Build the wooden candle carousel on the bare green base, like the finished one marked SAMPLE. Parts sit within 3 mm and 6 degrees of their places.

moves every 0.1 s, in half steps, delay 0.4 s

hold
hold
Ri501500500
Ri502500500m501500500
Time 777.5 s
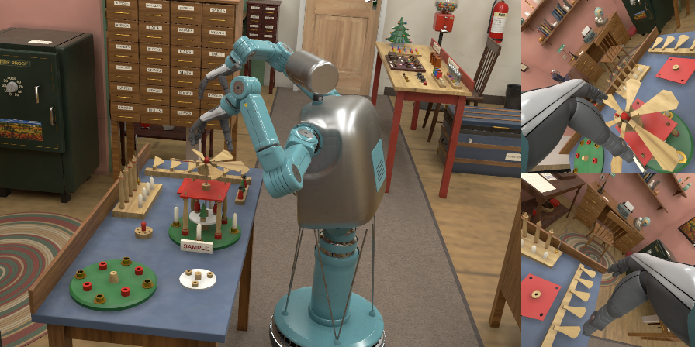C523 R466656790500600500406500535096t515488623i524605624m506606625e526625842 L471660680500600500593500464096t515512623i521394624m504394625e524668638

Rm502500500
Rm502500500
hold
Ri501500500
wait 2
R500496500 L500496500
R503484499e492504498 L503486499e488494501
R504470497e488500497 L503472499e486484502
R504458497e494490493 L503458499501500503500e491468500
R503450499501500503500e497484488 L504448500e488458503
R500454500e499484488 L501452498e489460504
R500460500500500500500e502480490 L500460500e496462500
R502466501e502480492 L500466500e501466498
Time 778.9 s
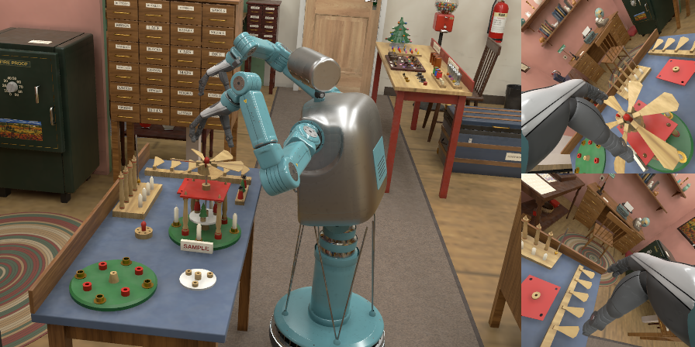C523 R466651790500600500406500535096t515488623i524605624m506606625e525625842 L472656679500600500593500464096t515512623i521394624m504394625e522666639

R502466501e503478493 L500466500e503464499
R500470500e503478493 L500468500e505466498
R498470499e502478490 L500468500e503466499
R498468499e502480492 L500470500e503466499
R500464500e504476491 L500466500e505462498
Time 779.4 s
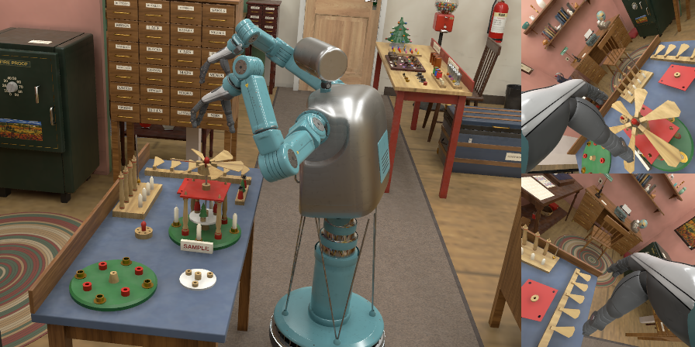C523 R467639790500600500406499535096t515488623i524605624m506606625e525620839 L472644679499600501593501464096t515512623i521394624m504394625e521656639

R500464500e504476491 L500464500e505460498
R500470500e503478493 L499468502e505464498
R497470501e502480492 L497468501e503464499
R499470502e502480492 L498470499e504466497
R500468500e502480490 L500468500500500500500e505464498
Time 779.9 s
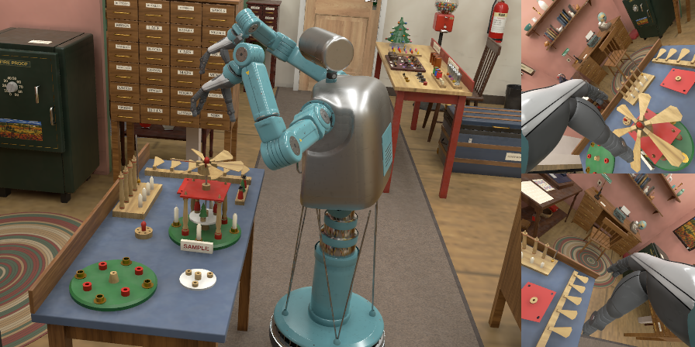C523 R467630790499600500406499535096t515488623i524605624m506606625e526614837 L472635679499600501593501464096t515512623i521394624m504394625e522647638

R500472500e500480491 L499470502e505464498
R497470501e499484488 L497468501e505462498
R497474501501500498500e496488489 L497472501e505466498
R497486501e495498491 L497484501498500499500e503478499
Re495508496
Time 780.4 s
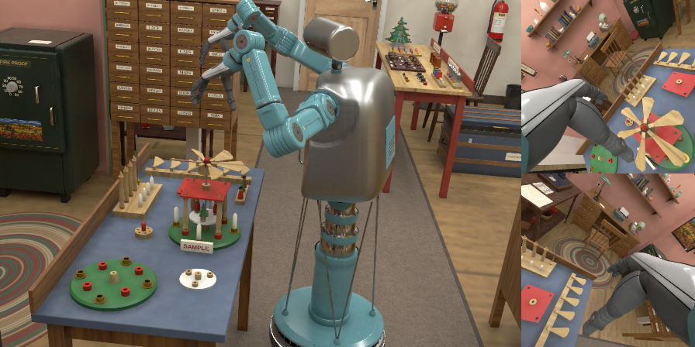C523 R467622790499600500406499535096t515488623i524605624m506606625e527608835 L472627679499600500593501464096t515512623i521394624m504394625e523637638

R497502501
hold
hold
hold
hold
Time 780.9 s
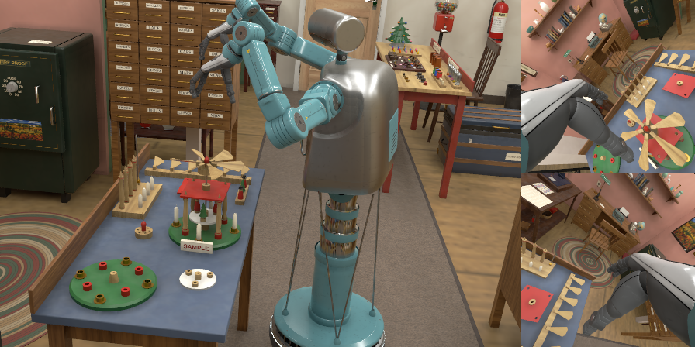C523 R466618790500600501406500535096t515488623i524605624m506606625e526607832 L471622680500600500593500464096t515512623i521394624m504394625e524630638

L500500500 B501503504
B504509511
B508517519
B511524526
B514531534
B516537542
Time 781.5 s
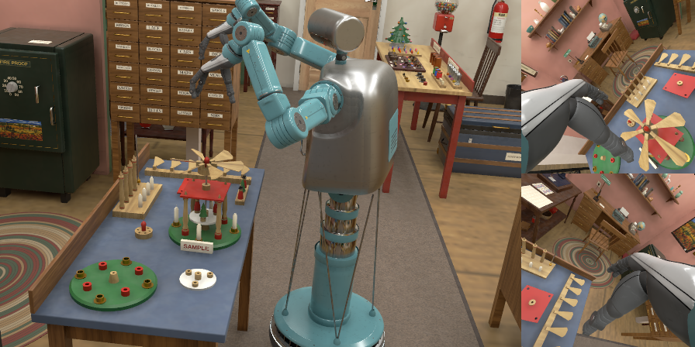C523 R466618789500600501406500535096t515488623i524605624m506606625e525607832 L472622679500600499594500465096t515512623i521394624m504394625e524630637

B518543548
B520548554
B522553559
B523557563
B524560567
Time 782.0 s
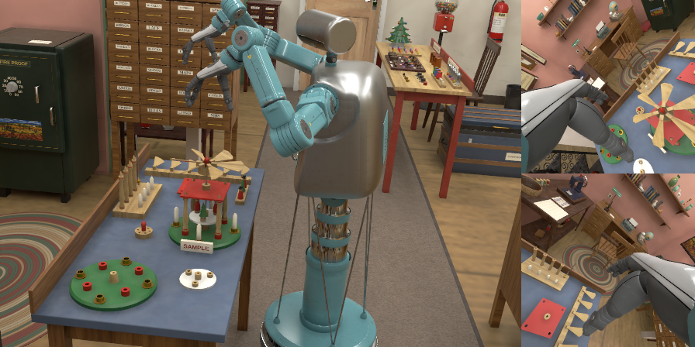C523 R452618764500600501403500524096t515488623i524605624m506606625e507607813 L470622655500600499597500475096t515512623i521394624m504394625e527630619

B525562570
B525564571
B525565572
B525565572
R503500499498500499500 B525564571
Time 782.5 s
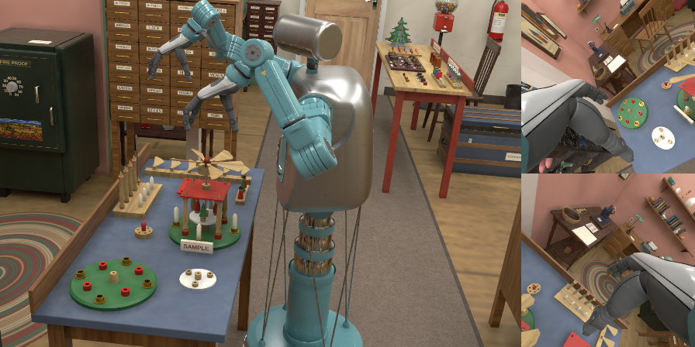C523 R434618707500600501400500501096t515488623i524605624m506606625e476607767 L476622606500600500600500498096t515512623i521394624m504394625e540630584

B525562569
B524559567
B523556563
B521552558
R501498503 B520547553
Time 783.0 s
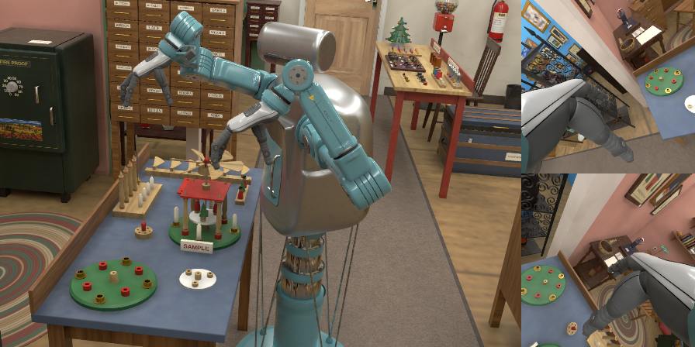C523 R430618636500600501404500474096t515488623i524605624m506606625e454607706 L499623550500600500597500526096t515512623i521394624m504394625e566630547

B518542547
B515536540
B512529533
L501498503500500500500 B510522526
B507515518
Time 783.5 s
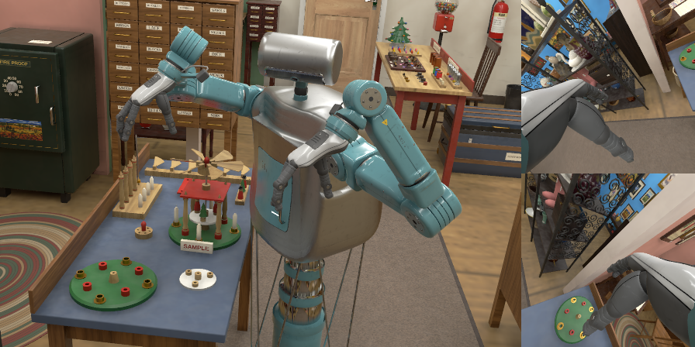C523 R442618577500600500412501452096t515488623i524605624m506606625e449607650 L529623509500600500588500548096t515512623i521394624m504394625e595630522

B504508509
hold
hold
hold
L500500500
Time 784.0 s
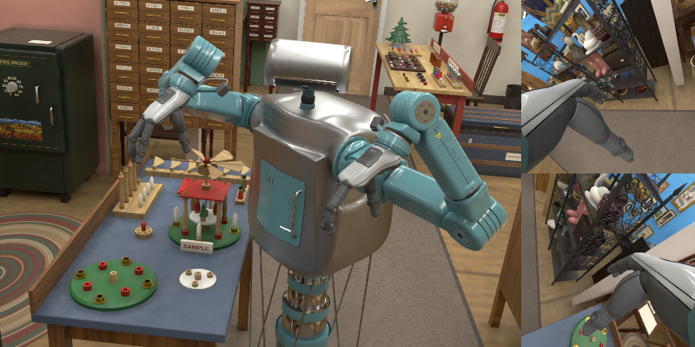C523 R453618549500600500419501442096t515488623i524605624m506606625e451607623 L548623492500600500582500558096t515512623i521394624m504394625e612630512

hold
hold
hold
Re498488508
Re498468519
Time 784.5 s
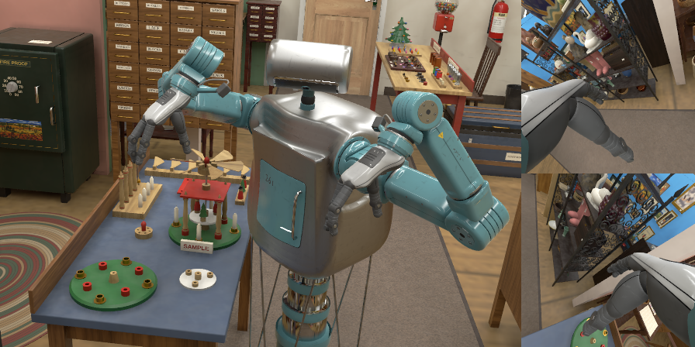C523 R454618549500600500419500441096t515488623i524605624m506606625e451607622 L548622492500600500582500558096t515512623i521394624m504394625e612630512

Re499456526
Re502452528
Re509446528
Re513446528
Re519448526
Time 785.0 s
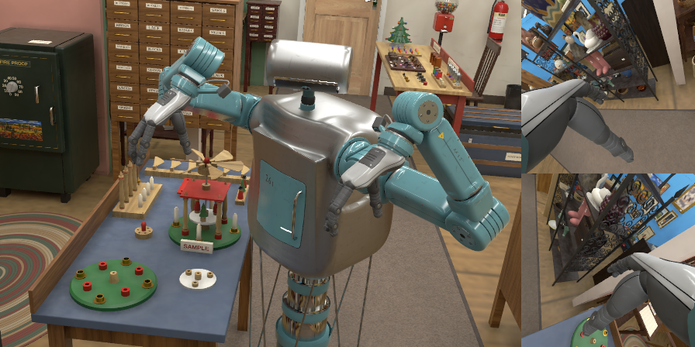C523 R454618548500600500419500441096t515488623i524605624m506606625e451604624 L548622492500600500582500558096t515512623i521394624m504394625e612630512

Re522450524
Re527450522
Re529456518
hold
hold
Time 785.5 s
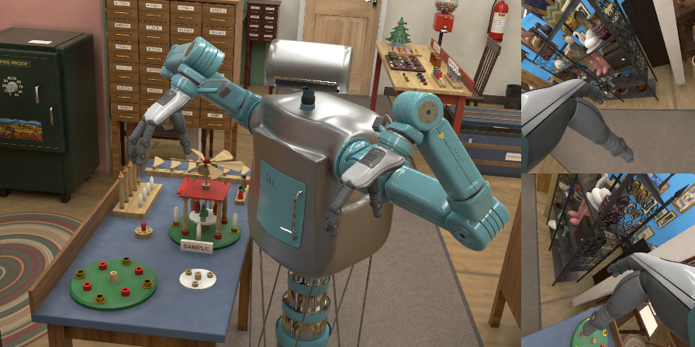C523 R454618548500600500419501442096t515488623i524605624m506606625e454591631 L548622492500600500582500558096t515512623i521394624m504394625e613630512

hold
hold
hold
R494506517500498500500t500505501i500491501m500494500
R484514539t500510501i500486501m500489500
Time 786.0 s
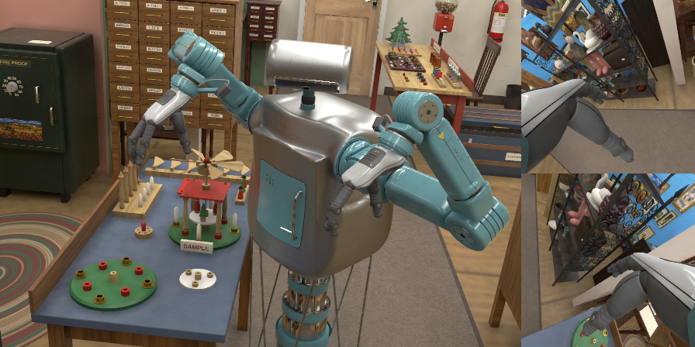C523 R454618548501600500419501442096t515488623i524605624m506606625e459582634 L548622492500600500582500558096t515512623i521394624m504394625e613630512

R472524564500496500500t500512501i500486501m500488500
R465532583500496500500t500513500i500489500m500488500e448500586
R465536594500494500500t500512500i500489500m500488500e448504597
R466538597500494500500t500512500i500489500m500488500e450512600
R463540597500494500500t500513500i500489500m500488500e455522600
R463542597501494498500t500512500i500488500m500488500e462528599
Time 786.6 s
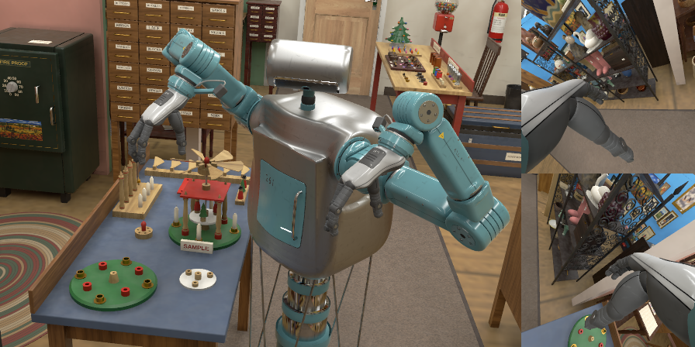C523 R451621556500600500420500440083t515497624i524592626m506597625e453582642 L548622492500600500582500558096t515512623i521394624m504394625e613630512

R463542597503496499500t500510500i500488500m500488500e470532601
R466544597502496501500t500509500i500494500m500489500
R466544597502494501500t500508500i500495500m500495500
R467544597503494499500t500503500m500496500
R468546596501494498500t500503500
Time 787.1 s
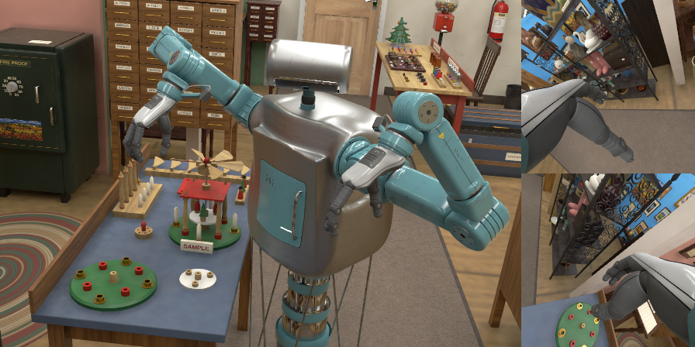C523 R441631581500600499423500436047t515515624i524576626m506579625e440586668 L548622492500600500582500558096t515512623i521394624m504394625e613630512

R468546596500494500500t500504499i500497499m500496499e510558604
R468548596t500502500i500500499m500499500
R470548596502496501500i500501500
R471550595503494499500
R471552595503494499500
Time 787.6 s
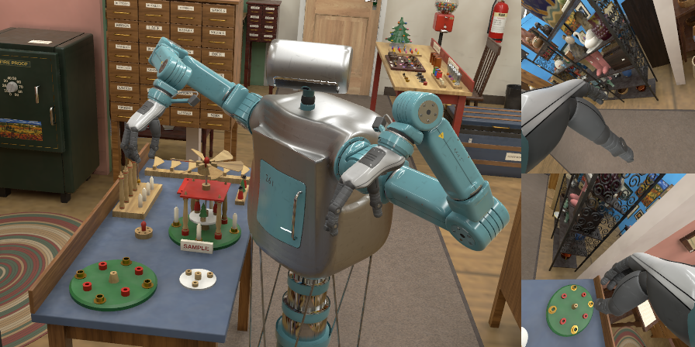C523 R432643607500600500427500432028t515524624i524567626m506568625e436600696 L548622492500600500582500558096t515512623i521394624m504394625e613630512

R473554595500496500500
R473554595500496500500
R475554595502494501500
R474556594502494501500
R476558593e577568543
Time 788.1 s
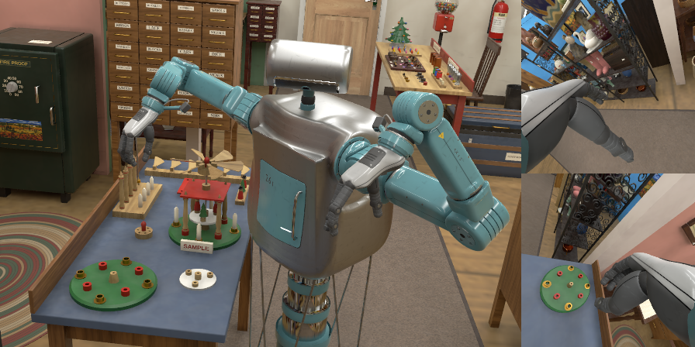C523 R424656632500600500430500429026t515526624i524568625m506567625e444620722 L548622492500600500582500558096t515512623i521394624m504394625e613630512

R479560592501496498500e578564537
R479560592500494500500e574554526
R480562590502494501500e567544518
R482562591502494501500e562536514
R482562589502494501500e555528510
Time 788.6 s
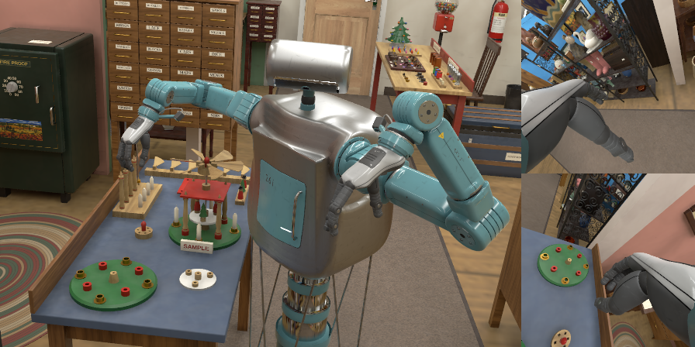C523 R418671657500600500433500426026t515526624i524568626m506567625e464640739 L548622492500600500582500558096t515512623i521394624m504394625e613630512

R487566589e548526505
R488568587500496500500e540520504
R488568587500494500500e530516501
R488570587502494501500e521516499
R488570583502494501500e513520495
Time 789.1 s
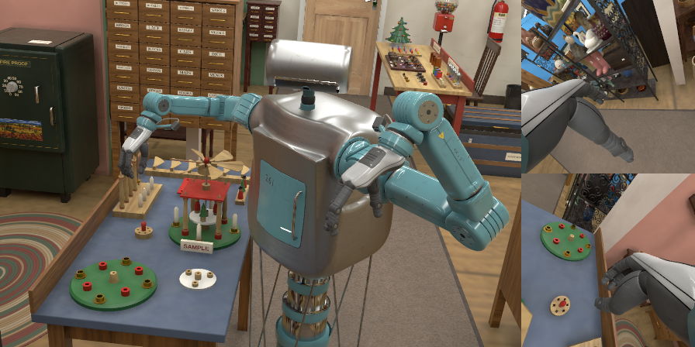C523 R412687680500600499437500422026t515526624i524568626m506567625e482651744 L548622492500600500582500558096t515512623i521394624m504394625e612630512

R492568578e507520494
R496554560500496500500
R497538543
R499520522
R499506506502500501500
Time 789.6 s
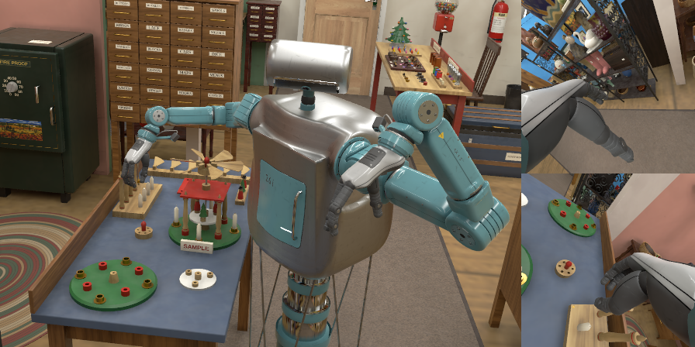C523 R409706703500600499440500420026t515526624i524568626m506567625e489657744 L548622492500600500582500558096t515512623i521394624m504394625e612630512

hold
hold
hold
R503514504
R506528507501500498500
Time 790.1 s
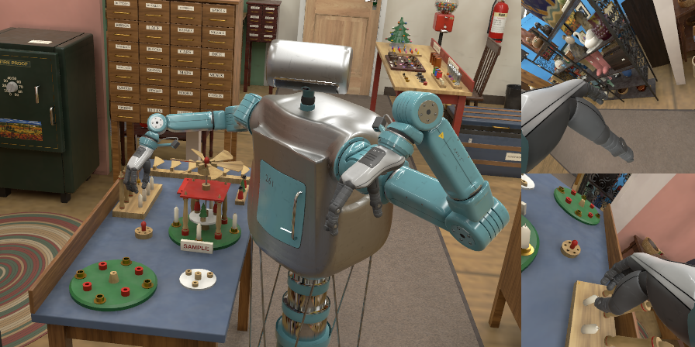C523 R408715713500600499442499419026t515526624i524568626m506567625e490659743 L548622492500600500582500558096t515512623i521394624m504394625e612630512

R504542506
R501546503
R500544500e498520490
R500536500
R502522501
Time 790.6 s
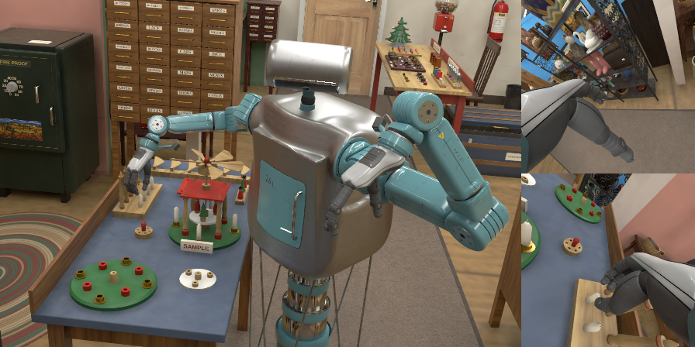C523 R409717714500600500442500419026t515526624i524568626m506567625e490659743 L548622492500600500582500558096t515512623i521394624m504394625e612630512

R502510501
hold
hold
hold
Rt500505500i500494500m500495500
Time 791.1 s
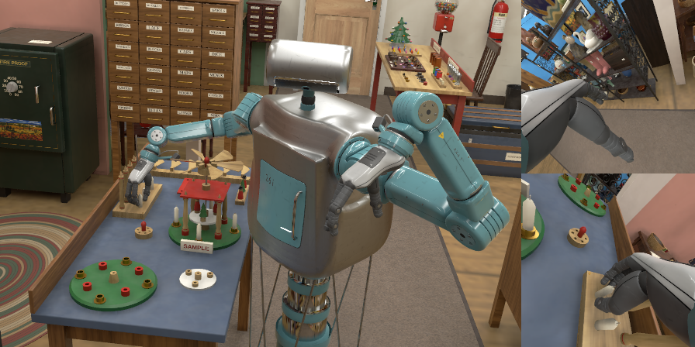C523 R409727714501600500442500419026t515526624i524568626m506567625e489663741 L548622492500600500582500558096t515512623i521394624m504394625e613630512

hold
Rt500505500i500494500m500495500
Rt500505500i500494500m500495500
Rt500504500i500494500m500495500
Rt500504500i500494500m500495500
Rt500505500i500494500m500495500
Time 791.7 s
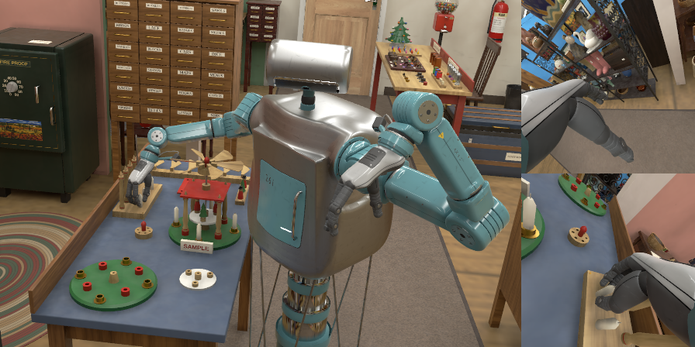C523 R409727714501600500442500419018t515530624i524563626m506563625e489663741 L548622492500600500582500558096t515512623i521394624m504394625e613630512

Rt499500500i500493500m500494500
Rt500503499i499498499m500498499
hold
R500498500
R500492500m500500499
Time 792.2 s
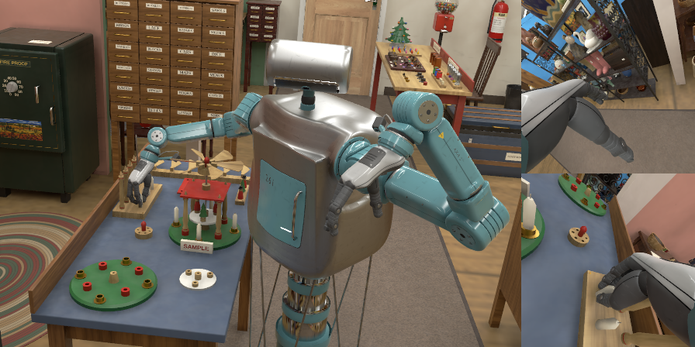C523 R409727714501600500442500419007t515534625i525556626m506557626e489663741 L548622492500600500582500558096t515512623i521394624m504394625e613630512

R500484500
R500478500
R499466497
R495450496
R488442479500502500500
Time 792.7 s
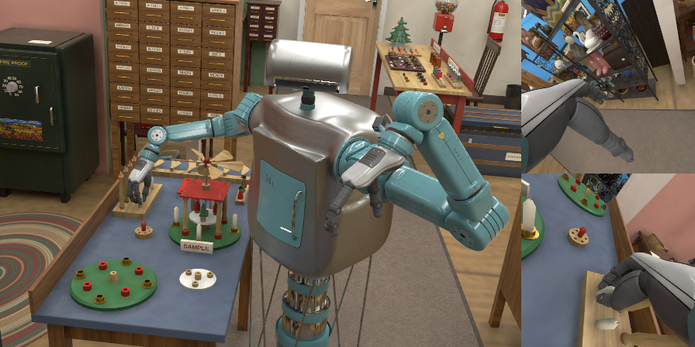C523 R409726714501600500442500419007t515534625i524556626m506557625e489663741 L548622492500600500582500558096t515512623i521394624m504394625e613630512

R473446454
R460460430e453484496
R452478413
R455492404
R461496400499502502500e424446488
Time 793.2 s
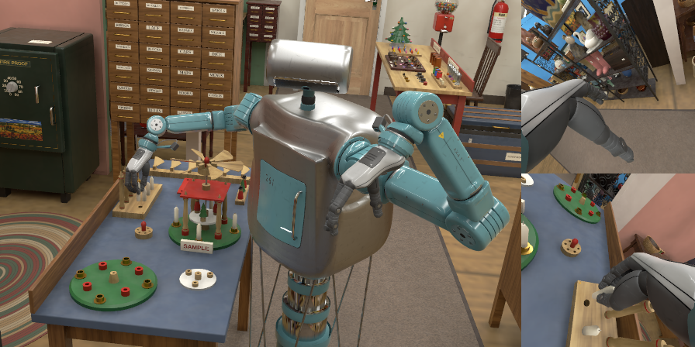C523 R408715711501600500441500419007t515534625i524556626m506558625e489659743 L548622492500600500582500558096t515512623i521394624m504394625e613630512

R467496396e417426483
R475496393e413420472
R482496392500502500500e416428463
R488496390e421444452
R492496390e429460444
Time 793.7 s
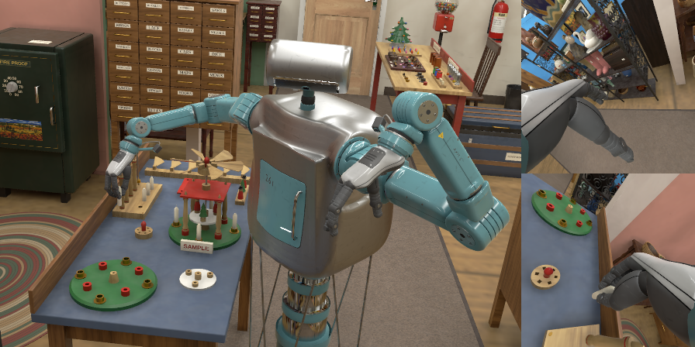C523 R396710687500600500440501420007t515534625i524556626m506558625e473650741 L548622492500600500582500558096t515512623i521394624m504394625e613630512

R497494390e436478443 Le502500501
R501496390499502502500e446492441
R506496390
R509496392497502501500
R511496392
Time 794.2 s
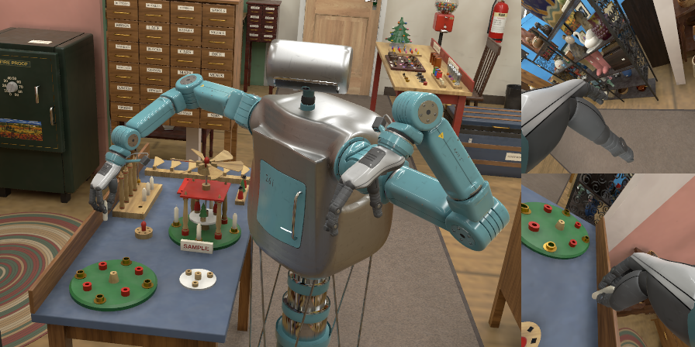C523 R393709659501600501440501420007t515534625i524556626m506558625e451633730 L548622492500600500581500558096t515512623i521394624m504394625e612630512

R515496392500502500500
R517494393
R519496394500502500500e464498417
R522496393e468498412
R523494394499502502500e475500413
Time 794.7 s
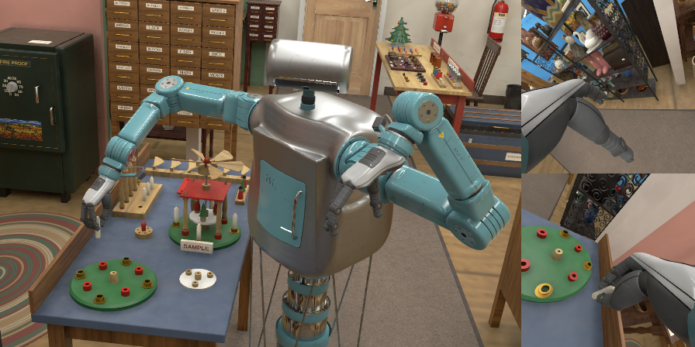C523 R395708630500600500439500421007t515534625i524556626m506558625e436632713 L548622492500600500582500558096t515512623i521394624m504394625e613630512

R525494395e481504409
R527496396e487506405
R529500396498502499500e493508406
R526516408e499516413
R521540428
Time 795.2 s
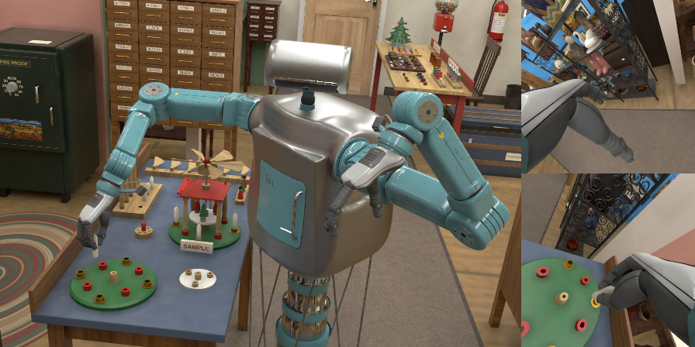C523 R400707602500600501438501422007t515534625i524556626m506558625e427632690 L548622492500600500582500558096t515512623i521394624m504394625e613630512

R514554456
R507552481499500502500
R502538496
hold
R500504500
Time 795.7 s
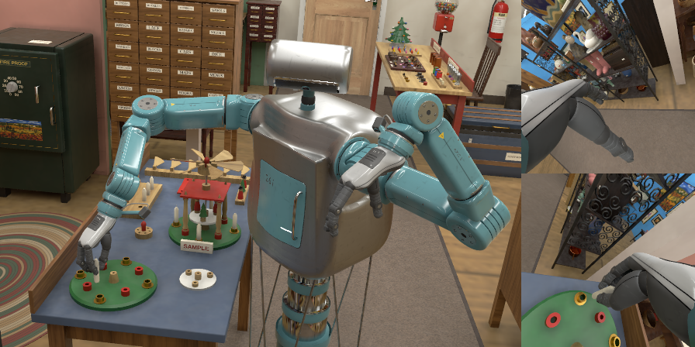C523 R407712578501600500437501422007t515534625i524556626m506558625e426636667 L548623491500600500582500558096t515512623i521394624m504394625e613630512

hold
hold
R504502500504500500500
R509504500509500500500
R507506499509500500500
R502506501
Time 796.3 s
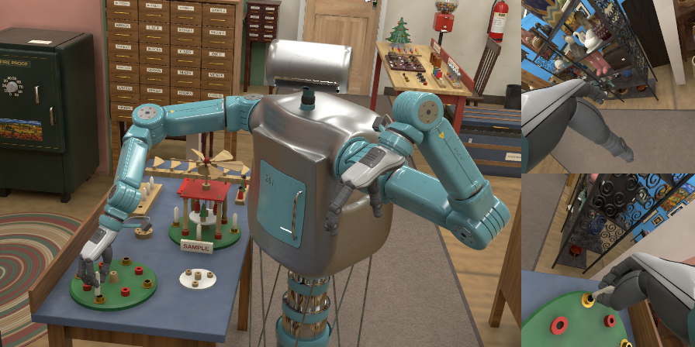C523 R407719577500600500437500422007t515534625i524556626m506558625e427641663 L548622492500600500582500558096t515512623i521394624m504394625e613630512

R499508502
R500510500
R500510500
R500512500
R500514500
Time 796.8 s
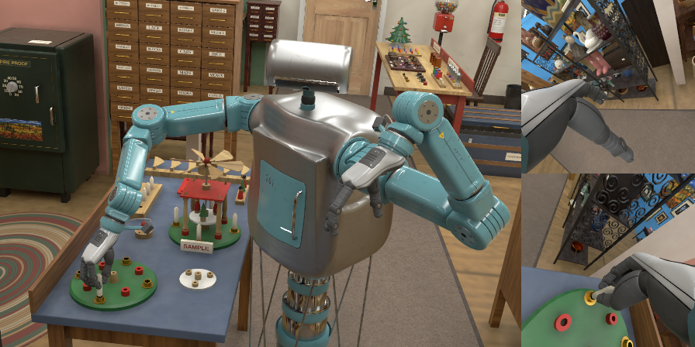C523 R408720577500600505437504423007t515534625i524556626m506558625e427641661 L548622492500600500582500558096t515512623i521394624m504394625e613630512

R500514500
R500508500
hold
hold
hold
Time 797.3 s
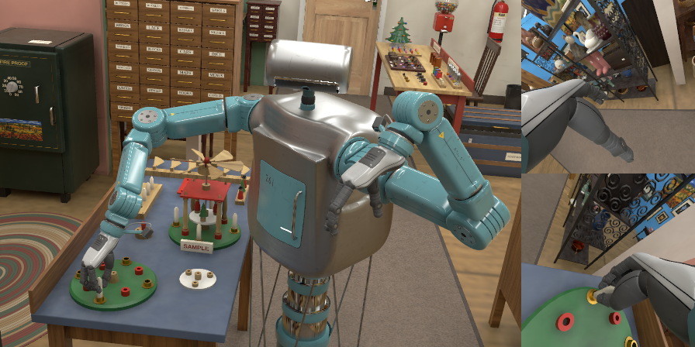C523 R408723577500600505437504422007t515534625i524556626m506558625e428643660 L548622492500600500582500558096t515512623i521394624m504394625e613630512

Rt500501500i500499500m500499500
Rt500499500i500501500m500501500
Rt500498500i500502500m500502500
Rt500498500i500502500m500503500
Rt500497500i500503500m500503500
Rt500495500i500508500m500506500
Rt500494500i500509500m500507500
hold
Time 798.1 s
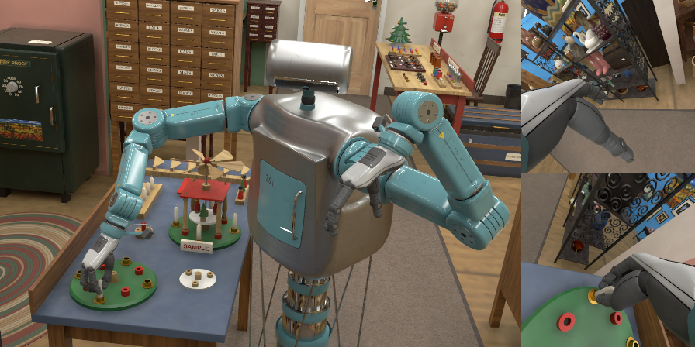C523 R408724577500600505437504422009t515533625i524557626m506558625e428643660 L548622492500600500582500558096t515512623i521394624m504394625e613630512

hold
hold
hold
hold
hold
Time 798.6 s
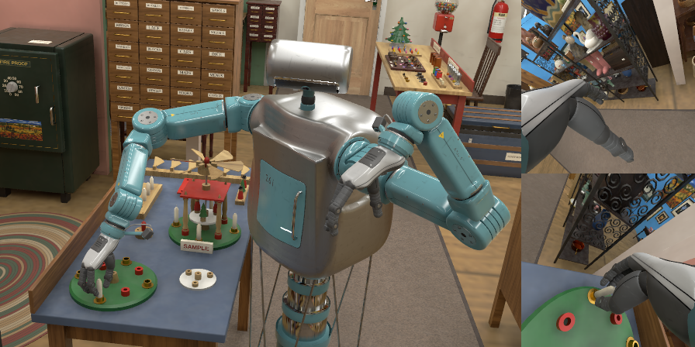C523 R408724577500600505437504423024t515527625i524566626m506566625e428643660 L548622492500600500582500558096t515512623i521394624m504394625e613630512

R501480498
R501456498
R500426500e493454514
R501408507e492444523
R500410533e492446549
R501428564e494458574
R501450591498500499500e499468597
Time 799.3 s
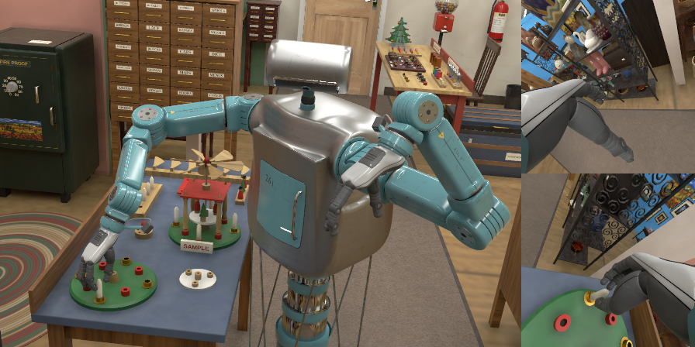C523 R409718577500600505437504422026t515526625i524567626m506567625e427641661 L548622492500600500582500558096t515512623i521394624m504394625e613630512

R502470607498498499500
R501480611
R501484611
R502488614
R502490614501498498500
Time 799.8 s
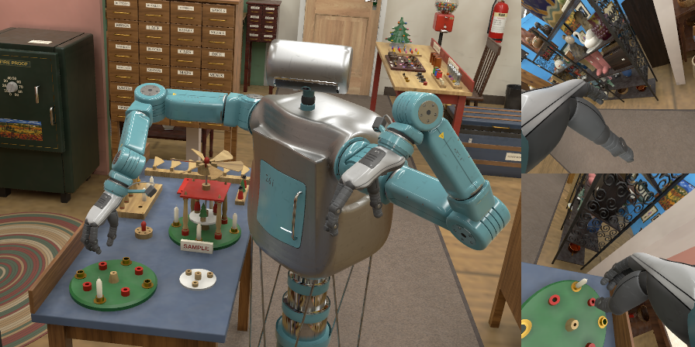C523 R409699592500600504437503422026t515526625i524567626m506567625e426629676 L548623492500600500582500558096t515512623i521394624m504394625e613630512

R502492614
R502494614500498500500
R502496614
R502498614
R502498614501498498500
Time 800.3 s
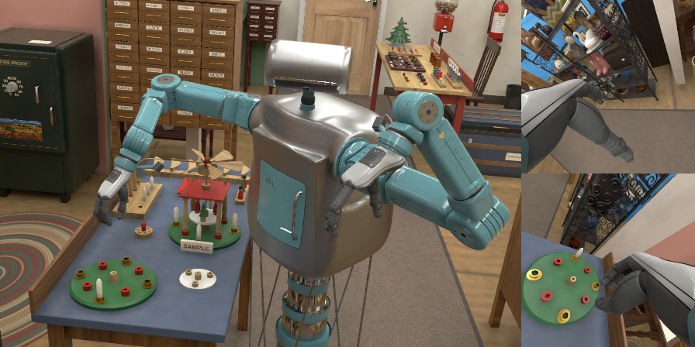C523 R409695622500600503438502421026t515526625i524567626m506567625e433629707 L548622492500600500582500558096t515512623i521394624m504394625e613630512

R502500614
R500502613500498500500e594526560
R502504614
R502504614
R502504614501498498500
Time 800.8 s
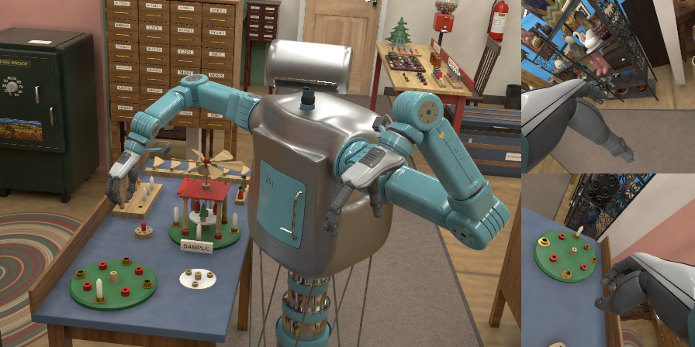C523 R410694651500600502439502421026t515526625i524567626m506567625e453633732 L548622492500600500582500558096t515512623i521394624m504394625e613630512

R502506614e573518523
R500508613500498500500e567524516
R500508613
R503508612500498500500
R503514612
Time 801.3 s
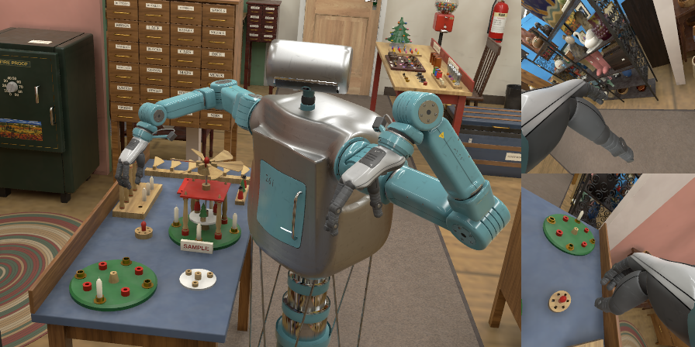C523 R410695681500600501440501420026t515526625i524567626m506567625e477639745 L548622492500600500582500558096t515512623i521394624m504394625e613630512

R500520608500498500500e524518500
R500542599e514522498
R501564582500498500500e500524496
R502580556e492526494
R500584529e488526492
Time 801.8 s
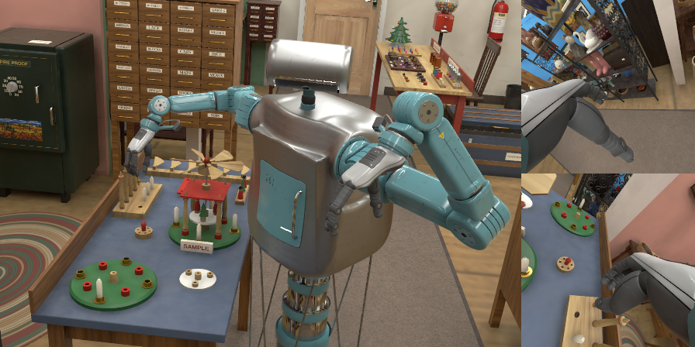C523 R410698711500600501441500419026t515526625i524567626m506567625e491643747 L548622492500600500582500558096t515512623i521394624m504394625e613630512

R499578511e488522492
R501566503e488522492
R500554500e488522492
R500544500
R500526500
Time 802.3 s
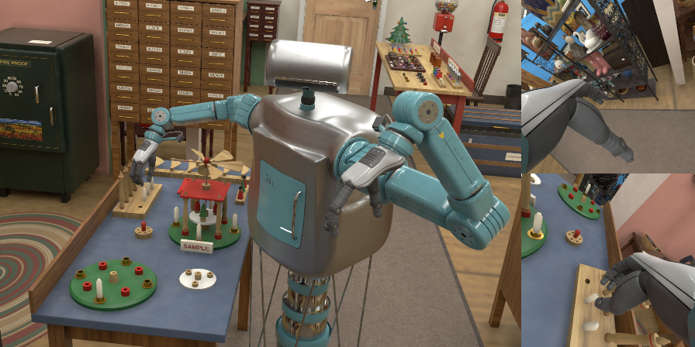C523 R411716727500600500442500419026t515526625i524567626m506567625e491650746 L548622492500600500582500558096t515512623i521394624m504394625e613630512

hold
hold
hold
R499500497t500507500i500493500m500495500
hold
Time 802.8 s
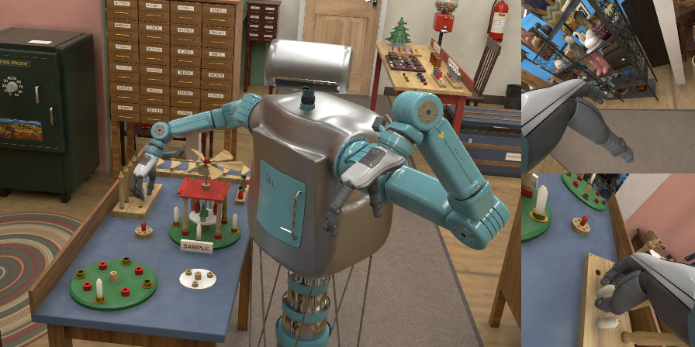C523 R411727727500600500442500419026t515526625i524567626m506567625e489655744 L548622492500600500582500558096t515512623i521394624m504394625e613630512

Ri500493500m500495500
Rt500506500i500493500m500495500
Rt500505500i500493500m500495500
Rt500505500i500493500m500495500
Rt500501499m500494499
Rt501504499i499496499m500498499
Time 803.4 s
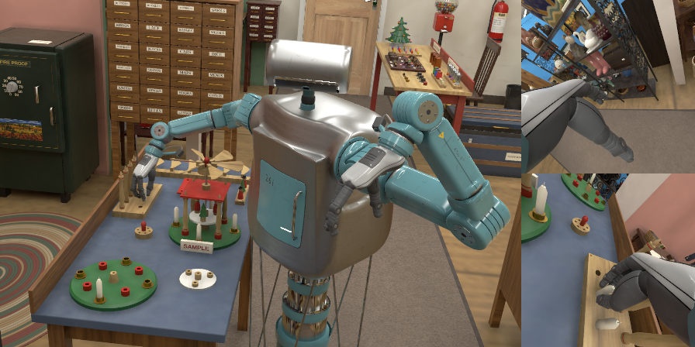C523 R411727727500600500442500419013t515533625i524560626m506562626e488655744 L548622492500600500582500558096t515512623i521394624m504394625e613630512

hold
Rm500500499
hold
hold
hold
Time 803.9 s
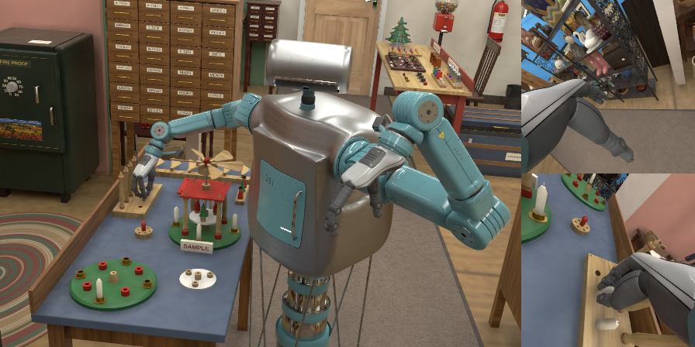C523 R411727726500600500442500419007t515534625i524554626m506558626e488655744 L548622492500600500582500558096t515512623i521394624m504394625e613630512

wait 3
R500496500
R500488500
R500480500
R500474500
R499458497
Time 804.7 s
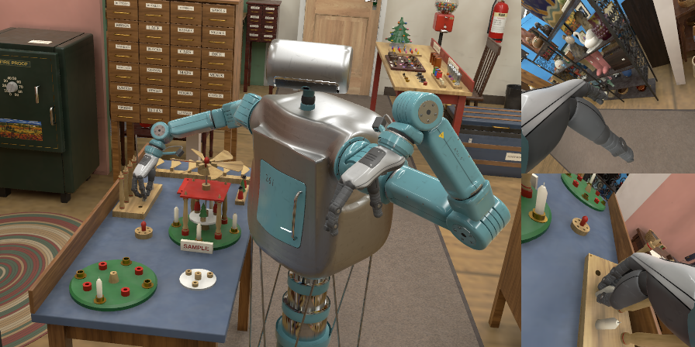C523 R411727727500600500442500419007t515535625i524555626m506559625e488655744 L548622492500600500582500558096t515512623i521394624m504394625e613630512

R499442493500498500500
R497424479
R492414461500496500500
R489422435500494500500
R485440415498494499500
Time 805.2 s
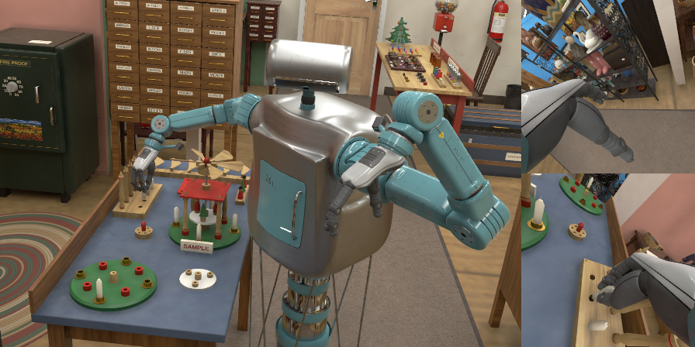C523 R410719726499600500442500419007t515535625i524555626m506559625e490652745 L548622492500600500582500558096t515512623i521394624m504394625e613630512

R482460403498494499500e462486496
R480474398500494500500e455490492
R479486395500494500500
R480492393500492500500
R480496391500492500500
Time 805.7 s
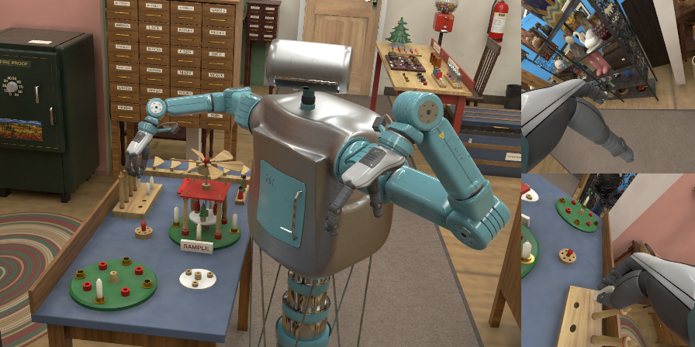C523 R408700711500600500445500416007t515535625i524555626m506559625e488644747 L548622492500600500582500558096t515512623i521394624m504394625e613630512

R480500391500492500500
R481504394497494501500
R480504393497494501500
R481506394500492500500
R480508393500492500500
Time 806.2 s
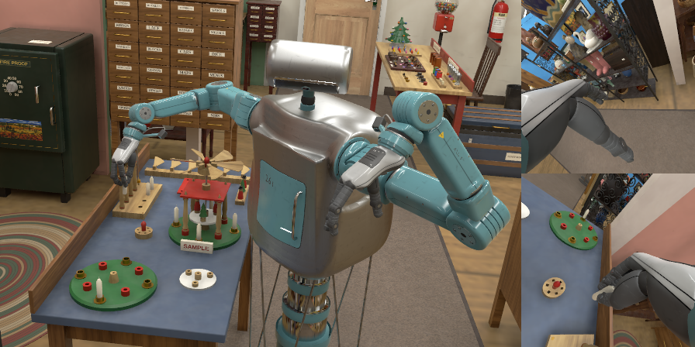C523 R403698683500600501451501413007t515535625i524555626m506559625e473640743 L548622492500600500582500558096t515512623i521394624m504394625e613630512

R480510393499494502500
R480510393499494502500e426476427
R481512394499492502500e430476418
R479512395499492502500
R481516396500494500500
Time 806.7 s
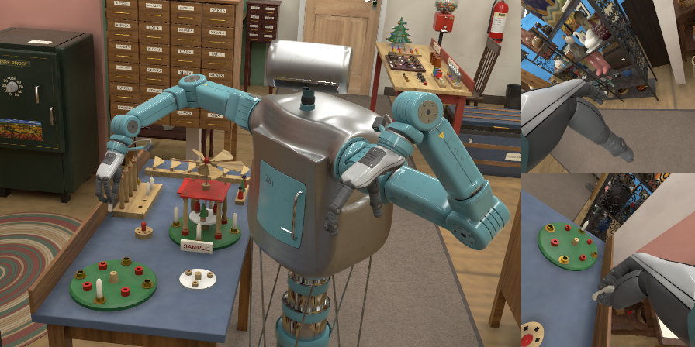C523 R397699654500600501457501410007t515535625i524555626m506559625e452633731 L548622492500600500582500558096t515512623i521394624m504394625e613630512

R481514394498494499500
R481516394497492501500
R482522398499492502500
R484544417e476520411
R488562441500496500500e484532426
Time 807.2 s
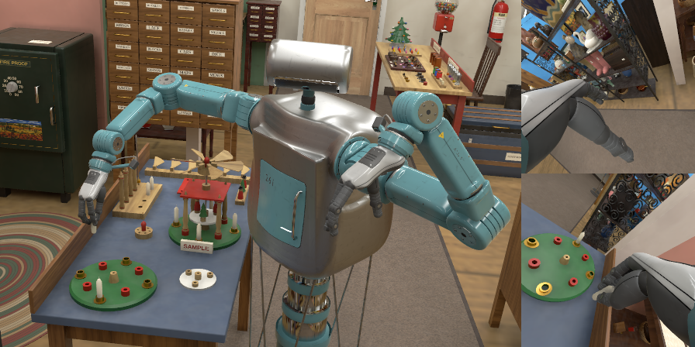C523 R392703627500600501462501407007t515535625i524555626m506559625e435629709 L548622492500600500582500558096t515512623i521394624m504394625e613630512

R494562471e493534455
R498550490
R500528500
R499510502499500502500
hold
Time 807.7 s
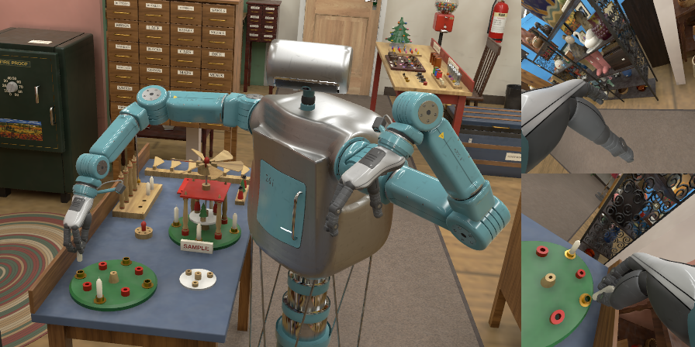C523 R388714605501600501468501405007t515535625i524555626m506559625e427633685 L548623491500600500582500558096t515512623i521394624m504394625e613630512

R500500500
hold
R500502500501500498500
R500504500503500495500
R500506500502500492500
R500506500
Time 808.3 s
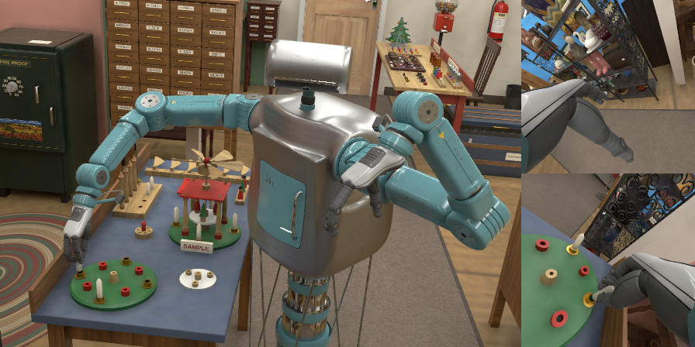C523 R388719604500600500468500405007t515535625i524555626m506559625e426637683 L548622492500600500582500558096t515512623i521394624m504394625e613630512

R498506499
R500508500
R499512502
R499512502
R500512500
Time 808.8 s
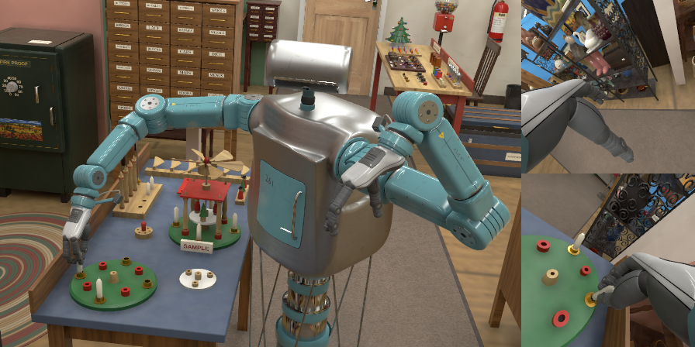C523 R388720604504600501468502405007t515535625i524555626m506559625e426639682 L548622492500600500582500558096t515512623i521394624m504394625e613630512

R500512500
R500512500
hold
hold
Ri500498499
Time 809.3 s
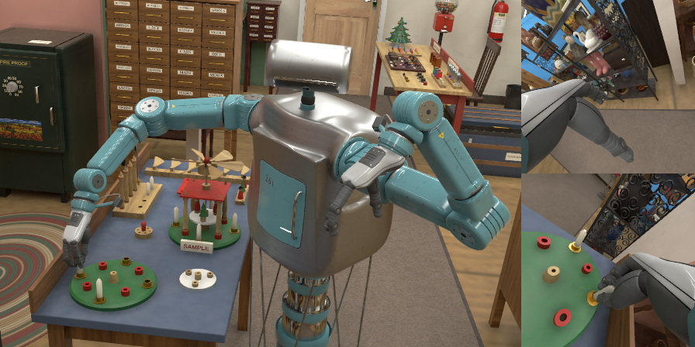C523 R388723605504600501468502405007t515535625i524555626m506559625e426641681 L548622492500600500582500558096t515512623i521394624m504394625e613630512

Rt500501500i500499500m500499500
Rt500499500i500501500m500501500
Rt500499500i500502500m500502500
Rt500498500i500502500m500503500
Rt500497500i500503500m500503500
Rt500495500i499507500m500506500
Rt501492499i499511499m500509500
Rt501494499m500506500
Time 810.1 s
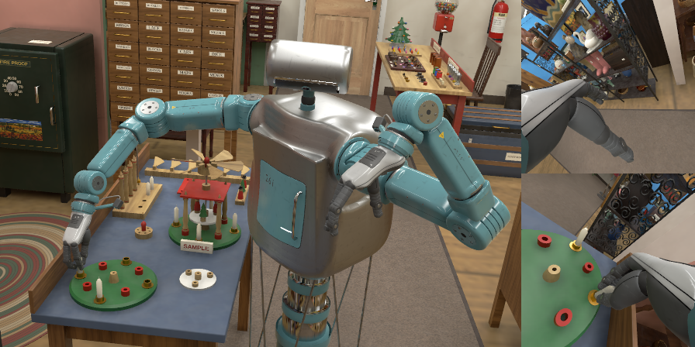C523 R388724605504600501468502405008t514534625i524555626m506559625e427642681 L548622492500600500582500558096t515512623i521394624m504394625e613630512

Rt501497499m500502500
hold
hold
hold
hold
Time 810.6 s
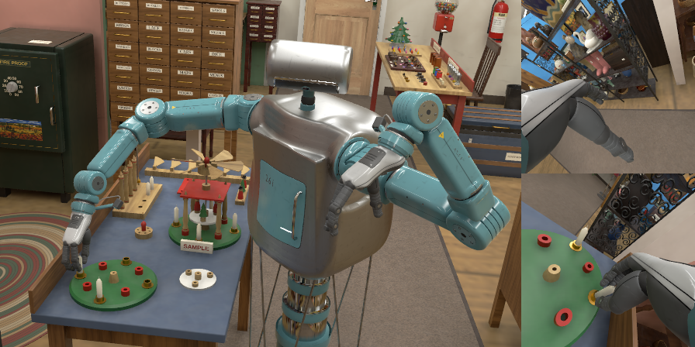C523 R388724605504600501468502405025t515527625i524565626m506568625e427642680 L548622492500600500582500558096t515512623i521394624m504394625e613630512

R500480500
R500456500
R499428502e500454520
R500412509e501444527
R507416532500502500500
R518436560502504501500
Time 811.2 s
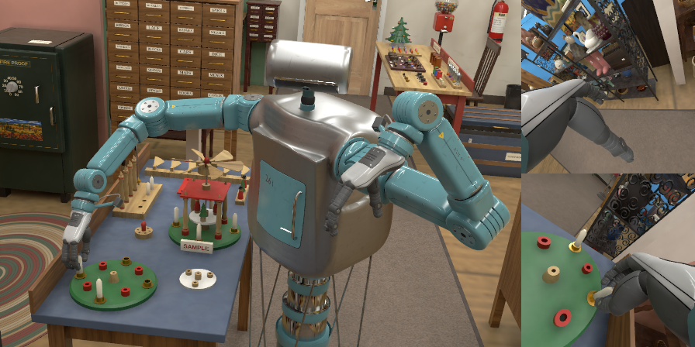C523 R388721604504600501468502405026t515526624i524568625m506567625e427641681 L548622492500600500582500558096t515512623i521394624m504394625e613630512

R526462585502506501500
R531480599500506500500
R532490606500506500500
R534492607500506500500
R532492606500506500500
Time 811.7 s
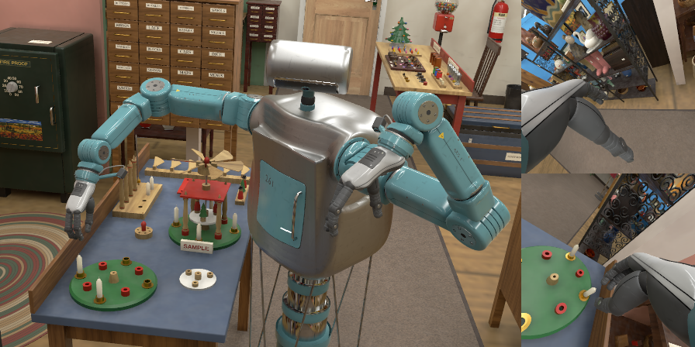C523 R390702613503600501466502406026t515526624i524568625m506567625e428629692 L548622492500600500582500558096t515512623i521394624m504394625e613630512

R530492605500506500500
R529494607501506498500
R529496607501508498500
R527496608500508500500
R527496608500506500500e592532559
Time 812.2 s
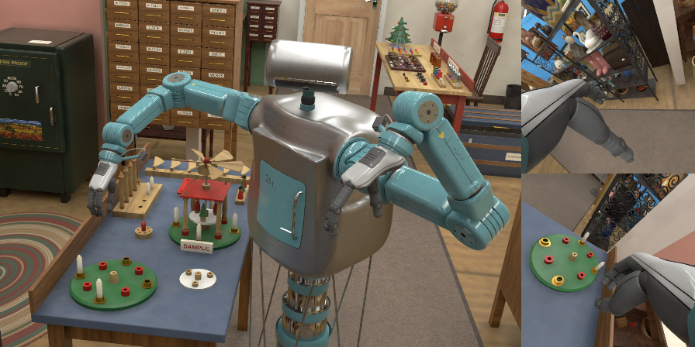C523 R399699641502600500460501408026t515526624i524568625m506567625e441630719 L548622492500600500582500558096t515512623i521394624m504394625e613630512

R524498609500506500500e592532550
R522500608502506501500e588530539
R521502610503506499500e579526529
R520504609501506498500e574524522
R517506610500506500500e567518516
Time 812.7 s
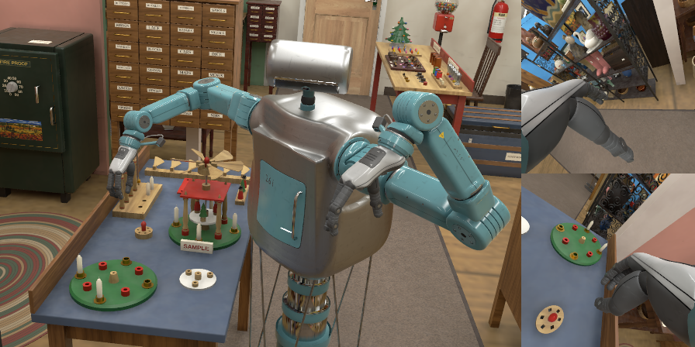C523 R406698669501600500454500411026t515526624i524568625m506567625e463637739 L548622492500600500582500558096t515512623i521394624m504394625e613630512

R515508609502506501500e559518510
R512510610502508501500
R508512610500508500500
R503518610500506500500
R499520606500506500500
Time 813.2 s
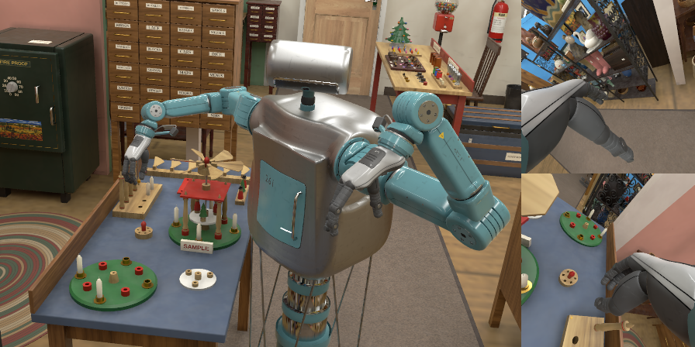C523 R411699698501600500450500414026t515526624i524568625m506567625e485644746 L548623492500600500582500558096t515512623i521394624m504394625e613630512

R496530602502506501500
R496544593502506501500e492520494
R495562566
R496572538
R498570514502502501500
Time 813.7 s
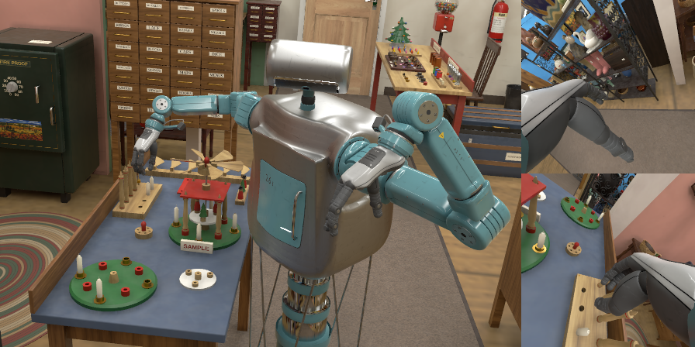C523 R412703727500600499444500417026t515526624i524568625m506567625e493647747 L548622492500600500582500558096t515512623i521394624m504394625e613630512

R500562504
R500552500
R500544500
R500526500
hold
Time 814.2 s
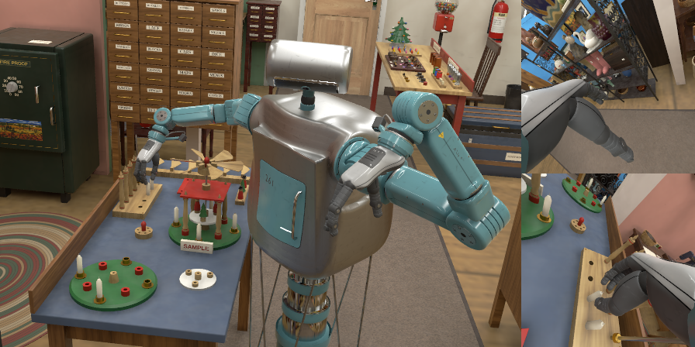C523 R412720739500600500442500419026t515526624i524568625m506567625e489653745 L548622492500600500582500558096t515512623i521394624m504394625e613630512

hold
R500500500
hold
Rt500504500i500495500m500495500
hold
R499502497i500495500m500495500
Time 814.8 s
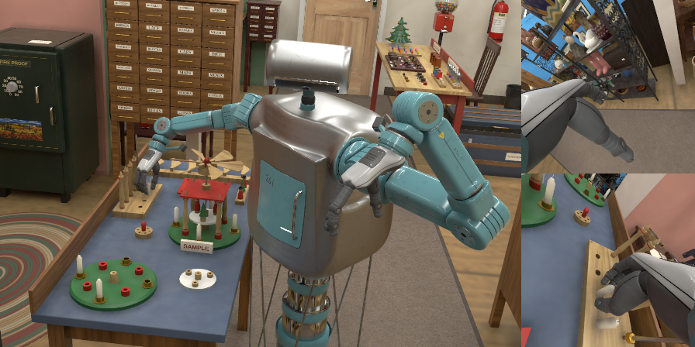C523 R412727739500600500442500419026t515526624i524568625m506567625e488657743 L548622492500600500582500558096t515512623i521394624m504394625e613630512

Rt500503500i500495500m500495500
R500500500t500503500i500495500m500495500
Ri500495500m500495500
Rt500503500i500494500m500495500
Rt499503500i500494500m500495500
Rt499504501i500494500m500495500
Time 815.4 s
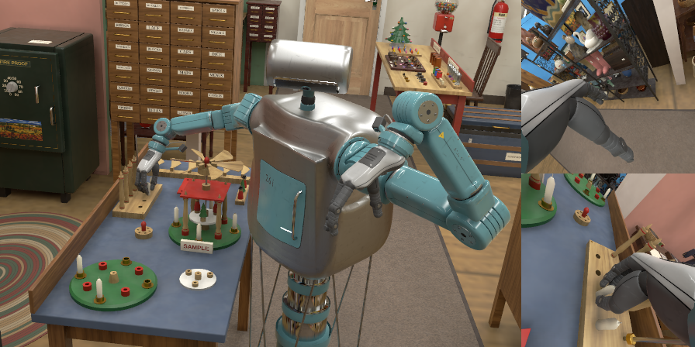C523 R412727739500600500442500419015t516531624i524561626m506561625e488657743 L548622492500600500582500558096t515512623i521394624m504394625e613630512

Rt500502499i500498499m500499499
hold
hold
Ri499500499
hold
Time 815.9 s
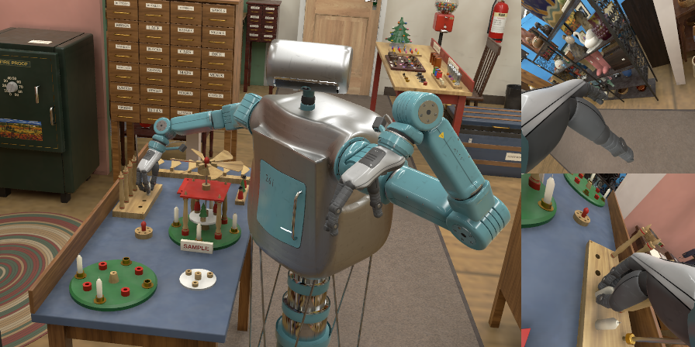C523 R412727739499600500442500419007t515533625i524555626m506555626e488657743 L548622492500600500582500558096t515512623i521394624m504394625e613630512

hold
hold
hold
hold
hold
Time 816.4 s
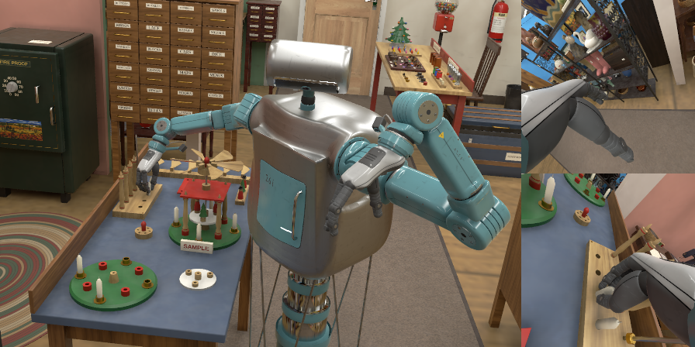C523 R412727739500600500442500419008t515533624i524556625m506556625e488657743 L548622492500600500582500558096t515512623i521394624m504394625e613630512

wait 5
R500498500
R500492500
R500484500
R500476500
R502462496
R502444492500496500500
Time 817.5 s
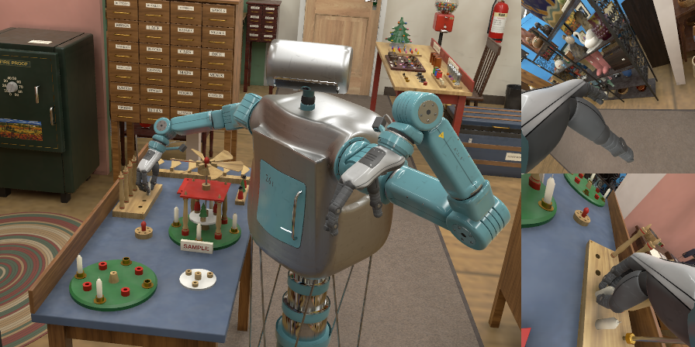C523 R412727739500600500442500419008t515533624i524556625m506556625e488657743 L548622492500600500582500558096t515512623i521394624m504394625e613630512

R502434472500492500500
R500434443500488500500
R502444417500484500500
R503458400498480499500
R504468393498478499500e487490500
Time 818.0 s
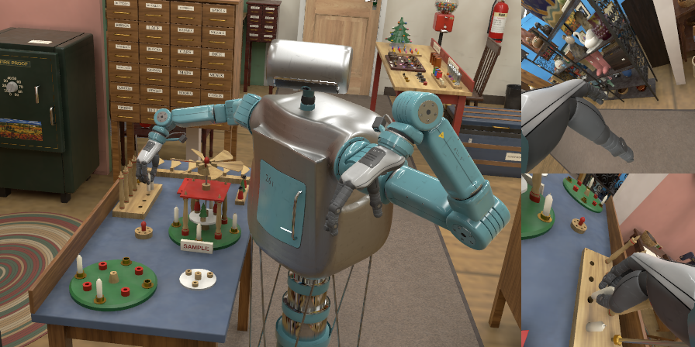C523 R412717738499600500443500418008t515533624i524556625m506556625e490653745 L548622492500600500582500558096t515512623i521394624m504394625e613630512

R505474392500478500500e477492498
R506474390500480500500e470490497
R507476391498480499500e465492495
R508476389498478499500
R508476389498478499500
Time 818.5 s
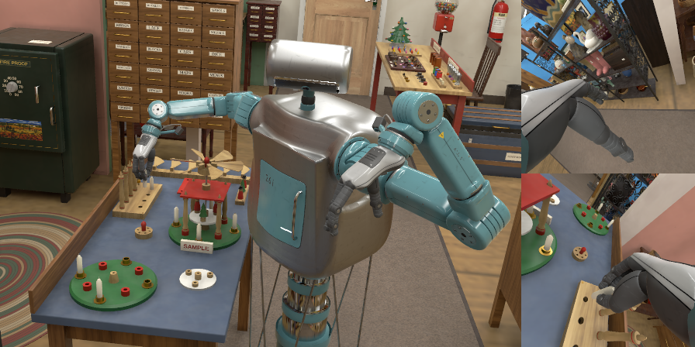C523 R413705714500600501458500409008t515533624i524556625m506556625e490648746 L548622492500600500582500558096t515512623i521394624m504394625e613630512

R510482390500478500500
R510484390500480500500
R513486389498480499500
R514488390498478499500
R517490389497478501500
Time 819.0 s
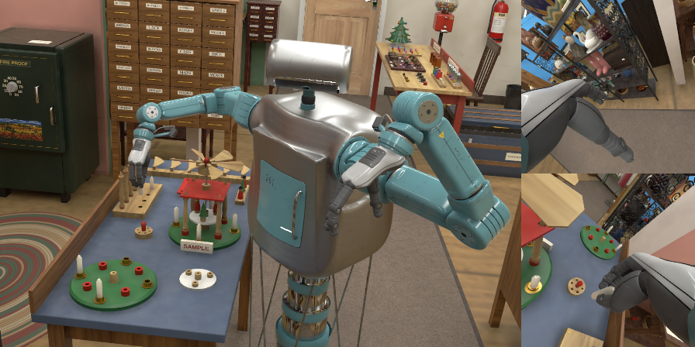C523 R415698685500600501476501403008t515533624i524556625m506556625e480644745 L548622492500600500582500558096t515512623i521394624m504394625e613630512

R517492389497478501500
R519496390500478500500
R521502390500480500500
R523506391497480501500
R525510390498478499500
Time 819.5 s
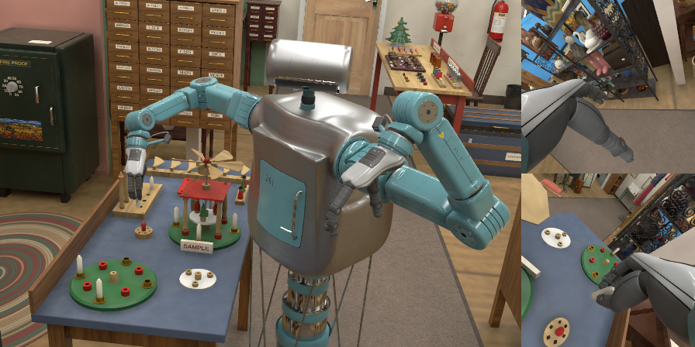C523 R419695655500600500495500400008t515533624i524556625m506556625e461636737 L548622492500600500582500558096t515512623i521394624m504394625e613630512

R529516392498478499500
R532522394500478500500e441484399
R535528397499480502500e450490395
R535534402499480502500e460500397
R536552415498482499500e470518404
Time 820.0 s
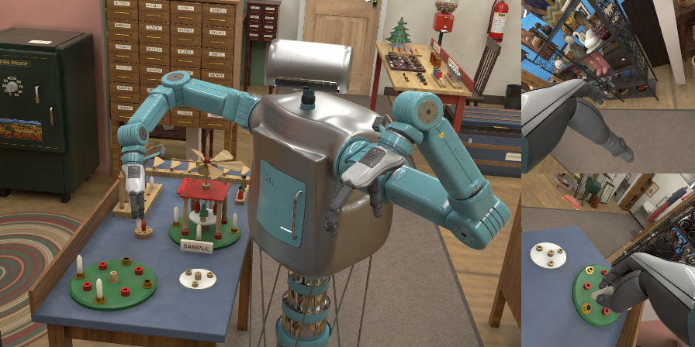C523 R425696626500600501515501401008t515533624i524556625m506556625e440629718 L548622492500600500582500558096t515512623i521394624m504394625e613630512

R530572432498484499500e479534413
R520576458498488499500
R509564482
R502542496499498502500
R500520500
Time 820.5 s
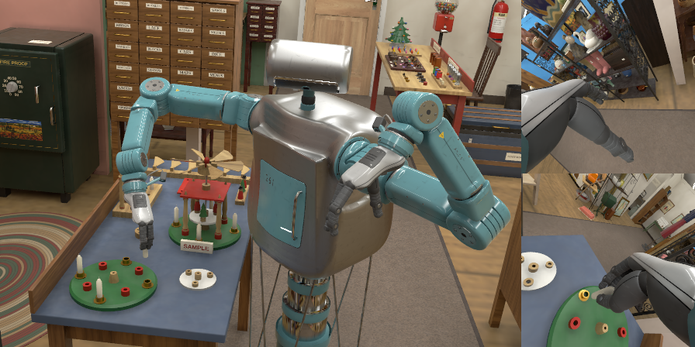C523 R434707601500600501532501405008t515533624i524556625m506556625e428628690 L548622492500600500582500558096t515512623i521394624m504394625e613630512

hold
hold
hold
hold
R500502500504500506500
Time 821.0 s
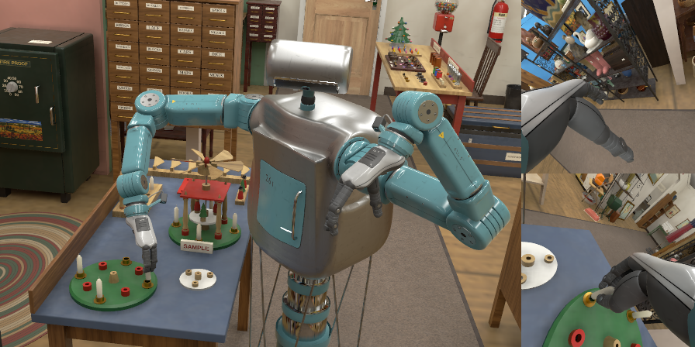C523 R436719597500600500537500407008t515533624i524556625m506556625e426636681 L548622492500600500582500558096t515512623i521394624m504394625e613630512

R503504499506500512500
R503504499
R501504498500500504500
R498506499
R500508500500500500500
R500512500
R500512500
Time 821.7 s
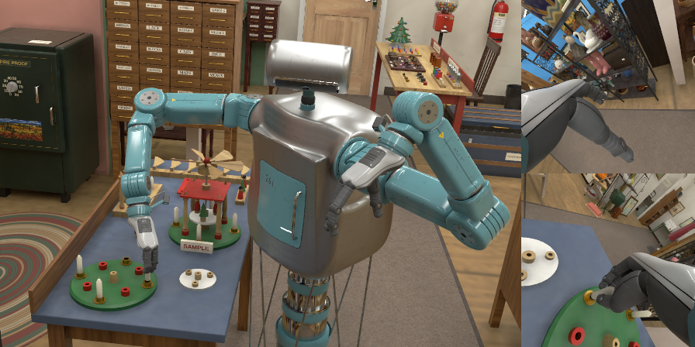C523 R436720597495600503536504407008t515533624i524556625m506556625e426634679 L548622492500600500582500558096t515512623i521394624m504394625e613630512

R500514500e500502491
R500514500
R500508500
hold
hold
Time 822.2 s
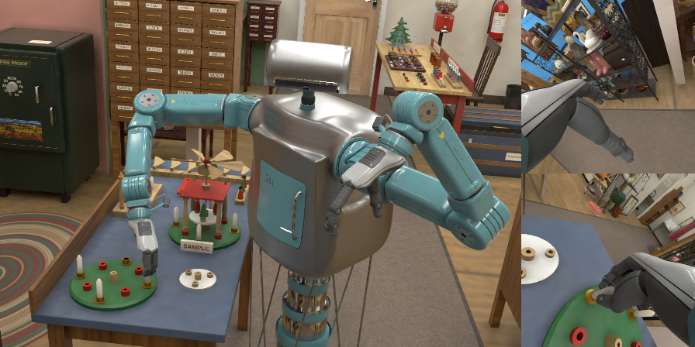C523 R435722597494600503536505407008t515533624i524556625m506556625e426635678 L548622492500600500582500558096t515512623i521394624m504394625e613630512

Rt501501500i500499500
hold
Rt500499500i500501500m500501500
Rm500502500
Rt499498500i500503500m500503500
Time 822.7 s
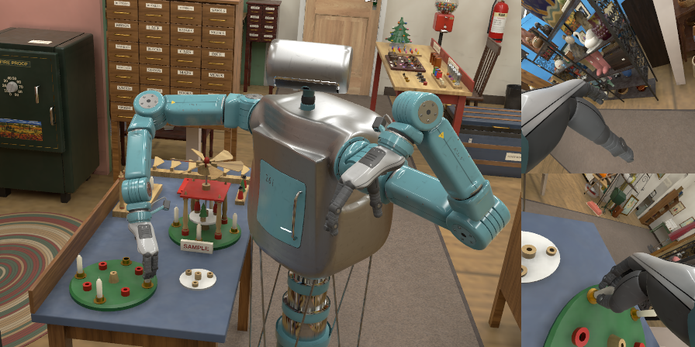C523 R436724597494600503536505407008t515533624i524556625m506556625e426635677 L548622492500600500582500558096t515512623i521394624m504394625e613630512

Rt500497500i500503500m500503500
Rt500494500i500508500m500507500
Ri500508500m500509500
Rt500497500i500507500
hold
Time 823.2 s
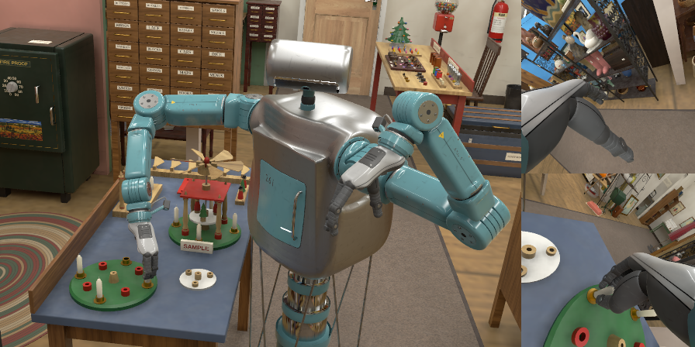C523 R436724597494600503536505407012t515531624i524558625m506558625e426635677 L548622492500600500582500558096t515512623i521394624m504394625e613630512

hold
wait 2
R502480501
R503458499
R504430500
R504410506500504500500e503448530
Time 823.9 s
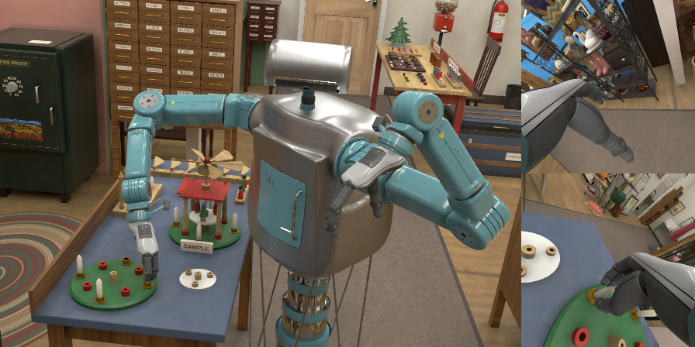C523 R435724597494600503536505407026t515526624i524567625m506568625e426635677 L548622492500600500582500558096t515512623i521394624m504394625e613630512

R498412532500508500500e509448555
R493428561500512500500e517462581
R489450585499516497500e527492606
R486468600499518497500e539516618
R483480607501518498500
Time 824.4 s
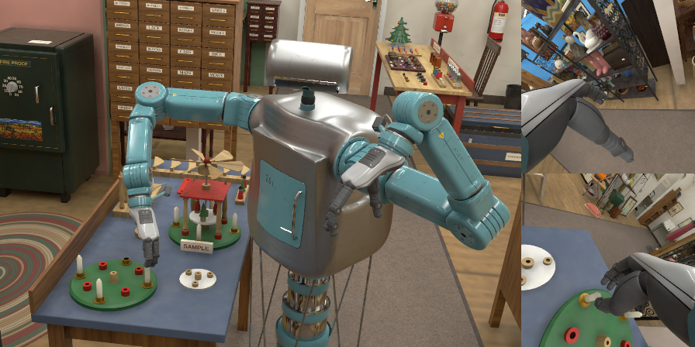C523 R436710598494600502535504407026t515526624i524567625m506568625e426628681 L548622492500600500582500558096t515512623i521394624m504394625e613630512

R484486610501520498500
R484488610500520500500
R482488609500520500500
R482490609501518498500
R482494609501518498500
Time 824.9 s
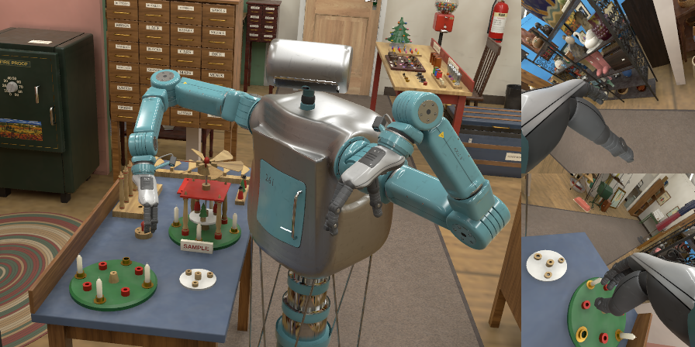C523 R433698620495600502522503402026t515526624i524567625m506568625e435626709 L548622492500600500582500558096t515512623i521394624m504394625e613630512

R482494609501520498500e597542566
R484496610501520498500e600546556
R484498610500520500500e595538543
R482500609500520500500e587528532
R482500609501520498500e576524522
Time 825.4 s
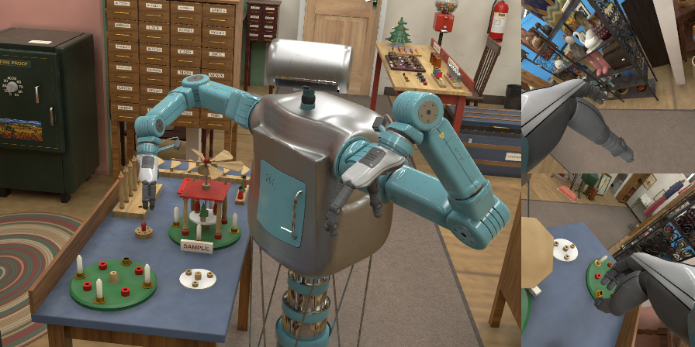C523 R429695648496600502504502400026t515526624i524567625m506568625e457635735 L548622492500600500582500558096t515512623i521394624m504394625e613630512

R484502610501520498500e567522514
R484502610501518498500e557518509
R484502610501518498500e546512506
R482504609501520498500e538508504
R482506609500520500500e528506502
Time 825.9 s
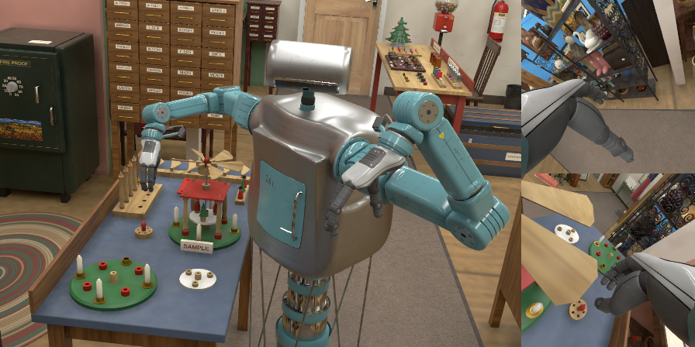C523 R424694677497600502486501401026t515526624i524567625m506568625e481644745 L548622492500600500582500558096t515512623i521394624m504394625e613630512

R483506607500520500500e520508500
R485506608500520500500
R483508607500520500500
R482510609501520498500
R483514607501518498500
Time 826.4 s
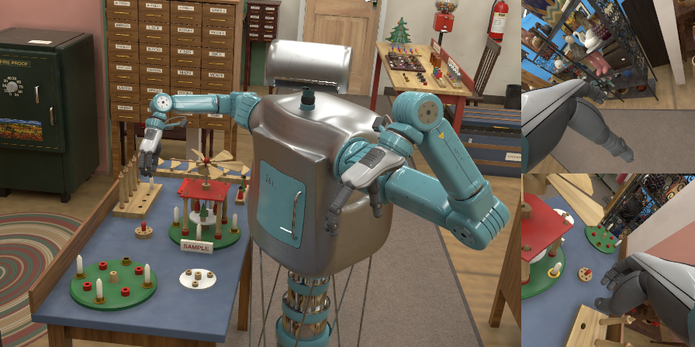C523 R420695706499600501469501405026t515526624i524567625m506568625e493648747 L548622492500600500582500558096t515512623i521394624m504394625e613630512

R484522603501518498500
R486544591500518500500
R487566575500516500500
R490580549502510501500e471534486
R495582524503506499500e479540483
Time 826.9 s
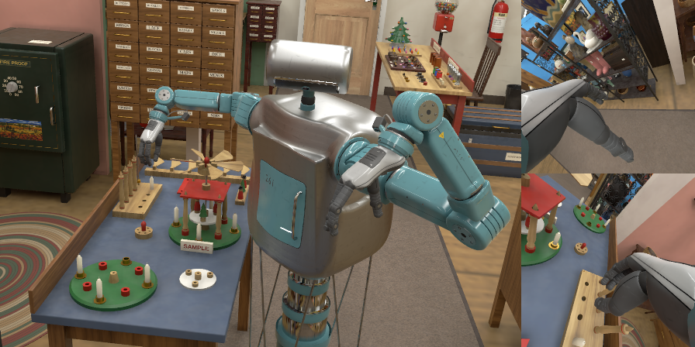C523 R416697735500600500453500412026t515526624i524567625m506568625e494648747 L548622492500600500582500558096t515512623i521394624m504394625e613630512

R498574508503504499500
R499564502
R500552500
R502544501
R500526500
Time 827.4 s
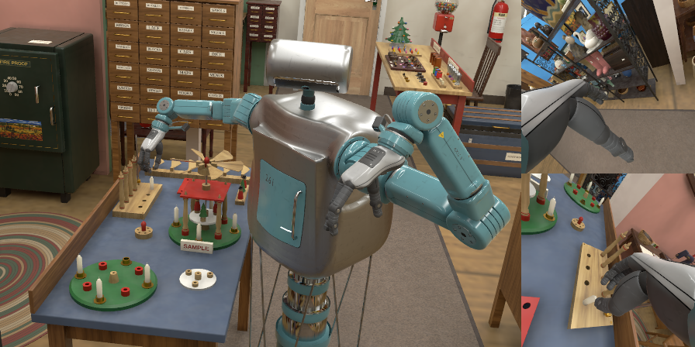C523 R413714751500600500443500418026t515526624i524567625m506568625e486654744 L548622492500600500582500558096t515512623i521394624m504394625e613630512

hold
hold
hold
Rt500504500i500495500m500495500
hold
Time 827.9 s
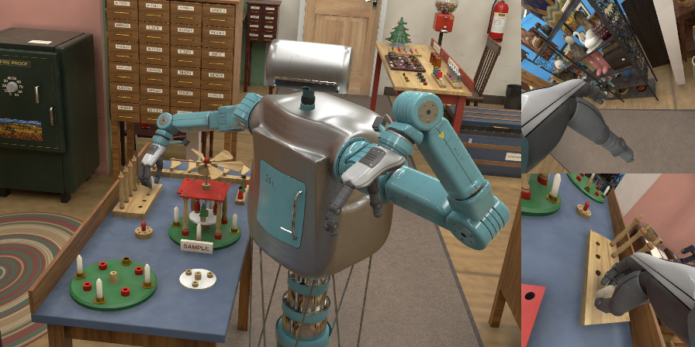C523 R413727752500600500442501419026t515526624i524567625m506568625e483659741 L548622492500600500582500558096t515512623i521394624m504394625e613630512

Ri500495500
Rt500503500i500495500m500495500
Rt500503500i500495500m500495500
Ri500495500m500495500
Rt499503500i500495500m500495500
Rt499503500i500495500m500495500
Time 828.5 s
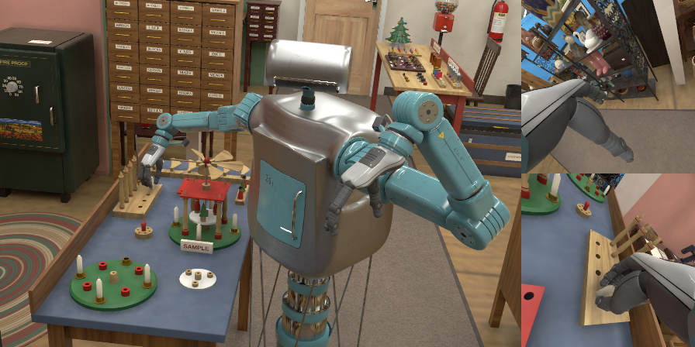C523 R413727752500600501442501419018t516530624i524563625m506563625e483659741 L548622492500600500582500558096t515512623i521394624m504394625e613630512

Rt500503500i500494500m500495500
Rt500501500i500499499m500499499
Rt500502499i499499499
hold
R500498500
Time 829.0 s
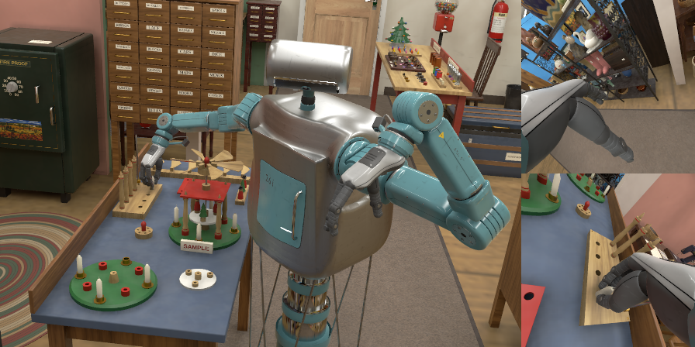C523 R413727752500600500442501419009t515533624i524556626m506557626e483659741 L548622492500600500582500558096t515512623i521394624m504394625e613630512

R500492500
R500484500
R500478500
R501466498
R501450494
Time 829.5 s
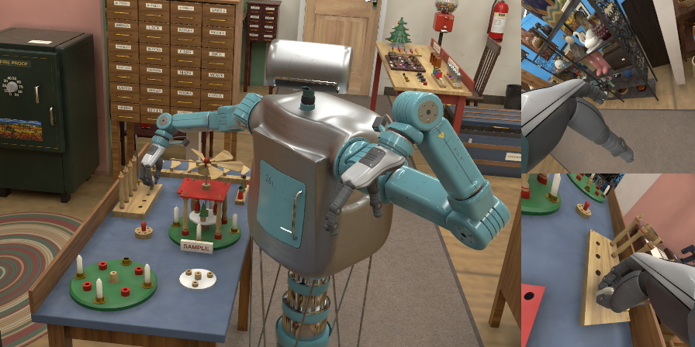C523 R413727752500600501442501419008t515533624i524555625m506557625e483659742 L548622492500600500582500558096t515512623i521394624m504394625e613630512

R501436478500498500500
R502430450500496500500
R501438423500494500500
R502454406497494501500
R502464397497494501500
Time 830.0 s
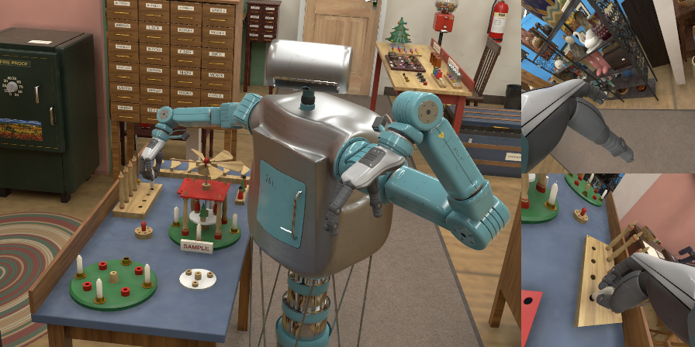C523 R413719751500600501442501419008t515533624i524555625m506556625e486656743 L548622492500600500582500558096t515512623i521394624m504394625e613630512

R501468394498494499500
R501472394498492499500e499492502
R501474394500492500500e491496500
R502476393499492502500e485494499
R502476393497492501500e476488500
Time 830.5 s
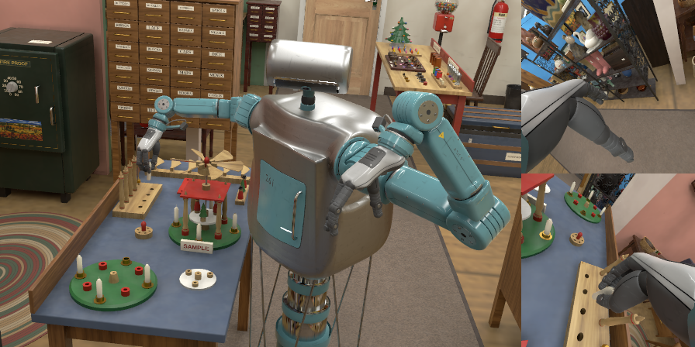C523 R413705731500600500446500416008t515533624i524555625m506556625e494651746 L548622492500600500582500558096t515512623i521394624m504394625e613630512

R502480393498494499500e464490496
R500484392500494500500
R501484390499492502500
R503488391498492499500
R502492393498494499500
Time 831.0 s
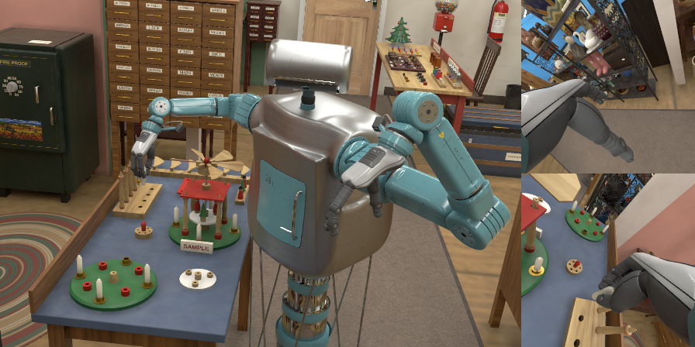C523 R414698703500600500452500412008t515533624i524555625m506556625e491649746 L548622492500600500582500558096t515512623i521394624m504394625e613630512

R501498390497494501500e427476477
R501504390497494501500e421472470
R503508391500492500500e413466459
R502514393500492500500e409460448
R501522394499494502500
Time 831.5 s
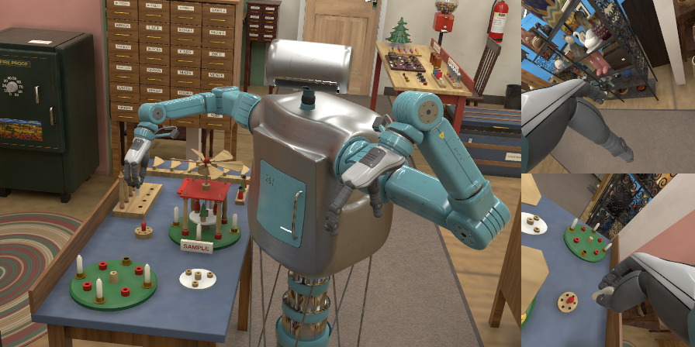C523 R415694674500600501457501410008t515533624i524555625m506556625e476643744 L548622492500600500582500558096t515512623i521394624m504394625e613630512

R500532396497494501500
R501542399498494499500
R502556412500494500500
R501574432499494502500e446516426
R502576459e466528446
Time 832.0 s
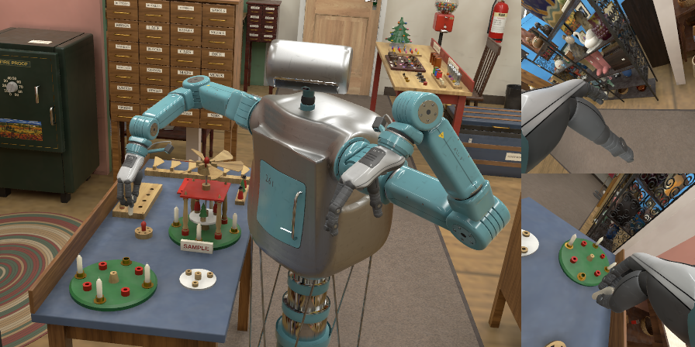C523 R415697646500600501463501407008t515533624i524555625m506556625e453634732 L548622492500600500582500558096t515512623i521394624m504394625e613630512

R499564484
R496540498
R497518501
R499504502
R499500502500500500500
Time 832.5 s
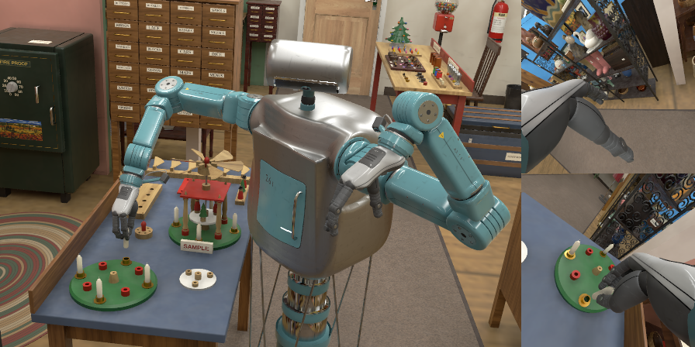C523 R416713625500600500468501405008t515533624i524555625m506556625e436633712 L548622492500600500582500558096t515512623i521394624m504394625e613630512

hold
hold
hold
hold
hold
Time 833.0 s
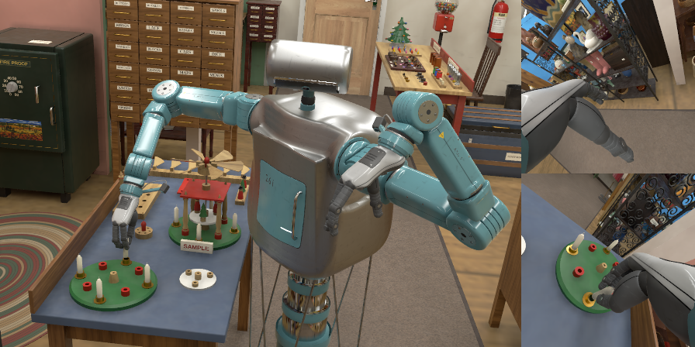C523 R416718625500600500468500405008t515533624i524555625m506556625e435635710 L548622492500600500582500558096t515512623i521394624m504394625e613630512

R499500502
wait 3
R500504496506500496500
R499508493512500493500
R499508493512500494500
R499506497
R500506500
R500508500
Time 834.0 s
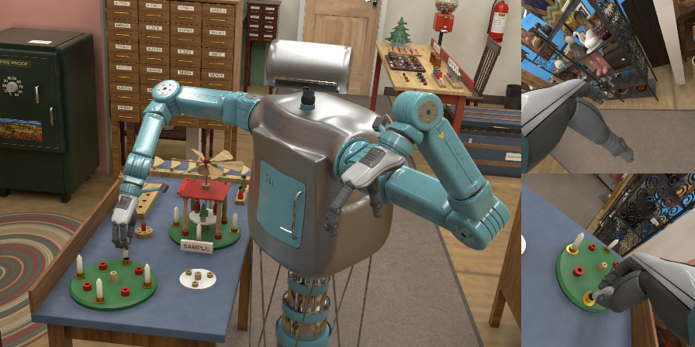C523 R415719625501600501468502405008t515533624i524555625m506556625e435635709 L548622492500600500582500558096t515512623i521394624m504394625e613630512

R500510500
R500512500
R500514500
R500514500
R500508500
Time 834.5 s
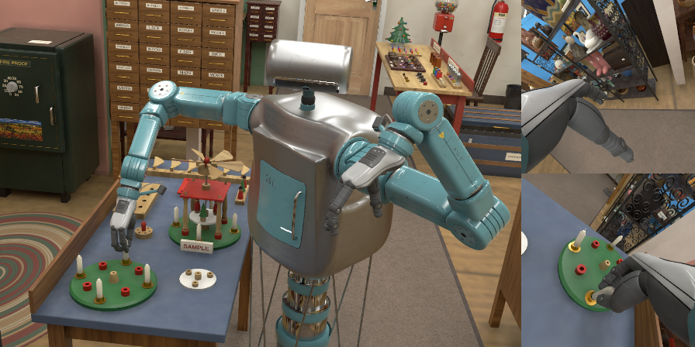C523 R415721624503600507468507406008t515533624i524555625m506556625e433635705 L548622492500600500582500558096t515512623i521394624m504394625e613630512

hold
hold
Rt501501500i500499500
Rt501500500i500499500m500499500
Rt500499500i500501500m500501500
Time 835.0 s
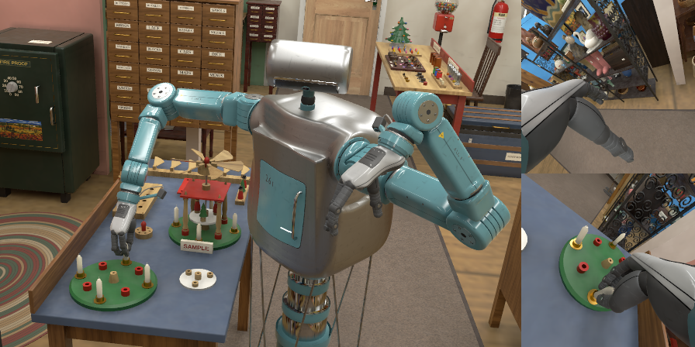C523 R415724624503600507468507406008t515533624i524555625m506556625e432636705 L548622492500600500582500558096t515512623i521394624m504394625e613630512

Rt500498500i500502500m500502500
Rt500497500i500503500m500503500
Rt500497500i500504500m500504500
Rt500494500i500510500m500509500
Rt500496500
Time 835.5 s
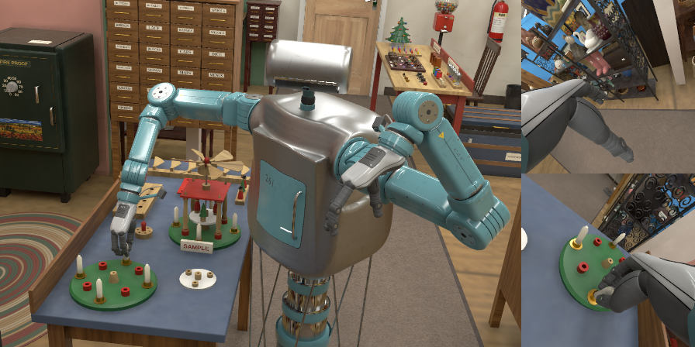C523 R415724624503600506468507406009t515532624i524555626m506556625e432636705 L548622492500600500582500558096t515512623i521394624m504394625e613630512

Rt500498500
hold
hold
hold
hold
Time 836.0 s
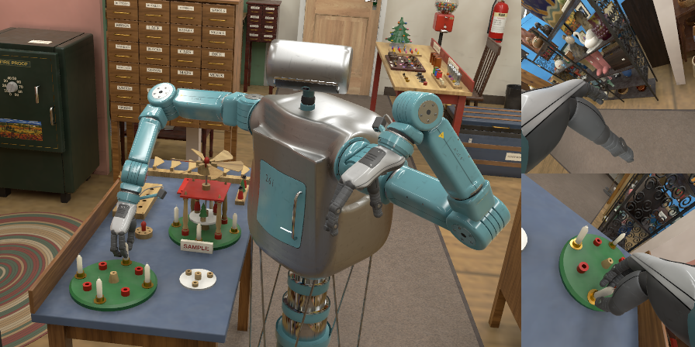C523 R415724624503600506468507406023t515526624i524564626m507565625e432636705 L548622492500600500582500558096t515512623i521394624m504394625e613630512

R501480498t500499500i500501499m500501500
R499456497
R496424498500502500500i500501500
R496404503498506499500
R499398522496512498500e528470549
R500406547495518497500
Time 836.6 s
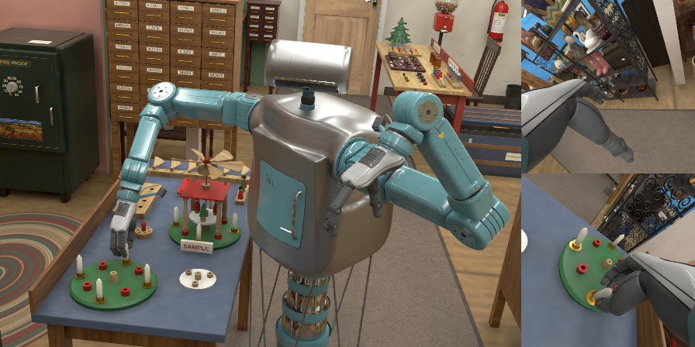C523 R415721624503600506468507406026t515526624i524567625m507567625e433636705 L548622492500600500582500558096t515512623i521394624m504394625e613630512

R505430578495524497500
R509456599493528497500
R510476611492532498500
R508484614492534498500e614544587
R508488614490534498500
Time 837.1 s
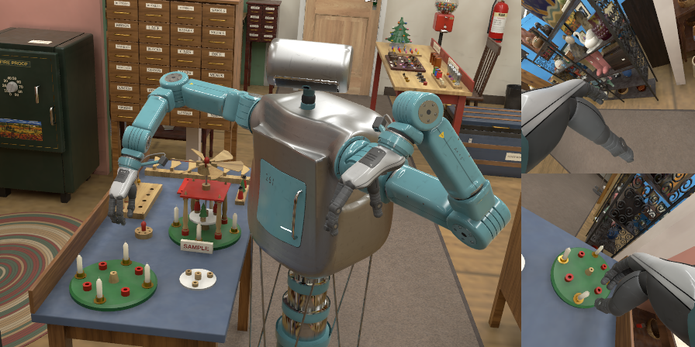C523 R415697630505600503458504409028t515526624i524568625m507568625e439629716 L548622492500600500582500558096t515512623i521394624m504394625e613630512

R510490615491532496500
R509490617493532497500
R507490616493532497500e618532531
R507490616492532498500e610532516
R505490615490534498500e600526508
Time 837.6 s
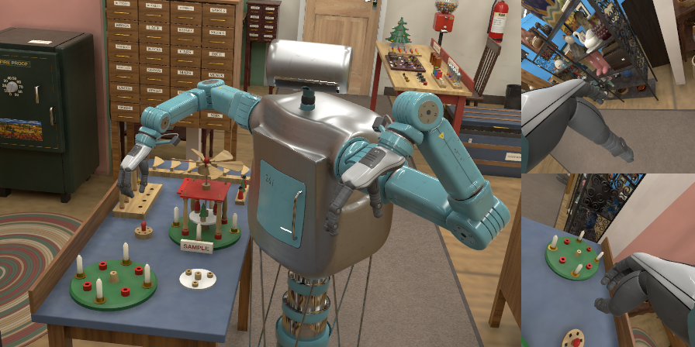C523 R417691659506600492433498425028t515525624i524568625m507568625e466638740 L548622492500600500582500558096t515512623i521394624m504394625e613630512

R505490615491534496500e591516503
R505490615493532497500e574510497
R504490614492532498500e562510494
R504490614492532498500e556508493
R501490615492534498500e543504494
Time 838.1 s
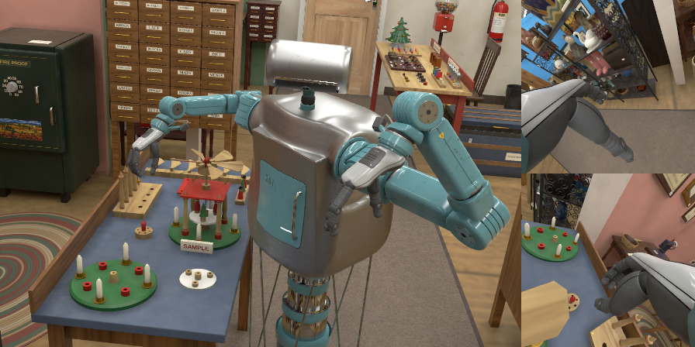C523 R419688689504598482414495449028t515525624i524568625m507568625e497646748 L548622492500600500582500558096t515512623i521394624m504394625e613630512

R501490615493534497500e527502495
R499490615491532496500
R494488612490532498500
R491490613492534498500
R487490613492534498500
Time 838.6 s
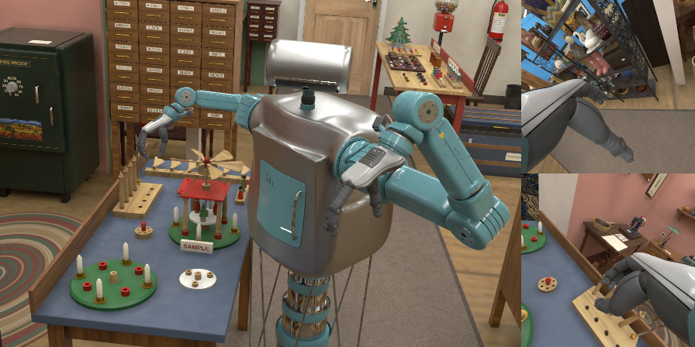C523 R420686720500596474403493477028t515525624i524568625m507568625e513649746 L548622492500600500582500558096t515512623i521394624m504394625e613630512

R480492612492532498500
R473500609493532497500
R465524598495532497500
R460548581494528499500
R461578550494524499500
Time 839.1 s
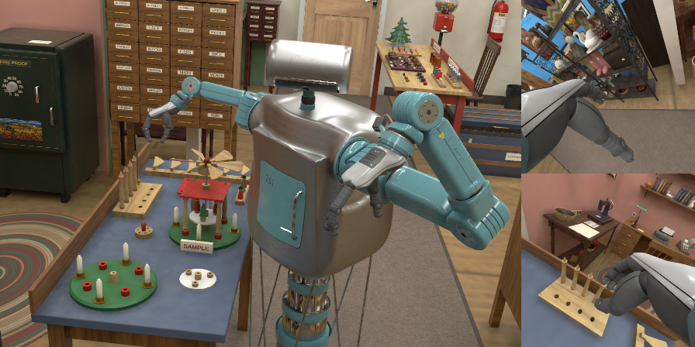C523 R417683749493594466400495507028t515525624i524568625m507568625e514648746 L548622492500600500582500558096t515512623i521394624m504394625e613630512

R462598520496520498500
R466606493498518499500e474550485
R471604477498516499500e484548483
R478592472498514499500
R484576473498510499500
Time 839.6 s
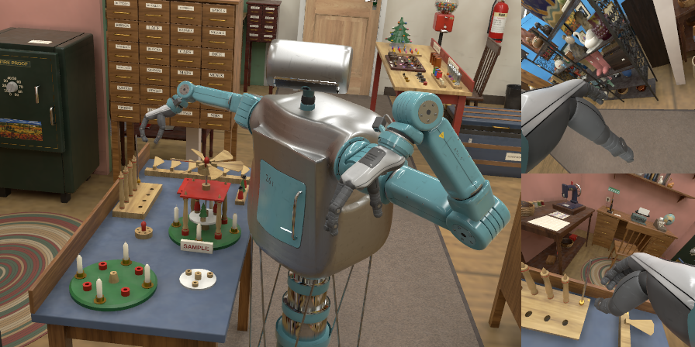C523 R408694770486591462405498532028t515525624i524568625m507568625e502649747 L548622492500600500582500558096t515512623i521394624m504394625e613630512

R489562473
R490556475
R490550480
R491540482
R494524488
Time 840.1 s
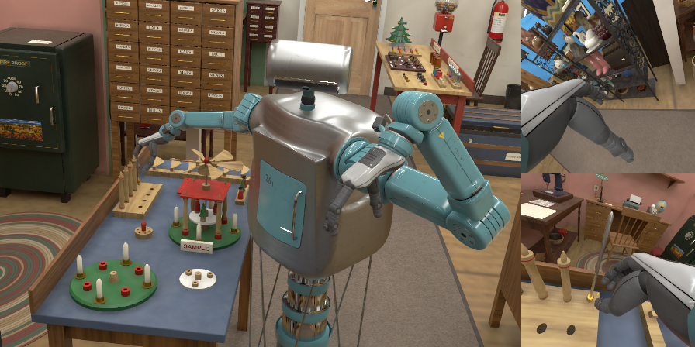C523 R402718764482590461410500543028t515525624i524568625m507568625e497660743 L548622492500600500582500558096t515512623i521394624m504394625e613630512

hold
hold
hold
Rt500504500i500495500m500495500
R500498500
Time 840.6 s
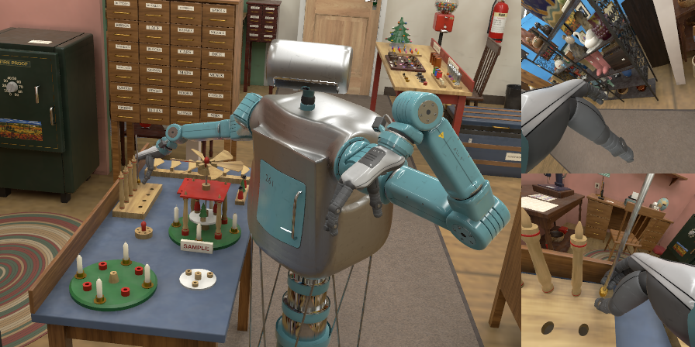C523 R400728759482591462410500543028t515525624i524568625m507568625e494665741 L548622492500600500582500558096t515512623i521394624m504394625e613630512

Rt500504500i500495500m500495500
Rt500504500i500494500m500495500
Ri500495500m500495500
Rt500503500i500494500m500495500
Rt500503500i500494500m500495500
Rt500504500i500494500m500495500
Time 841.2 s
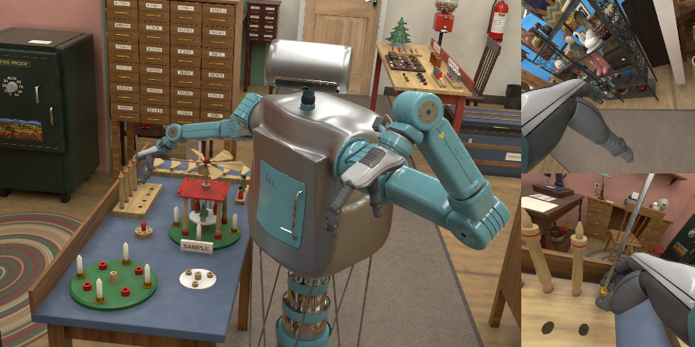C523 R400728759482591462410500543019t515529624i524563626m507563625e494665741 L548622492500600500582500558096t515512623i521394624m504394625e613630512

Rt500502499i499498499m500499499
R500500500t500506498i499497498m500498498
Ri499498498
Rt501508499i499495499m499496499
Rt501507499i499495499
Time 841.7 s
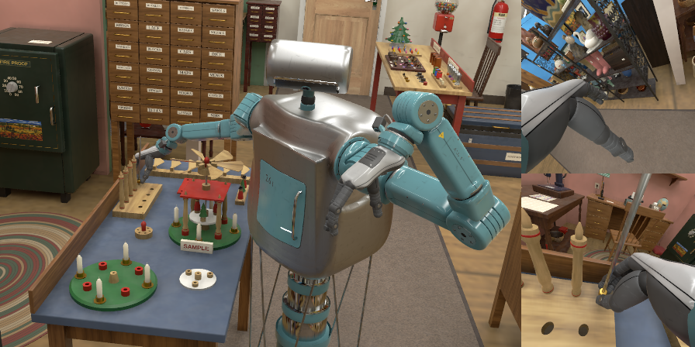C523 R400728759482591462410500543010t515532625i524557626m507557626e494665741 L548622492500600500582500558096t515512623i521394624m504394625e613630512

hold
hold
hold
R500494500
R500488500
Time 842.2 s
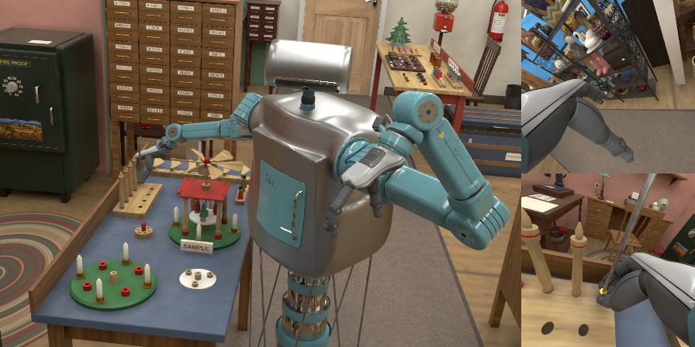C523 R400728759482591462410500543009t515533624i524557626m506557625e494665741 L548622492500600500582500558096t515512623i521394624m504394625e613630512

R498480499
R500470500
R499448497500498500500
R499430497500494500500
R500410491500490500500
R501396485500488500500
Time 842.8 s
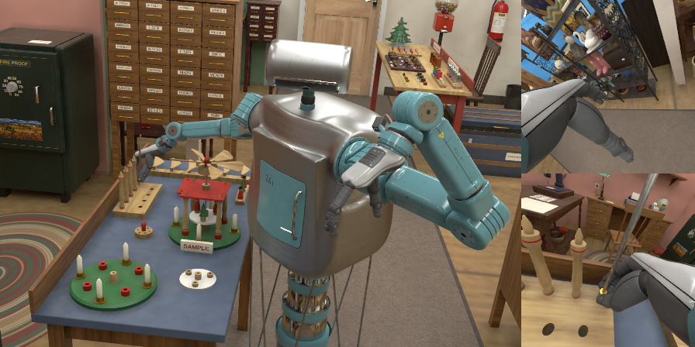C523 R400726759482591462410500543009t515533625i524557626m506557625e494664741 L548622492500600500582500558096t515512623i521394624m504394625e613630512

R499390473500488500500
R499392464500486500500
R502398450500482500500e505468509
R503406437498480499500e502478505
R504422422498478499500e500478504
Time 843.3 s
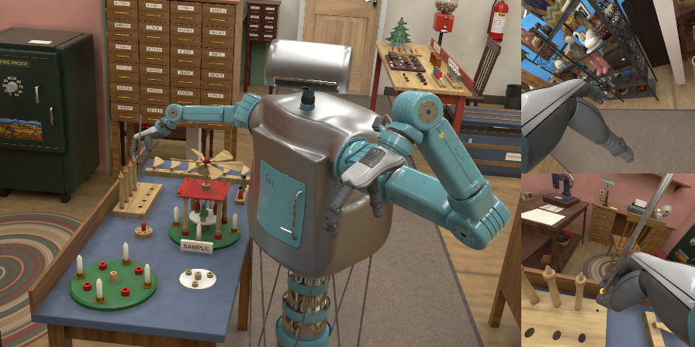C523 R400706758484591461407500537009t515533625i524557626m506557625e498655745 L548622492500600500582500558096t515512623i521394624m504394625e613630512

R503436409498476499500e498480504
R506454399500474500500e490488502
R506468392500472500500
R506482388497470501500
R506494388497470501500
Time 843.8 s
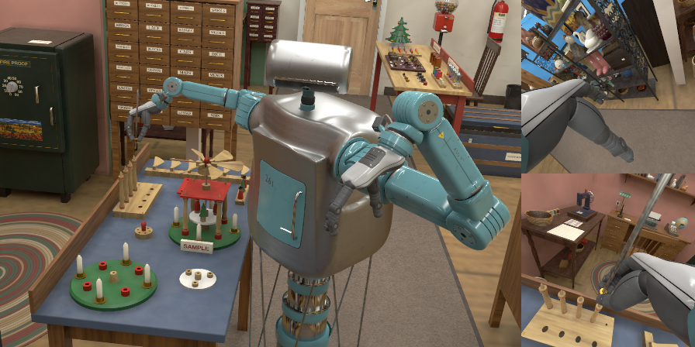C523 R400680743491591459402500522009t515533625i524557626m506557625e499646748 L548622492500600500582500558096t515512623i521394624m504394625e613630512

R506506388498470499500
R505512385500470500500e464498496
R505514385500470500500e458498496
R506516388500472500500e452496493 Le498502499
R506520388498472499500e447490490
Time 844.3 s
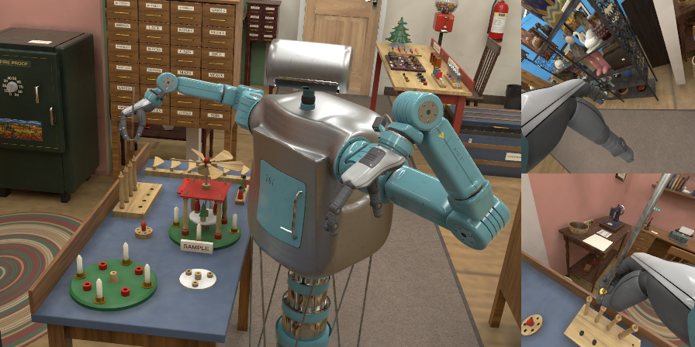C523 R403673715501591458400500497009t515533625i524557626m506557625e496643748 L548622492500600500582500558096t515512623i521394624m504394625e613630512

R506520388497472501500e443486489
R508524389500472500500e435486483
R506524388500470500500
R506524388500470500500
R507530391498472499500
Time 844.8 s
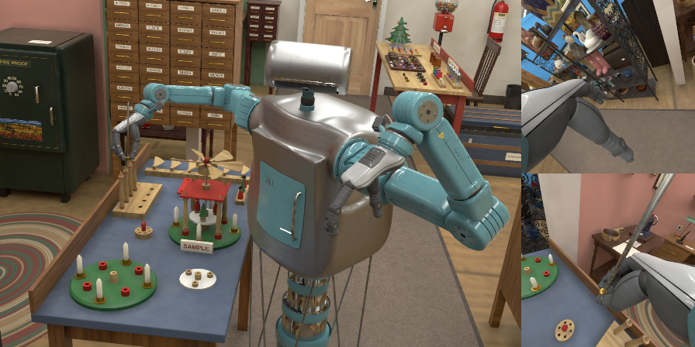C523 R405677685513591460404500471009t515533625i524557626m506557625e485642747 L548622492500600500582500558096t515512623i521394624m504394625e613630512

R507530391497472501500
R506532390499472502500
R508534389500472500500
R507536391500474500500
R506538392500474500500e419480413
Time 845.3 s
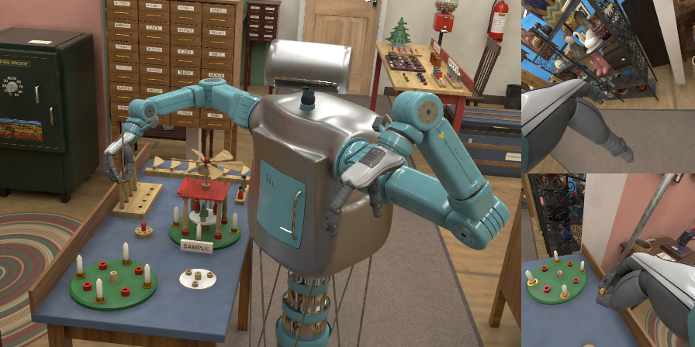C523 R407684655523591465416501446009t515533625i524557626m506557625e465636740 L548622492500600500582500558096t515512623i521394624m504394625e613630512

R506540392499472502500
R506540394499472502500
R508548398498474499500
R507564415498478499500
R506578436499482502500
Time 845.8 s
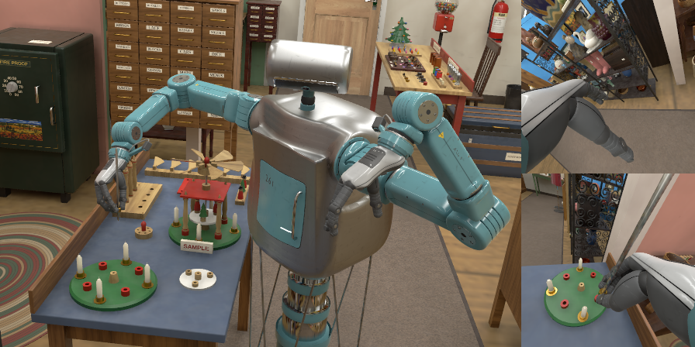C523 R409693627532591472432501427009t515533625i524557626m506557625e442631721 L548622492500600500582500558096t515512623i521394624m504394625e613630512

R503572466499488502500
R500554487
R498530499
hold
hold
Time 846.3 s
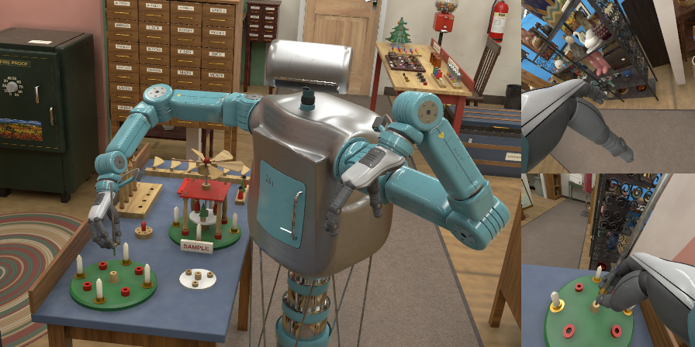C523 R411709603537591479450500413009t515533625i524557626m506557625e429637696 L548622492500600500582500558096t515512623i521394624m504394625e613630512

Rt500507498i499495498m501498499
hold
R500500500503500499500
R499502497509500500500
R497502496513500501500
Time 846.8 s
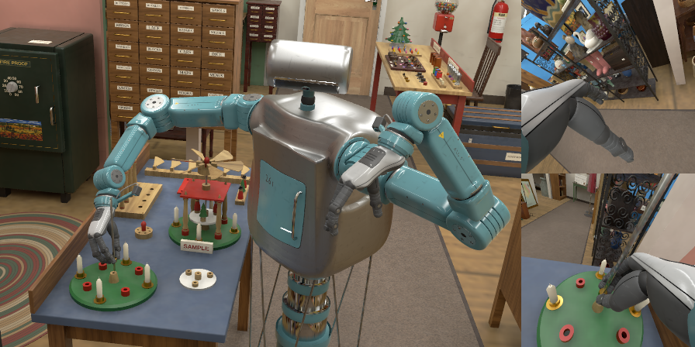C523 R411716601537591479452500412009t515533625i524557626m506557625e429642693 L548622492500600500582500558096t515512623i521394624m504394625e613630512

R495504496513500501500
R497504496511500501500
R499506497e496490485
R500506500
R500508500
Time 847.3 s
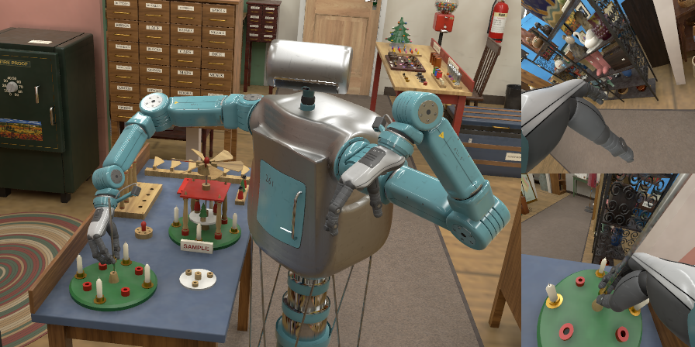C523 R411716601537592484452504413009t515533624i524556626m507557625e428640690 L548622492500600500582500558096t515512623i521394624m504394625e613630512

R500510500
R500510500
R500514500
R500520500
R500522500
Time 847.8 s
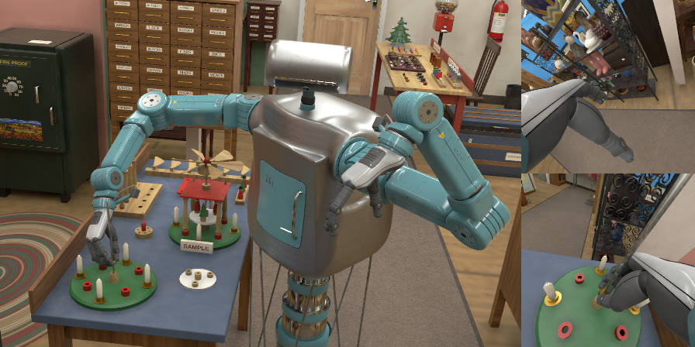C523 R411718601537592488452508413009t515533624i524556626m507557625e427639687 L548622492500600500582500558096t515512623i521394624m504394625e613630512

R500520500
R500514500
R500508500t502507498
hold
hold
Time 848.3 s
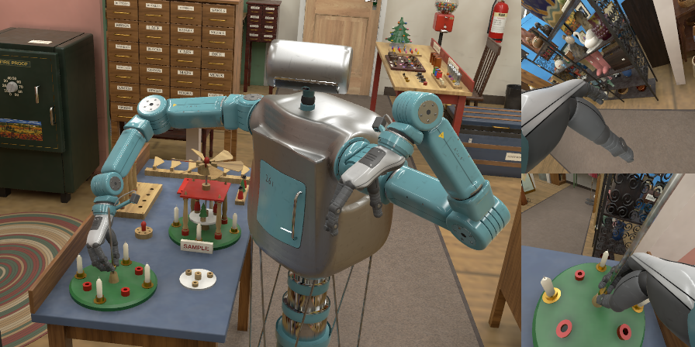C523 R411723601537592488452508413009t515533624i524556626m507557625e427642686 L548622492500600500582500558096t515512623i521394624m504394625e613630512

Rt501506499i499497499m500499500
Rt500502500i500499500
Rt500499500i500501500m500501500
Rt500499500i500501500m500502500
Rt500498500i500502500m500503500
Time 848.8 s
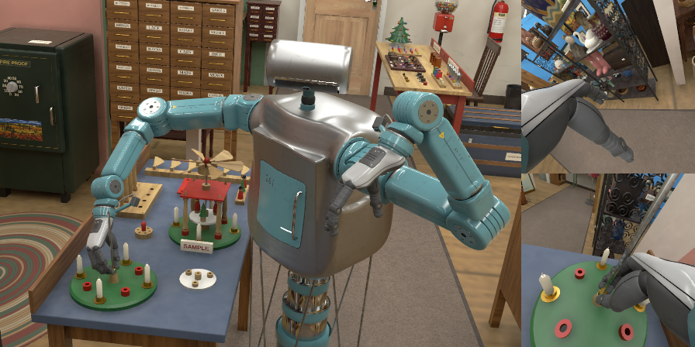C523 R411724601536592488452508413009t515532624i524556626m507556625e427643686 L548622492500600500582500558096t515512623i521394624m504394625e613630512

Rt500498500i500503500m500503500
Rt500495500i500507500m500507500
Rt500494499i500510499m500509500
Rt500496499
hold
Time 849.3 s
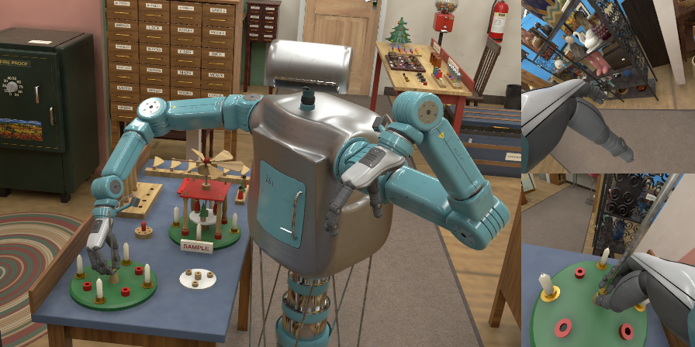C523 R411725601536592488452508413013t515530625i524558626m507558625e427643686 L548622492500600500582500558096t515512623i521394624m504394625e613630512

hold
Rm499501500
hold
hold
hold
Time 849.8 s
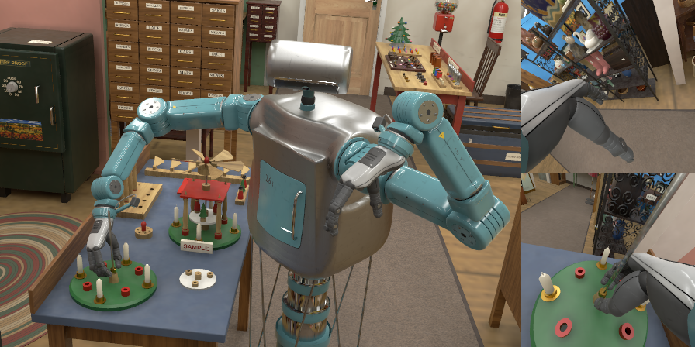C523 R411725601537592488452508413028t515525624i524568625m507568625e427643686 L548622492500600500582500558096t515512623i521394624m504394625e613630512

R495482502i500501500
R485460504t500504500i499499500m500498500
R474434508499502502500t500500501i500501500m501500500
R470416512501504503500t500503500i500499500m500498500e500452520
R472404522508508506500t500499500m500500501
R483402532514512509500
R503410550516518512500m500501500
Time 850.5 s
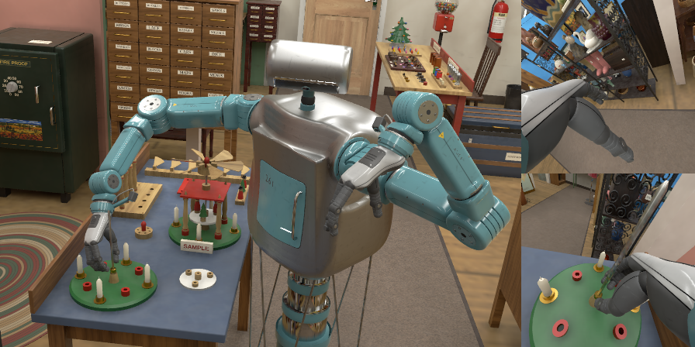C523 R408719602536592488452508413027t515526624i524569625m506568625e427641687 L548622492500600500582500558096t515512623i521394624m504394625e613630512

R526424563519522516500
R543444569521524517500e530468567
R556464564521526517500e529488560
R570492548523526517500
R583514530524524516500
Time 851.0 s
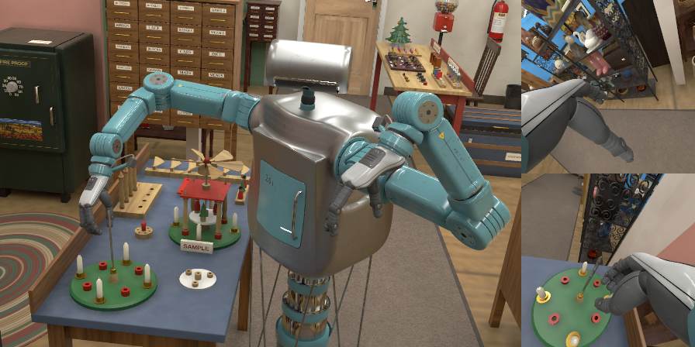C523 R405695611527596493441511420027t515526624i524568625m506568626e429625696 L548622491500600500582500558096t515512623i521394624m504394625e613630512

R591532510524524516500
R592546497523526517500
R591554485520526518500
R588558477521526517500e462508341
R586562472521526517500e478530317
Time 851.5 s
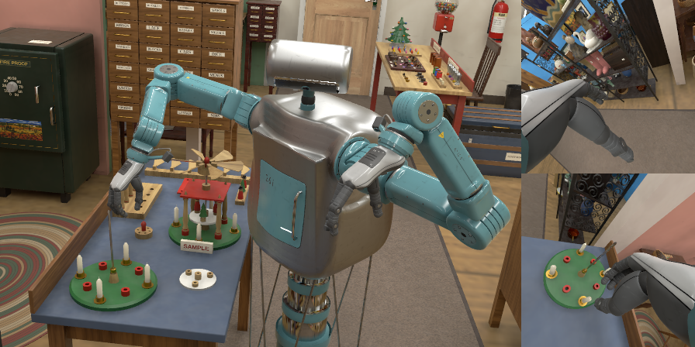C523 R422691624512599508423515438028t515526624i524568625m506568625e435621708 L548622492500600500582500558096t515512623i521394624m504394625e613630512

R585564469523526517500e498552311
R587566466521526517500e523560314
R583568464521524517500e548570328
R580566462521524517500e564580355
R574564464519522516500e570586385
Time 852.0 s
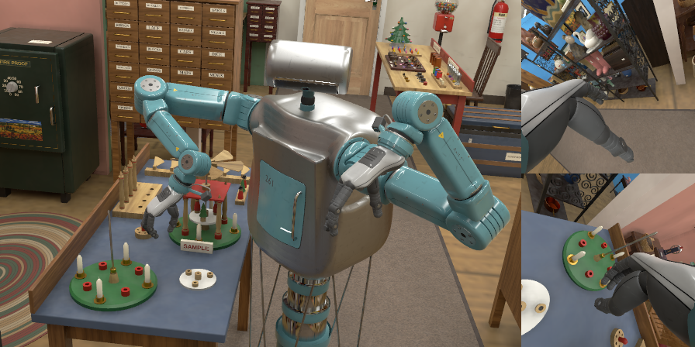C523 R445706620500596527409511460028t515526624i524568625m506568625e426623674 L548622491500600500581500558096t515512623i521394624m504394625e613630512

R560550471515518511500e563568419
R542536480509512509500
R522518491505506504500
hold
hold
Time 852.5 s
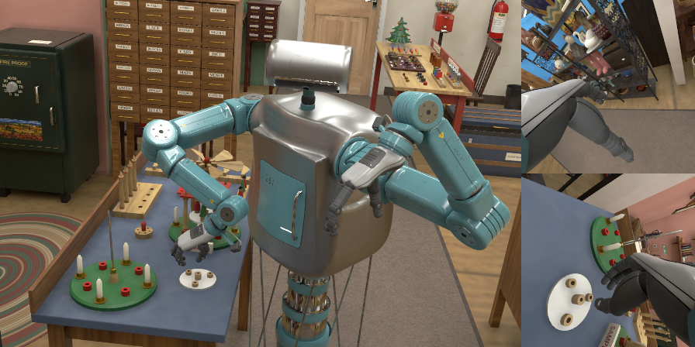C523 R465723612494589545402502482028t515526624i524568625m506568625e438643633 L548623492500600500582500558096t515512623i521394624m504394625e613630512

hold
R500514504
R500528509500498500500
R499534513
R499530513
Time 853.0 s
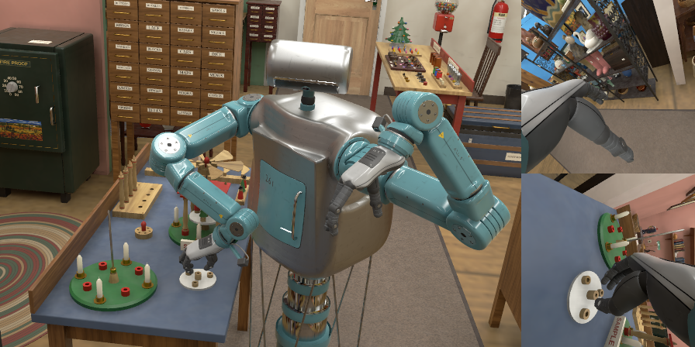C523 R469726610493587548401500486028t515526624i524568625m506568625e445649626 L548622492500600500582500558096t515512623i521394624m504394625e613630512

R500518509
R500506504
hold
hold
hold
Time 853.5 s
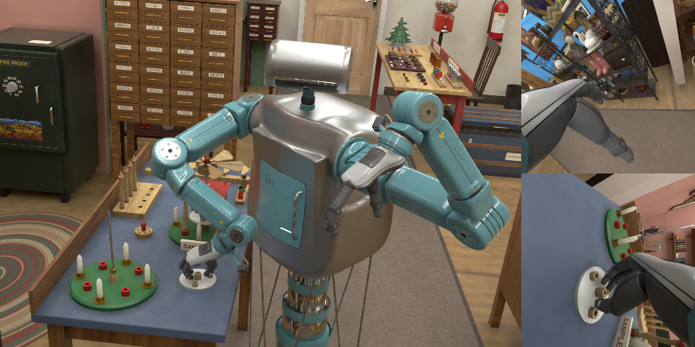C523 R469733613493587548401500485028t515526624i524568625m506568625e445653627 L548622492500600500582500558096t515512623i521394624m504394625e613630512

Rt500504500i500497500m500495500
hold
Ri500497500m500495500
Rt500503500i500497500m500495500
Rt500503500i500497500m500495500
Ri500497501m500495500
Rt500501500i500497500m500499499
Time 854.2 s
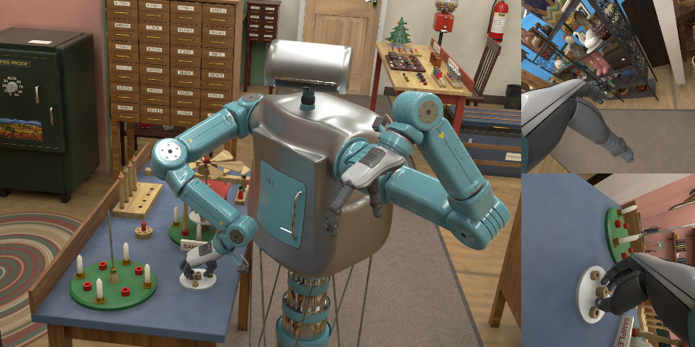C523 R469733613493587548401500486022t515528624i524566625m506565625e445653627 L548622492500600500582500558096t515512623i521394624m504394625e613630512

Rt500499500i500496500m500500499
Rt500499500i500495500
hold
Ri500495500
Rt500503499i500499499
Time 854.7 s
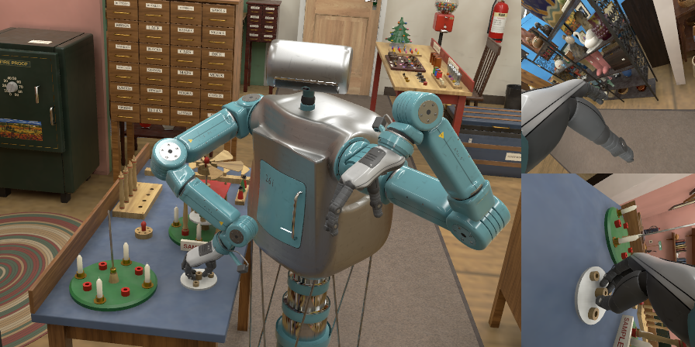C523 R469733613493587548401500486016t515530624i524562625m506560626e445653627 L548622492500600500582500558096t515512623i521394624m504394625e613630512

Rt500508498i499498499m500498499
Rt501510498i499498499m500497499
R500498500t500506499i499498499m500498499
R500490500
R498474499500496500500t500504499
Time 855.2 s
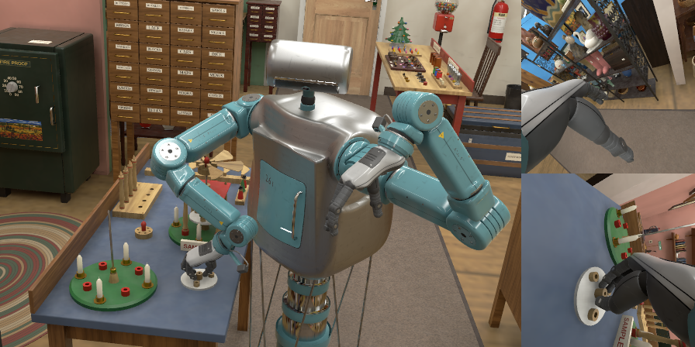C523 R469733613493587548401500486015t515529624i524558626m506560625e445653627 L548622492500600500582500558096t515512623i521394624m504394625e613630512

R496450498500490500500
R490424498500482500500e480440504
R479404497500474500500e475418510
R468400494500468500500e470408521
R455408492502464501500t501506498i500497499e468406536
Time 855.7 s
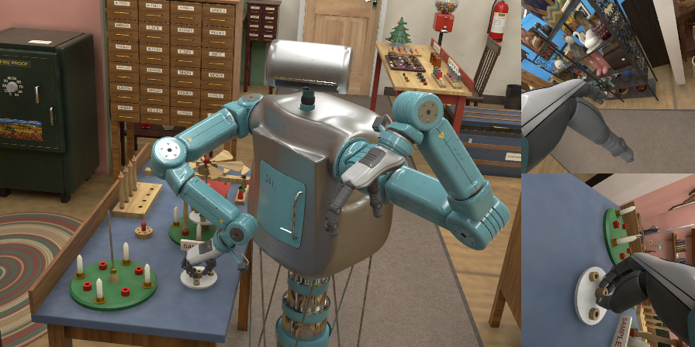C523 R469731613492588548401500484013t515531624i523559625m506560625e445652627 L548622492500600500582500558096t515512623i521394624m504394625e613630512

R447418490502460501500m500497499e472408546
R443428491502460501500t501507498i500496499
R443434491500460500500
R441436490500462500500
R440436492500462500500
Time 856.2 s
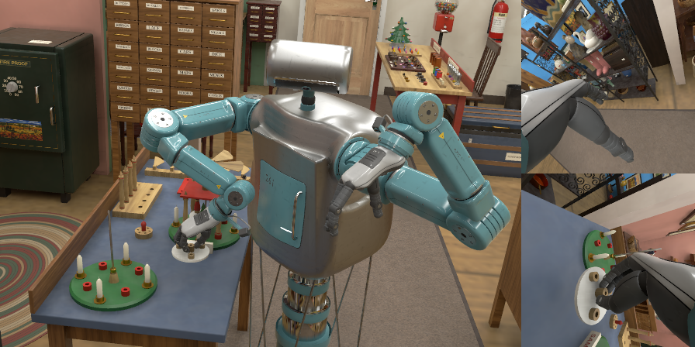C523 R462708612481588544408500461013t515531624i524559625m506560625e438632632 L548622492500600500582500558096t515512623i521394624m504394625e613630512

R440436492502460501500
R440436492502460501500e496446602
R440436492500460500500
R440436492500460500500
R440436492500460500500
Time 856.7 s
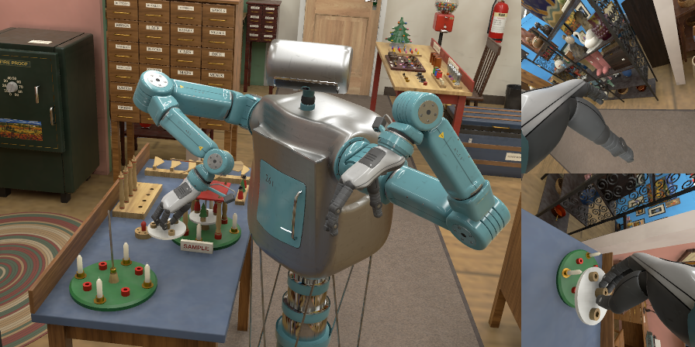C523 R446690609467588535428500431013t515531624i524558625m507560625e431611652 L548622492500600500582500558096t515512623i521394624m504394625e613630512

R440436492500462500500
R440436492500462500500
R440446492501462503500e515496567
R442462492501462503500
R451494492500466500500
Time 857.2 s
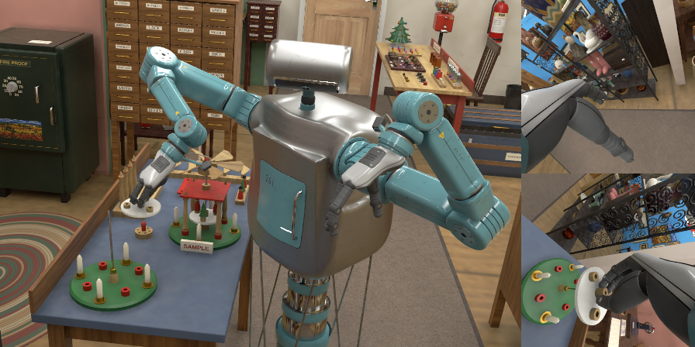C523 R430673606457588521458500409013t515531624i524558625m507560625e432602680 L548622492500600500582500558096t515512623i521394624m504394625e613630512

R461532495500470500500e490542522
R473556496500478500500e484552515
R487560499500486500500e487542505
R497542501499492502500t501504499i499498499e494522499
R502520501e498508499
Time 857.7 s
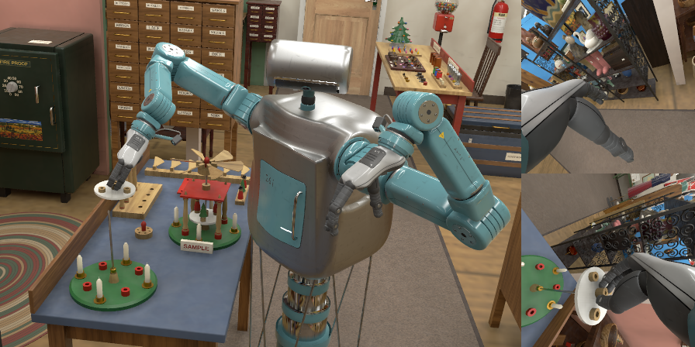C523 R415662603452588505490500401013t515531624i524558625m507560625e435603695 L548622492500600500582500558096t515512623i521394624m504394625e613630512

Re500500500
Rm500498499
hold
R500500500501500498500
R500502500498502490500
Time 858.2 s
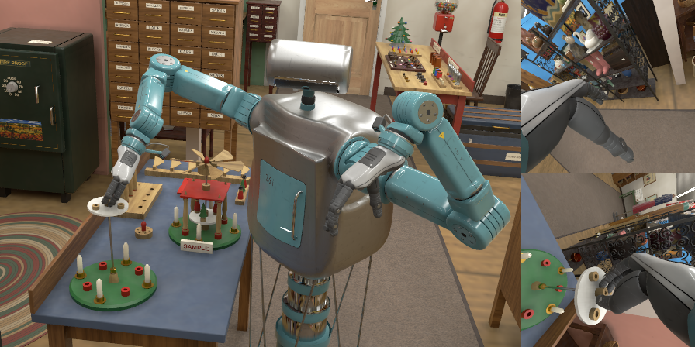C523 R411673602451587499502500400013t516531624i524558625m507560625e432611697 L548623492500600500582500558096t515512623i521394624m504394625e613630512

R498504499495504487500
R500506500496504489500
R500506500
R500506500
R500508500
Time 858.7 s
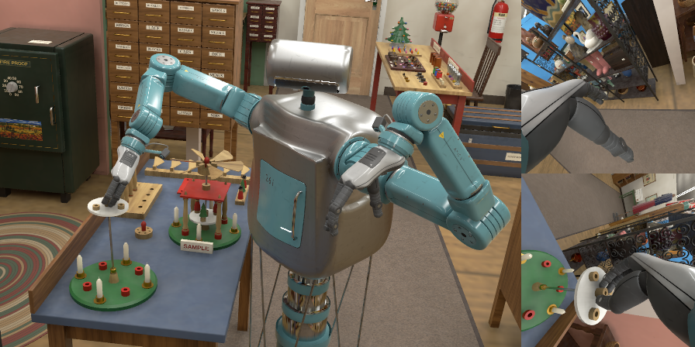C523 R411673602454589499501499400013t516531624i524559625m507560624e432611697 L548622492500600500582500558096t515512623i521394624m504394625e613630512

R500510500
R500512500
R500514500
R500516500
R503520499
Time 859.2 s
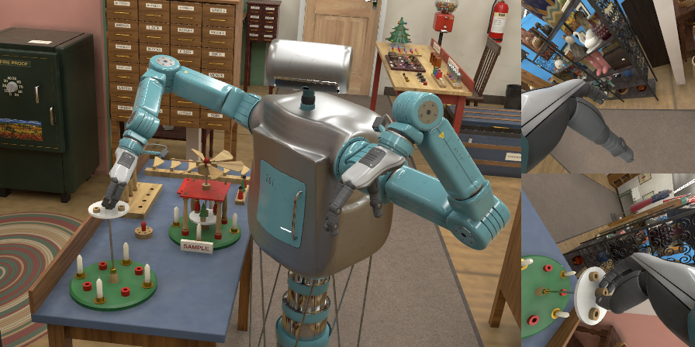C523 R411675602458591498500497400013t516531624i524559625m507560624e432612697 L548622492500600500582500558096t515512623i521394624m504394625e613630512

R501524498
R501540498
R501556498
R503564499
R503564499
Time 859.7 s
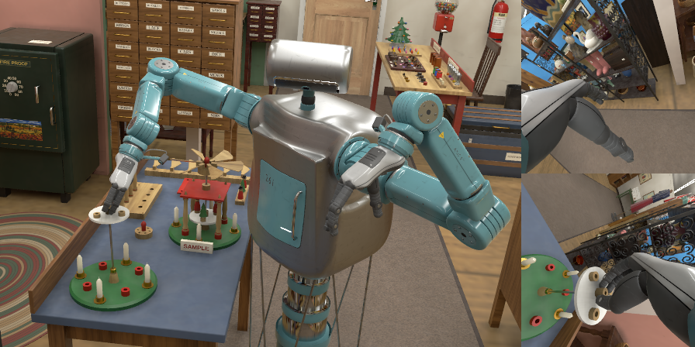C523 R411679602458591498500497400013t516531624i524559625m507560624e431614696 L548622492500600500582500558096t515512623i521394624m504394625e613630512

R503564499
R503564499
R503564499
R503564499e495536487
R501564498e496536485
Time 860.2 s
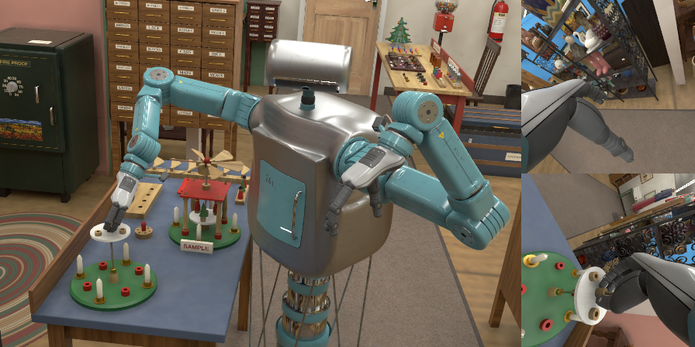C523 R412693601458591498500497400013t516531624i524559625m507560624e429622694 L548622492500600500582500558096t515512623i521394624m504394625e613630512

R503562499e498540486
R502546501e500532491
R500528500
R501514498
R500510500
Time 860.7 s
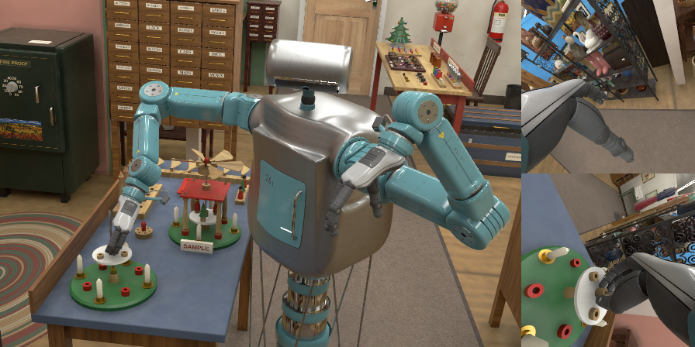C523 R412710601458591498500498400013t516531624i524559625m507560624e427632690 L548622492500600500582500558096t515512623i521394624m504394625e613630512

R500506500
hold
hold
hold
Rt500502500i500499500m500499500
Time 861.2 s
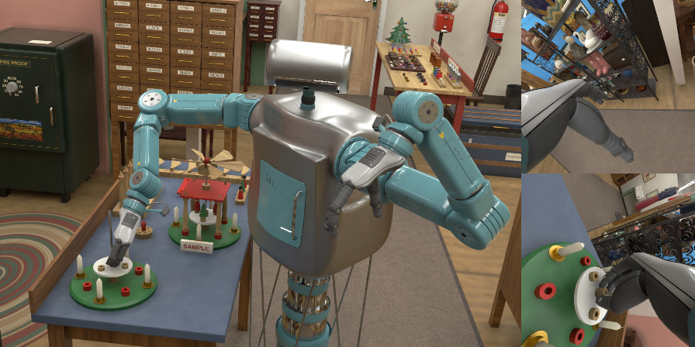C523 R412718601458591498500497400013t516531624i524558625m507560624e427638689 L548622492500600500582500558096t515512623i521394624m504394625e613630512

Rt501500500i500499500m500499500
Rt500499500i500501500m500501500
Rt500499500i500502500m500502500
Rt500498500i500503500m500503500
Rt500497500i500503500m500503500
Rt500496500i500506500m500505500
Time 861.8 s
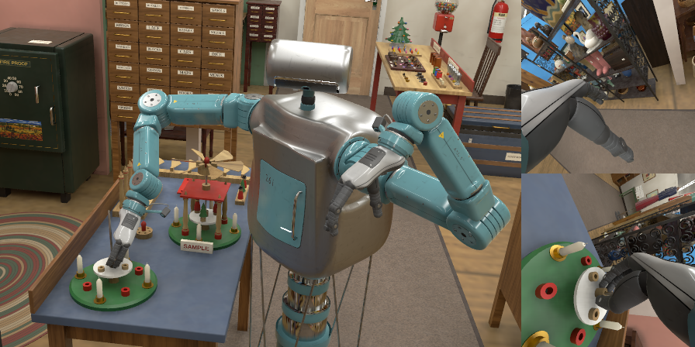C523 R412718601458591498500497400014t516530624i524559625m507560625e427638689 L548622492500600500582500558096t515512623i521394624m504394625e613630512

Rt500498500i500506500
hold
Rt499500500m500502500
hold
hold
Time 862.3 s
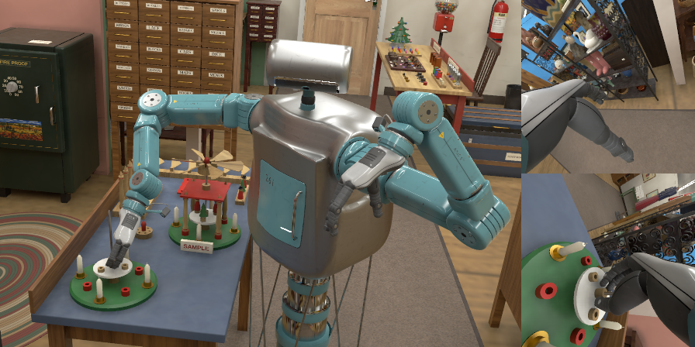C523 R412718601458591498500497400023t516526624i524564625m507565625e427638689 L548622492500600500582500558096t515512623i521394624m504394625e613630512

hold
R506486501
R515466501
R526442501
R530422503
R523408502e504442520
R513402501e507436514
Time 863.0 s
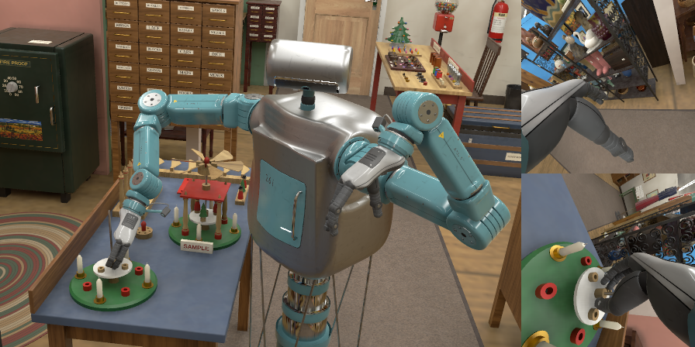C523 R413717601458591498500498400027t515526624i524567625m507568625e427637689 L548622492500600500582500558096t515512623i521394624m504394625e613630512

R504400500
R501400498
R500404500
R500410500
R500428500e512460512
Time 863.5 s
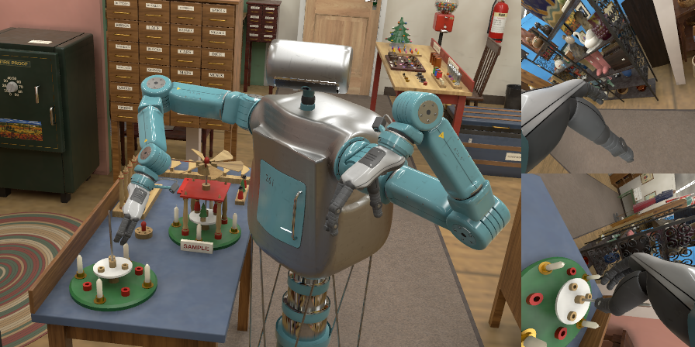C523 R419697602458591498500497400027t515526624i524567625m507568625e428625693 L548622492500600500582500558096t515512623i521394624m504394625e613630512

R500450500
R498474499500500500500
R498492499
hold
hold
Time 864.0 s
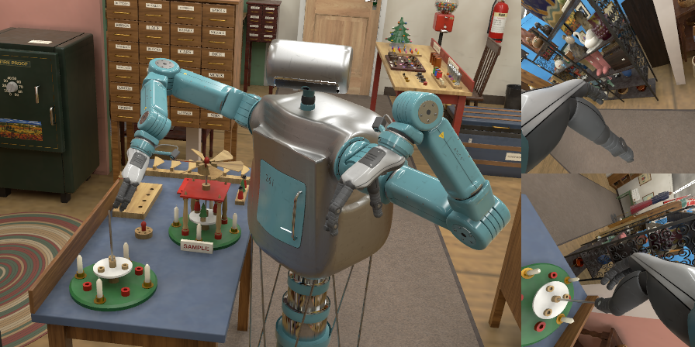C523 R419673602458591498500497400027t515526624i524567625m507568625e432613697 L548622492500600500582500558096t515512623i521394624m504394625e613630512

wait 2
B501501497
B503505487
B506511472
B509517458
B511521447
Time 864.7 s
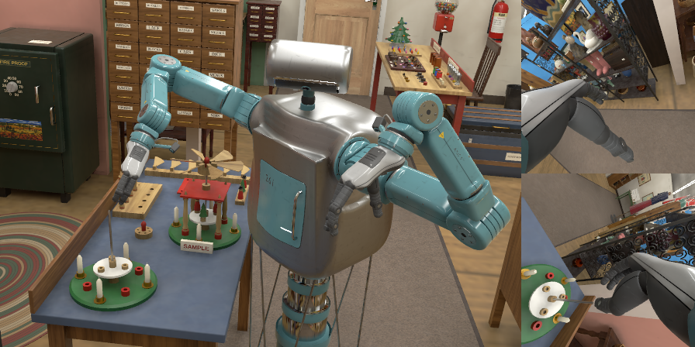C523 R419670602458591498500497400027t515526624i524567625m507568625e432612697 L548622492500600500582500558096t515512623i521394624m504394625e613630512

B514524438
B516527432
B517529429
B516528428
B516527430
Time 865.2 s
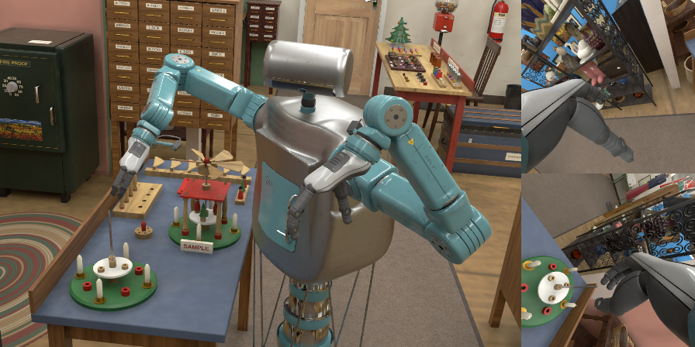C523 R416670611458591504485497401027t515526624i524567625m507568625e442612703 L529622484500600500589500546096t515512623i521394624m504394625e599630498

B515525436
B512521445
B509517456
B507512469
B504507483
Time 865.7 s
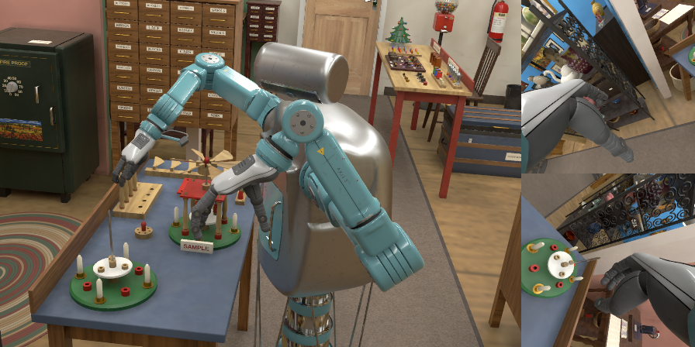C523 R415670630460591515459497409027t515526624i524567625m507568625e464612712 L490622477500600500598500520096t515512623i521394624m504394625e561630472

hold
hold
hold
hold
hold
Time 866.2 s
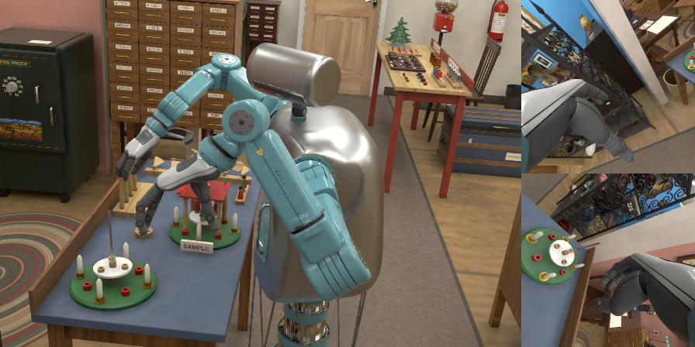C523 R416670639463591520448497414027t515526624i524567625m507568625e478612714 L471623478500600500600500507096t515512623i521394624m504394625e537630462

hold
hold
R498498519498502499500t500497500i500503500m500503500
R496496542496506498500
R495496573495510496500i500503500
R496496593495512496500
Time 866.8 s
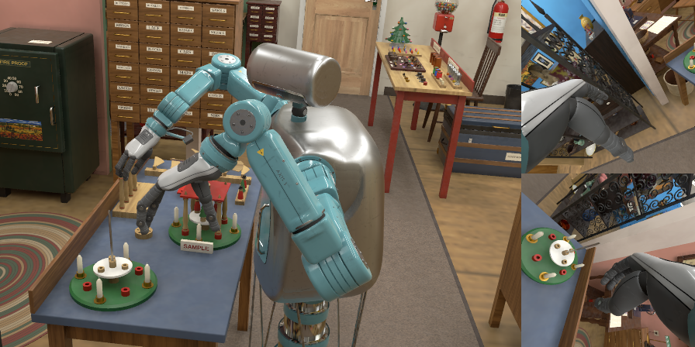C523 R417670639462591520448497414027t515526624i524567625m507568625e478612714 L471622478500600500600500508096t515512623i521394624m504394625e537630462

R499500606494514495500
R506504609494514493500
R513508608494514493500
R520510607494514495500
R526514605494516495500
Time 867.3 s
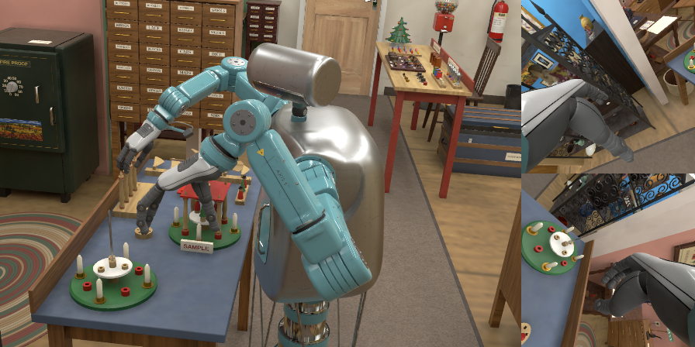C523 R416669652466592519443496418032t515523624i524571625m507571625e487616722 L471622478500600500600500508096t515512623i521394624m504394625e537630462

R531518603494516493500
R536522601496514494500
R542524599496514494500e575556505
R548528596494514495500e572554501
R550530590494514495500e569552495
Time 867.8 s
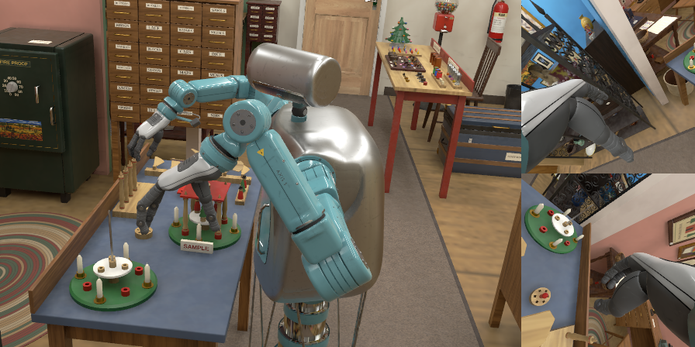C523 R420671680473595517433494426033t515523624i524571625m507571625e507628731 L471622478500600500600500508096t515512623i521394624m504394625e537630462

R555534590494516493500e570546491
R557532586494514493500e563540488
R560536584494514493500e560538484
R562538580494514493500e555536482
R565540577494514495500
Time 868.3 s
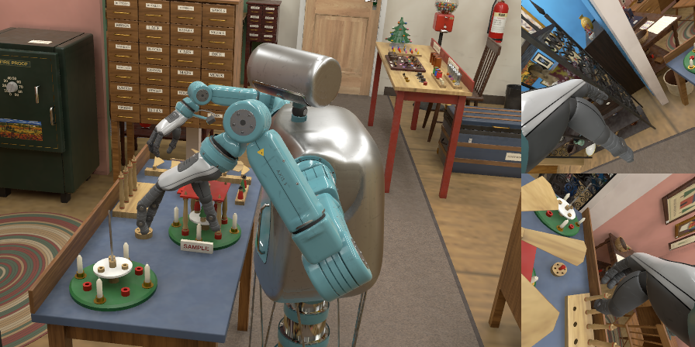C523 R432678706480597515424494436033t515523624i524571625m507571625e527642733 L471622478500600500600500508096t515512623i521394624m504394625e537630462

R567540578495514496500
R569542574496514494500
R570542573494514493500e538520480
R571542569494514493500e534520480
R572544567494514493500e529520481
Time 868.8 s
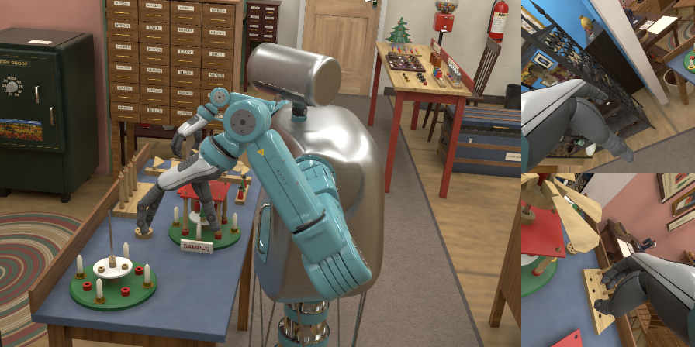C523 R448688728486598511416494447033t515523624i524571625m507571625e543652728 L471622478500600500600500508096t515512623i521394624m504394625e537630462

R575546566494514495500e526514483
R576546564494514495500e523512484
R577546563496514494500
R576546560496512494500
R576546558494512493500
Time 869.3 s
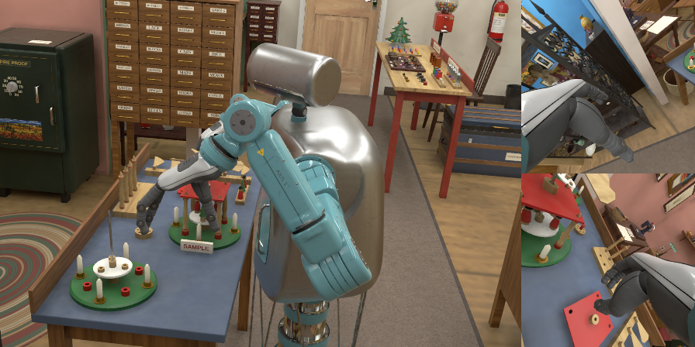C523 R467699747493599507409496458033t515523624i524571625m507571625e553657723 L471622478500600500600500508096t515512623i521394624m504394625e537630462

R572544554494512495500
R557534543495510496500
R540524528497508496500
R520512514
R506504505
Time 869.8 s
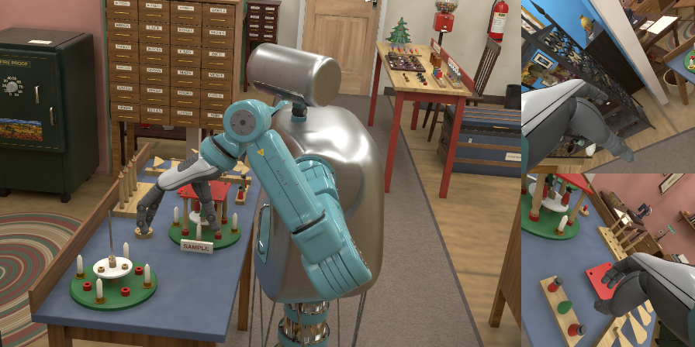C523 R487711763498600502405498469033t515523624i524571625m507571625e557660720 L471622478500600500600500508096t515512623i521394624m504394625e537630462

hold
R500500500
hold
R500508500
R499524502
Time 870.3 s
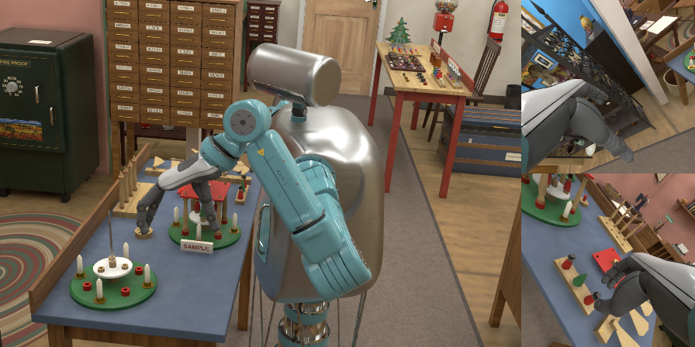C523 R497717769500600499403500475033t515523624i524571625m507571625e557660720 L471622478500600500600500508096t515512623i521394624m504394625e537630462

R499538502
R500548500
R500550500503500499500
R500544500
R502530501
R502514501
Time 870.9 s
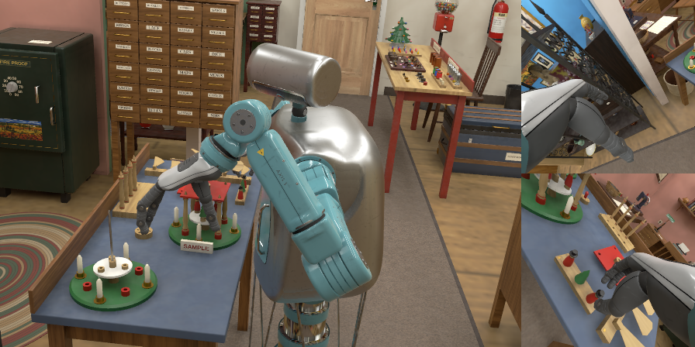C523 R497721770500600500403500475033t515523624i524571625m507571625e555662720 L471622478500600500600500508096t515512623i521394624m504394625e537630462

R500504500
hold
hold
Rt500505500i500495500m500496500
hold
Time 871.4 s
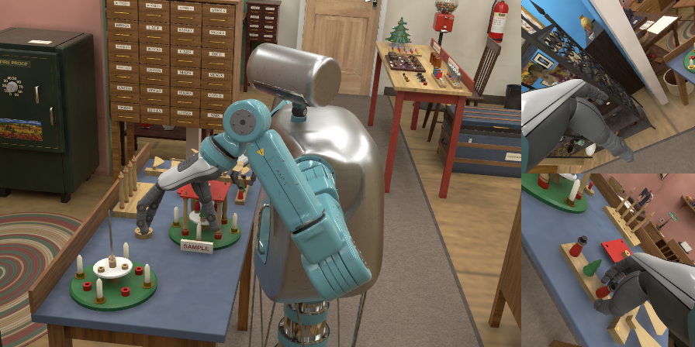C523 R497731770500600501403500475033t515523624i524571625m507571625e553665719 L471622478500600500600500508096t515512623i521394624m504394625e537630462

Rt500505500i500495500m500496500
Rt500504500i500495500m500496500
Rt500504500i500495500m500496500
Ri500495500m500496500
Rt500504500i500495500m500496500
Rt500504500i500495500m500496500
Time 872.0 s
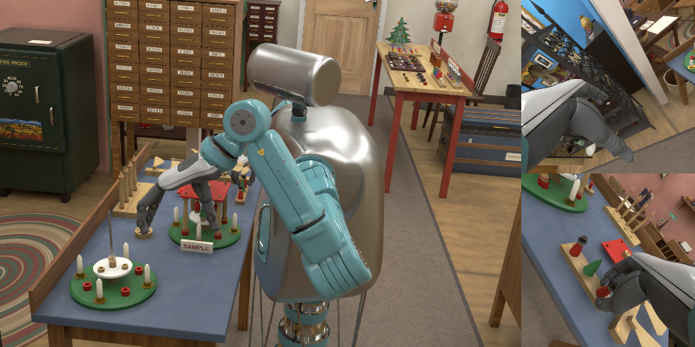C523 R497731770500600501403500475023t515528624i524566625m507567625e553666719 L471622478500600500600500508096t515512623i521394624m504394625e537630462

Rt500502500i499500500m500496500
Ri499498499m499500500
R500498500t500502499
R500492500
R500484500
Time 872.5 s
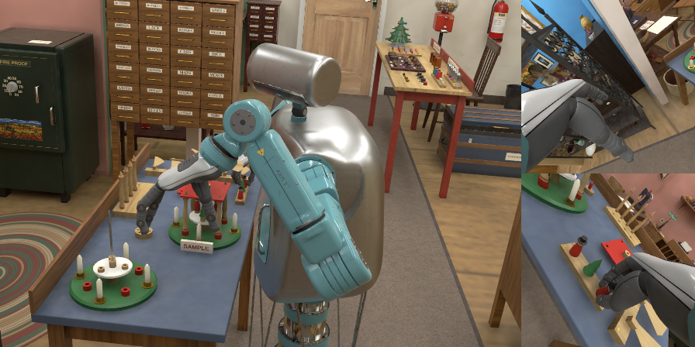C523 R497731770500600501403500475014t515532625i525560626m507561625e553666719 L471622478500600500600500508096t515512623i521394624m504394625e537630462

R500476500
R492458498
R478436496
R453430487500496500500
R426440478
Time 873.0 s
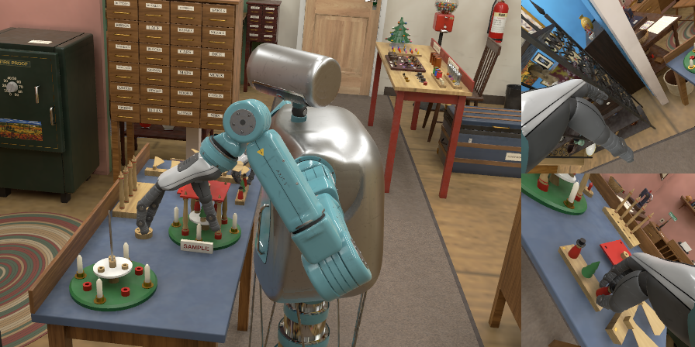C523 R497728770500600501403501475014t515532624i524560625m506562625e553665719 L471622478500600500600500508096t515512623i521394624m504394625e537630462

R407454472500496500500
R399462466500494500500e457490522
R398466459499494502500
R401468451499494502500
R407472445500494500500
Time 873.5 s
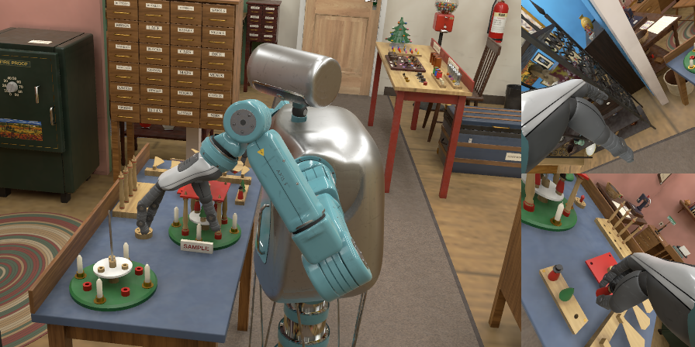C523 R485713766501600501404501473014t515532624i524560625m506562625e554659722 L471622478500600500600500508096t515512623i521394624m504394625e537630462

R409472439500494500500
R412474434499494502500
R414476429499494502500e454480514
R419478422499494502500e455480512
R426478419e454464514
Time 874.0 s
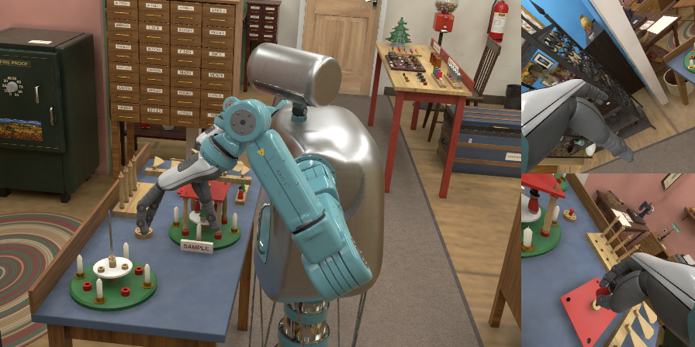C523 R459705754501600501405501468014t515532624i524560625m506562625e542655728 L471622478500600500600500508096t515512623i521394624m504394625e537630462

R433482413500496500500e451444515
R435484408499494502500e446438512
R440488403499492502500e441444508
R446490399e439458502
R451492397500494500500
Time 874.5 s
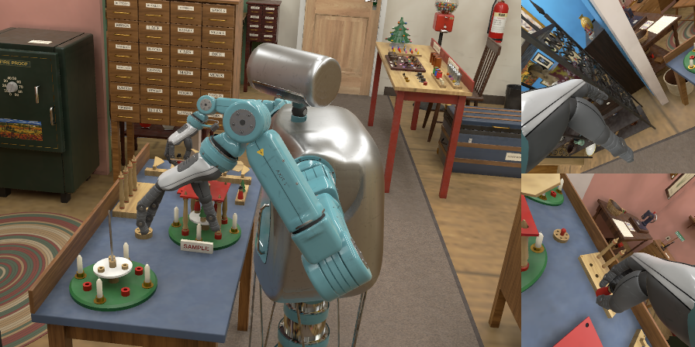C523 R438699734501600501407501463014t515532624i524560625m506562625e530647732 L471622478500600500600500508096t515512623i521394624m504394625e537630462

R456492397499494502500
R459494394499494502500
R463496392499494502500
R467498392498494499500
R472500392498494499500
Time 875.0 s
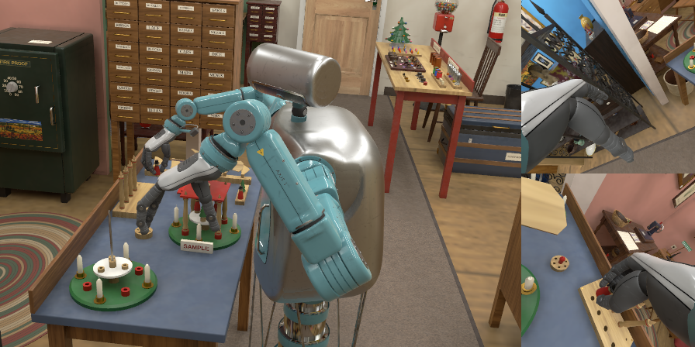C523 R423696708501600501409501458014t515532624i524560625m506562625e514634733 L471622478500600500600500508096t515512623i521394624m504394625e537630462

R475502389500494500500
R478502388499494502500
R480502389499494502500
R484504389
R488506388500496500500e428490446
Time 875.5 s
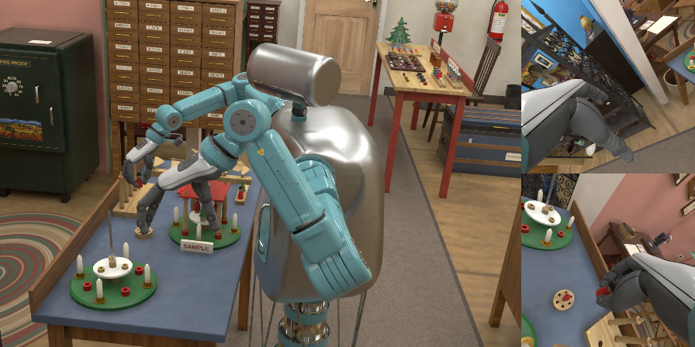C523 R414696679501600500412501453014t515532624i524560625m506562625e496628728 L471622478500600500600500508096t515512623i521394624m504394625e537630462

R489506387499494502500e431490441
R491506387499494502500
R494508387498494499500
R496510387498494499500
R497512388499494502500e444506418
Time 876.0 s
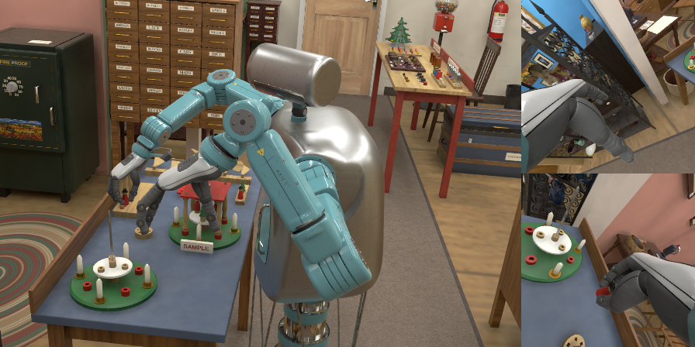C523 R410697649500600501414501449014t515532624i524560625m506562625e476625716 L471622478500600500600500508096t515512623i521394624m504394625e537630462

R499524398499496502500
R499546418500496500500
R501562447
R499558478499498502500
R500540496
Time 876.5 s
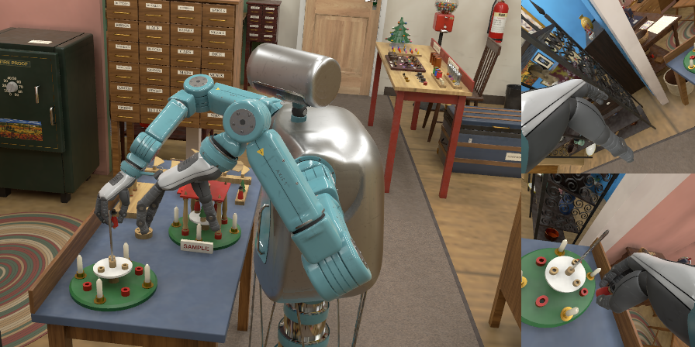C523 R409699620500600500417500444014t515532624i524560625m506562625e460626697 L471622478500600500600500508096t515512623i521394624m504394625e537630462

R500520500
hold
hold
hold
R502502501499500497500
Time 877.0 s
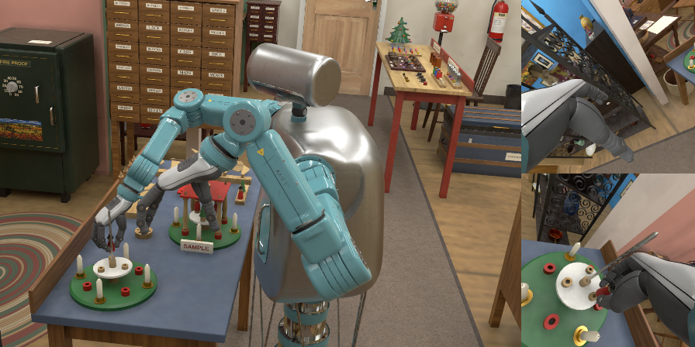C523 R409712610500600500418500443014t515532624i524560625m506562625e454634686 L471622478500600500600500508096t515512623i521394624m504394625e537630462

R500506500
R500508500499500497500
R501506498
R500506500
R500508500
R502512501
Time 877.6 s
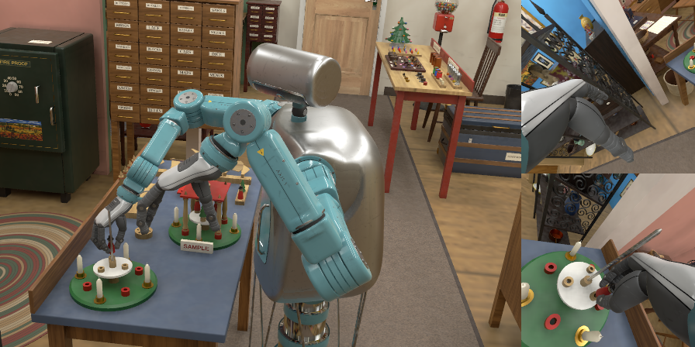C523 R409713610501600500418501443014t515532624i524560625m506562625e454635686 L471622478500600500600500508096t515512623i521394624m504394625e537630462

R500512500
R500508500
R500504500
hold
hold
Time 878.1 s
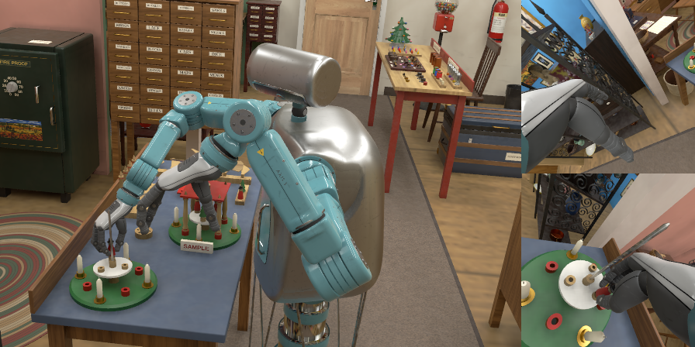C523 R409715610502600500418501443014t515532624i524560625m506562625e454637686 L471622478500600500600500508096t515512623i521394624m504394625e537630462

hold
Rt500501500i500499500
Rt499500500i500499500
Rt500499500i500501500m500501500
Rt500498500i500502500m500502500
Rt501497500i500503500m500503500
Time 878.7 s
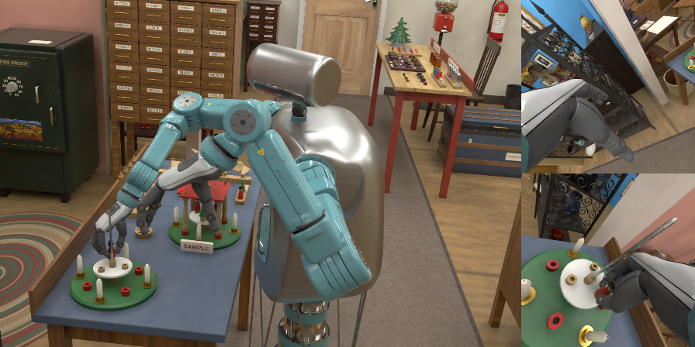C523 R409716610502600500418501443014t515532624i524560625m506562625e454637685 L471622478500600500600500508096t515512623i521394624m504394625e537630462

Rt500497500i500504500m500504500
Rt501493500i500509500m500507500
hold
hold
hold
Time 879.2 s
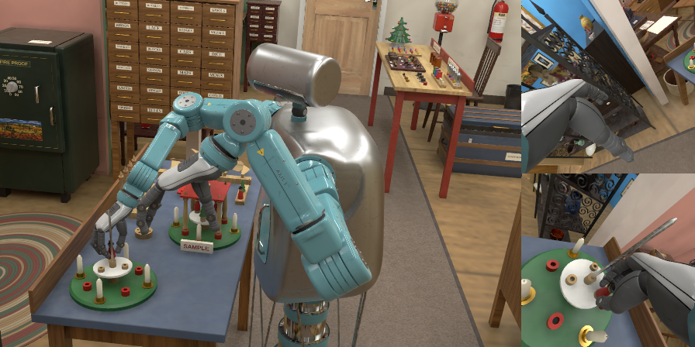C523 R409716610502600500418501443019t514529624i524562626m506564625e454637685 L471622478500600500600500508096t515512623i521394624m504394625e537630462

hold
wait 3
R500480500
R500456500e500466504
R499426502e504446511
R498410510e507440514
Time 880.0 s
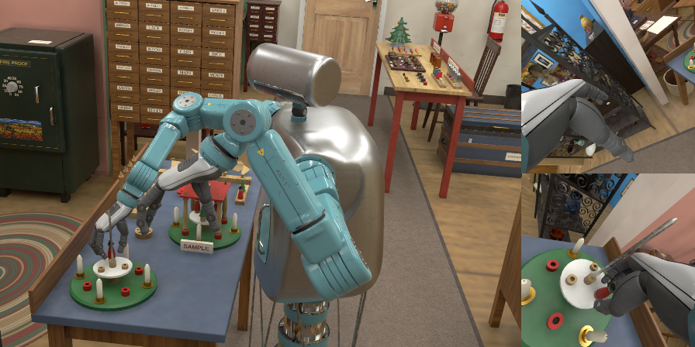C523 R409716610502600500418501443033t515523624i524571626m506571625e454637685 L471622478500600500600500508096t515512623i521394624m504394625e537630462

R499416535502500501500
R501436564
R502460589502500501500
R503480605
R505490611502500501500e557492576
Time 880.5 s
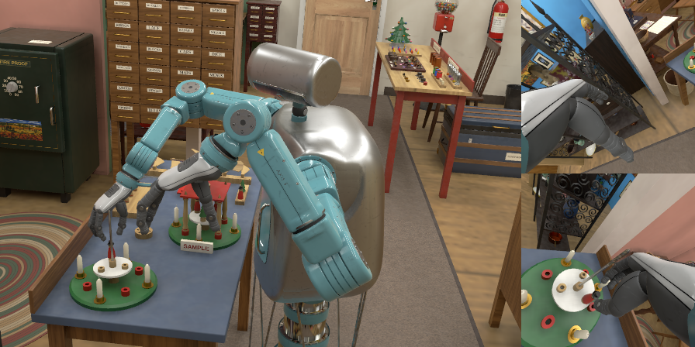C523 R409700611501600500418501443033t515523624i524571626m506571625e455628688 L471623478500600500600500508096t515512623i521394624m504394625e537630462

R507492612504500502500
R510494611
R512496612503500499500
R514496611503500499500
R519496611504500502500
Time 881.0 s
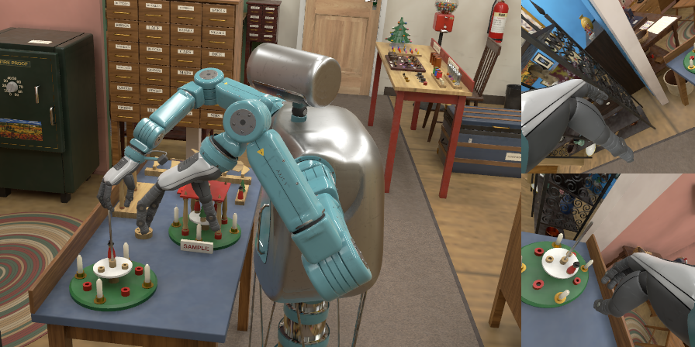C523 R409692637500600501418500443033t515523624i524571626m506571625e467622706 L471622478500600500600500508096t515512623i521394624m504394625e537630462

R521498610504500502500
R524498609504500502500
R528500608
R533502608504500502500
R536504606
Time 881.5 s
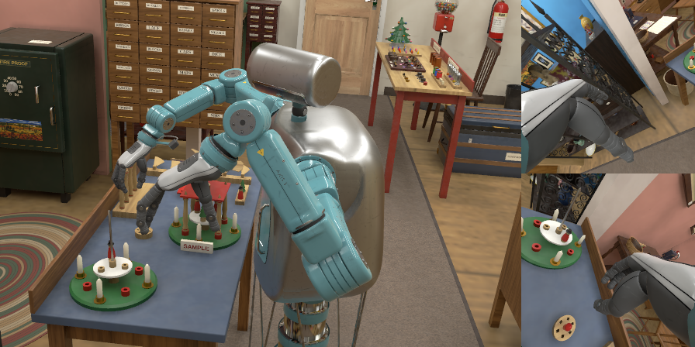C523 R413691666498600503418500443033t515523624i524571626m506571625e485625722 L471622478500600500600500508096t515512623i521394624m504394625e537630462

R540506603504500502500
R545508601
R551510599e574526508
R556510597504500502500e572530503
R560514593e571530500
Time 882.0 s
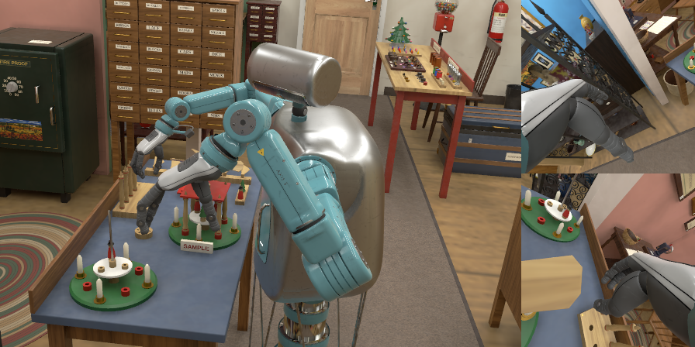C523 R422691694496600505418500443033t515523624i524571626m506571625e506631731 L471622478500600500600500508096t515512623i521394624m504394625e537630462

R565516588e571528496
R571520584503500499500e563530492
R576520578504500500500e568530488
R580522573504500502500e567526485
R586524567e567526481
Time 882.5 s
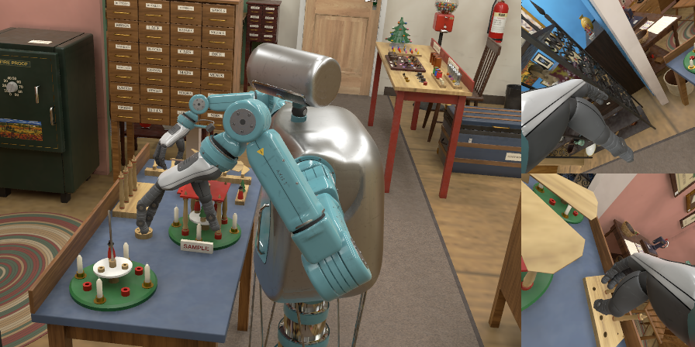C523 R436694720495600507418500443033t515523624i524571626m506571625e526638733 L471622478500600500600500508096t515512623i521394624m504394625e537630462

R590526562502500501500e563522479
R591528556504500502500e563522474
R596532550e559522473
R597532543e559520468
R599534538503500499500e556520467
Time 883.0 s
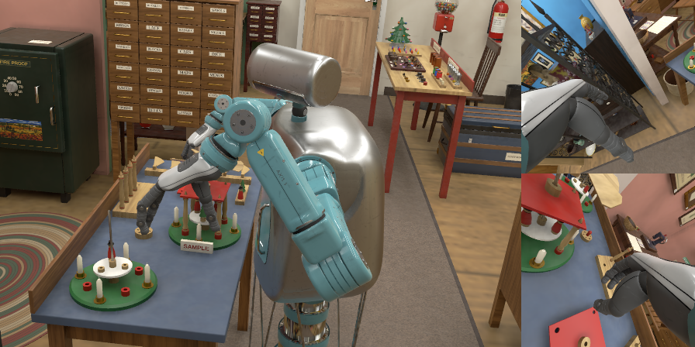C523 R457700739493599509418500443033t515523624i524571626m506571625e543646730 L471622478500600500600500508096t515512623i521394624m504394625e537630462

R600534532504500502500
R596536526
R575544520
R546552515
R519558511
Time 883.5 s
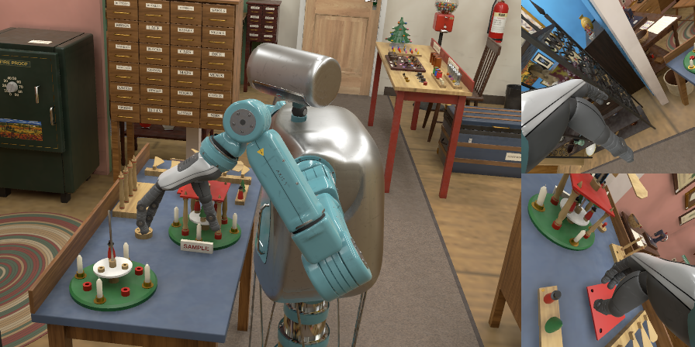C523 R482708752492599512418500443033t515523624i524571626m506571625e559651722 L471622478500600500600500508096t515512623i521394624m504394625e537630462

R503558508
R495552506
R495544506
R498526504
R499508502
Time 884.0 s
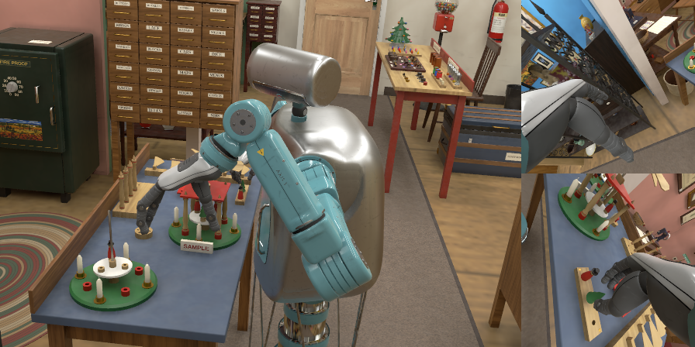C523 R496721756491599512418500443033t515523624i524571626m506571625e565656716 L471622478500600500600500508096t515512623i521394624m504394625e537630462

hold
hold
Rt500505500i500494500m501495500
hold
Rt500505500i500494500m500495500
Rt500504500i500494500m500495500
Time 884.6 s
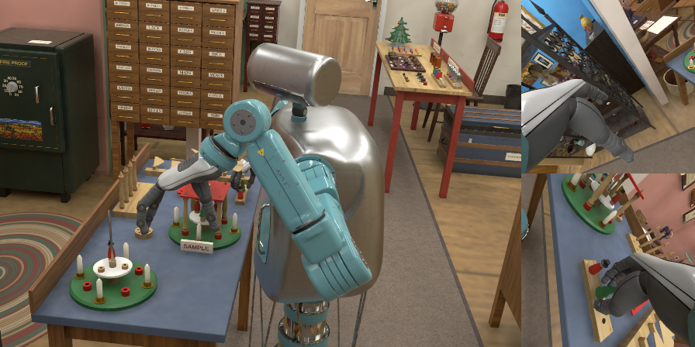C523 R496729757491599512418500443033t515523624i524571626m506571625e562660717 L471622478500600500600500508096t515512623i521394624m504394625e537630462

Rt500504500i500494500m500495500
Rt500504500i500494500m500495500
Rt500504500i500494500m500495500
Rt500499500i500499500m500495500
Rt500503499i499497499m500499499
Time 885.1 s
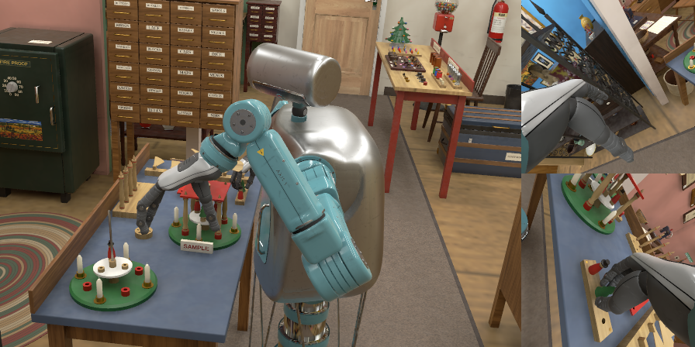C523 R496729757491599512418500443020t515529624i524563626m506564625e562660717 L471622478500600500600500508096t515512623i521394624m504394625e537630462

hold
R500498500
R500492500
R500482500
R500472500
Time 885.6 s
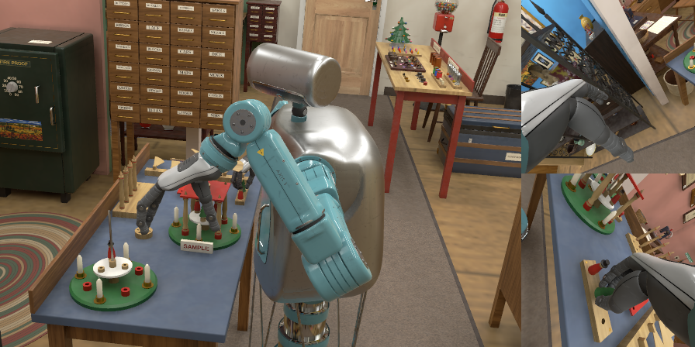C523 R496729757491599512418500443014t515530624i524559626m507560626e562660717 L471622478500600500600500508096t515512623i521394624m504394625e537630462

R490454498502498501500
R473436492500494500500
R447434482500490500500
R420448473500488500500
R403462467500486500500
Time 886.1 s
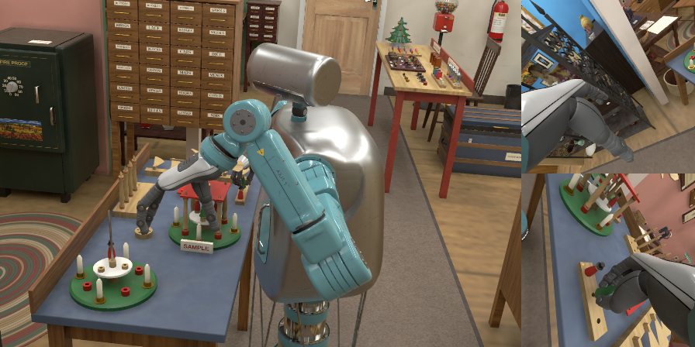C523 R495724757491599513418500443014t515531624i524559626m507561625e563659717 L471622478500600500600500508096t515512623i521394624m504394625e537630462

R398470463500484500500
R399470457499482502500e435490531
R401470451499482502500e432490528
R405468449500484500500
R408468446500484500500
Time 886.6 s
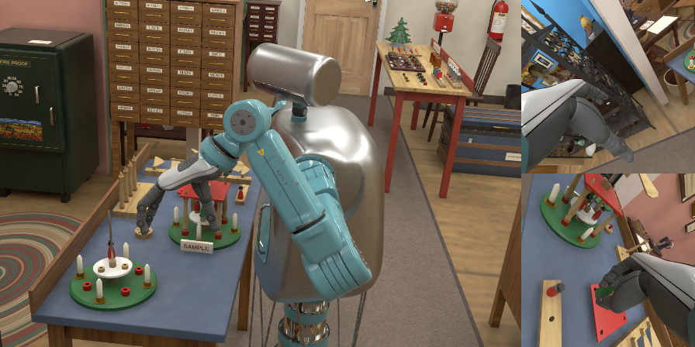C523 R477710751490599512424501435014t515531624i524559626m507561625e557652723 L471622478500600500600500508096t515512623i521394624m504394625e537630462

R412466439500484500500
R414464433499484502500
R421464429499484502500
R427464426500484500500
R430462418500484500500
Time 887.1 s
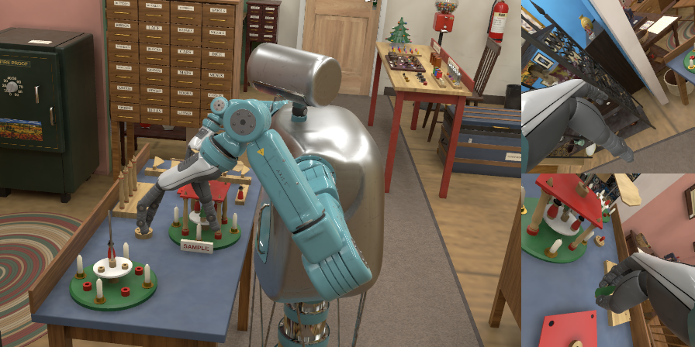C523 R452702737489599510435501424014t515531624i524559626m507561625e539647730 L471622478500600500600500508096t515512623i521394624m504394625e537630462

R436462415499484502500
R443462409499484502500
R451462406499486502500
R457464403500484500500
R462462402500484500500
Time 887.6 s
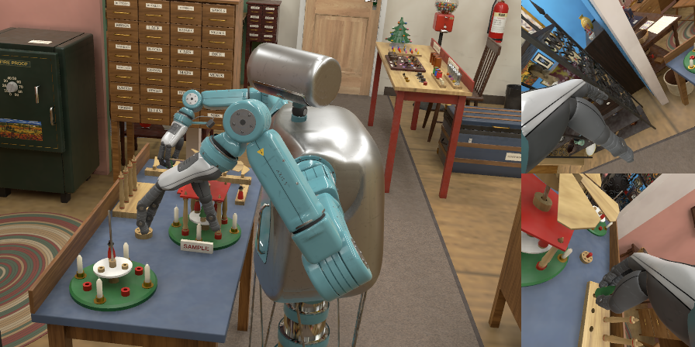C523 R432692717488599509447501415014t515531624i524559626m507561625e520637733 L471622478500600500600500508096t515512623i521394624m504394625e537630462

R468462399500484500500
R475462398499484502500
R483464395497484501500
R488464395497484501500
R493464393500484500500
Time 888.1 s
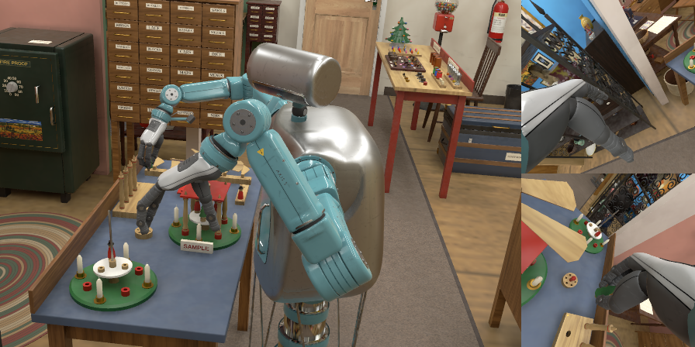C523 R420683692486599507460501409014t515531624i524559626m507561625e503627730 L471622478500600500600500508096t515512623i521394624m504394625e537630462

R495464394500484500500
R500466392500484500500
R505468392498484499500e450464456
R507472391497484501500
R509478392499484502500
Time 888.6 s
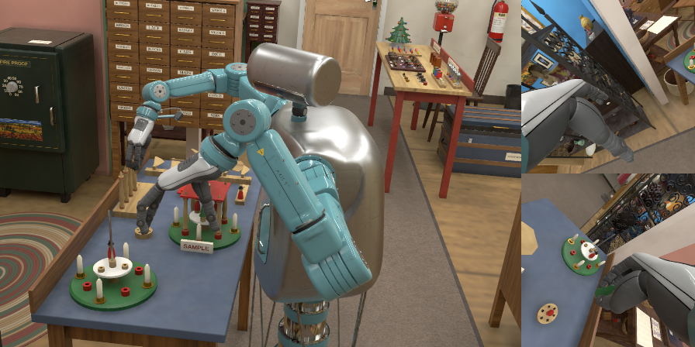C523 R416673664485599505473501404014t515531624i524559626m507561625e489620724 L471622478500600500600500508096t515512623i521394624m504394625e537630462

R510488390500484500500
R508500389500484500500e447480435
R506518392498484499500e447490431
R508538398498484499500e449500430
R507560410499486502500
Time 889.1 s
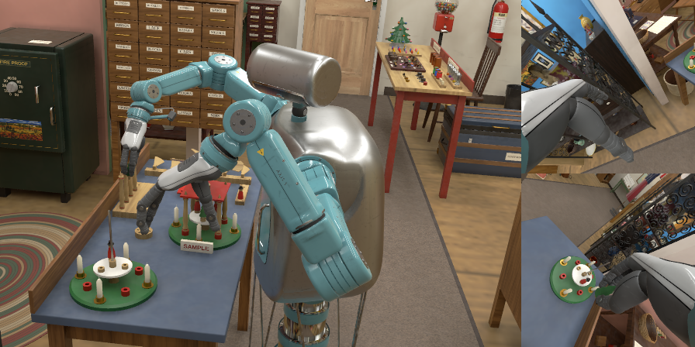C523 R418666635485599502488501401014t515531624i524559626m507561625e475612712 L471622478500600500600500508096t515512623i521394624m504394625e537630462

R505578425499486502500
R503594442498488499500
R503602457498492499500e469550457
R502606472499494502500e477550465
R503606484499492502500e483556474
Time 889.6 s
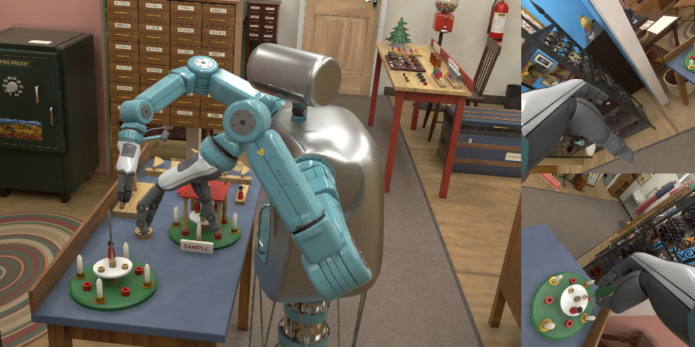C523 R420675608485599500502501400014t515531624i524559626m507561625e461610693 L471622478500600500600500508096t515512623i521394624m504394625e537630462

R503596493
R501572498500496500500
R498544499
R500518500
R500504500
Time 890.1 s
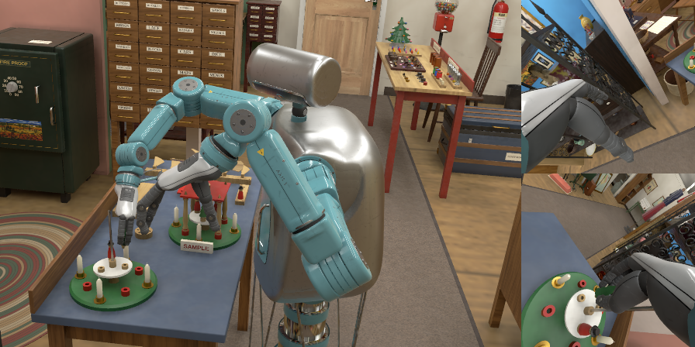C523 R420702599485599499510500400014t515531624i524559626m507561625e453624682 L471622478500600500600500508096t515512623i521394624m504394625e537630462

hold
hold
R497500501497500492500
R495502502493500481500
R495504502491500476500
R496504503492500479500
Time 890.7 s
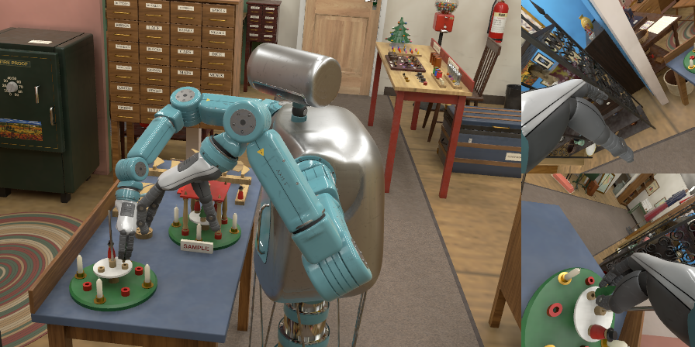C523 R420710599485599498511500401014t515531624i524559626m507561625e452632681 L471622478500600500600500508096t515512623i521394624m504394625e537630462

R497504501495500487500
R498506499
R500508500
R500508500
R500510500
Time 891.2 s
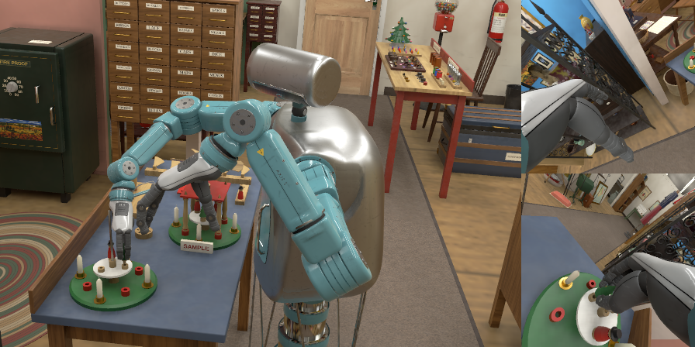C523 R420711600499600493511494401014t515531624i524559626m507561625e453639681 L471622478500600500600500508096t515512623i521394624m504394625e537630462

R501510498
R500508500
R500506500
hold
hold
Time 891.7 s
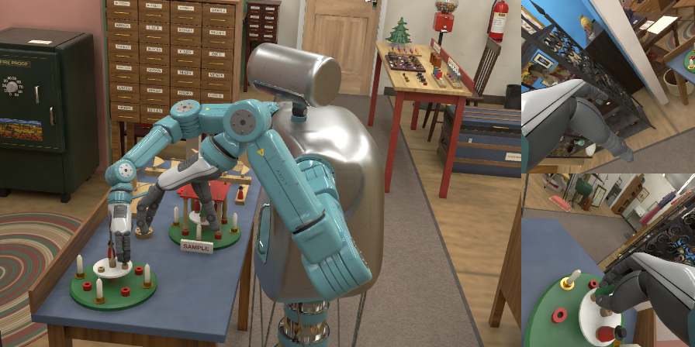C523 R420713600502600493510492401014t515531624i524559626m507561625e453642680 L471622478500600500600500508096t515512623i521394624m504394625e537630462

hold
Rt500501500i500499500
Rt500499500i500499500
Ri500501500m500501500
Rt500498500i500502500m500502500
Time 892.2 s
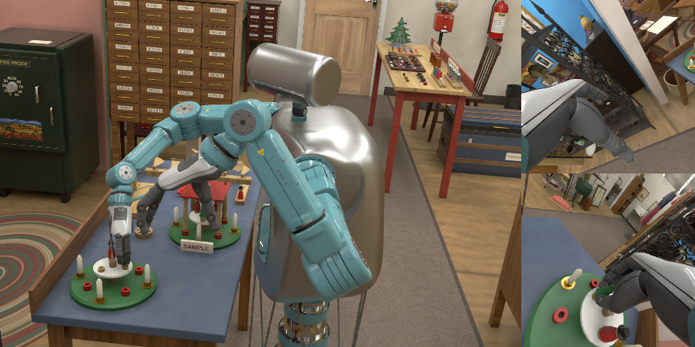C523 R420714599502600493510492401014t515531624i524559626m507561625e453642680 L471622478500600500600500508096t515512623i521394624m504394625e537630462

Rt500498500i500503500m500503500
Rt500497500i500504500m500504500
Rt500492500i500511500m500508500
Rt500495500
Rm500505500
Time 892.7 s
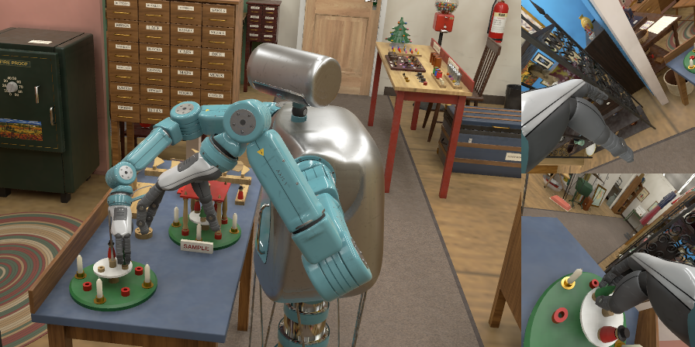C523 R420714599502600493510493401016t515530624i524559626m507561625e453642680 L471622478500600500600500508096t515512623i521394624m504394625e537630462

hold
hold
Ri500500499
hold
hold
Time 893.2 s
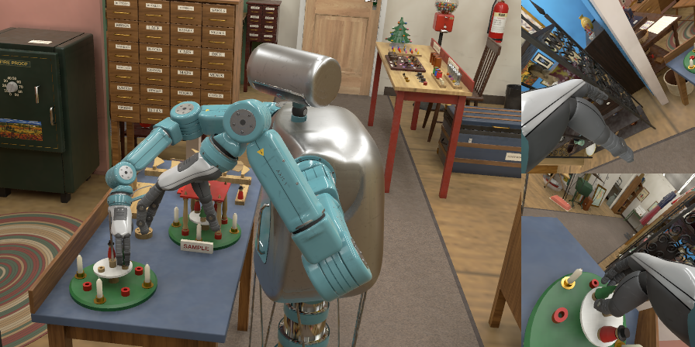C523 R420714599501600493510493401032t515523624i524571626m507570625e453642680 L471622478500600500600500508096t515512623i521394624m504394625e537630462

hold
R499478502
R500454504e497466507
R498424510
R498408519500502500500
R496420547501506498500
R493446576501510498500e526464561
R492474600501512498500e535482572
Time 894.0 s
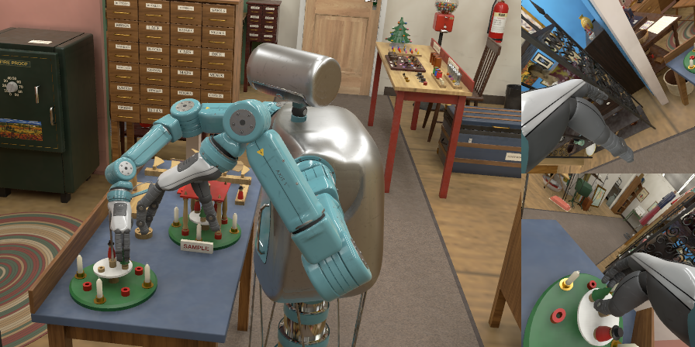C523 R420710600501600493510493401033t515523624i524571625m507570625e453639681 L471622478500600500600500508096t515512623i521394624m504394625e537630462

R494492612502512496500e544494576
R495500615502512496500e545504570
R496500615501512498500e550504568
R499502615501512498500e551502561
R501502615503512499500e551500555
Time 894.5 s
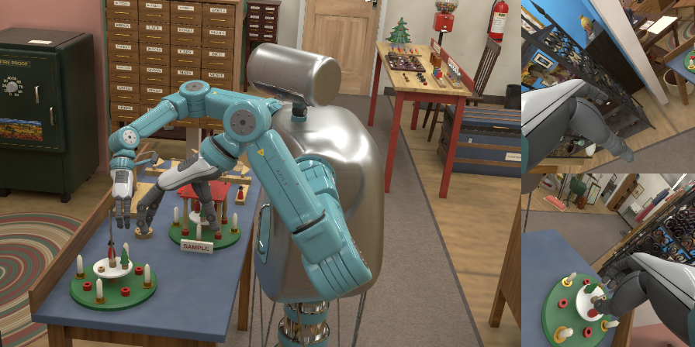C523 R418693615501600493504493400033t515523624i524571625m507570625e458629694 L471622478500600500600500508096t515512623i521394624m504394625e537630462

R505502615504512497500e555502552
R508504614502514496500e557506549
R512504614501514498500e556506544
R515504613501512498500e555506539
R521506614502512496500e553506534
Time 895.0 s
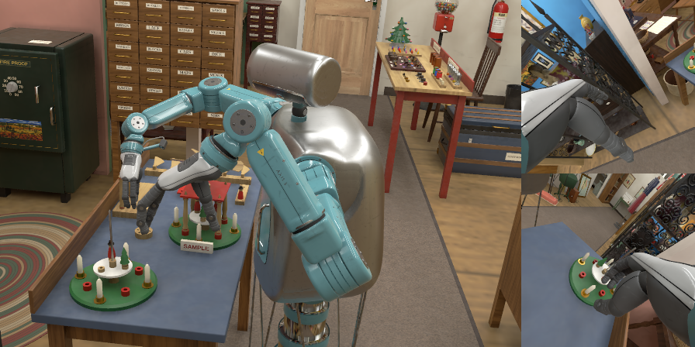C523 R418693645502600493493494400033t515523624i524571625m507570625e472629712 L471622478500600500600500508096t515512623i521394624m504394625e537630462

R524506613502512496500e556504531
R529506611503512499500e555502528
R537510608503514499500
R543510606502514496500
R549510603502512496500
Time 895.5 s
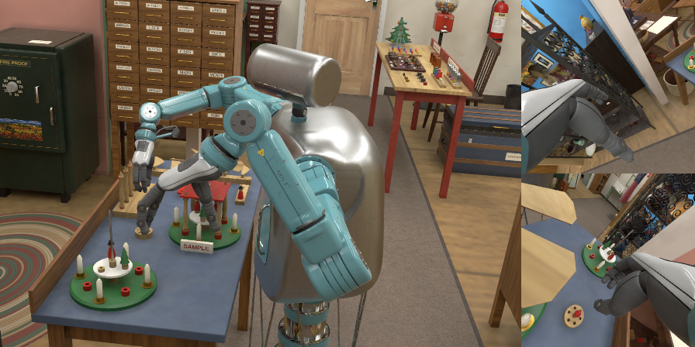C523 R422694675504600494481495402033t515523624i524571625m507570625e487631723 L471623478500600500600500508096t515512623i521394624m504394625e537630462

R555512599501512498500
R561512595501512498500
R570514591502512496500
R575516584504514497500
R583518577503514499500
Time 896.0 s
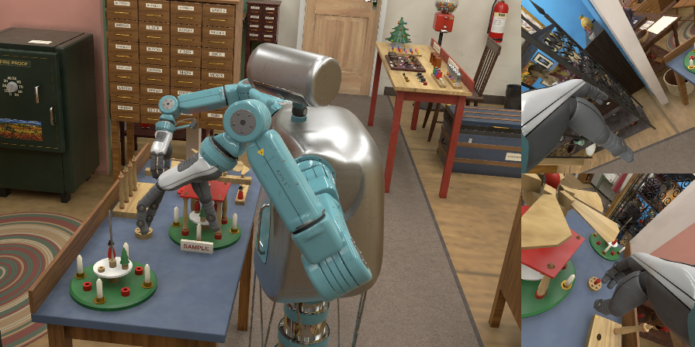C523 R432696704505600494469496405033t515523624i524571625m507570625e502633730 L471622478500600500600500508096t515512623i521394624m504394625e537630462

R588518570501512498500
R594520564501512498500e572508501 Le502500501
R597520557502512496500e575510496
R601520548501512498500
R605522541502512496500
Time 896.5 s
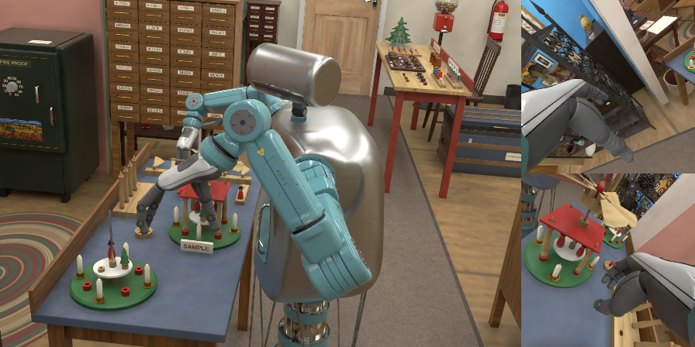C523 R451700727505600495458498409033t515523624i524571625m507570625e519633733 L471622478500600500600500508096t515512623i521394624m504394625e537630462

R604530533502512496500
R598540526501512498500
R574558517501510498500
R545572508
R520572500500502500500
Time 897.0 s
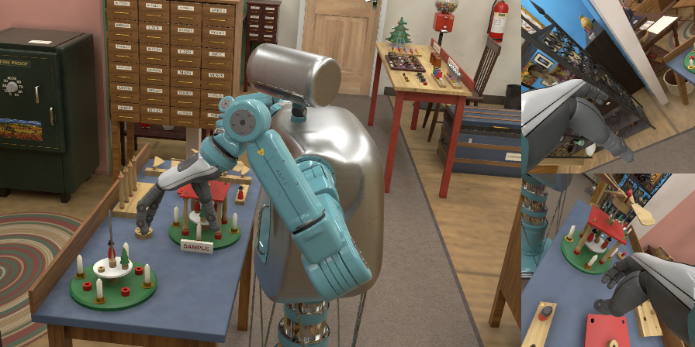C523 R477706742506600495448499415033t515523624i524571625m507570625e539635732 L471622478500600500600500508096t515512623i521394624m504394625e537630462

R507564499
R504554497
R504544497
R501526498
R500510500
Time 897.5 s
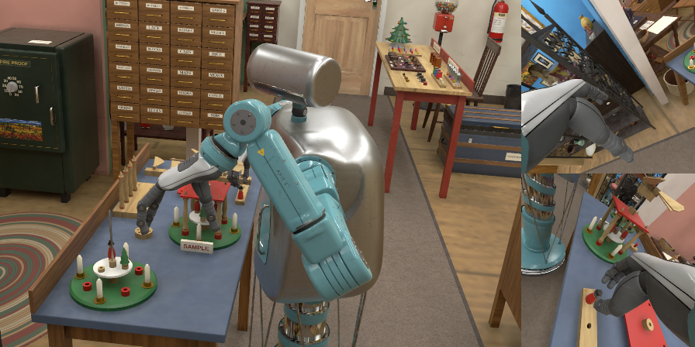C523 R494721745507600495442500418033t515523624i524571625m507570625e547638730 L471622478500600500600500508096t515512623i521394624m504394625e537630462

hold
hold
hold
hold
hold
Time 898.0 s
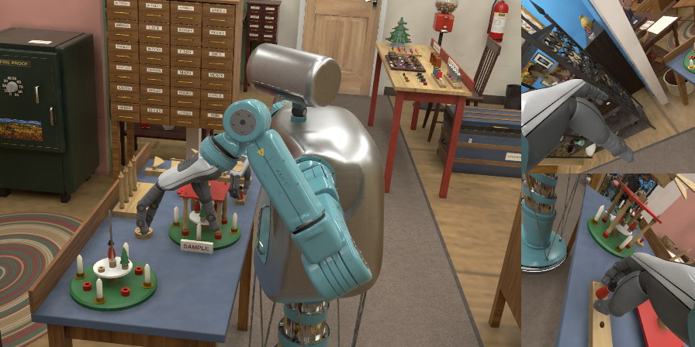C523 R494730745507600495442500419033t515523624i524571625m507570625e543642731 L471622478500600500600500508096t515512623i521394624m504394625e537630462

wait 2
R501502498t500505500i500496500m500496500
hold
R500502500t500505500m500496500
Rt500504500i500496500m500496500
Rt500504500m500496500
Rt500504500i500496500m500496500
Rt500504500i500496500m500495500
Rt500504500i500496500
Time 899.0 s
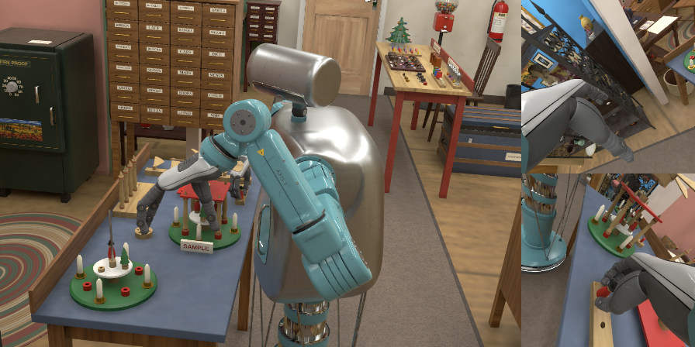C523 R494731745507600495442500419024t515528624i524567625m507566625e543642730 L471622478500600500600500508096t515512623i521394624m504394625e537630462

Rt500499500i500496500m500501500
Ri500496501m500501500
Ri500496501
Rt500503500i499500500m500499500
Rt500504499i499500499m500498499
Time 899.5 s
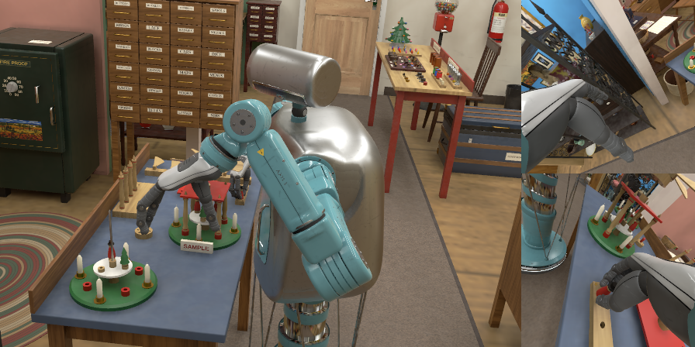C523 R494731745507600495442500419015t515532625i524561625m507562626e543642730 L471622478500600500600500508096t515512623i521394624m504394625e537630462

Rt500505499i499499499m500497499
Ri500498499
R500498500
R500494500
R500488500
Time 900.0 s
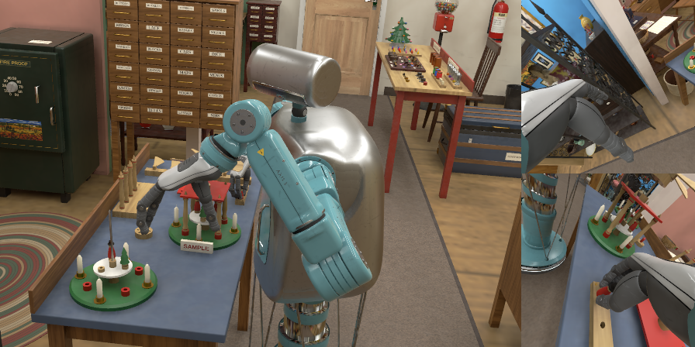C523 R494731745507600495442500419015t515532625i523560626m507562625e543642730 L471622478500600500600500508096t515512623i521394624m504394625e537630462

R500482500
R498472499
R488452497
R474434494500498500500
R446434488500496500500
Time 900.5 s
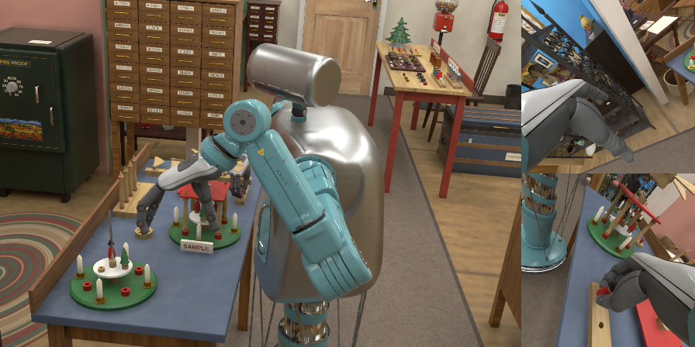C523 R494729745507600495442500419014t515532624i524560625m507562625e544641730 L471622478500600500600500508096t515512623i521394624m504394625e537630462

R418446481498494499500
R402458474498494499500
R399464470500494500500
R401466462500494500500
R403468457500494500500
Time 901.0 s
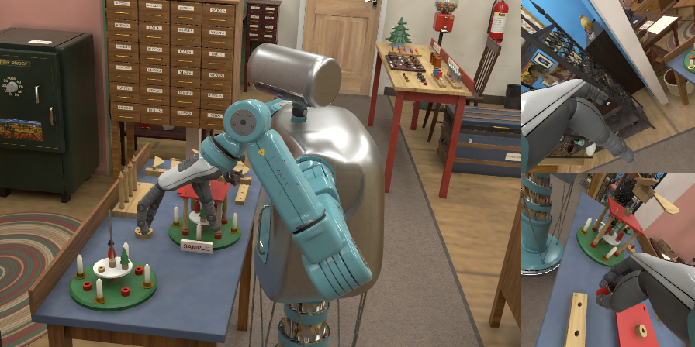C523 R486715743507600495443500418014t515532624i524559625m507562625e545636730 L472622478500600500600500508096t515512623i521394624m504394625e537630462

R406472451500494500500
R408474446500494500500
R412474439499494502500
R417476432499494502500
R420478425502494501500
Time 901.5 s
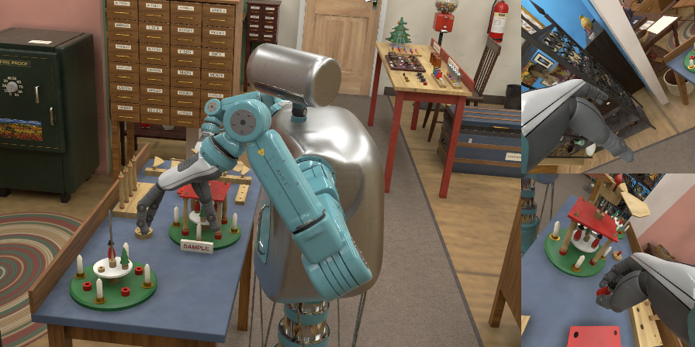C523 R460706733508600495448500414014t515532624i524559625m507562625e529635733 L471622478500600500600500508096t515512623i521394624m504394625e537630462

R425482420502494501500
R431484417499494502500
R435486412499494502500e437488484
R442488408500494500500
R446488404500494500500
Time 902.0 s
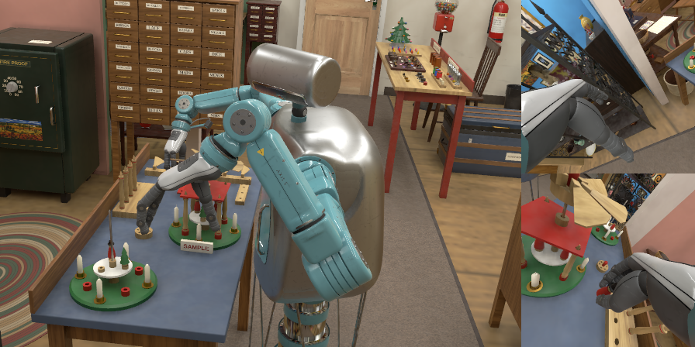C523 R438700716508600496453501412014t515532624i524559625m507562625e511634732 L471622478500600500600500508096t515512623i521394624m504394625e537630462

R452494400500494500500
R455494399499494502500
R460496397499494502500
R465496395499494502500e442490464
R470500395500494500500e442490459
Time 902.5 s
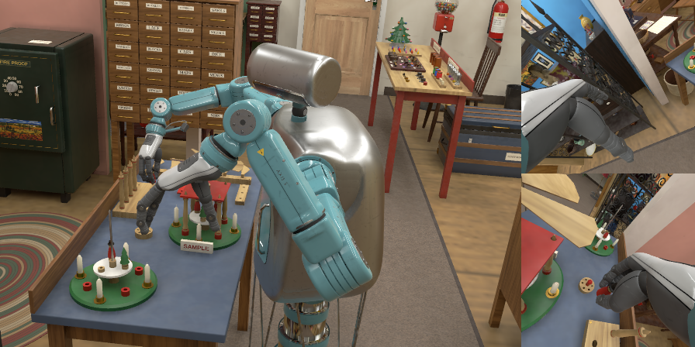C523 R422696692508600497458501409014t515532624i524559625m507562625e494631727 L471622478500600500600500508096t515512623i521394624m504394625e537630462

R470500395500494500500e443490453
R475502393497494501500e445498452
R479502390497494501500e447498448
R482506392500494500500e449500445
R482504392500494500500e451498439
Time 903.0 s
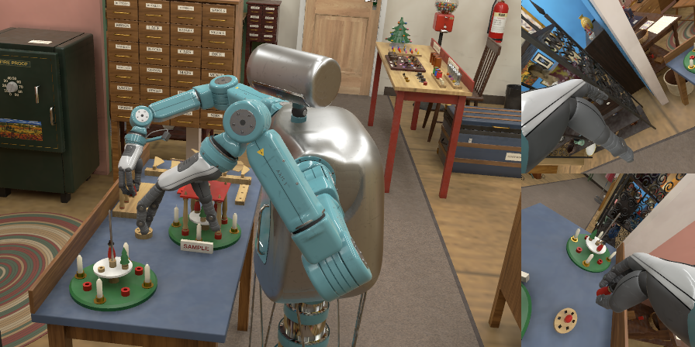C523 R412696664509600498464501407014t515532624i524559625m507562625e478630718 L471622478500600500600500508096t515512623i521394624m504394625e537630462

R488506390499494502500e452498433
R490506389499494502500e453500427
R490508389500494500500e460504426
R492510390500494500500e462504420
R496510392499494502500
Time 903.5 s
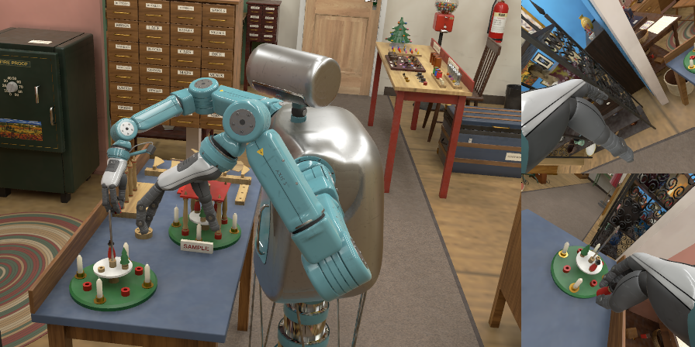C523 R407697636509600497469500405014t515532624i524559625m507562625e464629703 L471622478500600500600500508096t515512623i521394624m504394625e537630462

R498516395499494502500
R499538413
R499558436500496500500
R498560466
R499550488e499530479
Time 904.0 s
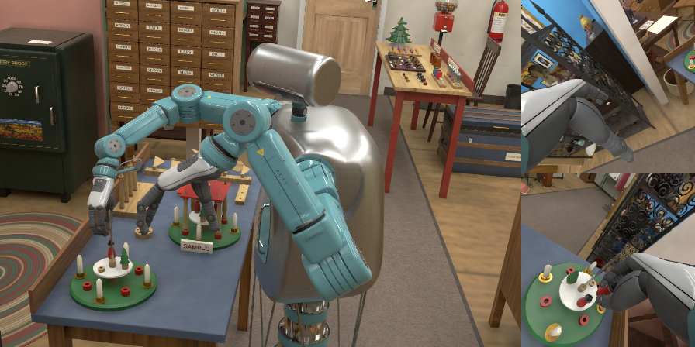C523 R405699607509600498474500403014t515532624i524560625m507562625e453630682 L471622478500600500600500508096t515512623i521394624m504394625e537630462

R500528500e501514494
R500510500e501504498
hold
hold
hold
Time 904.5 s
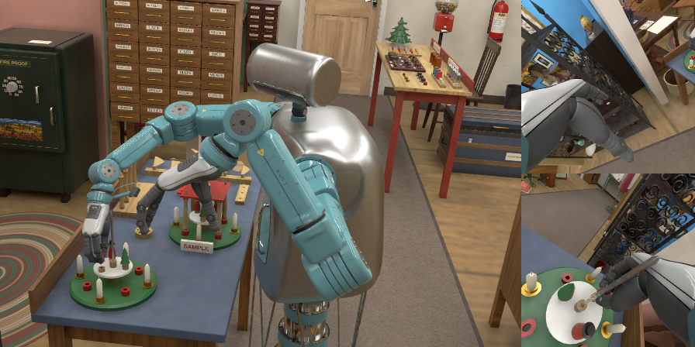C523 R405712595509600498477500403014t515532624i524560625m507562625e450639668 L471622478500600500600500508096t515512623i521394624m504394625e537630462

R504502502500500504500
R505504503498500508500
R504506502
R500506500
R500506500
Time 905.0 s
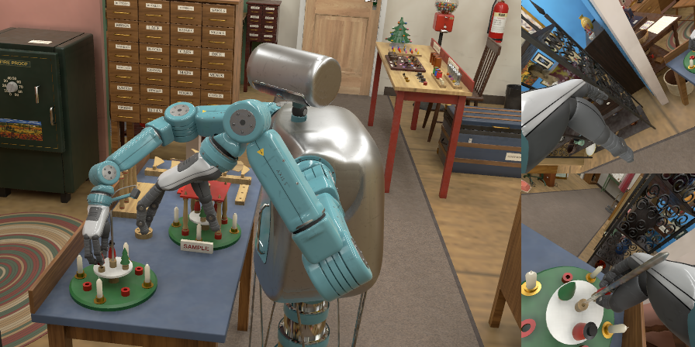C523 R405713595508600498477500403014t515532624i524560625m507562625e450640668 L471622478500600500600500508096t515512623i521394624m504394625e538630462

R501508498
R501510498
R500512500
R500508500499500502500
R500504500
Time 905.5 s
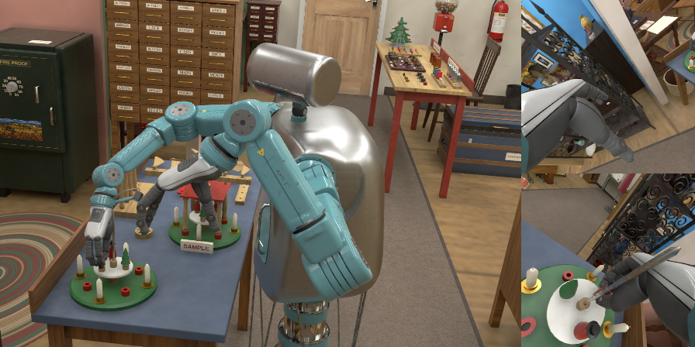C523 R406714595505600498477499403014t515532624i524559625m507562625e450640670 L471622478500600500600500508096t515512623i521394624m504394625e538630462

R500502500
hold
hold
Ri500499500
Rt500501500i500499500m500499500
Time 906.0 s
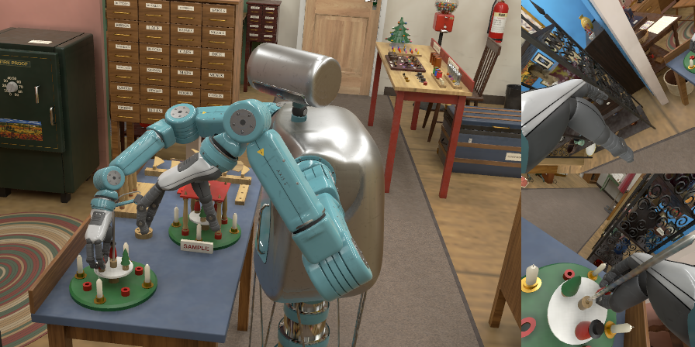C523 R406716595504600497477498403014t515532624i524560625m507562625e450641670 L471622478500600500600500508096t515512623i521394624m504394625e538630462

Rt500499500i500501500m500501500
Rt500498500i500501500m500502500
Rt500498500i500502500m500502500
Rt500497500i500503500m500503500
Rt500495500i500507500m500506500
Rt500493500i500509500m500506500
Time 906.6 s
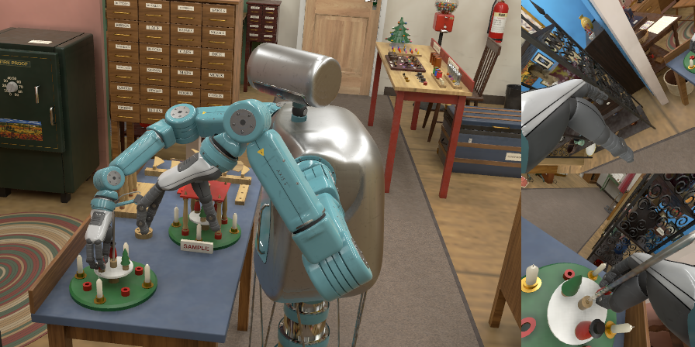C523 R406716595504600497477498403015t515531625i524560625m507563625e450642669 L471622478500600500600500508096t515512623i521394624m504394625e538630462

Rm500505500
hold
hold
hold
hold
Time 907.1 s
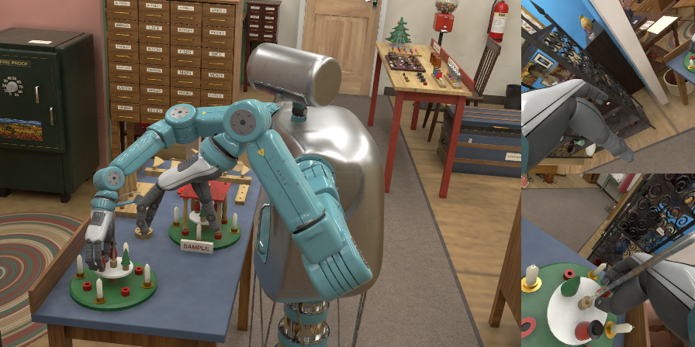C523 R406716595504600497477498403029t515525625i524568625m507569625e450642669 L471622478500600500600500508096t515512623i521394624m504394625e538630462

hold
R499480502t500504500i500498500m499499500
R499456502m499498500
R496426505500502500500e498448514
R494410513500504500500t501500500m500498500e500434520
R494416537500510500500t500499500
R492436565503516499500
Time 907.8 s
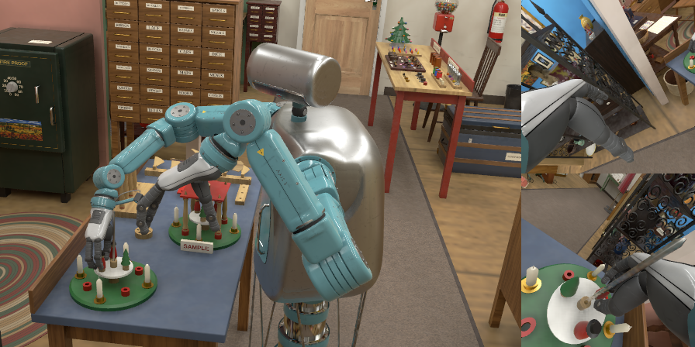C523 R405713595504600497477498403031t515524625i524570626m506571625e450641670 L471622478500600500600500508096t515512623i521394624m504394625e538630462

R491460589503520499500
R491480604502522501500
R490492610500524500500e535480576
R489492612500526500500
R490492610502526501500
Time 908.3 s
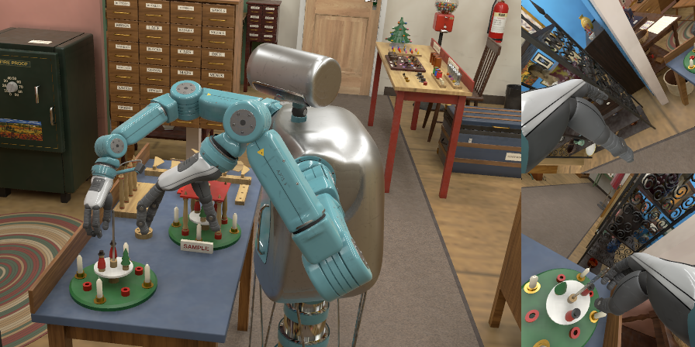C523 R404694605504600498468499405028t515525625i524569625m506568625e452626679 L471622478500600500600500508096t515512623i521394624m504394625e537630462

R492492611502524501500
R490492610502524501500e545492559
R489492612503524499500e544494552
R490490610503524499500e542498546
R490490610502524501500e543502545
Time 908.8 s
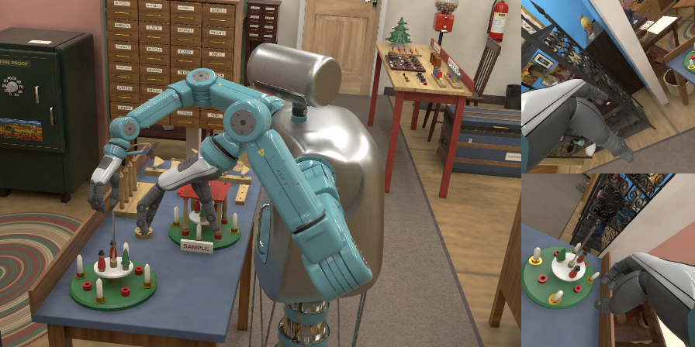C523 R401691634502600497448499415028t515525625i524569625m506568625e461621699 L471622478500600500600500508096t515512623i521394624m504394625e538630462

R490492610502524501500e542500537
R490492610502524501500
R490490610502526501500
R492494611503526499500
R487490611502524501500
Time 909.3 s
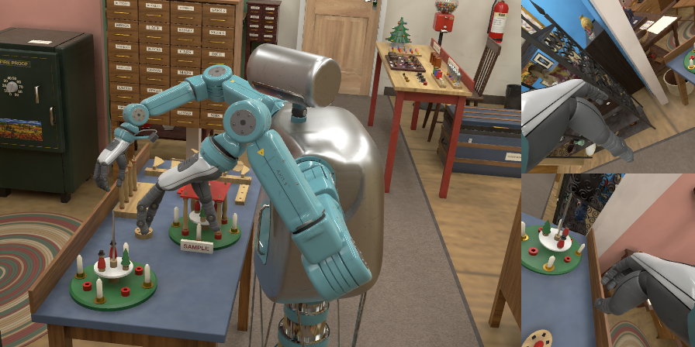C523 R399689663502600498430500428028t515525625i524569625m506568625e473621713 L471623478500600500600500508096t515512623i521394624m504394625e537630462

R490494610502524501500
R492506602502524501500
R491520589502520501500
R494544559502514501500
R496562531502510501500
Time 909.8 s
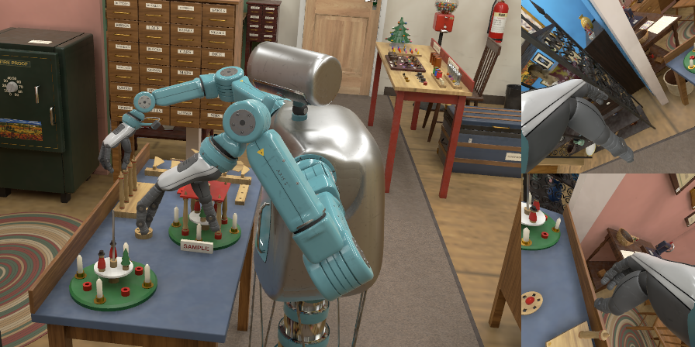C523 R396687693501600499416500446028t515525625i524569625m506568625e482623720 L471623478500600500600500508096t515512623i521394624m504394625e538629462

R499566511
R499562502
R501554498
R500544500
R500526500
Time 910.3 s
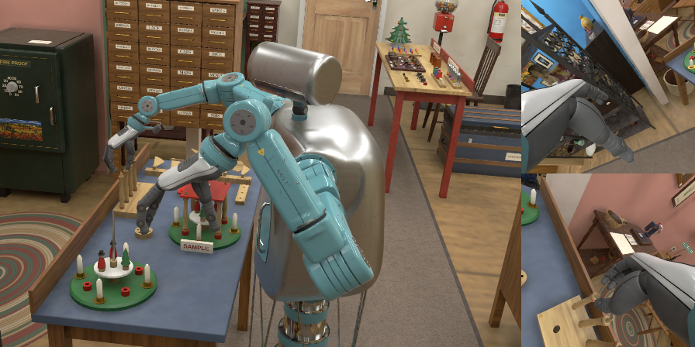C523 R395697709500600500409500459028t515525625i524569625m506568625e484628722 L471622478500600500600500508096t515512623i521394624m504394625e538629462

hold
hold
hold
R500500500
Rt500503500i500497500m500497500
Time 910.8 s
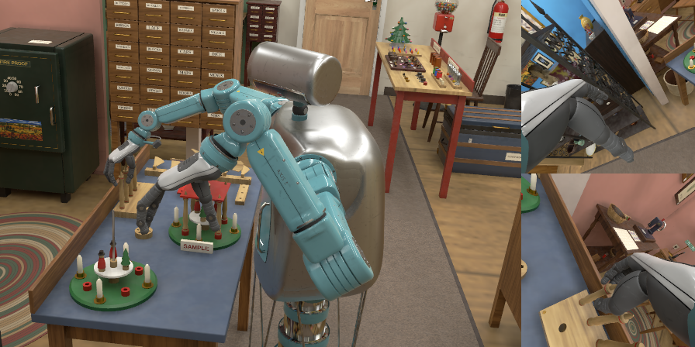C523 R395708709500600500409500459028t515525625i524569625m506568625e482634720 L471622478500600500600500508096t515512623i521394624m504394625e538629462

Rt500506500i500495500m500495500
R503500499i500494500m500495500
Rt500505500i500494500m500495500
Rt500505500i500494500m500495500
Rt500505500i500494500m500495500
Rt500505500i500494500m500495500
Rt500505500i500494500m500495500
Rt500505500i500494500m500495500
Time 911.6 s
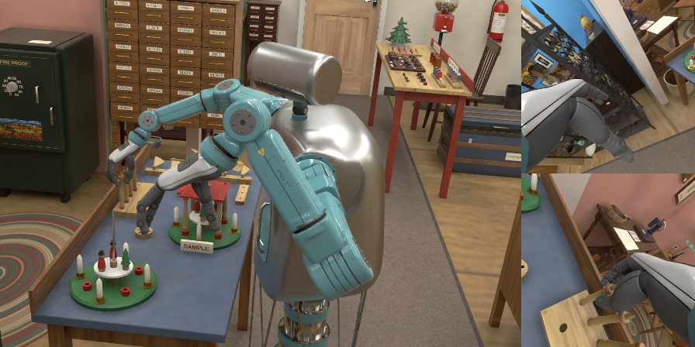C523 R395708709500600500409500459017t515531625i524563626m506563625e482634720 L471622478500600500600500508096t515512623i521394624m504394625e538629462

Rt500503499i499498499m500499499
hold
R500502500
Rm500499499
hold
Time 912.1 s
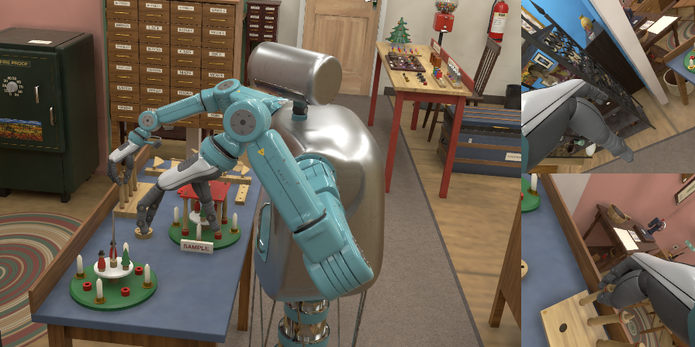C523 R395708709500600500409500459005t515536625i525555626m506557626e482634720 L471622478500600500600500508096t515512623i521394624m504394625e538629462

hold
hold
hold
R500494500
R500486500
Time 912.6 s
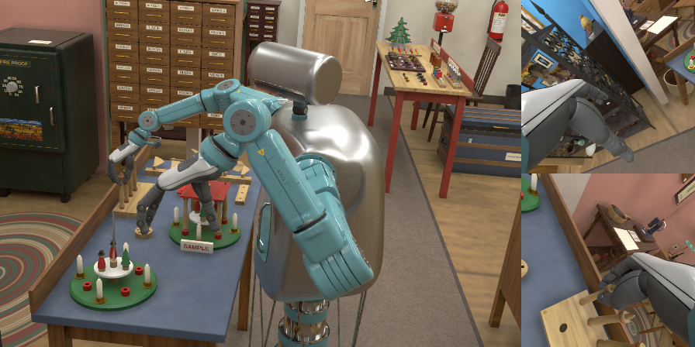C523 R395708709500600500409500459005t515536625i524556626m506557625e482634720 L471622478500600500600500508096t515512623i521394624m504394625e538629462

R500478500
R501470498
R501452489e508472506
R503438475e510462507
R505444443500498500500e509466504
R506462412500496500500e498482499
R506480394500496500500e486488491
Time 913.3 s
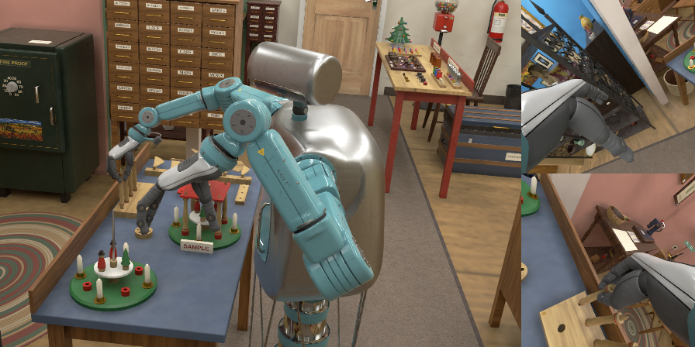C523 R395704709500600500409500458006t515536625i524556626m506557625e483632721 L471622478500600500600500508096t515512623i521394624m504394625e538629462

R505490387500496500500
R506492384498496499500
R508494384498496499500
R505492385500496500500e462492469
R505492385500496500500e459494465
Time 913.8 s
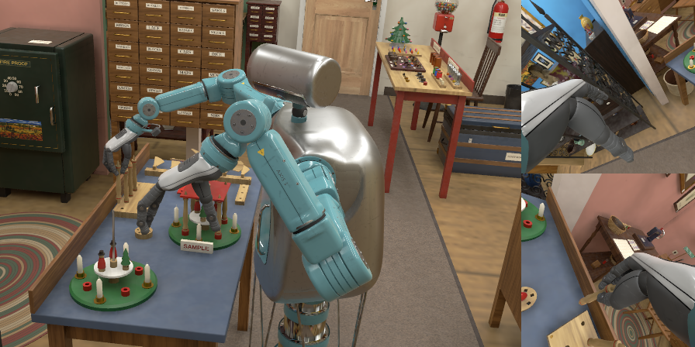C523 R396692692500600500410500457006t515536625i524556625m506557625e484625721 L471622478500600500600500508096t515512623i521394624m504394625e537630462

R507494386498496499500e454486456
R507494386498496499500
R507492386499496502500
R508494384499496502500
R506494384500496500500e451490430
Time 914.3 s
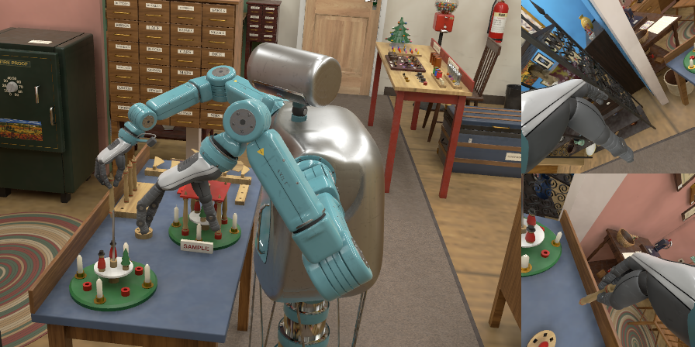C523 R398690662500600500412500453006t515536625i524556626m506557625e475622714 L471622478500600500600500508096t515512623i521394624m504394625e538630462

R506500388498496499500e454488425
R506520408e462504436
R506544432499498502500
R502556463500498500500
R501550485
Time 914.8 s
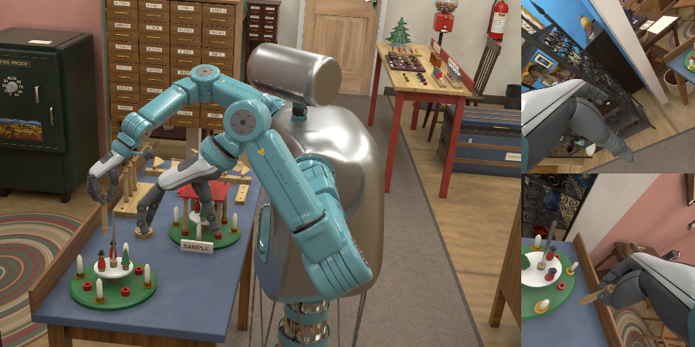C523 R400689632500600500414500450006t515536625i524556625m506557625e462618699 L471622478500600500600500508096t515512623i521394624m504394625e538630462

R499530497
hold
hold
hold
R504504502501500498500
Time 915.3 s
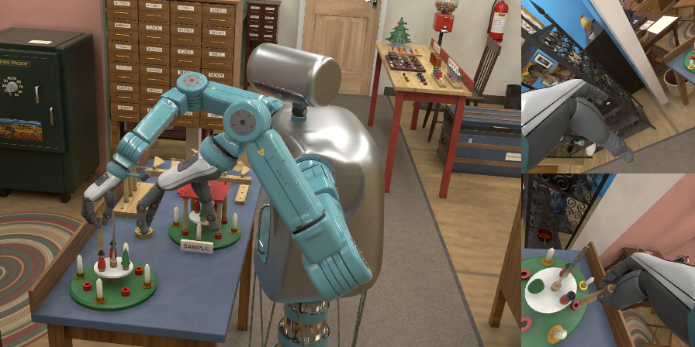C523 R401698616501600500414500448006t515536625i524556625m506557625e455623687 L471622478500600500600500508096t515512623i521394624m504394625e537630462

R504508502504500497500
R504508502
R502506501
R500508500
R500508500
R500510500
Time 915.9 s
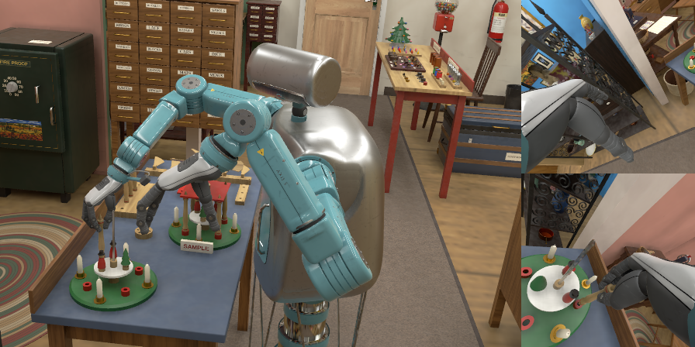C523 R401701616501600501415502448006t515536625i524556625m506557625e455624687 L471622478500600500600500508096t515512623i521394624m504394625e537630462

R500512500
R500514500
R500512500
R500508500
hold
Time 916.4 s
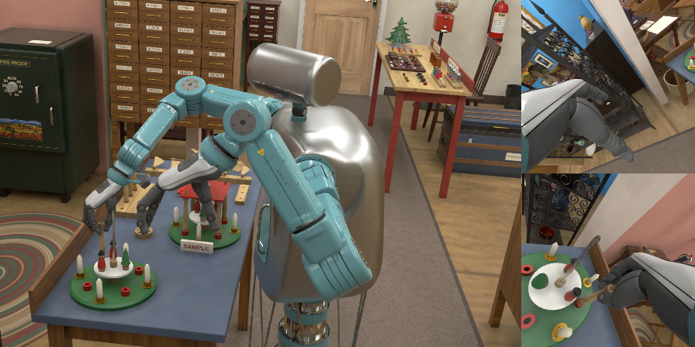C523 R401703616502600501415502448006t515536625i524556625m506557625e455625687 L471622478500600500600500508096t515512623i521394624m504394625e537630462

hold
Ri500499500
Rt500501500m500499500
Rt500499500i500501500m500501500
Rt500498500m500502500
Rt500498500i500503500m500503500
Rt500497500i500503500m500503500
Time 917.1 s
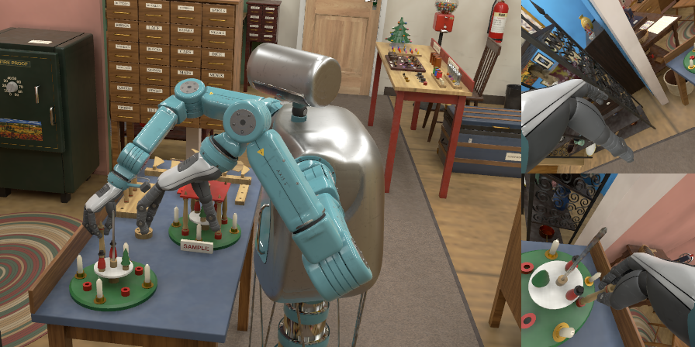C523 R401705616501600501415502448006t515536625i524556626m506557625e454627686 L471622478500600500600500508096t515512623i521394624m504394625e537630462

Rt500495500i500507500m500505500
Rt500491500i500510500m500509500
Rt500493500m500507500
hold
hold
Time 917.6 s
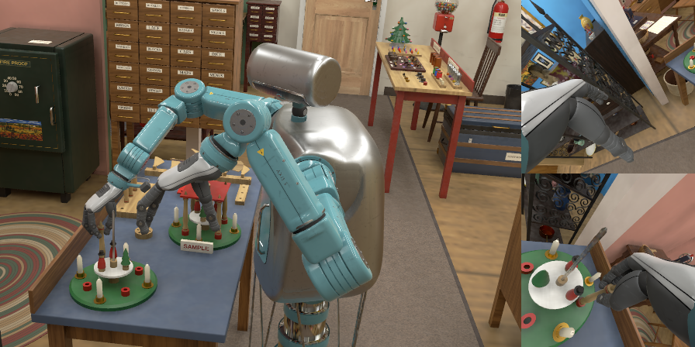C523 R401705616501600501415502448011t515534625i524558626m506560625e454627686 L471622478500600500600500508096t515512623i521394624m504394625e537630462

hold
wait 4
R500480500
R500454500e505470504
R497424501e508452506
R498408510500502500500e514446513
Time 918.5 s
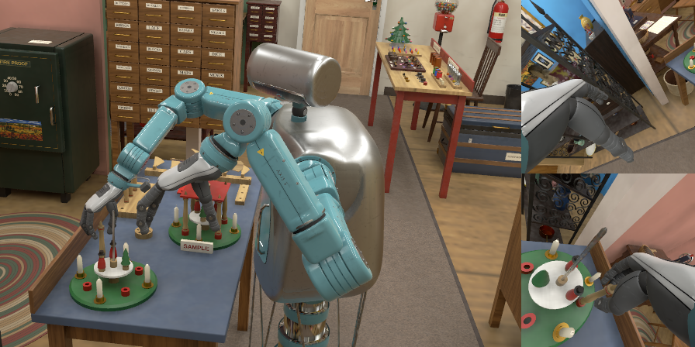C523 R401705616501600501415502448028t515526625i524568626m506568625e454627686 L471622478500600500600500508096t515512623i521394624m504394625e537630462

R497418534500504500500e521458530
R497442563500506500500e530470549
R495470590500506500500
R494492608500508500500
R495504615500508500500
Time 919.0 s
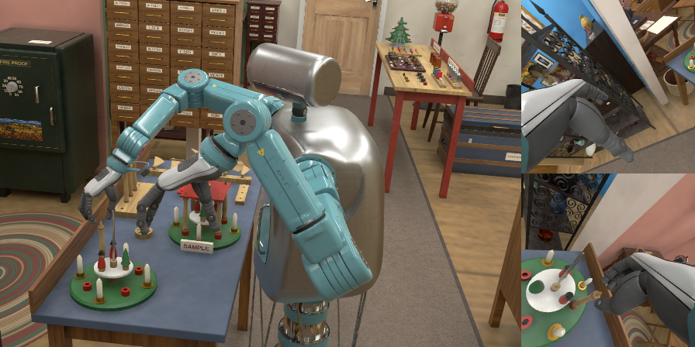C523 R401691617501600501414502449028t515526625i524568626m506568625e456618688 L471623478500600500600500508096t515512623i521394624m504394625e537630462

R495504615500508500500e549512565
R495502615500510500500e549510556
R495502615500510500500e547512551
R495506615501508498500e545518545
R495504615500508500500e545518541
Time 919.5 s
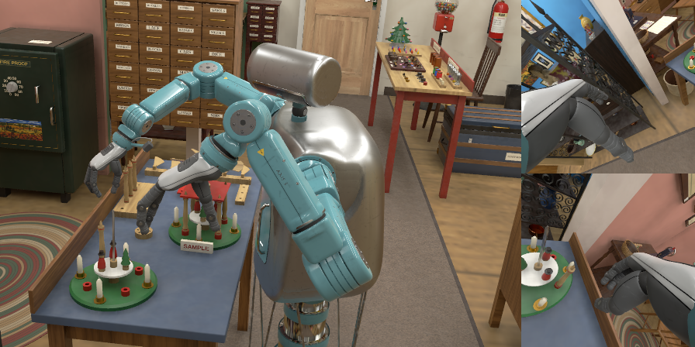C523 R400684640501600501411501454028t515526625i524568626m506568625e467617704 L471622478500600500600500508096t515512623i521394624m504394625e538630462

R495502615500510500500e542516537
R495500615500510500500e539514530
R495504615500508500500e531514523
R493504614500508500500
R495504613502510501500
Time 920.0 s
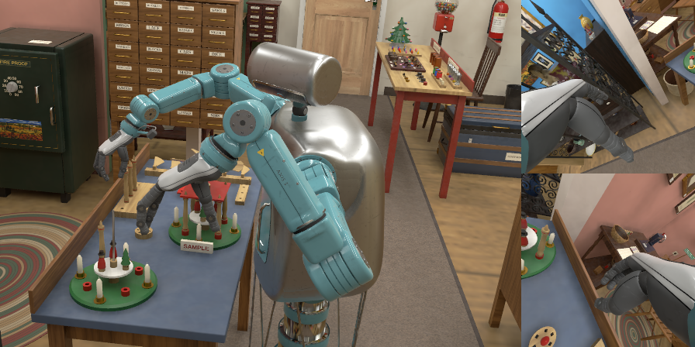C523 R398684670501600500408501461028t515526625i524568626m506568625e480620718 L471623478500600500600500508096t515512623i521394624m504394625e538630462

R495504613502510501500
R495512608500508500500
R494528597500506500500
R497550567500506500500
R499566535502504501500
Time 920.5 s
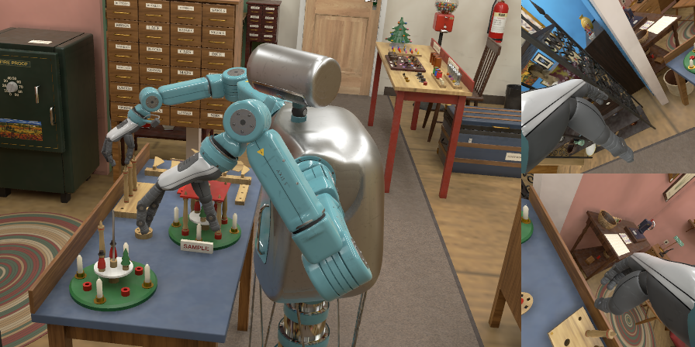C523 R397685700501600500405500469028t515526625i524568626m506568625e488624724 L471622478500600500600500508096t515512623i521394624m504394625e537630462

R499568513
R498564504e486516491
R498556499
R500546500
R501528498
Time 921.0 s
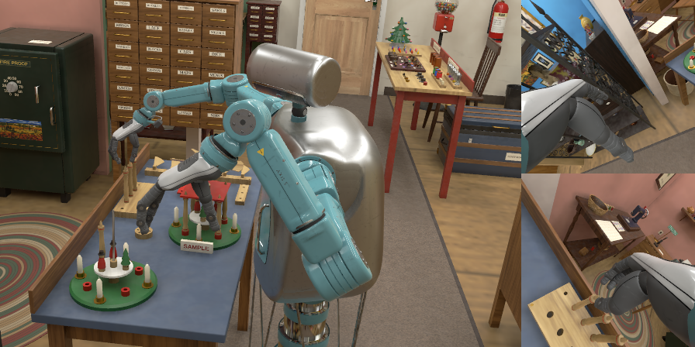C523 R396695721500600500403500475028t515526625i524568626m506568625e488630724 L471622478500600500600500508096t515512623i521394624m504394625e537630462

hold
hold
hold
hold
R502500501t500507500i500494500m500495500
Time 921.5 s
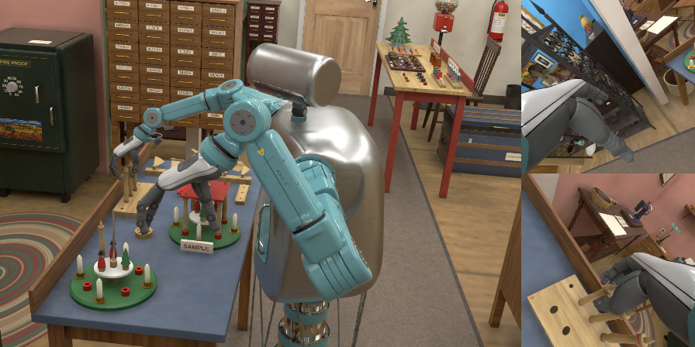C523 R396708722500600500403500475028t515526625i524568626m506568625e485634722 L471622478500600500600500508096t515512623i521394624m504394625e537630462

R503500499
R503500499t500507500i500494500m500495500
Rt500506500i500494500m500495500
Rt500505500i500494500m500495500
Rt500505500i500493500m500495500
Rt500506500i500493500m500495500
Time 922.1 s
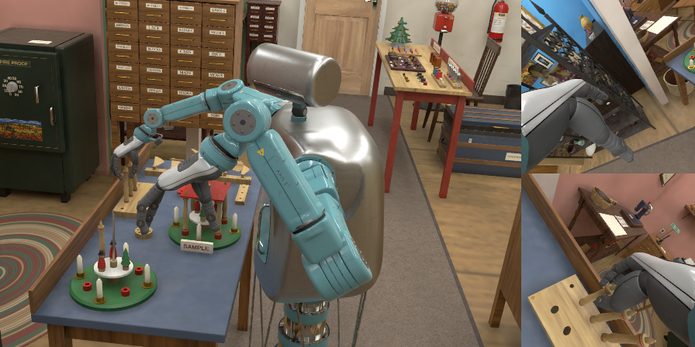C523 R396708722500600500403500475018t515531625i524563626m506564625e485634722 L471622478500600500600500508096t515512623i521394624m504394625e537630462

Rt500504500i500493500m500495500
Rt501504499i499498499m500499499
hold
Rt501504498
Rm500498499
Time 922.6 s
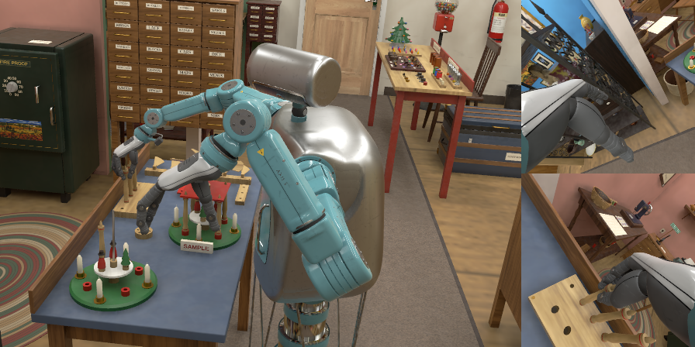C523 R396708722500600500403500475005t515537625i525555626m506558626e485634722 L471622478500600500600500508096t515512623i521394624m504394625e537630462

Ri500498499
hold
hold
R500498500
R500494500
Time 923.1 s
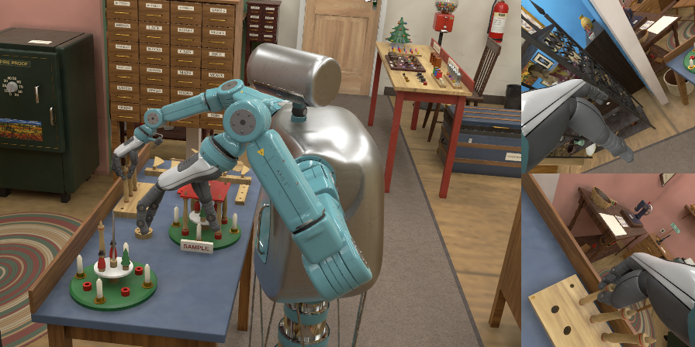C523 R396708722500600500403500475005t515537625i524556626m506559625e485634722 L471622478500600500600500508096t515512623i521394624m504394625e537630462

R500488500
R500480500
R500468500
R502450492
R504434478500498500500
R511434448500494500500
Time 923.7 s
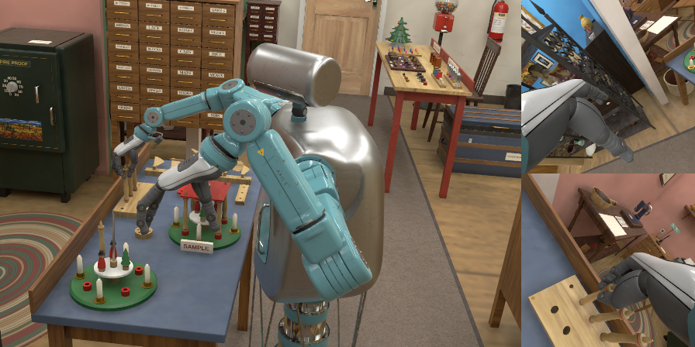C523 R396706722500600500403500475005t515537625i524555626m506558625e485634723 L471622478500600500600500508096t515512623i521394624m504394625e537630462

R516442419500492500500e522470510
R519454403500490500500
R519464394498490499500
R520470392498490499500
R520470392498490499500
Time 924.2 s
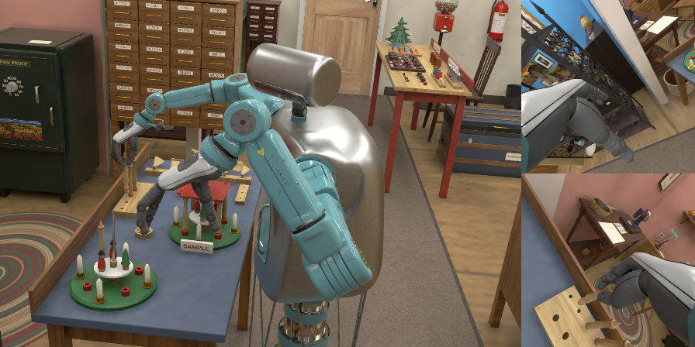C523 R398692714500600500404500472005t515537625i524555626m506558625e489629725 L471622478500600500600500508096t515512623i521394624m504394625e537630462

R522470393500490500500e485478491 Le499500502
R521470390500490500500e478474485
R521470390500488500500e472474480
R521472390498488499500e465476475
R520474392498490499500e463476471
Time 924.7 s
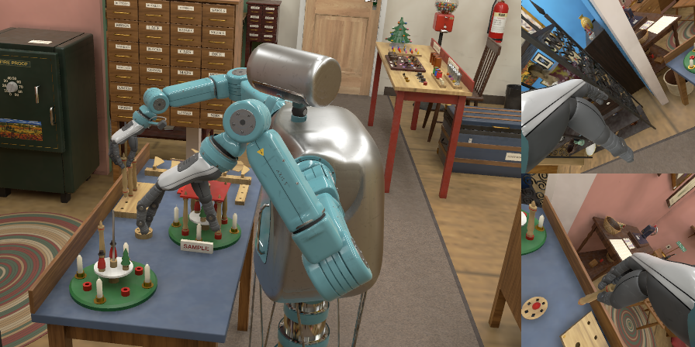C523 R403683686500600500407500464005t515537625i524555626m506558625e491624725 L471622478500600500600500508096t515512623i521394624m504394625e537630462

R520474392498490499500e459472465
R521474390498490499500
R523476391500490500500
R523480391500490500500
R521482390500490500500e453470440
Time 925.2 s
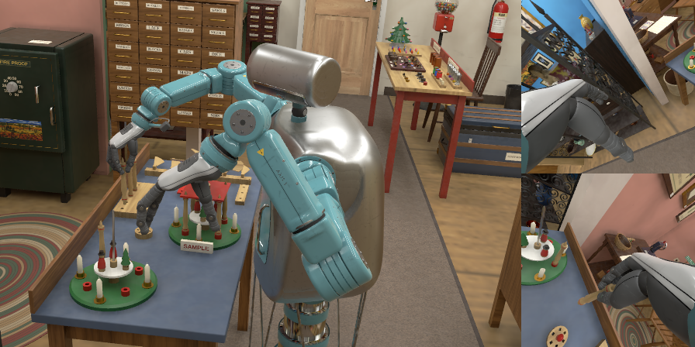C523 R409675658500600500411500455005t515537625i524555626m506558625e483617720 L471622478500600500600500508096t515512623i521394624m504394625e537630462

R522484389498490499500e453468431
R522486389498488499500e454474428
R522492389499488502500e456480424
R521504390499490502500e457488418
R520522392498490499500e458502416
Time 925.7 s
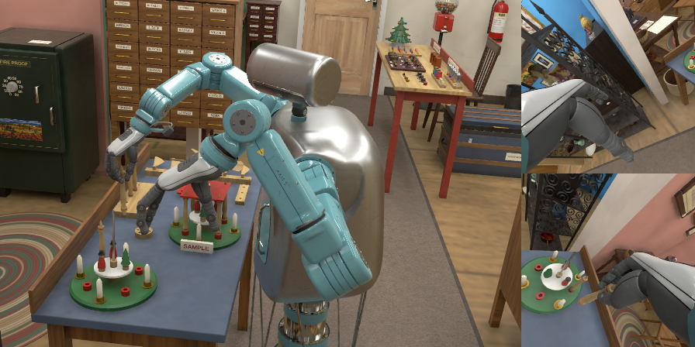C523 R414670629500600501415501447005t515537624i524555626m506558625e471610707 L471623478500600500600500508096t515512623i521394624m504394625e537630462

R519540398498490499500e460512415
R516562415500492500500
R515582432499492502500
R511598454
R506600474497496501500
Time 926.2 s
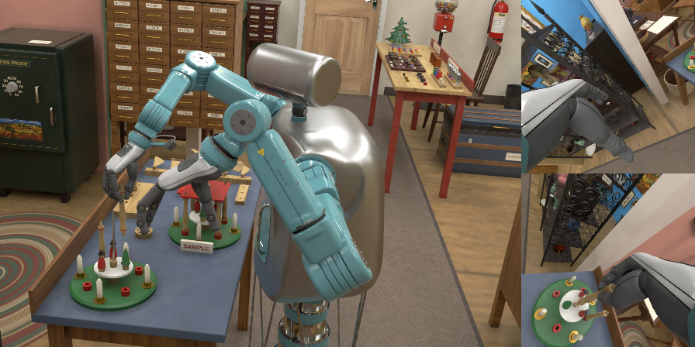C523 R420671600501600500421501439005t515537624i524555626m506558625e459606686 L471623478500600500600500508096t515512623i521394624m504394625e537630462

R502584490498496499500e487550481
R501560498
R500530500
hold
hold
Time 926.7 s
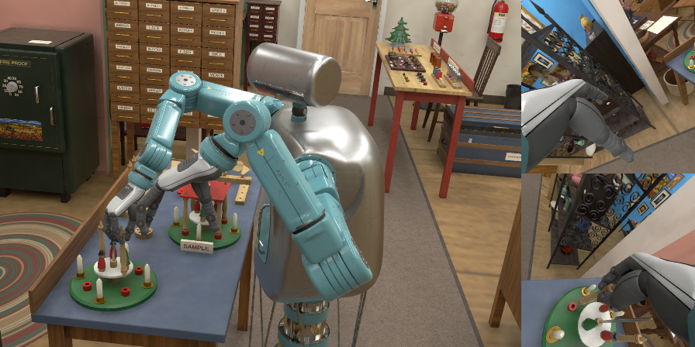C523 R423694586500600500424500435005t515537624i524555626m506558625e451618670 L471622478500600500600500508096t515512623i521394624m504394625e538630462

hold
R504504500503500504500
R506506501504500506500
R506508501505500504500
R502506501
R500508500
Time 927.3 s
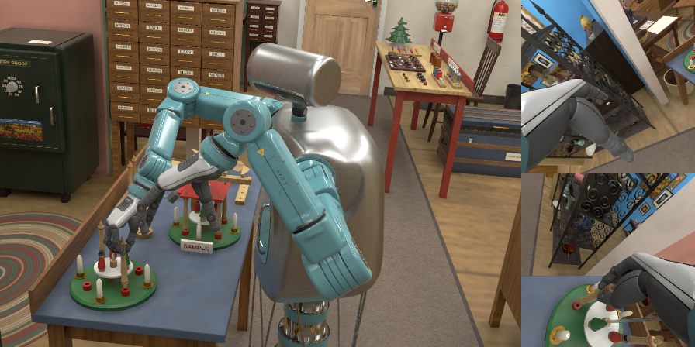C523 R423700586500600500425500434005t515537624i524555626m506558625e450622669 L471622478500600500600500508096t515512623i521394624m504394625e537630462

R500508500
R500510500
R500512500t499503499
R500514500
R500512500
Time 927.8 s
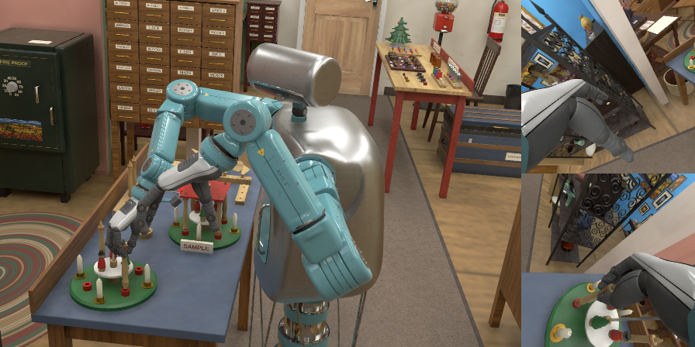C523 R424702586498600502425500434005t515537624i524555626m506558625e450623668 L471622478500600500600500508096t515512623i521394624m504394625e537630462

R500508500
hold
hold
hold
Rt500502500i500499500m500499500
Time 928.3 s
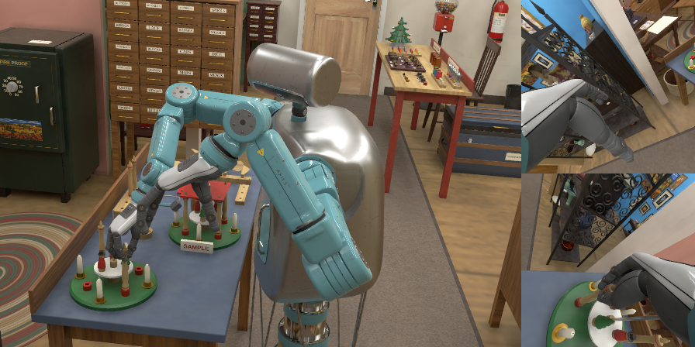C523 R424705586498600502425500434005t514537624i524555625m506558625e450626668 L471622478500600500600500508096t515512623i521394624m504394625e537630462

Rt501500500i500499500m500499500
Rt500499500i500501500m500501500
Rt500498500i500502500m500502500
Rt500498500i500503500m500503500
Rt500497500i500504500m500503500
Rt500492500i500510500m500508500
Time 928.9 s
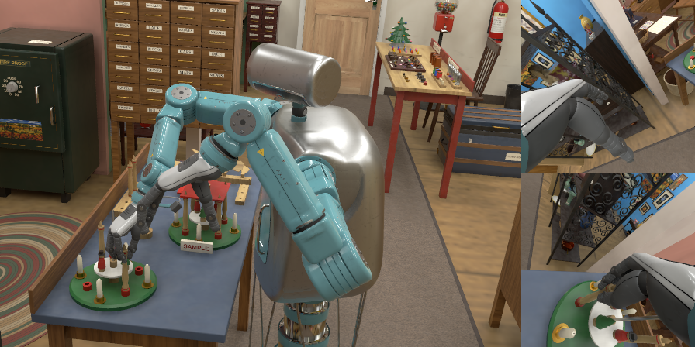C523 R424705586498600502425500434006t515536625i525555626m506559626e450626668 L471622478500600500600500508096t515512623i521394624m504394625e537630462

Rt500491500i500511500m500508500
Ri499508500m500505500
hold
Rt501499500
hold
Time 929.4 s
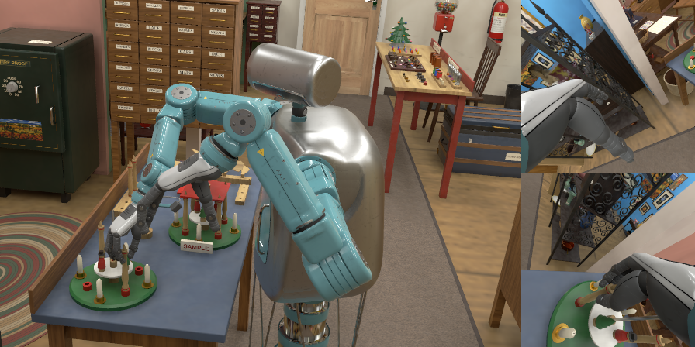C523 R424705586498600502425500434018t514531625i525562626m506565626e450626668 L471622478500600500600500508096t515512623i521394624m504394625e537630462

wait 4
R500480500
R501454498
R501424498e508446511
R503404504500502500500e514430513
R504398524500506500500e520430532 Le500500500
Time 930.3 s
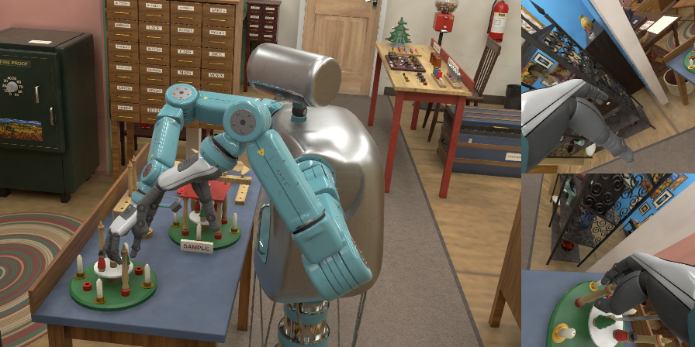C523 R424705586498600502425500434028t515526625i524568626m506568626e450626668 L471622478500600500600500508096t515512623i521394624m504394625e537630462

R506408549500508500500e527440555
R506438580498510499500e533460580
R505468602498512499500e539480596
R502494614501514498500e542500599
R499506615501514498500e546510595
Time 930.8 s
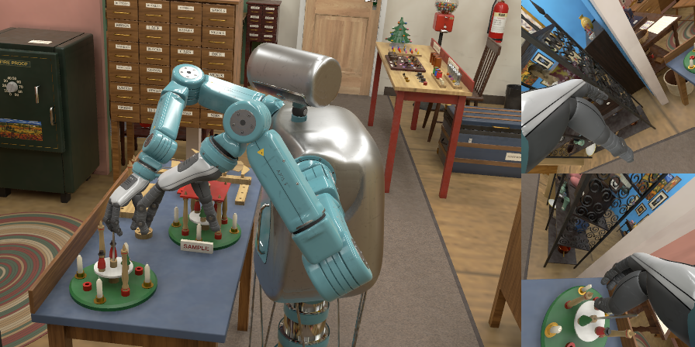C523 R424683589497600502423499436028t515526625i524568626m506568626e452613672 L471622478500600500600500508096t515512623i521394624m504394625e537630462

R493508614501512498500e552512591
R490508615501512498500
R488508614501514498500
R485508612500514500500
R480508612500514500500e565522564
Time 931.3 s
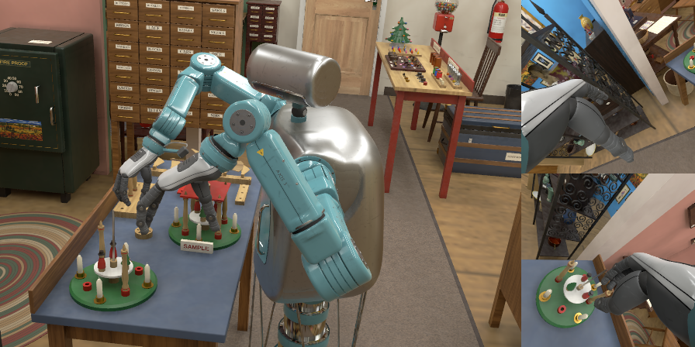C523 R425677617498600501416499445028t515526625i524568626m506568626e463608695 L471622478500600500600500508096t515512623i521394624m504394625e537630462

R478508613500514500500
R477508611501514498500
R476508612501514498500
R474508612503514499500
R474508612502514501500
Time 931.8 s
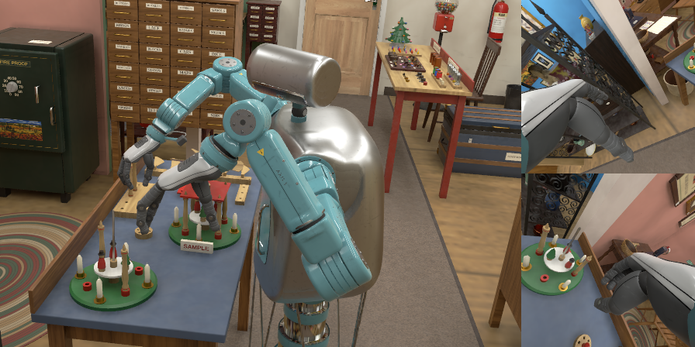C523 R421679646499600501410499456028t515526625i524568626m506568626e479615716 L471622478500600500600500508096t515512623i521394624m504394625e537630462

R472508611500514500500
R471508612500514500500
R469506612500512500500
R469508609500512500500
R469508609500514500500
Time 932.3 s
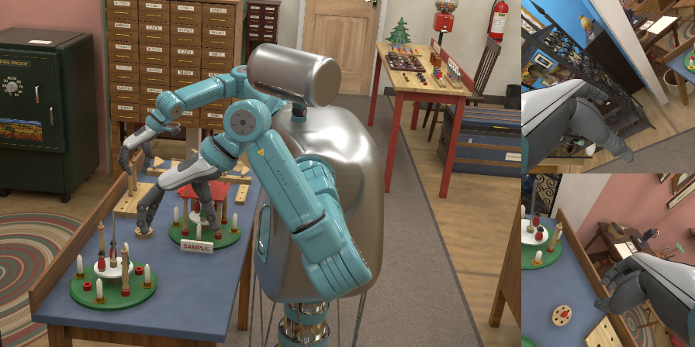C523 R414682676499600501405499467028t515526625i524568626m506568626e494622726 L471622478500600500600500508096t515512623i521394624m504394625e537630462

R467508608500514500500
R467508608501514498500
R467508608501514498500e476494491
R467518602502512501500e467496486
R470530592501512503500
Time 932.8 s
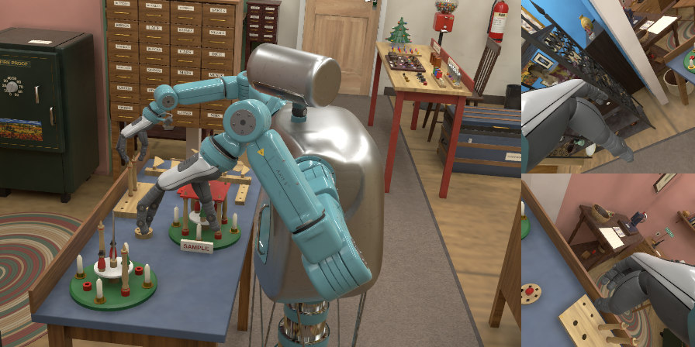C523 R406684705500600500402500479028t515526625i524568626m506568626e499627729 L471622478500600500600500508096t515512623i521394624m504394625e537630462

R480552566502510501500
R489568537
R496570514500502500500
R498564504
R500554500
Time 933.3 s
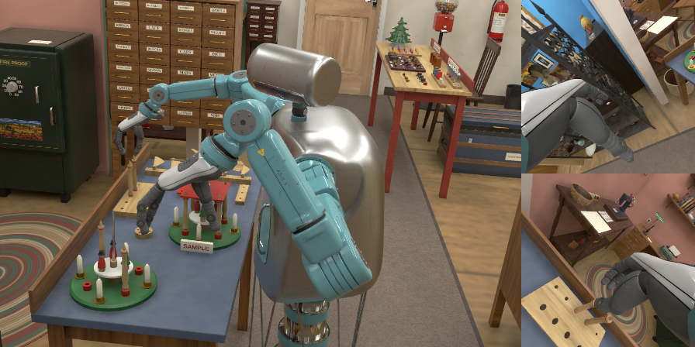C523 R398689731500600499400500491028t515526625i524568626m506568626e492627726 L471622478500600500600500508096t515512623i521394624m504394625e537630462

R500546500
R500528500
hold
hold
hold
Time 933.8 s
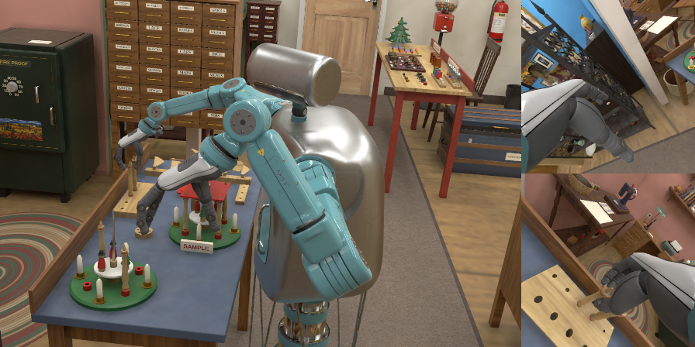C523 R397705734500600500400500492028t515526625i524568626m506568626e487633723 L471622478500600500600500508096t515512623i521394624m504394625e537630462

R503500499t500507500i500494500m500494500
hold
Ri500494500m500494500
Rt500506500i500494500m500494500
Rt500505500i500494500m500494500
Rt500505500i500494500m500494500
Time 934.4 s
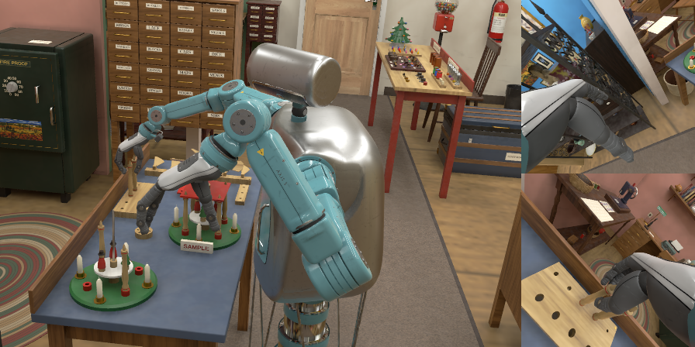C523 R397708734500600500400500492022t515528625i524566626m506565626e486635723 L471622478500600500600500508096t515512623i521394624m504394625e537630462

Rt500506499i500493499m500494499
Rt500501499i500493499m500499499
Rt500504498i500498499m500497498
hold
Rt500505499i499501500m500497499
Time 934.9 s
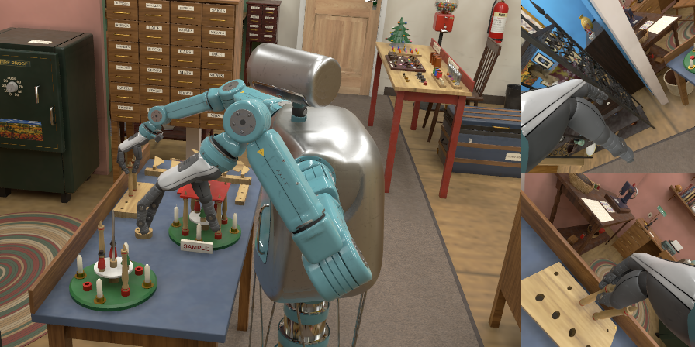C523 R397708734500600500400500492007t516535625i524557626m506557626e486635723 L471622478500600500600500508096t515512623i521394624m504394625e537630462

hold
hold
hold
hold
R500498500
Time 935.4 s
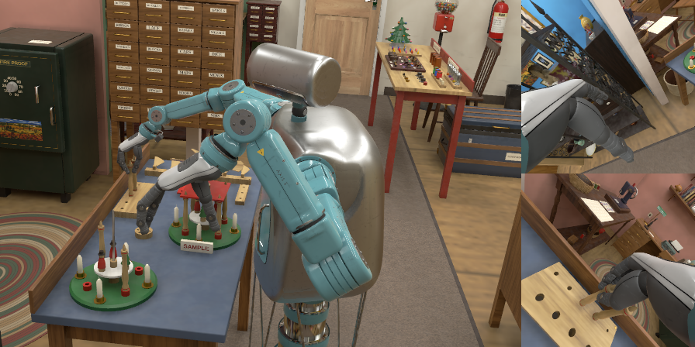C523 R397708734500600500400500492005t516536624i524555626m507557625e486635723 L471622478500600500600500508096t515512623i521394624m504394625e537630462

R500494500
R500488500
R500480500
R501470498
R502452490500498500500e512476508
R506440478500496500500e522468510
R513446449500492500500
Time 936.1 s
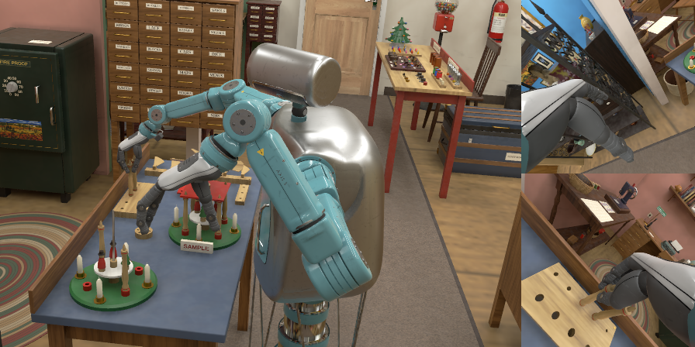C523 R397707734500600500400500492005t516536625i524556626m507557626e487634723 L471622478500600500600500508096t515512623i521394624m504394625e537630462

R521464422500488500500
R525480401500484500500
R525490395500484500500
R527494391500484500500
R527494391498484499500
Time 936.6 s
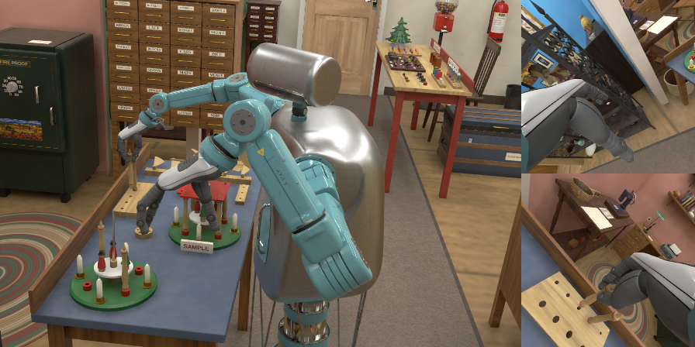C523 R399695729500600500401500489005t516536625i524556626m507557626e491628726 L471622478500600500600500508096t515512623i521394624m504394625e537630462

R525494390498484499500
R525494390498484499500
R527496391500484500500
R527496391500484500500
R527496391498484499500
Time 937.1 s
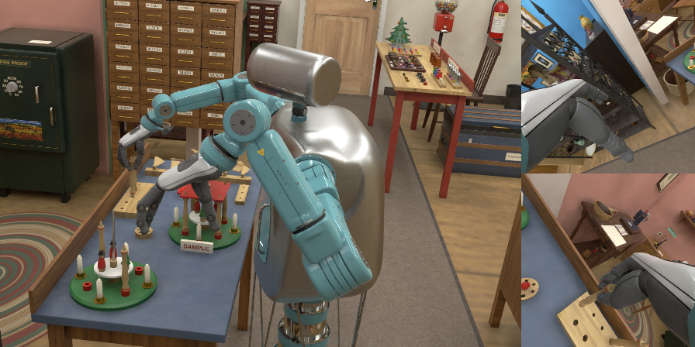C523 R406691701500600500403500475005t516536625i524556626m507557626e496627728 L471622478500600500600500508096t515512623i521394624m504394625e537630462

R527494391498484499500e461484479
R525494390500484500500e454482472
R525494390500482500500e449482467
R527496391498482499500e447484462
R526494393498484499500
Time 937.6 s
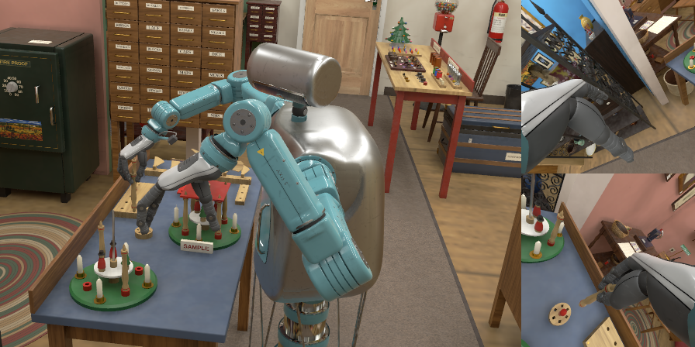C523 R413690672500600500408500461005t516536625i524556626m507557626e491626725 L471622478500600500600500508096t515512623i521394624m504394625e537630462

R527494391500484500500
R527496391500484500500
R525496390500484500500e439490436
R525502395498484499500e444488432
R521524413498486499500
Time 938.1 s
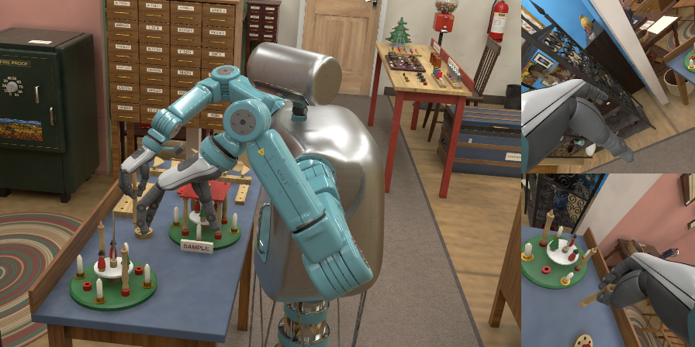C523 R419688644500600500415500448005t516536625i524556626m507557626e478622716 L471622478500600500600500508096t515512623i521394624m504394625e538629462

R516544437497490501500
R511558468500494500500
R501550487
R498530499
hold
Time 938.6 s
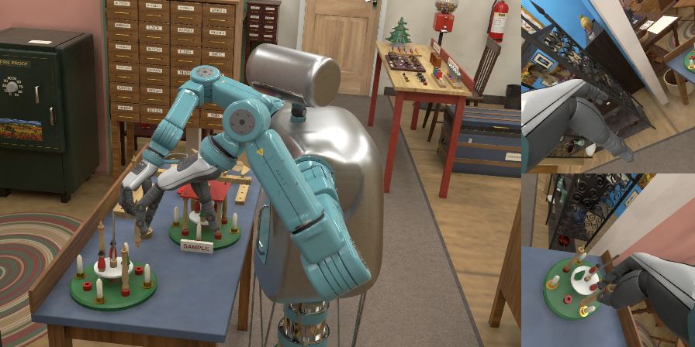C523 R426690616500600500423500436005t516536625i524556626m507557626e463620700 L471622478500600500600500508096t515512623i521394624m504394625e537630462

hold
R500500500
hold
R500502500497500501500
R500506500496500500500
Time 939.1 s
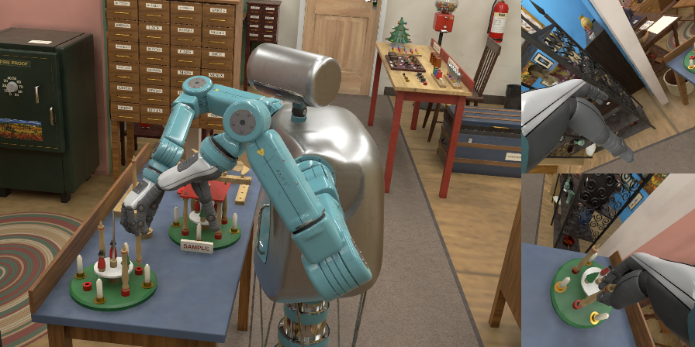C523 R427700612500600500425501434005t516536625i524556626m507557626e459627696 L471622478500600500600500508096t515512623i521394624m504394625e537630462

R500508500496500498500
R500508500496500498500
R500508500
R500508500
R498510499
R500510500
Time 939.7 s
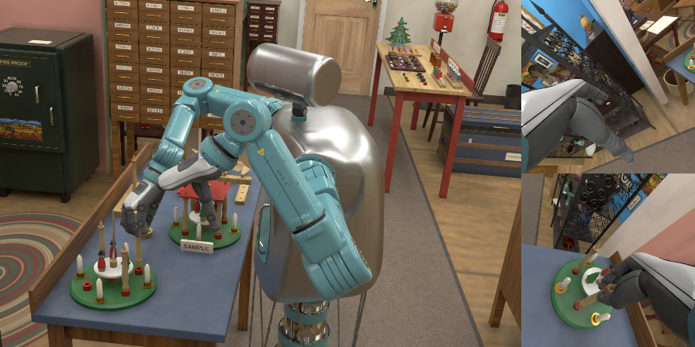C523 R427701612501600498425499434005t516536625i524556626m507557626e459628697 L471622478500600500600500508096t515512623i521394624m504394625e537630462

R499512502
R499514502
R500512500
hold
hold
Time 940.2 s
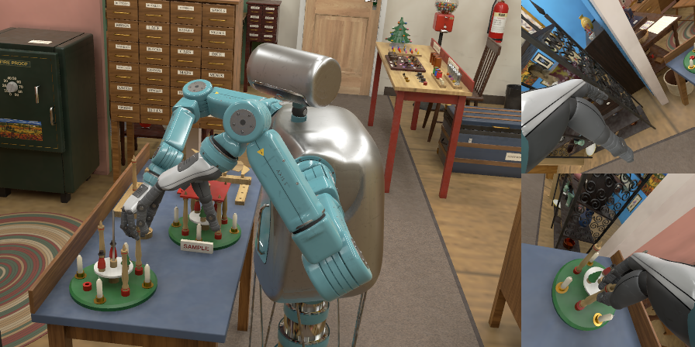C523 R427703612501600497425499434005t516536625i524556626m507557626e459630697 L471622478500600500600500508096t515512623i521394624m504394625e537630462

hold
Rt500502500m500499500
Rt500501500i500499500m500499500
Rt500499500i500501500m500501500
Rt500498500i500502500m500502500
Rt500497500i500503500m500503500
Rt500497500i500504500m500503500
Rt500493500i500509500m500508500
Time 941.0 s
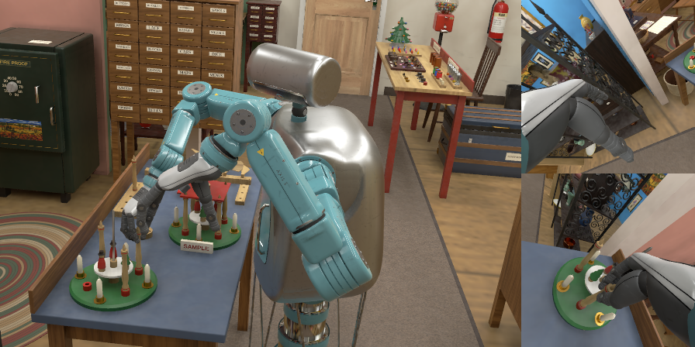C523 R427705612501600497425499434006t516536625i524556626m507557626e459631697 L471622478500600500600500508096t515512623i521394624m504394625e537630462

Rt500492499i500510499m500509499
hold
Ri500504500
hold
hold
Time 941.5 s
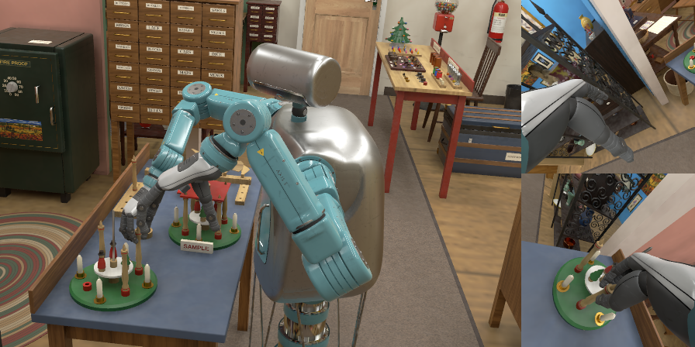C523 R427705612501600497425499434018t516530625i524562626m507563626e459631697 L471622478500600500600500508096t515512623i521394624m504394625e537630462

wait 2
R500480500e500480500
R499458502
R498428504500502500500
R498410510500504500500
R494416532502510501500
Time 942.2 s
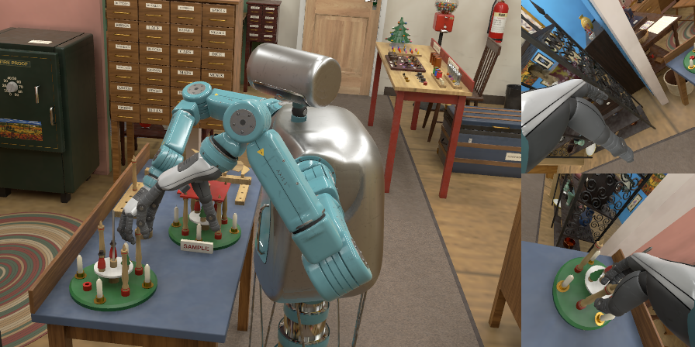C523 R427705612501600497425499434028t515525624i524568626m507569625e459631697 L471622478500600500600500508096t515512623i521394624m504394625e537630462

R487438560503516499500e538462542 Le501500498
R482468585501520498500e547484555
R478490602500524500500e554500563
R477502609500526500500e558510560
R476502608500526500500
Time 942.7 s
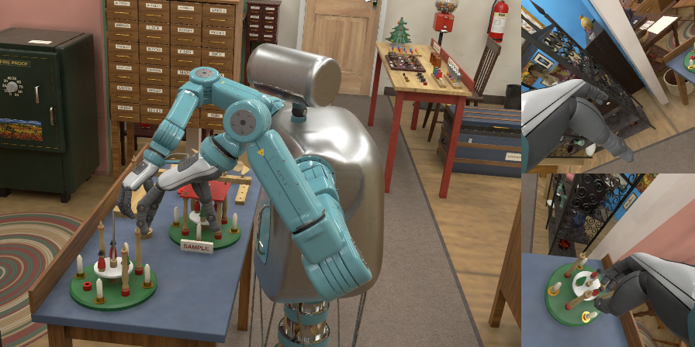C523 R426686617500600498421499438028t515525624i524568626m507569625e463620700 L471622478500600500600500508096t515512623i521394624m504394625e537630462

R477502609503526499500
R477504611503528499500
R475502610503528499500
R476502608502526501500
R477502609502526501500
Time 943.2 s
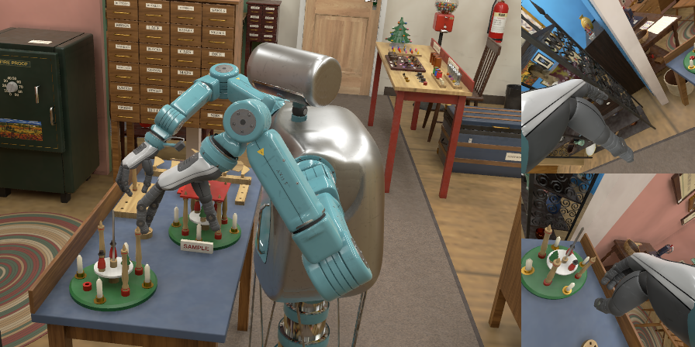C523 R420683644500600497410499457028t515525624i524568626m507569625e477620716 L471622478500600500600500508096t515512623i521394624m504394625e537630462

R477502609500526500500e541510521
R477502609501528498500e534506518
R477502609503528499500e529506514
R477504609503526499500
R476502608502526501500
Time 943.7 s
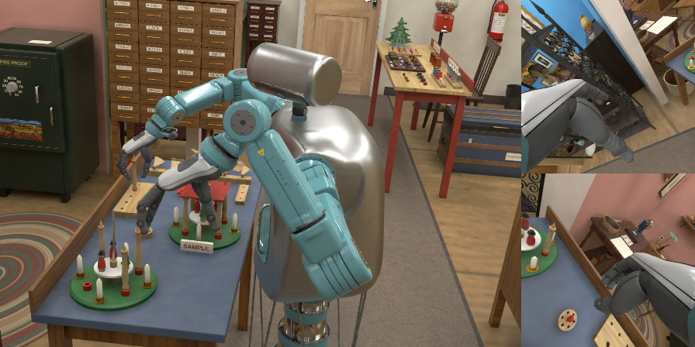C523 R414684672500600498402500480028t515525624i524568626m507569625e491625726 L471622478500600500600500508096t515512623i521394624m504394625e537630462

R476502608502526501500
R476502608502526501500
R476502608502526501500
R477502609502528501500
R477500609502528501500
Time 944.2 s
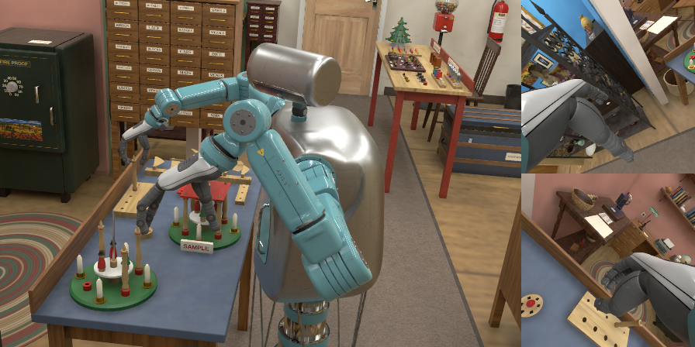C523 R408685701500600499400500505028t515525624i524568626m507569625e499627729 L471622478500600500600500508096t515512623i521394624m504394625e537630462

R477504606500526500500e475490493
R477516600502524501500
R481528588502522501500
R488550558503516499500
R493564530502510501500
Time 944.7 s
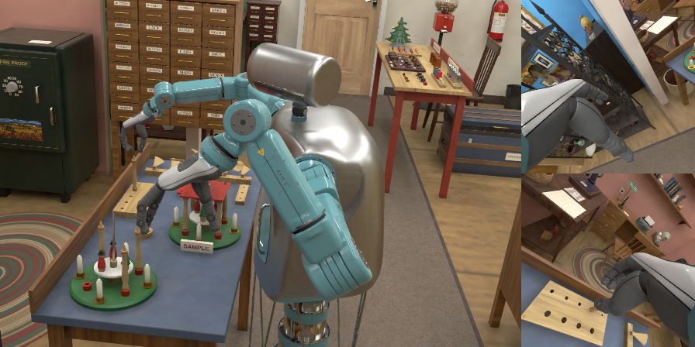C523 R402685730500600499404500529028t515525624i524568626m507569625e498628729 L471622478500600500600500508096t515512623i521394624m504394625e537630462

R498568510
R499564502
R500554500
R500544500
R500526500
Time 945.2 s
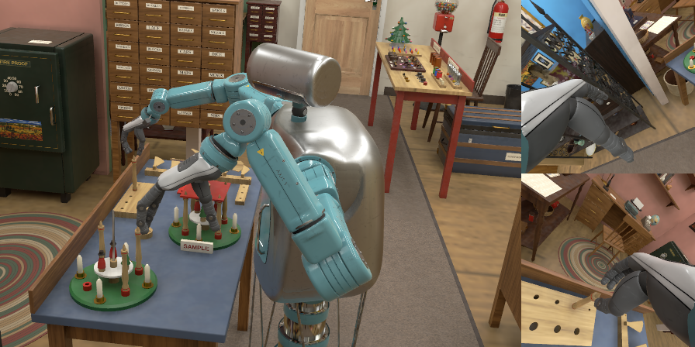C523 R398697746500600500410500543028t515525624i524568626m507569625e490629725 L471622478500600500600500508096t515512623i521394624m504394625e537630462

hold
R500500500
hold
hold
R501500498t500504500i500494499m500495500
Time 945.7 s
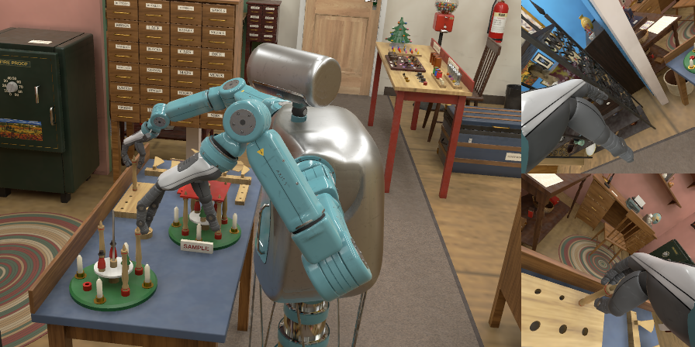C523 R398708746500600500410500543028t515525624i524568626m507569625e487633723 L471622478500600500600500508096t515512623i521394624m504394625e537630462

hold
R501500498t500504500i500495500
Rt500504500i500496500m500495500
Ri500496500m500495500
Rt499503500i500495500m500495500
Rt499503500i500496500m500495500
Rt500504500i500496500m500495500
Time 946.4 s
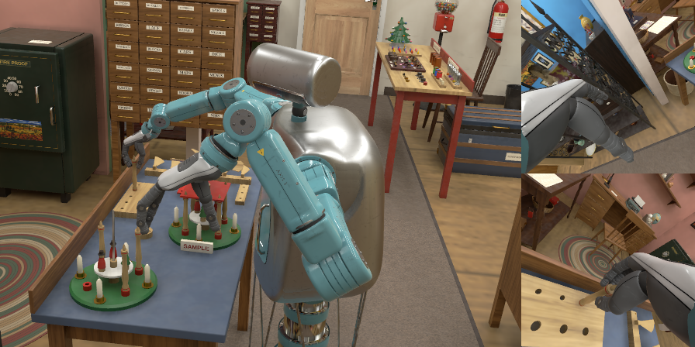C523 R398708746500600500410500543020t516529624i524563625m507564625e487633724 L471622478500600500600500508096t515512623i521394624m504394625e537630462

Rt500504500i500495500m500495500
Rt500504500m500495500
Rt500499500i500495500m499500500
Rt500503499i500499499m499498499
hold
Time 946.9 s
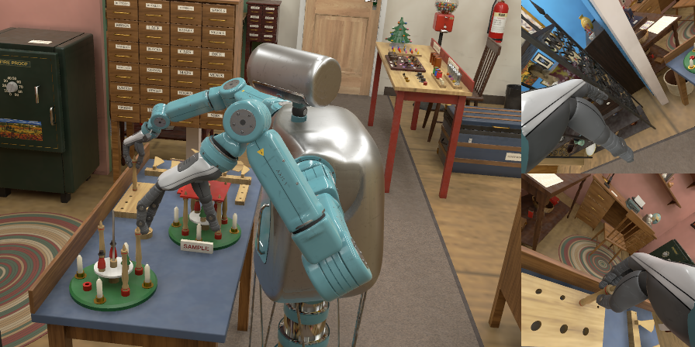C523 R398708746500600500410500543009t515533624i524557625m507557625e487633724 L471622478500600500600500508096t515512623i521394624m504394625e537630462

Rt500505499m500497499
hold
hold
R500494500
R500488500
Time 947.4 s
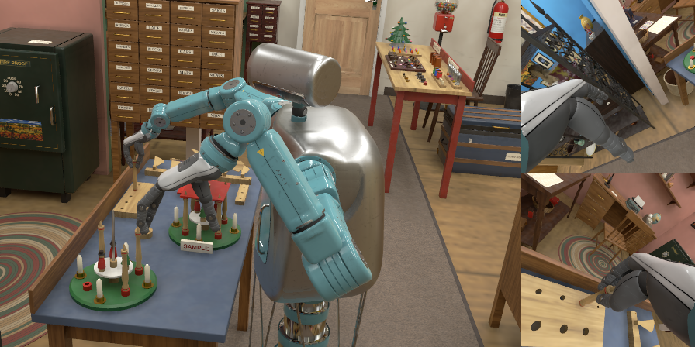C523 R398708746500600500410500543006t515534624i524554625m506555626e487633724 L471622478500600500600500508096t515512623i521394624m504394625e537630462

R500478500
R501470498
R497450492e506478505
R490434480500498500500
R475434450500496500500
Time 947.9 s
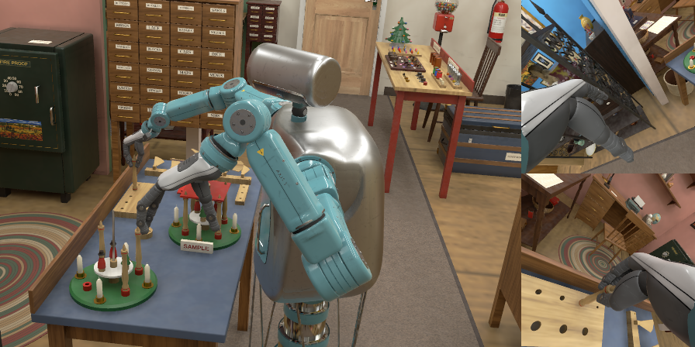C523 R398707746500600500410500543005t515535624i524554625m506555626e487633724 L471622478500600500600500508096t515512623i521394624m504394625e537630462

R462446425501492498500
R456460406501492498500
R457470398500492500500
R464476394500490500500e464478474
R469480392498490499500e463478471
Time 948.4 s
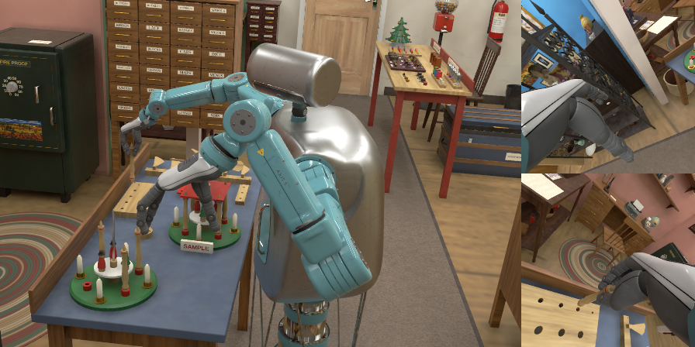C523 R396693741499600500409499541005t515535624i524554625m506555626e489628724 L471622478500600500600500508096t515512623i521394624m504394625e537630462

R474482391498490499500e467478471
R480484389500490500500
R485482387499492502500
R489486387500492500500
R494490387500490500500
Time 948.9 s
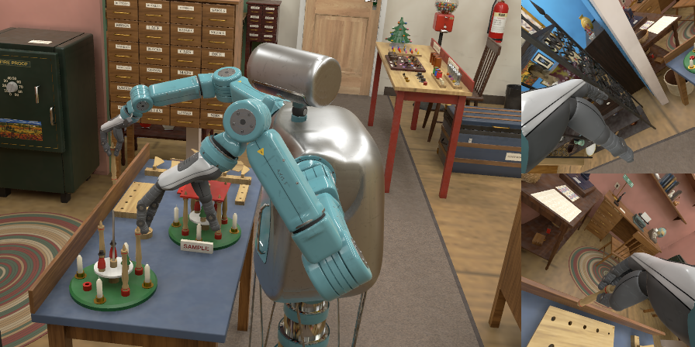C523 R386685715500600500406500534005t515535624i524554625m506555626e479623718 L471622478500600500600500508096t515512623i521394624m504394625e537630462

R496490386500490500500e465480461
R500492387498490499500e467480458
R503492386498490499500e466484455
R507494386500490500500e467488453
R510494385500490500500e468488450
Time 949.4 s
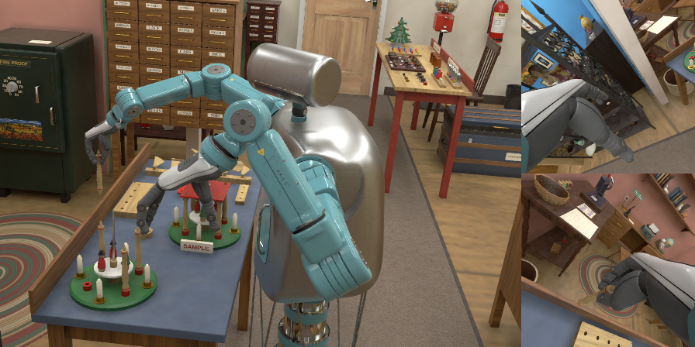C523 R382681685500600500403500526005t515535624i524554625m506555626e471619710 L471622478500600500600500508096t515512623i521394624m504394625e537630462

R513496387500492500500e469490448
R516498386500492500500e469492443
R518500387500490500500e473492441
R520500388498490499500e474492437
R522498389498490499500
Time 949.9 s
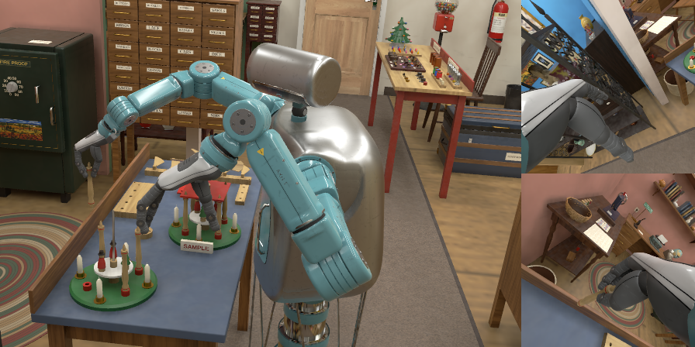C523 R383679655500600500401500517005t515535624i524554625m506555626e462615697 L471622478500600500600500508096t515512623i521394624m504394625e537630462

R523500389499490502500
R525502390499492502500
R528504389500492500500e484500422
R528520394500490500500e487506421
R525538401500490500500e487520419
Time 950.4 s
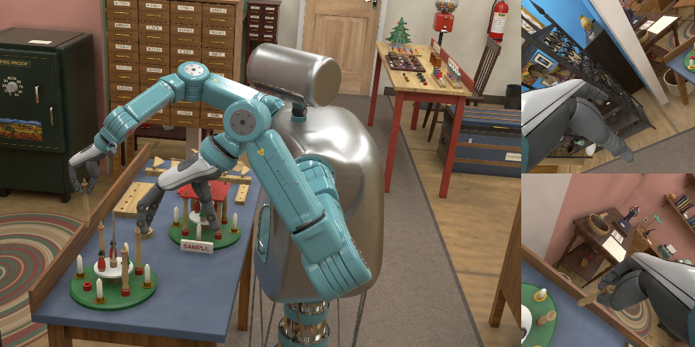C523 R388679625501600500400501509005t515535624i524554625m506555626e455613681 L471622478500600500600500508096t515512623i521394624m504394625e537630462

R520566425500492500500
R512582451
R507580477
R502558492497498501500
R501530498
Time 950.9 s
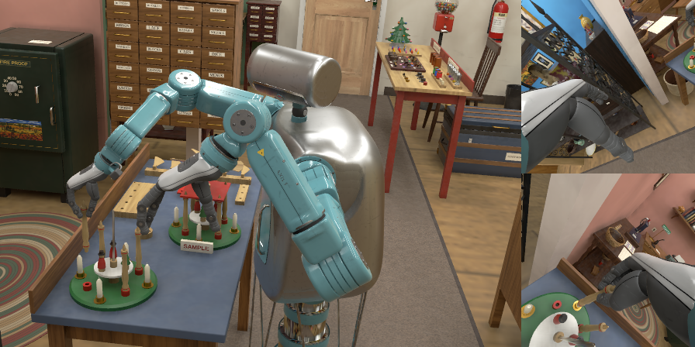C523 R395683597500600500400500500005t515535624i524554625m506555626e450615661 L471623478500600500600500508096t515512623i521394624m504394625e537630462

R499510502
hold
hold
hold
R500502500503500499500
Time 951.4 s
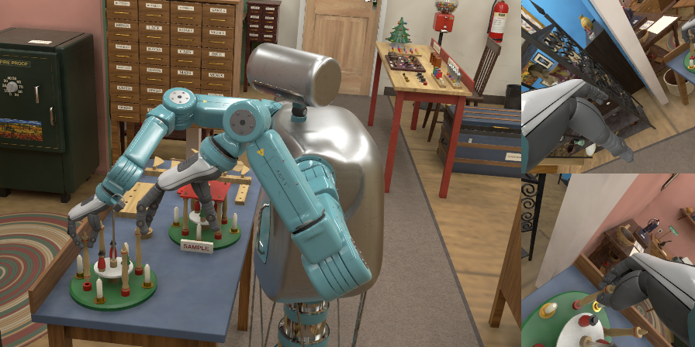C523 R397700590500600500400500498005t515535624i524554625m506555626e449626654 L471622478500600500600500508096t515512623i521394624m504394625e537630462

R498506499504500500500
R498508499
R498506499
R500508500
R500510500
R500510500e500502496
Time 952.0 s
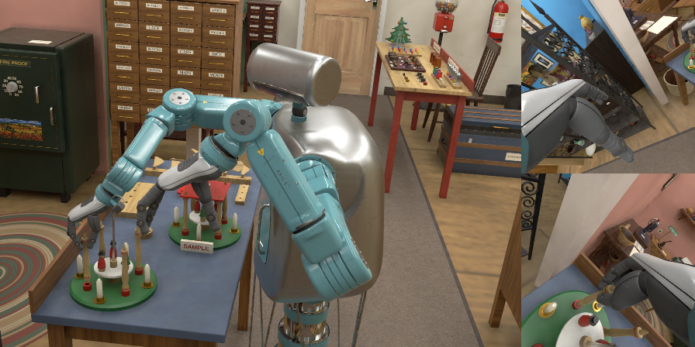C523 R397700590500600501400500498005t515535624i524554625m506555626e449626653 L471622478500600500600500508096t515512623i521394624m504394625e537630462

R500510500e500502496
R500512500e500504496
R500514500
R500508500
hold
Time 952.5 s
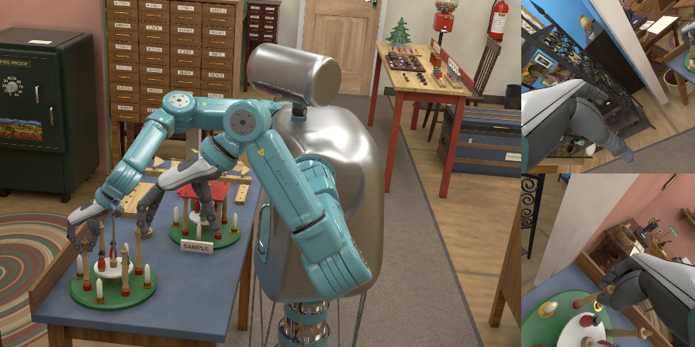C523 R397703590500600501400500498005t515535624i524554625m506555626e449627653 L471622478500600500600500508096t515512623i521394624m504394625e537630462

hold
Rt500502499m500498499
Rt500501500m500499500
Rt500499500i500501500m500501500
Rt500498500i500502500m500502500
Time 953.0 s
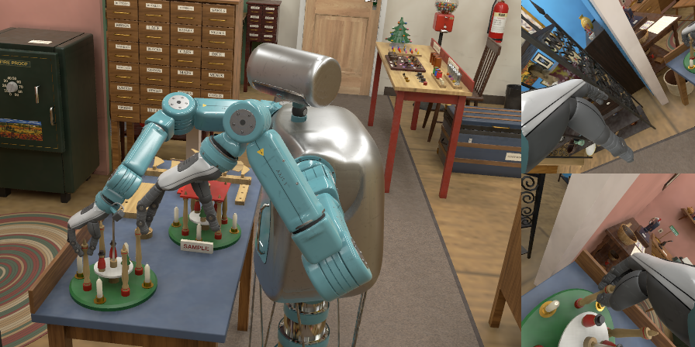C523 R397705590500600501400500498005t515535624i524554625m506555626e449628652 L471622478500600500600500508096t515512623i521394624m504394625e537630462

Rt500497500i500503500m500503500
Rt500497500i500504500m500503500
Rt500492500i500510501m500510500
Ri500511501m500510500
Rt500495500m500508499
Ri500504500
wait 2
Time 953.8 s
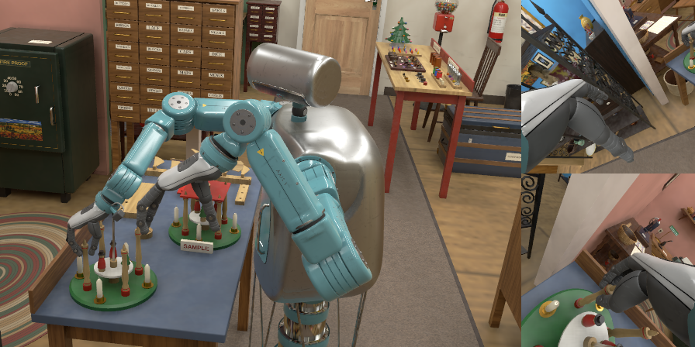C523 R397705590500600501400500498015t515530624i524559625m506560626e449628652 L471622478500600500600500508096t515512623i521394624m504394625e537630462

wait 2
R500480500t500495500i500505500m500505500
R500456500
R499426502500502500500t500496500
R499410506500504500500e505448513
R490420531500508500500e507448528
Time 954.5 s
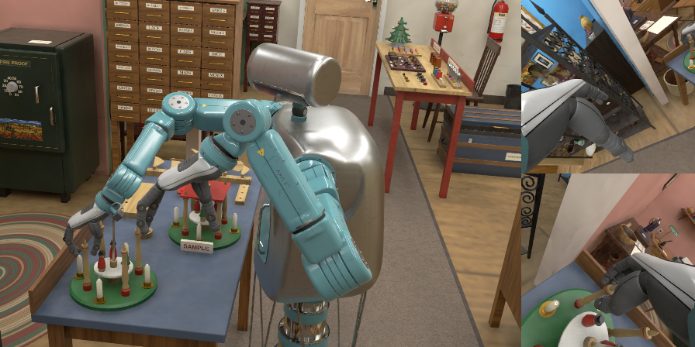C523 R397705590500600501400500498028t515525624i524568626m506568625e449628652 L471622478500600500600500508096t515512623i521394624m504394625e537630462

R482446558501510498500e506464543
R475478586501514498500e506480558
R474500603500518500500
R478512611500520500500
R485512612500520500500
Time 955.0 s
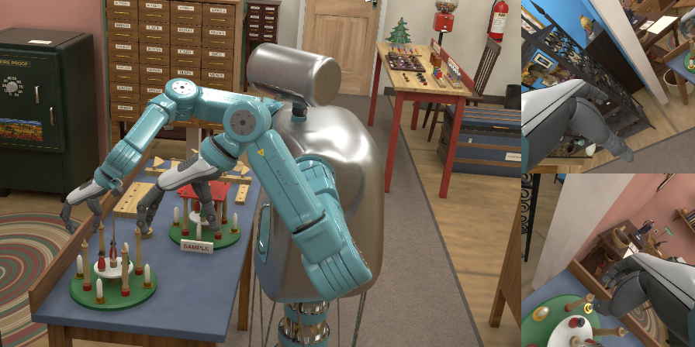C523 R396687592499600501400499501037t515521624i524573626m506573625e450618656 L471622478500600500600500508096t515512623i521394624m504394625e537630462

R491514613500520500500e517500572
R495514613500520500500e520498569
R502514614500518500500e524502571
R509516613500518500500e529504574
R513514612500520500500e533504571
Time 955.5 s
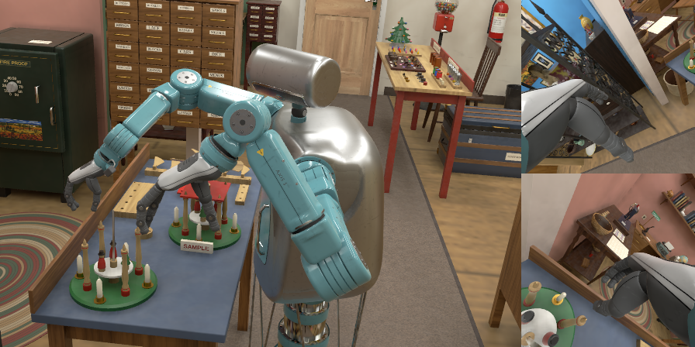C523 R390686619500600501401500517037t515521624i524573626m506573625e452616674 L471622478500600500600500508096t515512623i521394624m504394625e537630462

R519514611500520500500e536504568
R524514609500520500500
R528516608501518498500
R533514608501518498500e550524568
R538514606502520501500e558530569
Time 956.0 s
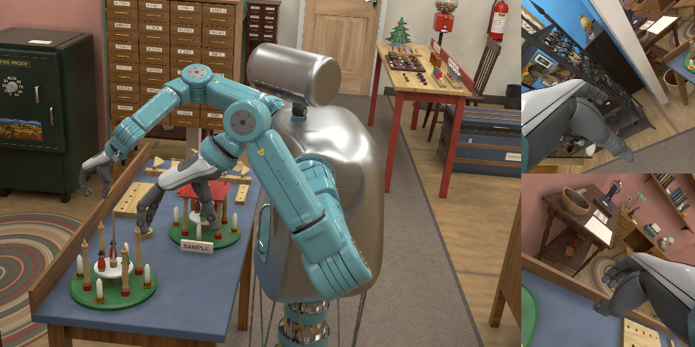C523 R391690648500600500406500534037t515521624i524573626m506573625e459617693 L471622478500600500600500508096t515512623i521394624m504394625e537630462

R541514606502520501500e560520561
R544514605500520500500
R547514602500518500500
R552516602500518500500e572532549
R554516601501520498500
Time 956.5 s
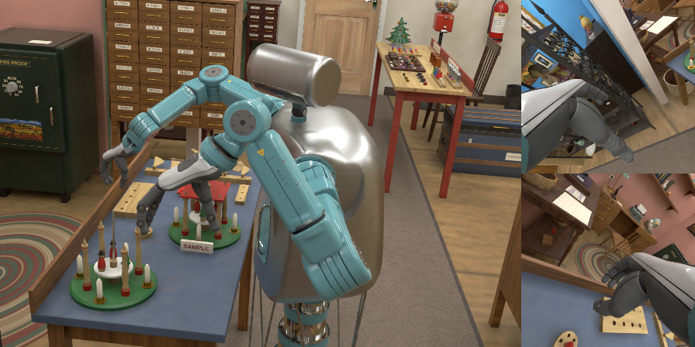C523 R399694677500600501413500550037t515521624i524573626m506573625e472622712 L471622478500600500600500508096t515512623i521394624m504394625e537630462

R557514600501520498500
R557514595500520500500
R559514594500520500500
R562514593500518500500
R564514594500518500500
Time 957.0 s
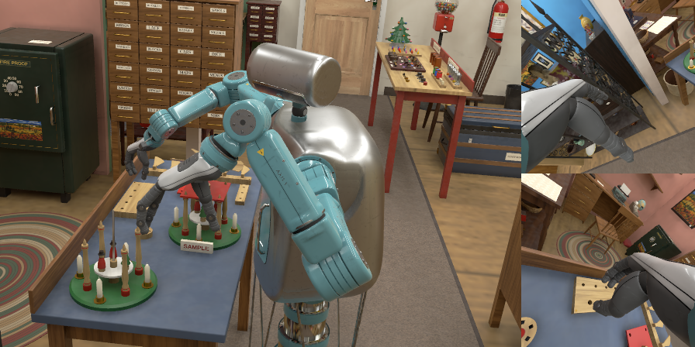C523 R412698704500600500423500564037t515521624i524573626m506573625e491628726 L471622478500600500600500508096t515512623i521394624m504394625e537630462

R567514593500520500500
R567514591500520500500
R568514590500520500500e570522502
R569516588501518498500e564520499
R568526585501518498500e559516497
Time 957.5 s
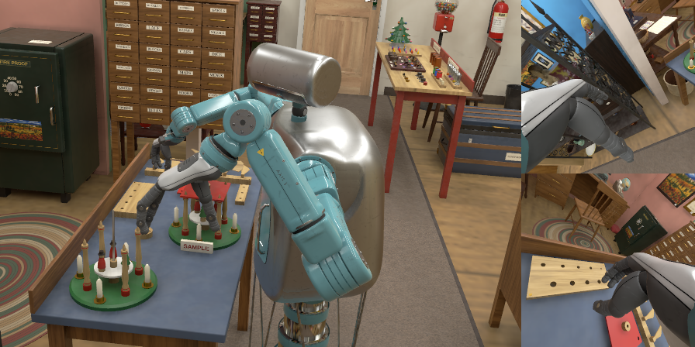C523 R428701729500600500435500576037t515521624i524573626m506573625e512633732 L471622478500600500600500508096t515512623i521394624m504394625e537630462

R564540579502518501500e544510496
R552562564502516501500e521508497
R538578547500512500500e490494502
R519572525500508500500e471482504
R508556511e465486503
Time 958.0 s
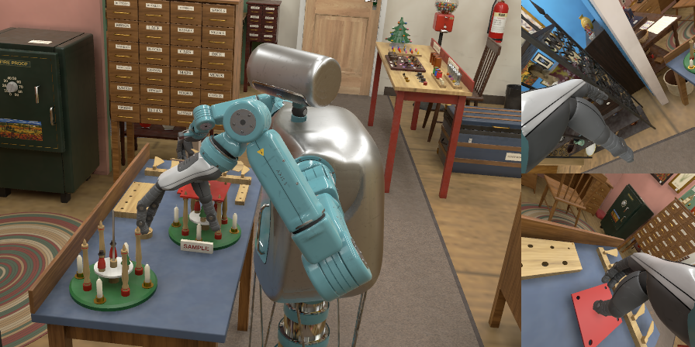C523 R446706753500600500450500586037t515521624i524573626m506573625e529638733 L471622478500600500600500508096t515512623i521394624m504394625e537630462

R502530501500502500500e479492501
hold
R500500500
R500500500
hold
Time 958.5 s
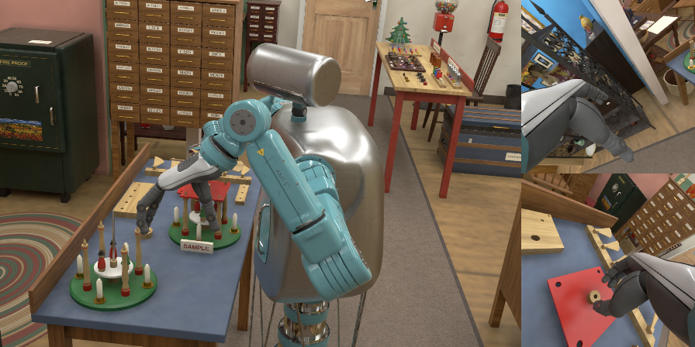C523 R455723763500600500458500591037t515521624i524573626m506573625e527637733 L471622478500600500600500508096t515512623i521394624m504394625e537630462

R500506500
R500518500
R499526497
R499528497
R498522499
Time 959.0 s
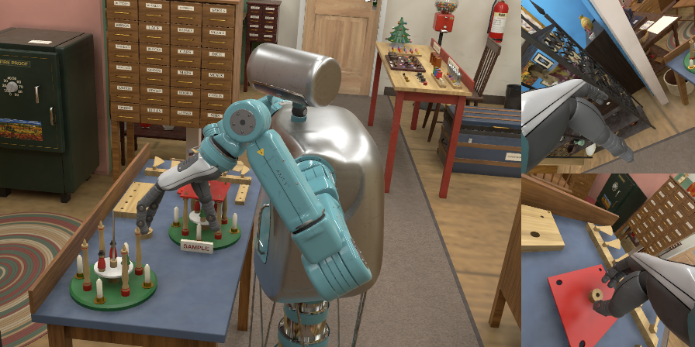C523 R455724763500600500459500591037t515521624i524573626m506573625e526636733 L471622478500600500600500508096t515512623i521394624m504394625e537630462

hold
hold
hold
Rt500506500i500494500m500496500
hold
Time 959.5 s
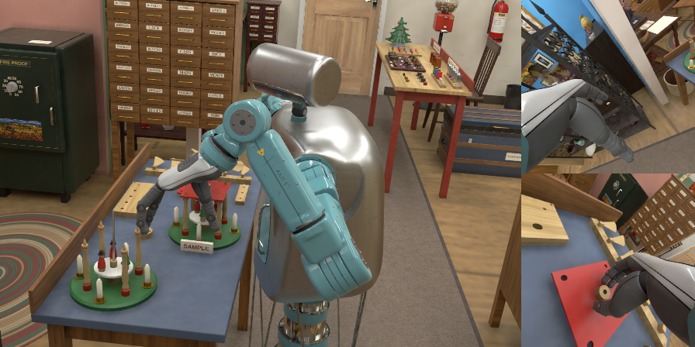C523 R454730763500600500459500591037t515521624i524573626m506573625e522636733 L471622478500600500600500508096t515512623i521394624m504394625e537630462

Rt500506500i500494500m500496500
Rt500505500i500494500m500495500
Rt500505500i500494500
Rt500504500i500494500m500496500
Rt500499500i500499500m500495500
hold
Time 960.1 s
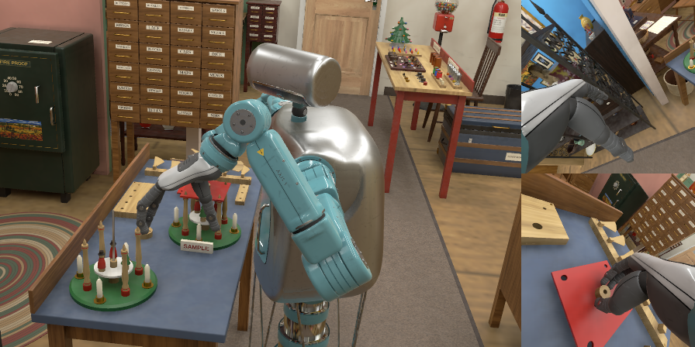C523 R455730763500600500459500591026t515526624i524567626m506569625e522636733 L471622478500600500600500508096t515512623i521394624m504394625e537630462

Rt500504499i499496499m500500499
Rt501510498i499494499m500500499
Rt501511498
Rm500498499
Rt501510498i499494498m500497499
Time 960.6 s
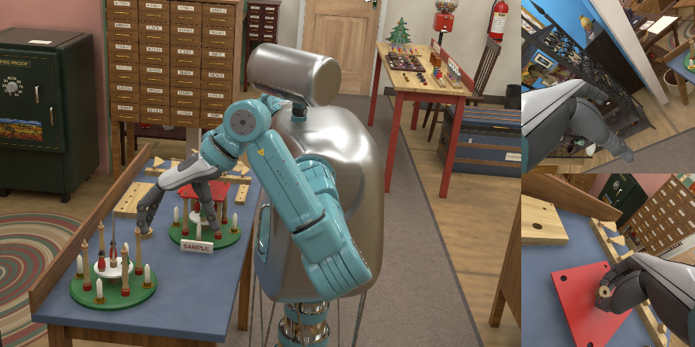C523 R455730763500600500459500591022t515526625i524563626m506563625e522636733 L471622478500600500600500508096t515512623i521394624m504394625e537630462

Ri499493498
hold
Rt501510497
R501498498m500496499
R500494500i498493498
R500480500e509490504
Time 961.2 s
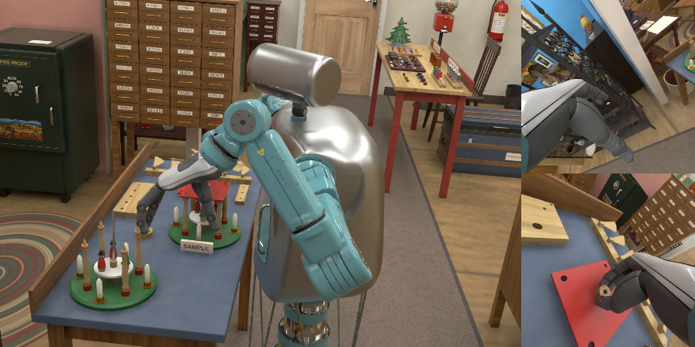C523 R455730763500600500459500591019t515529625i525562626m507565625e522636733 L471622478500600500600500508096t515512623i521394624m504394625e537630462

R498464499500498500500t502511498
R491444491500494500500t502511497
R479422483500490500500t502512497i499492498
R461416470500484500500t502513496i499491497m499496498
R441426457500480500500
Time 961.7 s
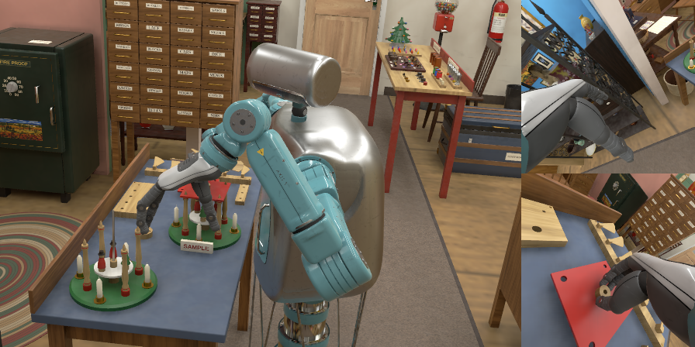C523 R455727763500600500458500591019t515529624i524562626m507564625e523636733 L471622478500600500600500508096t515512623i521394624m504394625e537630462

R427444444500478500500
R420462436500476500500m500496499
R421472429500474500500
R424472422500474500500
R430470418500474500500
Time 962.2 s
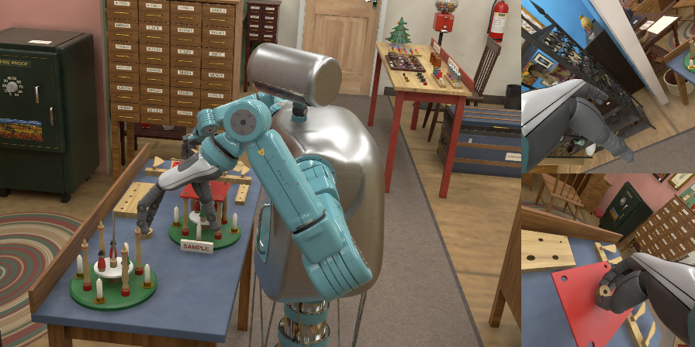C523 R445708756500600500447500585018t515530624i525562626m506564625e528634733 L471622478500600500600500508096t515512623i521394624m504394625e537630462

R439470414500474500500
R445470410500476500500
R450470405499476502500
R455470404499474502500
R462468402500474500500
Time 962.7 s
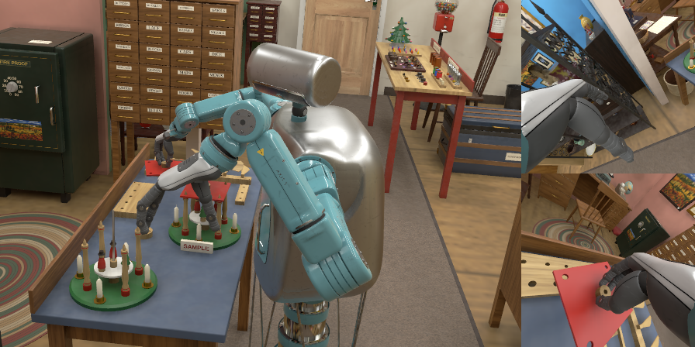C523 R425700736500600500429500570018t515530624i525562626m506564625e514633733 L471622478500600500600500508096t515512623i521394624m504394625e537630462

R467468401498474499500e450484485
R471468398498474499500e449484481
R475468398500476500500
R481470394500476500500
R483468395500474500500
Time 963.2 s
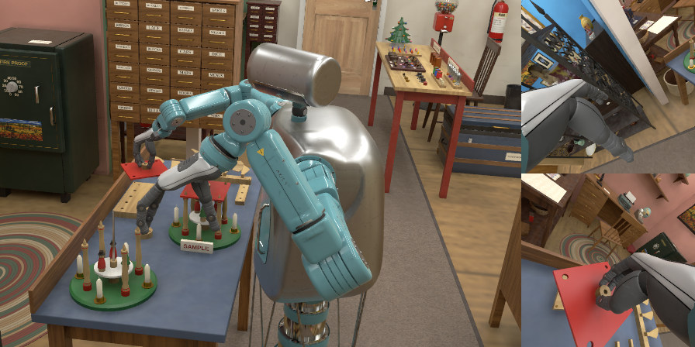C523 R413692711500600500415500552018t515530624i525562626m506564625e501633730 L471622478500600500600500508096t515512623i521394624m504394625e537630462

R486468394500474500500
R490470394498474499500e449480467
R492470395498474499500
R495468394500474500500
R498470393500476500500
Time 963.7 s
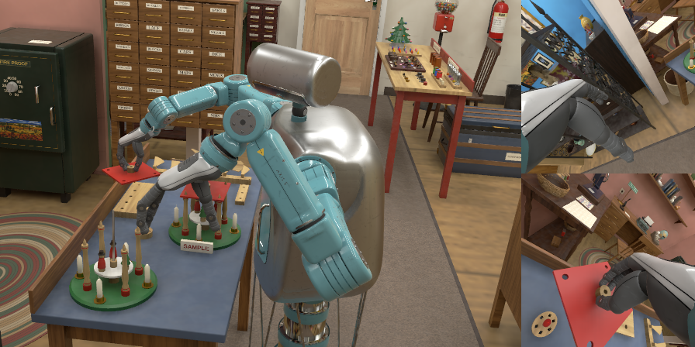C523 R408684683500600501405500531018t515530624i525562626m506564625e488629724 L471622478500600500600500508096t515512623i521394624m504394625e537630462

R499468394497476501500
R503470395497474501500e453478449
R506470394500474500500
R506470394500474500500
R506470392500474500500
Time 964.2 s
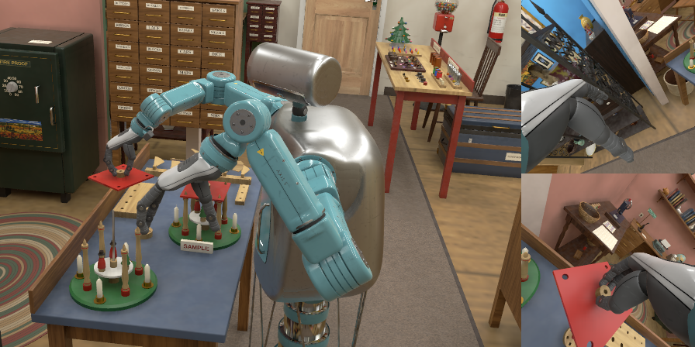C523 R406676655500600500400500508018t515530624i525562626m506564625e474625714 L471622478500600500600500508096t515512623i521394624m504394625e538630462

R510470394500476500500e460480435
R512470395500476500500e465476433
R512474395498474499500e470478433
R511492406497476501500e474492439
R509524429499482502500
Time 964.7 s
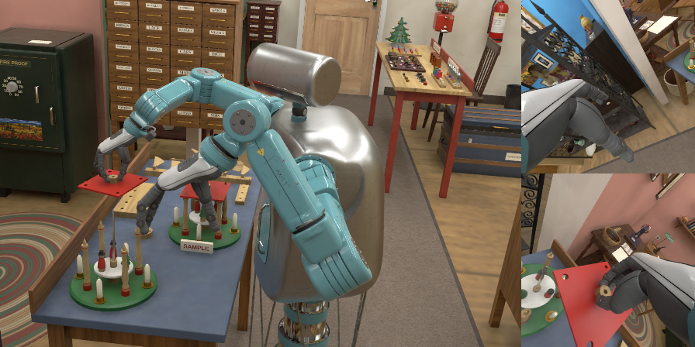C523 R408668627500600501401500485018t515530624i525562626m506564625e463620700 L471622478500600500600500508096t515512623i521394624m504394625e537630462

R505542456500488500500
R502548481
R503538495498496499500
R500520500
hold
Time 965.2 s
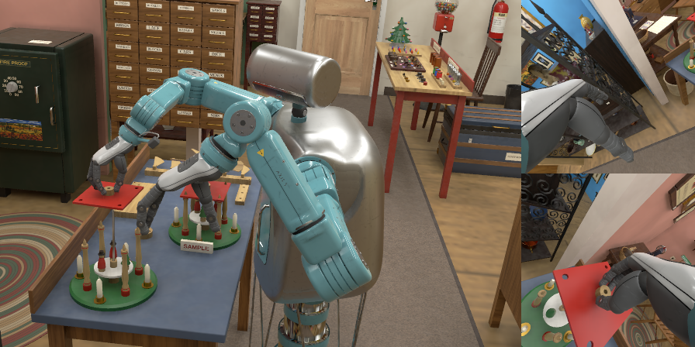C523 R411668604500600501406500466018t515530624i525562626m506564625e455617684 L471623478500600500600500508096t515512623i521394624m504394625e537630462

hold
Rt502511497i497491497m500495498
R500500500499500502500
R503500499500498504500
R503502499499494506500
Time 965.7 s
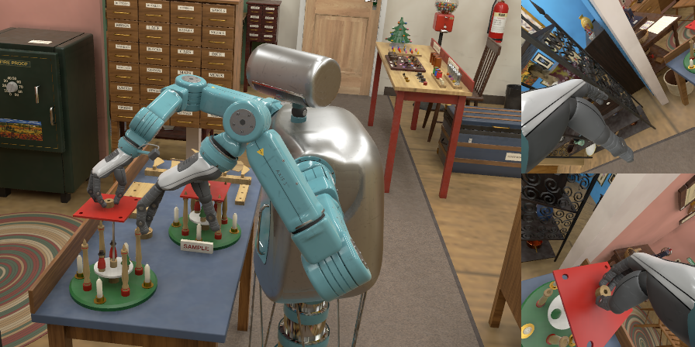C523 R411674602501600500407500463018t515530624i525562626m506564625e453621682 L471622478500600500600500508096t515512623i521394624m504394625e537630462

R503506499
R500512500
R500514500
R500514500
R502518501
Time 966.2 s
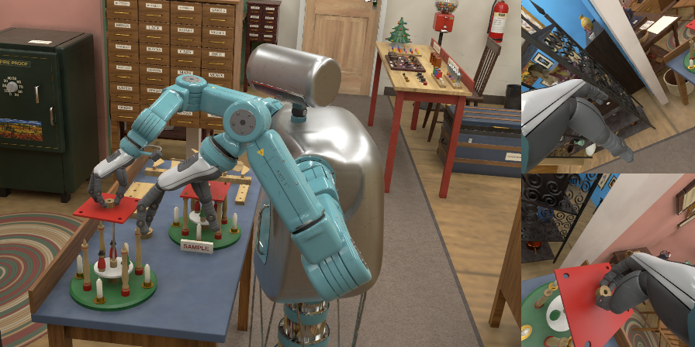C523 R411674602497600499408497461018t515529624i524562626m506564625e454622683 L471622478500600500600500508096t515512623i521394624m504394625e537630462

R502524501
R503534499
R505544498t501512497i499493498
R509568500
R511590501e495538496
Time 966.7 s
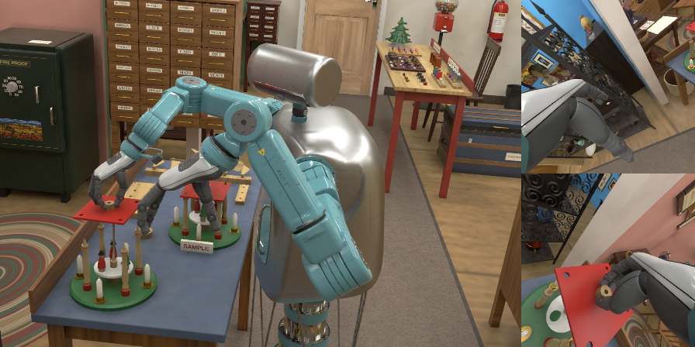C523 R411676602497600499408496461018t515530624i524561626m506564624e454623683 L472622478500600500600500508096t515512623i521394624m504394625e537630462

R493504501500500500500
R491502505
hold
R504504500500500500500
hold
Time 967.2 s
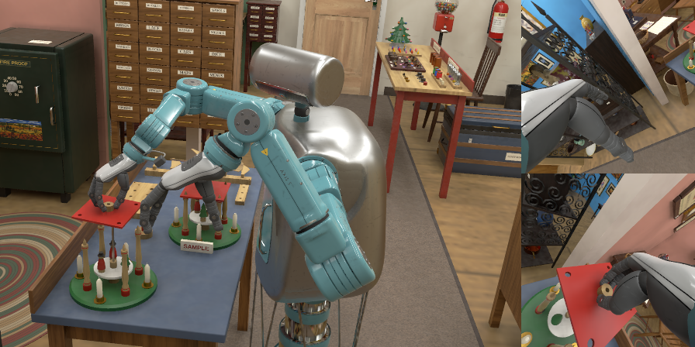C523 R412676600494600497408494461017t515533623i524564626m506566625e453624683 L473622478499600500600501508096t515512623i521394624m504394625e537630462

hold
R497496501
R496486503
R480484506500498500500
R458488509501496498500
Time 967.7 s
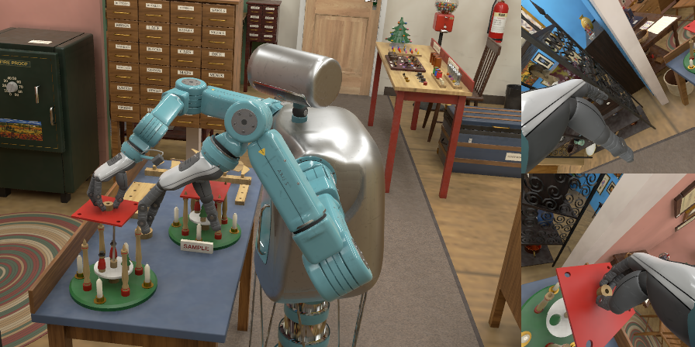C523 R411676600495600497408494461018t515531624i524562626m506565625e453624683 L472622478500600500600500508096t515512623i521394624m504394625e537630462

R439496513499494497500
R430498513499492497500
R438498510499494497500
R455496507501496498500
R475498506500498500500
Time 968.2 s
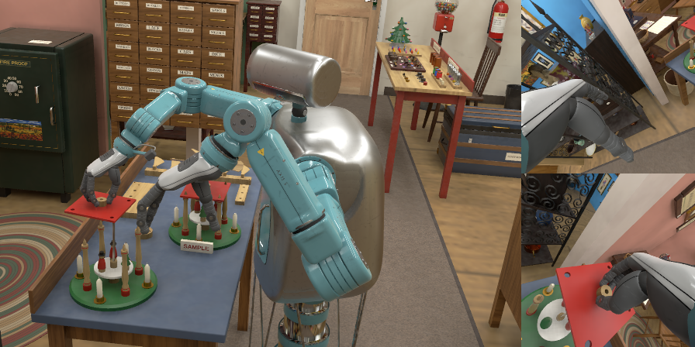C523 R405673602496600497409495459018t515530624i524562626m506565625e453623683 L471622478500600500600500508096t515512623i521394624m504394625e537630462

hold
hold
hold
hold
R517502497
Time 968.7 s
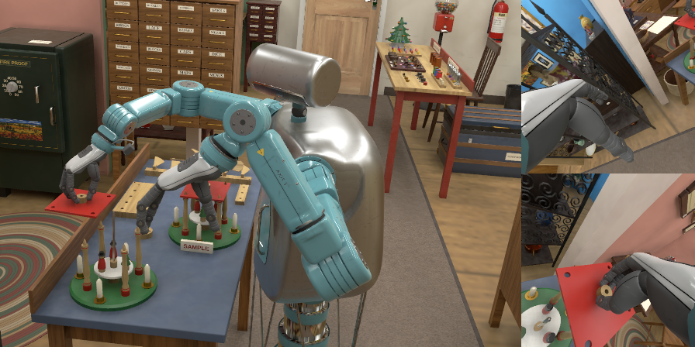C523 R393673604498600497411497455018t515530624i524562626m506565625e452625680 L471622478500600500600500508096t515512623i521394624m504394625e537630462

R536502495501500498500e503492508
R551500491e506486512
R560500491502500496500
R562500491
R557502492500500496500
R545502493
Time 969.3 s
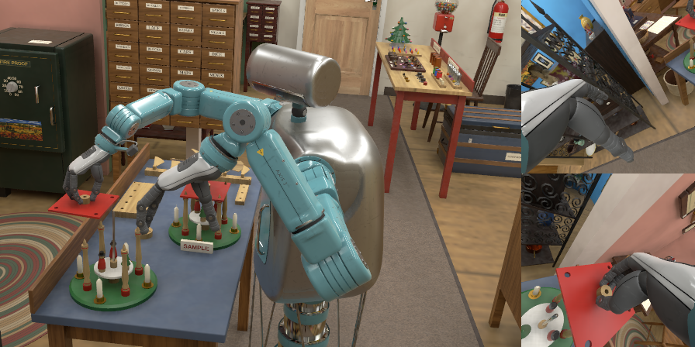C523 R396673603498600497411497455018t515530624i524562626m506565625e453625681 L471622478500600500600500508096t515512623i521394624m504394625e537630462

R534502494
R522502495
R514504498
R507506499
R502508501
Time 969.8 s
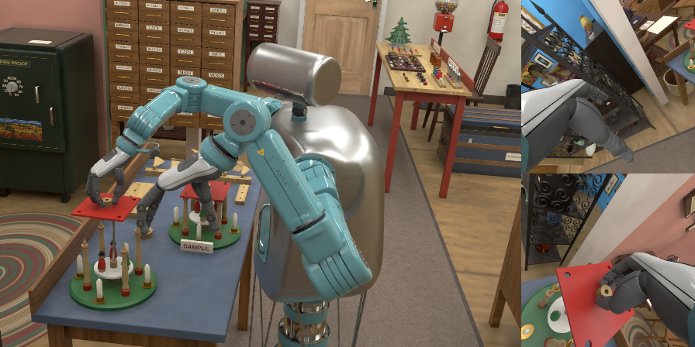C523 R411674601501600497411500455018t515530624i524562626m506565625e454623684 L471622478500600500600500508096t515512623i521394624m504394625e537630462

R500510500
R498512499
R498512499
R500512500
hold
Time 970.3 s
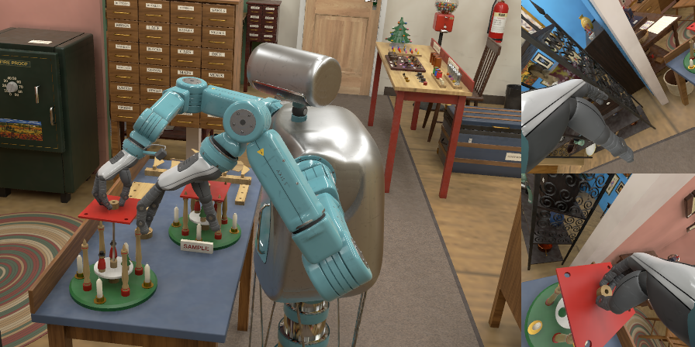C523 R414675600501600497411500455018t515530624i524562626m506565625e454624684 L471622478500600500600500508096t515512623i521394624m504394625e537630462

hold
R500500500
hold
hold
R498508499
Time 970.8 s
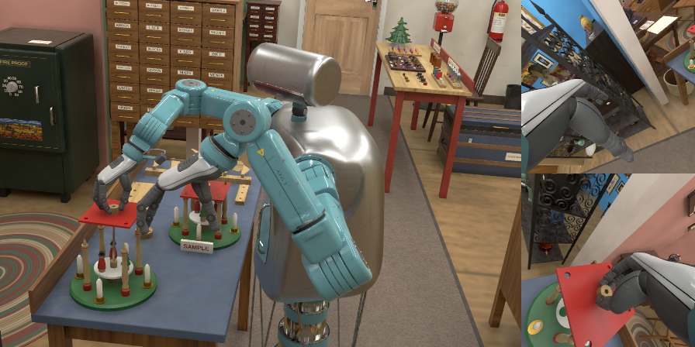C523 R414678600501600497411500455018t515530624i524562626m506565625e454625684 L471622478500600500600500508096t515512623i521394624m504394625e537630462

R497516501
R497522501e498506499
R496526500e498508499
R493538501e497516496
R491548500
R495542502
R498524499
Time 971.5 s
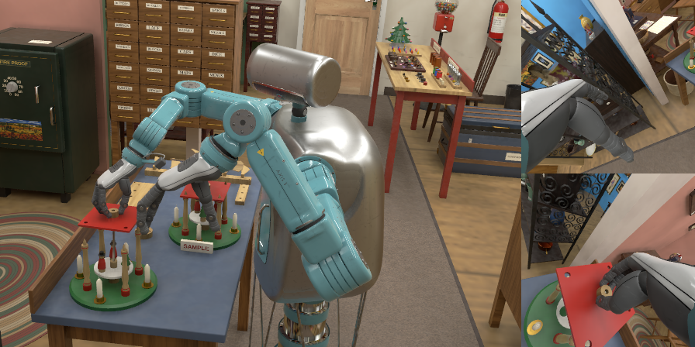C523 R414681601501600497411500455018t515530624i524562626m506565625e454627684 L471623478500600500600500508096t515512623i521394624m504394625e537630462

R500510500
hold
hold
R500502500
hold
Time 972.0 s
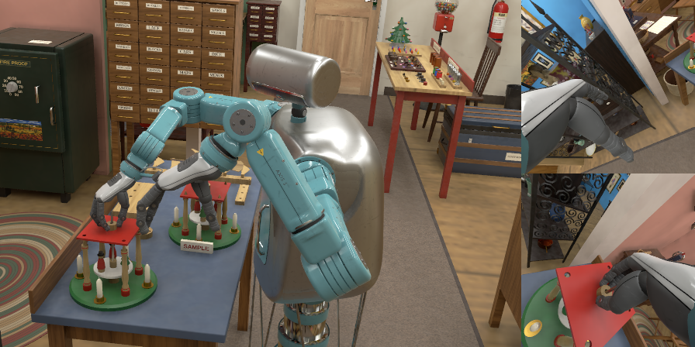C523 R412690601501600497411500455018t515530624i524562626m506565625e453631683 L471622478500600500600500508096t515512623i521394624m504394625e537630462

R500506500
R500510500
R502514501
R500514500
R500516500
R500518500
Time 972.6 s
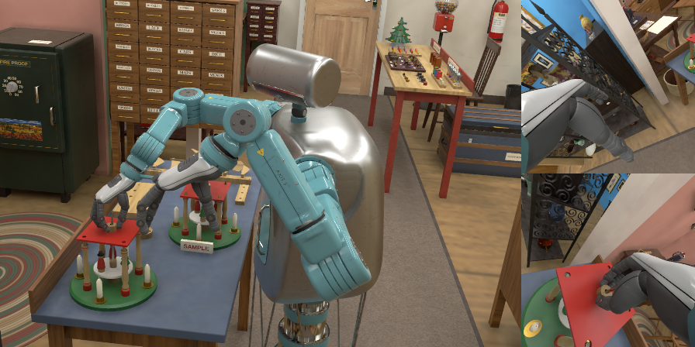C523 R412691601501600497411500455018t515530624i524562626m506565625e453632683 L471622478500600500600500508096t515512623i521394624m504394625e537630462

R500512500
R500504500
hold
hold
Rt501506498i499497499m500498499
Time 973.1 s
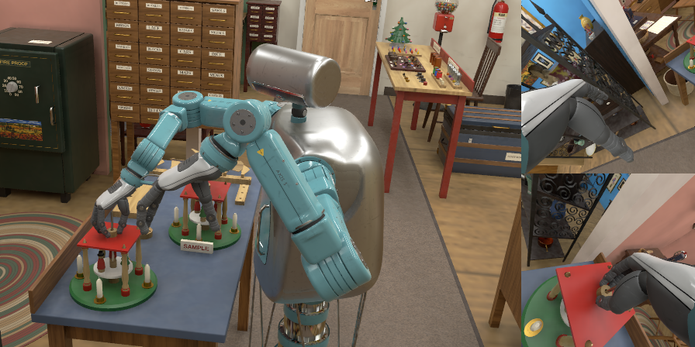C523 R412696601501600497411500455018t515530624i524562626m506565625e453634683 L471622478500600500600500508096t515512623i521394624m504394625e537630462

Rt500499500i500499500m500499500
Ri500501500m500501500
Rt500499500i500502500m500502500
Rt500498500i500503500m500503500
Rt500497500i500503500m500503500
Rt500494500i500510499m500506500
Ri499510499m500504500
Rt500497500m500502500
Ri500501500
hold
Ri500497500
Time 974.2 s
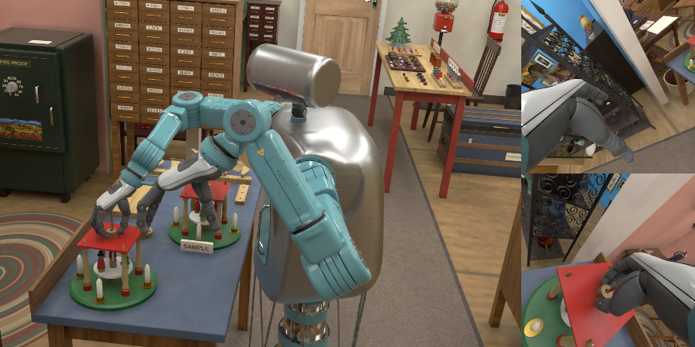C523 R413696601501600497411500455030t515524624i524569625m506571625e453635683 L471622478500600500600500508096t515512623i521394624m504394625e537630462

hold
Ri500499500
hold
R500498500
R500488500
R500472500
R499450502
R499432502e503456504
R499424502
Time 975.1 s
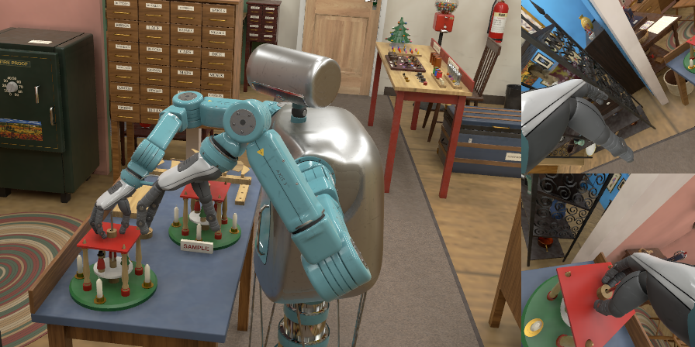C523 R413695601501600497411500455034t515522624i524571625m506571625e453635683 L471622478500600500600500508096t515512623i521394624m504394625e537630462

R500426500
R500444500
R500460500
R500480500
R500492500
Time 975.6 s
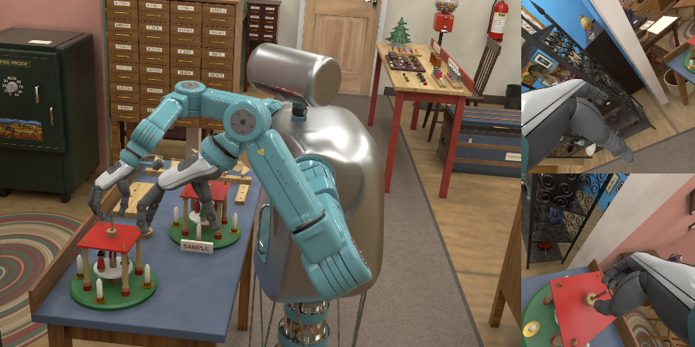C523 R412680601501600497411500455034t515522624i524571625m506571625e454627684 L471622478500600500600500508096t515512623i521394624m504394625e537630462

hold
hold
hold
B499496503
B496485510
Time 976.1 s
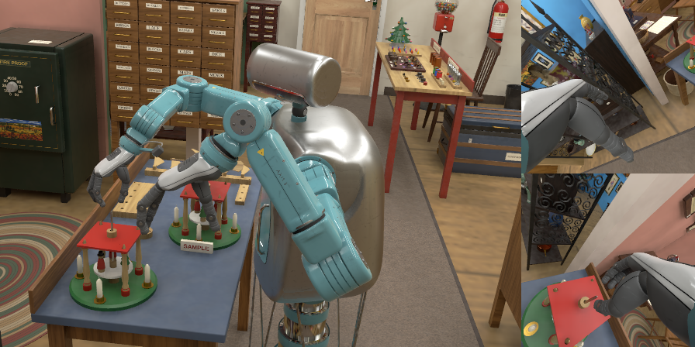C523 R412673601501600497411500455034t515522624i524571625m506571625e454622684 L471622478500600500600500508096t515512623i521394624m504394625e537630462

B493470520
B490457530
R501500507500500500500 B488449535
B487447537
B488451534
B491460528
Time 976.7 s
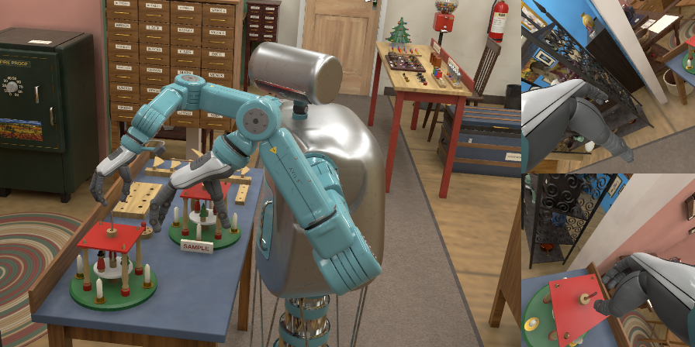C523 R414673604501600498413500451034t515522624i524571625m506571625e452622688 L478623483500600500599500512096t515512623i521394624m504394625e543630469

B494473519
B497489509
hold
R501500494
hold
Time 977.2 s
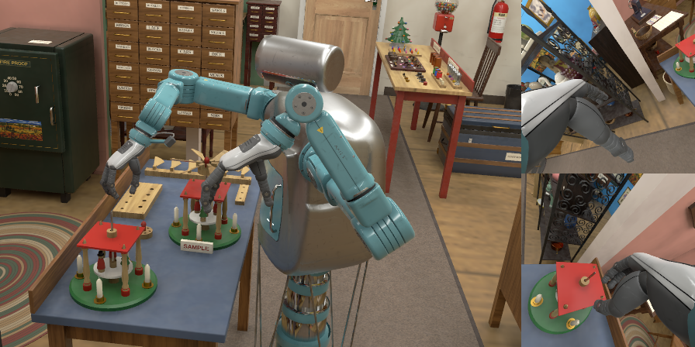C523 R418673615502600498419500441034t515522624i524571625m506571625e445622702 L496622503500600499597500524096t515512623i521394624m504394625e563630496

hold
hold
hold
hold
R500500500e504472497
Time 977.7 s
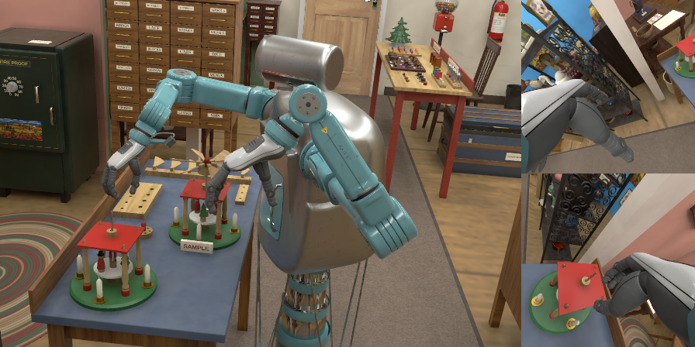C523 R418673614502600498420500440034t515522624i524571625m506571625e444622703 L497622503500600500597500525096t515512623i521394624m504394625e565630499

Re509442495
Re513430491 Le500500500
Re517428484
Re519430478
Re522434477
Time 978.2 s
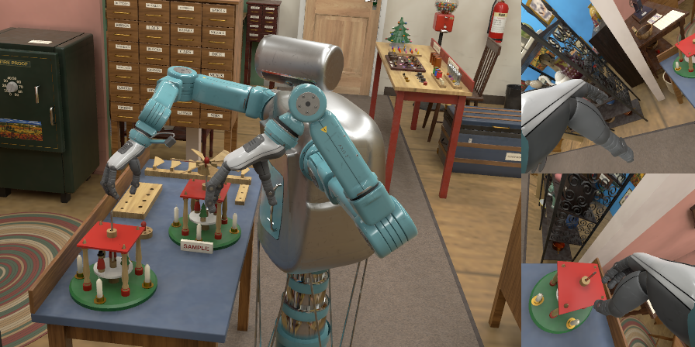C523 R418673614502600498420500440034t515522624i524571625m506571625e444620703 L497622503500600500597500525096t515512623i521394624m504394625e565630500

Re525434470
Re529434467
Re532436460
Re530448461
hold
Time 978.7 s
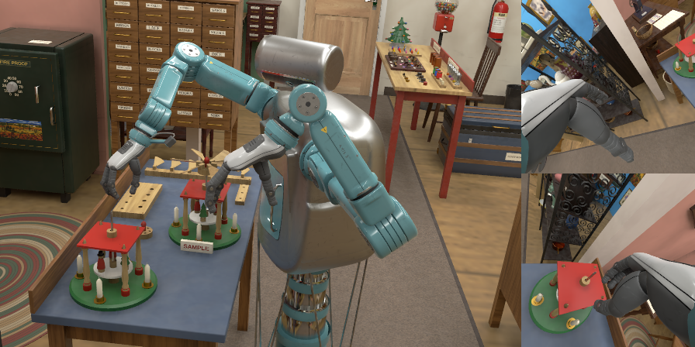C523 R418673614502600498420500440034t515522624i524571625m506571625e449602699 L497622503500600500597500525096t515512623i521394624m504394625e565630500

hold
hold
R488510512500492500500
R472520527500484500500e478540543
R454534547500478500500e466572572
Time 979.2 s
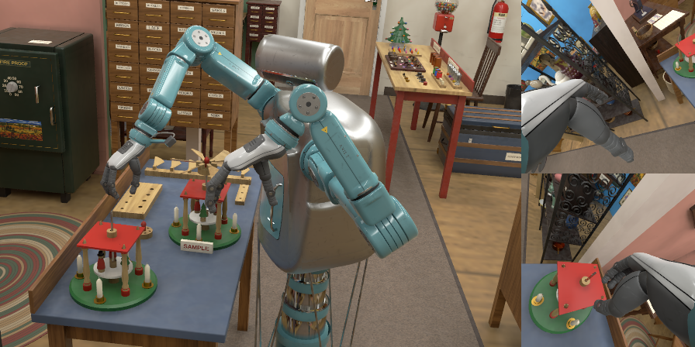C523 R418673614502600498420500441034t515522624i524571625m506571625e456589691 L497622503500600500597500525096t515512623i521394624m504394625e565630500

R442546561500470500500e465596588
R439554573502466501500e472610587
R442560576501464503500
R449562580501464503500
R457562582501464503500
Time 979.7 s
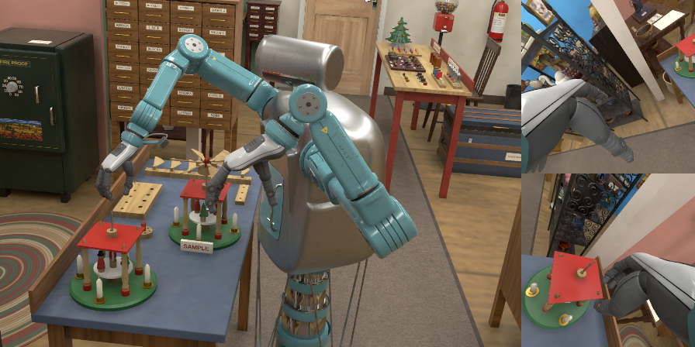C523 R411678621502600498428500431034t515522624i524571625m506571625e452596699 L497622503500600500597500525096t515512623i521394624m504394625e565630500

R471566586500464500500
R485568588500466500500
R505568588501466503500
R522564585501464503500
R542562580501464503500e529536547
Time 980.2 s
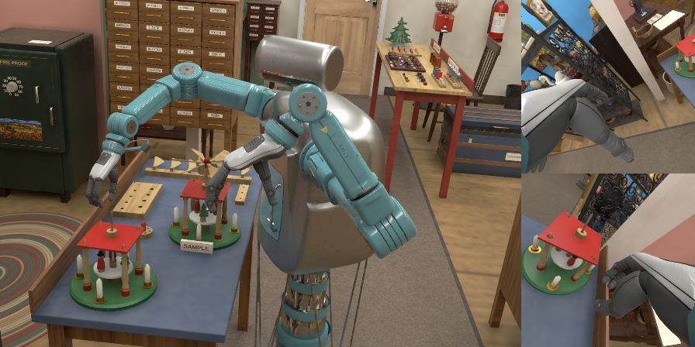C523 R397694642502600499453500412034t515522624i524571625m506571625e448622717 L497622503500600500597500525096t515512623i521394624m504394625e565630500

R559558572501464503500e534526549
R572550563502464501500e537520548
R576542554502464501500e535516543
R565532540500470500500e529510533
R548522525500480500500
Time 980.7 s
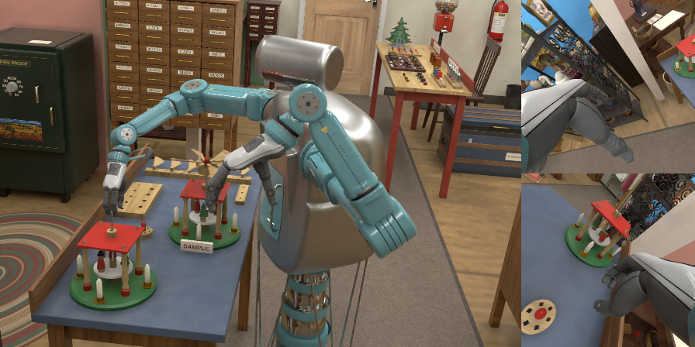C523 R402711664501600499482500402034t515522624i524571625m506571625e454638730 L497622503500600500597500525096t515512623i521394624m504394625e565630500

R525510512500490500500
hold
hold
R500500500501500498500
hold
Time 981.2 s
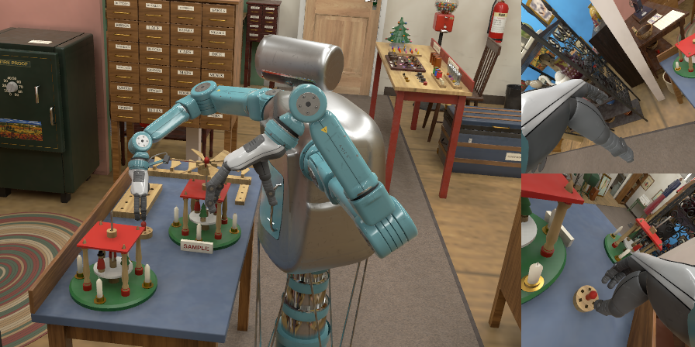C523 R418720675500600500507500400034t515522624i524571625m506571625e462641740 L497622503500600500597500525096t515512623i521394624m504394625e565630500

hold
R499512497
R501524498
R501534498
R500540500
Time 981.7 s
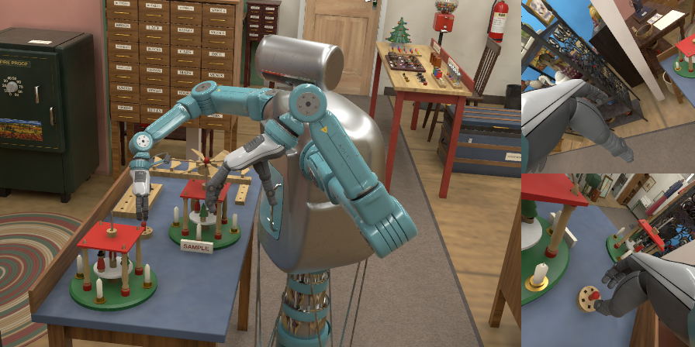C523 R419720675500600500508500400034t515522624i524571625m506571625e463641740 L497622503500600500597500525096t515512623i521394624m504394625e565630500

R500538500
R501530498
R501516498
hold
hold
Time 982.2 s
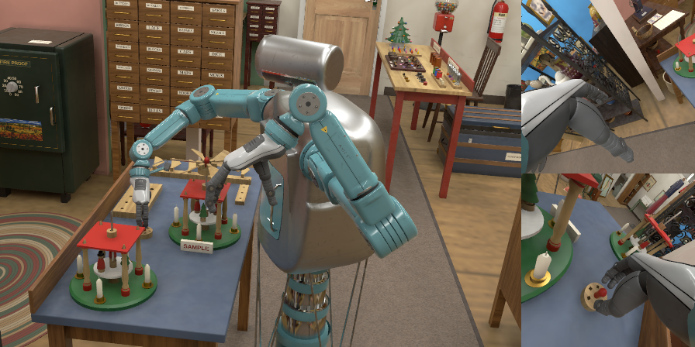C523 R419727675500600500508500400034t515522624i524571625m506571625e462645739 L497622503500600500597500525096t515512623i521394624m504394625e565630500

Rt500502500i500498500m500498500
Rt500504500i500496500m500496500
hold
Rt500504500i500496500m501496500
Rt500503500i500496500m501496500
Rt500503500i500496500m500496500
Rt500503500i500496500m500495500
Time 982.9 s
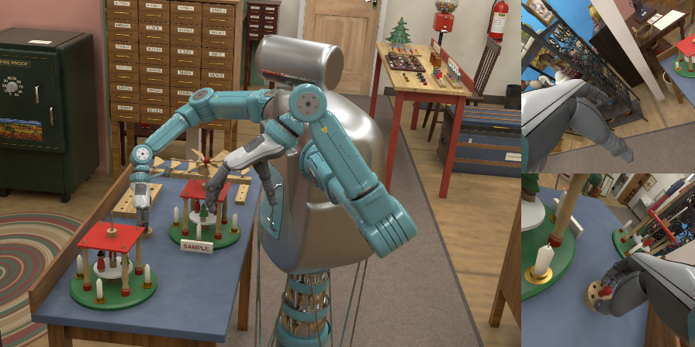C523 R419730675500600500508500400031t515524624i524570625m506570625e461647738 L497622503500600500597500525096t515512623i521394624m504394625e565630500

Rt500503500i500496500m500495500
Rt500504500i500496500m500495500
Ri500496500m500495500
Rt500504500i500496500m500495500
Rt500504500i500496500m500495500
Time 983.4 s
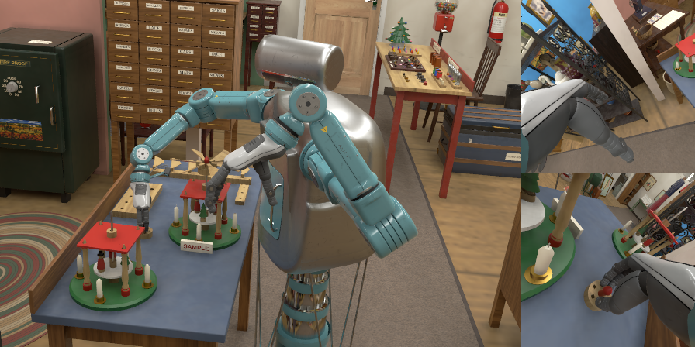C523 R419730675500600500508500400020t515529624i524564625m506564625e461647738 L497622503500600500597500525096t515512623i521394624m504394625e565630500

Rt500504500i500496500m500497500
Rt500499500i500495500m500501500
Ri500495500m500501499
Rt500503499i499500500m500498499
Rt500506499i499500499m500496499
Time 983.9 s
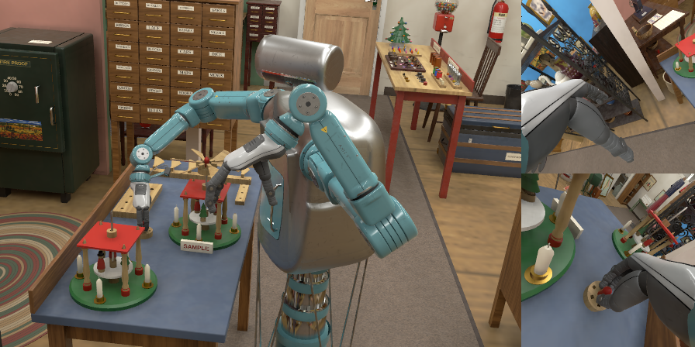C523 R419730675500600500508500400009t515533624i524558625m507557626e461647738 L497622503500600500597500525096t515512623i521394624m504394625e565630500

R500494500
R500486500t500504499m500498499
R497464496
R494444490m499497499e497470505
R482426472e487464494
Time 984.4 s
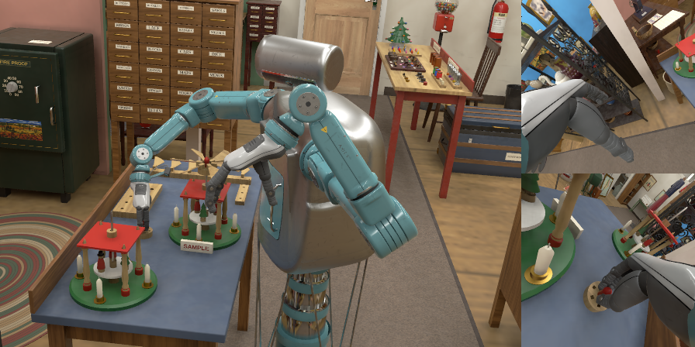C523 R419730675500600500508500400008t515533624i523555626m507557625e461647738 L497622503500600500597500525096t515512623i521394624m504394625e565630500

R471418453500498500500e475466477
R465422433500496500500
R465428424500496500500
R470430419500496500500
R477430416500496500500
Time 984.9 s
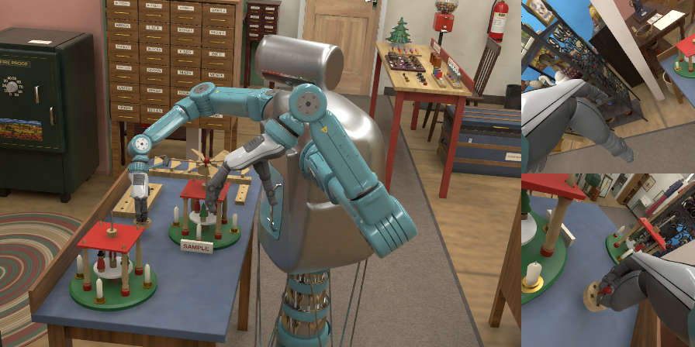C523 R417719672500600500507500400007t515534624i523556625m506556626e461641738 L497622503500600500597500525096t515512623i521394624m504394625e565630500

R485430415e468466441
R490428413500498500500e470464437
R494428413499496502500e474466437
R499430413e477470436
R501430414500496500500e481466432
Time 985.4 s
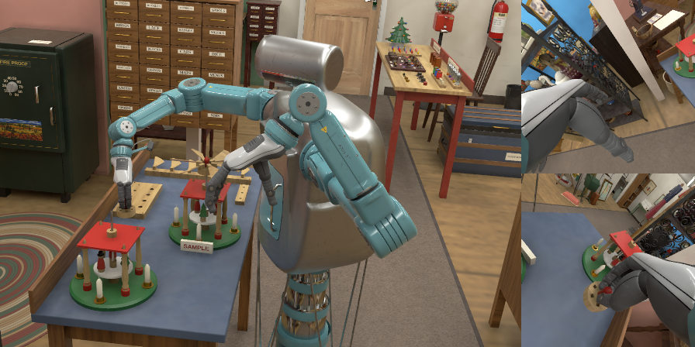C523 R409700653500600500511500401007t515534624i523556625m506556626e451635726 L497622503500600500597500525096t515512623i521394624m504394625e565630500

R505432414e485466429
R505430414500496500500e490466427
R507430415e494468424
R509434416497498501500e496470423
R512446419497498501500e500474425
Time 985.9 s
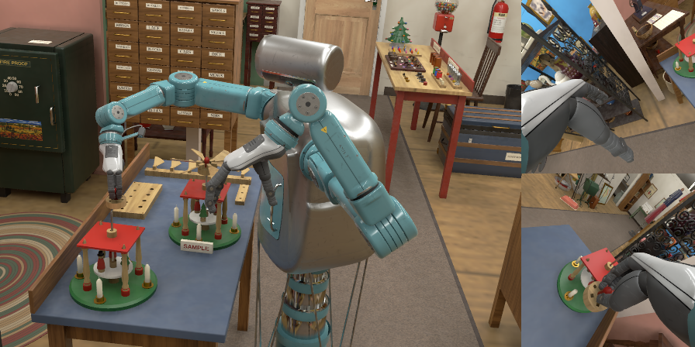C523 R408681630500600500514500401007t515534624i523556625m506556626e445626709 L497623503500600500597500525096t515512623i521394624m504394625e565630500

R511476434499496502500
R507512452
R503536475
R502542492
R500528500
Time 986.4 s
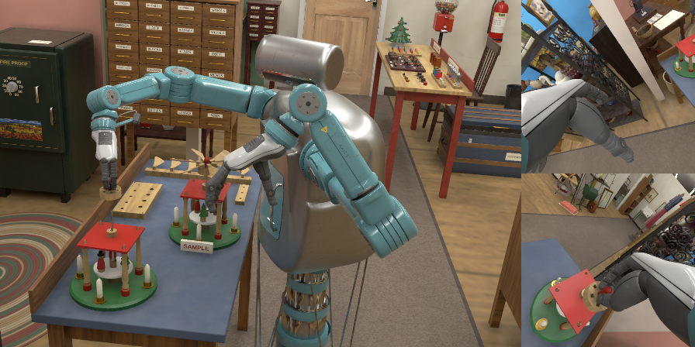C523 R410664607500600500517500401007t515534624i523556625m506556626e444617689 L497622503500600500597500525096t515512623i521394624m504394625e565630500

hold
R500502500
hold
hold
R503502499497500501500
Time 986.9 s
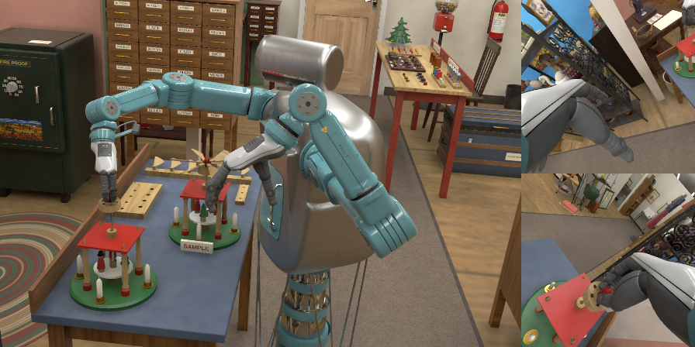C523 R411670601500600500518500402007t515534624i523556625m506556626e443621683 L497622503500600500597500525096t515512623i521394624m504394625e565630500

R506504496495500502500
R504506497495500502500
R501506498
R500508500
R500510500
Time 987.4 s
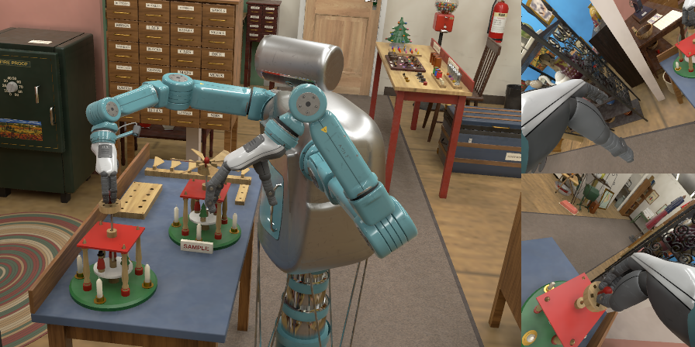C523 R412671601499600499518499402007t515534624i523556625m506556626e443621684 L497622503500600500597500525096t515512623i521394624m504394625e565630500

R500512500
R500514500
R500520500
R499526502
hold
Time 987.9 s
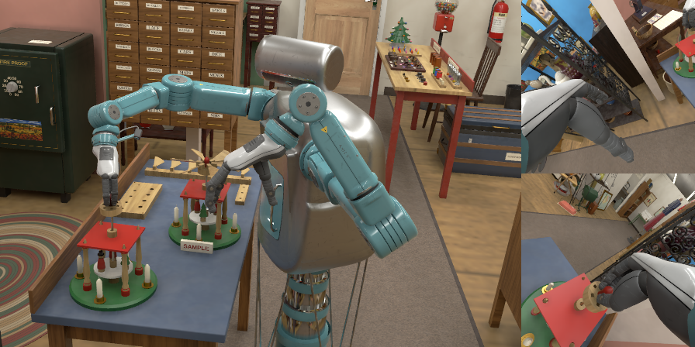C523 R412672600498600497518497402007t515534624i523555625m506556626e443623685 L497622503500600500597500525096t515512623i521394624m504394625e565630500

R498526504
hold
hold
hold
R500516504
R500506504
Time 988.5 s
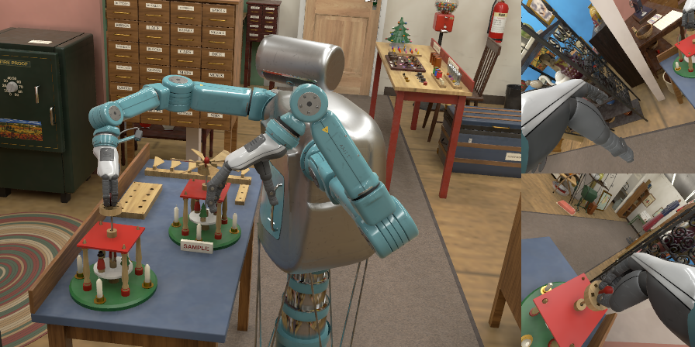C523 R412673600498600496518496402006t515534624i523555625m506556625e443624685 L498622503500600500597500525096t515512623i521394624m504394625e565630500

R499498502
R500490500e502486496
R501488498
hold
hold
hold
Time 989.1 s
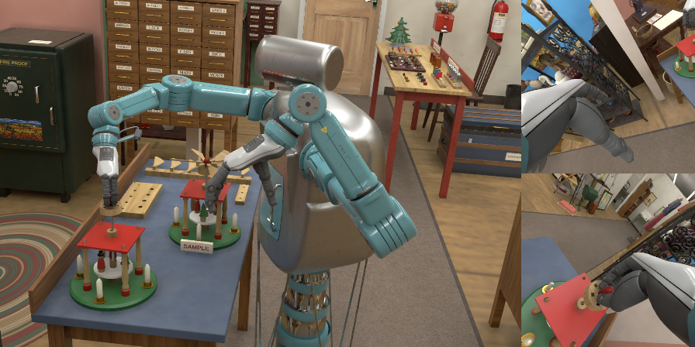C523 R412672600498600497518497402007t515534624i523556625m506556626e443623685 L497622503500600500597500525096t515512623i521394624m504394625e565630500

R497502501503500504500
R497504501506500505500
R500506500
R500508500
R500508500
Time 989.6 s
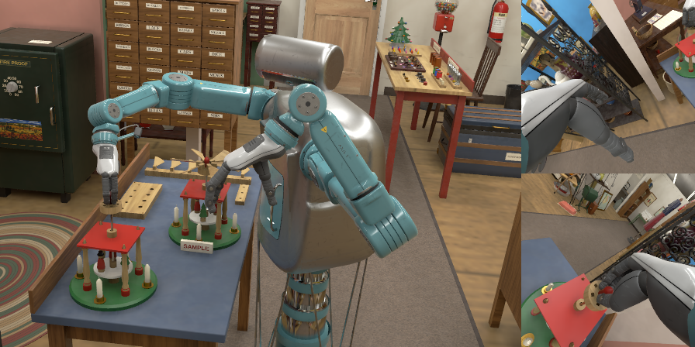C523 R412671600498600497518497402007t515534624i523556625m506556626e443621685 L497622503500600500597500525096t515512623i521394624m504394625e565630500

R500508500
R500512500
R499516502
R499524502
R499530502
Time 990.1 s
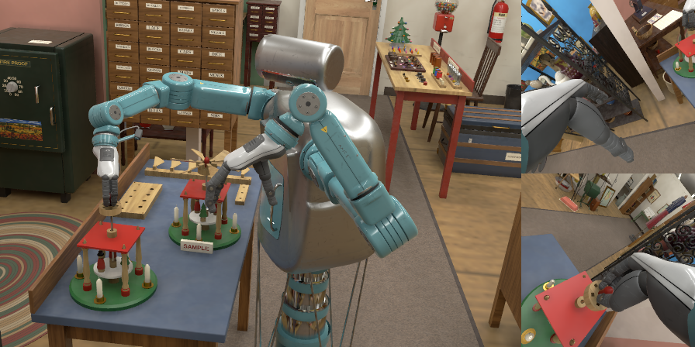C523 R412673600496600500518500402007t515534624i523556625m506556626e443621684 L497622503500600500597500525096t515512623i521394624m504394625e565630500

R501532503
hold
hold
R497532505
hold
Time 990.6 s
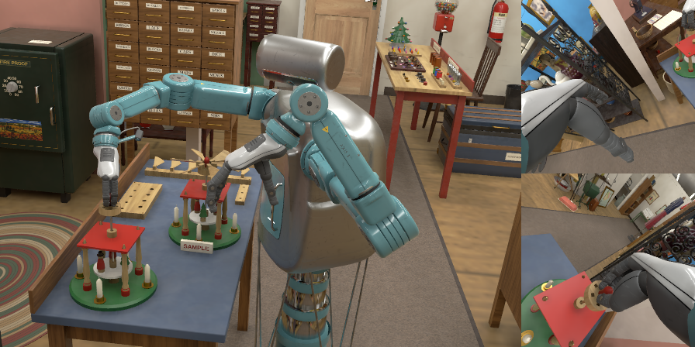C523 R412673600495600498518499402007t515533624i523555625m506555625e443622684 L498622503500600500597500525096t515512623i521394624m504394625e565630500

R498526504
R500516504
R498504504
R499492502
R500488500
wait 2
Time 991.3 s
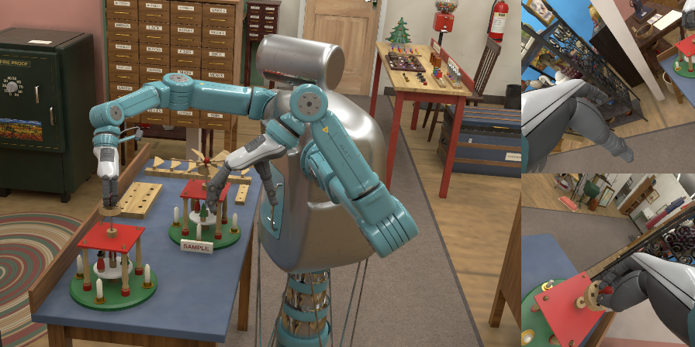C523 R412673600496600499518500402007t515533624i523555625m506555625e443622684 L498622503500600500597500525096t515512623i521394624m504394625e565630500

hold
hold
R499502502
R497506501501500498500
R497510501
R500514500
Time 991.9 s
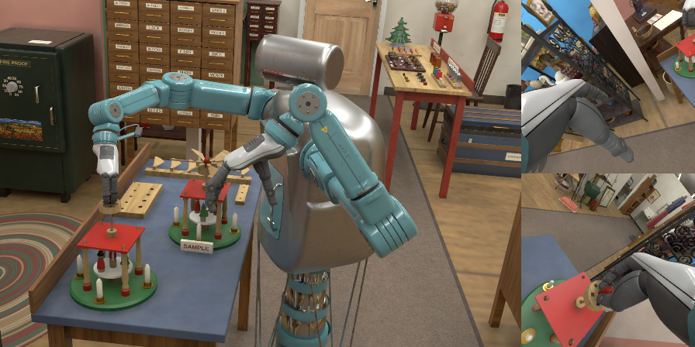C523 R412671600496600500518500402007t515534624i523556625m506556626e443621684 L497622503500600500597500525096t515512623i521394624m504394625e565630500

R500514500
R500516500
R500524500
R499530502
R501532503
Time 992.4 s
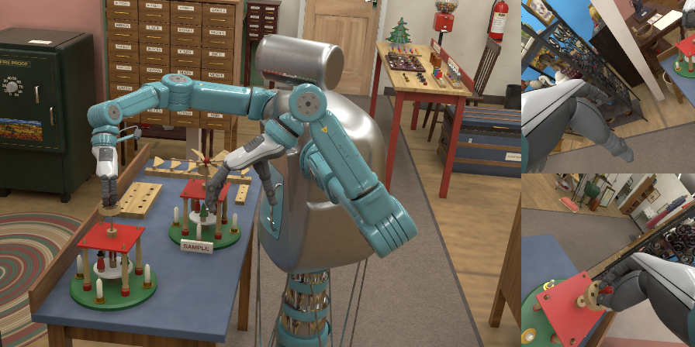C523 R411673600497600500518500402007t515534624i523556625m506556626e443622684 L497622503500600500597500525096t515512623i521394624m504394625e565630500

hold
R498532504
hold
hold
R500520504e498502499
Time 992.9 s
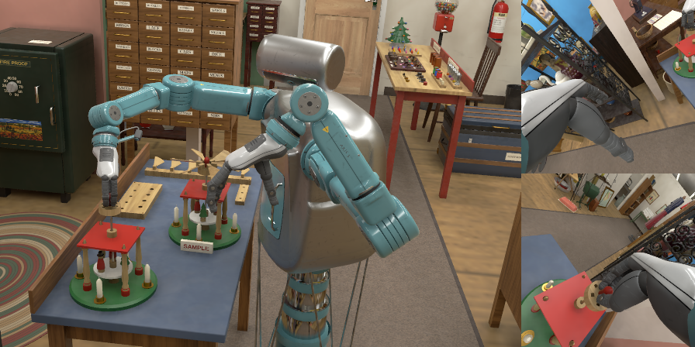C523 R412673600496600499518499402007t515533624i523555625m506555625e443623684 L498622503500600500597500525096t515512623i521394624m504394625e565630500

R500510504e500494500
R499498502
R499490502
R500488500
hold
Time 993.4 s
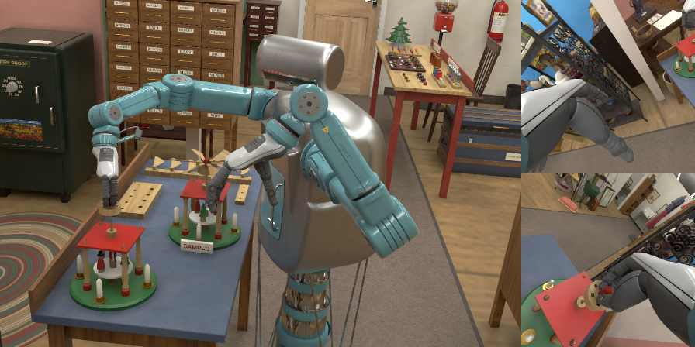C523 R412673600496600500518500402007t515533624i523555625m506555625e443622684 L498623503500600500597500525096t515512623i521394624m504394625e565630500

hold
hold
R500504500
R501506498501500498500
R501510498
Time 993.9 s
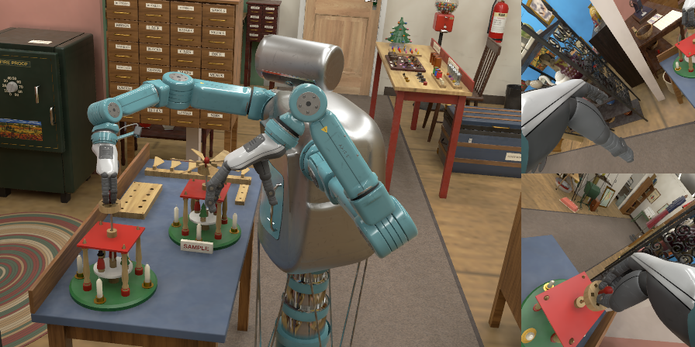C523 R411671601497600500518501402007t515534624i523556625m506556626e443621684 L497622503500600500597500525096t515512623i521394624m504394625e565630500

R500514500
R500514500
R499516502
R499524502
R499530502
R499532502
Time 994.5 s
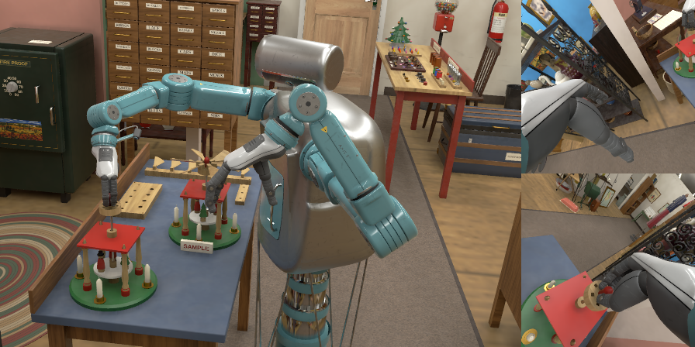C523 R412673600498600500518501402007t515534624i523556625m506556626e443622683 L497622503500600500597500525096t515512623i521394624m504394625e565630500

hold
hold
hold
R499522506
R499510506
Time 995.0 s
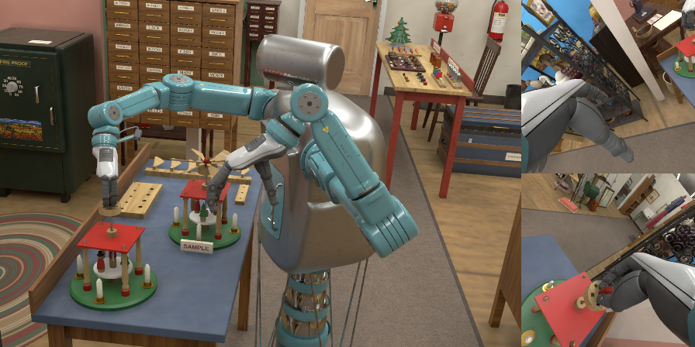C523 R412673600497600499518500402007t515533624i523555625m506555625e443622683 L498622503500600500597500525096t515512623i521394624m504394625e565630500

R498498504
R500488500
R500488500
hold
R500498500
hold
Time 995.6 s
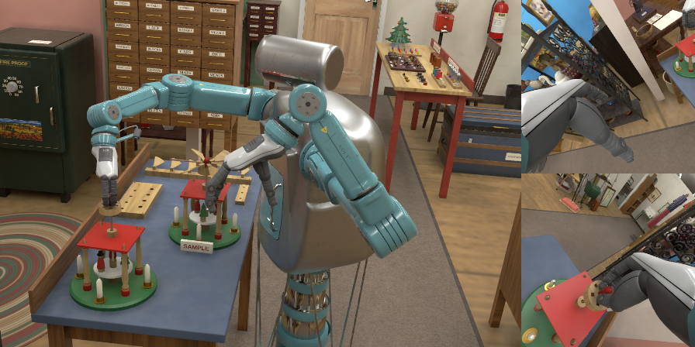C523 R411672601498600501518501402007t515533624i523556625m506556626e443622683 L497623503500600500597500525096t515512623i521394624m504394625e565630500

hold
hold
R500504500
R500508500
R499512502
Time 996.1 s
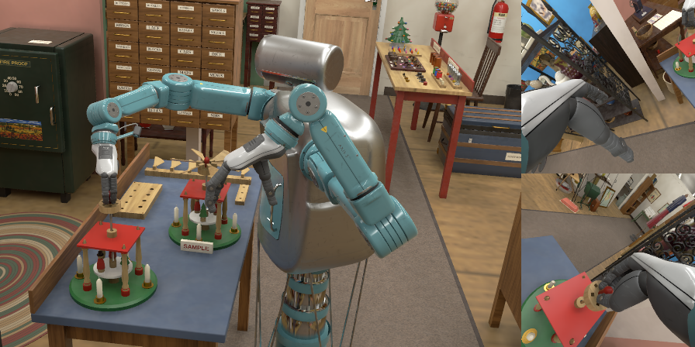C523 R411671600498600500518501402007t515534624i523556625m506556626e443621683 L497622503500600500597500525096t515512623i521394624m504394625e565630500

R499514502
R500514500
R500514500e500500500
R500516500
R500516500
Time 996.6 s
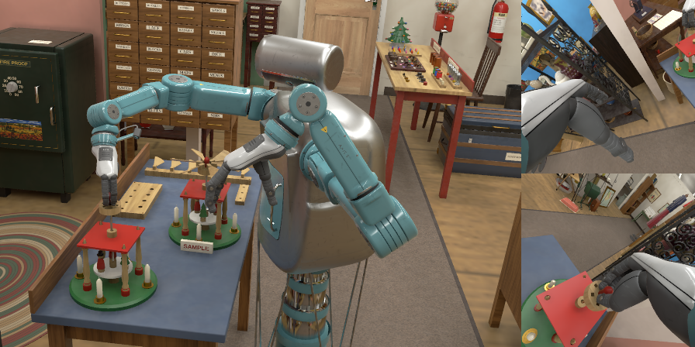C523 R411673601498600500518501402007t515534624i523556625m506556626e443622683 L497622503500600500597500525096t515512623i521394624m504394625e565630500

R500512500
hold
hold
Rt500502500m500499500
Rt500499500i500499500m500499500
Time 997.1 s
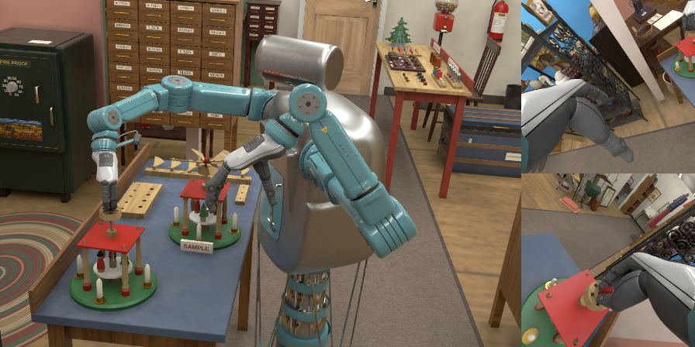C523 R411677601498600500518501402007t515534624i523556625m506556626e443623683 L497622503500600500597500525096t515512623i521394624m504394625e565630500

Ri500501500m500501500
Rt500498500i500502500m500502500
Rt500498500i500504500m500503500
Rt500497500i500504500m500504500
Rt500491500i500512500m500513500
Rt500486500i500515500m500516499
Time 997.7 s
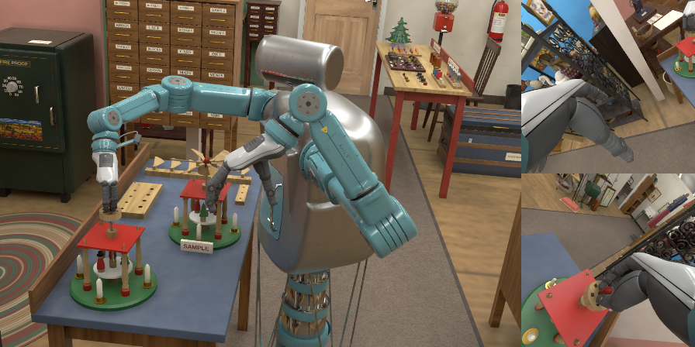C523 R411677601498600500518501402009t515532624i523556625m506556626e443624683 L497622503500600500597500525096t515512623i521394624m504394625e565630500

Rt500486500i500517500m500517499
Rt500490499m500509499
Rt500499500i500501501m500500501
Rt500505500i500496500m500496501
hold
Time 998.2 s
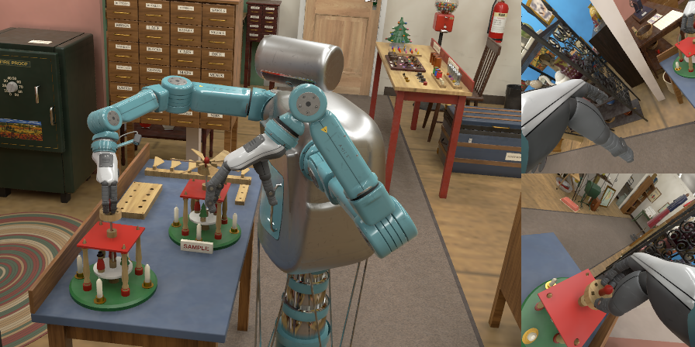C523 R411677601498600500518501402032t515522624i523569625m506570625e443624683 L497622503500600500597500525096t515512623i521394624m504394625e565630500

hold
Rt500502500
Rt500502500i500499500m500499500
hold
Rt500501500
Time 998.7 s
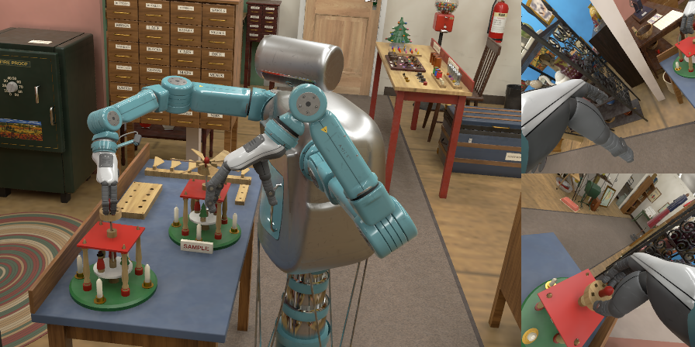C523 R411677601498600500518501402036t515521624i523572625m506572625e443624683 L497622503500600500597500525096t515512623i521394624m504394625e565630500

Rt500502499m500499499
hold
Rt500502500
hold
Rt500498501m500501501
R500490500
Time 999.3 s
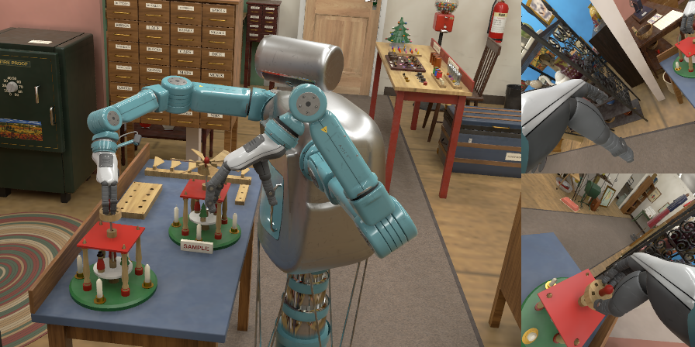C523 R411677601498600500518501402033t515523624i523571625m506571625e443624683 L497622503500600500597500525096t515512623i521394624m504394625e565630500

R500476500
R501456498
R503440499
R502438501
R500450500e507474499
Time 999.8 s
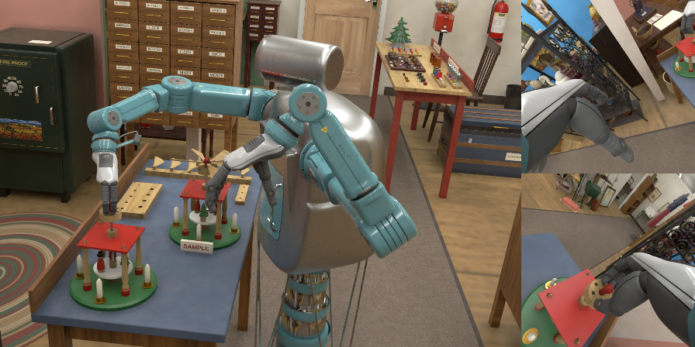C523 R411676601498600500518501402033t515523624i523571625m506571625e443623683 L497622503500600500597500525096t515512623i521394624m504394625e565630500

R500470500e505480498
hold
hold
hold
Rt500498500i500503501m500499499
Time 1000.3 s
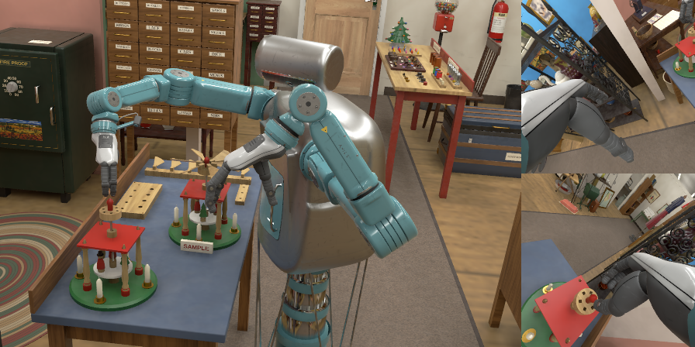C523 R412663601497600500518501402033t515523625i523571625m506571625e444617683 L497622503500600500597500525096t515512623i521394624m504394625e565630500

R500500500t500490501i499510502m499488492
Rt500483502i497523502m499478477
Rt500473500i495526500m500474458
Rt501478499i495521498m501483461
Rt501485498i495511497m501494476
Rt500490497i496507497m501500489
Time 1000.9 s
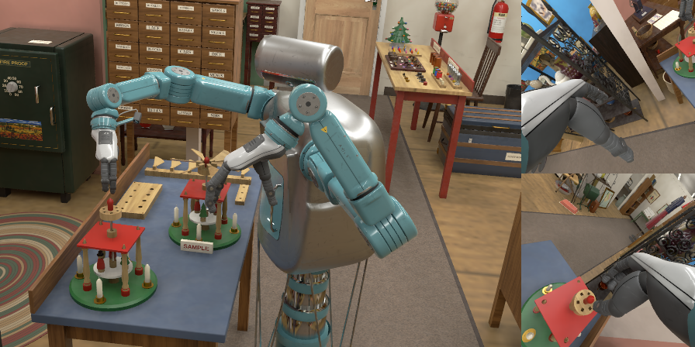C523 R412661601498600500518501402038t515518625i523577627m505564621e444616683 L497622503500600500597500525096t515512623i521394624m504394625e565630500

hold
Rm500501496
Rm500500498
hold
R499502506500502500500t500509501i500496500
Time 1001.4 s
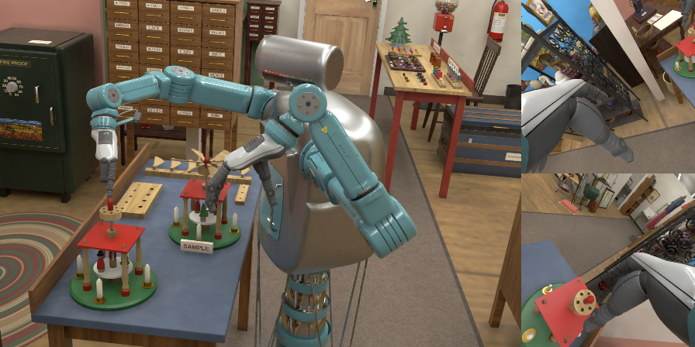C523 R412661601498600500518501402067t516490624i516601625m506543577e444616683 L497622503500600500597500525096t515512623i521394624m504394625e565630500

R497506525498506499500t500515502i500491501
R494512550498512499500t500517501i500490500
R491520580500520500500t500514501
R492524598500526500500t500512500e510496606
R496528607500528500500t500513500i500496499e519492611
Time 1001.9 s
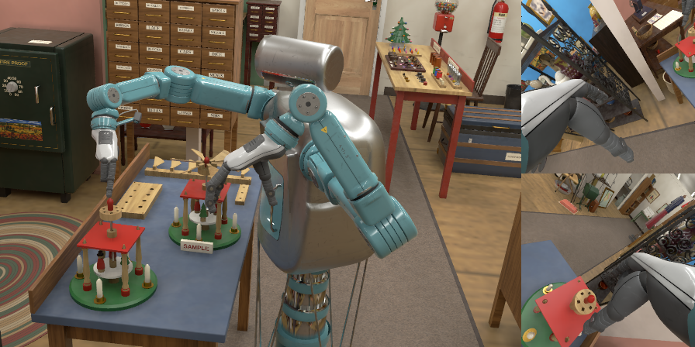C523 R412662602498600500517501402064t515492624i515598626m506543574e444616683 L497622503500600500597500525096t515512623i521394624m504394625e565630500

R500528608498528499500t500511500i500490500e525498607
R502530609498528499500t500510500i500489500e534502607
R503530610501528498500t500509500i500489500e538506598
R506528609501528498500t500508500i500489500e546508590
R509528608500528500500t500508500i500487500e551510588
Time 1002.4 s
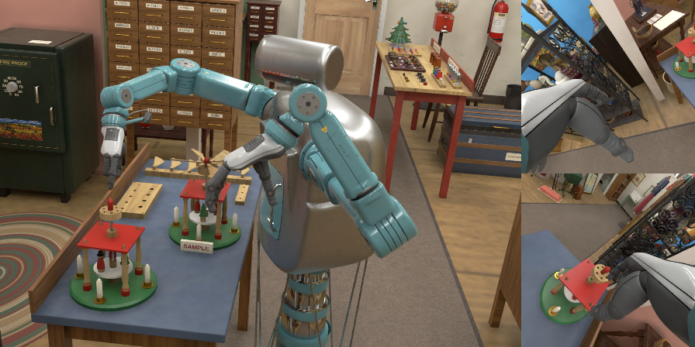C523 R410667624498600500497500400037t515514625i515588626m506543574e446616706 L497622503500600500597500525096t515512623i521394624m504394625e565630500

R513528608500528500500t500500499i500497499e557514585
R516530607501528498500t500503499i500496499m500500499e562520580
R516530607499528497500t500502500i500495500m500500501e570526577
R519528606499528497500t500502500i500497500m500500499e573530570
R520528607500528500500i500498500m500500498e578534565
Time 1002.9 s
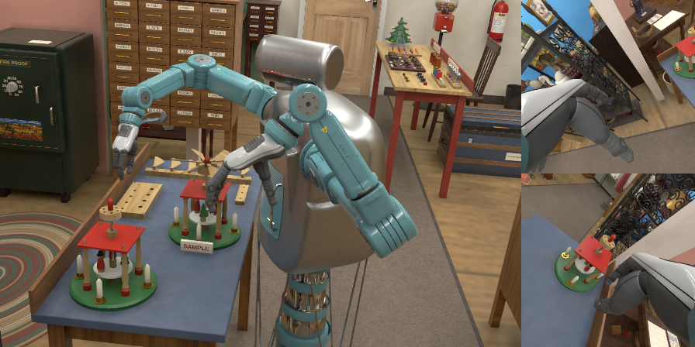C523 R412675653498600500471499404015t515526625i515569626m506543574e457617732 L497622503500600500597500525096t515512623i521394624m504394625e565630500

R523530606500528500500t500502500i500498500m500500501
R525530607501528498500i500497500m500500501
R527530606501528498500t500500501i499500500
R528530604501528498500t500502500i500498500
R528530604501528498500t500501500i499500500
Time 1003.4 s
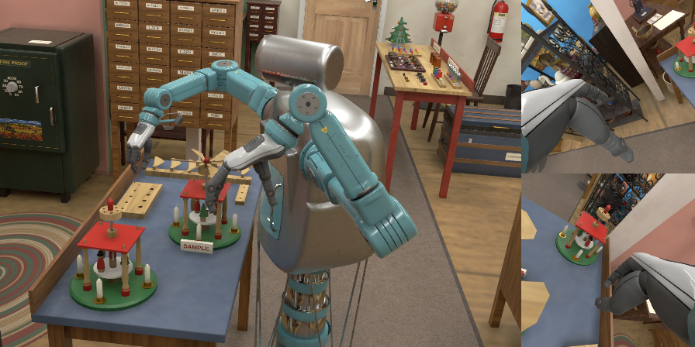C523 R417683681499600499447498415012t515528624i515566625m506543573e476625752 L497622503500600500597500525096t515512623i521394624m504394625e565630500

R530530605501528498500t500501500
R533530604500528500500e590542511
R535530603500528500500
R535528603500528500500
R535530603501528498500
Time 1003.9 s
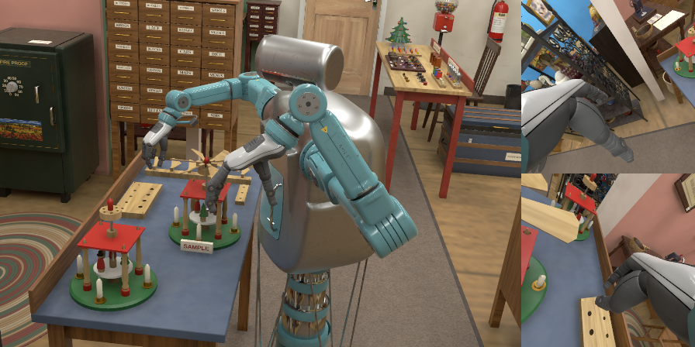C523 R424691709499600499427499431009t515530624i515564625m506543574e500635763 L497622503500600500597500525096t515512623i521394624m504394625e565630500

R536530601501528498500e570522493
R539528600501528498500e562524490
R541528601500528500500
R541530601498528499500
R542530599498528499500
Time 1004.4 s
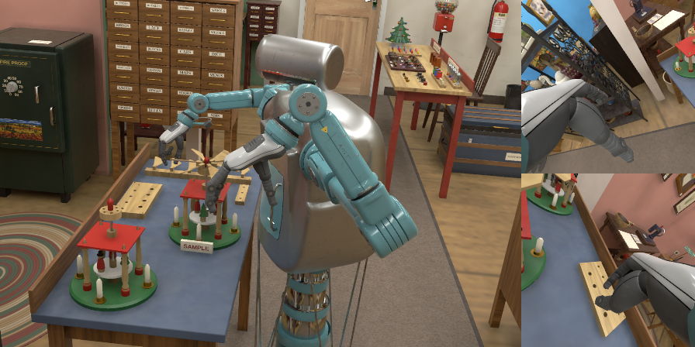C523 R433699736499600498412499452009t515529625i515564625m506543574e522644765 L497622503500600500597500525096t515512623i521394624m504394625e565630500

R542528599501528498500e532514489
R543528600501528498500e530516488
R546530599500528500500e525512490
R545532596500528500500e518514491
R543534596501528498500e511518490
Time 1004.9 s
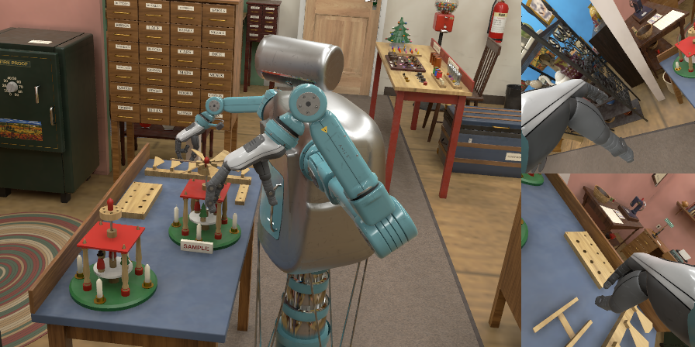C523 R444706763499600497403499476009t515529625i515564625m506543574e536648762 L497622503500600500597500525096t515512623i521394624m504394625e565630500

R540546583501526498500e501520494
R530564558501520498500e492528494
R515572534500514500500e488530492
R505562513
R501544503
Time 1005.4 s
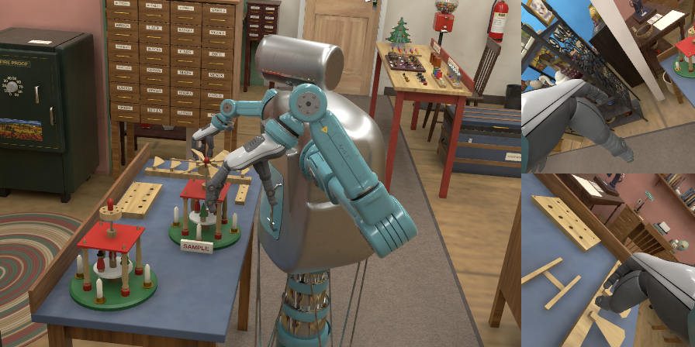C523 R456715789500600497400500501009t515529625i515564625m506543574e541653759 L497622503500600500597500525096t515512623i521394624m504394625e565630500

R499522497
hold
hold
hold
R504500500t500506500i500496500
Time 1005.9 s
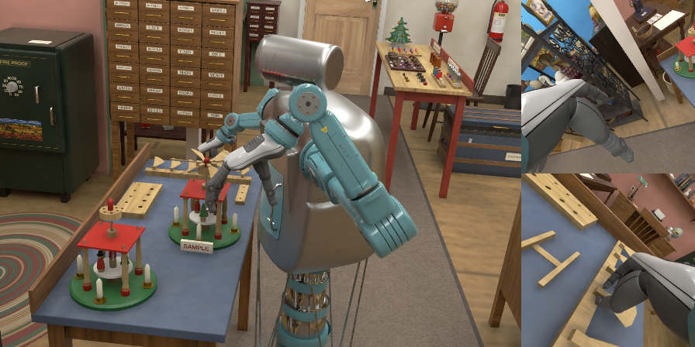C523 R459730795499600496400500510009t515529625i515564625m506543574e539659757 L497622503500600500597500525096t515512623i521394624m504394625e565630500

R507498499i501495500
Rt500506500i501495500
Rt500506500i501495500
R500500500t500504500i500495500
Rt500503499i500497499
Rt501506498i501495498m500500498
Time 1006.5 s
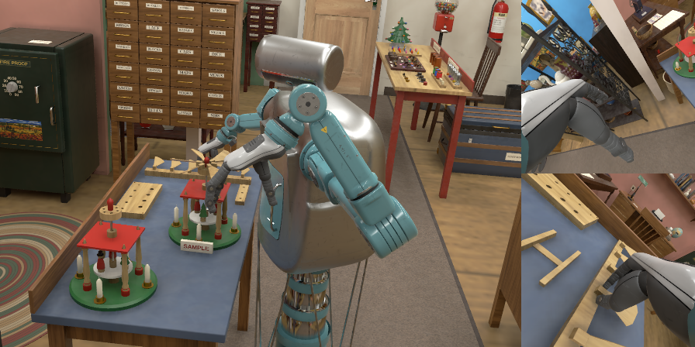C523 R460730795500600497400500510005t515533625i515562626m506543574e539660757 L497622503500600500597500525096t515512623i521394624m504394625e565630500

Rt501507497m500500497
Rt501509497i501493498m500500497
Rm500500497
hold
Rt500507498m500500497
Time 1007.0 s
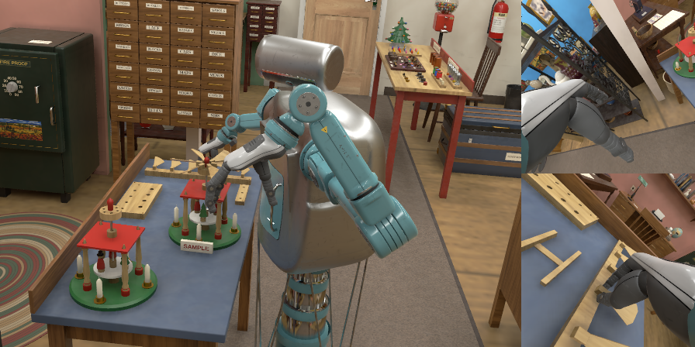C523 R460730794499600497400500510001t515535625i516559626m506543574e539660757 L497622503500600500597500525096t515512623i521394624m504394625e565630500

hold
Rm500500497
hold
R500498500
R500494500
R500488500
R500480500
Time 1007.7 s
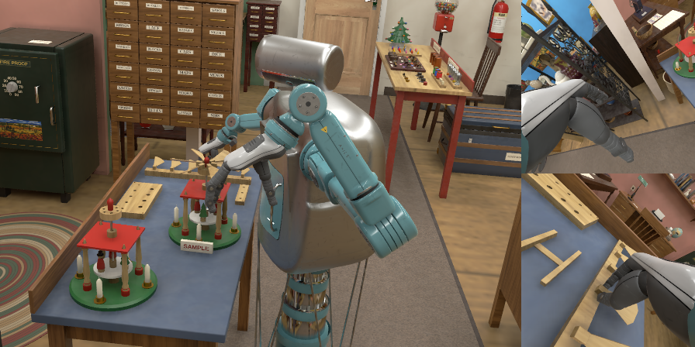C523 R460730794499600497400500510000t515536625i516558626m507544568e539660757 L497622503500600500597500525096t515512623i521394624m504394625e565630500

R500472500
R498456495500498500500
R493440486501494498500
R479434459501488498500
R465440433500484500500
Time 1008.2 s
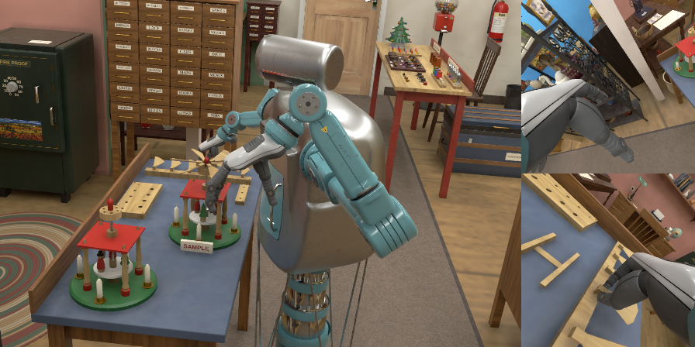C523 R460727794499600497400500510000t515536624i516559626m507544567e540658757 L497622503500600500597500525096t515512623i521394624m504394625e565630500

R457454413500480500500
R454466405500478500500e490488506
R456470402499476502500e486492507
R458470401499476502500e481490509
R459470399500478500500e473486511
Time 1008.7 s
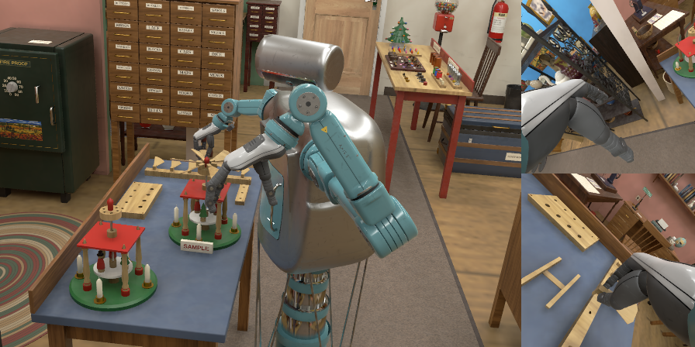C523 R455712784500600497400500501000t515536624i516559626m507544567e543650759 L497622503500600500597500525096t515512623i521394624m504394625e565630500

R460470397500478500500e465486512
R462470398500478500500e461486513
R464470399500476500500e455490512
R465470397500476500500e444488511
R465470397498478499500e438486510
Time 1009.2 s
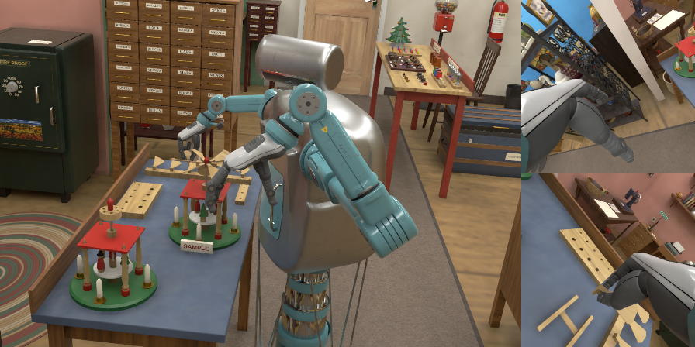C523 R444704758500600498402500480000t515536624i516559626m507544567e538647761 L497622503500600500597500525096t515512623i521394624m504394625e565630500

R467470396497478501500e432480508
R467470396499478502500e425478504
R470470395500478500500e420478500
R470468395500478500500
R470468395500476500500
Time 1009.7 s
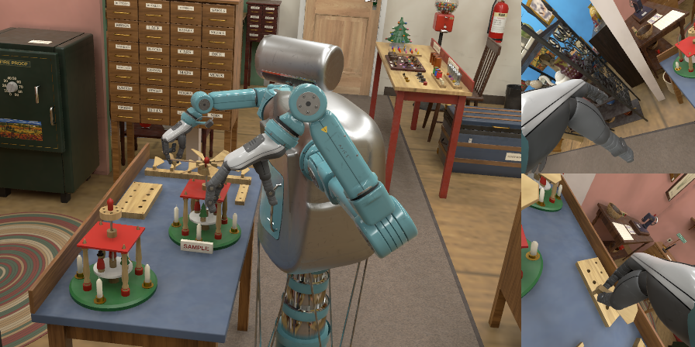C523 R434696731501600498408500460000t515536624i516559626m507544567e525643764 L497622503500600500597500525096t515512623i521394624m504394625e565630500

R470472395500476500500
R470470395499478502500
R473470394499478502500
R474468395498478499500
R474470395498478499500e410460451
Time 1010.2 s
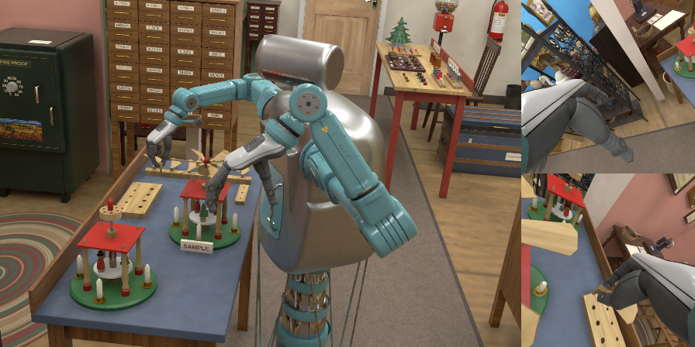C523 R426688703501600499419501442000t515536624i516559626m507544567e503636764 L497622503500600500597500525096t515512623i521394624m504394625e565630500

R475470393500478500500e414458444
R475470393499476502500e420458431
R475470393499476502500
R476470396500478500500
R477468394500478500500
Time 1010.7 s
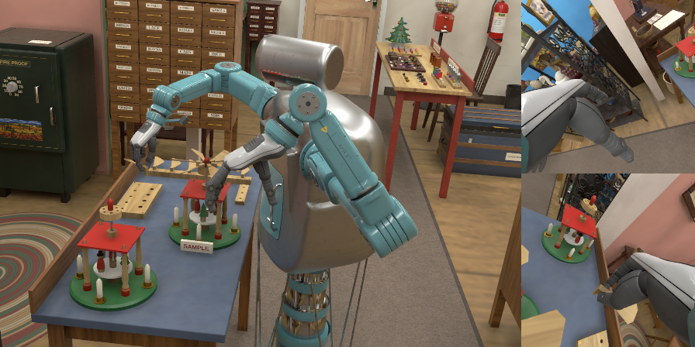C523 R419680675502600499432501427000t515536624i516559626m507544567e478626754 L497622503500600500597500525096t515512623i521394624m504394625e565630500

R477470394499478502500
R477470394499478502500e450482410
R479470395500478500500e456484406
R480470393500478500500e459490399
R480470393499478502500e467496396
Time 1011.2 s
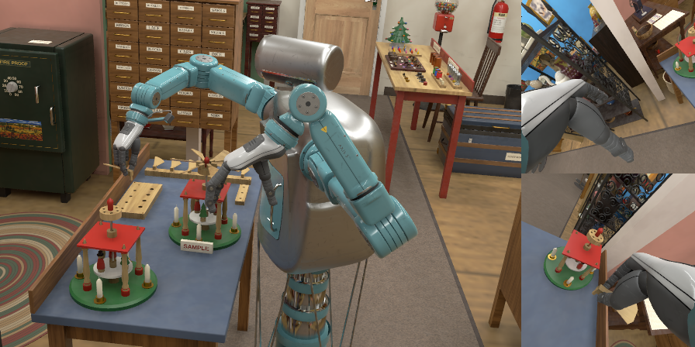C523 R413672647502600500449501414000t515536624i516559626m507544567e458617734 L497622503500600500597500525096t515512623i521394624m504394625e565630500

R479472395499478502500e472502390
R480478398500478500500e481510389
R485504415500482500500e486520403
R489534439499486502500e492528432
R491548467497492501500
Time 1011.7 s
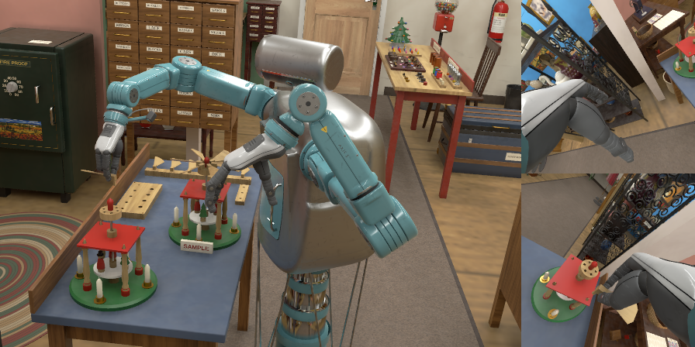C523 R407664619501600501468501405000t515536624i516559626m507544567e447614708 L497622503500600500597500525096t515512623i521394624m504394625e565630500

R496546489497496501500t502507499
R498530499
hold
hold
hold
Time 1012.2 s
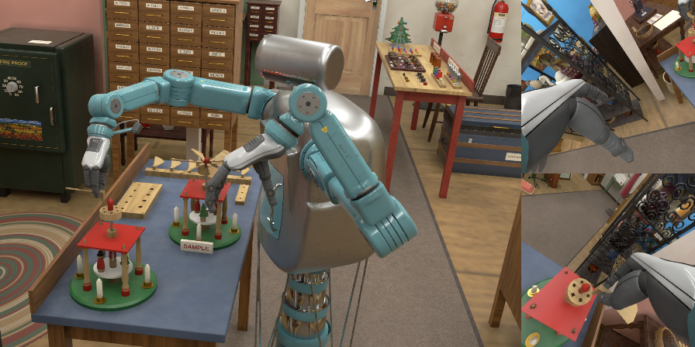C523 R404669602502600501481501402000t515536624i516559626m507544567e443619686 L497622503500600500597500525096t515512623i521394624m504394625e565630500

R502502505497498501500
R505504509493496501500
R503506508493496501500
hold
R501502498
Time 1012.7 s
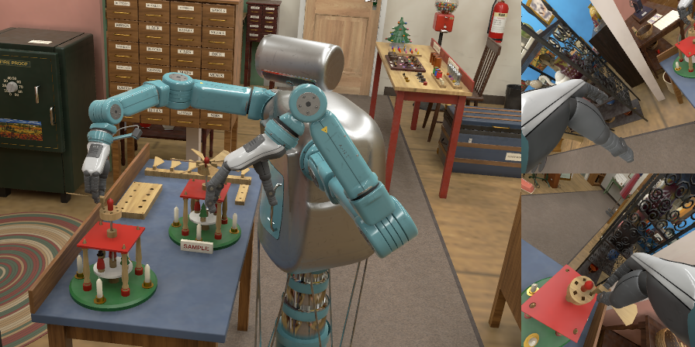C523 R404671602501600500481500402000t516536625i516559626m507544567e443622687 L497622503500600500597500525096t515512623i521394624m504394625e565630500

R499502497
R499504497
R498504499
R500506500
R500508500
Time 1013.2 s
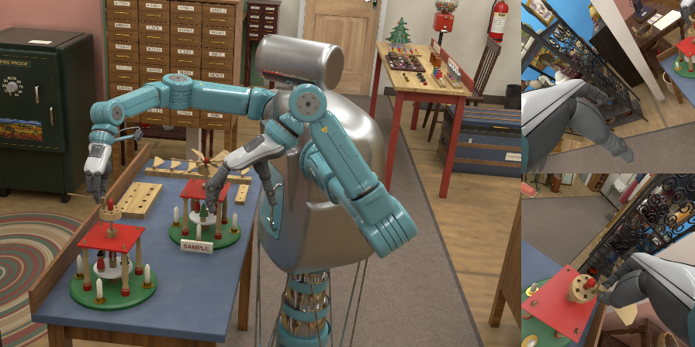C523 R404672603500600497483497401000t516536625i516559626m507544567e443623690 L497622503500600500597500525096t515512623i521394624m504394625e565630500

R500510500t500507498i501492498
R500512500
R502512501
R500512500
R500506500
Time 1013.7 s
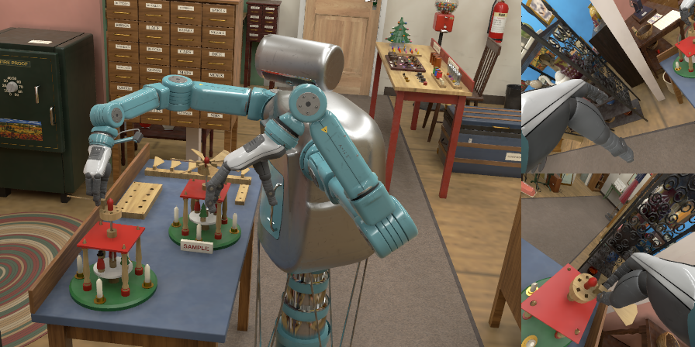C523 R404674603500600497483497401000t516536625i516559626m507544567e443624689 L497622503500600500597500525096t515512623i521394624m504394625e565630500

hold
hold
hold
hold
Rt500504499i501496499
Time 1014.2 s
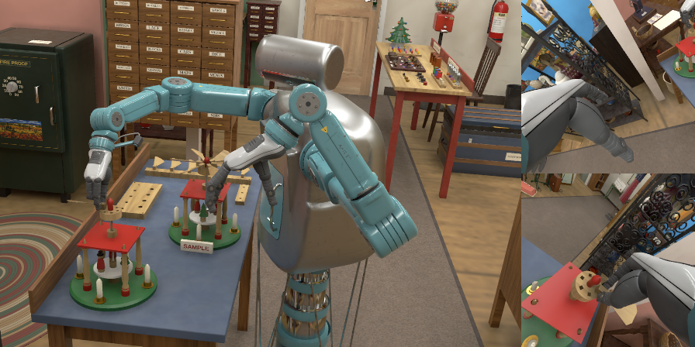C523 R404677603501600497483497401000t515536625i516558626m507544567e443626690 L497622503500600500597500525096t515512623i521394624m504394625e565630500

Rt499500500i500499500
Rt500499500i500501500
Rt500498500i499502500
Rt501498500i500502500
Rt500497500i499503500
Rt500494499i499506499m500500502
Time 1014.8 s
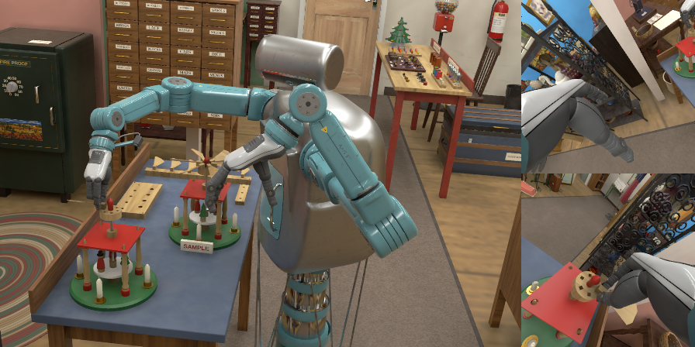C523 R404676603501600497483497401001t515535625i516559626m507544567e443626690 L497622503500600500597500525096t515512623i521394624m504394625e565630500

Rt500496499i500504499m500499504
Rm500498504
Rm500499504
hold
hold
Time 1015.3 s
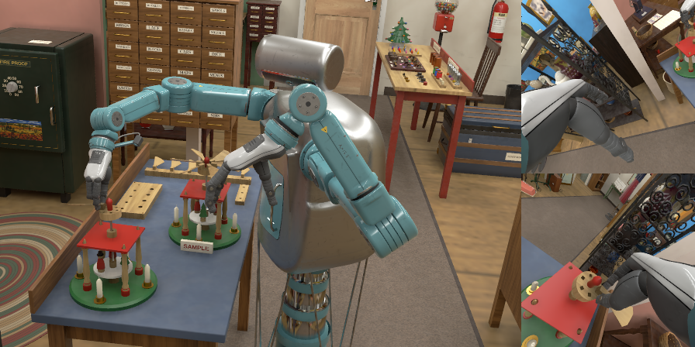C523 R404676603500600497483497401007t515531625i515562626m507544567e443626690 L497622503500600500597500525096t515512623i521394624m504394625e565630500

R499480502i500499500m500501502
R500458504500502500500
R501442521502506501500e504462520
R505446542502510501500e507454541
R506472571502516501500
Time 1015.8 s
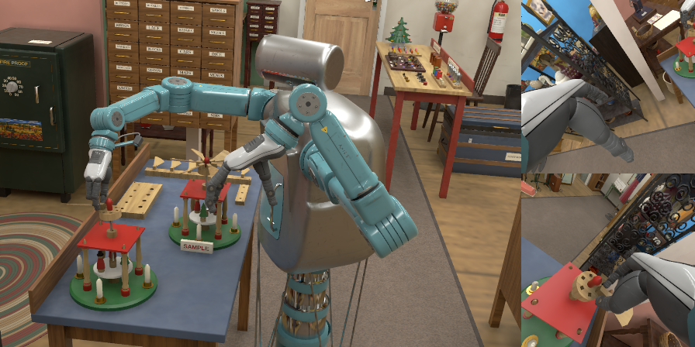C523 R404676603501600497483497401010t515529624i515565625m507542572e443626690 L497622503500600500597500525096t515512623i521394624m504394625e565630500

R508502595504522502500
R511524607504524502500
R511528607504524502500
R513530608504522502500e533496593
R512530610504522502500e540498588
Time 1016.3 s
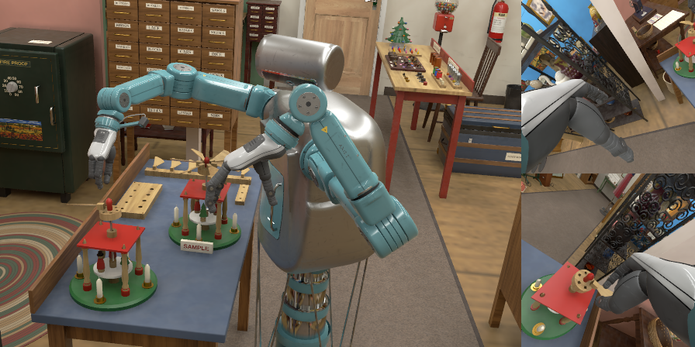C523 R405666614499600498474498403010t515529624i516564625m507543574e444617699 L497622503500600500597500525096t515512623i521394624m504394625e565630500

R512530610504524502500
R513530608506524501500
R515532609506524501500
R513532608504524502500
R515530609504524502500
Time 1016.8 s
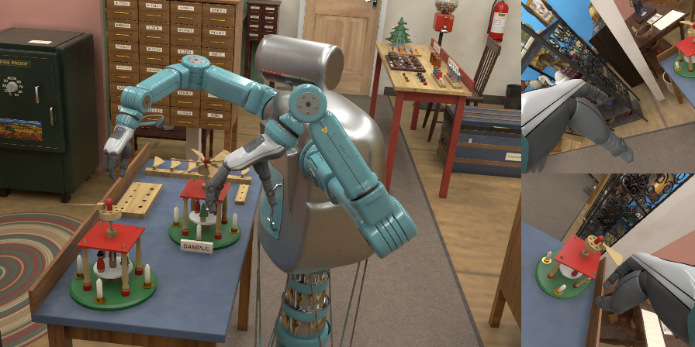C523 R408673643497600501454500411010t515529624i516564625m507543574e453616725 L497622503500600500597500525096t515512623i521394624m504394625e565630500

R515530609506524501500
R516530607506524501500
R518532608504524502500
R518532608504524502500
R518530608505524503500
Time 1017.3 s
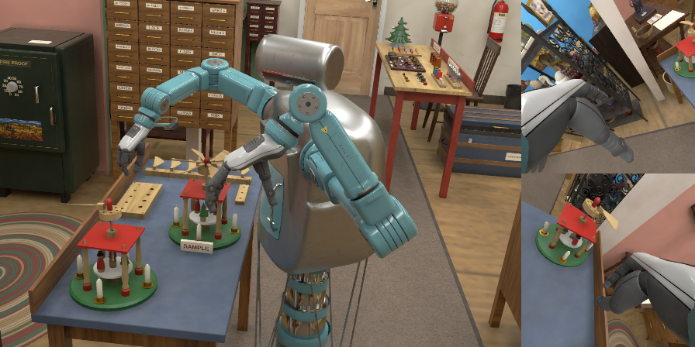C523 R412681672496600505435502424010t515529624i516564625m507543574e468622746 L497622503500600500597500525096t515512623i521394624m504394625e565630500

R518530608505522503500
R520530609504524500500
R521530610504524500500e577530521
R522530608505524503500e575532515
R523532606505524503500e570528511
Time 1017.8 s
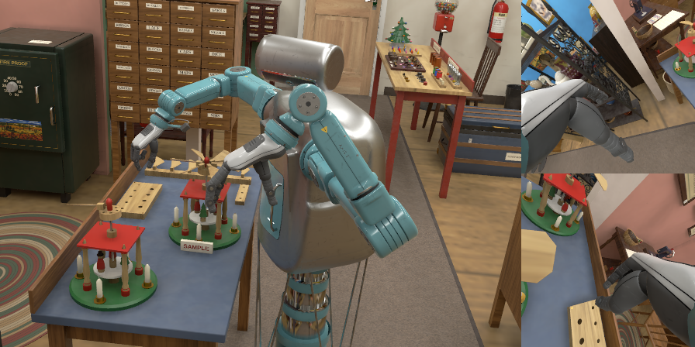C523 R417689700496599510420503440010t515529624i516564625m507543574e487631759 L497622503500600500597500525096t515512623i521394624m504394625e565630500

R523530606504524502500e564524506
R525532607504524502500e563524503
R525530607504524502500
R527530606505524503500
R527530606505524503500
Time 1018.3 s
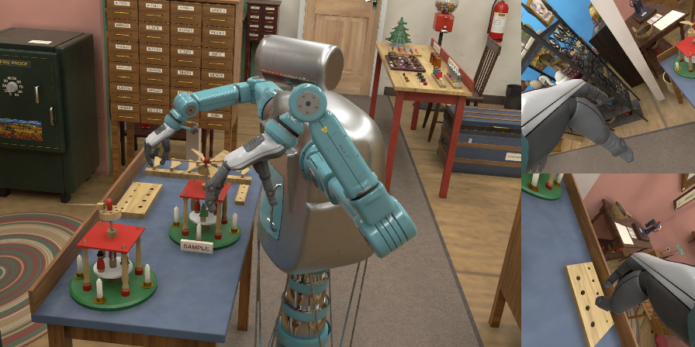C523 R422697729497599514409503458010t515529624i516564625m507543574e508638765 L497622503500600500597500525096t515512623i521394624m504394625e565630500

R530530605505524503500e537512496
R530530605504524502500e536516495
R533530604504524502500
R535532603504524502500
R536534601505524503500e520506496
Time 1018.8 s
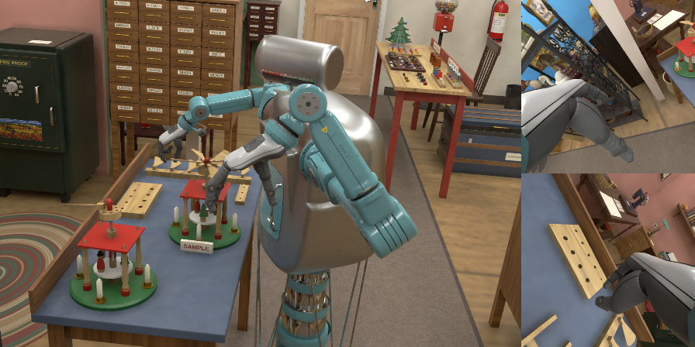C523 R429705757498598518402502479010t515529624i516564625m507543574e522642765 L497622503500600500597500525096t515512623i521394624m504394625e565630500

R537542595505522503500e513514495
R528558577504518502500e497518496
R517570557504514502500
R508564535
R505548518502504501500
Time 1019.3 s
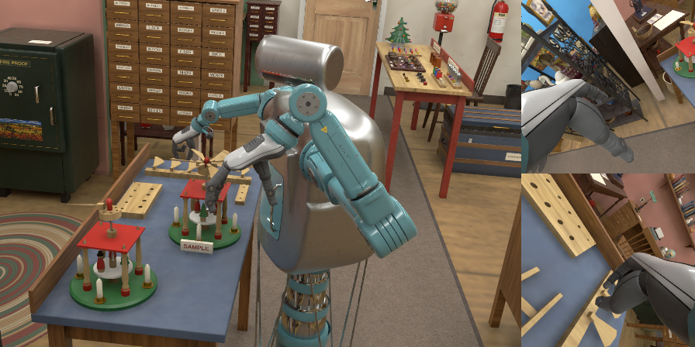C523 R439714785501598521400501501010t515529624i516564625m507543574e529645764 L497622503500600500597500525096t515512623i521394624m504394625e565630500

R501526507
hold
hold
hold
R500500500
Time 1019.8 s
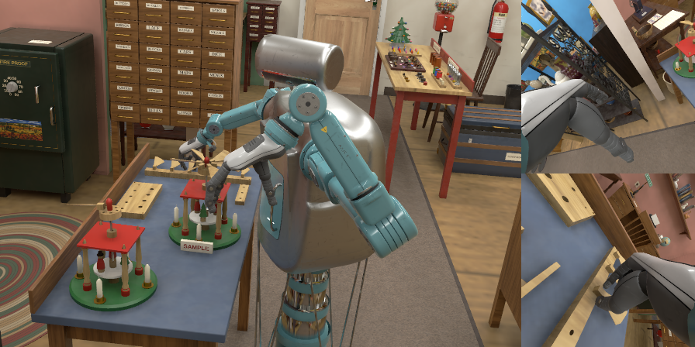C523 R442729796502597523401500510010t515529624i516564625m507543574e526648763 L497622503500600500597500525096t515512623i521394624m504394625e565630500

Rt500503500i500498500
R501502498t500505500i500496500
Rt500505500i500496500
R501500498t500505500i500496500
R501500498t500505500i500495500
Rt500503500
Rt500501499i500499499
Rt501505498i501495498m499500499
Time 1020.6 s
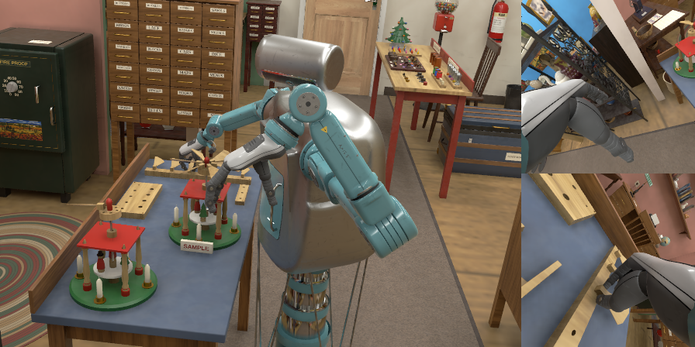C523 R442730796502597523401500510004t515533624i516561625m507543574e525649763 L497622503500600500597500525096t515512623i521394624m504394625e565630500

Rt501506498m500500497
hold
Rm500500497
Rm500500497
Rm500500497
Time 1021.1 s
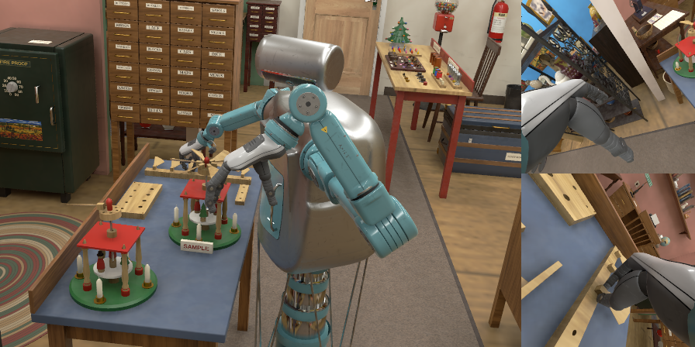C523 R442730796502597523401500510001t515535624i516559625m507543574e525649763 L497622503500600500597500525096t515512623i521394624m504394625e565630500

hold
Rm500500497
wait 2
R500494500
R500488500
R500480500
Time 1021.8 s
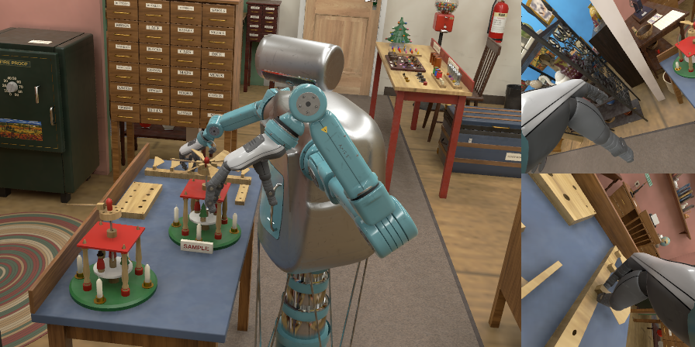C523 R442730796502597523401500510001t515535624i516558625m507543567e525649763 L497622503500600500597500525096t515512623i521394624m504394625e565630500

R500472500
R497454496e518492500
R495438487500498500500e522488499
R486430460500496500500e518490500
R475430435501494498500e511488501
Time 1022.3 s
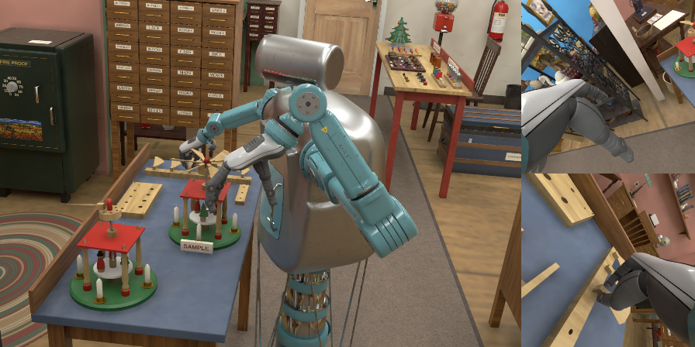C523 R442727796502597523401499510001t515535624i516558625m507543566e526648763 L497622503500600500597500525096t515512623i521394624m504394625e565630500

R469442417501494498500e502494501
R466454404500494500500e490498502
R465458400499494502500e483496503
R469462397500492500500e476496504
R471462398500492500500e467496504
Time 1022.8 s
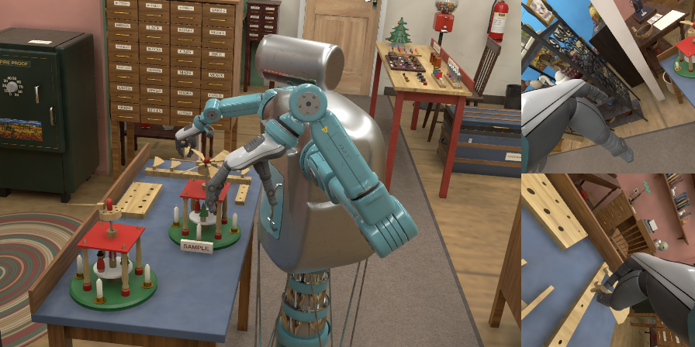C523 R439710786502597524400500507001t515535624i516558625m507543566e531645763 L497623503500600500597500525096t515512623i521394624m504394625e565630500

R472464396498494499500e460492505
R474466395498494499500e454492505
R476468396500492500500
R476468396500492500500
R475468393500492500500
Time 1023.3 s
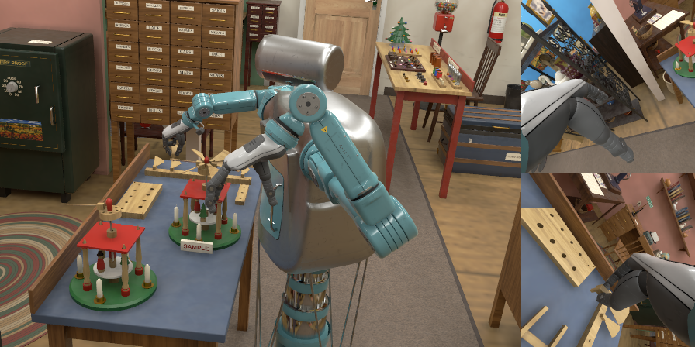C523 R431700759500597524400500501001t515535624i516558625m507543566e526644764 L497623503500600500597500525096t515512623i521394624m504394625e565630500

R478470392500492500500
R480470391500492500500
R480472391498494499500
R480472391498494499500
R482474392500492500500
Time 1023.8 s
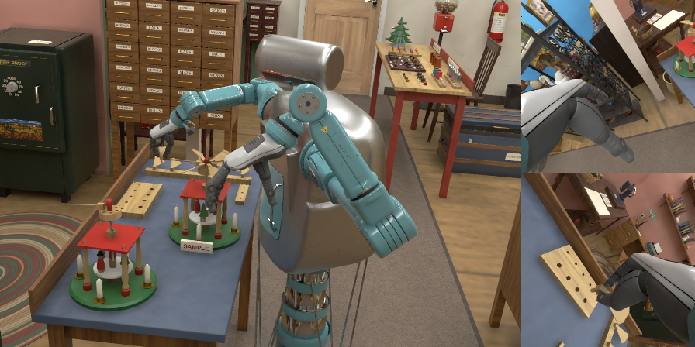C523 R424691731498597524400500494001t515535624i516558625m507543566e510639765 L497622503500600500597500525096t515512623i521394624m504394625e565630500

R485474391500492500500e404452450 Le498500499
R485474391500492500500e406450440
R483472390499492502500e412452430
R485476391497492501500e420458425
R485476391498492499500
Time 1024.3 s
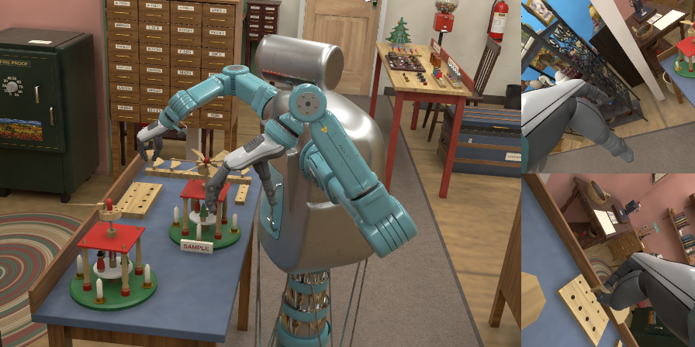C523 R419684703497597524401500488001t515535624i516558625m507543566e485629758 L497622503500600500597500525096t515512623i521394624m504394625e565630500

R488476390500492500500
R488478388500492500500
R488478388500494500500e448472405
R488478390500494500500e457472400
R488476390499492502500e466478404
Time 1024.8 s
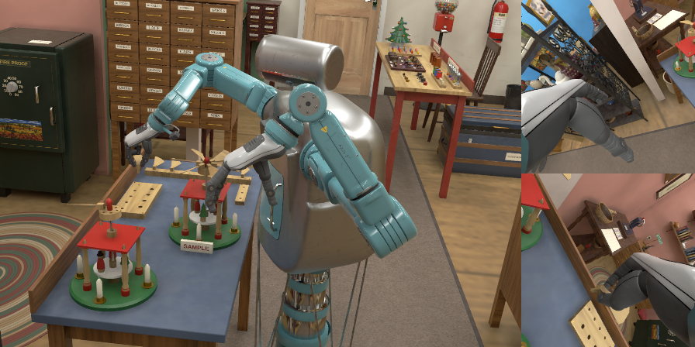C523 R415677674496597524402500481001t515535624i516558625m507543566e463617740 L497622503500600500597500525096t515512623i521394624m504394625e565630500

R490478389499492502500e472486405
R490480389500492500500e478490401
R490480389500492500500e485492400
R490480389498492499500e492494399
R492482395497492501500e498498402
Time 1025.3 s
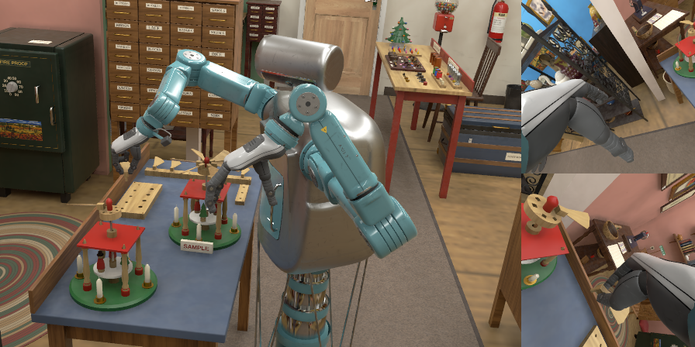C523 R412671645494597524403500475001t515535624i516558625m507543566e450610714 L497622503500600500597500525096t515512623i521394624m504394625e565630500

R493492408499494502500e502506417
R495504427499494502500e503510428
R496524456
R500534482
R501528498
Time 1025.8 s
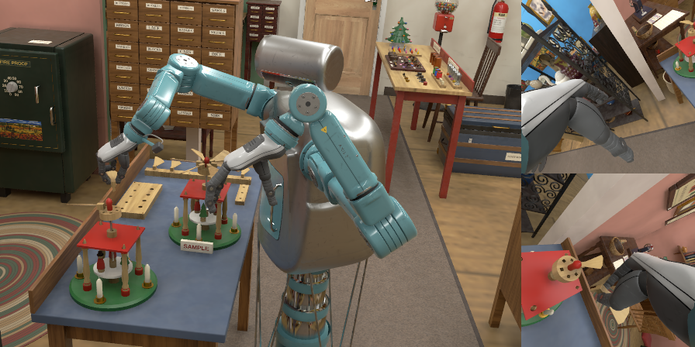C523 R410666616493597523405500469001t515535624i516558625m507543566e446608687 L497622503500600500597500525096t515512623i521394624m504394625e565630500

hold
hold
hold
R497504501498502495500
R496506500497502492500
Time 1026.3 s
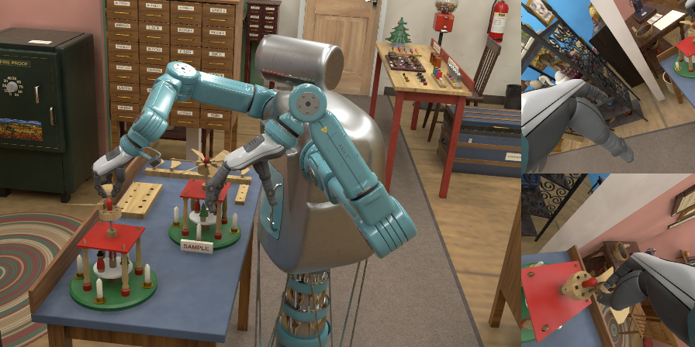C523 R409672608492597523406500467001t515535624i516558625m507543566e446612677 L497622503500600500597500525096t515512623i521394624m504394625e565630500

R497506501498502495500
hold
R499502502
R496504503
R495504502
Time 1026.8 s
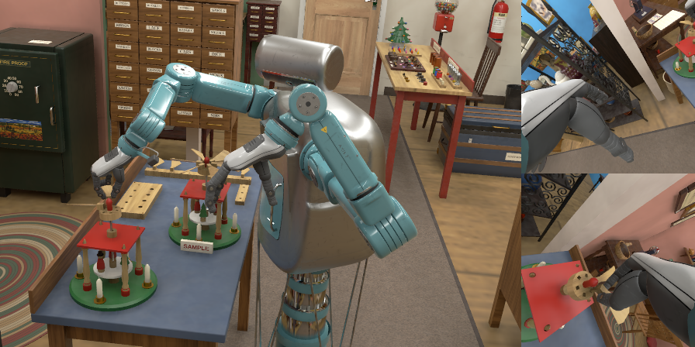C523 R409672608495598522405503468001t515535624i516558625m507543566e446613677 L497622503500600500597500525096t515512623i521394624m504394625e565630500

R497504501
R500506500
R503510499
R503512499
R503512499
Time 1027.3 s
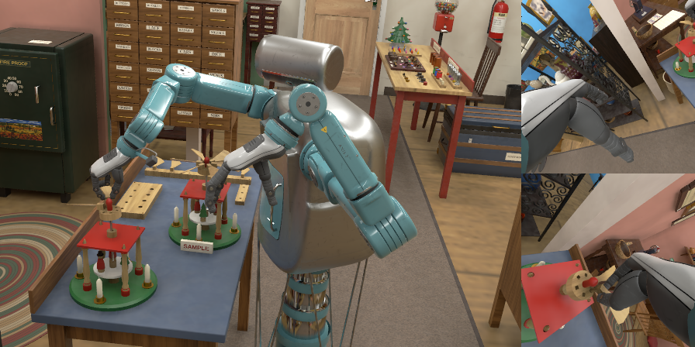C523 R408673608496598522405503468001t515535624i516558625m507543566e446614678 L497622503500600500597500525096t515512623i521394624m504394625e565630500

R503512499
R501510498
R500506500
hold
hold
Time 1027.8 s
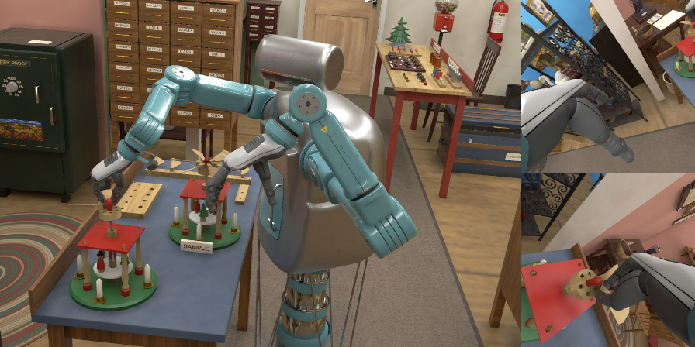C523 R409676608495598522405503468001t515535624i516558625m507543566e445615678 L497622503500600500597500525096t515512623i521394624m504394625e565630500

hold
R498500499501496498500
R498500499501490498500
R496500498500484500500
R496500498500478500500
R495500496500472500500
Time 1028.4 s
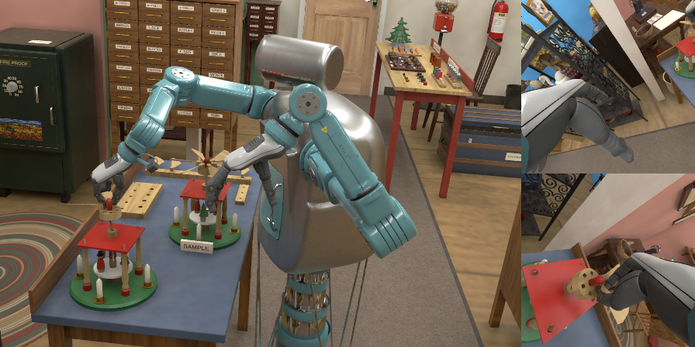C523 R409677608495598522405503468001t515535624i516558625m507543566e445616677 L497622503500600500597500525096t515512623i521394624m504394625e565630500

R493500497500468500500e498498523
R493500497500466500500
R495500496498466499500
R496500494498468499500
R495500496500468500500
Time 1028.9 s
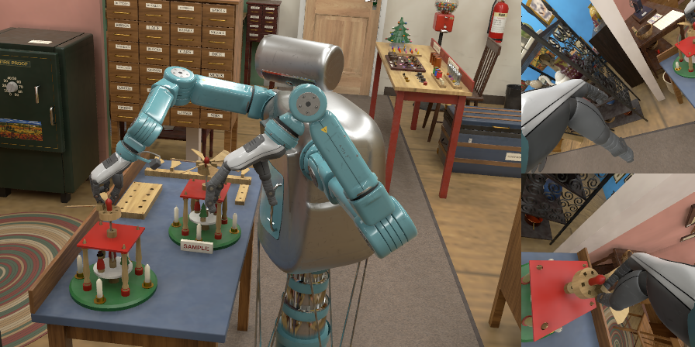C523 R407677607492597521413503450001t515535624i516558625m507543566e445616681 L497622503500600500597500525096t515512623i521394624m504394625e565630500

R494500495500468500500
R496500494500468500500
R496500494500468500500
R496502494500466500500
R496502494500466500500e498508508
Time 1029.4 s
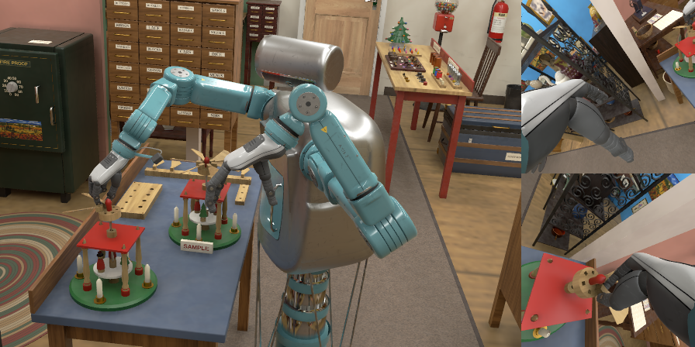C523 R406677606486598517432503427001t515535624i516558625m507543566e444618686 L497622503500600500597500525096t515512623i521394624m504394625e565630500

R496500494500468500500
R498500495500468500500
R499500493500466500500
R499502493500466500500
R499500493500468500500
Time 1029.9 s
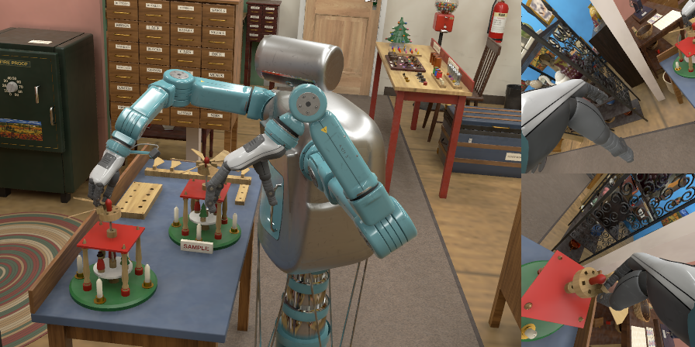C523 R405677604481598512457503410001t515535624i516558625m507543566e443620689 L497622503500600500597500525096t515512623i521394624m504394625e565630500

R501502494500468500500
R501502494500466500500
R502502492501466498500
R502502492501466498500
R501502494500466500500
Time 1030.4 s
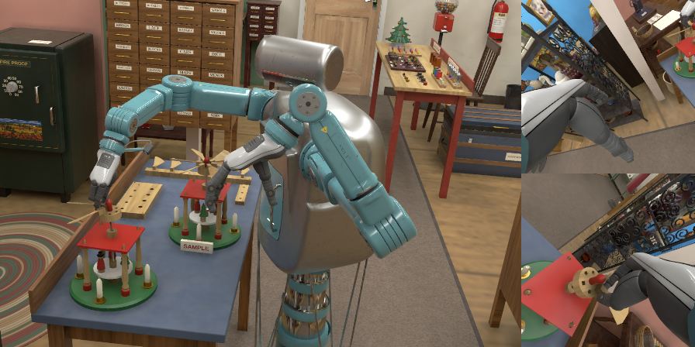C523 R404677602479598506485503401001t515535624i516558625m507543566e443624690 L497622503500600500597500525096t515512623i521394624m504394625e565630500

R501502494499468502500e500508480
R501502494502470501500
R503502495502474501500
R502502496500480500500t500503499i500497499
R501502498500486500500m500500501
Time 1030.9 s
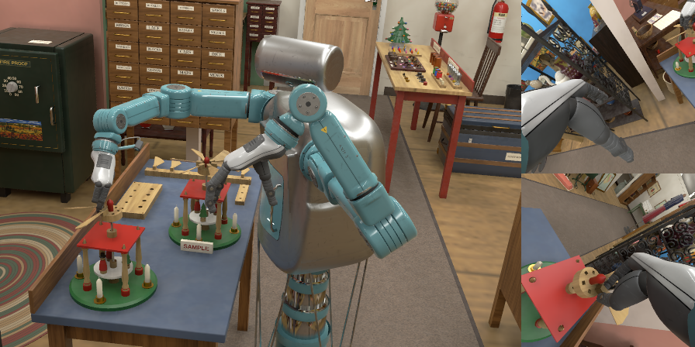C523 R405677600479598499516503401001t515535624i516558625m507543566e442630686 L497622503500600500597500525096t515512623i521394624m504394625e565630499

Rt501503499
Rt501504499i501496499
hold
Rt500505499i501495499
hold
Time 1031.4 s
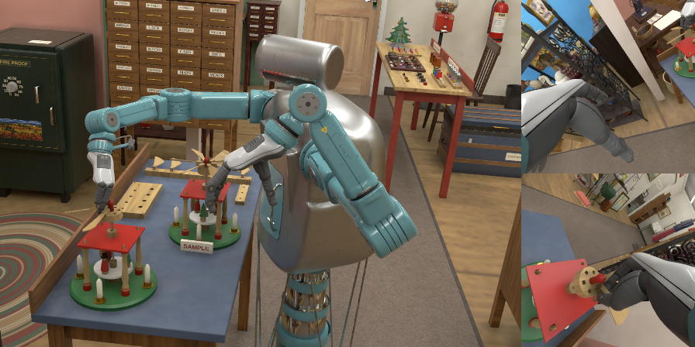C523 R405677599479598495534503406001t515535624i516559625m507543567e443631682 L497622503500600500597500525096t515512623i521394624m504394625e565630500

Rt500502499i500497499
Rt500499500i500500499
Ri500501500
Rt500498500i500502500
Rt500498500i500503500
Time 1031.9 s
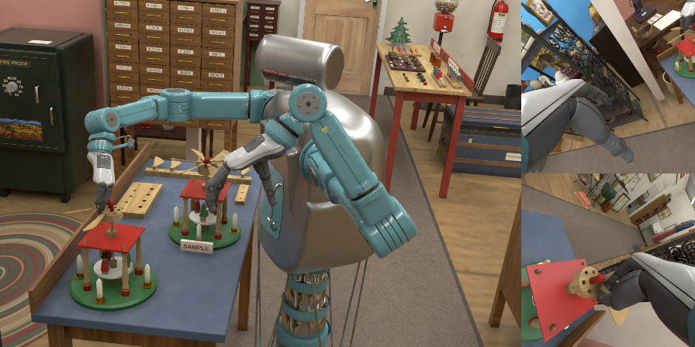C523 R405677598479598495534503406001t516535624i516559625m507543567e443631681 L497622503500600500597500525096t515512623i521394624m504394625e565630500

Rt500497500i500503500
Rt500497500i499504500
hold
Ri499503500
Ri500501500
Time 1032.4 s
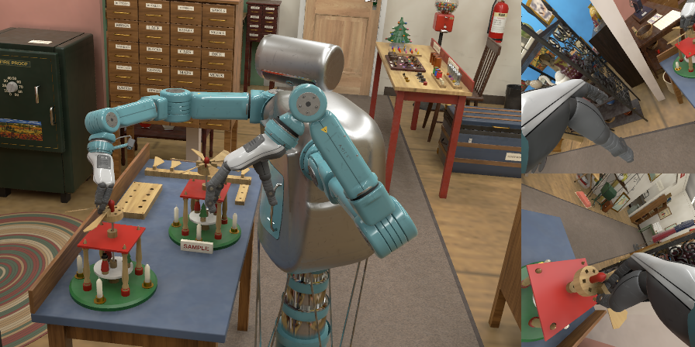C523 R405677599479598495534503406004t516533624i516561625m507544567e443631681 L497622503500600500597500525096t515512623i521394624m504394625e565630500

hold
Ri500499500
Ri500499500
hold
hold
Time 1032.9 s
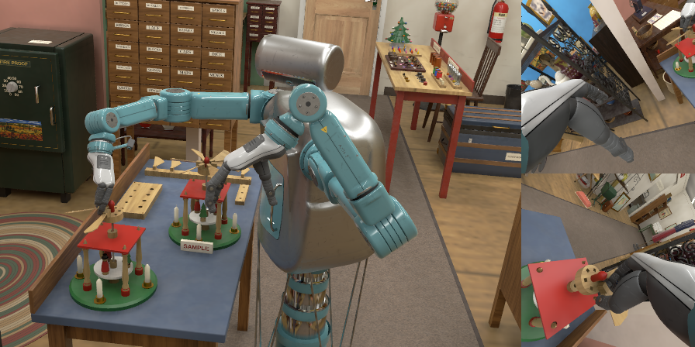C523 R405677599479598496534503406009t516530624i515565625m507544567e443631681 L497622503500600500597500525096t515512623i521394624m504394625e565630500

R504478502
R509456504500502500500
R512444521500508500500m500500502
R515448543500516500500t500499500m500501503
R510472573500524500500m500501504e503472592
R503504597500528500500m499501503
R499524610500530500500
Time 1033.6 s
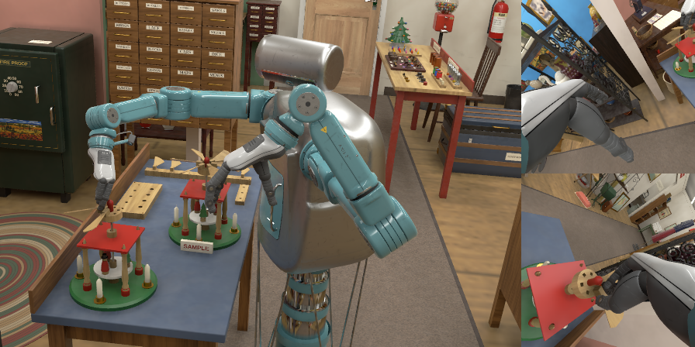C523 R406673599479598496534503406008t516530624i515564625m507544567e443629682 L497622503500600500597500525096t515512623i521394624m504394625e565630500

R501530611500532500500m500500502
R501530611500532500500m500500502
R499530610500532500500e538506598
R499530610500532500500m500500502e546504595
R499528610500532500500e551504588
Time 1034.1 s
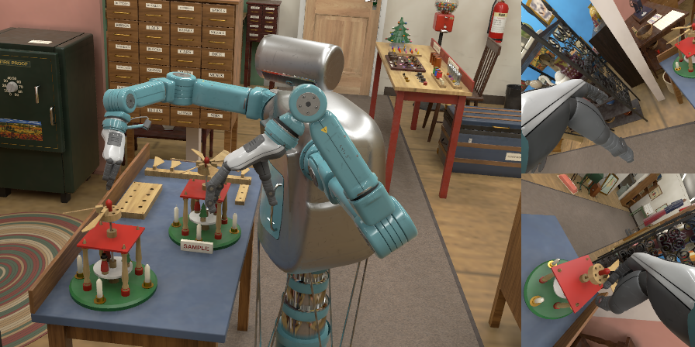C523 R408668619477597500513503401010t515529624i515564625m506544571e444625706 L497622503500600500597500525096t515512623i521394624m504394625e565630500

R499530610500532500500m500499501
R498530612500530500500
R498532612500530500500
R499530610502532501500i500501500
R501530611502532501500
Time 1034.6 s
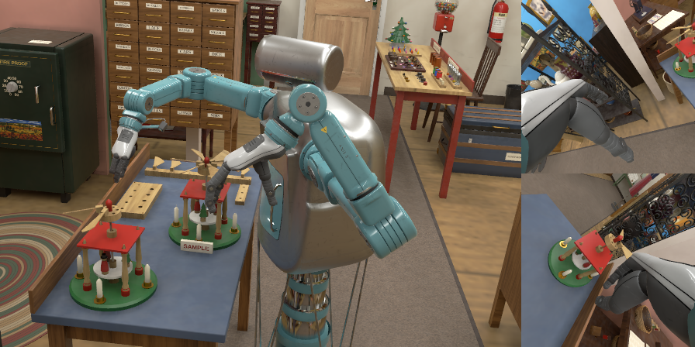C523 R408676649478597506483502401009t515529624i515564625m506544574e455627732 L497622503500600500597500525096t515512623i521394624m504394625e565630500

R499528610500532500500
R499528610500532500500
R498530612500532500500
R498530612500532500500
R498530612502532501500
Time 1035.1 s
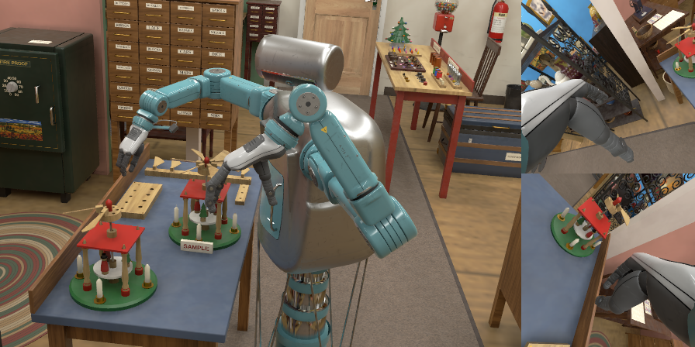C523 R408684678480597512456502410009t515529624i515564625m506543574e472631750 L497622503500600500597500525096t515512623i521394624m504394625e565630500

R499530610502532501500
R499530610500532500500
R499528610500532500500
R498528612500532500500
R498528612502532501500
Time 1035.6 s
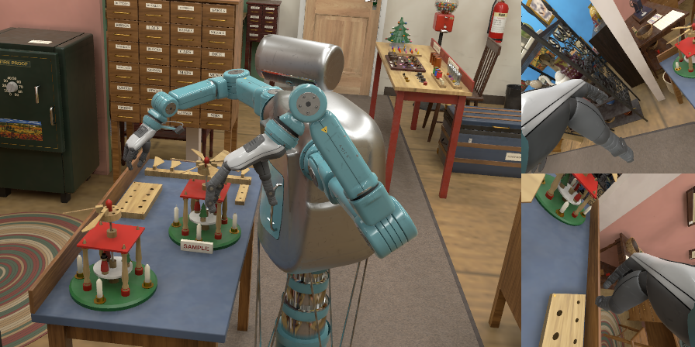C523 R407692708484597517432502427009t515529624i515564625m506543574e488633759 L497622503500600500597500525096t515512623i521394624m504394625e565630500

R498530612501532503500
R499530610499532502500e516506503
R500530613500532500500e510508502
R499530610502532501500
R499528610502532501500
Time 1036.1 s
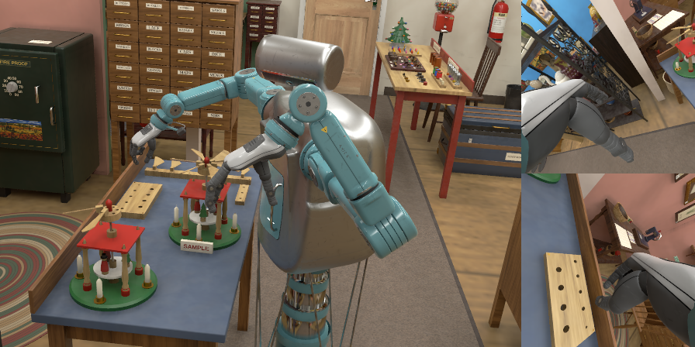C523 R407700737490597521413502450009t515529624i515564625m506543574e498633763 L497622503500600500597500525096t515512623i521394624m504394625e565630500

R498528612500532500500
R498530612500532500500
R497534609501532503500
R498542603501530503500e455514483
R499558586500526500500e439518475
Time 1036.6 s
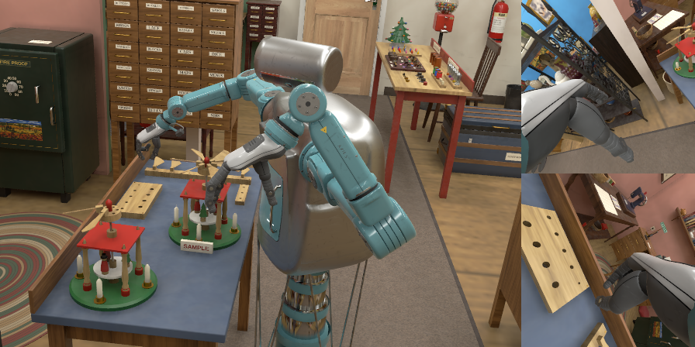C523 R407708767495597523403501477009t515529624i515564625m506543574e499634763 L497622503500600500597500525096t515512623i521394624m504394625e564630499

R499570564502520501500
R496564538502512501500
R502554519
R501530507
R501512503
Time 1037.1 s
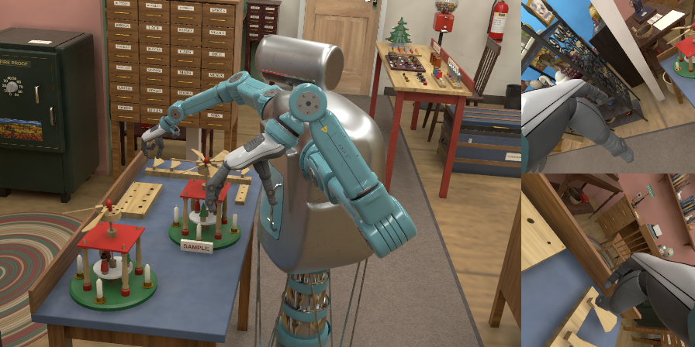C523 R408719794502598522400501505009t515529624i515564625m506543574e489637759 L497622503500600500597500525096t515512623i521394624m504394625e565630500

hold
hold
hold
R501500498t500505500i500496500
R502502496
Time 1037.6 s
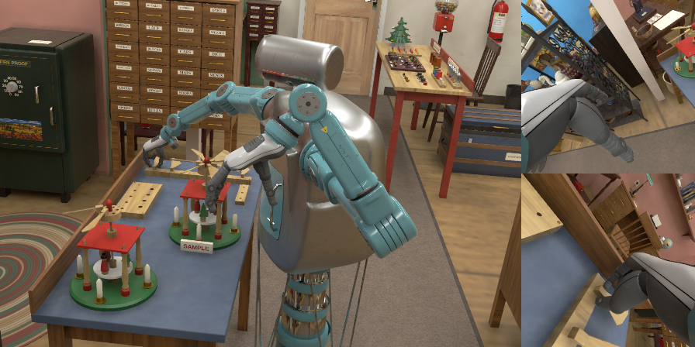C523 R407729800503597523401500510009t515529624i515564625m506543574e481645755 L497622503500600500597500525096t515512623i521394624m504394625e565630500

Ri500496500
Rt499504500i500496500
Rt500504500i501496500
R500500500t500499500i501496500
Rt500502499i500499499
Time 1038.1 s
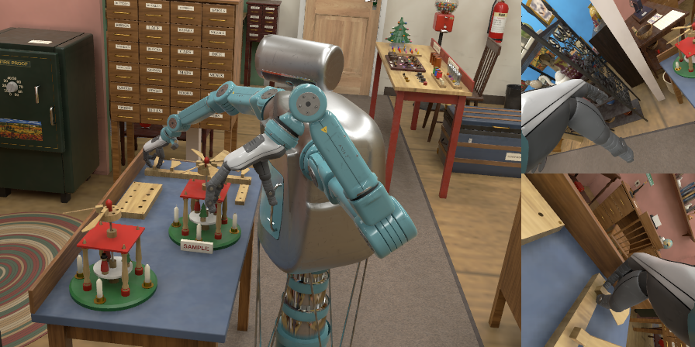C523 R408730799502597523400500510004t515533624i516561625m506543574e481645755 L497622503500600500597500525096t515512623i521394624m504394625e565630500

Rt500506498i500495498m500500498
Ri500496498m500500497
hold
Rm500500497
Rm500500497
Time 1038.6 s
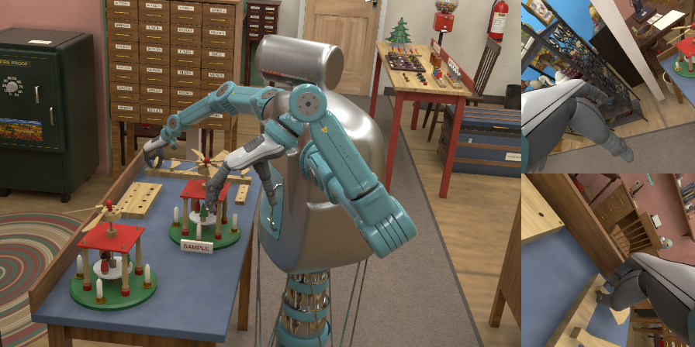C523 R408730799502597523400500510002t515534624i516558625m506543574e482645755 L497622503500600500597500525096t515512623i521394624m504394625e565630500

Rm500500497
hold
Rt501505499m500500497
hold
R500494500
R500488500
R500480500
R500470500
R501450494500498500500
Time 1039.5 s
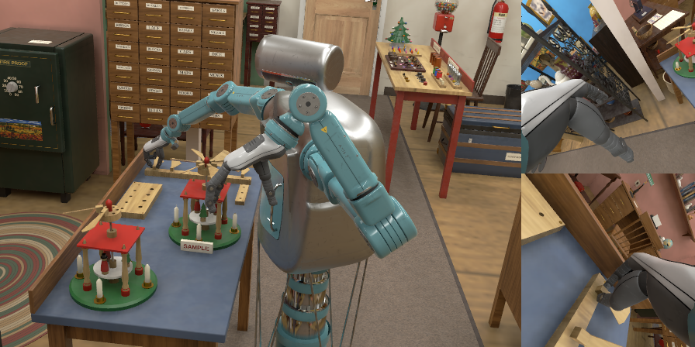C523 R408730799503597523400500510001t515535624i516558625m506544567e482645755 L497622503500600500597500525096t515512623i521394624m504394625e565630500

R501434483500496500500
R502438459500494500500
R500448434503492499500
R499456413503490499500
R500462402503488499500
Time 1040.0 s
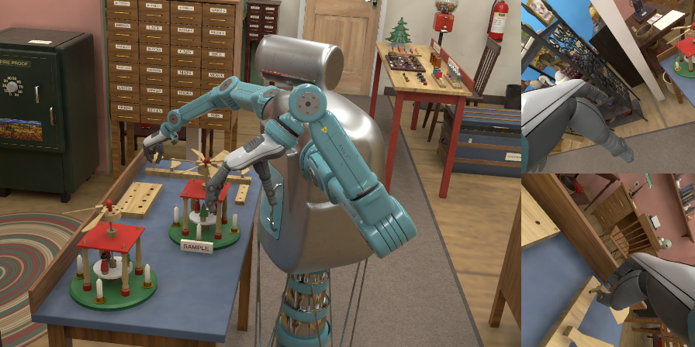C523 R408723799502597523400500509001t515535624i516558625m507544567e485640757 L497622503500600500597500525096t515512623i521394624m504394625e565630500

R499466394501488498500
R499468389501488498500
R500470387500486500500
R500470387500486500500
R500470387501486498500
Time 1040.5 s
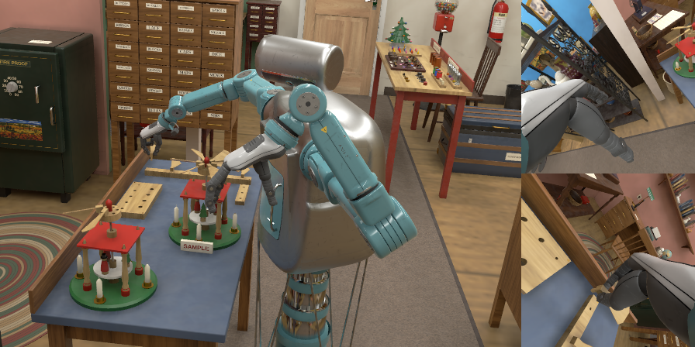C523 R408709781501597524400501501001t515535624i516559625m507544567e497634763 L497622503500600500597500525096t515512623i521394624m504394625e565630500

R499470389501486498500
R499470389501488498500
R499468389501488498500
R500468387501486498500
R500470387501486498500
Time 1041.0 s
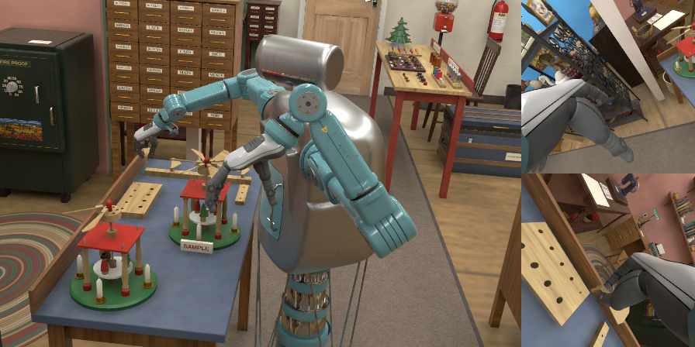C523 R408701751498597526401501489001t515535624i516559625m507544567e499633763 L497622503500600500597500525096t515512623i521394624m504394625e565630500

R499470389501486498500e444490478
R499468389500486500500e438484471
R499468389500486500500
R499470389499488497500
R500470387499488497500
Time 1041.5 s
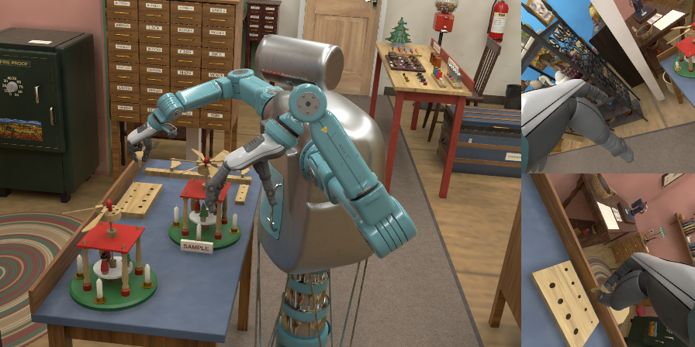C523 R408692722496596527403503478001t515535624i516559625m507544567e489633760 L497622503500600500597500525096t515512623i521394624m504394625e565630500

R502470388501486498500
R501468390501486498500e431476434
R499468389501486498500e434474429
R499468389500488500500e440472425
R500470387500486500500
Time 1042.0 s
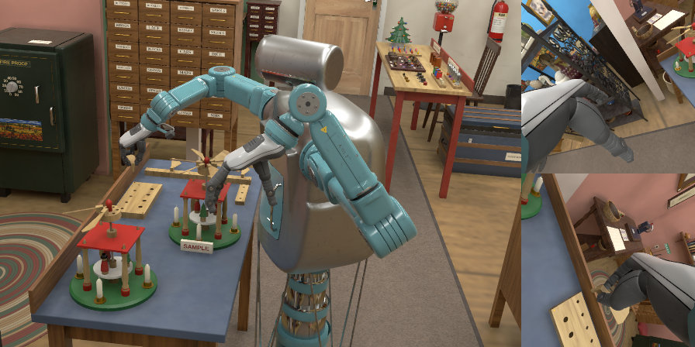C523 R407684692494596526406504466001t515535624i516559625m507544567e472629750 L497622503500600500597500525096t515512623i521394624m504394625e565630500

R499468389500486500500
R501470390501486498500
R499468389501488498500e461478409
R499468389500488500500e469474406
R501468390502486501500
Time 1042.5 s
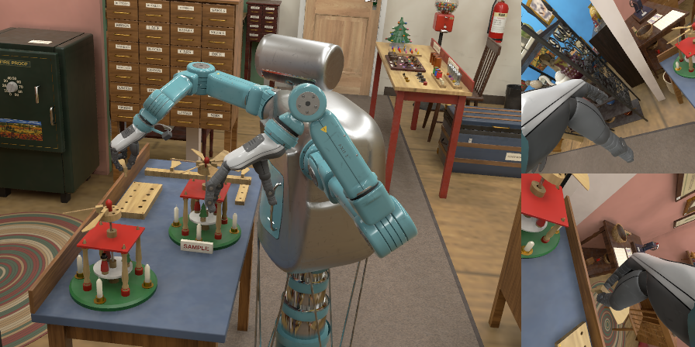C523 R407676663492596527411505455001t515535624i516559625m507544567e455622731 L497622503500600500597500525096t515512623i521394624m504394625e565629500

R501466390500486500500
R501472390500486500500
R499472389500486500500
R500490402500488500500e501492410
R501520423500490500500
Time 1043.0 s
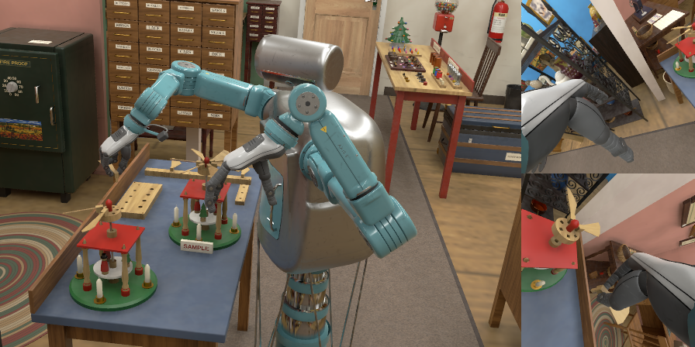C523 R407667634489596527417506445001t515535624i516559625m507544567e446617706 L497622503500600500597500525096t515512623i521394624m504394625e565630500

R500542453500494500500
R500552480500496500500
R500538496
R500518500
hold
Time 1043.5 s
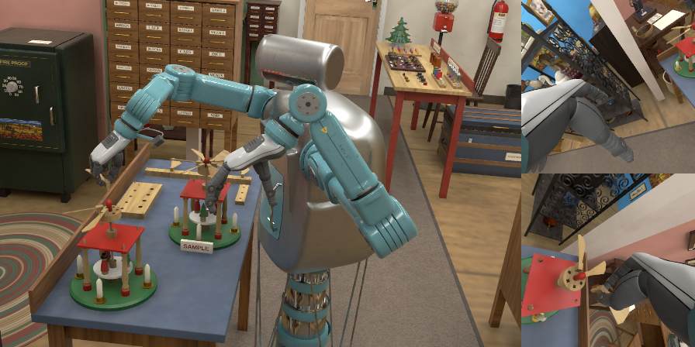C523 R407664607487596527424508436001t515535624i516559625m507544567e445616683 L497622503500600500597500525096t515512623i521394624m504394625e565630500

hold
hold
R498502499500498500500
R496504498500494500500
hold
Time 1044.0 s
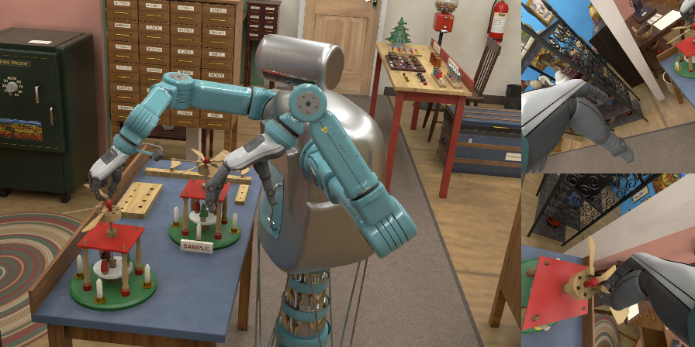C523 R407672605487596526425508435001t515535624i516559625m507544567e444620680 L497622503500600500597500525096t515512623i521394624m504394625e565630500

R498502499500498500500
R497502501
hold
R497504501
R497504501
R500506500
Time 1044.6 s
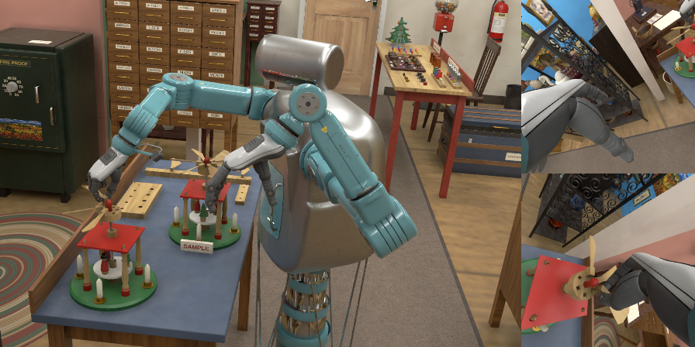C523 R407672604486596526427508433001t515535624i516559625m507544567e444620680 L497622503500600500597500525096t515512623i521394624m504394625e565630500

R502508501
R502512501
R502512501
R502512501
R502510501
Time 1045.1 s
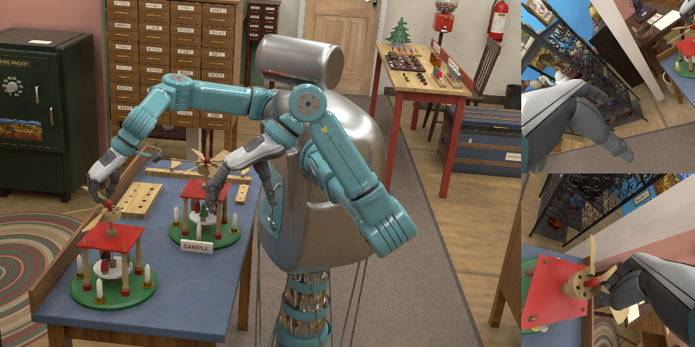C523 R406673605486596526427508432001t515535624i516559625m507544567e444621681 L497622503500600500597500525096t515512623i521394624m504394625e565630500

R500506500
hold
hold
hold
Rt500503499i500498499
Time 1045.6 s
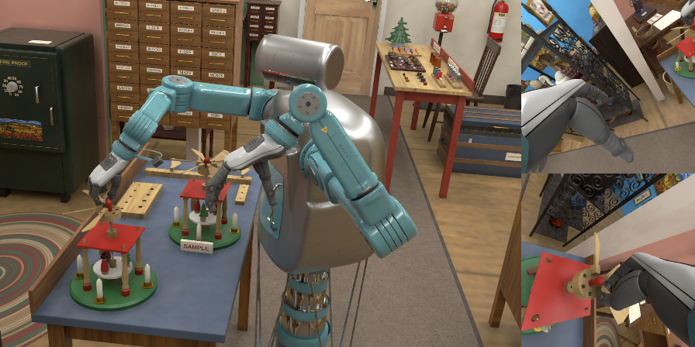C523 R407676605486596526427508432001t515535624i516559625m507544567e444623681 L497622503500600500597500525096t515512623i521394624m504394625e565630500

Rt501500500i500499500
Rt500499500i500501500
Rt500498500i500502500
Rt500497500i500502500
Rt500497500i500503500
Rt500497500i500503500
hold
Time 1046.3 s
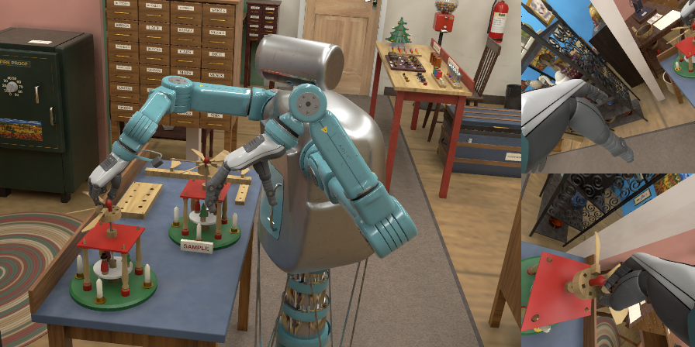C523 R407677605486596526427508432002t515534624i516560625m507544566e444623681 L497622503500600500597500525096t515512623i521394624m504394625e565630500

Rt500498500m500500501
Ri499501500m500499503
Rm500498504
Rm500499504
hold
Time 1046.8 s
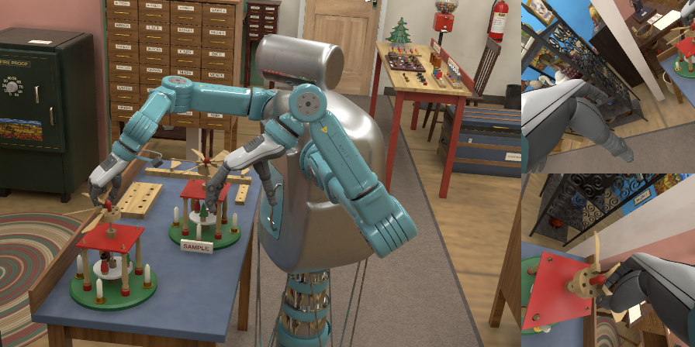C523 R407677605486596526427508432008t515531624i516563625m506544566e444623681 L497622503500600500597500525096t515512623i521394624m504394625e565630500

Rm500500502
Rm500500502
R501496498
R503480495m500501502
R506460492
R510446502500502500500e505468504
R514446522500506500500m499501501e504462520
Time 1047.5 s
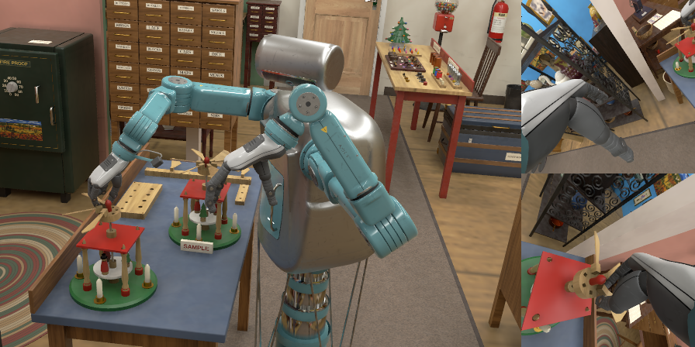C523 R407677605486596526427508432008t515530624i515564625m507542572e444623681 L497622503500600500597500525096t515512623i521394624m504394625e565630500

R512468559499510502500
R511496589499512502500
R507514607500512500500
R507520612500514500500
R509522613500514500500e516506603
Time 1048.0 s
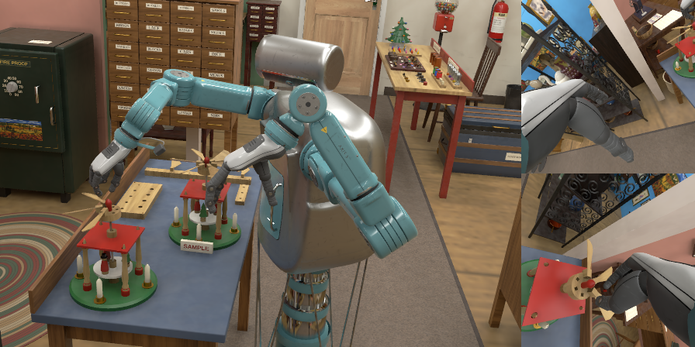C523 R408667606486596526425508434009t515530624i515564625m507543574e444617682 L497623503500600500597500525096t515512623i521394624m504394625e565630500

R509522613498514499500e523508601
R509522613498514499500e530512600
R509524613500514500500e536518597
R509522613500514500500e543518591
R509524613500514500500e550520590
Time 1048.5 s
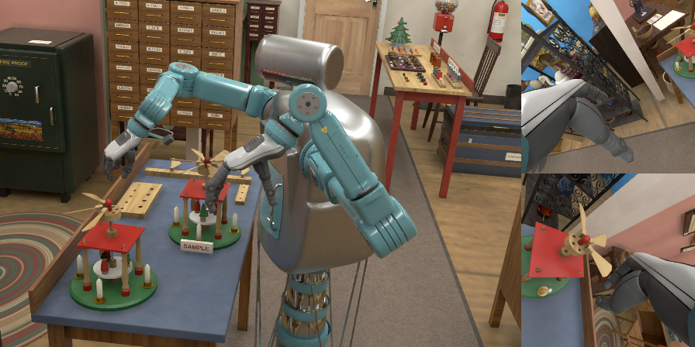C523 R411669632488596527418506443009t515530624i515564625m506543574e446618707 L497622503500600500597500525096t515512623i521394624m504394625e565630500

R509524613500514500500e557520585
R507524612500514500500
R509524613500514500500
R511528613500514500500
R508528610499514502500
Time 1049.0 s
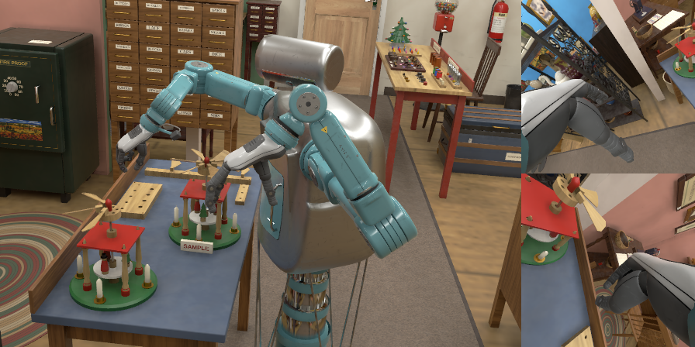C523 R414675662491596526412505453009t515530624i515564625m506543574e456622732 L497622503500600500597500525096t515512623i521394624m504394625e565630499

R508528610499514502500
R510528611500514500500
R509526613500514500500
R507528612500514500500
R508530610499514502500i501500500
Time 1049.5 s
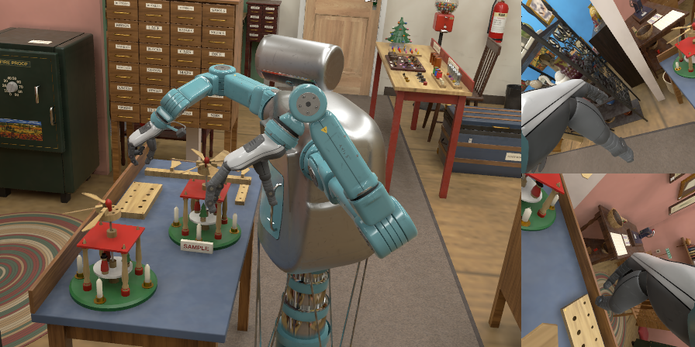C523 R416682692494596526406503465009t515530624i515564625m506543574e476629753 L497622503500600500597500525096t515512623i521394624m504394625e565630500

R510532611499514502500e574512517
R510532611499514502500e567512512
R508532610500514500500i499500500e557510509
R509532608500514500500e547506509
R509536608499514502500e539504505
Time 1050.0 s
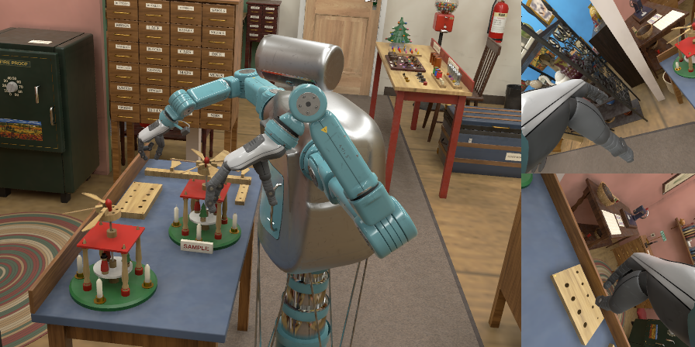C523 R418689721496597526403502477009t515530624i515564625m506543574e498633763 L497622503500600500597500525096t515512623i521394624m504394625e565630500

R509536608499514502500e531502504
R509538608500512500500e521502503
R509538608500512500500e511502501
R509540608499514502500e502500501
R510542606499514502500e493500501
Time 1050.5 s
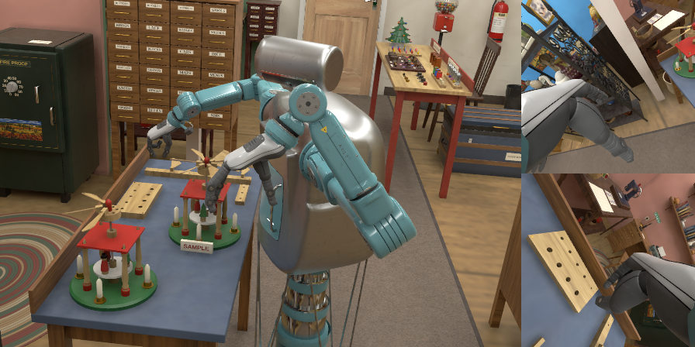C523 R421698750499597525401501490009t515530624i515564625m506543574e512635765 L497622503500600500597500525096t515512623i521394624m504394625e565630499

R510548602499512502500e479500501
R506556596499512502500e465502495
R505568578500510500500
R504574557500508500500
R503566535
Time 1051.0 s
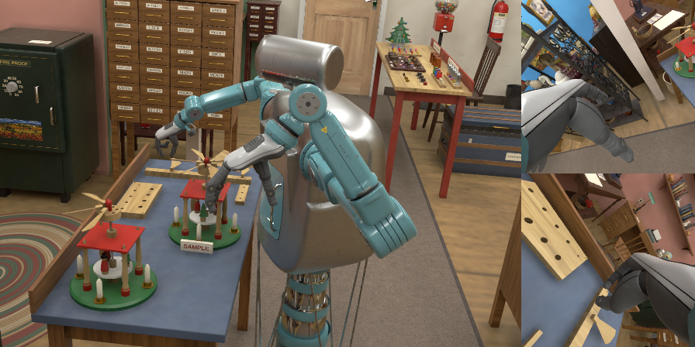C523 R423709779501597524400501502009t515530624i515564625m506543574e514635765 L497622503500600500597500525096t515512623i521394624m504394625e565630500

R500550518
R500528509
hold
hold
hold
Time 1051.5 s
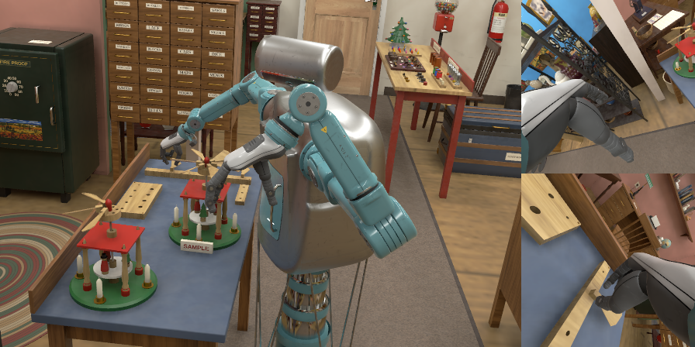C523 R425726797503597523400500509009t515530624i515564625m506543574e502636764 L497622503500600500597500525096t515512623i521394624m504394625e565630500

R501502498t500505500i500496500
R504502497
R504502497t500505500
Rt500505500i501496500
Rt500505500i501496500
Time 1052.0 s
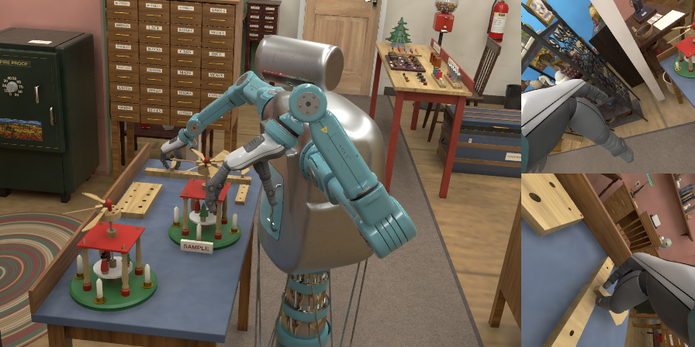C523 R425729798502597523400500510009t515530624i515564625m506543574e498637763 L497622503500600500597500525096t515512623i521394624m504394625e565630500

Rt500501500
Rt500503499
Rt500505498i500496498m501500497
hold
Rt500507498i500494498m500500497
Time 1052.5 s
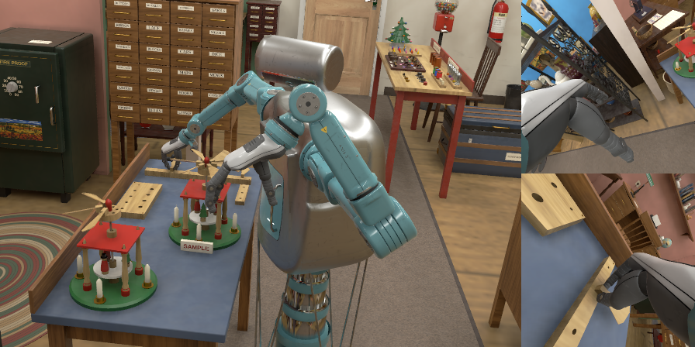C523 R425730797502597523400500510001t515535625i516560626m506543574e498637763 L497622503500600500597500525096t515512623i521394624m504394625e565630500

Rt501507498m500500497
Rm500500497
Rm500500497
hold
Rm500500497
hold
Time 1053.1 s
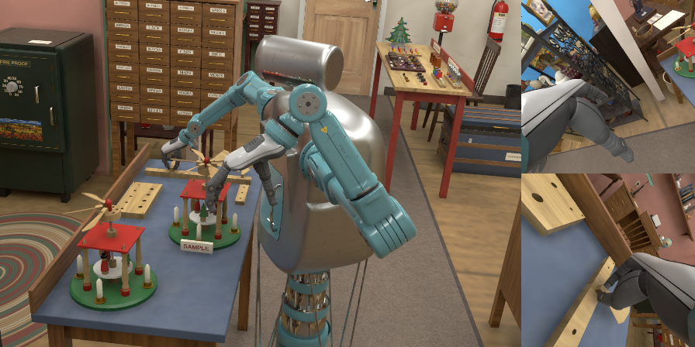C523 R425730797502597523400500510000t515536624i516559625m506544570e498637763 L497622503500600500597500525096t515512623i521394624m504394625e565630500

R500494500e501494503
R500486500e506490505
R500478500
R500470500500502500500
R497450492
R495432478
R487432448500502500500
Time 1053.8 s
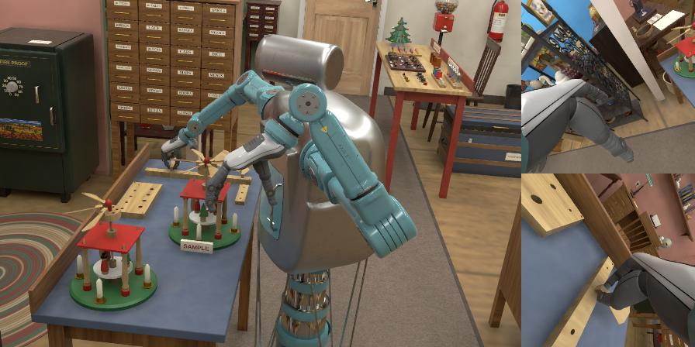C523 R425728797502597523400500510000t515536624i516559625m507544566e499636763 L497622503500600500597500525096t515512623i521394624m504394625e565630500

R480444420501502498500
R475456402503502499500
R475464398503504499500
R477468394502504501500
R479470390502504501500
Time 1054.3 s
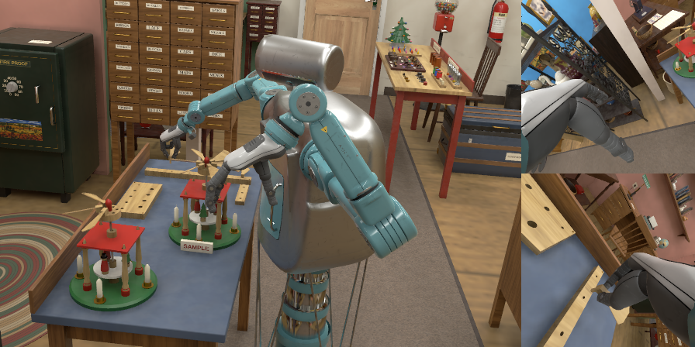C523 R424715792503597523401500511000t515536624i516559625m507544566e508633765 L497622503500600500597500525096t515512623i521394624m504394625e565630500

R483470390
R485468391501502498500
R485468391501504498500
R485470391501504498500
R488470390
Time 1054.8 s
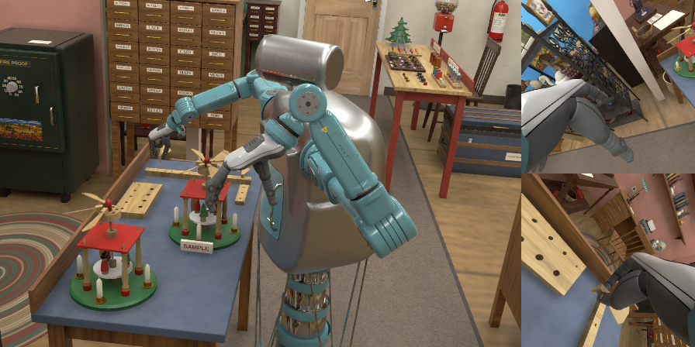C523 R418705765504597525401500514000t515536624i516559625m507544566e507632765 L497622503500600500597500525096t515512623i521394624m504394625e565630500

R489468391501502498500
R490468389501504498500
R492470390501504498500e419496462
R492470390
R494468391503502499500
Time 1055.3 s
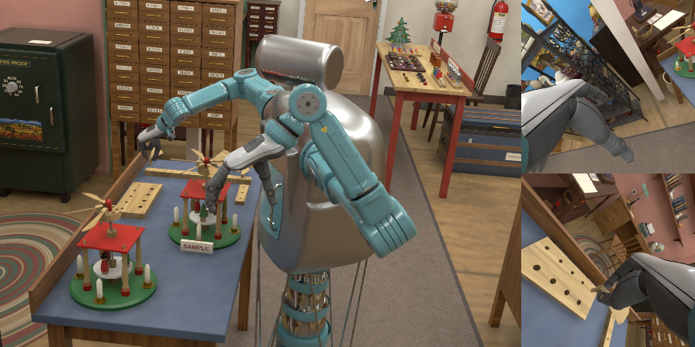C523 R414696736505596526401501516000t515536624i516559625m507544566e494633762 L497622503500600500597500525096t515512623i521394624m504394625e565630500

R497470390503504499500
R495468389501504498500e416480425
R494468391501504498500e421474419
R496468392
R498470391501502498500
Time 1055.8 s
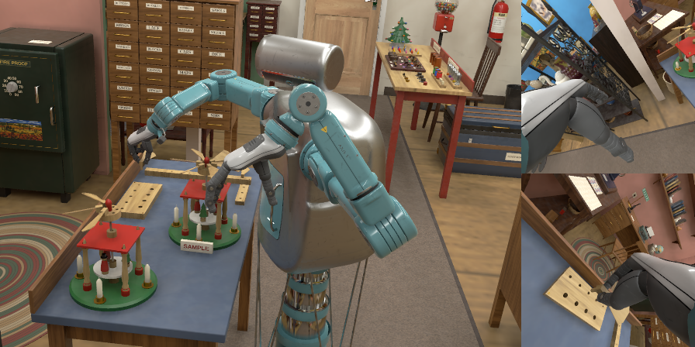C523 R413688707507596528402501519000t515536624i516559625m507544566e473632751 L497622503500600500597500525096t515512623i521394624m504394625e565630500

R499468389501502498500e443482400
R499468389501502498500e453462394
R499468389502502501500e465438391
R501468390502504501500e477432385
R501468390e488438386
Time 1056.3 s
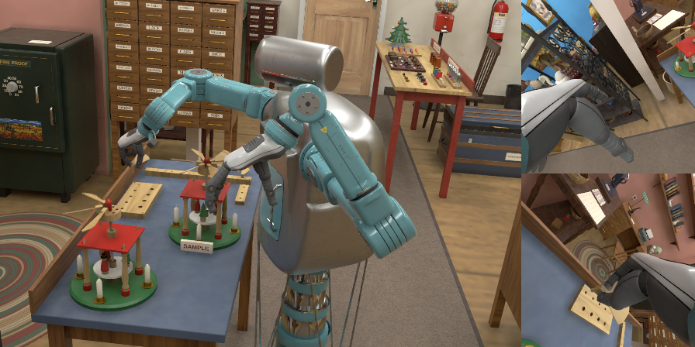C523 R412680679509595529402502522000t515536624i516559625m507544566e454628729 L497622503500600500597500525096t515512623i521394624m504394625e564630499

R501468390501502498500e500444383
R501470390501502498500e505464385
R503468391500504500500e510484390
R503470391e515496388
R503470391500502500500e524500383
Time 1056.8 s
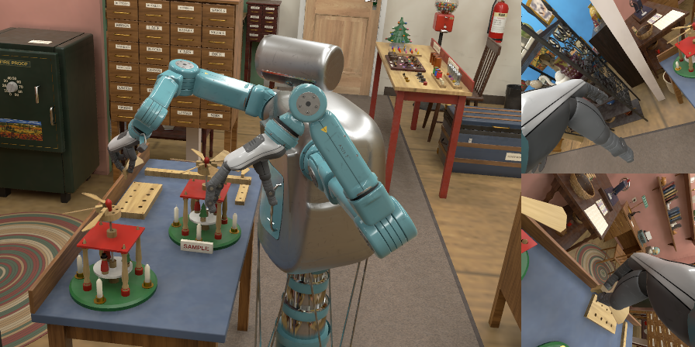C523 R412671649510595530403502525000t515536624i516559625m507544566e445614700 L497622503500600500597500525096t515512623i521394624m504394625e565630500

R505476396503502499500e530516386
R503504413e526542404
R501534436500502500500e519550432
R500548467
R499548488
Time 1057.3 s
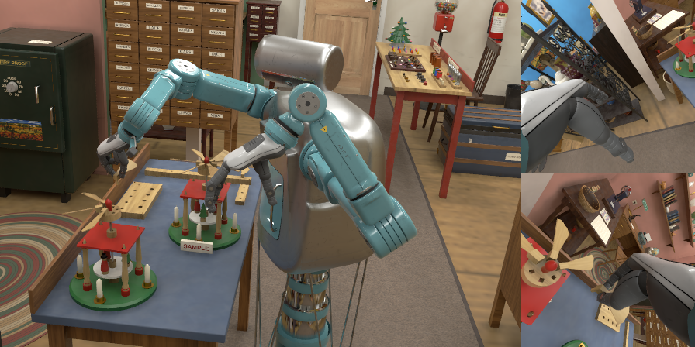C523 R412663620512594531404503528000t515536624i516559625m507544566e449609669 L497622503500600500597500525096t515512623i521394624m504394625e565630500

R499528497
R500512500
hold
hold
hold
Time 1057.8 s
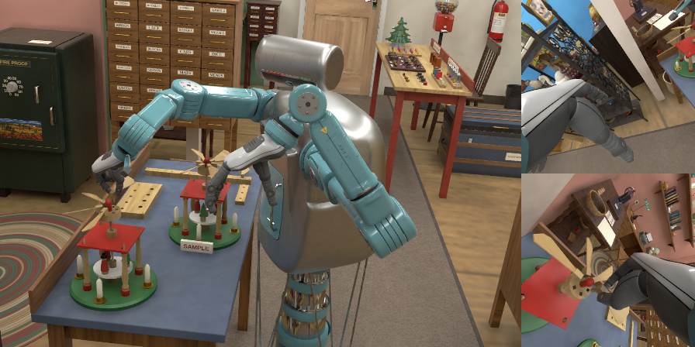C523 R413670606513594532404503529000t515536624i516559625m507544566e453619653 L497622503500600500597500525096t515512623i521394624m504394625e565630500

R499500502
R499502502499498502500
R499502502
R499502502
R499502502
R498504504
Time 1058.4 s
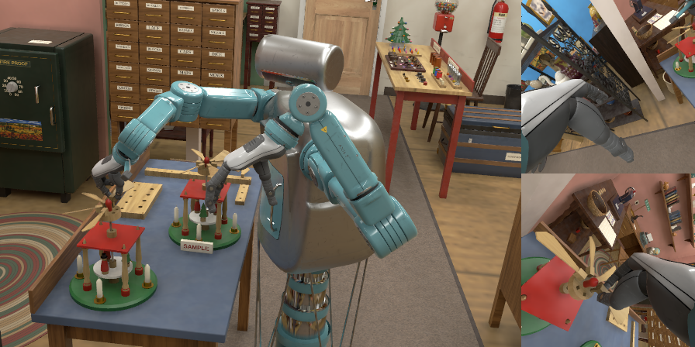C523 R413672606513594531404503529000t515536624i516559625m507544566e453620654 L497622503500600500597500525096t515512623i521394624m504394625e565630500

hold
R498504504
R500506500
R501508498
R501512498
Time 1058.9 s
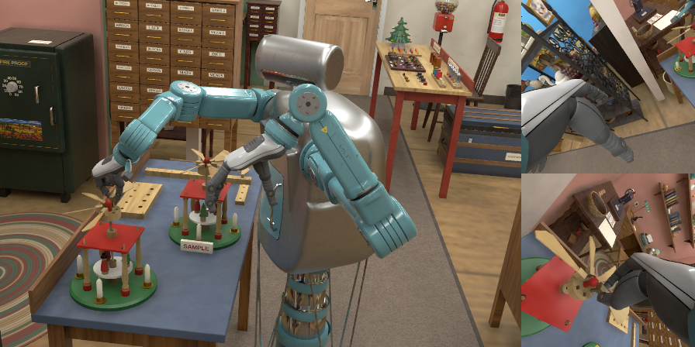C523 R412672607512594531404503528000t515536624i516559625m507544566e452620655 L497622503500600500597500525096t515512623i521394624m504394625e565630500

R502514501
R502512501
R500508500
R500506500
hold
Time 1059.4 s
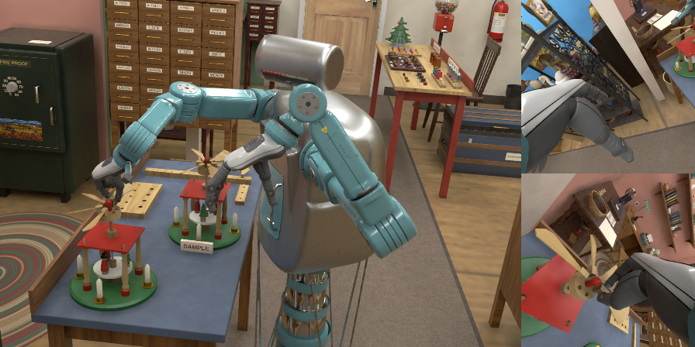C523 R412674607512594531404503528000t515536624i516559625m507544566e452621655 L497622503500600500597500525096t515512623i521394624m504394625e565630500

hold
hold
R500500500500496500500e496508505
R499500502500490500500e491510509
R497500501501482498500e490512517
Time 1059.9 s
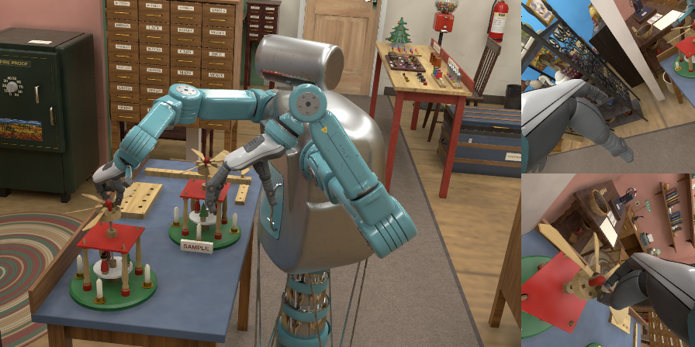C523 R413676607512594531404503528000t515536624i516559625m507544566e452622655 L497622503500600500597500525096t515512623i521394624m504394625e565630500

R496500500500476500500
R494500499500470500500
R493500501500466500500
R493500501500466500500
R494500499500466500500
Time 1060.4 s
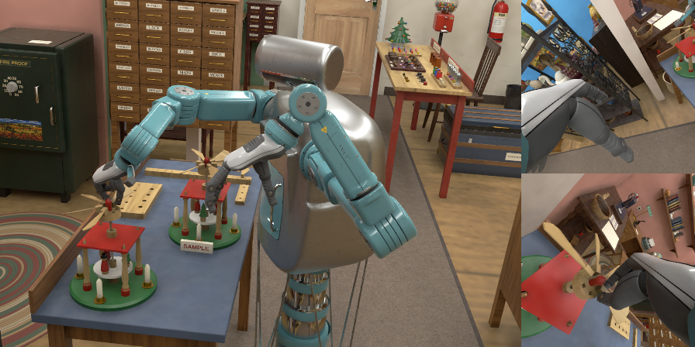C523 R412676607510594532402503521000t515536624i516559625m507544566e450624657 L497622503500600500597500525096t515512623i521394624m504394625e565630500

R494500499500466500500
R494500499500464500500
R494500499500464500500
R495500497500466500500
R495498497500466500500e494494532
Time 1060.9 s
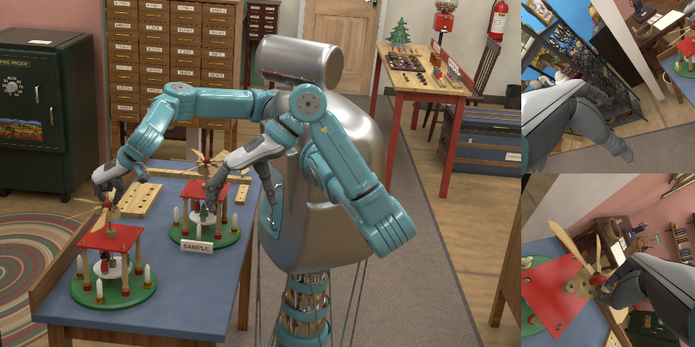C523 R410676607500594534400503492000t515536624i516559625m507544566e447623665 L497622503500600500597500525096t515512623i521394624m504394625e565630500

R495500497500466500500
R495500497500466500500
R495502497501466498500
R495500497501464498500
R495500496498464499500
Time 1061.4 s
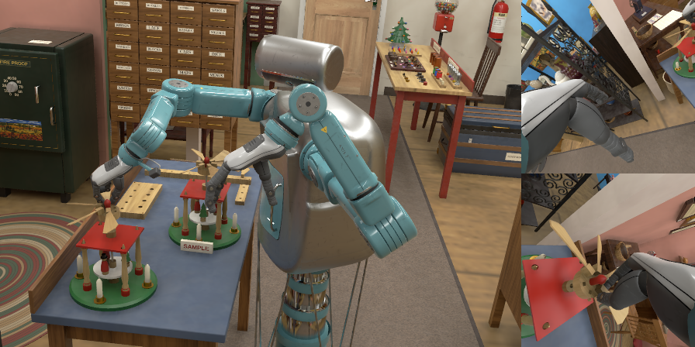C523 R408676607489594532408502461000t515536624i516559625m507544566e445623674 L497622503500600500597500525096t515512623i521394624m504394625e565630500

R495500496498466499500
R495500496500466500500e498498523
R495500496500466500500
R495500496500466500500
R496500494500466500500
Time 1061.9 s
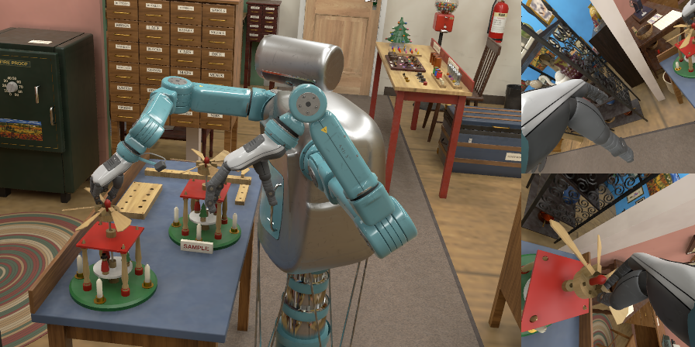C523 R407676605480594527425503433000t515536624i516559625m507544566e443623682 L497622503500600500597500525096t515512623i521394624m504394625e565630500

R496500494500464500500
R498500495500464500500
R498500495500466500500
R498500495500466500500
R498500495500466500500
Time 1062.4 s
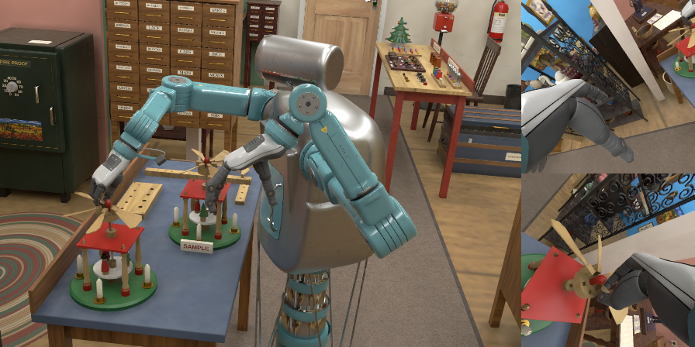C523 R405676604472594519450503414000t515536624i516559625m507544566e443624687 L497622503500600500597500525096t515512623i521394624m504394625e565630500

R498500495501464498500
R500502496501464498500
R501502494500466500500t501506499
R501500494500466500500e500508496
R501500494500464500500
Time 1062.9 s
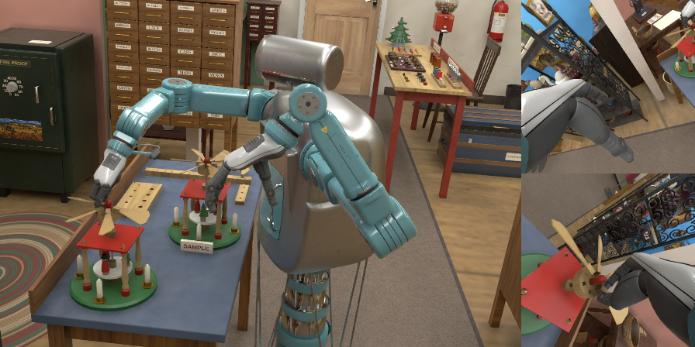C523 R405676602467594510479503402000t515536624i516559625m507544566e443627690 L497622503500600500597500525096t515512623i521394624m504394625e565630500

R501500494500464500500
R501502494500468500500
R503502495500472500500
R502500496500478500500
R501500498500486500500
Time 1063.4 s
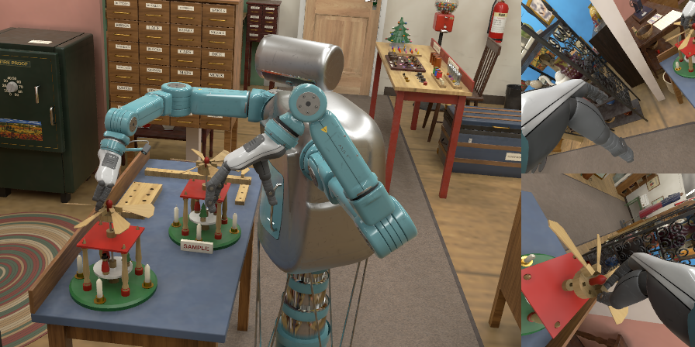C523 R404676600467594499511503401000t515536625i516559625m507544566e442630690 L497622503500600500597500525096t515512623i521394624m504394625e565630500

R500500500500494500500
R500500500
hold
hold
Rt500503499i500497499
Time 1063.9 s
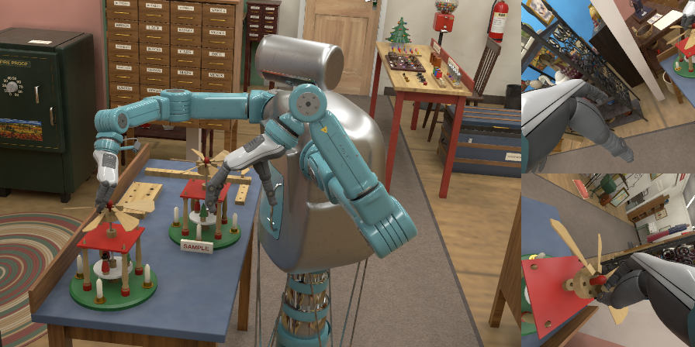C523 R405676598468594491533503406000t515536625i516559625m507544566e443633687 L497622503500600500597500525096t515512623i521394624m504394625e565630500

Rt500499500i500499500
Ri500501500
Rt500498500i500502500
Rt500498500i500503500
Rt500497500i499503500
Rt500495500i499504500m500500502
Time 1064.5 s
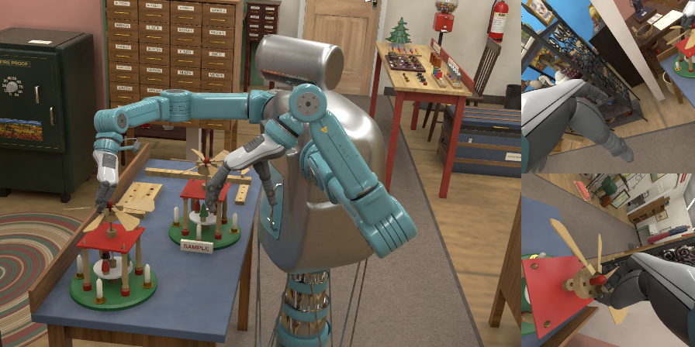C523 R405676598468594491534503406002t515535625i516560626m507544566e443633687 L497622503500600500597500525096t515512623i521394624m504394625e565630500

Ri500502500m500498504
Ri500501500m500498504
Rm500499504
hold
Rm500500502
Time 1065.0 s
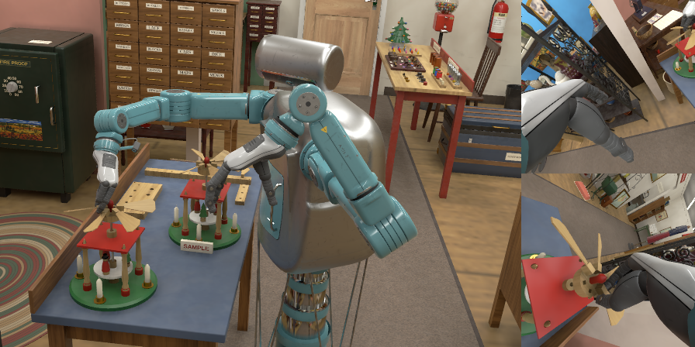C523 R405676598468594491534503406008t515531625i515564625m507544567e443633687 L497622503500600500597500525096t515512623i521394624m504394625e565630500

Rm500501502
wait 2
Rm499501501e498484499
Rm499501501e500462500
Re501450498
Re503448495
Re504450491
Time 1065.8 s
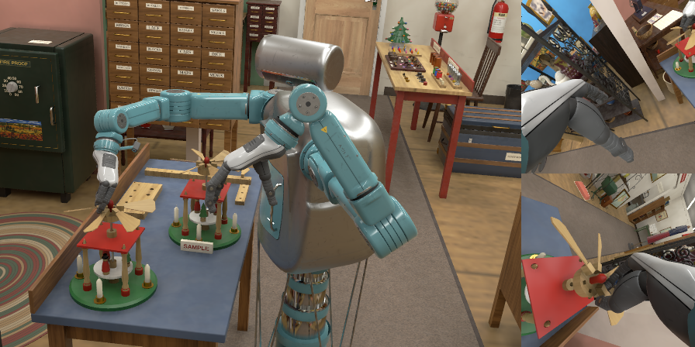C523 R405676598468594491534503406009t515529625i515564626m507543573e443633687 L497622503500600500597500525096t515512623i521394624m504394625e565630500

R500500500500498500500e506452487
Re510450487
Re509456482
R501498498e510458483
Re511462481 Le500498500
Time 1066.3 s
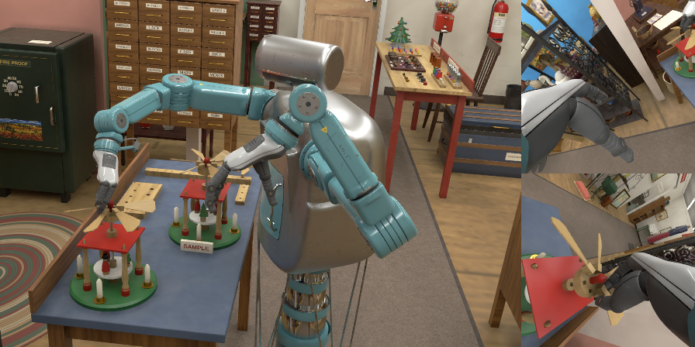C523 R405676598468594491534503406010t515529625i515564626m506543574e443622686 L497622503500600500597500525096t515512623i521394624m504394625e565630500

Re511468481
hold
hold
hold
hold
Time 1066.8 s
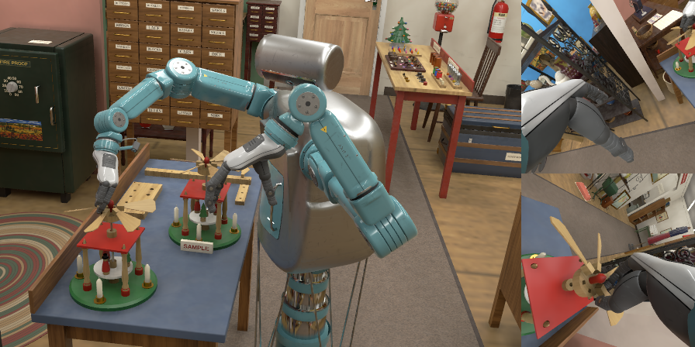C523 R405676598468594491534503406010t515529625i515564626m506543574e446610682 L497622503500600500597500525096t515512623i521394624m504394625e565630500

hold
R505480503500502500500
R514460509
R520440527499508497500e510464545
R521436550497516496500e511466571
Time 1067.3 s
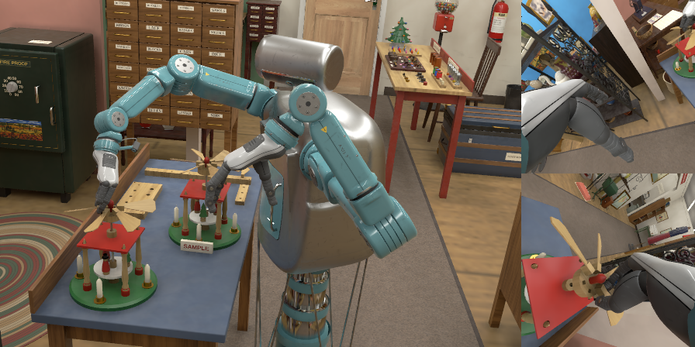C523 R405676598468594491534503406010t515529625i515564626m506543574e447608681 L497622503500600500597500525096t515512623i521394624m504394625e565630500

R512452578497524496500e512476596
R506476600495528496500e515492613
R503492612495530496500e526486609
R506502613496532494500e533490604
R511506613496532494500e536506606
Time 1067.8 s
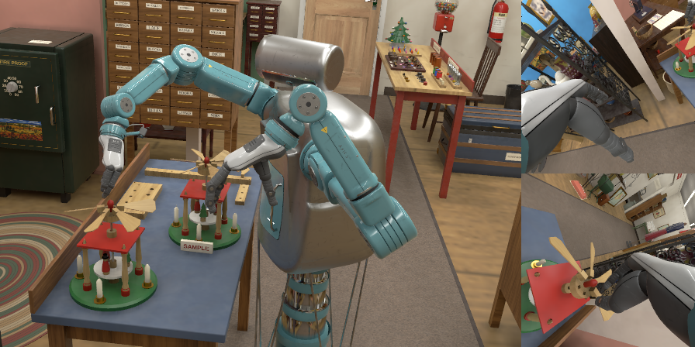C523 R408665604468595492528502404010t515529625i515564626m506543574e449601690 L497622503500600500597500525096t515512623i521394624m504394625e565630500

R513512612496530494500e537528608
R517516614496530494500e544542609
R520518611496532494500e550554605
R524520609496532494500e557564600
R524522609496530494500e567568593
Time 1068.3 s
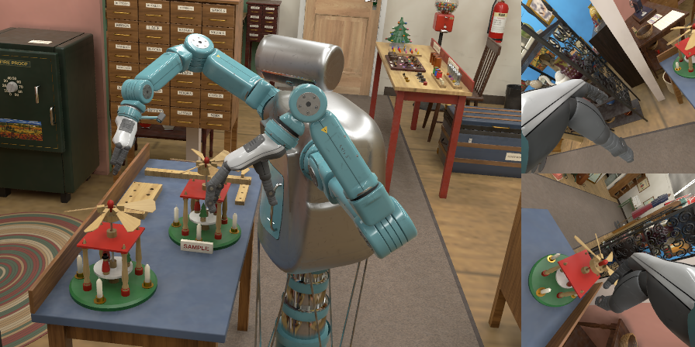C523 R410663632470595497501497400010t515529625i515564626m506543574e456599718 L497622503500600500597500525096t515512623i521394624m504394625e565630500

R528524610496530494500
R531528608496530494500
R533528604498530495500
R535530605498530495500
R535532605495530496500
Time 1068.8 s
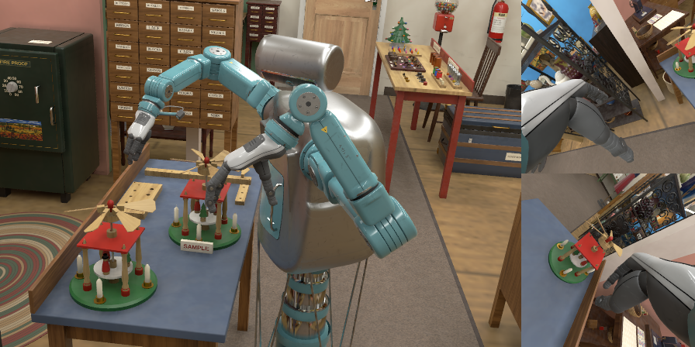C523 R416667662475597500474493404010t515529625i515564626m506543574e470614746 L497622503500600500597500525096t515512623i521394624m504394625e565630500

R537534604495530496500
R540534603496530494500
R541534601496530494500
R542538599496530494500
R543538600498530495500
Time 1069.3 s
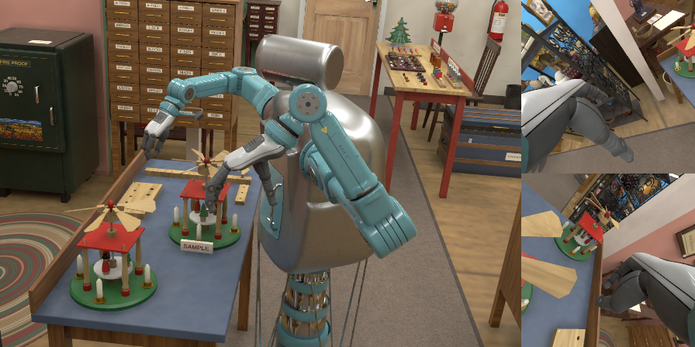C523 R425675690479598502448491415010t515529625i515564626m506543574e495633762 L497622503500600500597500525096t515512623i521394624m504394625e565630500

R543538600498530495500e594542483
R544540598496530494500e586538477
R545540596496528494500e578526475
R545540596496528494500e572520474
R548542596496530494500e564516473
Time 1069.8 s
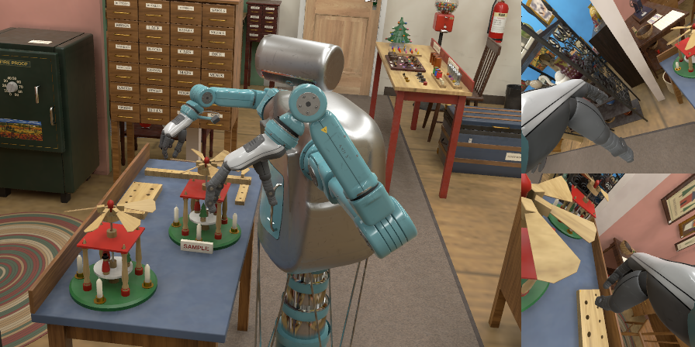C523 R436685716484599503427491433010t515529625i515564626m506543574e524649763 L497622503500600500597500525096t515512623i521394624m504394625e565630500

R549544594498530495500
R549544594498528495500e552480484
R549544594495528496500e542454495
R549542594495530496500e530444501
R550544592498530495500e523450502
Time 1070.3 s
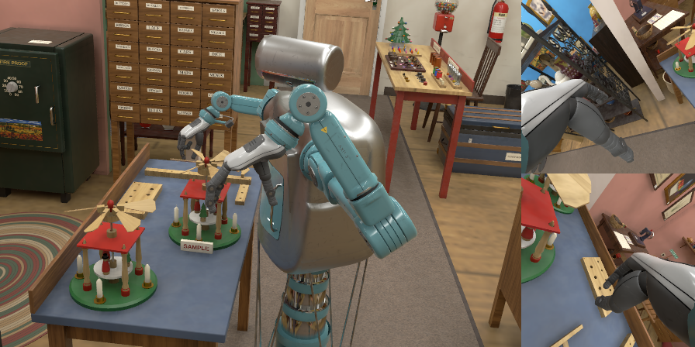C523 R448695742490600502411492455010t515529625i515564626m506543574e544656757 L497622503500600500597500525096t515512623i521394624m504394625e565630499

R550546590498528495500e513462501
R550546592497528496500e509478500
R551544593495530496500
R551546588495528496500
R544554571497524496500
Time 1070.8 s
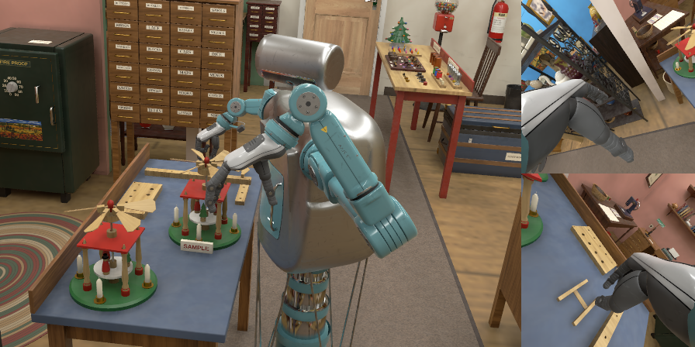C523 R462707767495600501402495480010t515529625i515564626m506543574e554647755 L497622503500600500597500525096t515512623i521394624m504394625e565630500

R531556552499518497500
R516554527499510497500
R505546509501504498500
R500528500
hold
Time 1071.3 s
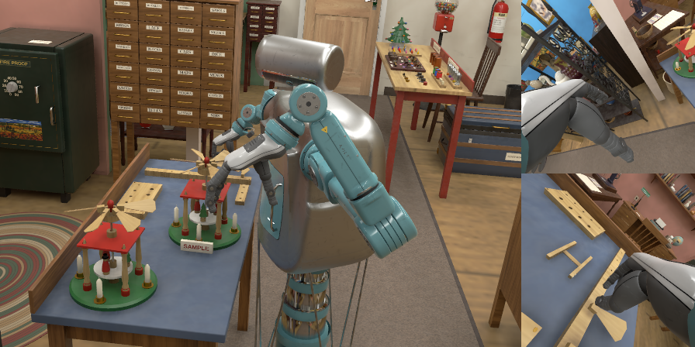C523 R475720789498600497400499505010t515529625i515564626m506543574e555648754 L497622503500600500597500525096t515512623i521394624m504394625e565630500

hold
R500500500
hold
Re499512497
Re504530486
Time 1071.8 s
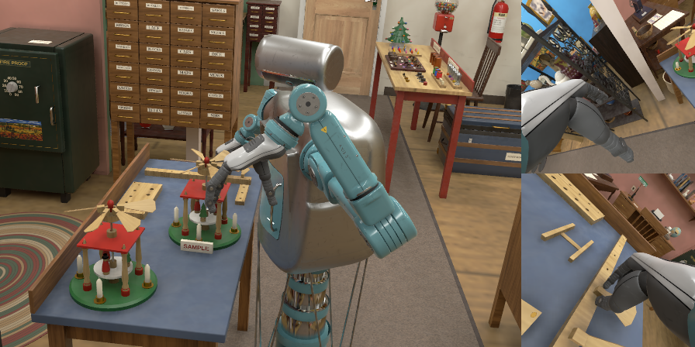C523 R477729793499600497400500510010t515529625i515564626m506543574e553653754 L497622503500600500597500525096t515512623i521394624m504394625e565630500

Re503548479
Re500552476
Re496552476
hold
Re496516494
hold
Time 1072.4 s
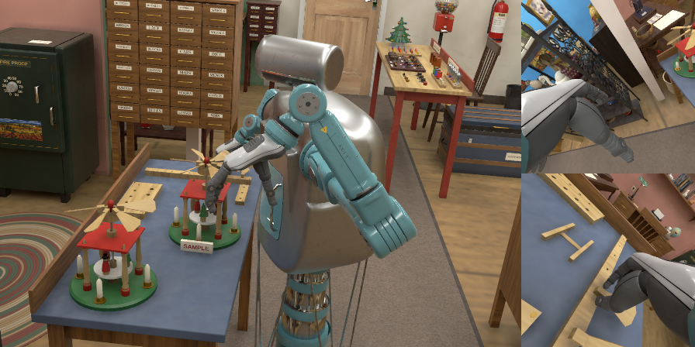C523 R477729793500600498400500510010t515529625i515564626m506543574e553659751 L497622503500600500597500525096t515512623i521394624m504394625e565630499

R500500500
hold
hold
R503502499t500506500i500495500
Rt500507500e503492504
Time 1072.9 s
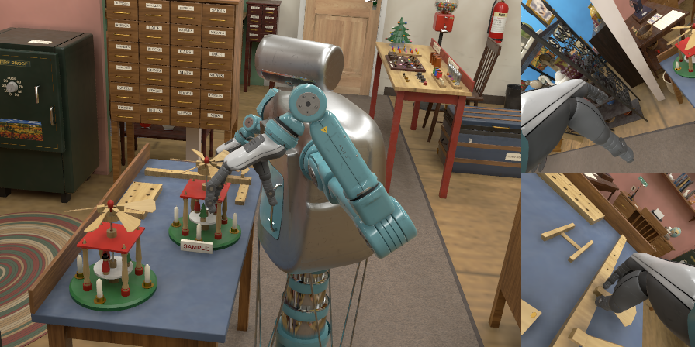C523 R477729793499600498400500510010t515529625i515564626m506543574e552666748 L497622503500600500597500525096t515512623i521394624m504394625e565630500

R503502499i501494500
Rt500507499i501494500
Rt500502499i500498499
Rt500506498i500495498m500500499
Ri501494498m501500497
Rt501507498
Rm500500497
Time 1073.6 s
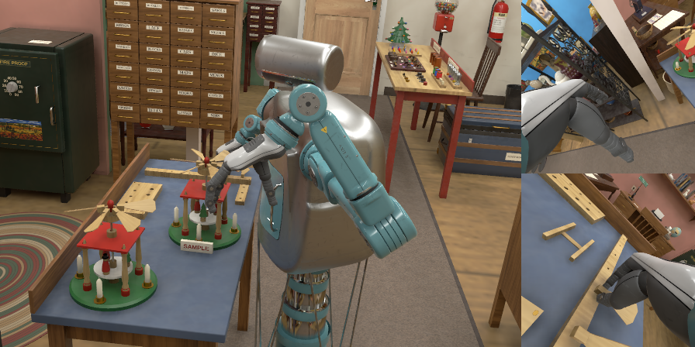C523 R477729793500600498400500510001t515535625i516559626m506544574e553665748 L497622503500600500597500525096t515512623i521394624m504394625e565630499

Rm500500497
hold
Rm500500497
hold
hold
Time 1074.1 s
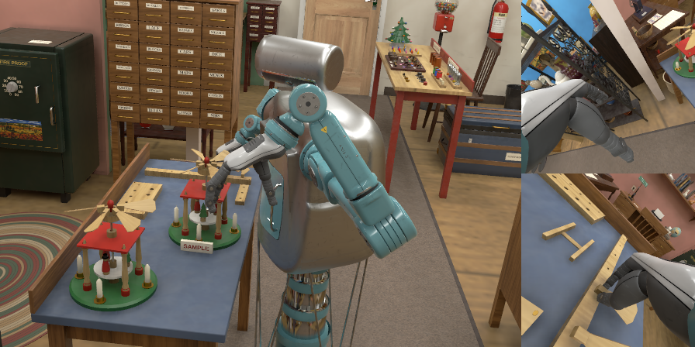C523 R477730793500600498400500510000t515536625i516559626m507544571e553665748 L497622503500600500597500525096t515512623i521394624m504394625e565630499

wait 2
R500494500e502488505
R500488500e505478509
R500478500e507468512
R498468499e508460515
R494446495500498500500e509436522
R485430484500496500500e508418526
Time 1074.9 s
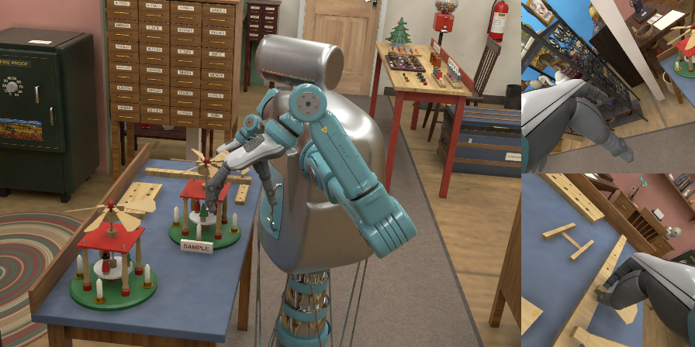C523 R477729793500600498400500510000t515536625i516559626m506544567e553665748 L497622503500600500597500525096t515512623i521394624m504394625e565630500

R465428461500492500500e501420525
R446436441500490500500
R437446426502488501500
R435456418503488499500
R434460414501486498500
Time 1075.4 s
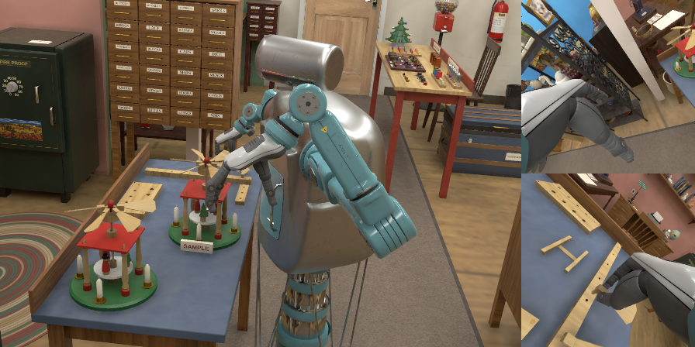C523 R475716791500600498400500508000t515536624i516559626m506544567e556650753 L497622503500600500597500525096t515512623i521394624m504394625e565630499

R437462413500486500500
R442462411502486501500e466486515
R446462408502488501500
R447464406500488500500
R448464405500486500500
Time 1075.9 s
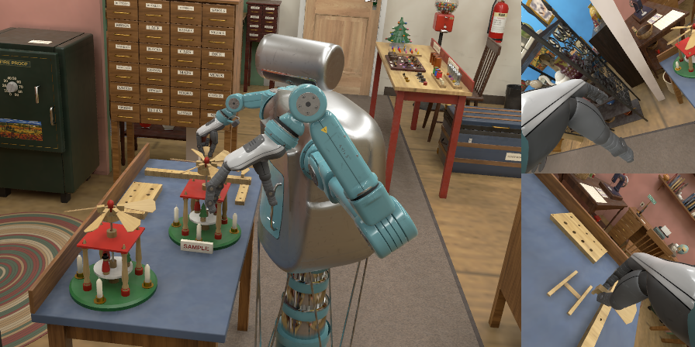C523 R459703770501600499400501496000t515536624i516559626m506544567e551637758 L497622503500600500597500525096t515512623i521394624m504394625e565630500

R450466404500486500500e441502517
R454468401502486501500
R455468399502486501500
R457468400500486500500
R459468399500488500500
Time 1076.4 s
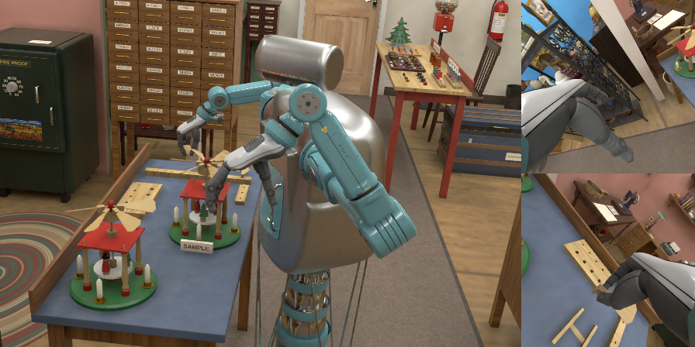C523 R445693746501600501401501484000t515536624i516559626m506544567e539633763 L497622503500600500597500525096t515512623i521394624m504394625e565630499

R460470397500488500500
R463470396500486500500
R464470394502486501500
R466472393502486501500
R466472393500486500500
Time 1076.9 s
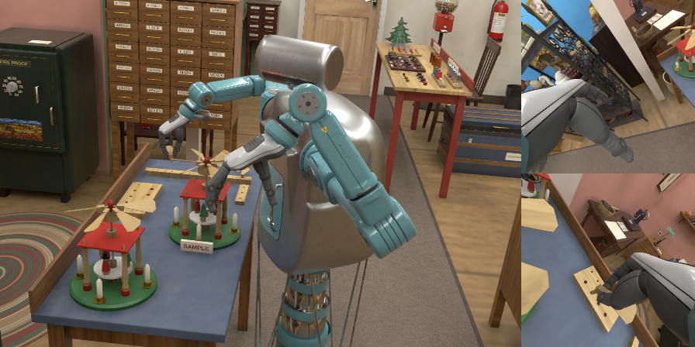C523 R433685719501600502404501472000t515536624i516559626m506544567e519633766 L497622503500600500597500525096t515512623i521394624m504394625e565630499

R468474394500486500500
R471474393502486501500e395480446
R472474392502486501500
R473472392502486501500
R475476393500486500500
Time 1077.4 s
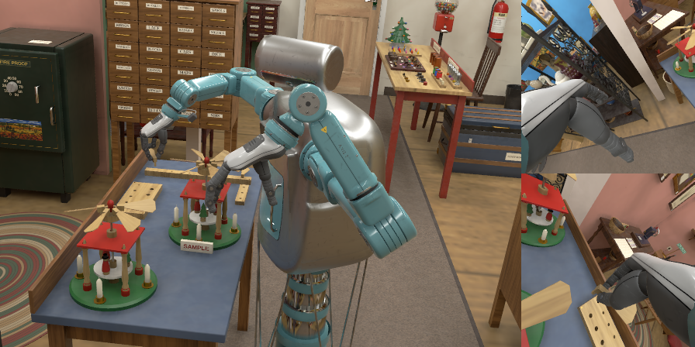C523 R424677691501600503408502460000t515536624i516559626m506544567e491631760 L497622503500600500597500525096t515512623i521394624m504394625e565630499

R476476391500486500500
R476476391500486500500
R477476390502486501500
R479478390502486501500e446474404
R479478390500486500500
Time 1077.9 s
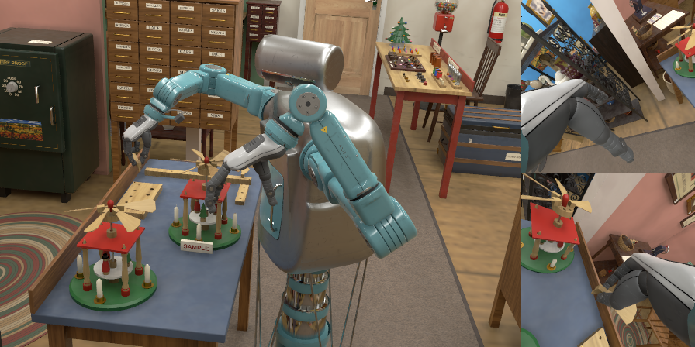C523 R417670663500600505414503449000t515536624i516559626m506544567e465626744 L497622503500600500597500525096t515512623i521394624m504394625e565630500

R479476390500486500500
R481480389500486500500
R481480389502486501500
R484488393502488501500
R488512413499490502500
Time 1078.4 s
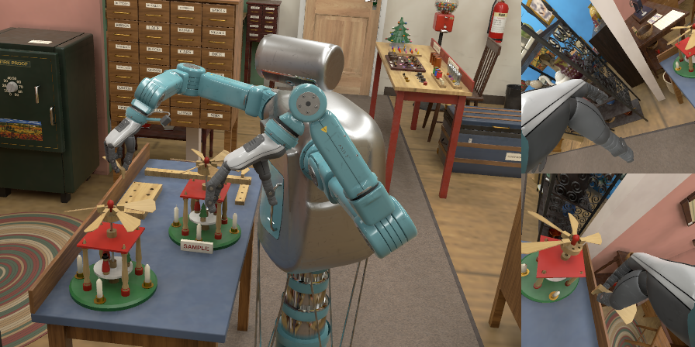C523 R411664634500600507421504439000t515536624i516559626m506544567e449621719 L497622503500600500597500525096t515512623i521394624m504394625e565630500

R490538436499492502500
R492550465499494502500e497520470
R497548488
R500530500
R501510503500500500500
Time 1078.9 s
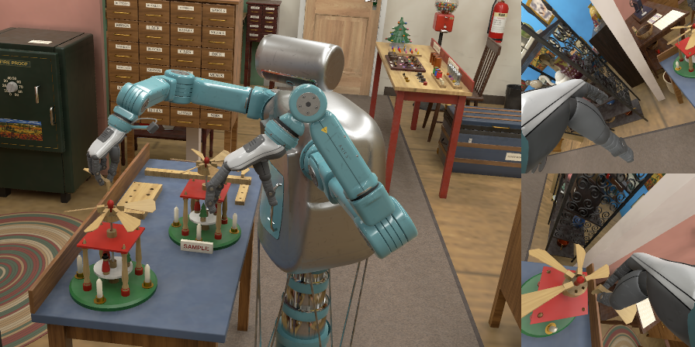C523 R407663608500600508428506430000t515536624i516559626m506544567e443620693 L497622503500600500597500525096t515512623i521394624m504394625e565630500

hold
R500500500
hold
R502502501498500504500
R506502501496502509500
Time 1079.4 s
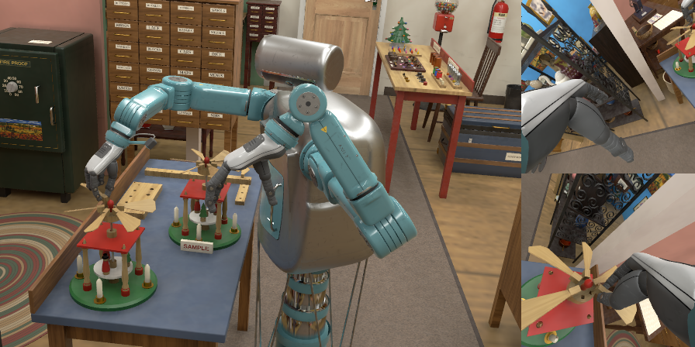C523 R406671605499600508430505429000t515536624i516559626m506544567e443624689 L497622503500600500597500525096t515512623i521394624m504394625e565630499

R508502502496502509500
hold
R501502498
R498504499
R498504499
R497504501
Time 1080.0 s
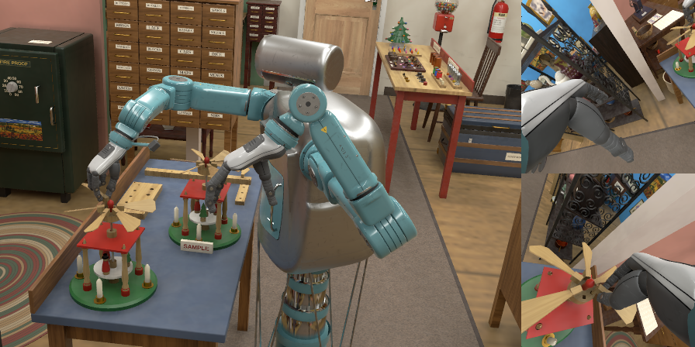C523 R407672605495600506429501429000t515536624i516559626m506544567e443624690 L497622503500600500597500525096t515512623i521394624m504394625e565630499

R498504499
R500506500
R502510501
R501512503
R499512502
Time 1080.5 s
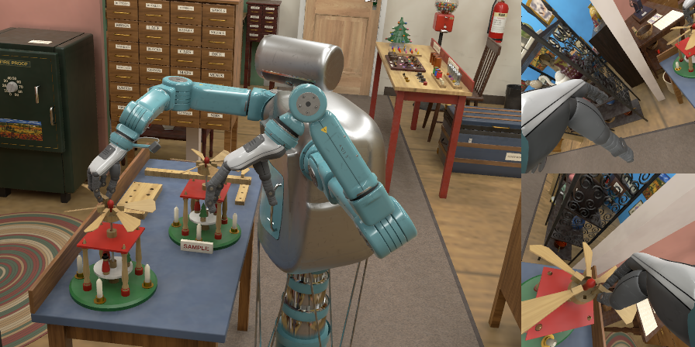C523 R407672605494600506429500429000t515536624i516559626m506544567e443625690 L497622503500600500597500525096t515512623i521394624m504394625e565630500

R499510502
R500508500
hold
R500502500
hold
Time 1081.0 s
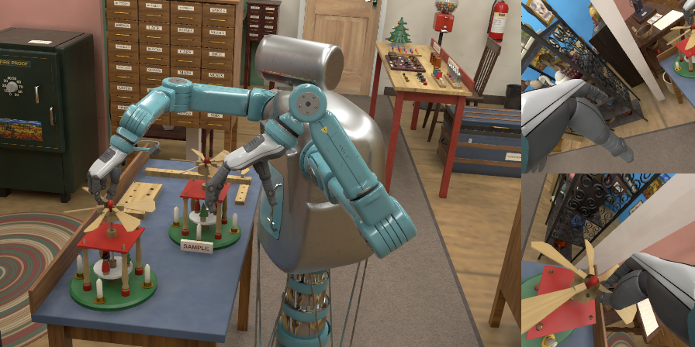C523 R407675605494600506429500429000t515536624i516559626m506544567e443626691 L497622503500600500597500525096t515512623i521394624m504394625e565630500

hold
Rt501504499i500495498m500500499
Rt500502500i500498500
Rt500499500i500501500m500500501
Rt500499500m500500501
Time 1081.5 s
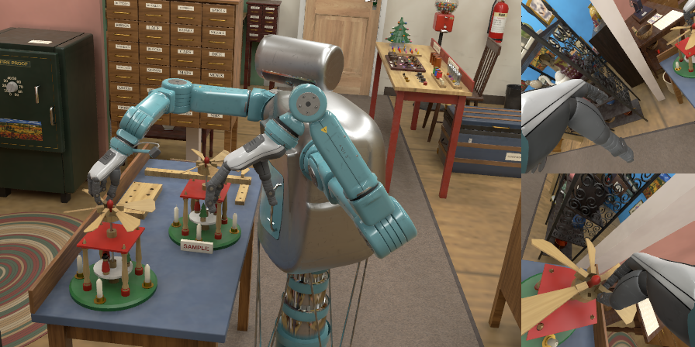C523 R407676605494600506429500429000t515536624i516559626m506544567e443627691 L497622503500600500597500525096t515512623i521394624m504394625e565630499

Rt500498500i500502500
Rt500498500i500503500
Rt500495500i499505500
Rm500500502
Rm500499504
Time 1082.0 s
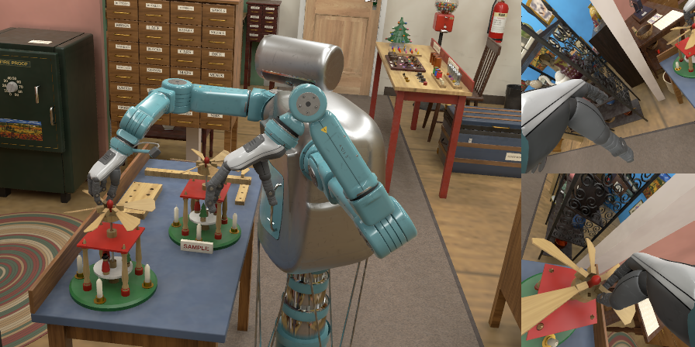C523 R407676605494600506429500429002t515534625i516560626m506544568e443627691 L497622503500600500597500525096t515512623i521394624m504394625e565630500

Ri500501500
Rm500499503
Ri500499499m500500502
Rm500500502
Rm500501502
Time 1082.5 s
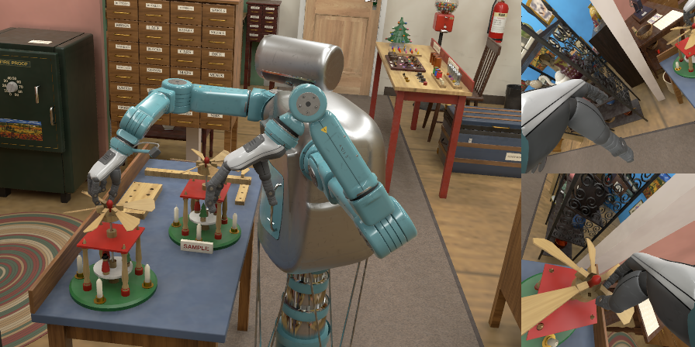C523 R407676605494600506429500429010t515530625i515565626m506544570e443627691 L497622503500600500597500525096t515512623i521394624m504394625e565630500

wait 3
Re499526502
Re499548502
Re501556498
Re503556493
Re504550491
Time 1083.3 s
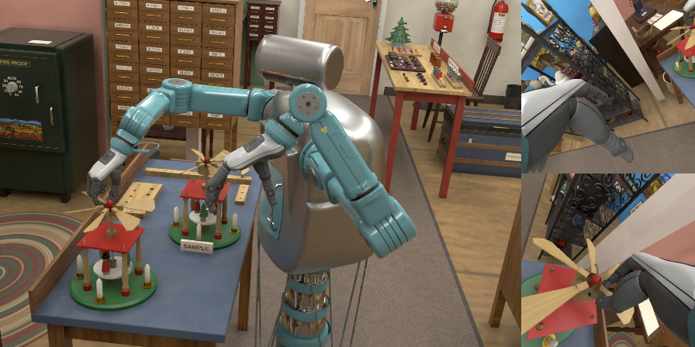C523 R407676605494600506429500429010t515529625i515564625m507544574e443627691 L497622503500600500597500525096t515512623i521394624m504394625e565630500

Re504536495
hold
hold
hold
R503480499
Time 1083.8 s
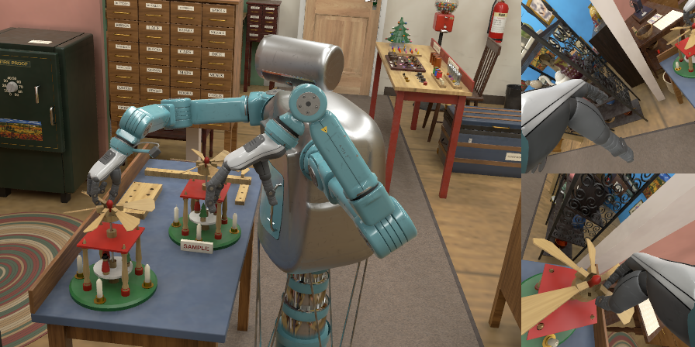C523 R407676605494600506429500429010t515529625i515564625m507544574e443640690 L497622503500600500597500525096t515512623i521394624m504394625e565630499

R504458502
R507440514500502500500
R508440535500506500500
R510462567500510500500
R512490592502512501500
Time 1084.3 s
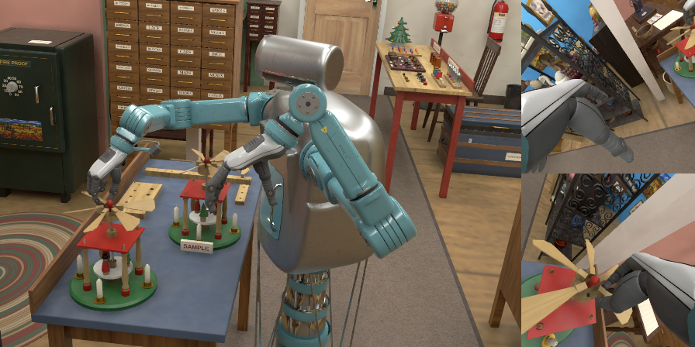C523 R407673605494600506429500429010t515529625i515564625m507544574e443641689 L497622503500600500597500525096t515512623i521394624m504394625e565630499

R512510605502512501500
R512514610502512501500
R516516611504512500500
R517516610504514500500
R518518608503514499500
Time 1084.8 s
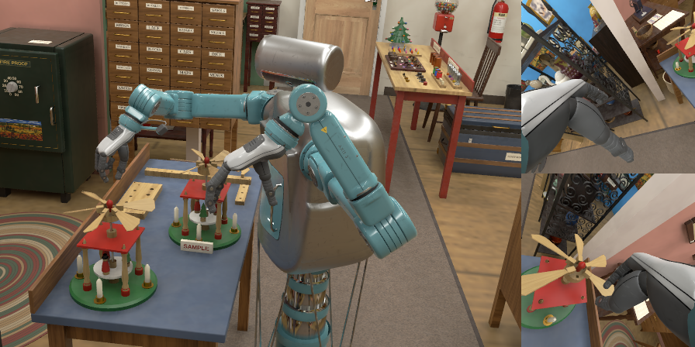C523 R410664620494600507424500435010t515529625i515564625m507544574e443637700 L497622503500600500597500525096t515512623i521394624m504394625e565630499

R520518609503512499500e551498593
R520518609503512499500
R522520608503514499500
R524520609504514500500
R525520607504512500500
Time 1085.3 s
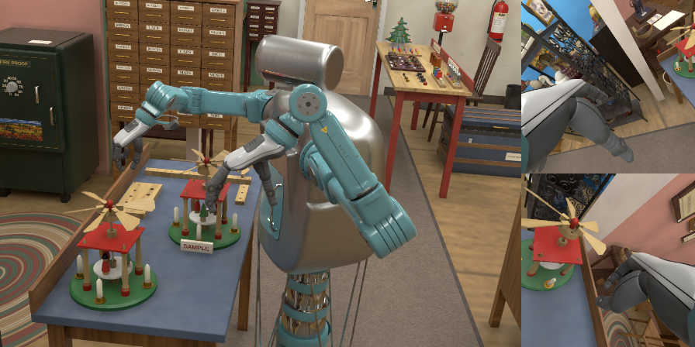C523 R414668650494599509417500444010t515529625i515564625m507544574e452640725 L497622503500600500597500525096t515512623i521394624m504394625e565630499

R527520608502512501500
R529520607502514501500
R530520605503514499500
R532522606503512499500
R535522605503512499500
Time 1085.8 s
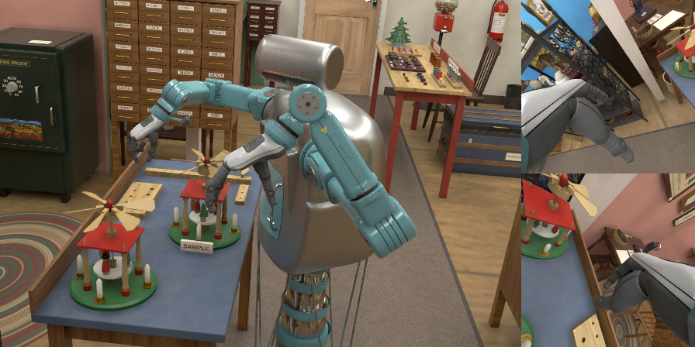C523 R420674678495599512411501454010t515529625i515564625m507544574e470638748 L497622503500600500597500525096t515512623i521394624m504394625e565630500

R537522604504514500500e606458528
R541524601502514501500e607460517
R541524601502512501500
R545524601502512501500
R548526600503514499500
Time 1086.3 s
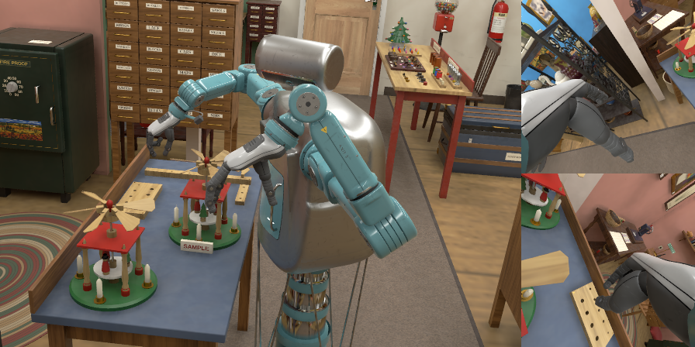C523 R429679706496599515406502465010t515529625i515564625m507544574e498629763 L497622503500600500597500525096t515512623i521394624m504394625e565630500

R551528597503514499500
R553528594504512500500e577474483
R558528592504512502500
R561528591502514501500
R566530586503514499500
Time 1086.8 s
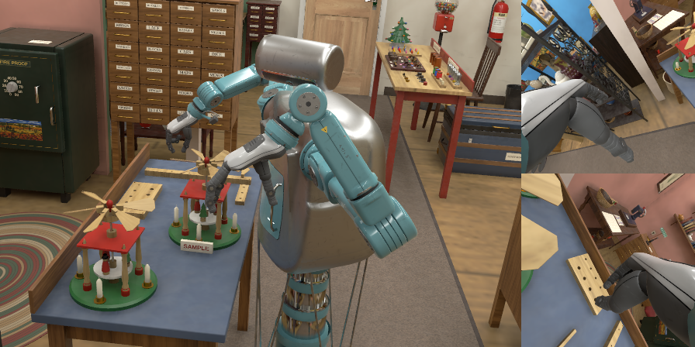C523 R441686733497599517403501477010t515529625i515564625m507544574e524618764 L497622503500600500597500525096t515512623i521394624m504394625e565630500

R567532583503512499500
R572532578502512501500e543484478
R577532576502512501500
R581534571503512499500
R584536566503514499500
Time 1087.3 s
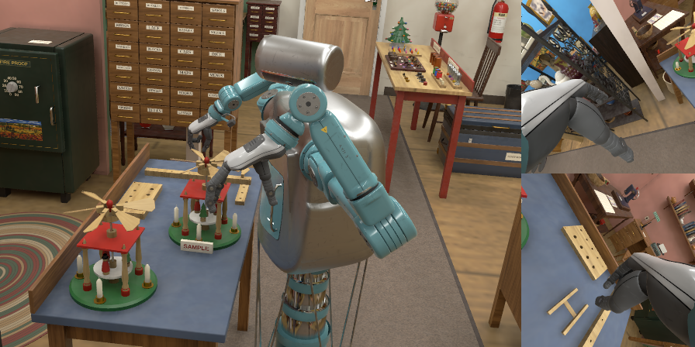C523 R457693756499598519401501488010t515529625i515564625m507544574e542611759 L497622503500600500597500525096t515512623i521394624m504394625e565630499

R585538560503514499500
R584544557502512501500
R574560555502510501500
R560574550503510499500
R540584541503508499500
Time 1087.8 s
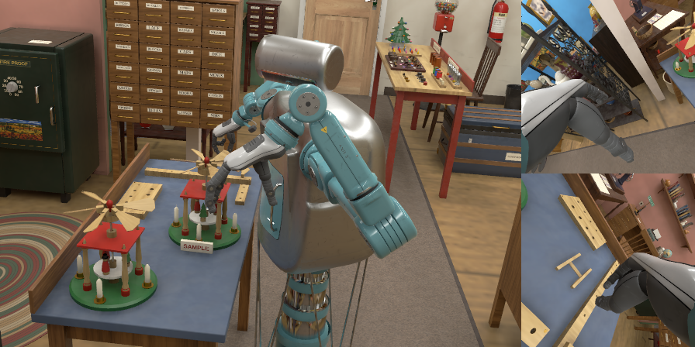C523 R478703775500598521400500500010t515529625i515564625m507544574e550605753 L497622503500600500597500525096t515512623i521394624m504394625e565630500

R523586531503506499500
R510570520500504500500
R503550512
R501526507
hold
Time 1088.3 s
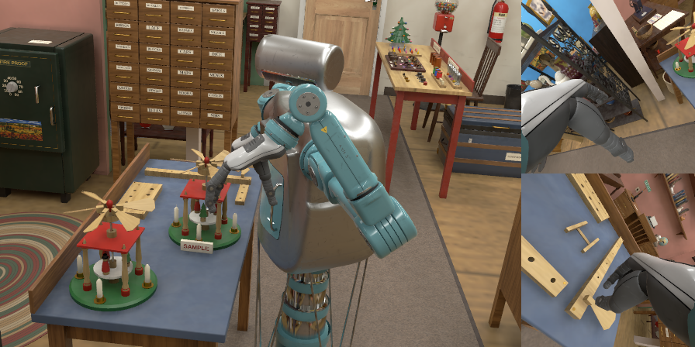C523 R493721788502597523400500508010t515529625i515564625m507544574e554615755 L497622503500600500597500525096t515512623i521394624m504394625e565630500

hold
hold
R502500501t500504499i500499500
R504500500t500506499i500496500
Rt500506500
Ri500496500
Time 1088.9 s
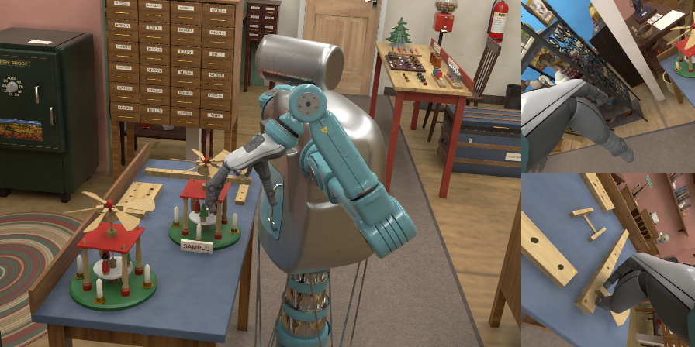C523 R494730791502597523400500510010t515529625i515564625m507544574e553625757 L497622503500600500597500525096t515512623i521394624m504394625e565630500

Rt500503500i501496500
Rt500505500i501496500
Rt500502499i500499500
Rt500506498i500496498m500500498
Rm500500497
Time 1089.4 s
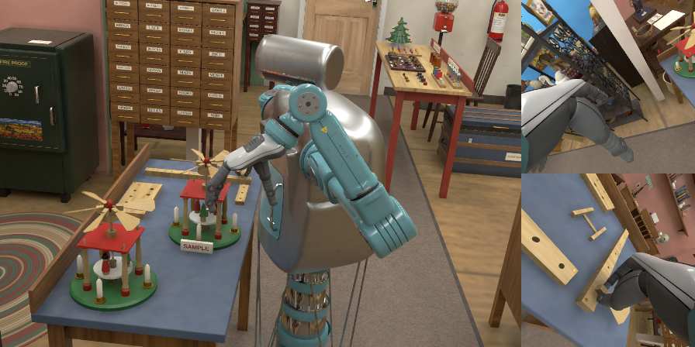C523 R495730791502597523400500510002t515535625i516560625m507544574e553625757 L497622503500600500597500525096t515512623i521394624m504394625e565630500

Rt501506498i501494498
Rm500500497
Rm500500497
Rm500500497
hold
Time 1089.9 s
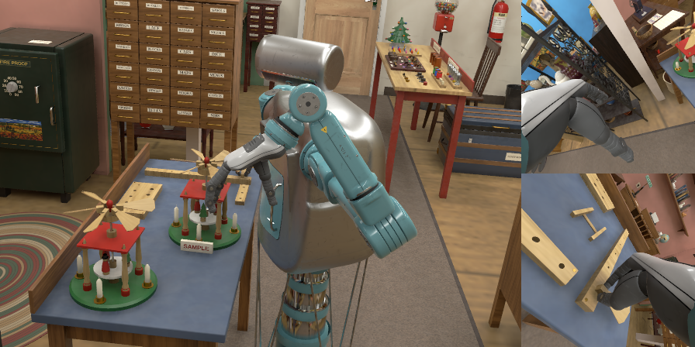C523 R495730791502597523400500510000t515536624i516559625m507544572e553625757 L497622503500600500597500525096t515512623i521394624m504394625e565630500

Rm500500497
R500498500
R500494500
R500488500
R500478500
R498468499
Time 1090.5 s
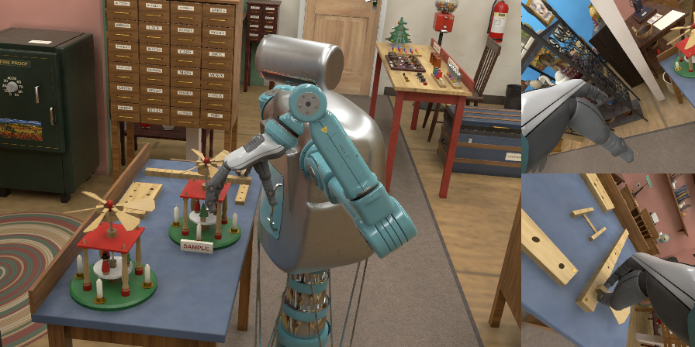C523 R495730791502597523400500510001t515536624i516559625m507544568e553625757 L497622503500600500597500525096t515512623i521394624m504394625e565630500

R490448498
R477432492
R450432479502502501500
R425442467
R410454457502502501500
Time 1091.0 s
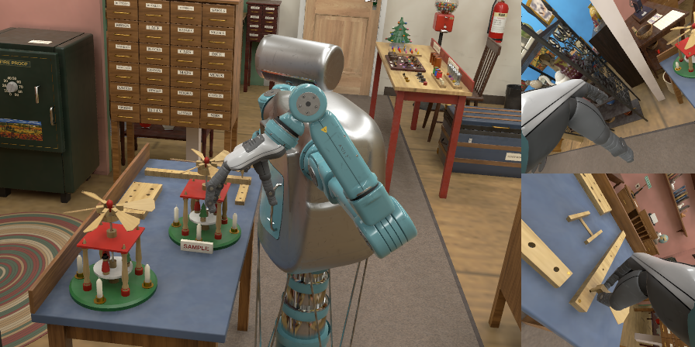C523 R495724791502597523400500510000t515536624i516559625m507544567e553620756 L497622503500600500597500525096t515512623i521394624m504394625e565630500

R406462451e511568505
R407464445502502501500
R411464440502504501500
R414464435
R415464431502502501500
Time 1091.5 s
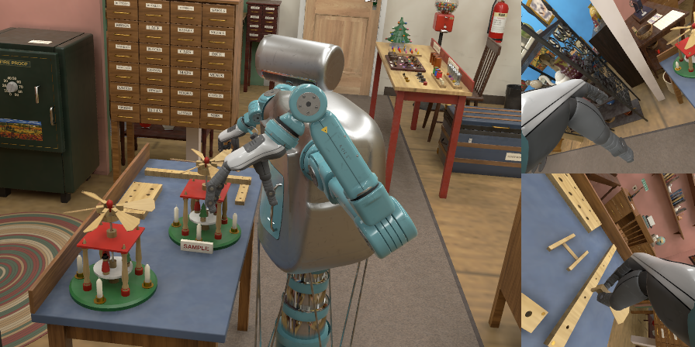C523 R478709783502597524401500511000t515536624i516559625m507544567e556618754 L497622503500600500597500525096t515512623i521394624m504394625e565630500

R420466425502502501500e429526528
R425466420502502501500e421522527
R430466418502502501500e416516524
R434466414502502501500e407510520
R436466410502502501500e394506514
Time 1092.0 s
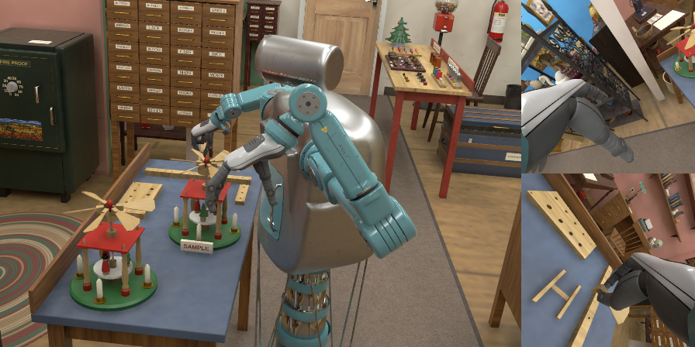C523 R455699766502597525401499513000t515536624i516559625m507544567e548630759 L497622503500600500597500525096t515512623i521394624m504394625e565630500

R442468406e388502507
R446468404502502501500e382496497
R451470402
R455472399503502499500
R458470396
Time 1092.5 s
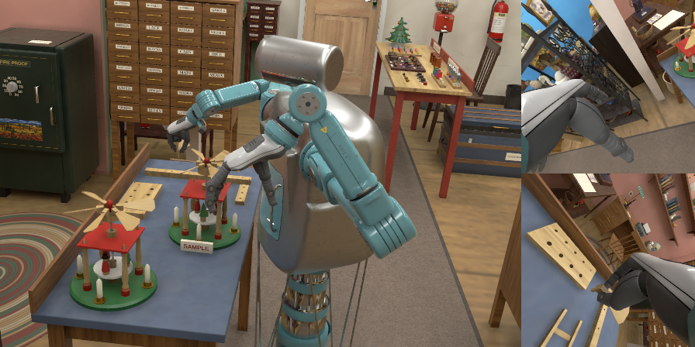C523 R437690743503596527401498515000t515536624i516559625m507544567e525634765 L497622503500600500597500525096t515512623i521394624m504394625e564630499

R464470394500502500500
R465470395502502501500
R469472392502502501500
R472474390e394476419
R477474390500502500500
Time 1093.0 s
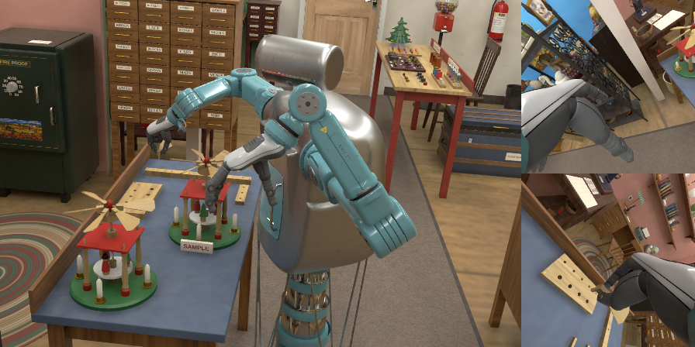C523 R425682717503596528401498517000t515536624i516559625m507544567e492632761 L497622503500600500597500525096t515512623i521394624m504394625e565630500

R479474390502502501500
R483474390502502501500
R486476389e438460398
R487476388500502500500e451438393
R489476387502502501500e464428384 Le500498500
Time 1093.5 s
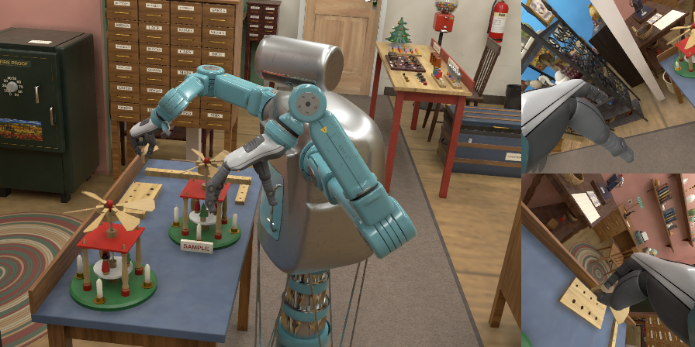C523 R417675689504595530402498519000t515536624i516559625m507544567e464627743 L497622503500600500597500525096t515512623i521394624m504394625e564630499

R494478387e478426377
R495478389502502501500e490434376
R495478389e496460383
R496478387500502500500
R500480387
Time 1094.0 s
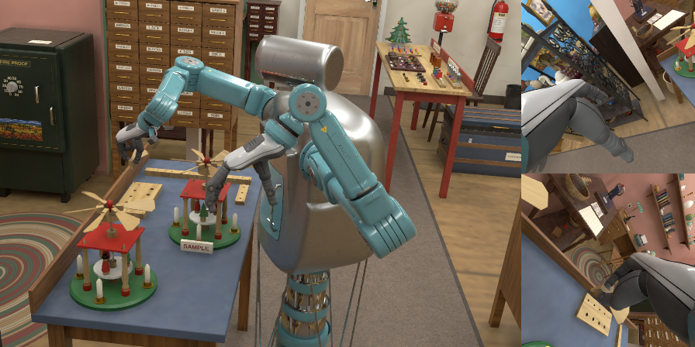C523 R414668659504595531402497521000t515536624i516559625m507544567e448615714 L497622503500600500597500525096t515512623i521394624m504394625e564630499

R503480386502502501500
R505482387
R505488392e523526391
R504512411e518546409 Le500502500
R502536435501502503500e515558432
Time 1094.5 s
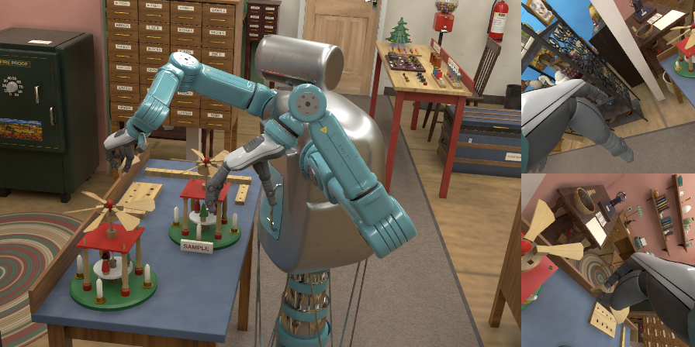C523 R413663630505594532403497523000t515536624i516559625m507544567e447606683 L497622503500600500597500525096t515512623i521394624m504394625e565630499

R501530465e508542464
Re502516490
hold
hold
hold
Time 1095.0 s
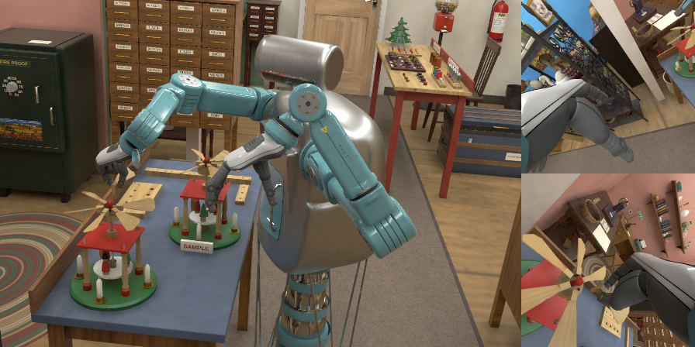C523 R414665607505594534403496525000t515536624i516559625m507544567e452615657 L497622503500600500597500525096t515512623i521394624m504394625e565630499

R498522499
R498540499
R499532497
hold
R500500500
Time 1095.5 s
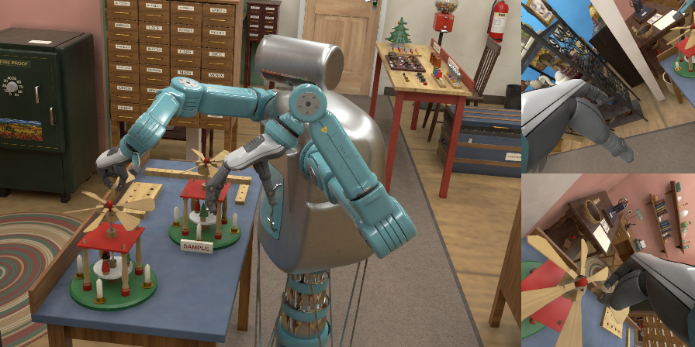C523 R414666606504594534403495525000t515536624i516559625m507544567e452617655 L497622503500600500597500525096t515512623i521394624m504394625e565630499

hold
hold
R501504498501500498500
R500506496503500499500
R499506497
hold
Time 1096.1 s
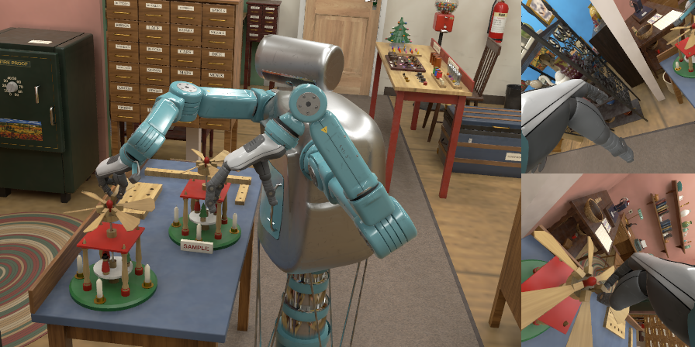C523 R414671606504594534403495525000t515536624i516559625m507544567e452620655 L497622503500600500597500525096t515512623i521394624m504394625e565630499

R499502502
R498504504
hold
R498504504
R499506502
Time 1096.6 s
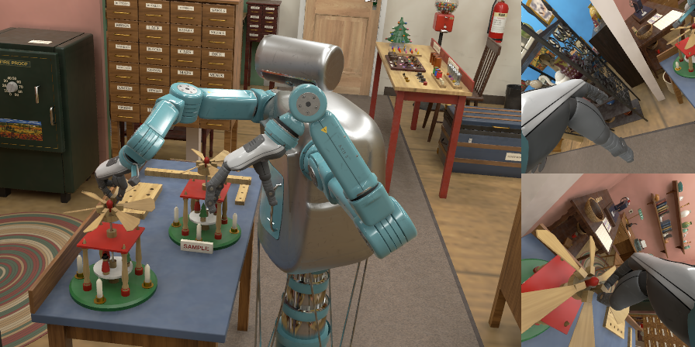C523 R414672606504594535403496524000t515536624i516559625m507544567e452621654 L497622503500600500597500525096t515512623i521394624m504394625e565630499

R500508500
R501510498e498514499
R500512500e496520503
R499512502
R501510503
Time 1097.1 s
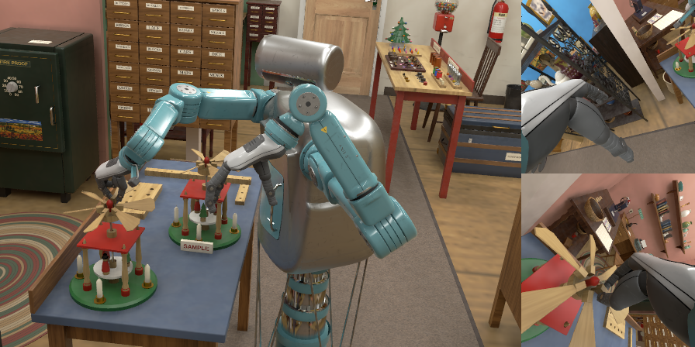C523 R413673606504594535403496525000t515536624i516559625m507544567e452622655 L497622503500600500597500525096t515512623i521394624m504394625e565630499

R502506501
hold
hold
R500500500500496500500
R499500502497492501500
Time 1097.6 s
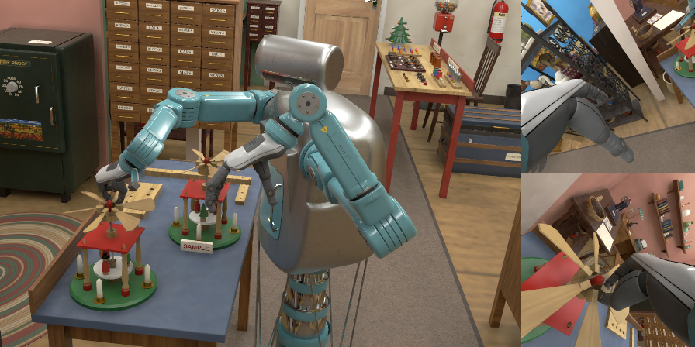C523 R413676606504594535403496525000t515536624i516559625m507544567e451625655 L497622503500600500597500525096t515512623i521394624m504394625e565630500

R498502504494488499500
R497502505491484500500
R497502507491482500500
R497500507491482500500
R497500505494486499500
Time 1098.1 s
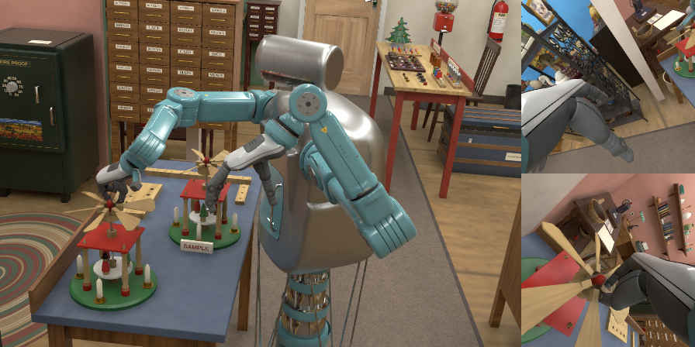C523 R413676607503594534402495521000t515536624i516559625m507544567e451625656 L497622503500600500597500525096t515512623i521394624m504394625e565630500

R498502504496492500500
hold
hold
hold
Rt501504499
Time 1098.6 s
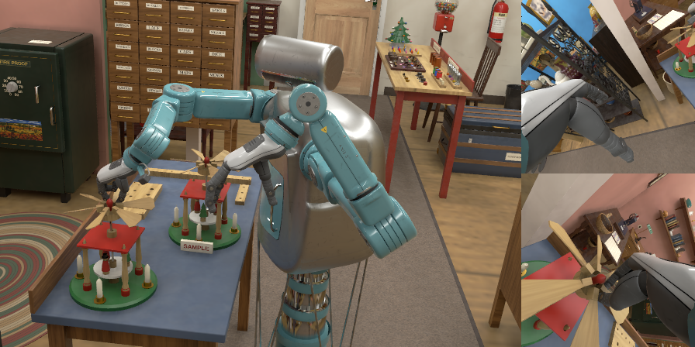C523 R413677608499596527400497507000t515536624i516559625m507544567e447624665 L497622503500600500597500525096t515512623i521394624m504394625e565630500

Rt500502500i500498500
Rt500499500i500501500
Rt500499500
Rt500498500i500502500
Rt500498500i500503500
Rt500497500i500504500
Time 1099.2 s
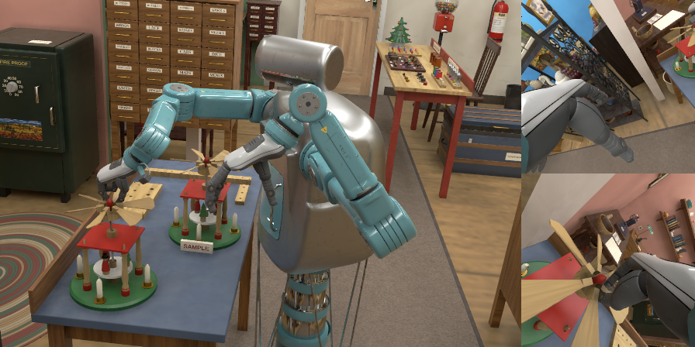C523 R413677608498596526400496506001t516536624i516559625m507544567e446624666 L497622503500600500597500525096t515512623i521394624m504394625e565630500

Rt500496500i500502500m500500502
Ri499501500m500501503
Rm500501504
hold
Rt500499500
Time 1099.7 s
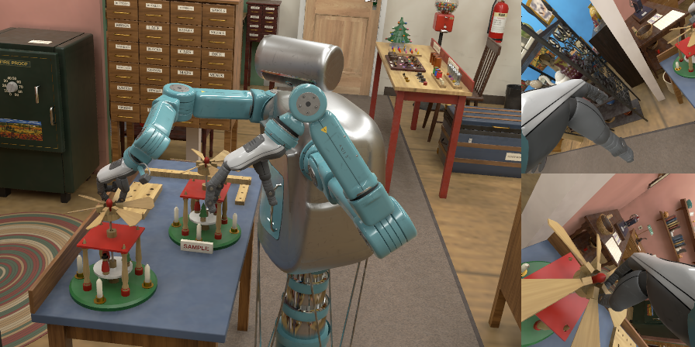C523 R413677608498596527400497506005t515533624i516563625m507544566e446625666 L497622503500600500597500525096t515512623i521394624m504394625e565630500

Rm499500502
hold
Ri500501500
Rm500500502
R498492499
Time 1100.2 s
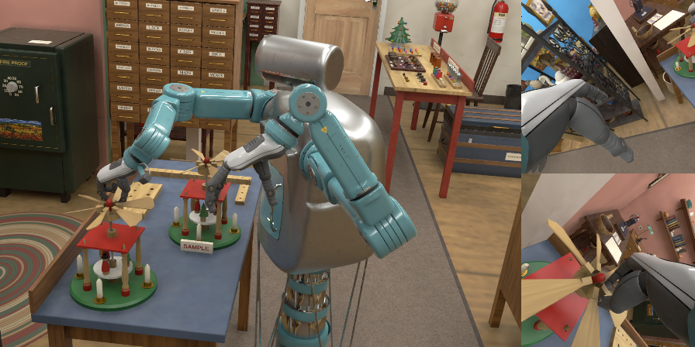C523 R413677608498596527400497506009t515530624i515564625m507545570e446625666 L497622503500600500597500525096t515512623i521394624m504394625e565630500

R499474497m500499501
R506450496m500499501
R521424499e506456501
R540414504e512430508
R568426510e519414511
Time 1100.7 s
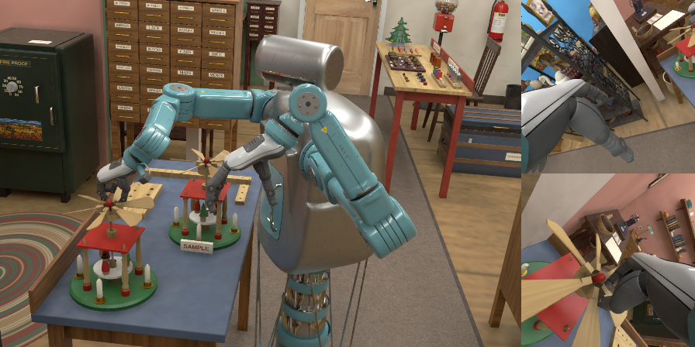C523 R412676608498596527400496506010t515529624i515565625m506545573e447624666 L497622503500600500597500525096t515512623i521394624m504394625e565630500

R590444516e524410514
R599456520501500498500e532410513
R591464518e538416509
R571474514e535434505
R547484509e526456501
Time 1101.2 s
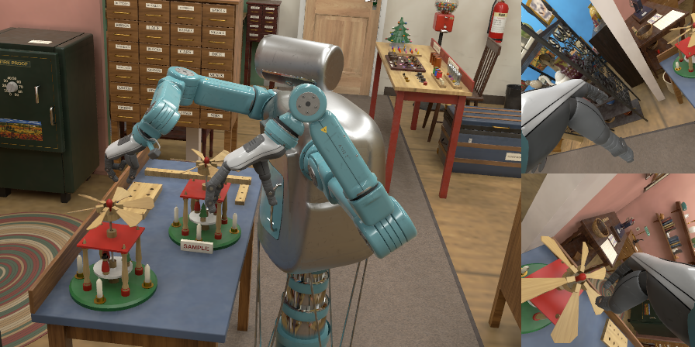C523 R421659608498596526400496506010t515529624i515565625m506544574e449610667 L497622503500600500597500525096t515512623i521394624m504394625e565630500

R522492504e513478500
hold
hold
hold
hold
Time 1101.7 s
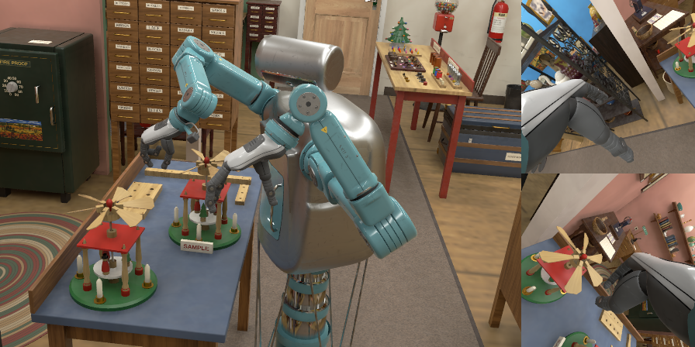C523 R441650612498596526400496506010t515529624i515565625m506544574e457591670 L497622503500600500597500525096t515512623i521394624m504394625e565630500

hold
hold
hold
hold
hold
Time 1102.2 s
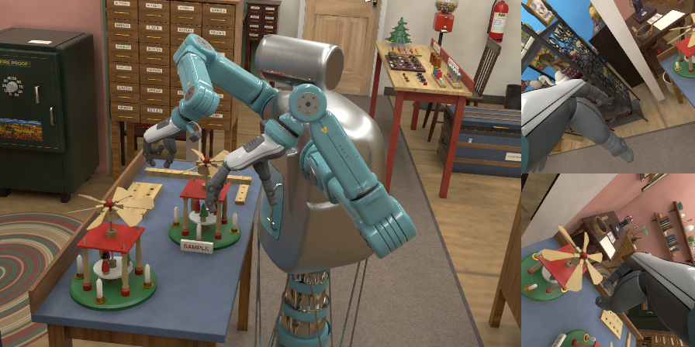C523 R442650613499596527400497506010t515529624i515565625m506544574e458591670 L497622503500600500597500525096t515512623i521394624m504394625e565630500

hold
hold
hold
hold
hold
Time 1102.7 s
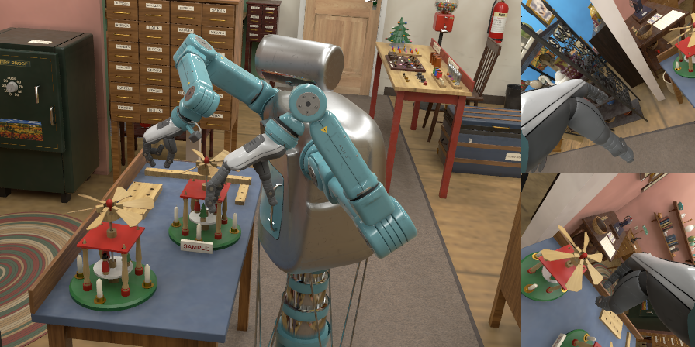C523 R442650613499596527400497506010t515529624i515565625m506544574e458591670 L497622503500600500597500525096t515512623i521394624m504394625e565630500

done
